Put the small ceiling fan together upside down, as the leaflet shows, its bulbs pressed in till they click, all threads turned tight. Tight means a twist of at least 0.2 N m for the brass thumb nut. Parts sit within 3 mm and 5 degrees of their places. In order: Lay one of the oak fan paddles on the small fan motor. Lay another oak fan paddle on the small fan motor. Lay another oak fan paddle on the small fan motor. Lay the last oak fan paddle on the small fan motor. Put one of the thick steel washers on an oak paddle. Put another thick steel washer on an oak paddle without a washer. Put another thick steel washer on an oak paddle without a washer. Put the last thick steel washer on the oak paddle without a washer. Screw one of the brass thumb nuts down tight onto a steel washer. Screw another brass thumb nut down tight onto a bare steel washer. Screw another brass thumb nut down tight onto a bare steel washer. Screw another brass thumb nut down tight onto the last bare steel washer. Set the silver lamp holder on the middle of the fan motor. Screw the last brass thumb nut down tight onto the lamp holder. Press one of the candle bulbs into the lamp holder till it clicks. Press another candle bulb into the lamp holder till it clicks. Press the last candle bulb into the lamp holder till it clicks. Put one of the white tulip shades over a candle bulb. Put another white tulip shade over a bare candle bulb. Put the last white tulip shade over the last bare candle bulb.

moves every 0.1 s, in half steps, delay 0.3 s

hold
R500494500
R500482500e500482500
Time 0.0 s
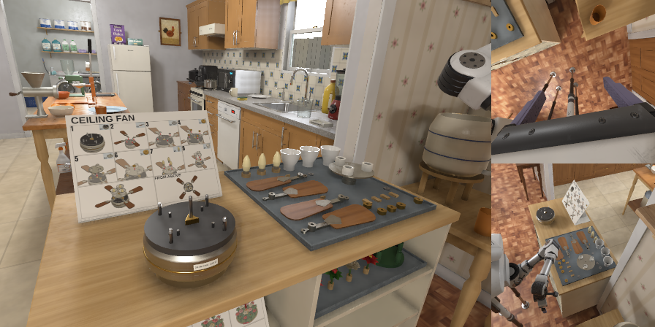C520 R723531435501600500593499536110e637501434

R500468500e500466500
R500464500e498462501
R500476500e500474500
hold
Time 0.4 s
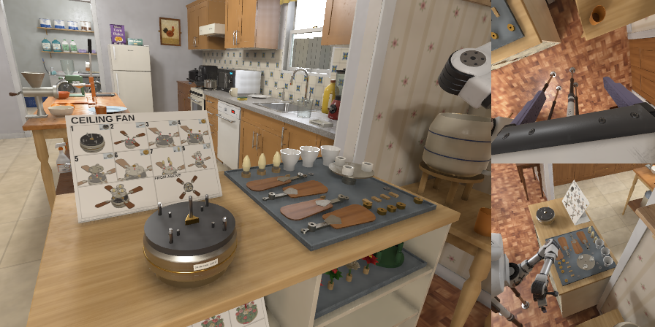C520 R723529435501600500593499536110e637500434

hold
hold
hold
hold
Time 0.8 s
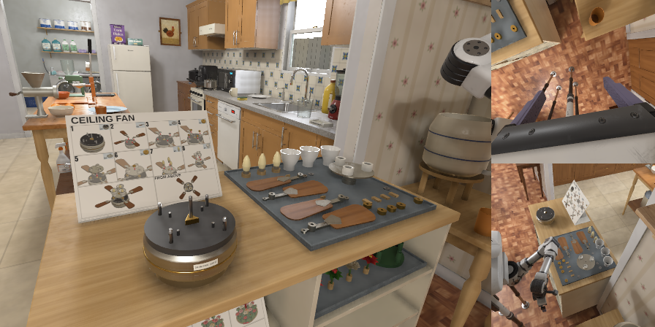C520 R723525435501600500593499536110e637495434

B500501501
B502505505
B505512510
B508519517
B510526522
B512531527
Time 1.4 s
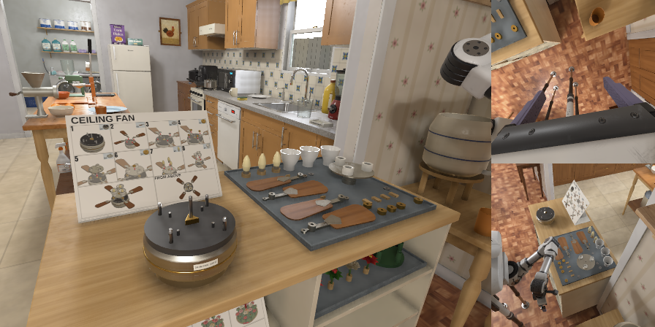C520 R722525435501600500593499536110e636495433

B513536531
B515540535
B516543537
B516544538
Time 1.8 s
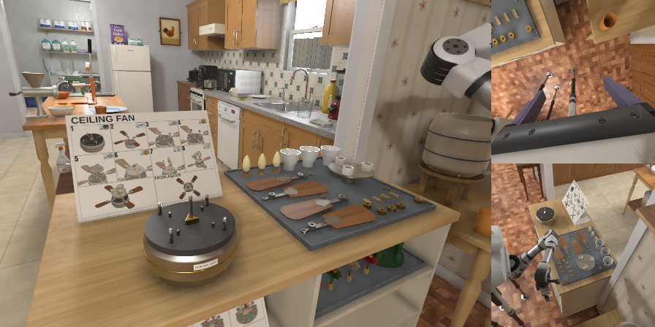C520 R705525436501600500591499542110e618495429

B516544538
B516543538
B515541536
B514538533
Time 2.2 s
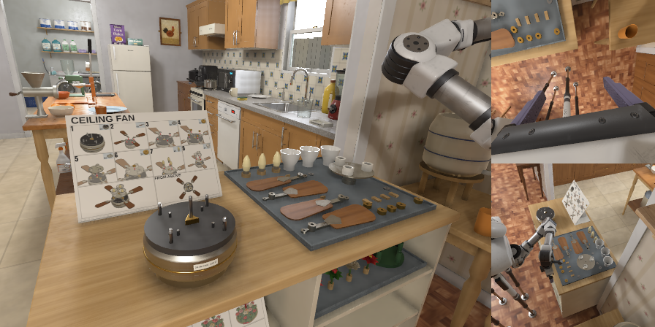C520 R674525435501600500586499551110e589495419

B512534529
B511528525
B508522520
B506516515
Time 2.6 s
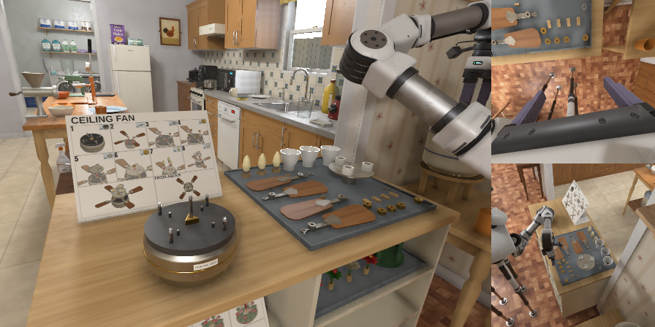C520 R643525431501600500580499559110e560495406

B504509508
hold
hold
hold
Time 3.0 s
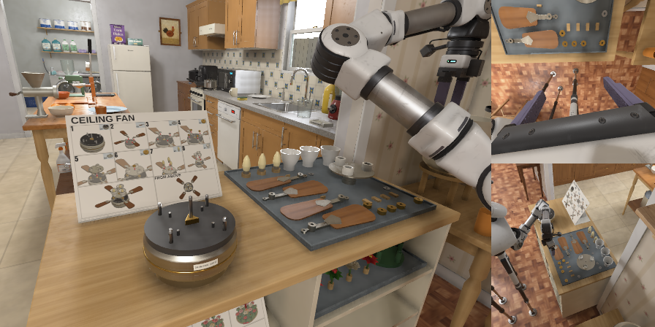C520 R626525426501600500577499564110e545495397

hold
hold
hold
hold
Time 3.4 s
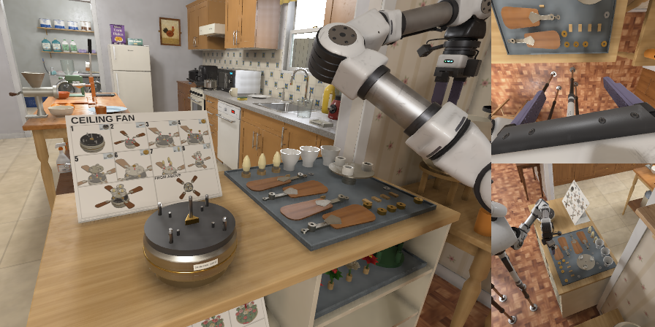C520 R625525427501600500576499565110e544495397

hold
R490500503500482500500
R478500504501462502500
R467500508501438502500e484484459
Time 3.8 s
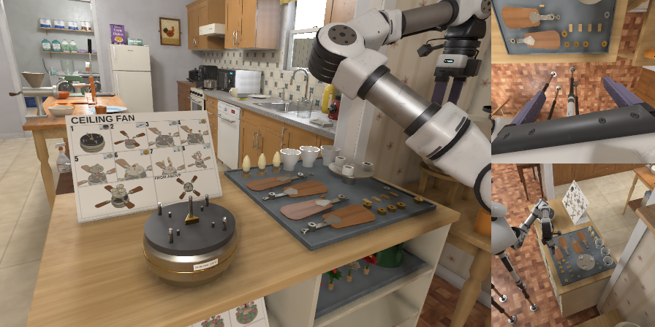C520 R625525426501600500576499565110e543495397

R457502508500420500500e479498462
R451504510500406500500e474500455
R446508509500398500496e474504455
R446512507500396500500e475500449
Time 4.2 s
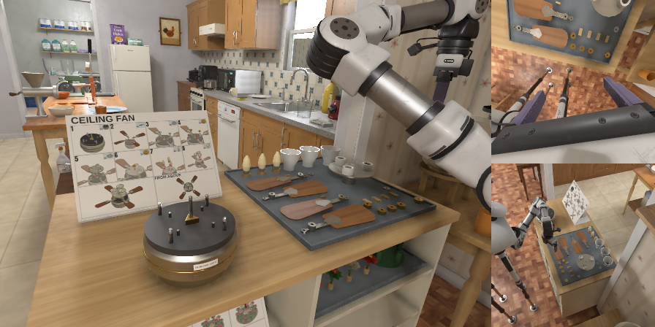C520 R621525427500600500559500581110e542492392

R445516506500394500493e474508453
R445520504501394502500e473514458
R444526502501396502495e476512455
R446530501500396500500e476514453
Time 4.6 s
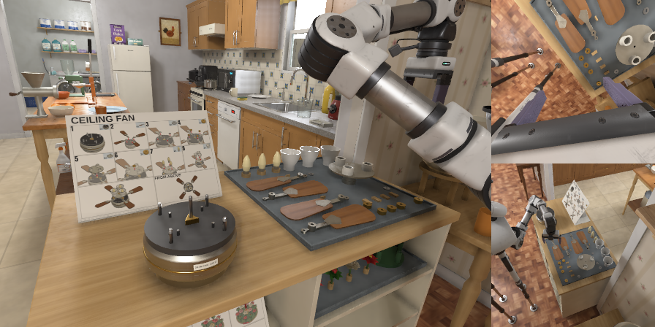C520 R609527429501600500484500599103e537493383

R447534497500396500493e479512450
R448538494500394500500e478518452
R446544495501394502493e481514449
R448548492501396502500e480522452
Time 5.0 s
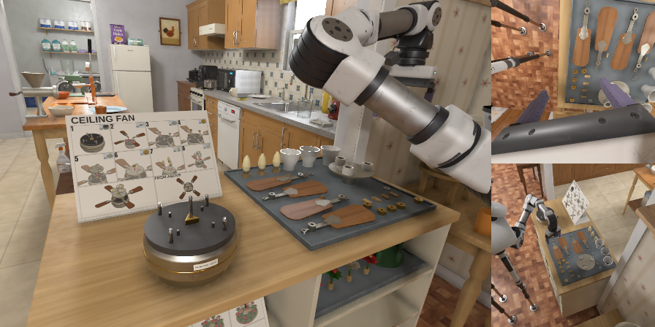C520 R598532429501600500421501562092e532495373

R447552490502396501491e481522449
R448558486502396499500e486518444
R449564484500394500490e484524446
R449568482500394500500e490520445
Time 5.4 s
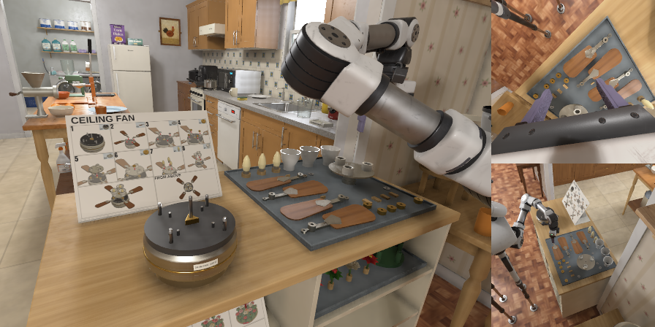C520 R588540428500600500400500501084e528499363

R449570482501396502490e485534450
R448572480501396502500e489530449
R449572482500394500489e498516449
R449572482500394500500e501506448
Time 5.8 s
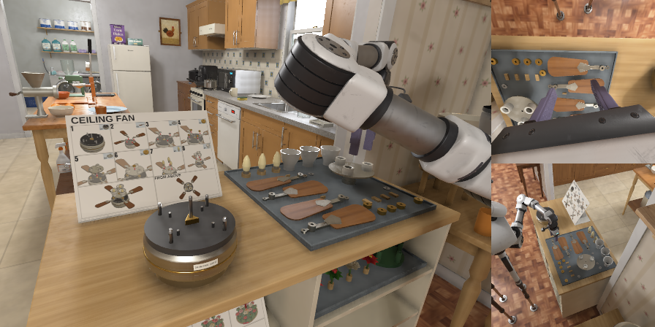C520 R576555425501600500432500426058e524504352

R451574481501396502493e492534457
R453582482501406502500e490540465
R460590485500418500500e494532473
R474594491500448500500e494526487
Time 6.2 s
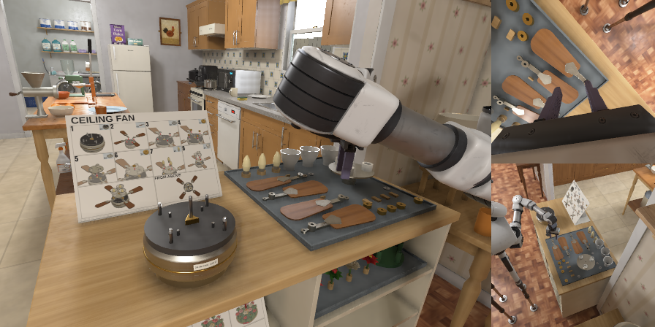C520 R566570421500600500500500400038e523508342

R488592495500474500500e490536503
R498576499
R500556500
R500530500
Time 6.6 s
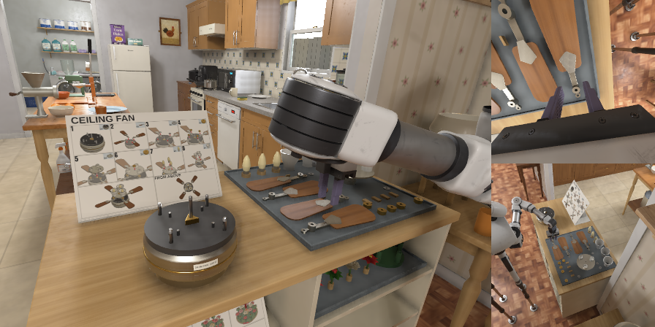C520 R559588418501600500546500411037e522515336

hold
hold
hold
R500500500
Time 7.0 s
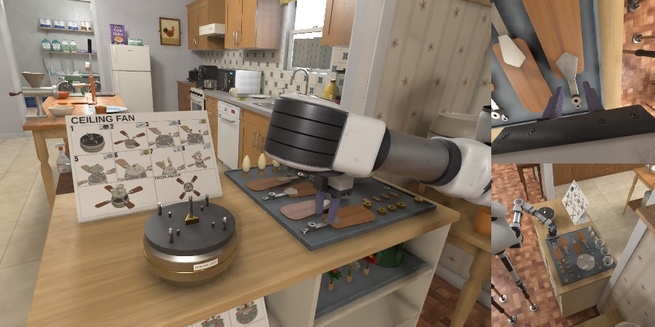C520 R559599418500600499548499412037e520521338

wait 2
R498512501501502502500
R496526501501504502500
R499534502
R498532501
R498524501
R500516500502500499500
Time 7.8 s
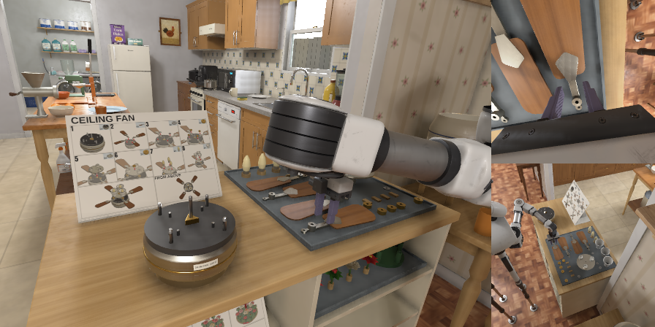C520 R558601418500600500547500412037e520522339

R500510500
hold
hold
R500500500500500500463
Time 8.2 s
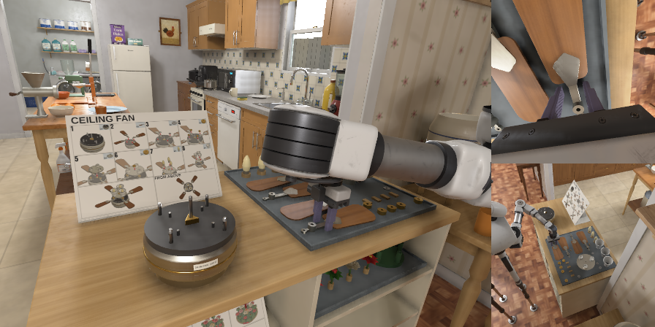C520 R558606418500600500546500411037e519524340

hold
hold
hold
hold
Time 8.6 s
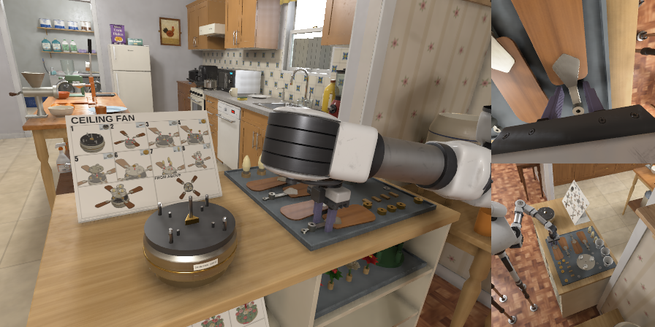C520 R558607418500600501546500411036e519525339

hold
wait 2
R500478500
R500450500
R500416500
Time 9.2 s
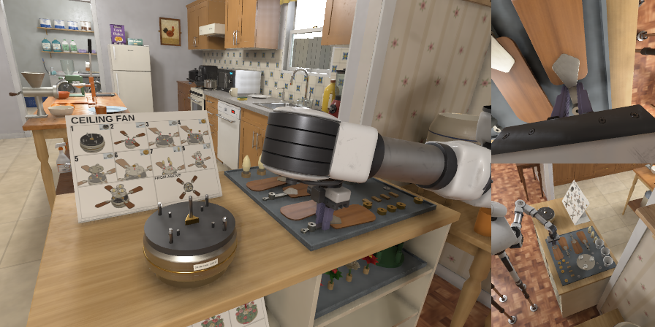C520 R558607418500600501546501411015e519525339

R499392498
R496374495498504501500e517446474
R486368489498510501500e520454467
R463378473498526501500
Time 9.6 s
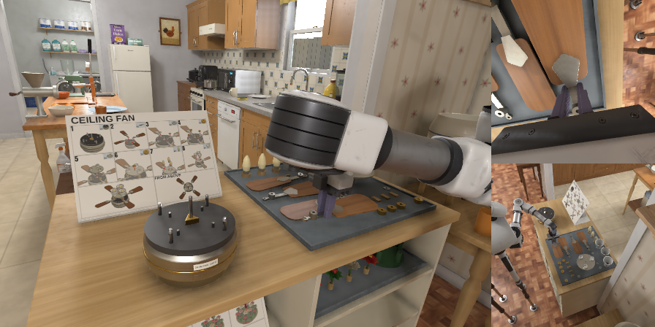C520 R558595418500600501546501411015e520520338

R437398456499542498500
R411436438499560498500
R393470427499572498500
R383492422498578501500e522554412
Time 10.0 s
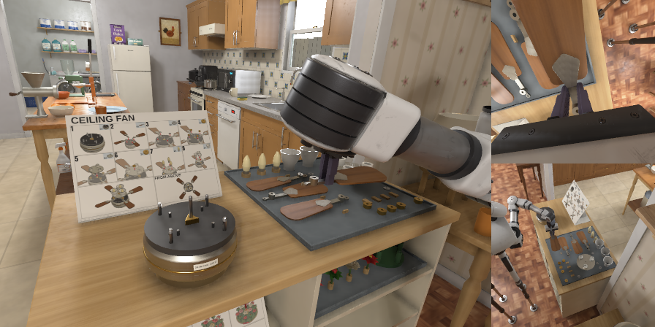C520 R553569415499600500535501406015e524510330

R381498420498580501500e532530418
R382500418498580501500e541502426
R382500418500580500500e538504437
R383502420500580500500e535494450
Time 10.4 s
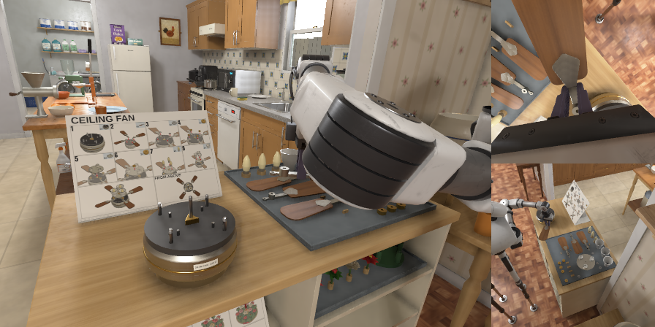C520 R532563400500600501485501401015e529518312

R381502420500580500500e527502463
R381500420499580502500e519502474
R383500420501580502500e514498483
R380502418498580501500e506500492
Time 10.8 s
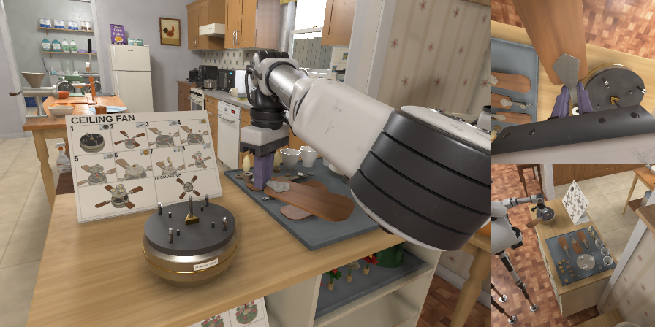C520 R508563384500600501435501424015e536519299

R380502418498580501500
R383502420498580501500
R388504422501576502500
R403514432501566502500
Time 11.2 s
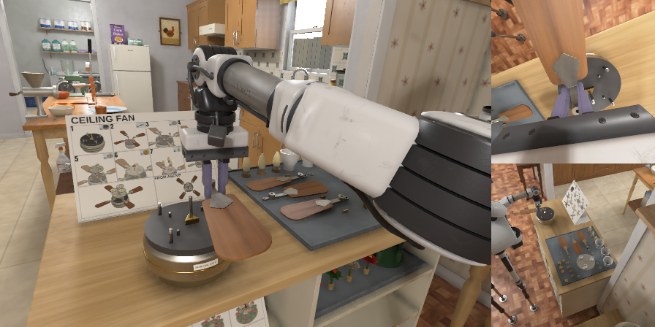C520 R485563367500600501404500471015e539519296

R422526446499552502500
R451538466497532503500
R477544484498516501500
R493532496
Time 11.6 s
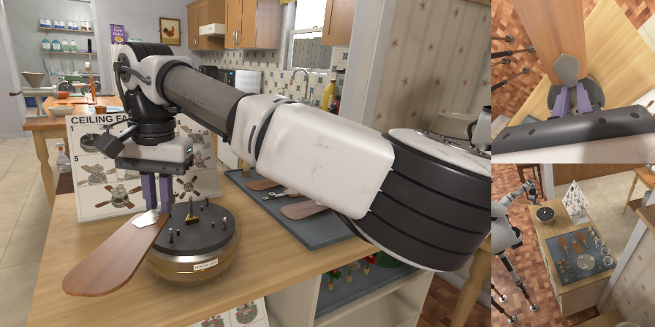C520 R466563354500600502401500516015e536523299

R498514499
hold
hold
hold
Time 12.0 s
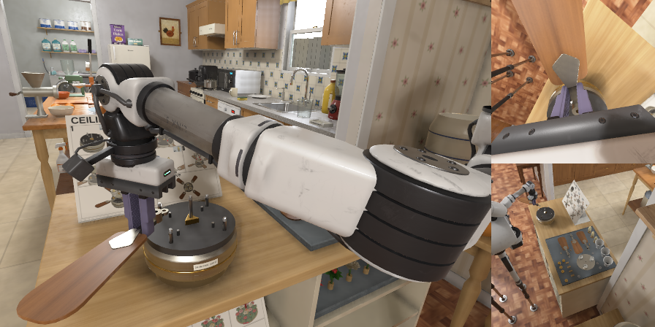C520 R459571350500600501405500531015e534526300

R512510507498500501500
R524520512496500501500
R527526513
R522524512
R512514507500502500500
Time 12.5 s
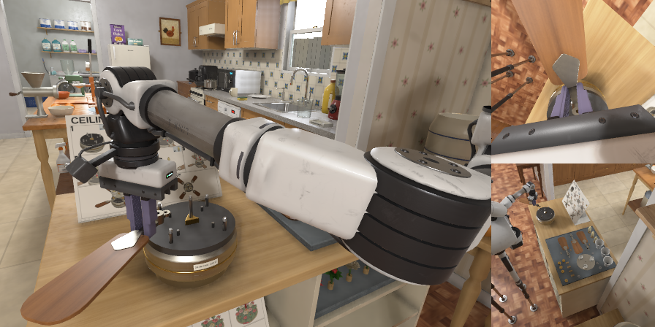C520 R460571350500600501405500531015e534527300

R505504503
hold
hold
R500502500
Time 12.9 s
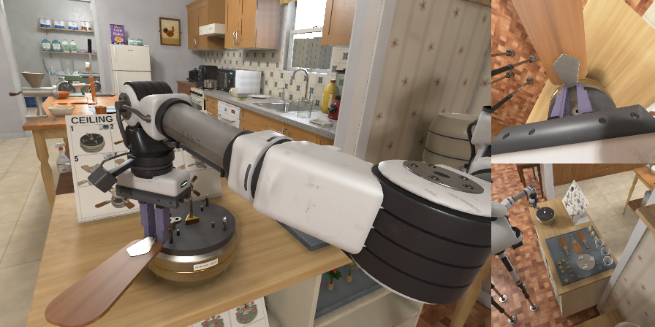C520 R464576353499600499405500532015e535529297

R500506500
R500510500
R500512500
R500520500
R500528500
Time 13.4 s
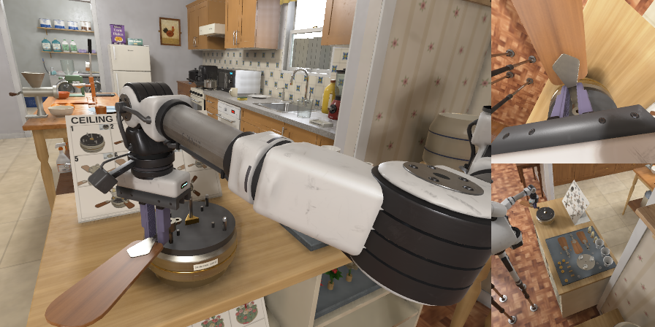C520 R464577353499600499405500532015e535529297

R500534500
R500530500
R500518500
hold
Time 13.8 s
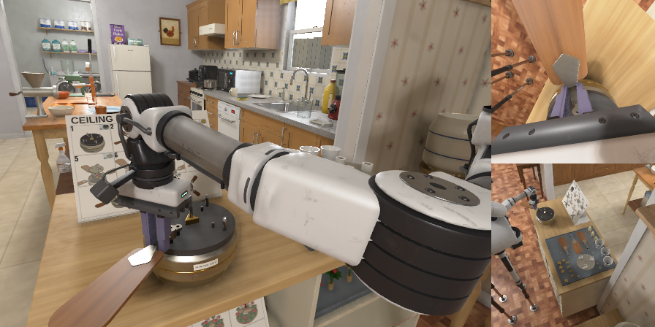C520 R465582353500600499405500532015e535531297

hold
R500506500499500498519
hold
hold
hold
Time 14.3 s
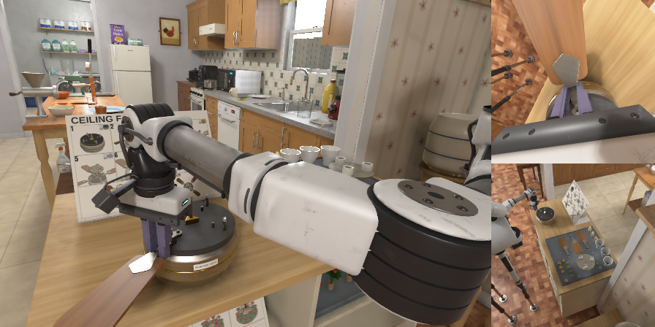C520 R464584353499600500405500532015e535533297

hold
hold
R500486500
R500462500
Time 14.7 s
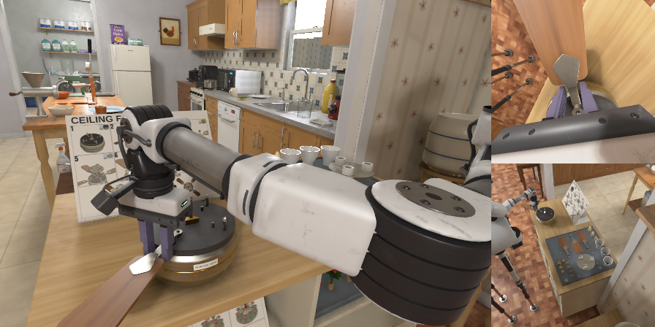C520 R464585353500600500405500532033e535533297

R506432505
R516404512501502502500
R541410534500508500500
R573442564500514500500e511446501
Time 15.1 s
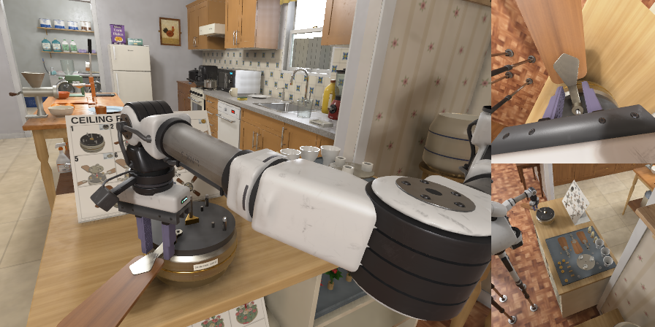C520 R464582353500600499405500532034e535532297

R597480588500520500500e509456502
R607498596500522500500
R608506598499522498500
R608510598499522498500
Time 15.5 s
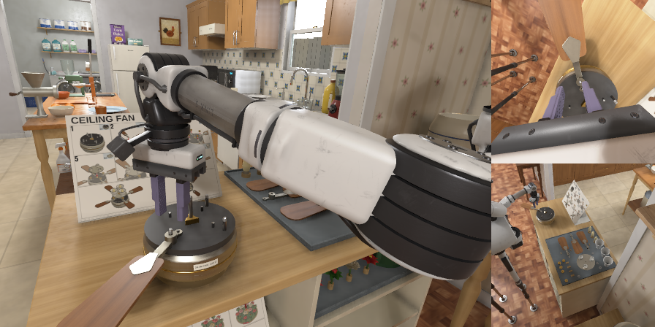C520 R470566357500600500406500535034e537522297

R608514598499522498500
R607518596500520500500
R608520598502522499500
R608520598501522498500
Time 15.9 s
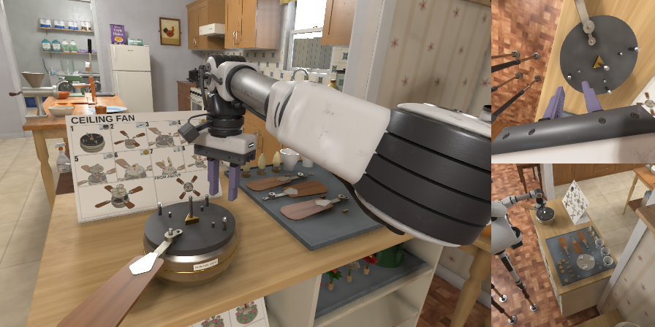C520 R494566379499600499414500550034e536518300

R608520598501522498500
R607520596499520498500
R605520596500522500500
R605518596502522499500
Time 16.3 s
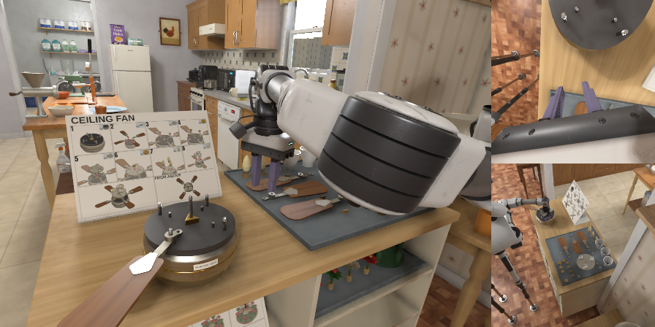C520 R516569399499600499422500563034e530517310

R605518596502522499500e472508617
R605518596501520498500e477518628
R605518596499522498500e485518636
R605518596500522500500
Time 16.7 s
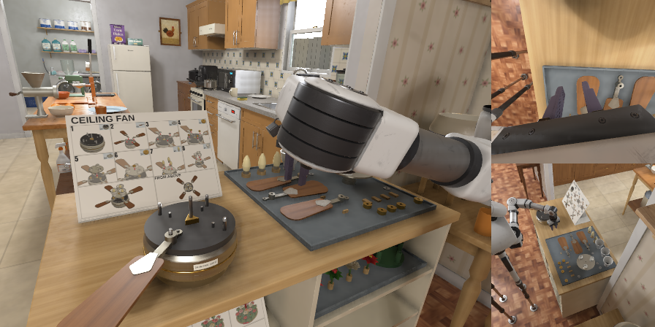C520 R537573419499600499433500574034e523515330

R602524593502520499500
R596536585502518499500
R573556566502514499503
R542580538502508499500
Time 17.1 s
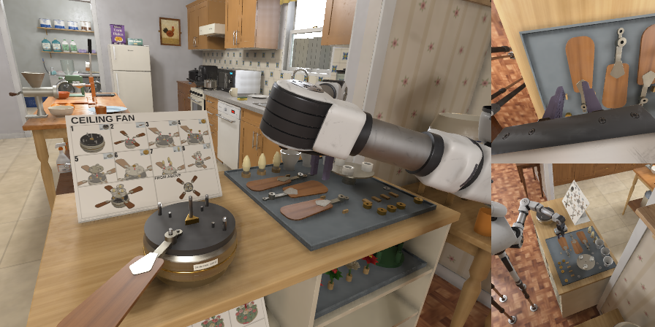C520 R559577439499600499445501583034e520518358

R515584514501504498500
R501570502
R498546501
R500522500
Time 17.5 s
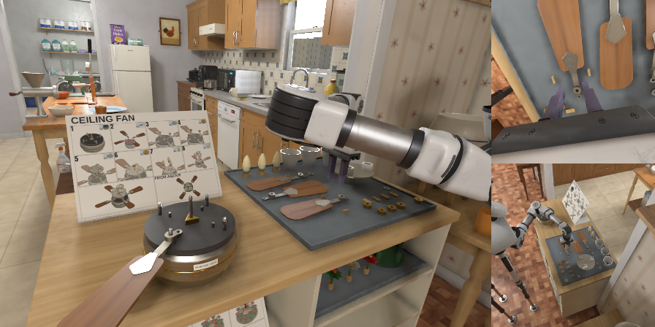C520 R575588452499600499453500588034e523522378

hold
hold
hold
hold
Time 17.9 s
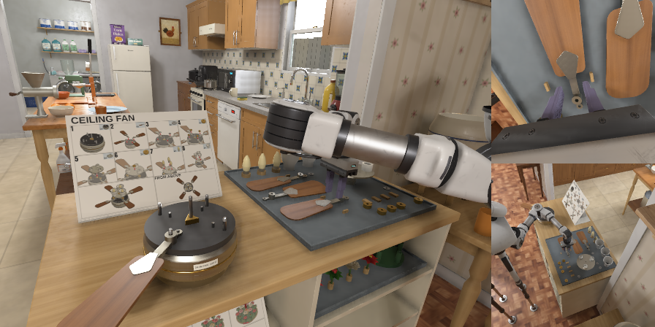C520 R575599452500600499454501589037e523528380

R499512498
R499524498500498500500
R499532498
R498530501
R500524500
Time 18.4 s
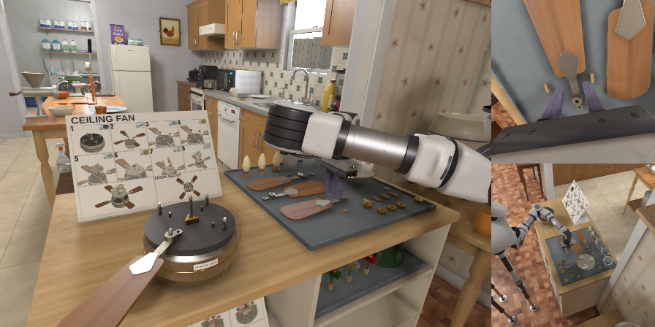C520 R575600452500600499454501589037e522528379

R500516500501500502500
R500508500
hold
hold
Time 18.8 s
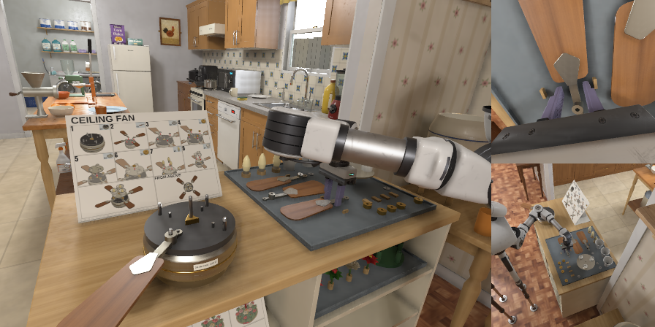C520 R575605452500600499453501588037e522531380

R500500500500500500463
hold
hold
hold
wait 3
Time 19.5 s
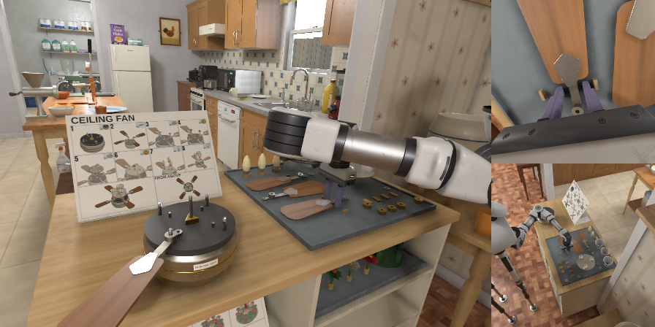C520 R575606452499600500453500588036e522531380

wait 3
R500476500
R500448500
R500412500
R499388498
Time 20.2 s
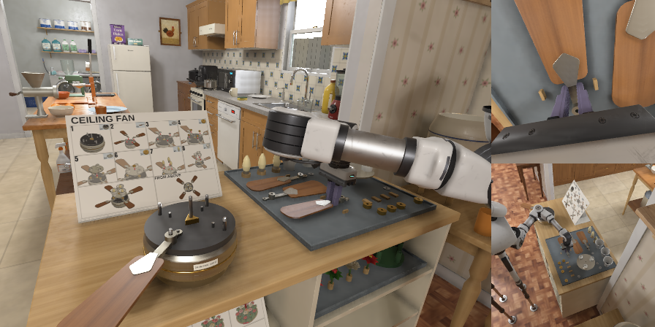C520 R575606452499600500453500588015e522531380

R490370495500502500500
R474368489500506500500
R443384475500510500500e496460445
R412410461498514501500e488482424
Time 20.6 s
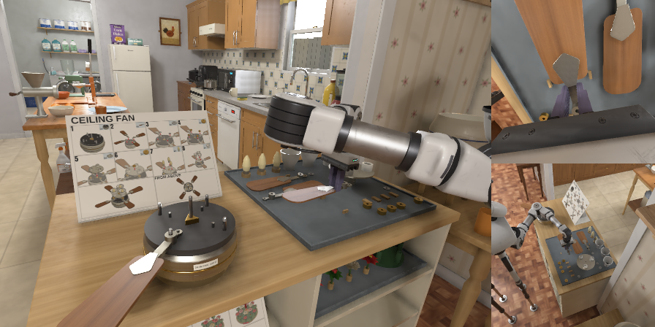C520 R575590452499600500453500588015e523523378

R386448452498520501500
R374476447498522501500
R369494444498522501500
R367498443500522500500
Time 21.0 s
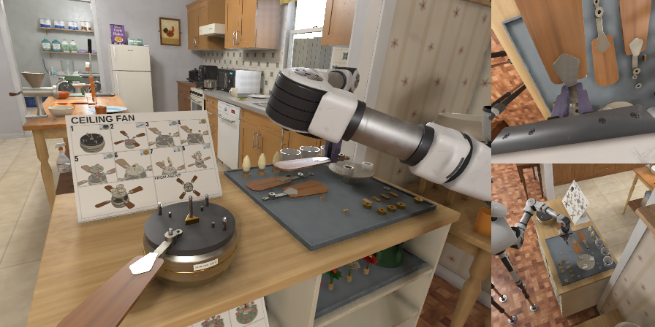C520 R564567448500600501459499591015e522514367

R369500442500522500500
R369500444499522502500e505500430
R369500444499524502500e511482438
R367498445499524502500e510488449
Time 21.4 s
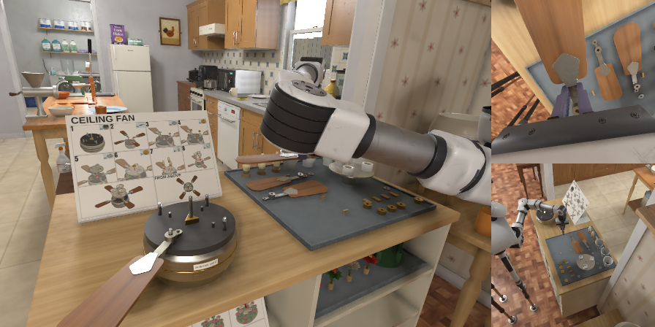C520 R541563438500600500472500596015e519519349

R367500445501522502500e505506461
R367500445501522502500
R367500445501522502500
R367498445499524502500
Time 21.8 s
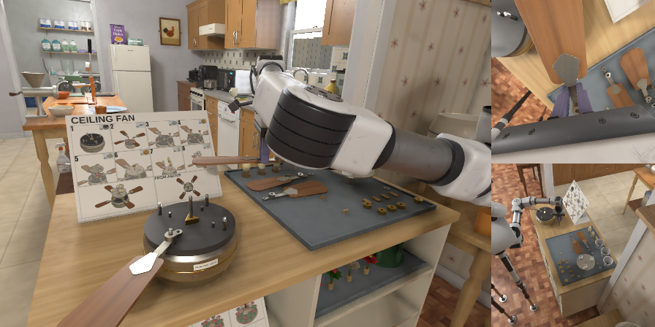C520 R511563425500600500491500600015e521519336

R367498445499524502500
R368500447501522502500
R368500447501522502500
R370502448501522502500
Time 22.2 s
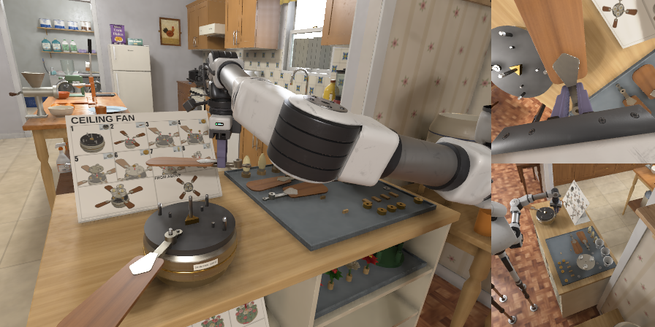C520 R488563415500600500504500600015e521521332

R380510454499520502500
R397522461499518502500
R435536477499512504500
R470542490
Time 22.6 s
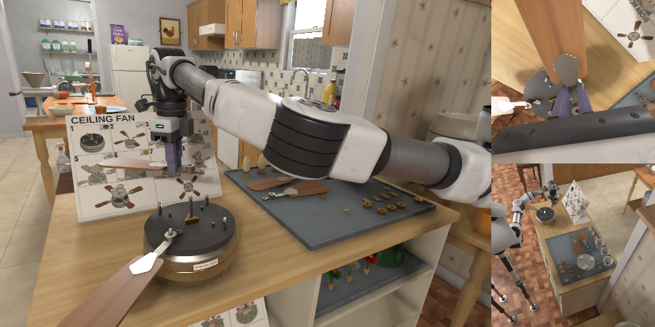C520 R457563402501600500522499597015e520522338

R492530500
R499512502500500500500
R501500504
hold
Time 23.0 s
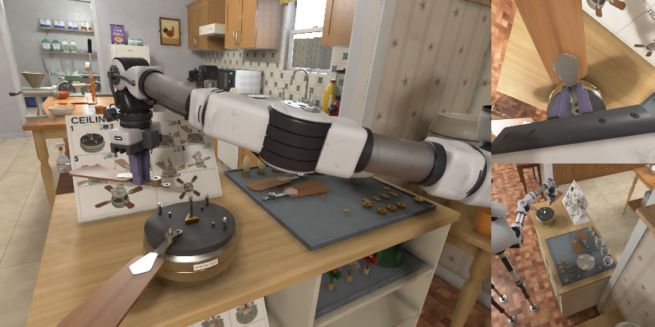C520 R443570396500600500531500595015e518525347

hold
R507506488501502502500
R514514475
R516520470
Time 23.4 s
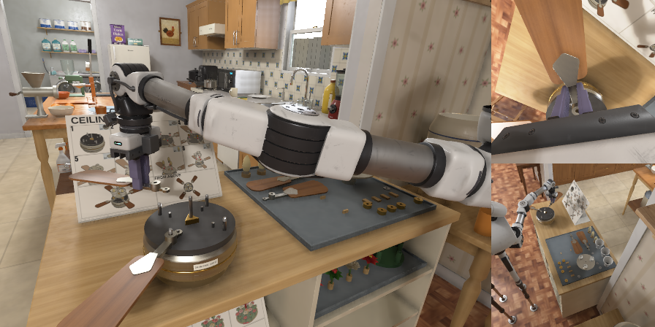C520 R443571396500600500531500595015e518526347

R514518477502502499500
R509512487
hold
R500500500
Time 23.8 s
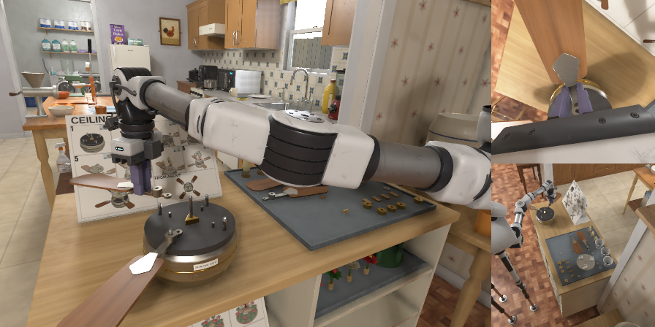C520 R445573393499600500532501595015e519527340

hold
hold
R500502500
R500504500
R500508500
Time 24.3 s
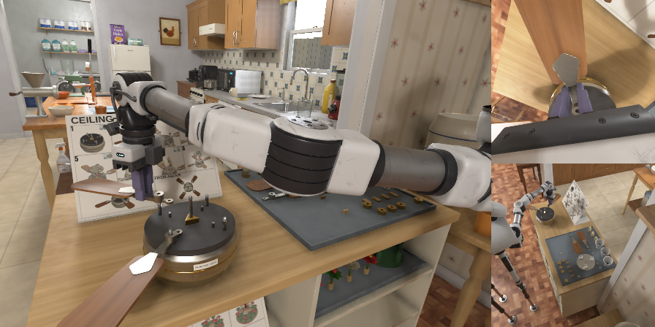C520 R446575390500600500533500595015e519528337

R500512500
R500520500
R500530500
R500534500
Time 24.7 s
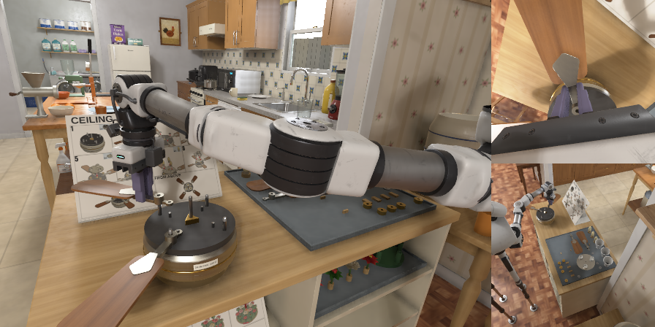C520 R446577390500600500533500595015e519528337

R501532502
R501518502
hold
hold
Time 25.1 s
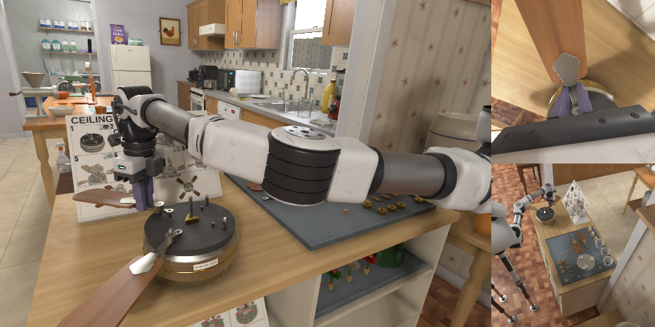C520 R446582390500600500533500595015e519531336

R501506502500500500519
hold
hold
hold
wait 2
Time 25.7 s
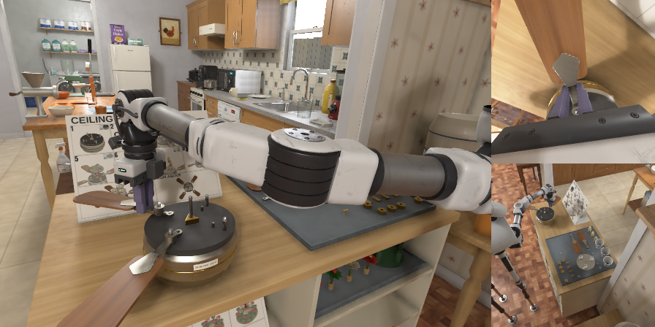C520 R446584390499600500533500594020e519532336

R498488501
R498464501
R506432505
R514404513500498500500
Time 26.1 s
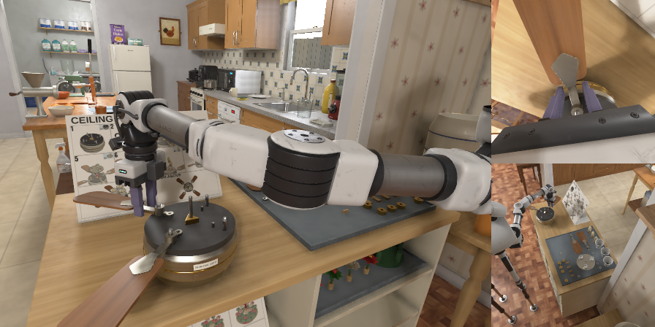C520 R446584390499600500533500595034e519532335

R535410536500492500500
R566442568500484500500
R592478594499480498500
R599496602499478498500
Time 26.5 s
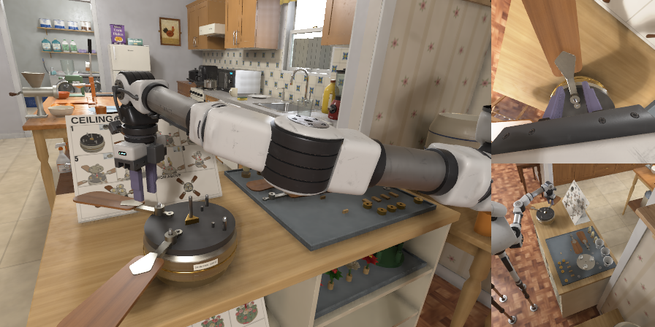C520 R447575391499600500533500595034e519526337

R601504604499478498500
R601510604500478500500
R599514604500478500500
R599516604502478499500
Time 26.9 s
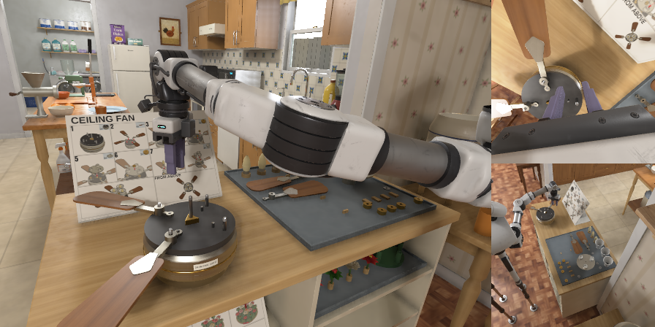C520 R463564408499600500520500598034e520522338

R599518604501478498500
R599520602499478498500
R599520602500478500500
R599518602502476499500e505510580
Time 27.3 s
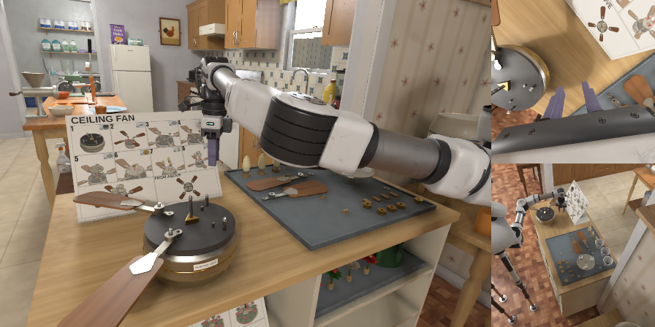C520 R484567429499600500504500600034e519521347

R599516602502476499496
R597518605502478499500
R597518605500478500500
R599518602500478500500
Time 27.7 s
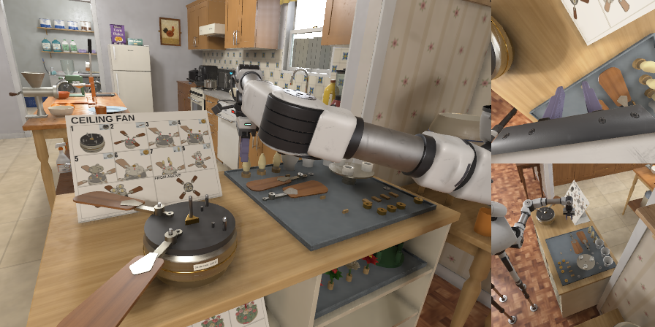C520 R504570450499600500488500599034e519522362

R599518602500478500500
R599518602502478499500
R596526599502478499500
R588538593502480499500
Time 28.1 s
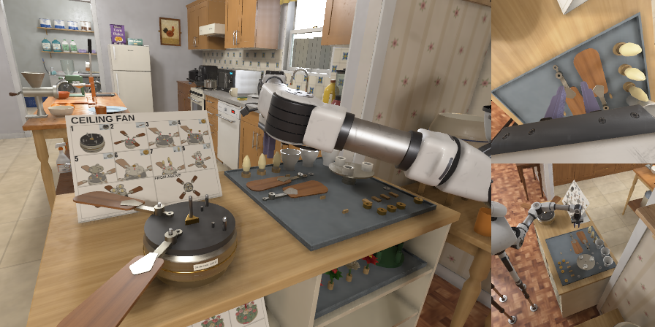C520 R521574469499600500474500597030e524523381

R567558572500486500497
R539578541500492500497
R513584517502496499497
R501572504502498499497
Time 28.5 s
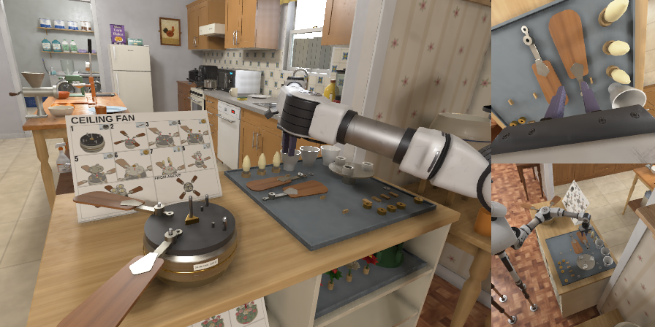C520 R543580492499600500458500591030e534525402

R500546500
R500520500
hold
hold
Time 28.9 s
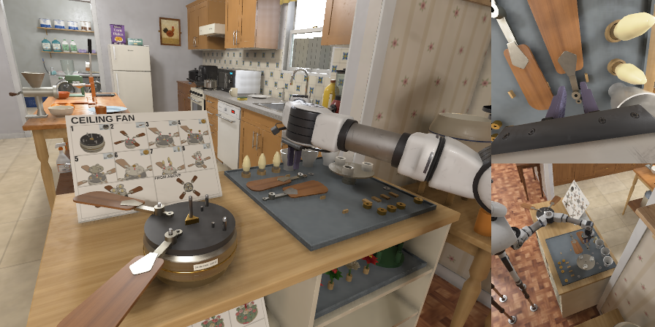C520 R548595497500600500454500589027e537533408

hold
hold
R501514498
R501528498
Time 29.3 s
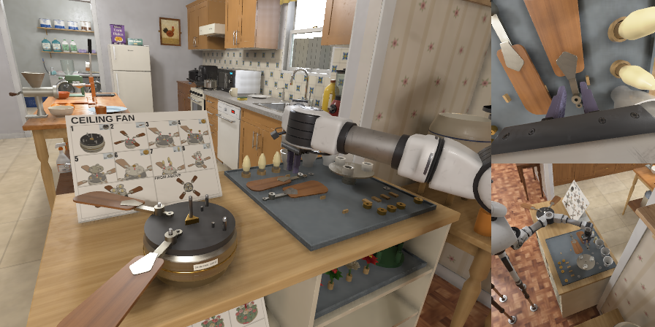C520 R548598497499600500454500589027e537534407

R501538498
R500534500
R500528500499500498500
R500520500
hold
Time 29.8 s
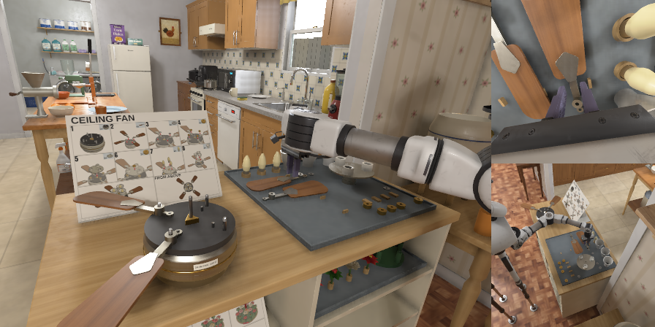C520 R549602497500600500454500589027e537537407

hold
hold
R500500500500500500473
hold
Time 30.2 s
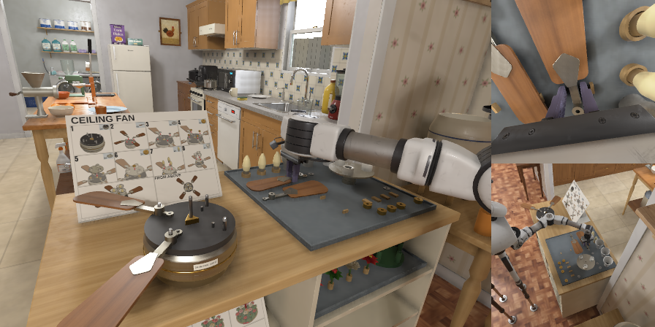C520 R549606497500600500454500589027e537539407

hold
hold
hold
hold
hold
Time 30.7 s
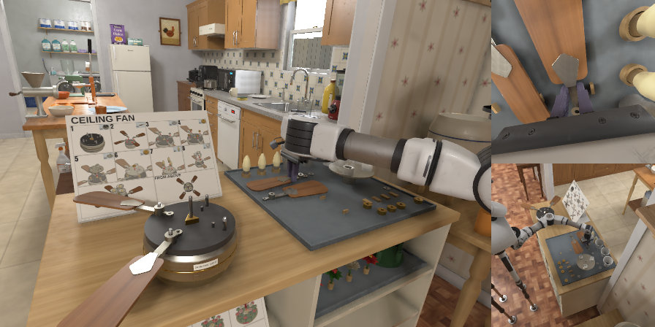C520 R549607497500600500454500589016e537539407

hold
R500476500
R500448500
R500410500
R499388496
R497370490501496502500
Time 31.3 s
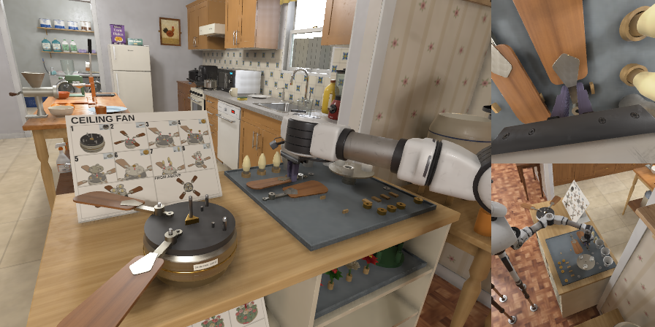C520 R549606497501600500454500589015e537538407

R494368479500490500500
R483380449500474500500
R472404417498458501500
R461442388498444501500e448470401
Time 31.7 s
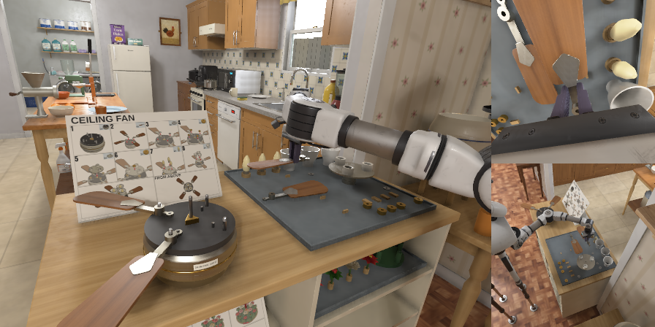C520 R548584496500600500453500588015e537528406

R457474373498436501500e445484383
R453496366498432499500e451484366
R454500363498430499500e462482363
R454502363498430499500
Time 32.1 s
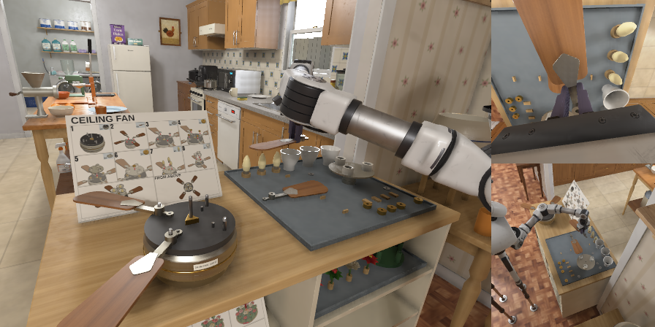C520 R544564482500600501432499573015e530517392

R454502363498430501500
R454502363498430501500
R456502363500430500500
R453502362499430498500
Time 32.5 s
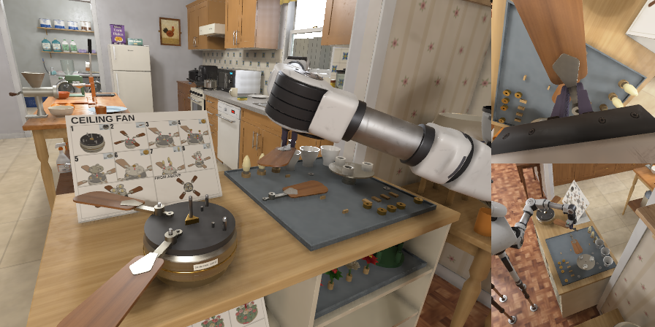C520 R536563458500600501408500539015e522514365

R454502363498430499500
R454502363498430499500
R454502363498430501500
R454502363500430500500
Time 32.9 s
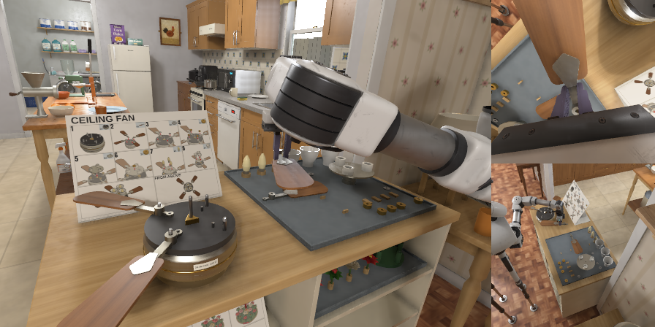C520 R525563427500600501401500485015e523511336

R456500365499430498500
R457500367499432498500
R456502371498434499500
R461512386498442501500
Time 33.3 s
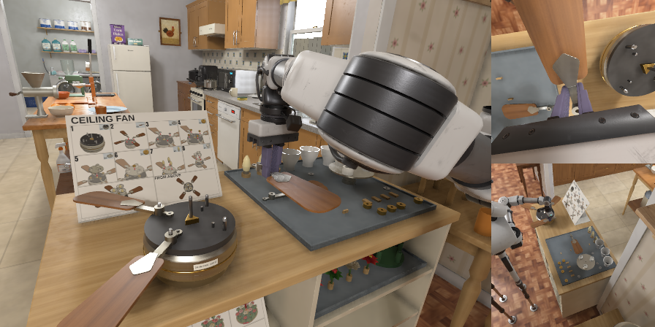C520 R517563403500600500417500445015e533509310

R469522407498452501500
R481536443498470501500
R491542476
R497530497500498500500
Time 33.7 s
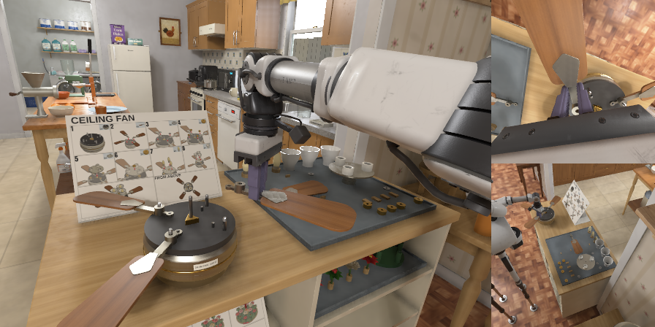C520 R507564373500600501455501410015e546509291

hold
hold
hold
hold
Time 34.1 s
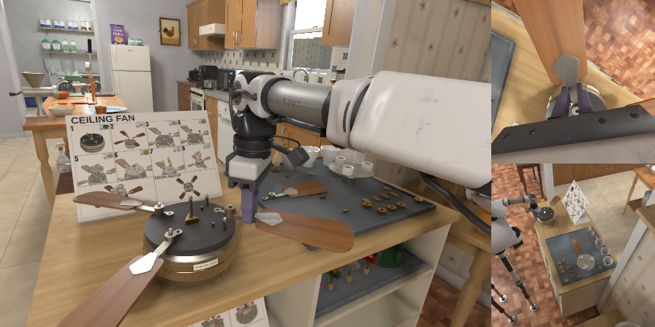C520 R504571365500600500468500405015e550512287

R495506512
R488512524499500498500
R486518529
R488516524
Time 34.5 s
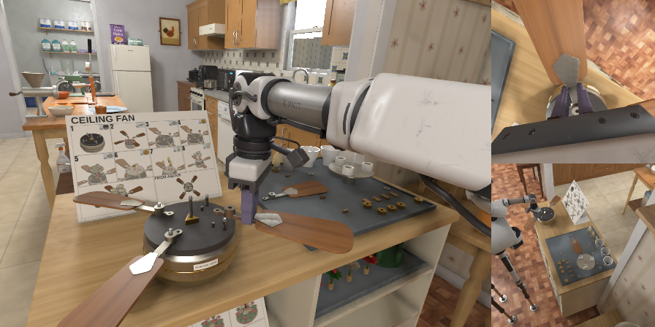C520 R504572366500600500468500405015e550512287

R494510514500502500500
hold
hold
hold
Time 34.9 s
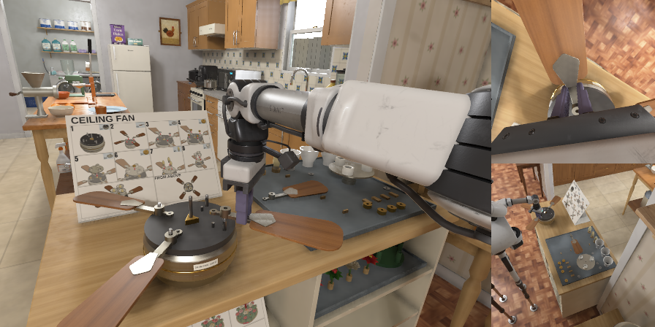C520 R502575371501600500468500405015e545513291

R501502502
R501504502
R501508502e496510499
R500512500
R500520500
R500528500
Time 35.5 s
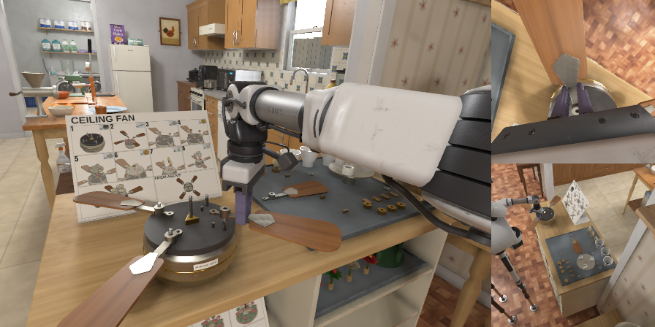C520 R502575371500600500467500406015e544513291

R500532500
R499532498
R500520500
hold
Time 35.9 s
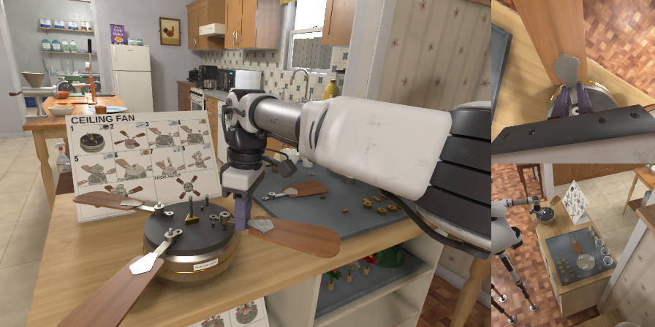C520 R502580372501600500467500406015e543516291

hold
R500502500498500501519
hold
hold
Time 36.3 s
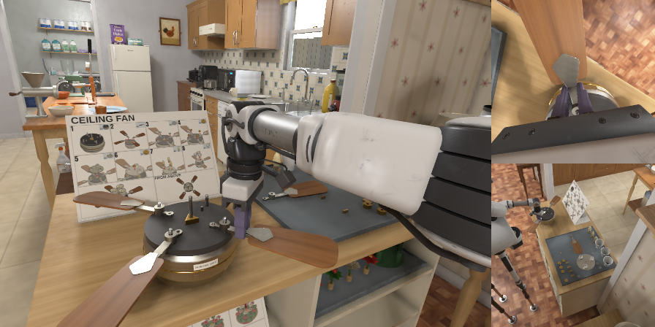C520 R502584371500600500467500406015e543518291

hold
hold
hold
R502486499
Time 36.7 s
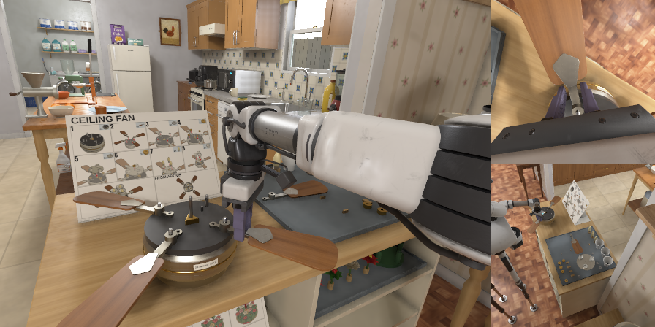C520 R502584371500600499467499406028e543518291

R502464499
R501436504500498500500
R504410513500496500500
R514412542500490500500
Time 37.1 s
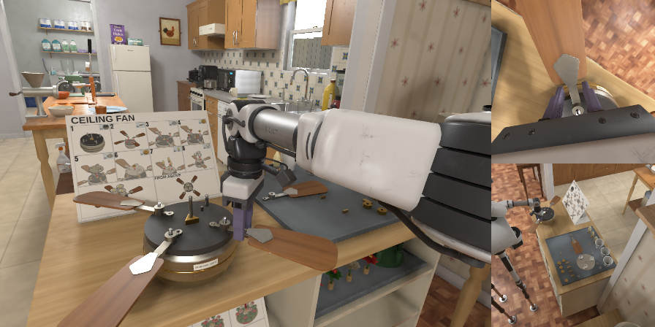C520 R502582371500600499467499406034e543517291

R530440583500478500500e471462556
R542474617499470498500e443496577
R546496630499466498500e436504589
R546508630500466500500e443496598
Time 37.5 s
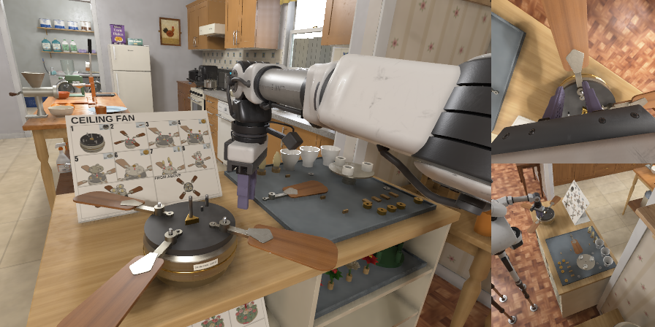C520 R503567375500600500471499404034e544509294

R546514628501466502500e443510604
R548522628500466500500e446520609
R546528628502466499500e457514617
R546532628502466499500e471502621
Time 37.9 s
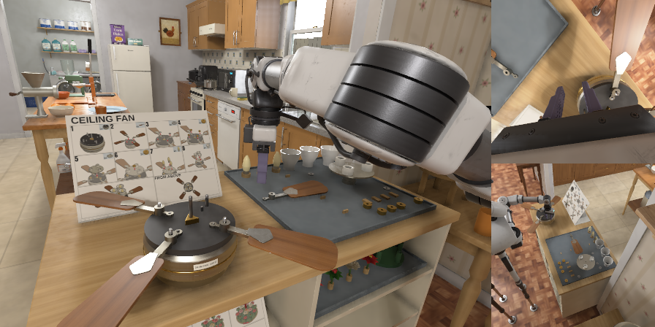C520 R513565403500600499495499400034e532507312

R545532626501466502500e480502623
R545534626501466502500
R545536626502466499500
R544542621502468499500
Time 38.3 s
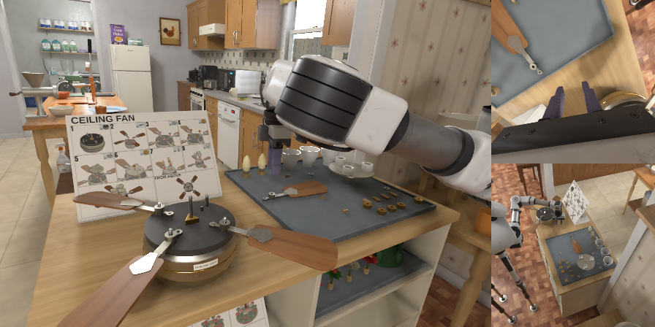C520 R523571429501600499519499402034e523510336

R538554608502472499500
R527570580501480502503
R514584542501488502500
R504582515
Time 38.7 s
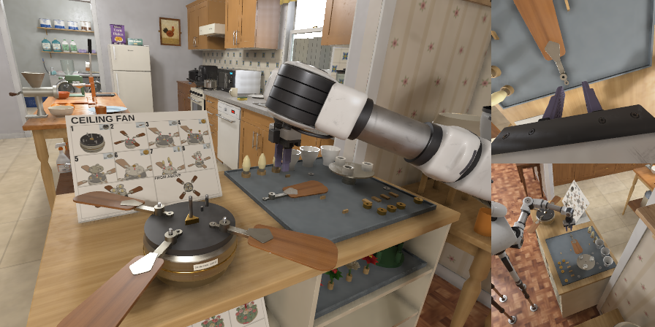C520 R531578451501600499539499408034e522512362

R499568502
R500544500502500499500
R498520499
hold
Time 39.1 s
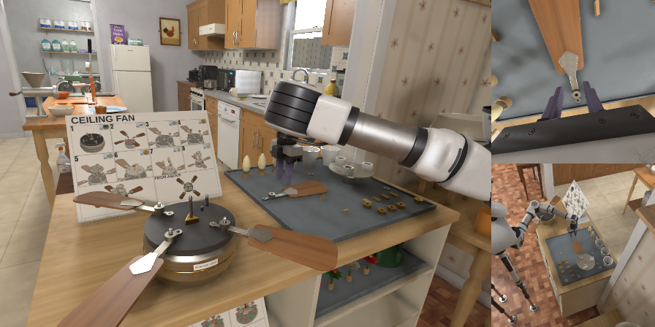C520 R535595462500600499548499412037e523519374

hold
hold
hold
R500512500500502500500
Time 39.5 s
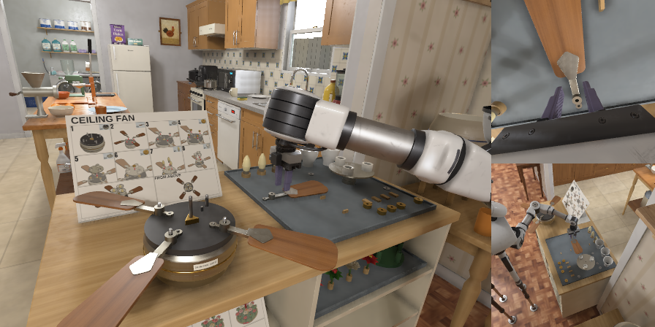C520 R535599462500600500548500412037e522522374

R499524498500504500500
R499534498
R498532501
R500524500
R500516500
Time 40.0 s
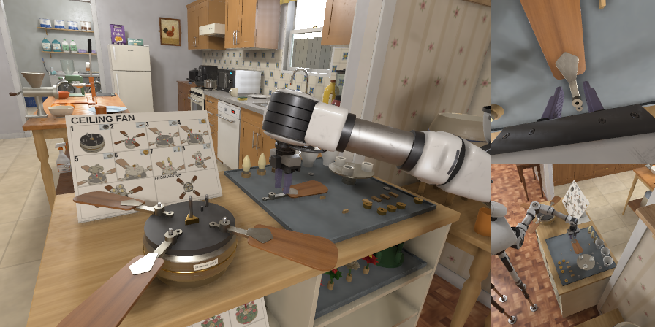C520 R535602462500600500547499412037e522523375

R500508500
R500504500
hold
R500500500502500499463
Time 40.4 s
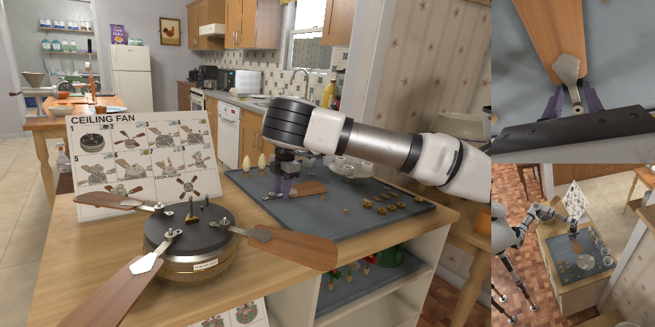C520 R534607462500600499547499412037e521525375

hold
hold
hold
hold
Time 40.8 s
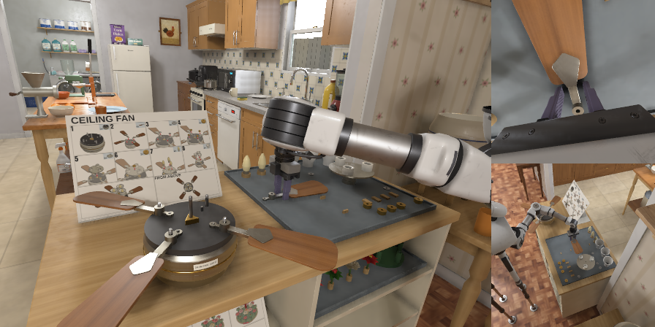C520 R534607462500600500547500412036e521526375

hold
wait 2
R500476500
R500448500
R499412498
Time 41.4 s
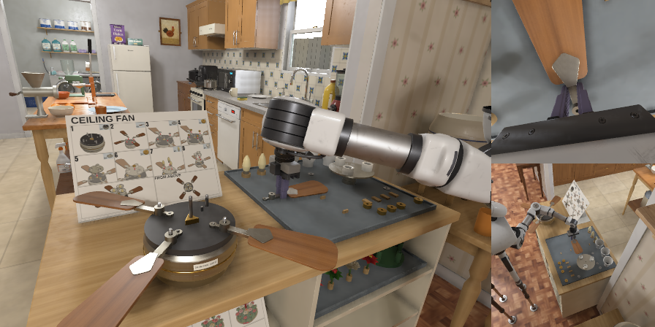C520 R534607462500600500547500412015e521526375

R499388498e507452488
R496370493498498501500e510444483
R487366483498494501500
R465380460500484500500e505452453
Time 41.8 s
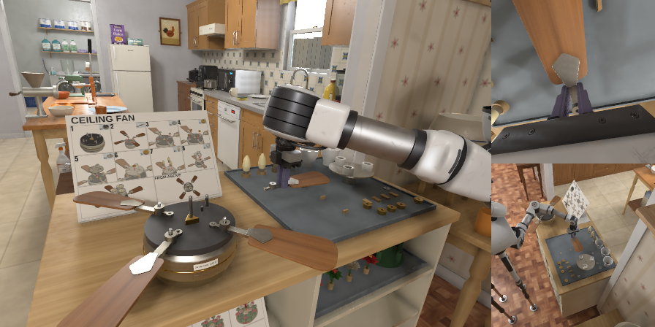C520 R534594462500600501547500412015e522521373

R442402436500472500500e494480431
R420440413499462498500e491494413
R411474401499456498500e495496404
R407494394500454500500e499496402
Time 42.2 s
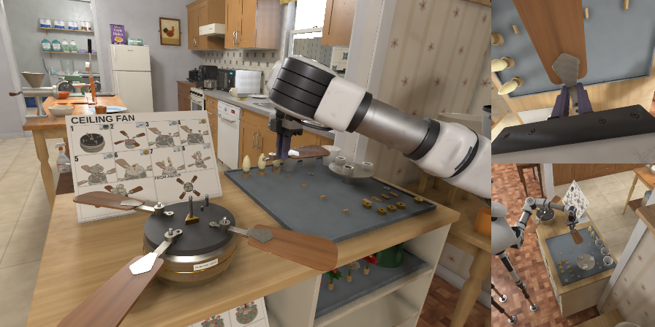C520 R530569457500600500553501415015e524509368

R405498394500452500500
R405500394500452500500
R405502396498454501500
R415512408498460501500
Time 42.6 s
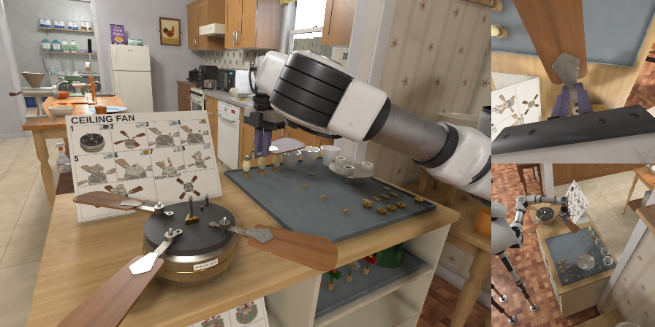C520 R514563439500600501574500432015e522508349

R430522425500466500500
R457536452500480500500
R481542478500490500500
R496530495
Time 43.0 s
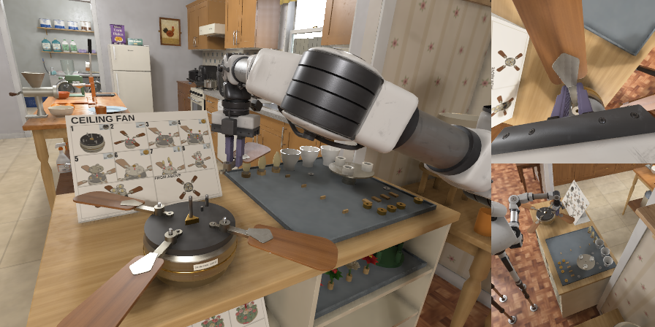C520 R493565417500600500592500462015e524508333

hold
hold
hold
hold
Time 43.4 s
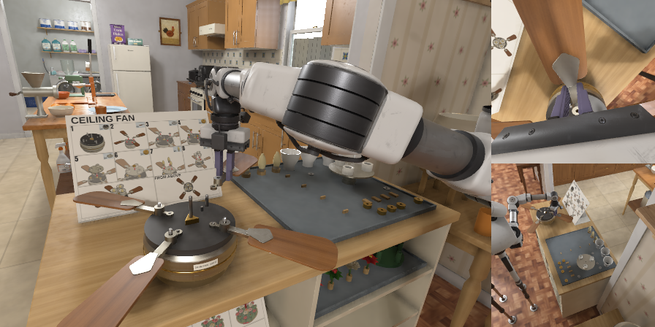C520 R489571412500600500595500469015e525511328

R486508494
R473516487
R468520484
R473518487
R483512492
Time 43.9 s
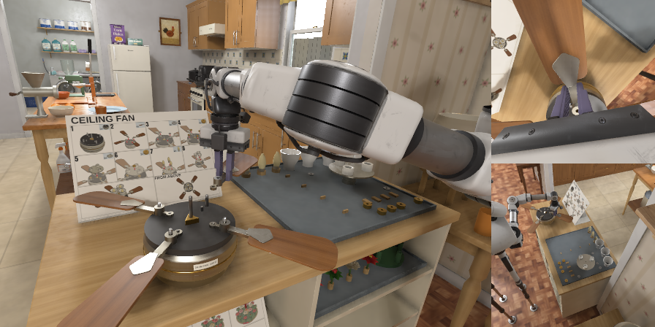C520 R489571412500600500595500468015e524511328

hold
hold
hold
R499502498
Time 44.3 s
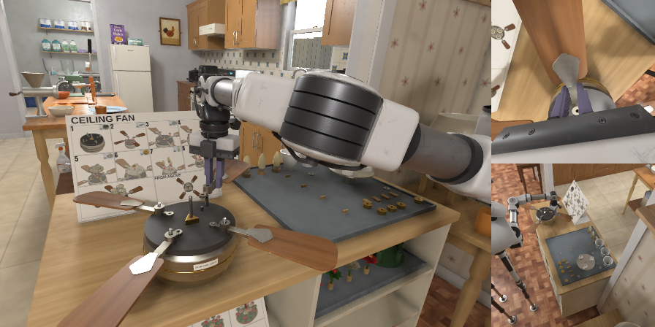C520 R483575409500600500595500468015e524514328

R499504498
R499508498
R500512500
R500520500
R500528500
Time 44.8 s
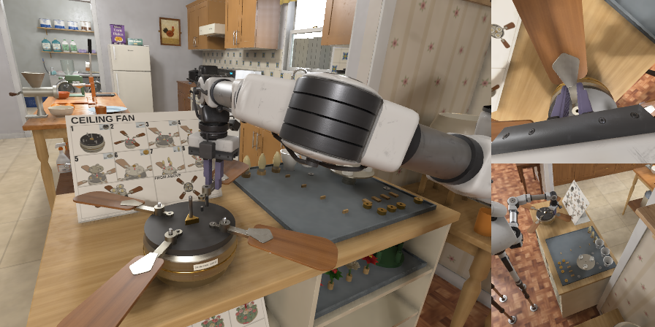C520 R483576408500600500595500468015e524514327

R500534500
R500532500
R500520500
hold
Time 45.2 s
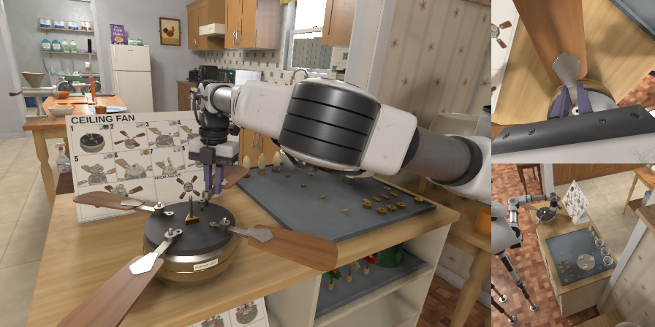C520 R483580408500600500595500469015e523516327

hold
R500500500500500500519
hold
hold
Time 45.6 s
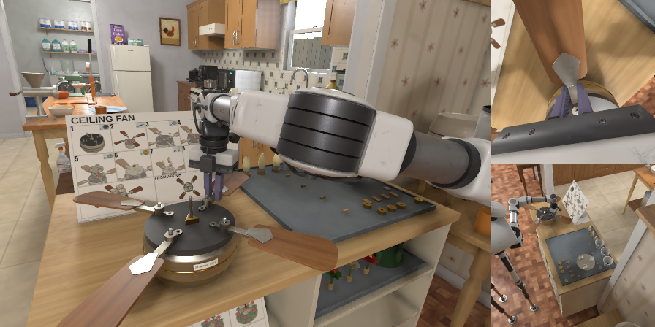C520 R483584408500600500595500469015e523518327

hold
hold
hold
R500496500
R500476500
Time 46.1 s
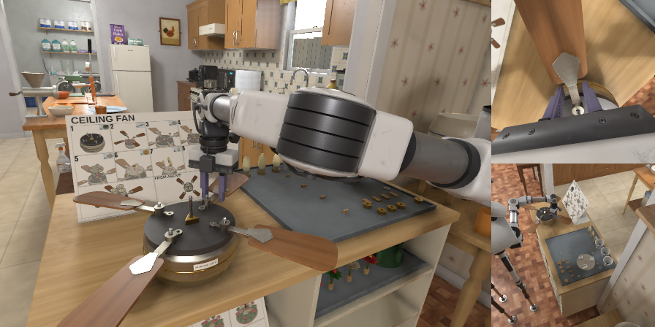C520 R483584408500600500595500469034e523518327

R502450501
R510420507500502500500e507470504
R527404515499506498500
R564424533500514500500
R602458549500520500500
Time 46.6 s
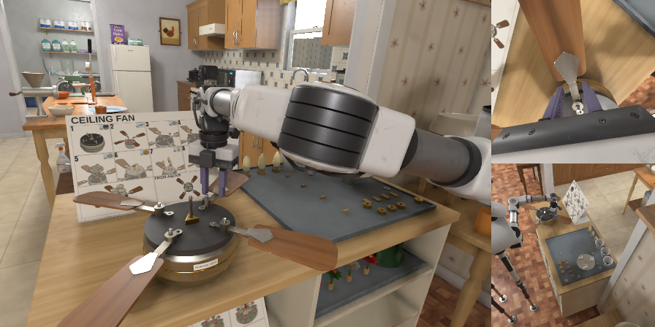C520 R483581409500600500595500469034e523516327

R624488562500524500500
R627500565499526498500
R627508565499526498500
R627510565500526500500e492496550
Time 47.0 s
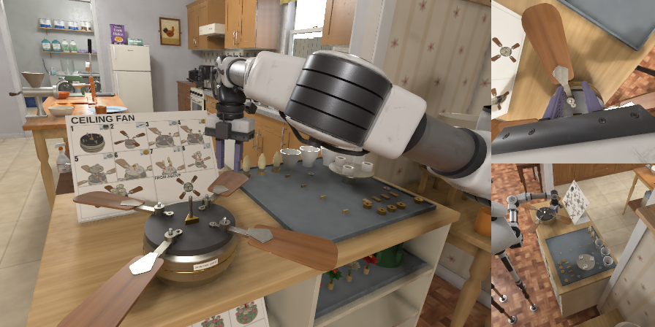C520 R495564415500600500592500461034e525508329

R627512563500526500500
R627516563499526498500
R625516564499526498500
R625518564502526499500
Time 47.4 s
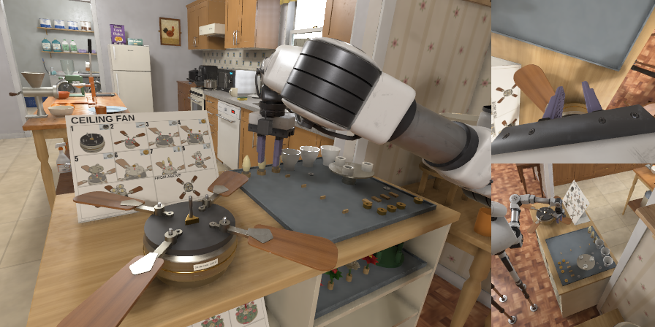C520 R521565428500600500583500445034e525505337

R627518563502526499500e505500594
R627516563500526500500e510506605
R625516566499526498500
R625516566501524498500
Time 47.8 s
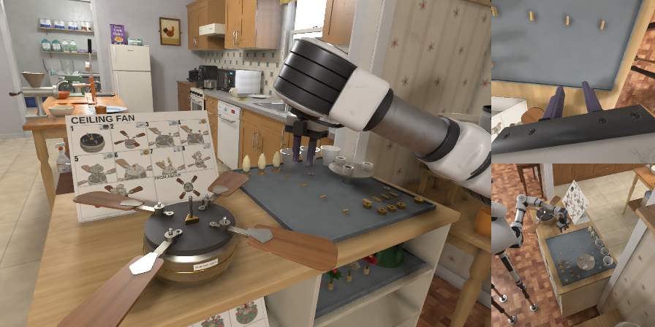C520 R547568441500600500572500430034e524504353

R625516564502524499500
R627516563502526499500
R627516565500526500500e553514618
R625516566500526500500e561520616
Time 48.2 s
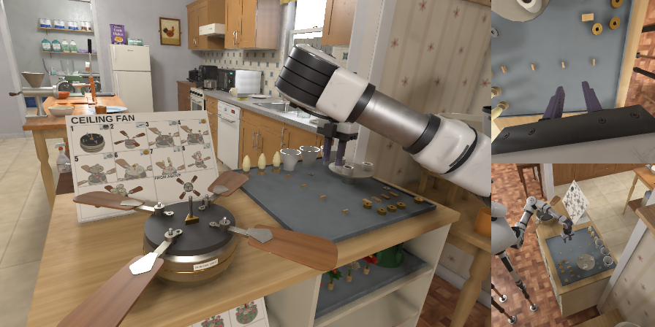C520 R569571453500600500560500420034e528505376

R625516564500526500500
R627516563501526498500
R627516565501524498500
R625520564502524499500
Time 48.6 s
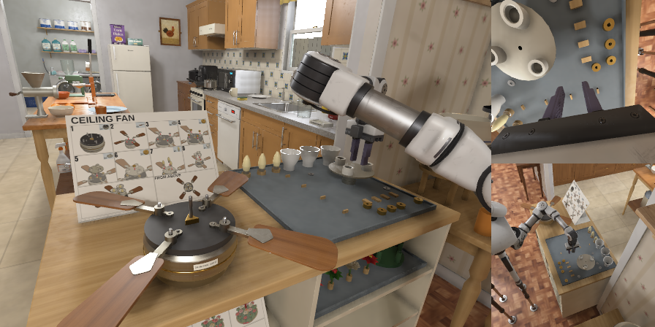C520 R599575467500600499542500409034e539507400

R614530561502522499500
R596548551502520499500
R560570533502512499500
R527584515502506499500
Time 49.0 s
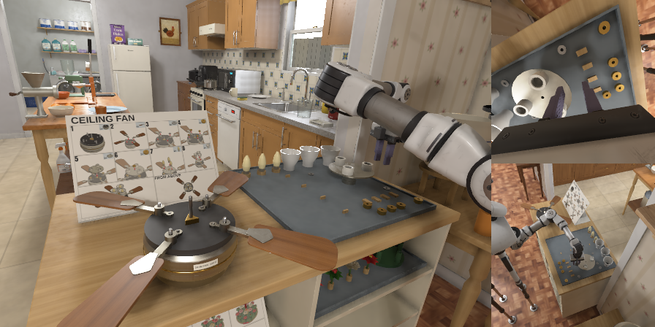C520 R624579480500600499526499403034e557511420

R504576505
R498558501
R498532501
hold
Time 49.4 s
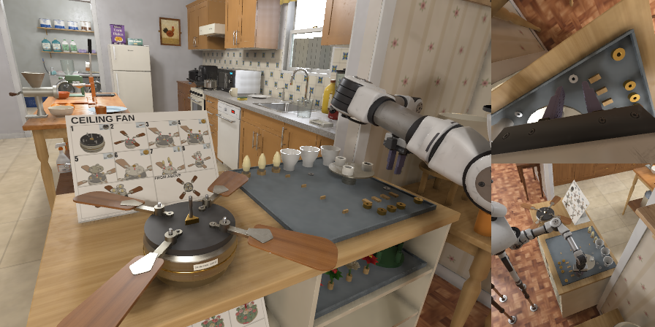C520 R638592487500600500516500401034e569519430

hold
hold
hold
R491512498
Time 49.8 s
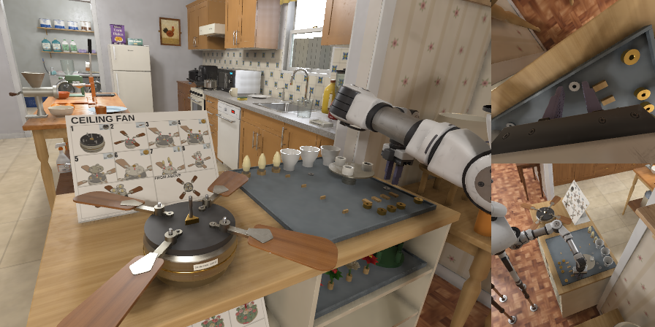C520 R638600487500600500516500401034e569523431

R482524497
R484530496e487524498
R494528500e494522500
R500524500500498500500
R500516500
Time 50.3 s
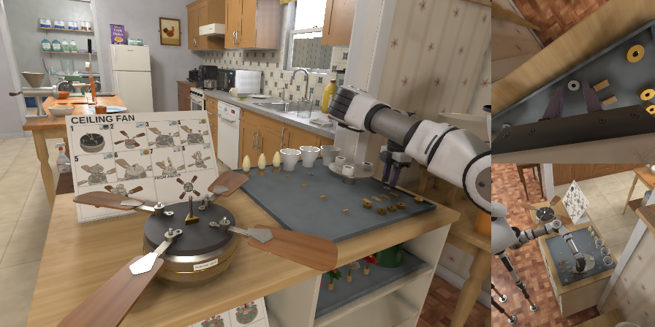C520 R636603487500600500516500401034e568524431

R500508500
hold
hold
R500500500500500500466
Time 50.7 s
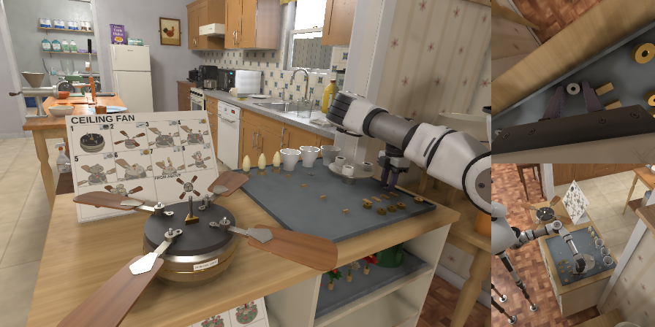C520 R636607487500600500516500401034e567527431

hold
hold
hold
hold
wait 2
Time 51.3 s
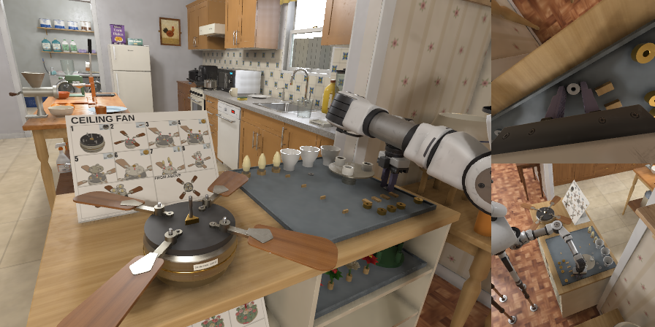C520 R636607487500600500517500401028e567528431

hold
R500476500
R500448500
R500410500
R498386499
R493368496
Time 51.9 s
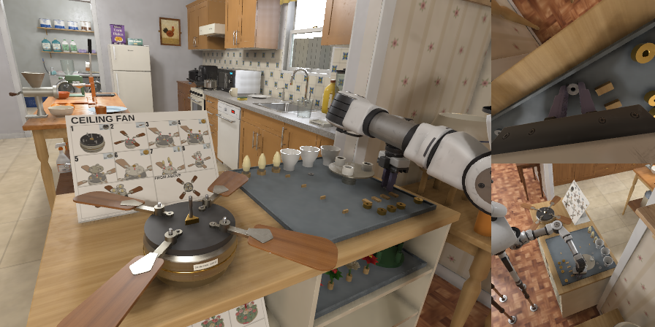C520 R636607487500600500517500401021e567527431

R484366488
R459380466
R431404443
R405442424
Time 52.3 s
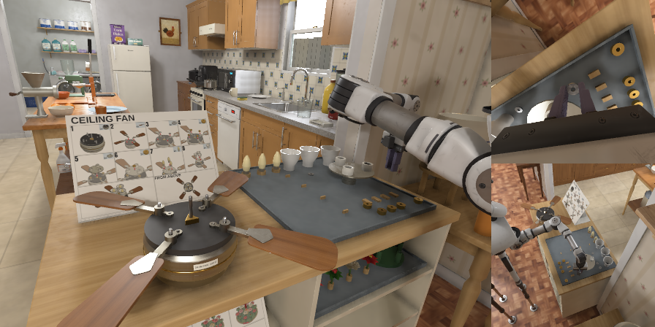C520 R635584487500600501517501401021e566516428

R394474414e401490412
R386496410e392528409
R384502409e398536401
R384504409e409524387
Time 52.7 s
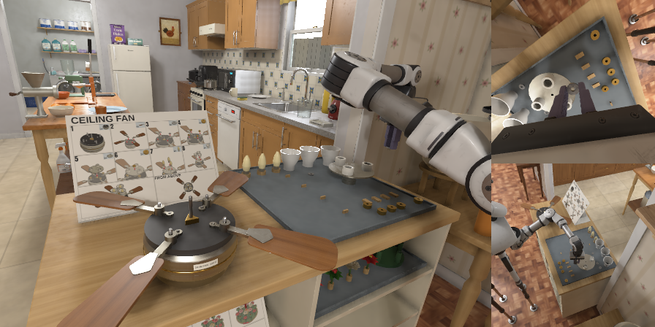C520 R623564477500600501517501401021e555504416

R385504406e422514377
R387502406e433516370
R386504408e444522364
R386504408e458514356
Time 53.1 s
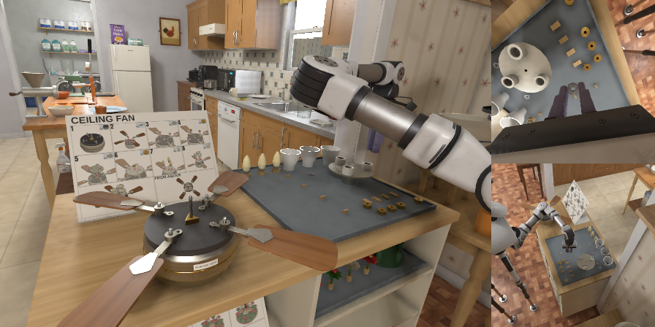C520 R600563459501600501517501401021e535509395

R386504408498500501500e473506352
R386502408e484514353
R386502408e492530357
R386502408e502536364
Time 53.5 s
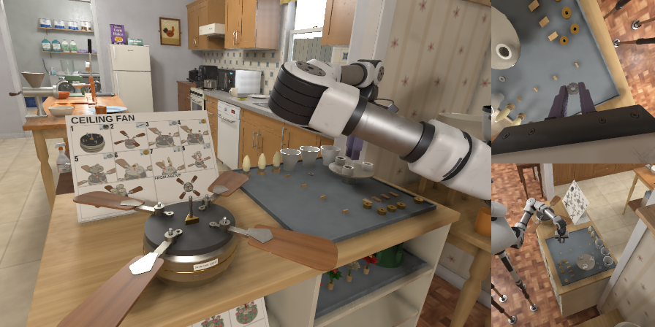C520 R577563440501600501517500401021e523512367

R386502408e512538371
R386500408e527520378
R386500410e537506383
R386502410e548484392
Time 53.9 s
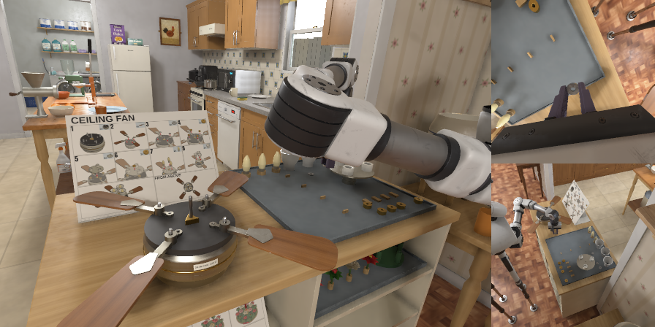C520 R557563424501600500517500401021e521517338

R388502410e548488407
R386500410e540506424
R386500410e538500439
R386500410e539484449
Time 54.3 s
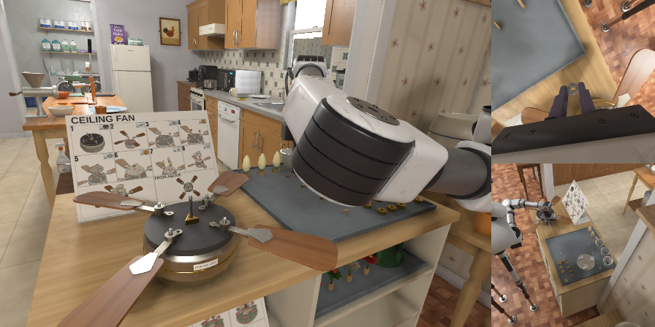C520 R531563403501600500517500401021e528519313

R386498410
R386498410
R389504412
R400520421
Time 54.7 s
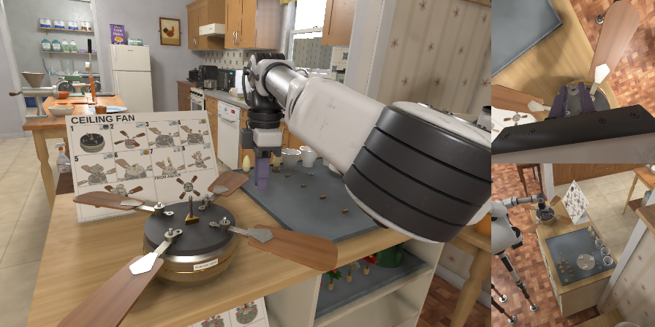C520 R507563385501600500517500401021e536518300

R417536437
R447546461
R477548484
R496532499
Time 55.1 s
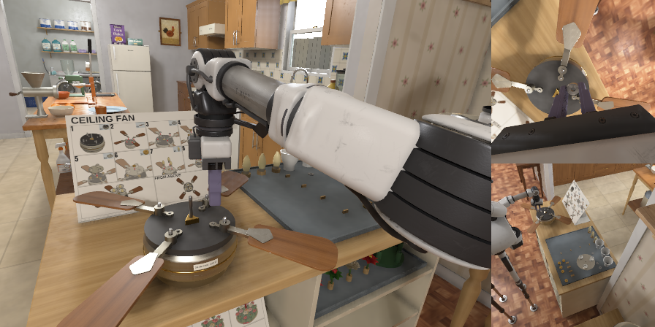C520 R488564368501600500517500401021e539520295

hold
hold
hold
hold
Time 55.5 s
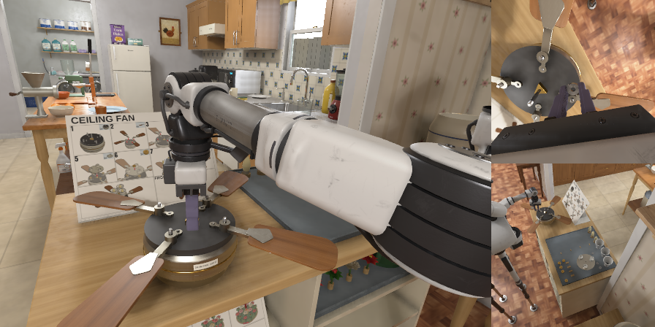C520 R478573361500600500517500401021e539524294

R476504503
R454508505
R444512508502500499500
R452512506
R471506502
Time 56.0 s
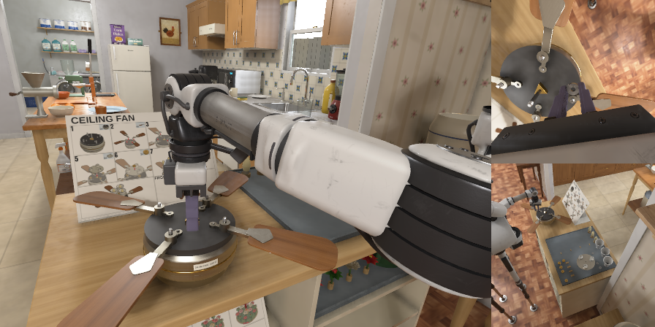C520 R477573361500600500517500401021e538524295

R490502501
hold
hold
R500502500
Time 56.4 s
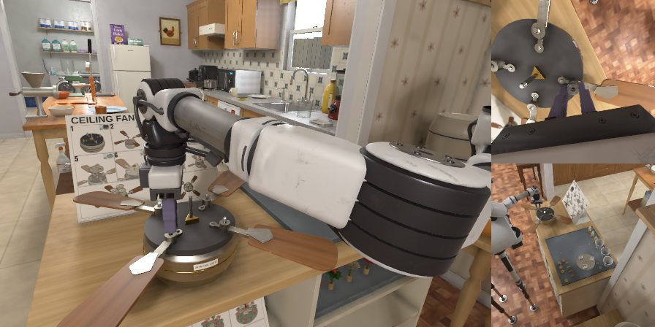C520 R468576363501600500517500401021e534526301

R500504500
R500508500
R500512500
R500516500
R500518500
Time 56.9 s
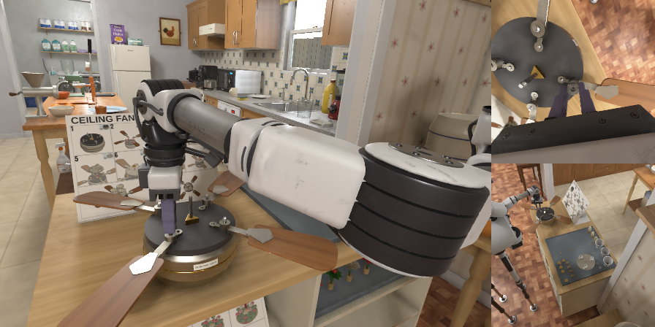C520 R468576363500600500517500401021e534526301

R500512500
hold
hold
R500506500500500500513
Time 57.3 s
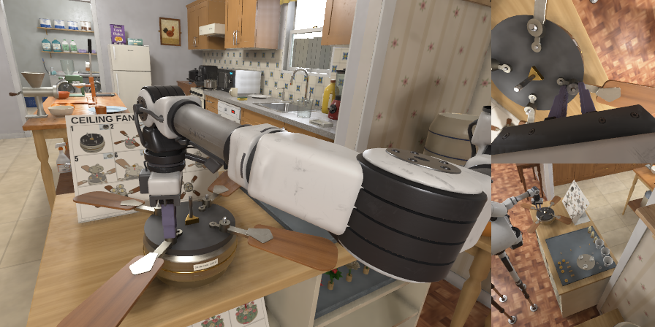C520 R468578363500600500517500401021e533527300

hold
hold
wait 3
R500486500
R500462500
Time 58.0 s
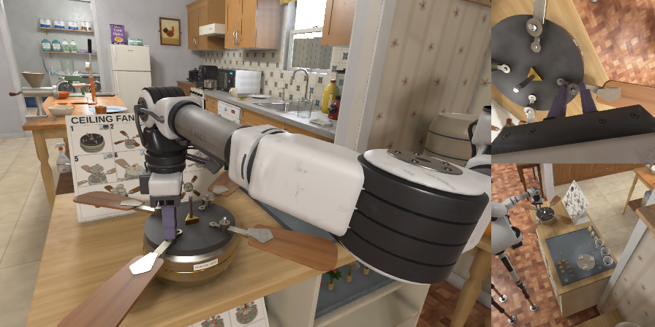C520 R468579362500600500517500401031e534527300

R508438514500502500500
R526424538499508498500
R547434570500514500500
R568464597500520500500e484482532
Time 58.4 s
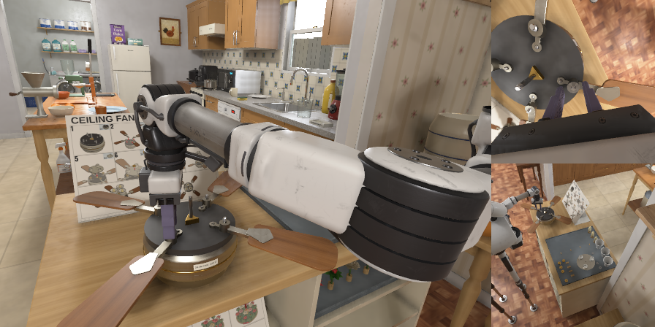C520 R468578362500600500517500401034e534526300

R579492614500524500500e476498540
R583504620499526498500
R583508620500526500500
R582510618500524500500
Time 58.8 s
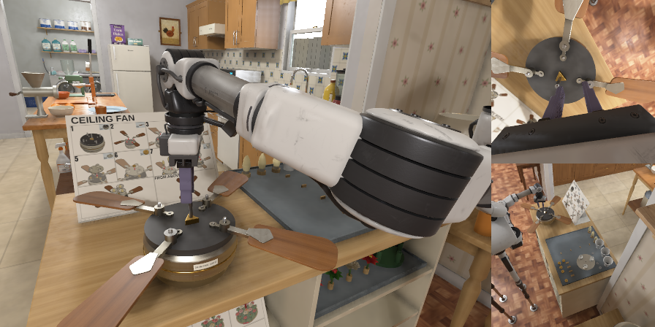C520 R476564375500600500508500400034e532520305

R583512620500524500500
R583514620499524498500
R581516620502526499500
R580516618502526499500
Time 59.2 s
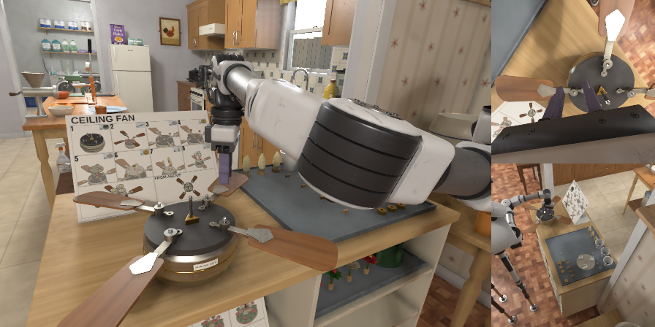C520 R493565400500600500490500401034e526519316

R580516618502524499500e480508604
R583516620500524500500e485512613
R583516620500524500500e493510619
R583516620502524499500
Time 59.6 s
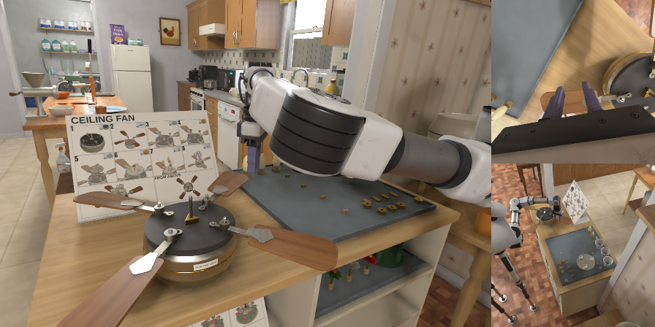C520 R510568424500600500472500404034e521519334

R580514618502524499500
R581516620502526499500
R581516620500526500500
R583516620500524500500
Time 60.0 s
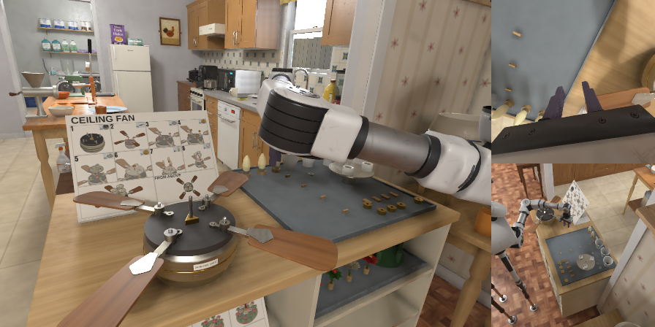C520 R527572448500600500457500410034e519520358

R583514620502524499500
R583516620502524499500
R581516620502524499500
R581516620502526501500
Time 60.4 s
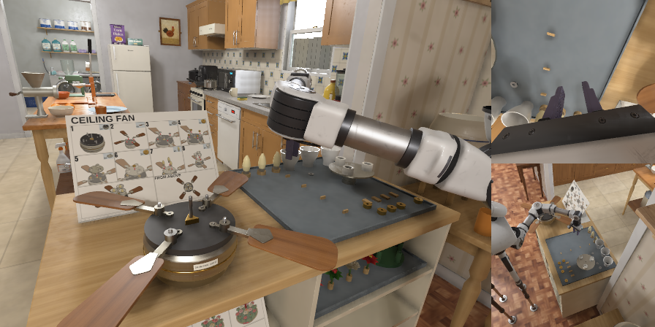C520 R541574470500600499443500418034e525522384

R577524615502524501500
R573536606502522499500
R553558580502516499500
R527580544
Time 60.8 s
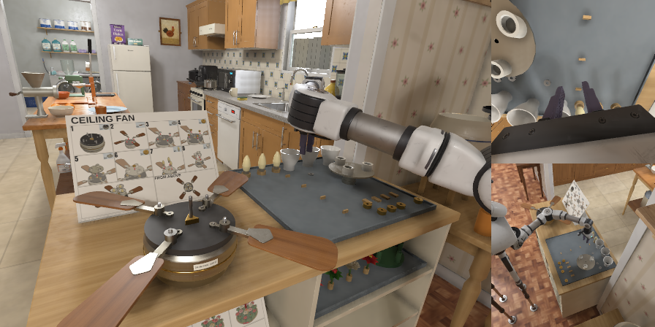C520 R558578494501600499430500429034e540524409

R506586515
R497572503
R498546501
R498522501500502500500
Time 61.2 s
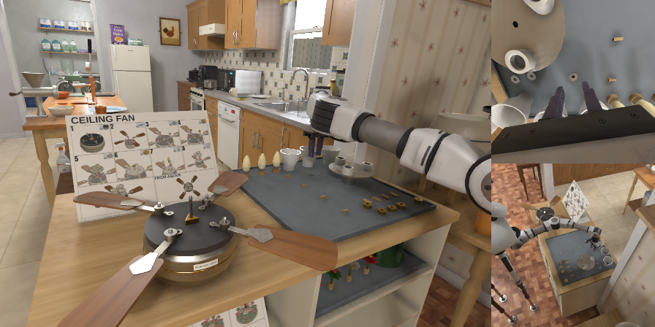C520 R572589514500600500420500440034e555531424

hold
hold
hold
hold
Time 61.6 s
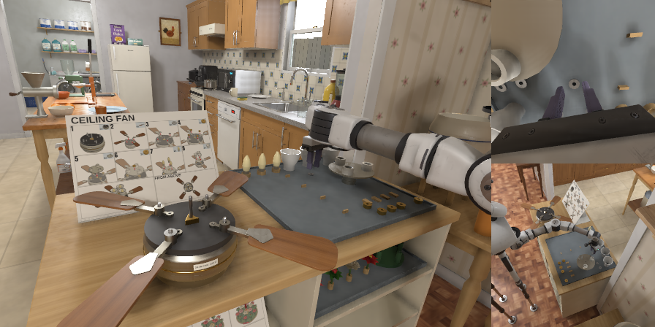C520 R572599514500600500420500439034e555536425

R497512503
R493524506501498502500
R495532506
R499530502
R499524498
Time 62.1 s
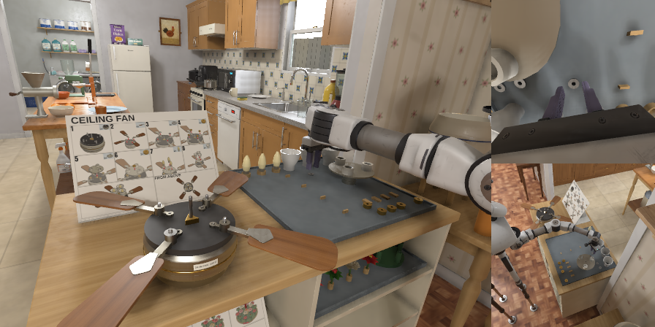C520 R571601514500600500420500440034e556536425

R499516498
R500508500
hold
hold
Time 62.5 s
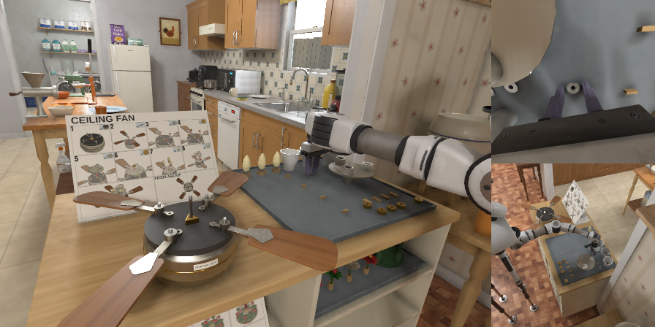C520 R571606515500600500420500439034e556539425

R498500501500500500466
hold
hold
hold
hold
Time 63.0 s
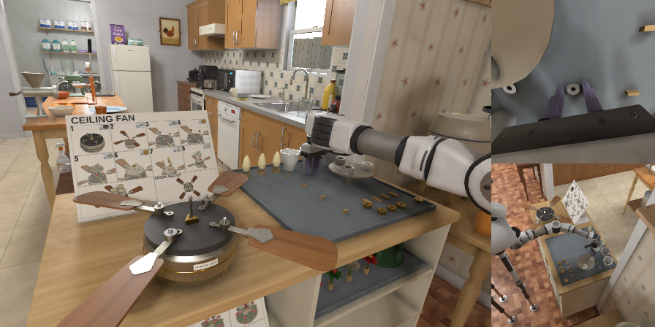C520 R571607515500600500420500439034e556540425

hold
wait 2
R500476500
R499446498
R499406498
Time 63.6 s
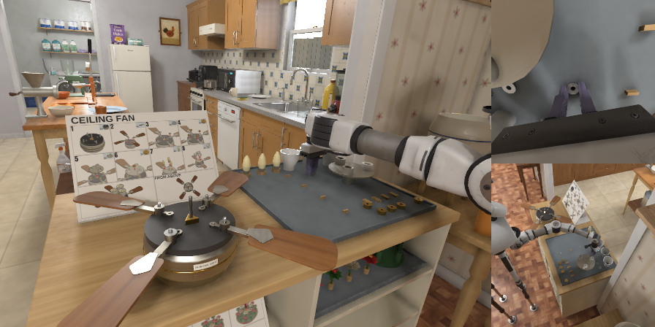C520 R571607515500600500420500439021e556540425

R499382498
R496364493
R489362482
R464378454
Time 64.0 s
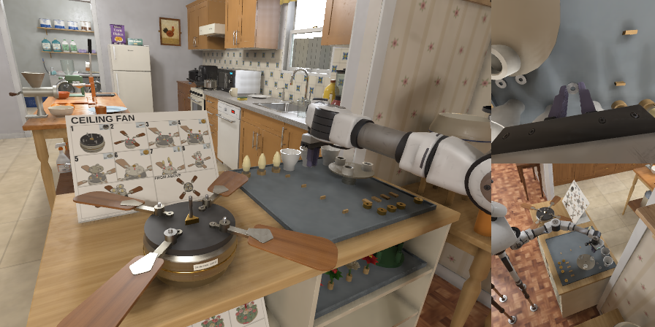C520 R571594515500600501421500439021e556535425

R440408424
R418448399e409474408
R411478388e405492394
R408496383
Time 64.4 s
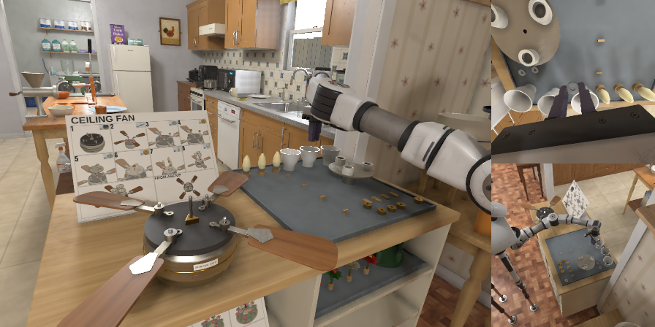C520 R566568509499600501421500439021e554521421

R408502383
R405502382
R405502382
R405502382
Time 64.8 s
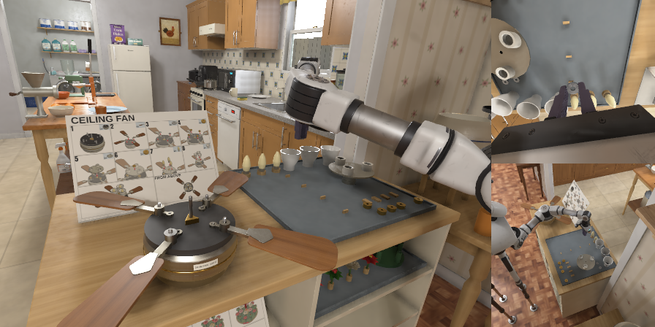C520 R548563486500600501421500439021e535517400

R408504383
R408502383
R408502383
R408502383e489516391
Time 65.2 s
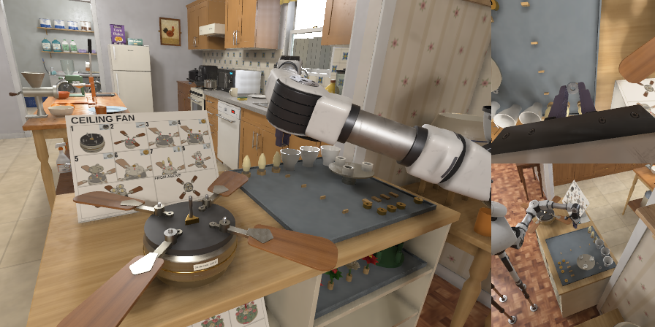C520 R532563466500600501421500439021e523517376

R408502385
R408500385
R406500384
R406500384
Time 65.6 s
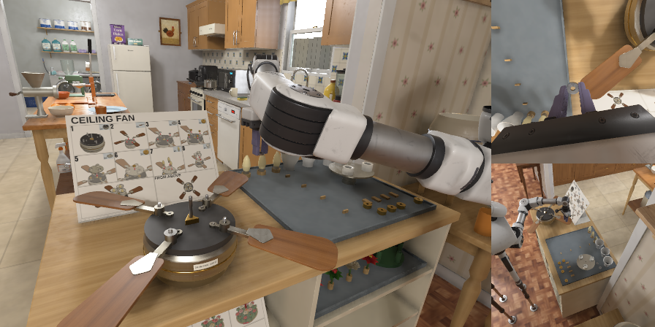C520 R511563439500600501420501439021e519519352

R408500385e519492422
R409500387e524476431
R408500385e522484439
R408500385
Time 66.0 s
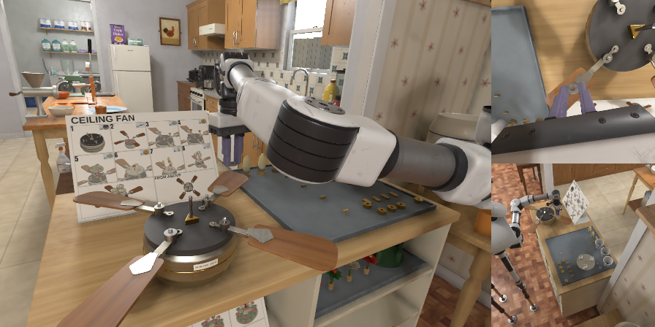C520 R491563415501600501420501439021e521521333

R409504387
R418516397
R431532414
R458546448
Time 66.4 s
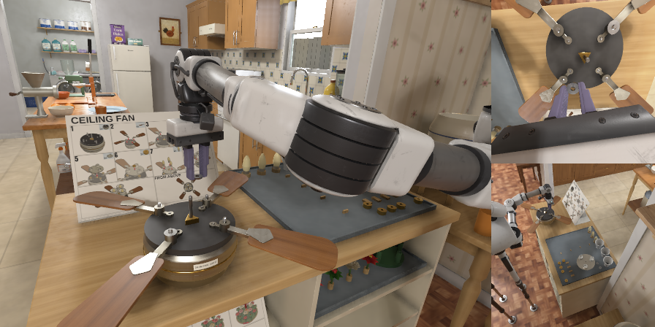C520 R475563395501600501421501439021e525519320

R481550478
R495532497
R501512502501500502500
hold
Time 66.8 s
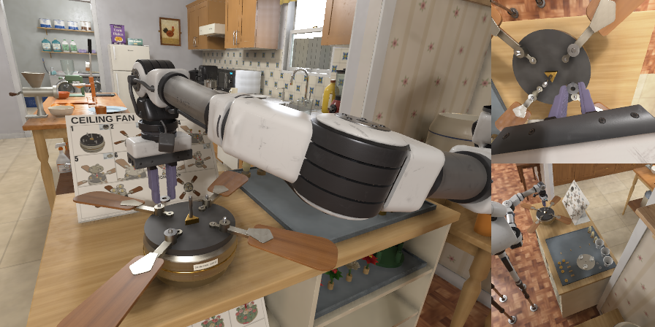C520 R461570377501600500421501439021e526523315

hold
hold
R492502515
R486504529
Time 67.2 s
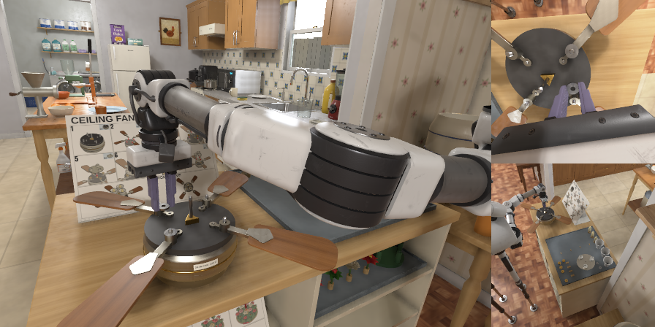C520 R461573376500600500420500439021e526525314

R481506541
R479506542
R482506537500500500500
R485508527
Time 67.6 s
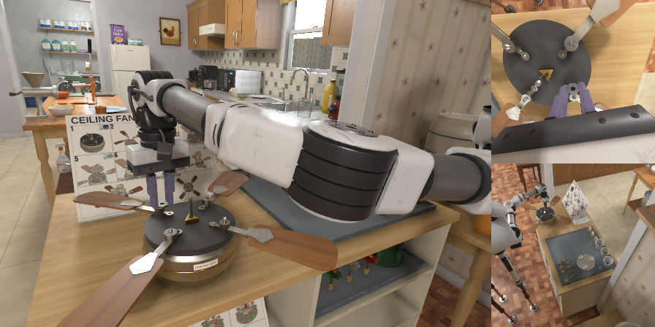C520 R459574380500600500421500439021e525525317

R492506515
hold
R500500500
hold
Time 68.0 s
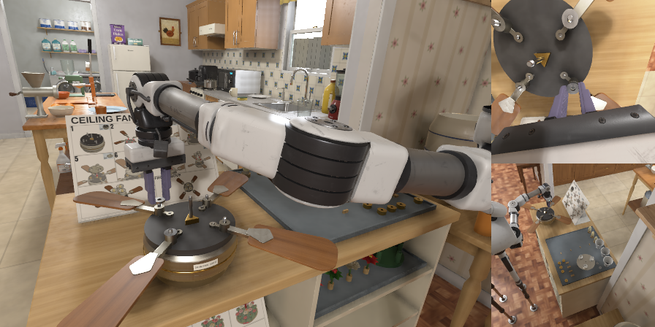C520 R456575387500600500421500439021e522526325

hold
R500502500
R500504500
R500510500
R500512500
R500516500
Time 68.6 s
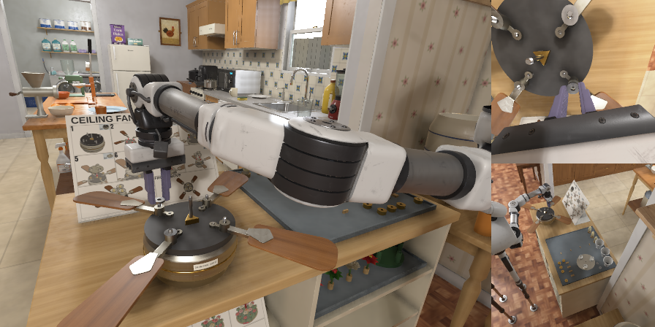C520 R455576387500600500420500439021e522526326

R500516500
R500512500
hold
hold
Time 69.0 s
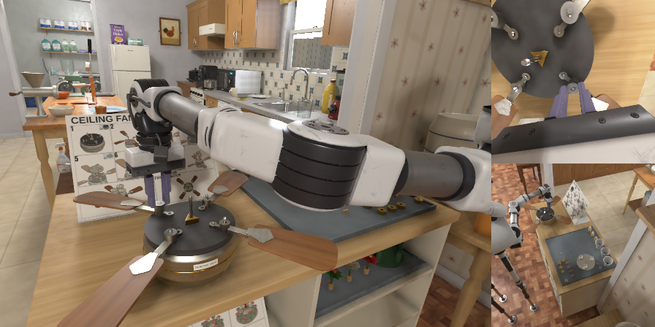C520 R455578387500600500420500439021e522527326

R500500500500500500513
hold
hold
hold
R500498500
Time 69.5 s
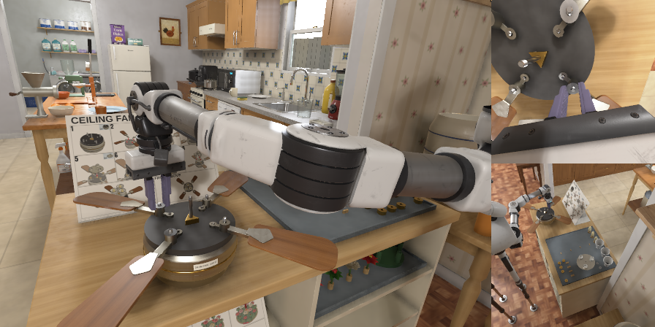C520 R455579387500600500420500439021e521528326

R500482500
R502460501
R511436509
R527426521
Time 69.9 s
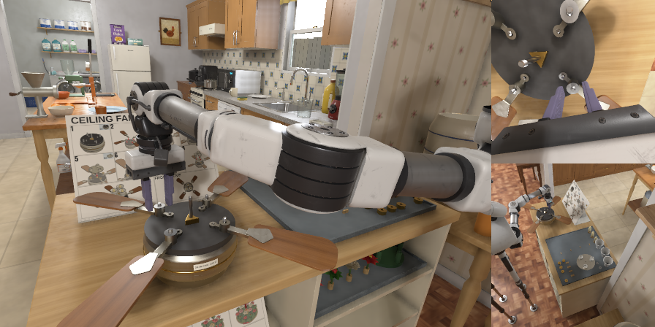C520 R455579387500600500420500439034e521528326

R555442544
R577468563
R582490568
R574498562
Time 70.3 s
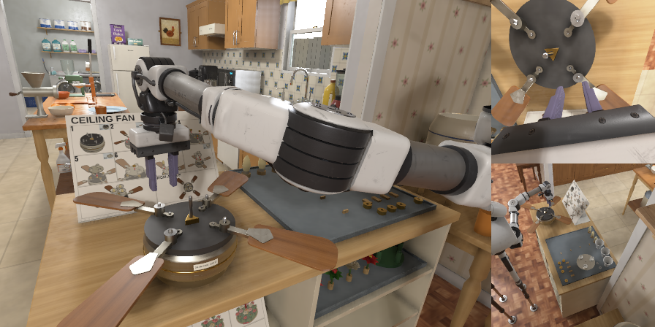C520 R458568389500600500421500439034e522522326

R557500546
R541500532
R522500517
hold
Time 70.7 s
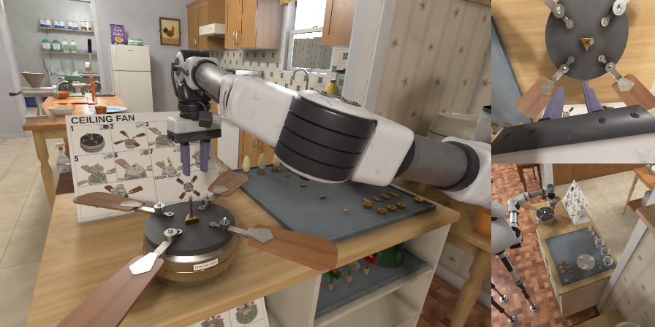C520 R473564402500600500421500439034e523519327

hold
hold
B502497500
B507490500
B513482499
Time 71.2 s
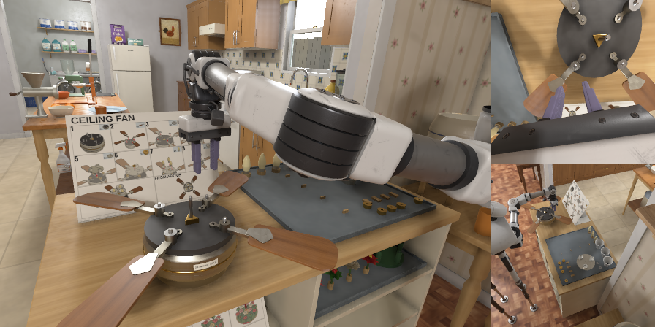C520 R478564406500600500421500439034e523518328

B515478499
B512482499
hold
hold
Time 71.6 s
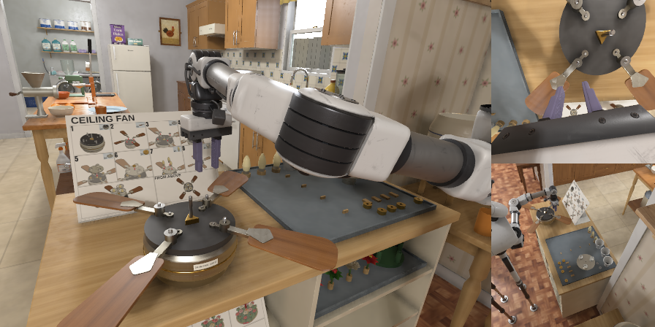C520 R479564408500600501421500439034e524518332

hold
hold
hold
hold
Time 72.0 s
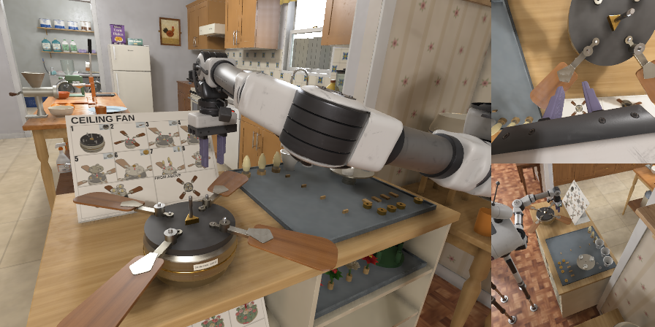C520 R481564416500600500420500440034e525518338

hold
hold
hold
R515500514500512500500
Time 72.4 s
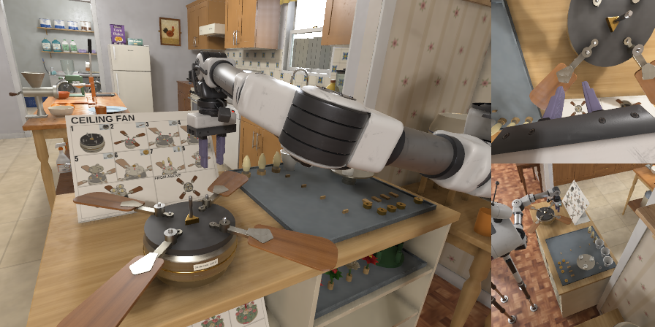C520 R481564416500600500420500439034e525518337

R532500530500524500500
R554500551500540500500
R569502565500552500500
R586504581500564500500
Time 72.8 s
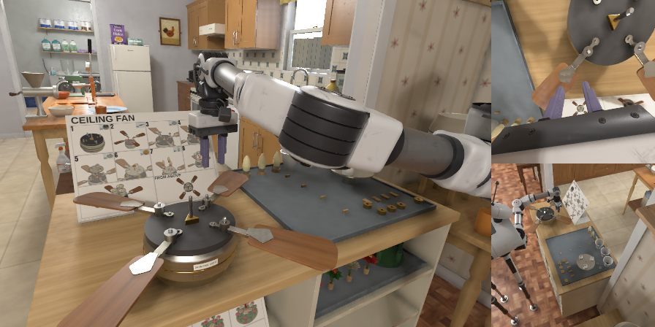C520 R483564418500600500417500444034e525518338

R595506591500572500500
R601506598500576500500
R604508599500578500500
R604510599500578500500
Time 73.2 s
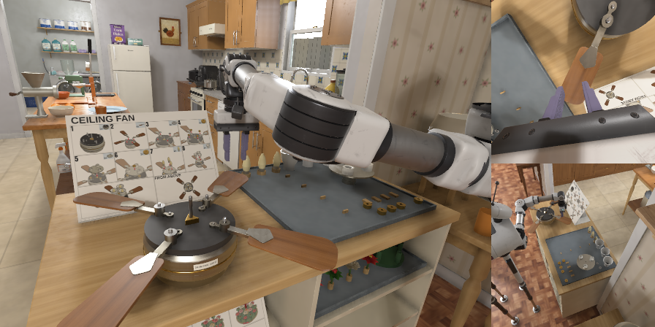C520 R495564429500600500404500473034e524519344

R604512599500578500500
R603514597500578500500
R603516597500578500500
R603518597499576498500
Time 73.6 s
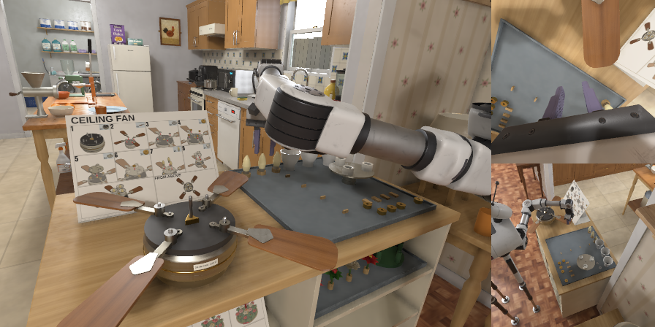C520 R519566452500600500406500534034e522520360

R602518599501576498500
R602518599502578499500
R602516599502578499500
R603516597500576500500
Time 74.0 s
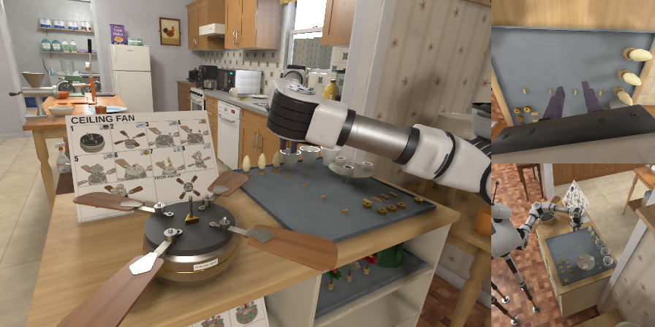C520 R540569472500600499437501578034e524522381

R603518597500576500500
R604518599502578499500
R604516599502578499500
R604516599502578499500
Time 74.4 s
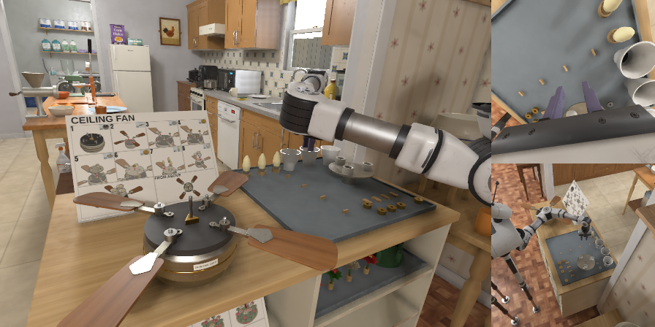C520 R559572490500600499481501598034e532524404

R604518599502578499500
R604518599502578499500
R601520598502576499500
R593530590502568499500
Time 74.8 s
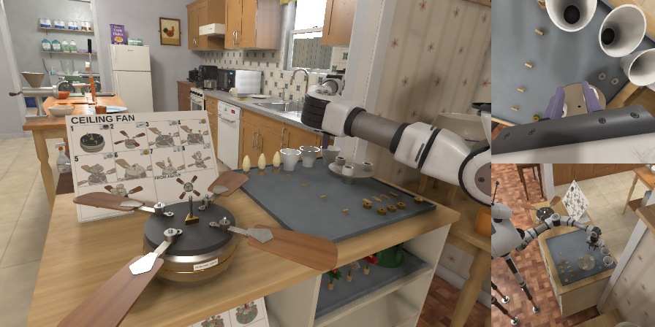C520 R580576510500600499535501594034e549527425

R579548577502558499500
R548570549504538499500
R517584522
R498578507502502501500
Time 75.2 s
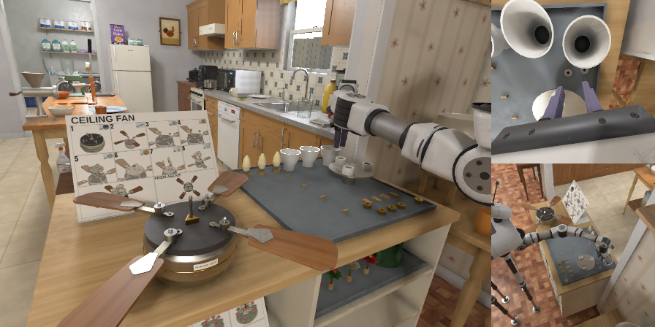C520 R603582531500600499581500559034e575530443

R499560502
R501532502
R498512501
hold
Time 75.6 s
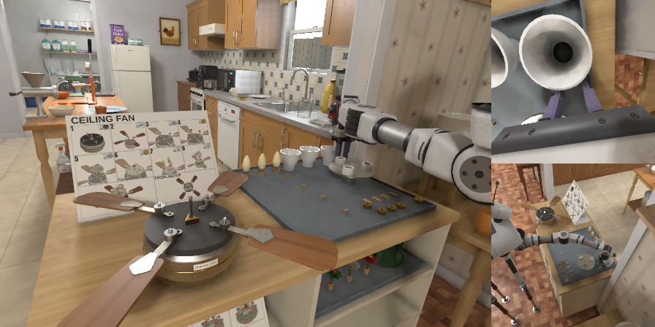C520 R607597535500600499587500549034e585537447

hold
hold
R502510491
R504522484
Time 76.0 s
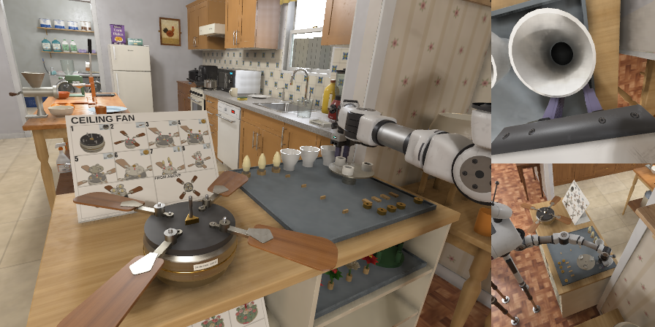C520 R607600535500600500587500549034e585539447

R502530487
R503528495
R502522499
R500516500
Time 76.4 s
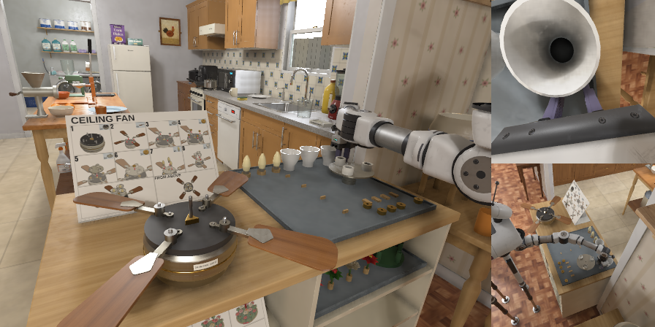C520 R607603533500600500587500549034e583540446

hold
hold
R500500500499500498466
hold
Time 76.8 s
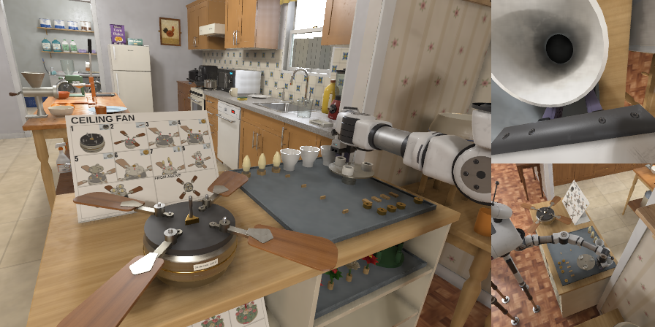C520 R607607533500600500587500549034e582543446

hold
hold
hold
hold
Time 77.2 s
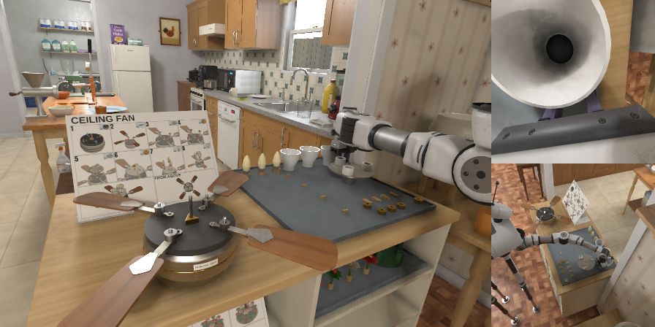C520 R607607533501600500587500549030e582543446

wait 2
R500478500
R500450500
R500412500
R499388498
R496370495
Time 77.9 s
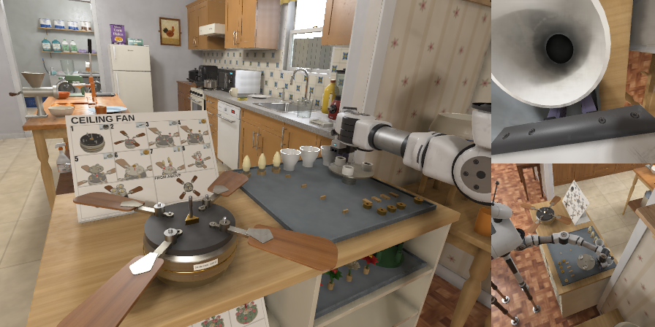C520 R607606533501600500587500549022e582542446

R490366486500500500500
R470378463501496502500
R448400436500492500500
R426438411500488500500e379476435
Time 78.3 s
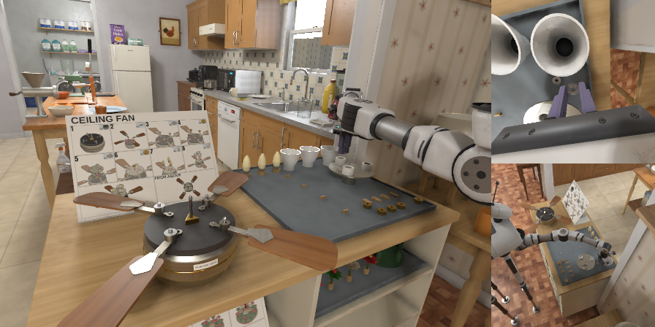C520 R607585533501600500587499549022e582532446

R413470396498486501500
R409494389498486501500
R409500387498486499500
R411504386498486499500
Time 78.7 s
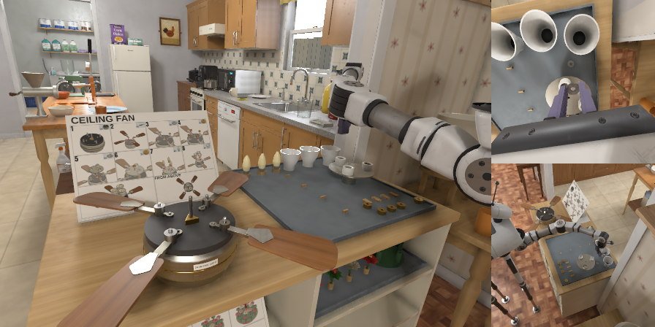C520 R598564522500600501585499553022e566521437

R411504386498484499500e413482386
R411504386498484501500e423476379
R409502387498484501500e433486378
R409502389498486499500e444498379
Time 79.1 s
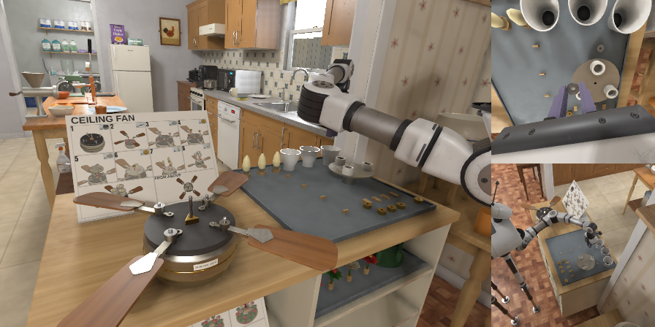C520 R580563499500600501579499561022e542522418

R409504389498486499500e451508375
R411502388498486499500e461508372
R411502388500484500500
R409502387498484501500
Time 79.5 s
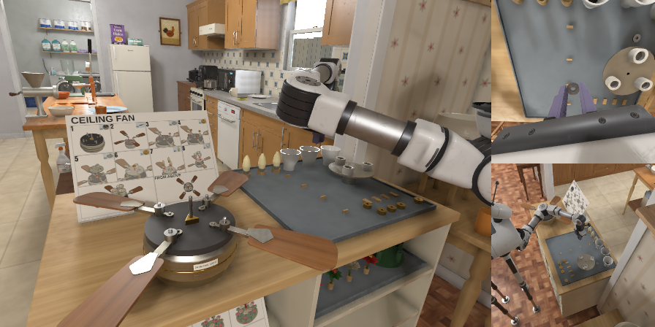C520 R562563476500600501572500569022e528518393

R409502389498486501500e495492368
R411502388498486499500e508478369
R411502388499486498500e514488377
R411500388500484500500
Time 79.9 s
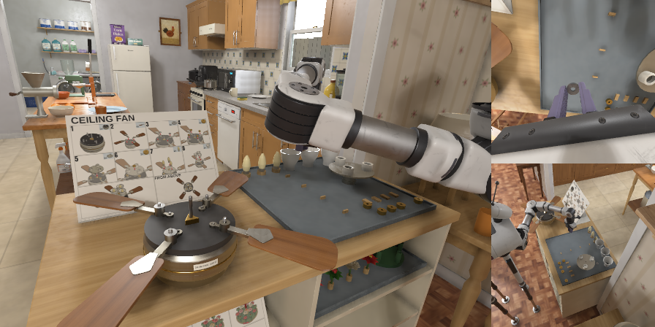C520 R543563454500600501564500577022e522520367

R410502391500484500500
R410500391498486501500
R412500390498486501500
R412502390498486501500e540486415
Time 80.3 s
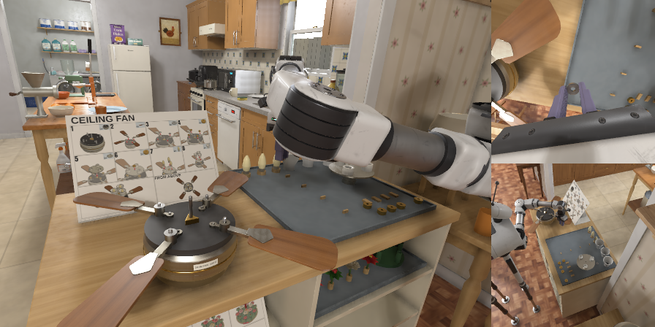C520 R525563431501600501556499583022e524518341

R412502390500486500500e543476425
R412498390500486500500e538486437
R412502392500486500500e530504447
R422518404498486501500
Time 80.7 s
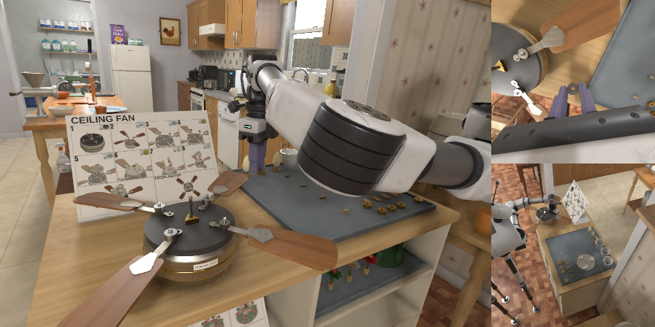C520 R507564409501600500548499588022e530520322

R436534423499488502500
R461546453
R484546480
R497532497500500500500
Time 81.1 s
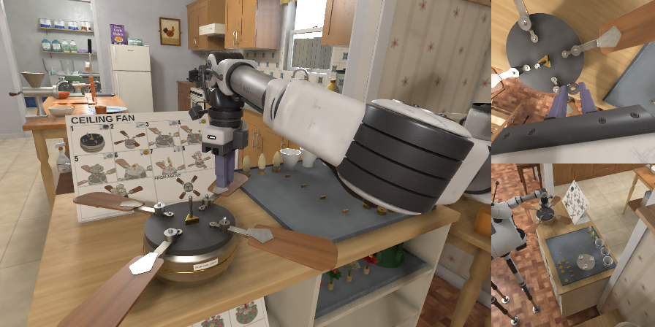C520 R491564389501600501540499592022e537519311

hold
hold
hold
hold
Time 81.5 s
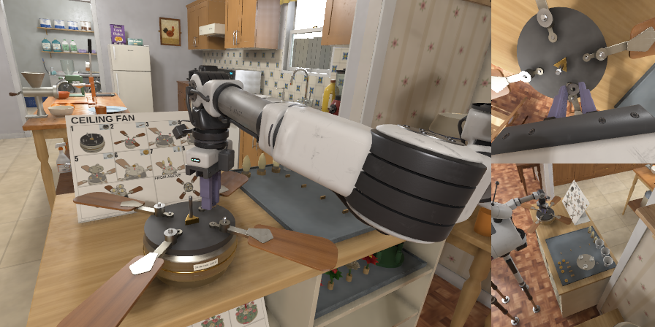C520 R484573380500600500536500593022e538524308

R518502489
R534504475
R541508469
R536510475
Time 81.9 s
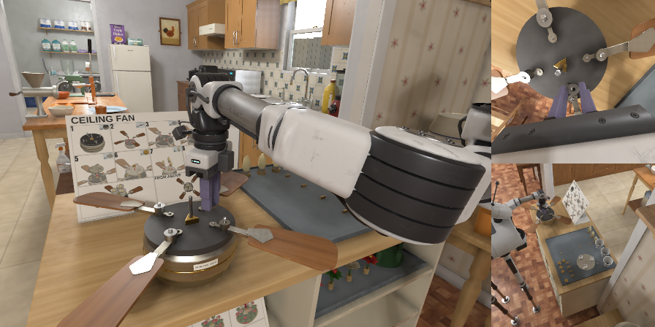C520 R484574380500600500536500593022e538524308

R521508486
hold
hold
R500500500
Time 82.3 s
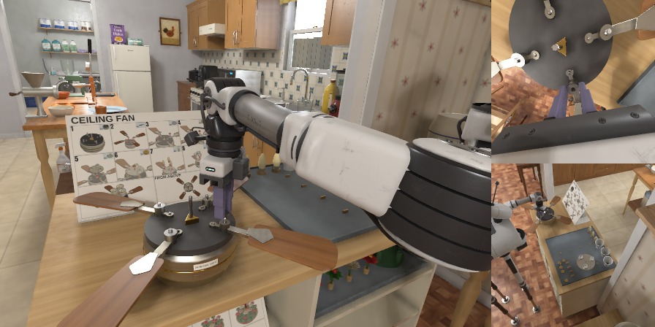C520 R492575375500600500536500593022e543525301

hold
R500502500
R500504500
R500510500
R500512500
R500516500
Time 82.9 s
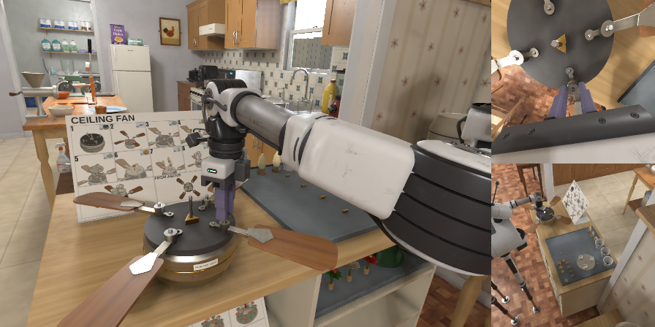C520 R492575375500600500536500593022e544525300

R500516500
R500512500
hold
hold
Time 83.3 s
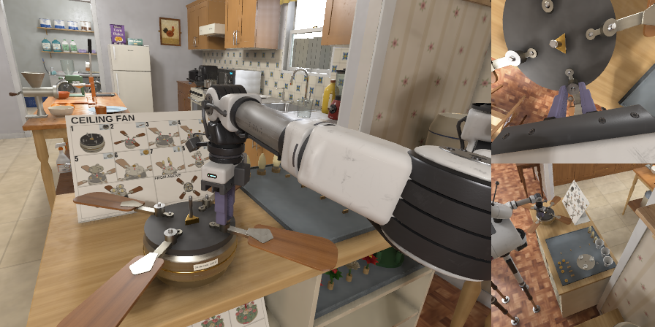C520 R492578375500600500536500593022e544526300

R500502500498500501511
hold
R500500500500500500500
hold
hold
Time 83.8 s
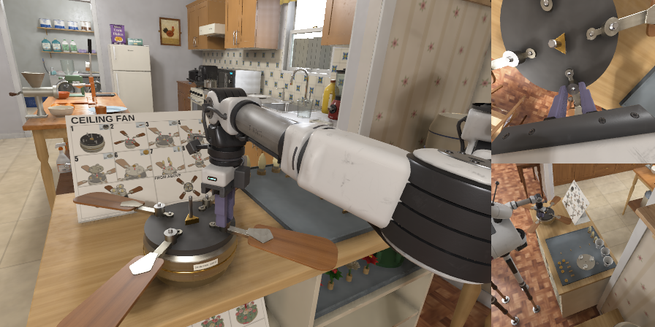C520 R492579375500600500536500593022e544527300

hold
R500496500
R500476500
R504450505
R518428526500506500500
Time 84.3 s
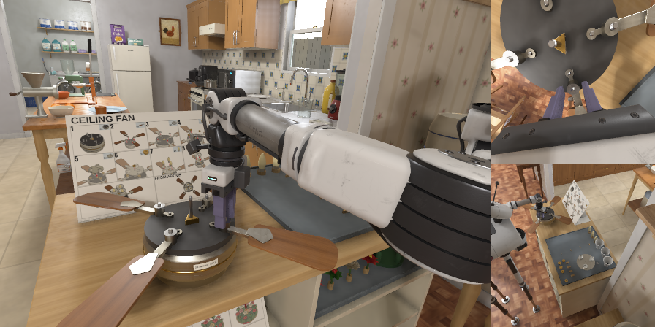C520 R492579375500600500536500593033e544527300

R536424552500512500500
R558450585500520500500
R574482610500524500500
R581502620500526500500
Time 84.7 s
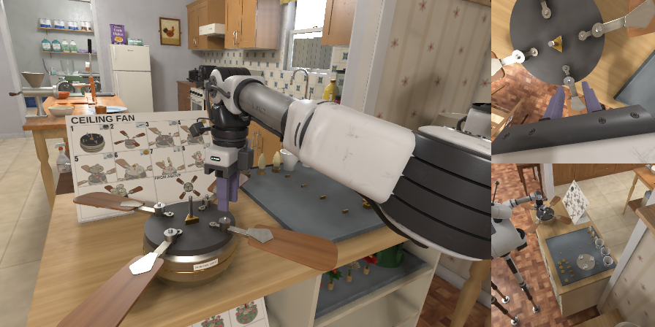C520 R495568378500600500538500592033e544522302

R583506622500526500500
R583508620499528498500
R583512622499528498500
R583514622500526500500
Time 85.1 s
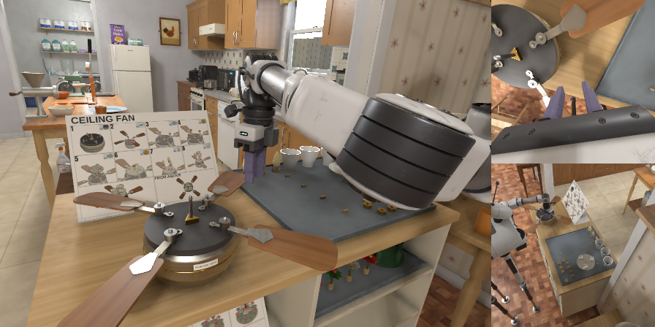C520 R509564400500600500553500585033e537518312

R583516620502526499500
R581516620502526499500
R581516620502528499500
R581516622500528500500
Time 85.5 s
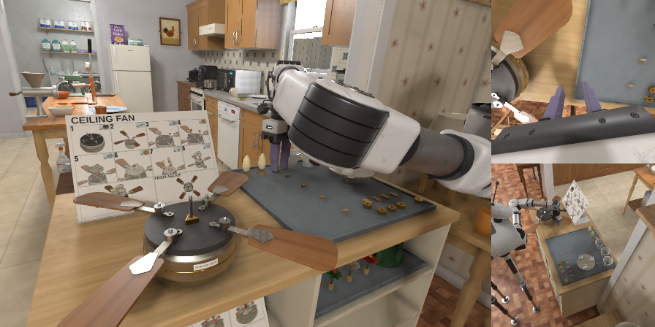C520 R527567425500600499568501573033e527516332

R581516620502526499500
R581516620502526499500
R583516620502528499500
R583516622502528499500
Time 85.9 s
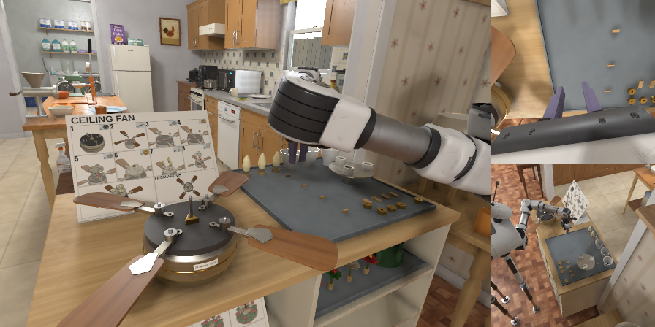C520 R543570449500600499581501559033e523516358

R581516622502526499500
R581516620502526499500
R581516620502526499500
R581516622502528499500
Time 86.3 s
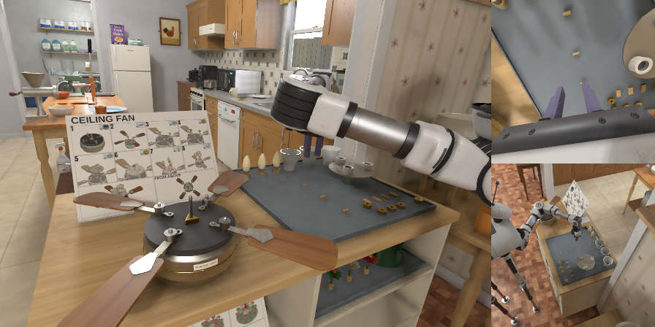C520 R560573474500600500591500542033e526518386

R581516622500528500500
R581516622502526499500
R579518621502526499500
R573528614502524501500
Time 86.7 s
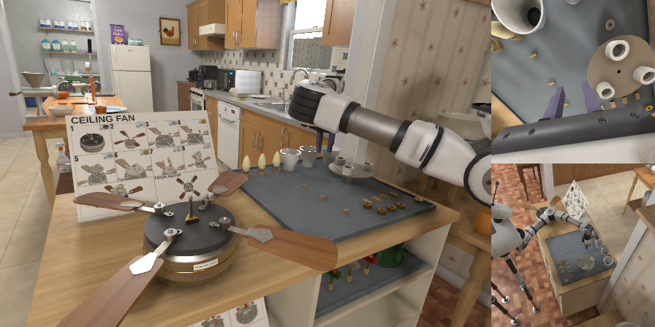C520 R575576495501600499596500527033e539521413

R565544600502522501500
R542570565502514499500
R515586531502506499500
R498582507
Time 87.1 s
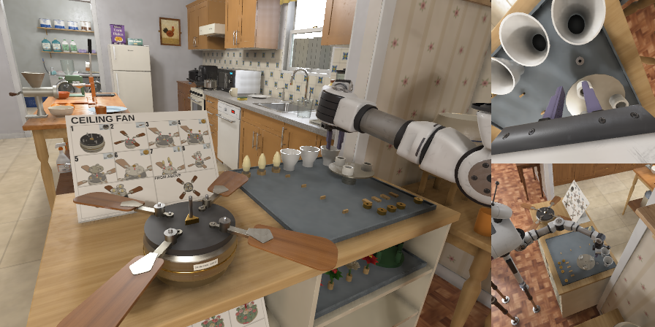C520 R592580519500600499600500508033e561526435

R496562501
R498534501
hold
hold
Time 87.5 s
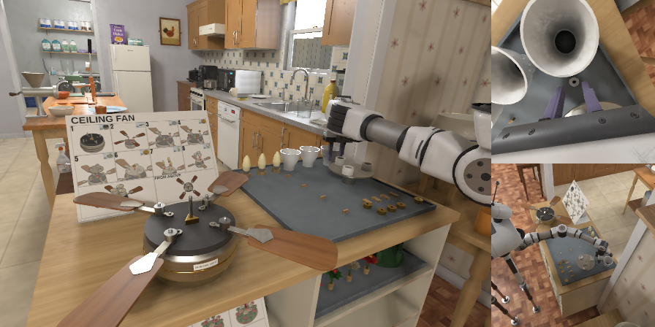C520 R597595528500600499600500502033e571534442

hold
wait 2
R500512492
R502524485500502500500
R500532487
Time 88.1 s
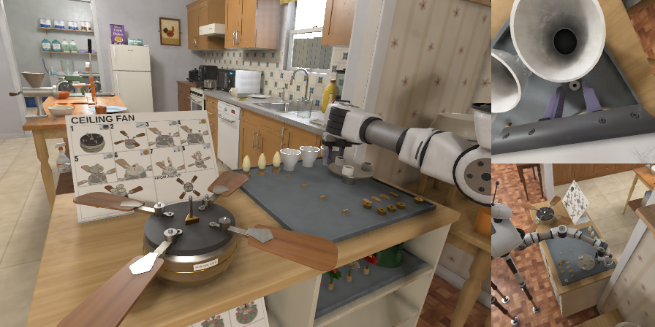C520 R597600528500600500600500502033e571536442

R501530496
R500524500
R500516500
R500508500
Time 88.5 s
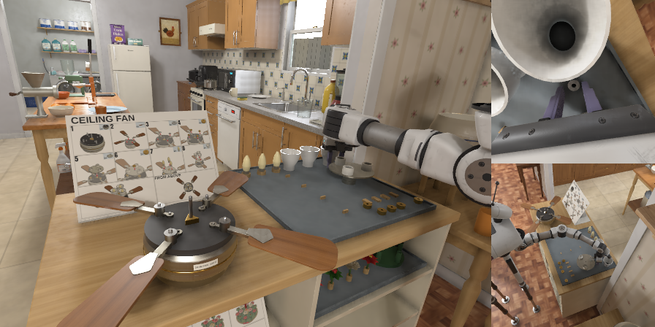C520 R597603526500600500600500501033e568538440

R500504500
R500502500500500500466
hold
hold
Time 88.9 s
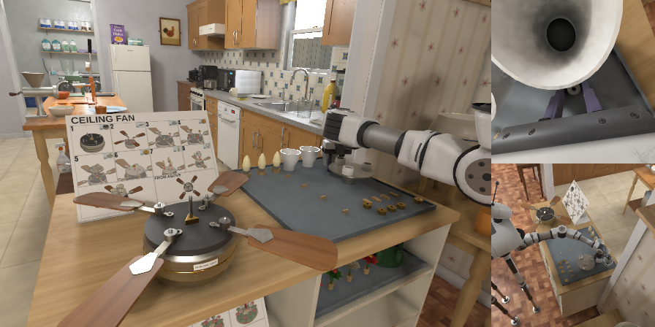C520 R597607526500600500600500501033e568540441

hold
hold
hold
hold
hold
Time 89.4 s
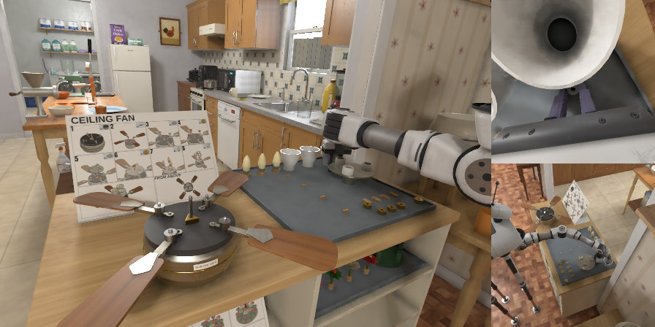C520 R597607526500600500600500501021e568540440

R502476499
R502446499
R498408501
R498384499
R492364494500498500500
R485362484500496500500
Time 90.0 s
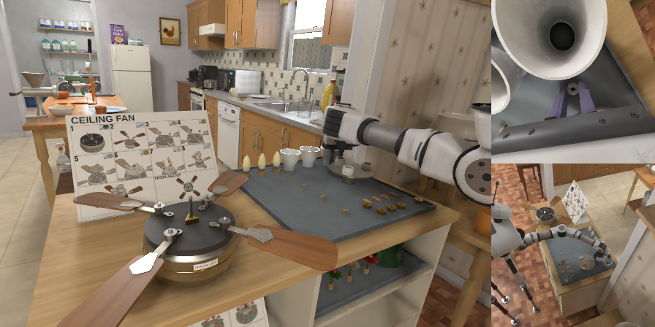C520 R598602526500600500600500501021e568537440

R459380460500490500500
R433406436500482500500
R408446414498476501500
R397476403498474501500
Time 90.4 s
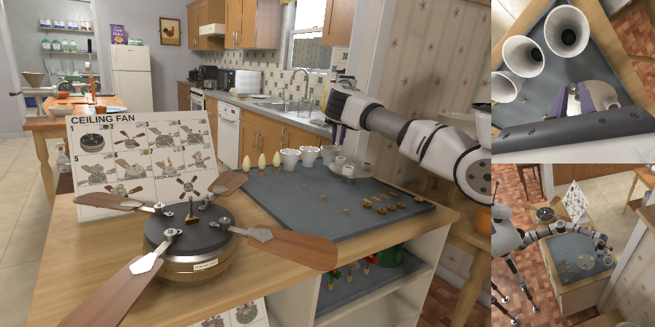C520 R596577525500600500600500502021e567524439

R391496398498472501500
R391502398498470501500
R393504396498470499500e421488388
R393502396499472498500
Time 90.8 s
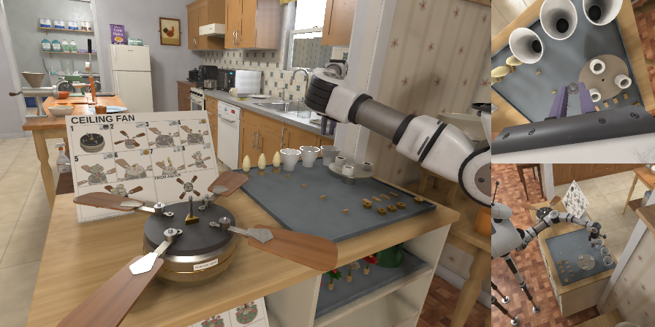C520 R577563507500600501598500519021e550516424

R391502396500472500500
R393502398498472501500
R393502398498470501500
R393502398499470498500
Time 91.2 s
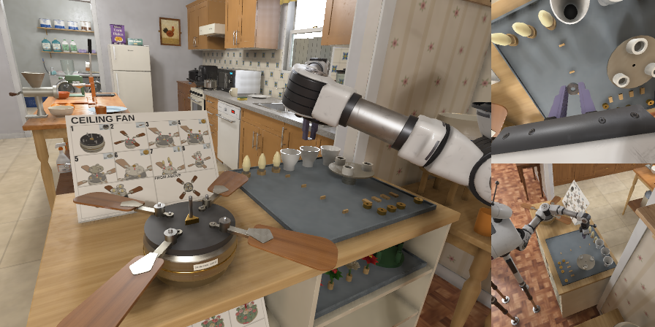C520 R558563489500600501593500537021e533514401

R393502398500472500500
R394500400498472501500
R394500400498472501500
R394500400500472500500
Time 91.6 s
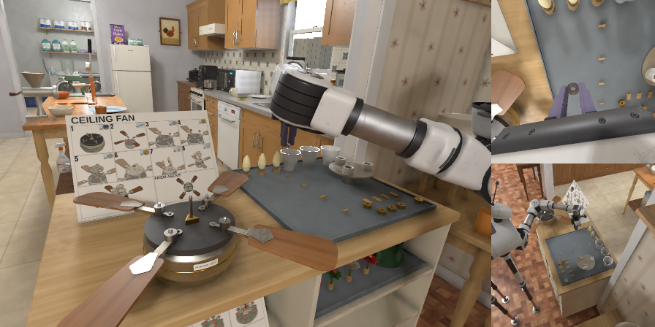C520 R533563465500600501582499557021e525514378

R393500398500472500500
R394500400500472500500
R394500400498472501500
R394500400498470501500
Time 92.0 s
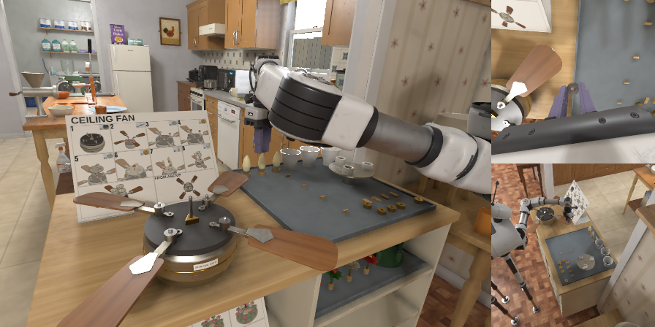C520 R512563444500600501569499572021e523515357

R394500400500470500500
R396504401500472500500
R405518411500476500500
R423534429498480501500
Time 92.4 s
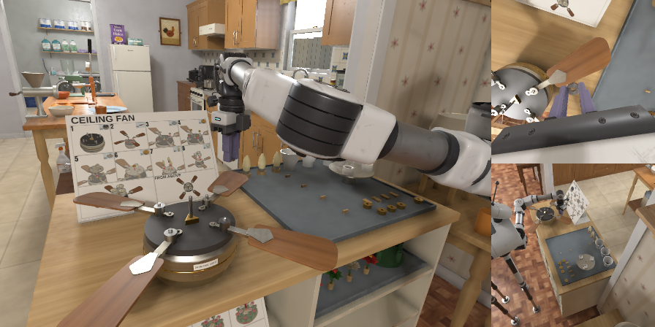C520 R490563424500600500553500585021e524517342

R452548456499488502500
R480548481
R495532497501498502500
hold
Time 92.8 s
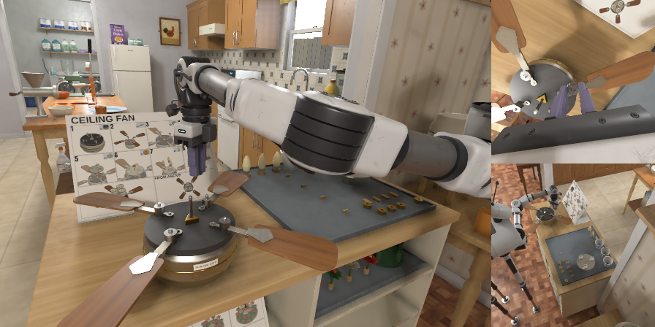C520 R473567408501600500540499592021e526520335

hold
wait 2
R521502486
R540506474499500498500
R549508467
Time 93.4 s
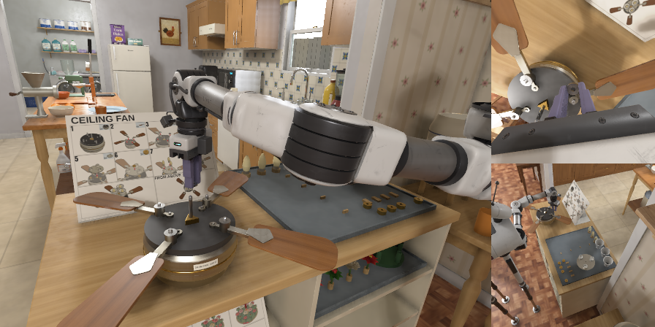C520 R471573406500600500537500593021e525523333

R542508473e517496460
R524508483e512494476
R510504493
R502500499
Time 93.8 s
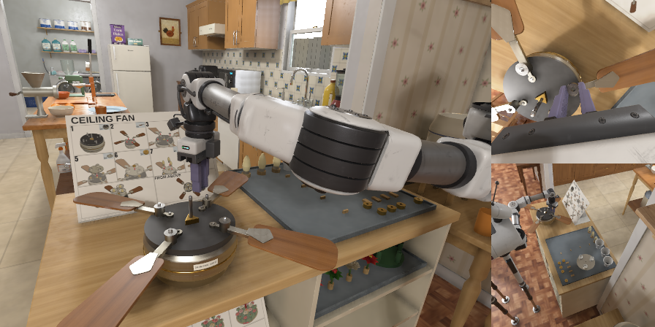C520 R477574402500600500538500593021e528523327

hold
hold
hold
R500504500
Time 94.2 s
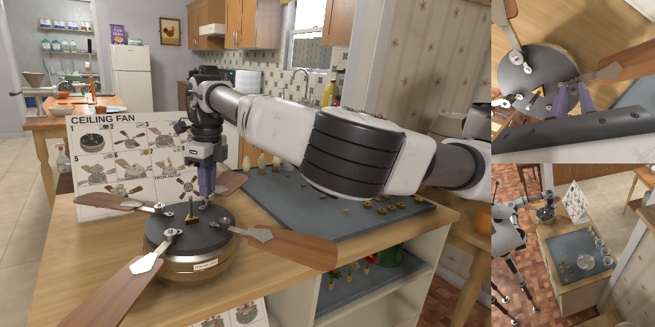C520 R480575399501600500537500593021e529522323

R500506500
R500510500
R500512500
R500516500
R500516500
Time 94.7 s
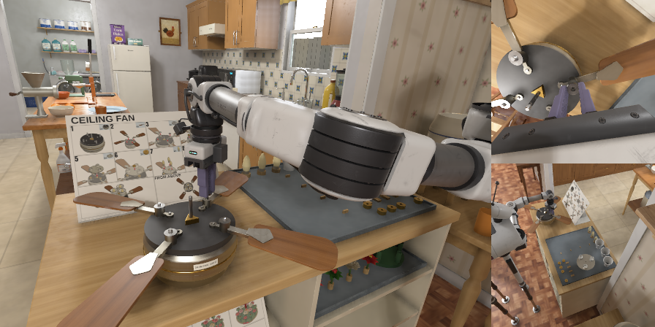C520 R480576399501600500538500593021e529522323

R500512500
hold
hold
R500500500500500500513
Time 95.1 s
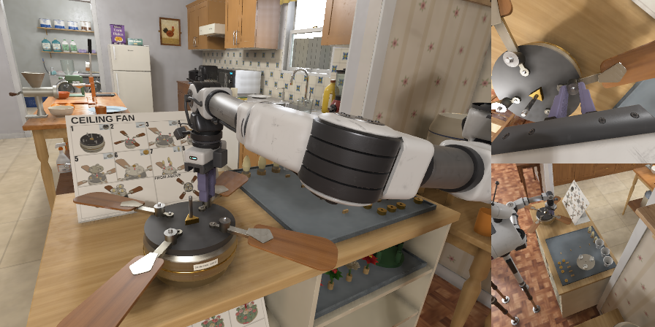C520 R480579399501600500538500593021e529524323

hold
hold
hold
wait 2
R500496500
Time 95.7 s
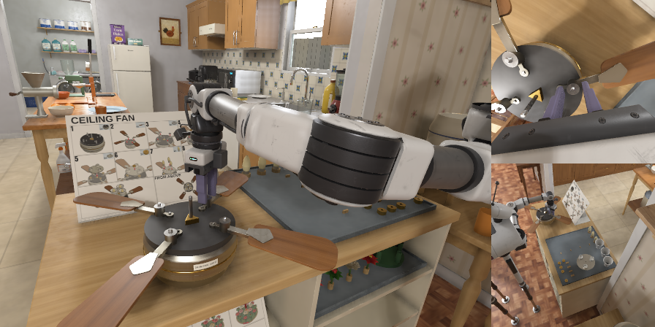C520 R480579399500600500538500593034e529524323

R500476500
R504452501
R526430509500496500500
R553424518498492501500
R589448532498488501500
R616480541500482500500
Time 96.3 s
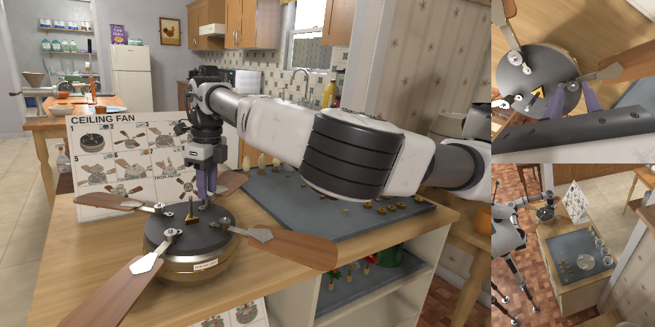C520 R480575399500600500537500593034e530522323

R630500547500480500500
R632504547500480500500
R633508549499480498500
R632512547499480498500
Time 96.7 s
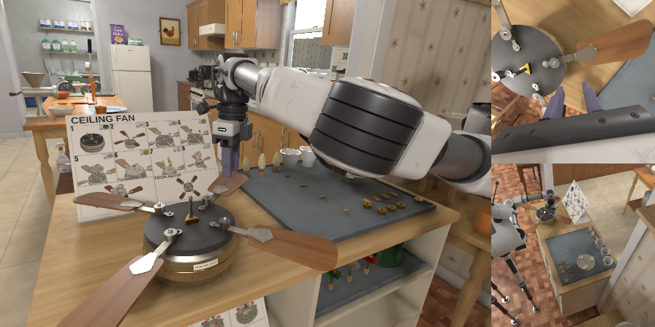C520 R493564404500600500531500595034e532514322

R633516549501480498500
R634516546501480498500e484492546
R635518548501478498500e476504561
R633518549500480500500e476496576
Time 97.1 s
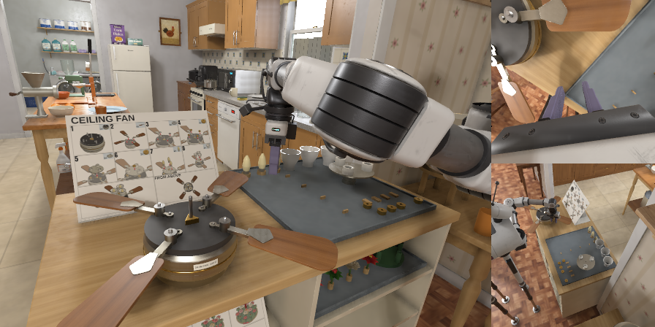C520 R523565415500600499516501599034e532510325

R631518549500480500500e473508593
R631516549500480500500e475506607
R633516549501480498500e486496617
R630516547501480498500e492504629
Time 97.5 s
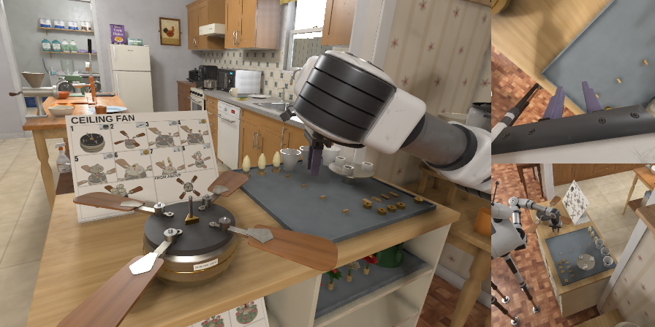C520 R547568423500600500503500600034e528508337

R632516547502480499500e502506641
R633516549502480499500e513514652
R631516549502480499500e528512654
R631516549501478498500e546504651
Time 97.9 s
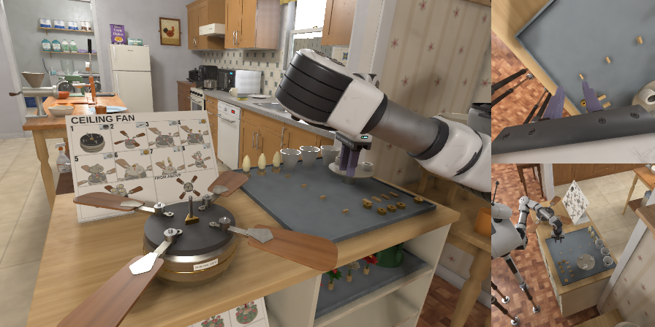C520 R577572434500600500487500599034e525508360

R633516549501478498500e563490644
R633516549499480498500e574514645
R631514549500480500500e582524637
R631516549502480499500
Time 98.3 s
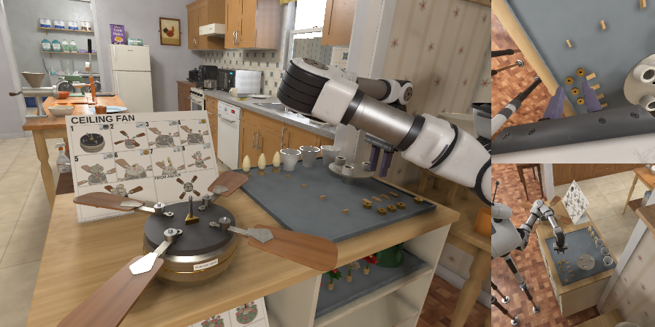C520 R601574443499600500475500597034e531510392

R626522547502480499500
R617532543501482498503
R582556532501488498500
R543576519502492499500
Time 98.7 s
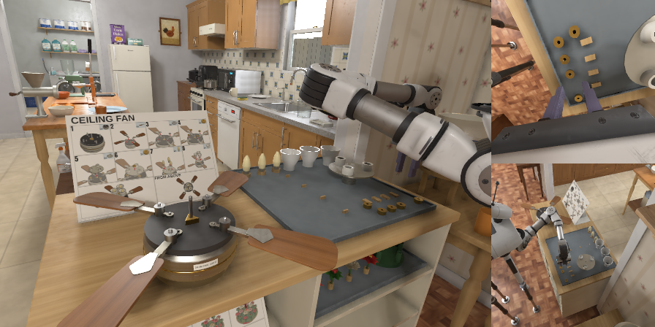C520 R631578454500600499459500591034e548512420

R514576506
R503558503
R499532502
hold
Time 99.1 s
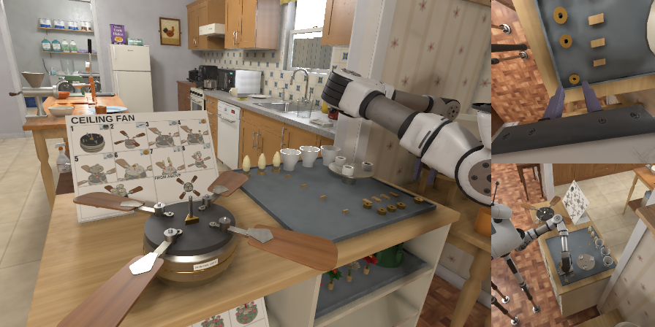C520 R648587460500600499451500587034e563515434

hold
hold
hold
R504514501
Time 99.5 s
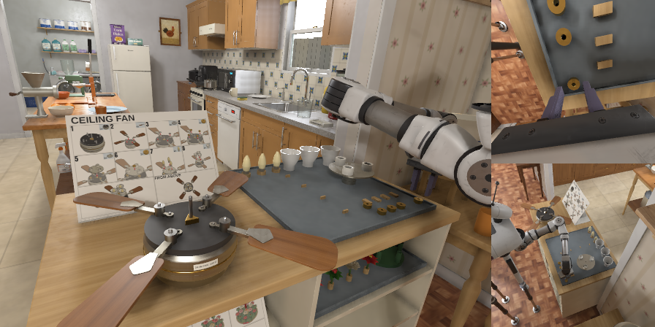C520 R649597460500600500450500587037e564519435

R507530504499500498500
R506540505
R501538504
R500528500
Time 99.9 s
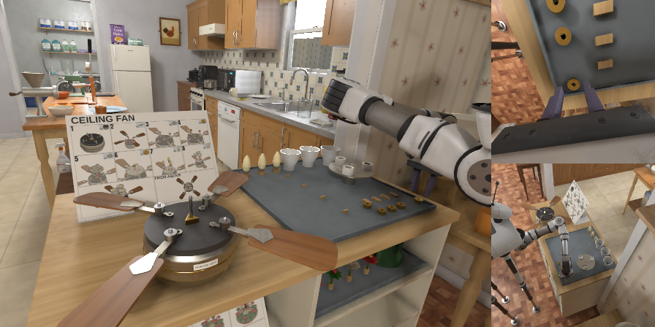C520 R650599460500600500450500587037e564519436

R500518500
R500510500
hold
hold
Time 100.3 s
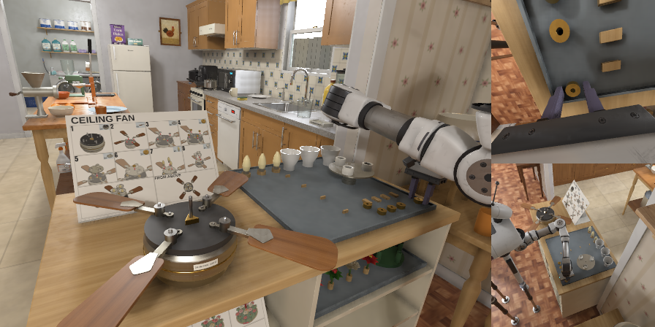C520 R650605461501600500450500587037e565523437

R499500498500500500463
hold
R500500500
hold
hold
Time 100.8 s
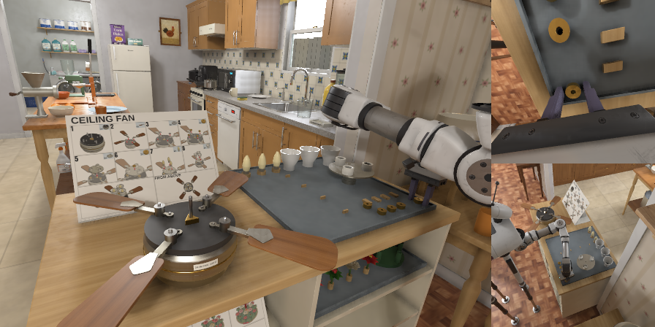C520 R650606461501600500450500587037e565524437

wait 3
R500476500
R500448500
R500414500
R498392499
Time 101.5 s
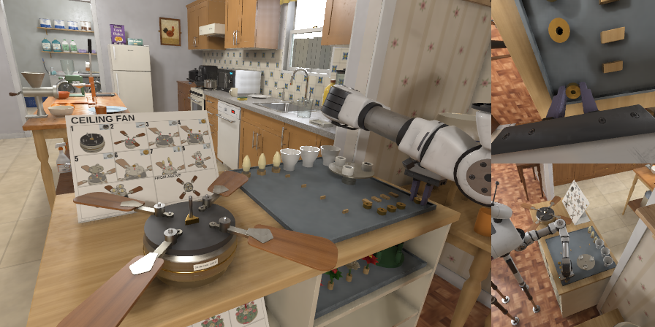C520 R650606461501600500450500587026e565524437

R493372498500498500500
R486368494500492500500e486450473
R458380485499472502500e463476465
R426402474498450501500e438482445
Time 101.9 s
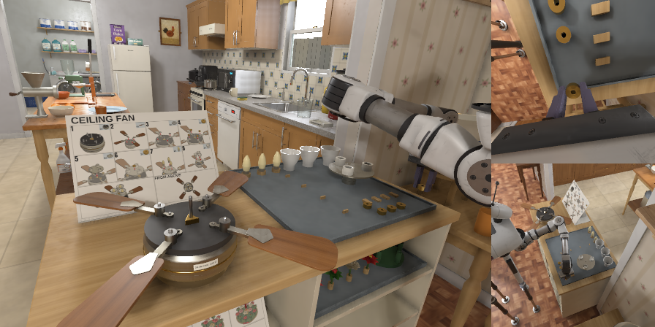C520 R650591461501600500450500587026e564516435

R394442464498428501500e415478416
R375476457498414501500e401502404
R366496454499406502500e400518392
R364502454498406501500
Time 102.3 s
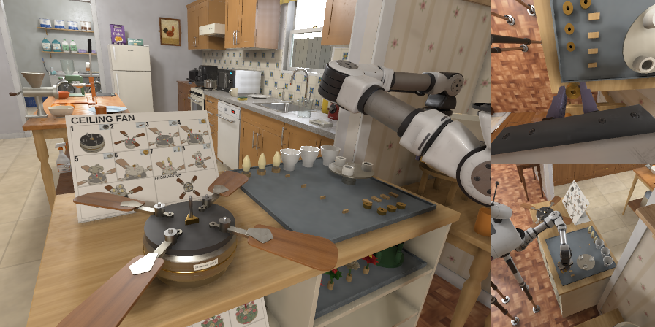C520 R642566458501600500435500576026e557509427

R365502452498406501500
R366502449499406502500
R366502449499404502500
R366504449498404501500
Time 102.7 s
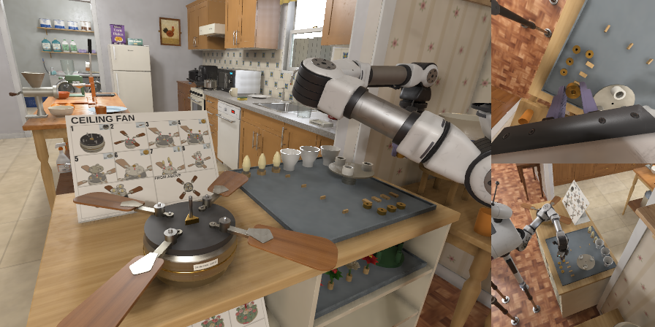C520 R616563449501600500403501524026e537509404

R367502445500406500500e480500345
R371502442501406502500e494500350
R372500441499406502500
R372502439498406501500
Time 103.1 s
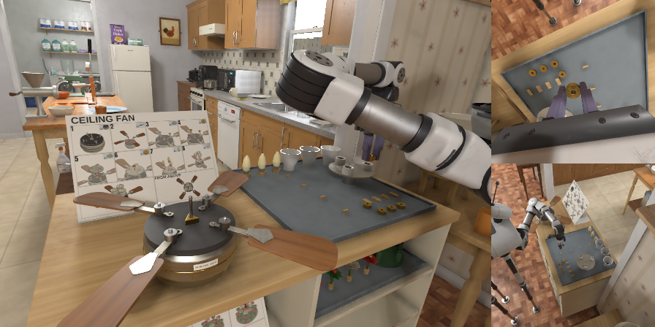C520 R589563439501600500409501459026e527507373

R371500438498406501500
R373500437498406501500
R377500436499408502500
R377500434501408502500e528518417
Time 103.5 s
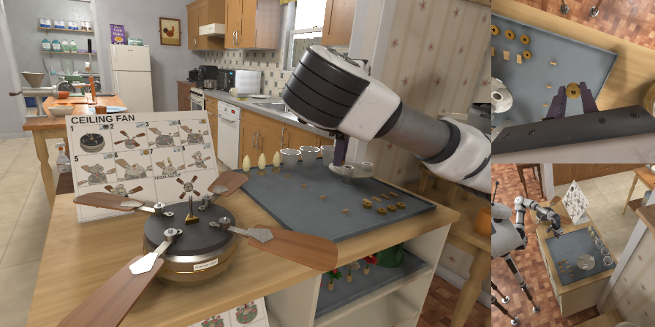C520 R566563429501600500446500416026e527507344

R376500432501408502500e521534429
R376500432500406500500e521524444
R376502432498406501500
R376500432498408501500
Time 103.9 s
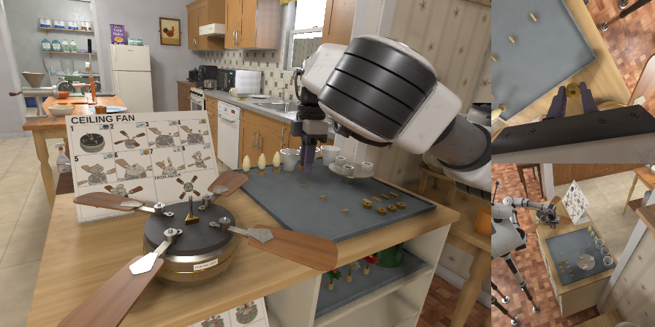C520 R537563414501600500517500401026e534507323

R376500432499408502500
R377500434499408502500
R377500434499406502500
R377500434500408500500e494500508
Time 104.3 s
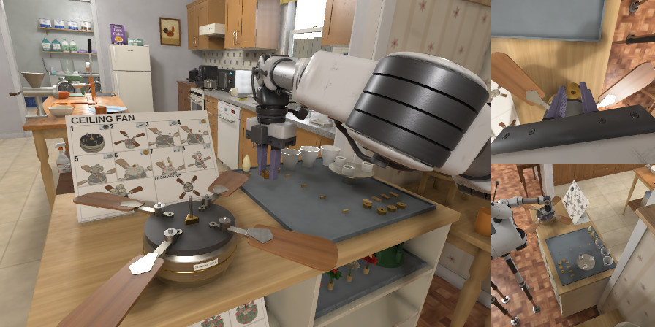C520 R512564400501600500574499433026e539509313

R377500436500410500500e486506517
R382504439499414502500e480508525
R402516449499428502500
R425532464499444502500
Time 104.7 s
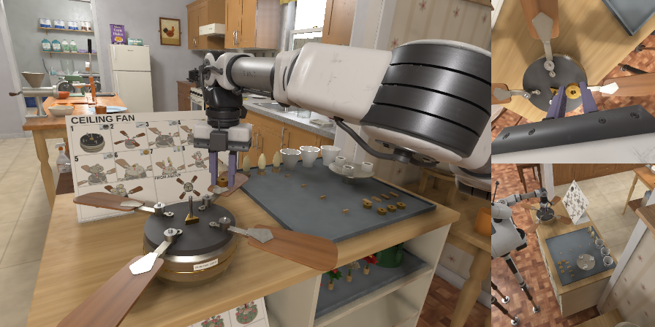C520 R487564385501600500600499492026e540507312

R455544480501466502500
R479546494
R496530499500498500500
hold
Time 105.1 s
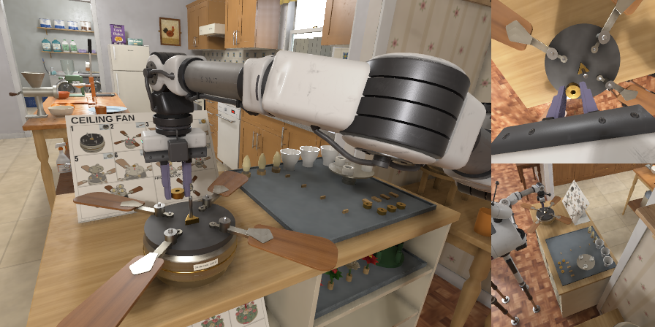C520 R467567374501600500590499543026e537510317

hold
hold
R501500502
hold
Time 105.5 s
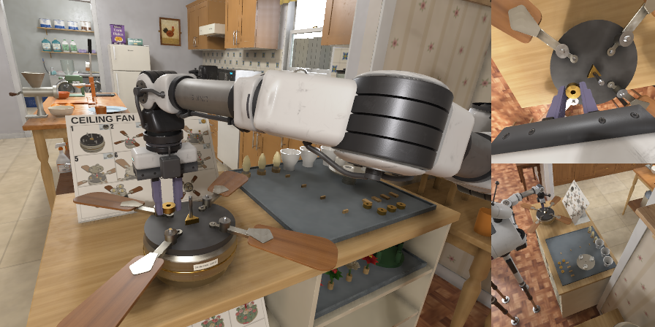C520 R464573373501600500587499549026e535513317

hold
R506502477
R514504454499500502500
R517506445
R516508454
R509508472
R503504489
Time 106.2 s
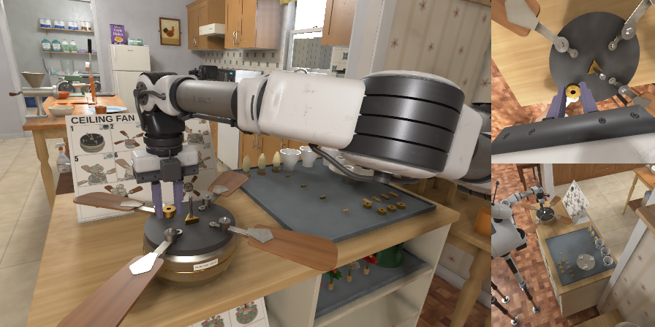C520 R465574369500600500587500549026e537512314

hold
hold
R500502500
R500504500
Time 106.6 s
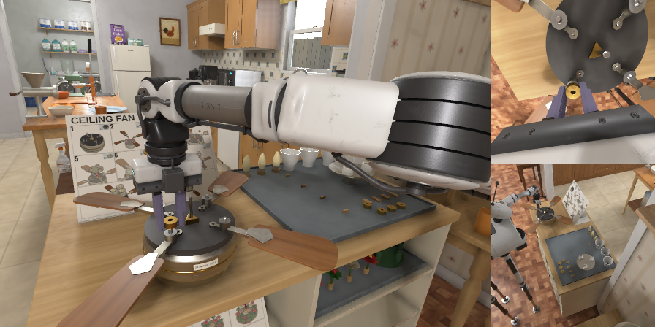C520 R468575362500600500587500549026e541512309

R500508500
R498510501
R500510500
hold
hold
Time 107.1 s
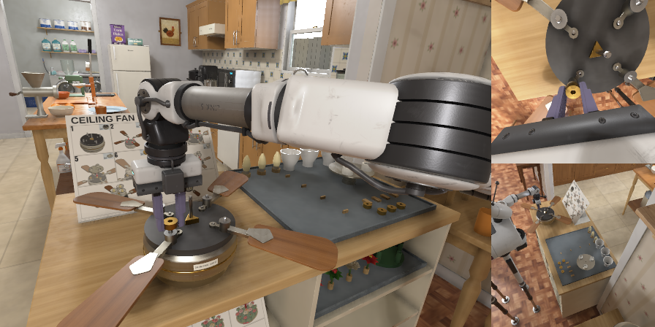C520 R468575362500600500587500549026e541513309

R501504502500548500500
R501504502500598500500
R501504502500624500500
R500502500500626500500
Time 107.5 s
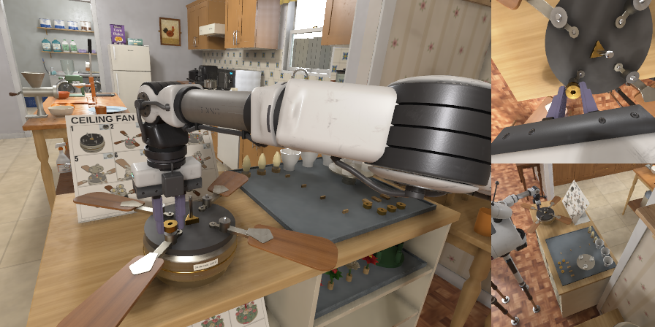C520 R467577362500600499587501549026e541513309

R500502500500626500500
R500502500500626500500
R500502500500626500500
R500502500500626500500
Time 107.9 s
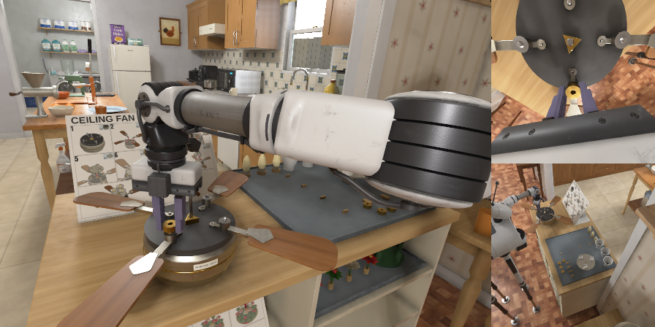C520 R468577362500600500599500487026e540516308

R500502500500626500500
R500502500500626500500
R500502500500626500500
R499502498500626500500
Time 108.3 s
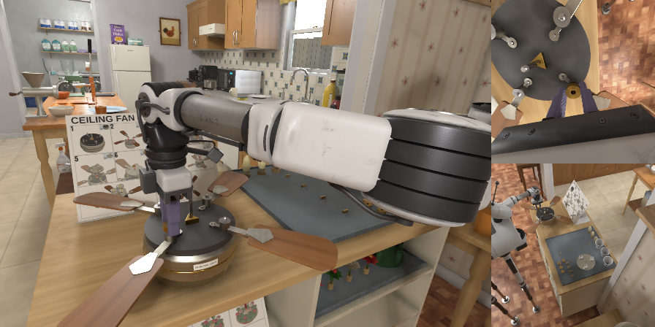C520 R468577362500600500543500410026e540520307

R498502499500624500500
R498502499500624500500
R498502501500626500500
R498502501500626500500
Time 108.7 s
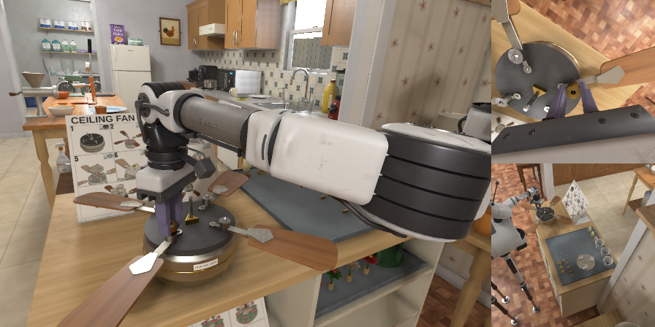C520 R468577362500600500467500405026e539523306

R498502501500626500500
R498502501500624500500
R498502501500624500500
R498502501500626500500
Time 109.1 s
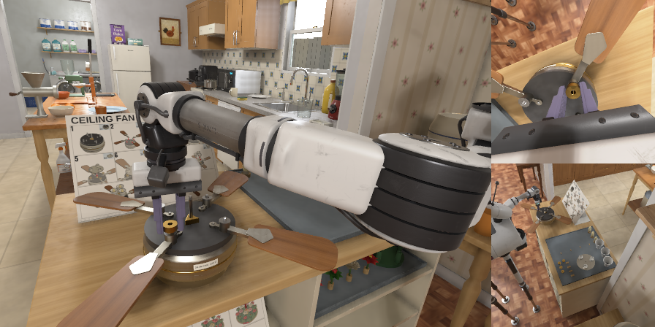C520 R468577362500600500403500476026e539525306

R498502501500626500500
R498502501500626500500
R498502501500626500500
R498502501500626500500
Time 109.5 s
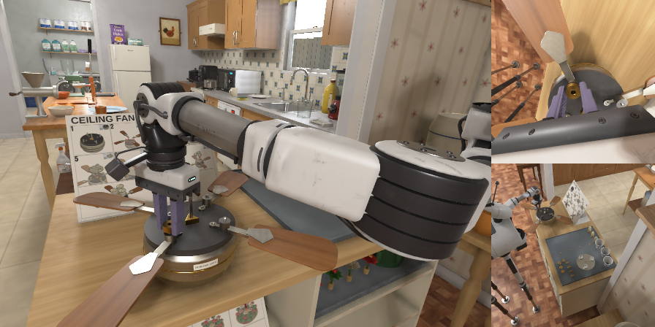C520 R468577362500600500419500559026e539527306

R498502501500624500500
R500502500500616500500
R500502500501576502500
R500502500500532500500
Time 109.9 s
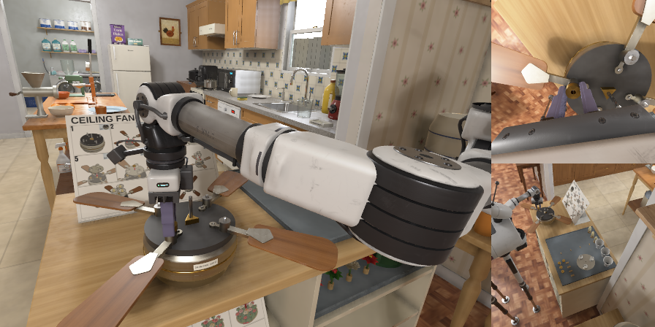C520 R467577362500600500495500600026e538529307

R500502500500506500500
hold
R500502500500500500510
R500502500500500500507
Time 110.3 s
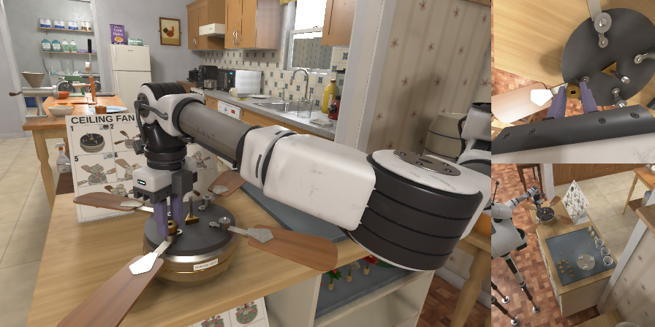C520 R467577362500600500548500588026e538529307

hold
hold
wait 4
R500500500500492500500
R500500500500452500500
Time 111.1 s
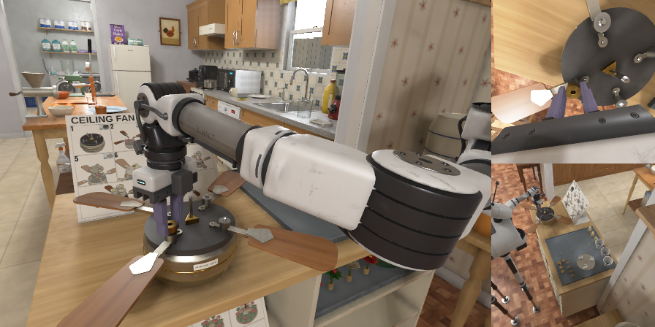C520 R467577362500600500549500587033e538529306

R499500498500410500500
R499500498500386500500e500500500
R499500498500380500500
R500500500500380500500
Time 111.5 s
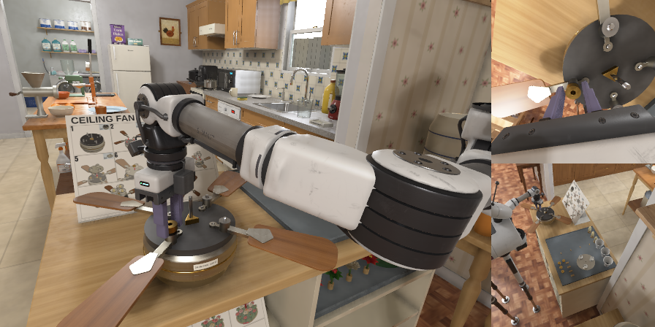C520 R467577362500600500529500596033e538529306

R500498500500380500500
R500498500500380500500
R500500500501380502500
R500500500501380502500
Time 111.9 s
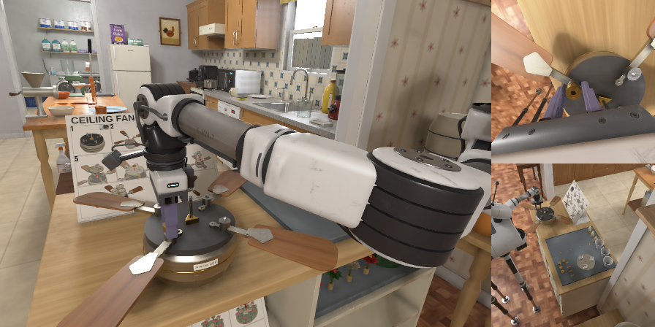C520 R467577362500600499449501586033e538529306

R502500499500380500500
R502500499502380499500
R500500500500380500500e500500500
R500500500500378500500
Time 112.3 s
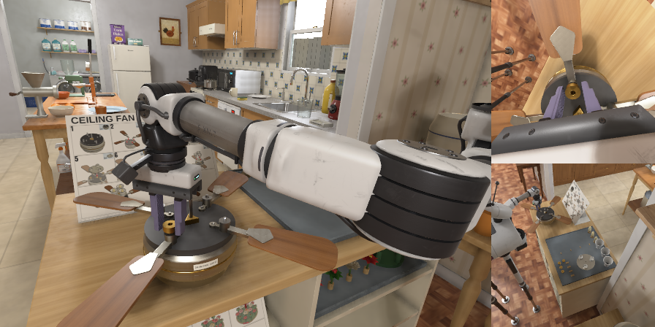C520 R467577362499600499402500518033e539527306

R501500502500380500500
R502500501500380500500
R502498501500380500500
R500500500500380500500
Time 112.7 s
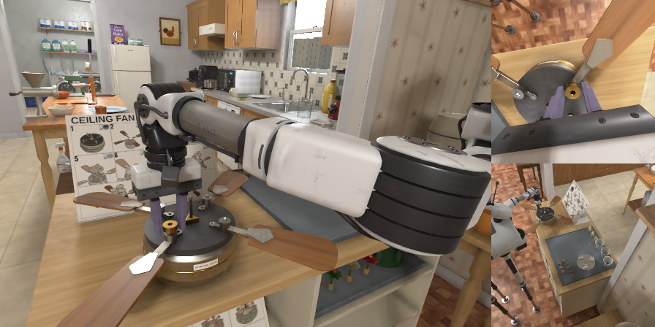C520 R468577362500600499415500447033e539526306

R498500501501380502500
R499500502501380502500
R501500502500380500500
R500500500500380500500
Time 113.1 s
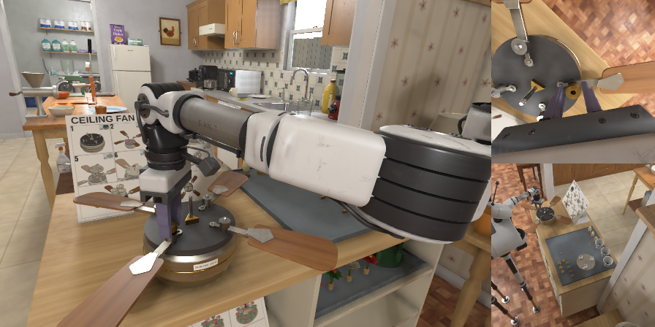C520 R468577362500600500494500400033e539523307

R500500500500380500500
R500500500500380500500
R501500502500380500500
R499498502500380500500
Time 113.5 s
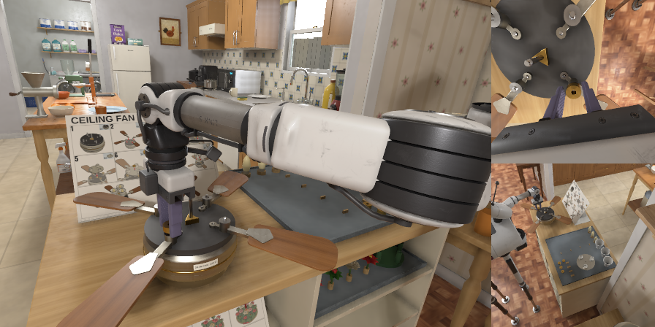C520 R468577362500600500563500422033e540520307

R498500501500388500467e501490504
R498500501500426500500
R500500500
R500500500500494500500
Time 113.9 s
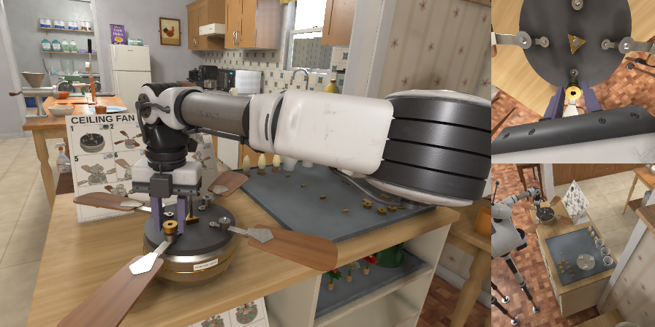C520 R468577363500600499600500505033e540516308

hold
hold
R500500500500508500500
R500500500500548500500
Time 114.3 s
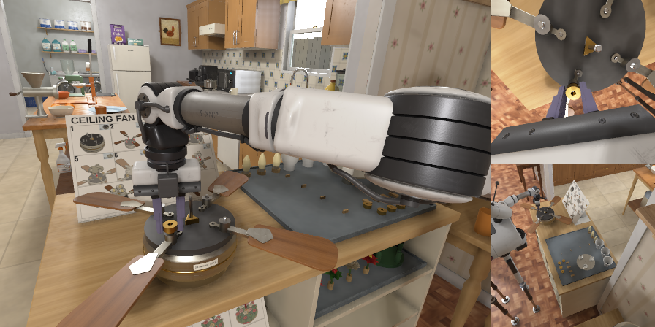C520 R467577363500600499596500528026e540515308

R502500499500592500500
R501500498500614500500
R499500498500618500500
R499500498500620500500
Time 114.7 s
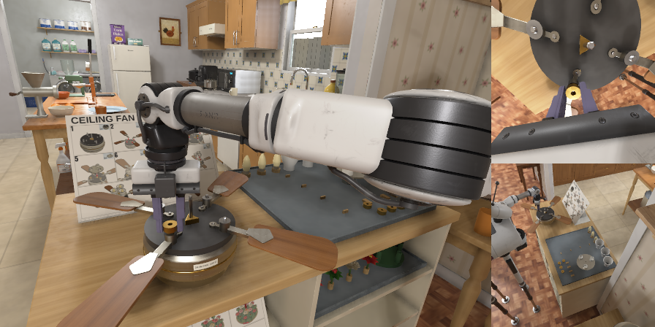C520 R468577363500600499600500507026e540516308

R499500498500620500500
R499500498500620500500
R498500499500620500500
R498500499500620500500
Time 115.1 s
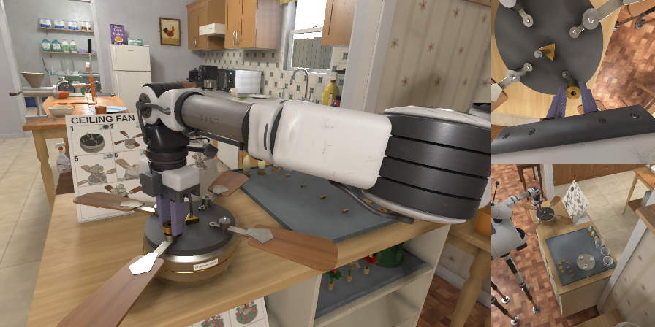C520 R468577363500600500572500431026e540519307

R498500499500620500500
R498500499500622500500
R496500499500622500500
R496500499500620500500
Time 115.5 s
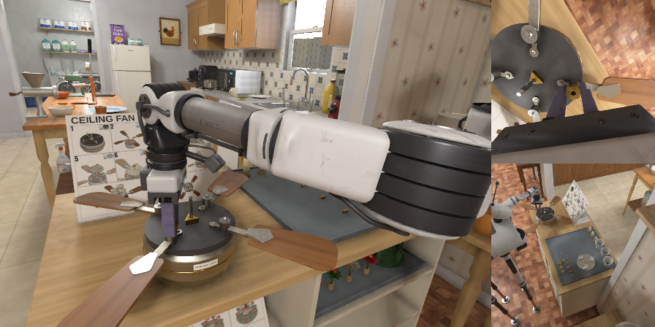C520 R468577362500600500496500400026e540522306

R496500501500620500500
R496500501500620500500
R496500501500620500500
R497500503500620500500
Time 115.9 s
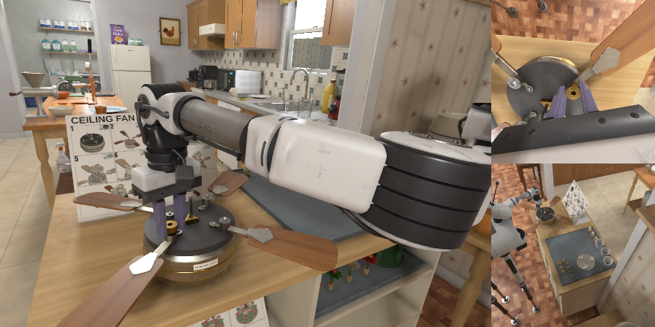C520 R468577362500600500430500429026e539524306

R499500502500620500500
R499500502500620500500
R499500502500622500500
R499500502500622500500
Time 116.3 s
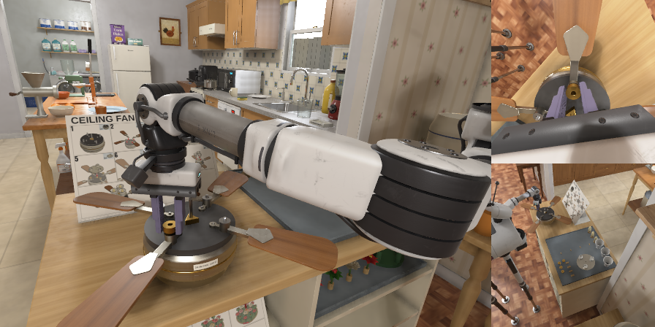C520 R468577362500600500401500516026e539526306

R501500502500620500500
R501500502500620500500
R501500502500620500500
R501500502500620500500
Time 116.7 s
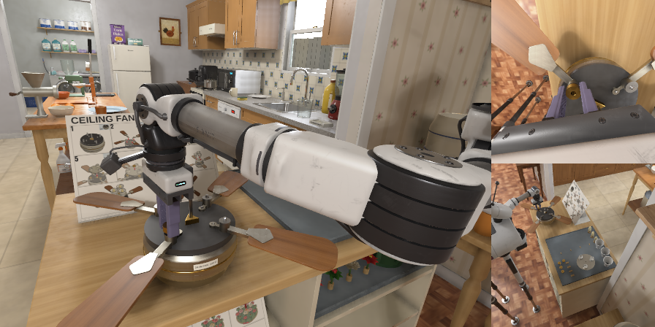C520 R467577362500600500447500585026e538528306

R502500501500612500500
R502500499500574500500
hold
R502500499500506500500
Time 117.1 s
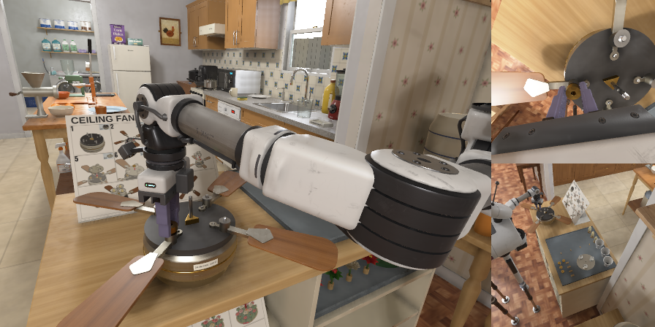C520 R467577362500600500527500596026e538529307

hold
hold
R501498498500498500510
R501498498500498500507
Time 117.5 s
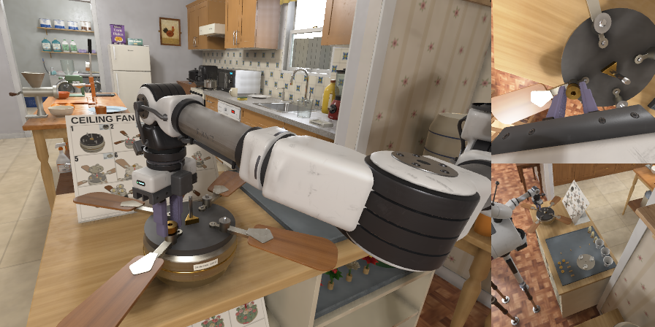C520 R467577363500600500549500587026e538530307

hold
hold
R500500500500492500500
R498502501500452500500
R500502500500410500500
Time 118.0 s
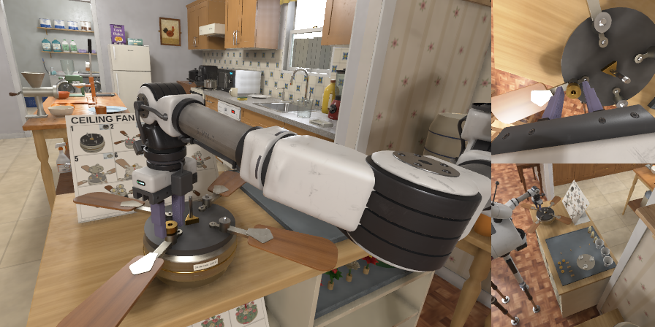C520 R467577362500600500549500587036e538530306

R500500500500386500500
R500500500500380500500e500500500
R499500498500380500500
R499500498500380500500
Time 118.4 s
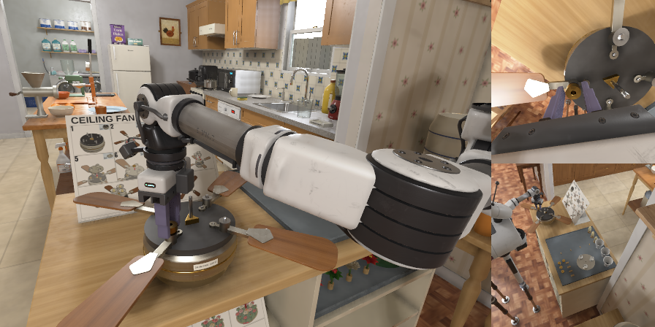C520 R467577362500600500509500600033e538529306

R501500498500380500500
R502498499501380502500
R502500499501380502500
R501500502502380499500
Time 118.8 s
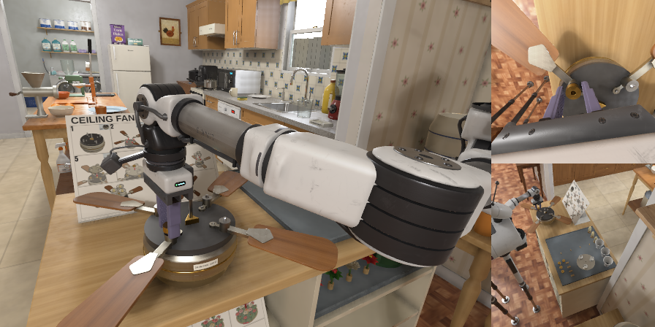C520 R467577362500600499432501573033e538528306

R501500502502380499500
R500500500500380500500
R502500499500378500500
R502500499500378500500e502494499
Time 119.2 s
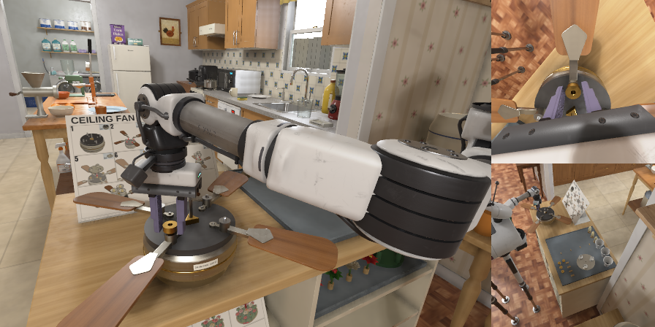C520 R468577362500600500400500497033e539526306

R501500502500380500500
R501500502500380500500
R501500502500380500500
R500500500500380500500
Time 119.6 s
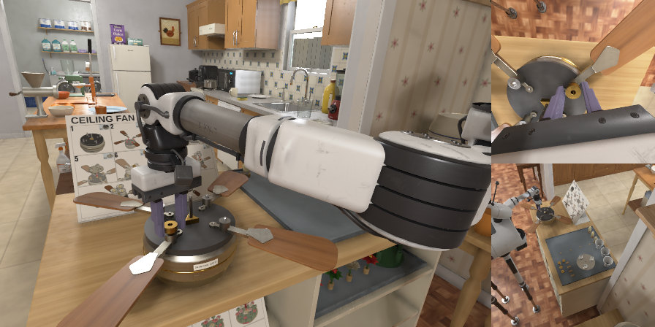C520 R468577362500600500436500423033e539524306

R500500500500380500500
R500500500500380500500
R501500502500380500500e501492502
R499500502500380500500
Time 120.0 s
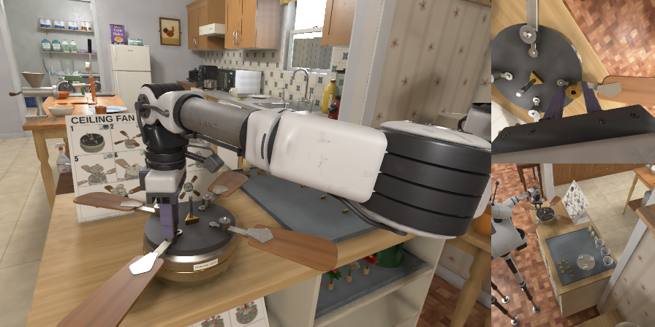C520 R468577362500600500515500401033e539522307

R498500501500380500500
R498500501500380500500
R500500500500380500500
R500500500500388500467
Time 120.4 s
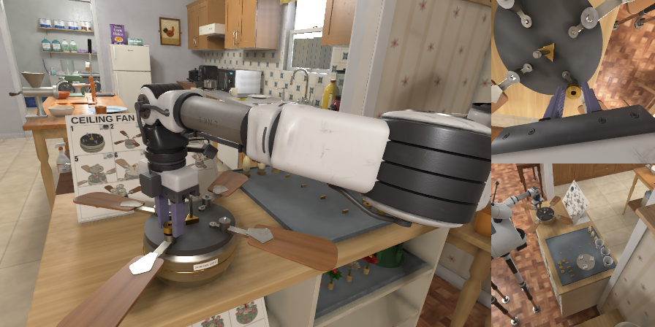C520 R468577363500600500584500446033e540520307

R500500500500426500500
hold
hold
hold
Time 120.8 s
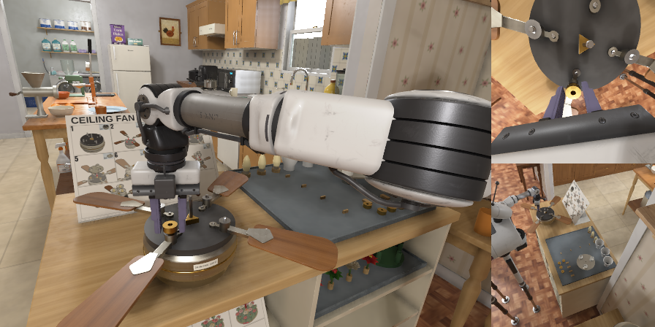C520 R468577362500600500597500522033e540516308

hold
R500500500500508500500
R500500500500546500500
R500500500500590500500
R500500500500614500500
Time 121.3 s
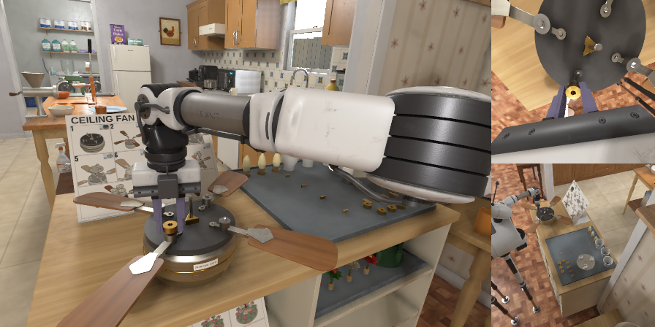C520 R468577362500600500596500528026e540515308

R500500500500620500500
R500500500500620500500
R500500500500620500500
R500500500500620500500
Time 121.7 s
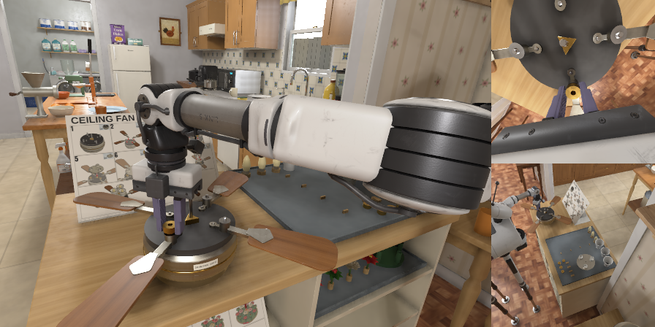C520 R468577362500600500597500477026e540517308

R499500498500620500500
R499500498500620500500
R498500499500620500500
R498500499500622500500
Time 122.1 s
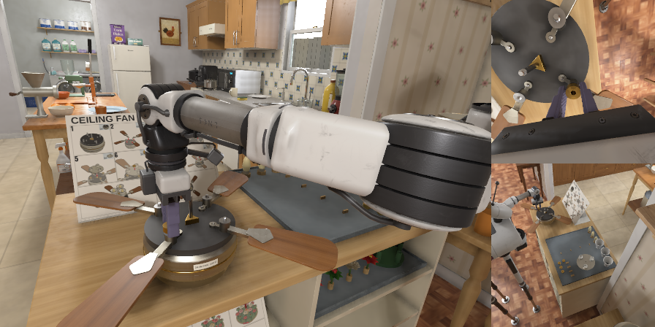C520 R468578362500600500538500407026e540520307

R498500501501622502500
R498500501500620500500
R498500501500620500500
R498500501500620500500
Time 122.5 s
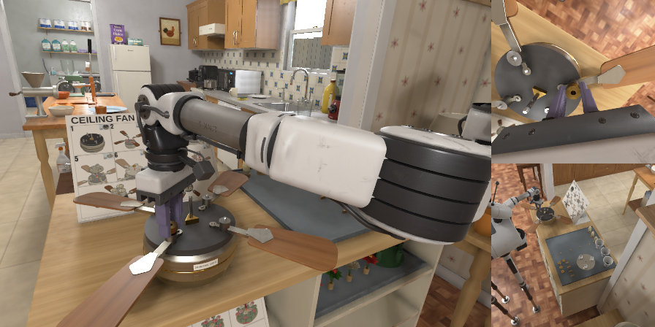C520 R468578362500600500455500411026e539523306

R498500501500620500500
R498500501500620500500
R498500501500620500500
R498500501500620500500
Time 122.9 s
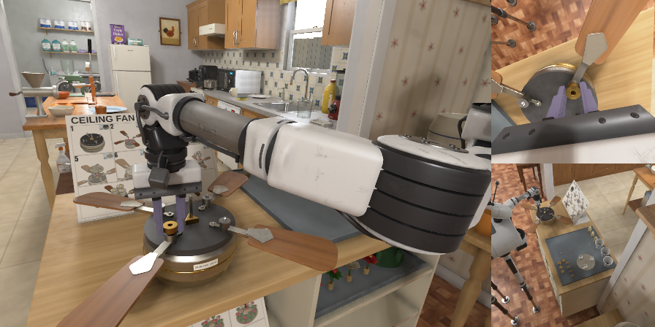C520 R468578362500600499403500474026e539525306

R498500501500620500500
R499500502500620500500
R499500502500622500500
R499500502500622500500
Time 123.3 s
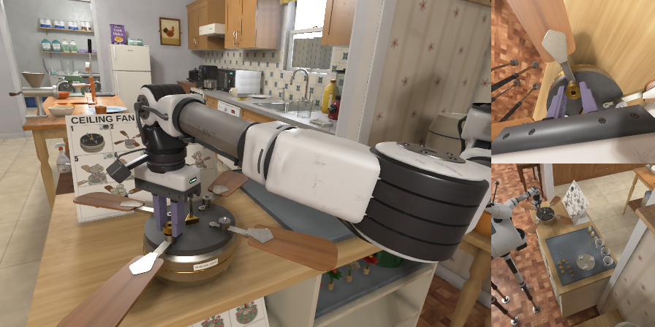C520 R467578362500600499416500555026e539527306

R500500500500620500500
R500500500500620500500
R500500500500612500500
R500500500500574500500
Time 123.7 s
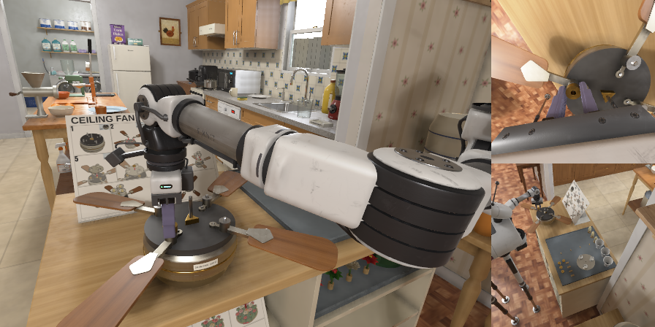C520 R467578362500600500476500597026e538529306

hold
hold
hold
R500500500500500500510
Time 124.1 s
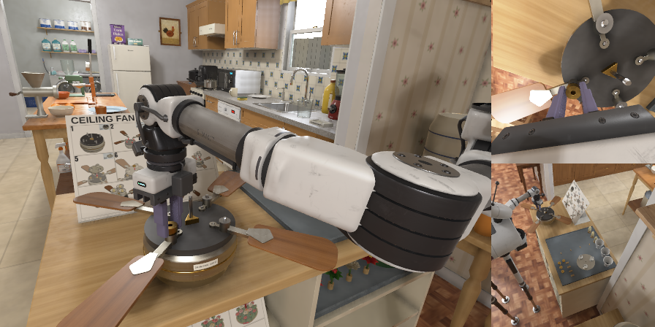C520 R467578362500600500546500589026e538530306

R500500500500500500507
hold
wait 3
R500500500500474500500
R500500500500430500500e500500500
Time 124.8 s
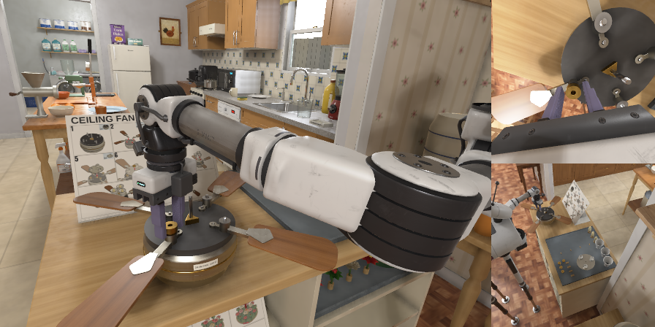C520 R467578362500600500548500588036e538530306

R499500498500396500500
R499500498500382500500
R499500498500380500500
R500500500500380500500
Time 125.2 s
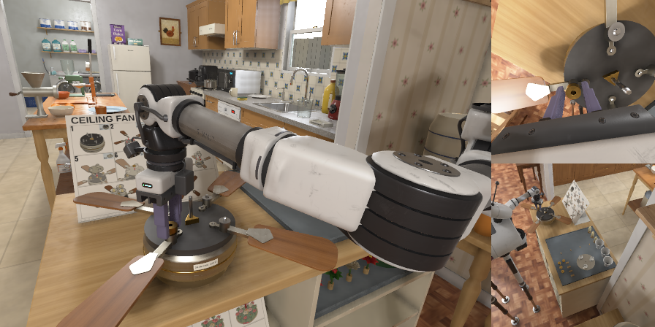C520 R467578362500600500529500596033e538530306

R500498500500380500500e500498500
R502498499500380500500
R502500499500380500500
R500500500500380500500
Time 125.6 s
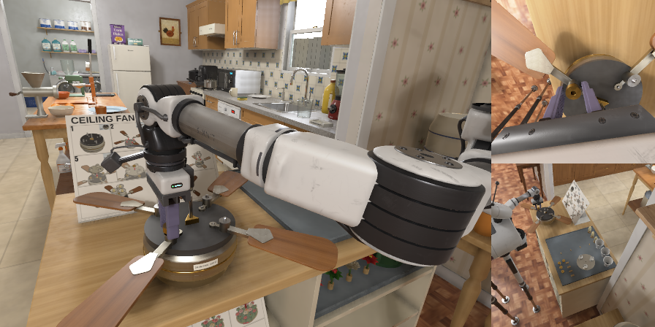C520 R467578362500600499440500580033e538528306

R500500500501380502500
R502500501501380502500
R502500499502380499500
R501500502502380499500
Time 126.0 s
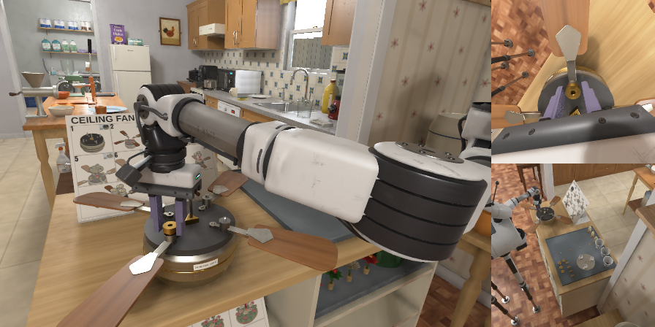C520 R467578362500600499400500508033e538527306

R500500500500378500500
R501500502500380500500
R500500500500380500500e504492499
R500500500500380500500
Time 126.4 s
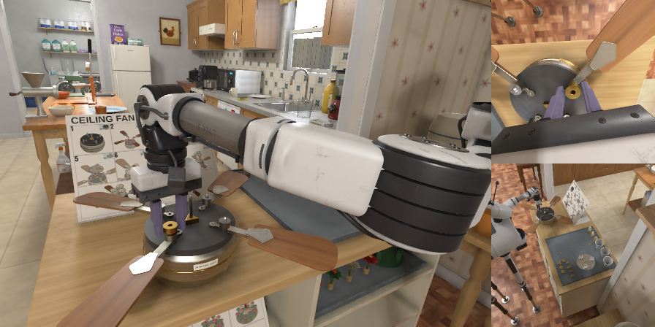C520 R468578362500600500421500439033e539525306

R501500502500380500500
R501500502500380500500
R501500502500380500500
R500500500500380500500e501492502
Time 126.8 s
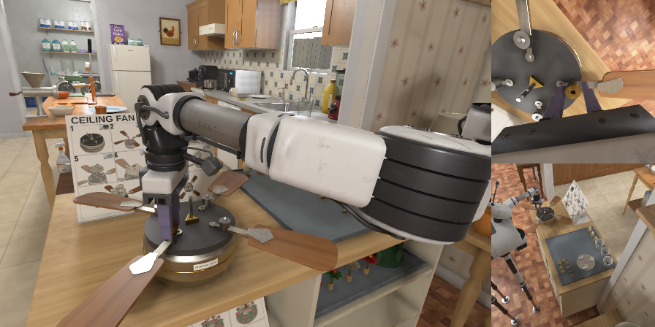C520 R468578362500600500504500400033e539523306

R498500501500380500500
R498502501500380500500
R498500501500380500500
R500500500500380500500
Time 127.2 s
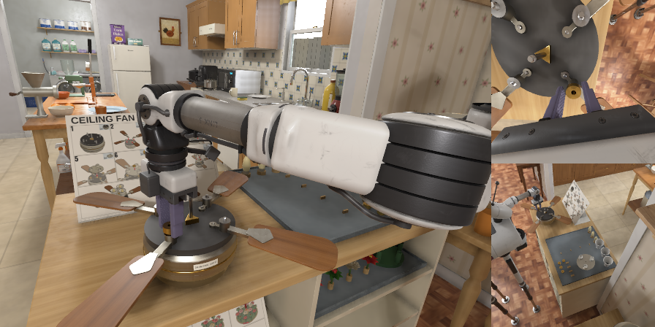C520 R468578362500600500578500437033e540520307

R500500500500404500467
R500500500500450500500
hold
hold
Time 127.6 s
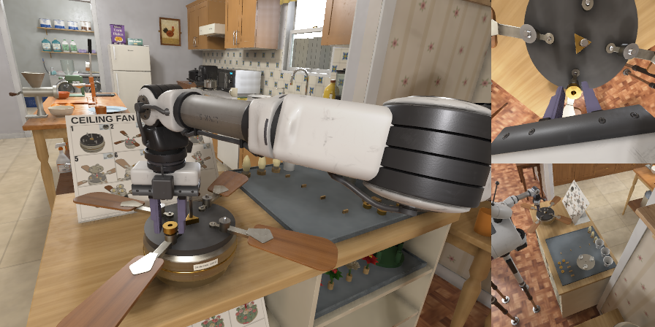C520 R467578362500600500599500515033e540517308

R500500500500500500500
hold
R500500500500526500500
R500500500500570500500
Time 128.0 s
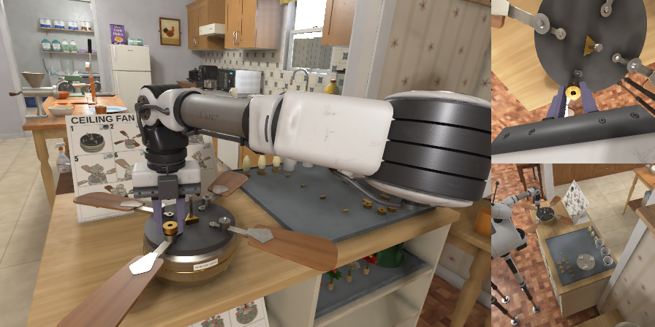C520 R468578362500600500596500528026e540516308

R500500500500604500500
R500500500500618500500
R500500500500620500500
R500500500500620500500
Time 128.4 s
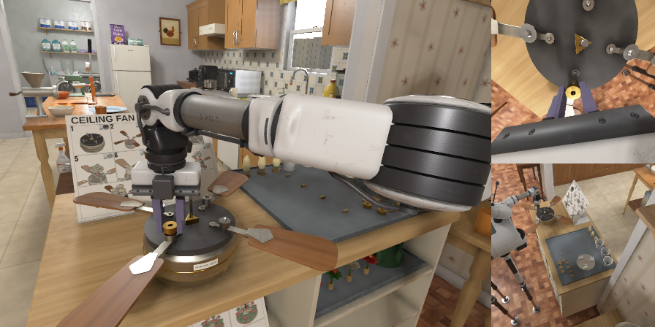C520 R468578362500600500600500507026e540517308

R499500498500620500500
R499500498500620500500
R499500498500620500500
R498500499500620500500
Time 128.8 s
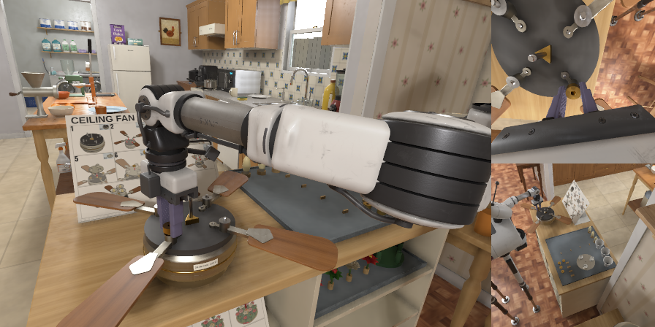C520 R468578362500600500572500431026e540520307

R498500499500622500500
R498500499500622500500
R498500501500620500500
R498500501500620500500
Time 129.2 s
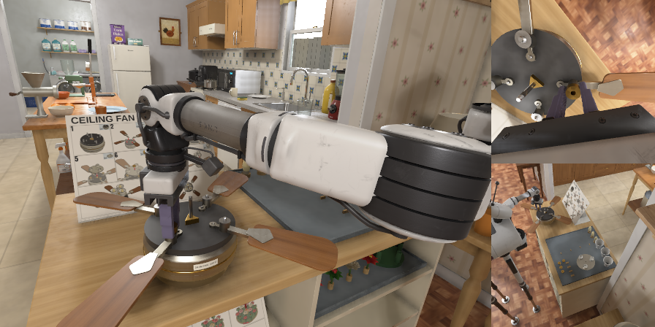C520 R468578362500600500486500401026e539523306

R498500501500620500500
R498500501500620500500
R498498501500620500500
R498498501500620500500
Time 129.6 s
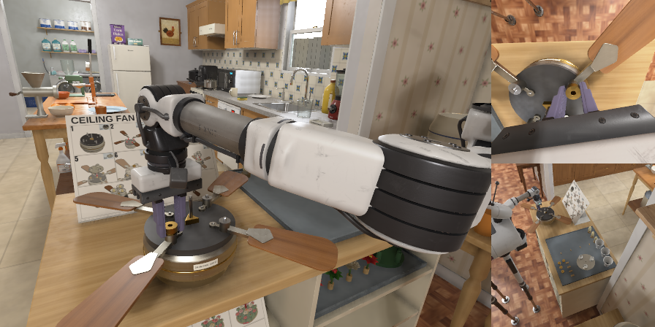C520 R468578362500600500416500445026e539525306

R498498501500620500500
R498498501500620500500
R499498502500622500500
R499498502500622500500
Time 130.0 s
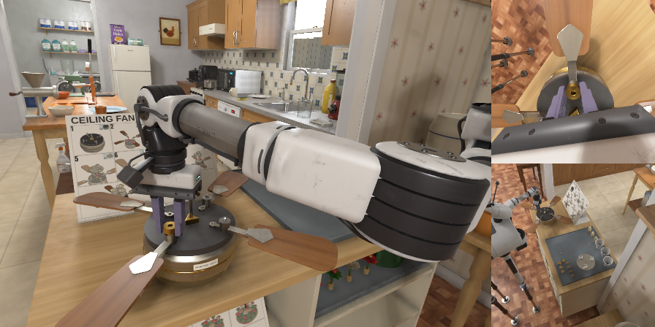C520 R468578362500600500401500516026e539527306

R499498502500620500500
R501498502500620500500
R500498500500620500500
R500498500500620500500
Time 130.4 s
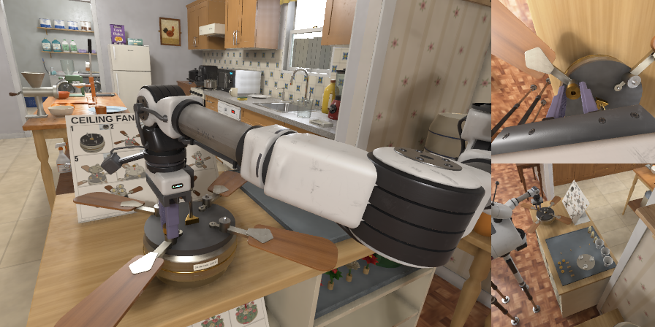C520 R467578362500600500456500590026e538529306

R500498500500594500500
R500498500500550500500
hold
R500498500500502500500
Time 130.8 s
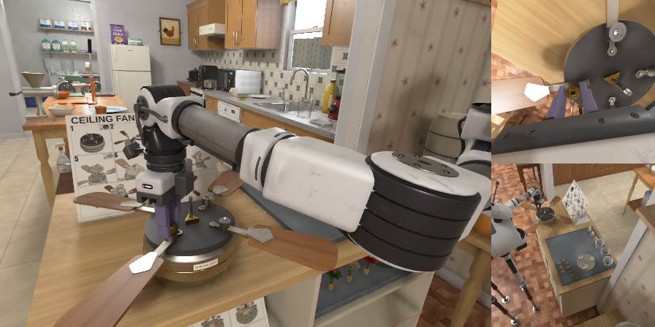C520 R467578362500600500537500593026e538530306

hold
R500498500500500500510
R500498500500500500507
hold
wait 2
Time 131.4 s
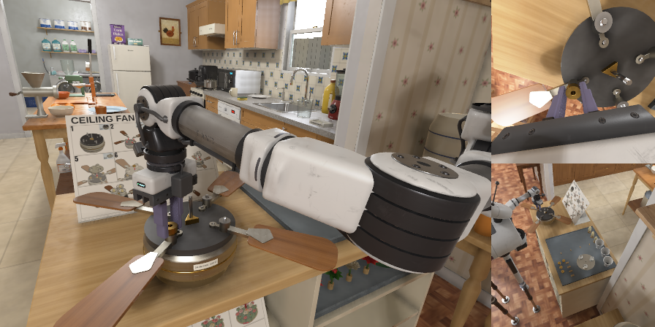C520 R467578362500600500548500588026e538530306

hold
R500502500500474500500
R499502498500428500500
R499500498500392500500e500500500
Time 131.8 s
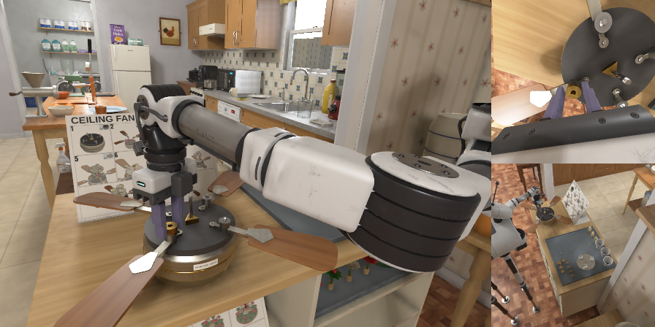C520 R467578362500600500548500588033e538530307

R499500498500378500500
R500500500500376500500
R502500499500376500500
R502500499500376500500
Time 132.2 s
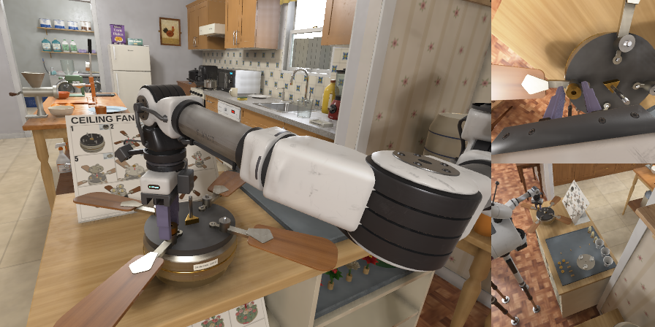C520 R467578362500600500497500600033e538530306

R500500500500376500500
R500500500501376502500
R500500500501376502500e501500498
R502500499502376499500
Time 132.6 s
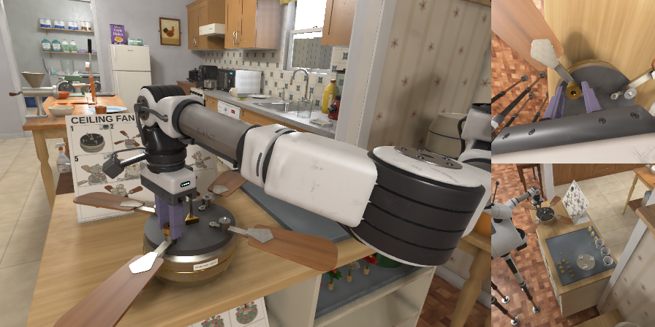C520 R468578362500600499422500562033e538528306

R502500501502376499500
R502500499500376500500
R500500500500376500500
R500500500500376500500
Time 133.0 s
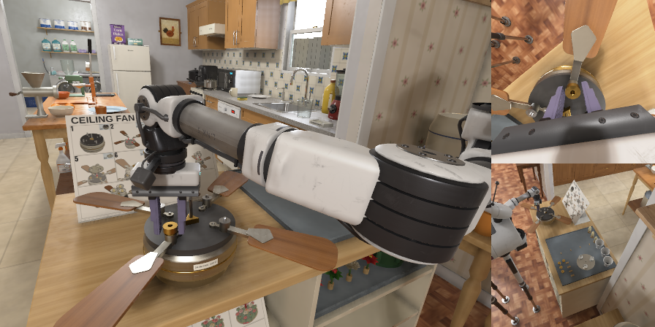C520 R468578362500600500402500480033e539528306

R501500502500376500500
R501500502500376500500
R501500502500376500500
R500500500500402500467
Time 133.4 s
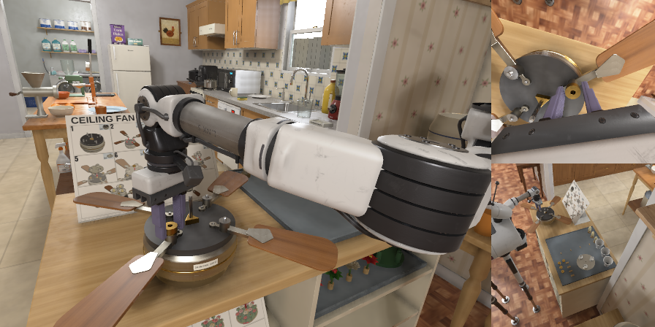C520 R468578362500600500453500412033e539525306

R500500500500448500500
R500500500
hold
hold
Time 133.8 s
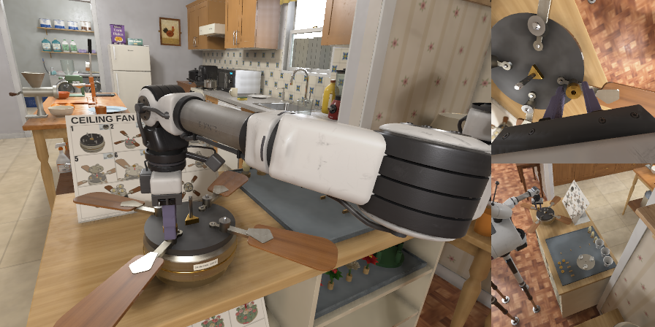C520 R468578362500600500526500403033e539523307

hold
R500500500500526500500
R500500500500570500500
R500500500500604500500
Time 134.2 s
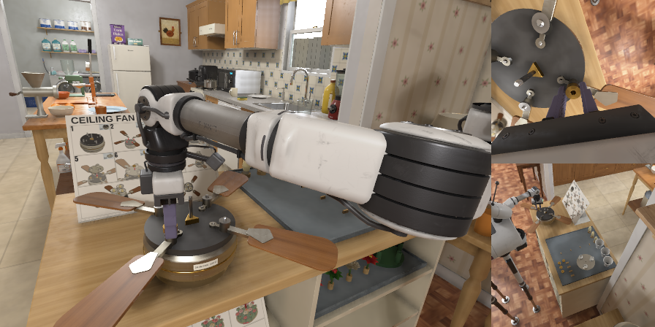C520 R468578362500600500528500404026e539522307

R500500500500618500500
R500500500500620500500
R500500500500620500500
R498500501500618500500
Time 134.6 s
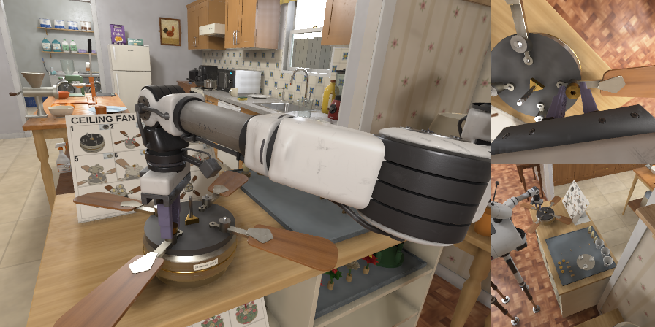C520 R468578362500600500477500403026e539523306

R498500501500620500500
R498500501500620500500
R498500501500620500500
R498500501500620500500
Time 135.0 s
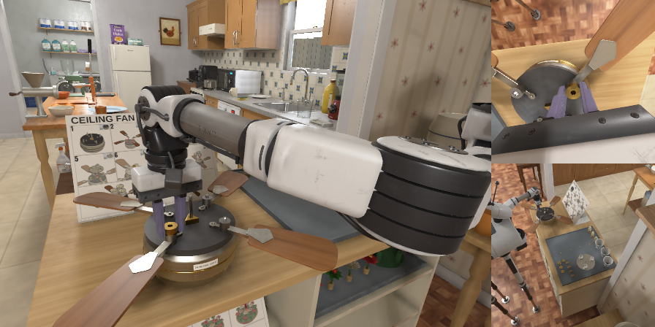C520 R468578362500600500412500452026e539526306

R498500501500620500500
R498500501500620500500
R498500501500618500500
R498500501500618500500
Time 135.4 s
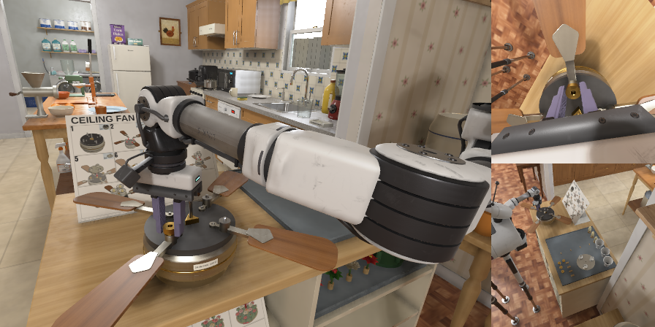C520 R468578362500600500406500534026e539527306

R498500501500620500500
R498500501500622500500
R498500501500622500500
R500500500500596500500
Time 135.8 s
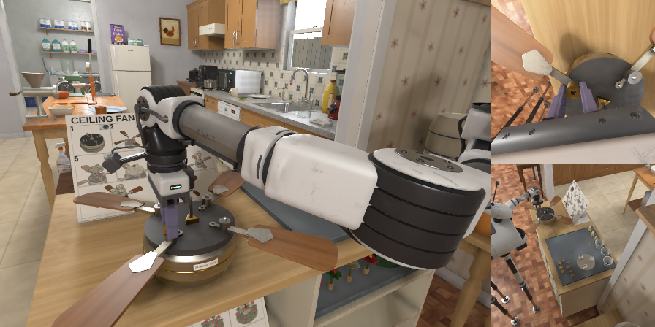C520 R468578362500600500462500592026e538529306

R500500500500550500500
hold
hold
hold
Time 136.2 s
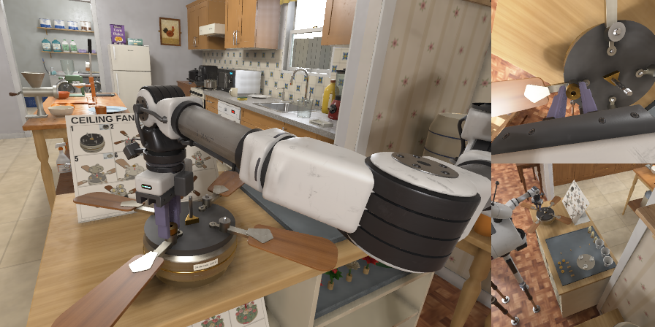C520 R467578362500600500533500594024e538530306

R500500500498502501510
R500500500498502501509
hold
R500500500500502500500
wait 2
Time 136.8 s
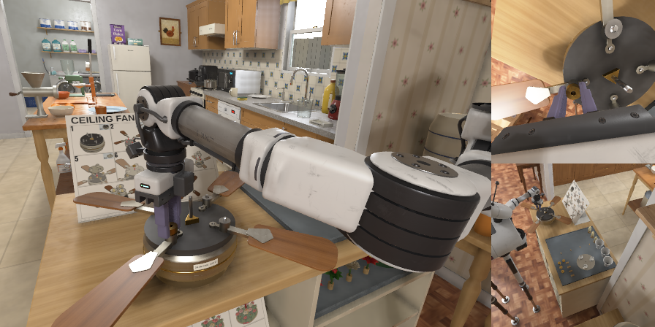C520 R467578362500600500535500594024e538530307

R500500500500476500500
R500500500500436500500
R501500498500402500500e501504498
R501500498500390500500
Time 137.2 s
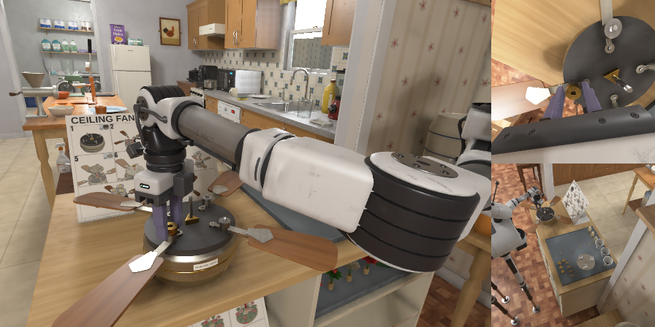C520 R467578362500600500535500594033e538530307

R500500500500388500500
R500500500500388500500
R500500500500388500500
R500500500500390500500
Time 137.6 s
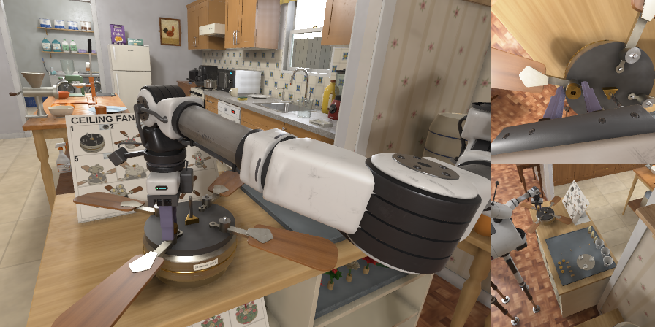C520 R467578362500600500488500599033e538530306

R500500500500390500500
R500500500501388502500
R502500499501388502500
R502500499500388500500
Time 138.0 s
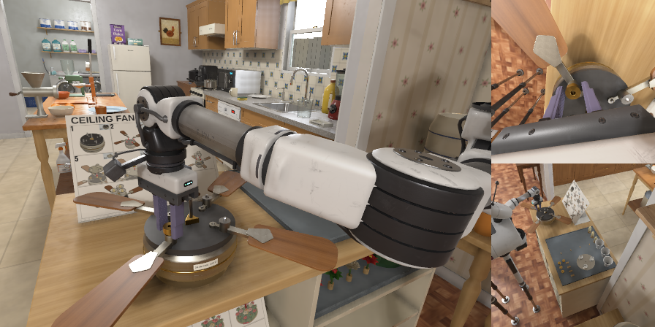C520 R467578362500600499416500554033e538529306

R500500500502412499467
R500500500500454500500
R500500500
hold
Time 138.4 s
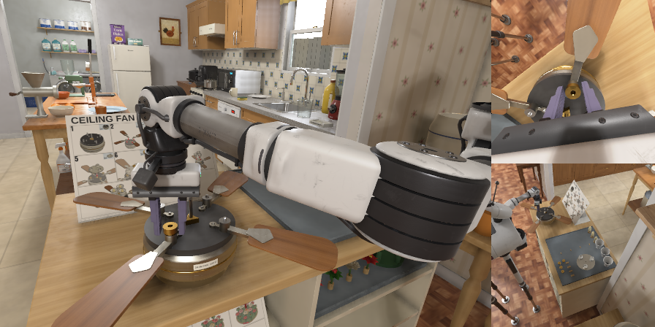C520 R468578362500600499402500478033e539527306

hold
hold
R500500500500516500500
R498500501500544500500
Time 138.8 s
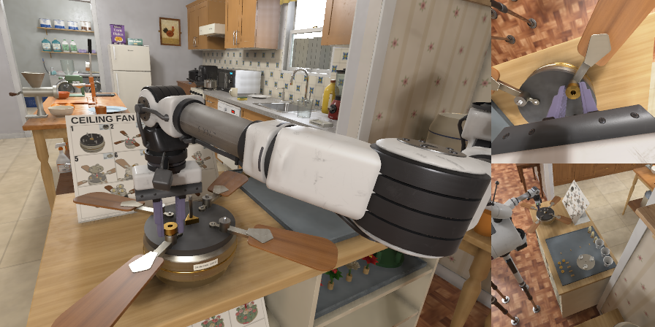C520 R468578362500600499409500459024e539526306

R498500501500566500500
R498498501500576500500
R500498500500564500500
R499500498500536500500
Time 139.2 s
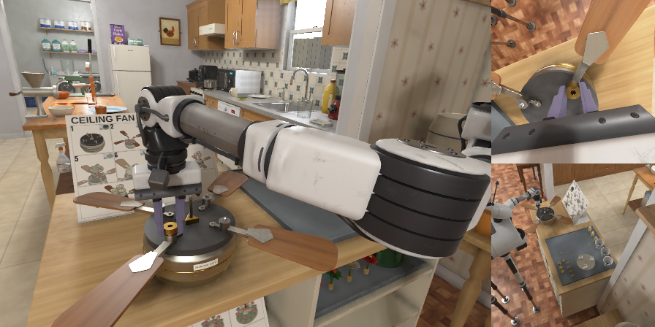C520 R468578362500600499405500470024e539526306

R499500498500514500500
hold
hold
R498500501500502500510
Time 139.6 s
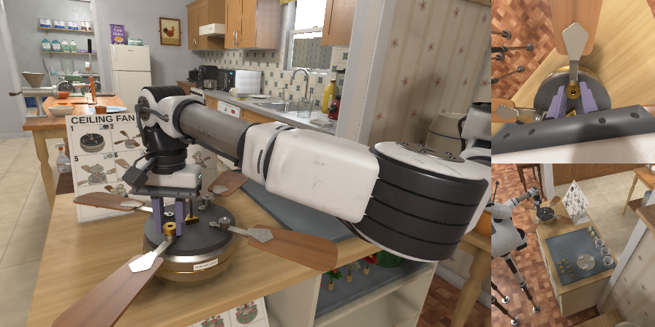C520 R468578362500600500400500508026e539527306

R498500501500502500509
hold
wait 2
R500500500
R502486499
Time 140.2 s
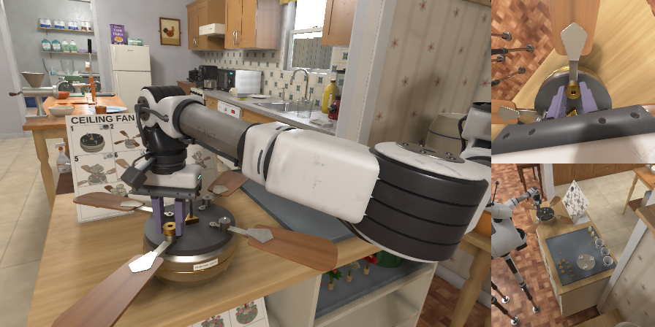C520 R468578362500600500400500509028e539527306

R502462501
R518440511
R546430528
R579444548
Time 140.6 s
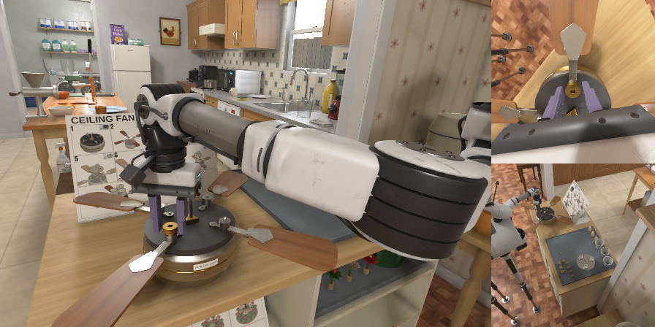C520 R468576362500600500400500510035e539527306

R604472565500498500500e516486485
R619496574
R623506579
R624510576499498498500
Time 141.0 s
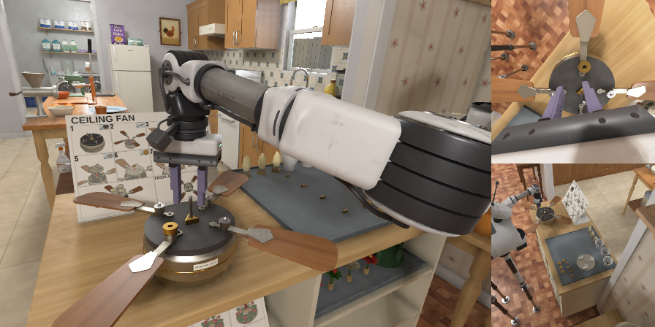C520 R478564369499600500400499510035e541520305

R625516578
R625520578
R623520579
R623520579
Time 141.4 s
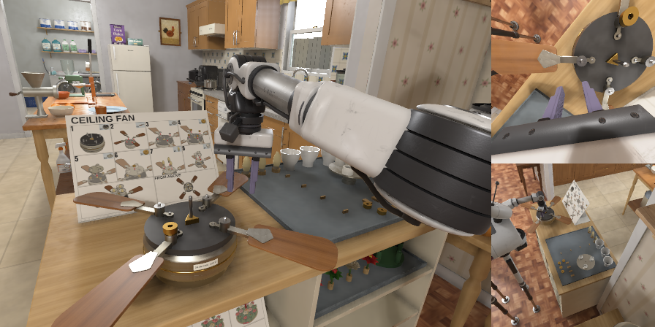C520 R503565385499600499400499508035e543519304

R623522579
R623522579500498500500
R625522578
R625522578
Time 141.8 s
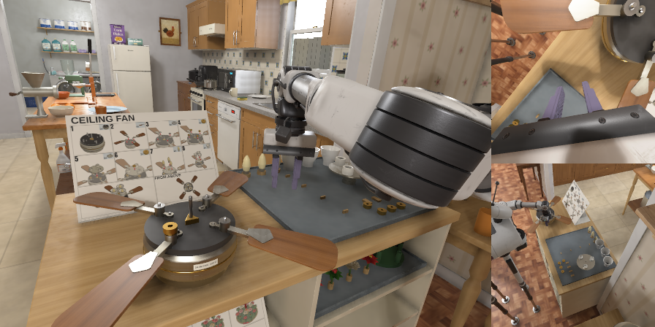C520 R528569401500600499400500508035e539516310

R623522579e459482616
R623520579e463482632
R623520579e466502647
R623520579e474516660
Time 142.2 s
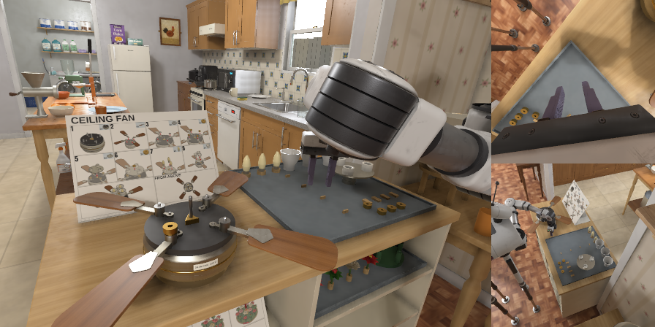C520 R550573414499600499400499507035e531511327

R623522579e490512667
R623524579502500499500e511498668
R620528575
R598544563502500499503
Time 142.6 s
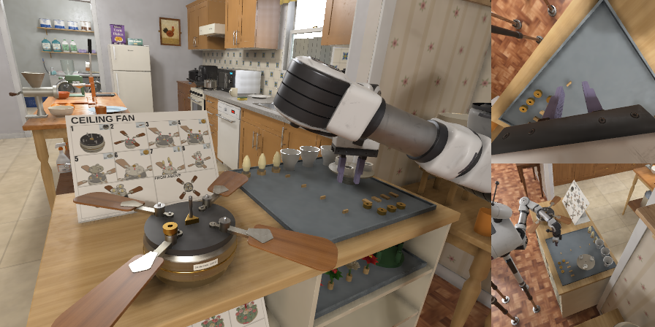C520 R578578432499600499400499507035e525510356

R562570540
R529580521
R510572507
R502548501
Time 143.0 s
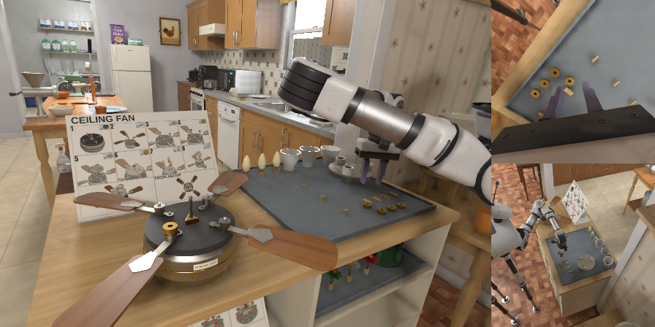C520 R600585446499600499400499507035e529510389

R500522500
hold
hold
hold
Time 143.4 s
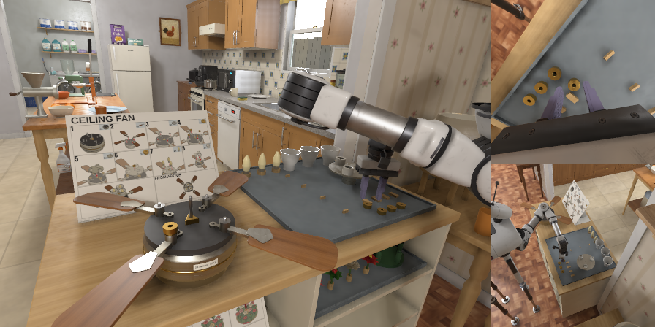C520 R602598447499600499400499507038e531516397

hold
R499512504502498499500
R499524511
R498532509
R499532504
R500526500499500498500
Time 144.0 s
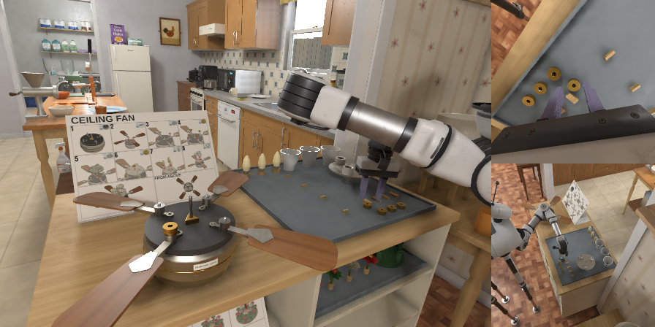C520 R602599447499600500400499507038e531516397

R500518500
hold
hold
hold
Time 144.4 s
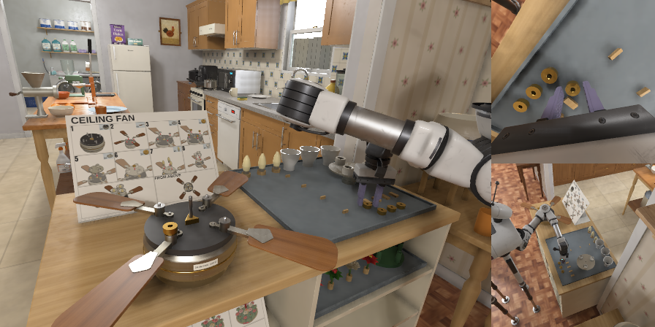C520 R602605449500600500400500507038e531520399

R500500500500500500462
hold
hold
hold
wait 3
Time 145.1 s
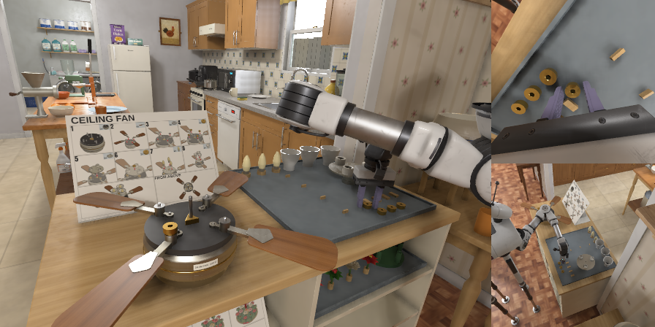C520 R602606449500600500400500507038e530520399

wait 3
R500476500
R500446500
R499408498
R498384499
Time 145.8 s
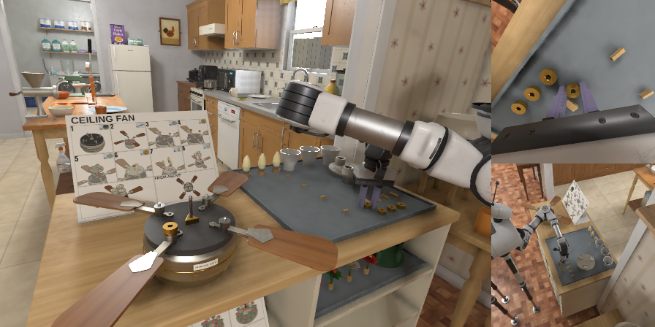C520 R602606449500600500400500507026e530520399

R493366496500496500500e497458461
R479364492500486500500e492482459
R446382480498462501500e482484430
R412412469498436501500
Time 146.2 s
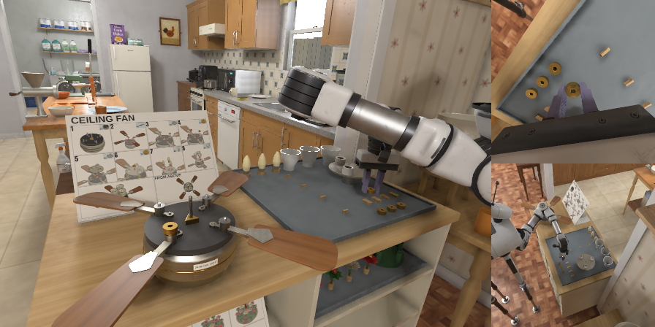C520 R602589449500600500400500507026e531512394

R382450459498416501500e474494376
R366482454500406500500e473526370
R361500451500400500500e485522369
R361502451498398501500e501502375
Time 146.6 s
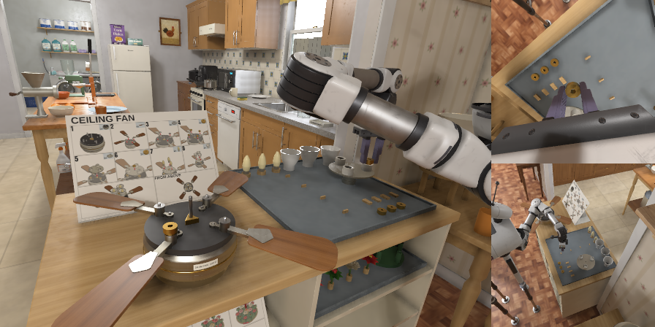C520 R592566445501600500402501482026e528507380

R361500451498400501500
R361500453498400501500
R359502454499400502500
R359500454501400502500
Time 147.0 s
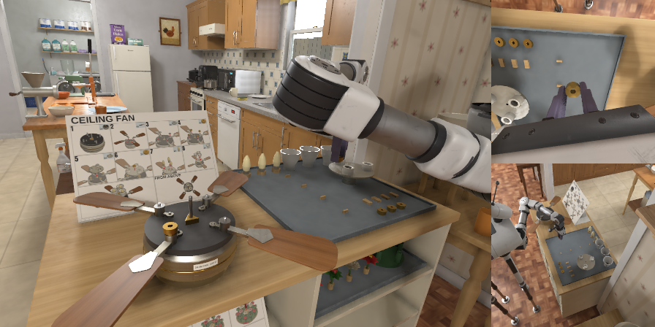C520 R564563436501600500435501424026e525510354

R359500454501400502500
R361500451500400500500e519492457
R361500453498400501500e506514471
R359500454498400501500e497528482
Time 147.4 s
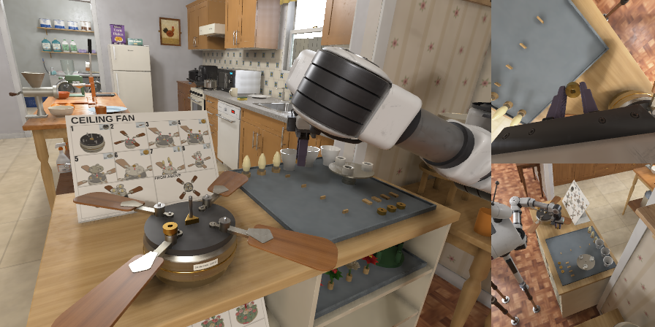C520 R536563426501600500500500400026e529507335

R359500454498400501500e496518493
R359500454499400502500e497502505
R362500455499400502500
R360502455501400502500
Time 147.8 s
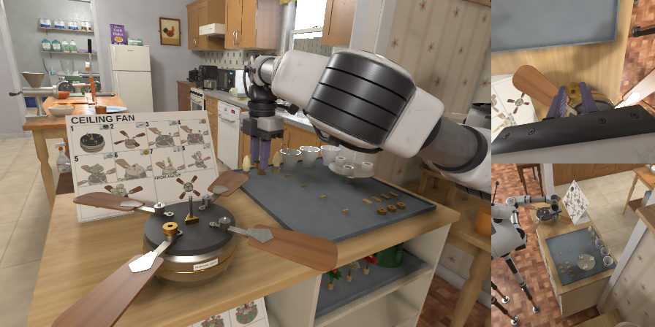C520 R507564416501600500565499424026e531509328

R362500455501402502500
R367504458498406501500
R387514464498420501500
R411530474499438502500
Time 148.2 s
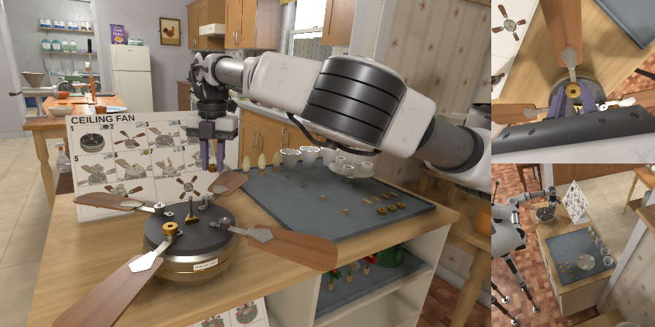C520 R479564406501600500599499485026e530510331

R448544486499464502500
R476548497501484502500
R494534502
hold
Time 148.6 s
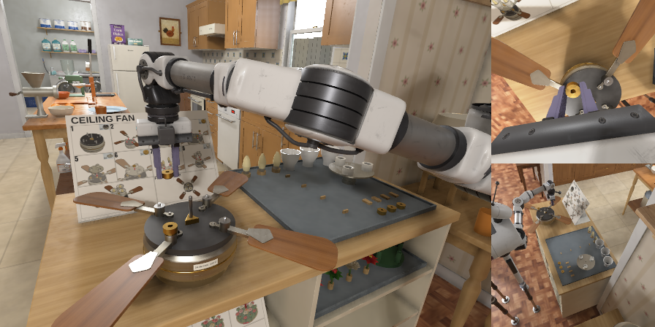C520 R456566397501600500591499542026e526513341

hold
hold
hold
R506500479
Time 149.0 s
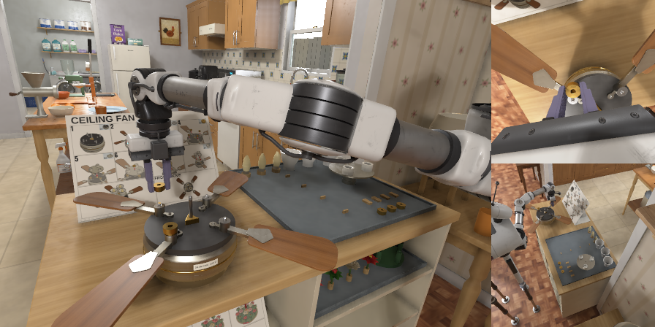C520 R453573397500600501588500548026e525517341

R511502459498500501500
R514506448
R512508457
R507506473
hold
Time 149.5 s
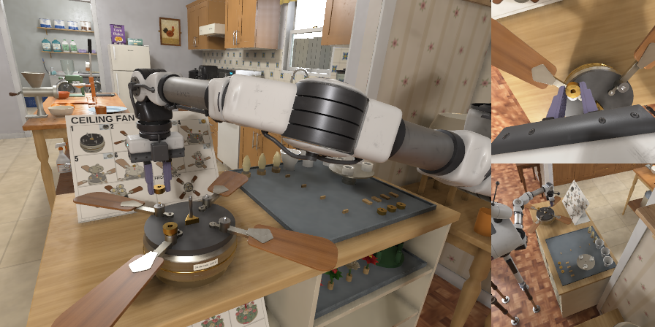C520 R454573393500600500588500548026e526516337

R502500499
hold
hold
R498502499
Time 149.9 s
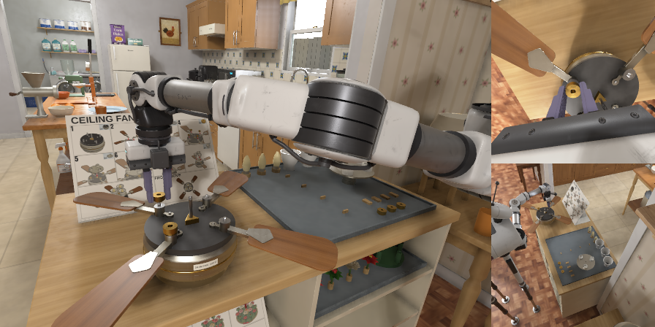C520 R455574387500600500588500548026e528515332

R498506499
R499510498
R500512500
R500508500
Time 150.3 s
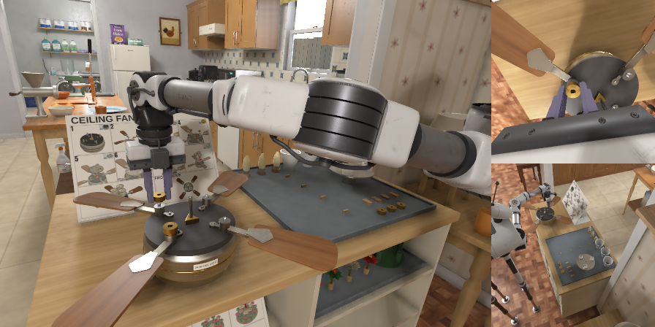C520 R456574387500600500588500548026e528515332

R500504500
hold
hold
R500502500500548500500
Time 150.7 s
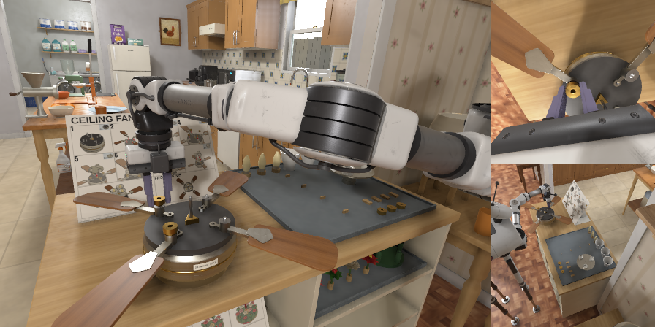C520 R455576387500600500588500548026e527516332

R500502500500598500500
R500502500500624500500
R500502500500624500500
R500502500500624500500
R500502500500626500500
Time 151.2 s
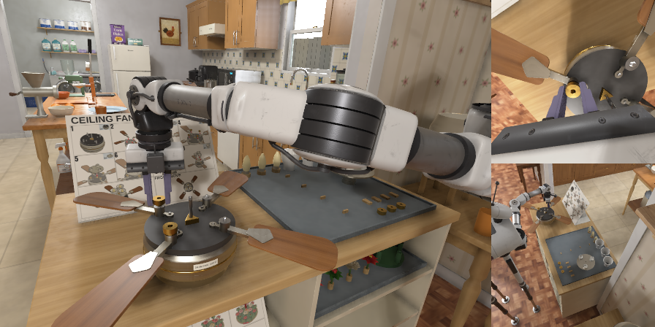C520 R455576387500600500598500518025e527517331

R500502500502626499500
R500502500502626499500
R500502500500626500500
R500502500500626500500
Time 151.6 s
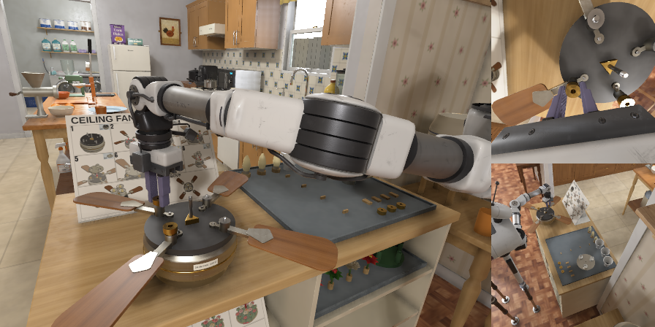C520 R455577387500600499577500436025e527520331

R500502500502624499500
R500502500502624499500
R500502500502626499500
R500502500502626499500
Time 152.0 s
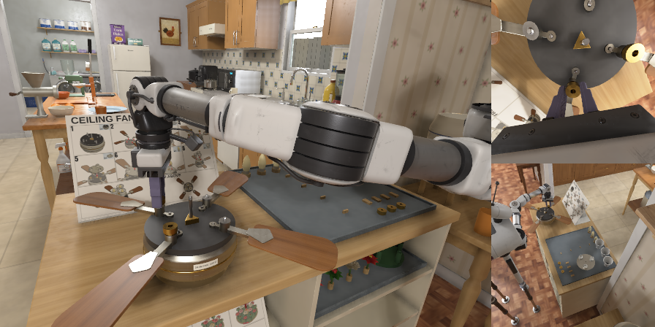C520 R455577387500600499499499400025e526522331

R500502500502626499500
R500502500502626499500
R500502500502626499500
R500502500500624500500
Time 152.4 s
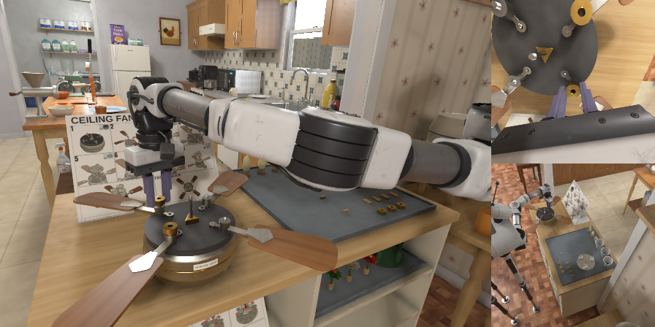C520 R455577387500600499430499429025e526524331

R500502500500624500500
R500502500500626500500
R499502498500626500500
R499502498500626500500
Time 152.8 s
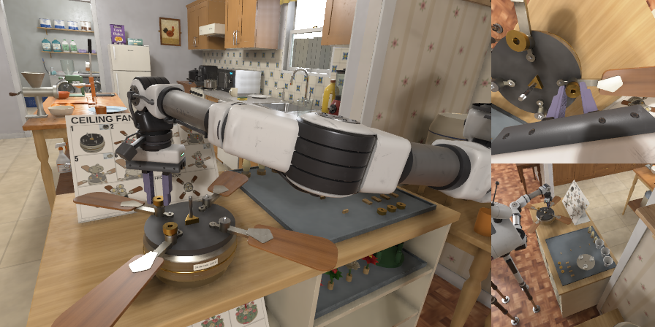C520 R455577387500600500402500520025e526525330

R499502498500624500500
R500502500500624500500
R500502500500626500500
R498502501500618500500
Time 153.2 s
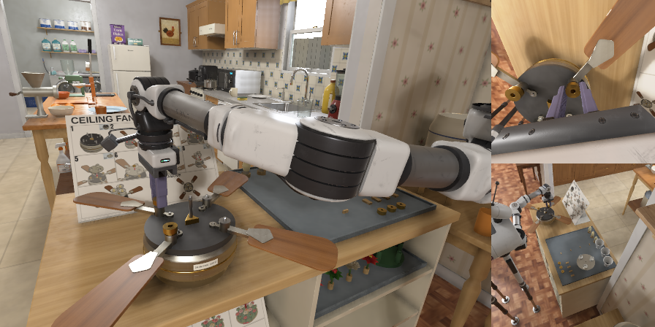C520 R456577387500600500453500588025e526527330

R498502501500576500500
R498502501500532500500
hold
hold
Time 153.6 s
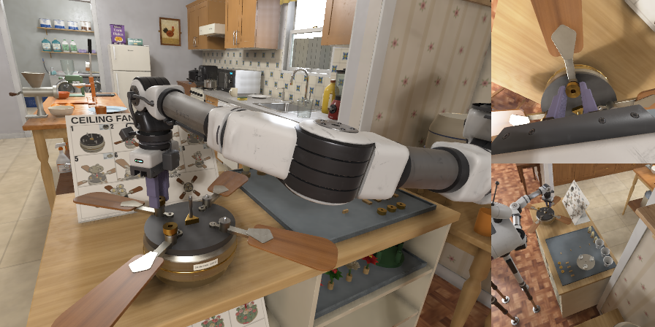C520 R456577387500600500528500596025e526528330

R500502500500498500510
R500502500500498500507
hold
hold
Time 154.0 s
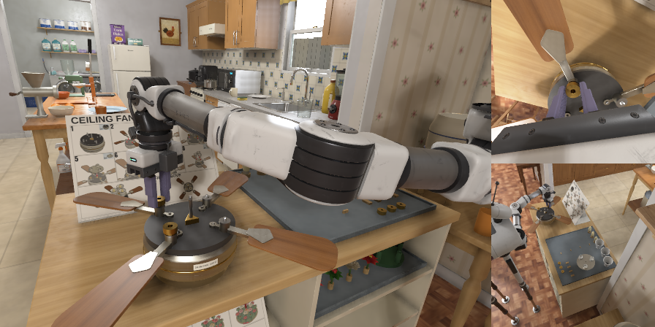C520 R456577387500600500550500587025e526528330

R500498500500492500500
R500498500500454500500
R498500501500410500500
R500500500500386500500
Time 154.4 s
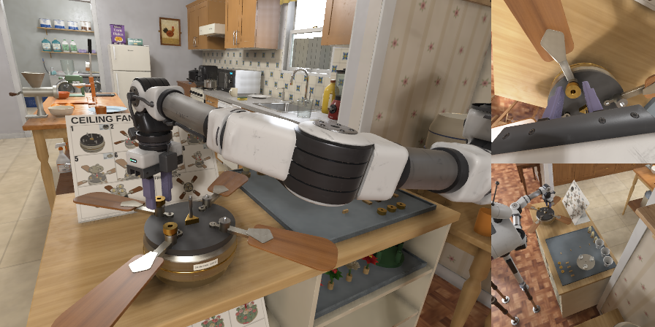C520 R455577387500600500549500587033e526528330

R501500502500380500500
R501500502500380500500
R500500500500380500500
R500498500500380500500
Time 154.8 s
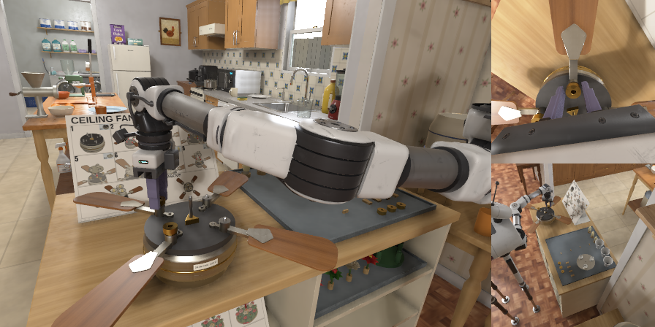C520 R455577387500600500510500600032e526527330

R500498500500380500500
R500500500500380500500
R500502500500380500500
R500500500500380500500
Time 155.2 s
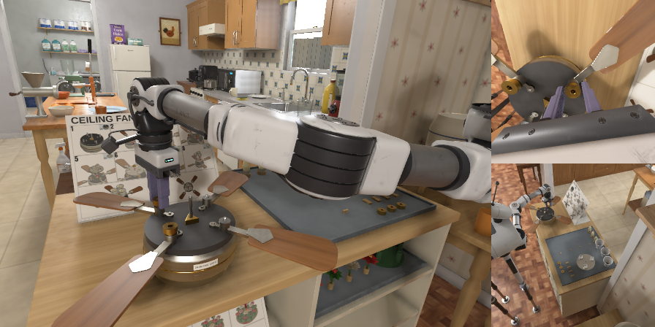C520 R455577387500600500432500574032e526526330

R498498501500380500500
R498498501500380500500
R500500500500380500500e500498500
R500502500500380500500
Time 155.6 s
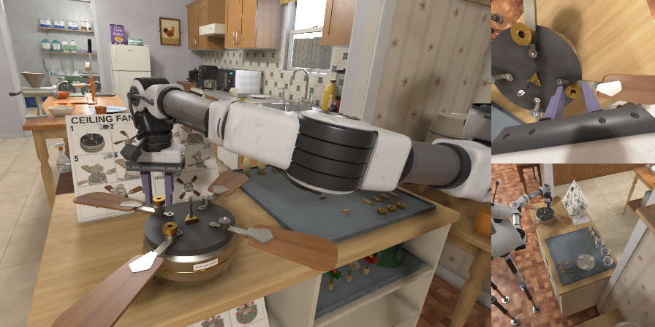C520 R455577387500600500401500488032e526524331

R500502500500378500500
R500500500500378500500
R500498500500380500500
R500500500500380500500
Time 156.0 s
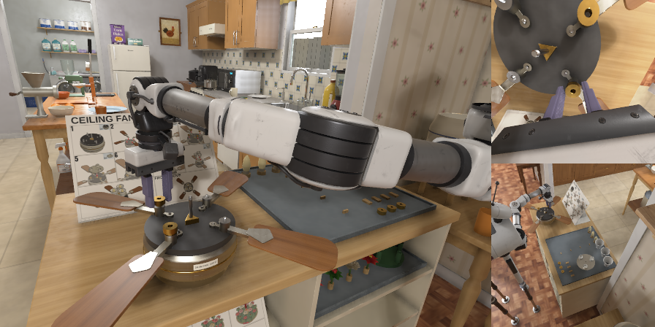C520 R455577387500600500435500424032e526523331

R500500500500380500500
R500500500500380500500
R500500500499380498500
R502500499499380498500
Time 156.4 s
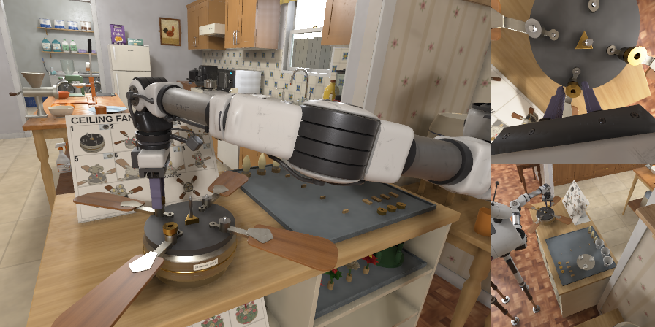C520 R455577387500600500525500403032e527521331

R500498500500380500500
R502500499498380501500
R500500500500388500467
R500500500500428500500e500498500
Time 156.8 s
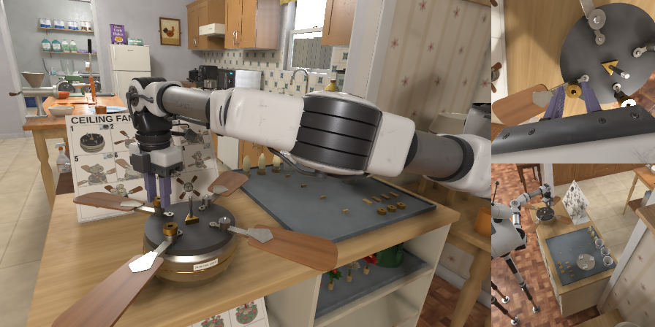C520 R455577387500600500589500454032e527519332

R500498500500470500500
hold
R500500500
hold
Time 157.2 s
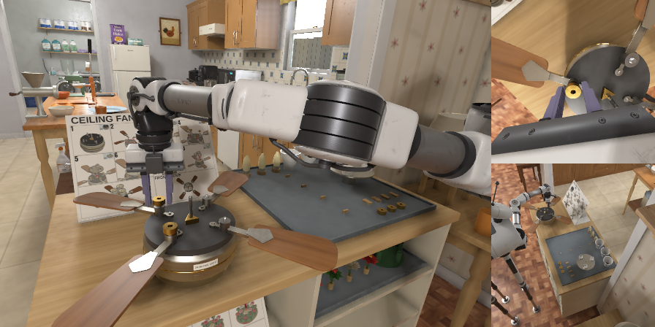C520 R455577387500600500597500525032e527516332

R500500500500508500500
R500500500500548500500
R500500500500590500500
R500500500500614500500
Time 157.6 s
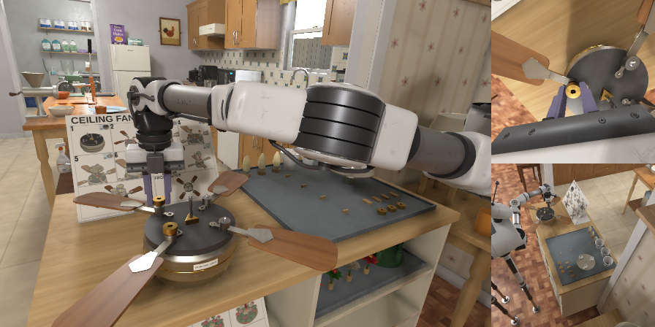C520 R455577387500600500596500527025e527517332

R500500500500620500500
R500500500500620500500
R498500501500620500500
R498500501500620500500
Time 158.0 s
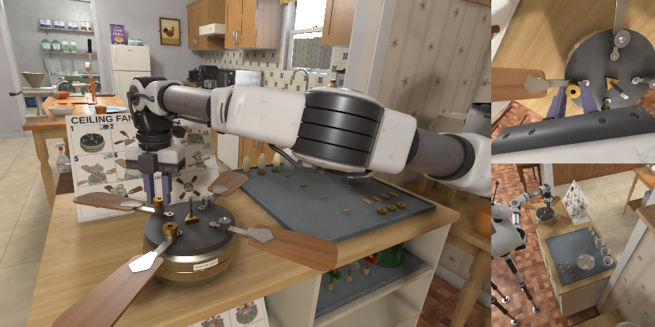C520 R455577387500600500597500476025e527518331

R498500501502620499500
R498500501502620499500
R498500501500620500500
R498500501502620501500
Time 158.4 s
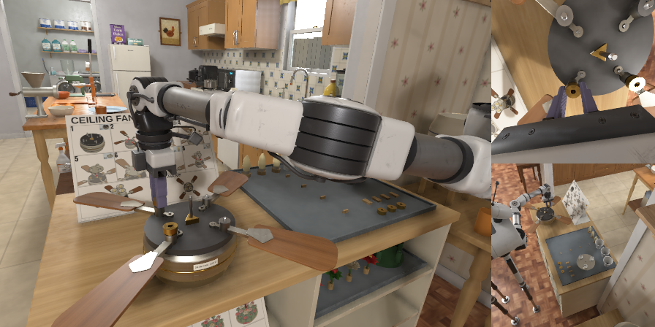C520 R455577387500600499555499417025e527521331

R498500501502620501500
R498500501502620499500
R498500501502620499500
R499500502502622499500
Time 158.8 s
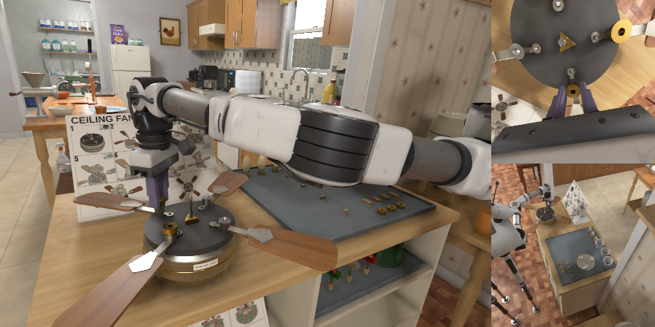C520 R455577387500600499464500407025e526522331

R499500502502622499500
R499500502502620499500
R499500502502620499500
R501500502502620499500
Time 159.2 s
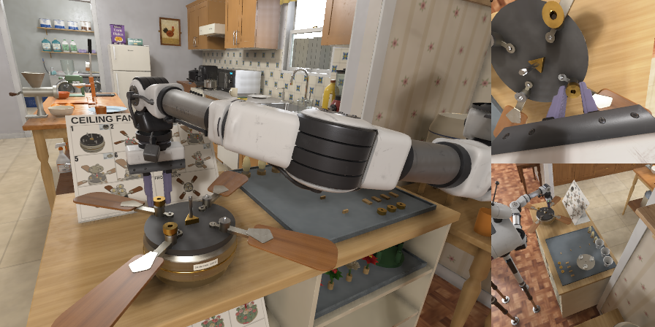C520 R455577387500600499406500465025e526524331

R500500500502620499500
R500500500502620499500
R500500500500620500500
R500500500500620500500
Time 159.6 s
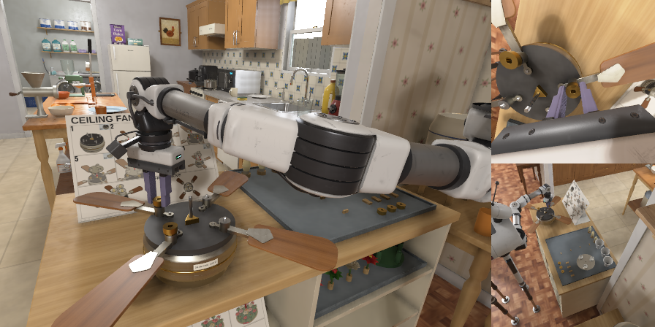C520 R455577387500600499407500537025e526526331

R500500500502622499500
R500500500502622499500
R500500500502612499500
R500500500500572500500
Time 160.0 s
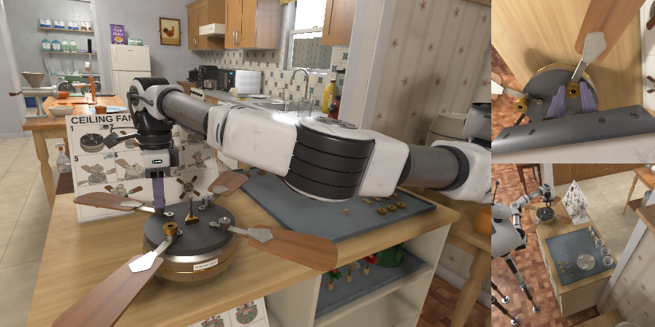C520 R455577387500600499476501597025e526527331

R500500500500530500500
hold
hold
R500500500500500500510
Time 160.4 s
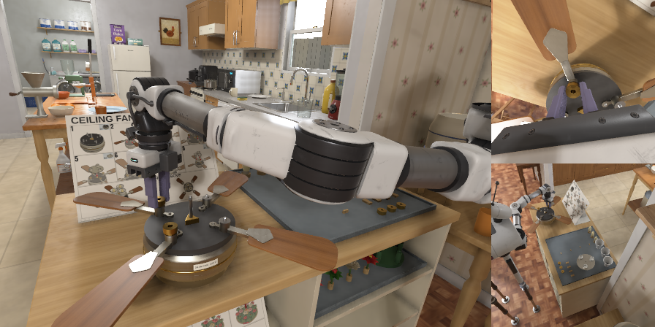C520 R455577387500600499547501588025e526527331

R500500500502500499507
hold
hold
R500500500500500500500
hold
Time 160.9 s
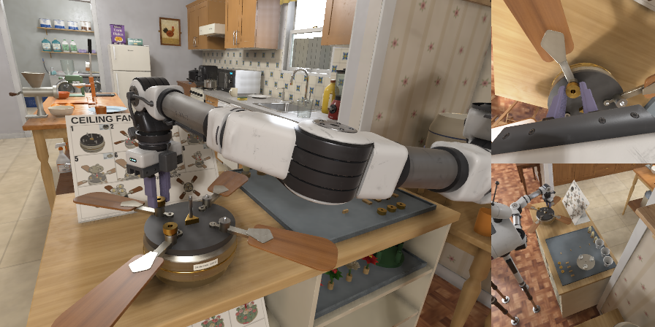C520 R455577387500600500549500587025e526528331

R500500500500492500500
R500500500500454500500
R500500500500410500500
R500500500500384500500
R500500500500380500500
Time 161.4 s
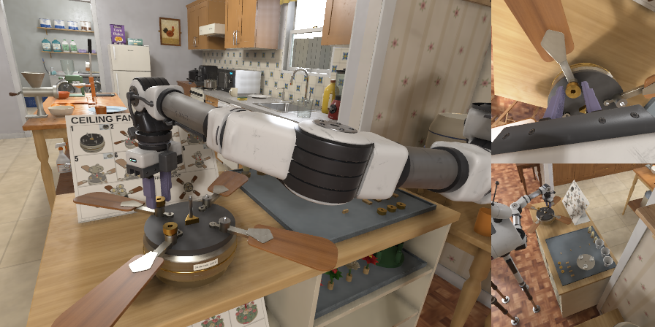C520 R455577387500600500548500588032e526528330

R500500500500380500500
R500500500499380498500
R500500500499380498500
R501500502500380500500
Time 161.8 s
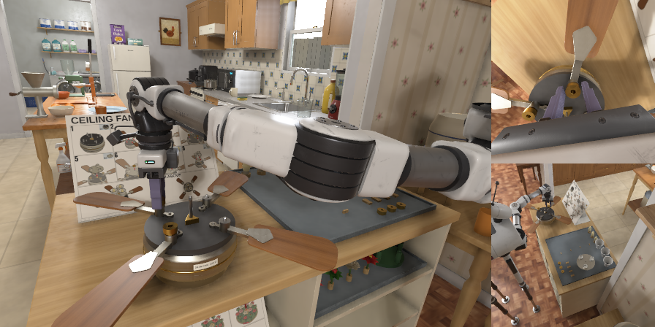C520 R455577387500600500478500598032e526527330

R501500502500380500500
R500500500500380500500e500498500
R500500500500380500500
R500500500500380500500
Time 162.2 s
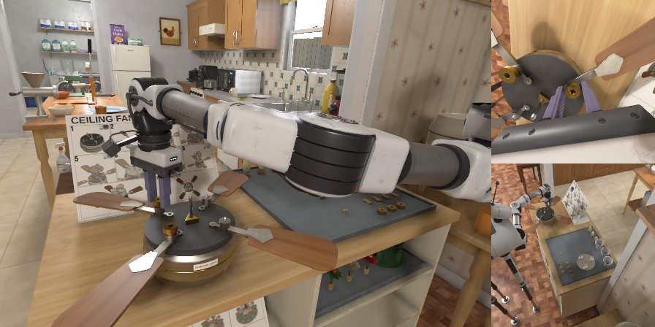C520 R455577387500600500413500549032e526525331

R500500500500380500500
R500500500500380500500
R500500500500380500500
R499500498499380498500
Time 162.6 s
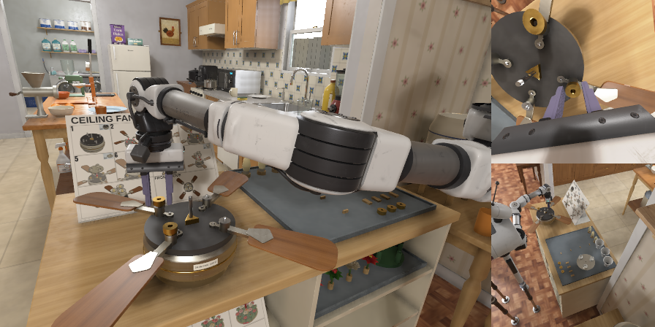C520 R455577387500600500406500467032e526524331

R499500498499380498500
R500500500498380501500
R501500502498380501500e502496499
R500498500500380500500
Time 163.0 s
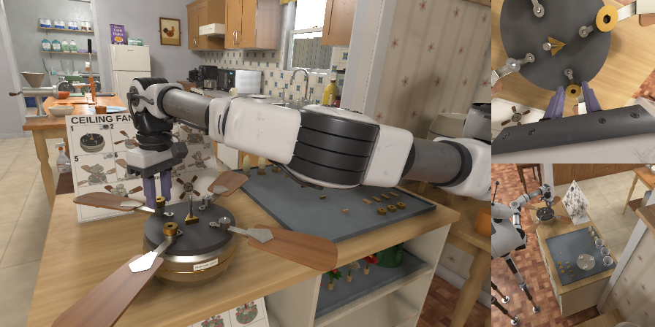C520 R455577387500600500462500407032e526522331

R500500500500380500500
R499500498500380500500
R500500500500380500500
R500500500499378498500
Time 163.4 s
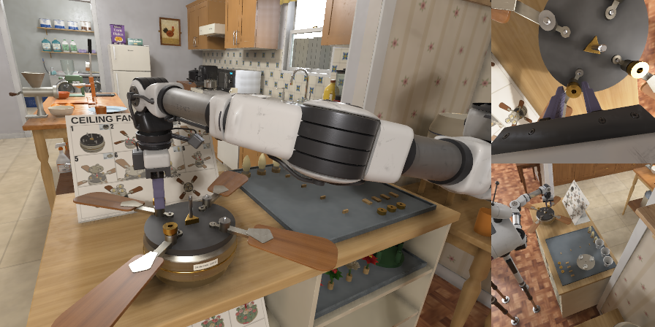C520 R455577387500600500534500406032e527521331

R500500500499380498500
R500500500500388500467
R500500500500426500500
hold
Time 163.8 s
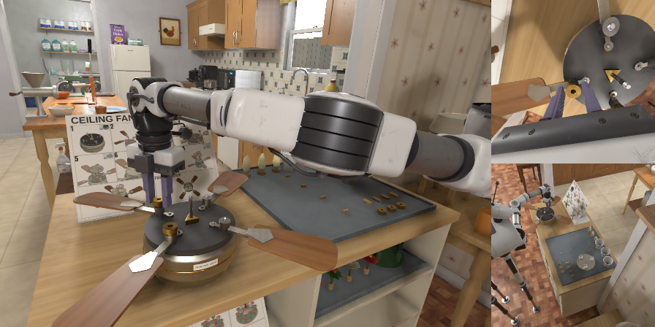C520 R455577387500600500596500474032e527519331

hold
R500500500
hold
R500500500498508501500
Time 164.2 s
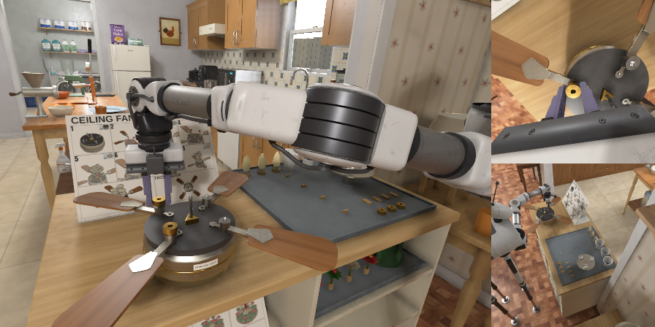C520 R455577387500600500596500527027e527517332

R500500500500546500500
R500500500500590500500
R500500500500614500500
R498500501500620500500
R498500501500620500500
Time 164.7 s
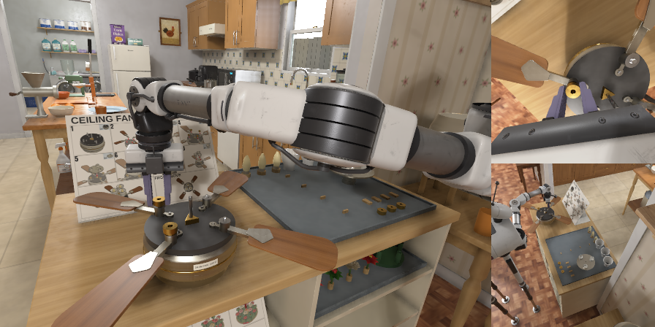C520 R455577387500600500599500515025e527517332

R498500501502620501500
R498500501502620499500
R498500501500620500500
R498500501502620501500
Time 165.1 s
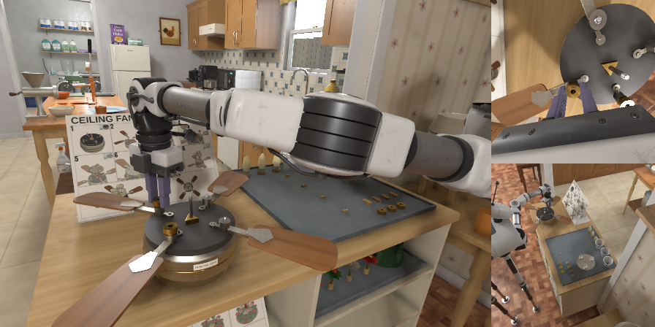C520 R455577387500600499579499438025e527520332

R498500501502622501500
R498500501502622501500
R498500501502620501500
R498500501502620499500
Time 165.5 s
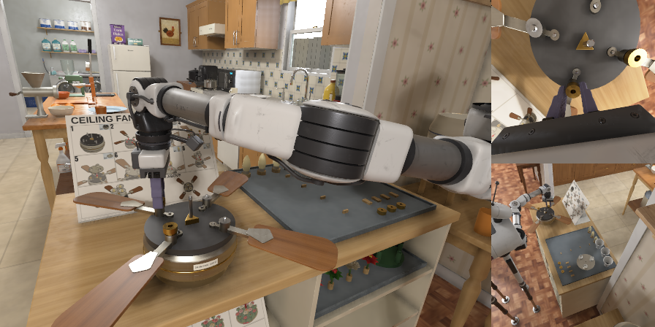C520 R455577387501600499506499400025e526522331

R498500501502620499500
R499500502502620499500
R499500502502620499500
R498500501502620499500
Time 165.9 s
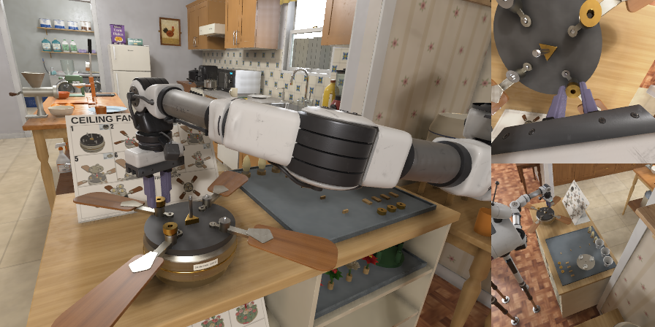C520 R455577387500600499429500430025e526523331

R498500501502620499500
R500500500502620499500
R500500500502620499500
R500500500500620500500
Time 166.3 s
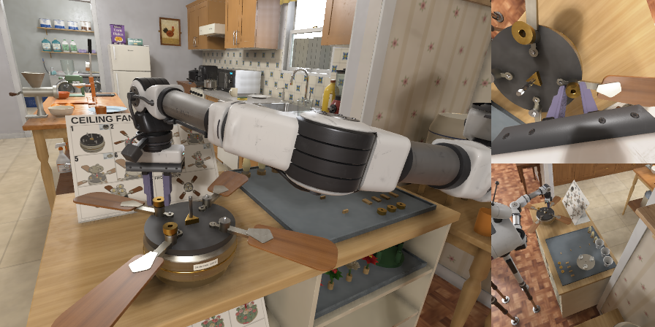C520 R455577387500600499400500506025e526525331

R500500500500620500500
R500500500500622500500
R500500500502622499500
R500500500502620499500
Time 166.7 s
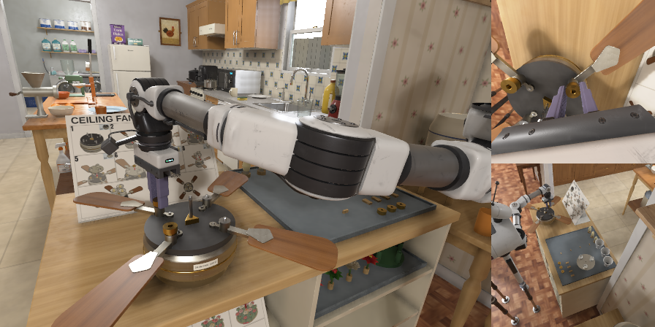C520 R455577387500600500430501572025e526526331

R500500500502612499500
R500500500502574499500
hold
hold
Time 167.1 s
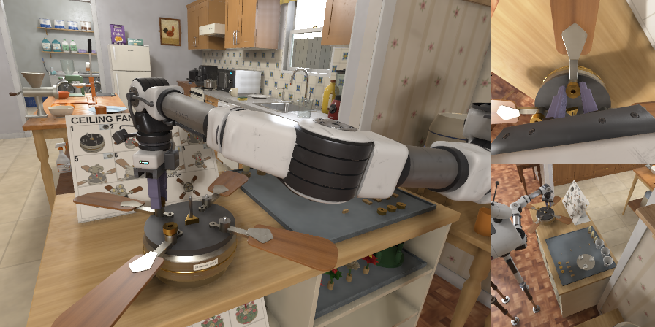C520 R455577387500600499508501600025e526527331

hold
R500500500500500500510
R500500500500500500507
hold
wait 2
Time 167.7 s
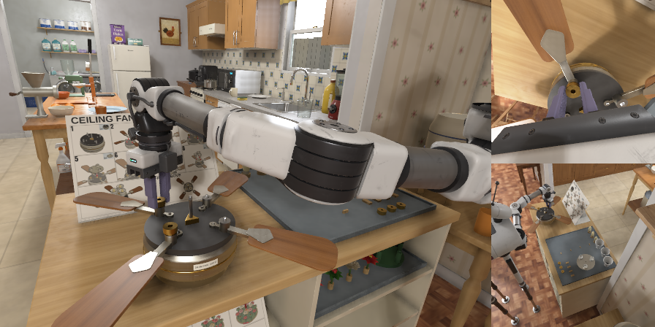C520 R455577387500600499549501587025e526528331

hold
R500500500500476500500
R500500500500430500500
R500500500500394500500
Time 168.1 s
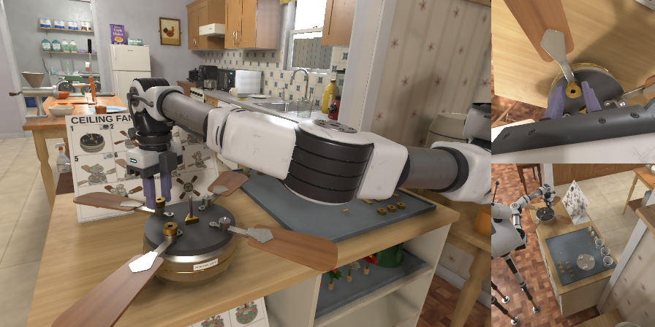C520 R455577387500600499549501587032e526528331

R500500500500382500500
R500500500500380500500
R501500502500380500500
R501500502500380500500
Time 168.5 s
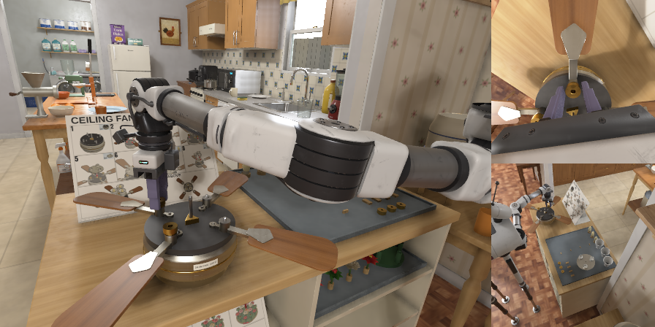C520 R455577387500600499510501600032e526527331

R500500500500380500500
R500500500500380500500e500498500
R500500500500380500500
R500500500500380500500
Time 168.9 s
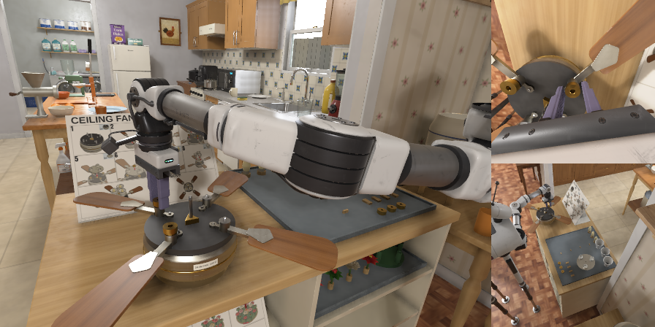C520 R455577387500600500432500574032e526526331

R498500501500380500500
R500500500500380500500
R500500500500380500500
R500500500500380500500
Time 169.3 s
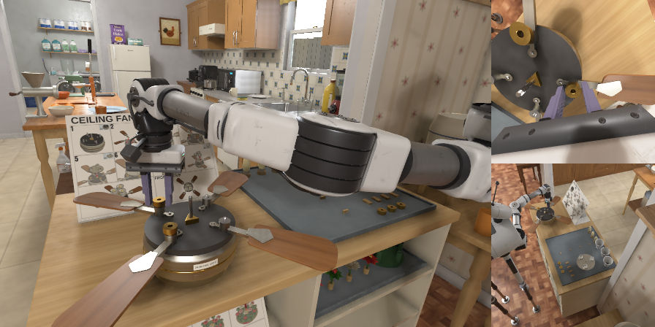C520 R455577387500600500401500488032e526525331

R500500500500378500500
R500500500500380500500e497498503
R500500500499380498500
R500500500499380498500
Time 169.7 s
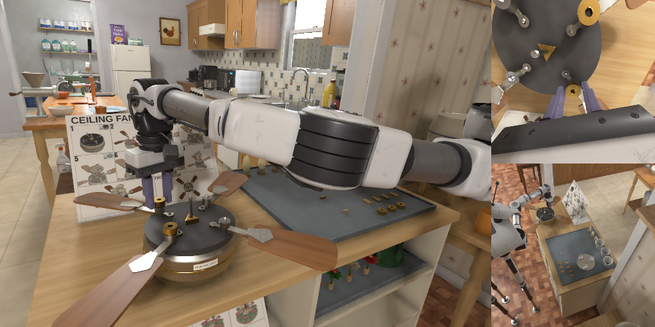C520 R455577387500600500435500424032e526523331

R500500500500380500500
R500500500498380501500
R499500498498380501500
R500498500500380500500
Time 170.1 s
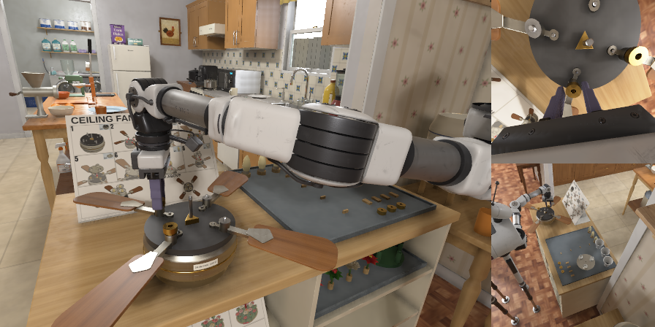C520 R455577387501600500524500403032e526522331

R500500500500380500500
R500500500500380500500
R500500500500380500500
R502500499500404500467
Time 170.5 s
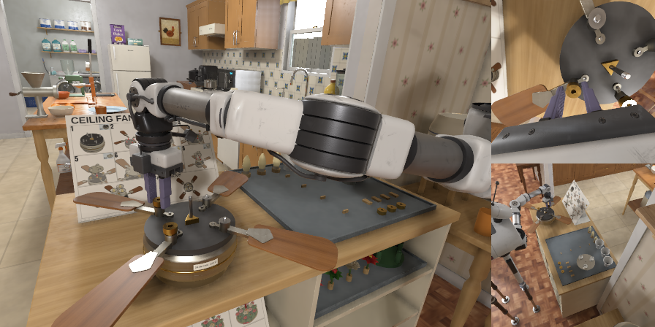C520 R455577387500600500589500454032e527520331

R500500500499450498500
hold
hold
R502500499500500500500
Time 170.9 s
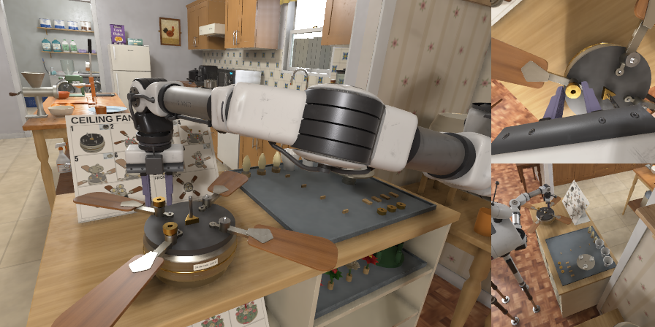C520 R455577387500600500598500521032e527517331

R500500500
R500500500501526502500
R500500500501570502500
R500500500500606500500
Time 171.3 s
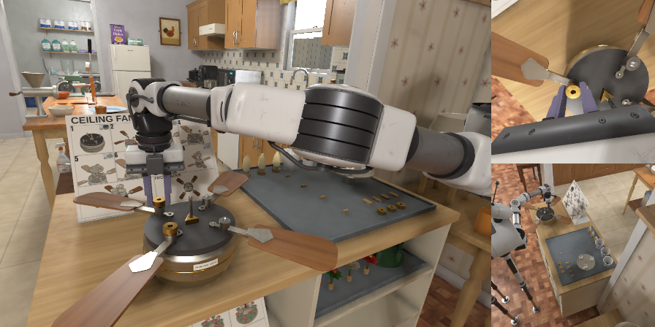C520 R455577387501600500596499527025e527517332

R500500500500618500500
R498500501501620502500
R498500501501620502500
R498500501502620499500
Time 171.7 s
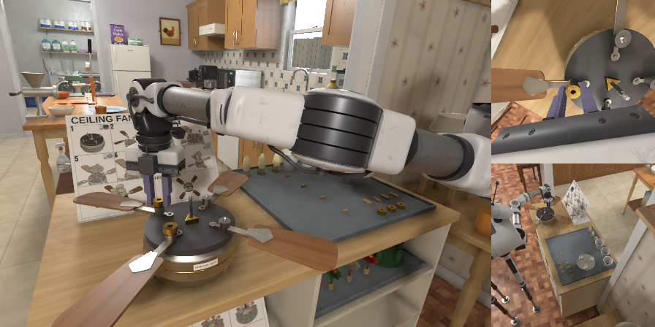C520 R455577387500600500599499486025e527518332

R498500501502620499500
R498500501502620501500
R498500501502620501500
R496500501502620501500
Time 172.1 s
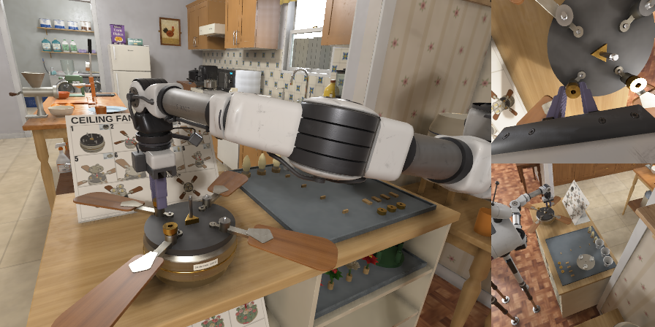C520 R455578387501600499555499417025e527521331

R496500501502620501500
R496500501502620501500
R497500503502620499500
R499500502502620499500
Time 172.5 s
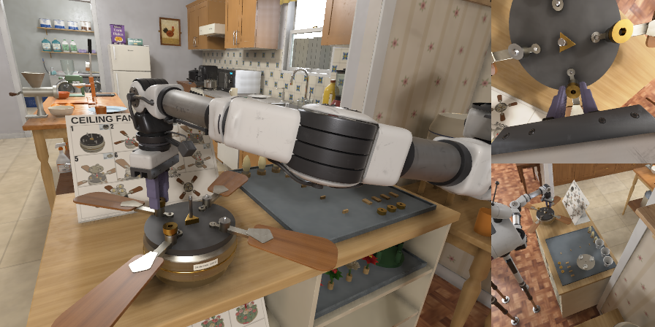C520 R455578387500600499464499407025e526522331

R499500502502622499500
R499500502502622499500
R499500502502620499500
R499500502502620499500
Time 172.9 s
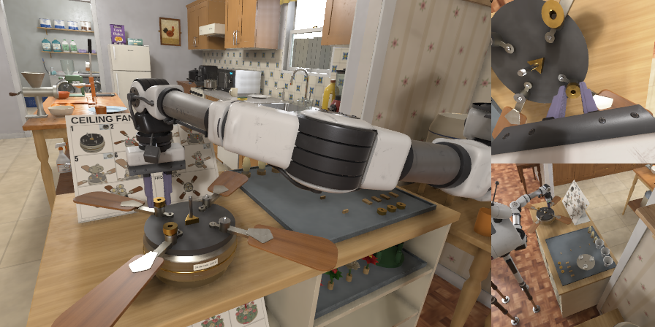C520 R455578387500600499406500465025e526524331

R499500502502620499500
R499500502502620499500
R501500502502620499500
R501500502502620499500
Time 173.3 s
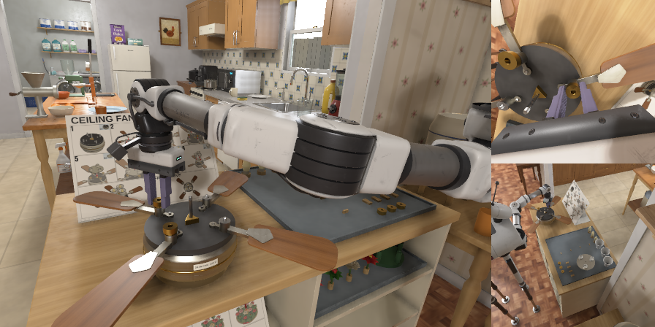C520 R455578387500600499407500537025e526526330

R501500502502620499500
R500500500502622499500
R500500500502622499500
R500500500500596500500
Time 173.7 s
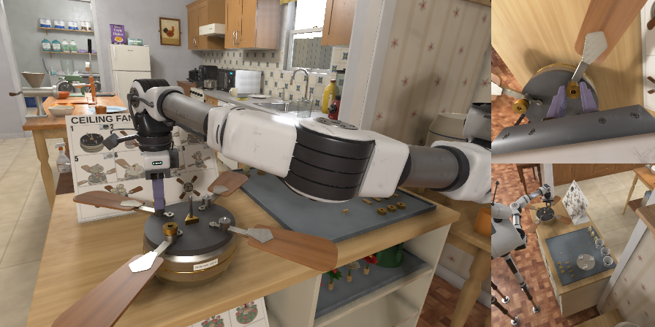C520 R455578387500600499476501597025e526527330

R500500500500550500500
hold
hold
hold
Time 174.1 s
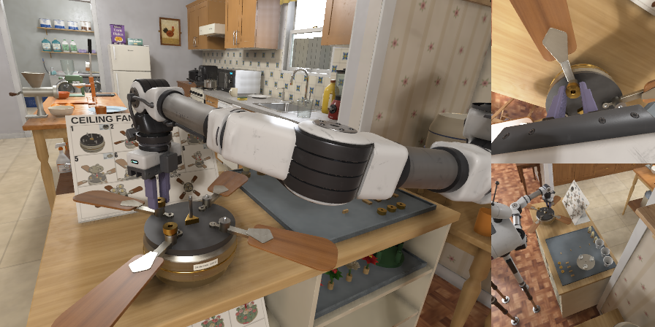C520 R455578387500600499548501588025e526528330

R500500500500500500510
R500500500500500500508
hold
hold
R500500500500474500500
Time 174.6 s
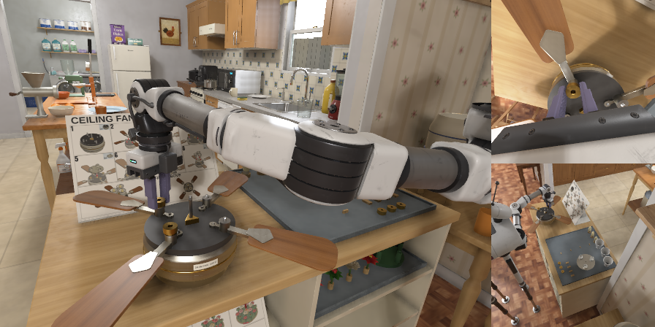C520 R455578387500600499549501587027e526528330

R500500500500426500500
R500500500500390500500
R500500500500378500500
R500500500500376500500
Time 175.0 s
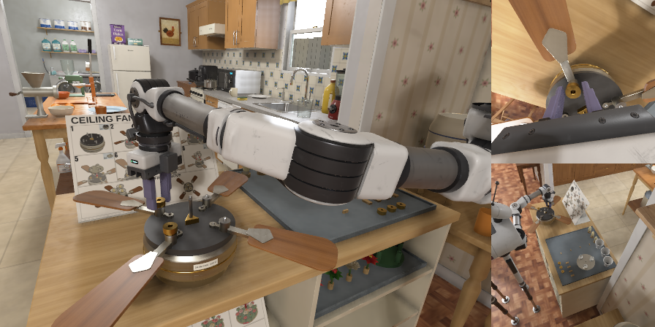C520 R455578387500600499538501592033e526528330

R500500500500376500500
R501498502500376500500e500502500
R501498502500376500500
R500500500500376500500
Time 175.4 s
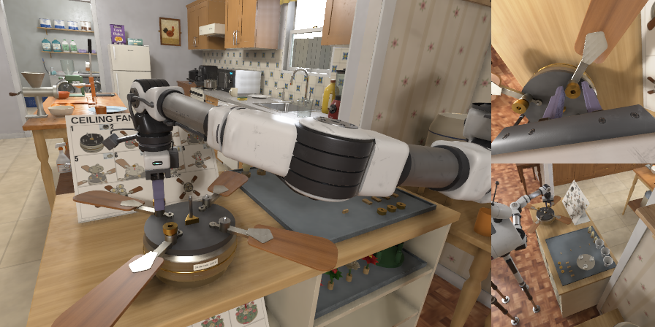C520 R455578387500600499466501594033e526526331

R500502500500376500500
R500500500500376500500
R500500500500376500500
R500500500500376500500
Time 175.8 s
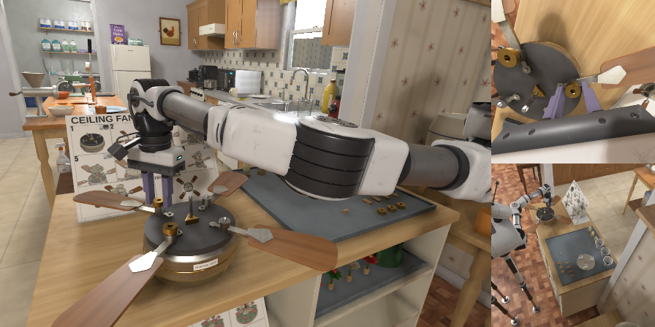C520 R455578387500600499406500534033e526526331

R500500500500376500500
R500500500500376500500
R500500500500376500500
R500500500500376500500
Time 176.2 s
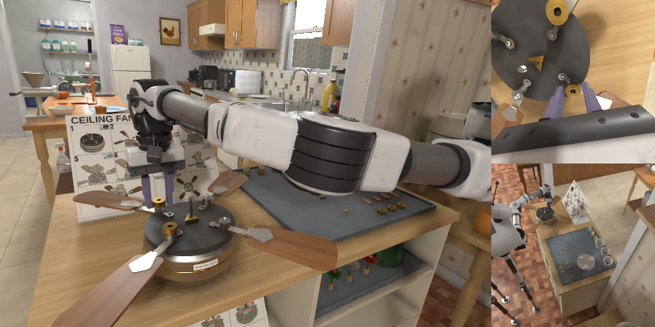C520 R455578387500600500419500441033e526525331

R500500500500376500500
R500500500500402500467
R499500498500448500500
hold
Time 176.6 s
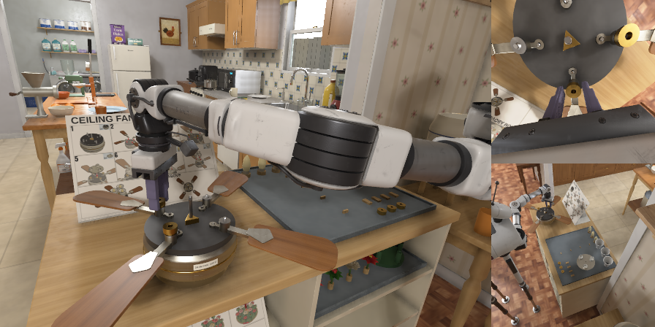C520 R455578387500600500494500400033e526523331

hold
hold
hold
R501500502500526500500
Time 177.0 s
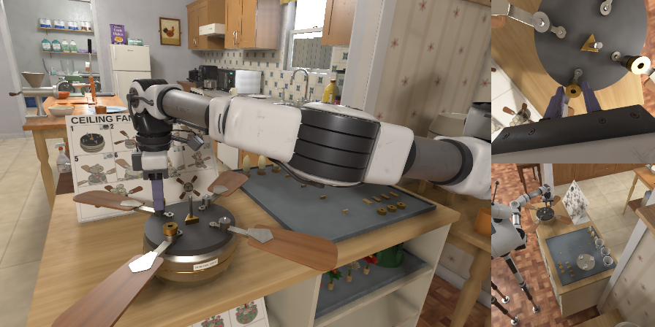C520 R455578387500600500527500404026e526522331

R499500502500570500500
R499500502500606500500
R499500502500618500500
R499500502500620500500
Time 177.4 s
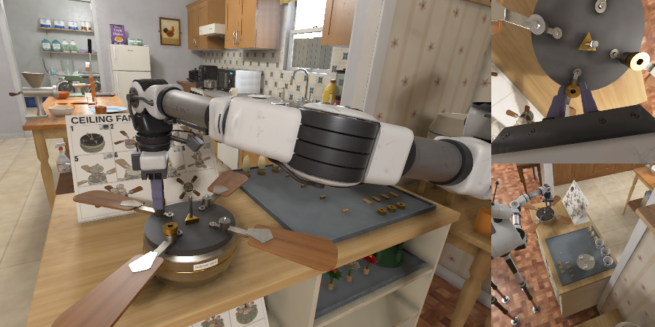C520 R455578387500600500516500401025e526522331

R501500502500620500500
R501500502500620500500
R501500502502620499500
R498500501502620499500
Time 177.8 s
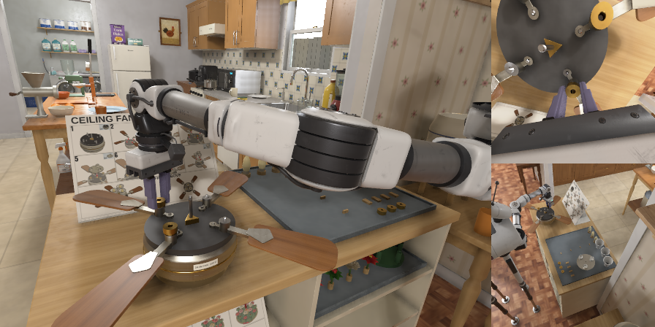C520 R455578387500600500447500415025e526524331

R498500501502620499500
R498500501502620499500
R501500502502620499500
R498500501500620500500
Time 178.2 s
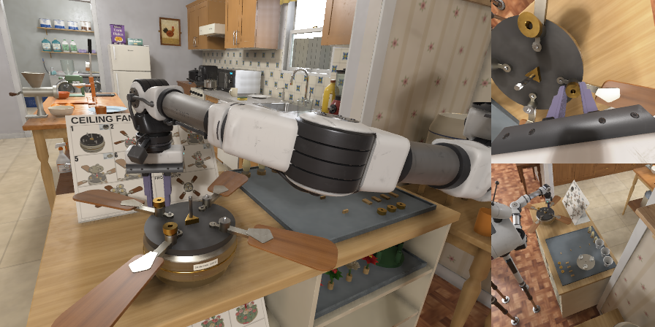C520 R455578387500600499401500483025e526525331

R498500501500620500500
R498500501502620501500
R498500501502620499500
R498500501502620499500
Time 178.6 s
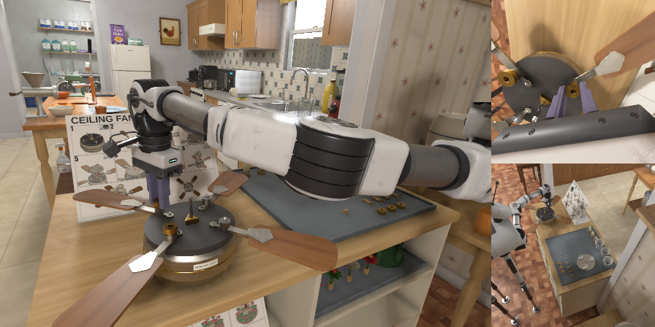C520 R455578387500600499422501562025e526526331

R498500501502620501500
R500500500501598502500
R500500500500552500500
R500500500500516500500
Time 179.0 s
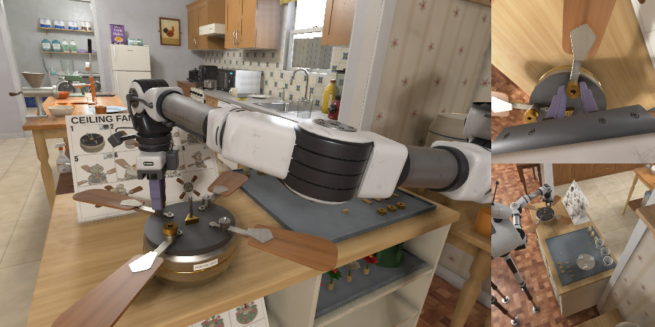C520 R455578387501600500503500600026e526527331

hold
hold
R500500500500498500510
R500500500500498500509
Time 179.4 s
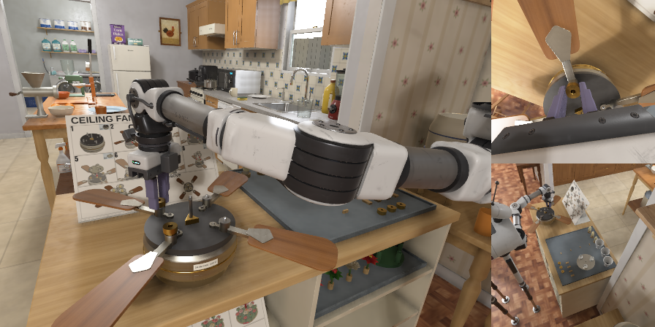C520 R455578387501600500537500593024e525528330

hold
hold
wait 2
R500500500500476500500
R500500500500436500500
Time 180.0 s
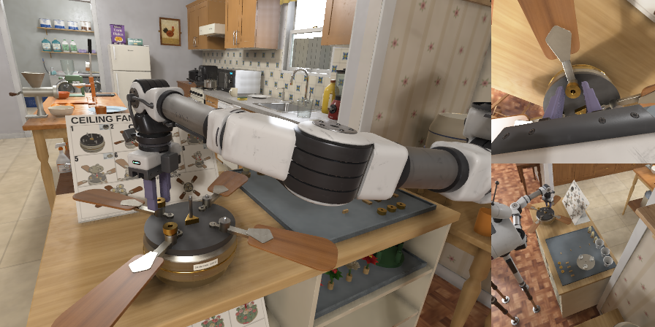C520 R455578387500600500536500593033e526528330

R501500502500402500500
R500500500500390500500
R500500500500388500500
R500500500500388500500
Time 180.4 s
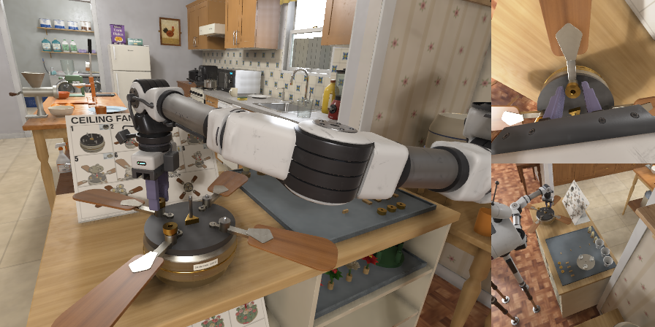C520 R455578387500600500509500600033e526528330

R501500502500388500500
R500500500500390500500e497504503
R498500501500390500500
R498500501500388500500
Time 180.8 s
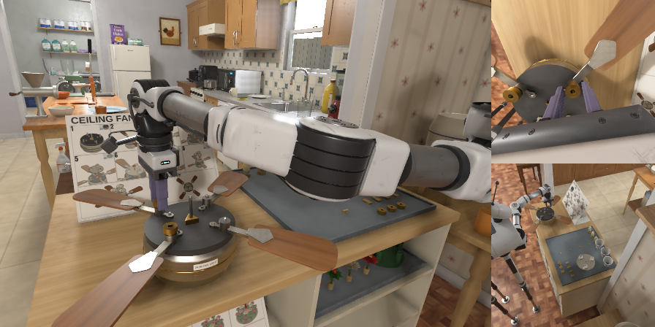C520 R455578387500600500443500582033e526526330

R500500500500388500500
R500500500500388500500
R500500500500412500467
R500500500500454500500
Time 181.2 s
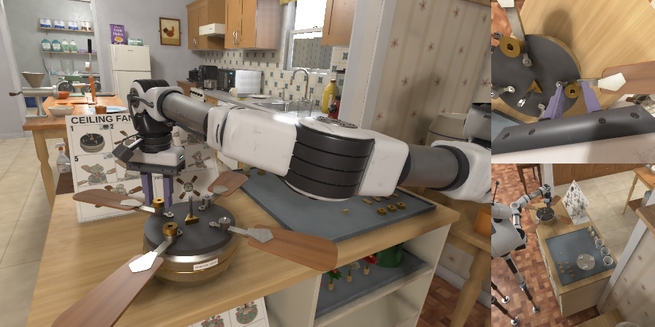C520 R455578387500600500400500509033e526526331

hold
R500500500
hold
hold
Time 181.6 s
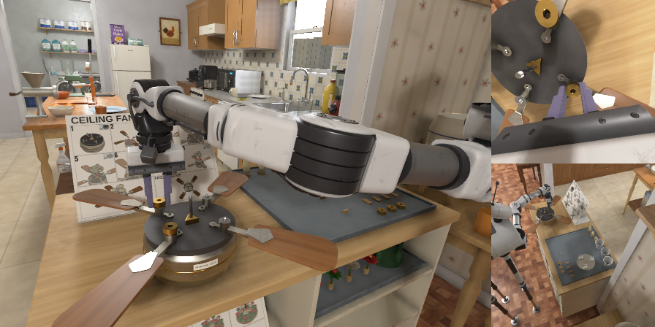C520 R455578387500600500408500460025e526525331

R500500500500514500500
R500500500500542500500
R500500500500566500500
R500500500500578500500
R500500500500564500500
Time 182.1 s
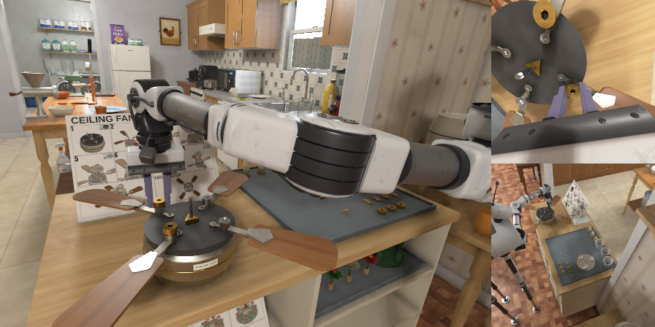C520 R455578387500600500406500465024e526525331

R500500500500536500500
hold
hold
R498500501500502500510
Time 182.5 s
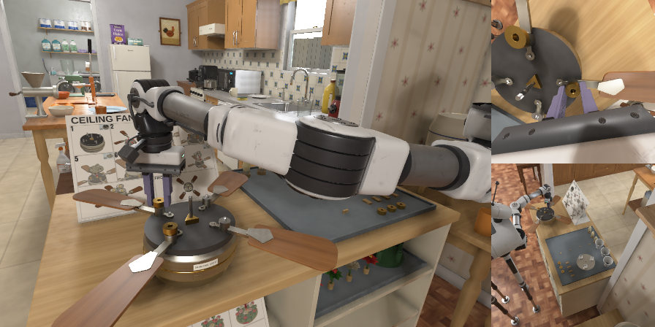C520 R455578387500600500400500508026e526526331

R498500501500502500509
hold
hold
R500496500
R502474501
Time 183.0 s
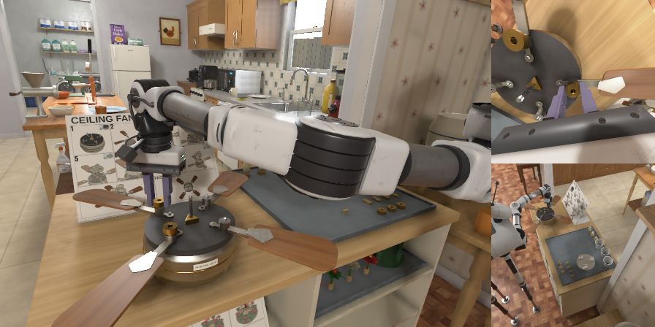C520 R455578387500600500400500510026e526526331

R509450504500502500500
R537434514
R572436525500502500500
R606458536500504500500
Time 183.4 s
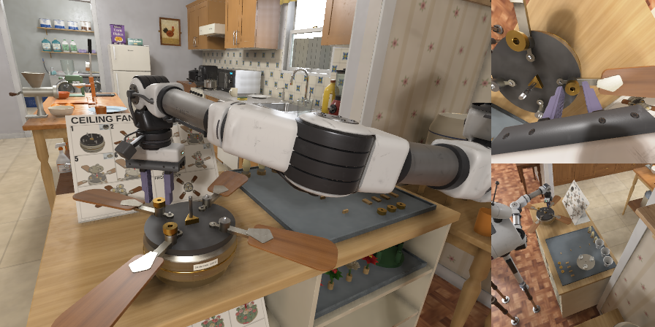C520 R455576387500600500401500511035e526525331

R629484544499506498500
R641502546499506498500
R643508546499504498500
R642514544499504498500
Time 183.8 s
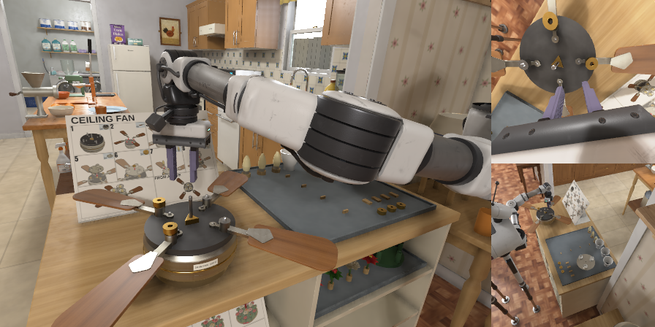C520 R471564393499600500401499513035e529519326

R642518544499506498500
R643520546499508498500
R643520546501506498500
R641520546501506498500
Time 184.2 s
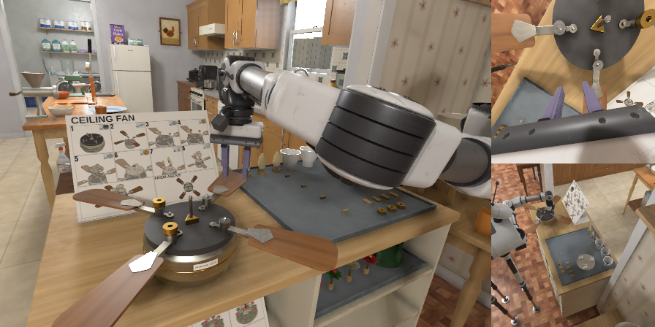C520 R496565401499600499401500516035e533516319

R641520546499506498500
R641520548500508500500
R641522548502506499500
R641522546501506498500
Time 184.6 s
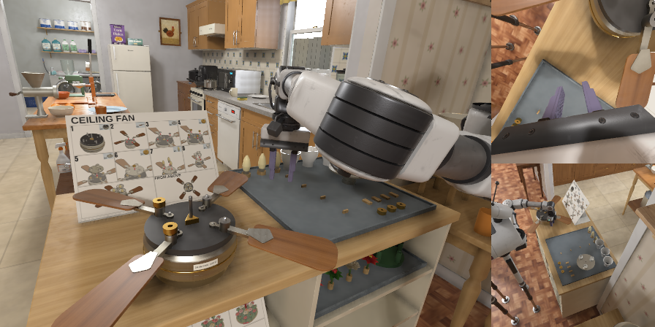C520 R528569412500600500402500522035e533515321

R641520546501506498500
R641520548499508498500
R643520548499506498500e482488637
R641520546501506498500e484518651
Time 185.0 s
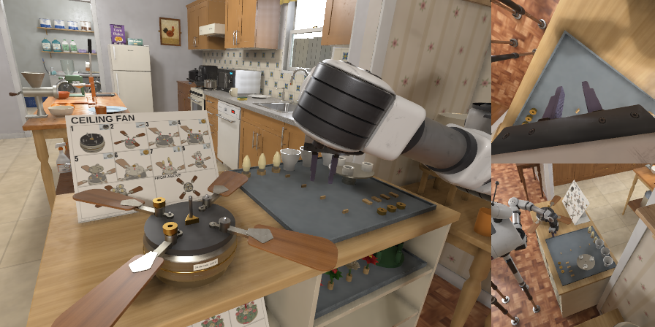C520 R553573420499600500403499526035e529511333

R641520546501506498500e498518663
R639526547501506498500e520502669
R629534544502506499503e539494662
R594556531
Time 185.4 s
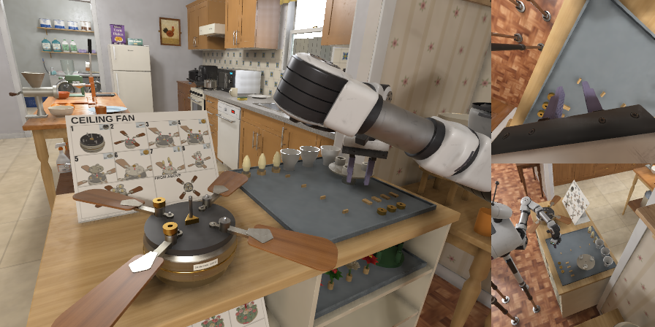C520 R581577430499600499405500530035e525509360

R553578518499502498500
R521578508
R507562504501502498500
R502534501
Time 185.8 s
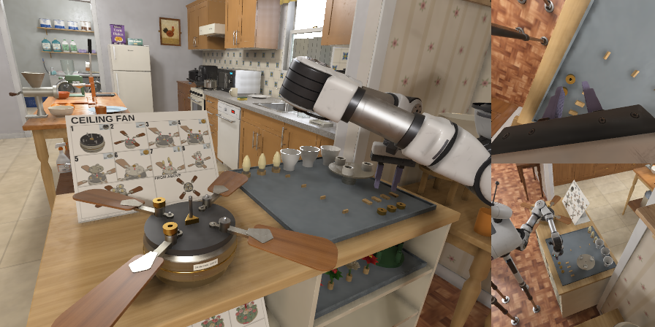C520 R608586438499600500406499534035e531509391

hold
hold
hold
hold
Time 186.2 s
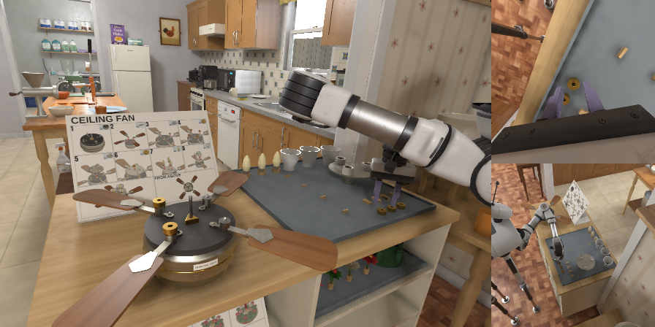C520 R609597439500600499406500535038e532515398

R501514504
R502528506500498500500
R502536506
R501534502
R500528500
R500518500
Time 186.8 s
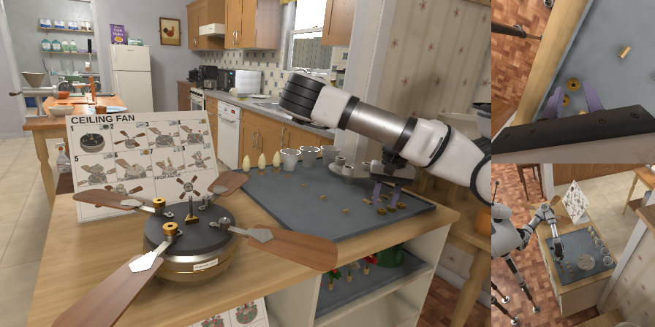C520 R609600439500600500406500535038e532516399

R500508500
R500504500
hold
R500500500501500502462
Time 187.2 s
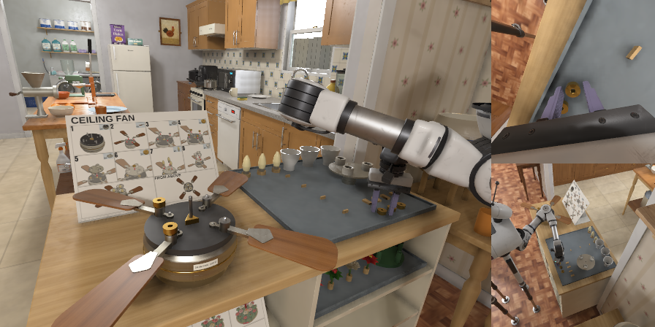C520 R609606440500600500406500534038e532519401

hold
R500500500500500500500
R500500500
hold
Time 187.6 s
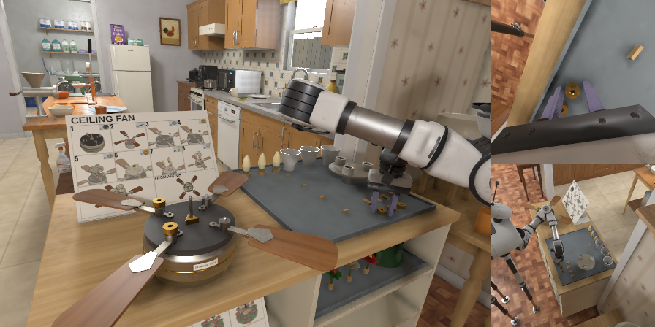C520 R609606440500600500406500534038e532520401

hold
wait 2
R500476500
R500450500
R500416500
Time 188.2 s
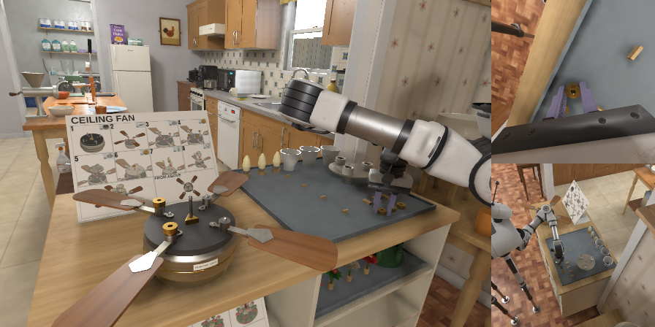C520 R610606439500600500406500534026e532520401

R498394499
R496376499500498500500e496462464
R487370498500490500500e489486462
R461378495498468501500e483484442
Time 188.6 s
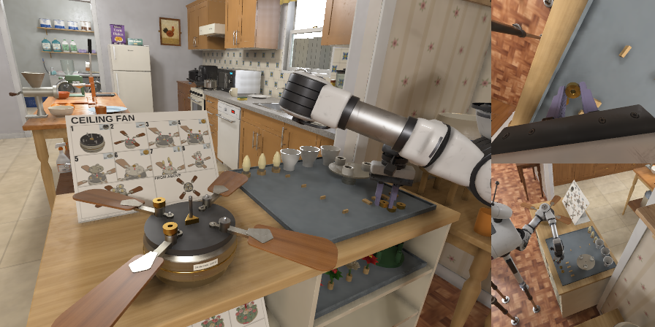C520 R610597440500600500406500534026e532514399

R430398489498444501500e480480416
R400436485500420500500e471506400
R382472482500404500500e471516386
R374496476498398501500e480506375
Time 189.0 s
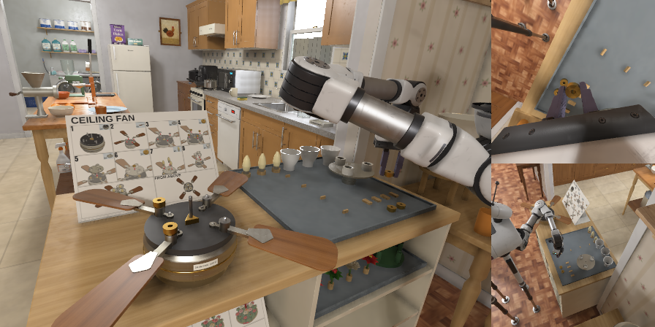C520 R608574439500600501404500530026e530509389

R376500469498396501500e497490374
R384500459501396502500e507486375
R388500451501396502500
R390500445501398502500
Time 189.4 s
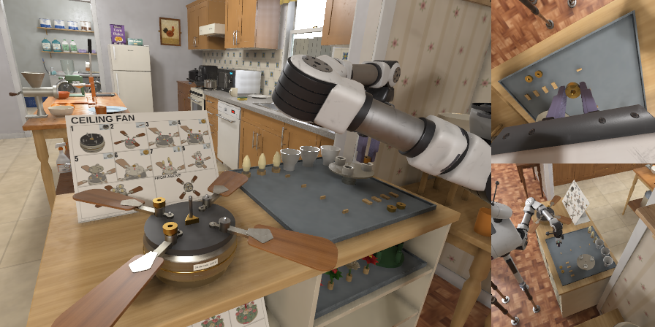C520 R584563436501600500407501464026e525509367

R392500438500398500500e530494389
R394498435500398500500e523522402
R396500437498398501500e525520414
R394500437498398501500e534500423
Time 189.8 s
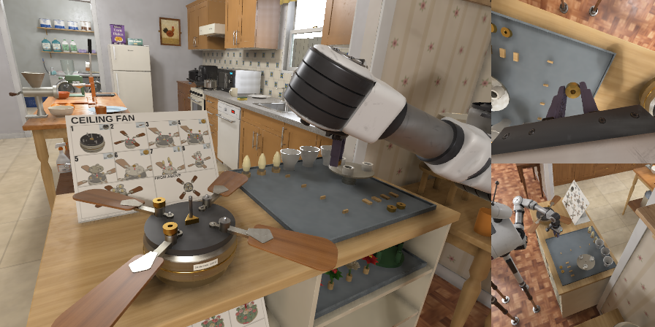C520 R560563426500600500455500411026e528507341

R394500437499398502500e541484432
R394498437501398502500
R394498437501398502500e534490453
R394498437500396500500e518514463
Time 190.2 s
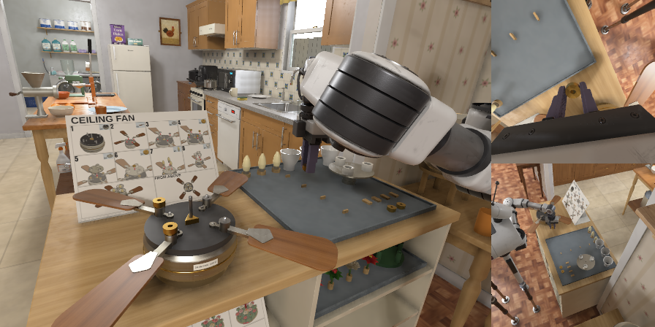C520 R539563413501600500525500403026e534509322

R396500437498398501500e512516471
R397500438500400500500e513500482
R402502441499406502500e512488490
R417516451499424502500
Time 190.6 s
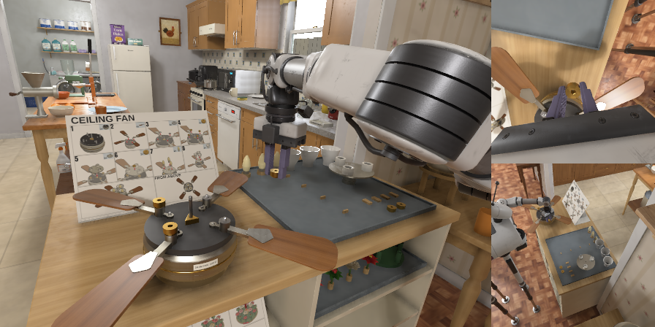C520 R517563400500600501584500445026e540508312

R437532464500446500500
R463542480500468500500
R485542492500480500500
R498528501501490502500
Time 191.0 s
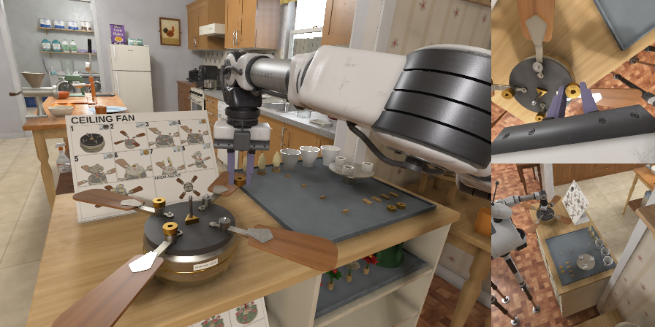C520 R499563389500600500600500501026e542508309

hold
hold
R500500500
hold
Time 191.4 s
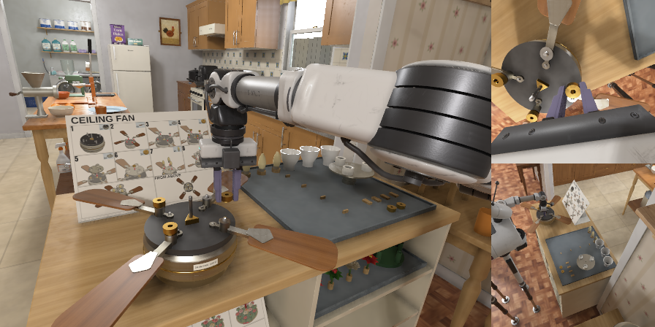C520 R493572385500600500597500524026e542511309

hold
R500502477
R498508457
R497512447
R499514454
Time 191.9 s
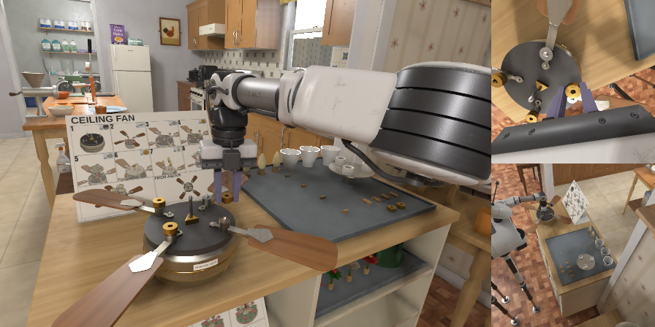C520 R493572385500600500597500524026e542511308

R500508473
hold
R499500498
hold
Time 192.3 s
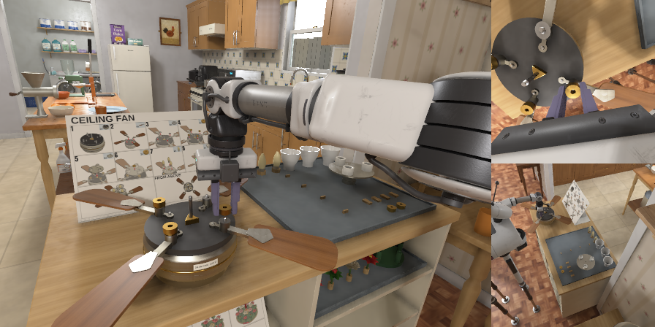C520 R492575375500600500597500524026e546512303

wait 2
R501502502
R501504502
R500508500
R500510500
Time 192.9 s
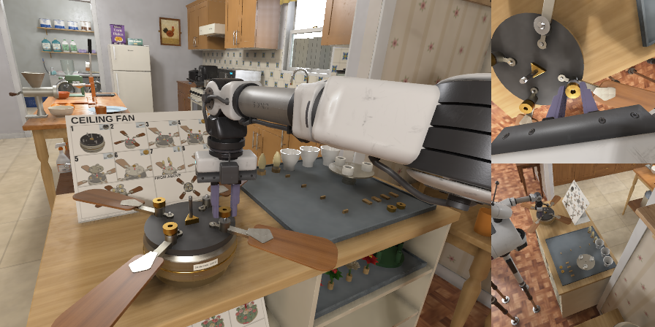C520 R492575375500600500597500524026e547512302

R500510500
hold
hold
R498504501500550500500
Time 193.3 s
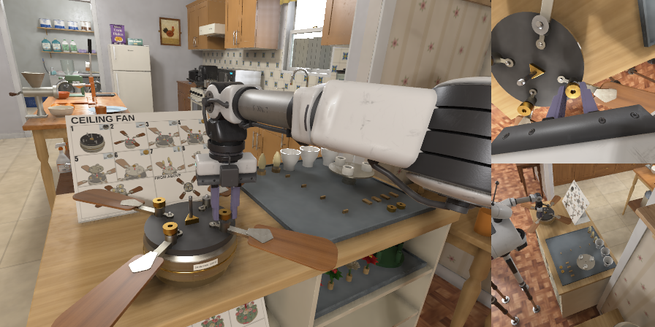C520 R492576375500600500597500524026e546513302

R498504501500598500500
R498504501500624500500
R498504501500626500500e493534496
R498504501500628500500
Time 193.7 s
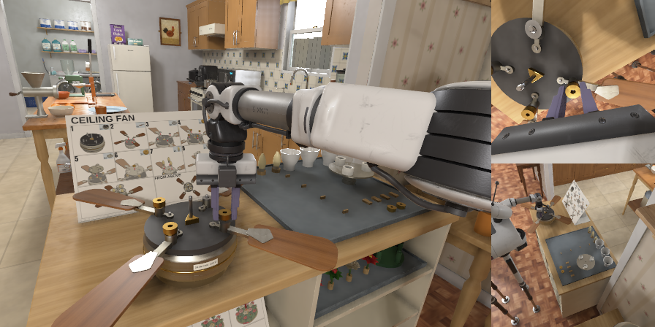C520 R492577375500600500599500514026e546514302

R498504501500628500500
R498504501500628500500
R498504501500628500500
R498504499500628500500
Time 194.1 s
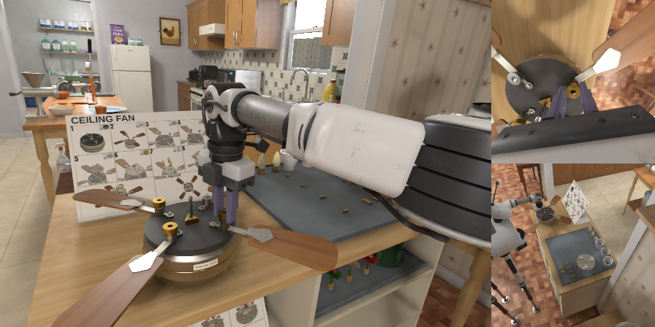C520 R492577375500600500566500425026e545520301

R498504499500626500500
R498504499500626500500
R498504499500628500500
R498504499500628500500
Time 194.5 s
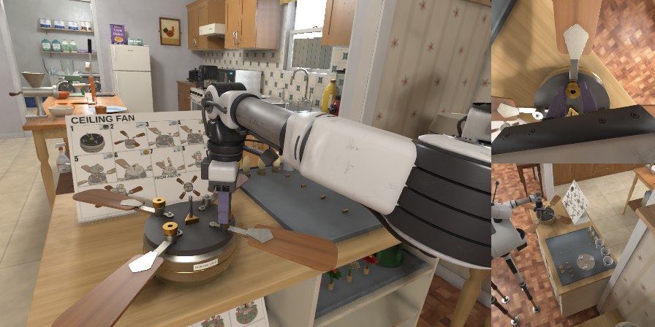C520 R492577375500600500483500401026e544524301

R498504499500628500500
R498504499500626500500
R498504499500626500500
R498504499500626500500
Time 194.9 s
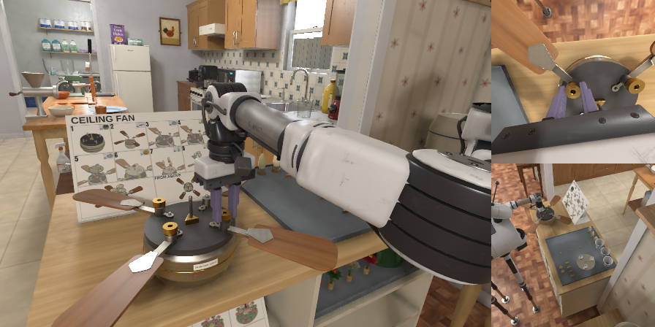C520 R492577375500600500413500450026e543527301

R498504499500628500500
R498504499500628500500
R498504499500628500500e500500500
R498504499500626500500e502488499
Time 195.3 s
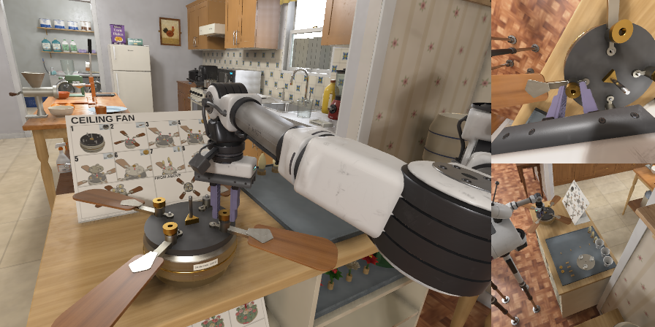C520 R492577375500600500406500535026e543530301

R498504499500626500500
R498504499500628500500
R498504499500628500500
R498504499500628500500
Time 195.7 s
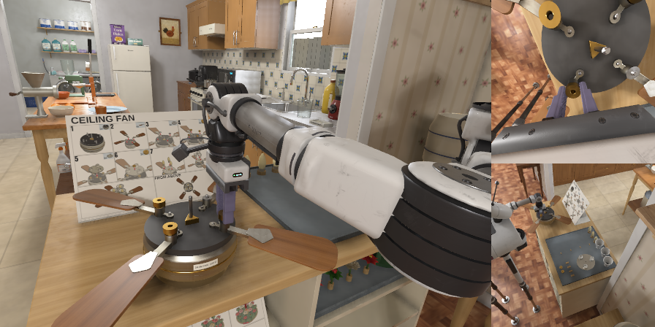C520 R492577375500600500468500595026e543530300

R498504499500618500500
R498504499500578500500
hold
hold
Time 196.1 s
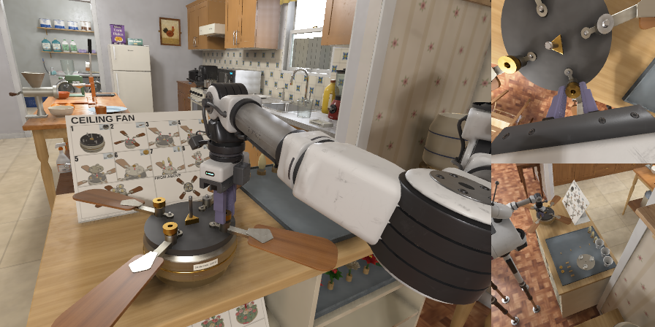C520 R492577375500600500553500584026e543532301

R498504499500502500500
hold
hold
R498504499500500500510
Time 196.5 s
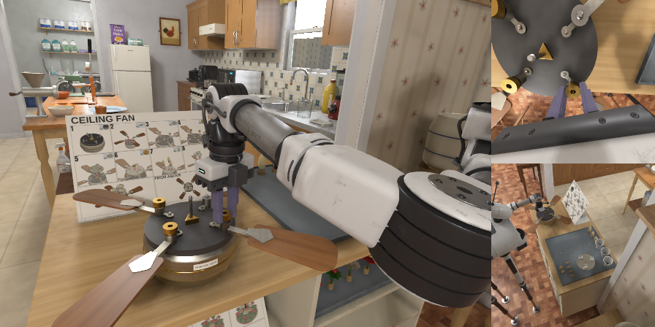C520 R492577375500600500572500570026e543533301

R498504499500500500507
hold
hold
R500500500500492500500
R500498500500452500500
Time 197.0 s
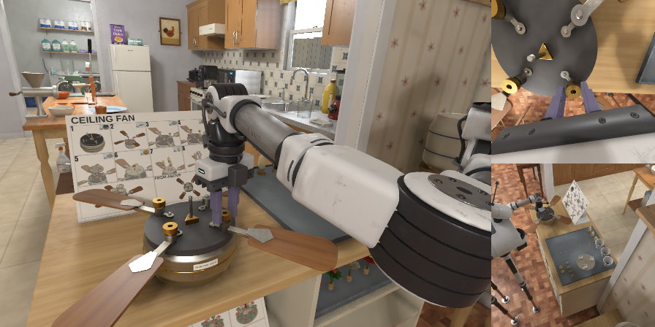C520 R492577375500600500572500569035e543533301

R500500500500410500500
R500500500500386500500
R500500500500380500500
R500500500500380500500
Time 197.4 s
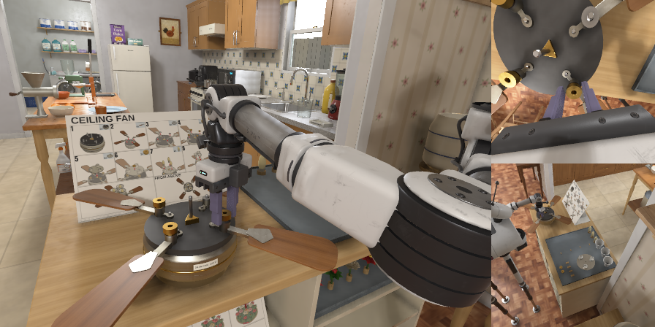C520 R492577375500600500563500578033e543533301

R500500500500380500500
R500500500500380500500
R500500500500380500500
R500500500500380500500
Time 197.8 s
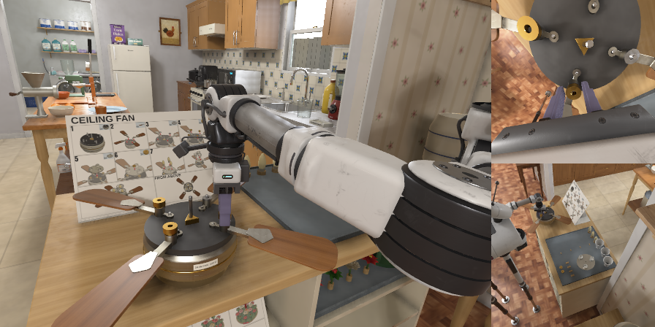C520 R492577375500600500476500597033e543530300

R500498500500380500500e504486499
R500500500500380500500
R500500500500380500500
R501500502500380500500
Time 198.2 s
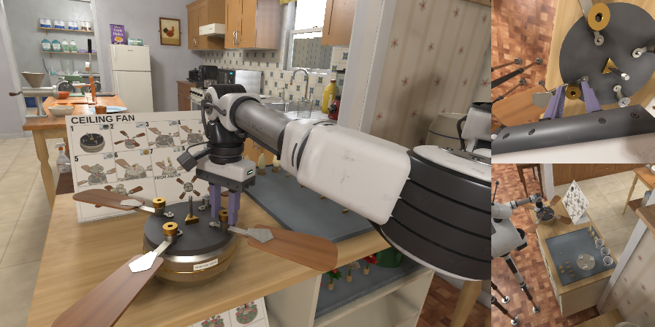C520 R492577375500600500411500546033e544526300

R500500500500380500500
R500500500501380502500e502486501
R500500500500378500500
R501500502500380500500
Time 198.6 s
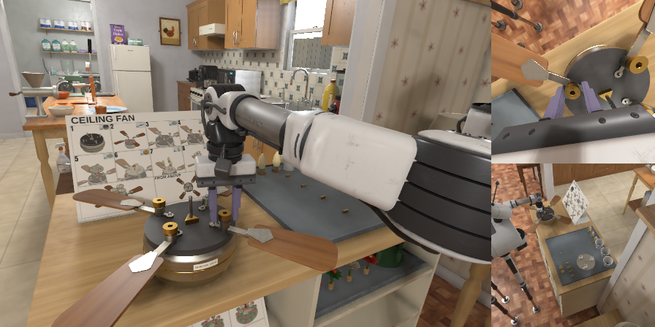C520 R492577375500600500406500465033e544523301

R500498500500380500500
R500498500500380500500
R500500500500380500500
R500500500498380501500
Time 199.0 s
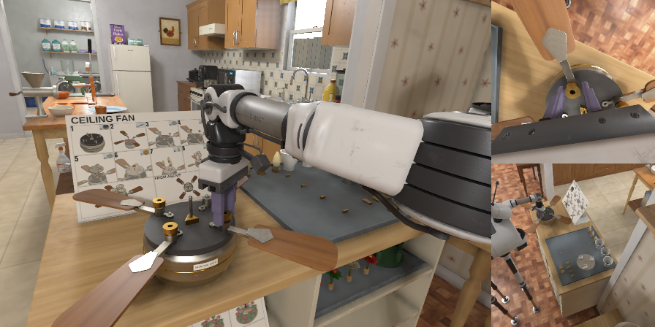C520 R492577375500600500465500406033e545519301

R500500500498380501500
R500500500500380500500
R501500502500380500500e502496499
R500500500500380500500e499510496
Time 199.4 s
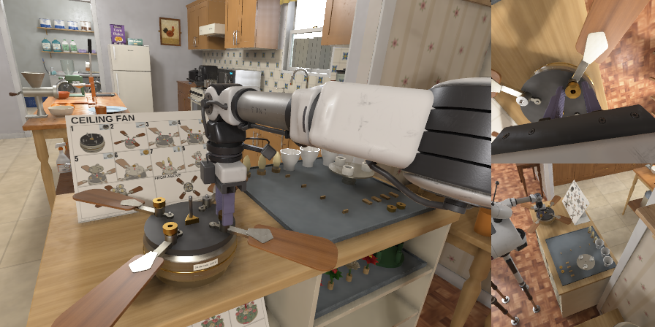C520 R492577375500600500547499412033e546513302

R500500500500388500467
R500500500500426500500
hold
R500500500500494500500
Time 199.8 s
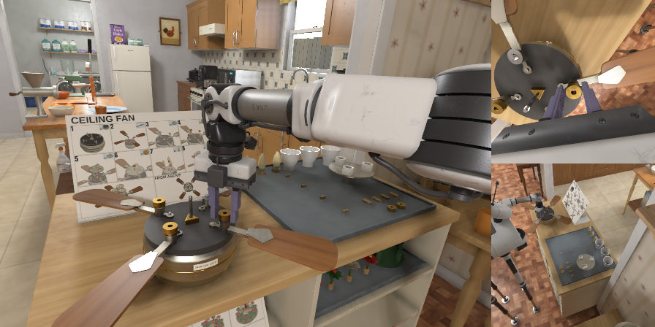C520 R492577375500600500597500476033e547511303

hold
hold
R500500500500508500500
R500500500500548500500
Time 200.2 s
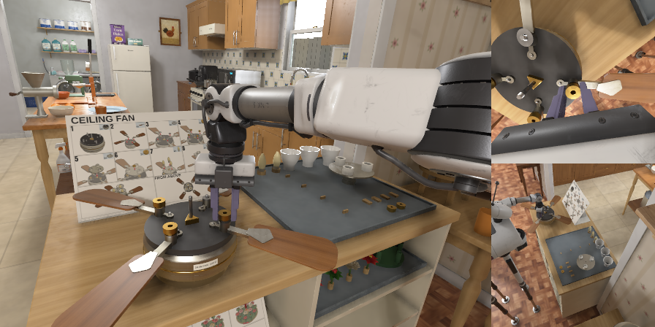C520 R492577375500600500600500498026e547509303

R498500499500592500500
R498500499500616500500
R498500499500620500500
R498500499500620500500
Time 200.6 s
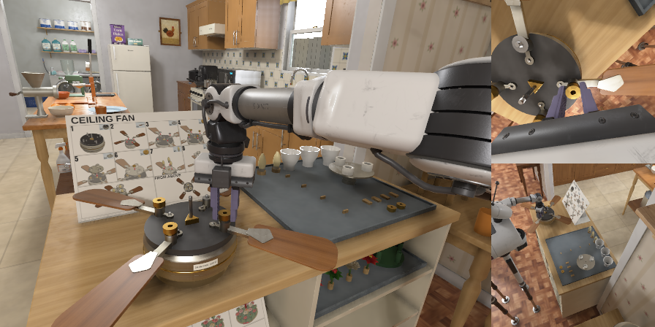C520 R492577375500600500597500478026e547510303

R498500499500620500500
R498500499500620500500
R498500499500620500500e494532495
R498500499500620500500
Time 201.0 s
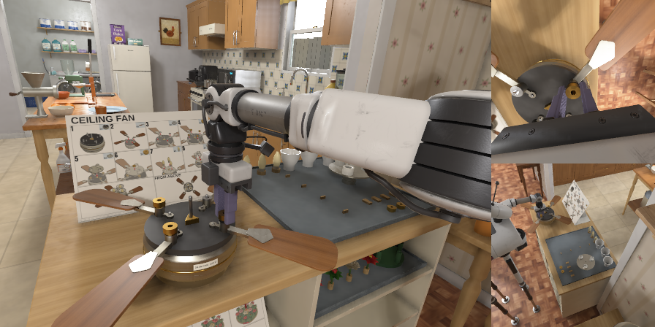C520 R492577375500600500548500413026e546515302

R498500499500620500500
R498500499500622500500
R498500499500622500500
R498500499500620500500
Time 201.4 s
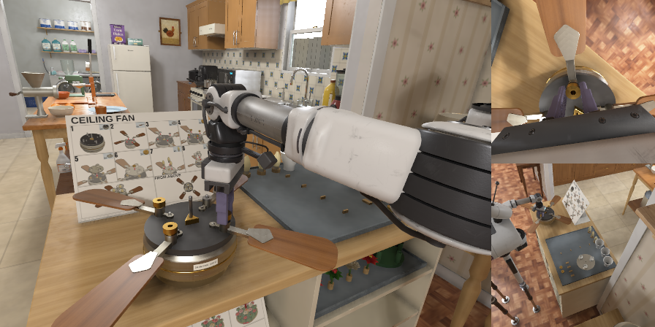C520 R492577375500600500477500403026e545521301

R498500499500620500500
R498500501500620500500
R498500501500620500500
R498500501499620498500
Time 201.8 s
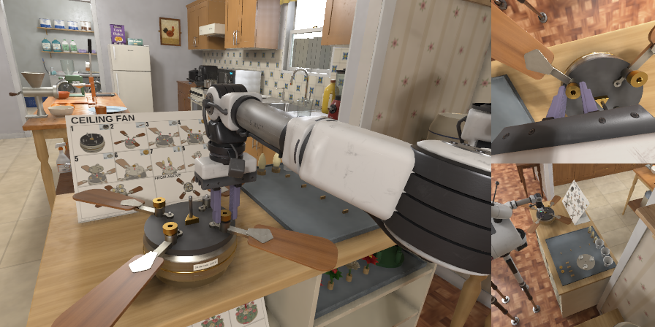C520 R492577375500600500407500462026e544525300

R498500499499622498500
R498500499500622500500
R498500499500620500500
R498500499500620500500
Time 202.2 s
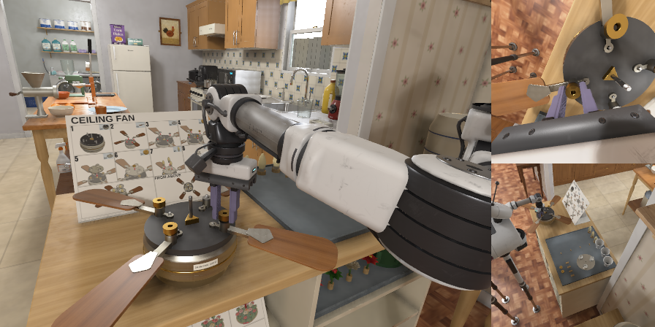C520 R492577375500600500410500544026e543528300

R498500499500620500500
R499500498500620500500
R499500498500620500500
R499500498500622500500
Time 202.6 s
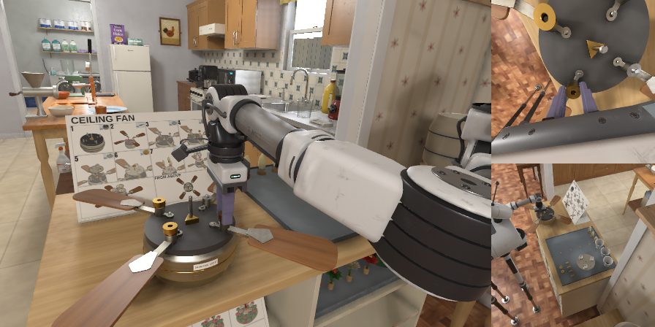C520 R492577375500600500464500593026e543531300

R499500498500614500500
R499500498498574501500
hold
hold
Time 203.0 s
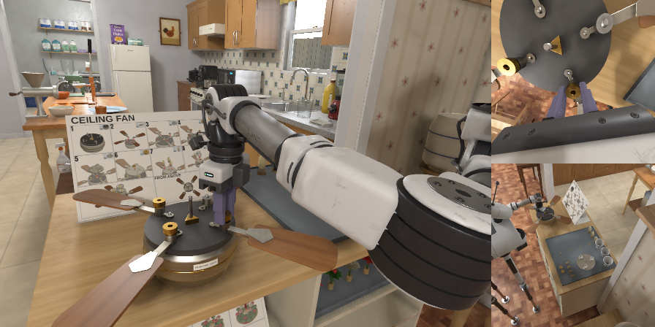C520 R492578375500600500555500584026e543534300

hold
R499500496500500500510
R499500496500500500507
hold
hold
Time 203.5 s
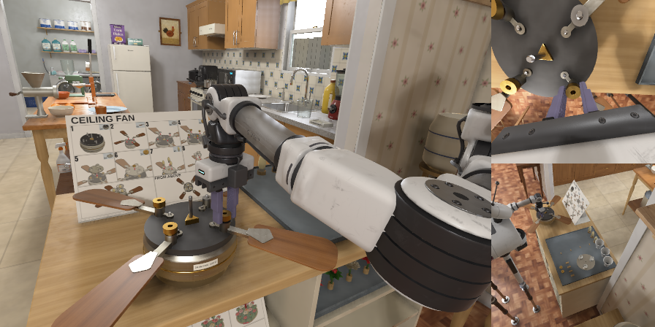C520 R492578375500600500572500569026e542534301

R500500500500474500500
R501500502500430500500e501476502
R501500502500394500500e504456501
R500498500500382500500
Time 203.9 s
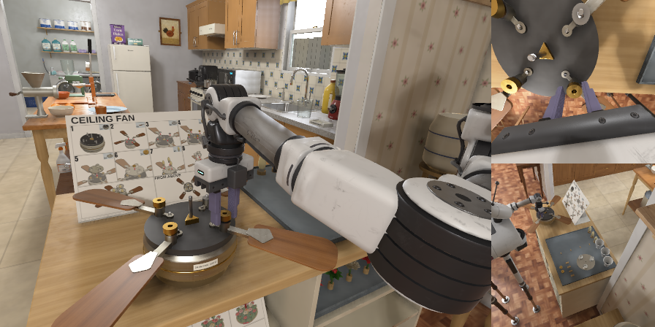C520 R492578374500600500572500569033e543534300

R500500500500380500500
R500500500500380500500
R500500500500380500500
R500500500500380500500
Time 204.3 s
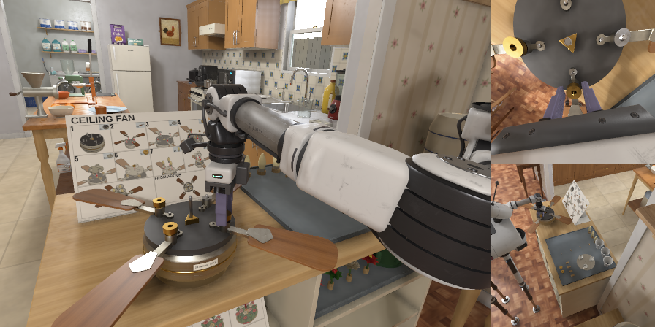C520 R492577375500600500518500598033e543528300

R501500502500380500500
R501500502500380500500
R500500500500380500500
R500500500500380500500
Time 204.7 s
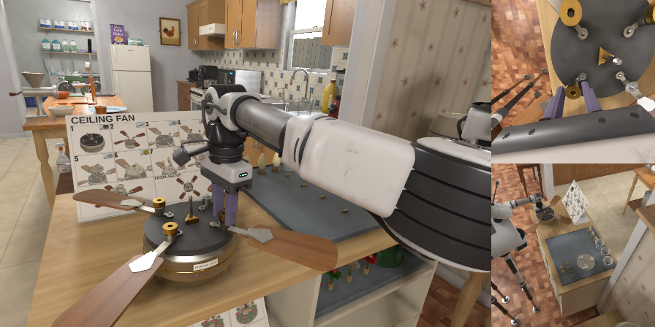C520 R492577375500600500438500579033e544524300

R500500500500380500500
R500500500501380502500e504492499
R500500500501378502500
R500500500500380500500
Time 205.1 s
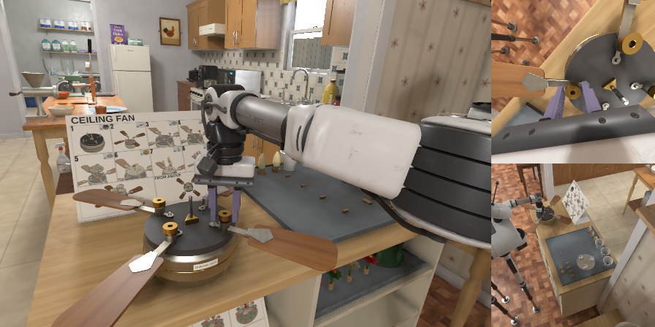C520 R492578375500600499400501506033e545520301

R500500500500380500500e503480503
R500500500500380500500
R500500500500380500500
R500500500500380500500
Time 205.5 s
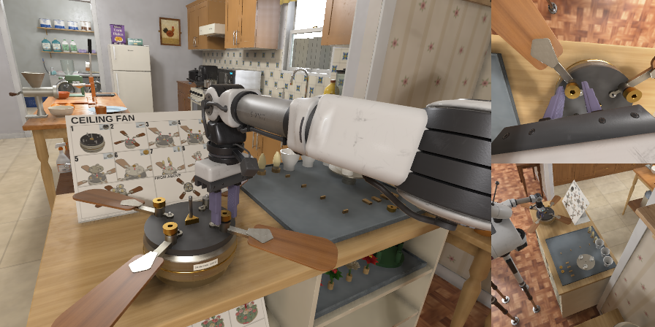C520 R492577375500600500437500422033e545517301

R500500500500380500500
R500500500500380500500e505484503
R500500500500380500500e501496502
R500500500498380501500e497514497
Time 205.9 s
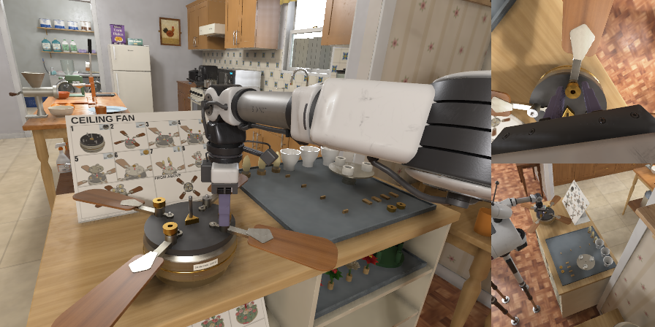C520 R492578375500600500517500401033e546512302

R500498500498380501500
R501500502500380500500
R500500500500404500467e504478507
R500500500500450500500
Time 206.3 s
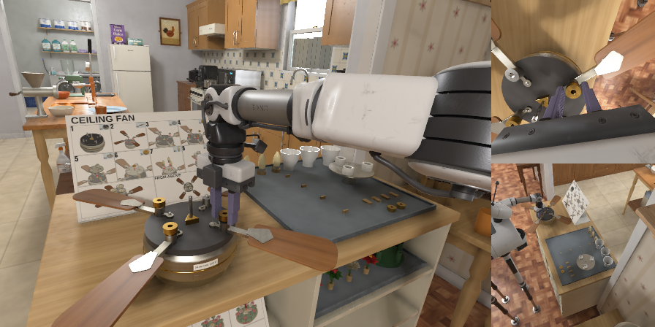C520 R492578375500600500585500447033e547510303

R500500500
hold
hold
hold
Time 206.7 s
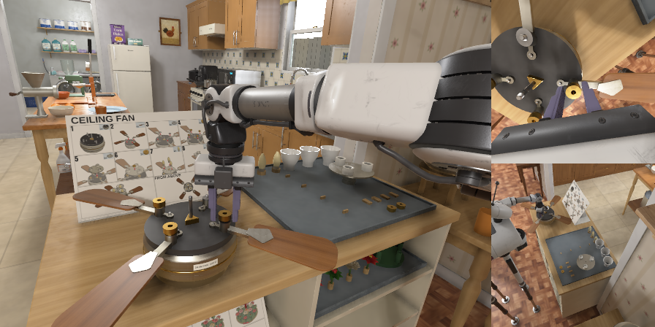C520 R492577375500600500600500498027e547508303

R498500501500524500500
R498500501500570500500
R498500501500606500500
R498500501500620500500
R498500501500620500500
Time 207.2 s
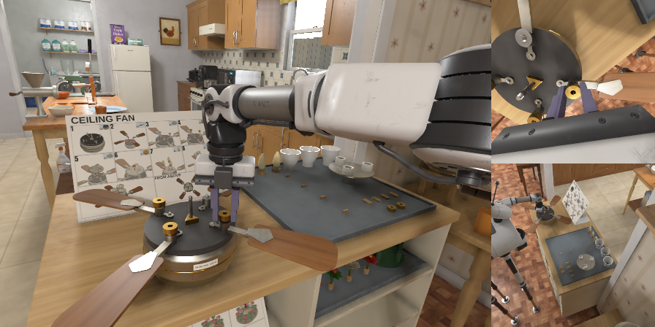C520 R492577375500600500600500493026e547508303

R498500501500620500500
R498500499502622499500
R498500499502622499500
R498500499500622500500
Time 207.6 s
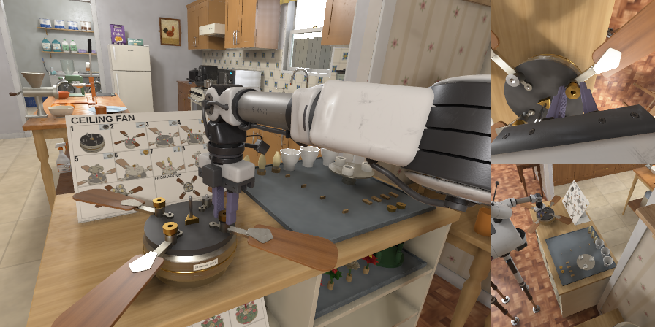C520 R492578375500600500573499432026e546513302

R498500501500620500500
R498500501500620500500
R498500499502622499500
R498500499502622499500
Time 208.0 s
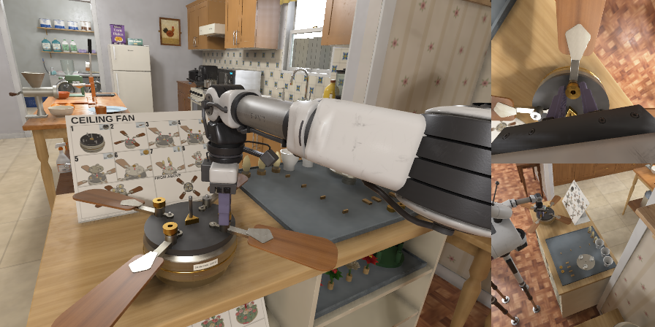C520 R492578375500600500498500400026e545518301

R498500499500620500500
R498500499500620500500
R498500499500622500500
R498500499500622500500
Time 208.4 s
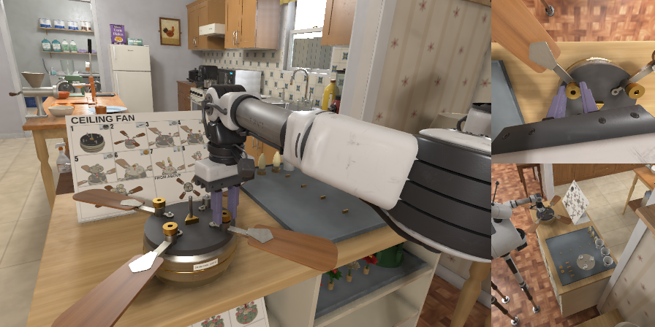C520 R492578375500600500424500435026e544523301

R498500499500622500500
R498500499500620500500
R498500499500620500500
R498500499499620498500
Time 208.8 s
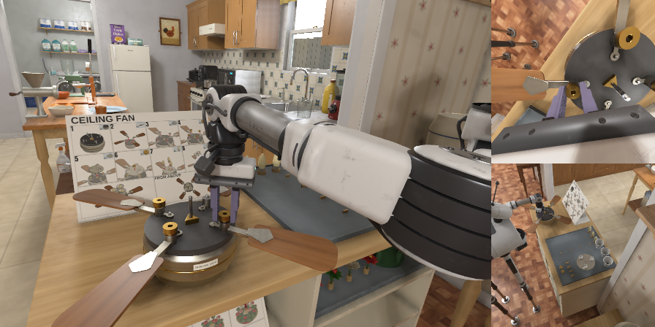C520 R492578375500600500403500524026e544527300

R498500499499622498500
R498500499500622500500
R498500499500622500500
R498500499500620500500
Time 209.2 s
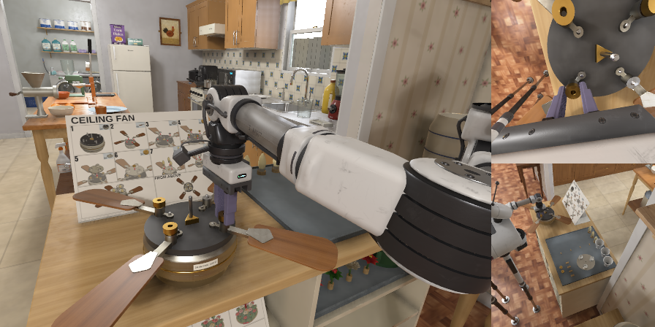C520 R492578375500600500445500583026e543530300

R498500499500620500500
R498500499500596500500
R498500499500552500500
hold
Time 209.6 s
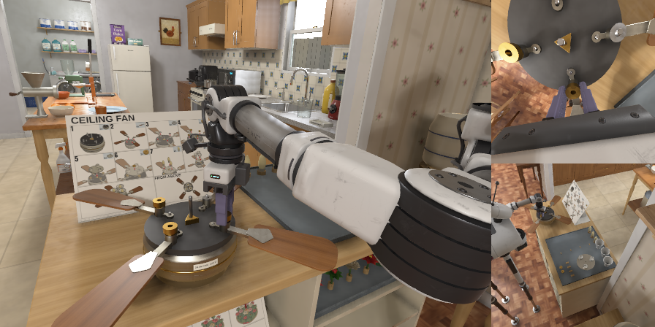C520 R492578375500600500536500593026e543532301

hold
hold
R498500499500500500510
R498500499500500500507
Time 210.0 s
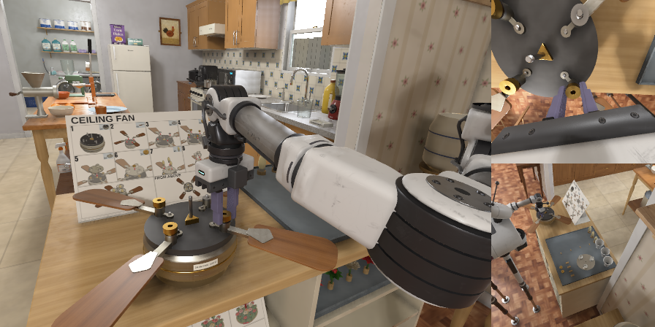C520 R492578375500600500572500569026e542533301

hold
hold
hold
hold
R500500500500474500500e501504498
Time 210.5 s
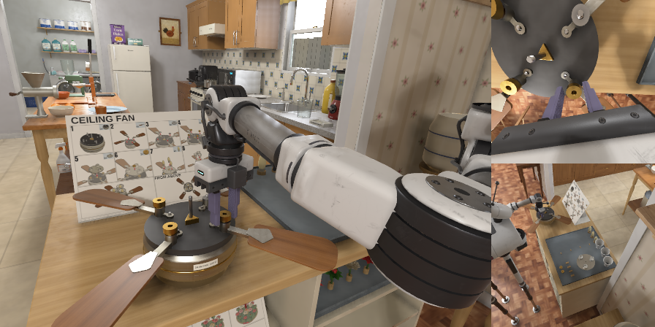C520 R492578375500600500572500569036e542533301

R500500500500430500500
R500500500500394500500
R500500500500382500500
R502500499500380500500
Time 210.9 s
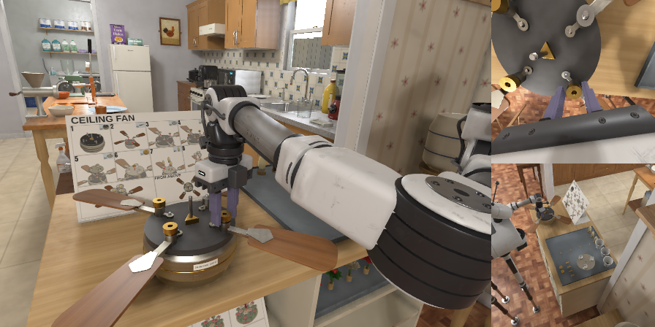C520 R492578375500600500563500577033e542533301

R502500499500380500500
R500498500500380500500e503492497
R500498500500380500500
R500500500500380500500
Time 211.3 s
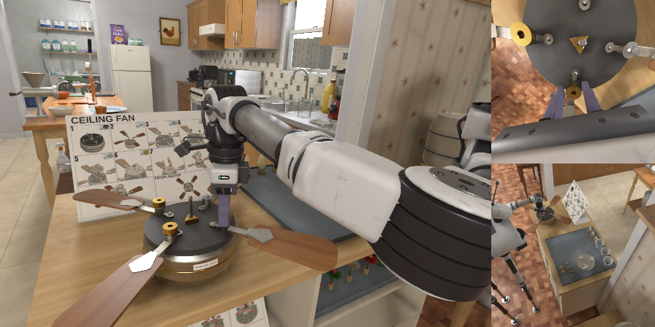C520 R492578375500600500497500600033e543531301

R500500500500380500500
R500500500500380500500
R500500500500380500500
R500500500500380500500
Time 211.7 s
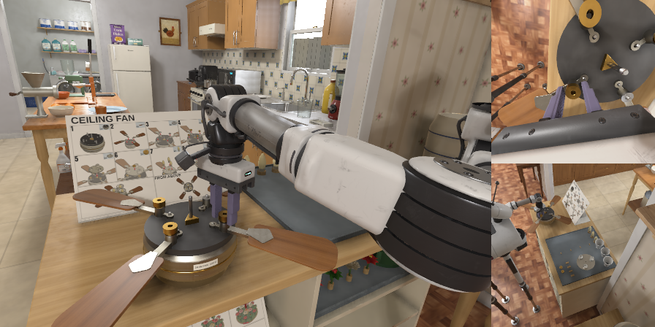C520 R492578375500600500417500556033e543529300

R500500500500380500500e504486499
R500500500500378500500
R500500500500380500500
R500500500501380502500
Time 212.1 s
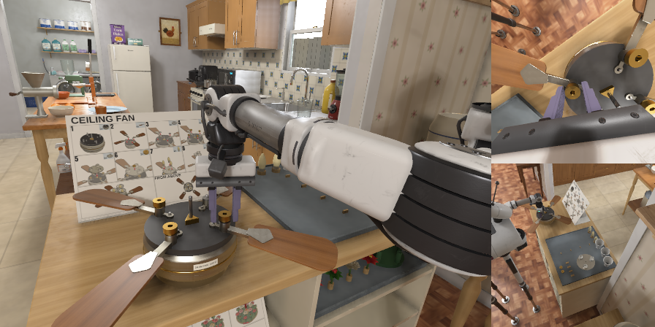C520 R492578375500600500401500485033e544525300

R500500500498380501500e502484501
R501500502500380500500
R499500502500380500500
R500500500500380500500
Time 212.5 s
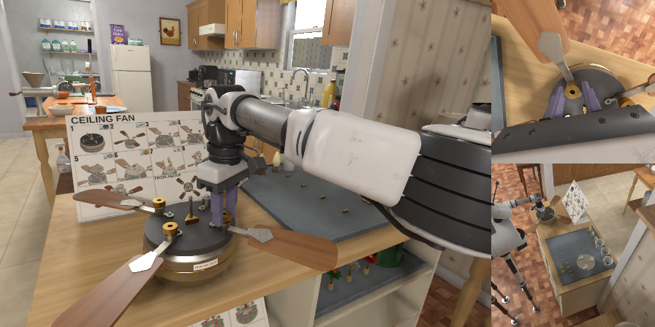C520 R492578375500600500446500416033e545521300

R500500500500380500500
R500500500500380500500
R500500500500380500500
R502500499500380500500
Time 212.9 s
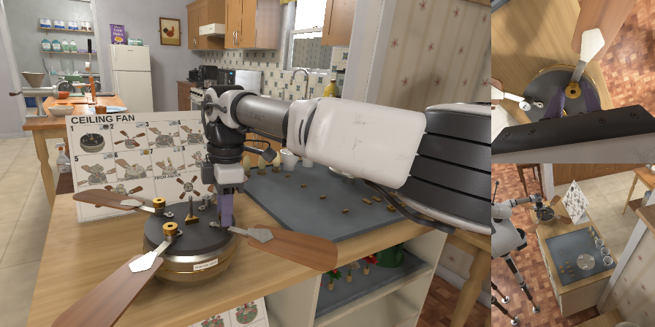C520 R492578375500600500537500407033e545517301

R500500500498380501500e504474507
R500500500500404500467
R501500502500450500500
R500500500
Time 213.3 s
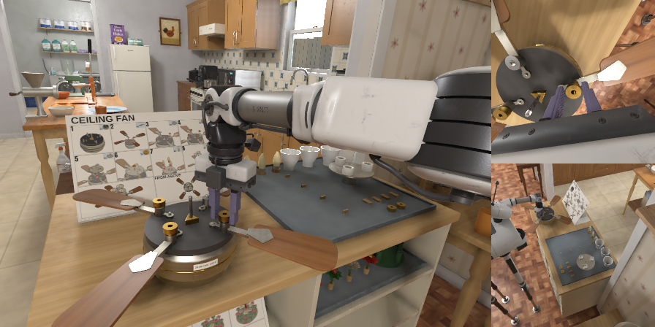C520 R492578375500600500594500466033e547511302

hold
R500500500500500500500
hold
hold
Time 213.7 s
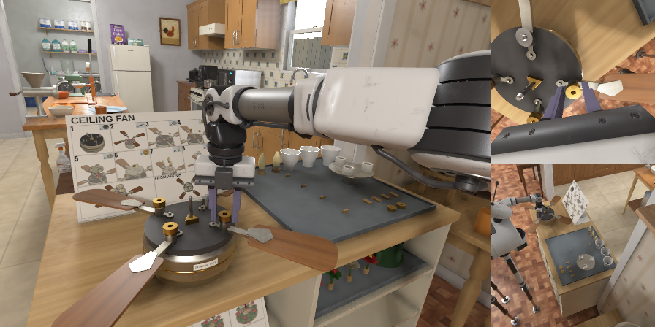C520 R492578375500600500600500498030e547509303

hold
R498500501500526500500
R498500501500570500500
R498500501500606500500
R498500501500620500500
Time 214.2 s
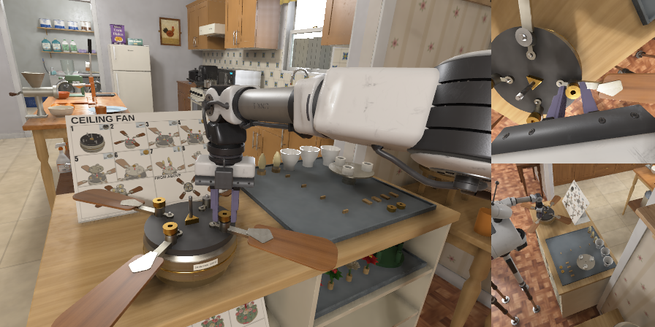C520 R492578375500600500600500497026e547509303

R498500499500622500500
R498500499500620500500
R498500499500620500500
R498500499500622500500
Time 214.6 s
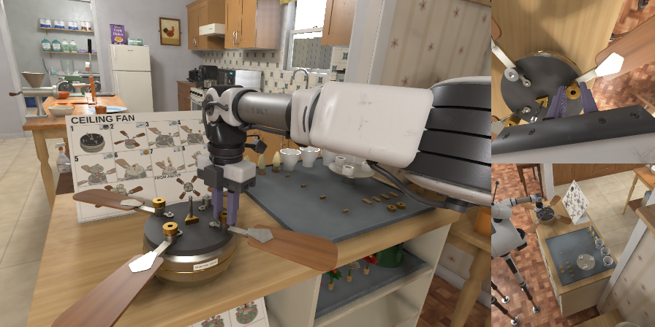C520 R492578375500600500573500432026e546513302

R498500501500622500500
R498500501500622500500
R498500499500622500500e495530497
R498500499499622498500
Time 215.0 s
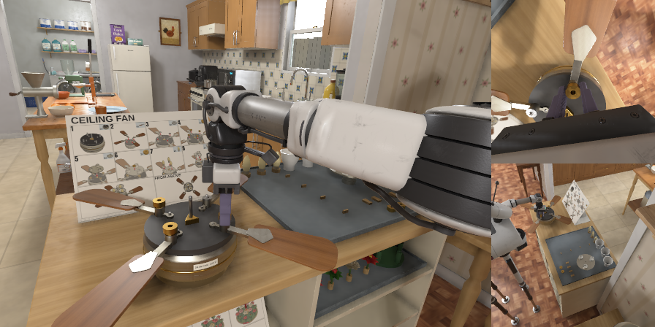C520 R492578375500600500498500400026e545518301

R498500499499620498500
R498500499500622500500
R498500501502622499500
R498500501502622499500
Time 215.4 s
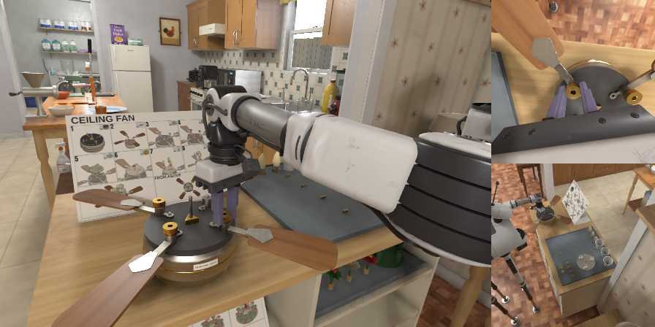C520 R492578375500600500424500435026e544523300

R498500499500622500500
R498500499500622500500
R498500499500620500500
R498500499500620500500
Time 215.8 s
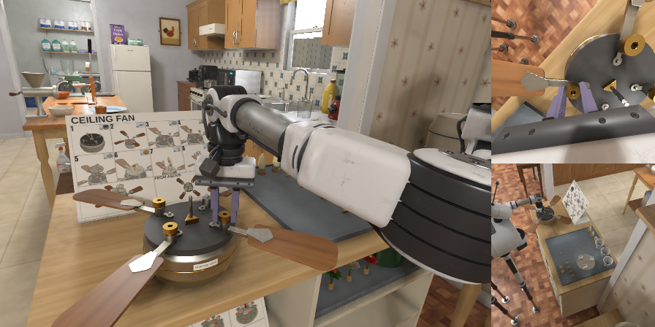C520 R492578375500600500400500503026e544527300

R498500499500622500500
R498500499500622500500
R498500499500622500500
R498500499500622500500
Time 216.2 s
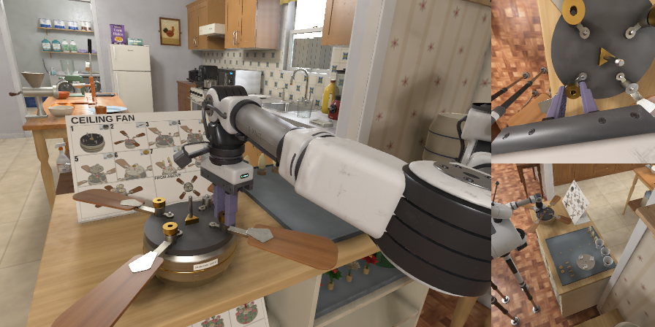C520 R492578375500600500444500583026e543530300

R498500499500622500500
R498500499500620500500
R498500499500596500500
R498500499500552500500
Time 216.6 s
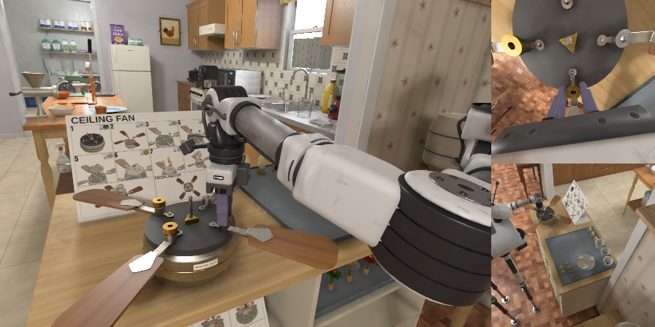C520 R492578375500600500526500597026e543532300

hold
hold
hold
R498500499500500500510
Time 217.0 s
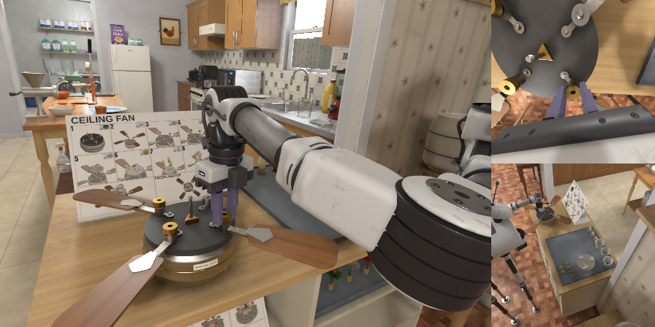C520 R492578375500600500572500569026e542534301

R498500499500500500507
hold
R499500498
R502500499500474500500
R500500500500428500500
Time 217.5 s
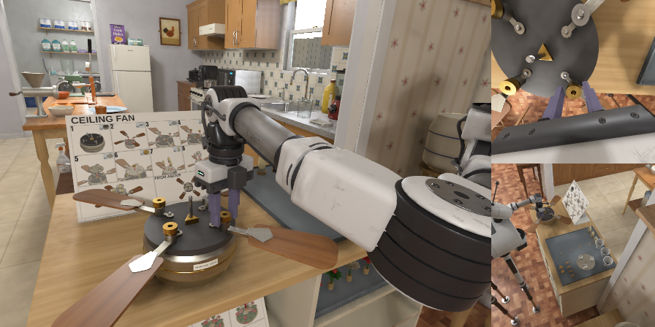C520 R492578375500600500572500569036e542534301

R500500500500392500500
R500500500500378500500e499494502
R500500500500376500500
R500500500500376500500
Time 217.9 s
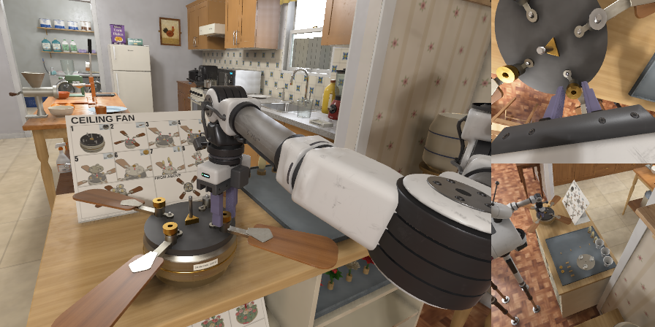C520 R492578375500600500556500583033e543533300

R500500500500376500500
R500498500500376500500
R500500500500376500500
R500500500500376500500
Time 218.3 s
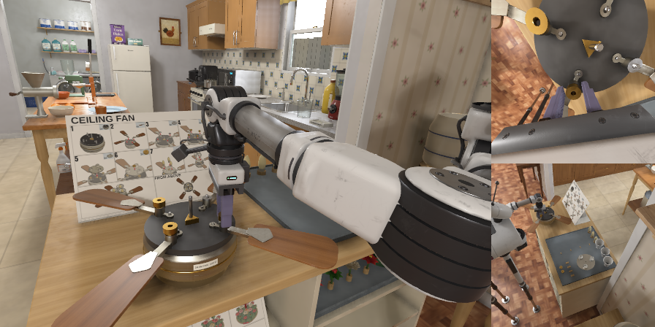C520 R492578375500600500463500593033e543531300

R500500500500376500500
R500498500500376500500e502492499
R500500500500376500500
R500502500501376502500
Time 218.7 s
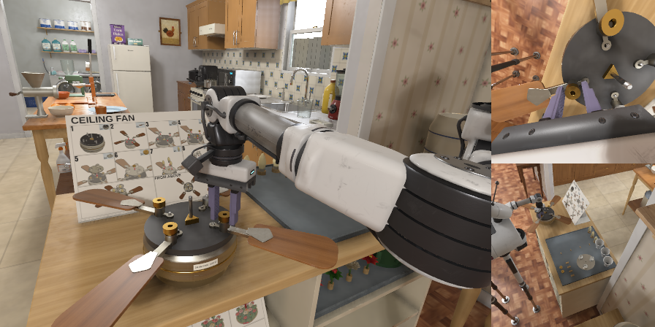C520 R492578375500600500405500531033e543528300

R500500500501376502500
R502500499500376500500
R501500502500376500500
R500500500500376500500
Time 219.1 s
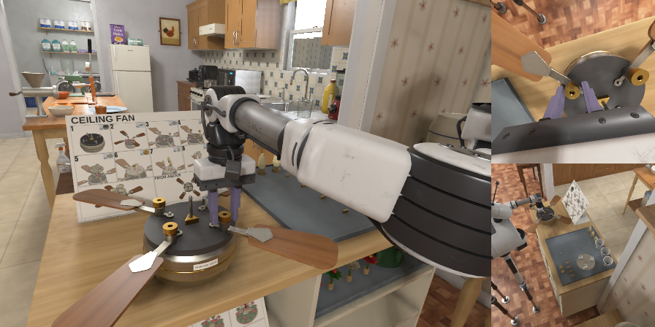C520 R492578375500600500415500447033e544526300

R500500500500402500467
R500500500500448500500
hold
hold
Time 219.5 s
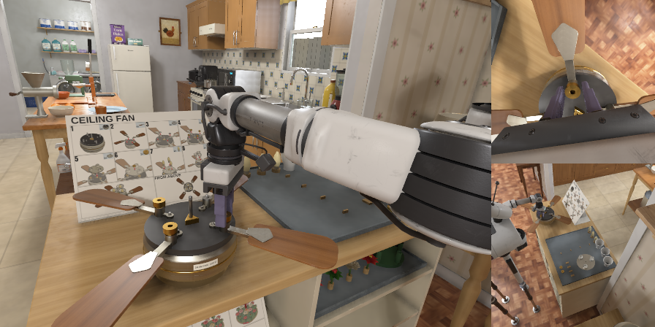C520 R492578375500600500485500401033e545521301

R500500500500500500500
hold
R500500500500524500500
R500500500500570500500
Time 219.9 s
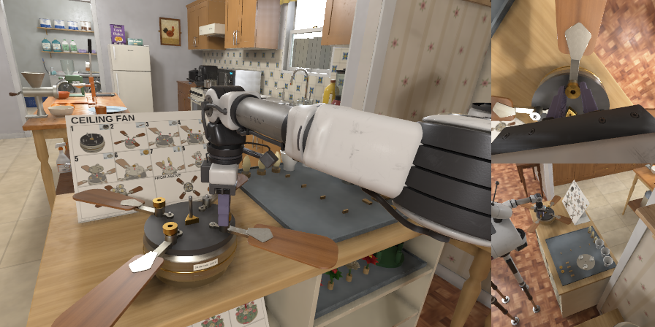C520 R492578375500600500498500400026e545519301

R500500500500604500500
R499500498500616500500
R499500498500618500500
R499500498500620500500
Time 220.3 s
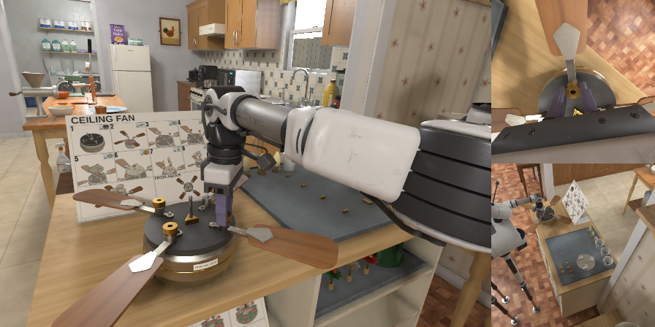C520 R492578375500600500468500405026e545521301

R499500498500620500500
R499500498500618500500
R499500498500618500500
R499500496500618500500
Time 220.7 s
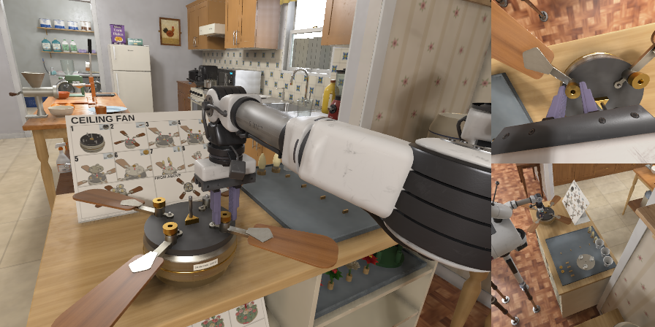C520 R492578375500600500408500460026e544524301

R497500497500618500500
R497500497500618500500
R497500497500618500500
R497500497500618500500
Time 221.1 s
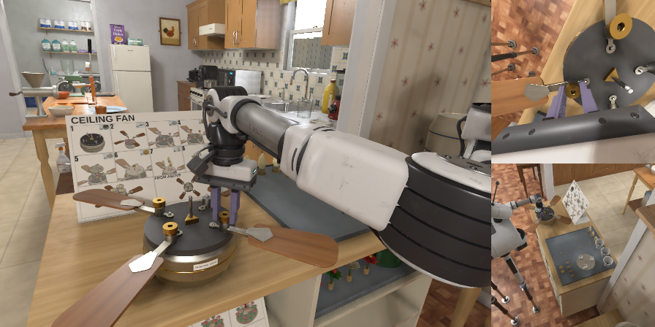C520 R492578375500600500409500541026e543528300

R497500497500618500500
R497500497500618500500
R495500497500620500500
R498500499498620501500
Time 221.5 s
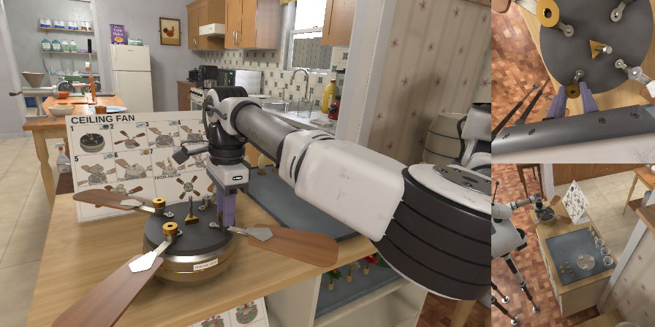C520 R493578375500600500468500595026e543531300

R499500498498594501500
R501500498500550500500
hold
hold
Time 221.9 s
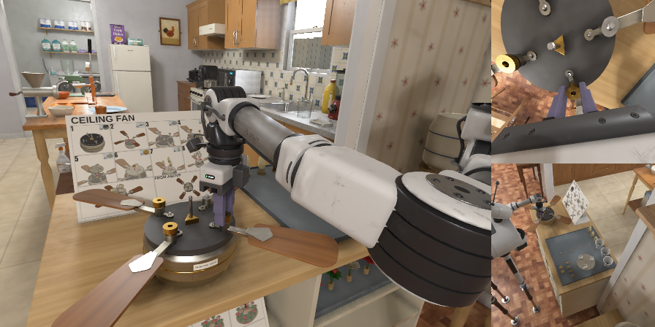C520 R492578375500600500548500588024e542533301

hold
R499500496500502500511
hold
hold
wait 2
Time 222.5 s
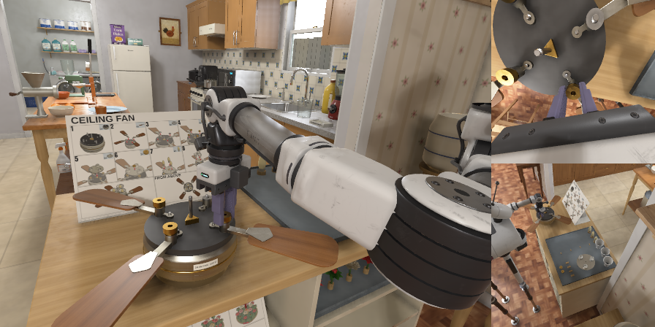C520 R492578375500600500558500581024e543533301

hold
R502488501
R502466501
R512442511498496501500e500444508
R533428526500486500500e503426512
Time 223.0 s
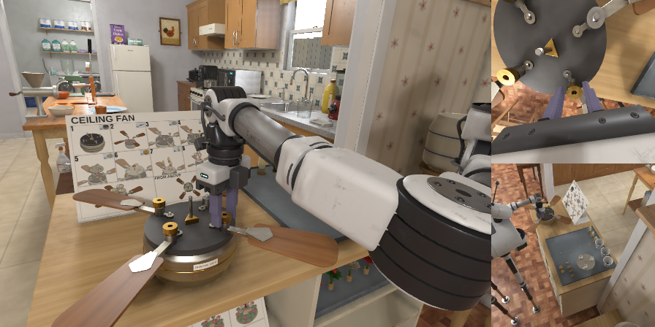C520 R492578375500600500559500581035e543533300

R562440549500472500500e503436512
R590470565500458500500e496462516
R606492577500450500500
R613500582500448500500
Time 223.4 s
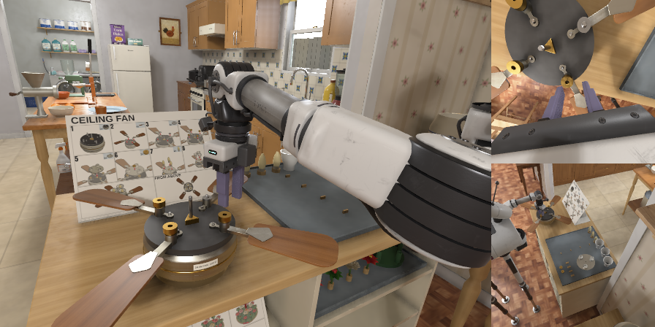C520 R495568377500600500555500583035e543524302

R614502583500448500500
R614502583501448498500e473470552
R613502582501448498500e470470561
R613502582502448499500
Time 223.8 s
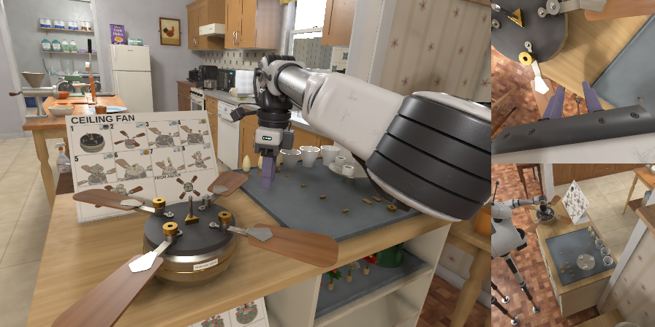C520 R518564394499600499522501598035e542517306

R614502583502448499500e468464584
R614502583502448499500e457492602
R615504579502448499500e456502615
R616508577502448499500e461504622
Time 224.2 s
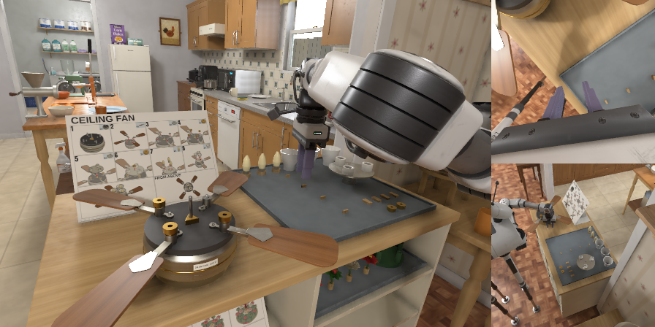C520 R538564408499600500490500599035e536509318

R620512569502448499500e467508630
R624520562501448498500e479506635
R626526553501448498500e489512641
R627532544502448499500e504504643
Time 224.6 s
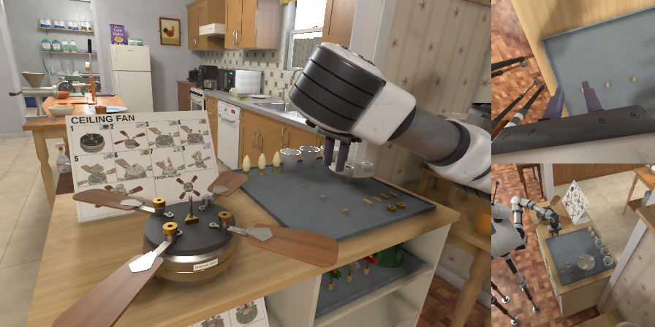C520 R561565424499600500455500589035e528507340

R628538538502450499500e511516645
R628542533502452499500e530504645
R625548530502454499500e536520646
R618554526502456499500e547526638
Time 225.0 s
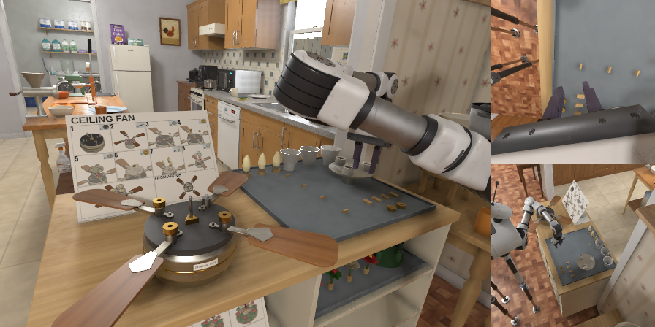C520 R587570435500600499426500567035e526508369

R594566521501464498500e545530612
R556580513499478498500e532530574
R523580506
R505568503502498499500
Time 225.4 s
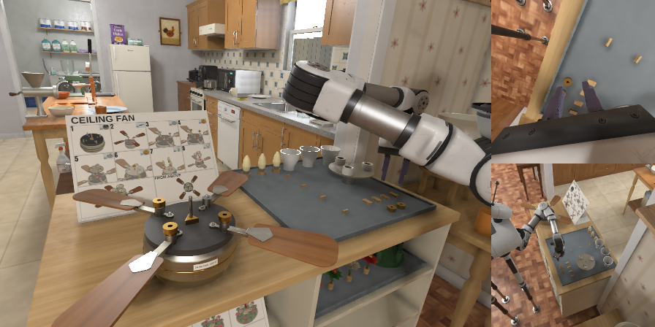C520 R615581442500600500407500537035e533511399

R500544500
R500520500
hold
hold
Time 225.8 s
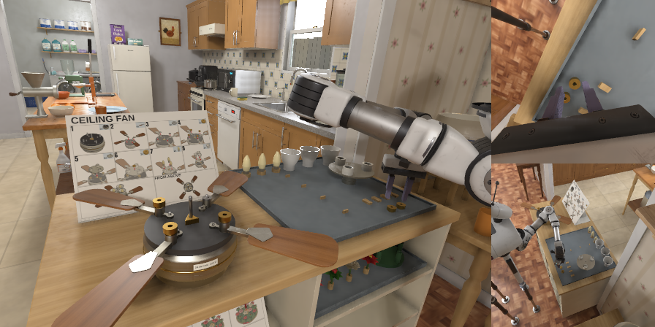C520 R620596443500600500405500531035e538517410

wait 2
R500512508500498500500
R500526515
R500536513
R499534504
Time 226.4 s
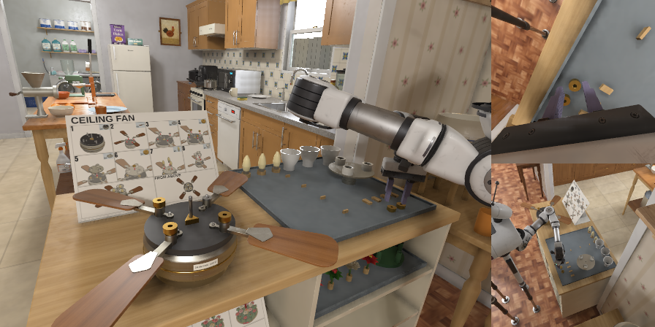C520 R620597443500600500405500531035e538518410

R500526500
R500518500
R500510500
hold
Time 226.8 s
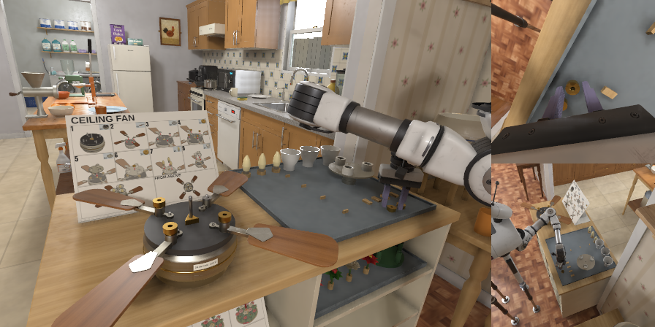C520 R620604445500600500405500530035e538521412

hold
R500500500499500498465
hold
hold
hold
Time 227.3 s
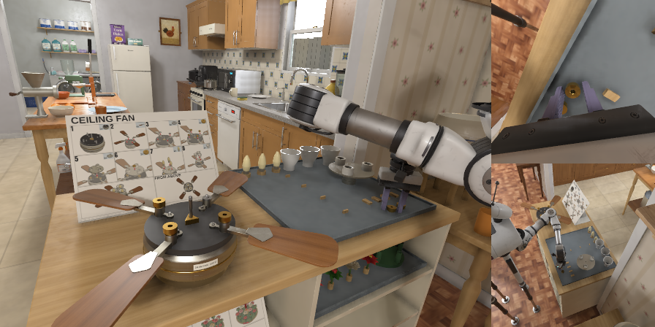C520 R620606445500600500405500530035e538523413

hold
hold
hold
hold
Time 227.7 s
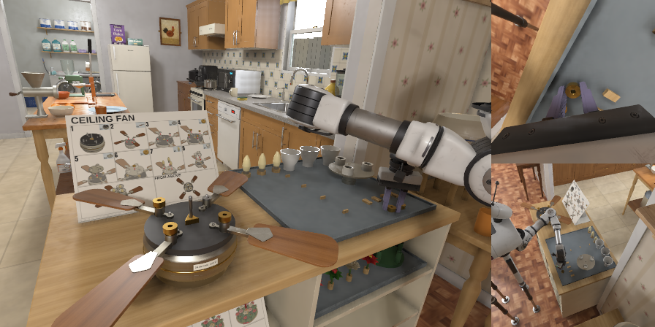C520 R620606445501600500405501530026e538523412

R500476500
R500450500
R500418500
R498396499
R496376499501496502500
R486370496499490502500
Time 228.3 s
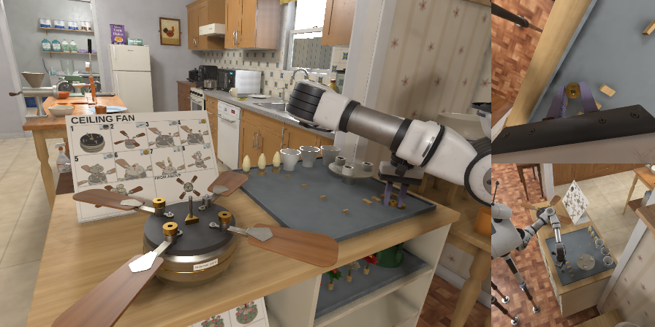C520 R620600445501600500405501530026e538520411

R462378490498472501500e478476446
R430398483500450500500e459500422
R397438474500424500500e451500389
R376472469498408501500
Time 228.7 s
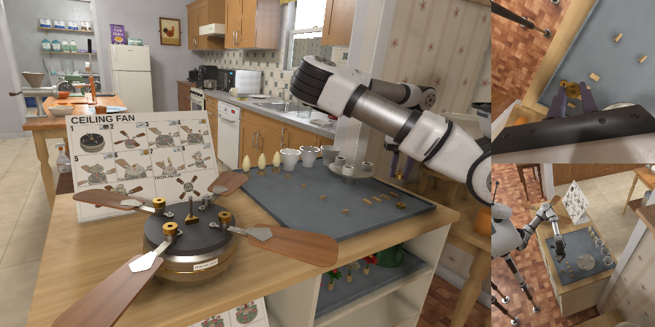C520 R619578445500600500404500527026e538508405

R367494466498400501500
R367498464498398501500
R365500464499398502500
R365500466501398502500e502494372
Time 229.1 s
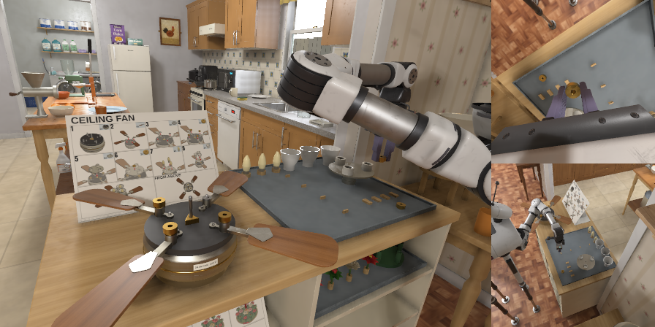C520 R597563439501600500404501472026e529507384

R365500466501398502500e498526392
R365500466500398500500e502530406
R365502466498400501500e511512418
R365500466499400502500
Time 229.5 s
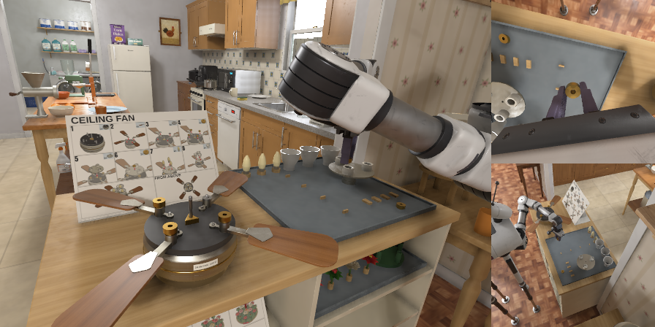C520 R573563433500600500439500420026e526506355

R368500468499400502500
R366500468501398502500
R366500468501398502500e517488466
R363498467501400502500e502516479
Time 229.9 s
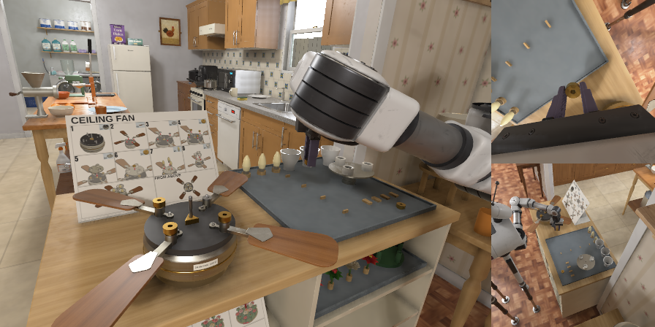C520 R545563426501600500506500400026e528509337

R365498466500400500500e495524489
R366502468500400500500e496512499
R370502469498402501500e497498511
R380502473499410502500e495496518
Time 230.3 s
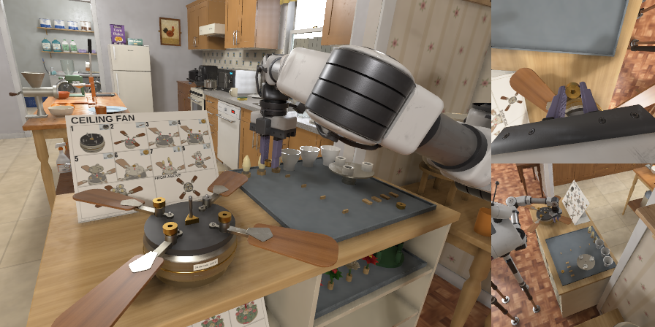C520 R514563418501600500576500436026e531508329

R400516477499426502500e491504519
R422532483499444502500
R456544492501466502500
R481544499501486502500
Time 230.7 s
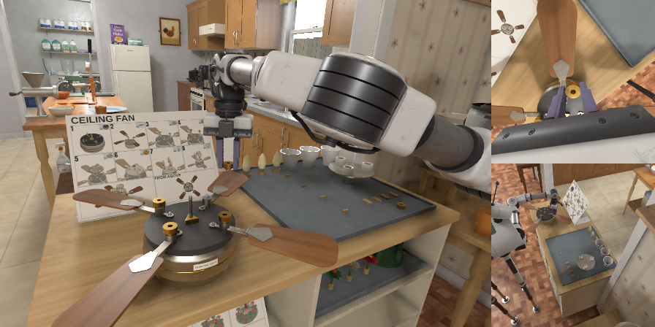C520 R489564412501600500600499497026e530509331

R496530501
R501510502500500500500
hold
hold
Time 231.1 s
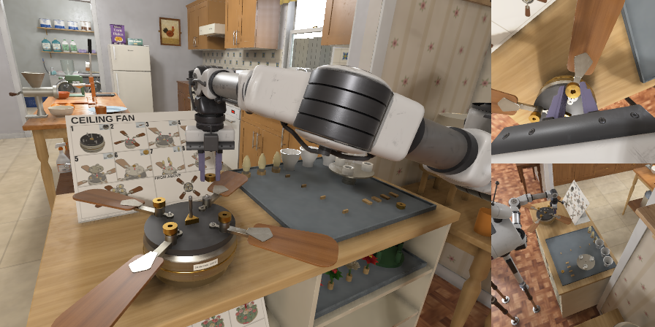C520 R481572409500600500598500518026e528512332

hold
R498504480
R498506457
R497510447
R499510454
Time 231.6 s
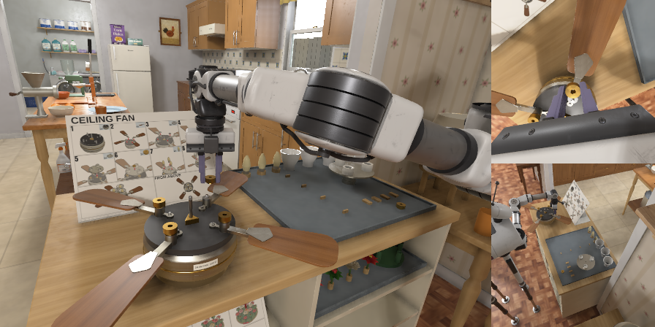C520 R481573410500600500598500518026e528513332

R498508473
R499504490
hold
hold
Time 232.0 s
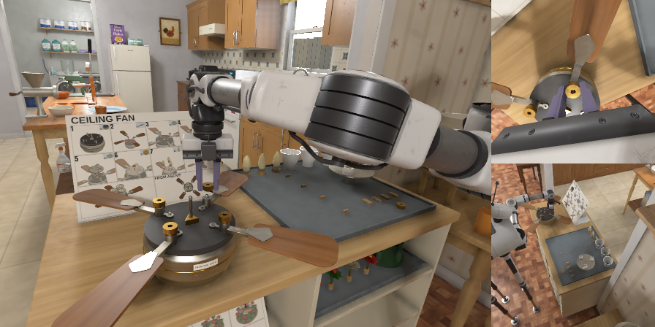C520 R480574401500600500598500518026e531513325

R500502500
R502504499
R502508499
R500512500
hold
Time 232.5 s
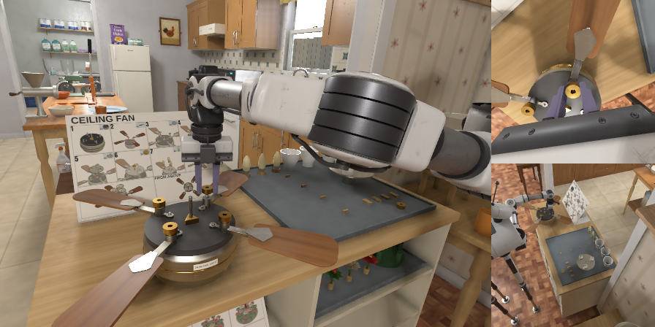C520 R480575399500600500598500518026e531514325

R502506501
hold
hold
R500504500500548500500
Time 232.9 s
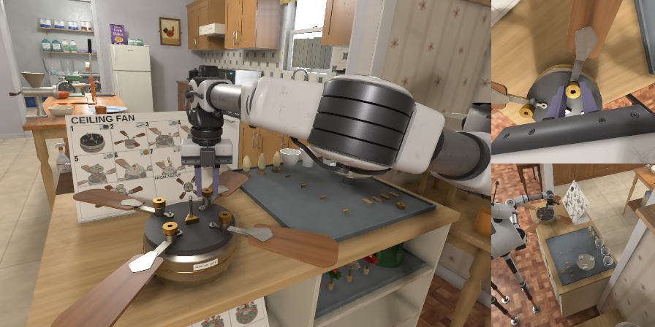C520 R480577399500600500598500518026e531514324

R500504500500598500500
R500504500500624500500
R501504502500626500500
R501504502500628500500
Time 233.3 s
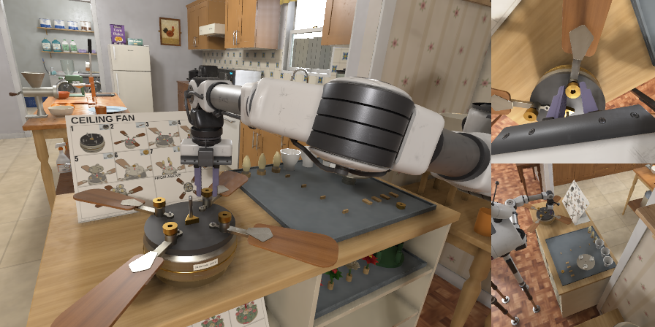C520 R480577399500600500600500497026e531515324

R500504500500628500500
R500504500502628499500
R500504500502626499500
R500504500500626500500
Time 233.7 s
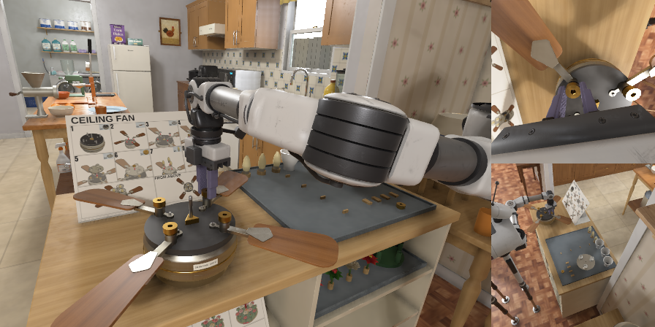C520 R480577399500600500562500421026e530519324

R500504500500626500500e497524497
R500502500502628499500
R500502500502628499500
R500502500502628499500
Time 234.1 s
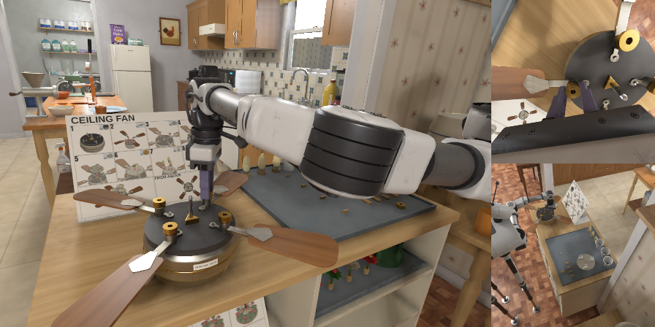C520 R480577399500600499490499401026e529522324

R500502500500626500500
R500502500500626500500
R500502500500626500500
R500502500500626500500
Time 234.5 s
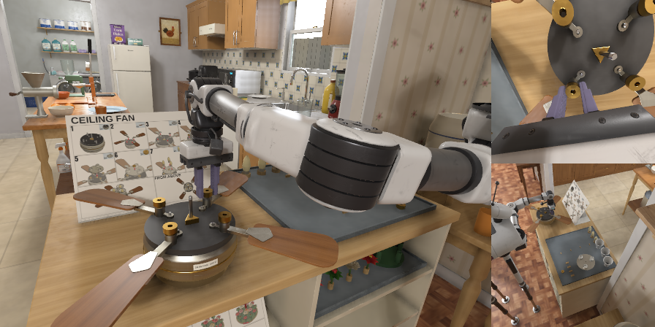C520 R480577399500600500411500455026e529526323

R500502500500626500500
R500502500500624500500
R500502500500624500500
R500502500500626500500
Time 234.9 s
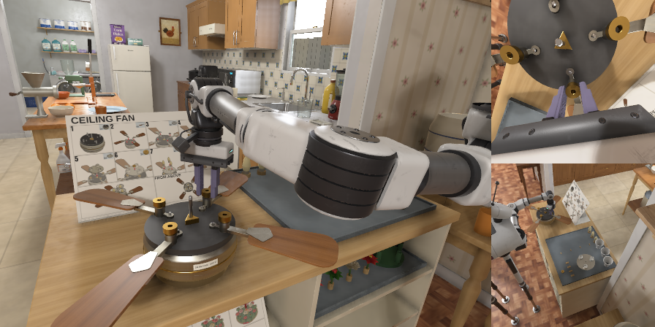C520 R480577400500600500409500541026e528528323

R500502500500626500500
R500502500500626500500
R500502500500626500500
R500502500500626500500
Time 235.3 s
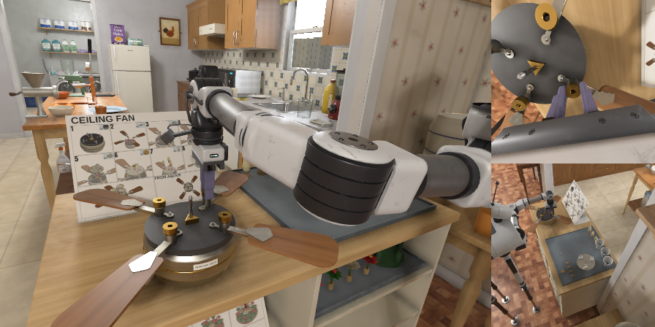C520 R480577399500600500463500593026e528529323

R500502500500616500500
R500502500500576500500
R500502500500532500500
hold
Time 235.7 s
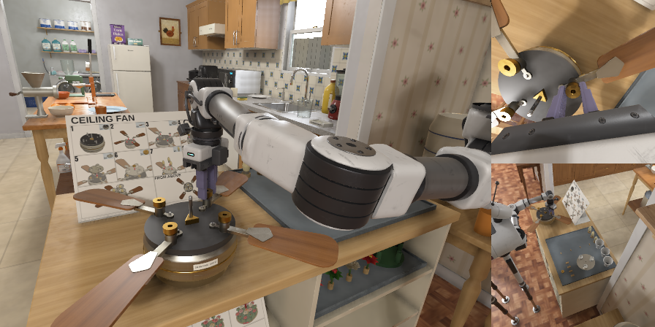C520 R480577399500600500548500588026e528531323

hold
R500502500500500500510
R500502500500500500507
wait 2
R500502500500492500500
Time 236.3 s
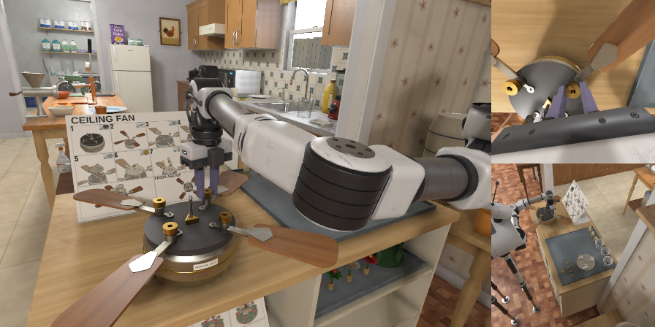C520 R480577399500600500575500566026e528531323

R500500500500452500500
R500500500500410500500e500500500
R500500500500386500500
R500500500500380500500
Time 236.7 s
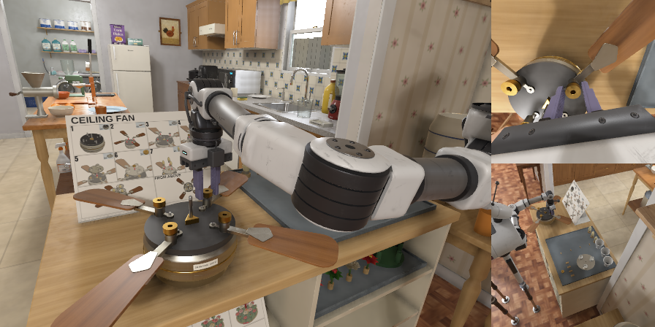C520 R480577399500600500574500568033e528532323

R500498500500378500500
R500498500500380500500
R498500501500380500500
R498500501500380500500e500500500
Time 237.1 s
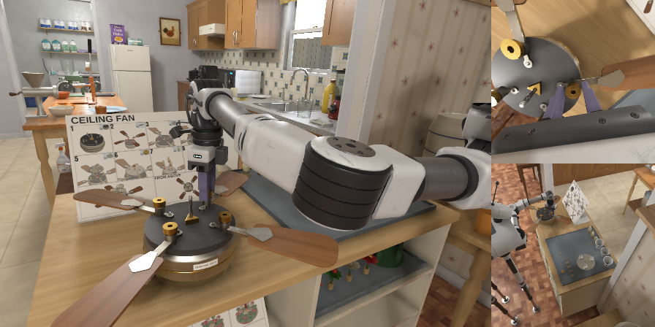C520 R480577399500600500522500598033e528531323

R500500500500380500500
R502500499500380500500
R500500500500380500500
R500500500500380500500
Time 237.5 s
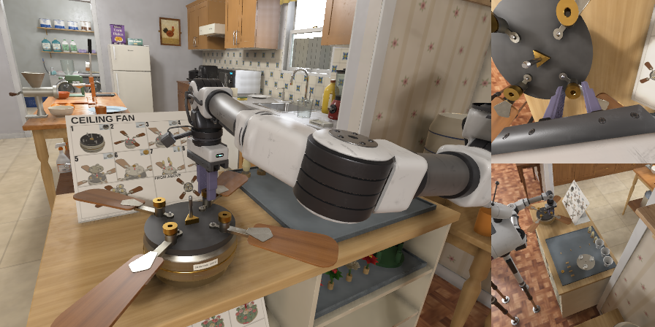C520 R480577399500600500433500574033e528529323

R500500500502380499500
R500500500500380500500
R500500500500380500500
R500500500500380500500
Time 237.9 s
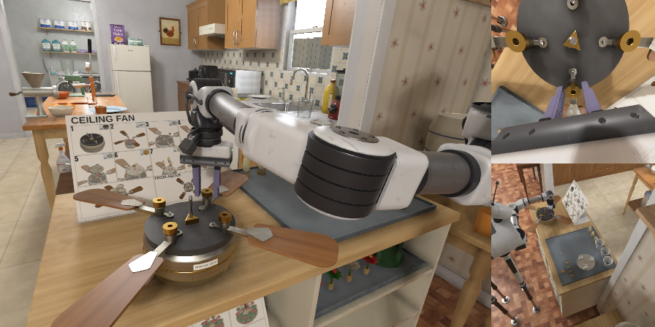C520 R480577399500600500400500510033e528528323

R500500500500380500500
R500498500500380500500
R500500500500380500500e502492499
R500500500500380500500
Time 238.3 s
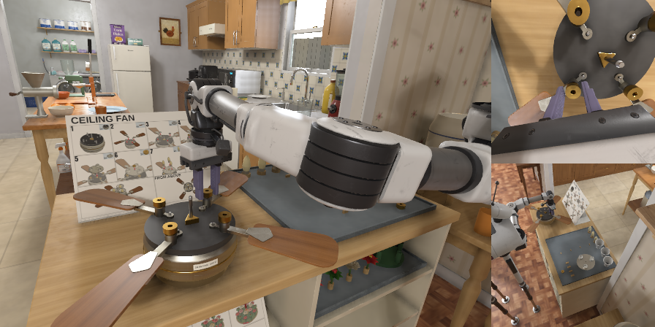C520 R480577399500600500427500432033e529525323

R500500500500380500500
R500498500500380500500
R500500500500380500500
R500500500500380500500
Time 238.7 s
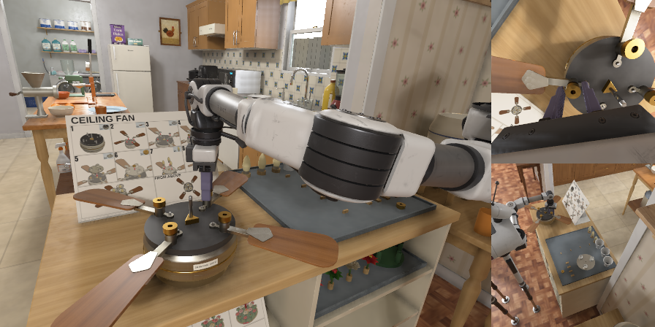C520 R480577399500600500513500401033e529523323

R500500500500380500500
R500500500500386500467e501488504
R500500500499426498500
R500500500499470498500
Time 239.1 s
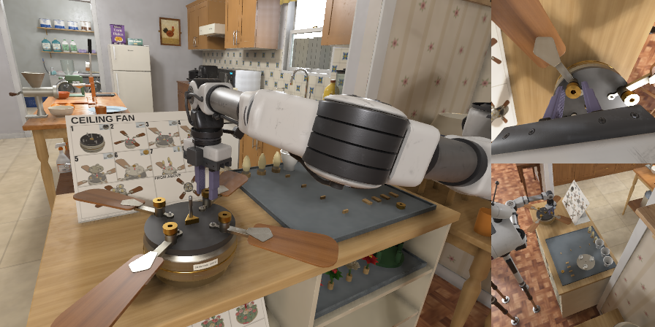C520 R480577399500600500583500444033e530518324

hold
hold
hold
R500500500500508500500
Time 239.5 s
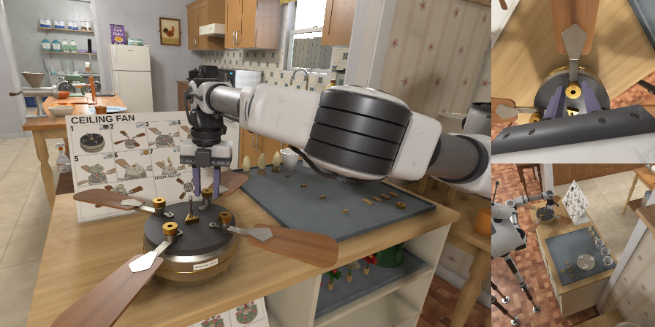C520 R480577399501600500600499494027e530517324

R500500500501546502500
R500500500501590502500
R500500500500616500500
R500500500500620500500
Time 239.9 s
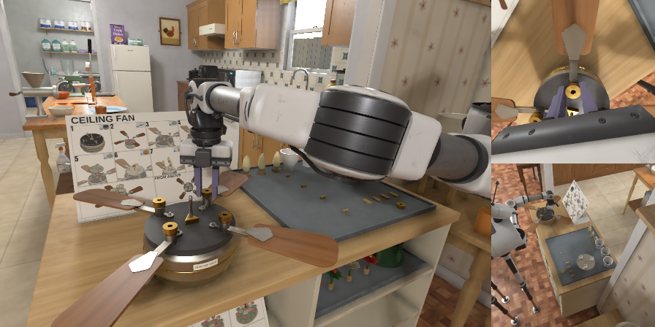C520 R480577399501600500600499493026e530517324

R500500500501620502500
R500500500502620499500
R500500500502620499500
R500500500502620499500
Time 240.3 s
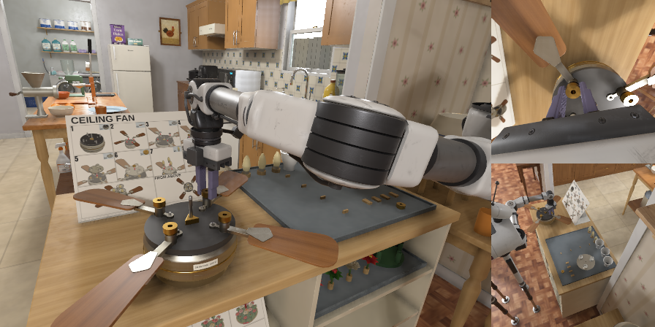C520 R480577399500600500578499437026e530520324

R500500500500620500500
R500500500502620499500
R500500500502620499500
R500500500502620499500
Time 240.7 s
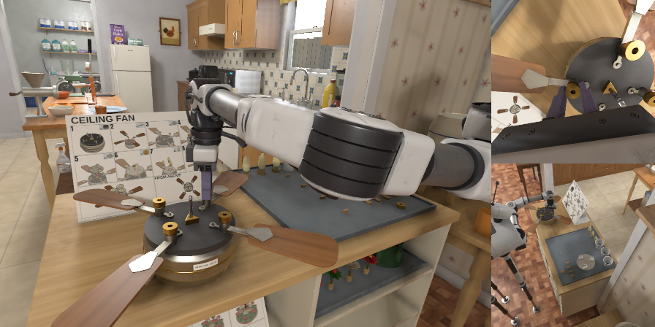C520 R480577399500600500494500400026e529523323

R500500500502620499500
R500500500502620499500
R500500500502622499500
R500500500500622500500
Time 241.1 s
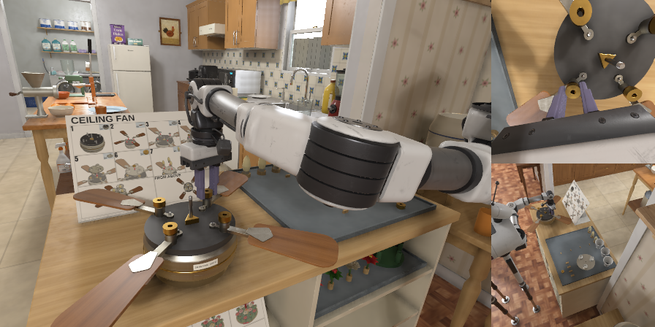C520 R480577399500600500428500430026e529525323

R500500500500620500500
R500500500500620500500
R500500500500620500500
R500500500500620500500
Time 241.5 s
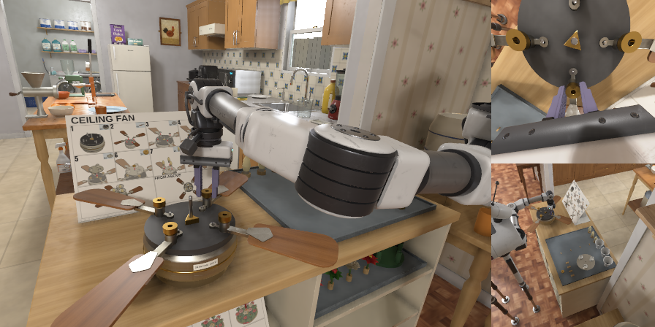C520 R480577399500600500400500508026e529527323

R500500500500620500500
R500500500500620500500
R500500500500620500500
R500500500500620500500e497516503
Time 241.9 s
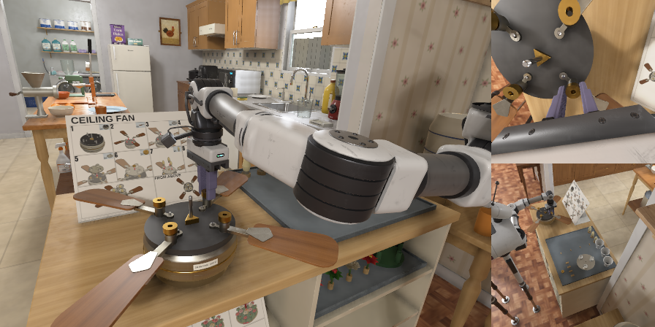C520 R480577399500600500448500586026e528529323

R500500500500620500500
R500500500500614500500
R500500500500574500500
R500500500500530500500
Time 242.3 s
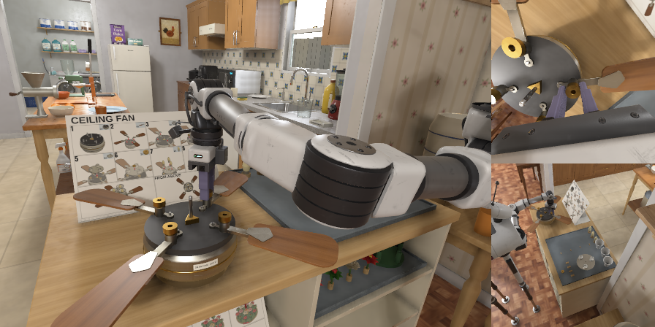C520 R480577400500600500530500596026e528531323

hold
hold
R500500500500500500510
R500500500500500500507
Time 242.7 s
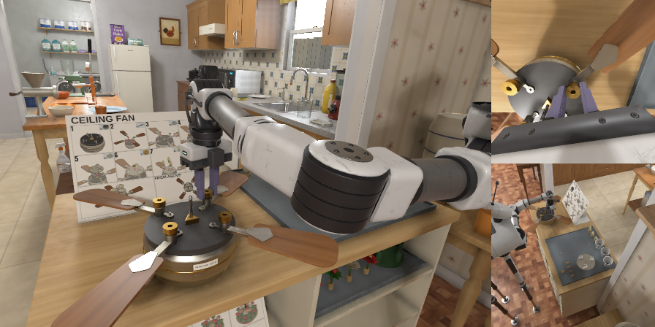C520 R480577400500600500574500567026e528532323

hold
hold
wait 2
R500500500500492500500
R500500500500454500500
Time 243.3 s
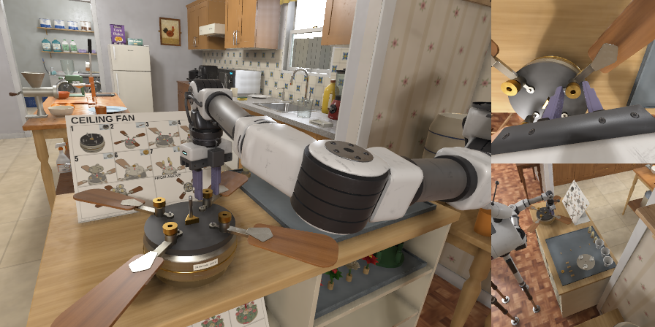C520 R480577400500600500575500567036e528532323

R500500500500410500500
R500500500500386500500
R500500500500380500500
R500500500500380500500
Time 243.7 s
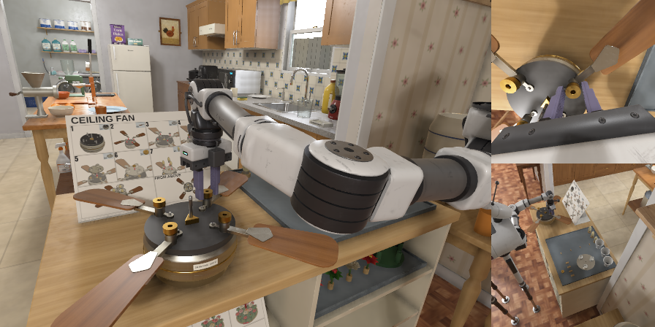C520 R480577400500600500566500575033e528532323

R500500500500380500500
R500500500500380500500
R500500500500380500500
R500500500502380499500e501500498
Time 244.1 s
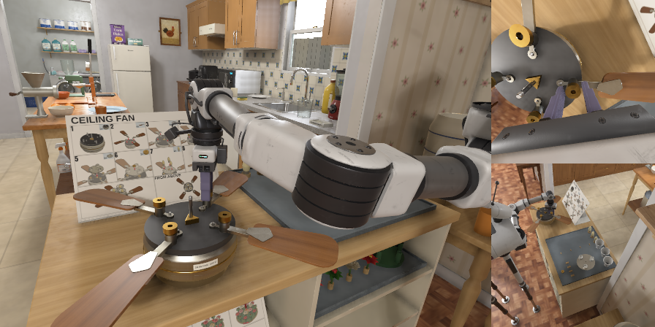C520 R480577400500600500501500600033e528530323

R500500500502380499500
R500500500500378500500
R500500500500378500500
R500500500500380500500
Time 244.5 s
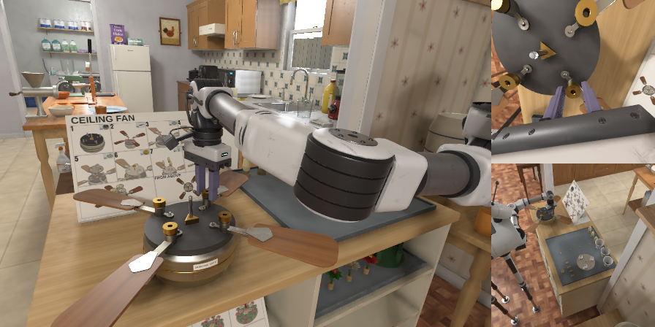C520 R480577400500600500419500559033e528529323

R500500500500380500500
R500500500500380500500
R500500500500380500500
R500500500500380500500e502492499
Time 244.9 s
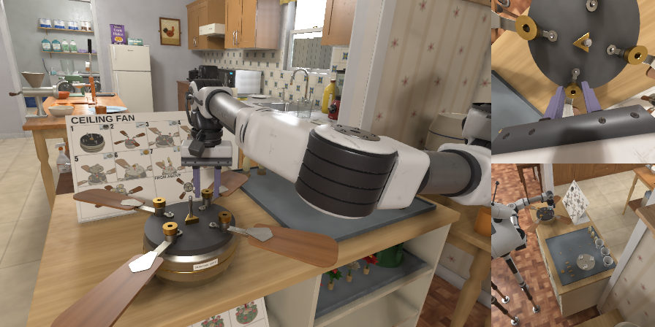C520 R480578400500600500401500488033e529527323

R500500500500380500500
R500500500500380500500
R500498500500380500500
R500500500500380500500
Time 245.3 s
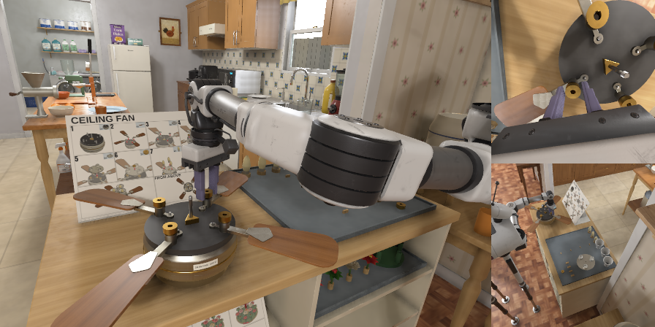C520 R480577399500600500452500412033e529524323

R500500500500380500500e502490499
R500500500500380500500
R500500500500380500500
R500500500500380500500
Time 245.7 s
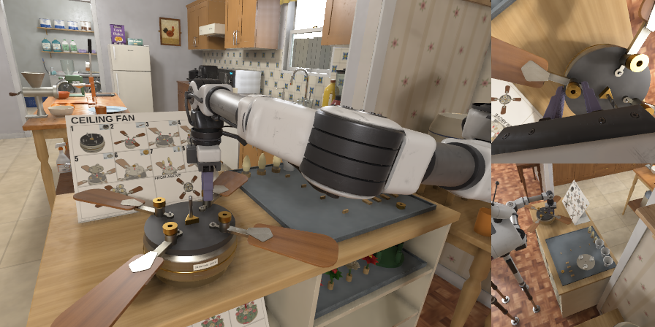C520 R480577399500600500534500406033e530521323

R500500500500388500467
R500500500500426500500
hold
hold
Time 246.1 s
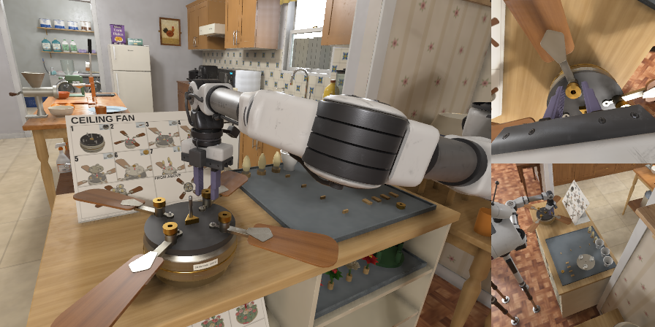C520 R480577399500600500588500453033e530518324

hold
hold
R500500500500508500500
R500500500500546500500
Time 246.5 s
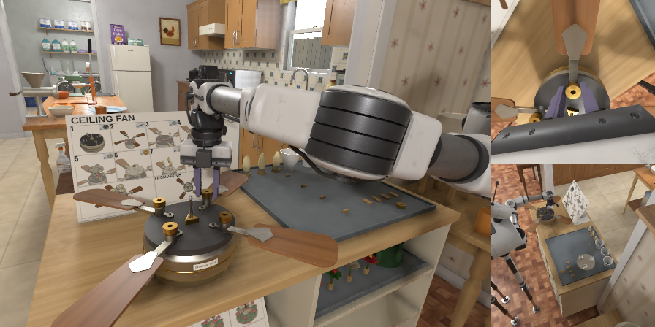C520 R480577399500600500600500494026e530517324

R500500500500590500500
R500500500500614500500
R500500500500620500500
R500500500500620500500
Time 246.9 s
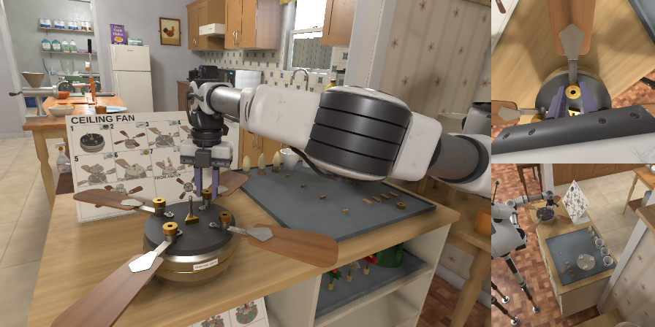C520 R480577399500600500598500482026e530517324

R500500500500620500500
R500500500500620500500e496524499
R500500500500620500500
R500500500500620500500
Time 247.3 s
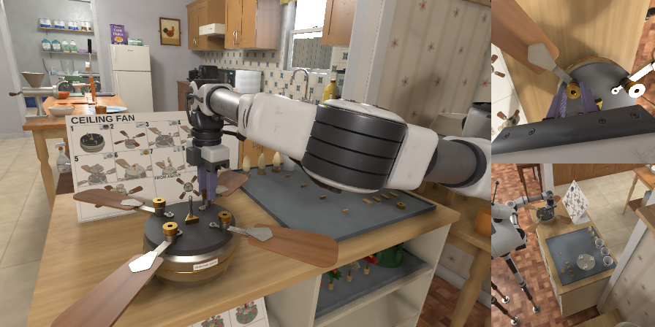C520 R480577399500600500554500416026e530521323

R500500500500620500500
R500500500500622500500
R500500500500622500500
R500500500500620500500
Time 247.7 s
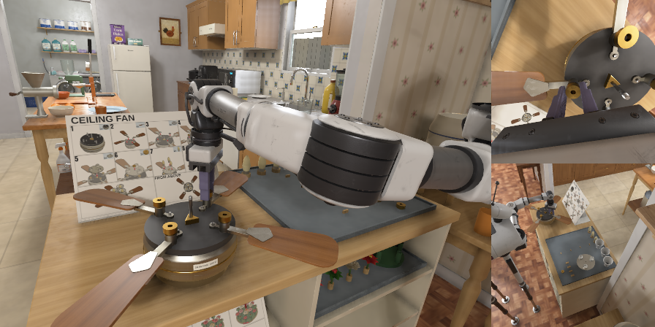C520 R480578399500600500473500404026e529525323

R500500500500620500500
R500500500500620500500
R500500500500620500500
R500500500500620500500
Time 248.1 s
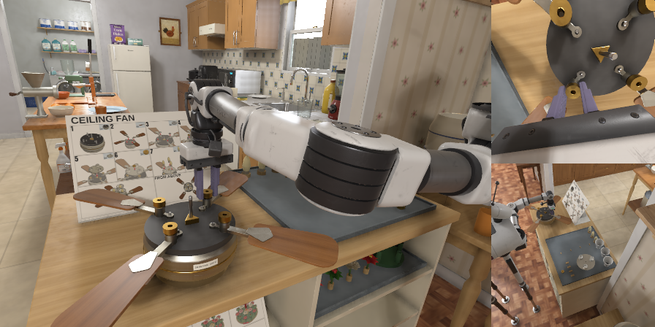C520 R480578399500600500410500456026e529527323

R500500500500620500500
R500500500500620500500
R500500500500620500500
R500500500500620500500
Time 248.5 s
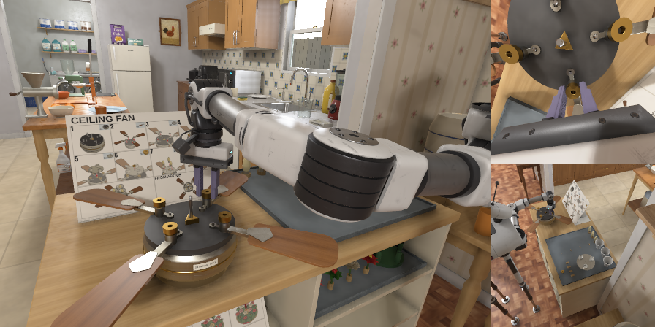C520 R480578399500600500408500538026e528529323

R500500500500620500500
R500500500500622500500
R500500500500622500500
R500500500500620500500
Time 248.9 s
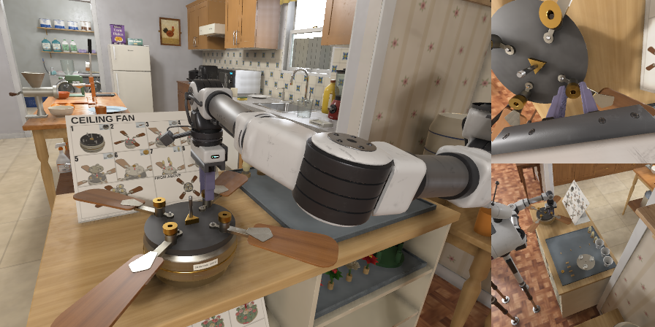C520 R480578399500600500467500594026e528530323

R500500500500612500500
R500500500500574500500
hold
hold
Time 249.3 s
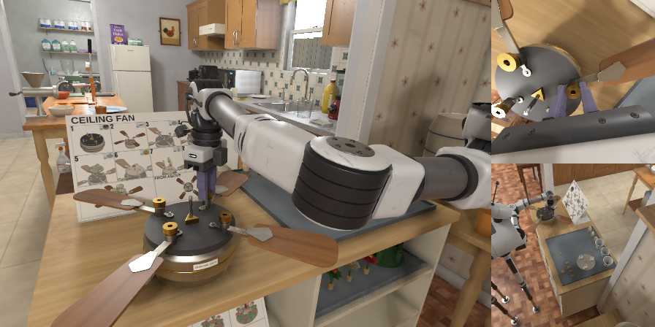C520 R480578400500600500549500587026e528531323

hold
R499500498500500500510
R499500498500500500507
hold
R500500500
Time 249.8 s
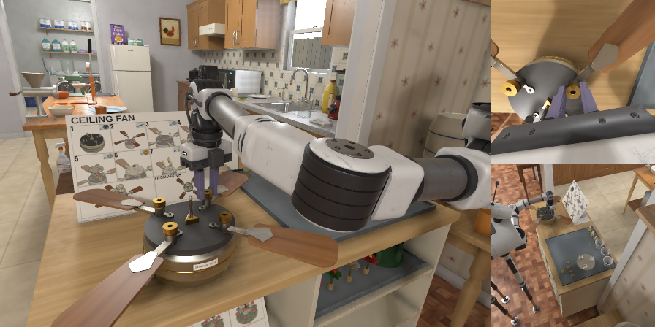C520 R480578400500600500575500567026e528532323

R501500502500474500500
R501500502500430500500e500504500
R500500500500396500500
R500500500500382500500
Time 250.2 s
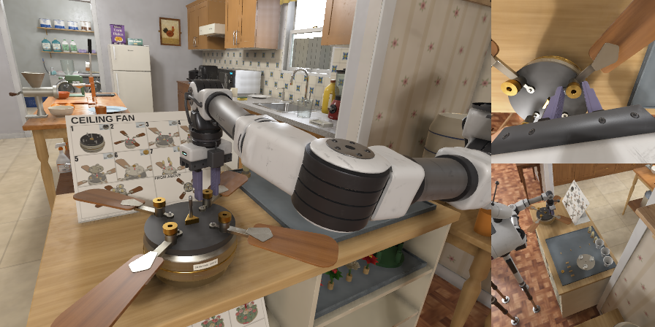C520 R480578399500600500575500567033e528532323

R500500500500380500500
R500500500500380500500
R500500500500380500500
R500498500500380500500
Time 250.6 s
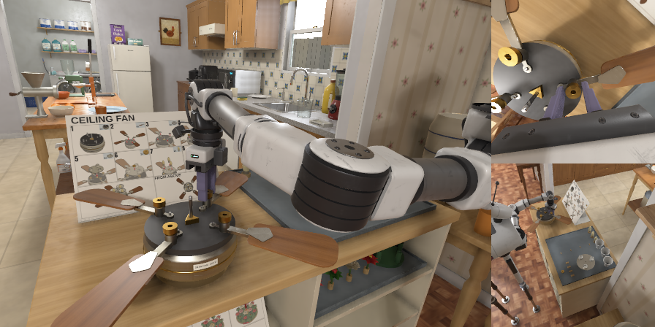C520 R480578399500600500522500598033e528531323

R500500500502380499500
R500500500502380499500e501498498
R500500500500380500500
R500500500500380500500
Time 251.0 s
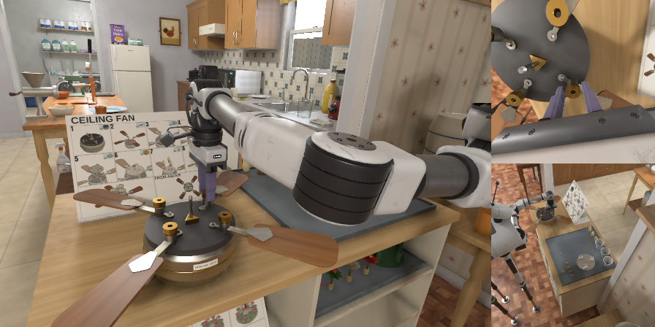C520 R480578400500600499441500581033e528529323

R500500500500378500500
R500500500500378500500
R500500500500380500500e500496500
R500500500500380500500
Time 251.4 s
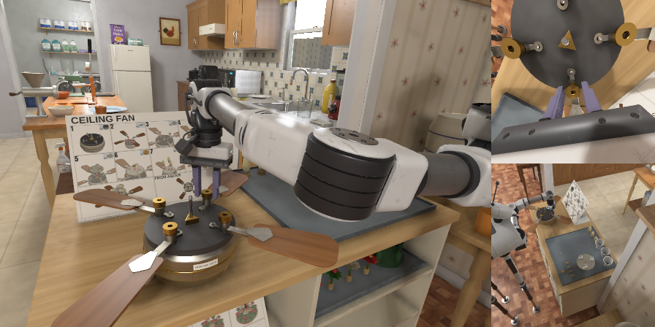C520 R480578399500600500402500520033e528528323

R500500500500380500500
R500500500500380500500
R500500500500380500500
R500500500500380500500
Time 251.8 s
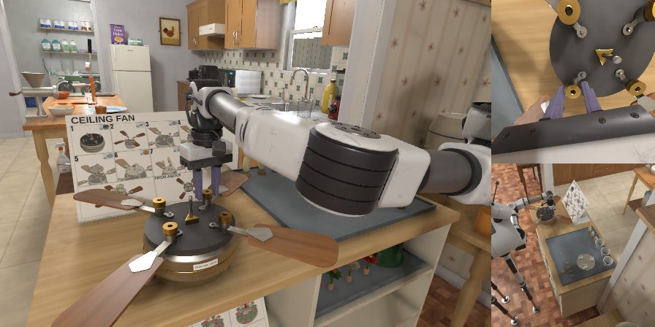C520 R480578399500600500427500432033e529527323

R500500500500380500500
R500500500500380500500
R500500500500380500500
R500500500500380500500e502488501
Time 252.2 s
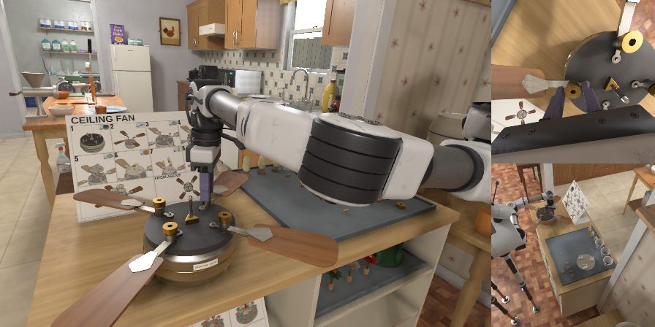C520 R480578399500600500503500400033e529523323

R500500500500380500500
R500500500500380500500
R500500500500406500467
R502500499500450500500
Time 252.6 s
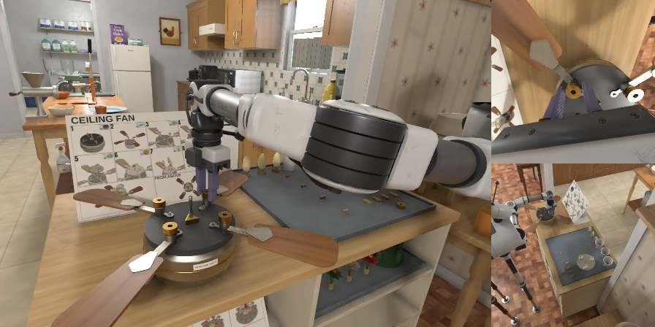C520 R480578399500600500576500436033e530520323

hold
R500500500
hold
hold
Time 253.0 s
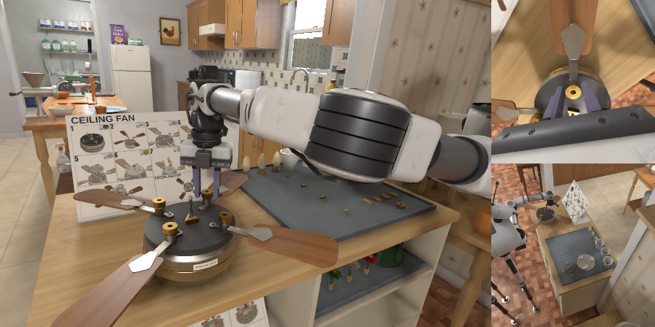C520 R480578399500600500600500492033e530517324

R500500500499526498500
R500500500499570498500
R500500500500604500500
R500500500500618500500
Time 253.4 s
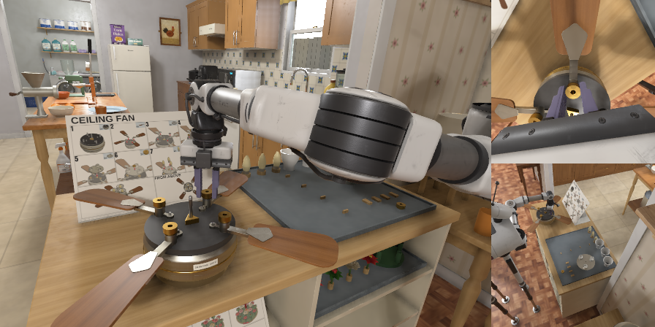C520 R480578399499600500600501494026e530517324

R500500500500620500500
R500500500500620500500e496522499
R500500500500620500500
R500500500500620500500
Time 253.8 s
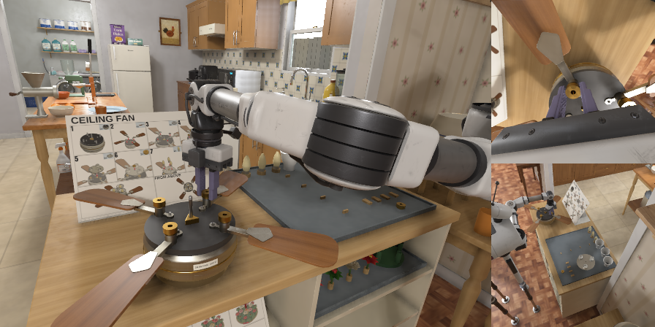C520 R480578399500600500578500437026e530520323

R500500500500620500500
R500500500500620500500
R500500500500622500500
R500500500500622500500
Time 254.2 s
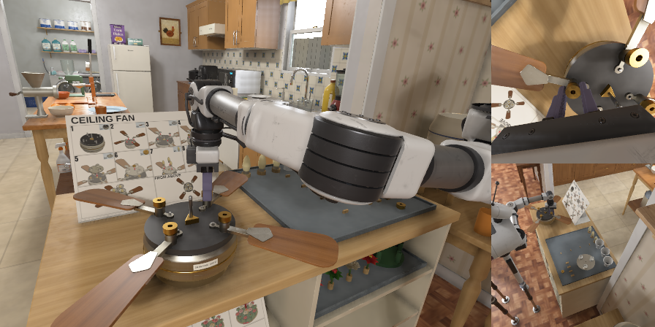C520 R480578399500600500505500400026e529524323

R500500500500620500500
R500500500500620500500
R500500500500620500500
R500500500500620500500
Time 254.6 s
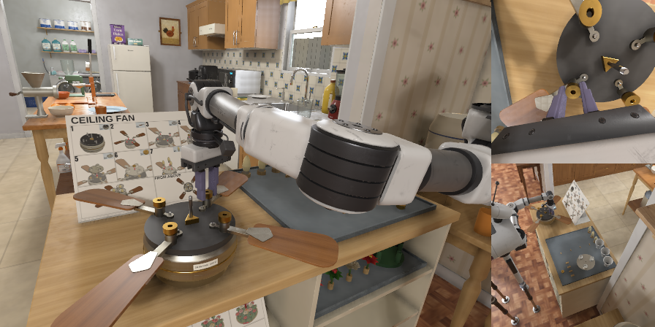C520 R480578399500600500428500431026e529526323

R500500500500620500500
R500500500500620500500
R500500500500620500500
R500500500500620500500
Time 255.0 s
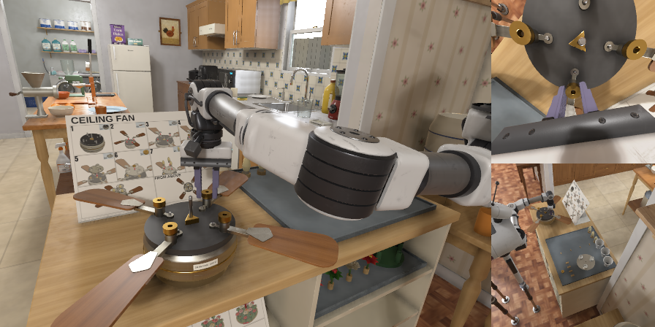C520 R480578399500600500400500507026e528528323

R500500500500622500500
R500500500500622500500
R500500500500620500500
R500500500500620500500
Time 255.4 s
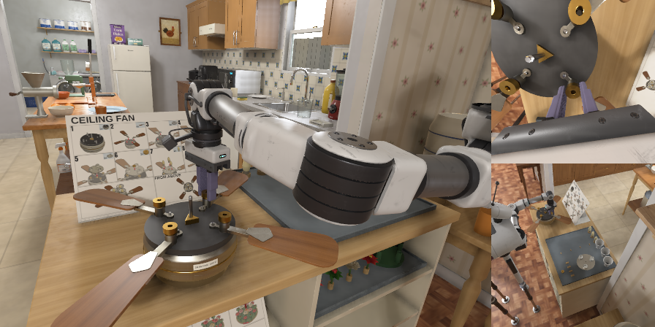C520 R480578399500600500439500579026e528530323

R500500500500620500500
R500500500500620500500
R500500500500596500500
R500500500500550500500
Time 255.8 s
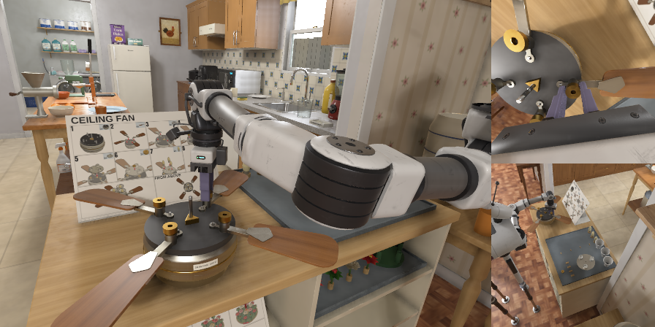C520 R480578399500600500520500598026e528531323

hold
hold
R500500500500500500510
R500500500500500500507
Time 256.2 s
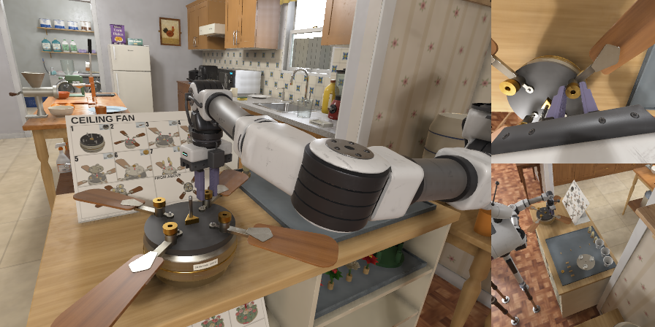C520 R480578399500600500573500568026e528532323

hold
hold
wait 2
R500500500500492500500
R500500500500452500500e500504500
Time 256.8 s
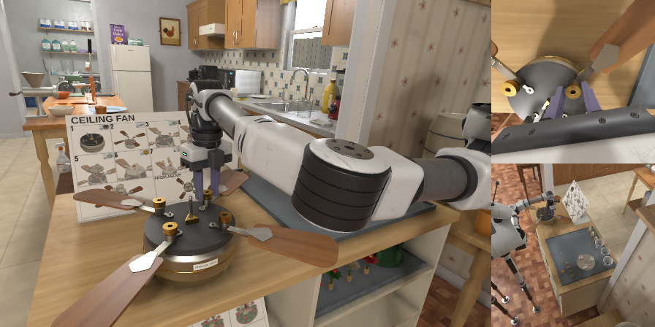C520 R480578399500600500574500567032e528532323

R500500500500408500500
R500500500500382500500
R500498500500376500500
R500500500500376500500
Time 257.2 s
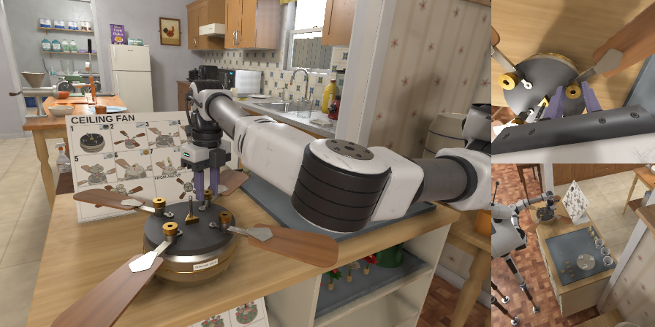C520 R480578400500600500559500581033e528532323

R500500500500376500500e501496498
R500500500500376500500
R500500500500376500500
R500500500500376500500
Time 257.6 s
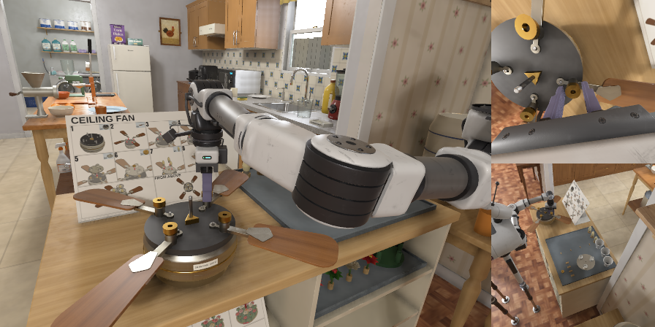C520 R480578400500600500487500599033e528531323

R500500500500376500500
R500500500500376500500e501500498
R500500500500376500500
R500500500500376500500
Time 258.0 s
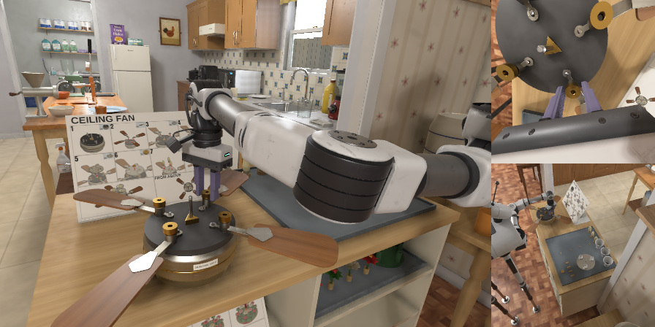C520 R480578399500600500410500544033e528529323

R500500500500376500500
R500500500500376500500
R500500500500376500500
R500500500500376500500
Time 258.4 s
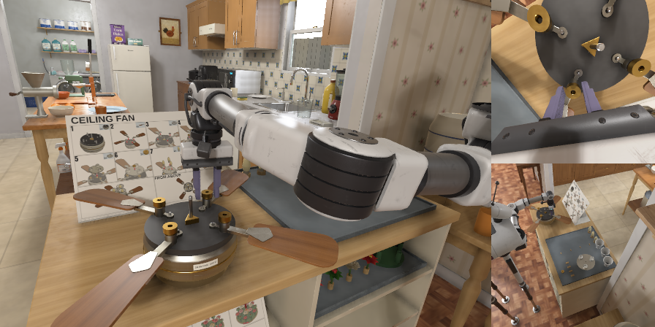C520 R480578399500600500408500460033e528528323

R500500500500384500467
R500500500500424500500
hold
R500500500500494500500
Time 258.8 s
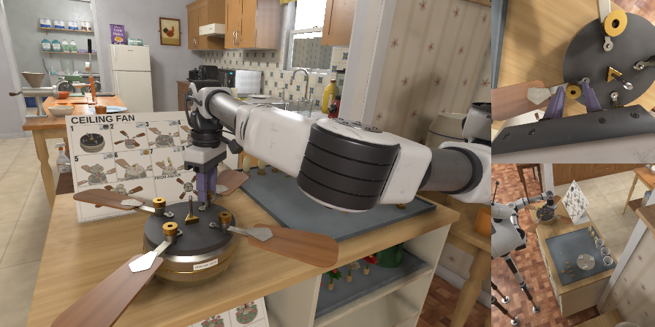C520 R480578399500600500472500404033e529525323

hold
hold
R500500500500508500500
R500500500500548500500
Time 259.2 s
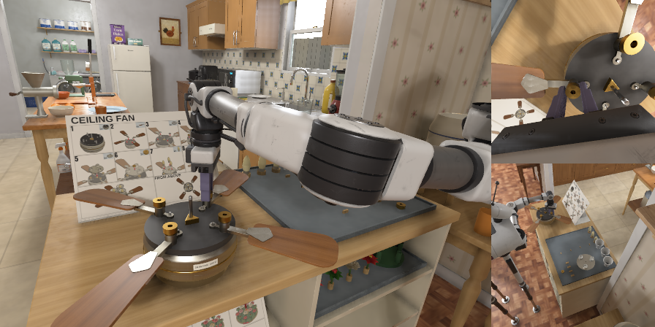C520 R480578399500600500495500400026e529524323

R500500500500590500500
R500500500500614500500
R500500500500618500500
R500500500501620502500
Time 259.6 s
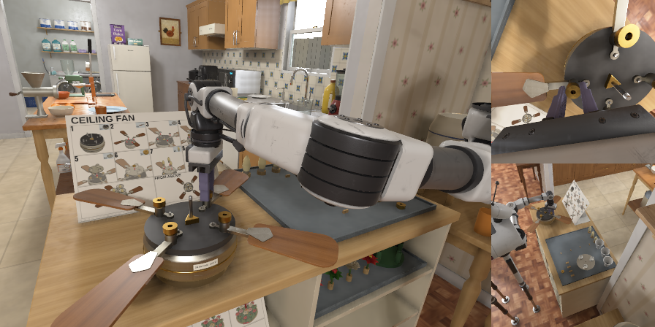C520 R480578399500600500474500403026e529524323

R500500500501620502500
R500500500500620500500
R500500500500620500500
R500500500500620500500
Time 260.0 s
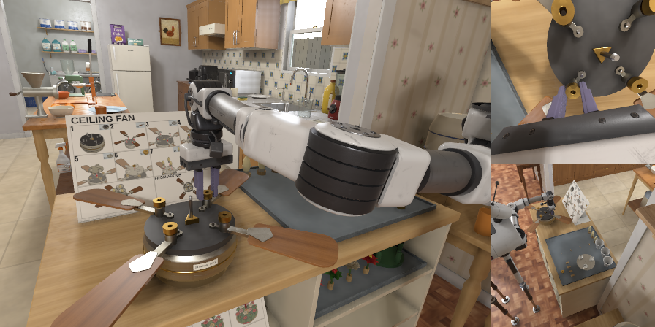C520 R480578399500600500411500454026e529527323

R500500500500620500500
R500500500500618500500
R500500500500618500500e498516501
R500500500500620500500
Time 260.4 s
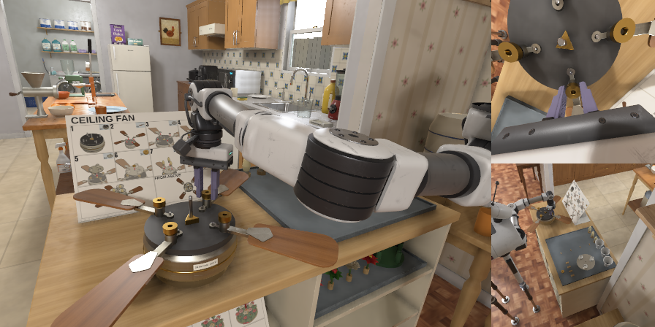C520 R480578399500600500407500536026e528529323

R500500500500620500500
R500500500500620500500
R500500500500620500500
R500500500500620500500
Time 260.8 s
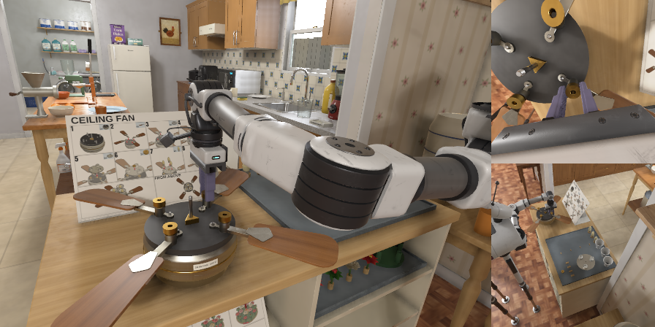C520 R480578399500600500464500593026e528531323

R500500500500614500500
R500500500500574500500
R500500500500530500500
hold
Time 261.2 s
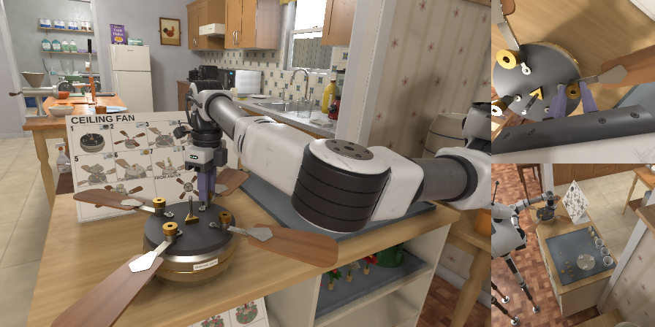C520 R480578400500600500545500589025e528532323

hold
R500500500500504500511
hold
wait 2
R500496500
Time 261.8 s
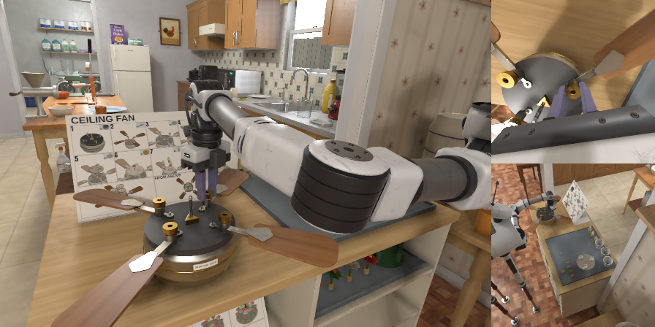C520 R480578400500600500563500578024e528532323

R500476500
R505454503
R525434520500498500500e503450510
R551432539e504438513
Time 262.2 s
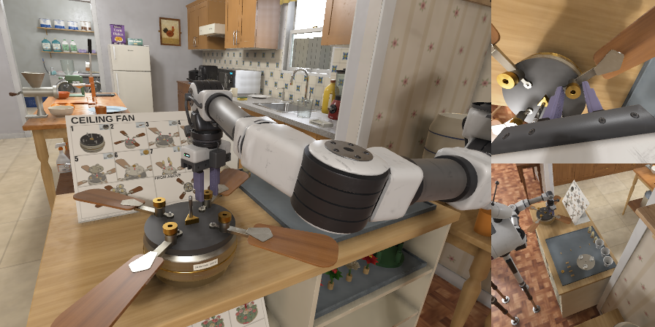C520 R480578400500600500564500577035e528532324

R581454562500496500500e501450518
R601482575500496500500
R610500583500496500500
R612504584499496498500
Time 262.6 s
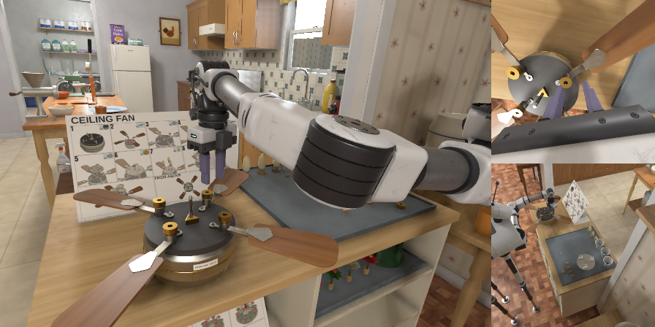C520 R485567403500600500563500577035e528524325

R612506584499496498500
R612506584500496500505
R612508584502496499500
R612510584
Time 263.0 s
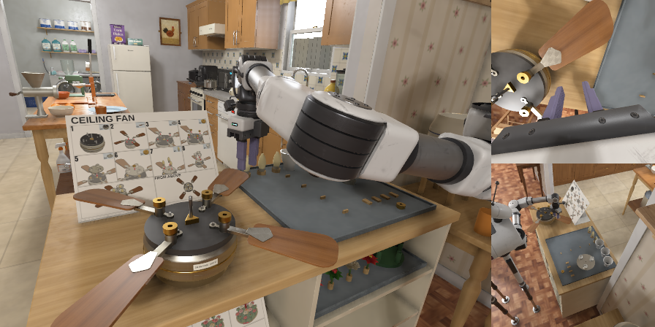C520 R506565419500600500561501579035e527519332

R612512584501498498500
R612510584500496500510
R612510584500496500500
R611510582500496500500
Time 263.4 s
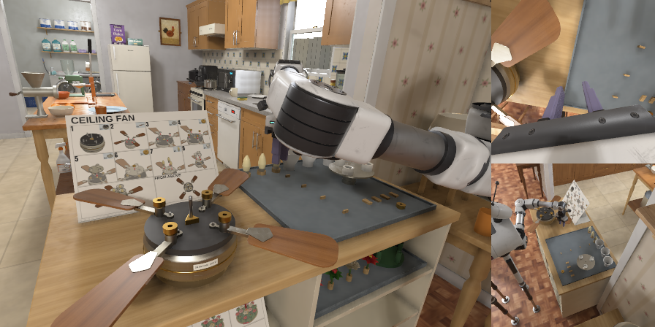C520 R529566437500600500559500581035e524517347

R611510582
R612508584501496498505
R612508584
R612510584502496499500
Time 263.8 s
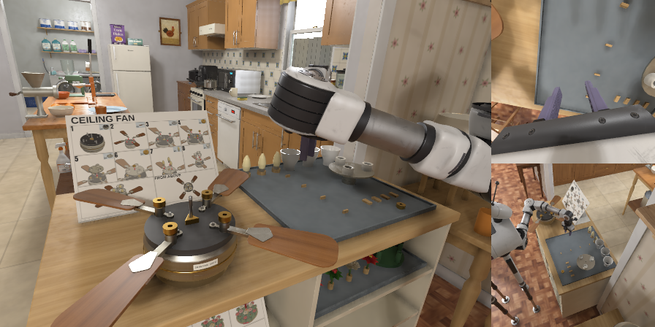C520 R549568452499600499557501582045e524514368

R610510585
R607512581502498499504
R595526570500498500500
R577544557
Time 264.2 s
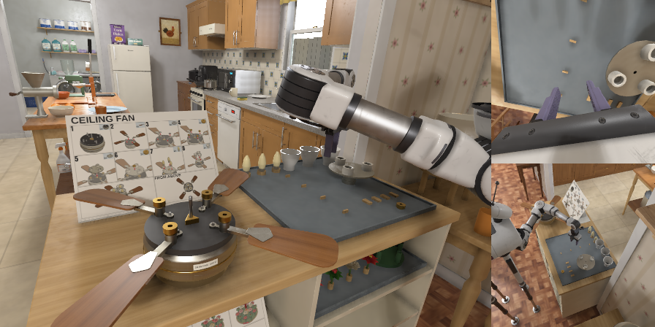C520 R572570469500600499555500583050e530513392

R546552535502498499500
R517548516
R501530504
hold
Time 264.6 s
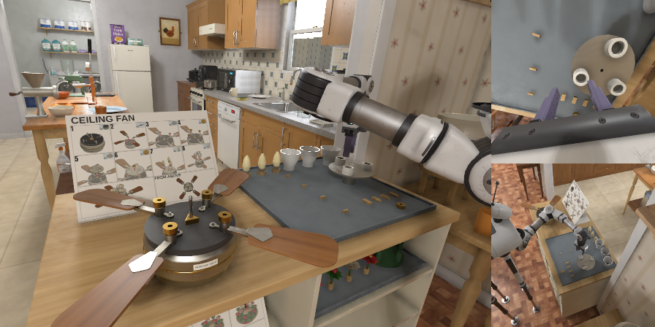C520 R595575485499600499553501584054e541515413

hold
hold
hold
hold
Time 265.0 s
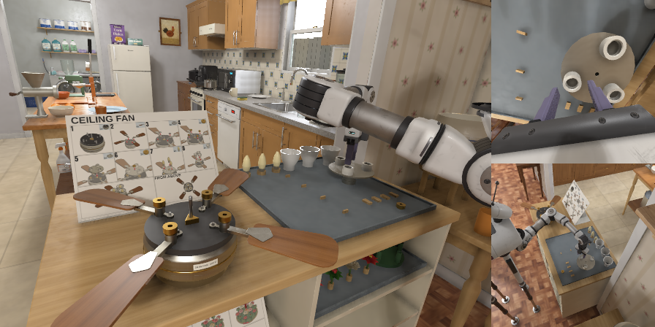C520 R597582487500600500553500585054e542518416

R498520499
R497538497
R497546497
R499540498
R500530500
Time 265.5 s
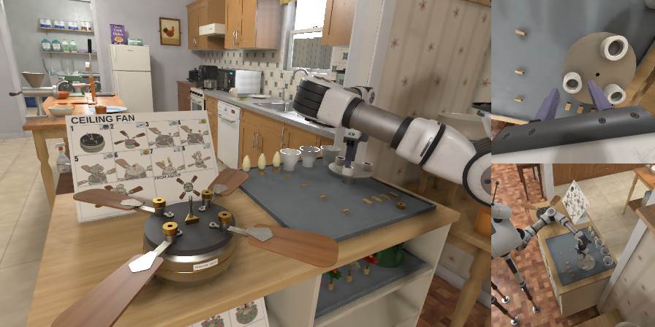C520 R597584487500600500553500585054e542518415

R500520500
hold
hold
R500500500
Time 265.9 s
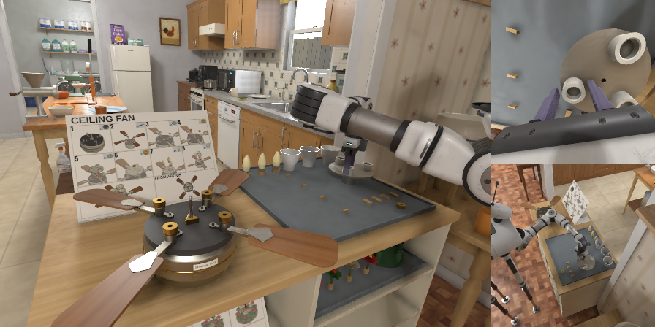C520 R597592487500600500553500585054e541522416

R500500500500500500460
R500500500500500500460
R500500500500500500460
hold
R500500500500500500460
R500500500500500500462
hold
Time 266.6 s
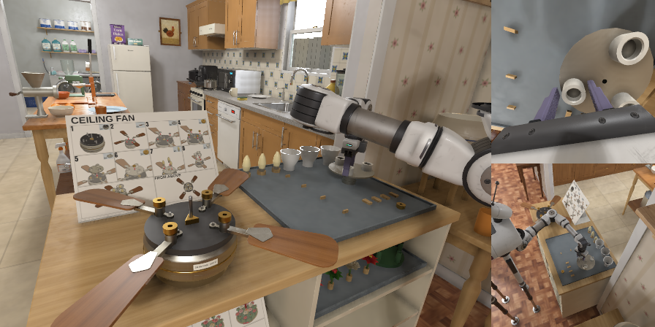C520 R597593487500600500553500585054e541523416

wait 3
R500476500
R500446500
R501406502
R497380497500498500500
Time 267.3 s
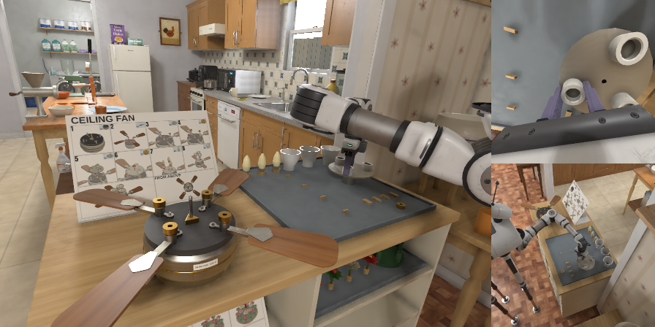C520 R597592487500600500553500585038e541523416

R491364490500488500500
R477364478502474499500
R454382457502450499500e478452440
R431408435502426499500e462468419
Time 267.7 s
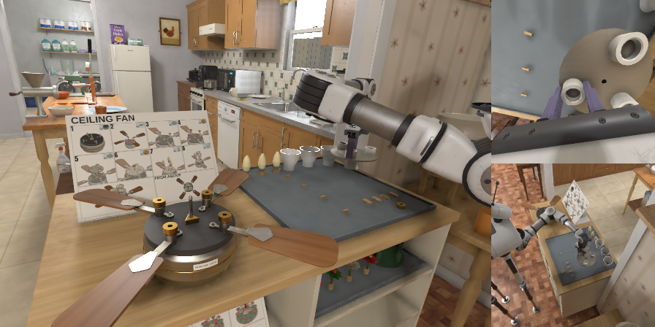C520 R596573486499600499552501585038e542515415

R412446421500406500500
R406476413500396500500e450490387
R403494410500392500500e451506383
R401500410502392499500
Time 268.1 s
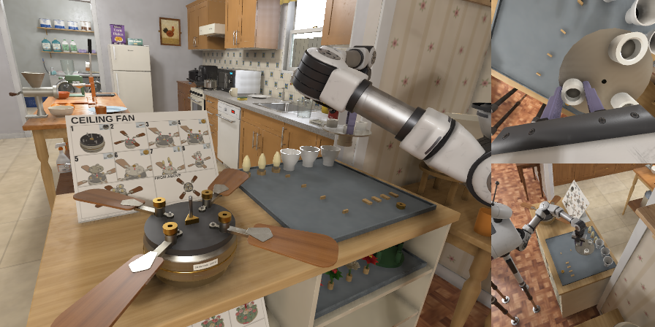C520 R588553479500600500523500597038e539505404

R401500410500392500500e473494372
R403500410501394502500e477510380
R403498412501394502500e488508379
R401500412501392502500e502496379
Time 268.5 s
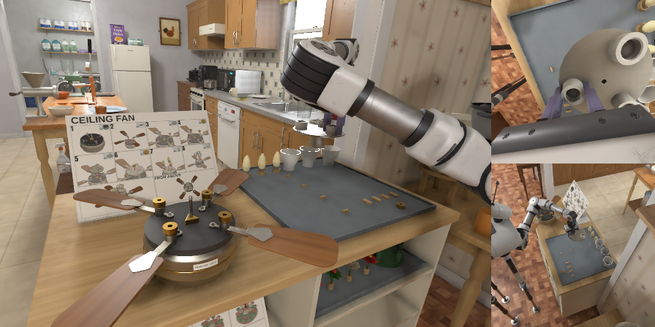C520 R566550459500600499442501582038e529503380

R403498410501392502500e515484381
R403498410501394502500e516500389
R403498410501394502500e515512400
R401498412501394502500e523506408
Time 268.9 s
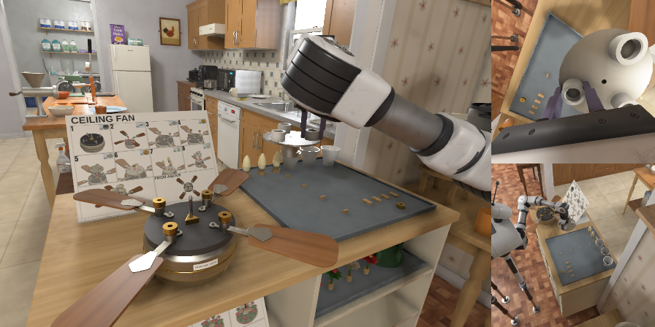C520 R546550440501600499402501519038e527503356

R401498412499394502500
R403498410499394502500
R403496412499394502500e525506436
R403496412499394502500e520514446
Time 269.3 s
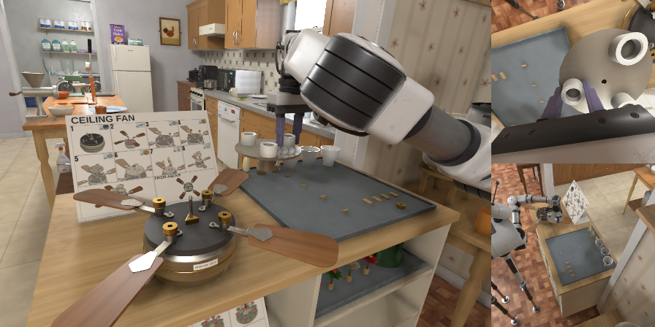C520 R526550422501600500415501447038e531504334

R404498413499396502500
R409498416497400503500
R420496425496412501500e519490478
R433496440498428501500e502516485
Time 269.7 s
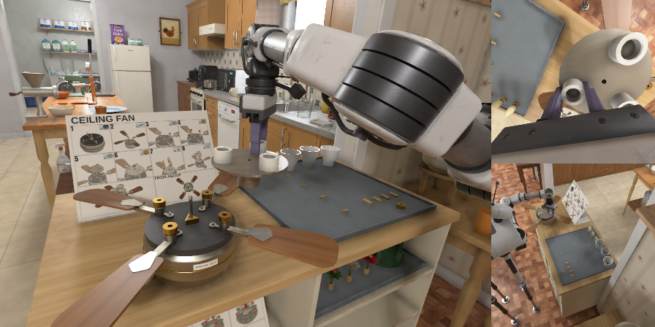C520 R506550404501600501475501403038e537505320

R450498456498446501500e497522488
R466498470498462501500
R485496484498480501500
hold
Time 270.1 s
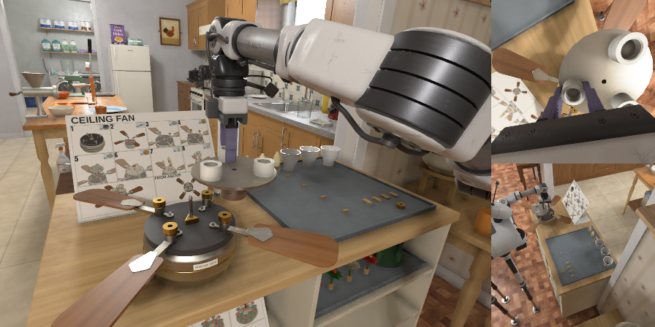C520 R491550389500600501533500406038e540505315

hold
R500498500
hold
hold
R502498499498500499500
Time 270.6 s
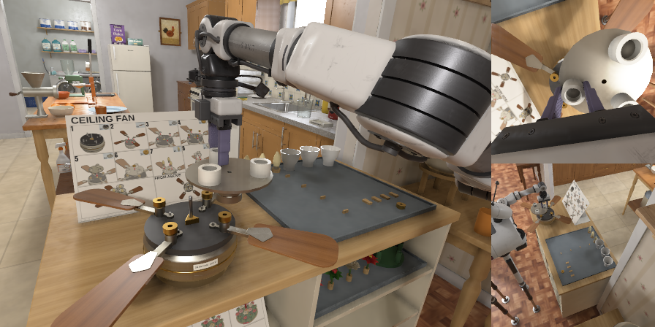C520 R488550386500600500545500411038e540506314

hold
R498498501
R483498507
R467498514
R451500518
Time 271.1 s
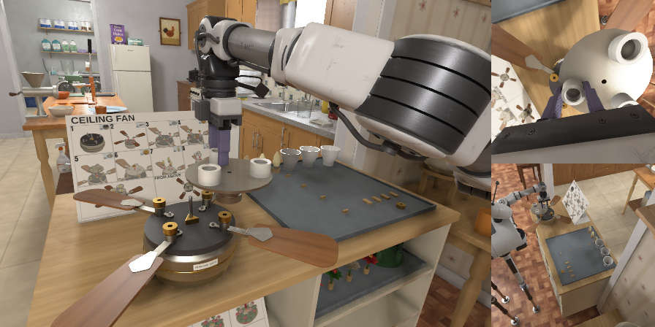C520 R488550386500600500545500411038e540506314

R445502520
R442502521
R444500521
R449500519
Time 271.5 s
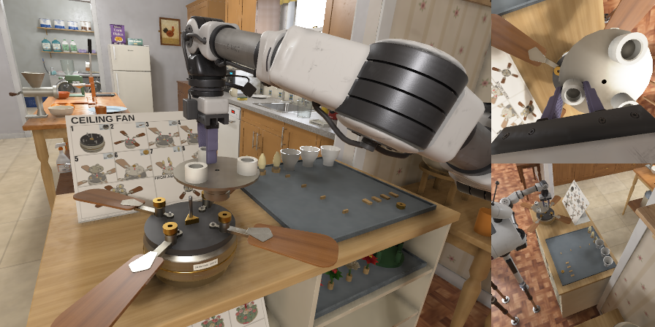C520 R480550389500600500545500411038e537507319

R461500516
R478506509
R492512502
R501518498
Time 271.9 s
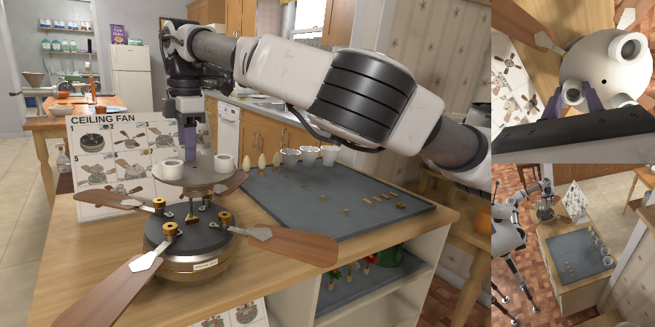C520 R469551393500600500545499411038e531508328

R501518498
R502516499
R500514500
R502514499
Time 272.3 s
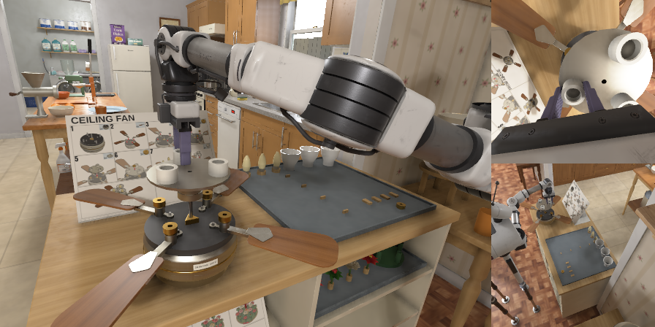C520 R467554394500600500545500411038e530510330

R501514498
hold
R500502500
hold
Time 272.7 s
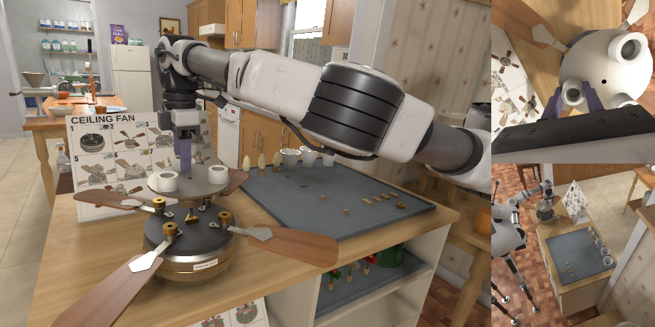C520 R467558394500600500545500411038e530511330

hold
R500510500
R500522500
R502530499
R502528499
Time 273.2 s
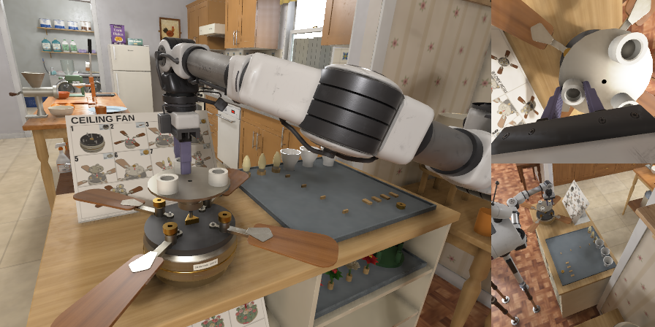C520 R467559394500600500545500411038e530512329

R500524500
R500518500
R500516500
R502516499
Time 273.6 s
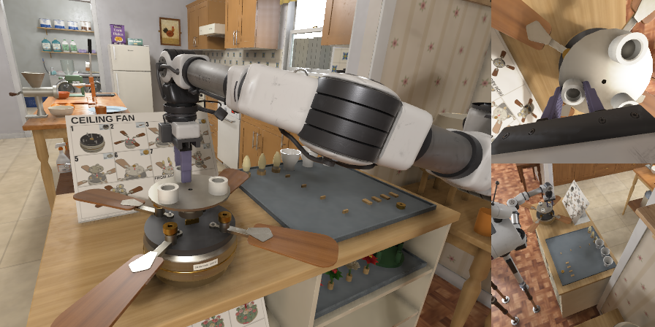C520 R467565394500600500545500411038e529514328

R502510499
hold
R500498500
hold
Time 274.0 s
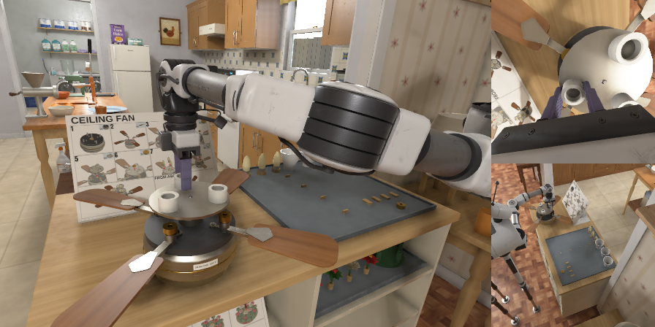C520 R467569394500600500545500411038e529516328

R500500500500500500516
hold
hold
hold
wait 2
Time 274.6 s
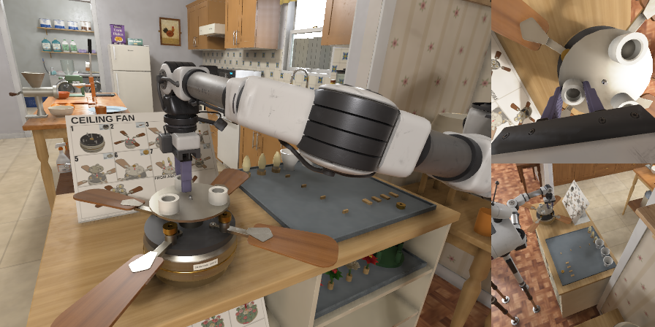C520 R467570394500600500545500411038e529517327

R500496500
R502476499
R507452502500504500500
R532434509500514500500
R565434523500526500500
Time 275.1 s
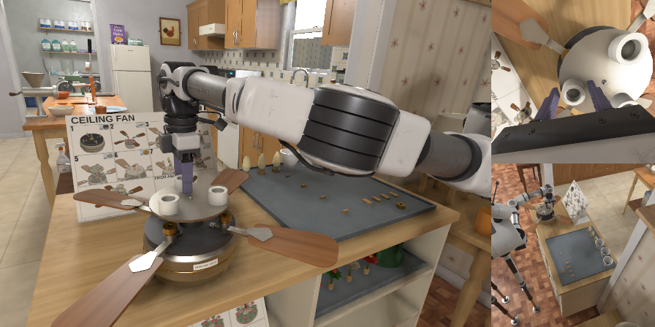C520 R467570394500600500545500411054e529517328

R601456533500540500500
R624484541499552498500
R636504544499556498500e512502476
R638510545499556498500e506506484
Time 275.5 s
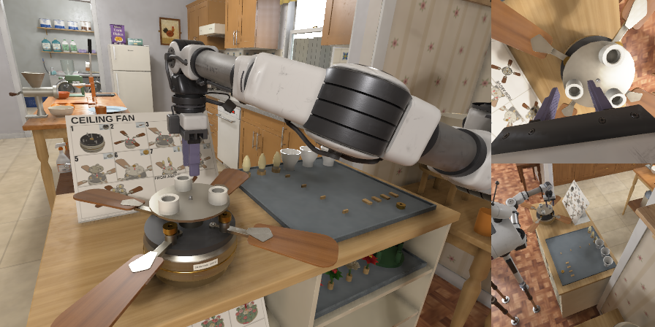C520 R474558396500600500537500407054e531511327

R639516547499558498500e500508494
R638520545499558498496e495508504
R638526545499556498500e488512516
R638526545499556498500
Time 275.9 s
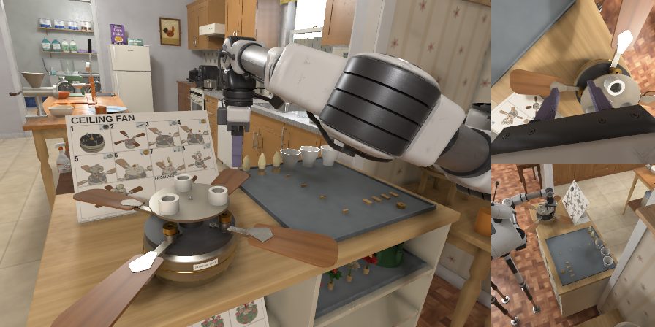C520 R500557405500600499500499400054e534509322

R639528547499558498500
R637528548501558498500
R636528546501556498496
R636528546501556498500
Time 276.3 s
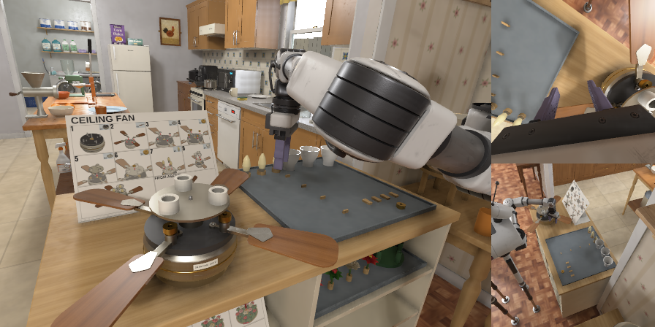C520 R528561414500600499461499408053e532511325

R637528548499556498500
R637528548499556498497e476504619
R636528546501556498500
R638526545501556498500
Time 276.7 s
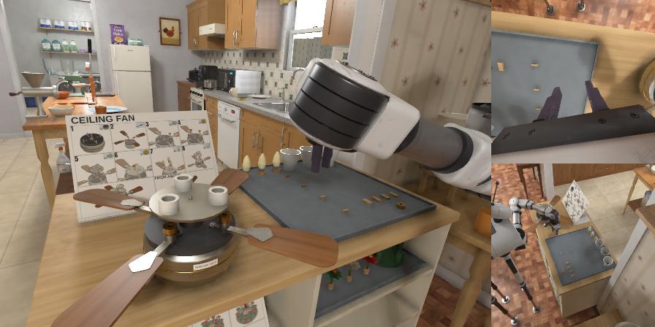C520 R555566423500600499429499430046e527511338

R639526547499556498500
R637526548499558498496
R637526548501558498500e541508663
R636526546501556498500e555514659
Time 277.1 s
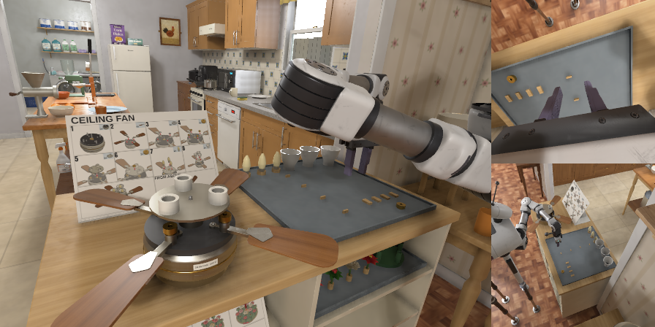C520 R583572433500600499407500463043e524511364

R634532546501554498500
R623540543501550498500
R588562531501536498500
R549580517501520498497
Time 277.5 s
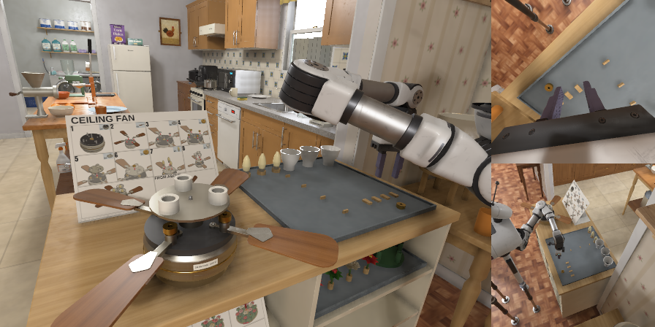C520 R611577442500600499400500502039e533511397

R519580507502508499497
R507562504502502499497
R502534501500500500497
R500512500499500498497
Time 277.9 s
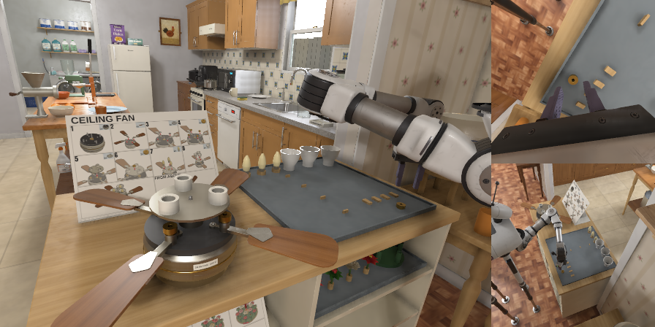C520 R629586448500600499404500527039e545516418

hold
hold
hold
R500514506
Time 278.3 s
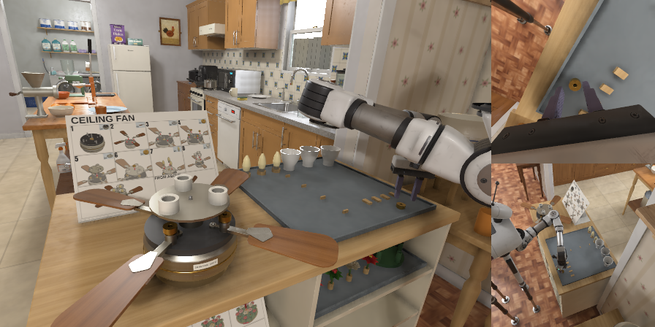C520 R630597448500600499404500529036e546520421

R500528513502498501500
R500536513
R500536506
R500528500
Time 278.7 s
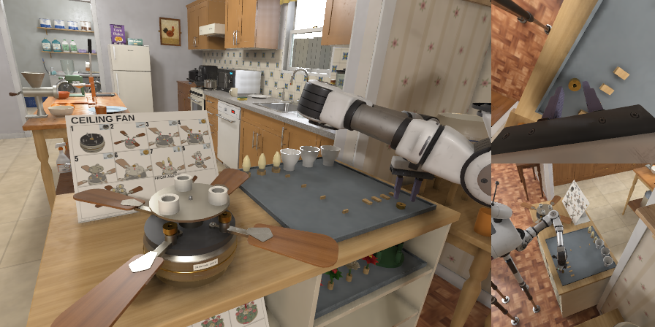C520 R630599449501600499404501529036e545521421

R500520500
R500510500
hold
hold
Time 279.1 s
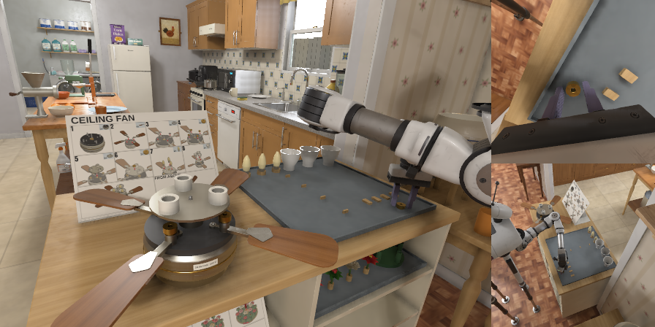C520 R630605450500600500404500528036e546524423

R500500500500500500464
hold
hold
hold
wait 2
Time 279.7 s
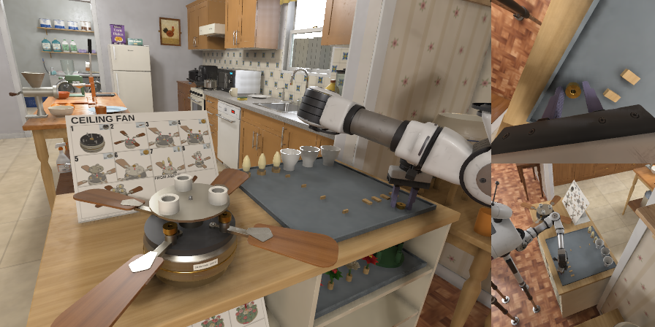C520 R630606450500600500404500529036e546525423

hold
hold
R500476500
R500448500
R500416500e496462485
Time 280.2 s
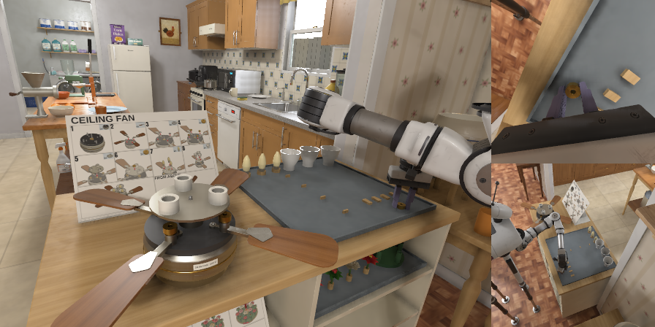C520 R630606450500600500404500529026e546525423

R499392498e496454480
R500374500
R498366499499498502500
R486364496499490502500
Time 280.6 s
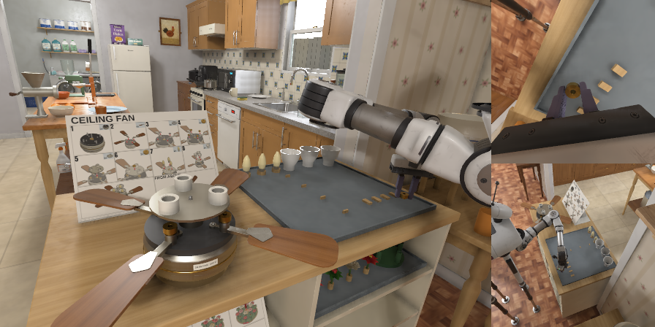C520 R630594450500600501404500529026e546520421

R468370491500480500500e481476464
R432400482500456500500e455496438
R398434473500432500500e439494405
R374468468498416501500
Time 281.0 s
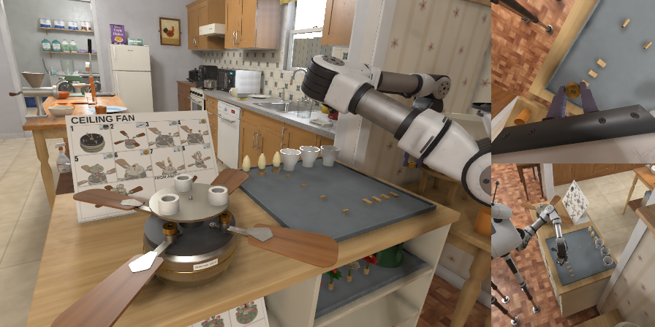C520 R628567450499600501403499524026e546508415

R367488464498412501500
R365500460500408500500
R365500460500408500500
R366500456500408500500
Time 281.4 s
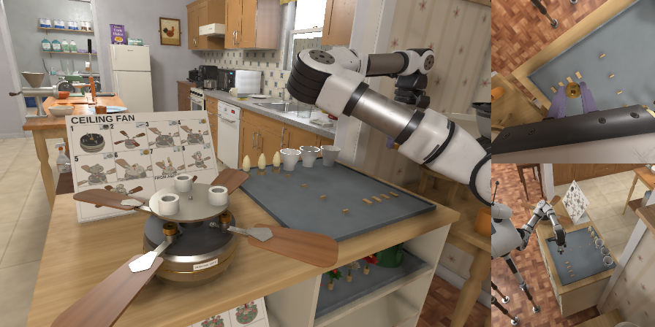C520 R608555444500600500403500477026e535506397

R366500456498408501500e491500361
R368500453499408502500e503498368
R369500451499410502500e512498378
R370500446501410502500e521498386
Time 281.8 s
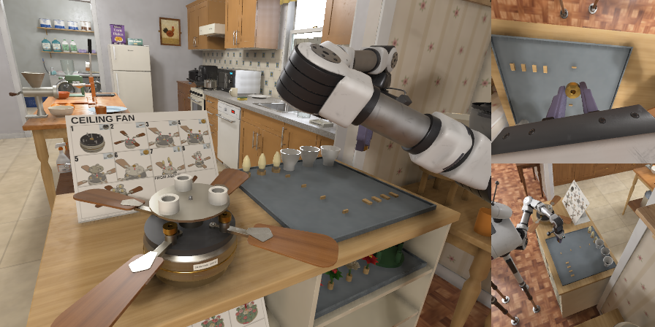C520 R580555436501600501436501423026e526505367

R372498446500410500500
R372498446500410500500
R372500448501410502500
R372500446501408502500
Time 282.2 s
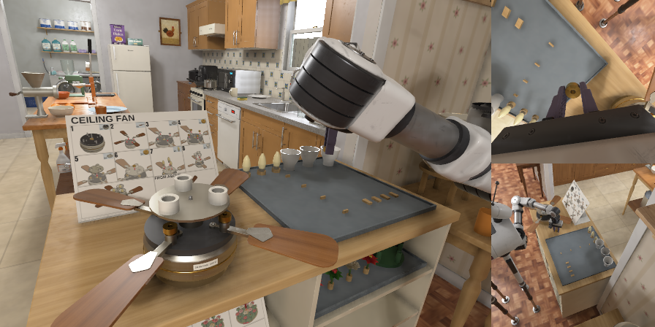C520 R553555425500600500495500400026e528505341

R370498446501408502500e523498456
R370498446500410500500e506524469
R370500448500410500500e500524479
R370500448500410500500e503506489
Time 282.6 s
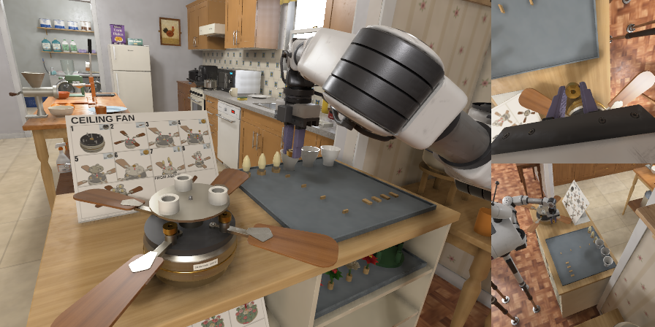C520 R531555416500600500549500413026e535503325

R372498448499410502500e504492499
R374498447499412502500
R377500450501416502500
R394506458500426500500
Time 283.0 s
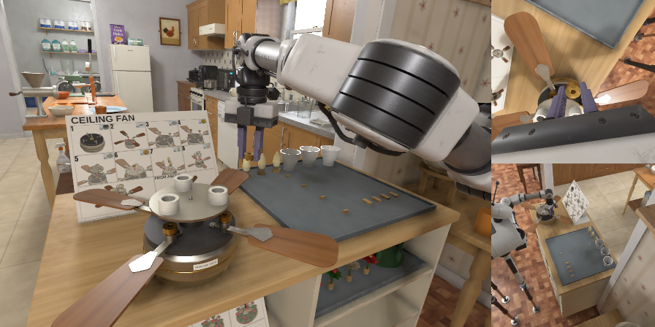C520 R501554403501600501595500467026e536506320

R416514468500442500500
R447526482499464502500
R473536493499482502500
R492528500
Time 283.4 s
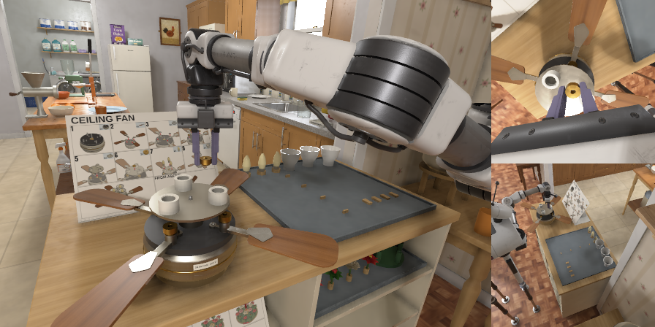C520 R478555393501600500597499523026e535506322

hold
R501500502
hold
hold
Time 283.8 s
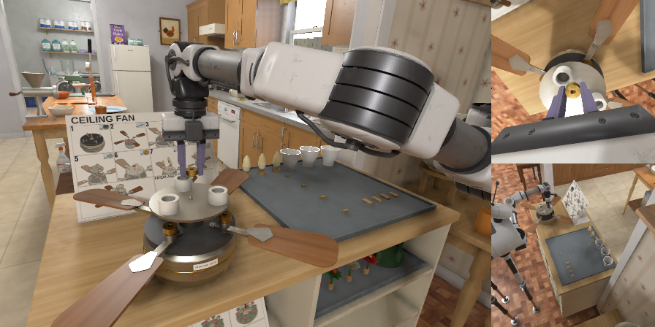C520 R473561391500600500594500535026e534508324

hold
R502506487
R502514472
R503520462502500499500
R505520459
R504520463
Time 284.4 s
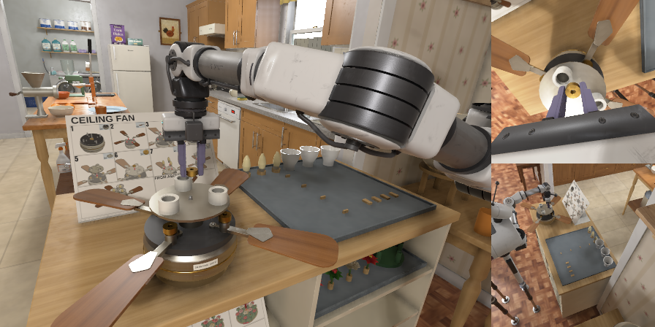C520 R473561391499600500594501534026e534508323

R503518474
R502512485
hold
hold
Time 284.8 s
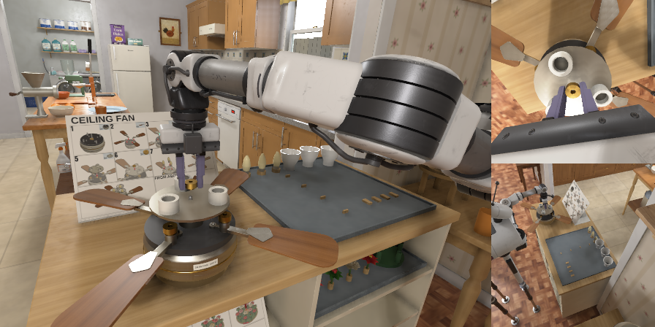C520 R474565383500600501594500534026e537510317

hold
R500502500
R498504501
R498508501
R500510500
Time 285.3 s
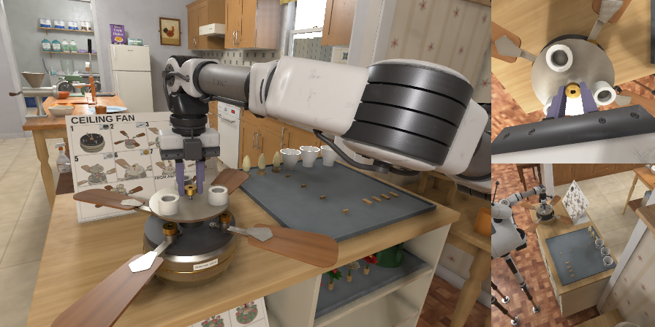C520 R474567381500600501594500534026e537510315

R502510499
R500506500
hold
hold
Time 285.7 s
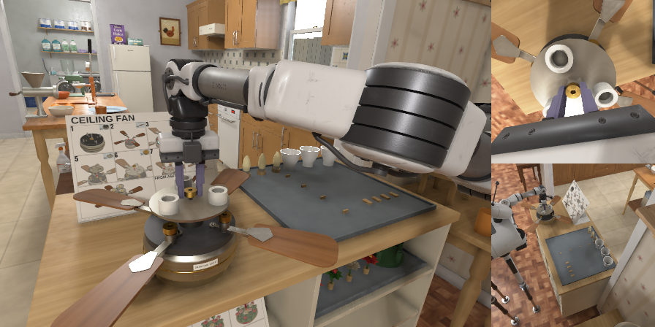C520 R474568381500600500594500534026e537511315

R500502500500548500500
R500502500500598500500
R500502500500624500500e491532496
R500502500500626500500
R498502501501626502500
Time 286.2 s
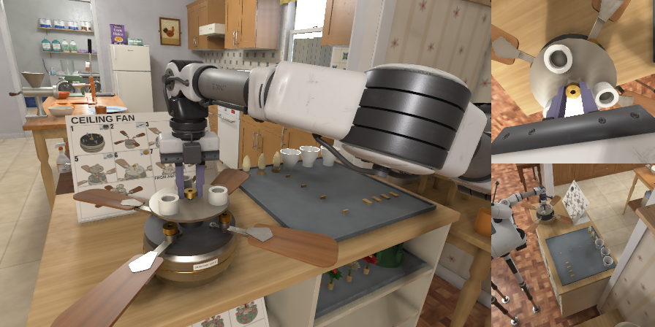C520 R474568381500600501595500533026e537512315

R498502501501626502500
R498502501501626502500
R498502501501626502500
R498502501501626502500
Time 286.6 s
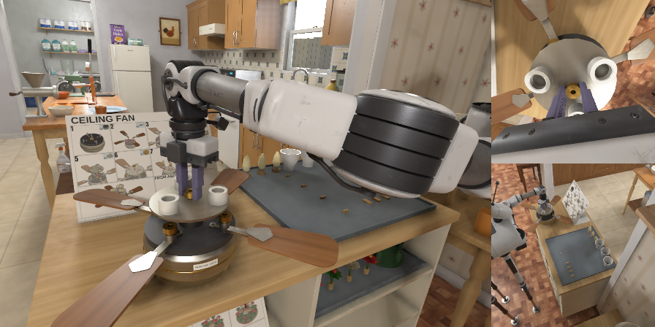C520 R474569381500600500581500441026e535517314

R498502501501624502500
R498502501502624501500
R498502501502626501500
R498502501502626501500
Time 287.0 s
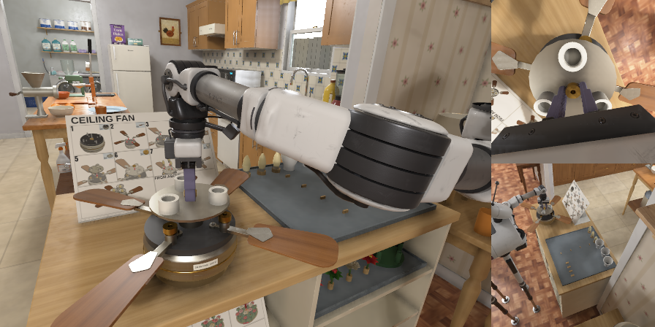C520 R474569381501600500506500400026e534520315

R499502502502626501500
R499502502502626501500
R498502501500626500500
R498502501500626500500
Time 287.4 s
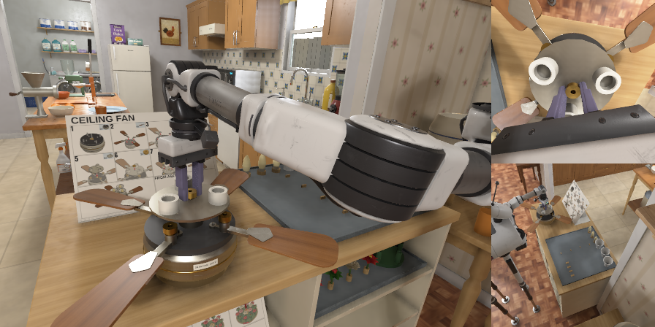C520 R474569381500600500427500432026e534523314

R498502501500624500500
R501502502500624500500e503496497
R501502502502626499500e505486496
R500502500502626499500
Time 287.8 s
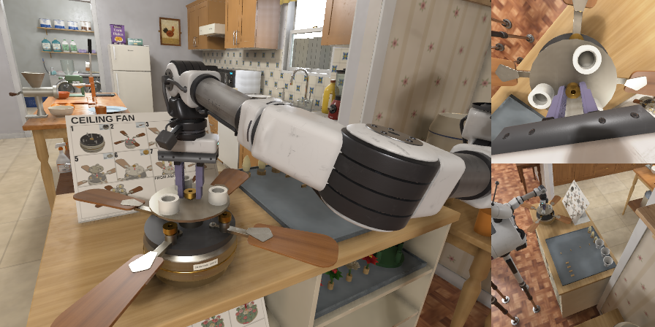C520 R474569381500600500401500514026e533526314

R500502500501626502500
R500502500501626502500
R500502500500626500500
R500502500500624500500
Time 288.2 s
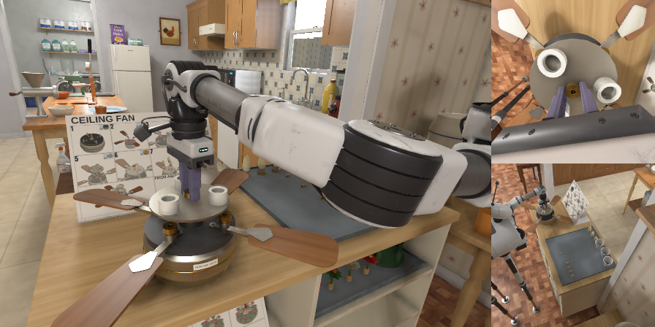C520 R474569381500600500438500579026e534524314

R500502500502616499500
R500502500500576500500
R500502500500532500500
hold
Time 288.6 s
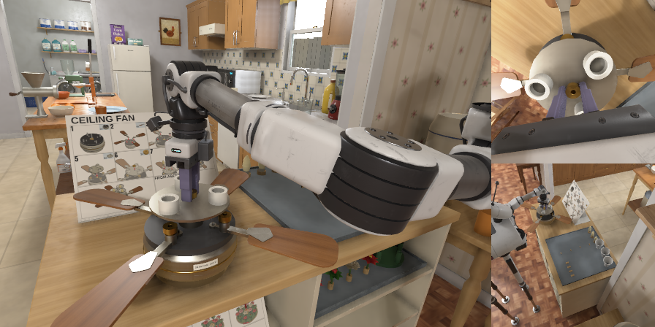C520 R474569381500600500532500595026e533526314

hold
R500502500500500500510
R500502500500500500507
hold
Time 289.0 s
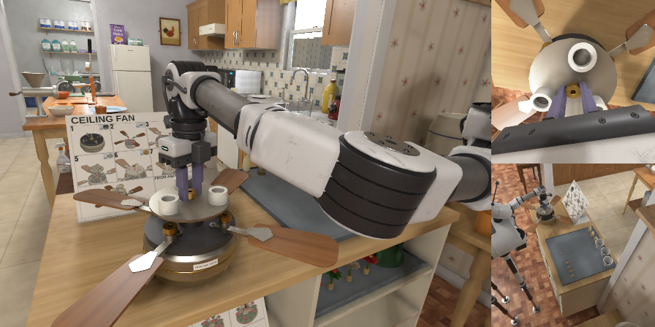C520 R474569381500600500562500578026e533527314

hold
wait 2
R500498500500490500500
R500500500500452500500
R500500500500410500500
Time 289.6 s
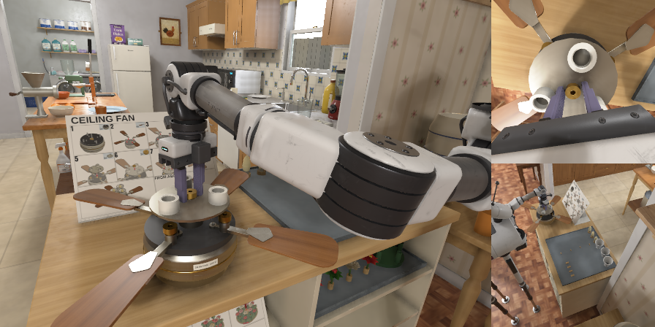C520 R474569381500600500562500578033e533527314

R500500500500386500500
R500500500502380499500
R500500500502380499500
R500500500500380500500
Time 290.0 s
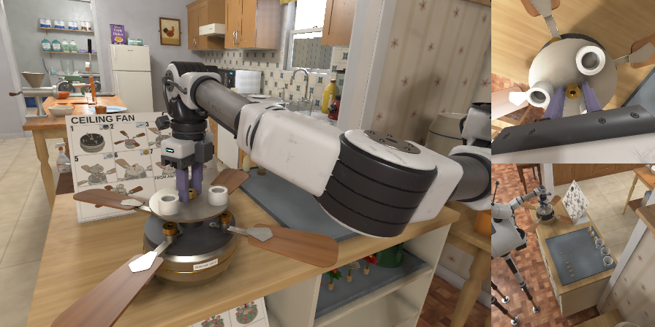C520 R474569381500600500544500590033e533527314

R501498502499380498500
R501500502499380498500
R498500501500380500500e502494499
R498500501500380500500
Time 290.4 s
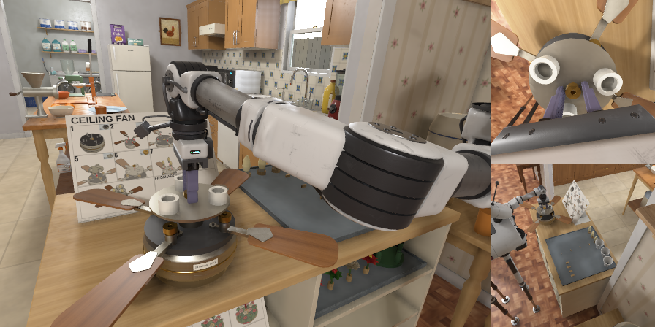C520 R474569381500600500454500589033e534524314

R500500500500380500500
R500500500500380500500
R500500500500380500500
R500500500500380500500
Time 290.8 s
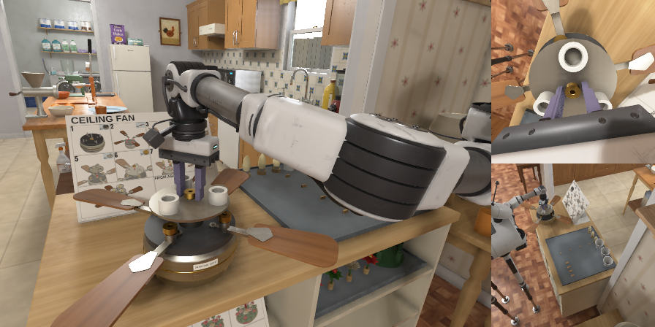C520 R474569381500600500403500524033e534522314

R500500500500380500500
R500500500500380500500
R500498500500380500500
R500498500500380500500
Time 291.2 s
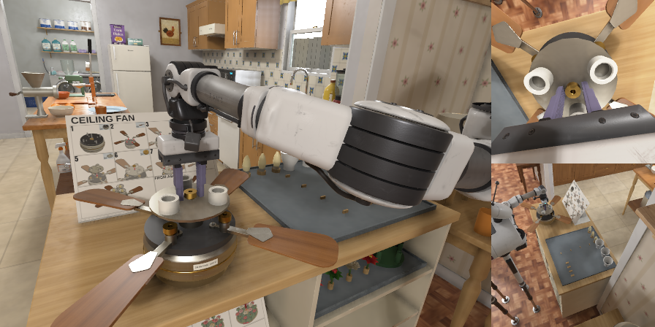C520 R474569381500600500418500443033e535519315

R500500500500380500500
R500500500500380500500
R500500500500380500500
R500500500500380500500e505484503
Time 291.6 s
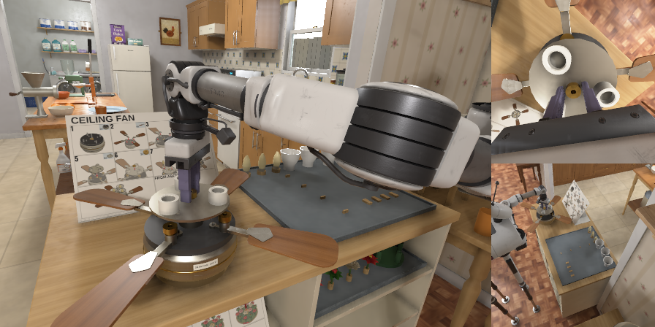C520 R474569381500600500488500401033e536515315

R500500500500380500500
R500500500502380499500e503488503
R500498500500380500500e500500500
R502500499499386498467
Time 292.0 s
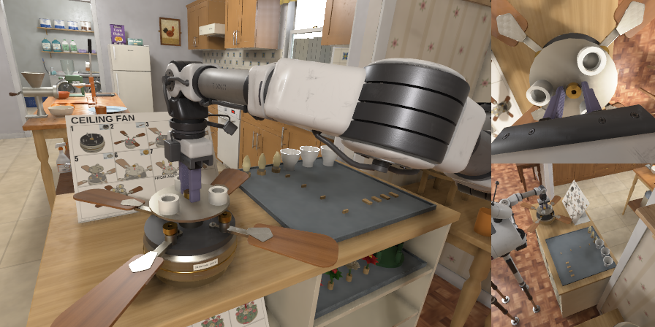C520 R474569381500600500566500425033e537510316

R500500500499426498500
R500500500500470500500
hold
hold
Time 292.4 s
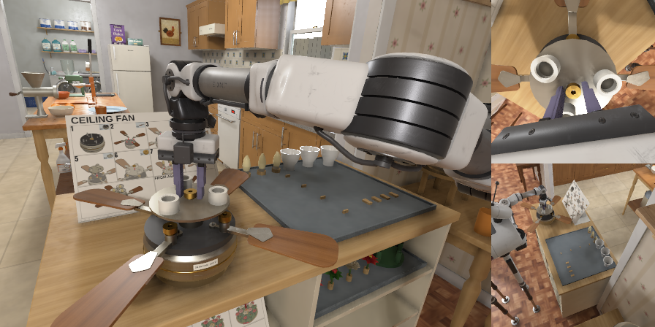C520 R474569381500600500599500489033e537509316

R500500500
R500500500500508500500
R500500500500546500500
R500500500500590500500
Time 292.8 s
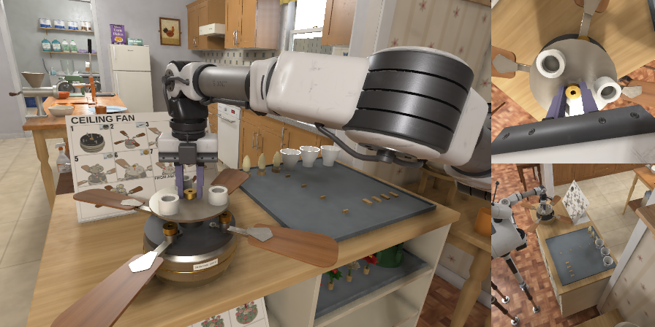C520 R474569381500600500599500512026e538508316

R500500500500616500500
R499500498500620500500
R498500499501620502500
R498500501501620502500
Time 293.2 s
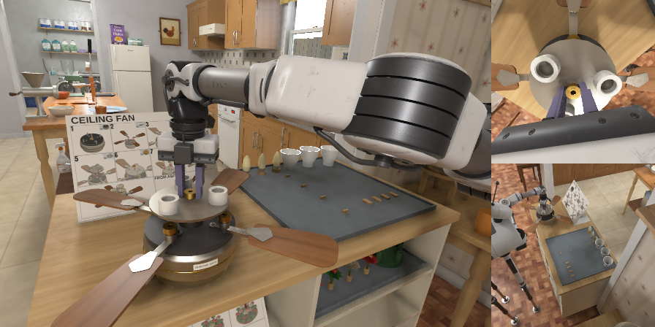C520 R474569381500600500598500481026e537510316

R498500501500620500500
R496500501502620501500
R496500501502620501500
R496500501502620501500
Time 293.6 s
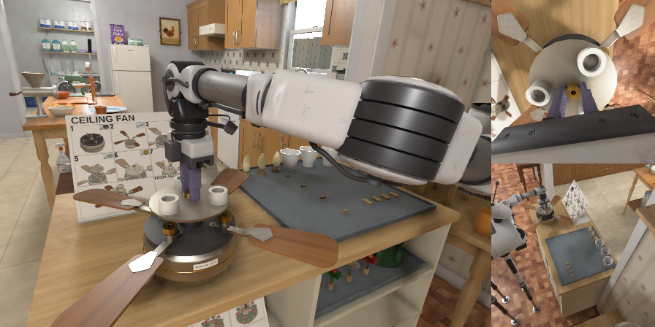C520 R474569381500600500551500414026e536514315

R496500501502620501500
R497500503502620501500
R497500503502620501500
R497500503502620501500
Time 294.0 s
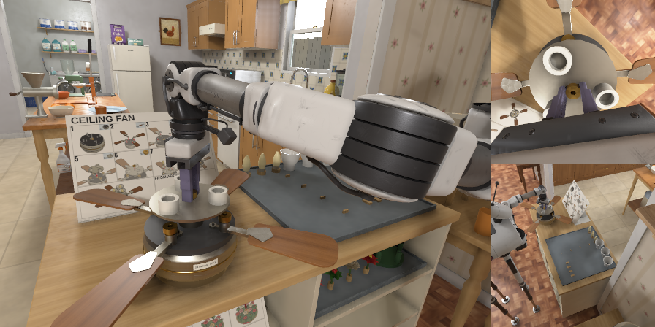C520 R474569381500600500469500405026e535518314

R497500503502620501500
R499500502502622499500
R499500504502622499500
R499500504502620499500
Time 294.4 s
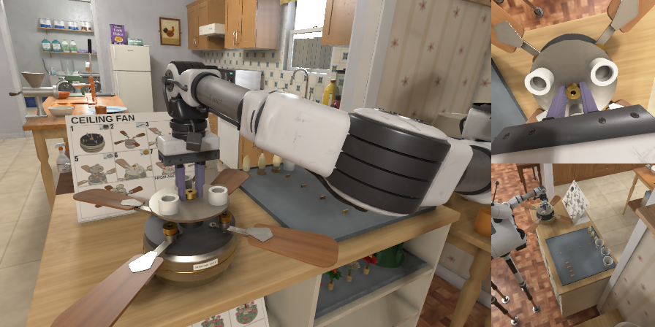C520 R474569381500600500413500450026e534521314

R499500504502620499500
R501500502502620499500
R501500502502620499500
R501500502500620500500
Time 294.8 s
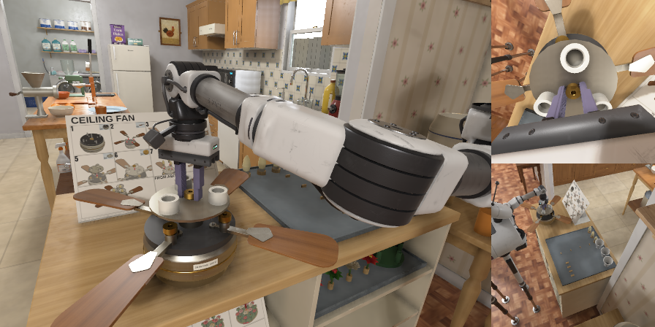C520 R474569381500600500405500532026e534524314

R501500502500622500500e502492499
R502500501502622499500
R502500501500620500500
R502500499500612500500
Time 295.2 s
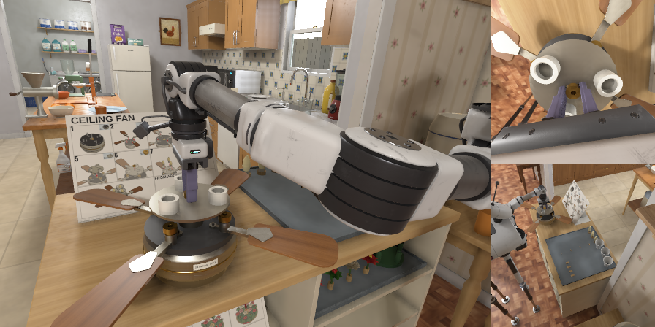C520 R474569381500600500471500596026e533526314

R502500499502574499500
hold
hold
hold
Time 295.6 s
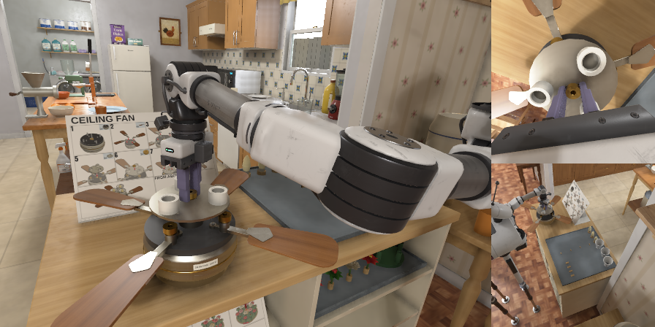C520 R474569381500600500551500586026e533526314

R502500499500500500510
R502500499500500500507
hold
hold
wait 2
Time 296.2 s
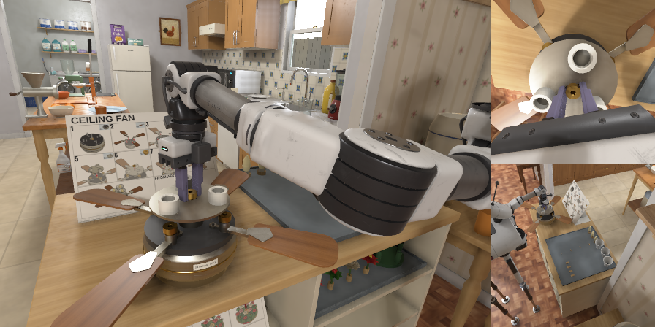C520 R474569381500600500563500578026e533527314

R500500500500474500500
R500500500500428500500
R500500500500394500500
R500500500500382500500
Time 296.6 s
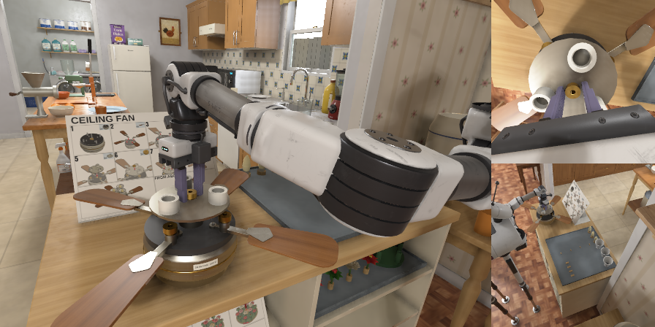C520 R474569381500600500561500579033e533527314

R500500500502380499500
R500500500502380499500
R500500500499380498500
R499500502499380498500
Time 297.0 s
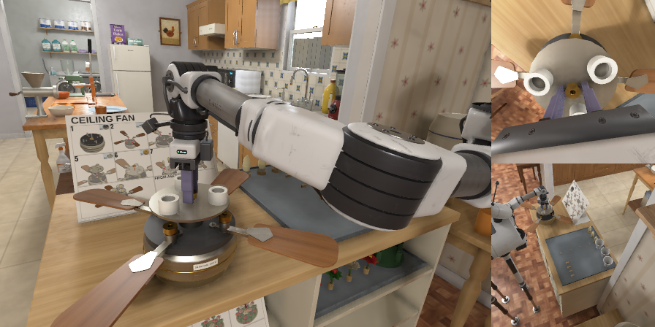C520 R474569381500600500494500600033e534525314

R499500502500380500500
R500500500500380500500
R500500500500380500500
R500500500500380500500
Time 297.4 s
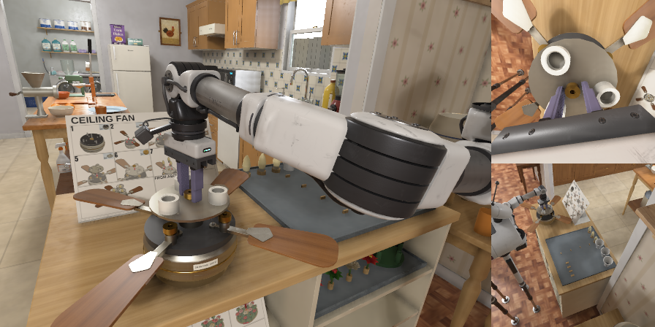C520 R474569381500600500421500562033e534522314

R500500500500380500500
R500500500500380500500
R500498500500380500500
R500500500500380500500
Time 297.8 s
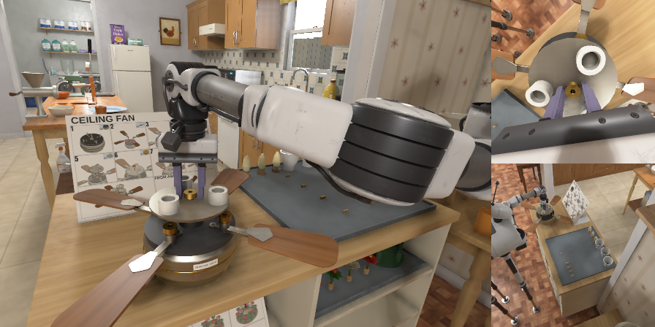C520 R474569381500600500402500482033e535519315

R500500500502380499500
R500500500502380499500
R500500500499380498500
R500500500499380498500
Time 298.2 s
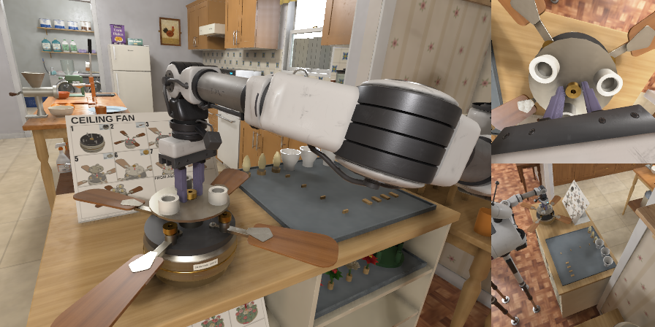C520 R474569381500600500448500414033e536515315

R500500500500380500500e503488503
R500500500500380500500e502496499
R500500500499380498500
R500500500499380498500e498502501
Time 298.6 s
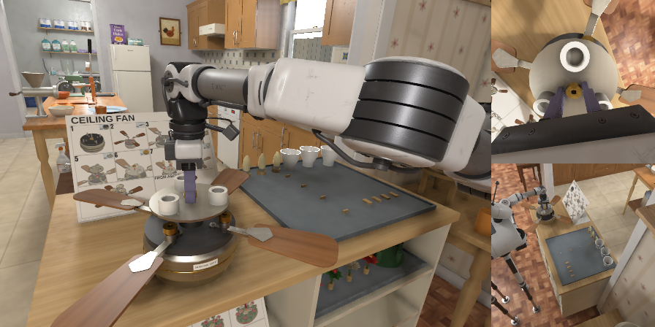C520 R474569381500600501530501405033e537510316

R500500500498380501500e499504498
R502500499500380500500
R499500498500404500467
R500500500500450500500
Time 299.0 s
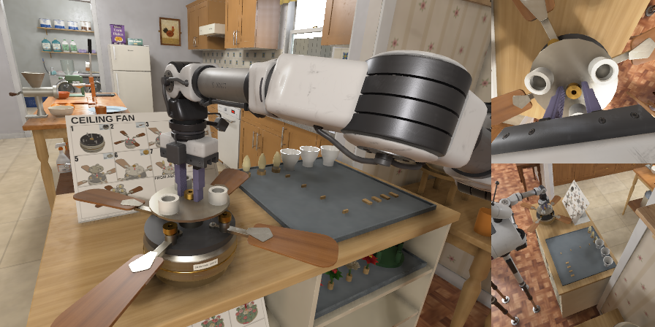C520 R474569381500600501591500459033e537509316

hold
R500500500499498498500
hold
R500500500500500500500
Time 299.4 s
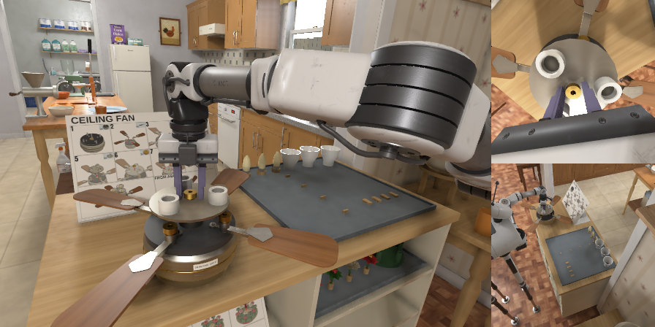C520 R474569381500600501599500511033e538507316

R500500500500526500500
R500500500500570500500
R500500500500606500500
R499500498500618500500
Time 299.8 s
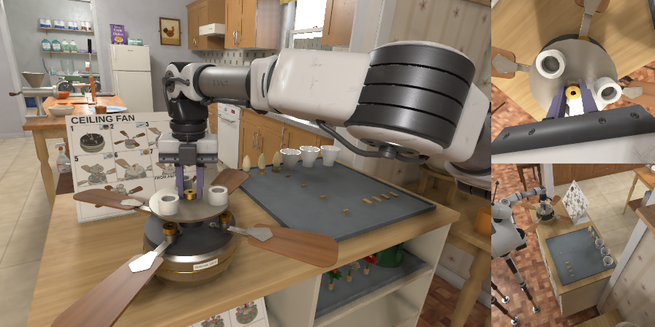C520 R474569381500600500599500511026e538507316

R498500499501620502500
R498500499501620502500
R498500501501620502500
R496500501501620502500
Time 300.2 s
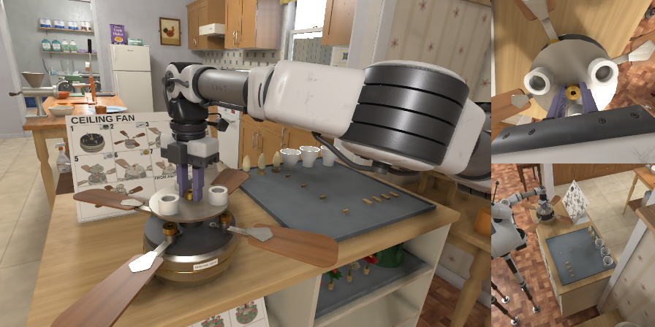C520 R474569381500600500587500451026e537511316

R496500501501620502500
R496500501502620501500
R496500501502620501500
R497500503502620501500
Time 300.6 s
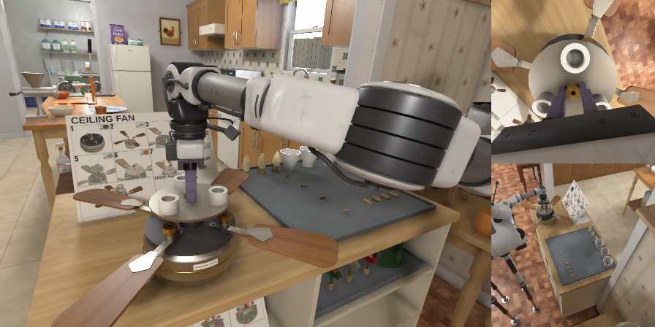C520 R474569381500600500522500402026e536515315

R497500503502622501500
R497498503502622501500
R497498503502620499500
R497498505502620499500
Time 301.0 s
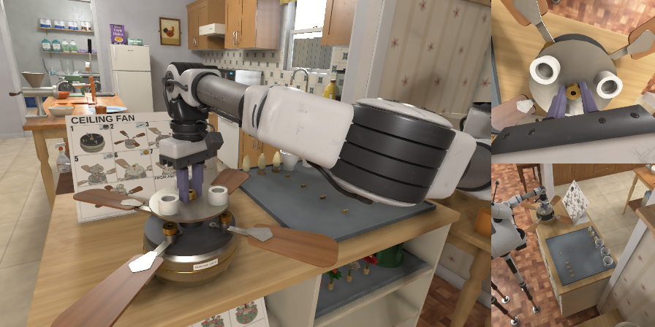C520 R474569381500600500442500419026e535519314

R497498505502620499500
R499498504502620499500
R499498504502620499500
R499498504502622499500
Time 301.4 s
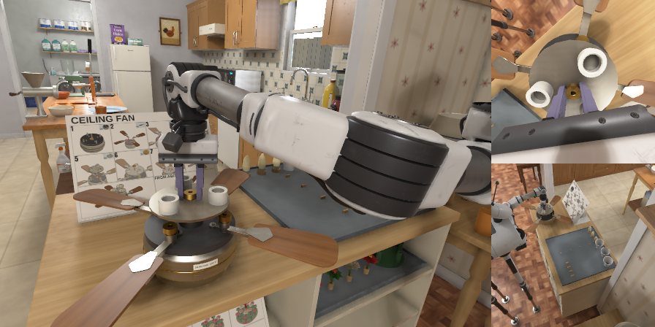C520 R474570381500600499400500490026e534522314

R501498504502622499500
R501498504502620499500
R501498504502620499500
R502498501502620499500
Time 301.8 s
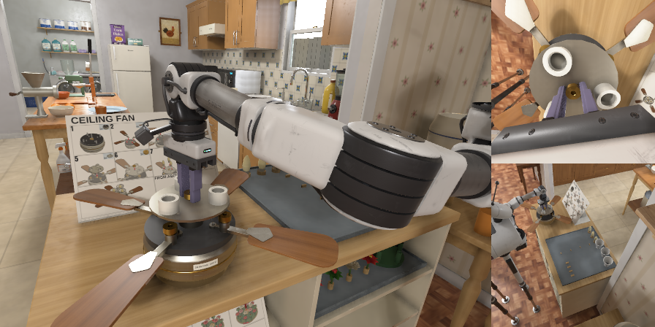C520 R474570381500600500434500575026e534525314

R502498501502620499500
R502498501502620499500
R502498499502596499500
R502498499502552499500
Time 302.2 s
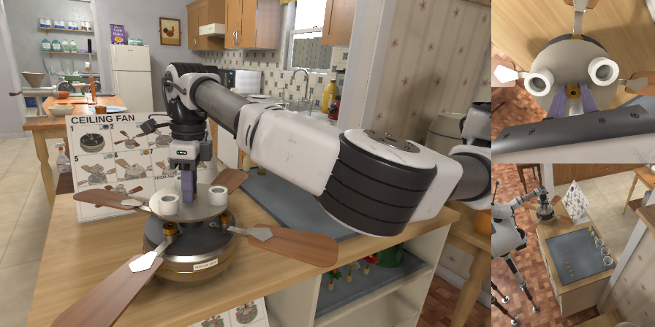C520 R473570381500600500502500600026e533527314

hold
hold
hold
R502498499500498500510
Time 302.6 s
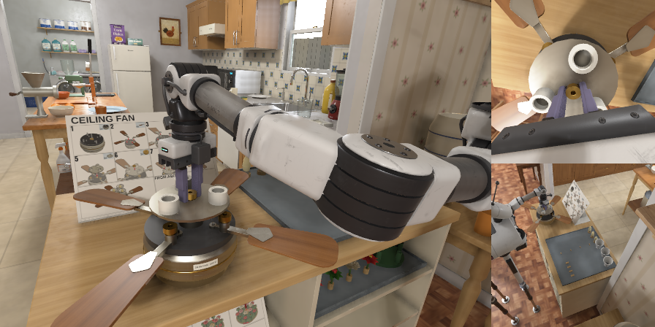C520 R474570381500600500562500578026e533528314

R502498499500498500507
hold
hold
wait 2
R500500500500474500500
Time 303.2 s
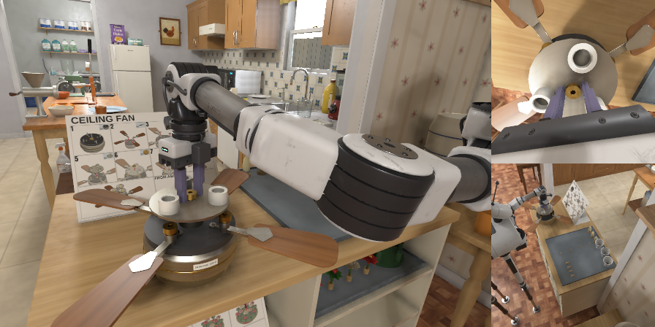C520 R474570381500600500562500578033e533528314

R500500500500430500500
R500500500500396500500e506474498
R500500500501382498500
R500500500502380499500e506474498
R501502502500380500500
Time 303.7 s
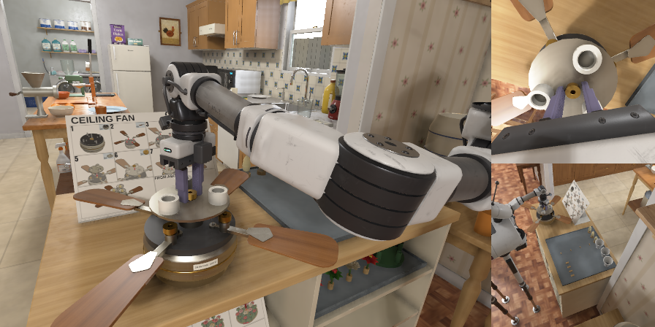C520 R474569381500600500544500590033e533527314

R501500502500380500500
R501500502499380498500
R500500500499380498500
R500500500500380500500
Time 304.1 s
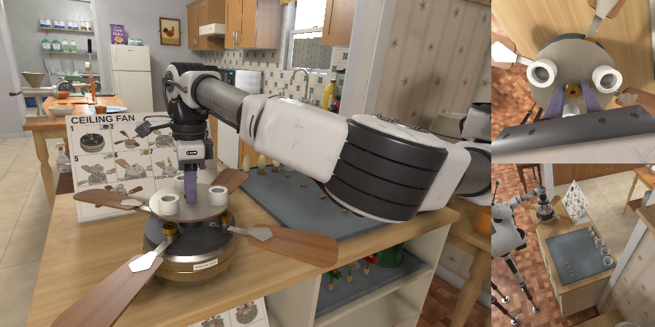C520 R474570381500600500473499596033e534522314

R500500500500380500500
R500500500500380500500
R498500501500380500500
R498500501500380500500e502496499
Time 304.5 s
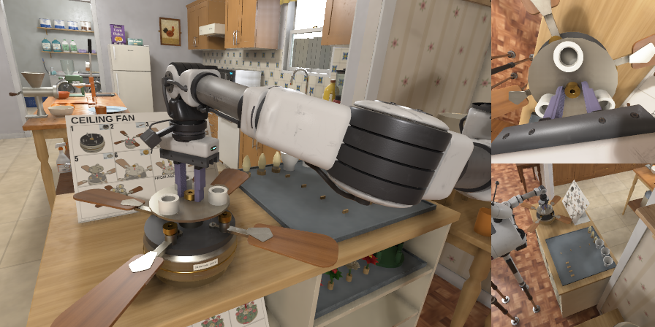C520 R474570381500600500406500534033e535519315

R500500500500380500500
R500500500500380500500
R500500500500380500500
R500500500500380500500
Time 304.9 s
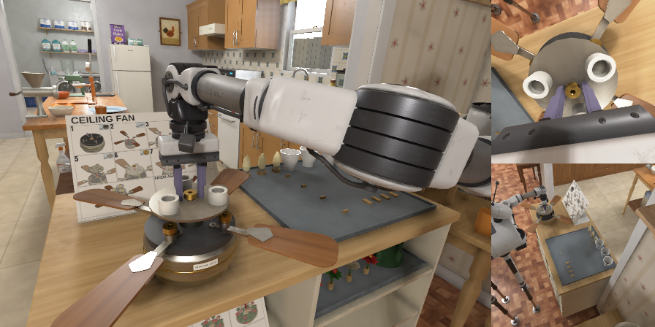C520 R474570381500600500412500452033e535516315

R500500500500380500500
R500500500500380500500
R500500500500380500500
R500500500499380498500e503488503
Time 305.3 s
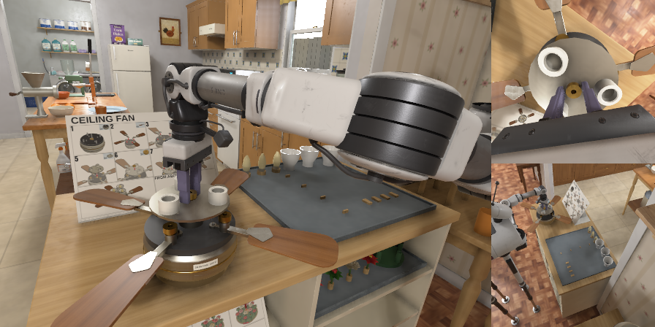C520 R474570381500600500467500406033e536512315

R500500500500380500500e499504498
R500500500500380500500e497512497
R502500499500380500500
R500500500499378498500
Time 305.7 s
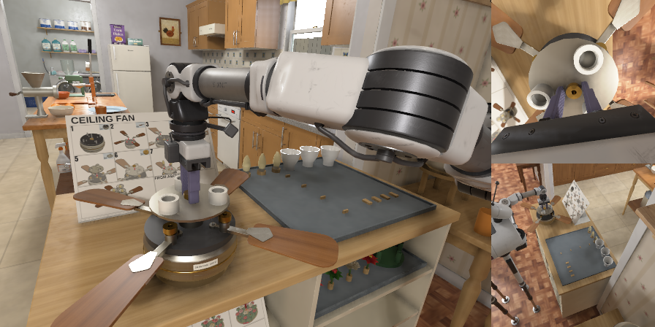C520 R474570381500600500549500413033e537508316

R500500500499404498467
R500500500500450500500
hold
hold
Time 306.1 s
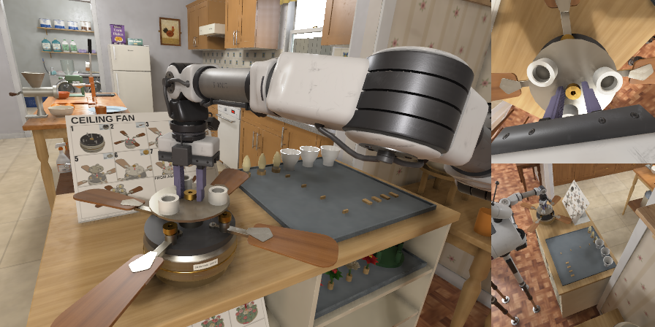C520 R474570381500600500599500490033e538507316

hold
hold
R500500500500526500500
R500500500500570500500
R499500498500604500500
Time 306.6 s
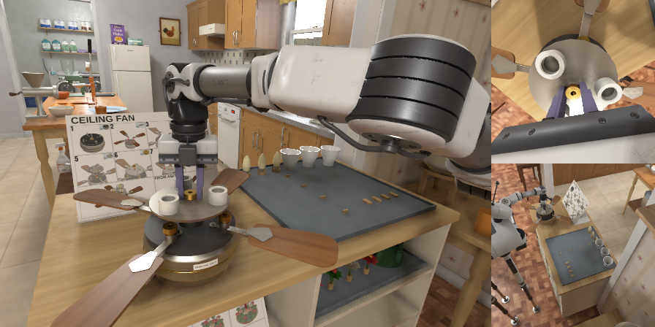C520 R474570381500600500599500512026e538506317

R499498498500618500500
R498498499501620502500
R498498499501620502500
R496498499501620502500
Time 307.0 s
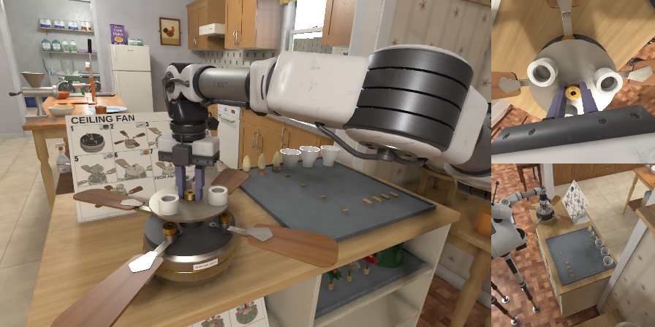C520 R474570381500600500596500471026e537508316

R496498501502620501500
R496498501502620501500
R494498502502620501500
R494498502502620501500
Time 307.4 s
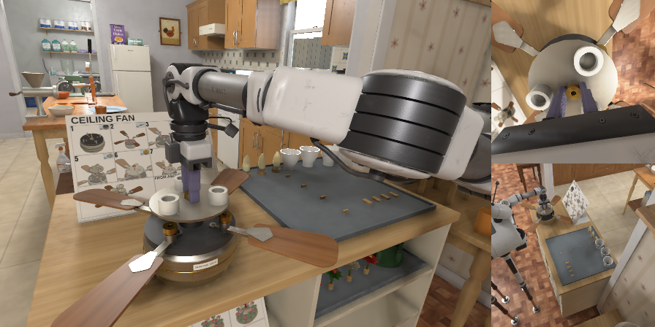C520 R474570381500600500542500409026e536513315

R495498504502620501500
R495498504502620501500
R495498504502620501500
R497498505502622501500
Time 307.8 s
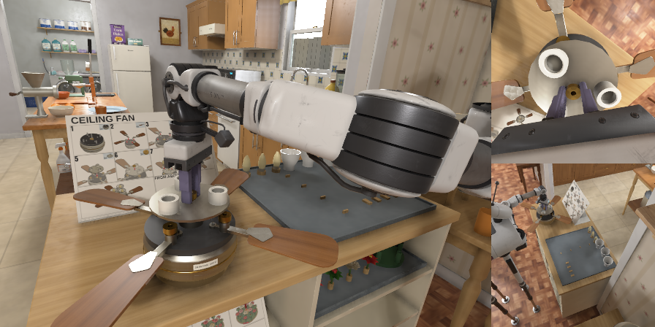C520 R474570381501600500460500408026e535517315

R497498505502622501500
R497498505502620499500
R497498505502620499500
R499498504502620499500
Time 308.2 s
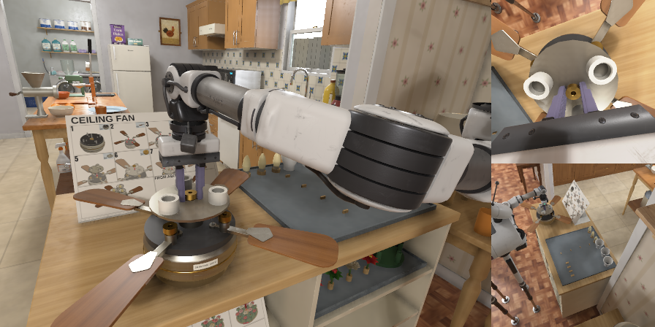C520 R474570380500600499405500469026e535521314

R499498504502620499500
R501498504502620499500
R501498504502622499500
R501498504502622499500
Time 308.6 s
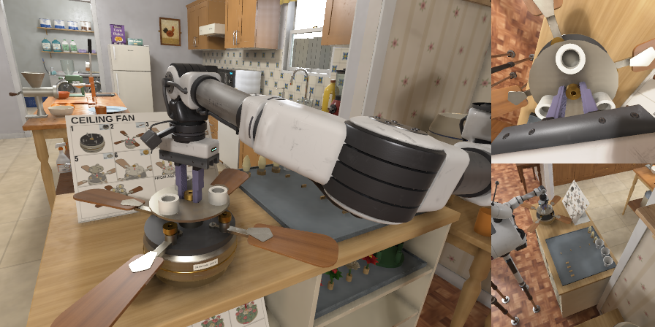C520 R474570381500600499409500542026e534523314

R503498503502620499500
R502498501502620499500
R502498501502620499500
R502498499500596500500
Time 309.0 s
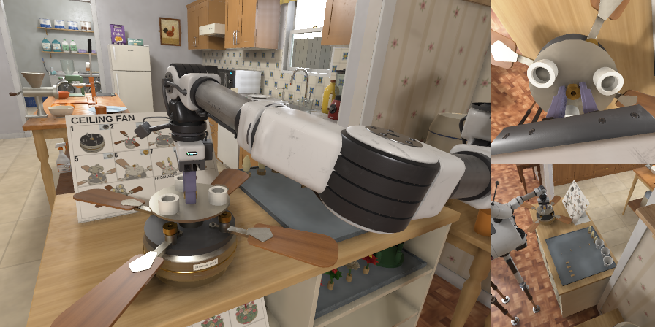C520 R473570381500600500471500596026e534526314

R502498499500550500500
hold
R502498499500502500500
hold
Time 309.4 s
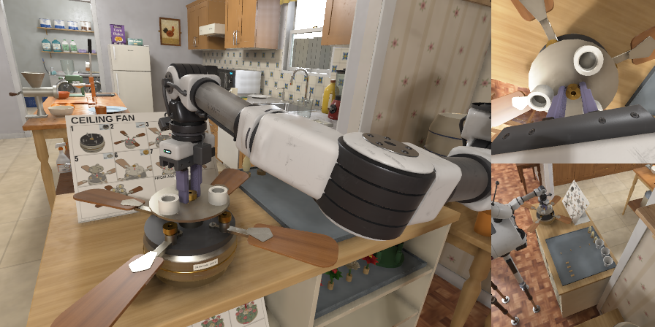C520 R474570381500600500557500582026e533528314

hold
R502498499500498500510
R502498499500498500507
hold
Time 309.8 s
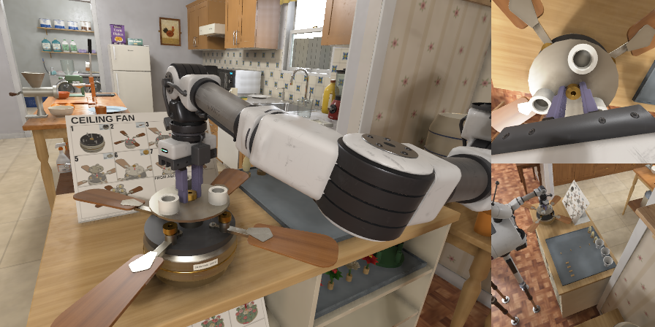C520 R474570381500600500562500578026e533528314

hold
hold
hold
R500500500500474500500
R500500500501428498500
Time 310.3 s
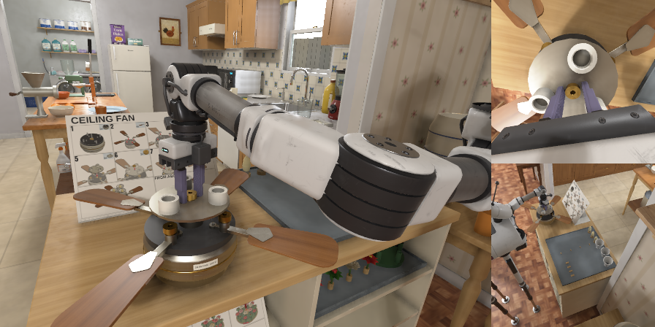C520 R474570381500600500562500578033e533528314

R500500500501392498500
R500500500500378500500e500498500
R500500500498376501500
R500500500500376500500
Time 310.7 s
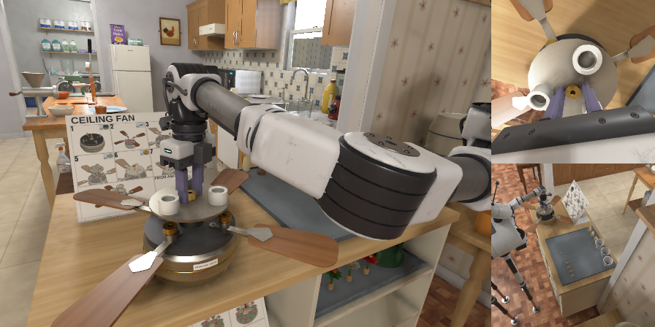C520 R474570381500600500544500590033e533527314

R500500500500376500500
R500500500502376499500
R501500502502376499500
R500500500499376498500
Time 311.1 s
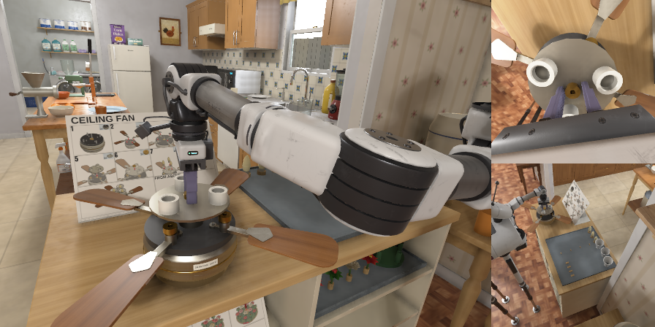C520 R474570381500600500470500595033e533526314

R500500500499376498500
R498500501500376500500
R500500500500376500500
R500500500500376500500
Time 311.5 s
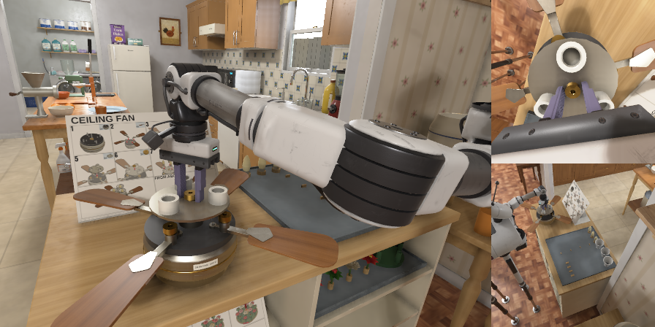C520 R474570381500600500404500528033e534523314

R500500500500376500500
R500500500500376500500
R500500500500376500500
R500500500500376500500
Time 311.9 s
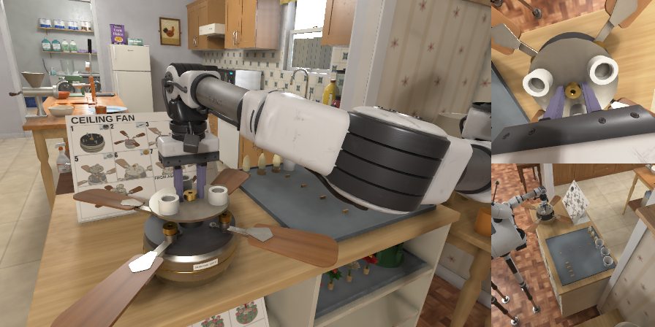C520 R474570381500600500417500445033e535520314

R500500500500402500467
R500500500500448500500
R500500500
hold
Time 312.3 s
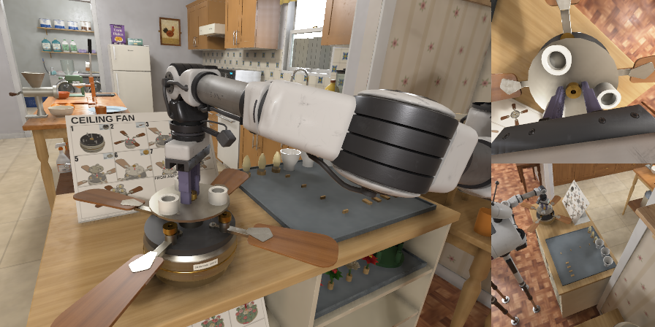C520 R474570381500600500489500401033e536516315

hold
hold
R499500502502526499500
R499500502502570499500
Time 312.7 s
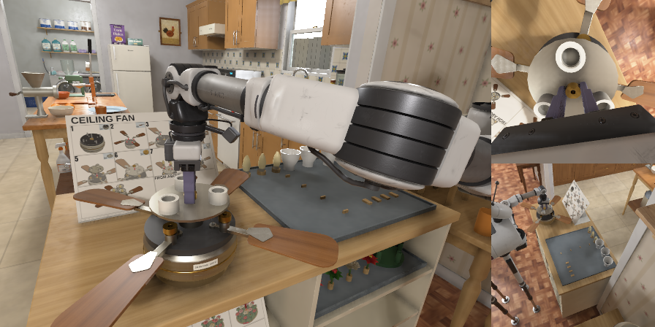C520 R474570381500600500512500401026e536515315

R499500502502604499500
R499500502502618501500
R499500502502622501500
R499500502502622501500
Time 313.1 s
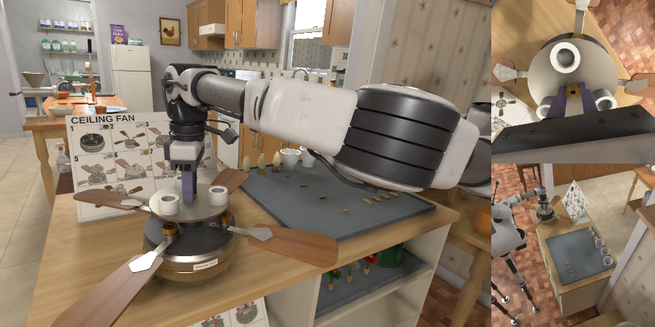C520 R474570381500600500491500400026e535516315

R499500502502620499500
R499500502502620499500
R499500502502620499500
R499500502502620499500
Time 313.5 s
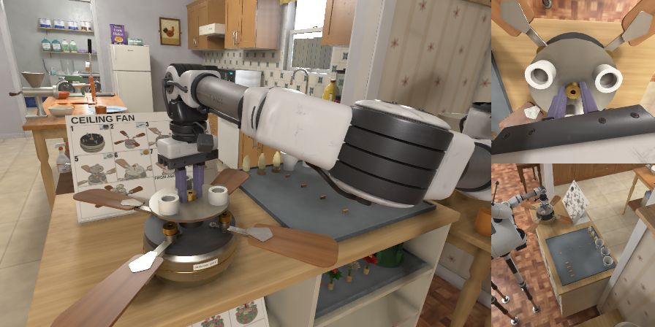C520 R474570381500600500420500439026e535520314

R499500502502620499500
R499500502502622499500
R499500502501622502500
R499500502501620502500
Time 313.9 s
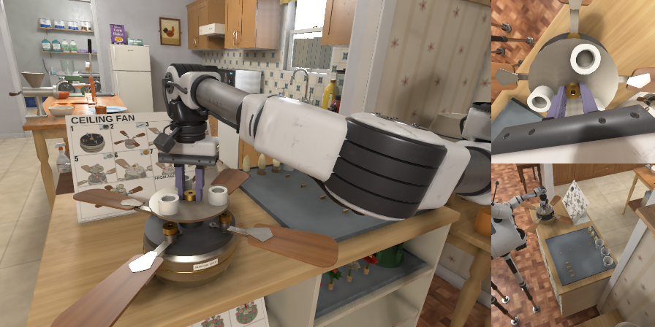C520 R474570381500600500402500518026e534523314

R499500502502620501500
R498500501502620499500
R498500501502622501500
R498500501501622502500
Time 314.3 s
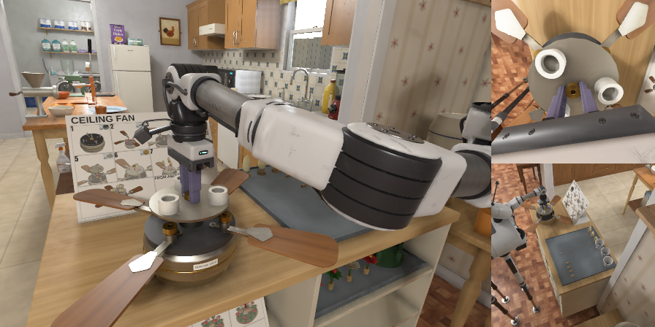C520 R474570381500600500448500586026e534525314

R501500502501598502500
R501500502500550500500
hold
hold
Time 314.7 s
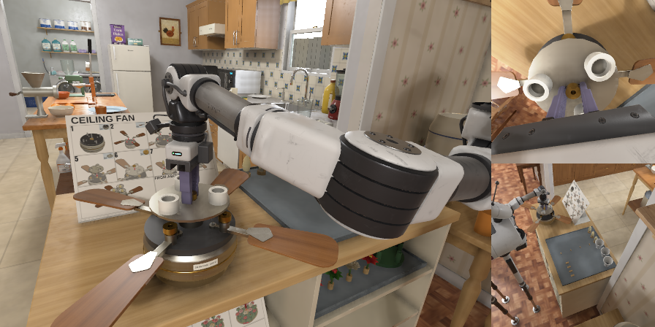C520 R474570381500600500529500596025e533527314

R500500500500504500511
hold
hold
hold
R500496500
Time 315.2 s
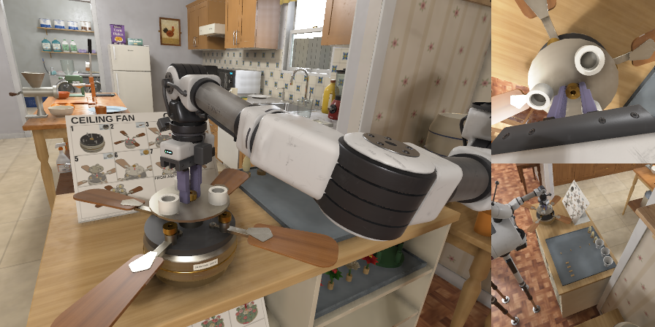C520 R474570381500600500548500587024e533528314

R500480500
R503460503e502470506
R513440515e507446508
R527432530e506444513
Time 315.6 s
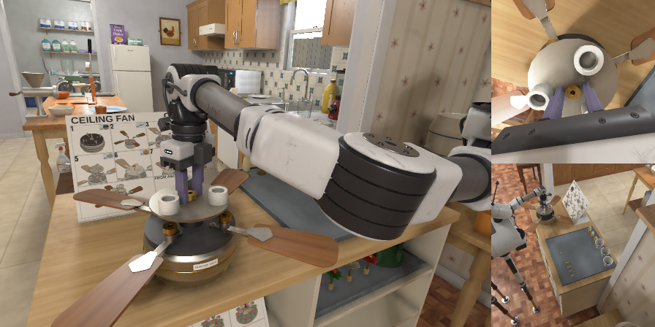C520 R474570381500600500550500587035e533528314

R551448554
R571474571
R574494574
R565498566
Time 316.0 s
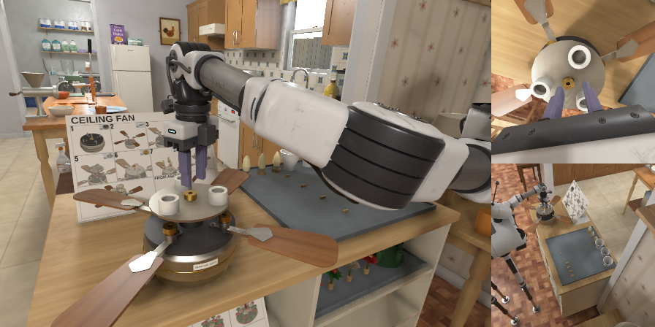C520 R476559384500600500550500587035e534519316

R550500550
R535500536
R518500518
hold
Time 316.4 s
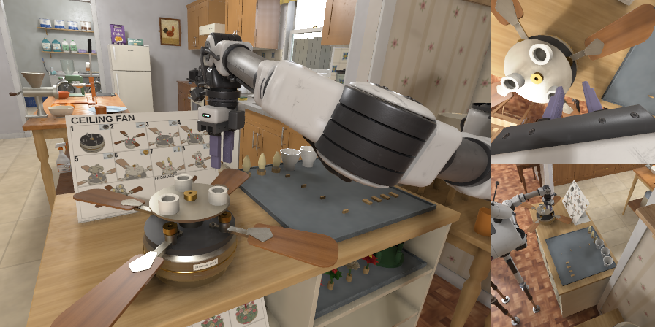C520 R490556398500600500550500587035e533516320

hold
hold
B502498500
B507490500
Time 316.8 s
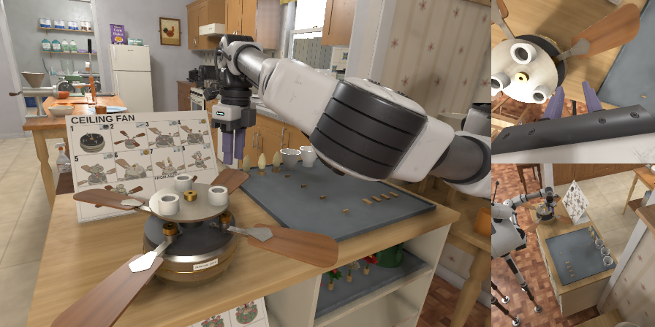C520 R495556403500600500550500587035e532515322

B513480500
B519471500
B521468500
B519471500
B514479500
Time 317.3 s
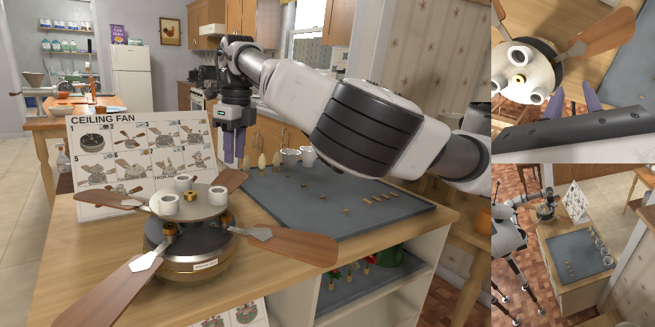C520 R495556405500600501550499587035e533515326

B507490500
hold
hold
R499500498
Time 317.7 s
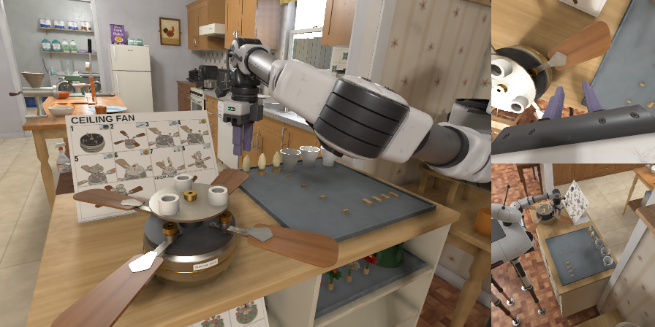C520 R500556421500600500550500587035e537515339

hold
hold
hold
hold
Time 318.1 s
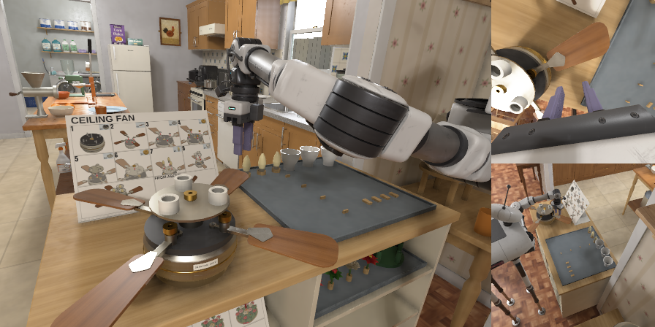C520 R500556421500600500550500587035e537515340

R500500523500496500500
R501500552500492500500
R502500585500488500500
R502502608500486500500
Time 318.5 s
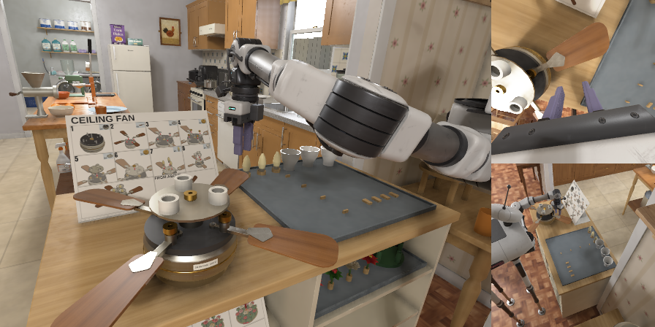C520 R500556421500600500549500587035e537515340

R503506626500482500500
R502512637500480500503
R502520641500480500500
R502526641501480502500
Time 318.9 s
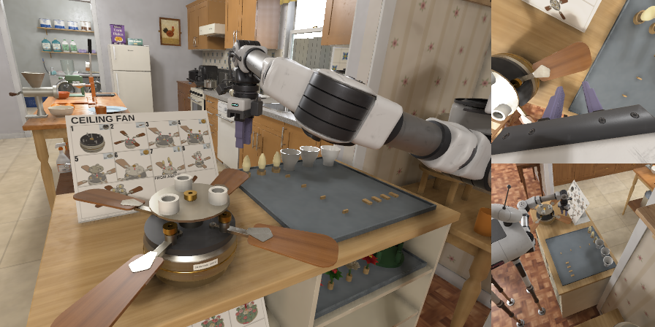C520 R500556436500600500543500590035e532514353

R503532639501480502500
R502536637502480501508
R502542635502480499500
R503548630502480499500
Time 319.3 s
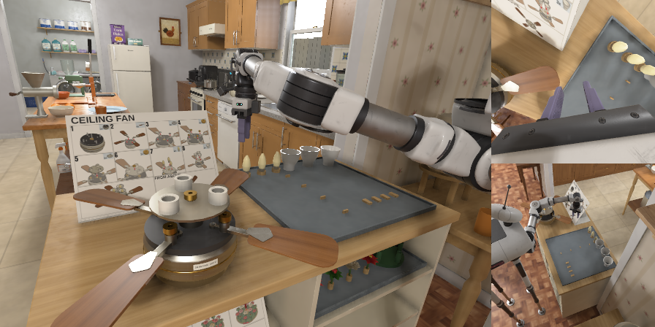C520 R501560464500600499530500595038e528514379

R502558614501484502500
R501568589501486502500
R498566551
R497554520502496501503
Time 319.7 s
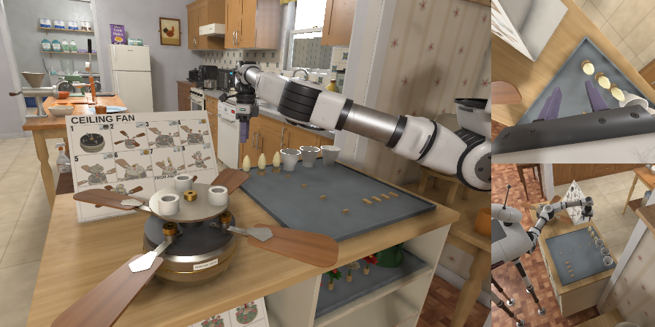C520 R502568491501600500516500599046e532519407

R497530503
R500512500
R498502501500500500500
R498500501500500500503
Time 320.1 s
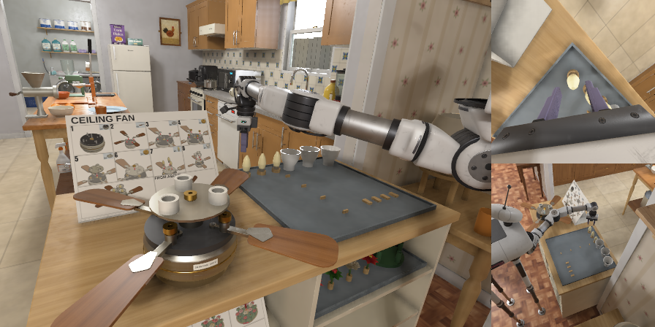C520 R502581504500600500509500600046e536526420

R500500500
hold
hold
hold
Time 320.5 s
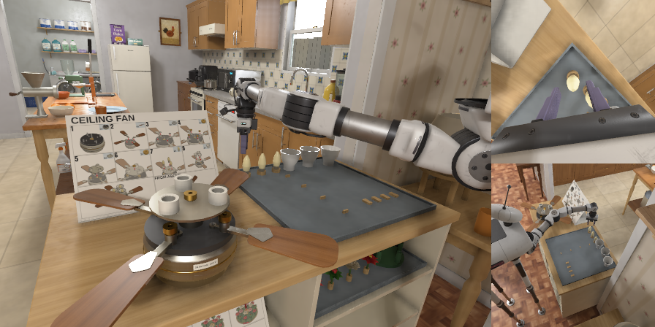C520 R502582504500600500509500600049e536527420

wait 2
R506524498
R511548495
R513562494
R511558495499500498500
R508548498
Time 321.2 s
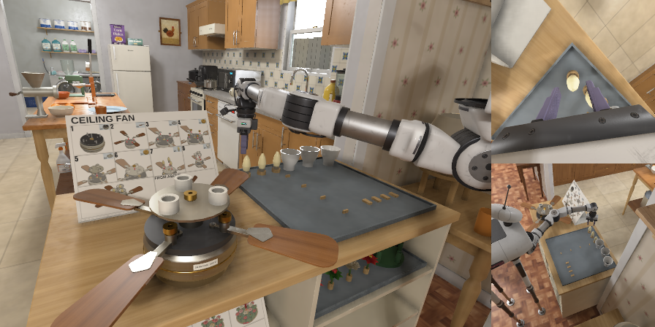C520 R502583504500600500509500600049e536528419

R504540499
R500528500
R500520500
R500510500
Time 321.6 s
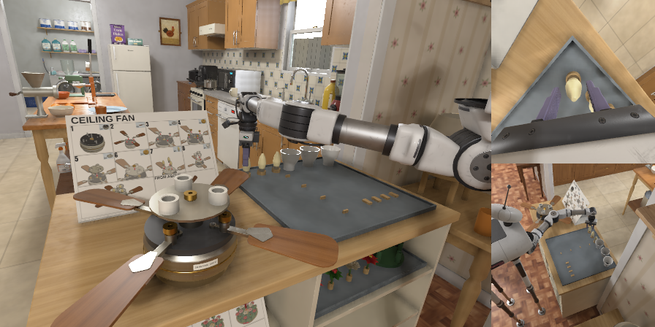C520 R504594503500600500509500600049e534533417

R500504500
hold
R500500500500500500460
R500500500500500500460
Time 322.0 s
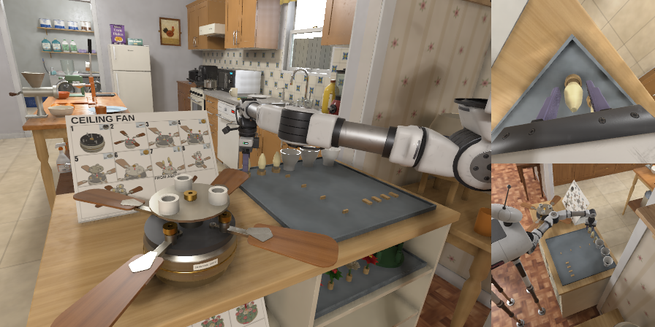C520 R504599503501600500510500600049e534535417

R500500500500500500460
hold
R500500500500500500460
R500500500500500500468
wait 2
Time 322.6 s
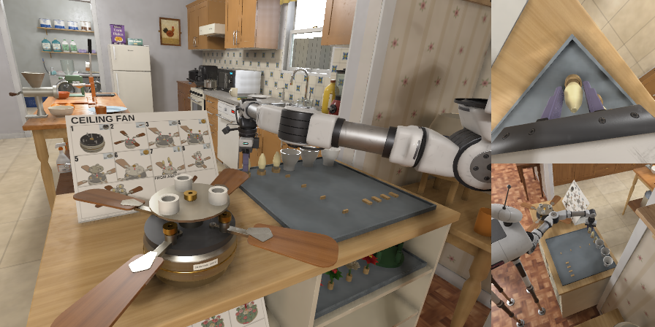C520 R504599503500600500510500600032e534535417

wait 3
R500474500
R500444500
R500408500
R499384498
R498364492
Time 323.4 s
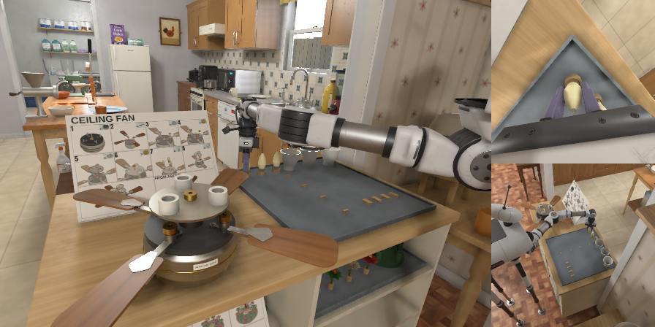C520 R504599503501600500510500600031e534535417

R495360483498498501500
R487368456498490501500
R479384427500484500500
R467418393500478500500
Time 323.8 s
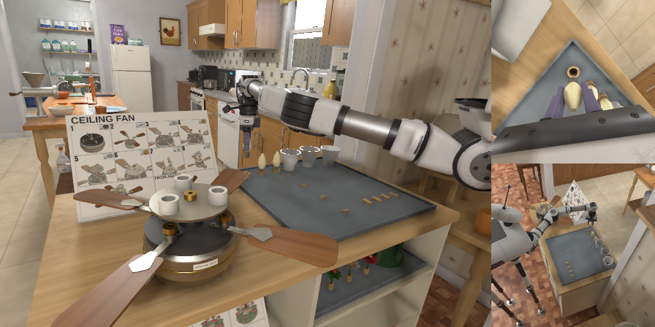C520 R504576502500600500510500600031e535524417

R461450374500474500500
R458478362499470498500
R455494359499468498500
R455500359498468499500
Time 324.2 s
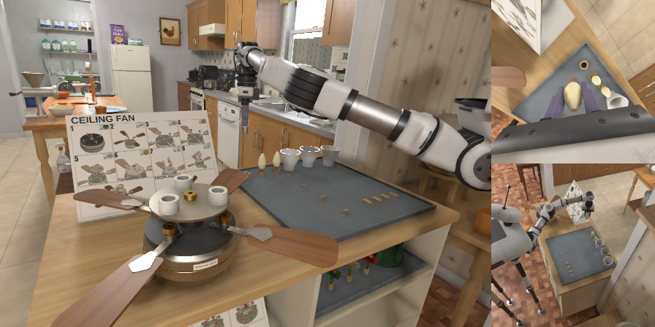C520 R501554492500600500502500600031e534512406

R457502358498468499500
R457502358500470500500
R457502358500470500500
R457500358499470498500
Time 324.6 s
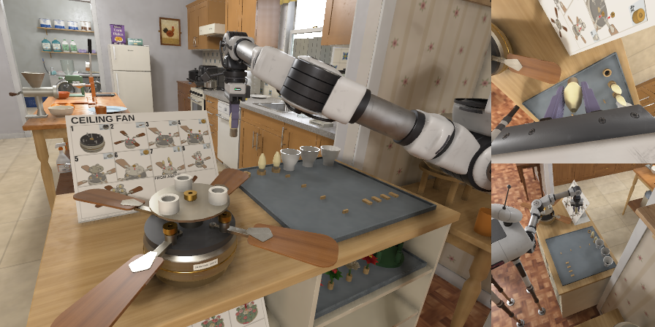C520 R491549461500600500478500598031e530509381

R457500358498468499500
R455500359498468501500
R455500361498470501500
R455500361500470500500
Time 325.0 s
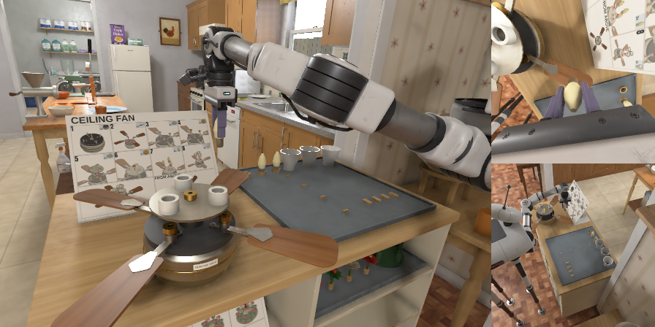C520 R482549432500600500458500591031e533509358

R457500360500470500500
R457500358500468500500
R455500361500470500500
R458500371500472500500
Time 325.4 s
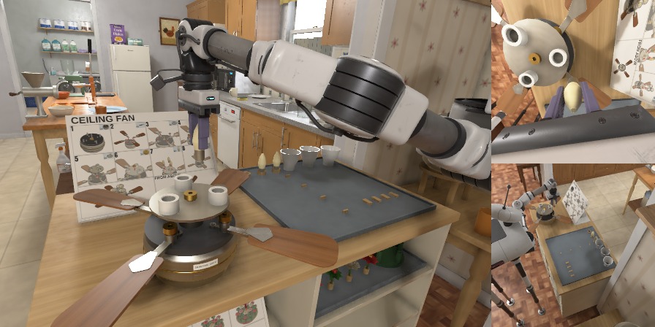C520 R473549403500600500439500579031e538509343

R464502385498474501500
R474510418498482501500
R483518449498488501500
R491514478
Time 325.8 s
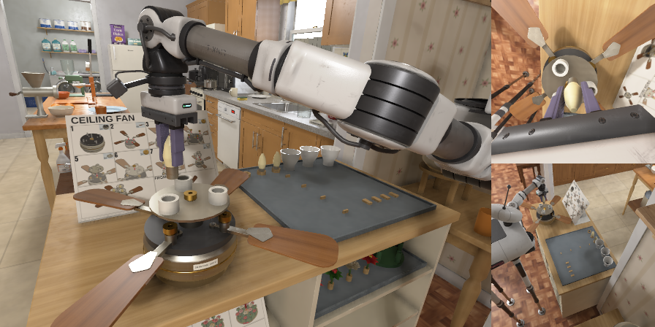C520 R464549375501600501423500564031e542511333

hold
hold
hold
hold
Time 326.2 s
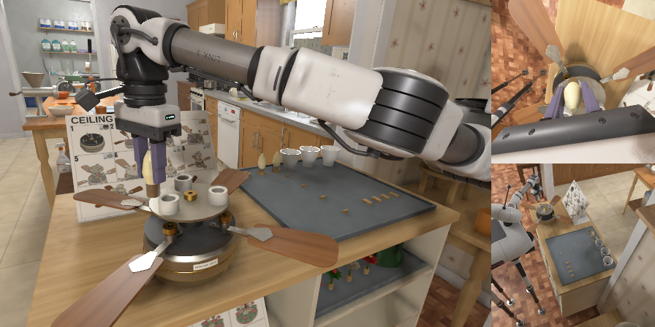C520 R460552362500600500417501556031e543512331

R513504515
R523510529
R527514534
R522514527
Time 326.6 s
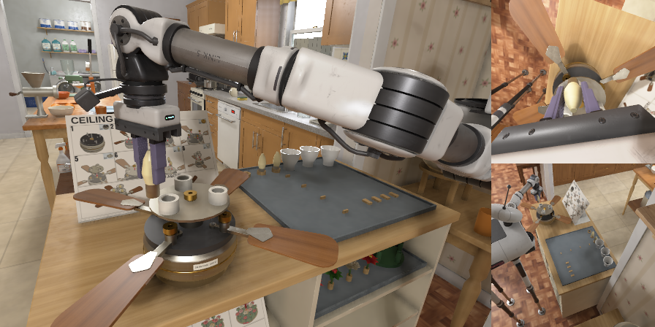C520 R461552362500600500418501557031e543512331

R513512517502500499500
R506508507
R500510500
R500512500
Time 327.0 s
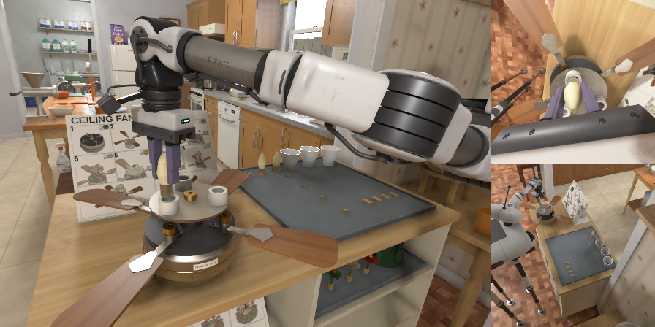C520 R465554369500600500418500557031e545513329

R500516500e503500497
R500516500
R500514500
hold
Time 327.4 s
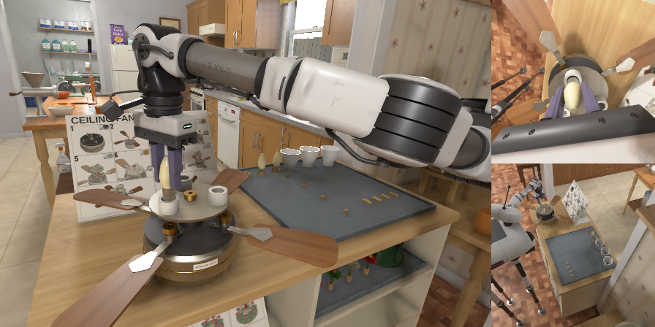C520 R466556369500600500418500557031e545514328

hold
R501508502
R501514502
R501520502
R500524500
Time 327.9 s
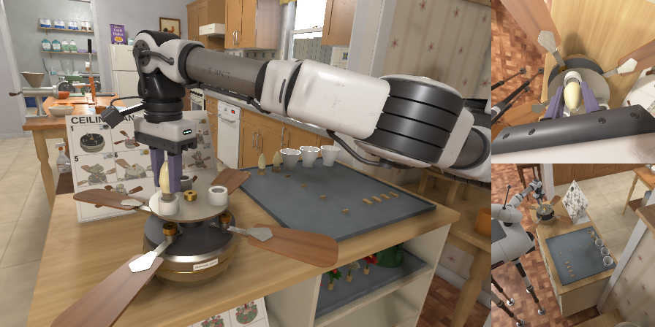C520 R466559369500600500418500557031e545514327

hold
R501520502
R501508502
R501496502
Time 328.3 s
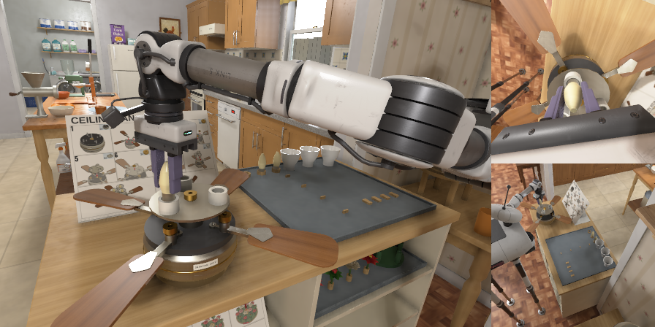C520 R466559369499600500418499557031e545514327

R502494501
hold
hold
R503494503500500500517
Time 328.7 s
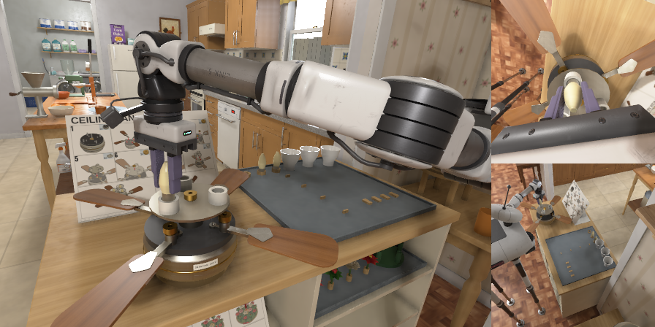C520 R465559368500600500418500557031e545514327

hold
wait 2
R501494502
hold
R498488499
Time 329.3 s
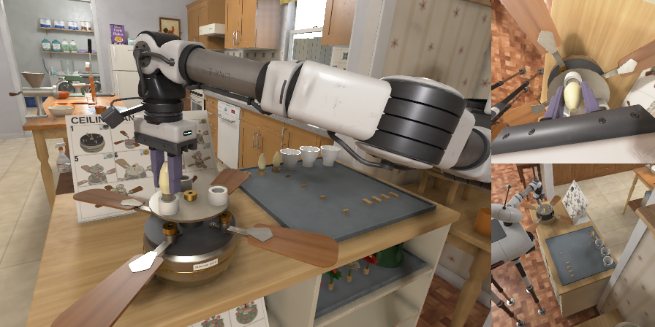C520 R465559368499600500417499556031e546514327

R499466498
R504438507
R511414522
R520420553
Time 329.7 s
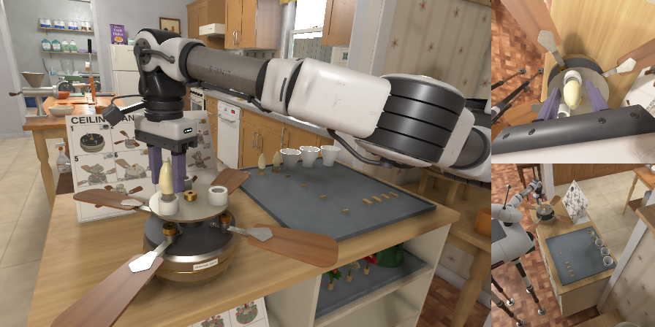C520 R466557369500600500418500557048e545513327

R533450592
R545484618
R548500630
R548510630
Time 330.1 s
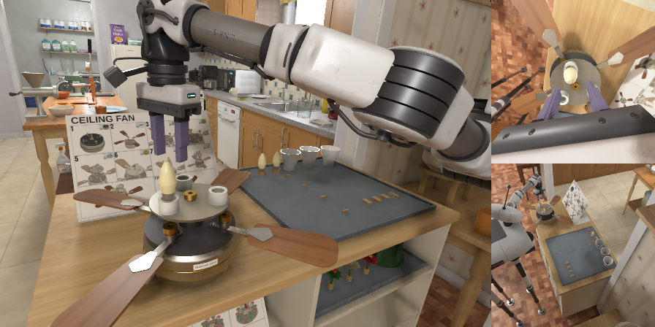C520 R467542374499600501417499556048e545506332

R548518630
R548526628
R547530626
R547534626
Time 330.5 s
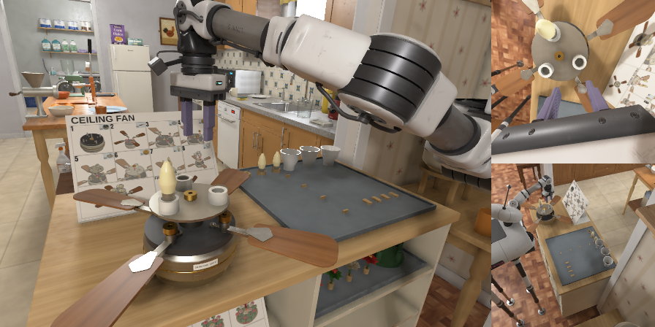C520 R477541399499600500417499556048e542503339

R547536626
R547536626
R547536624
R547536624
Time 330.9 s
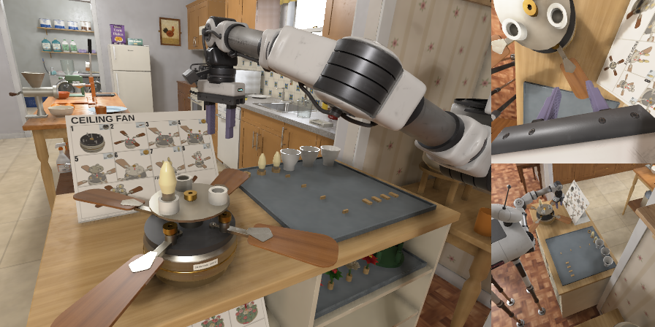C520 R486547425500600500417499556048e537504351

R547538626
R547536626
R547536626
R545536624500500500500
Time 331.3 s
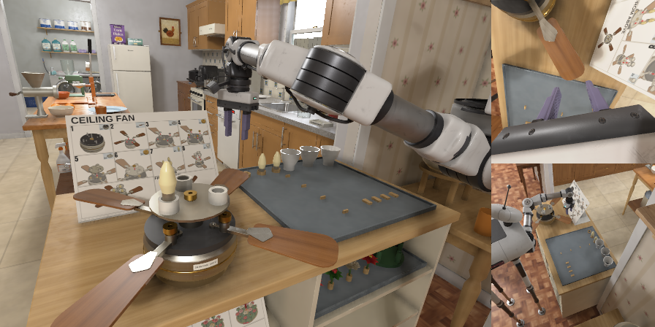C520 R496554450500600500418500557048e532506367

R547536626
R547536626
R547536626
R541544613502500499500
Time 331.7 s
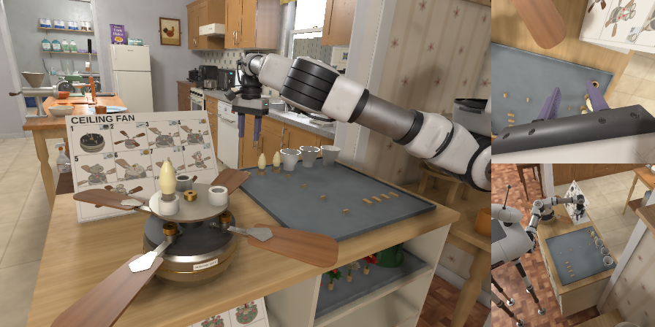C520 R506562476500600500418500557048e531510389

R534556594
R520562563
R510558533
R503540510
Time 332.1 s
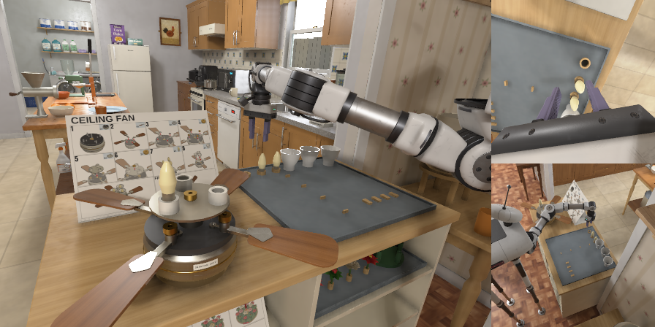C520 R515570501500600500418500557048e535516413

R500520500
hold
hold
hold
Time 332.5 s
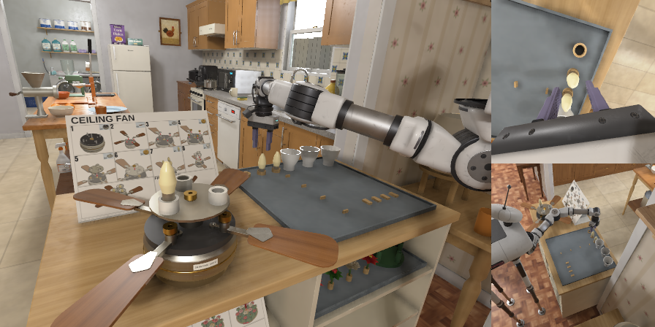C520 R519581510500600500418500557048e538522421

hold
R503524503
R506548505
R508562506
R506558507
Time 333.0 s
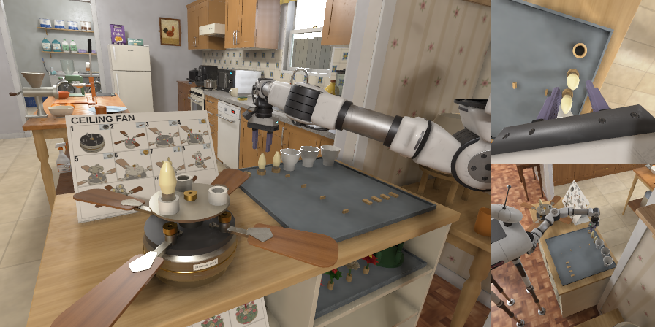C520 R518582510500600500418500557048e537522421

R504548505
R501540502
R500528500
R499520498
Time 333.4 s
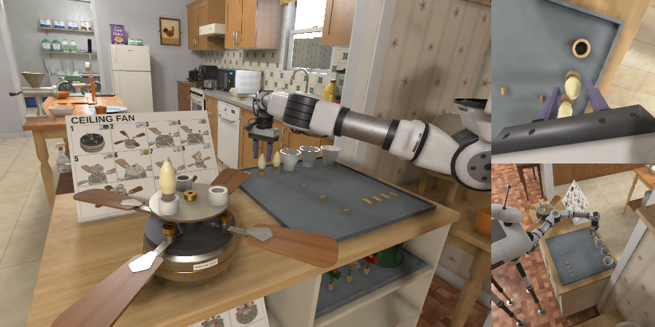C520 R520593511500600500418500557048e537528422

R500510500
hold
hold
R500500500500500500460
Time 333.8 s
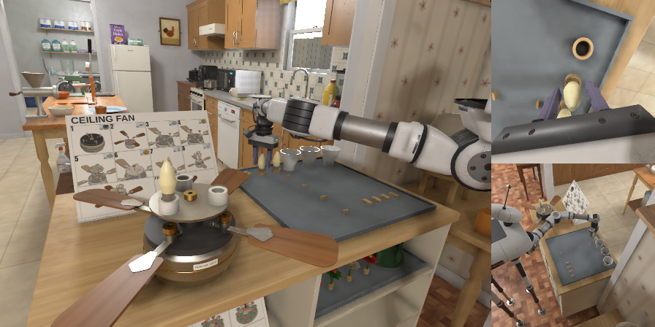C520 R520599511500600500418500557048e537531422

R500500500500500500460
R500500500500500500460
hold
hold
R500500500500500500465
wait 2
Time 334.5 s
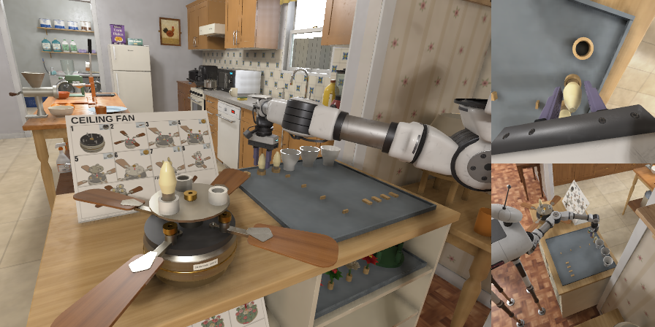C520 R520599511500600500418500557035e537531422

R500476500
R500446500
R499410498
R499390498
R499370498
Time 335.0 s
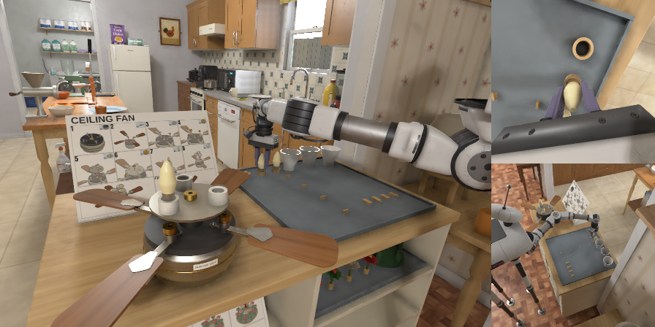C520 R520598511500600500418500557030e537531422

R502362499
R501358498
R500360492
R490366472498494501500
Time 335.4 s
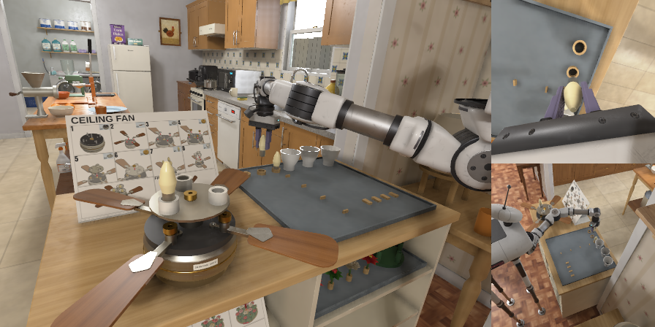C520 R520577511500600501417500556030e538520422

R480376447498488501500
R467402416500480500500
R456432392500474500500
R449464375500470500500e468464384
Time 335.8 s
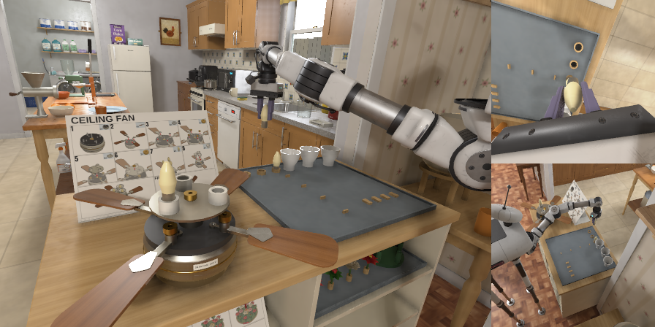C520 R519548509500600500417500555030e543508423

R447486370498468499500e474474376
R449498367498468499500e481480376
R447502368499468498500
R447502368500468500500e489500384
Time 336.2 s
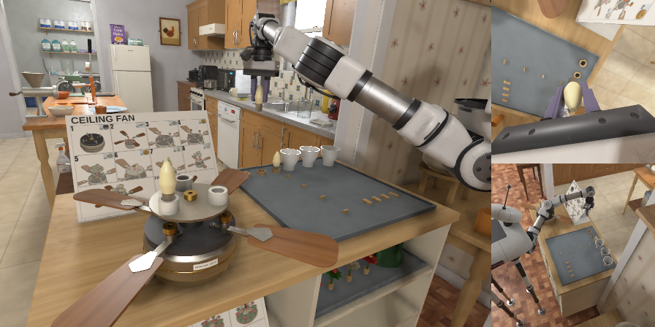C520 R511532489499600501409499541030e540498406

R446502366500466500500e489516391
R447500368500468500500e496516399
R447500368498468499500
R449500367498468499500
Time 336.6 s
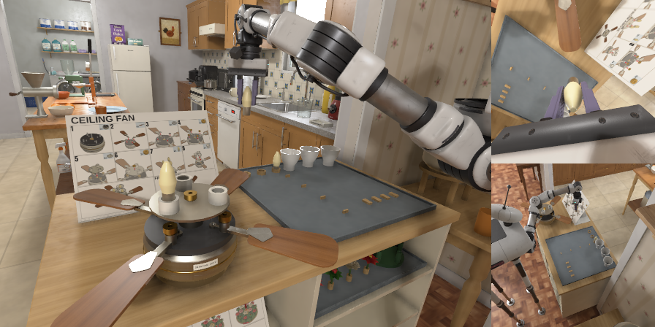C520 R502532465500600501402500522030e536495381

R449500367500468500500
R447500368500468500500
R445500368500468500500e511522432
R447500368500468500500e509526439
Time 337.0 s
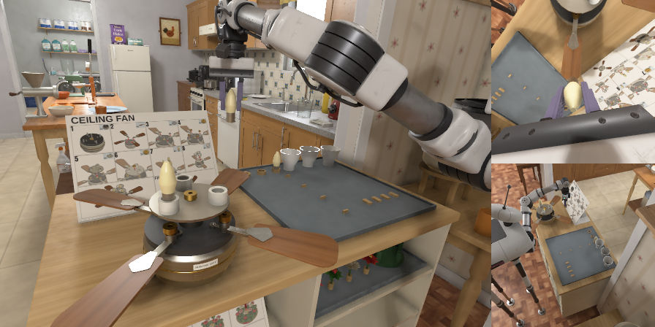C520 R489532434500600500400500496030e537498361

R448504371500468500500
R453518382498470501500e518506455
R461540401498476501500e515508460
R476564438498486501500
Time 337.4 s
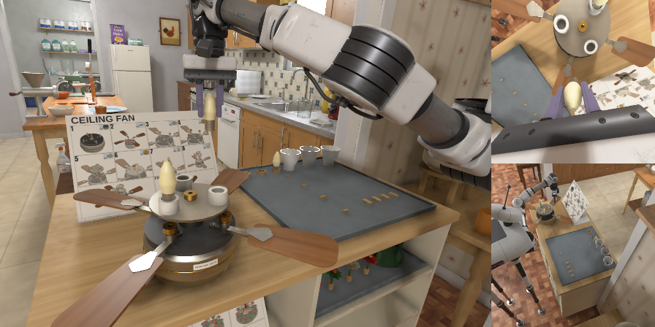C520 R479532407500600501404500474030e540501346

R488580474500494500500
R497576497
R501558502
R501532502
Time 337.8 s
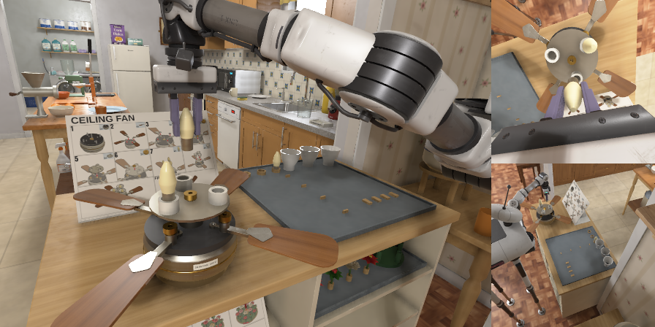C520 R471539387500600500409500458030e543504337

hold
hold
hold
hold
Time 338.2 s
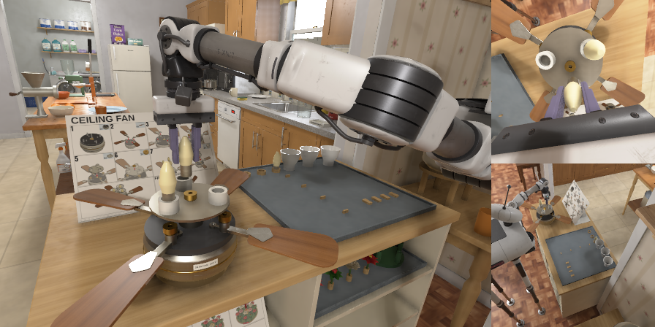C520 R471552387500600500410500457030e543509334

R492502517
R484508532
R482512539
R486514531
R493512519
R498510507
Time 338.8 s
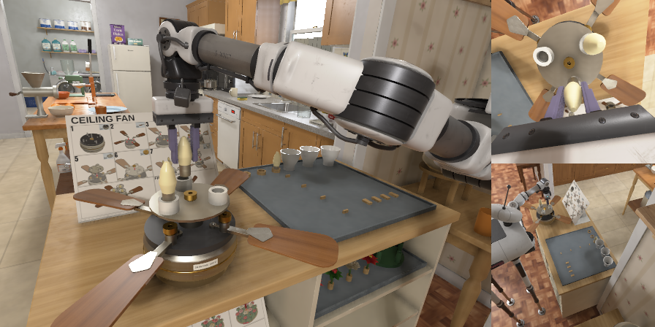C520 R469552390500600500410500457030e541510337

R498510501
R499512498
R500514500
R500516500
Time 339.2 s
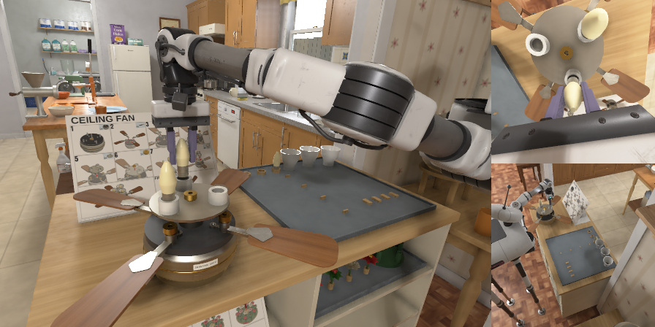C520 R467555394500600500410500457030e539511340

hold
hold
hold
R500506500
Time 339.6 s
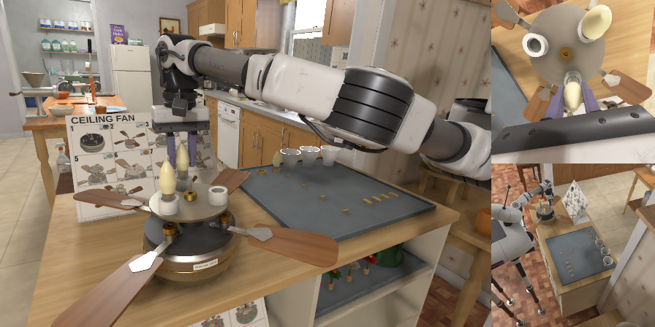C520 R467558394500600500410500457030e538512339

R500512500
R498516501
R498520501
hold
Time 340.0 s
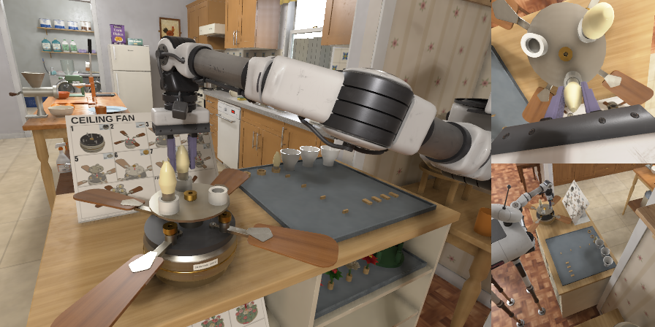C520 R467559394500600500410500457030e538513339

R498518501
R499504502
R499492502
R499490502
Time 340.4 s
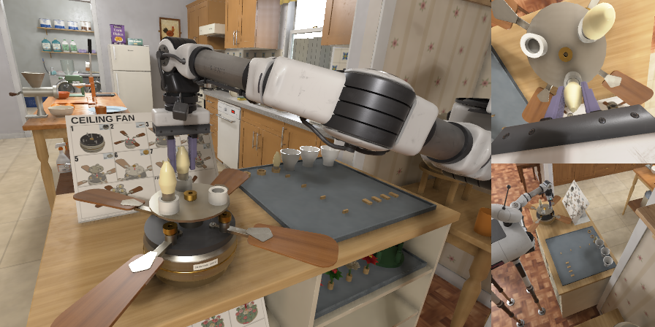C520 R467559394499600500410500457030e538513339

R499488502
hold
hold
R499488502500500500518
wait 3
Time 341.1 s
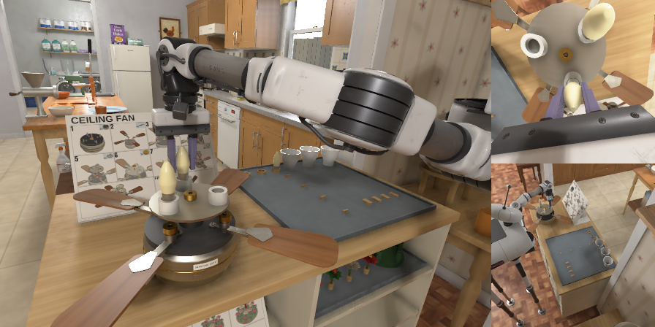C520 R467559394500600500410500457030e539513339

hold
hold
R500490500
R502466499
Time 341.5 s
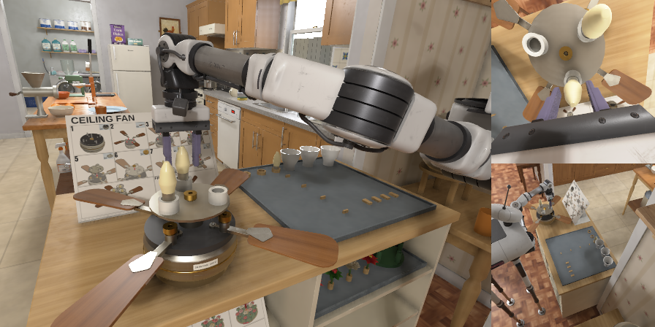C520 R467557394500600500410499457048e538512340

R507436508500504500500
R516412525500510500500
R531420558500524500500
R550454594500538500500
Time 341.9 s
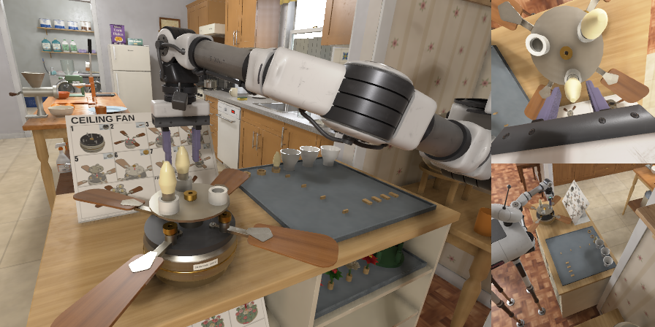C520 R467553394500600500410500457048e539511340

R561490618500550500500
R566506627500554500500
R566514627500552500500
R566522625499552498500
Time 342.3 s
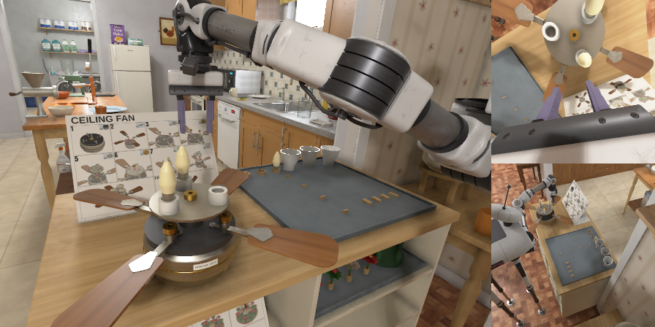C520 R475540408500600500403500476048e539504346

R563530623499552498500
R563538623500552500500
R563540623502550499500
R564540621502550499500
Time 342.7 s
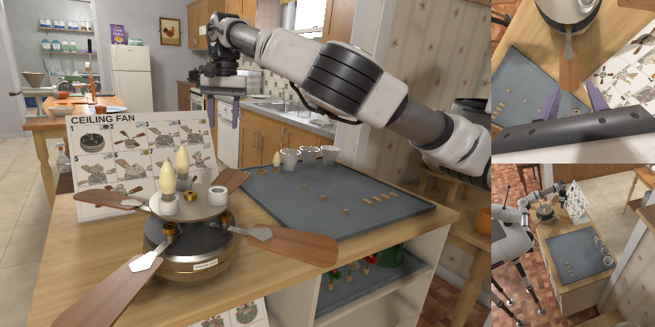C520 R488543434500600499401500513048e535505357

R562540621500550500500
R562540621500550500500
R563540623502550499500
R562542621502550499500
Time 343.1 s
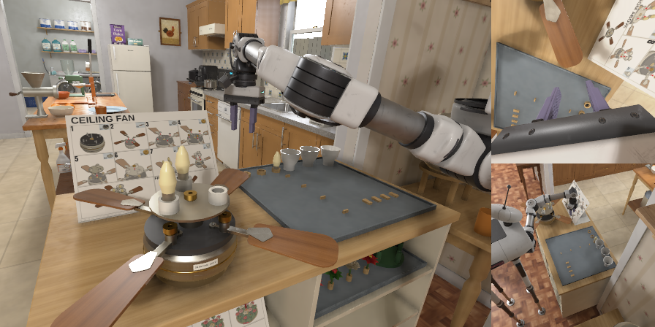C520 R501551459500600500412500548048e530509372

R562540621502550499500
R563540623500550500500
R563540623501550502500
R565540623502552499500
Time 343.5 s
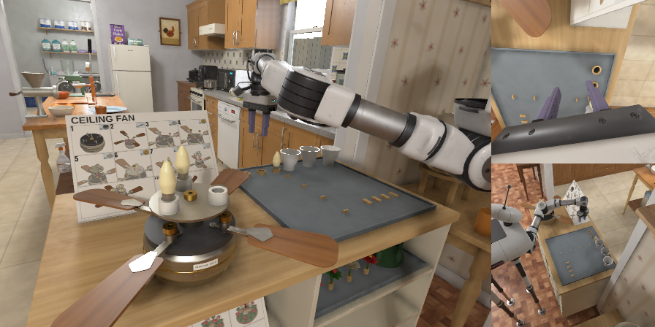C520 R512559481500600500431500572048e530514393

R557546610502546499500
R547558590502538499500
R530564560502524501500
R513560530502512501500
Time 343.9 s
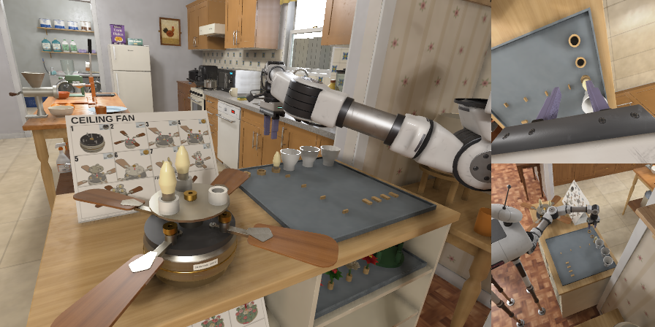C520 R527568509501600499465501594048e536519417

R503542510
hold
R500504500500500500500
hold
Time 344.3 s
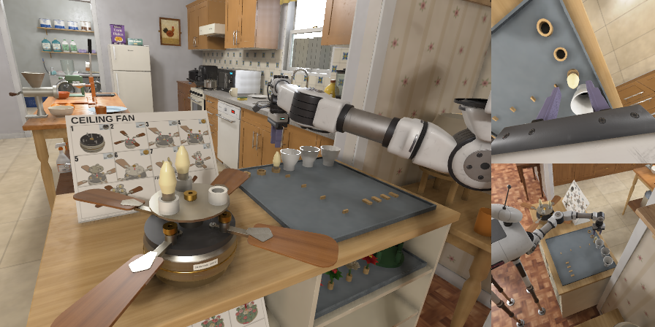C520 R533580519500600500480500598048e542526429

hold
hold
R504524499
R510550499
R512562499
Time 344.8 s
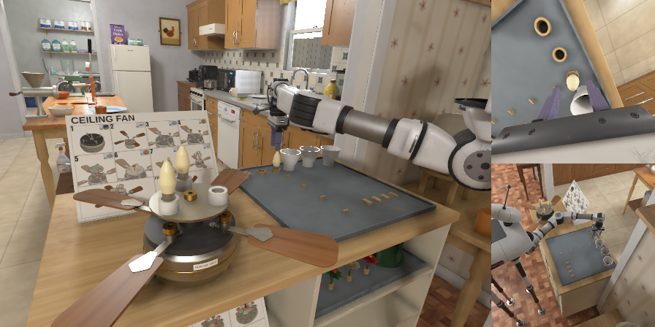C520 R533582519500600500480500598048e542527429

R510556499
R508548498
R504540499
R500530500
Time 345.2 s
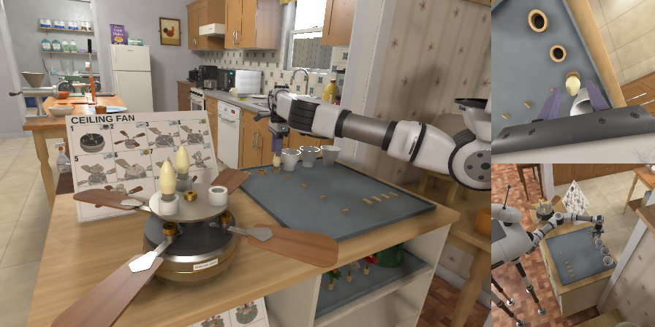C520 R534589519500600500480500598048e541531429

R500520500
R500510500
hold
hold
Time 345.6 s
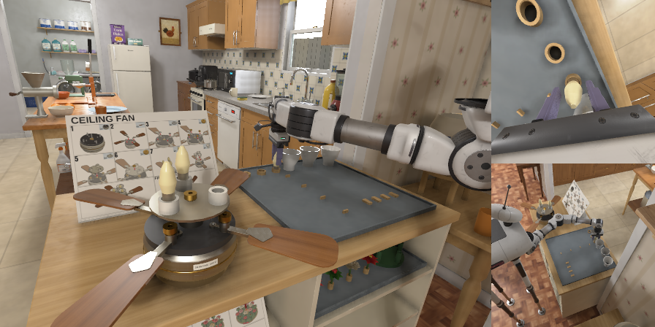C520 R535598519500600500480500598048e540535429

R500500500500500500460
R500500500500500500460
R500500500500500500460
hold
R500500500500500500460
R500500500500500500468
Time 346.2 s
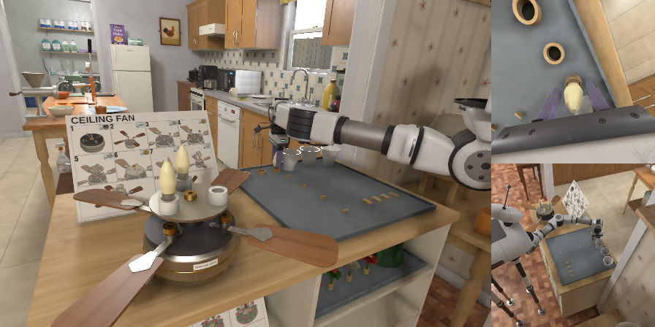C520 R535599519500600500480500598048e540536429

hold
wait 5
R500476500
R500446500
R500410500
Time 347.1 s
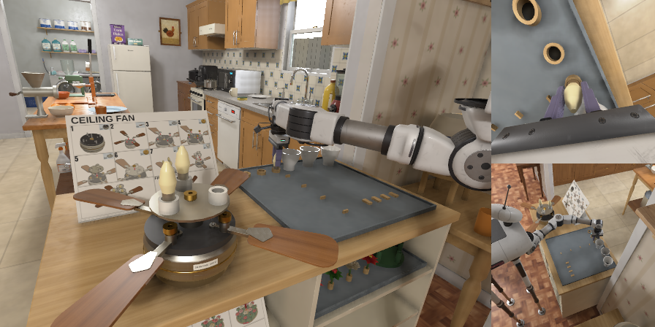C520 R535599519500600500480500598030e540536429

R500388500
R500370500
R499362498
R499358496
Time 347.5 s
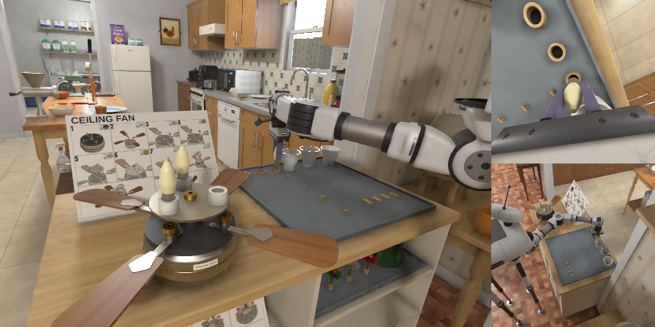C520 R535590519500600500480500598030e541531428

R497358490
R489366470500502500500
R478378446500504500500
R465404414500506500500
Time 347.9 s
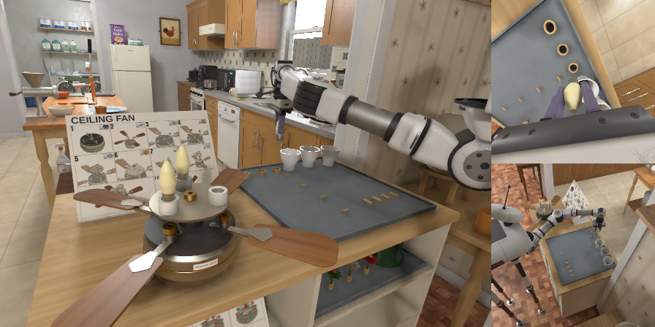C520 R535562519500600500480500598030e544518430

R458432391498506501500
R450464373498506501500
R447486368498508499500
R446498366499508498500
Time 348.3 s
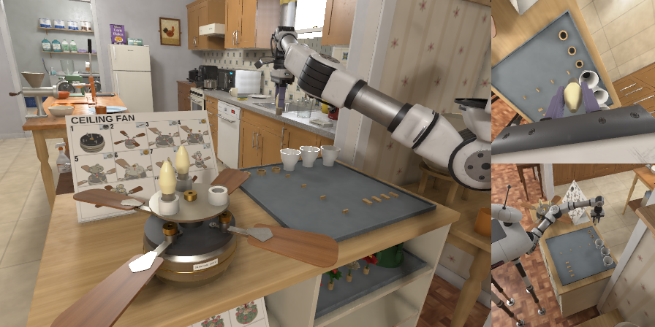C520 R531537509500600501482499598030e544506423

R446502366499508498500
R446502366498508501500
R448502365498508501500
R448502365498506499500
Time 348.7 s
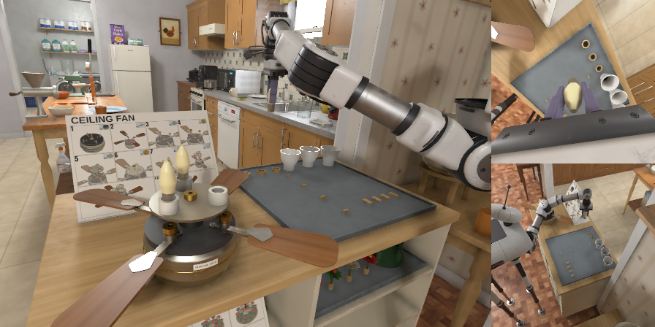C520 R521532483500600500487499599030e535503398

R446502366499506498500
R446502366499508498500e518496389
R446502366500508500500e527488392
R446500366498508501500e530496402
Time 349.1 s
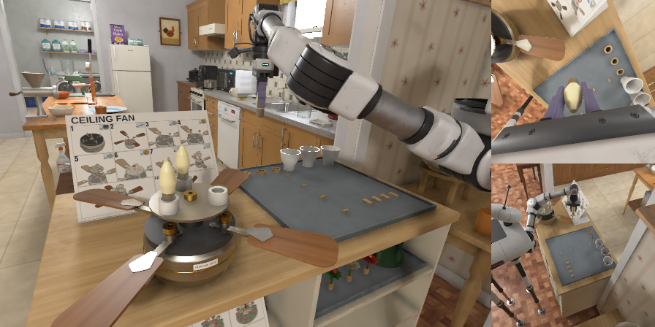C520 R510532456500600500493500600030e532505373

R447500368500508500500
R447502368500508500500e531506420
R447502368498506501500e539492426
R449500367498506501500e536492437
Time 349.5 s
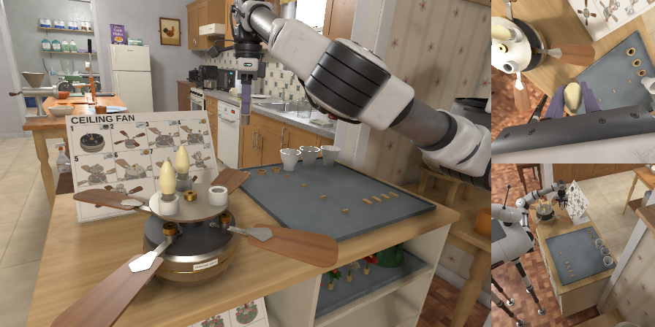C520 R499532428500600500498500600030e536505351

R448502371500508500500e530504445
R451518381500508500500
R458538400
R476564438498502501500
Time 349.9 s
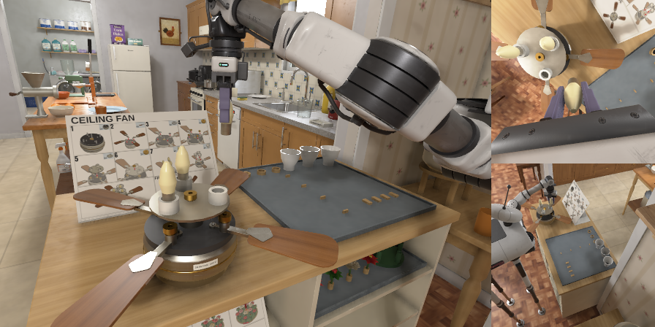C520 R488532401500600500503500600030e543505336

R491582476e514518471
R499578498e511510480
R500558500e508510485
R501532502
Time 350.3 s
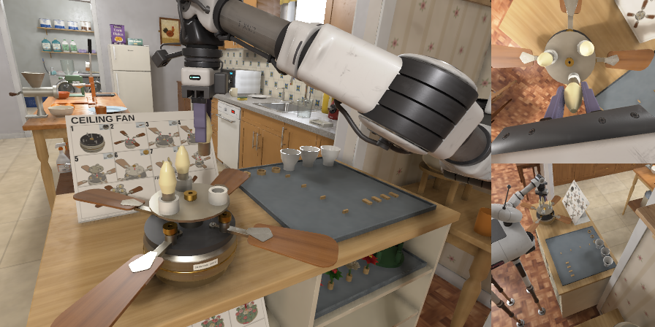C520 R480539381500600500507500600030e547510327

R500512500
hold
hold
hold
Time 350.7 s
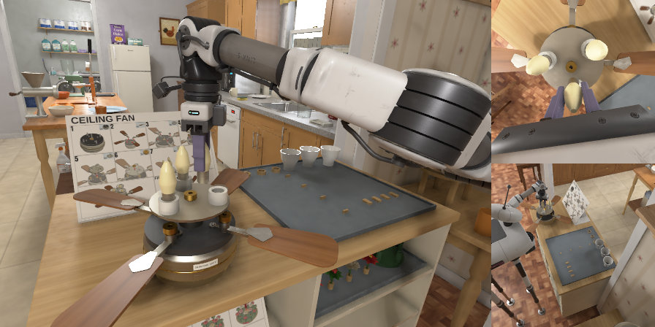C520 R480552380500600500508500600030e548512324

R516502499
R533506499
R541510498
R535510498
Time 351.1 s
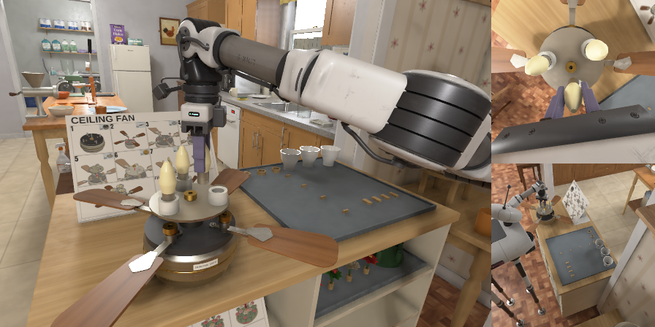C520 R480552380500600500507500600030e548513324

R520510498
R508510500
R500510500
R500512500
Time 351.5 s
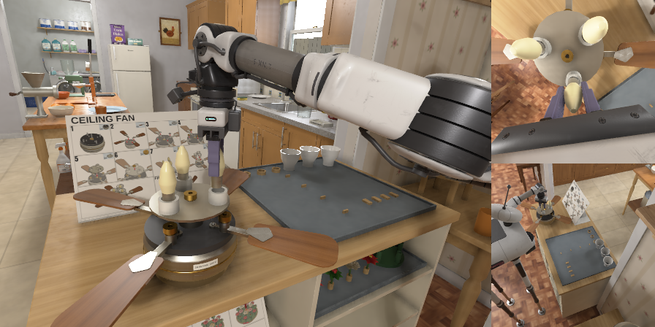C520 R487554380500600500508500600030e552513319

R500516500
R500518500
R500512500
hold
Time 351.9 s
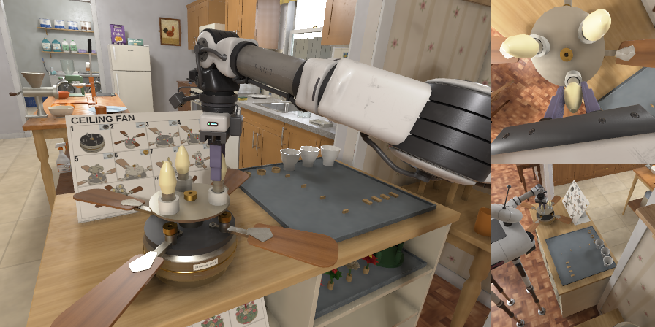C520 R488556380500600500507500600030e552514319

hold
R500506500
R500512500
R500516500
R500520500
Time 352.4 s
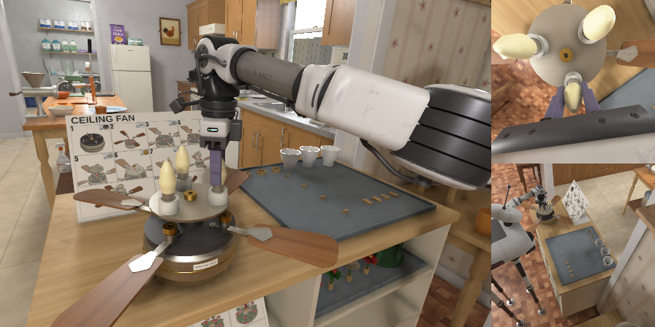C520 R488558380500600500507500600030e552515318

R500522500
R500518500
R500506500
R500494500
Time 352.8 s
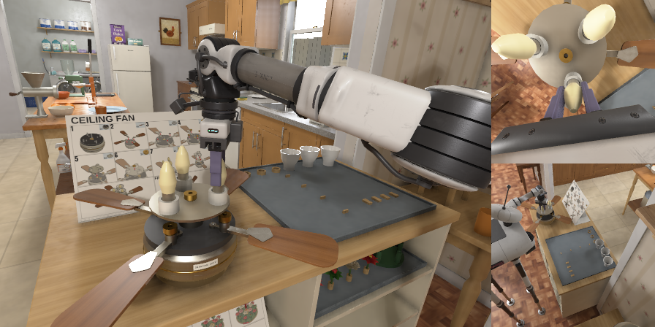C520 R488559380499600500507500600030e552516318

R502490499
hold
hold
R502490499500500500517
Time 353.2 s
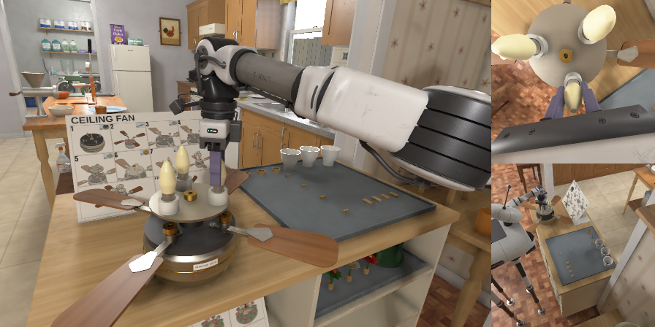C520 R488559380500600500507500600030e552516318

hold
hold
hold
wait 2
R500488500
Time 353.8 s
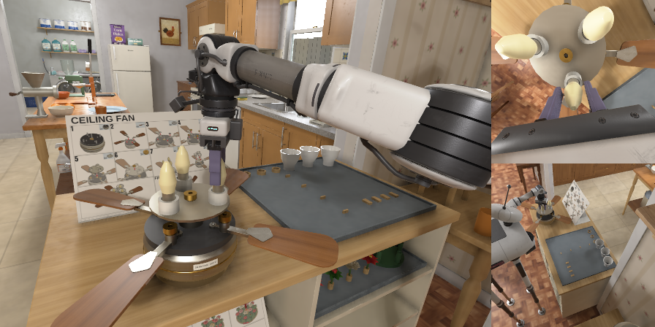C520 R488557380500600500507500600048e552515318

R500464500
R503434510
R510412526
R523420558
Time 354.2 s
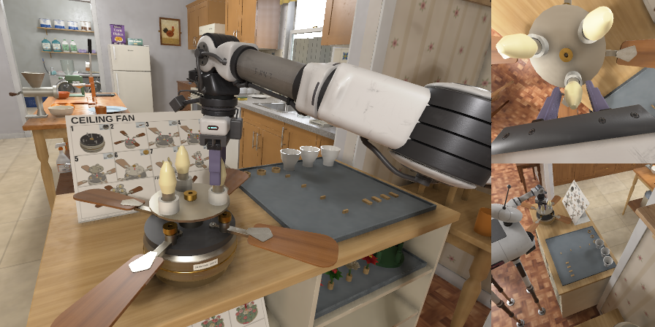C520 R488557380500600500507500600047e552515318

R539454597
R551490625
R554506636e466478562
R556514636500500500506e466480568
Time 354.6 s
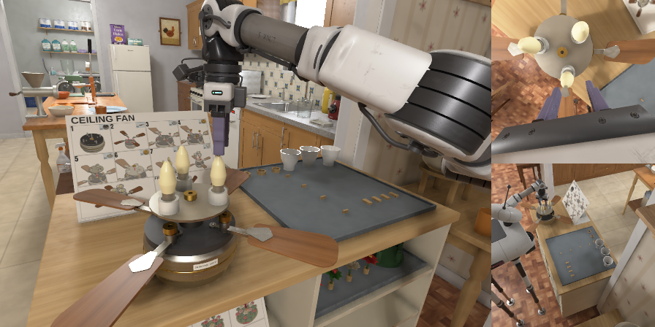C520 R489543383500600500507500600047e551507323

R556520634e463488573
R555528632502500499512e461494580
R553532632
R553536632502500499513
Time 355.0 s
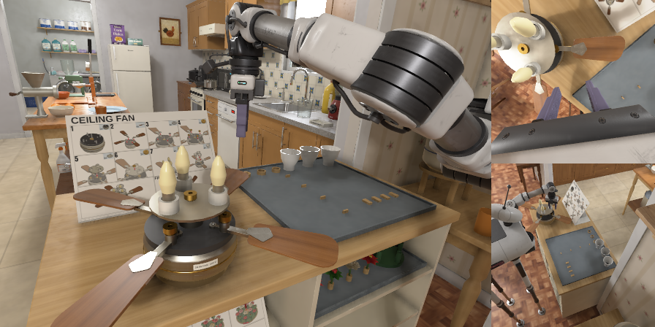C520 R500541412500600500507500600047e545502335

R553536632
R553536630500502500506e465524608
R553536630e467536616
R553538630502500499506
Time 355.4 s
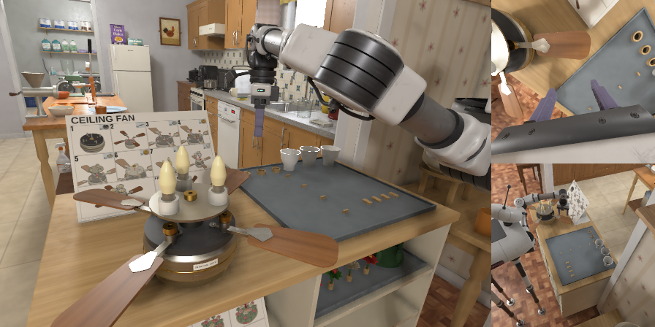C520 R512547439500600500507500600066e537502353

R553538630
R553536630502500499506
R553536630
R551538633501500502506
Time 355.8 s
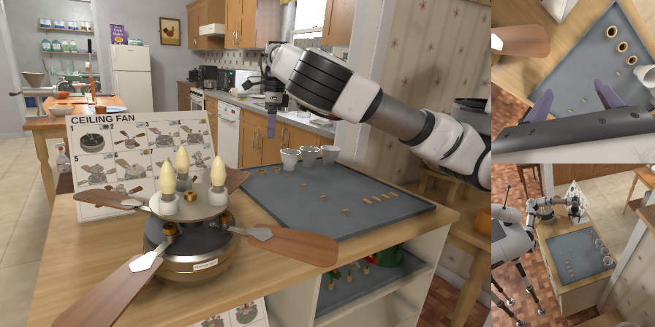C520 R523555466500600500508500600078e531507376

R553536632502500501500
R553536632502500499506
R551536631
R548544621502500501504
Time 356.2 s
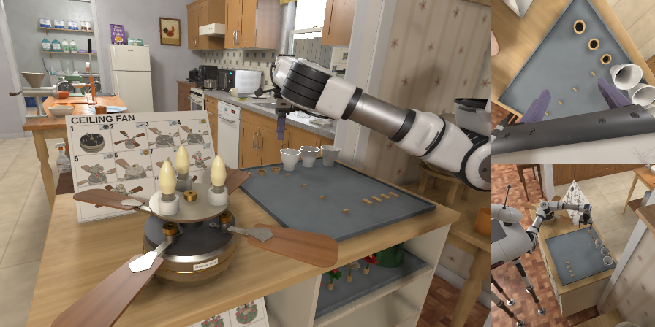C520 R534562493500600499508501600090e533511402

R541556605502500501500
R528564573
R511560538
R500544513
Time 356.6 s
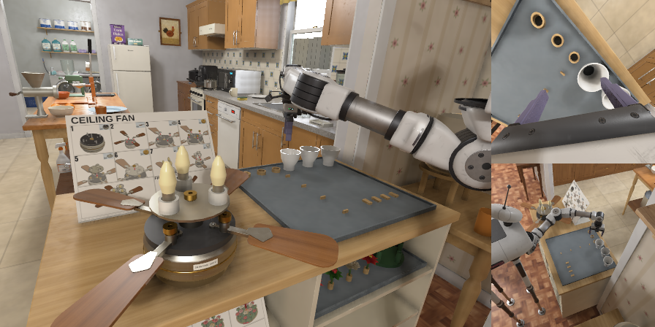C520 R545570519501600500508500600100e543517428

R496520501
hold
hold
R498500501
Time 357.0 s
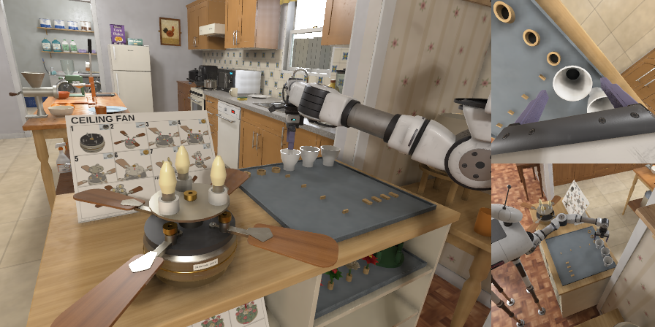C520 R549582529500600500508500600100e549524438

hold
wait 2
R507526496
R513550494
R509558495
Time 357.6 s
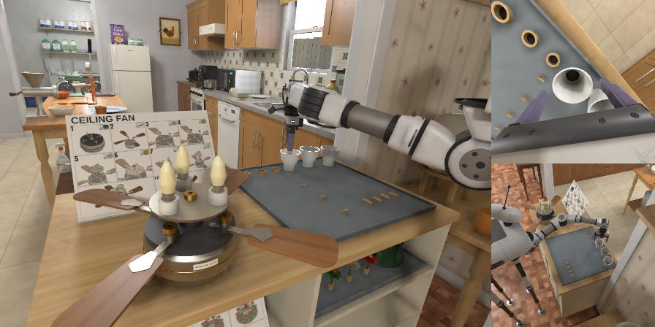C520 R548583529500600500508500600100e549524438

R504544499
R500530500498500501500
R500520500
R500510500
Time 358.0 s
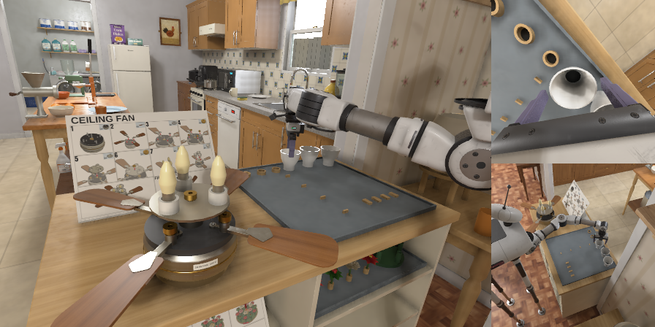C520 R550590528500600500508500600100e548528437

hold
hold
R500500500500500500460
R500500500500500500460
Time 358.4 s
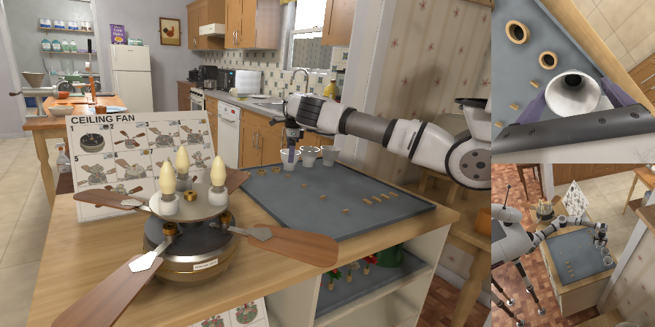C520 R550595528500600499508501600100e548530438

R500500500500500500460
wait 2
R500500500500500500460
R500500500500500500490
R500500500500500500490
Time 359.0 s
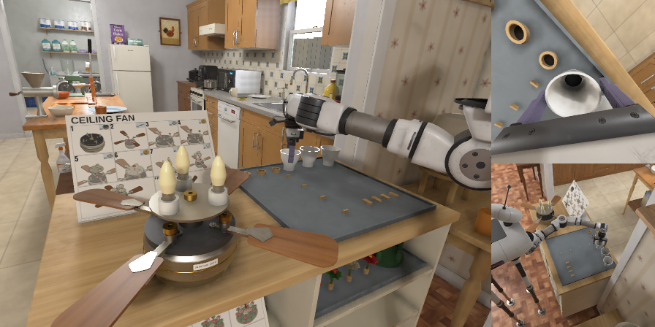C520 R550595528500600499508501600089e548530438

R500500500500500500490
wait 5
R500476500
R500446500
R500410500
R499388498
R498368492500498500500
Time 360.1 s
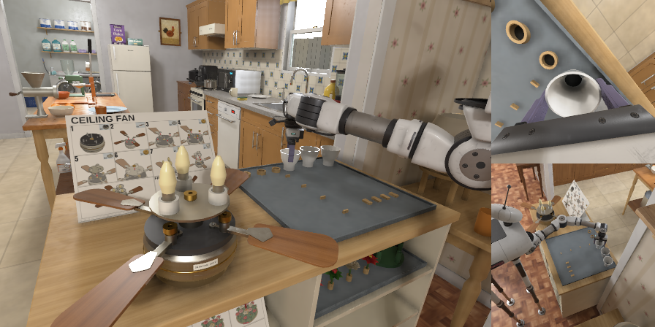C520 R550594528500600499508501600085e548529438

R491364482500496500500
R478370459500492500500
R464386433500488500500
R450414406500484500500
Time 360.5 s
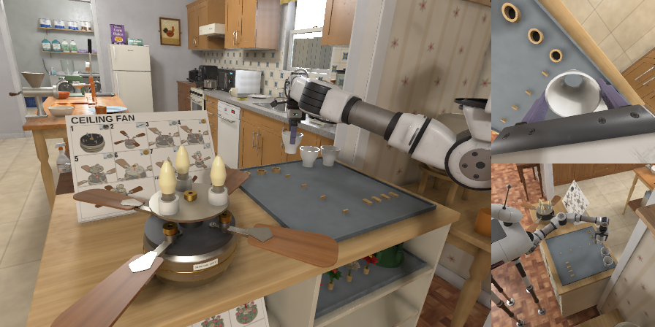C520 R550572527500600500507500600085e550519437

R440442388499480498500
R435464377498478499500
R434474373498478501500
R434480373498478501500e468476376
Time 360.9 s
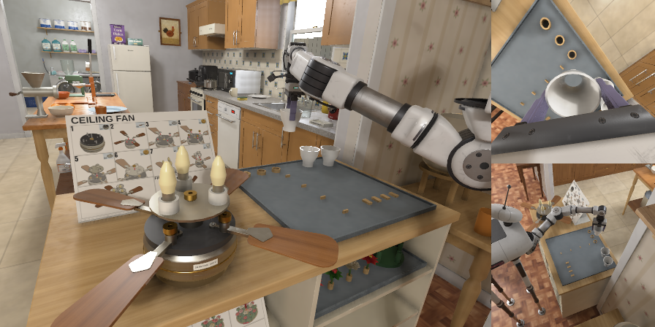C520 R545551518500600500501500600085e545507426

R431480372498476501500
R432480374499476498500
R432480374499478498500
R432480374499478498500
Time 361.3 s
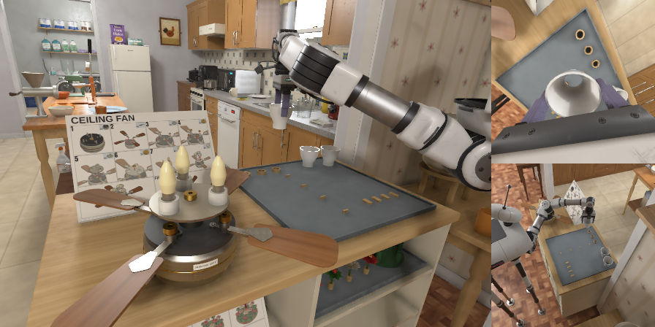C520 R530542490499600500484500599085e536502401

R432480374498476501500
R434478373498476501500
R434478373498478501500
R433478376500478500500e521492415
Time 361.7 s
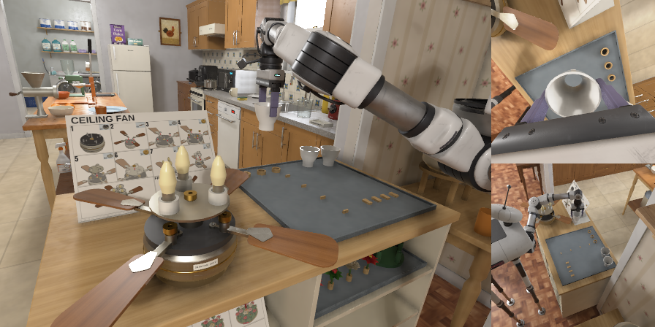C520 R516538465500600500468500595085e534499378

R433480376500476500500e525490422
R433480376500476500500e521502429
R432480374500478500500e515514437
R432482374498478501500e512520447
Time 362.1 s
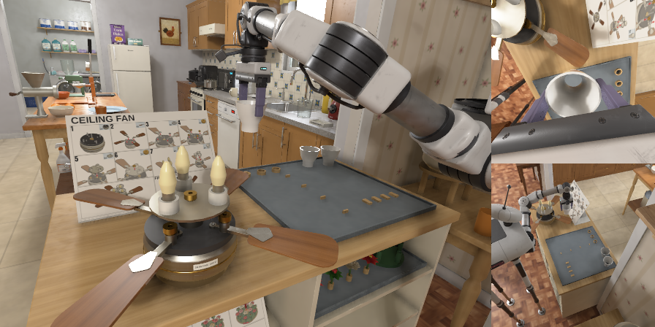C520 R502534439500600500453500588085e537498359

R432486374498478501500e511518453
R433490376498476501500
R432492374500476500500
R432496374500476500500
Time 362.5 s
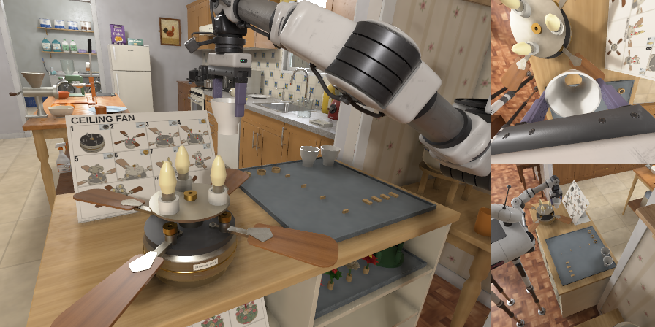C520 R490530416500600500441500581085e541500345

R433498376500478500500
R437500385498480501500
R443500398498482501500
R457500423499486502500e498494509
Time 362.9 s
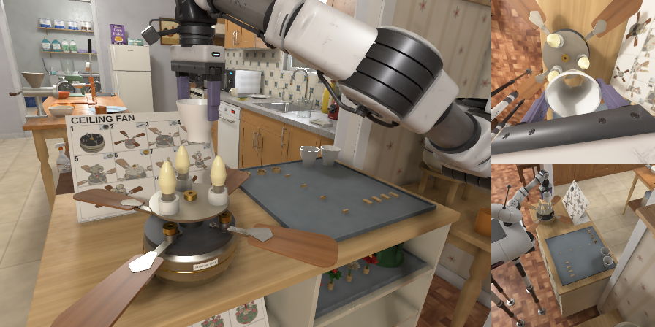C520 R475528387501600500427500569085e543502338

R470500448499490502500e499492511
R484498473499494502500
hold
hold
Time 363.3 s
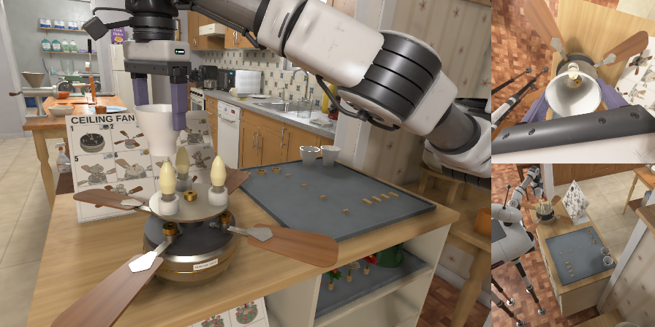C520 R464528366501600500419501559085e543503338

hold
hold
R508506512
R517514524
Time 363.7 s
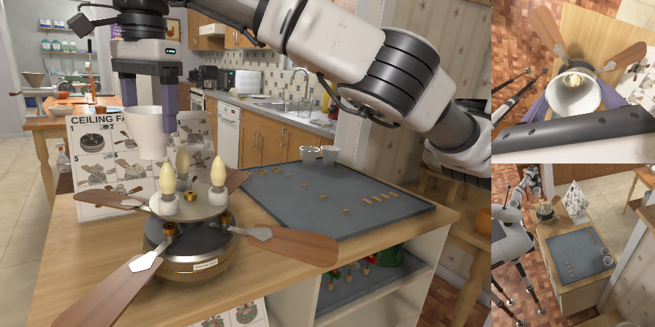C520 R461528363500600500417500557085e543502339

R523518529501500498500
R520520527501500498500
R511534516
R504552507
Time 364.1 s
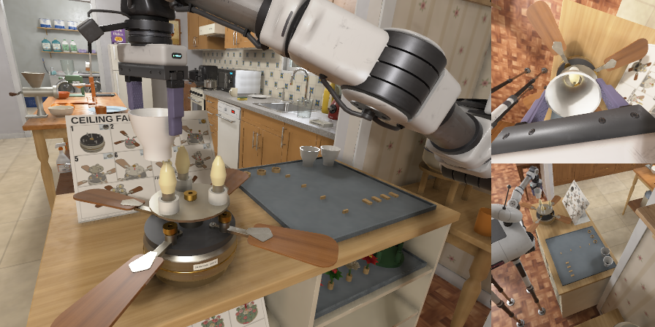C520 R464530366500600499418500557085e544502338

R500562500
R500562500
R500554500
R500544500
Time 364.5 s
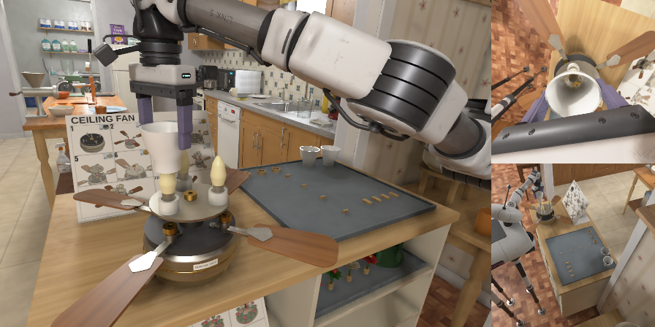C520 R466537369500600500417500556085e544505334

R502530499
R500522500
R500516500
R500516500
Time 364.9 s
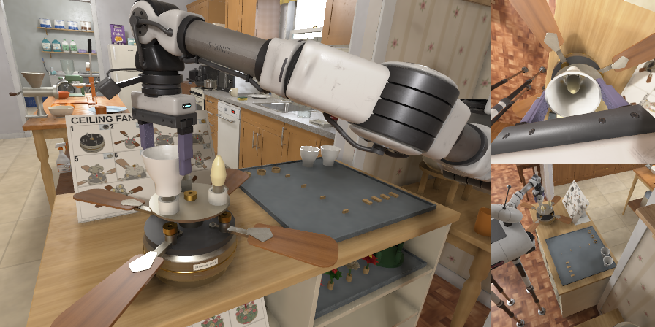C520 R466549369501600500418501557085e545511330

R500520500
R502524499
R502526499
R502524499
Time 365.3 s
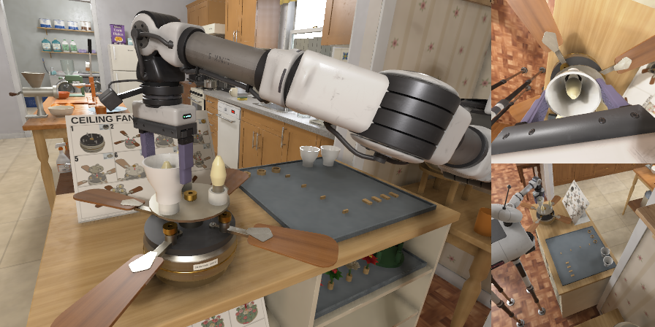C520 R466552369501600500418500557085e545513329

R500516500
hold
hold
R500500500500500500513
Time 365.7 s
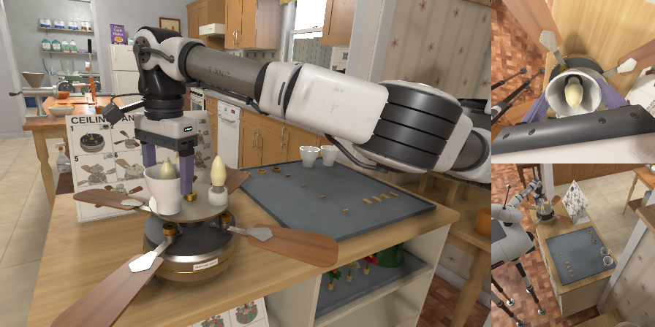C520 R466557369500600500418500557085e545515327

hold
hold
hold
R500496500
R500476500
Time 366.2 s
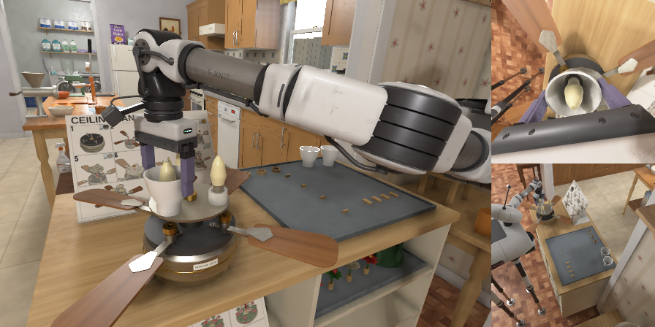C520 R466558369501600500418500557097e545516327

R502448501
R508420512
R520408532
R541432569
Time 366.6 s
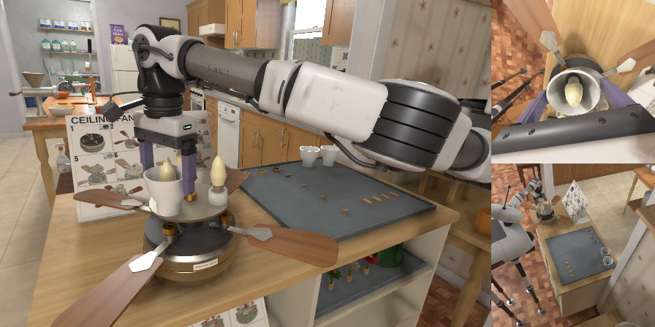C520 R466557369501600500418500557098e545515328

R563470602
R575498620
R575506622
R577512621
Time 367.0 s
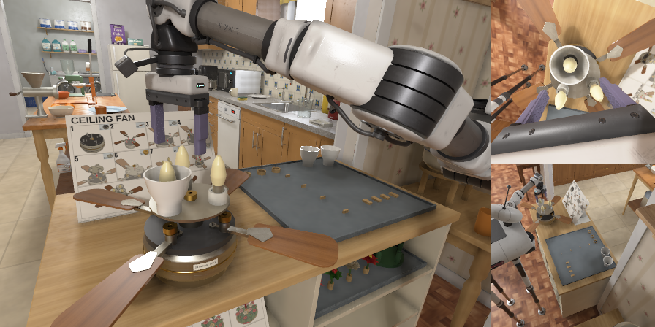C520 R472540378500600500417500557098e545507331

R576516624
R575522622
R575526622
R575528620e477490557
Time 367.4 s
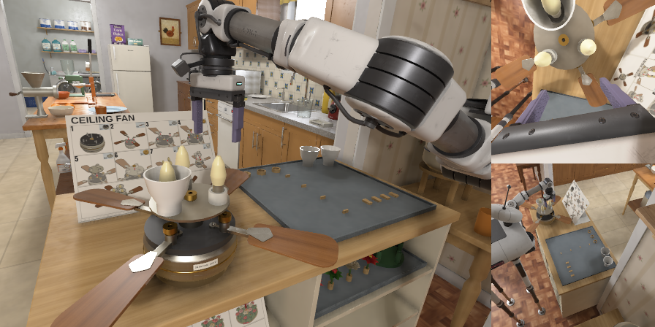C520 R487541403500600500417500556098e544505335

R575528620500500500500
R575528620
R575528622
R573528620e466526589
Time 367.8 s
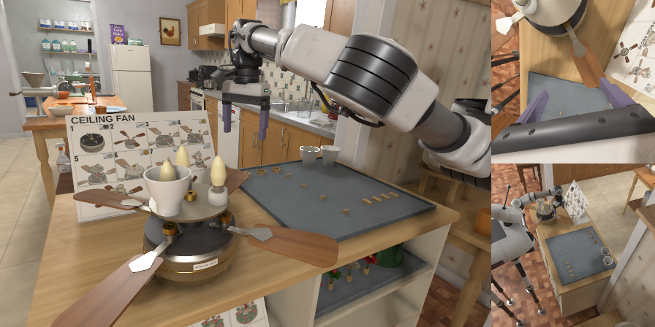C520 R502546428500600500417500556098e540503345

R573526620e468532597
R573528620
R573528620
R575528620
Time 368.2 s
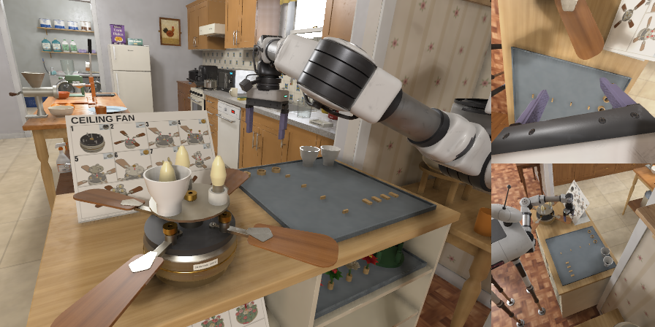C520 R518552452500600500417500556098e534503361

R575526620
R573526620
R573526620
R575528620
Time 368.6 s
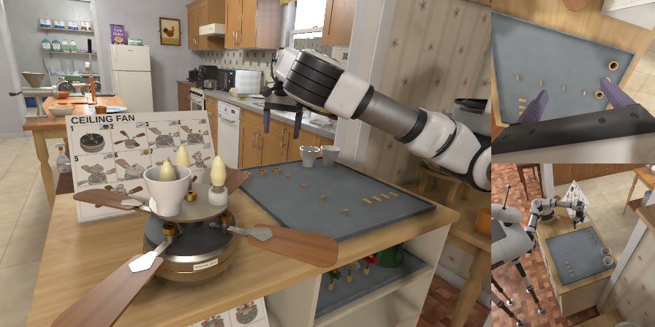C520 R533558477500600499417501556098e531506384

R575528620
R573528620
R573526622502500499500
R573528622
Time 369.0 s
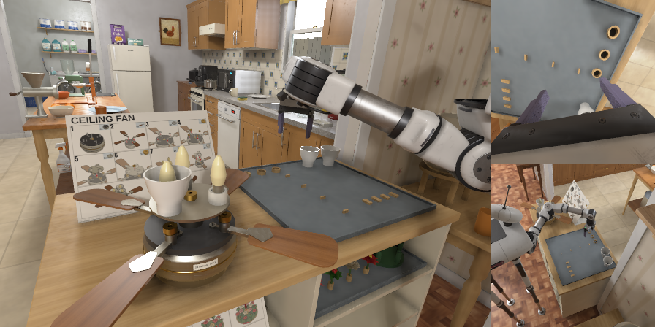C520 R546563498500600499417501556098e536509409

R570530619
R562542605
R549556584502500499503
R527560550
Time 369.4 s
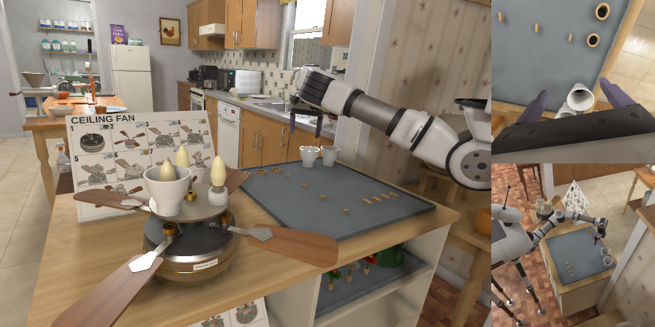C520 R563569526501600499417501556098e548514434

R511552522
R499530504
R498512501
hold
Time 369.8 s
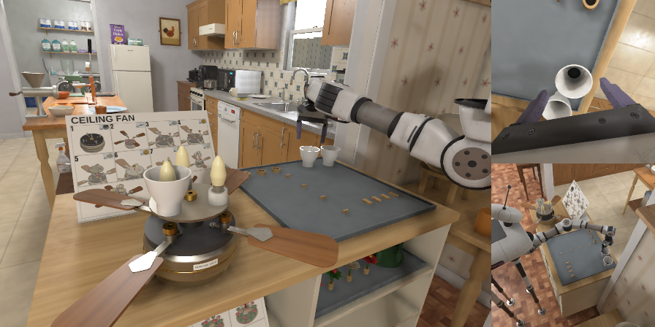C520 R572580541501600499417501556101e563522450

hold
R498500499
hold
hold
hold
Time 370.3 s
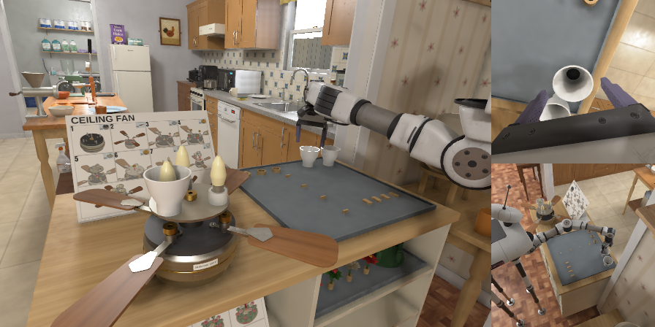C520 R572582541501600500417500556101e563524451

R503526503
R508552506
R507558504
R503544503
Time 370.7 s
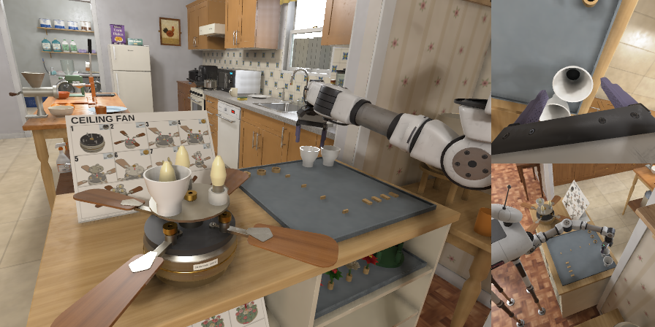C520 R572582541501600500417500556101e563524450

R498528501501500502500
R500520500
R500512500
hold
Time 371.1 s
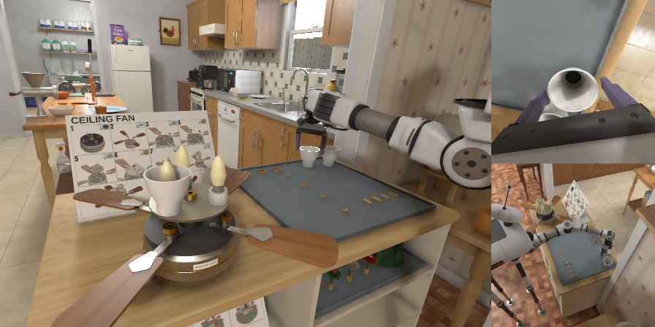C520 R573592542501600500417501556101e563529451

hold
R502498499500502500460
R500498500500502500460
R500500500500500500460
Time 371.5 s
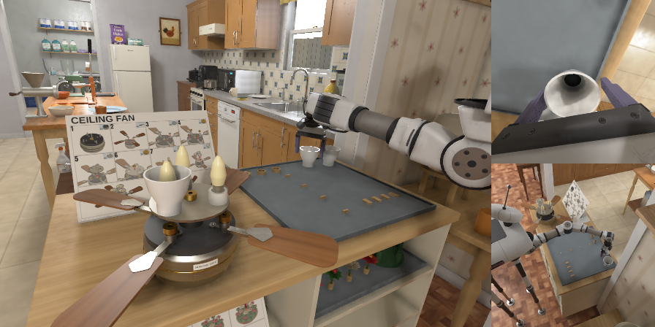C520 R573595542500600500417500557101e563530452

R500500500
R500500500500500500460
R500500500500500500490
R500500500500500500490
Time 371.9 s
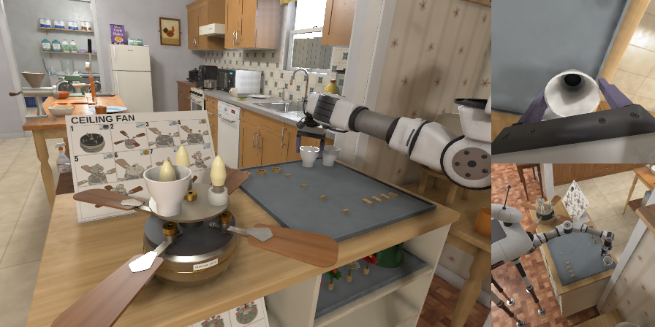C520 R573595542500600500418500557086e563530452

R500500500500500500490
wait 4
R500476500
R500448500
R500412500
R499388498
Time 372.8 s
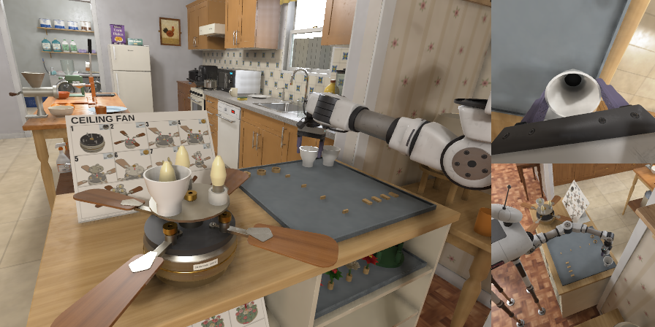C520 R573595542500600500418500557085e563530452

R496368493
R491364484500496500500
R477372463500492500500
R459388439498488501500
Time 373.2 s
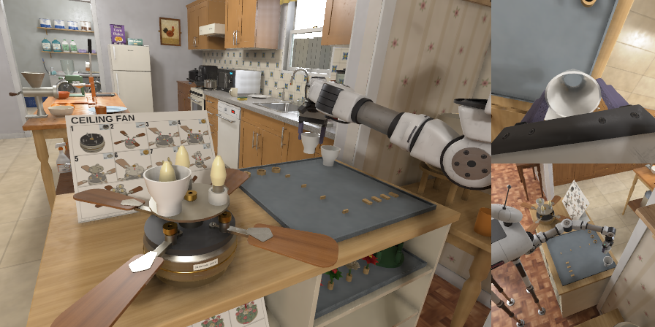C520 R573576541500600500418500557085e564523451

R441414413498484501500
R430440395500480500500
R423462385500478500500
R422474381498476499500
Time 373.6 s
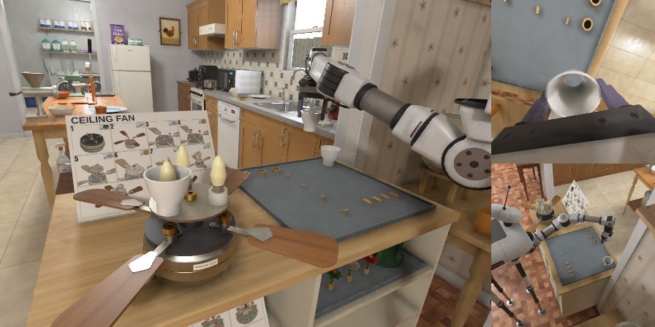C520 R567551533499600500414499552085e562510445

R422480381498476499500
R422480381498478499500
R420480382500478500500
R420480382500476500500e459504387
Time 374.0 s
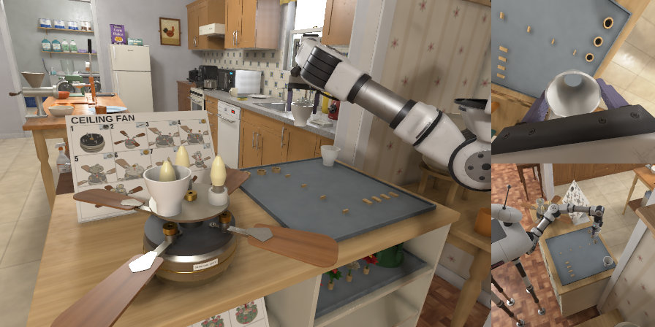C520 R554544513499600501408499540085e546502424

R419480380498476501500e467508387
R420480382498476499500
R422480381498476499500
R422478381500476500500
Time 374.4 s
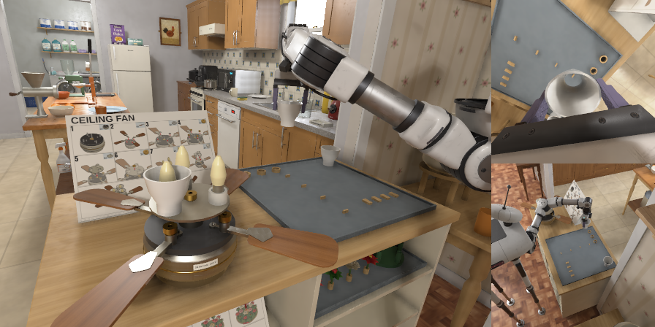C520 R536539486499600501403499522085e537499400

R422478381500478500500
R422478383500478500500
R422480383498478501500
R422482383498476501500
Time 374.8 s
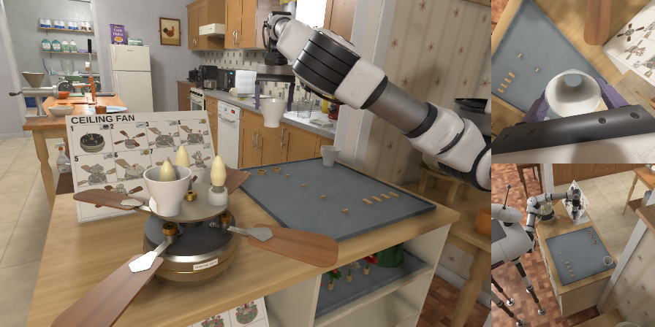C520 R522535465500600500400500508085e534499378

R420484384500476500500
R420488384500476500500
R422490381500478500500
R422492383500478500500
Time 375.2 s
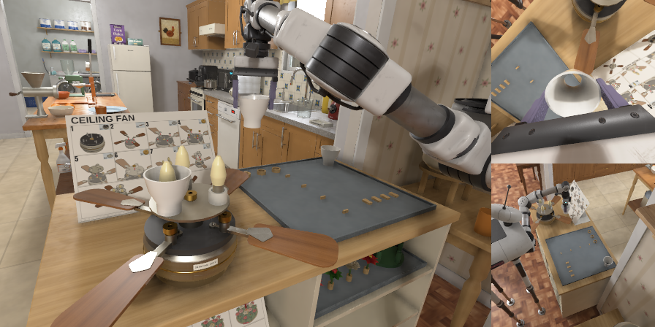C520 R504530438500600500401500490085e537499360

R420494384498476501500
R423498385498476501500
R427500392500478500500
R435500404500482500500
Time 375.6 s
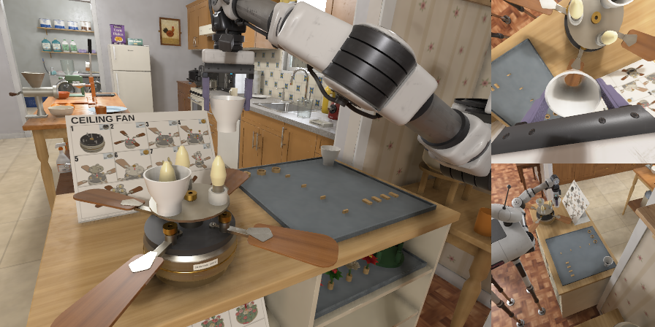C520 R489529417500600501403500476085e540500347

R450500427498486501500
R466500449498490501500
R483498476
hold
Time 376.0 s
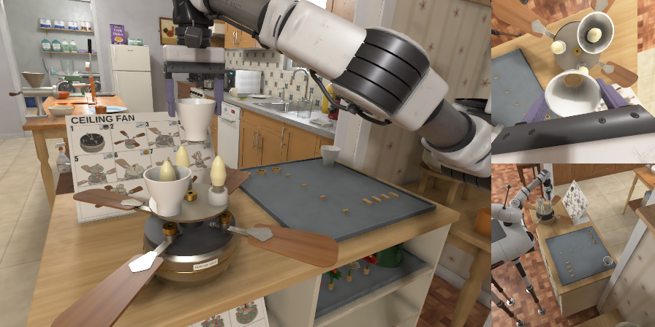C520 R473529392500600500408501460085e541502342

hold
R501500502
hold
hold
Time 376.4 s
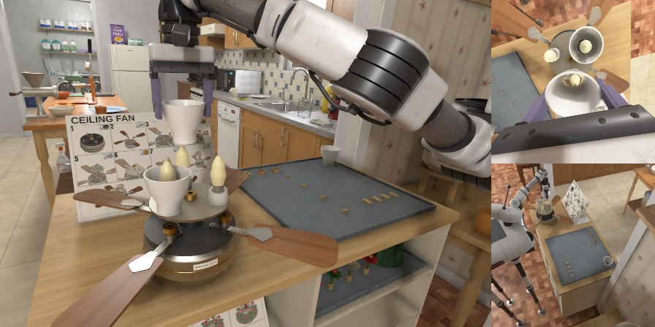C520 R470528388500600500410500457085e541502342

R494508514
R489514526502500501500
R484518532
R487518527
R492534517
R498552507
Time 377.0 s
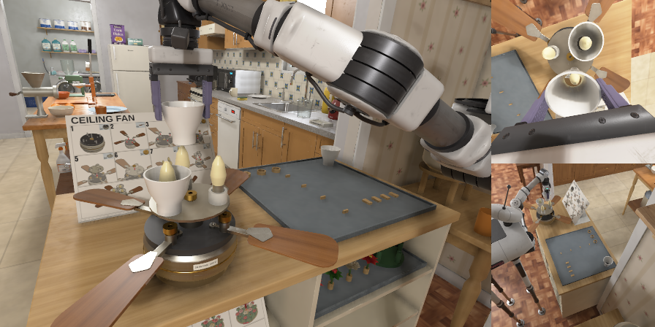C520 R469530390500600500410500457085e540503344

R498562499
R498560501
R500554500
R502544499
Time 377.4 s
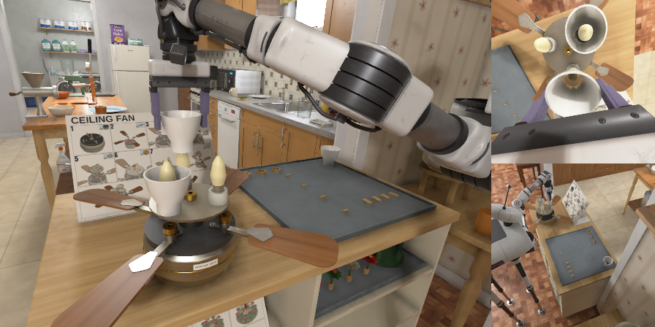C520 R467535394499600500410500457085e538506344

R500532500
R500522500
R500516500
R500516500
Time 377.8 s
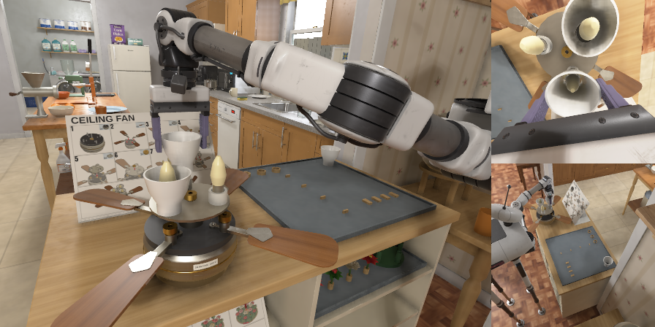C520 R467548394500600501410500457085e538511341

R500520500
R500524500
R500526500
R499526498
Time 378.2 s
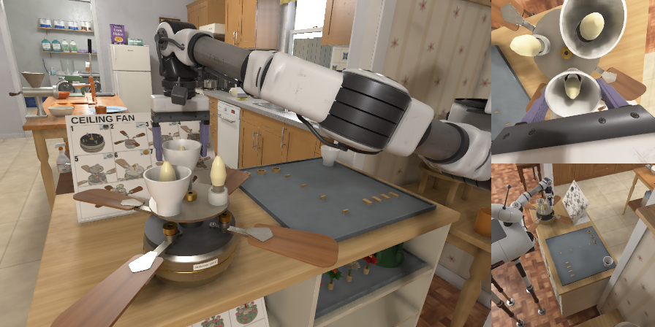C520 R467552394500600501410500457085e538513340

R498516499
hold
hold
R500502500500500500513
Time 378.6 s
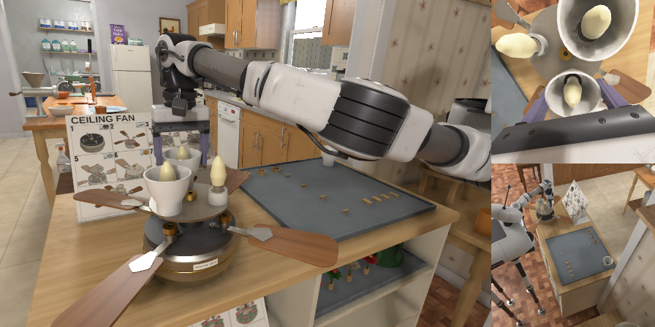C520 R467557394500600501410500457085e538516339

hold
hold
hold
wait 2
R500486500
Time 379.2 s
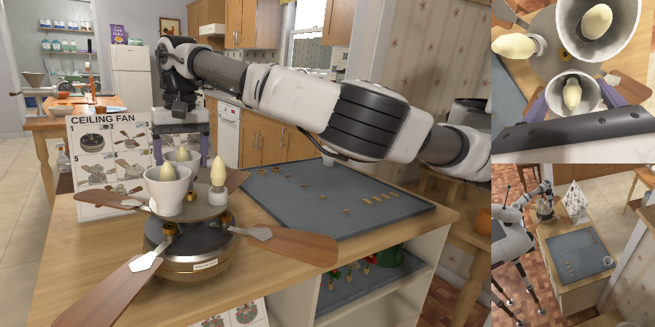C520 R467558394500600501410500457085e538516339

R500462500
R506434507
R515410516
R538416543
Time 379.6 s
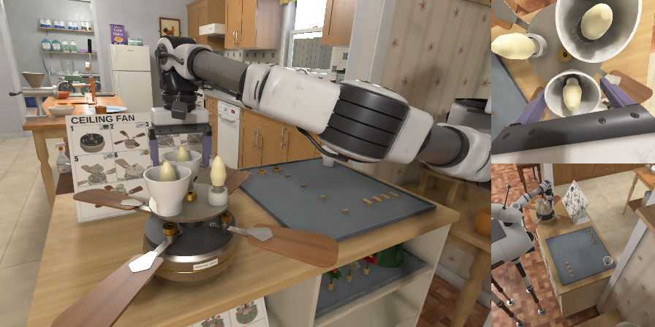C520 R467558394500600501410500457098e538516339

R566450577
R588486601
R594504608
R594510608
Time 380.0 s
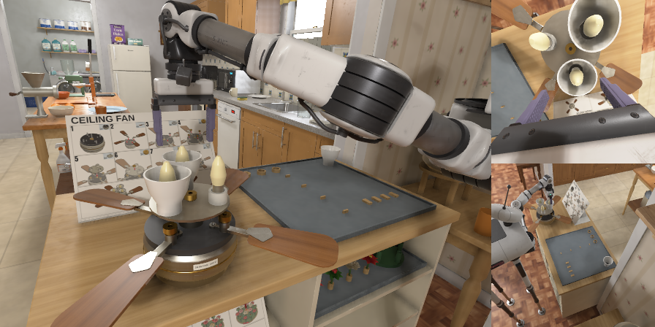C520 R469544396499600501410500457098e538508342

R595514610499500498500
R593520610
R592526609
R592528607500500500500
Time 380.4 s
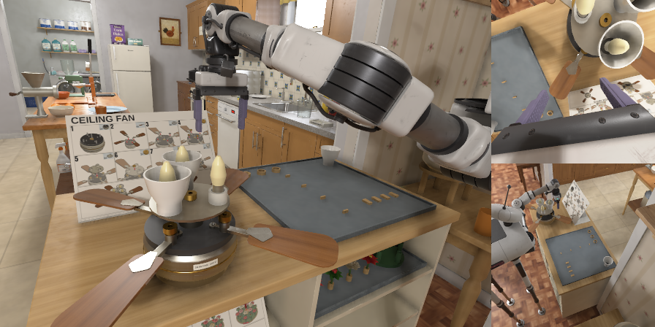C520 R486541416499600501410500457098e538505346

R592528607
R592528609
R592528609
R592526607
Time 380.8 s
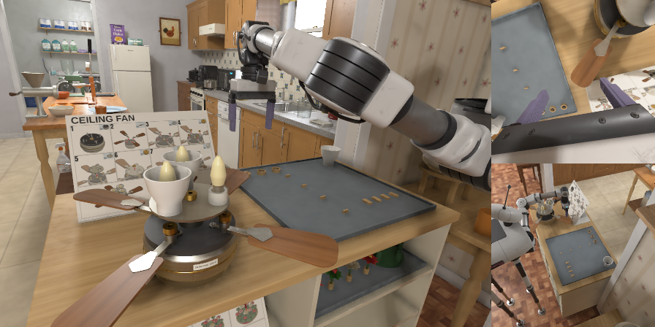C520 R507546441500600500410500457098e535504356

R590526607e485524598
R590526607e487534606
R590528607
R592528607
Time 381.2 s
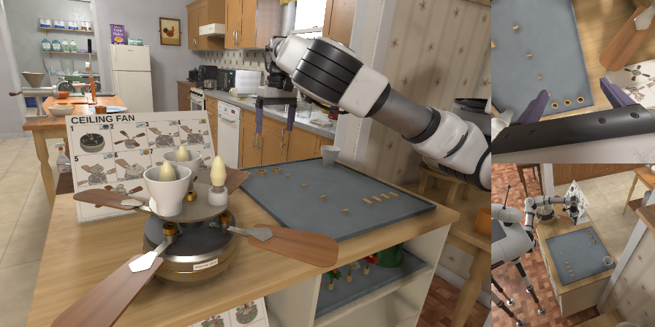C520 R526551463499600500410499457098e533502373

R592528607
R592528609
R590526609
R590526607
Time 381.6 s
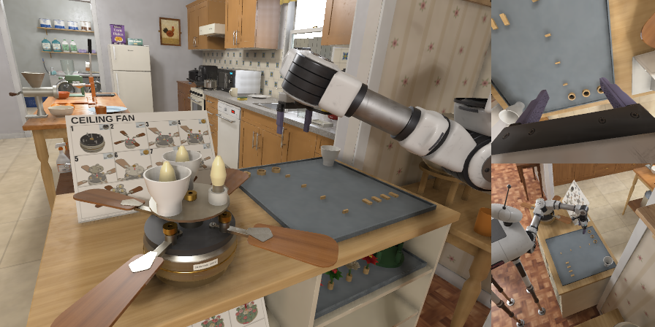C520 R545557485500600500410499457098e533507396

R590528607
R592528609502500499500
R592526609
R590526609
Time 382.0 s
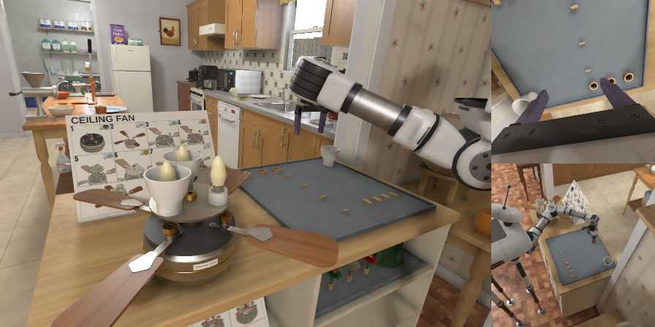C520 R561562504500600499410499457098e541509420

R590528609
R584536601
R571550586
R546558559502500499503
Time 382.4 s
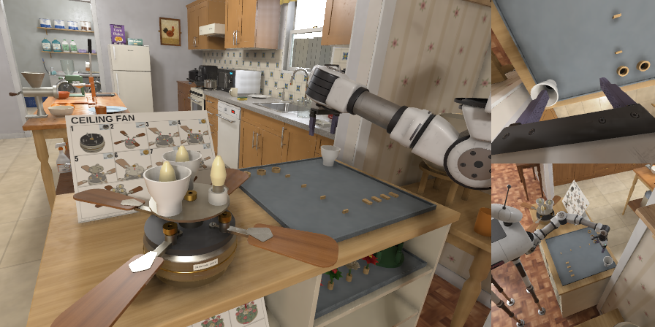C520 R580567526500600499410500457098e556514442

R524558533
R503542512
R499520502
hold
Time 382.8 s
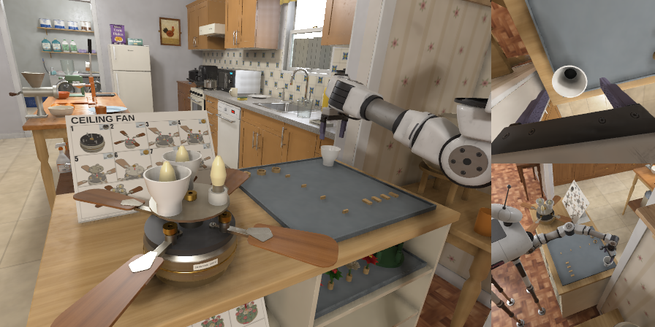C520 R596576545500600499410499457098e576522458

R498500501
hold
hold
hold
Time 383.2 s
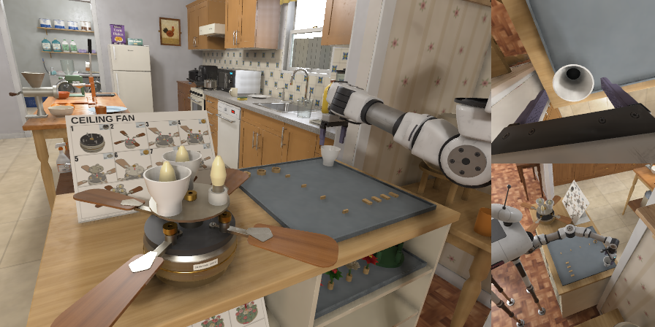C520 R598583548500600500410500457101e577525459

R500526500
R499550502
R499556502
R499544502
R500530500
R500520500
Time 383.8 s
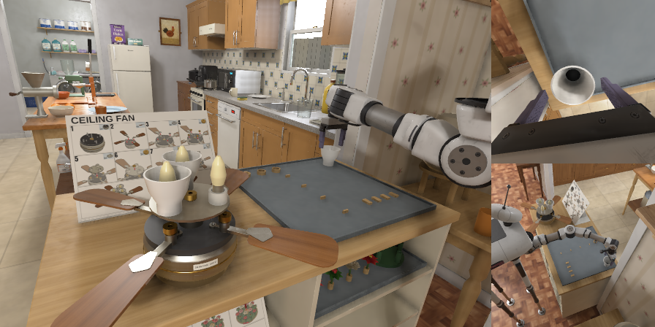C520 R598588548500600500410500457101e577527459

R501510502
hold
R500500500
R499498498500500500460
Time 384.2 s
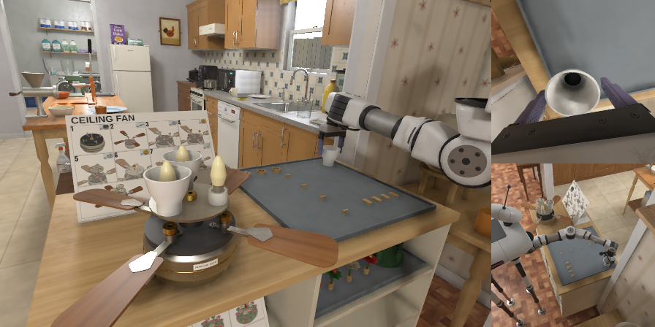C520 R598595548500600500410500457101e577531460

R500498500500500500460
R500500500500500500460
hold
R500500500500500500460
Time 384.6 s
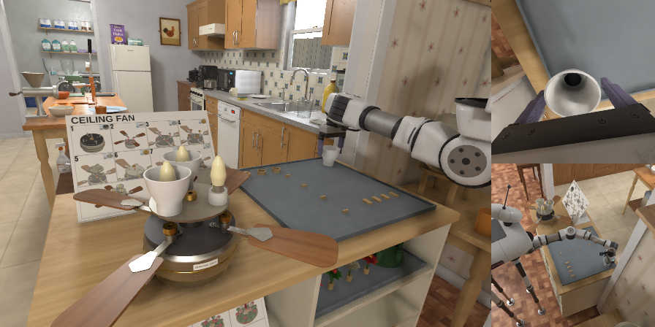C520 R598595548500600500410500457101e577531460

R500500500500500500460
R500500500500500500490
R500500500500500500490
R500500500500500500490
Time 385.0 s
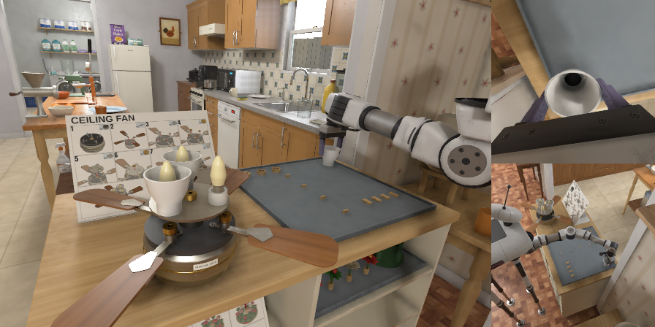C520 R598595548500600500410500457085e577531460

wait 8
R500474500
R500446500
R500408500
R499386498
R496366493500504500500
R488362481500506500500
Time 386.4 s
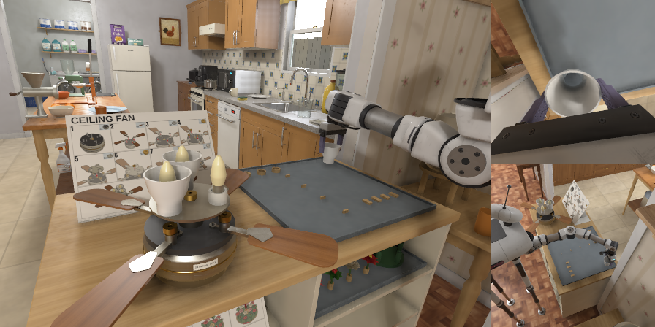C520 R598590548500600500410500457085e577528460

R471370458500514500500
R454388434498522501500
R436418410498532501500
R427446392498538499500
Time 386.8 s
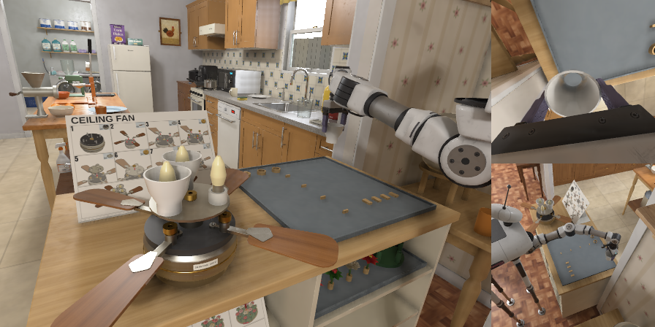C520 R597565547500600501409500459085e578516458

R418468384499542498500
R417478380500542500500
R417482380498542501500
R417482380498544501500
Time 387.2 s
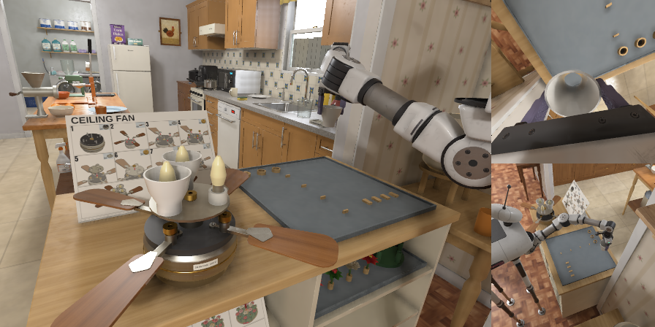C520 R587548533499600501403499475085e562505444

R417482380498544499500
R415482379498542499500
R417482378498542499500
R417482380498542501500e458524383
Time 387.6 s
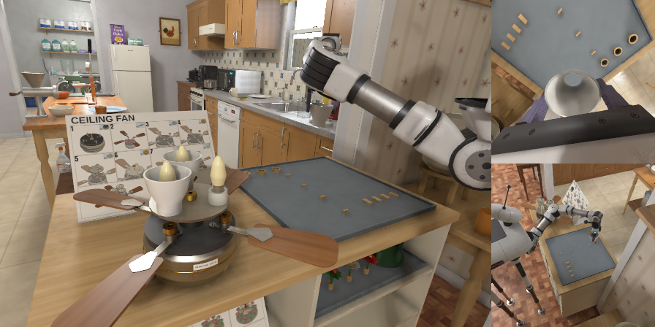C520 R568542506499600501400499508085e544502420

R417484380498544501500e466526385
R415484381498544501500e478518383
R415482381499542498500e495496376
R417482380499542498500e505496380
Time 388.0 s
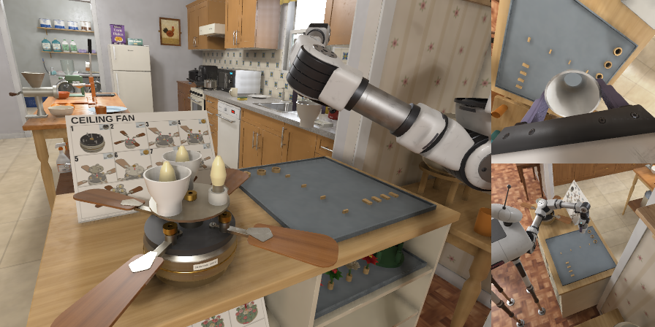C520 R552538482500600500407499537085e534504396

R417480380498542501500e516488383
R418482382498542501500e519494394
R418482382498542501500e529488398
R418484382500542500500e529496406
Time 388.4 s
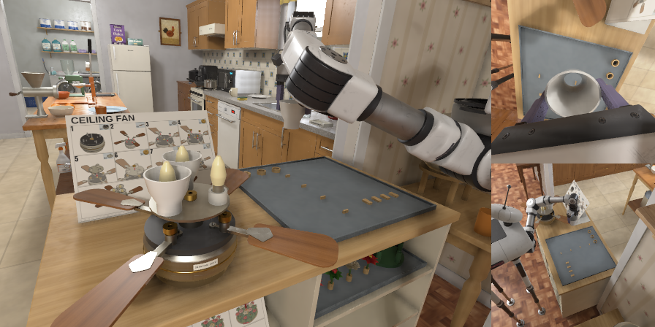C520 R537535461500600501420500560085e532506372

R418484382500544500500e535492413
R418486382500544500500e531500426
R417492380498542501500e535496434
R418494382498542501500e529502444
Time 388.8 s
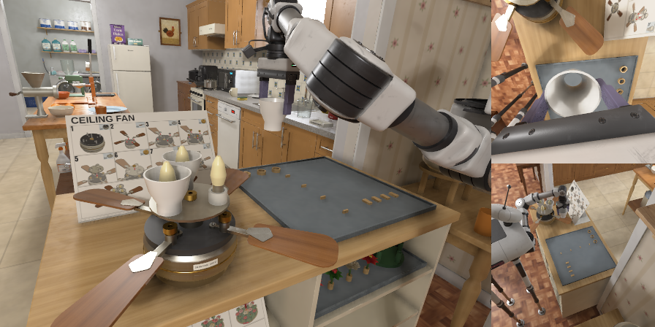C520 R518531434500600500444500583085e537504351

R418496382498542501500e528498452
R416498385500542500500e527494463
R423500393500540500500e519498474
R433500405500536500500
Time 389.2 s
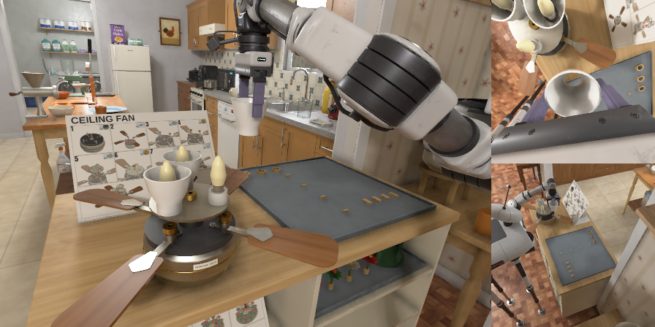C520 R501529409500600500472500596085e543504336

R448500430499526502500
R463500452499518502500
R481500476498510501500
R493500492
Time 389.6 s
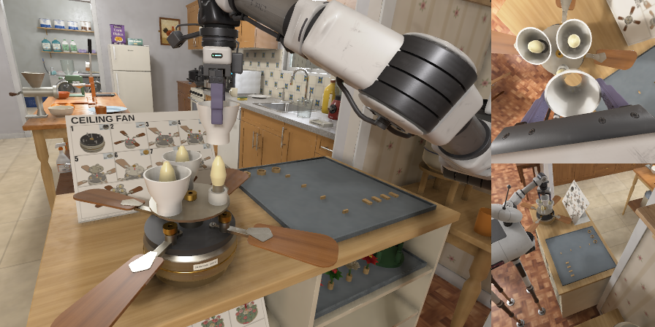C520 R487529389501600501496499600085e547505330

hold
hold
hold
R517506501
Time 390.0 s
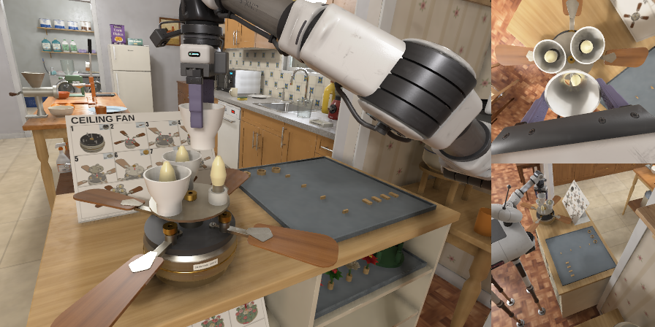C520 R480529380500600500508500600085e547506330

R534514501501500502500
R541516498e529496464
R535518498e533484470
R520532498e519494480
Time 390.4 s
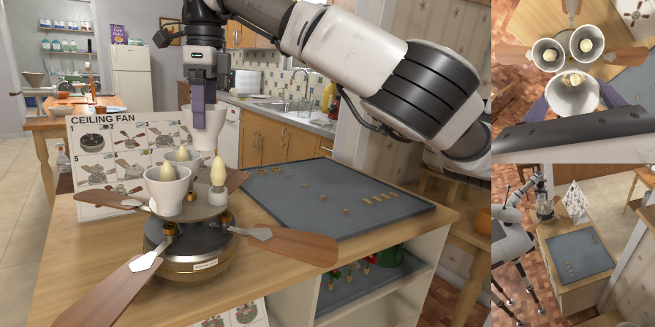C520 R483530381500600500508500600085e547506329

R508552500e509516481
R500562500
R498562501
R500554500
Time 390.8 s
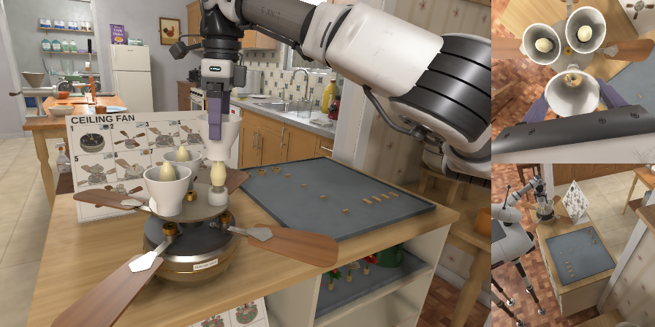C520 R488535380499600500508500600085e553505323

R500544500
R499532498
R500522500
R500516500
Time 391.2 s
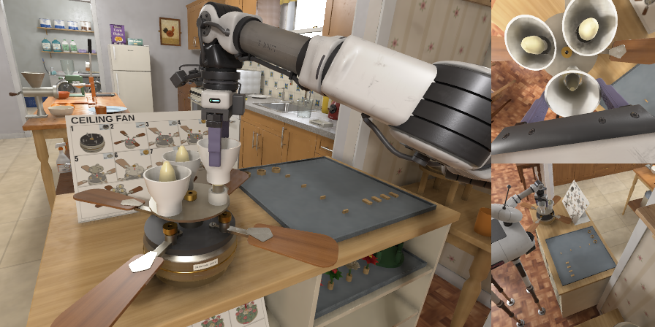C520 R488547380500600500508500600085e553511320

R500516500
R500520500
R500524500
R501526502
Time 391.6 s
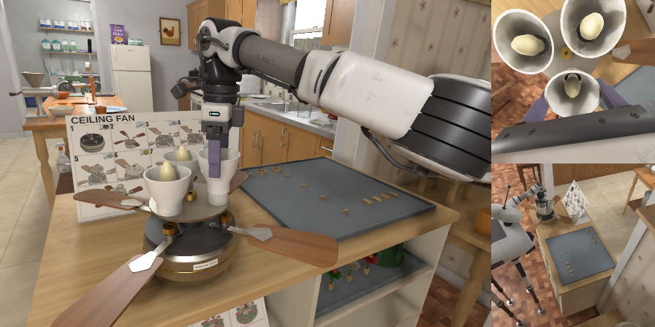C520 R488552380499600500508500600085e552513319

R501524502502500499500
R500514500
hold
R501500502
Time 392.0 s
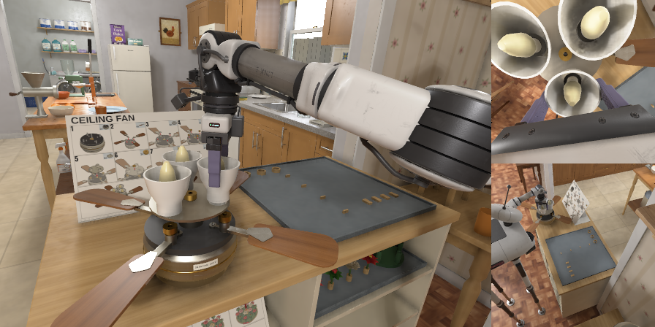C520 R488557380499600500508500600085e552516318

hold
hold
hold
R500500500500500500513
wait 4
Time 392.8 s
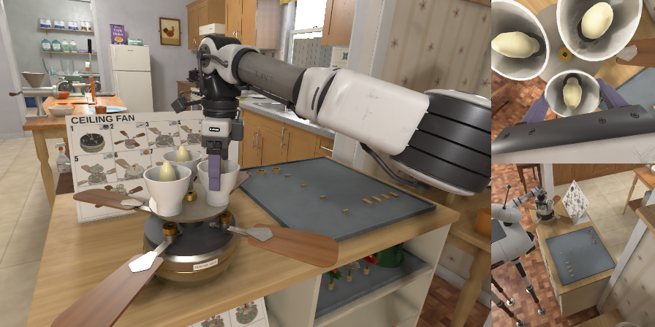C520 R488558380500600500508500600085e552517318

hold
R500488500
R501466502
R503434503500502500500
R510408507500504500500
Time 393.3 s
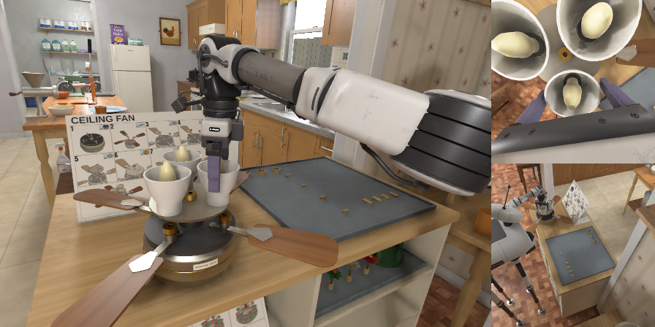C520 R488558380500600500508500600098e552517318

R534412525500518500500
R570442555500536500500
R599470575500552500500e504482505
R610482585498556501500e498486509
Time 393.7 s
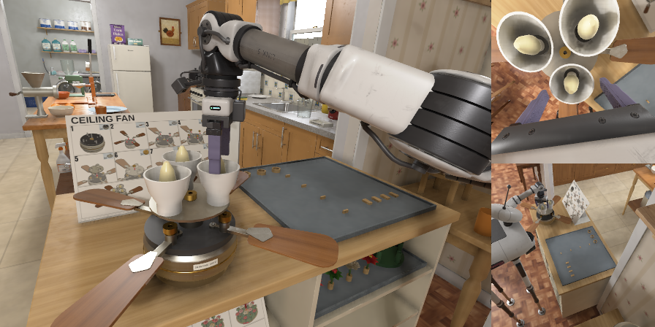C520 R489546381500600500509500600098e552511320

R605486580500554500500e492490515
R594488573499550498500
R575492557499540498500
R556494542499530498500
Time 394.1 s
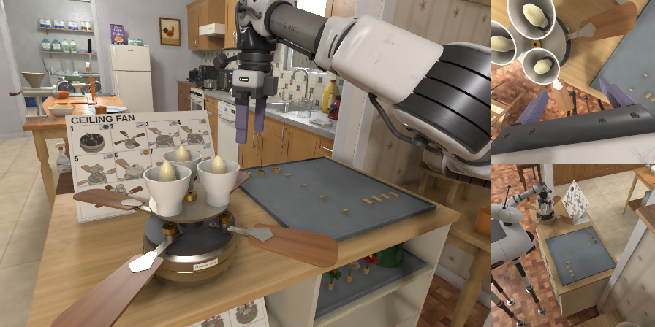C520 R506537394499600500539500592098e553506321

R534498525499518498500
R516498512
R503500503
R500500500502500499500
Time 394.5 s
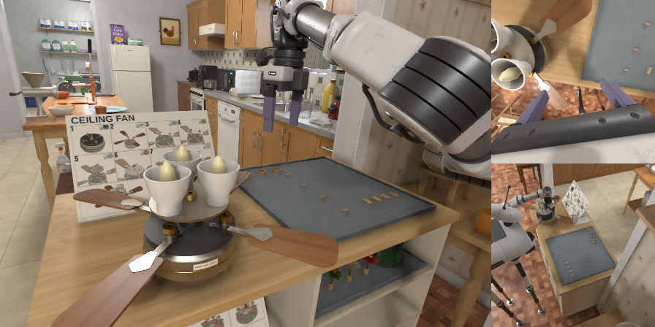C520 R521535406499600500562501578098e550505325

hold
hold
hold
hold
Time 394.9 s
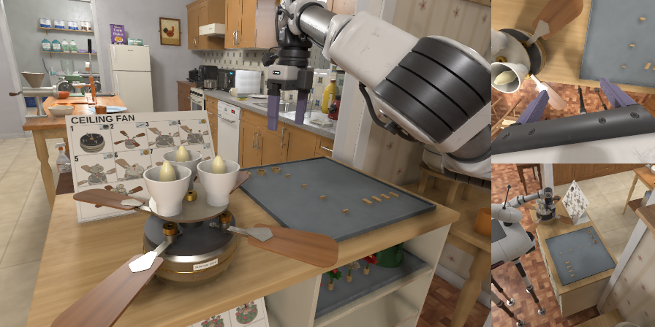C520 R524535408500600500566500575098e550505326

hold
hold
hold
hold
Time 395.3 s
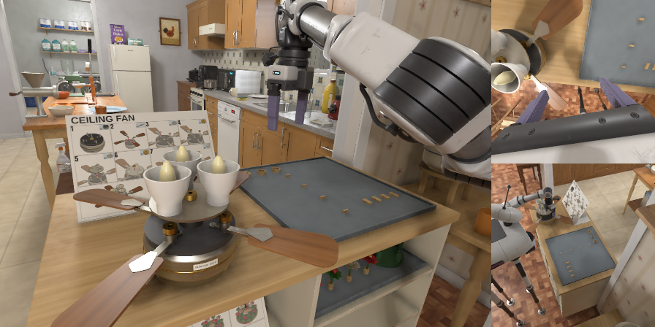C520 R524535408500600501567500575098e550506326

hold
hold
hold
hold
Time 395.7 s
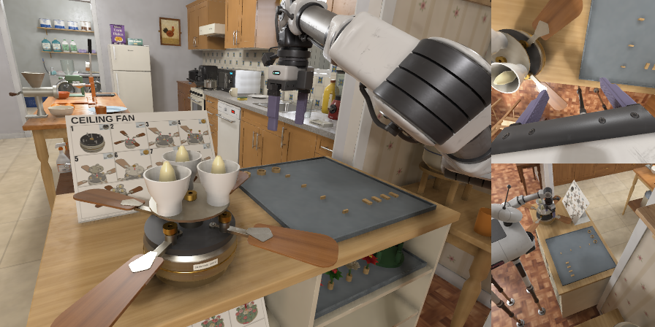C520 R524535408500600501567500575098e550506326

done
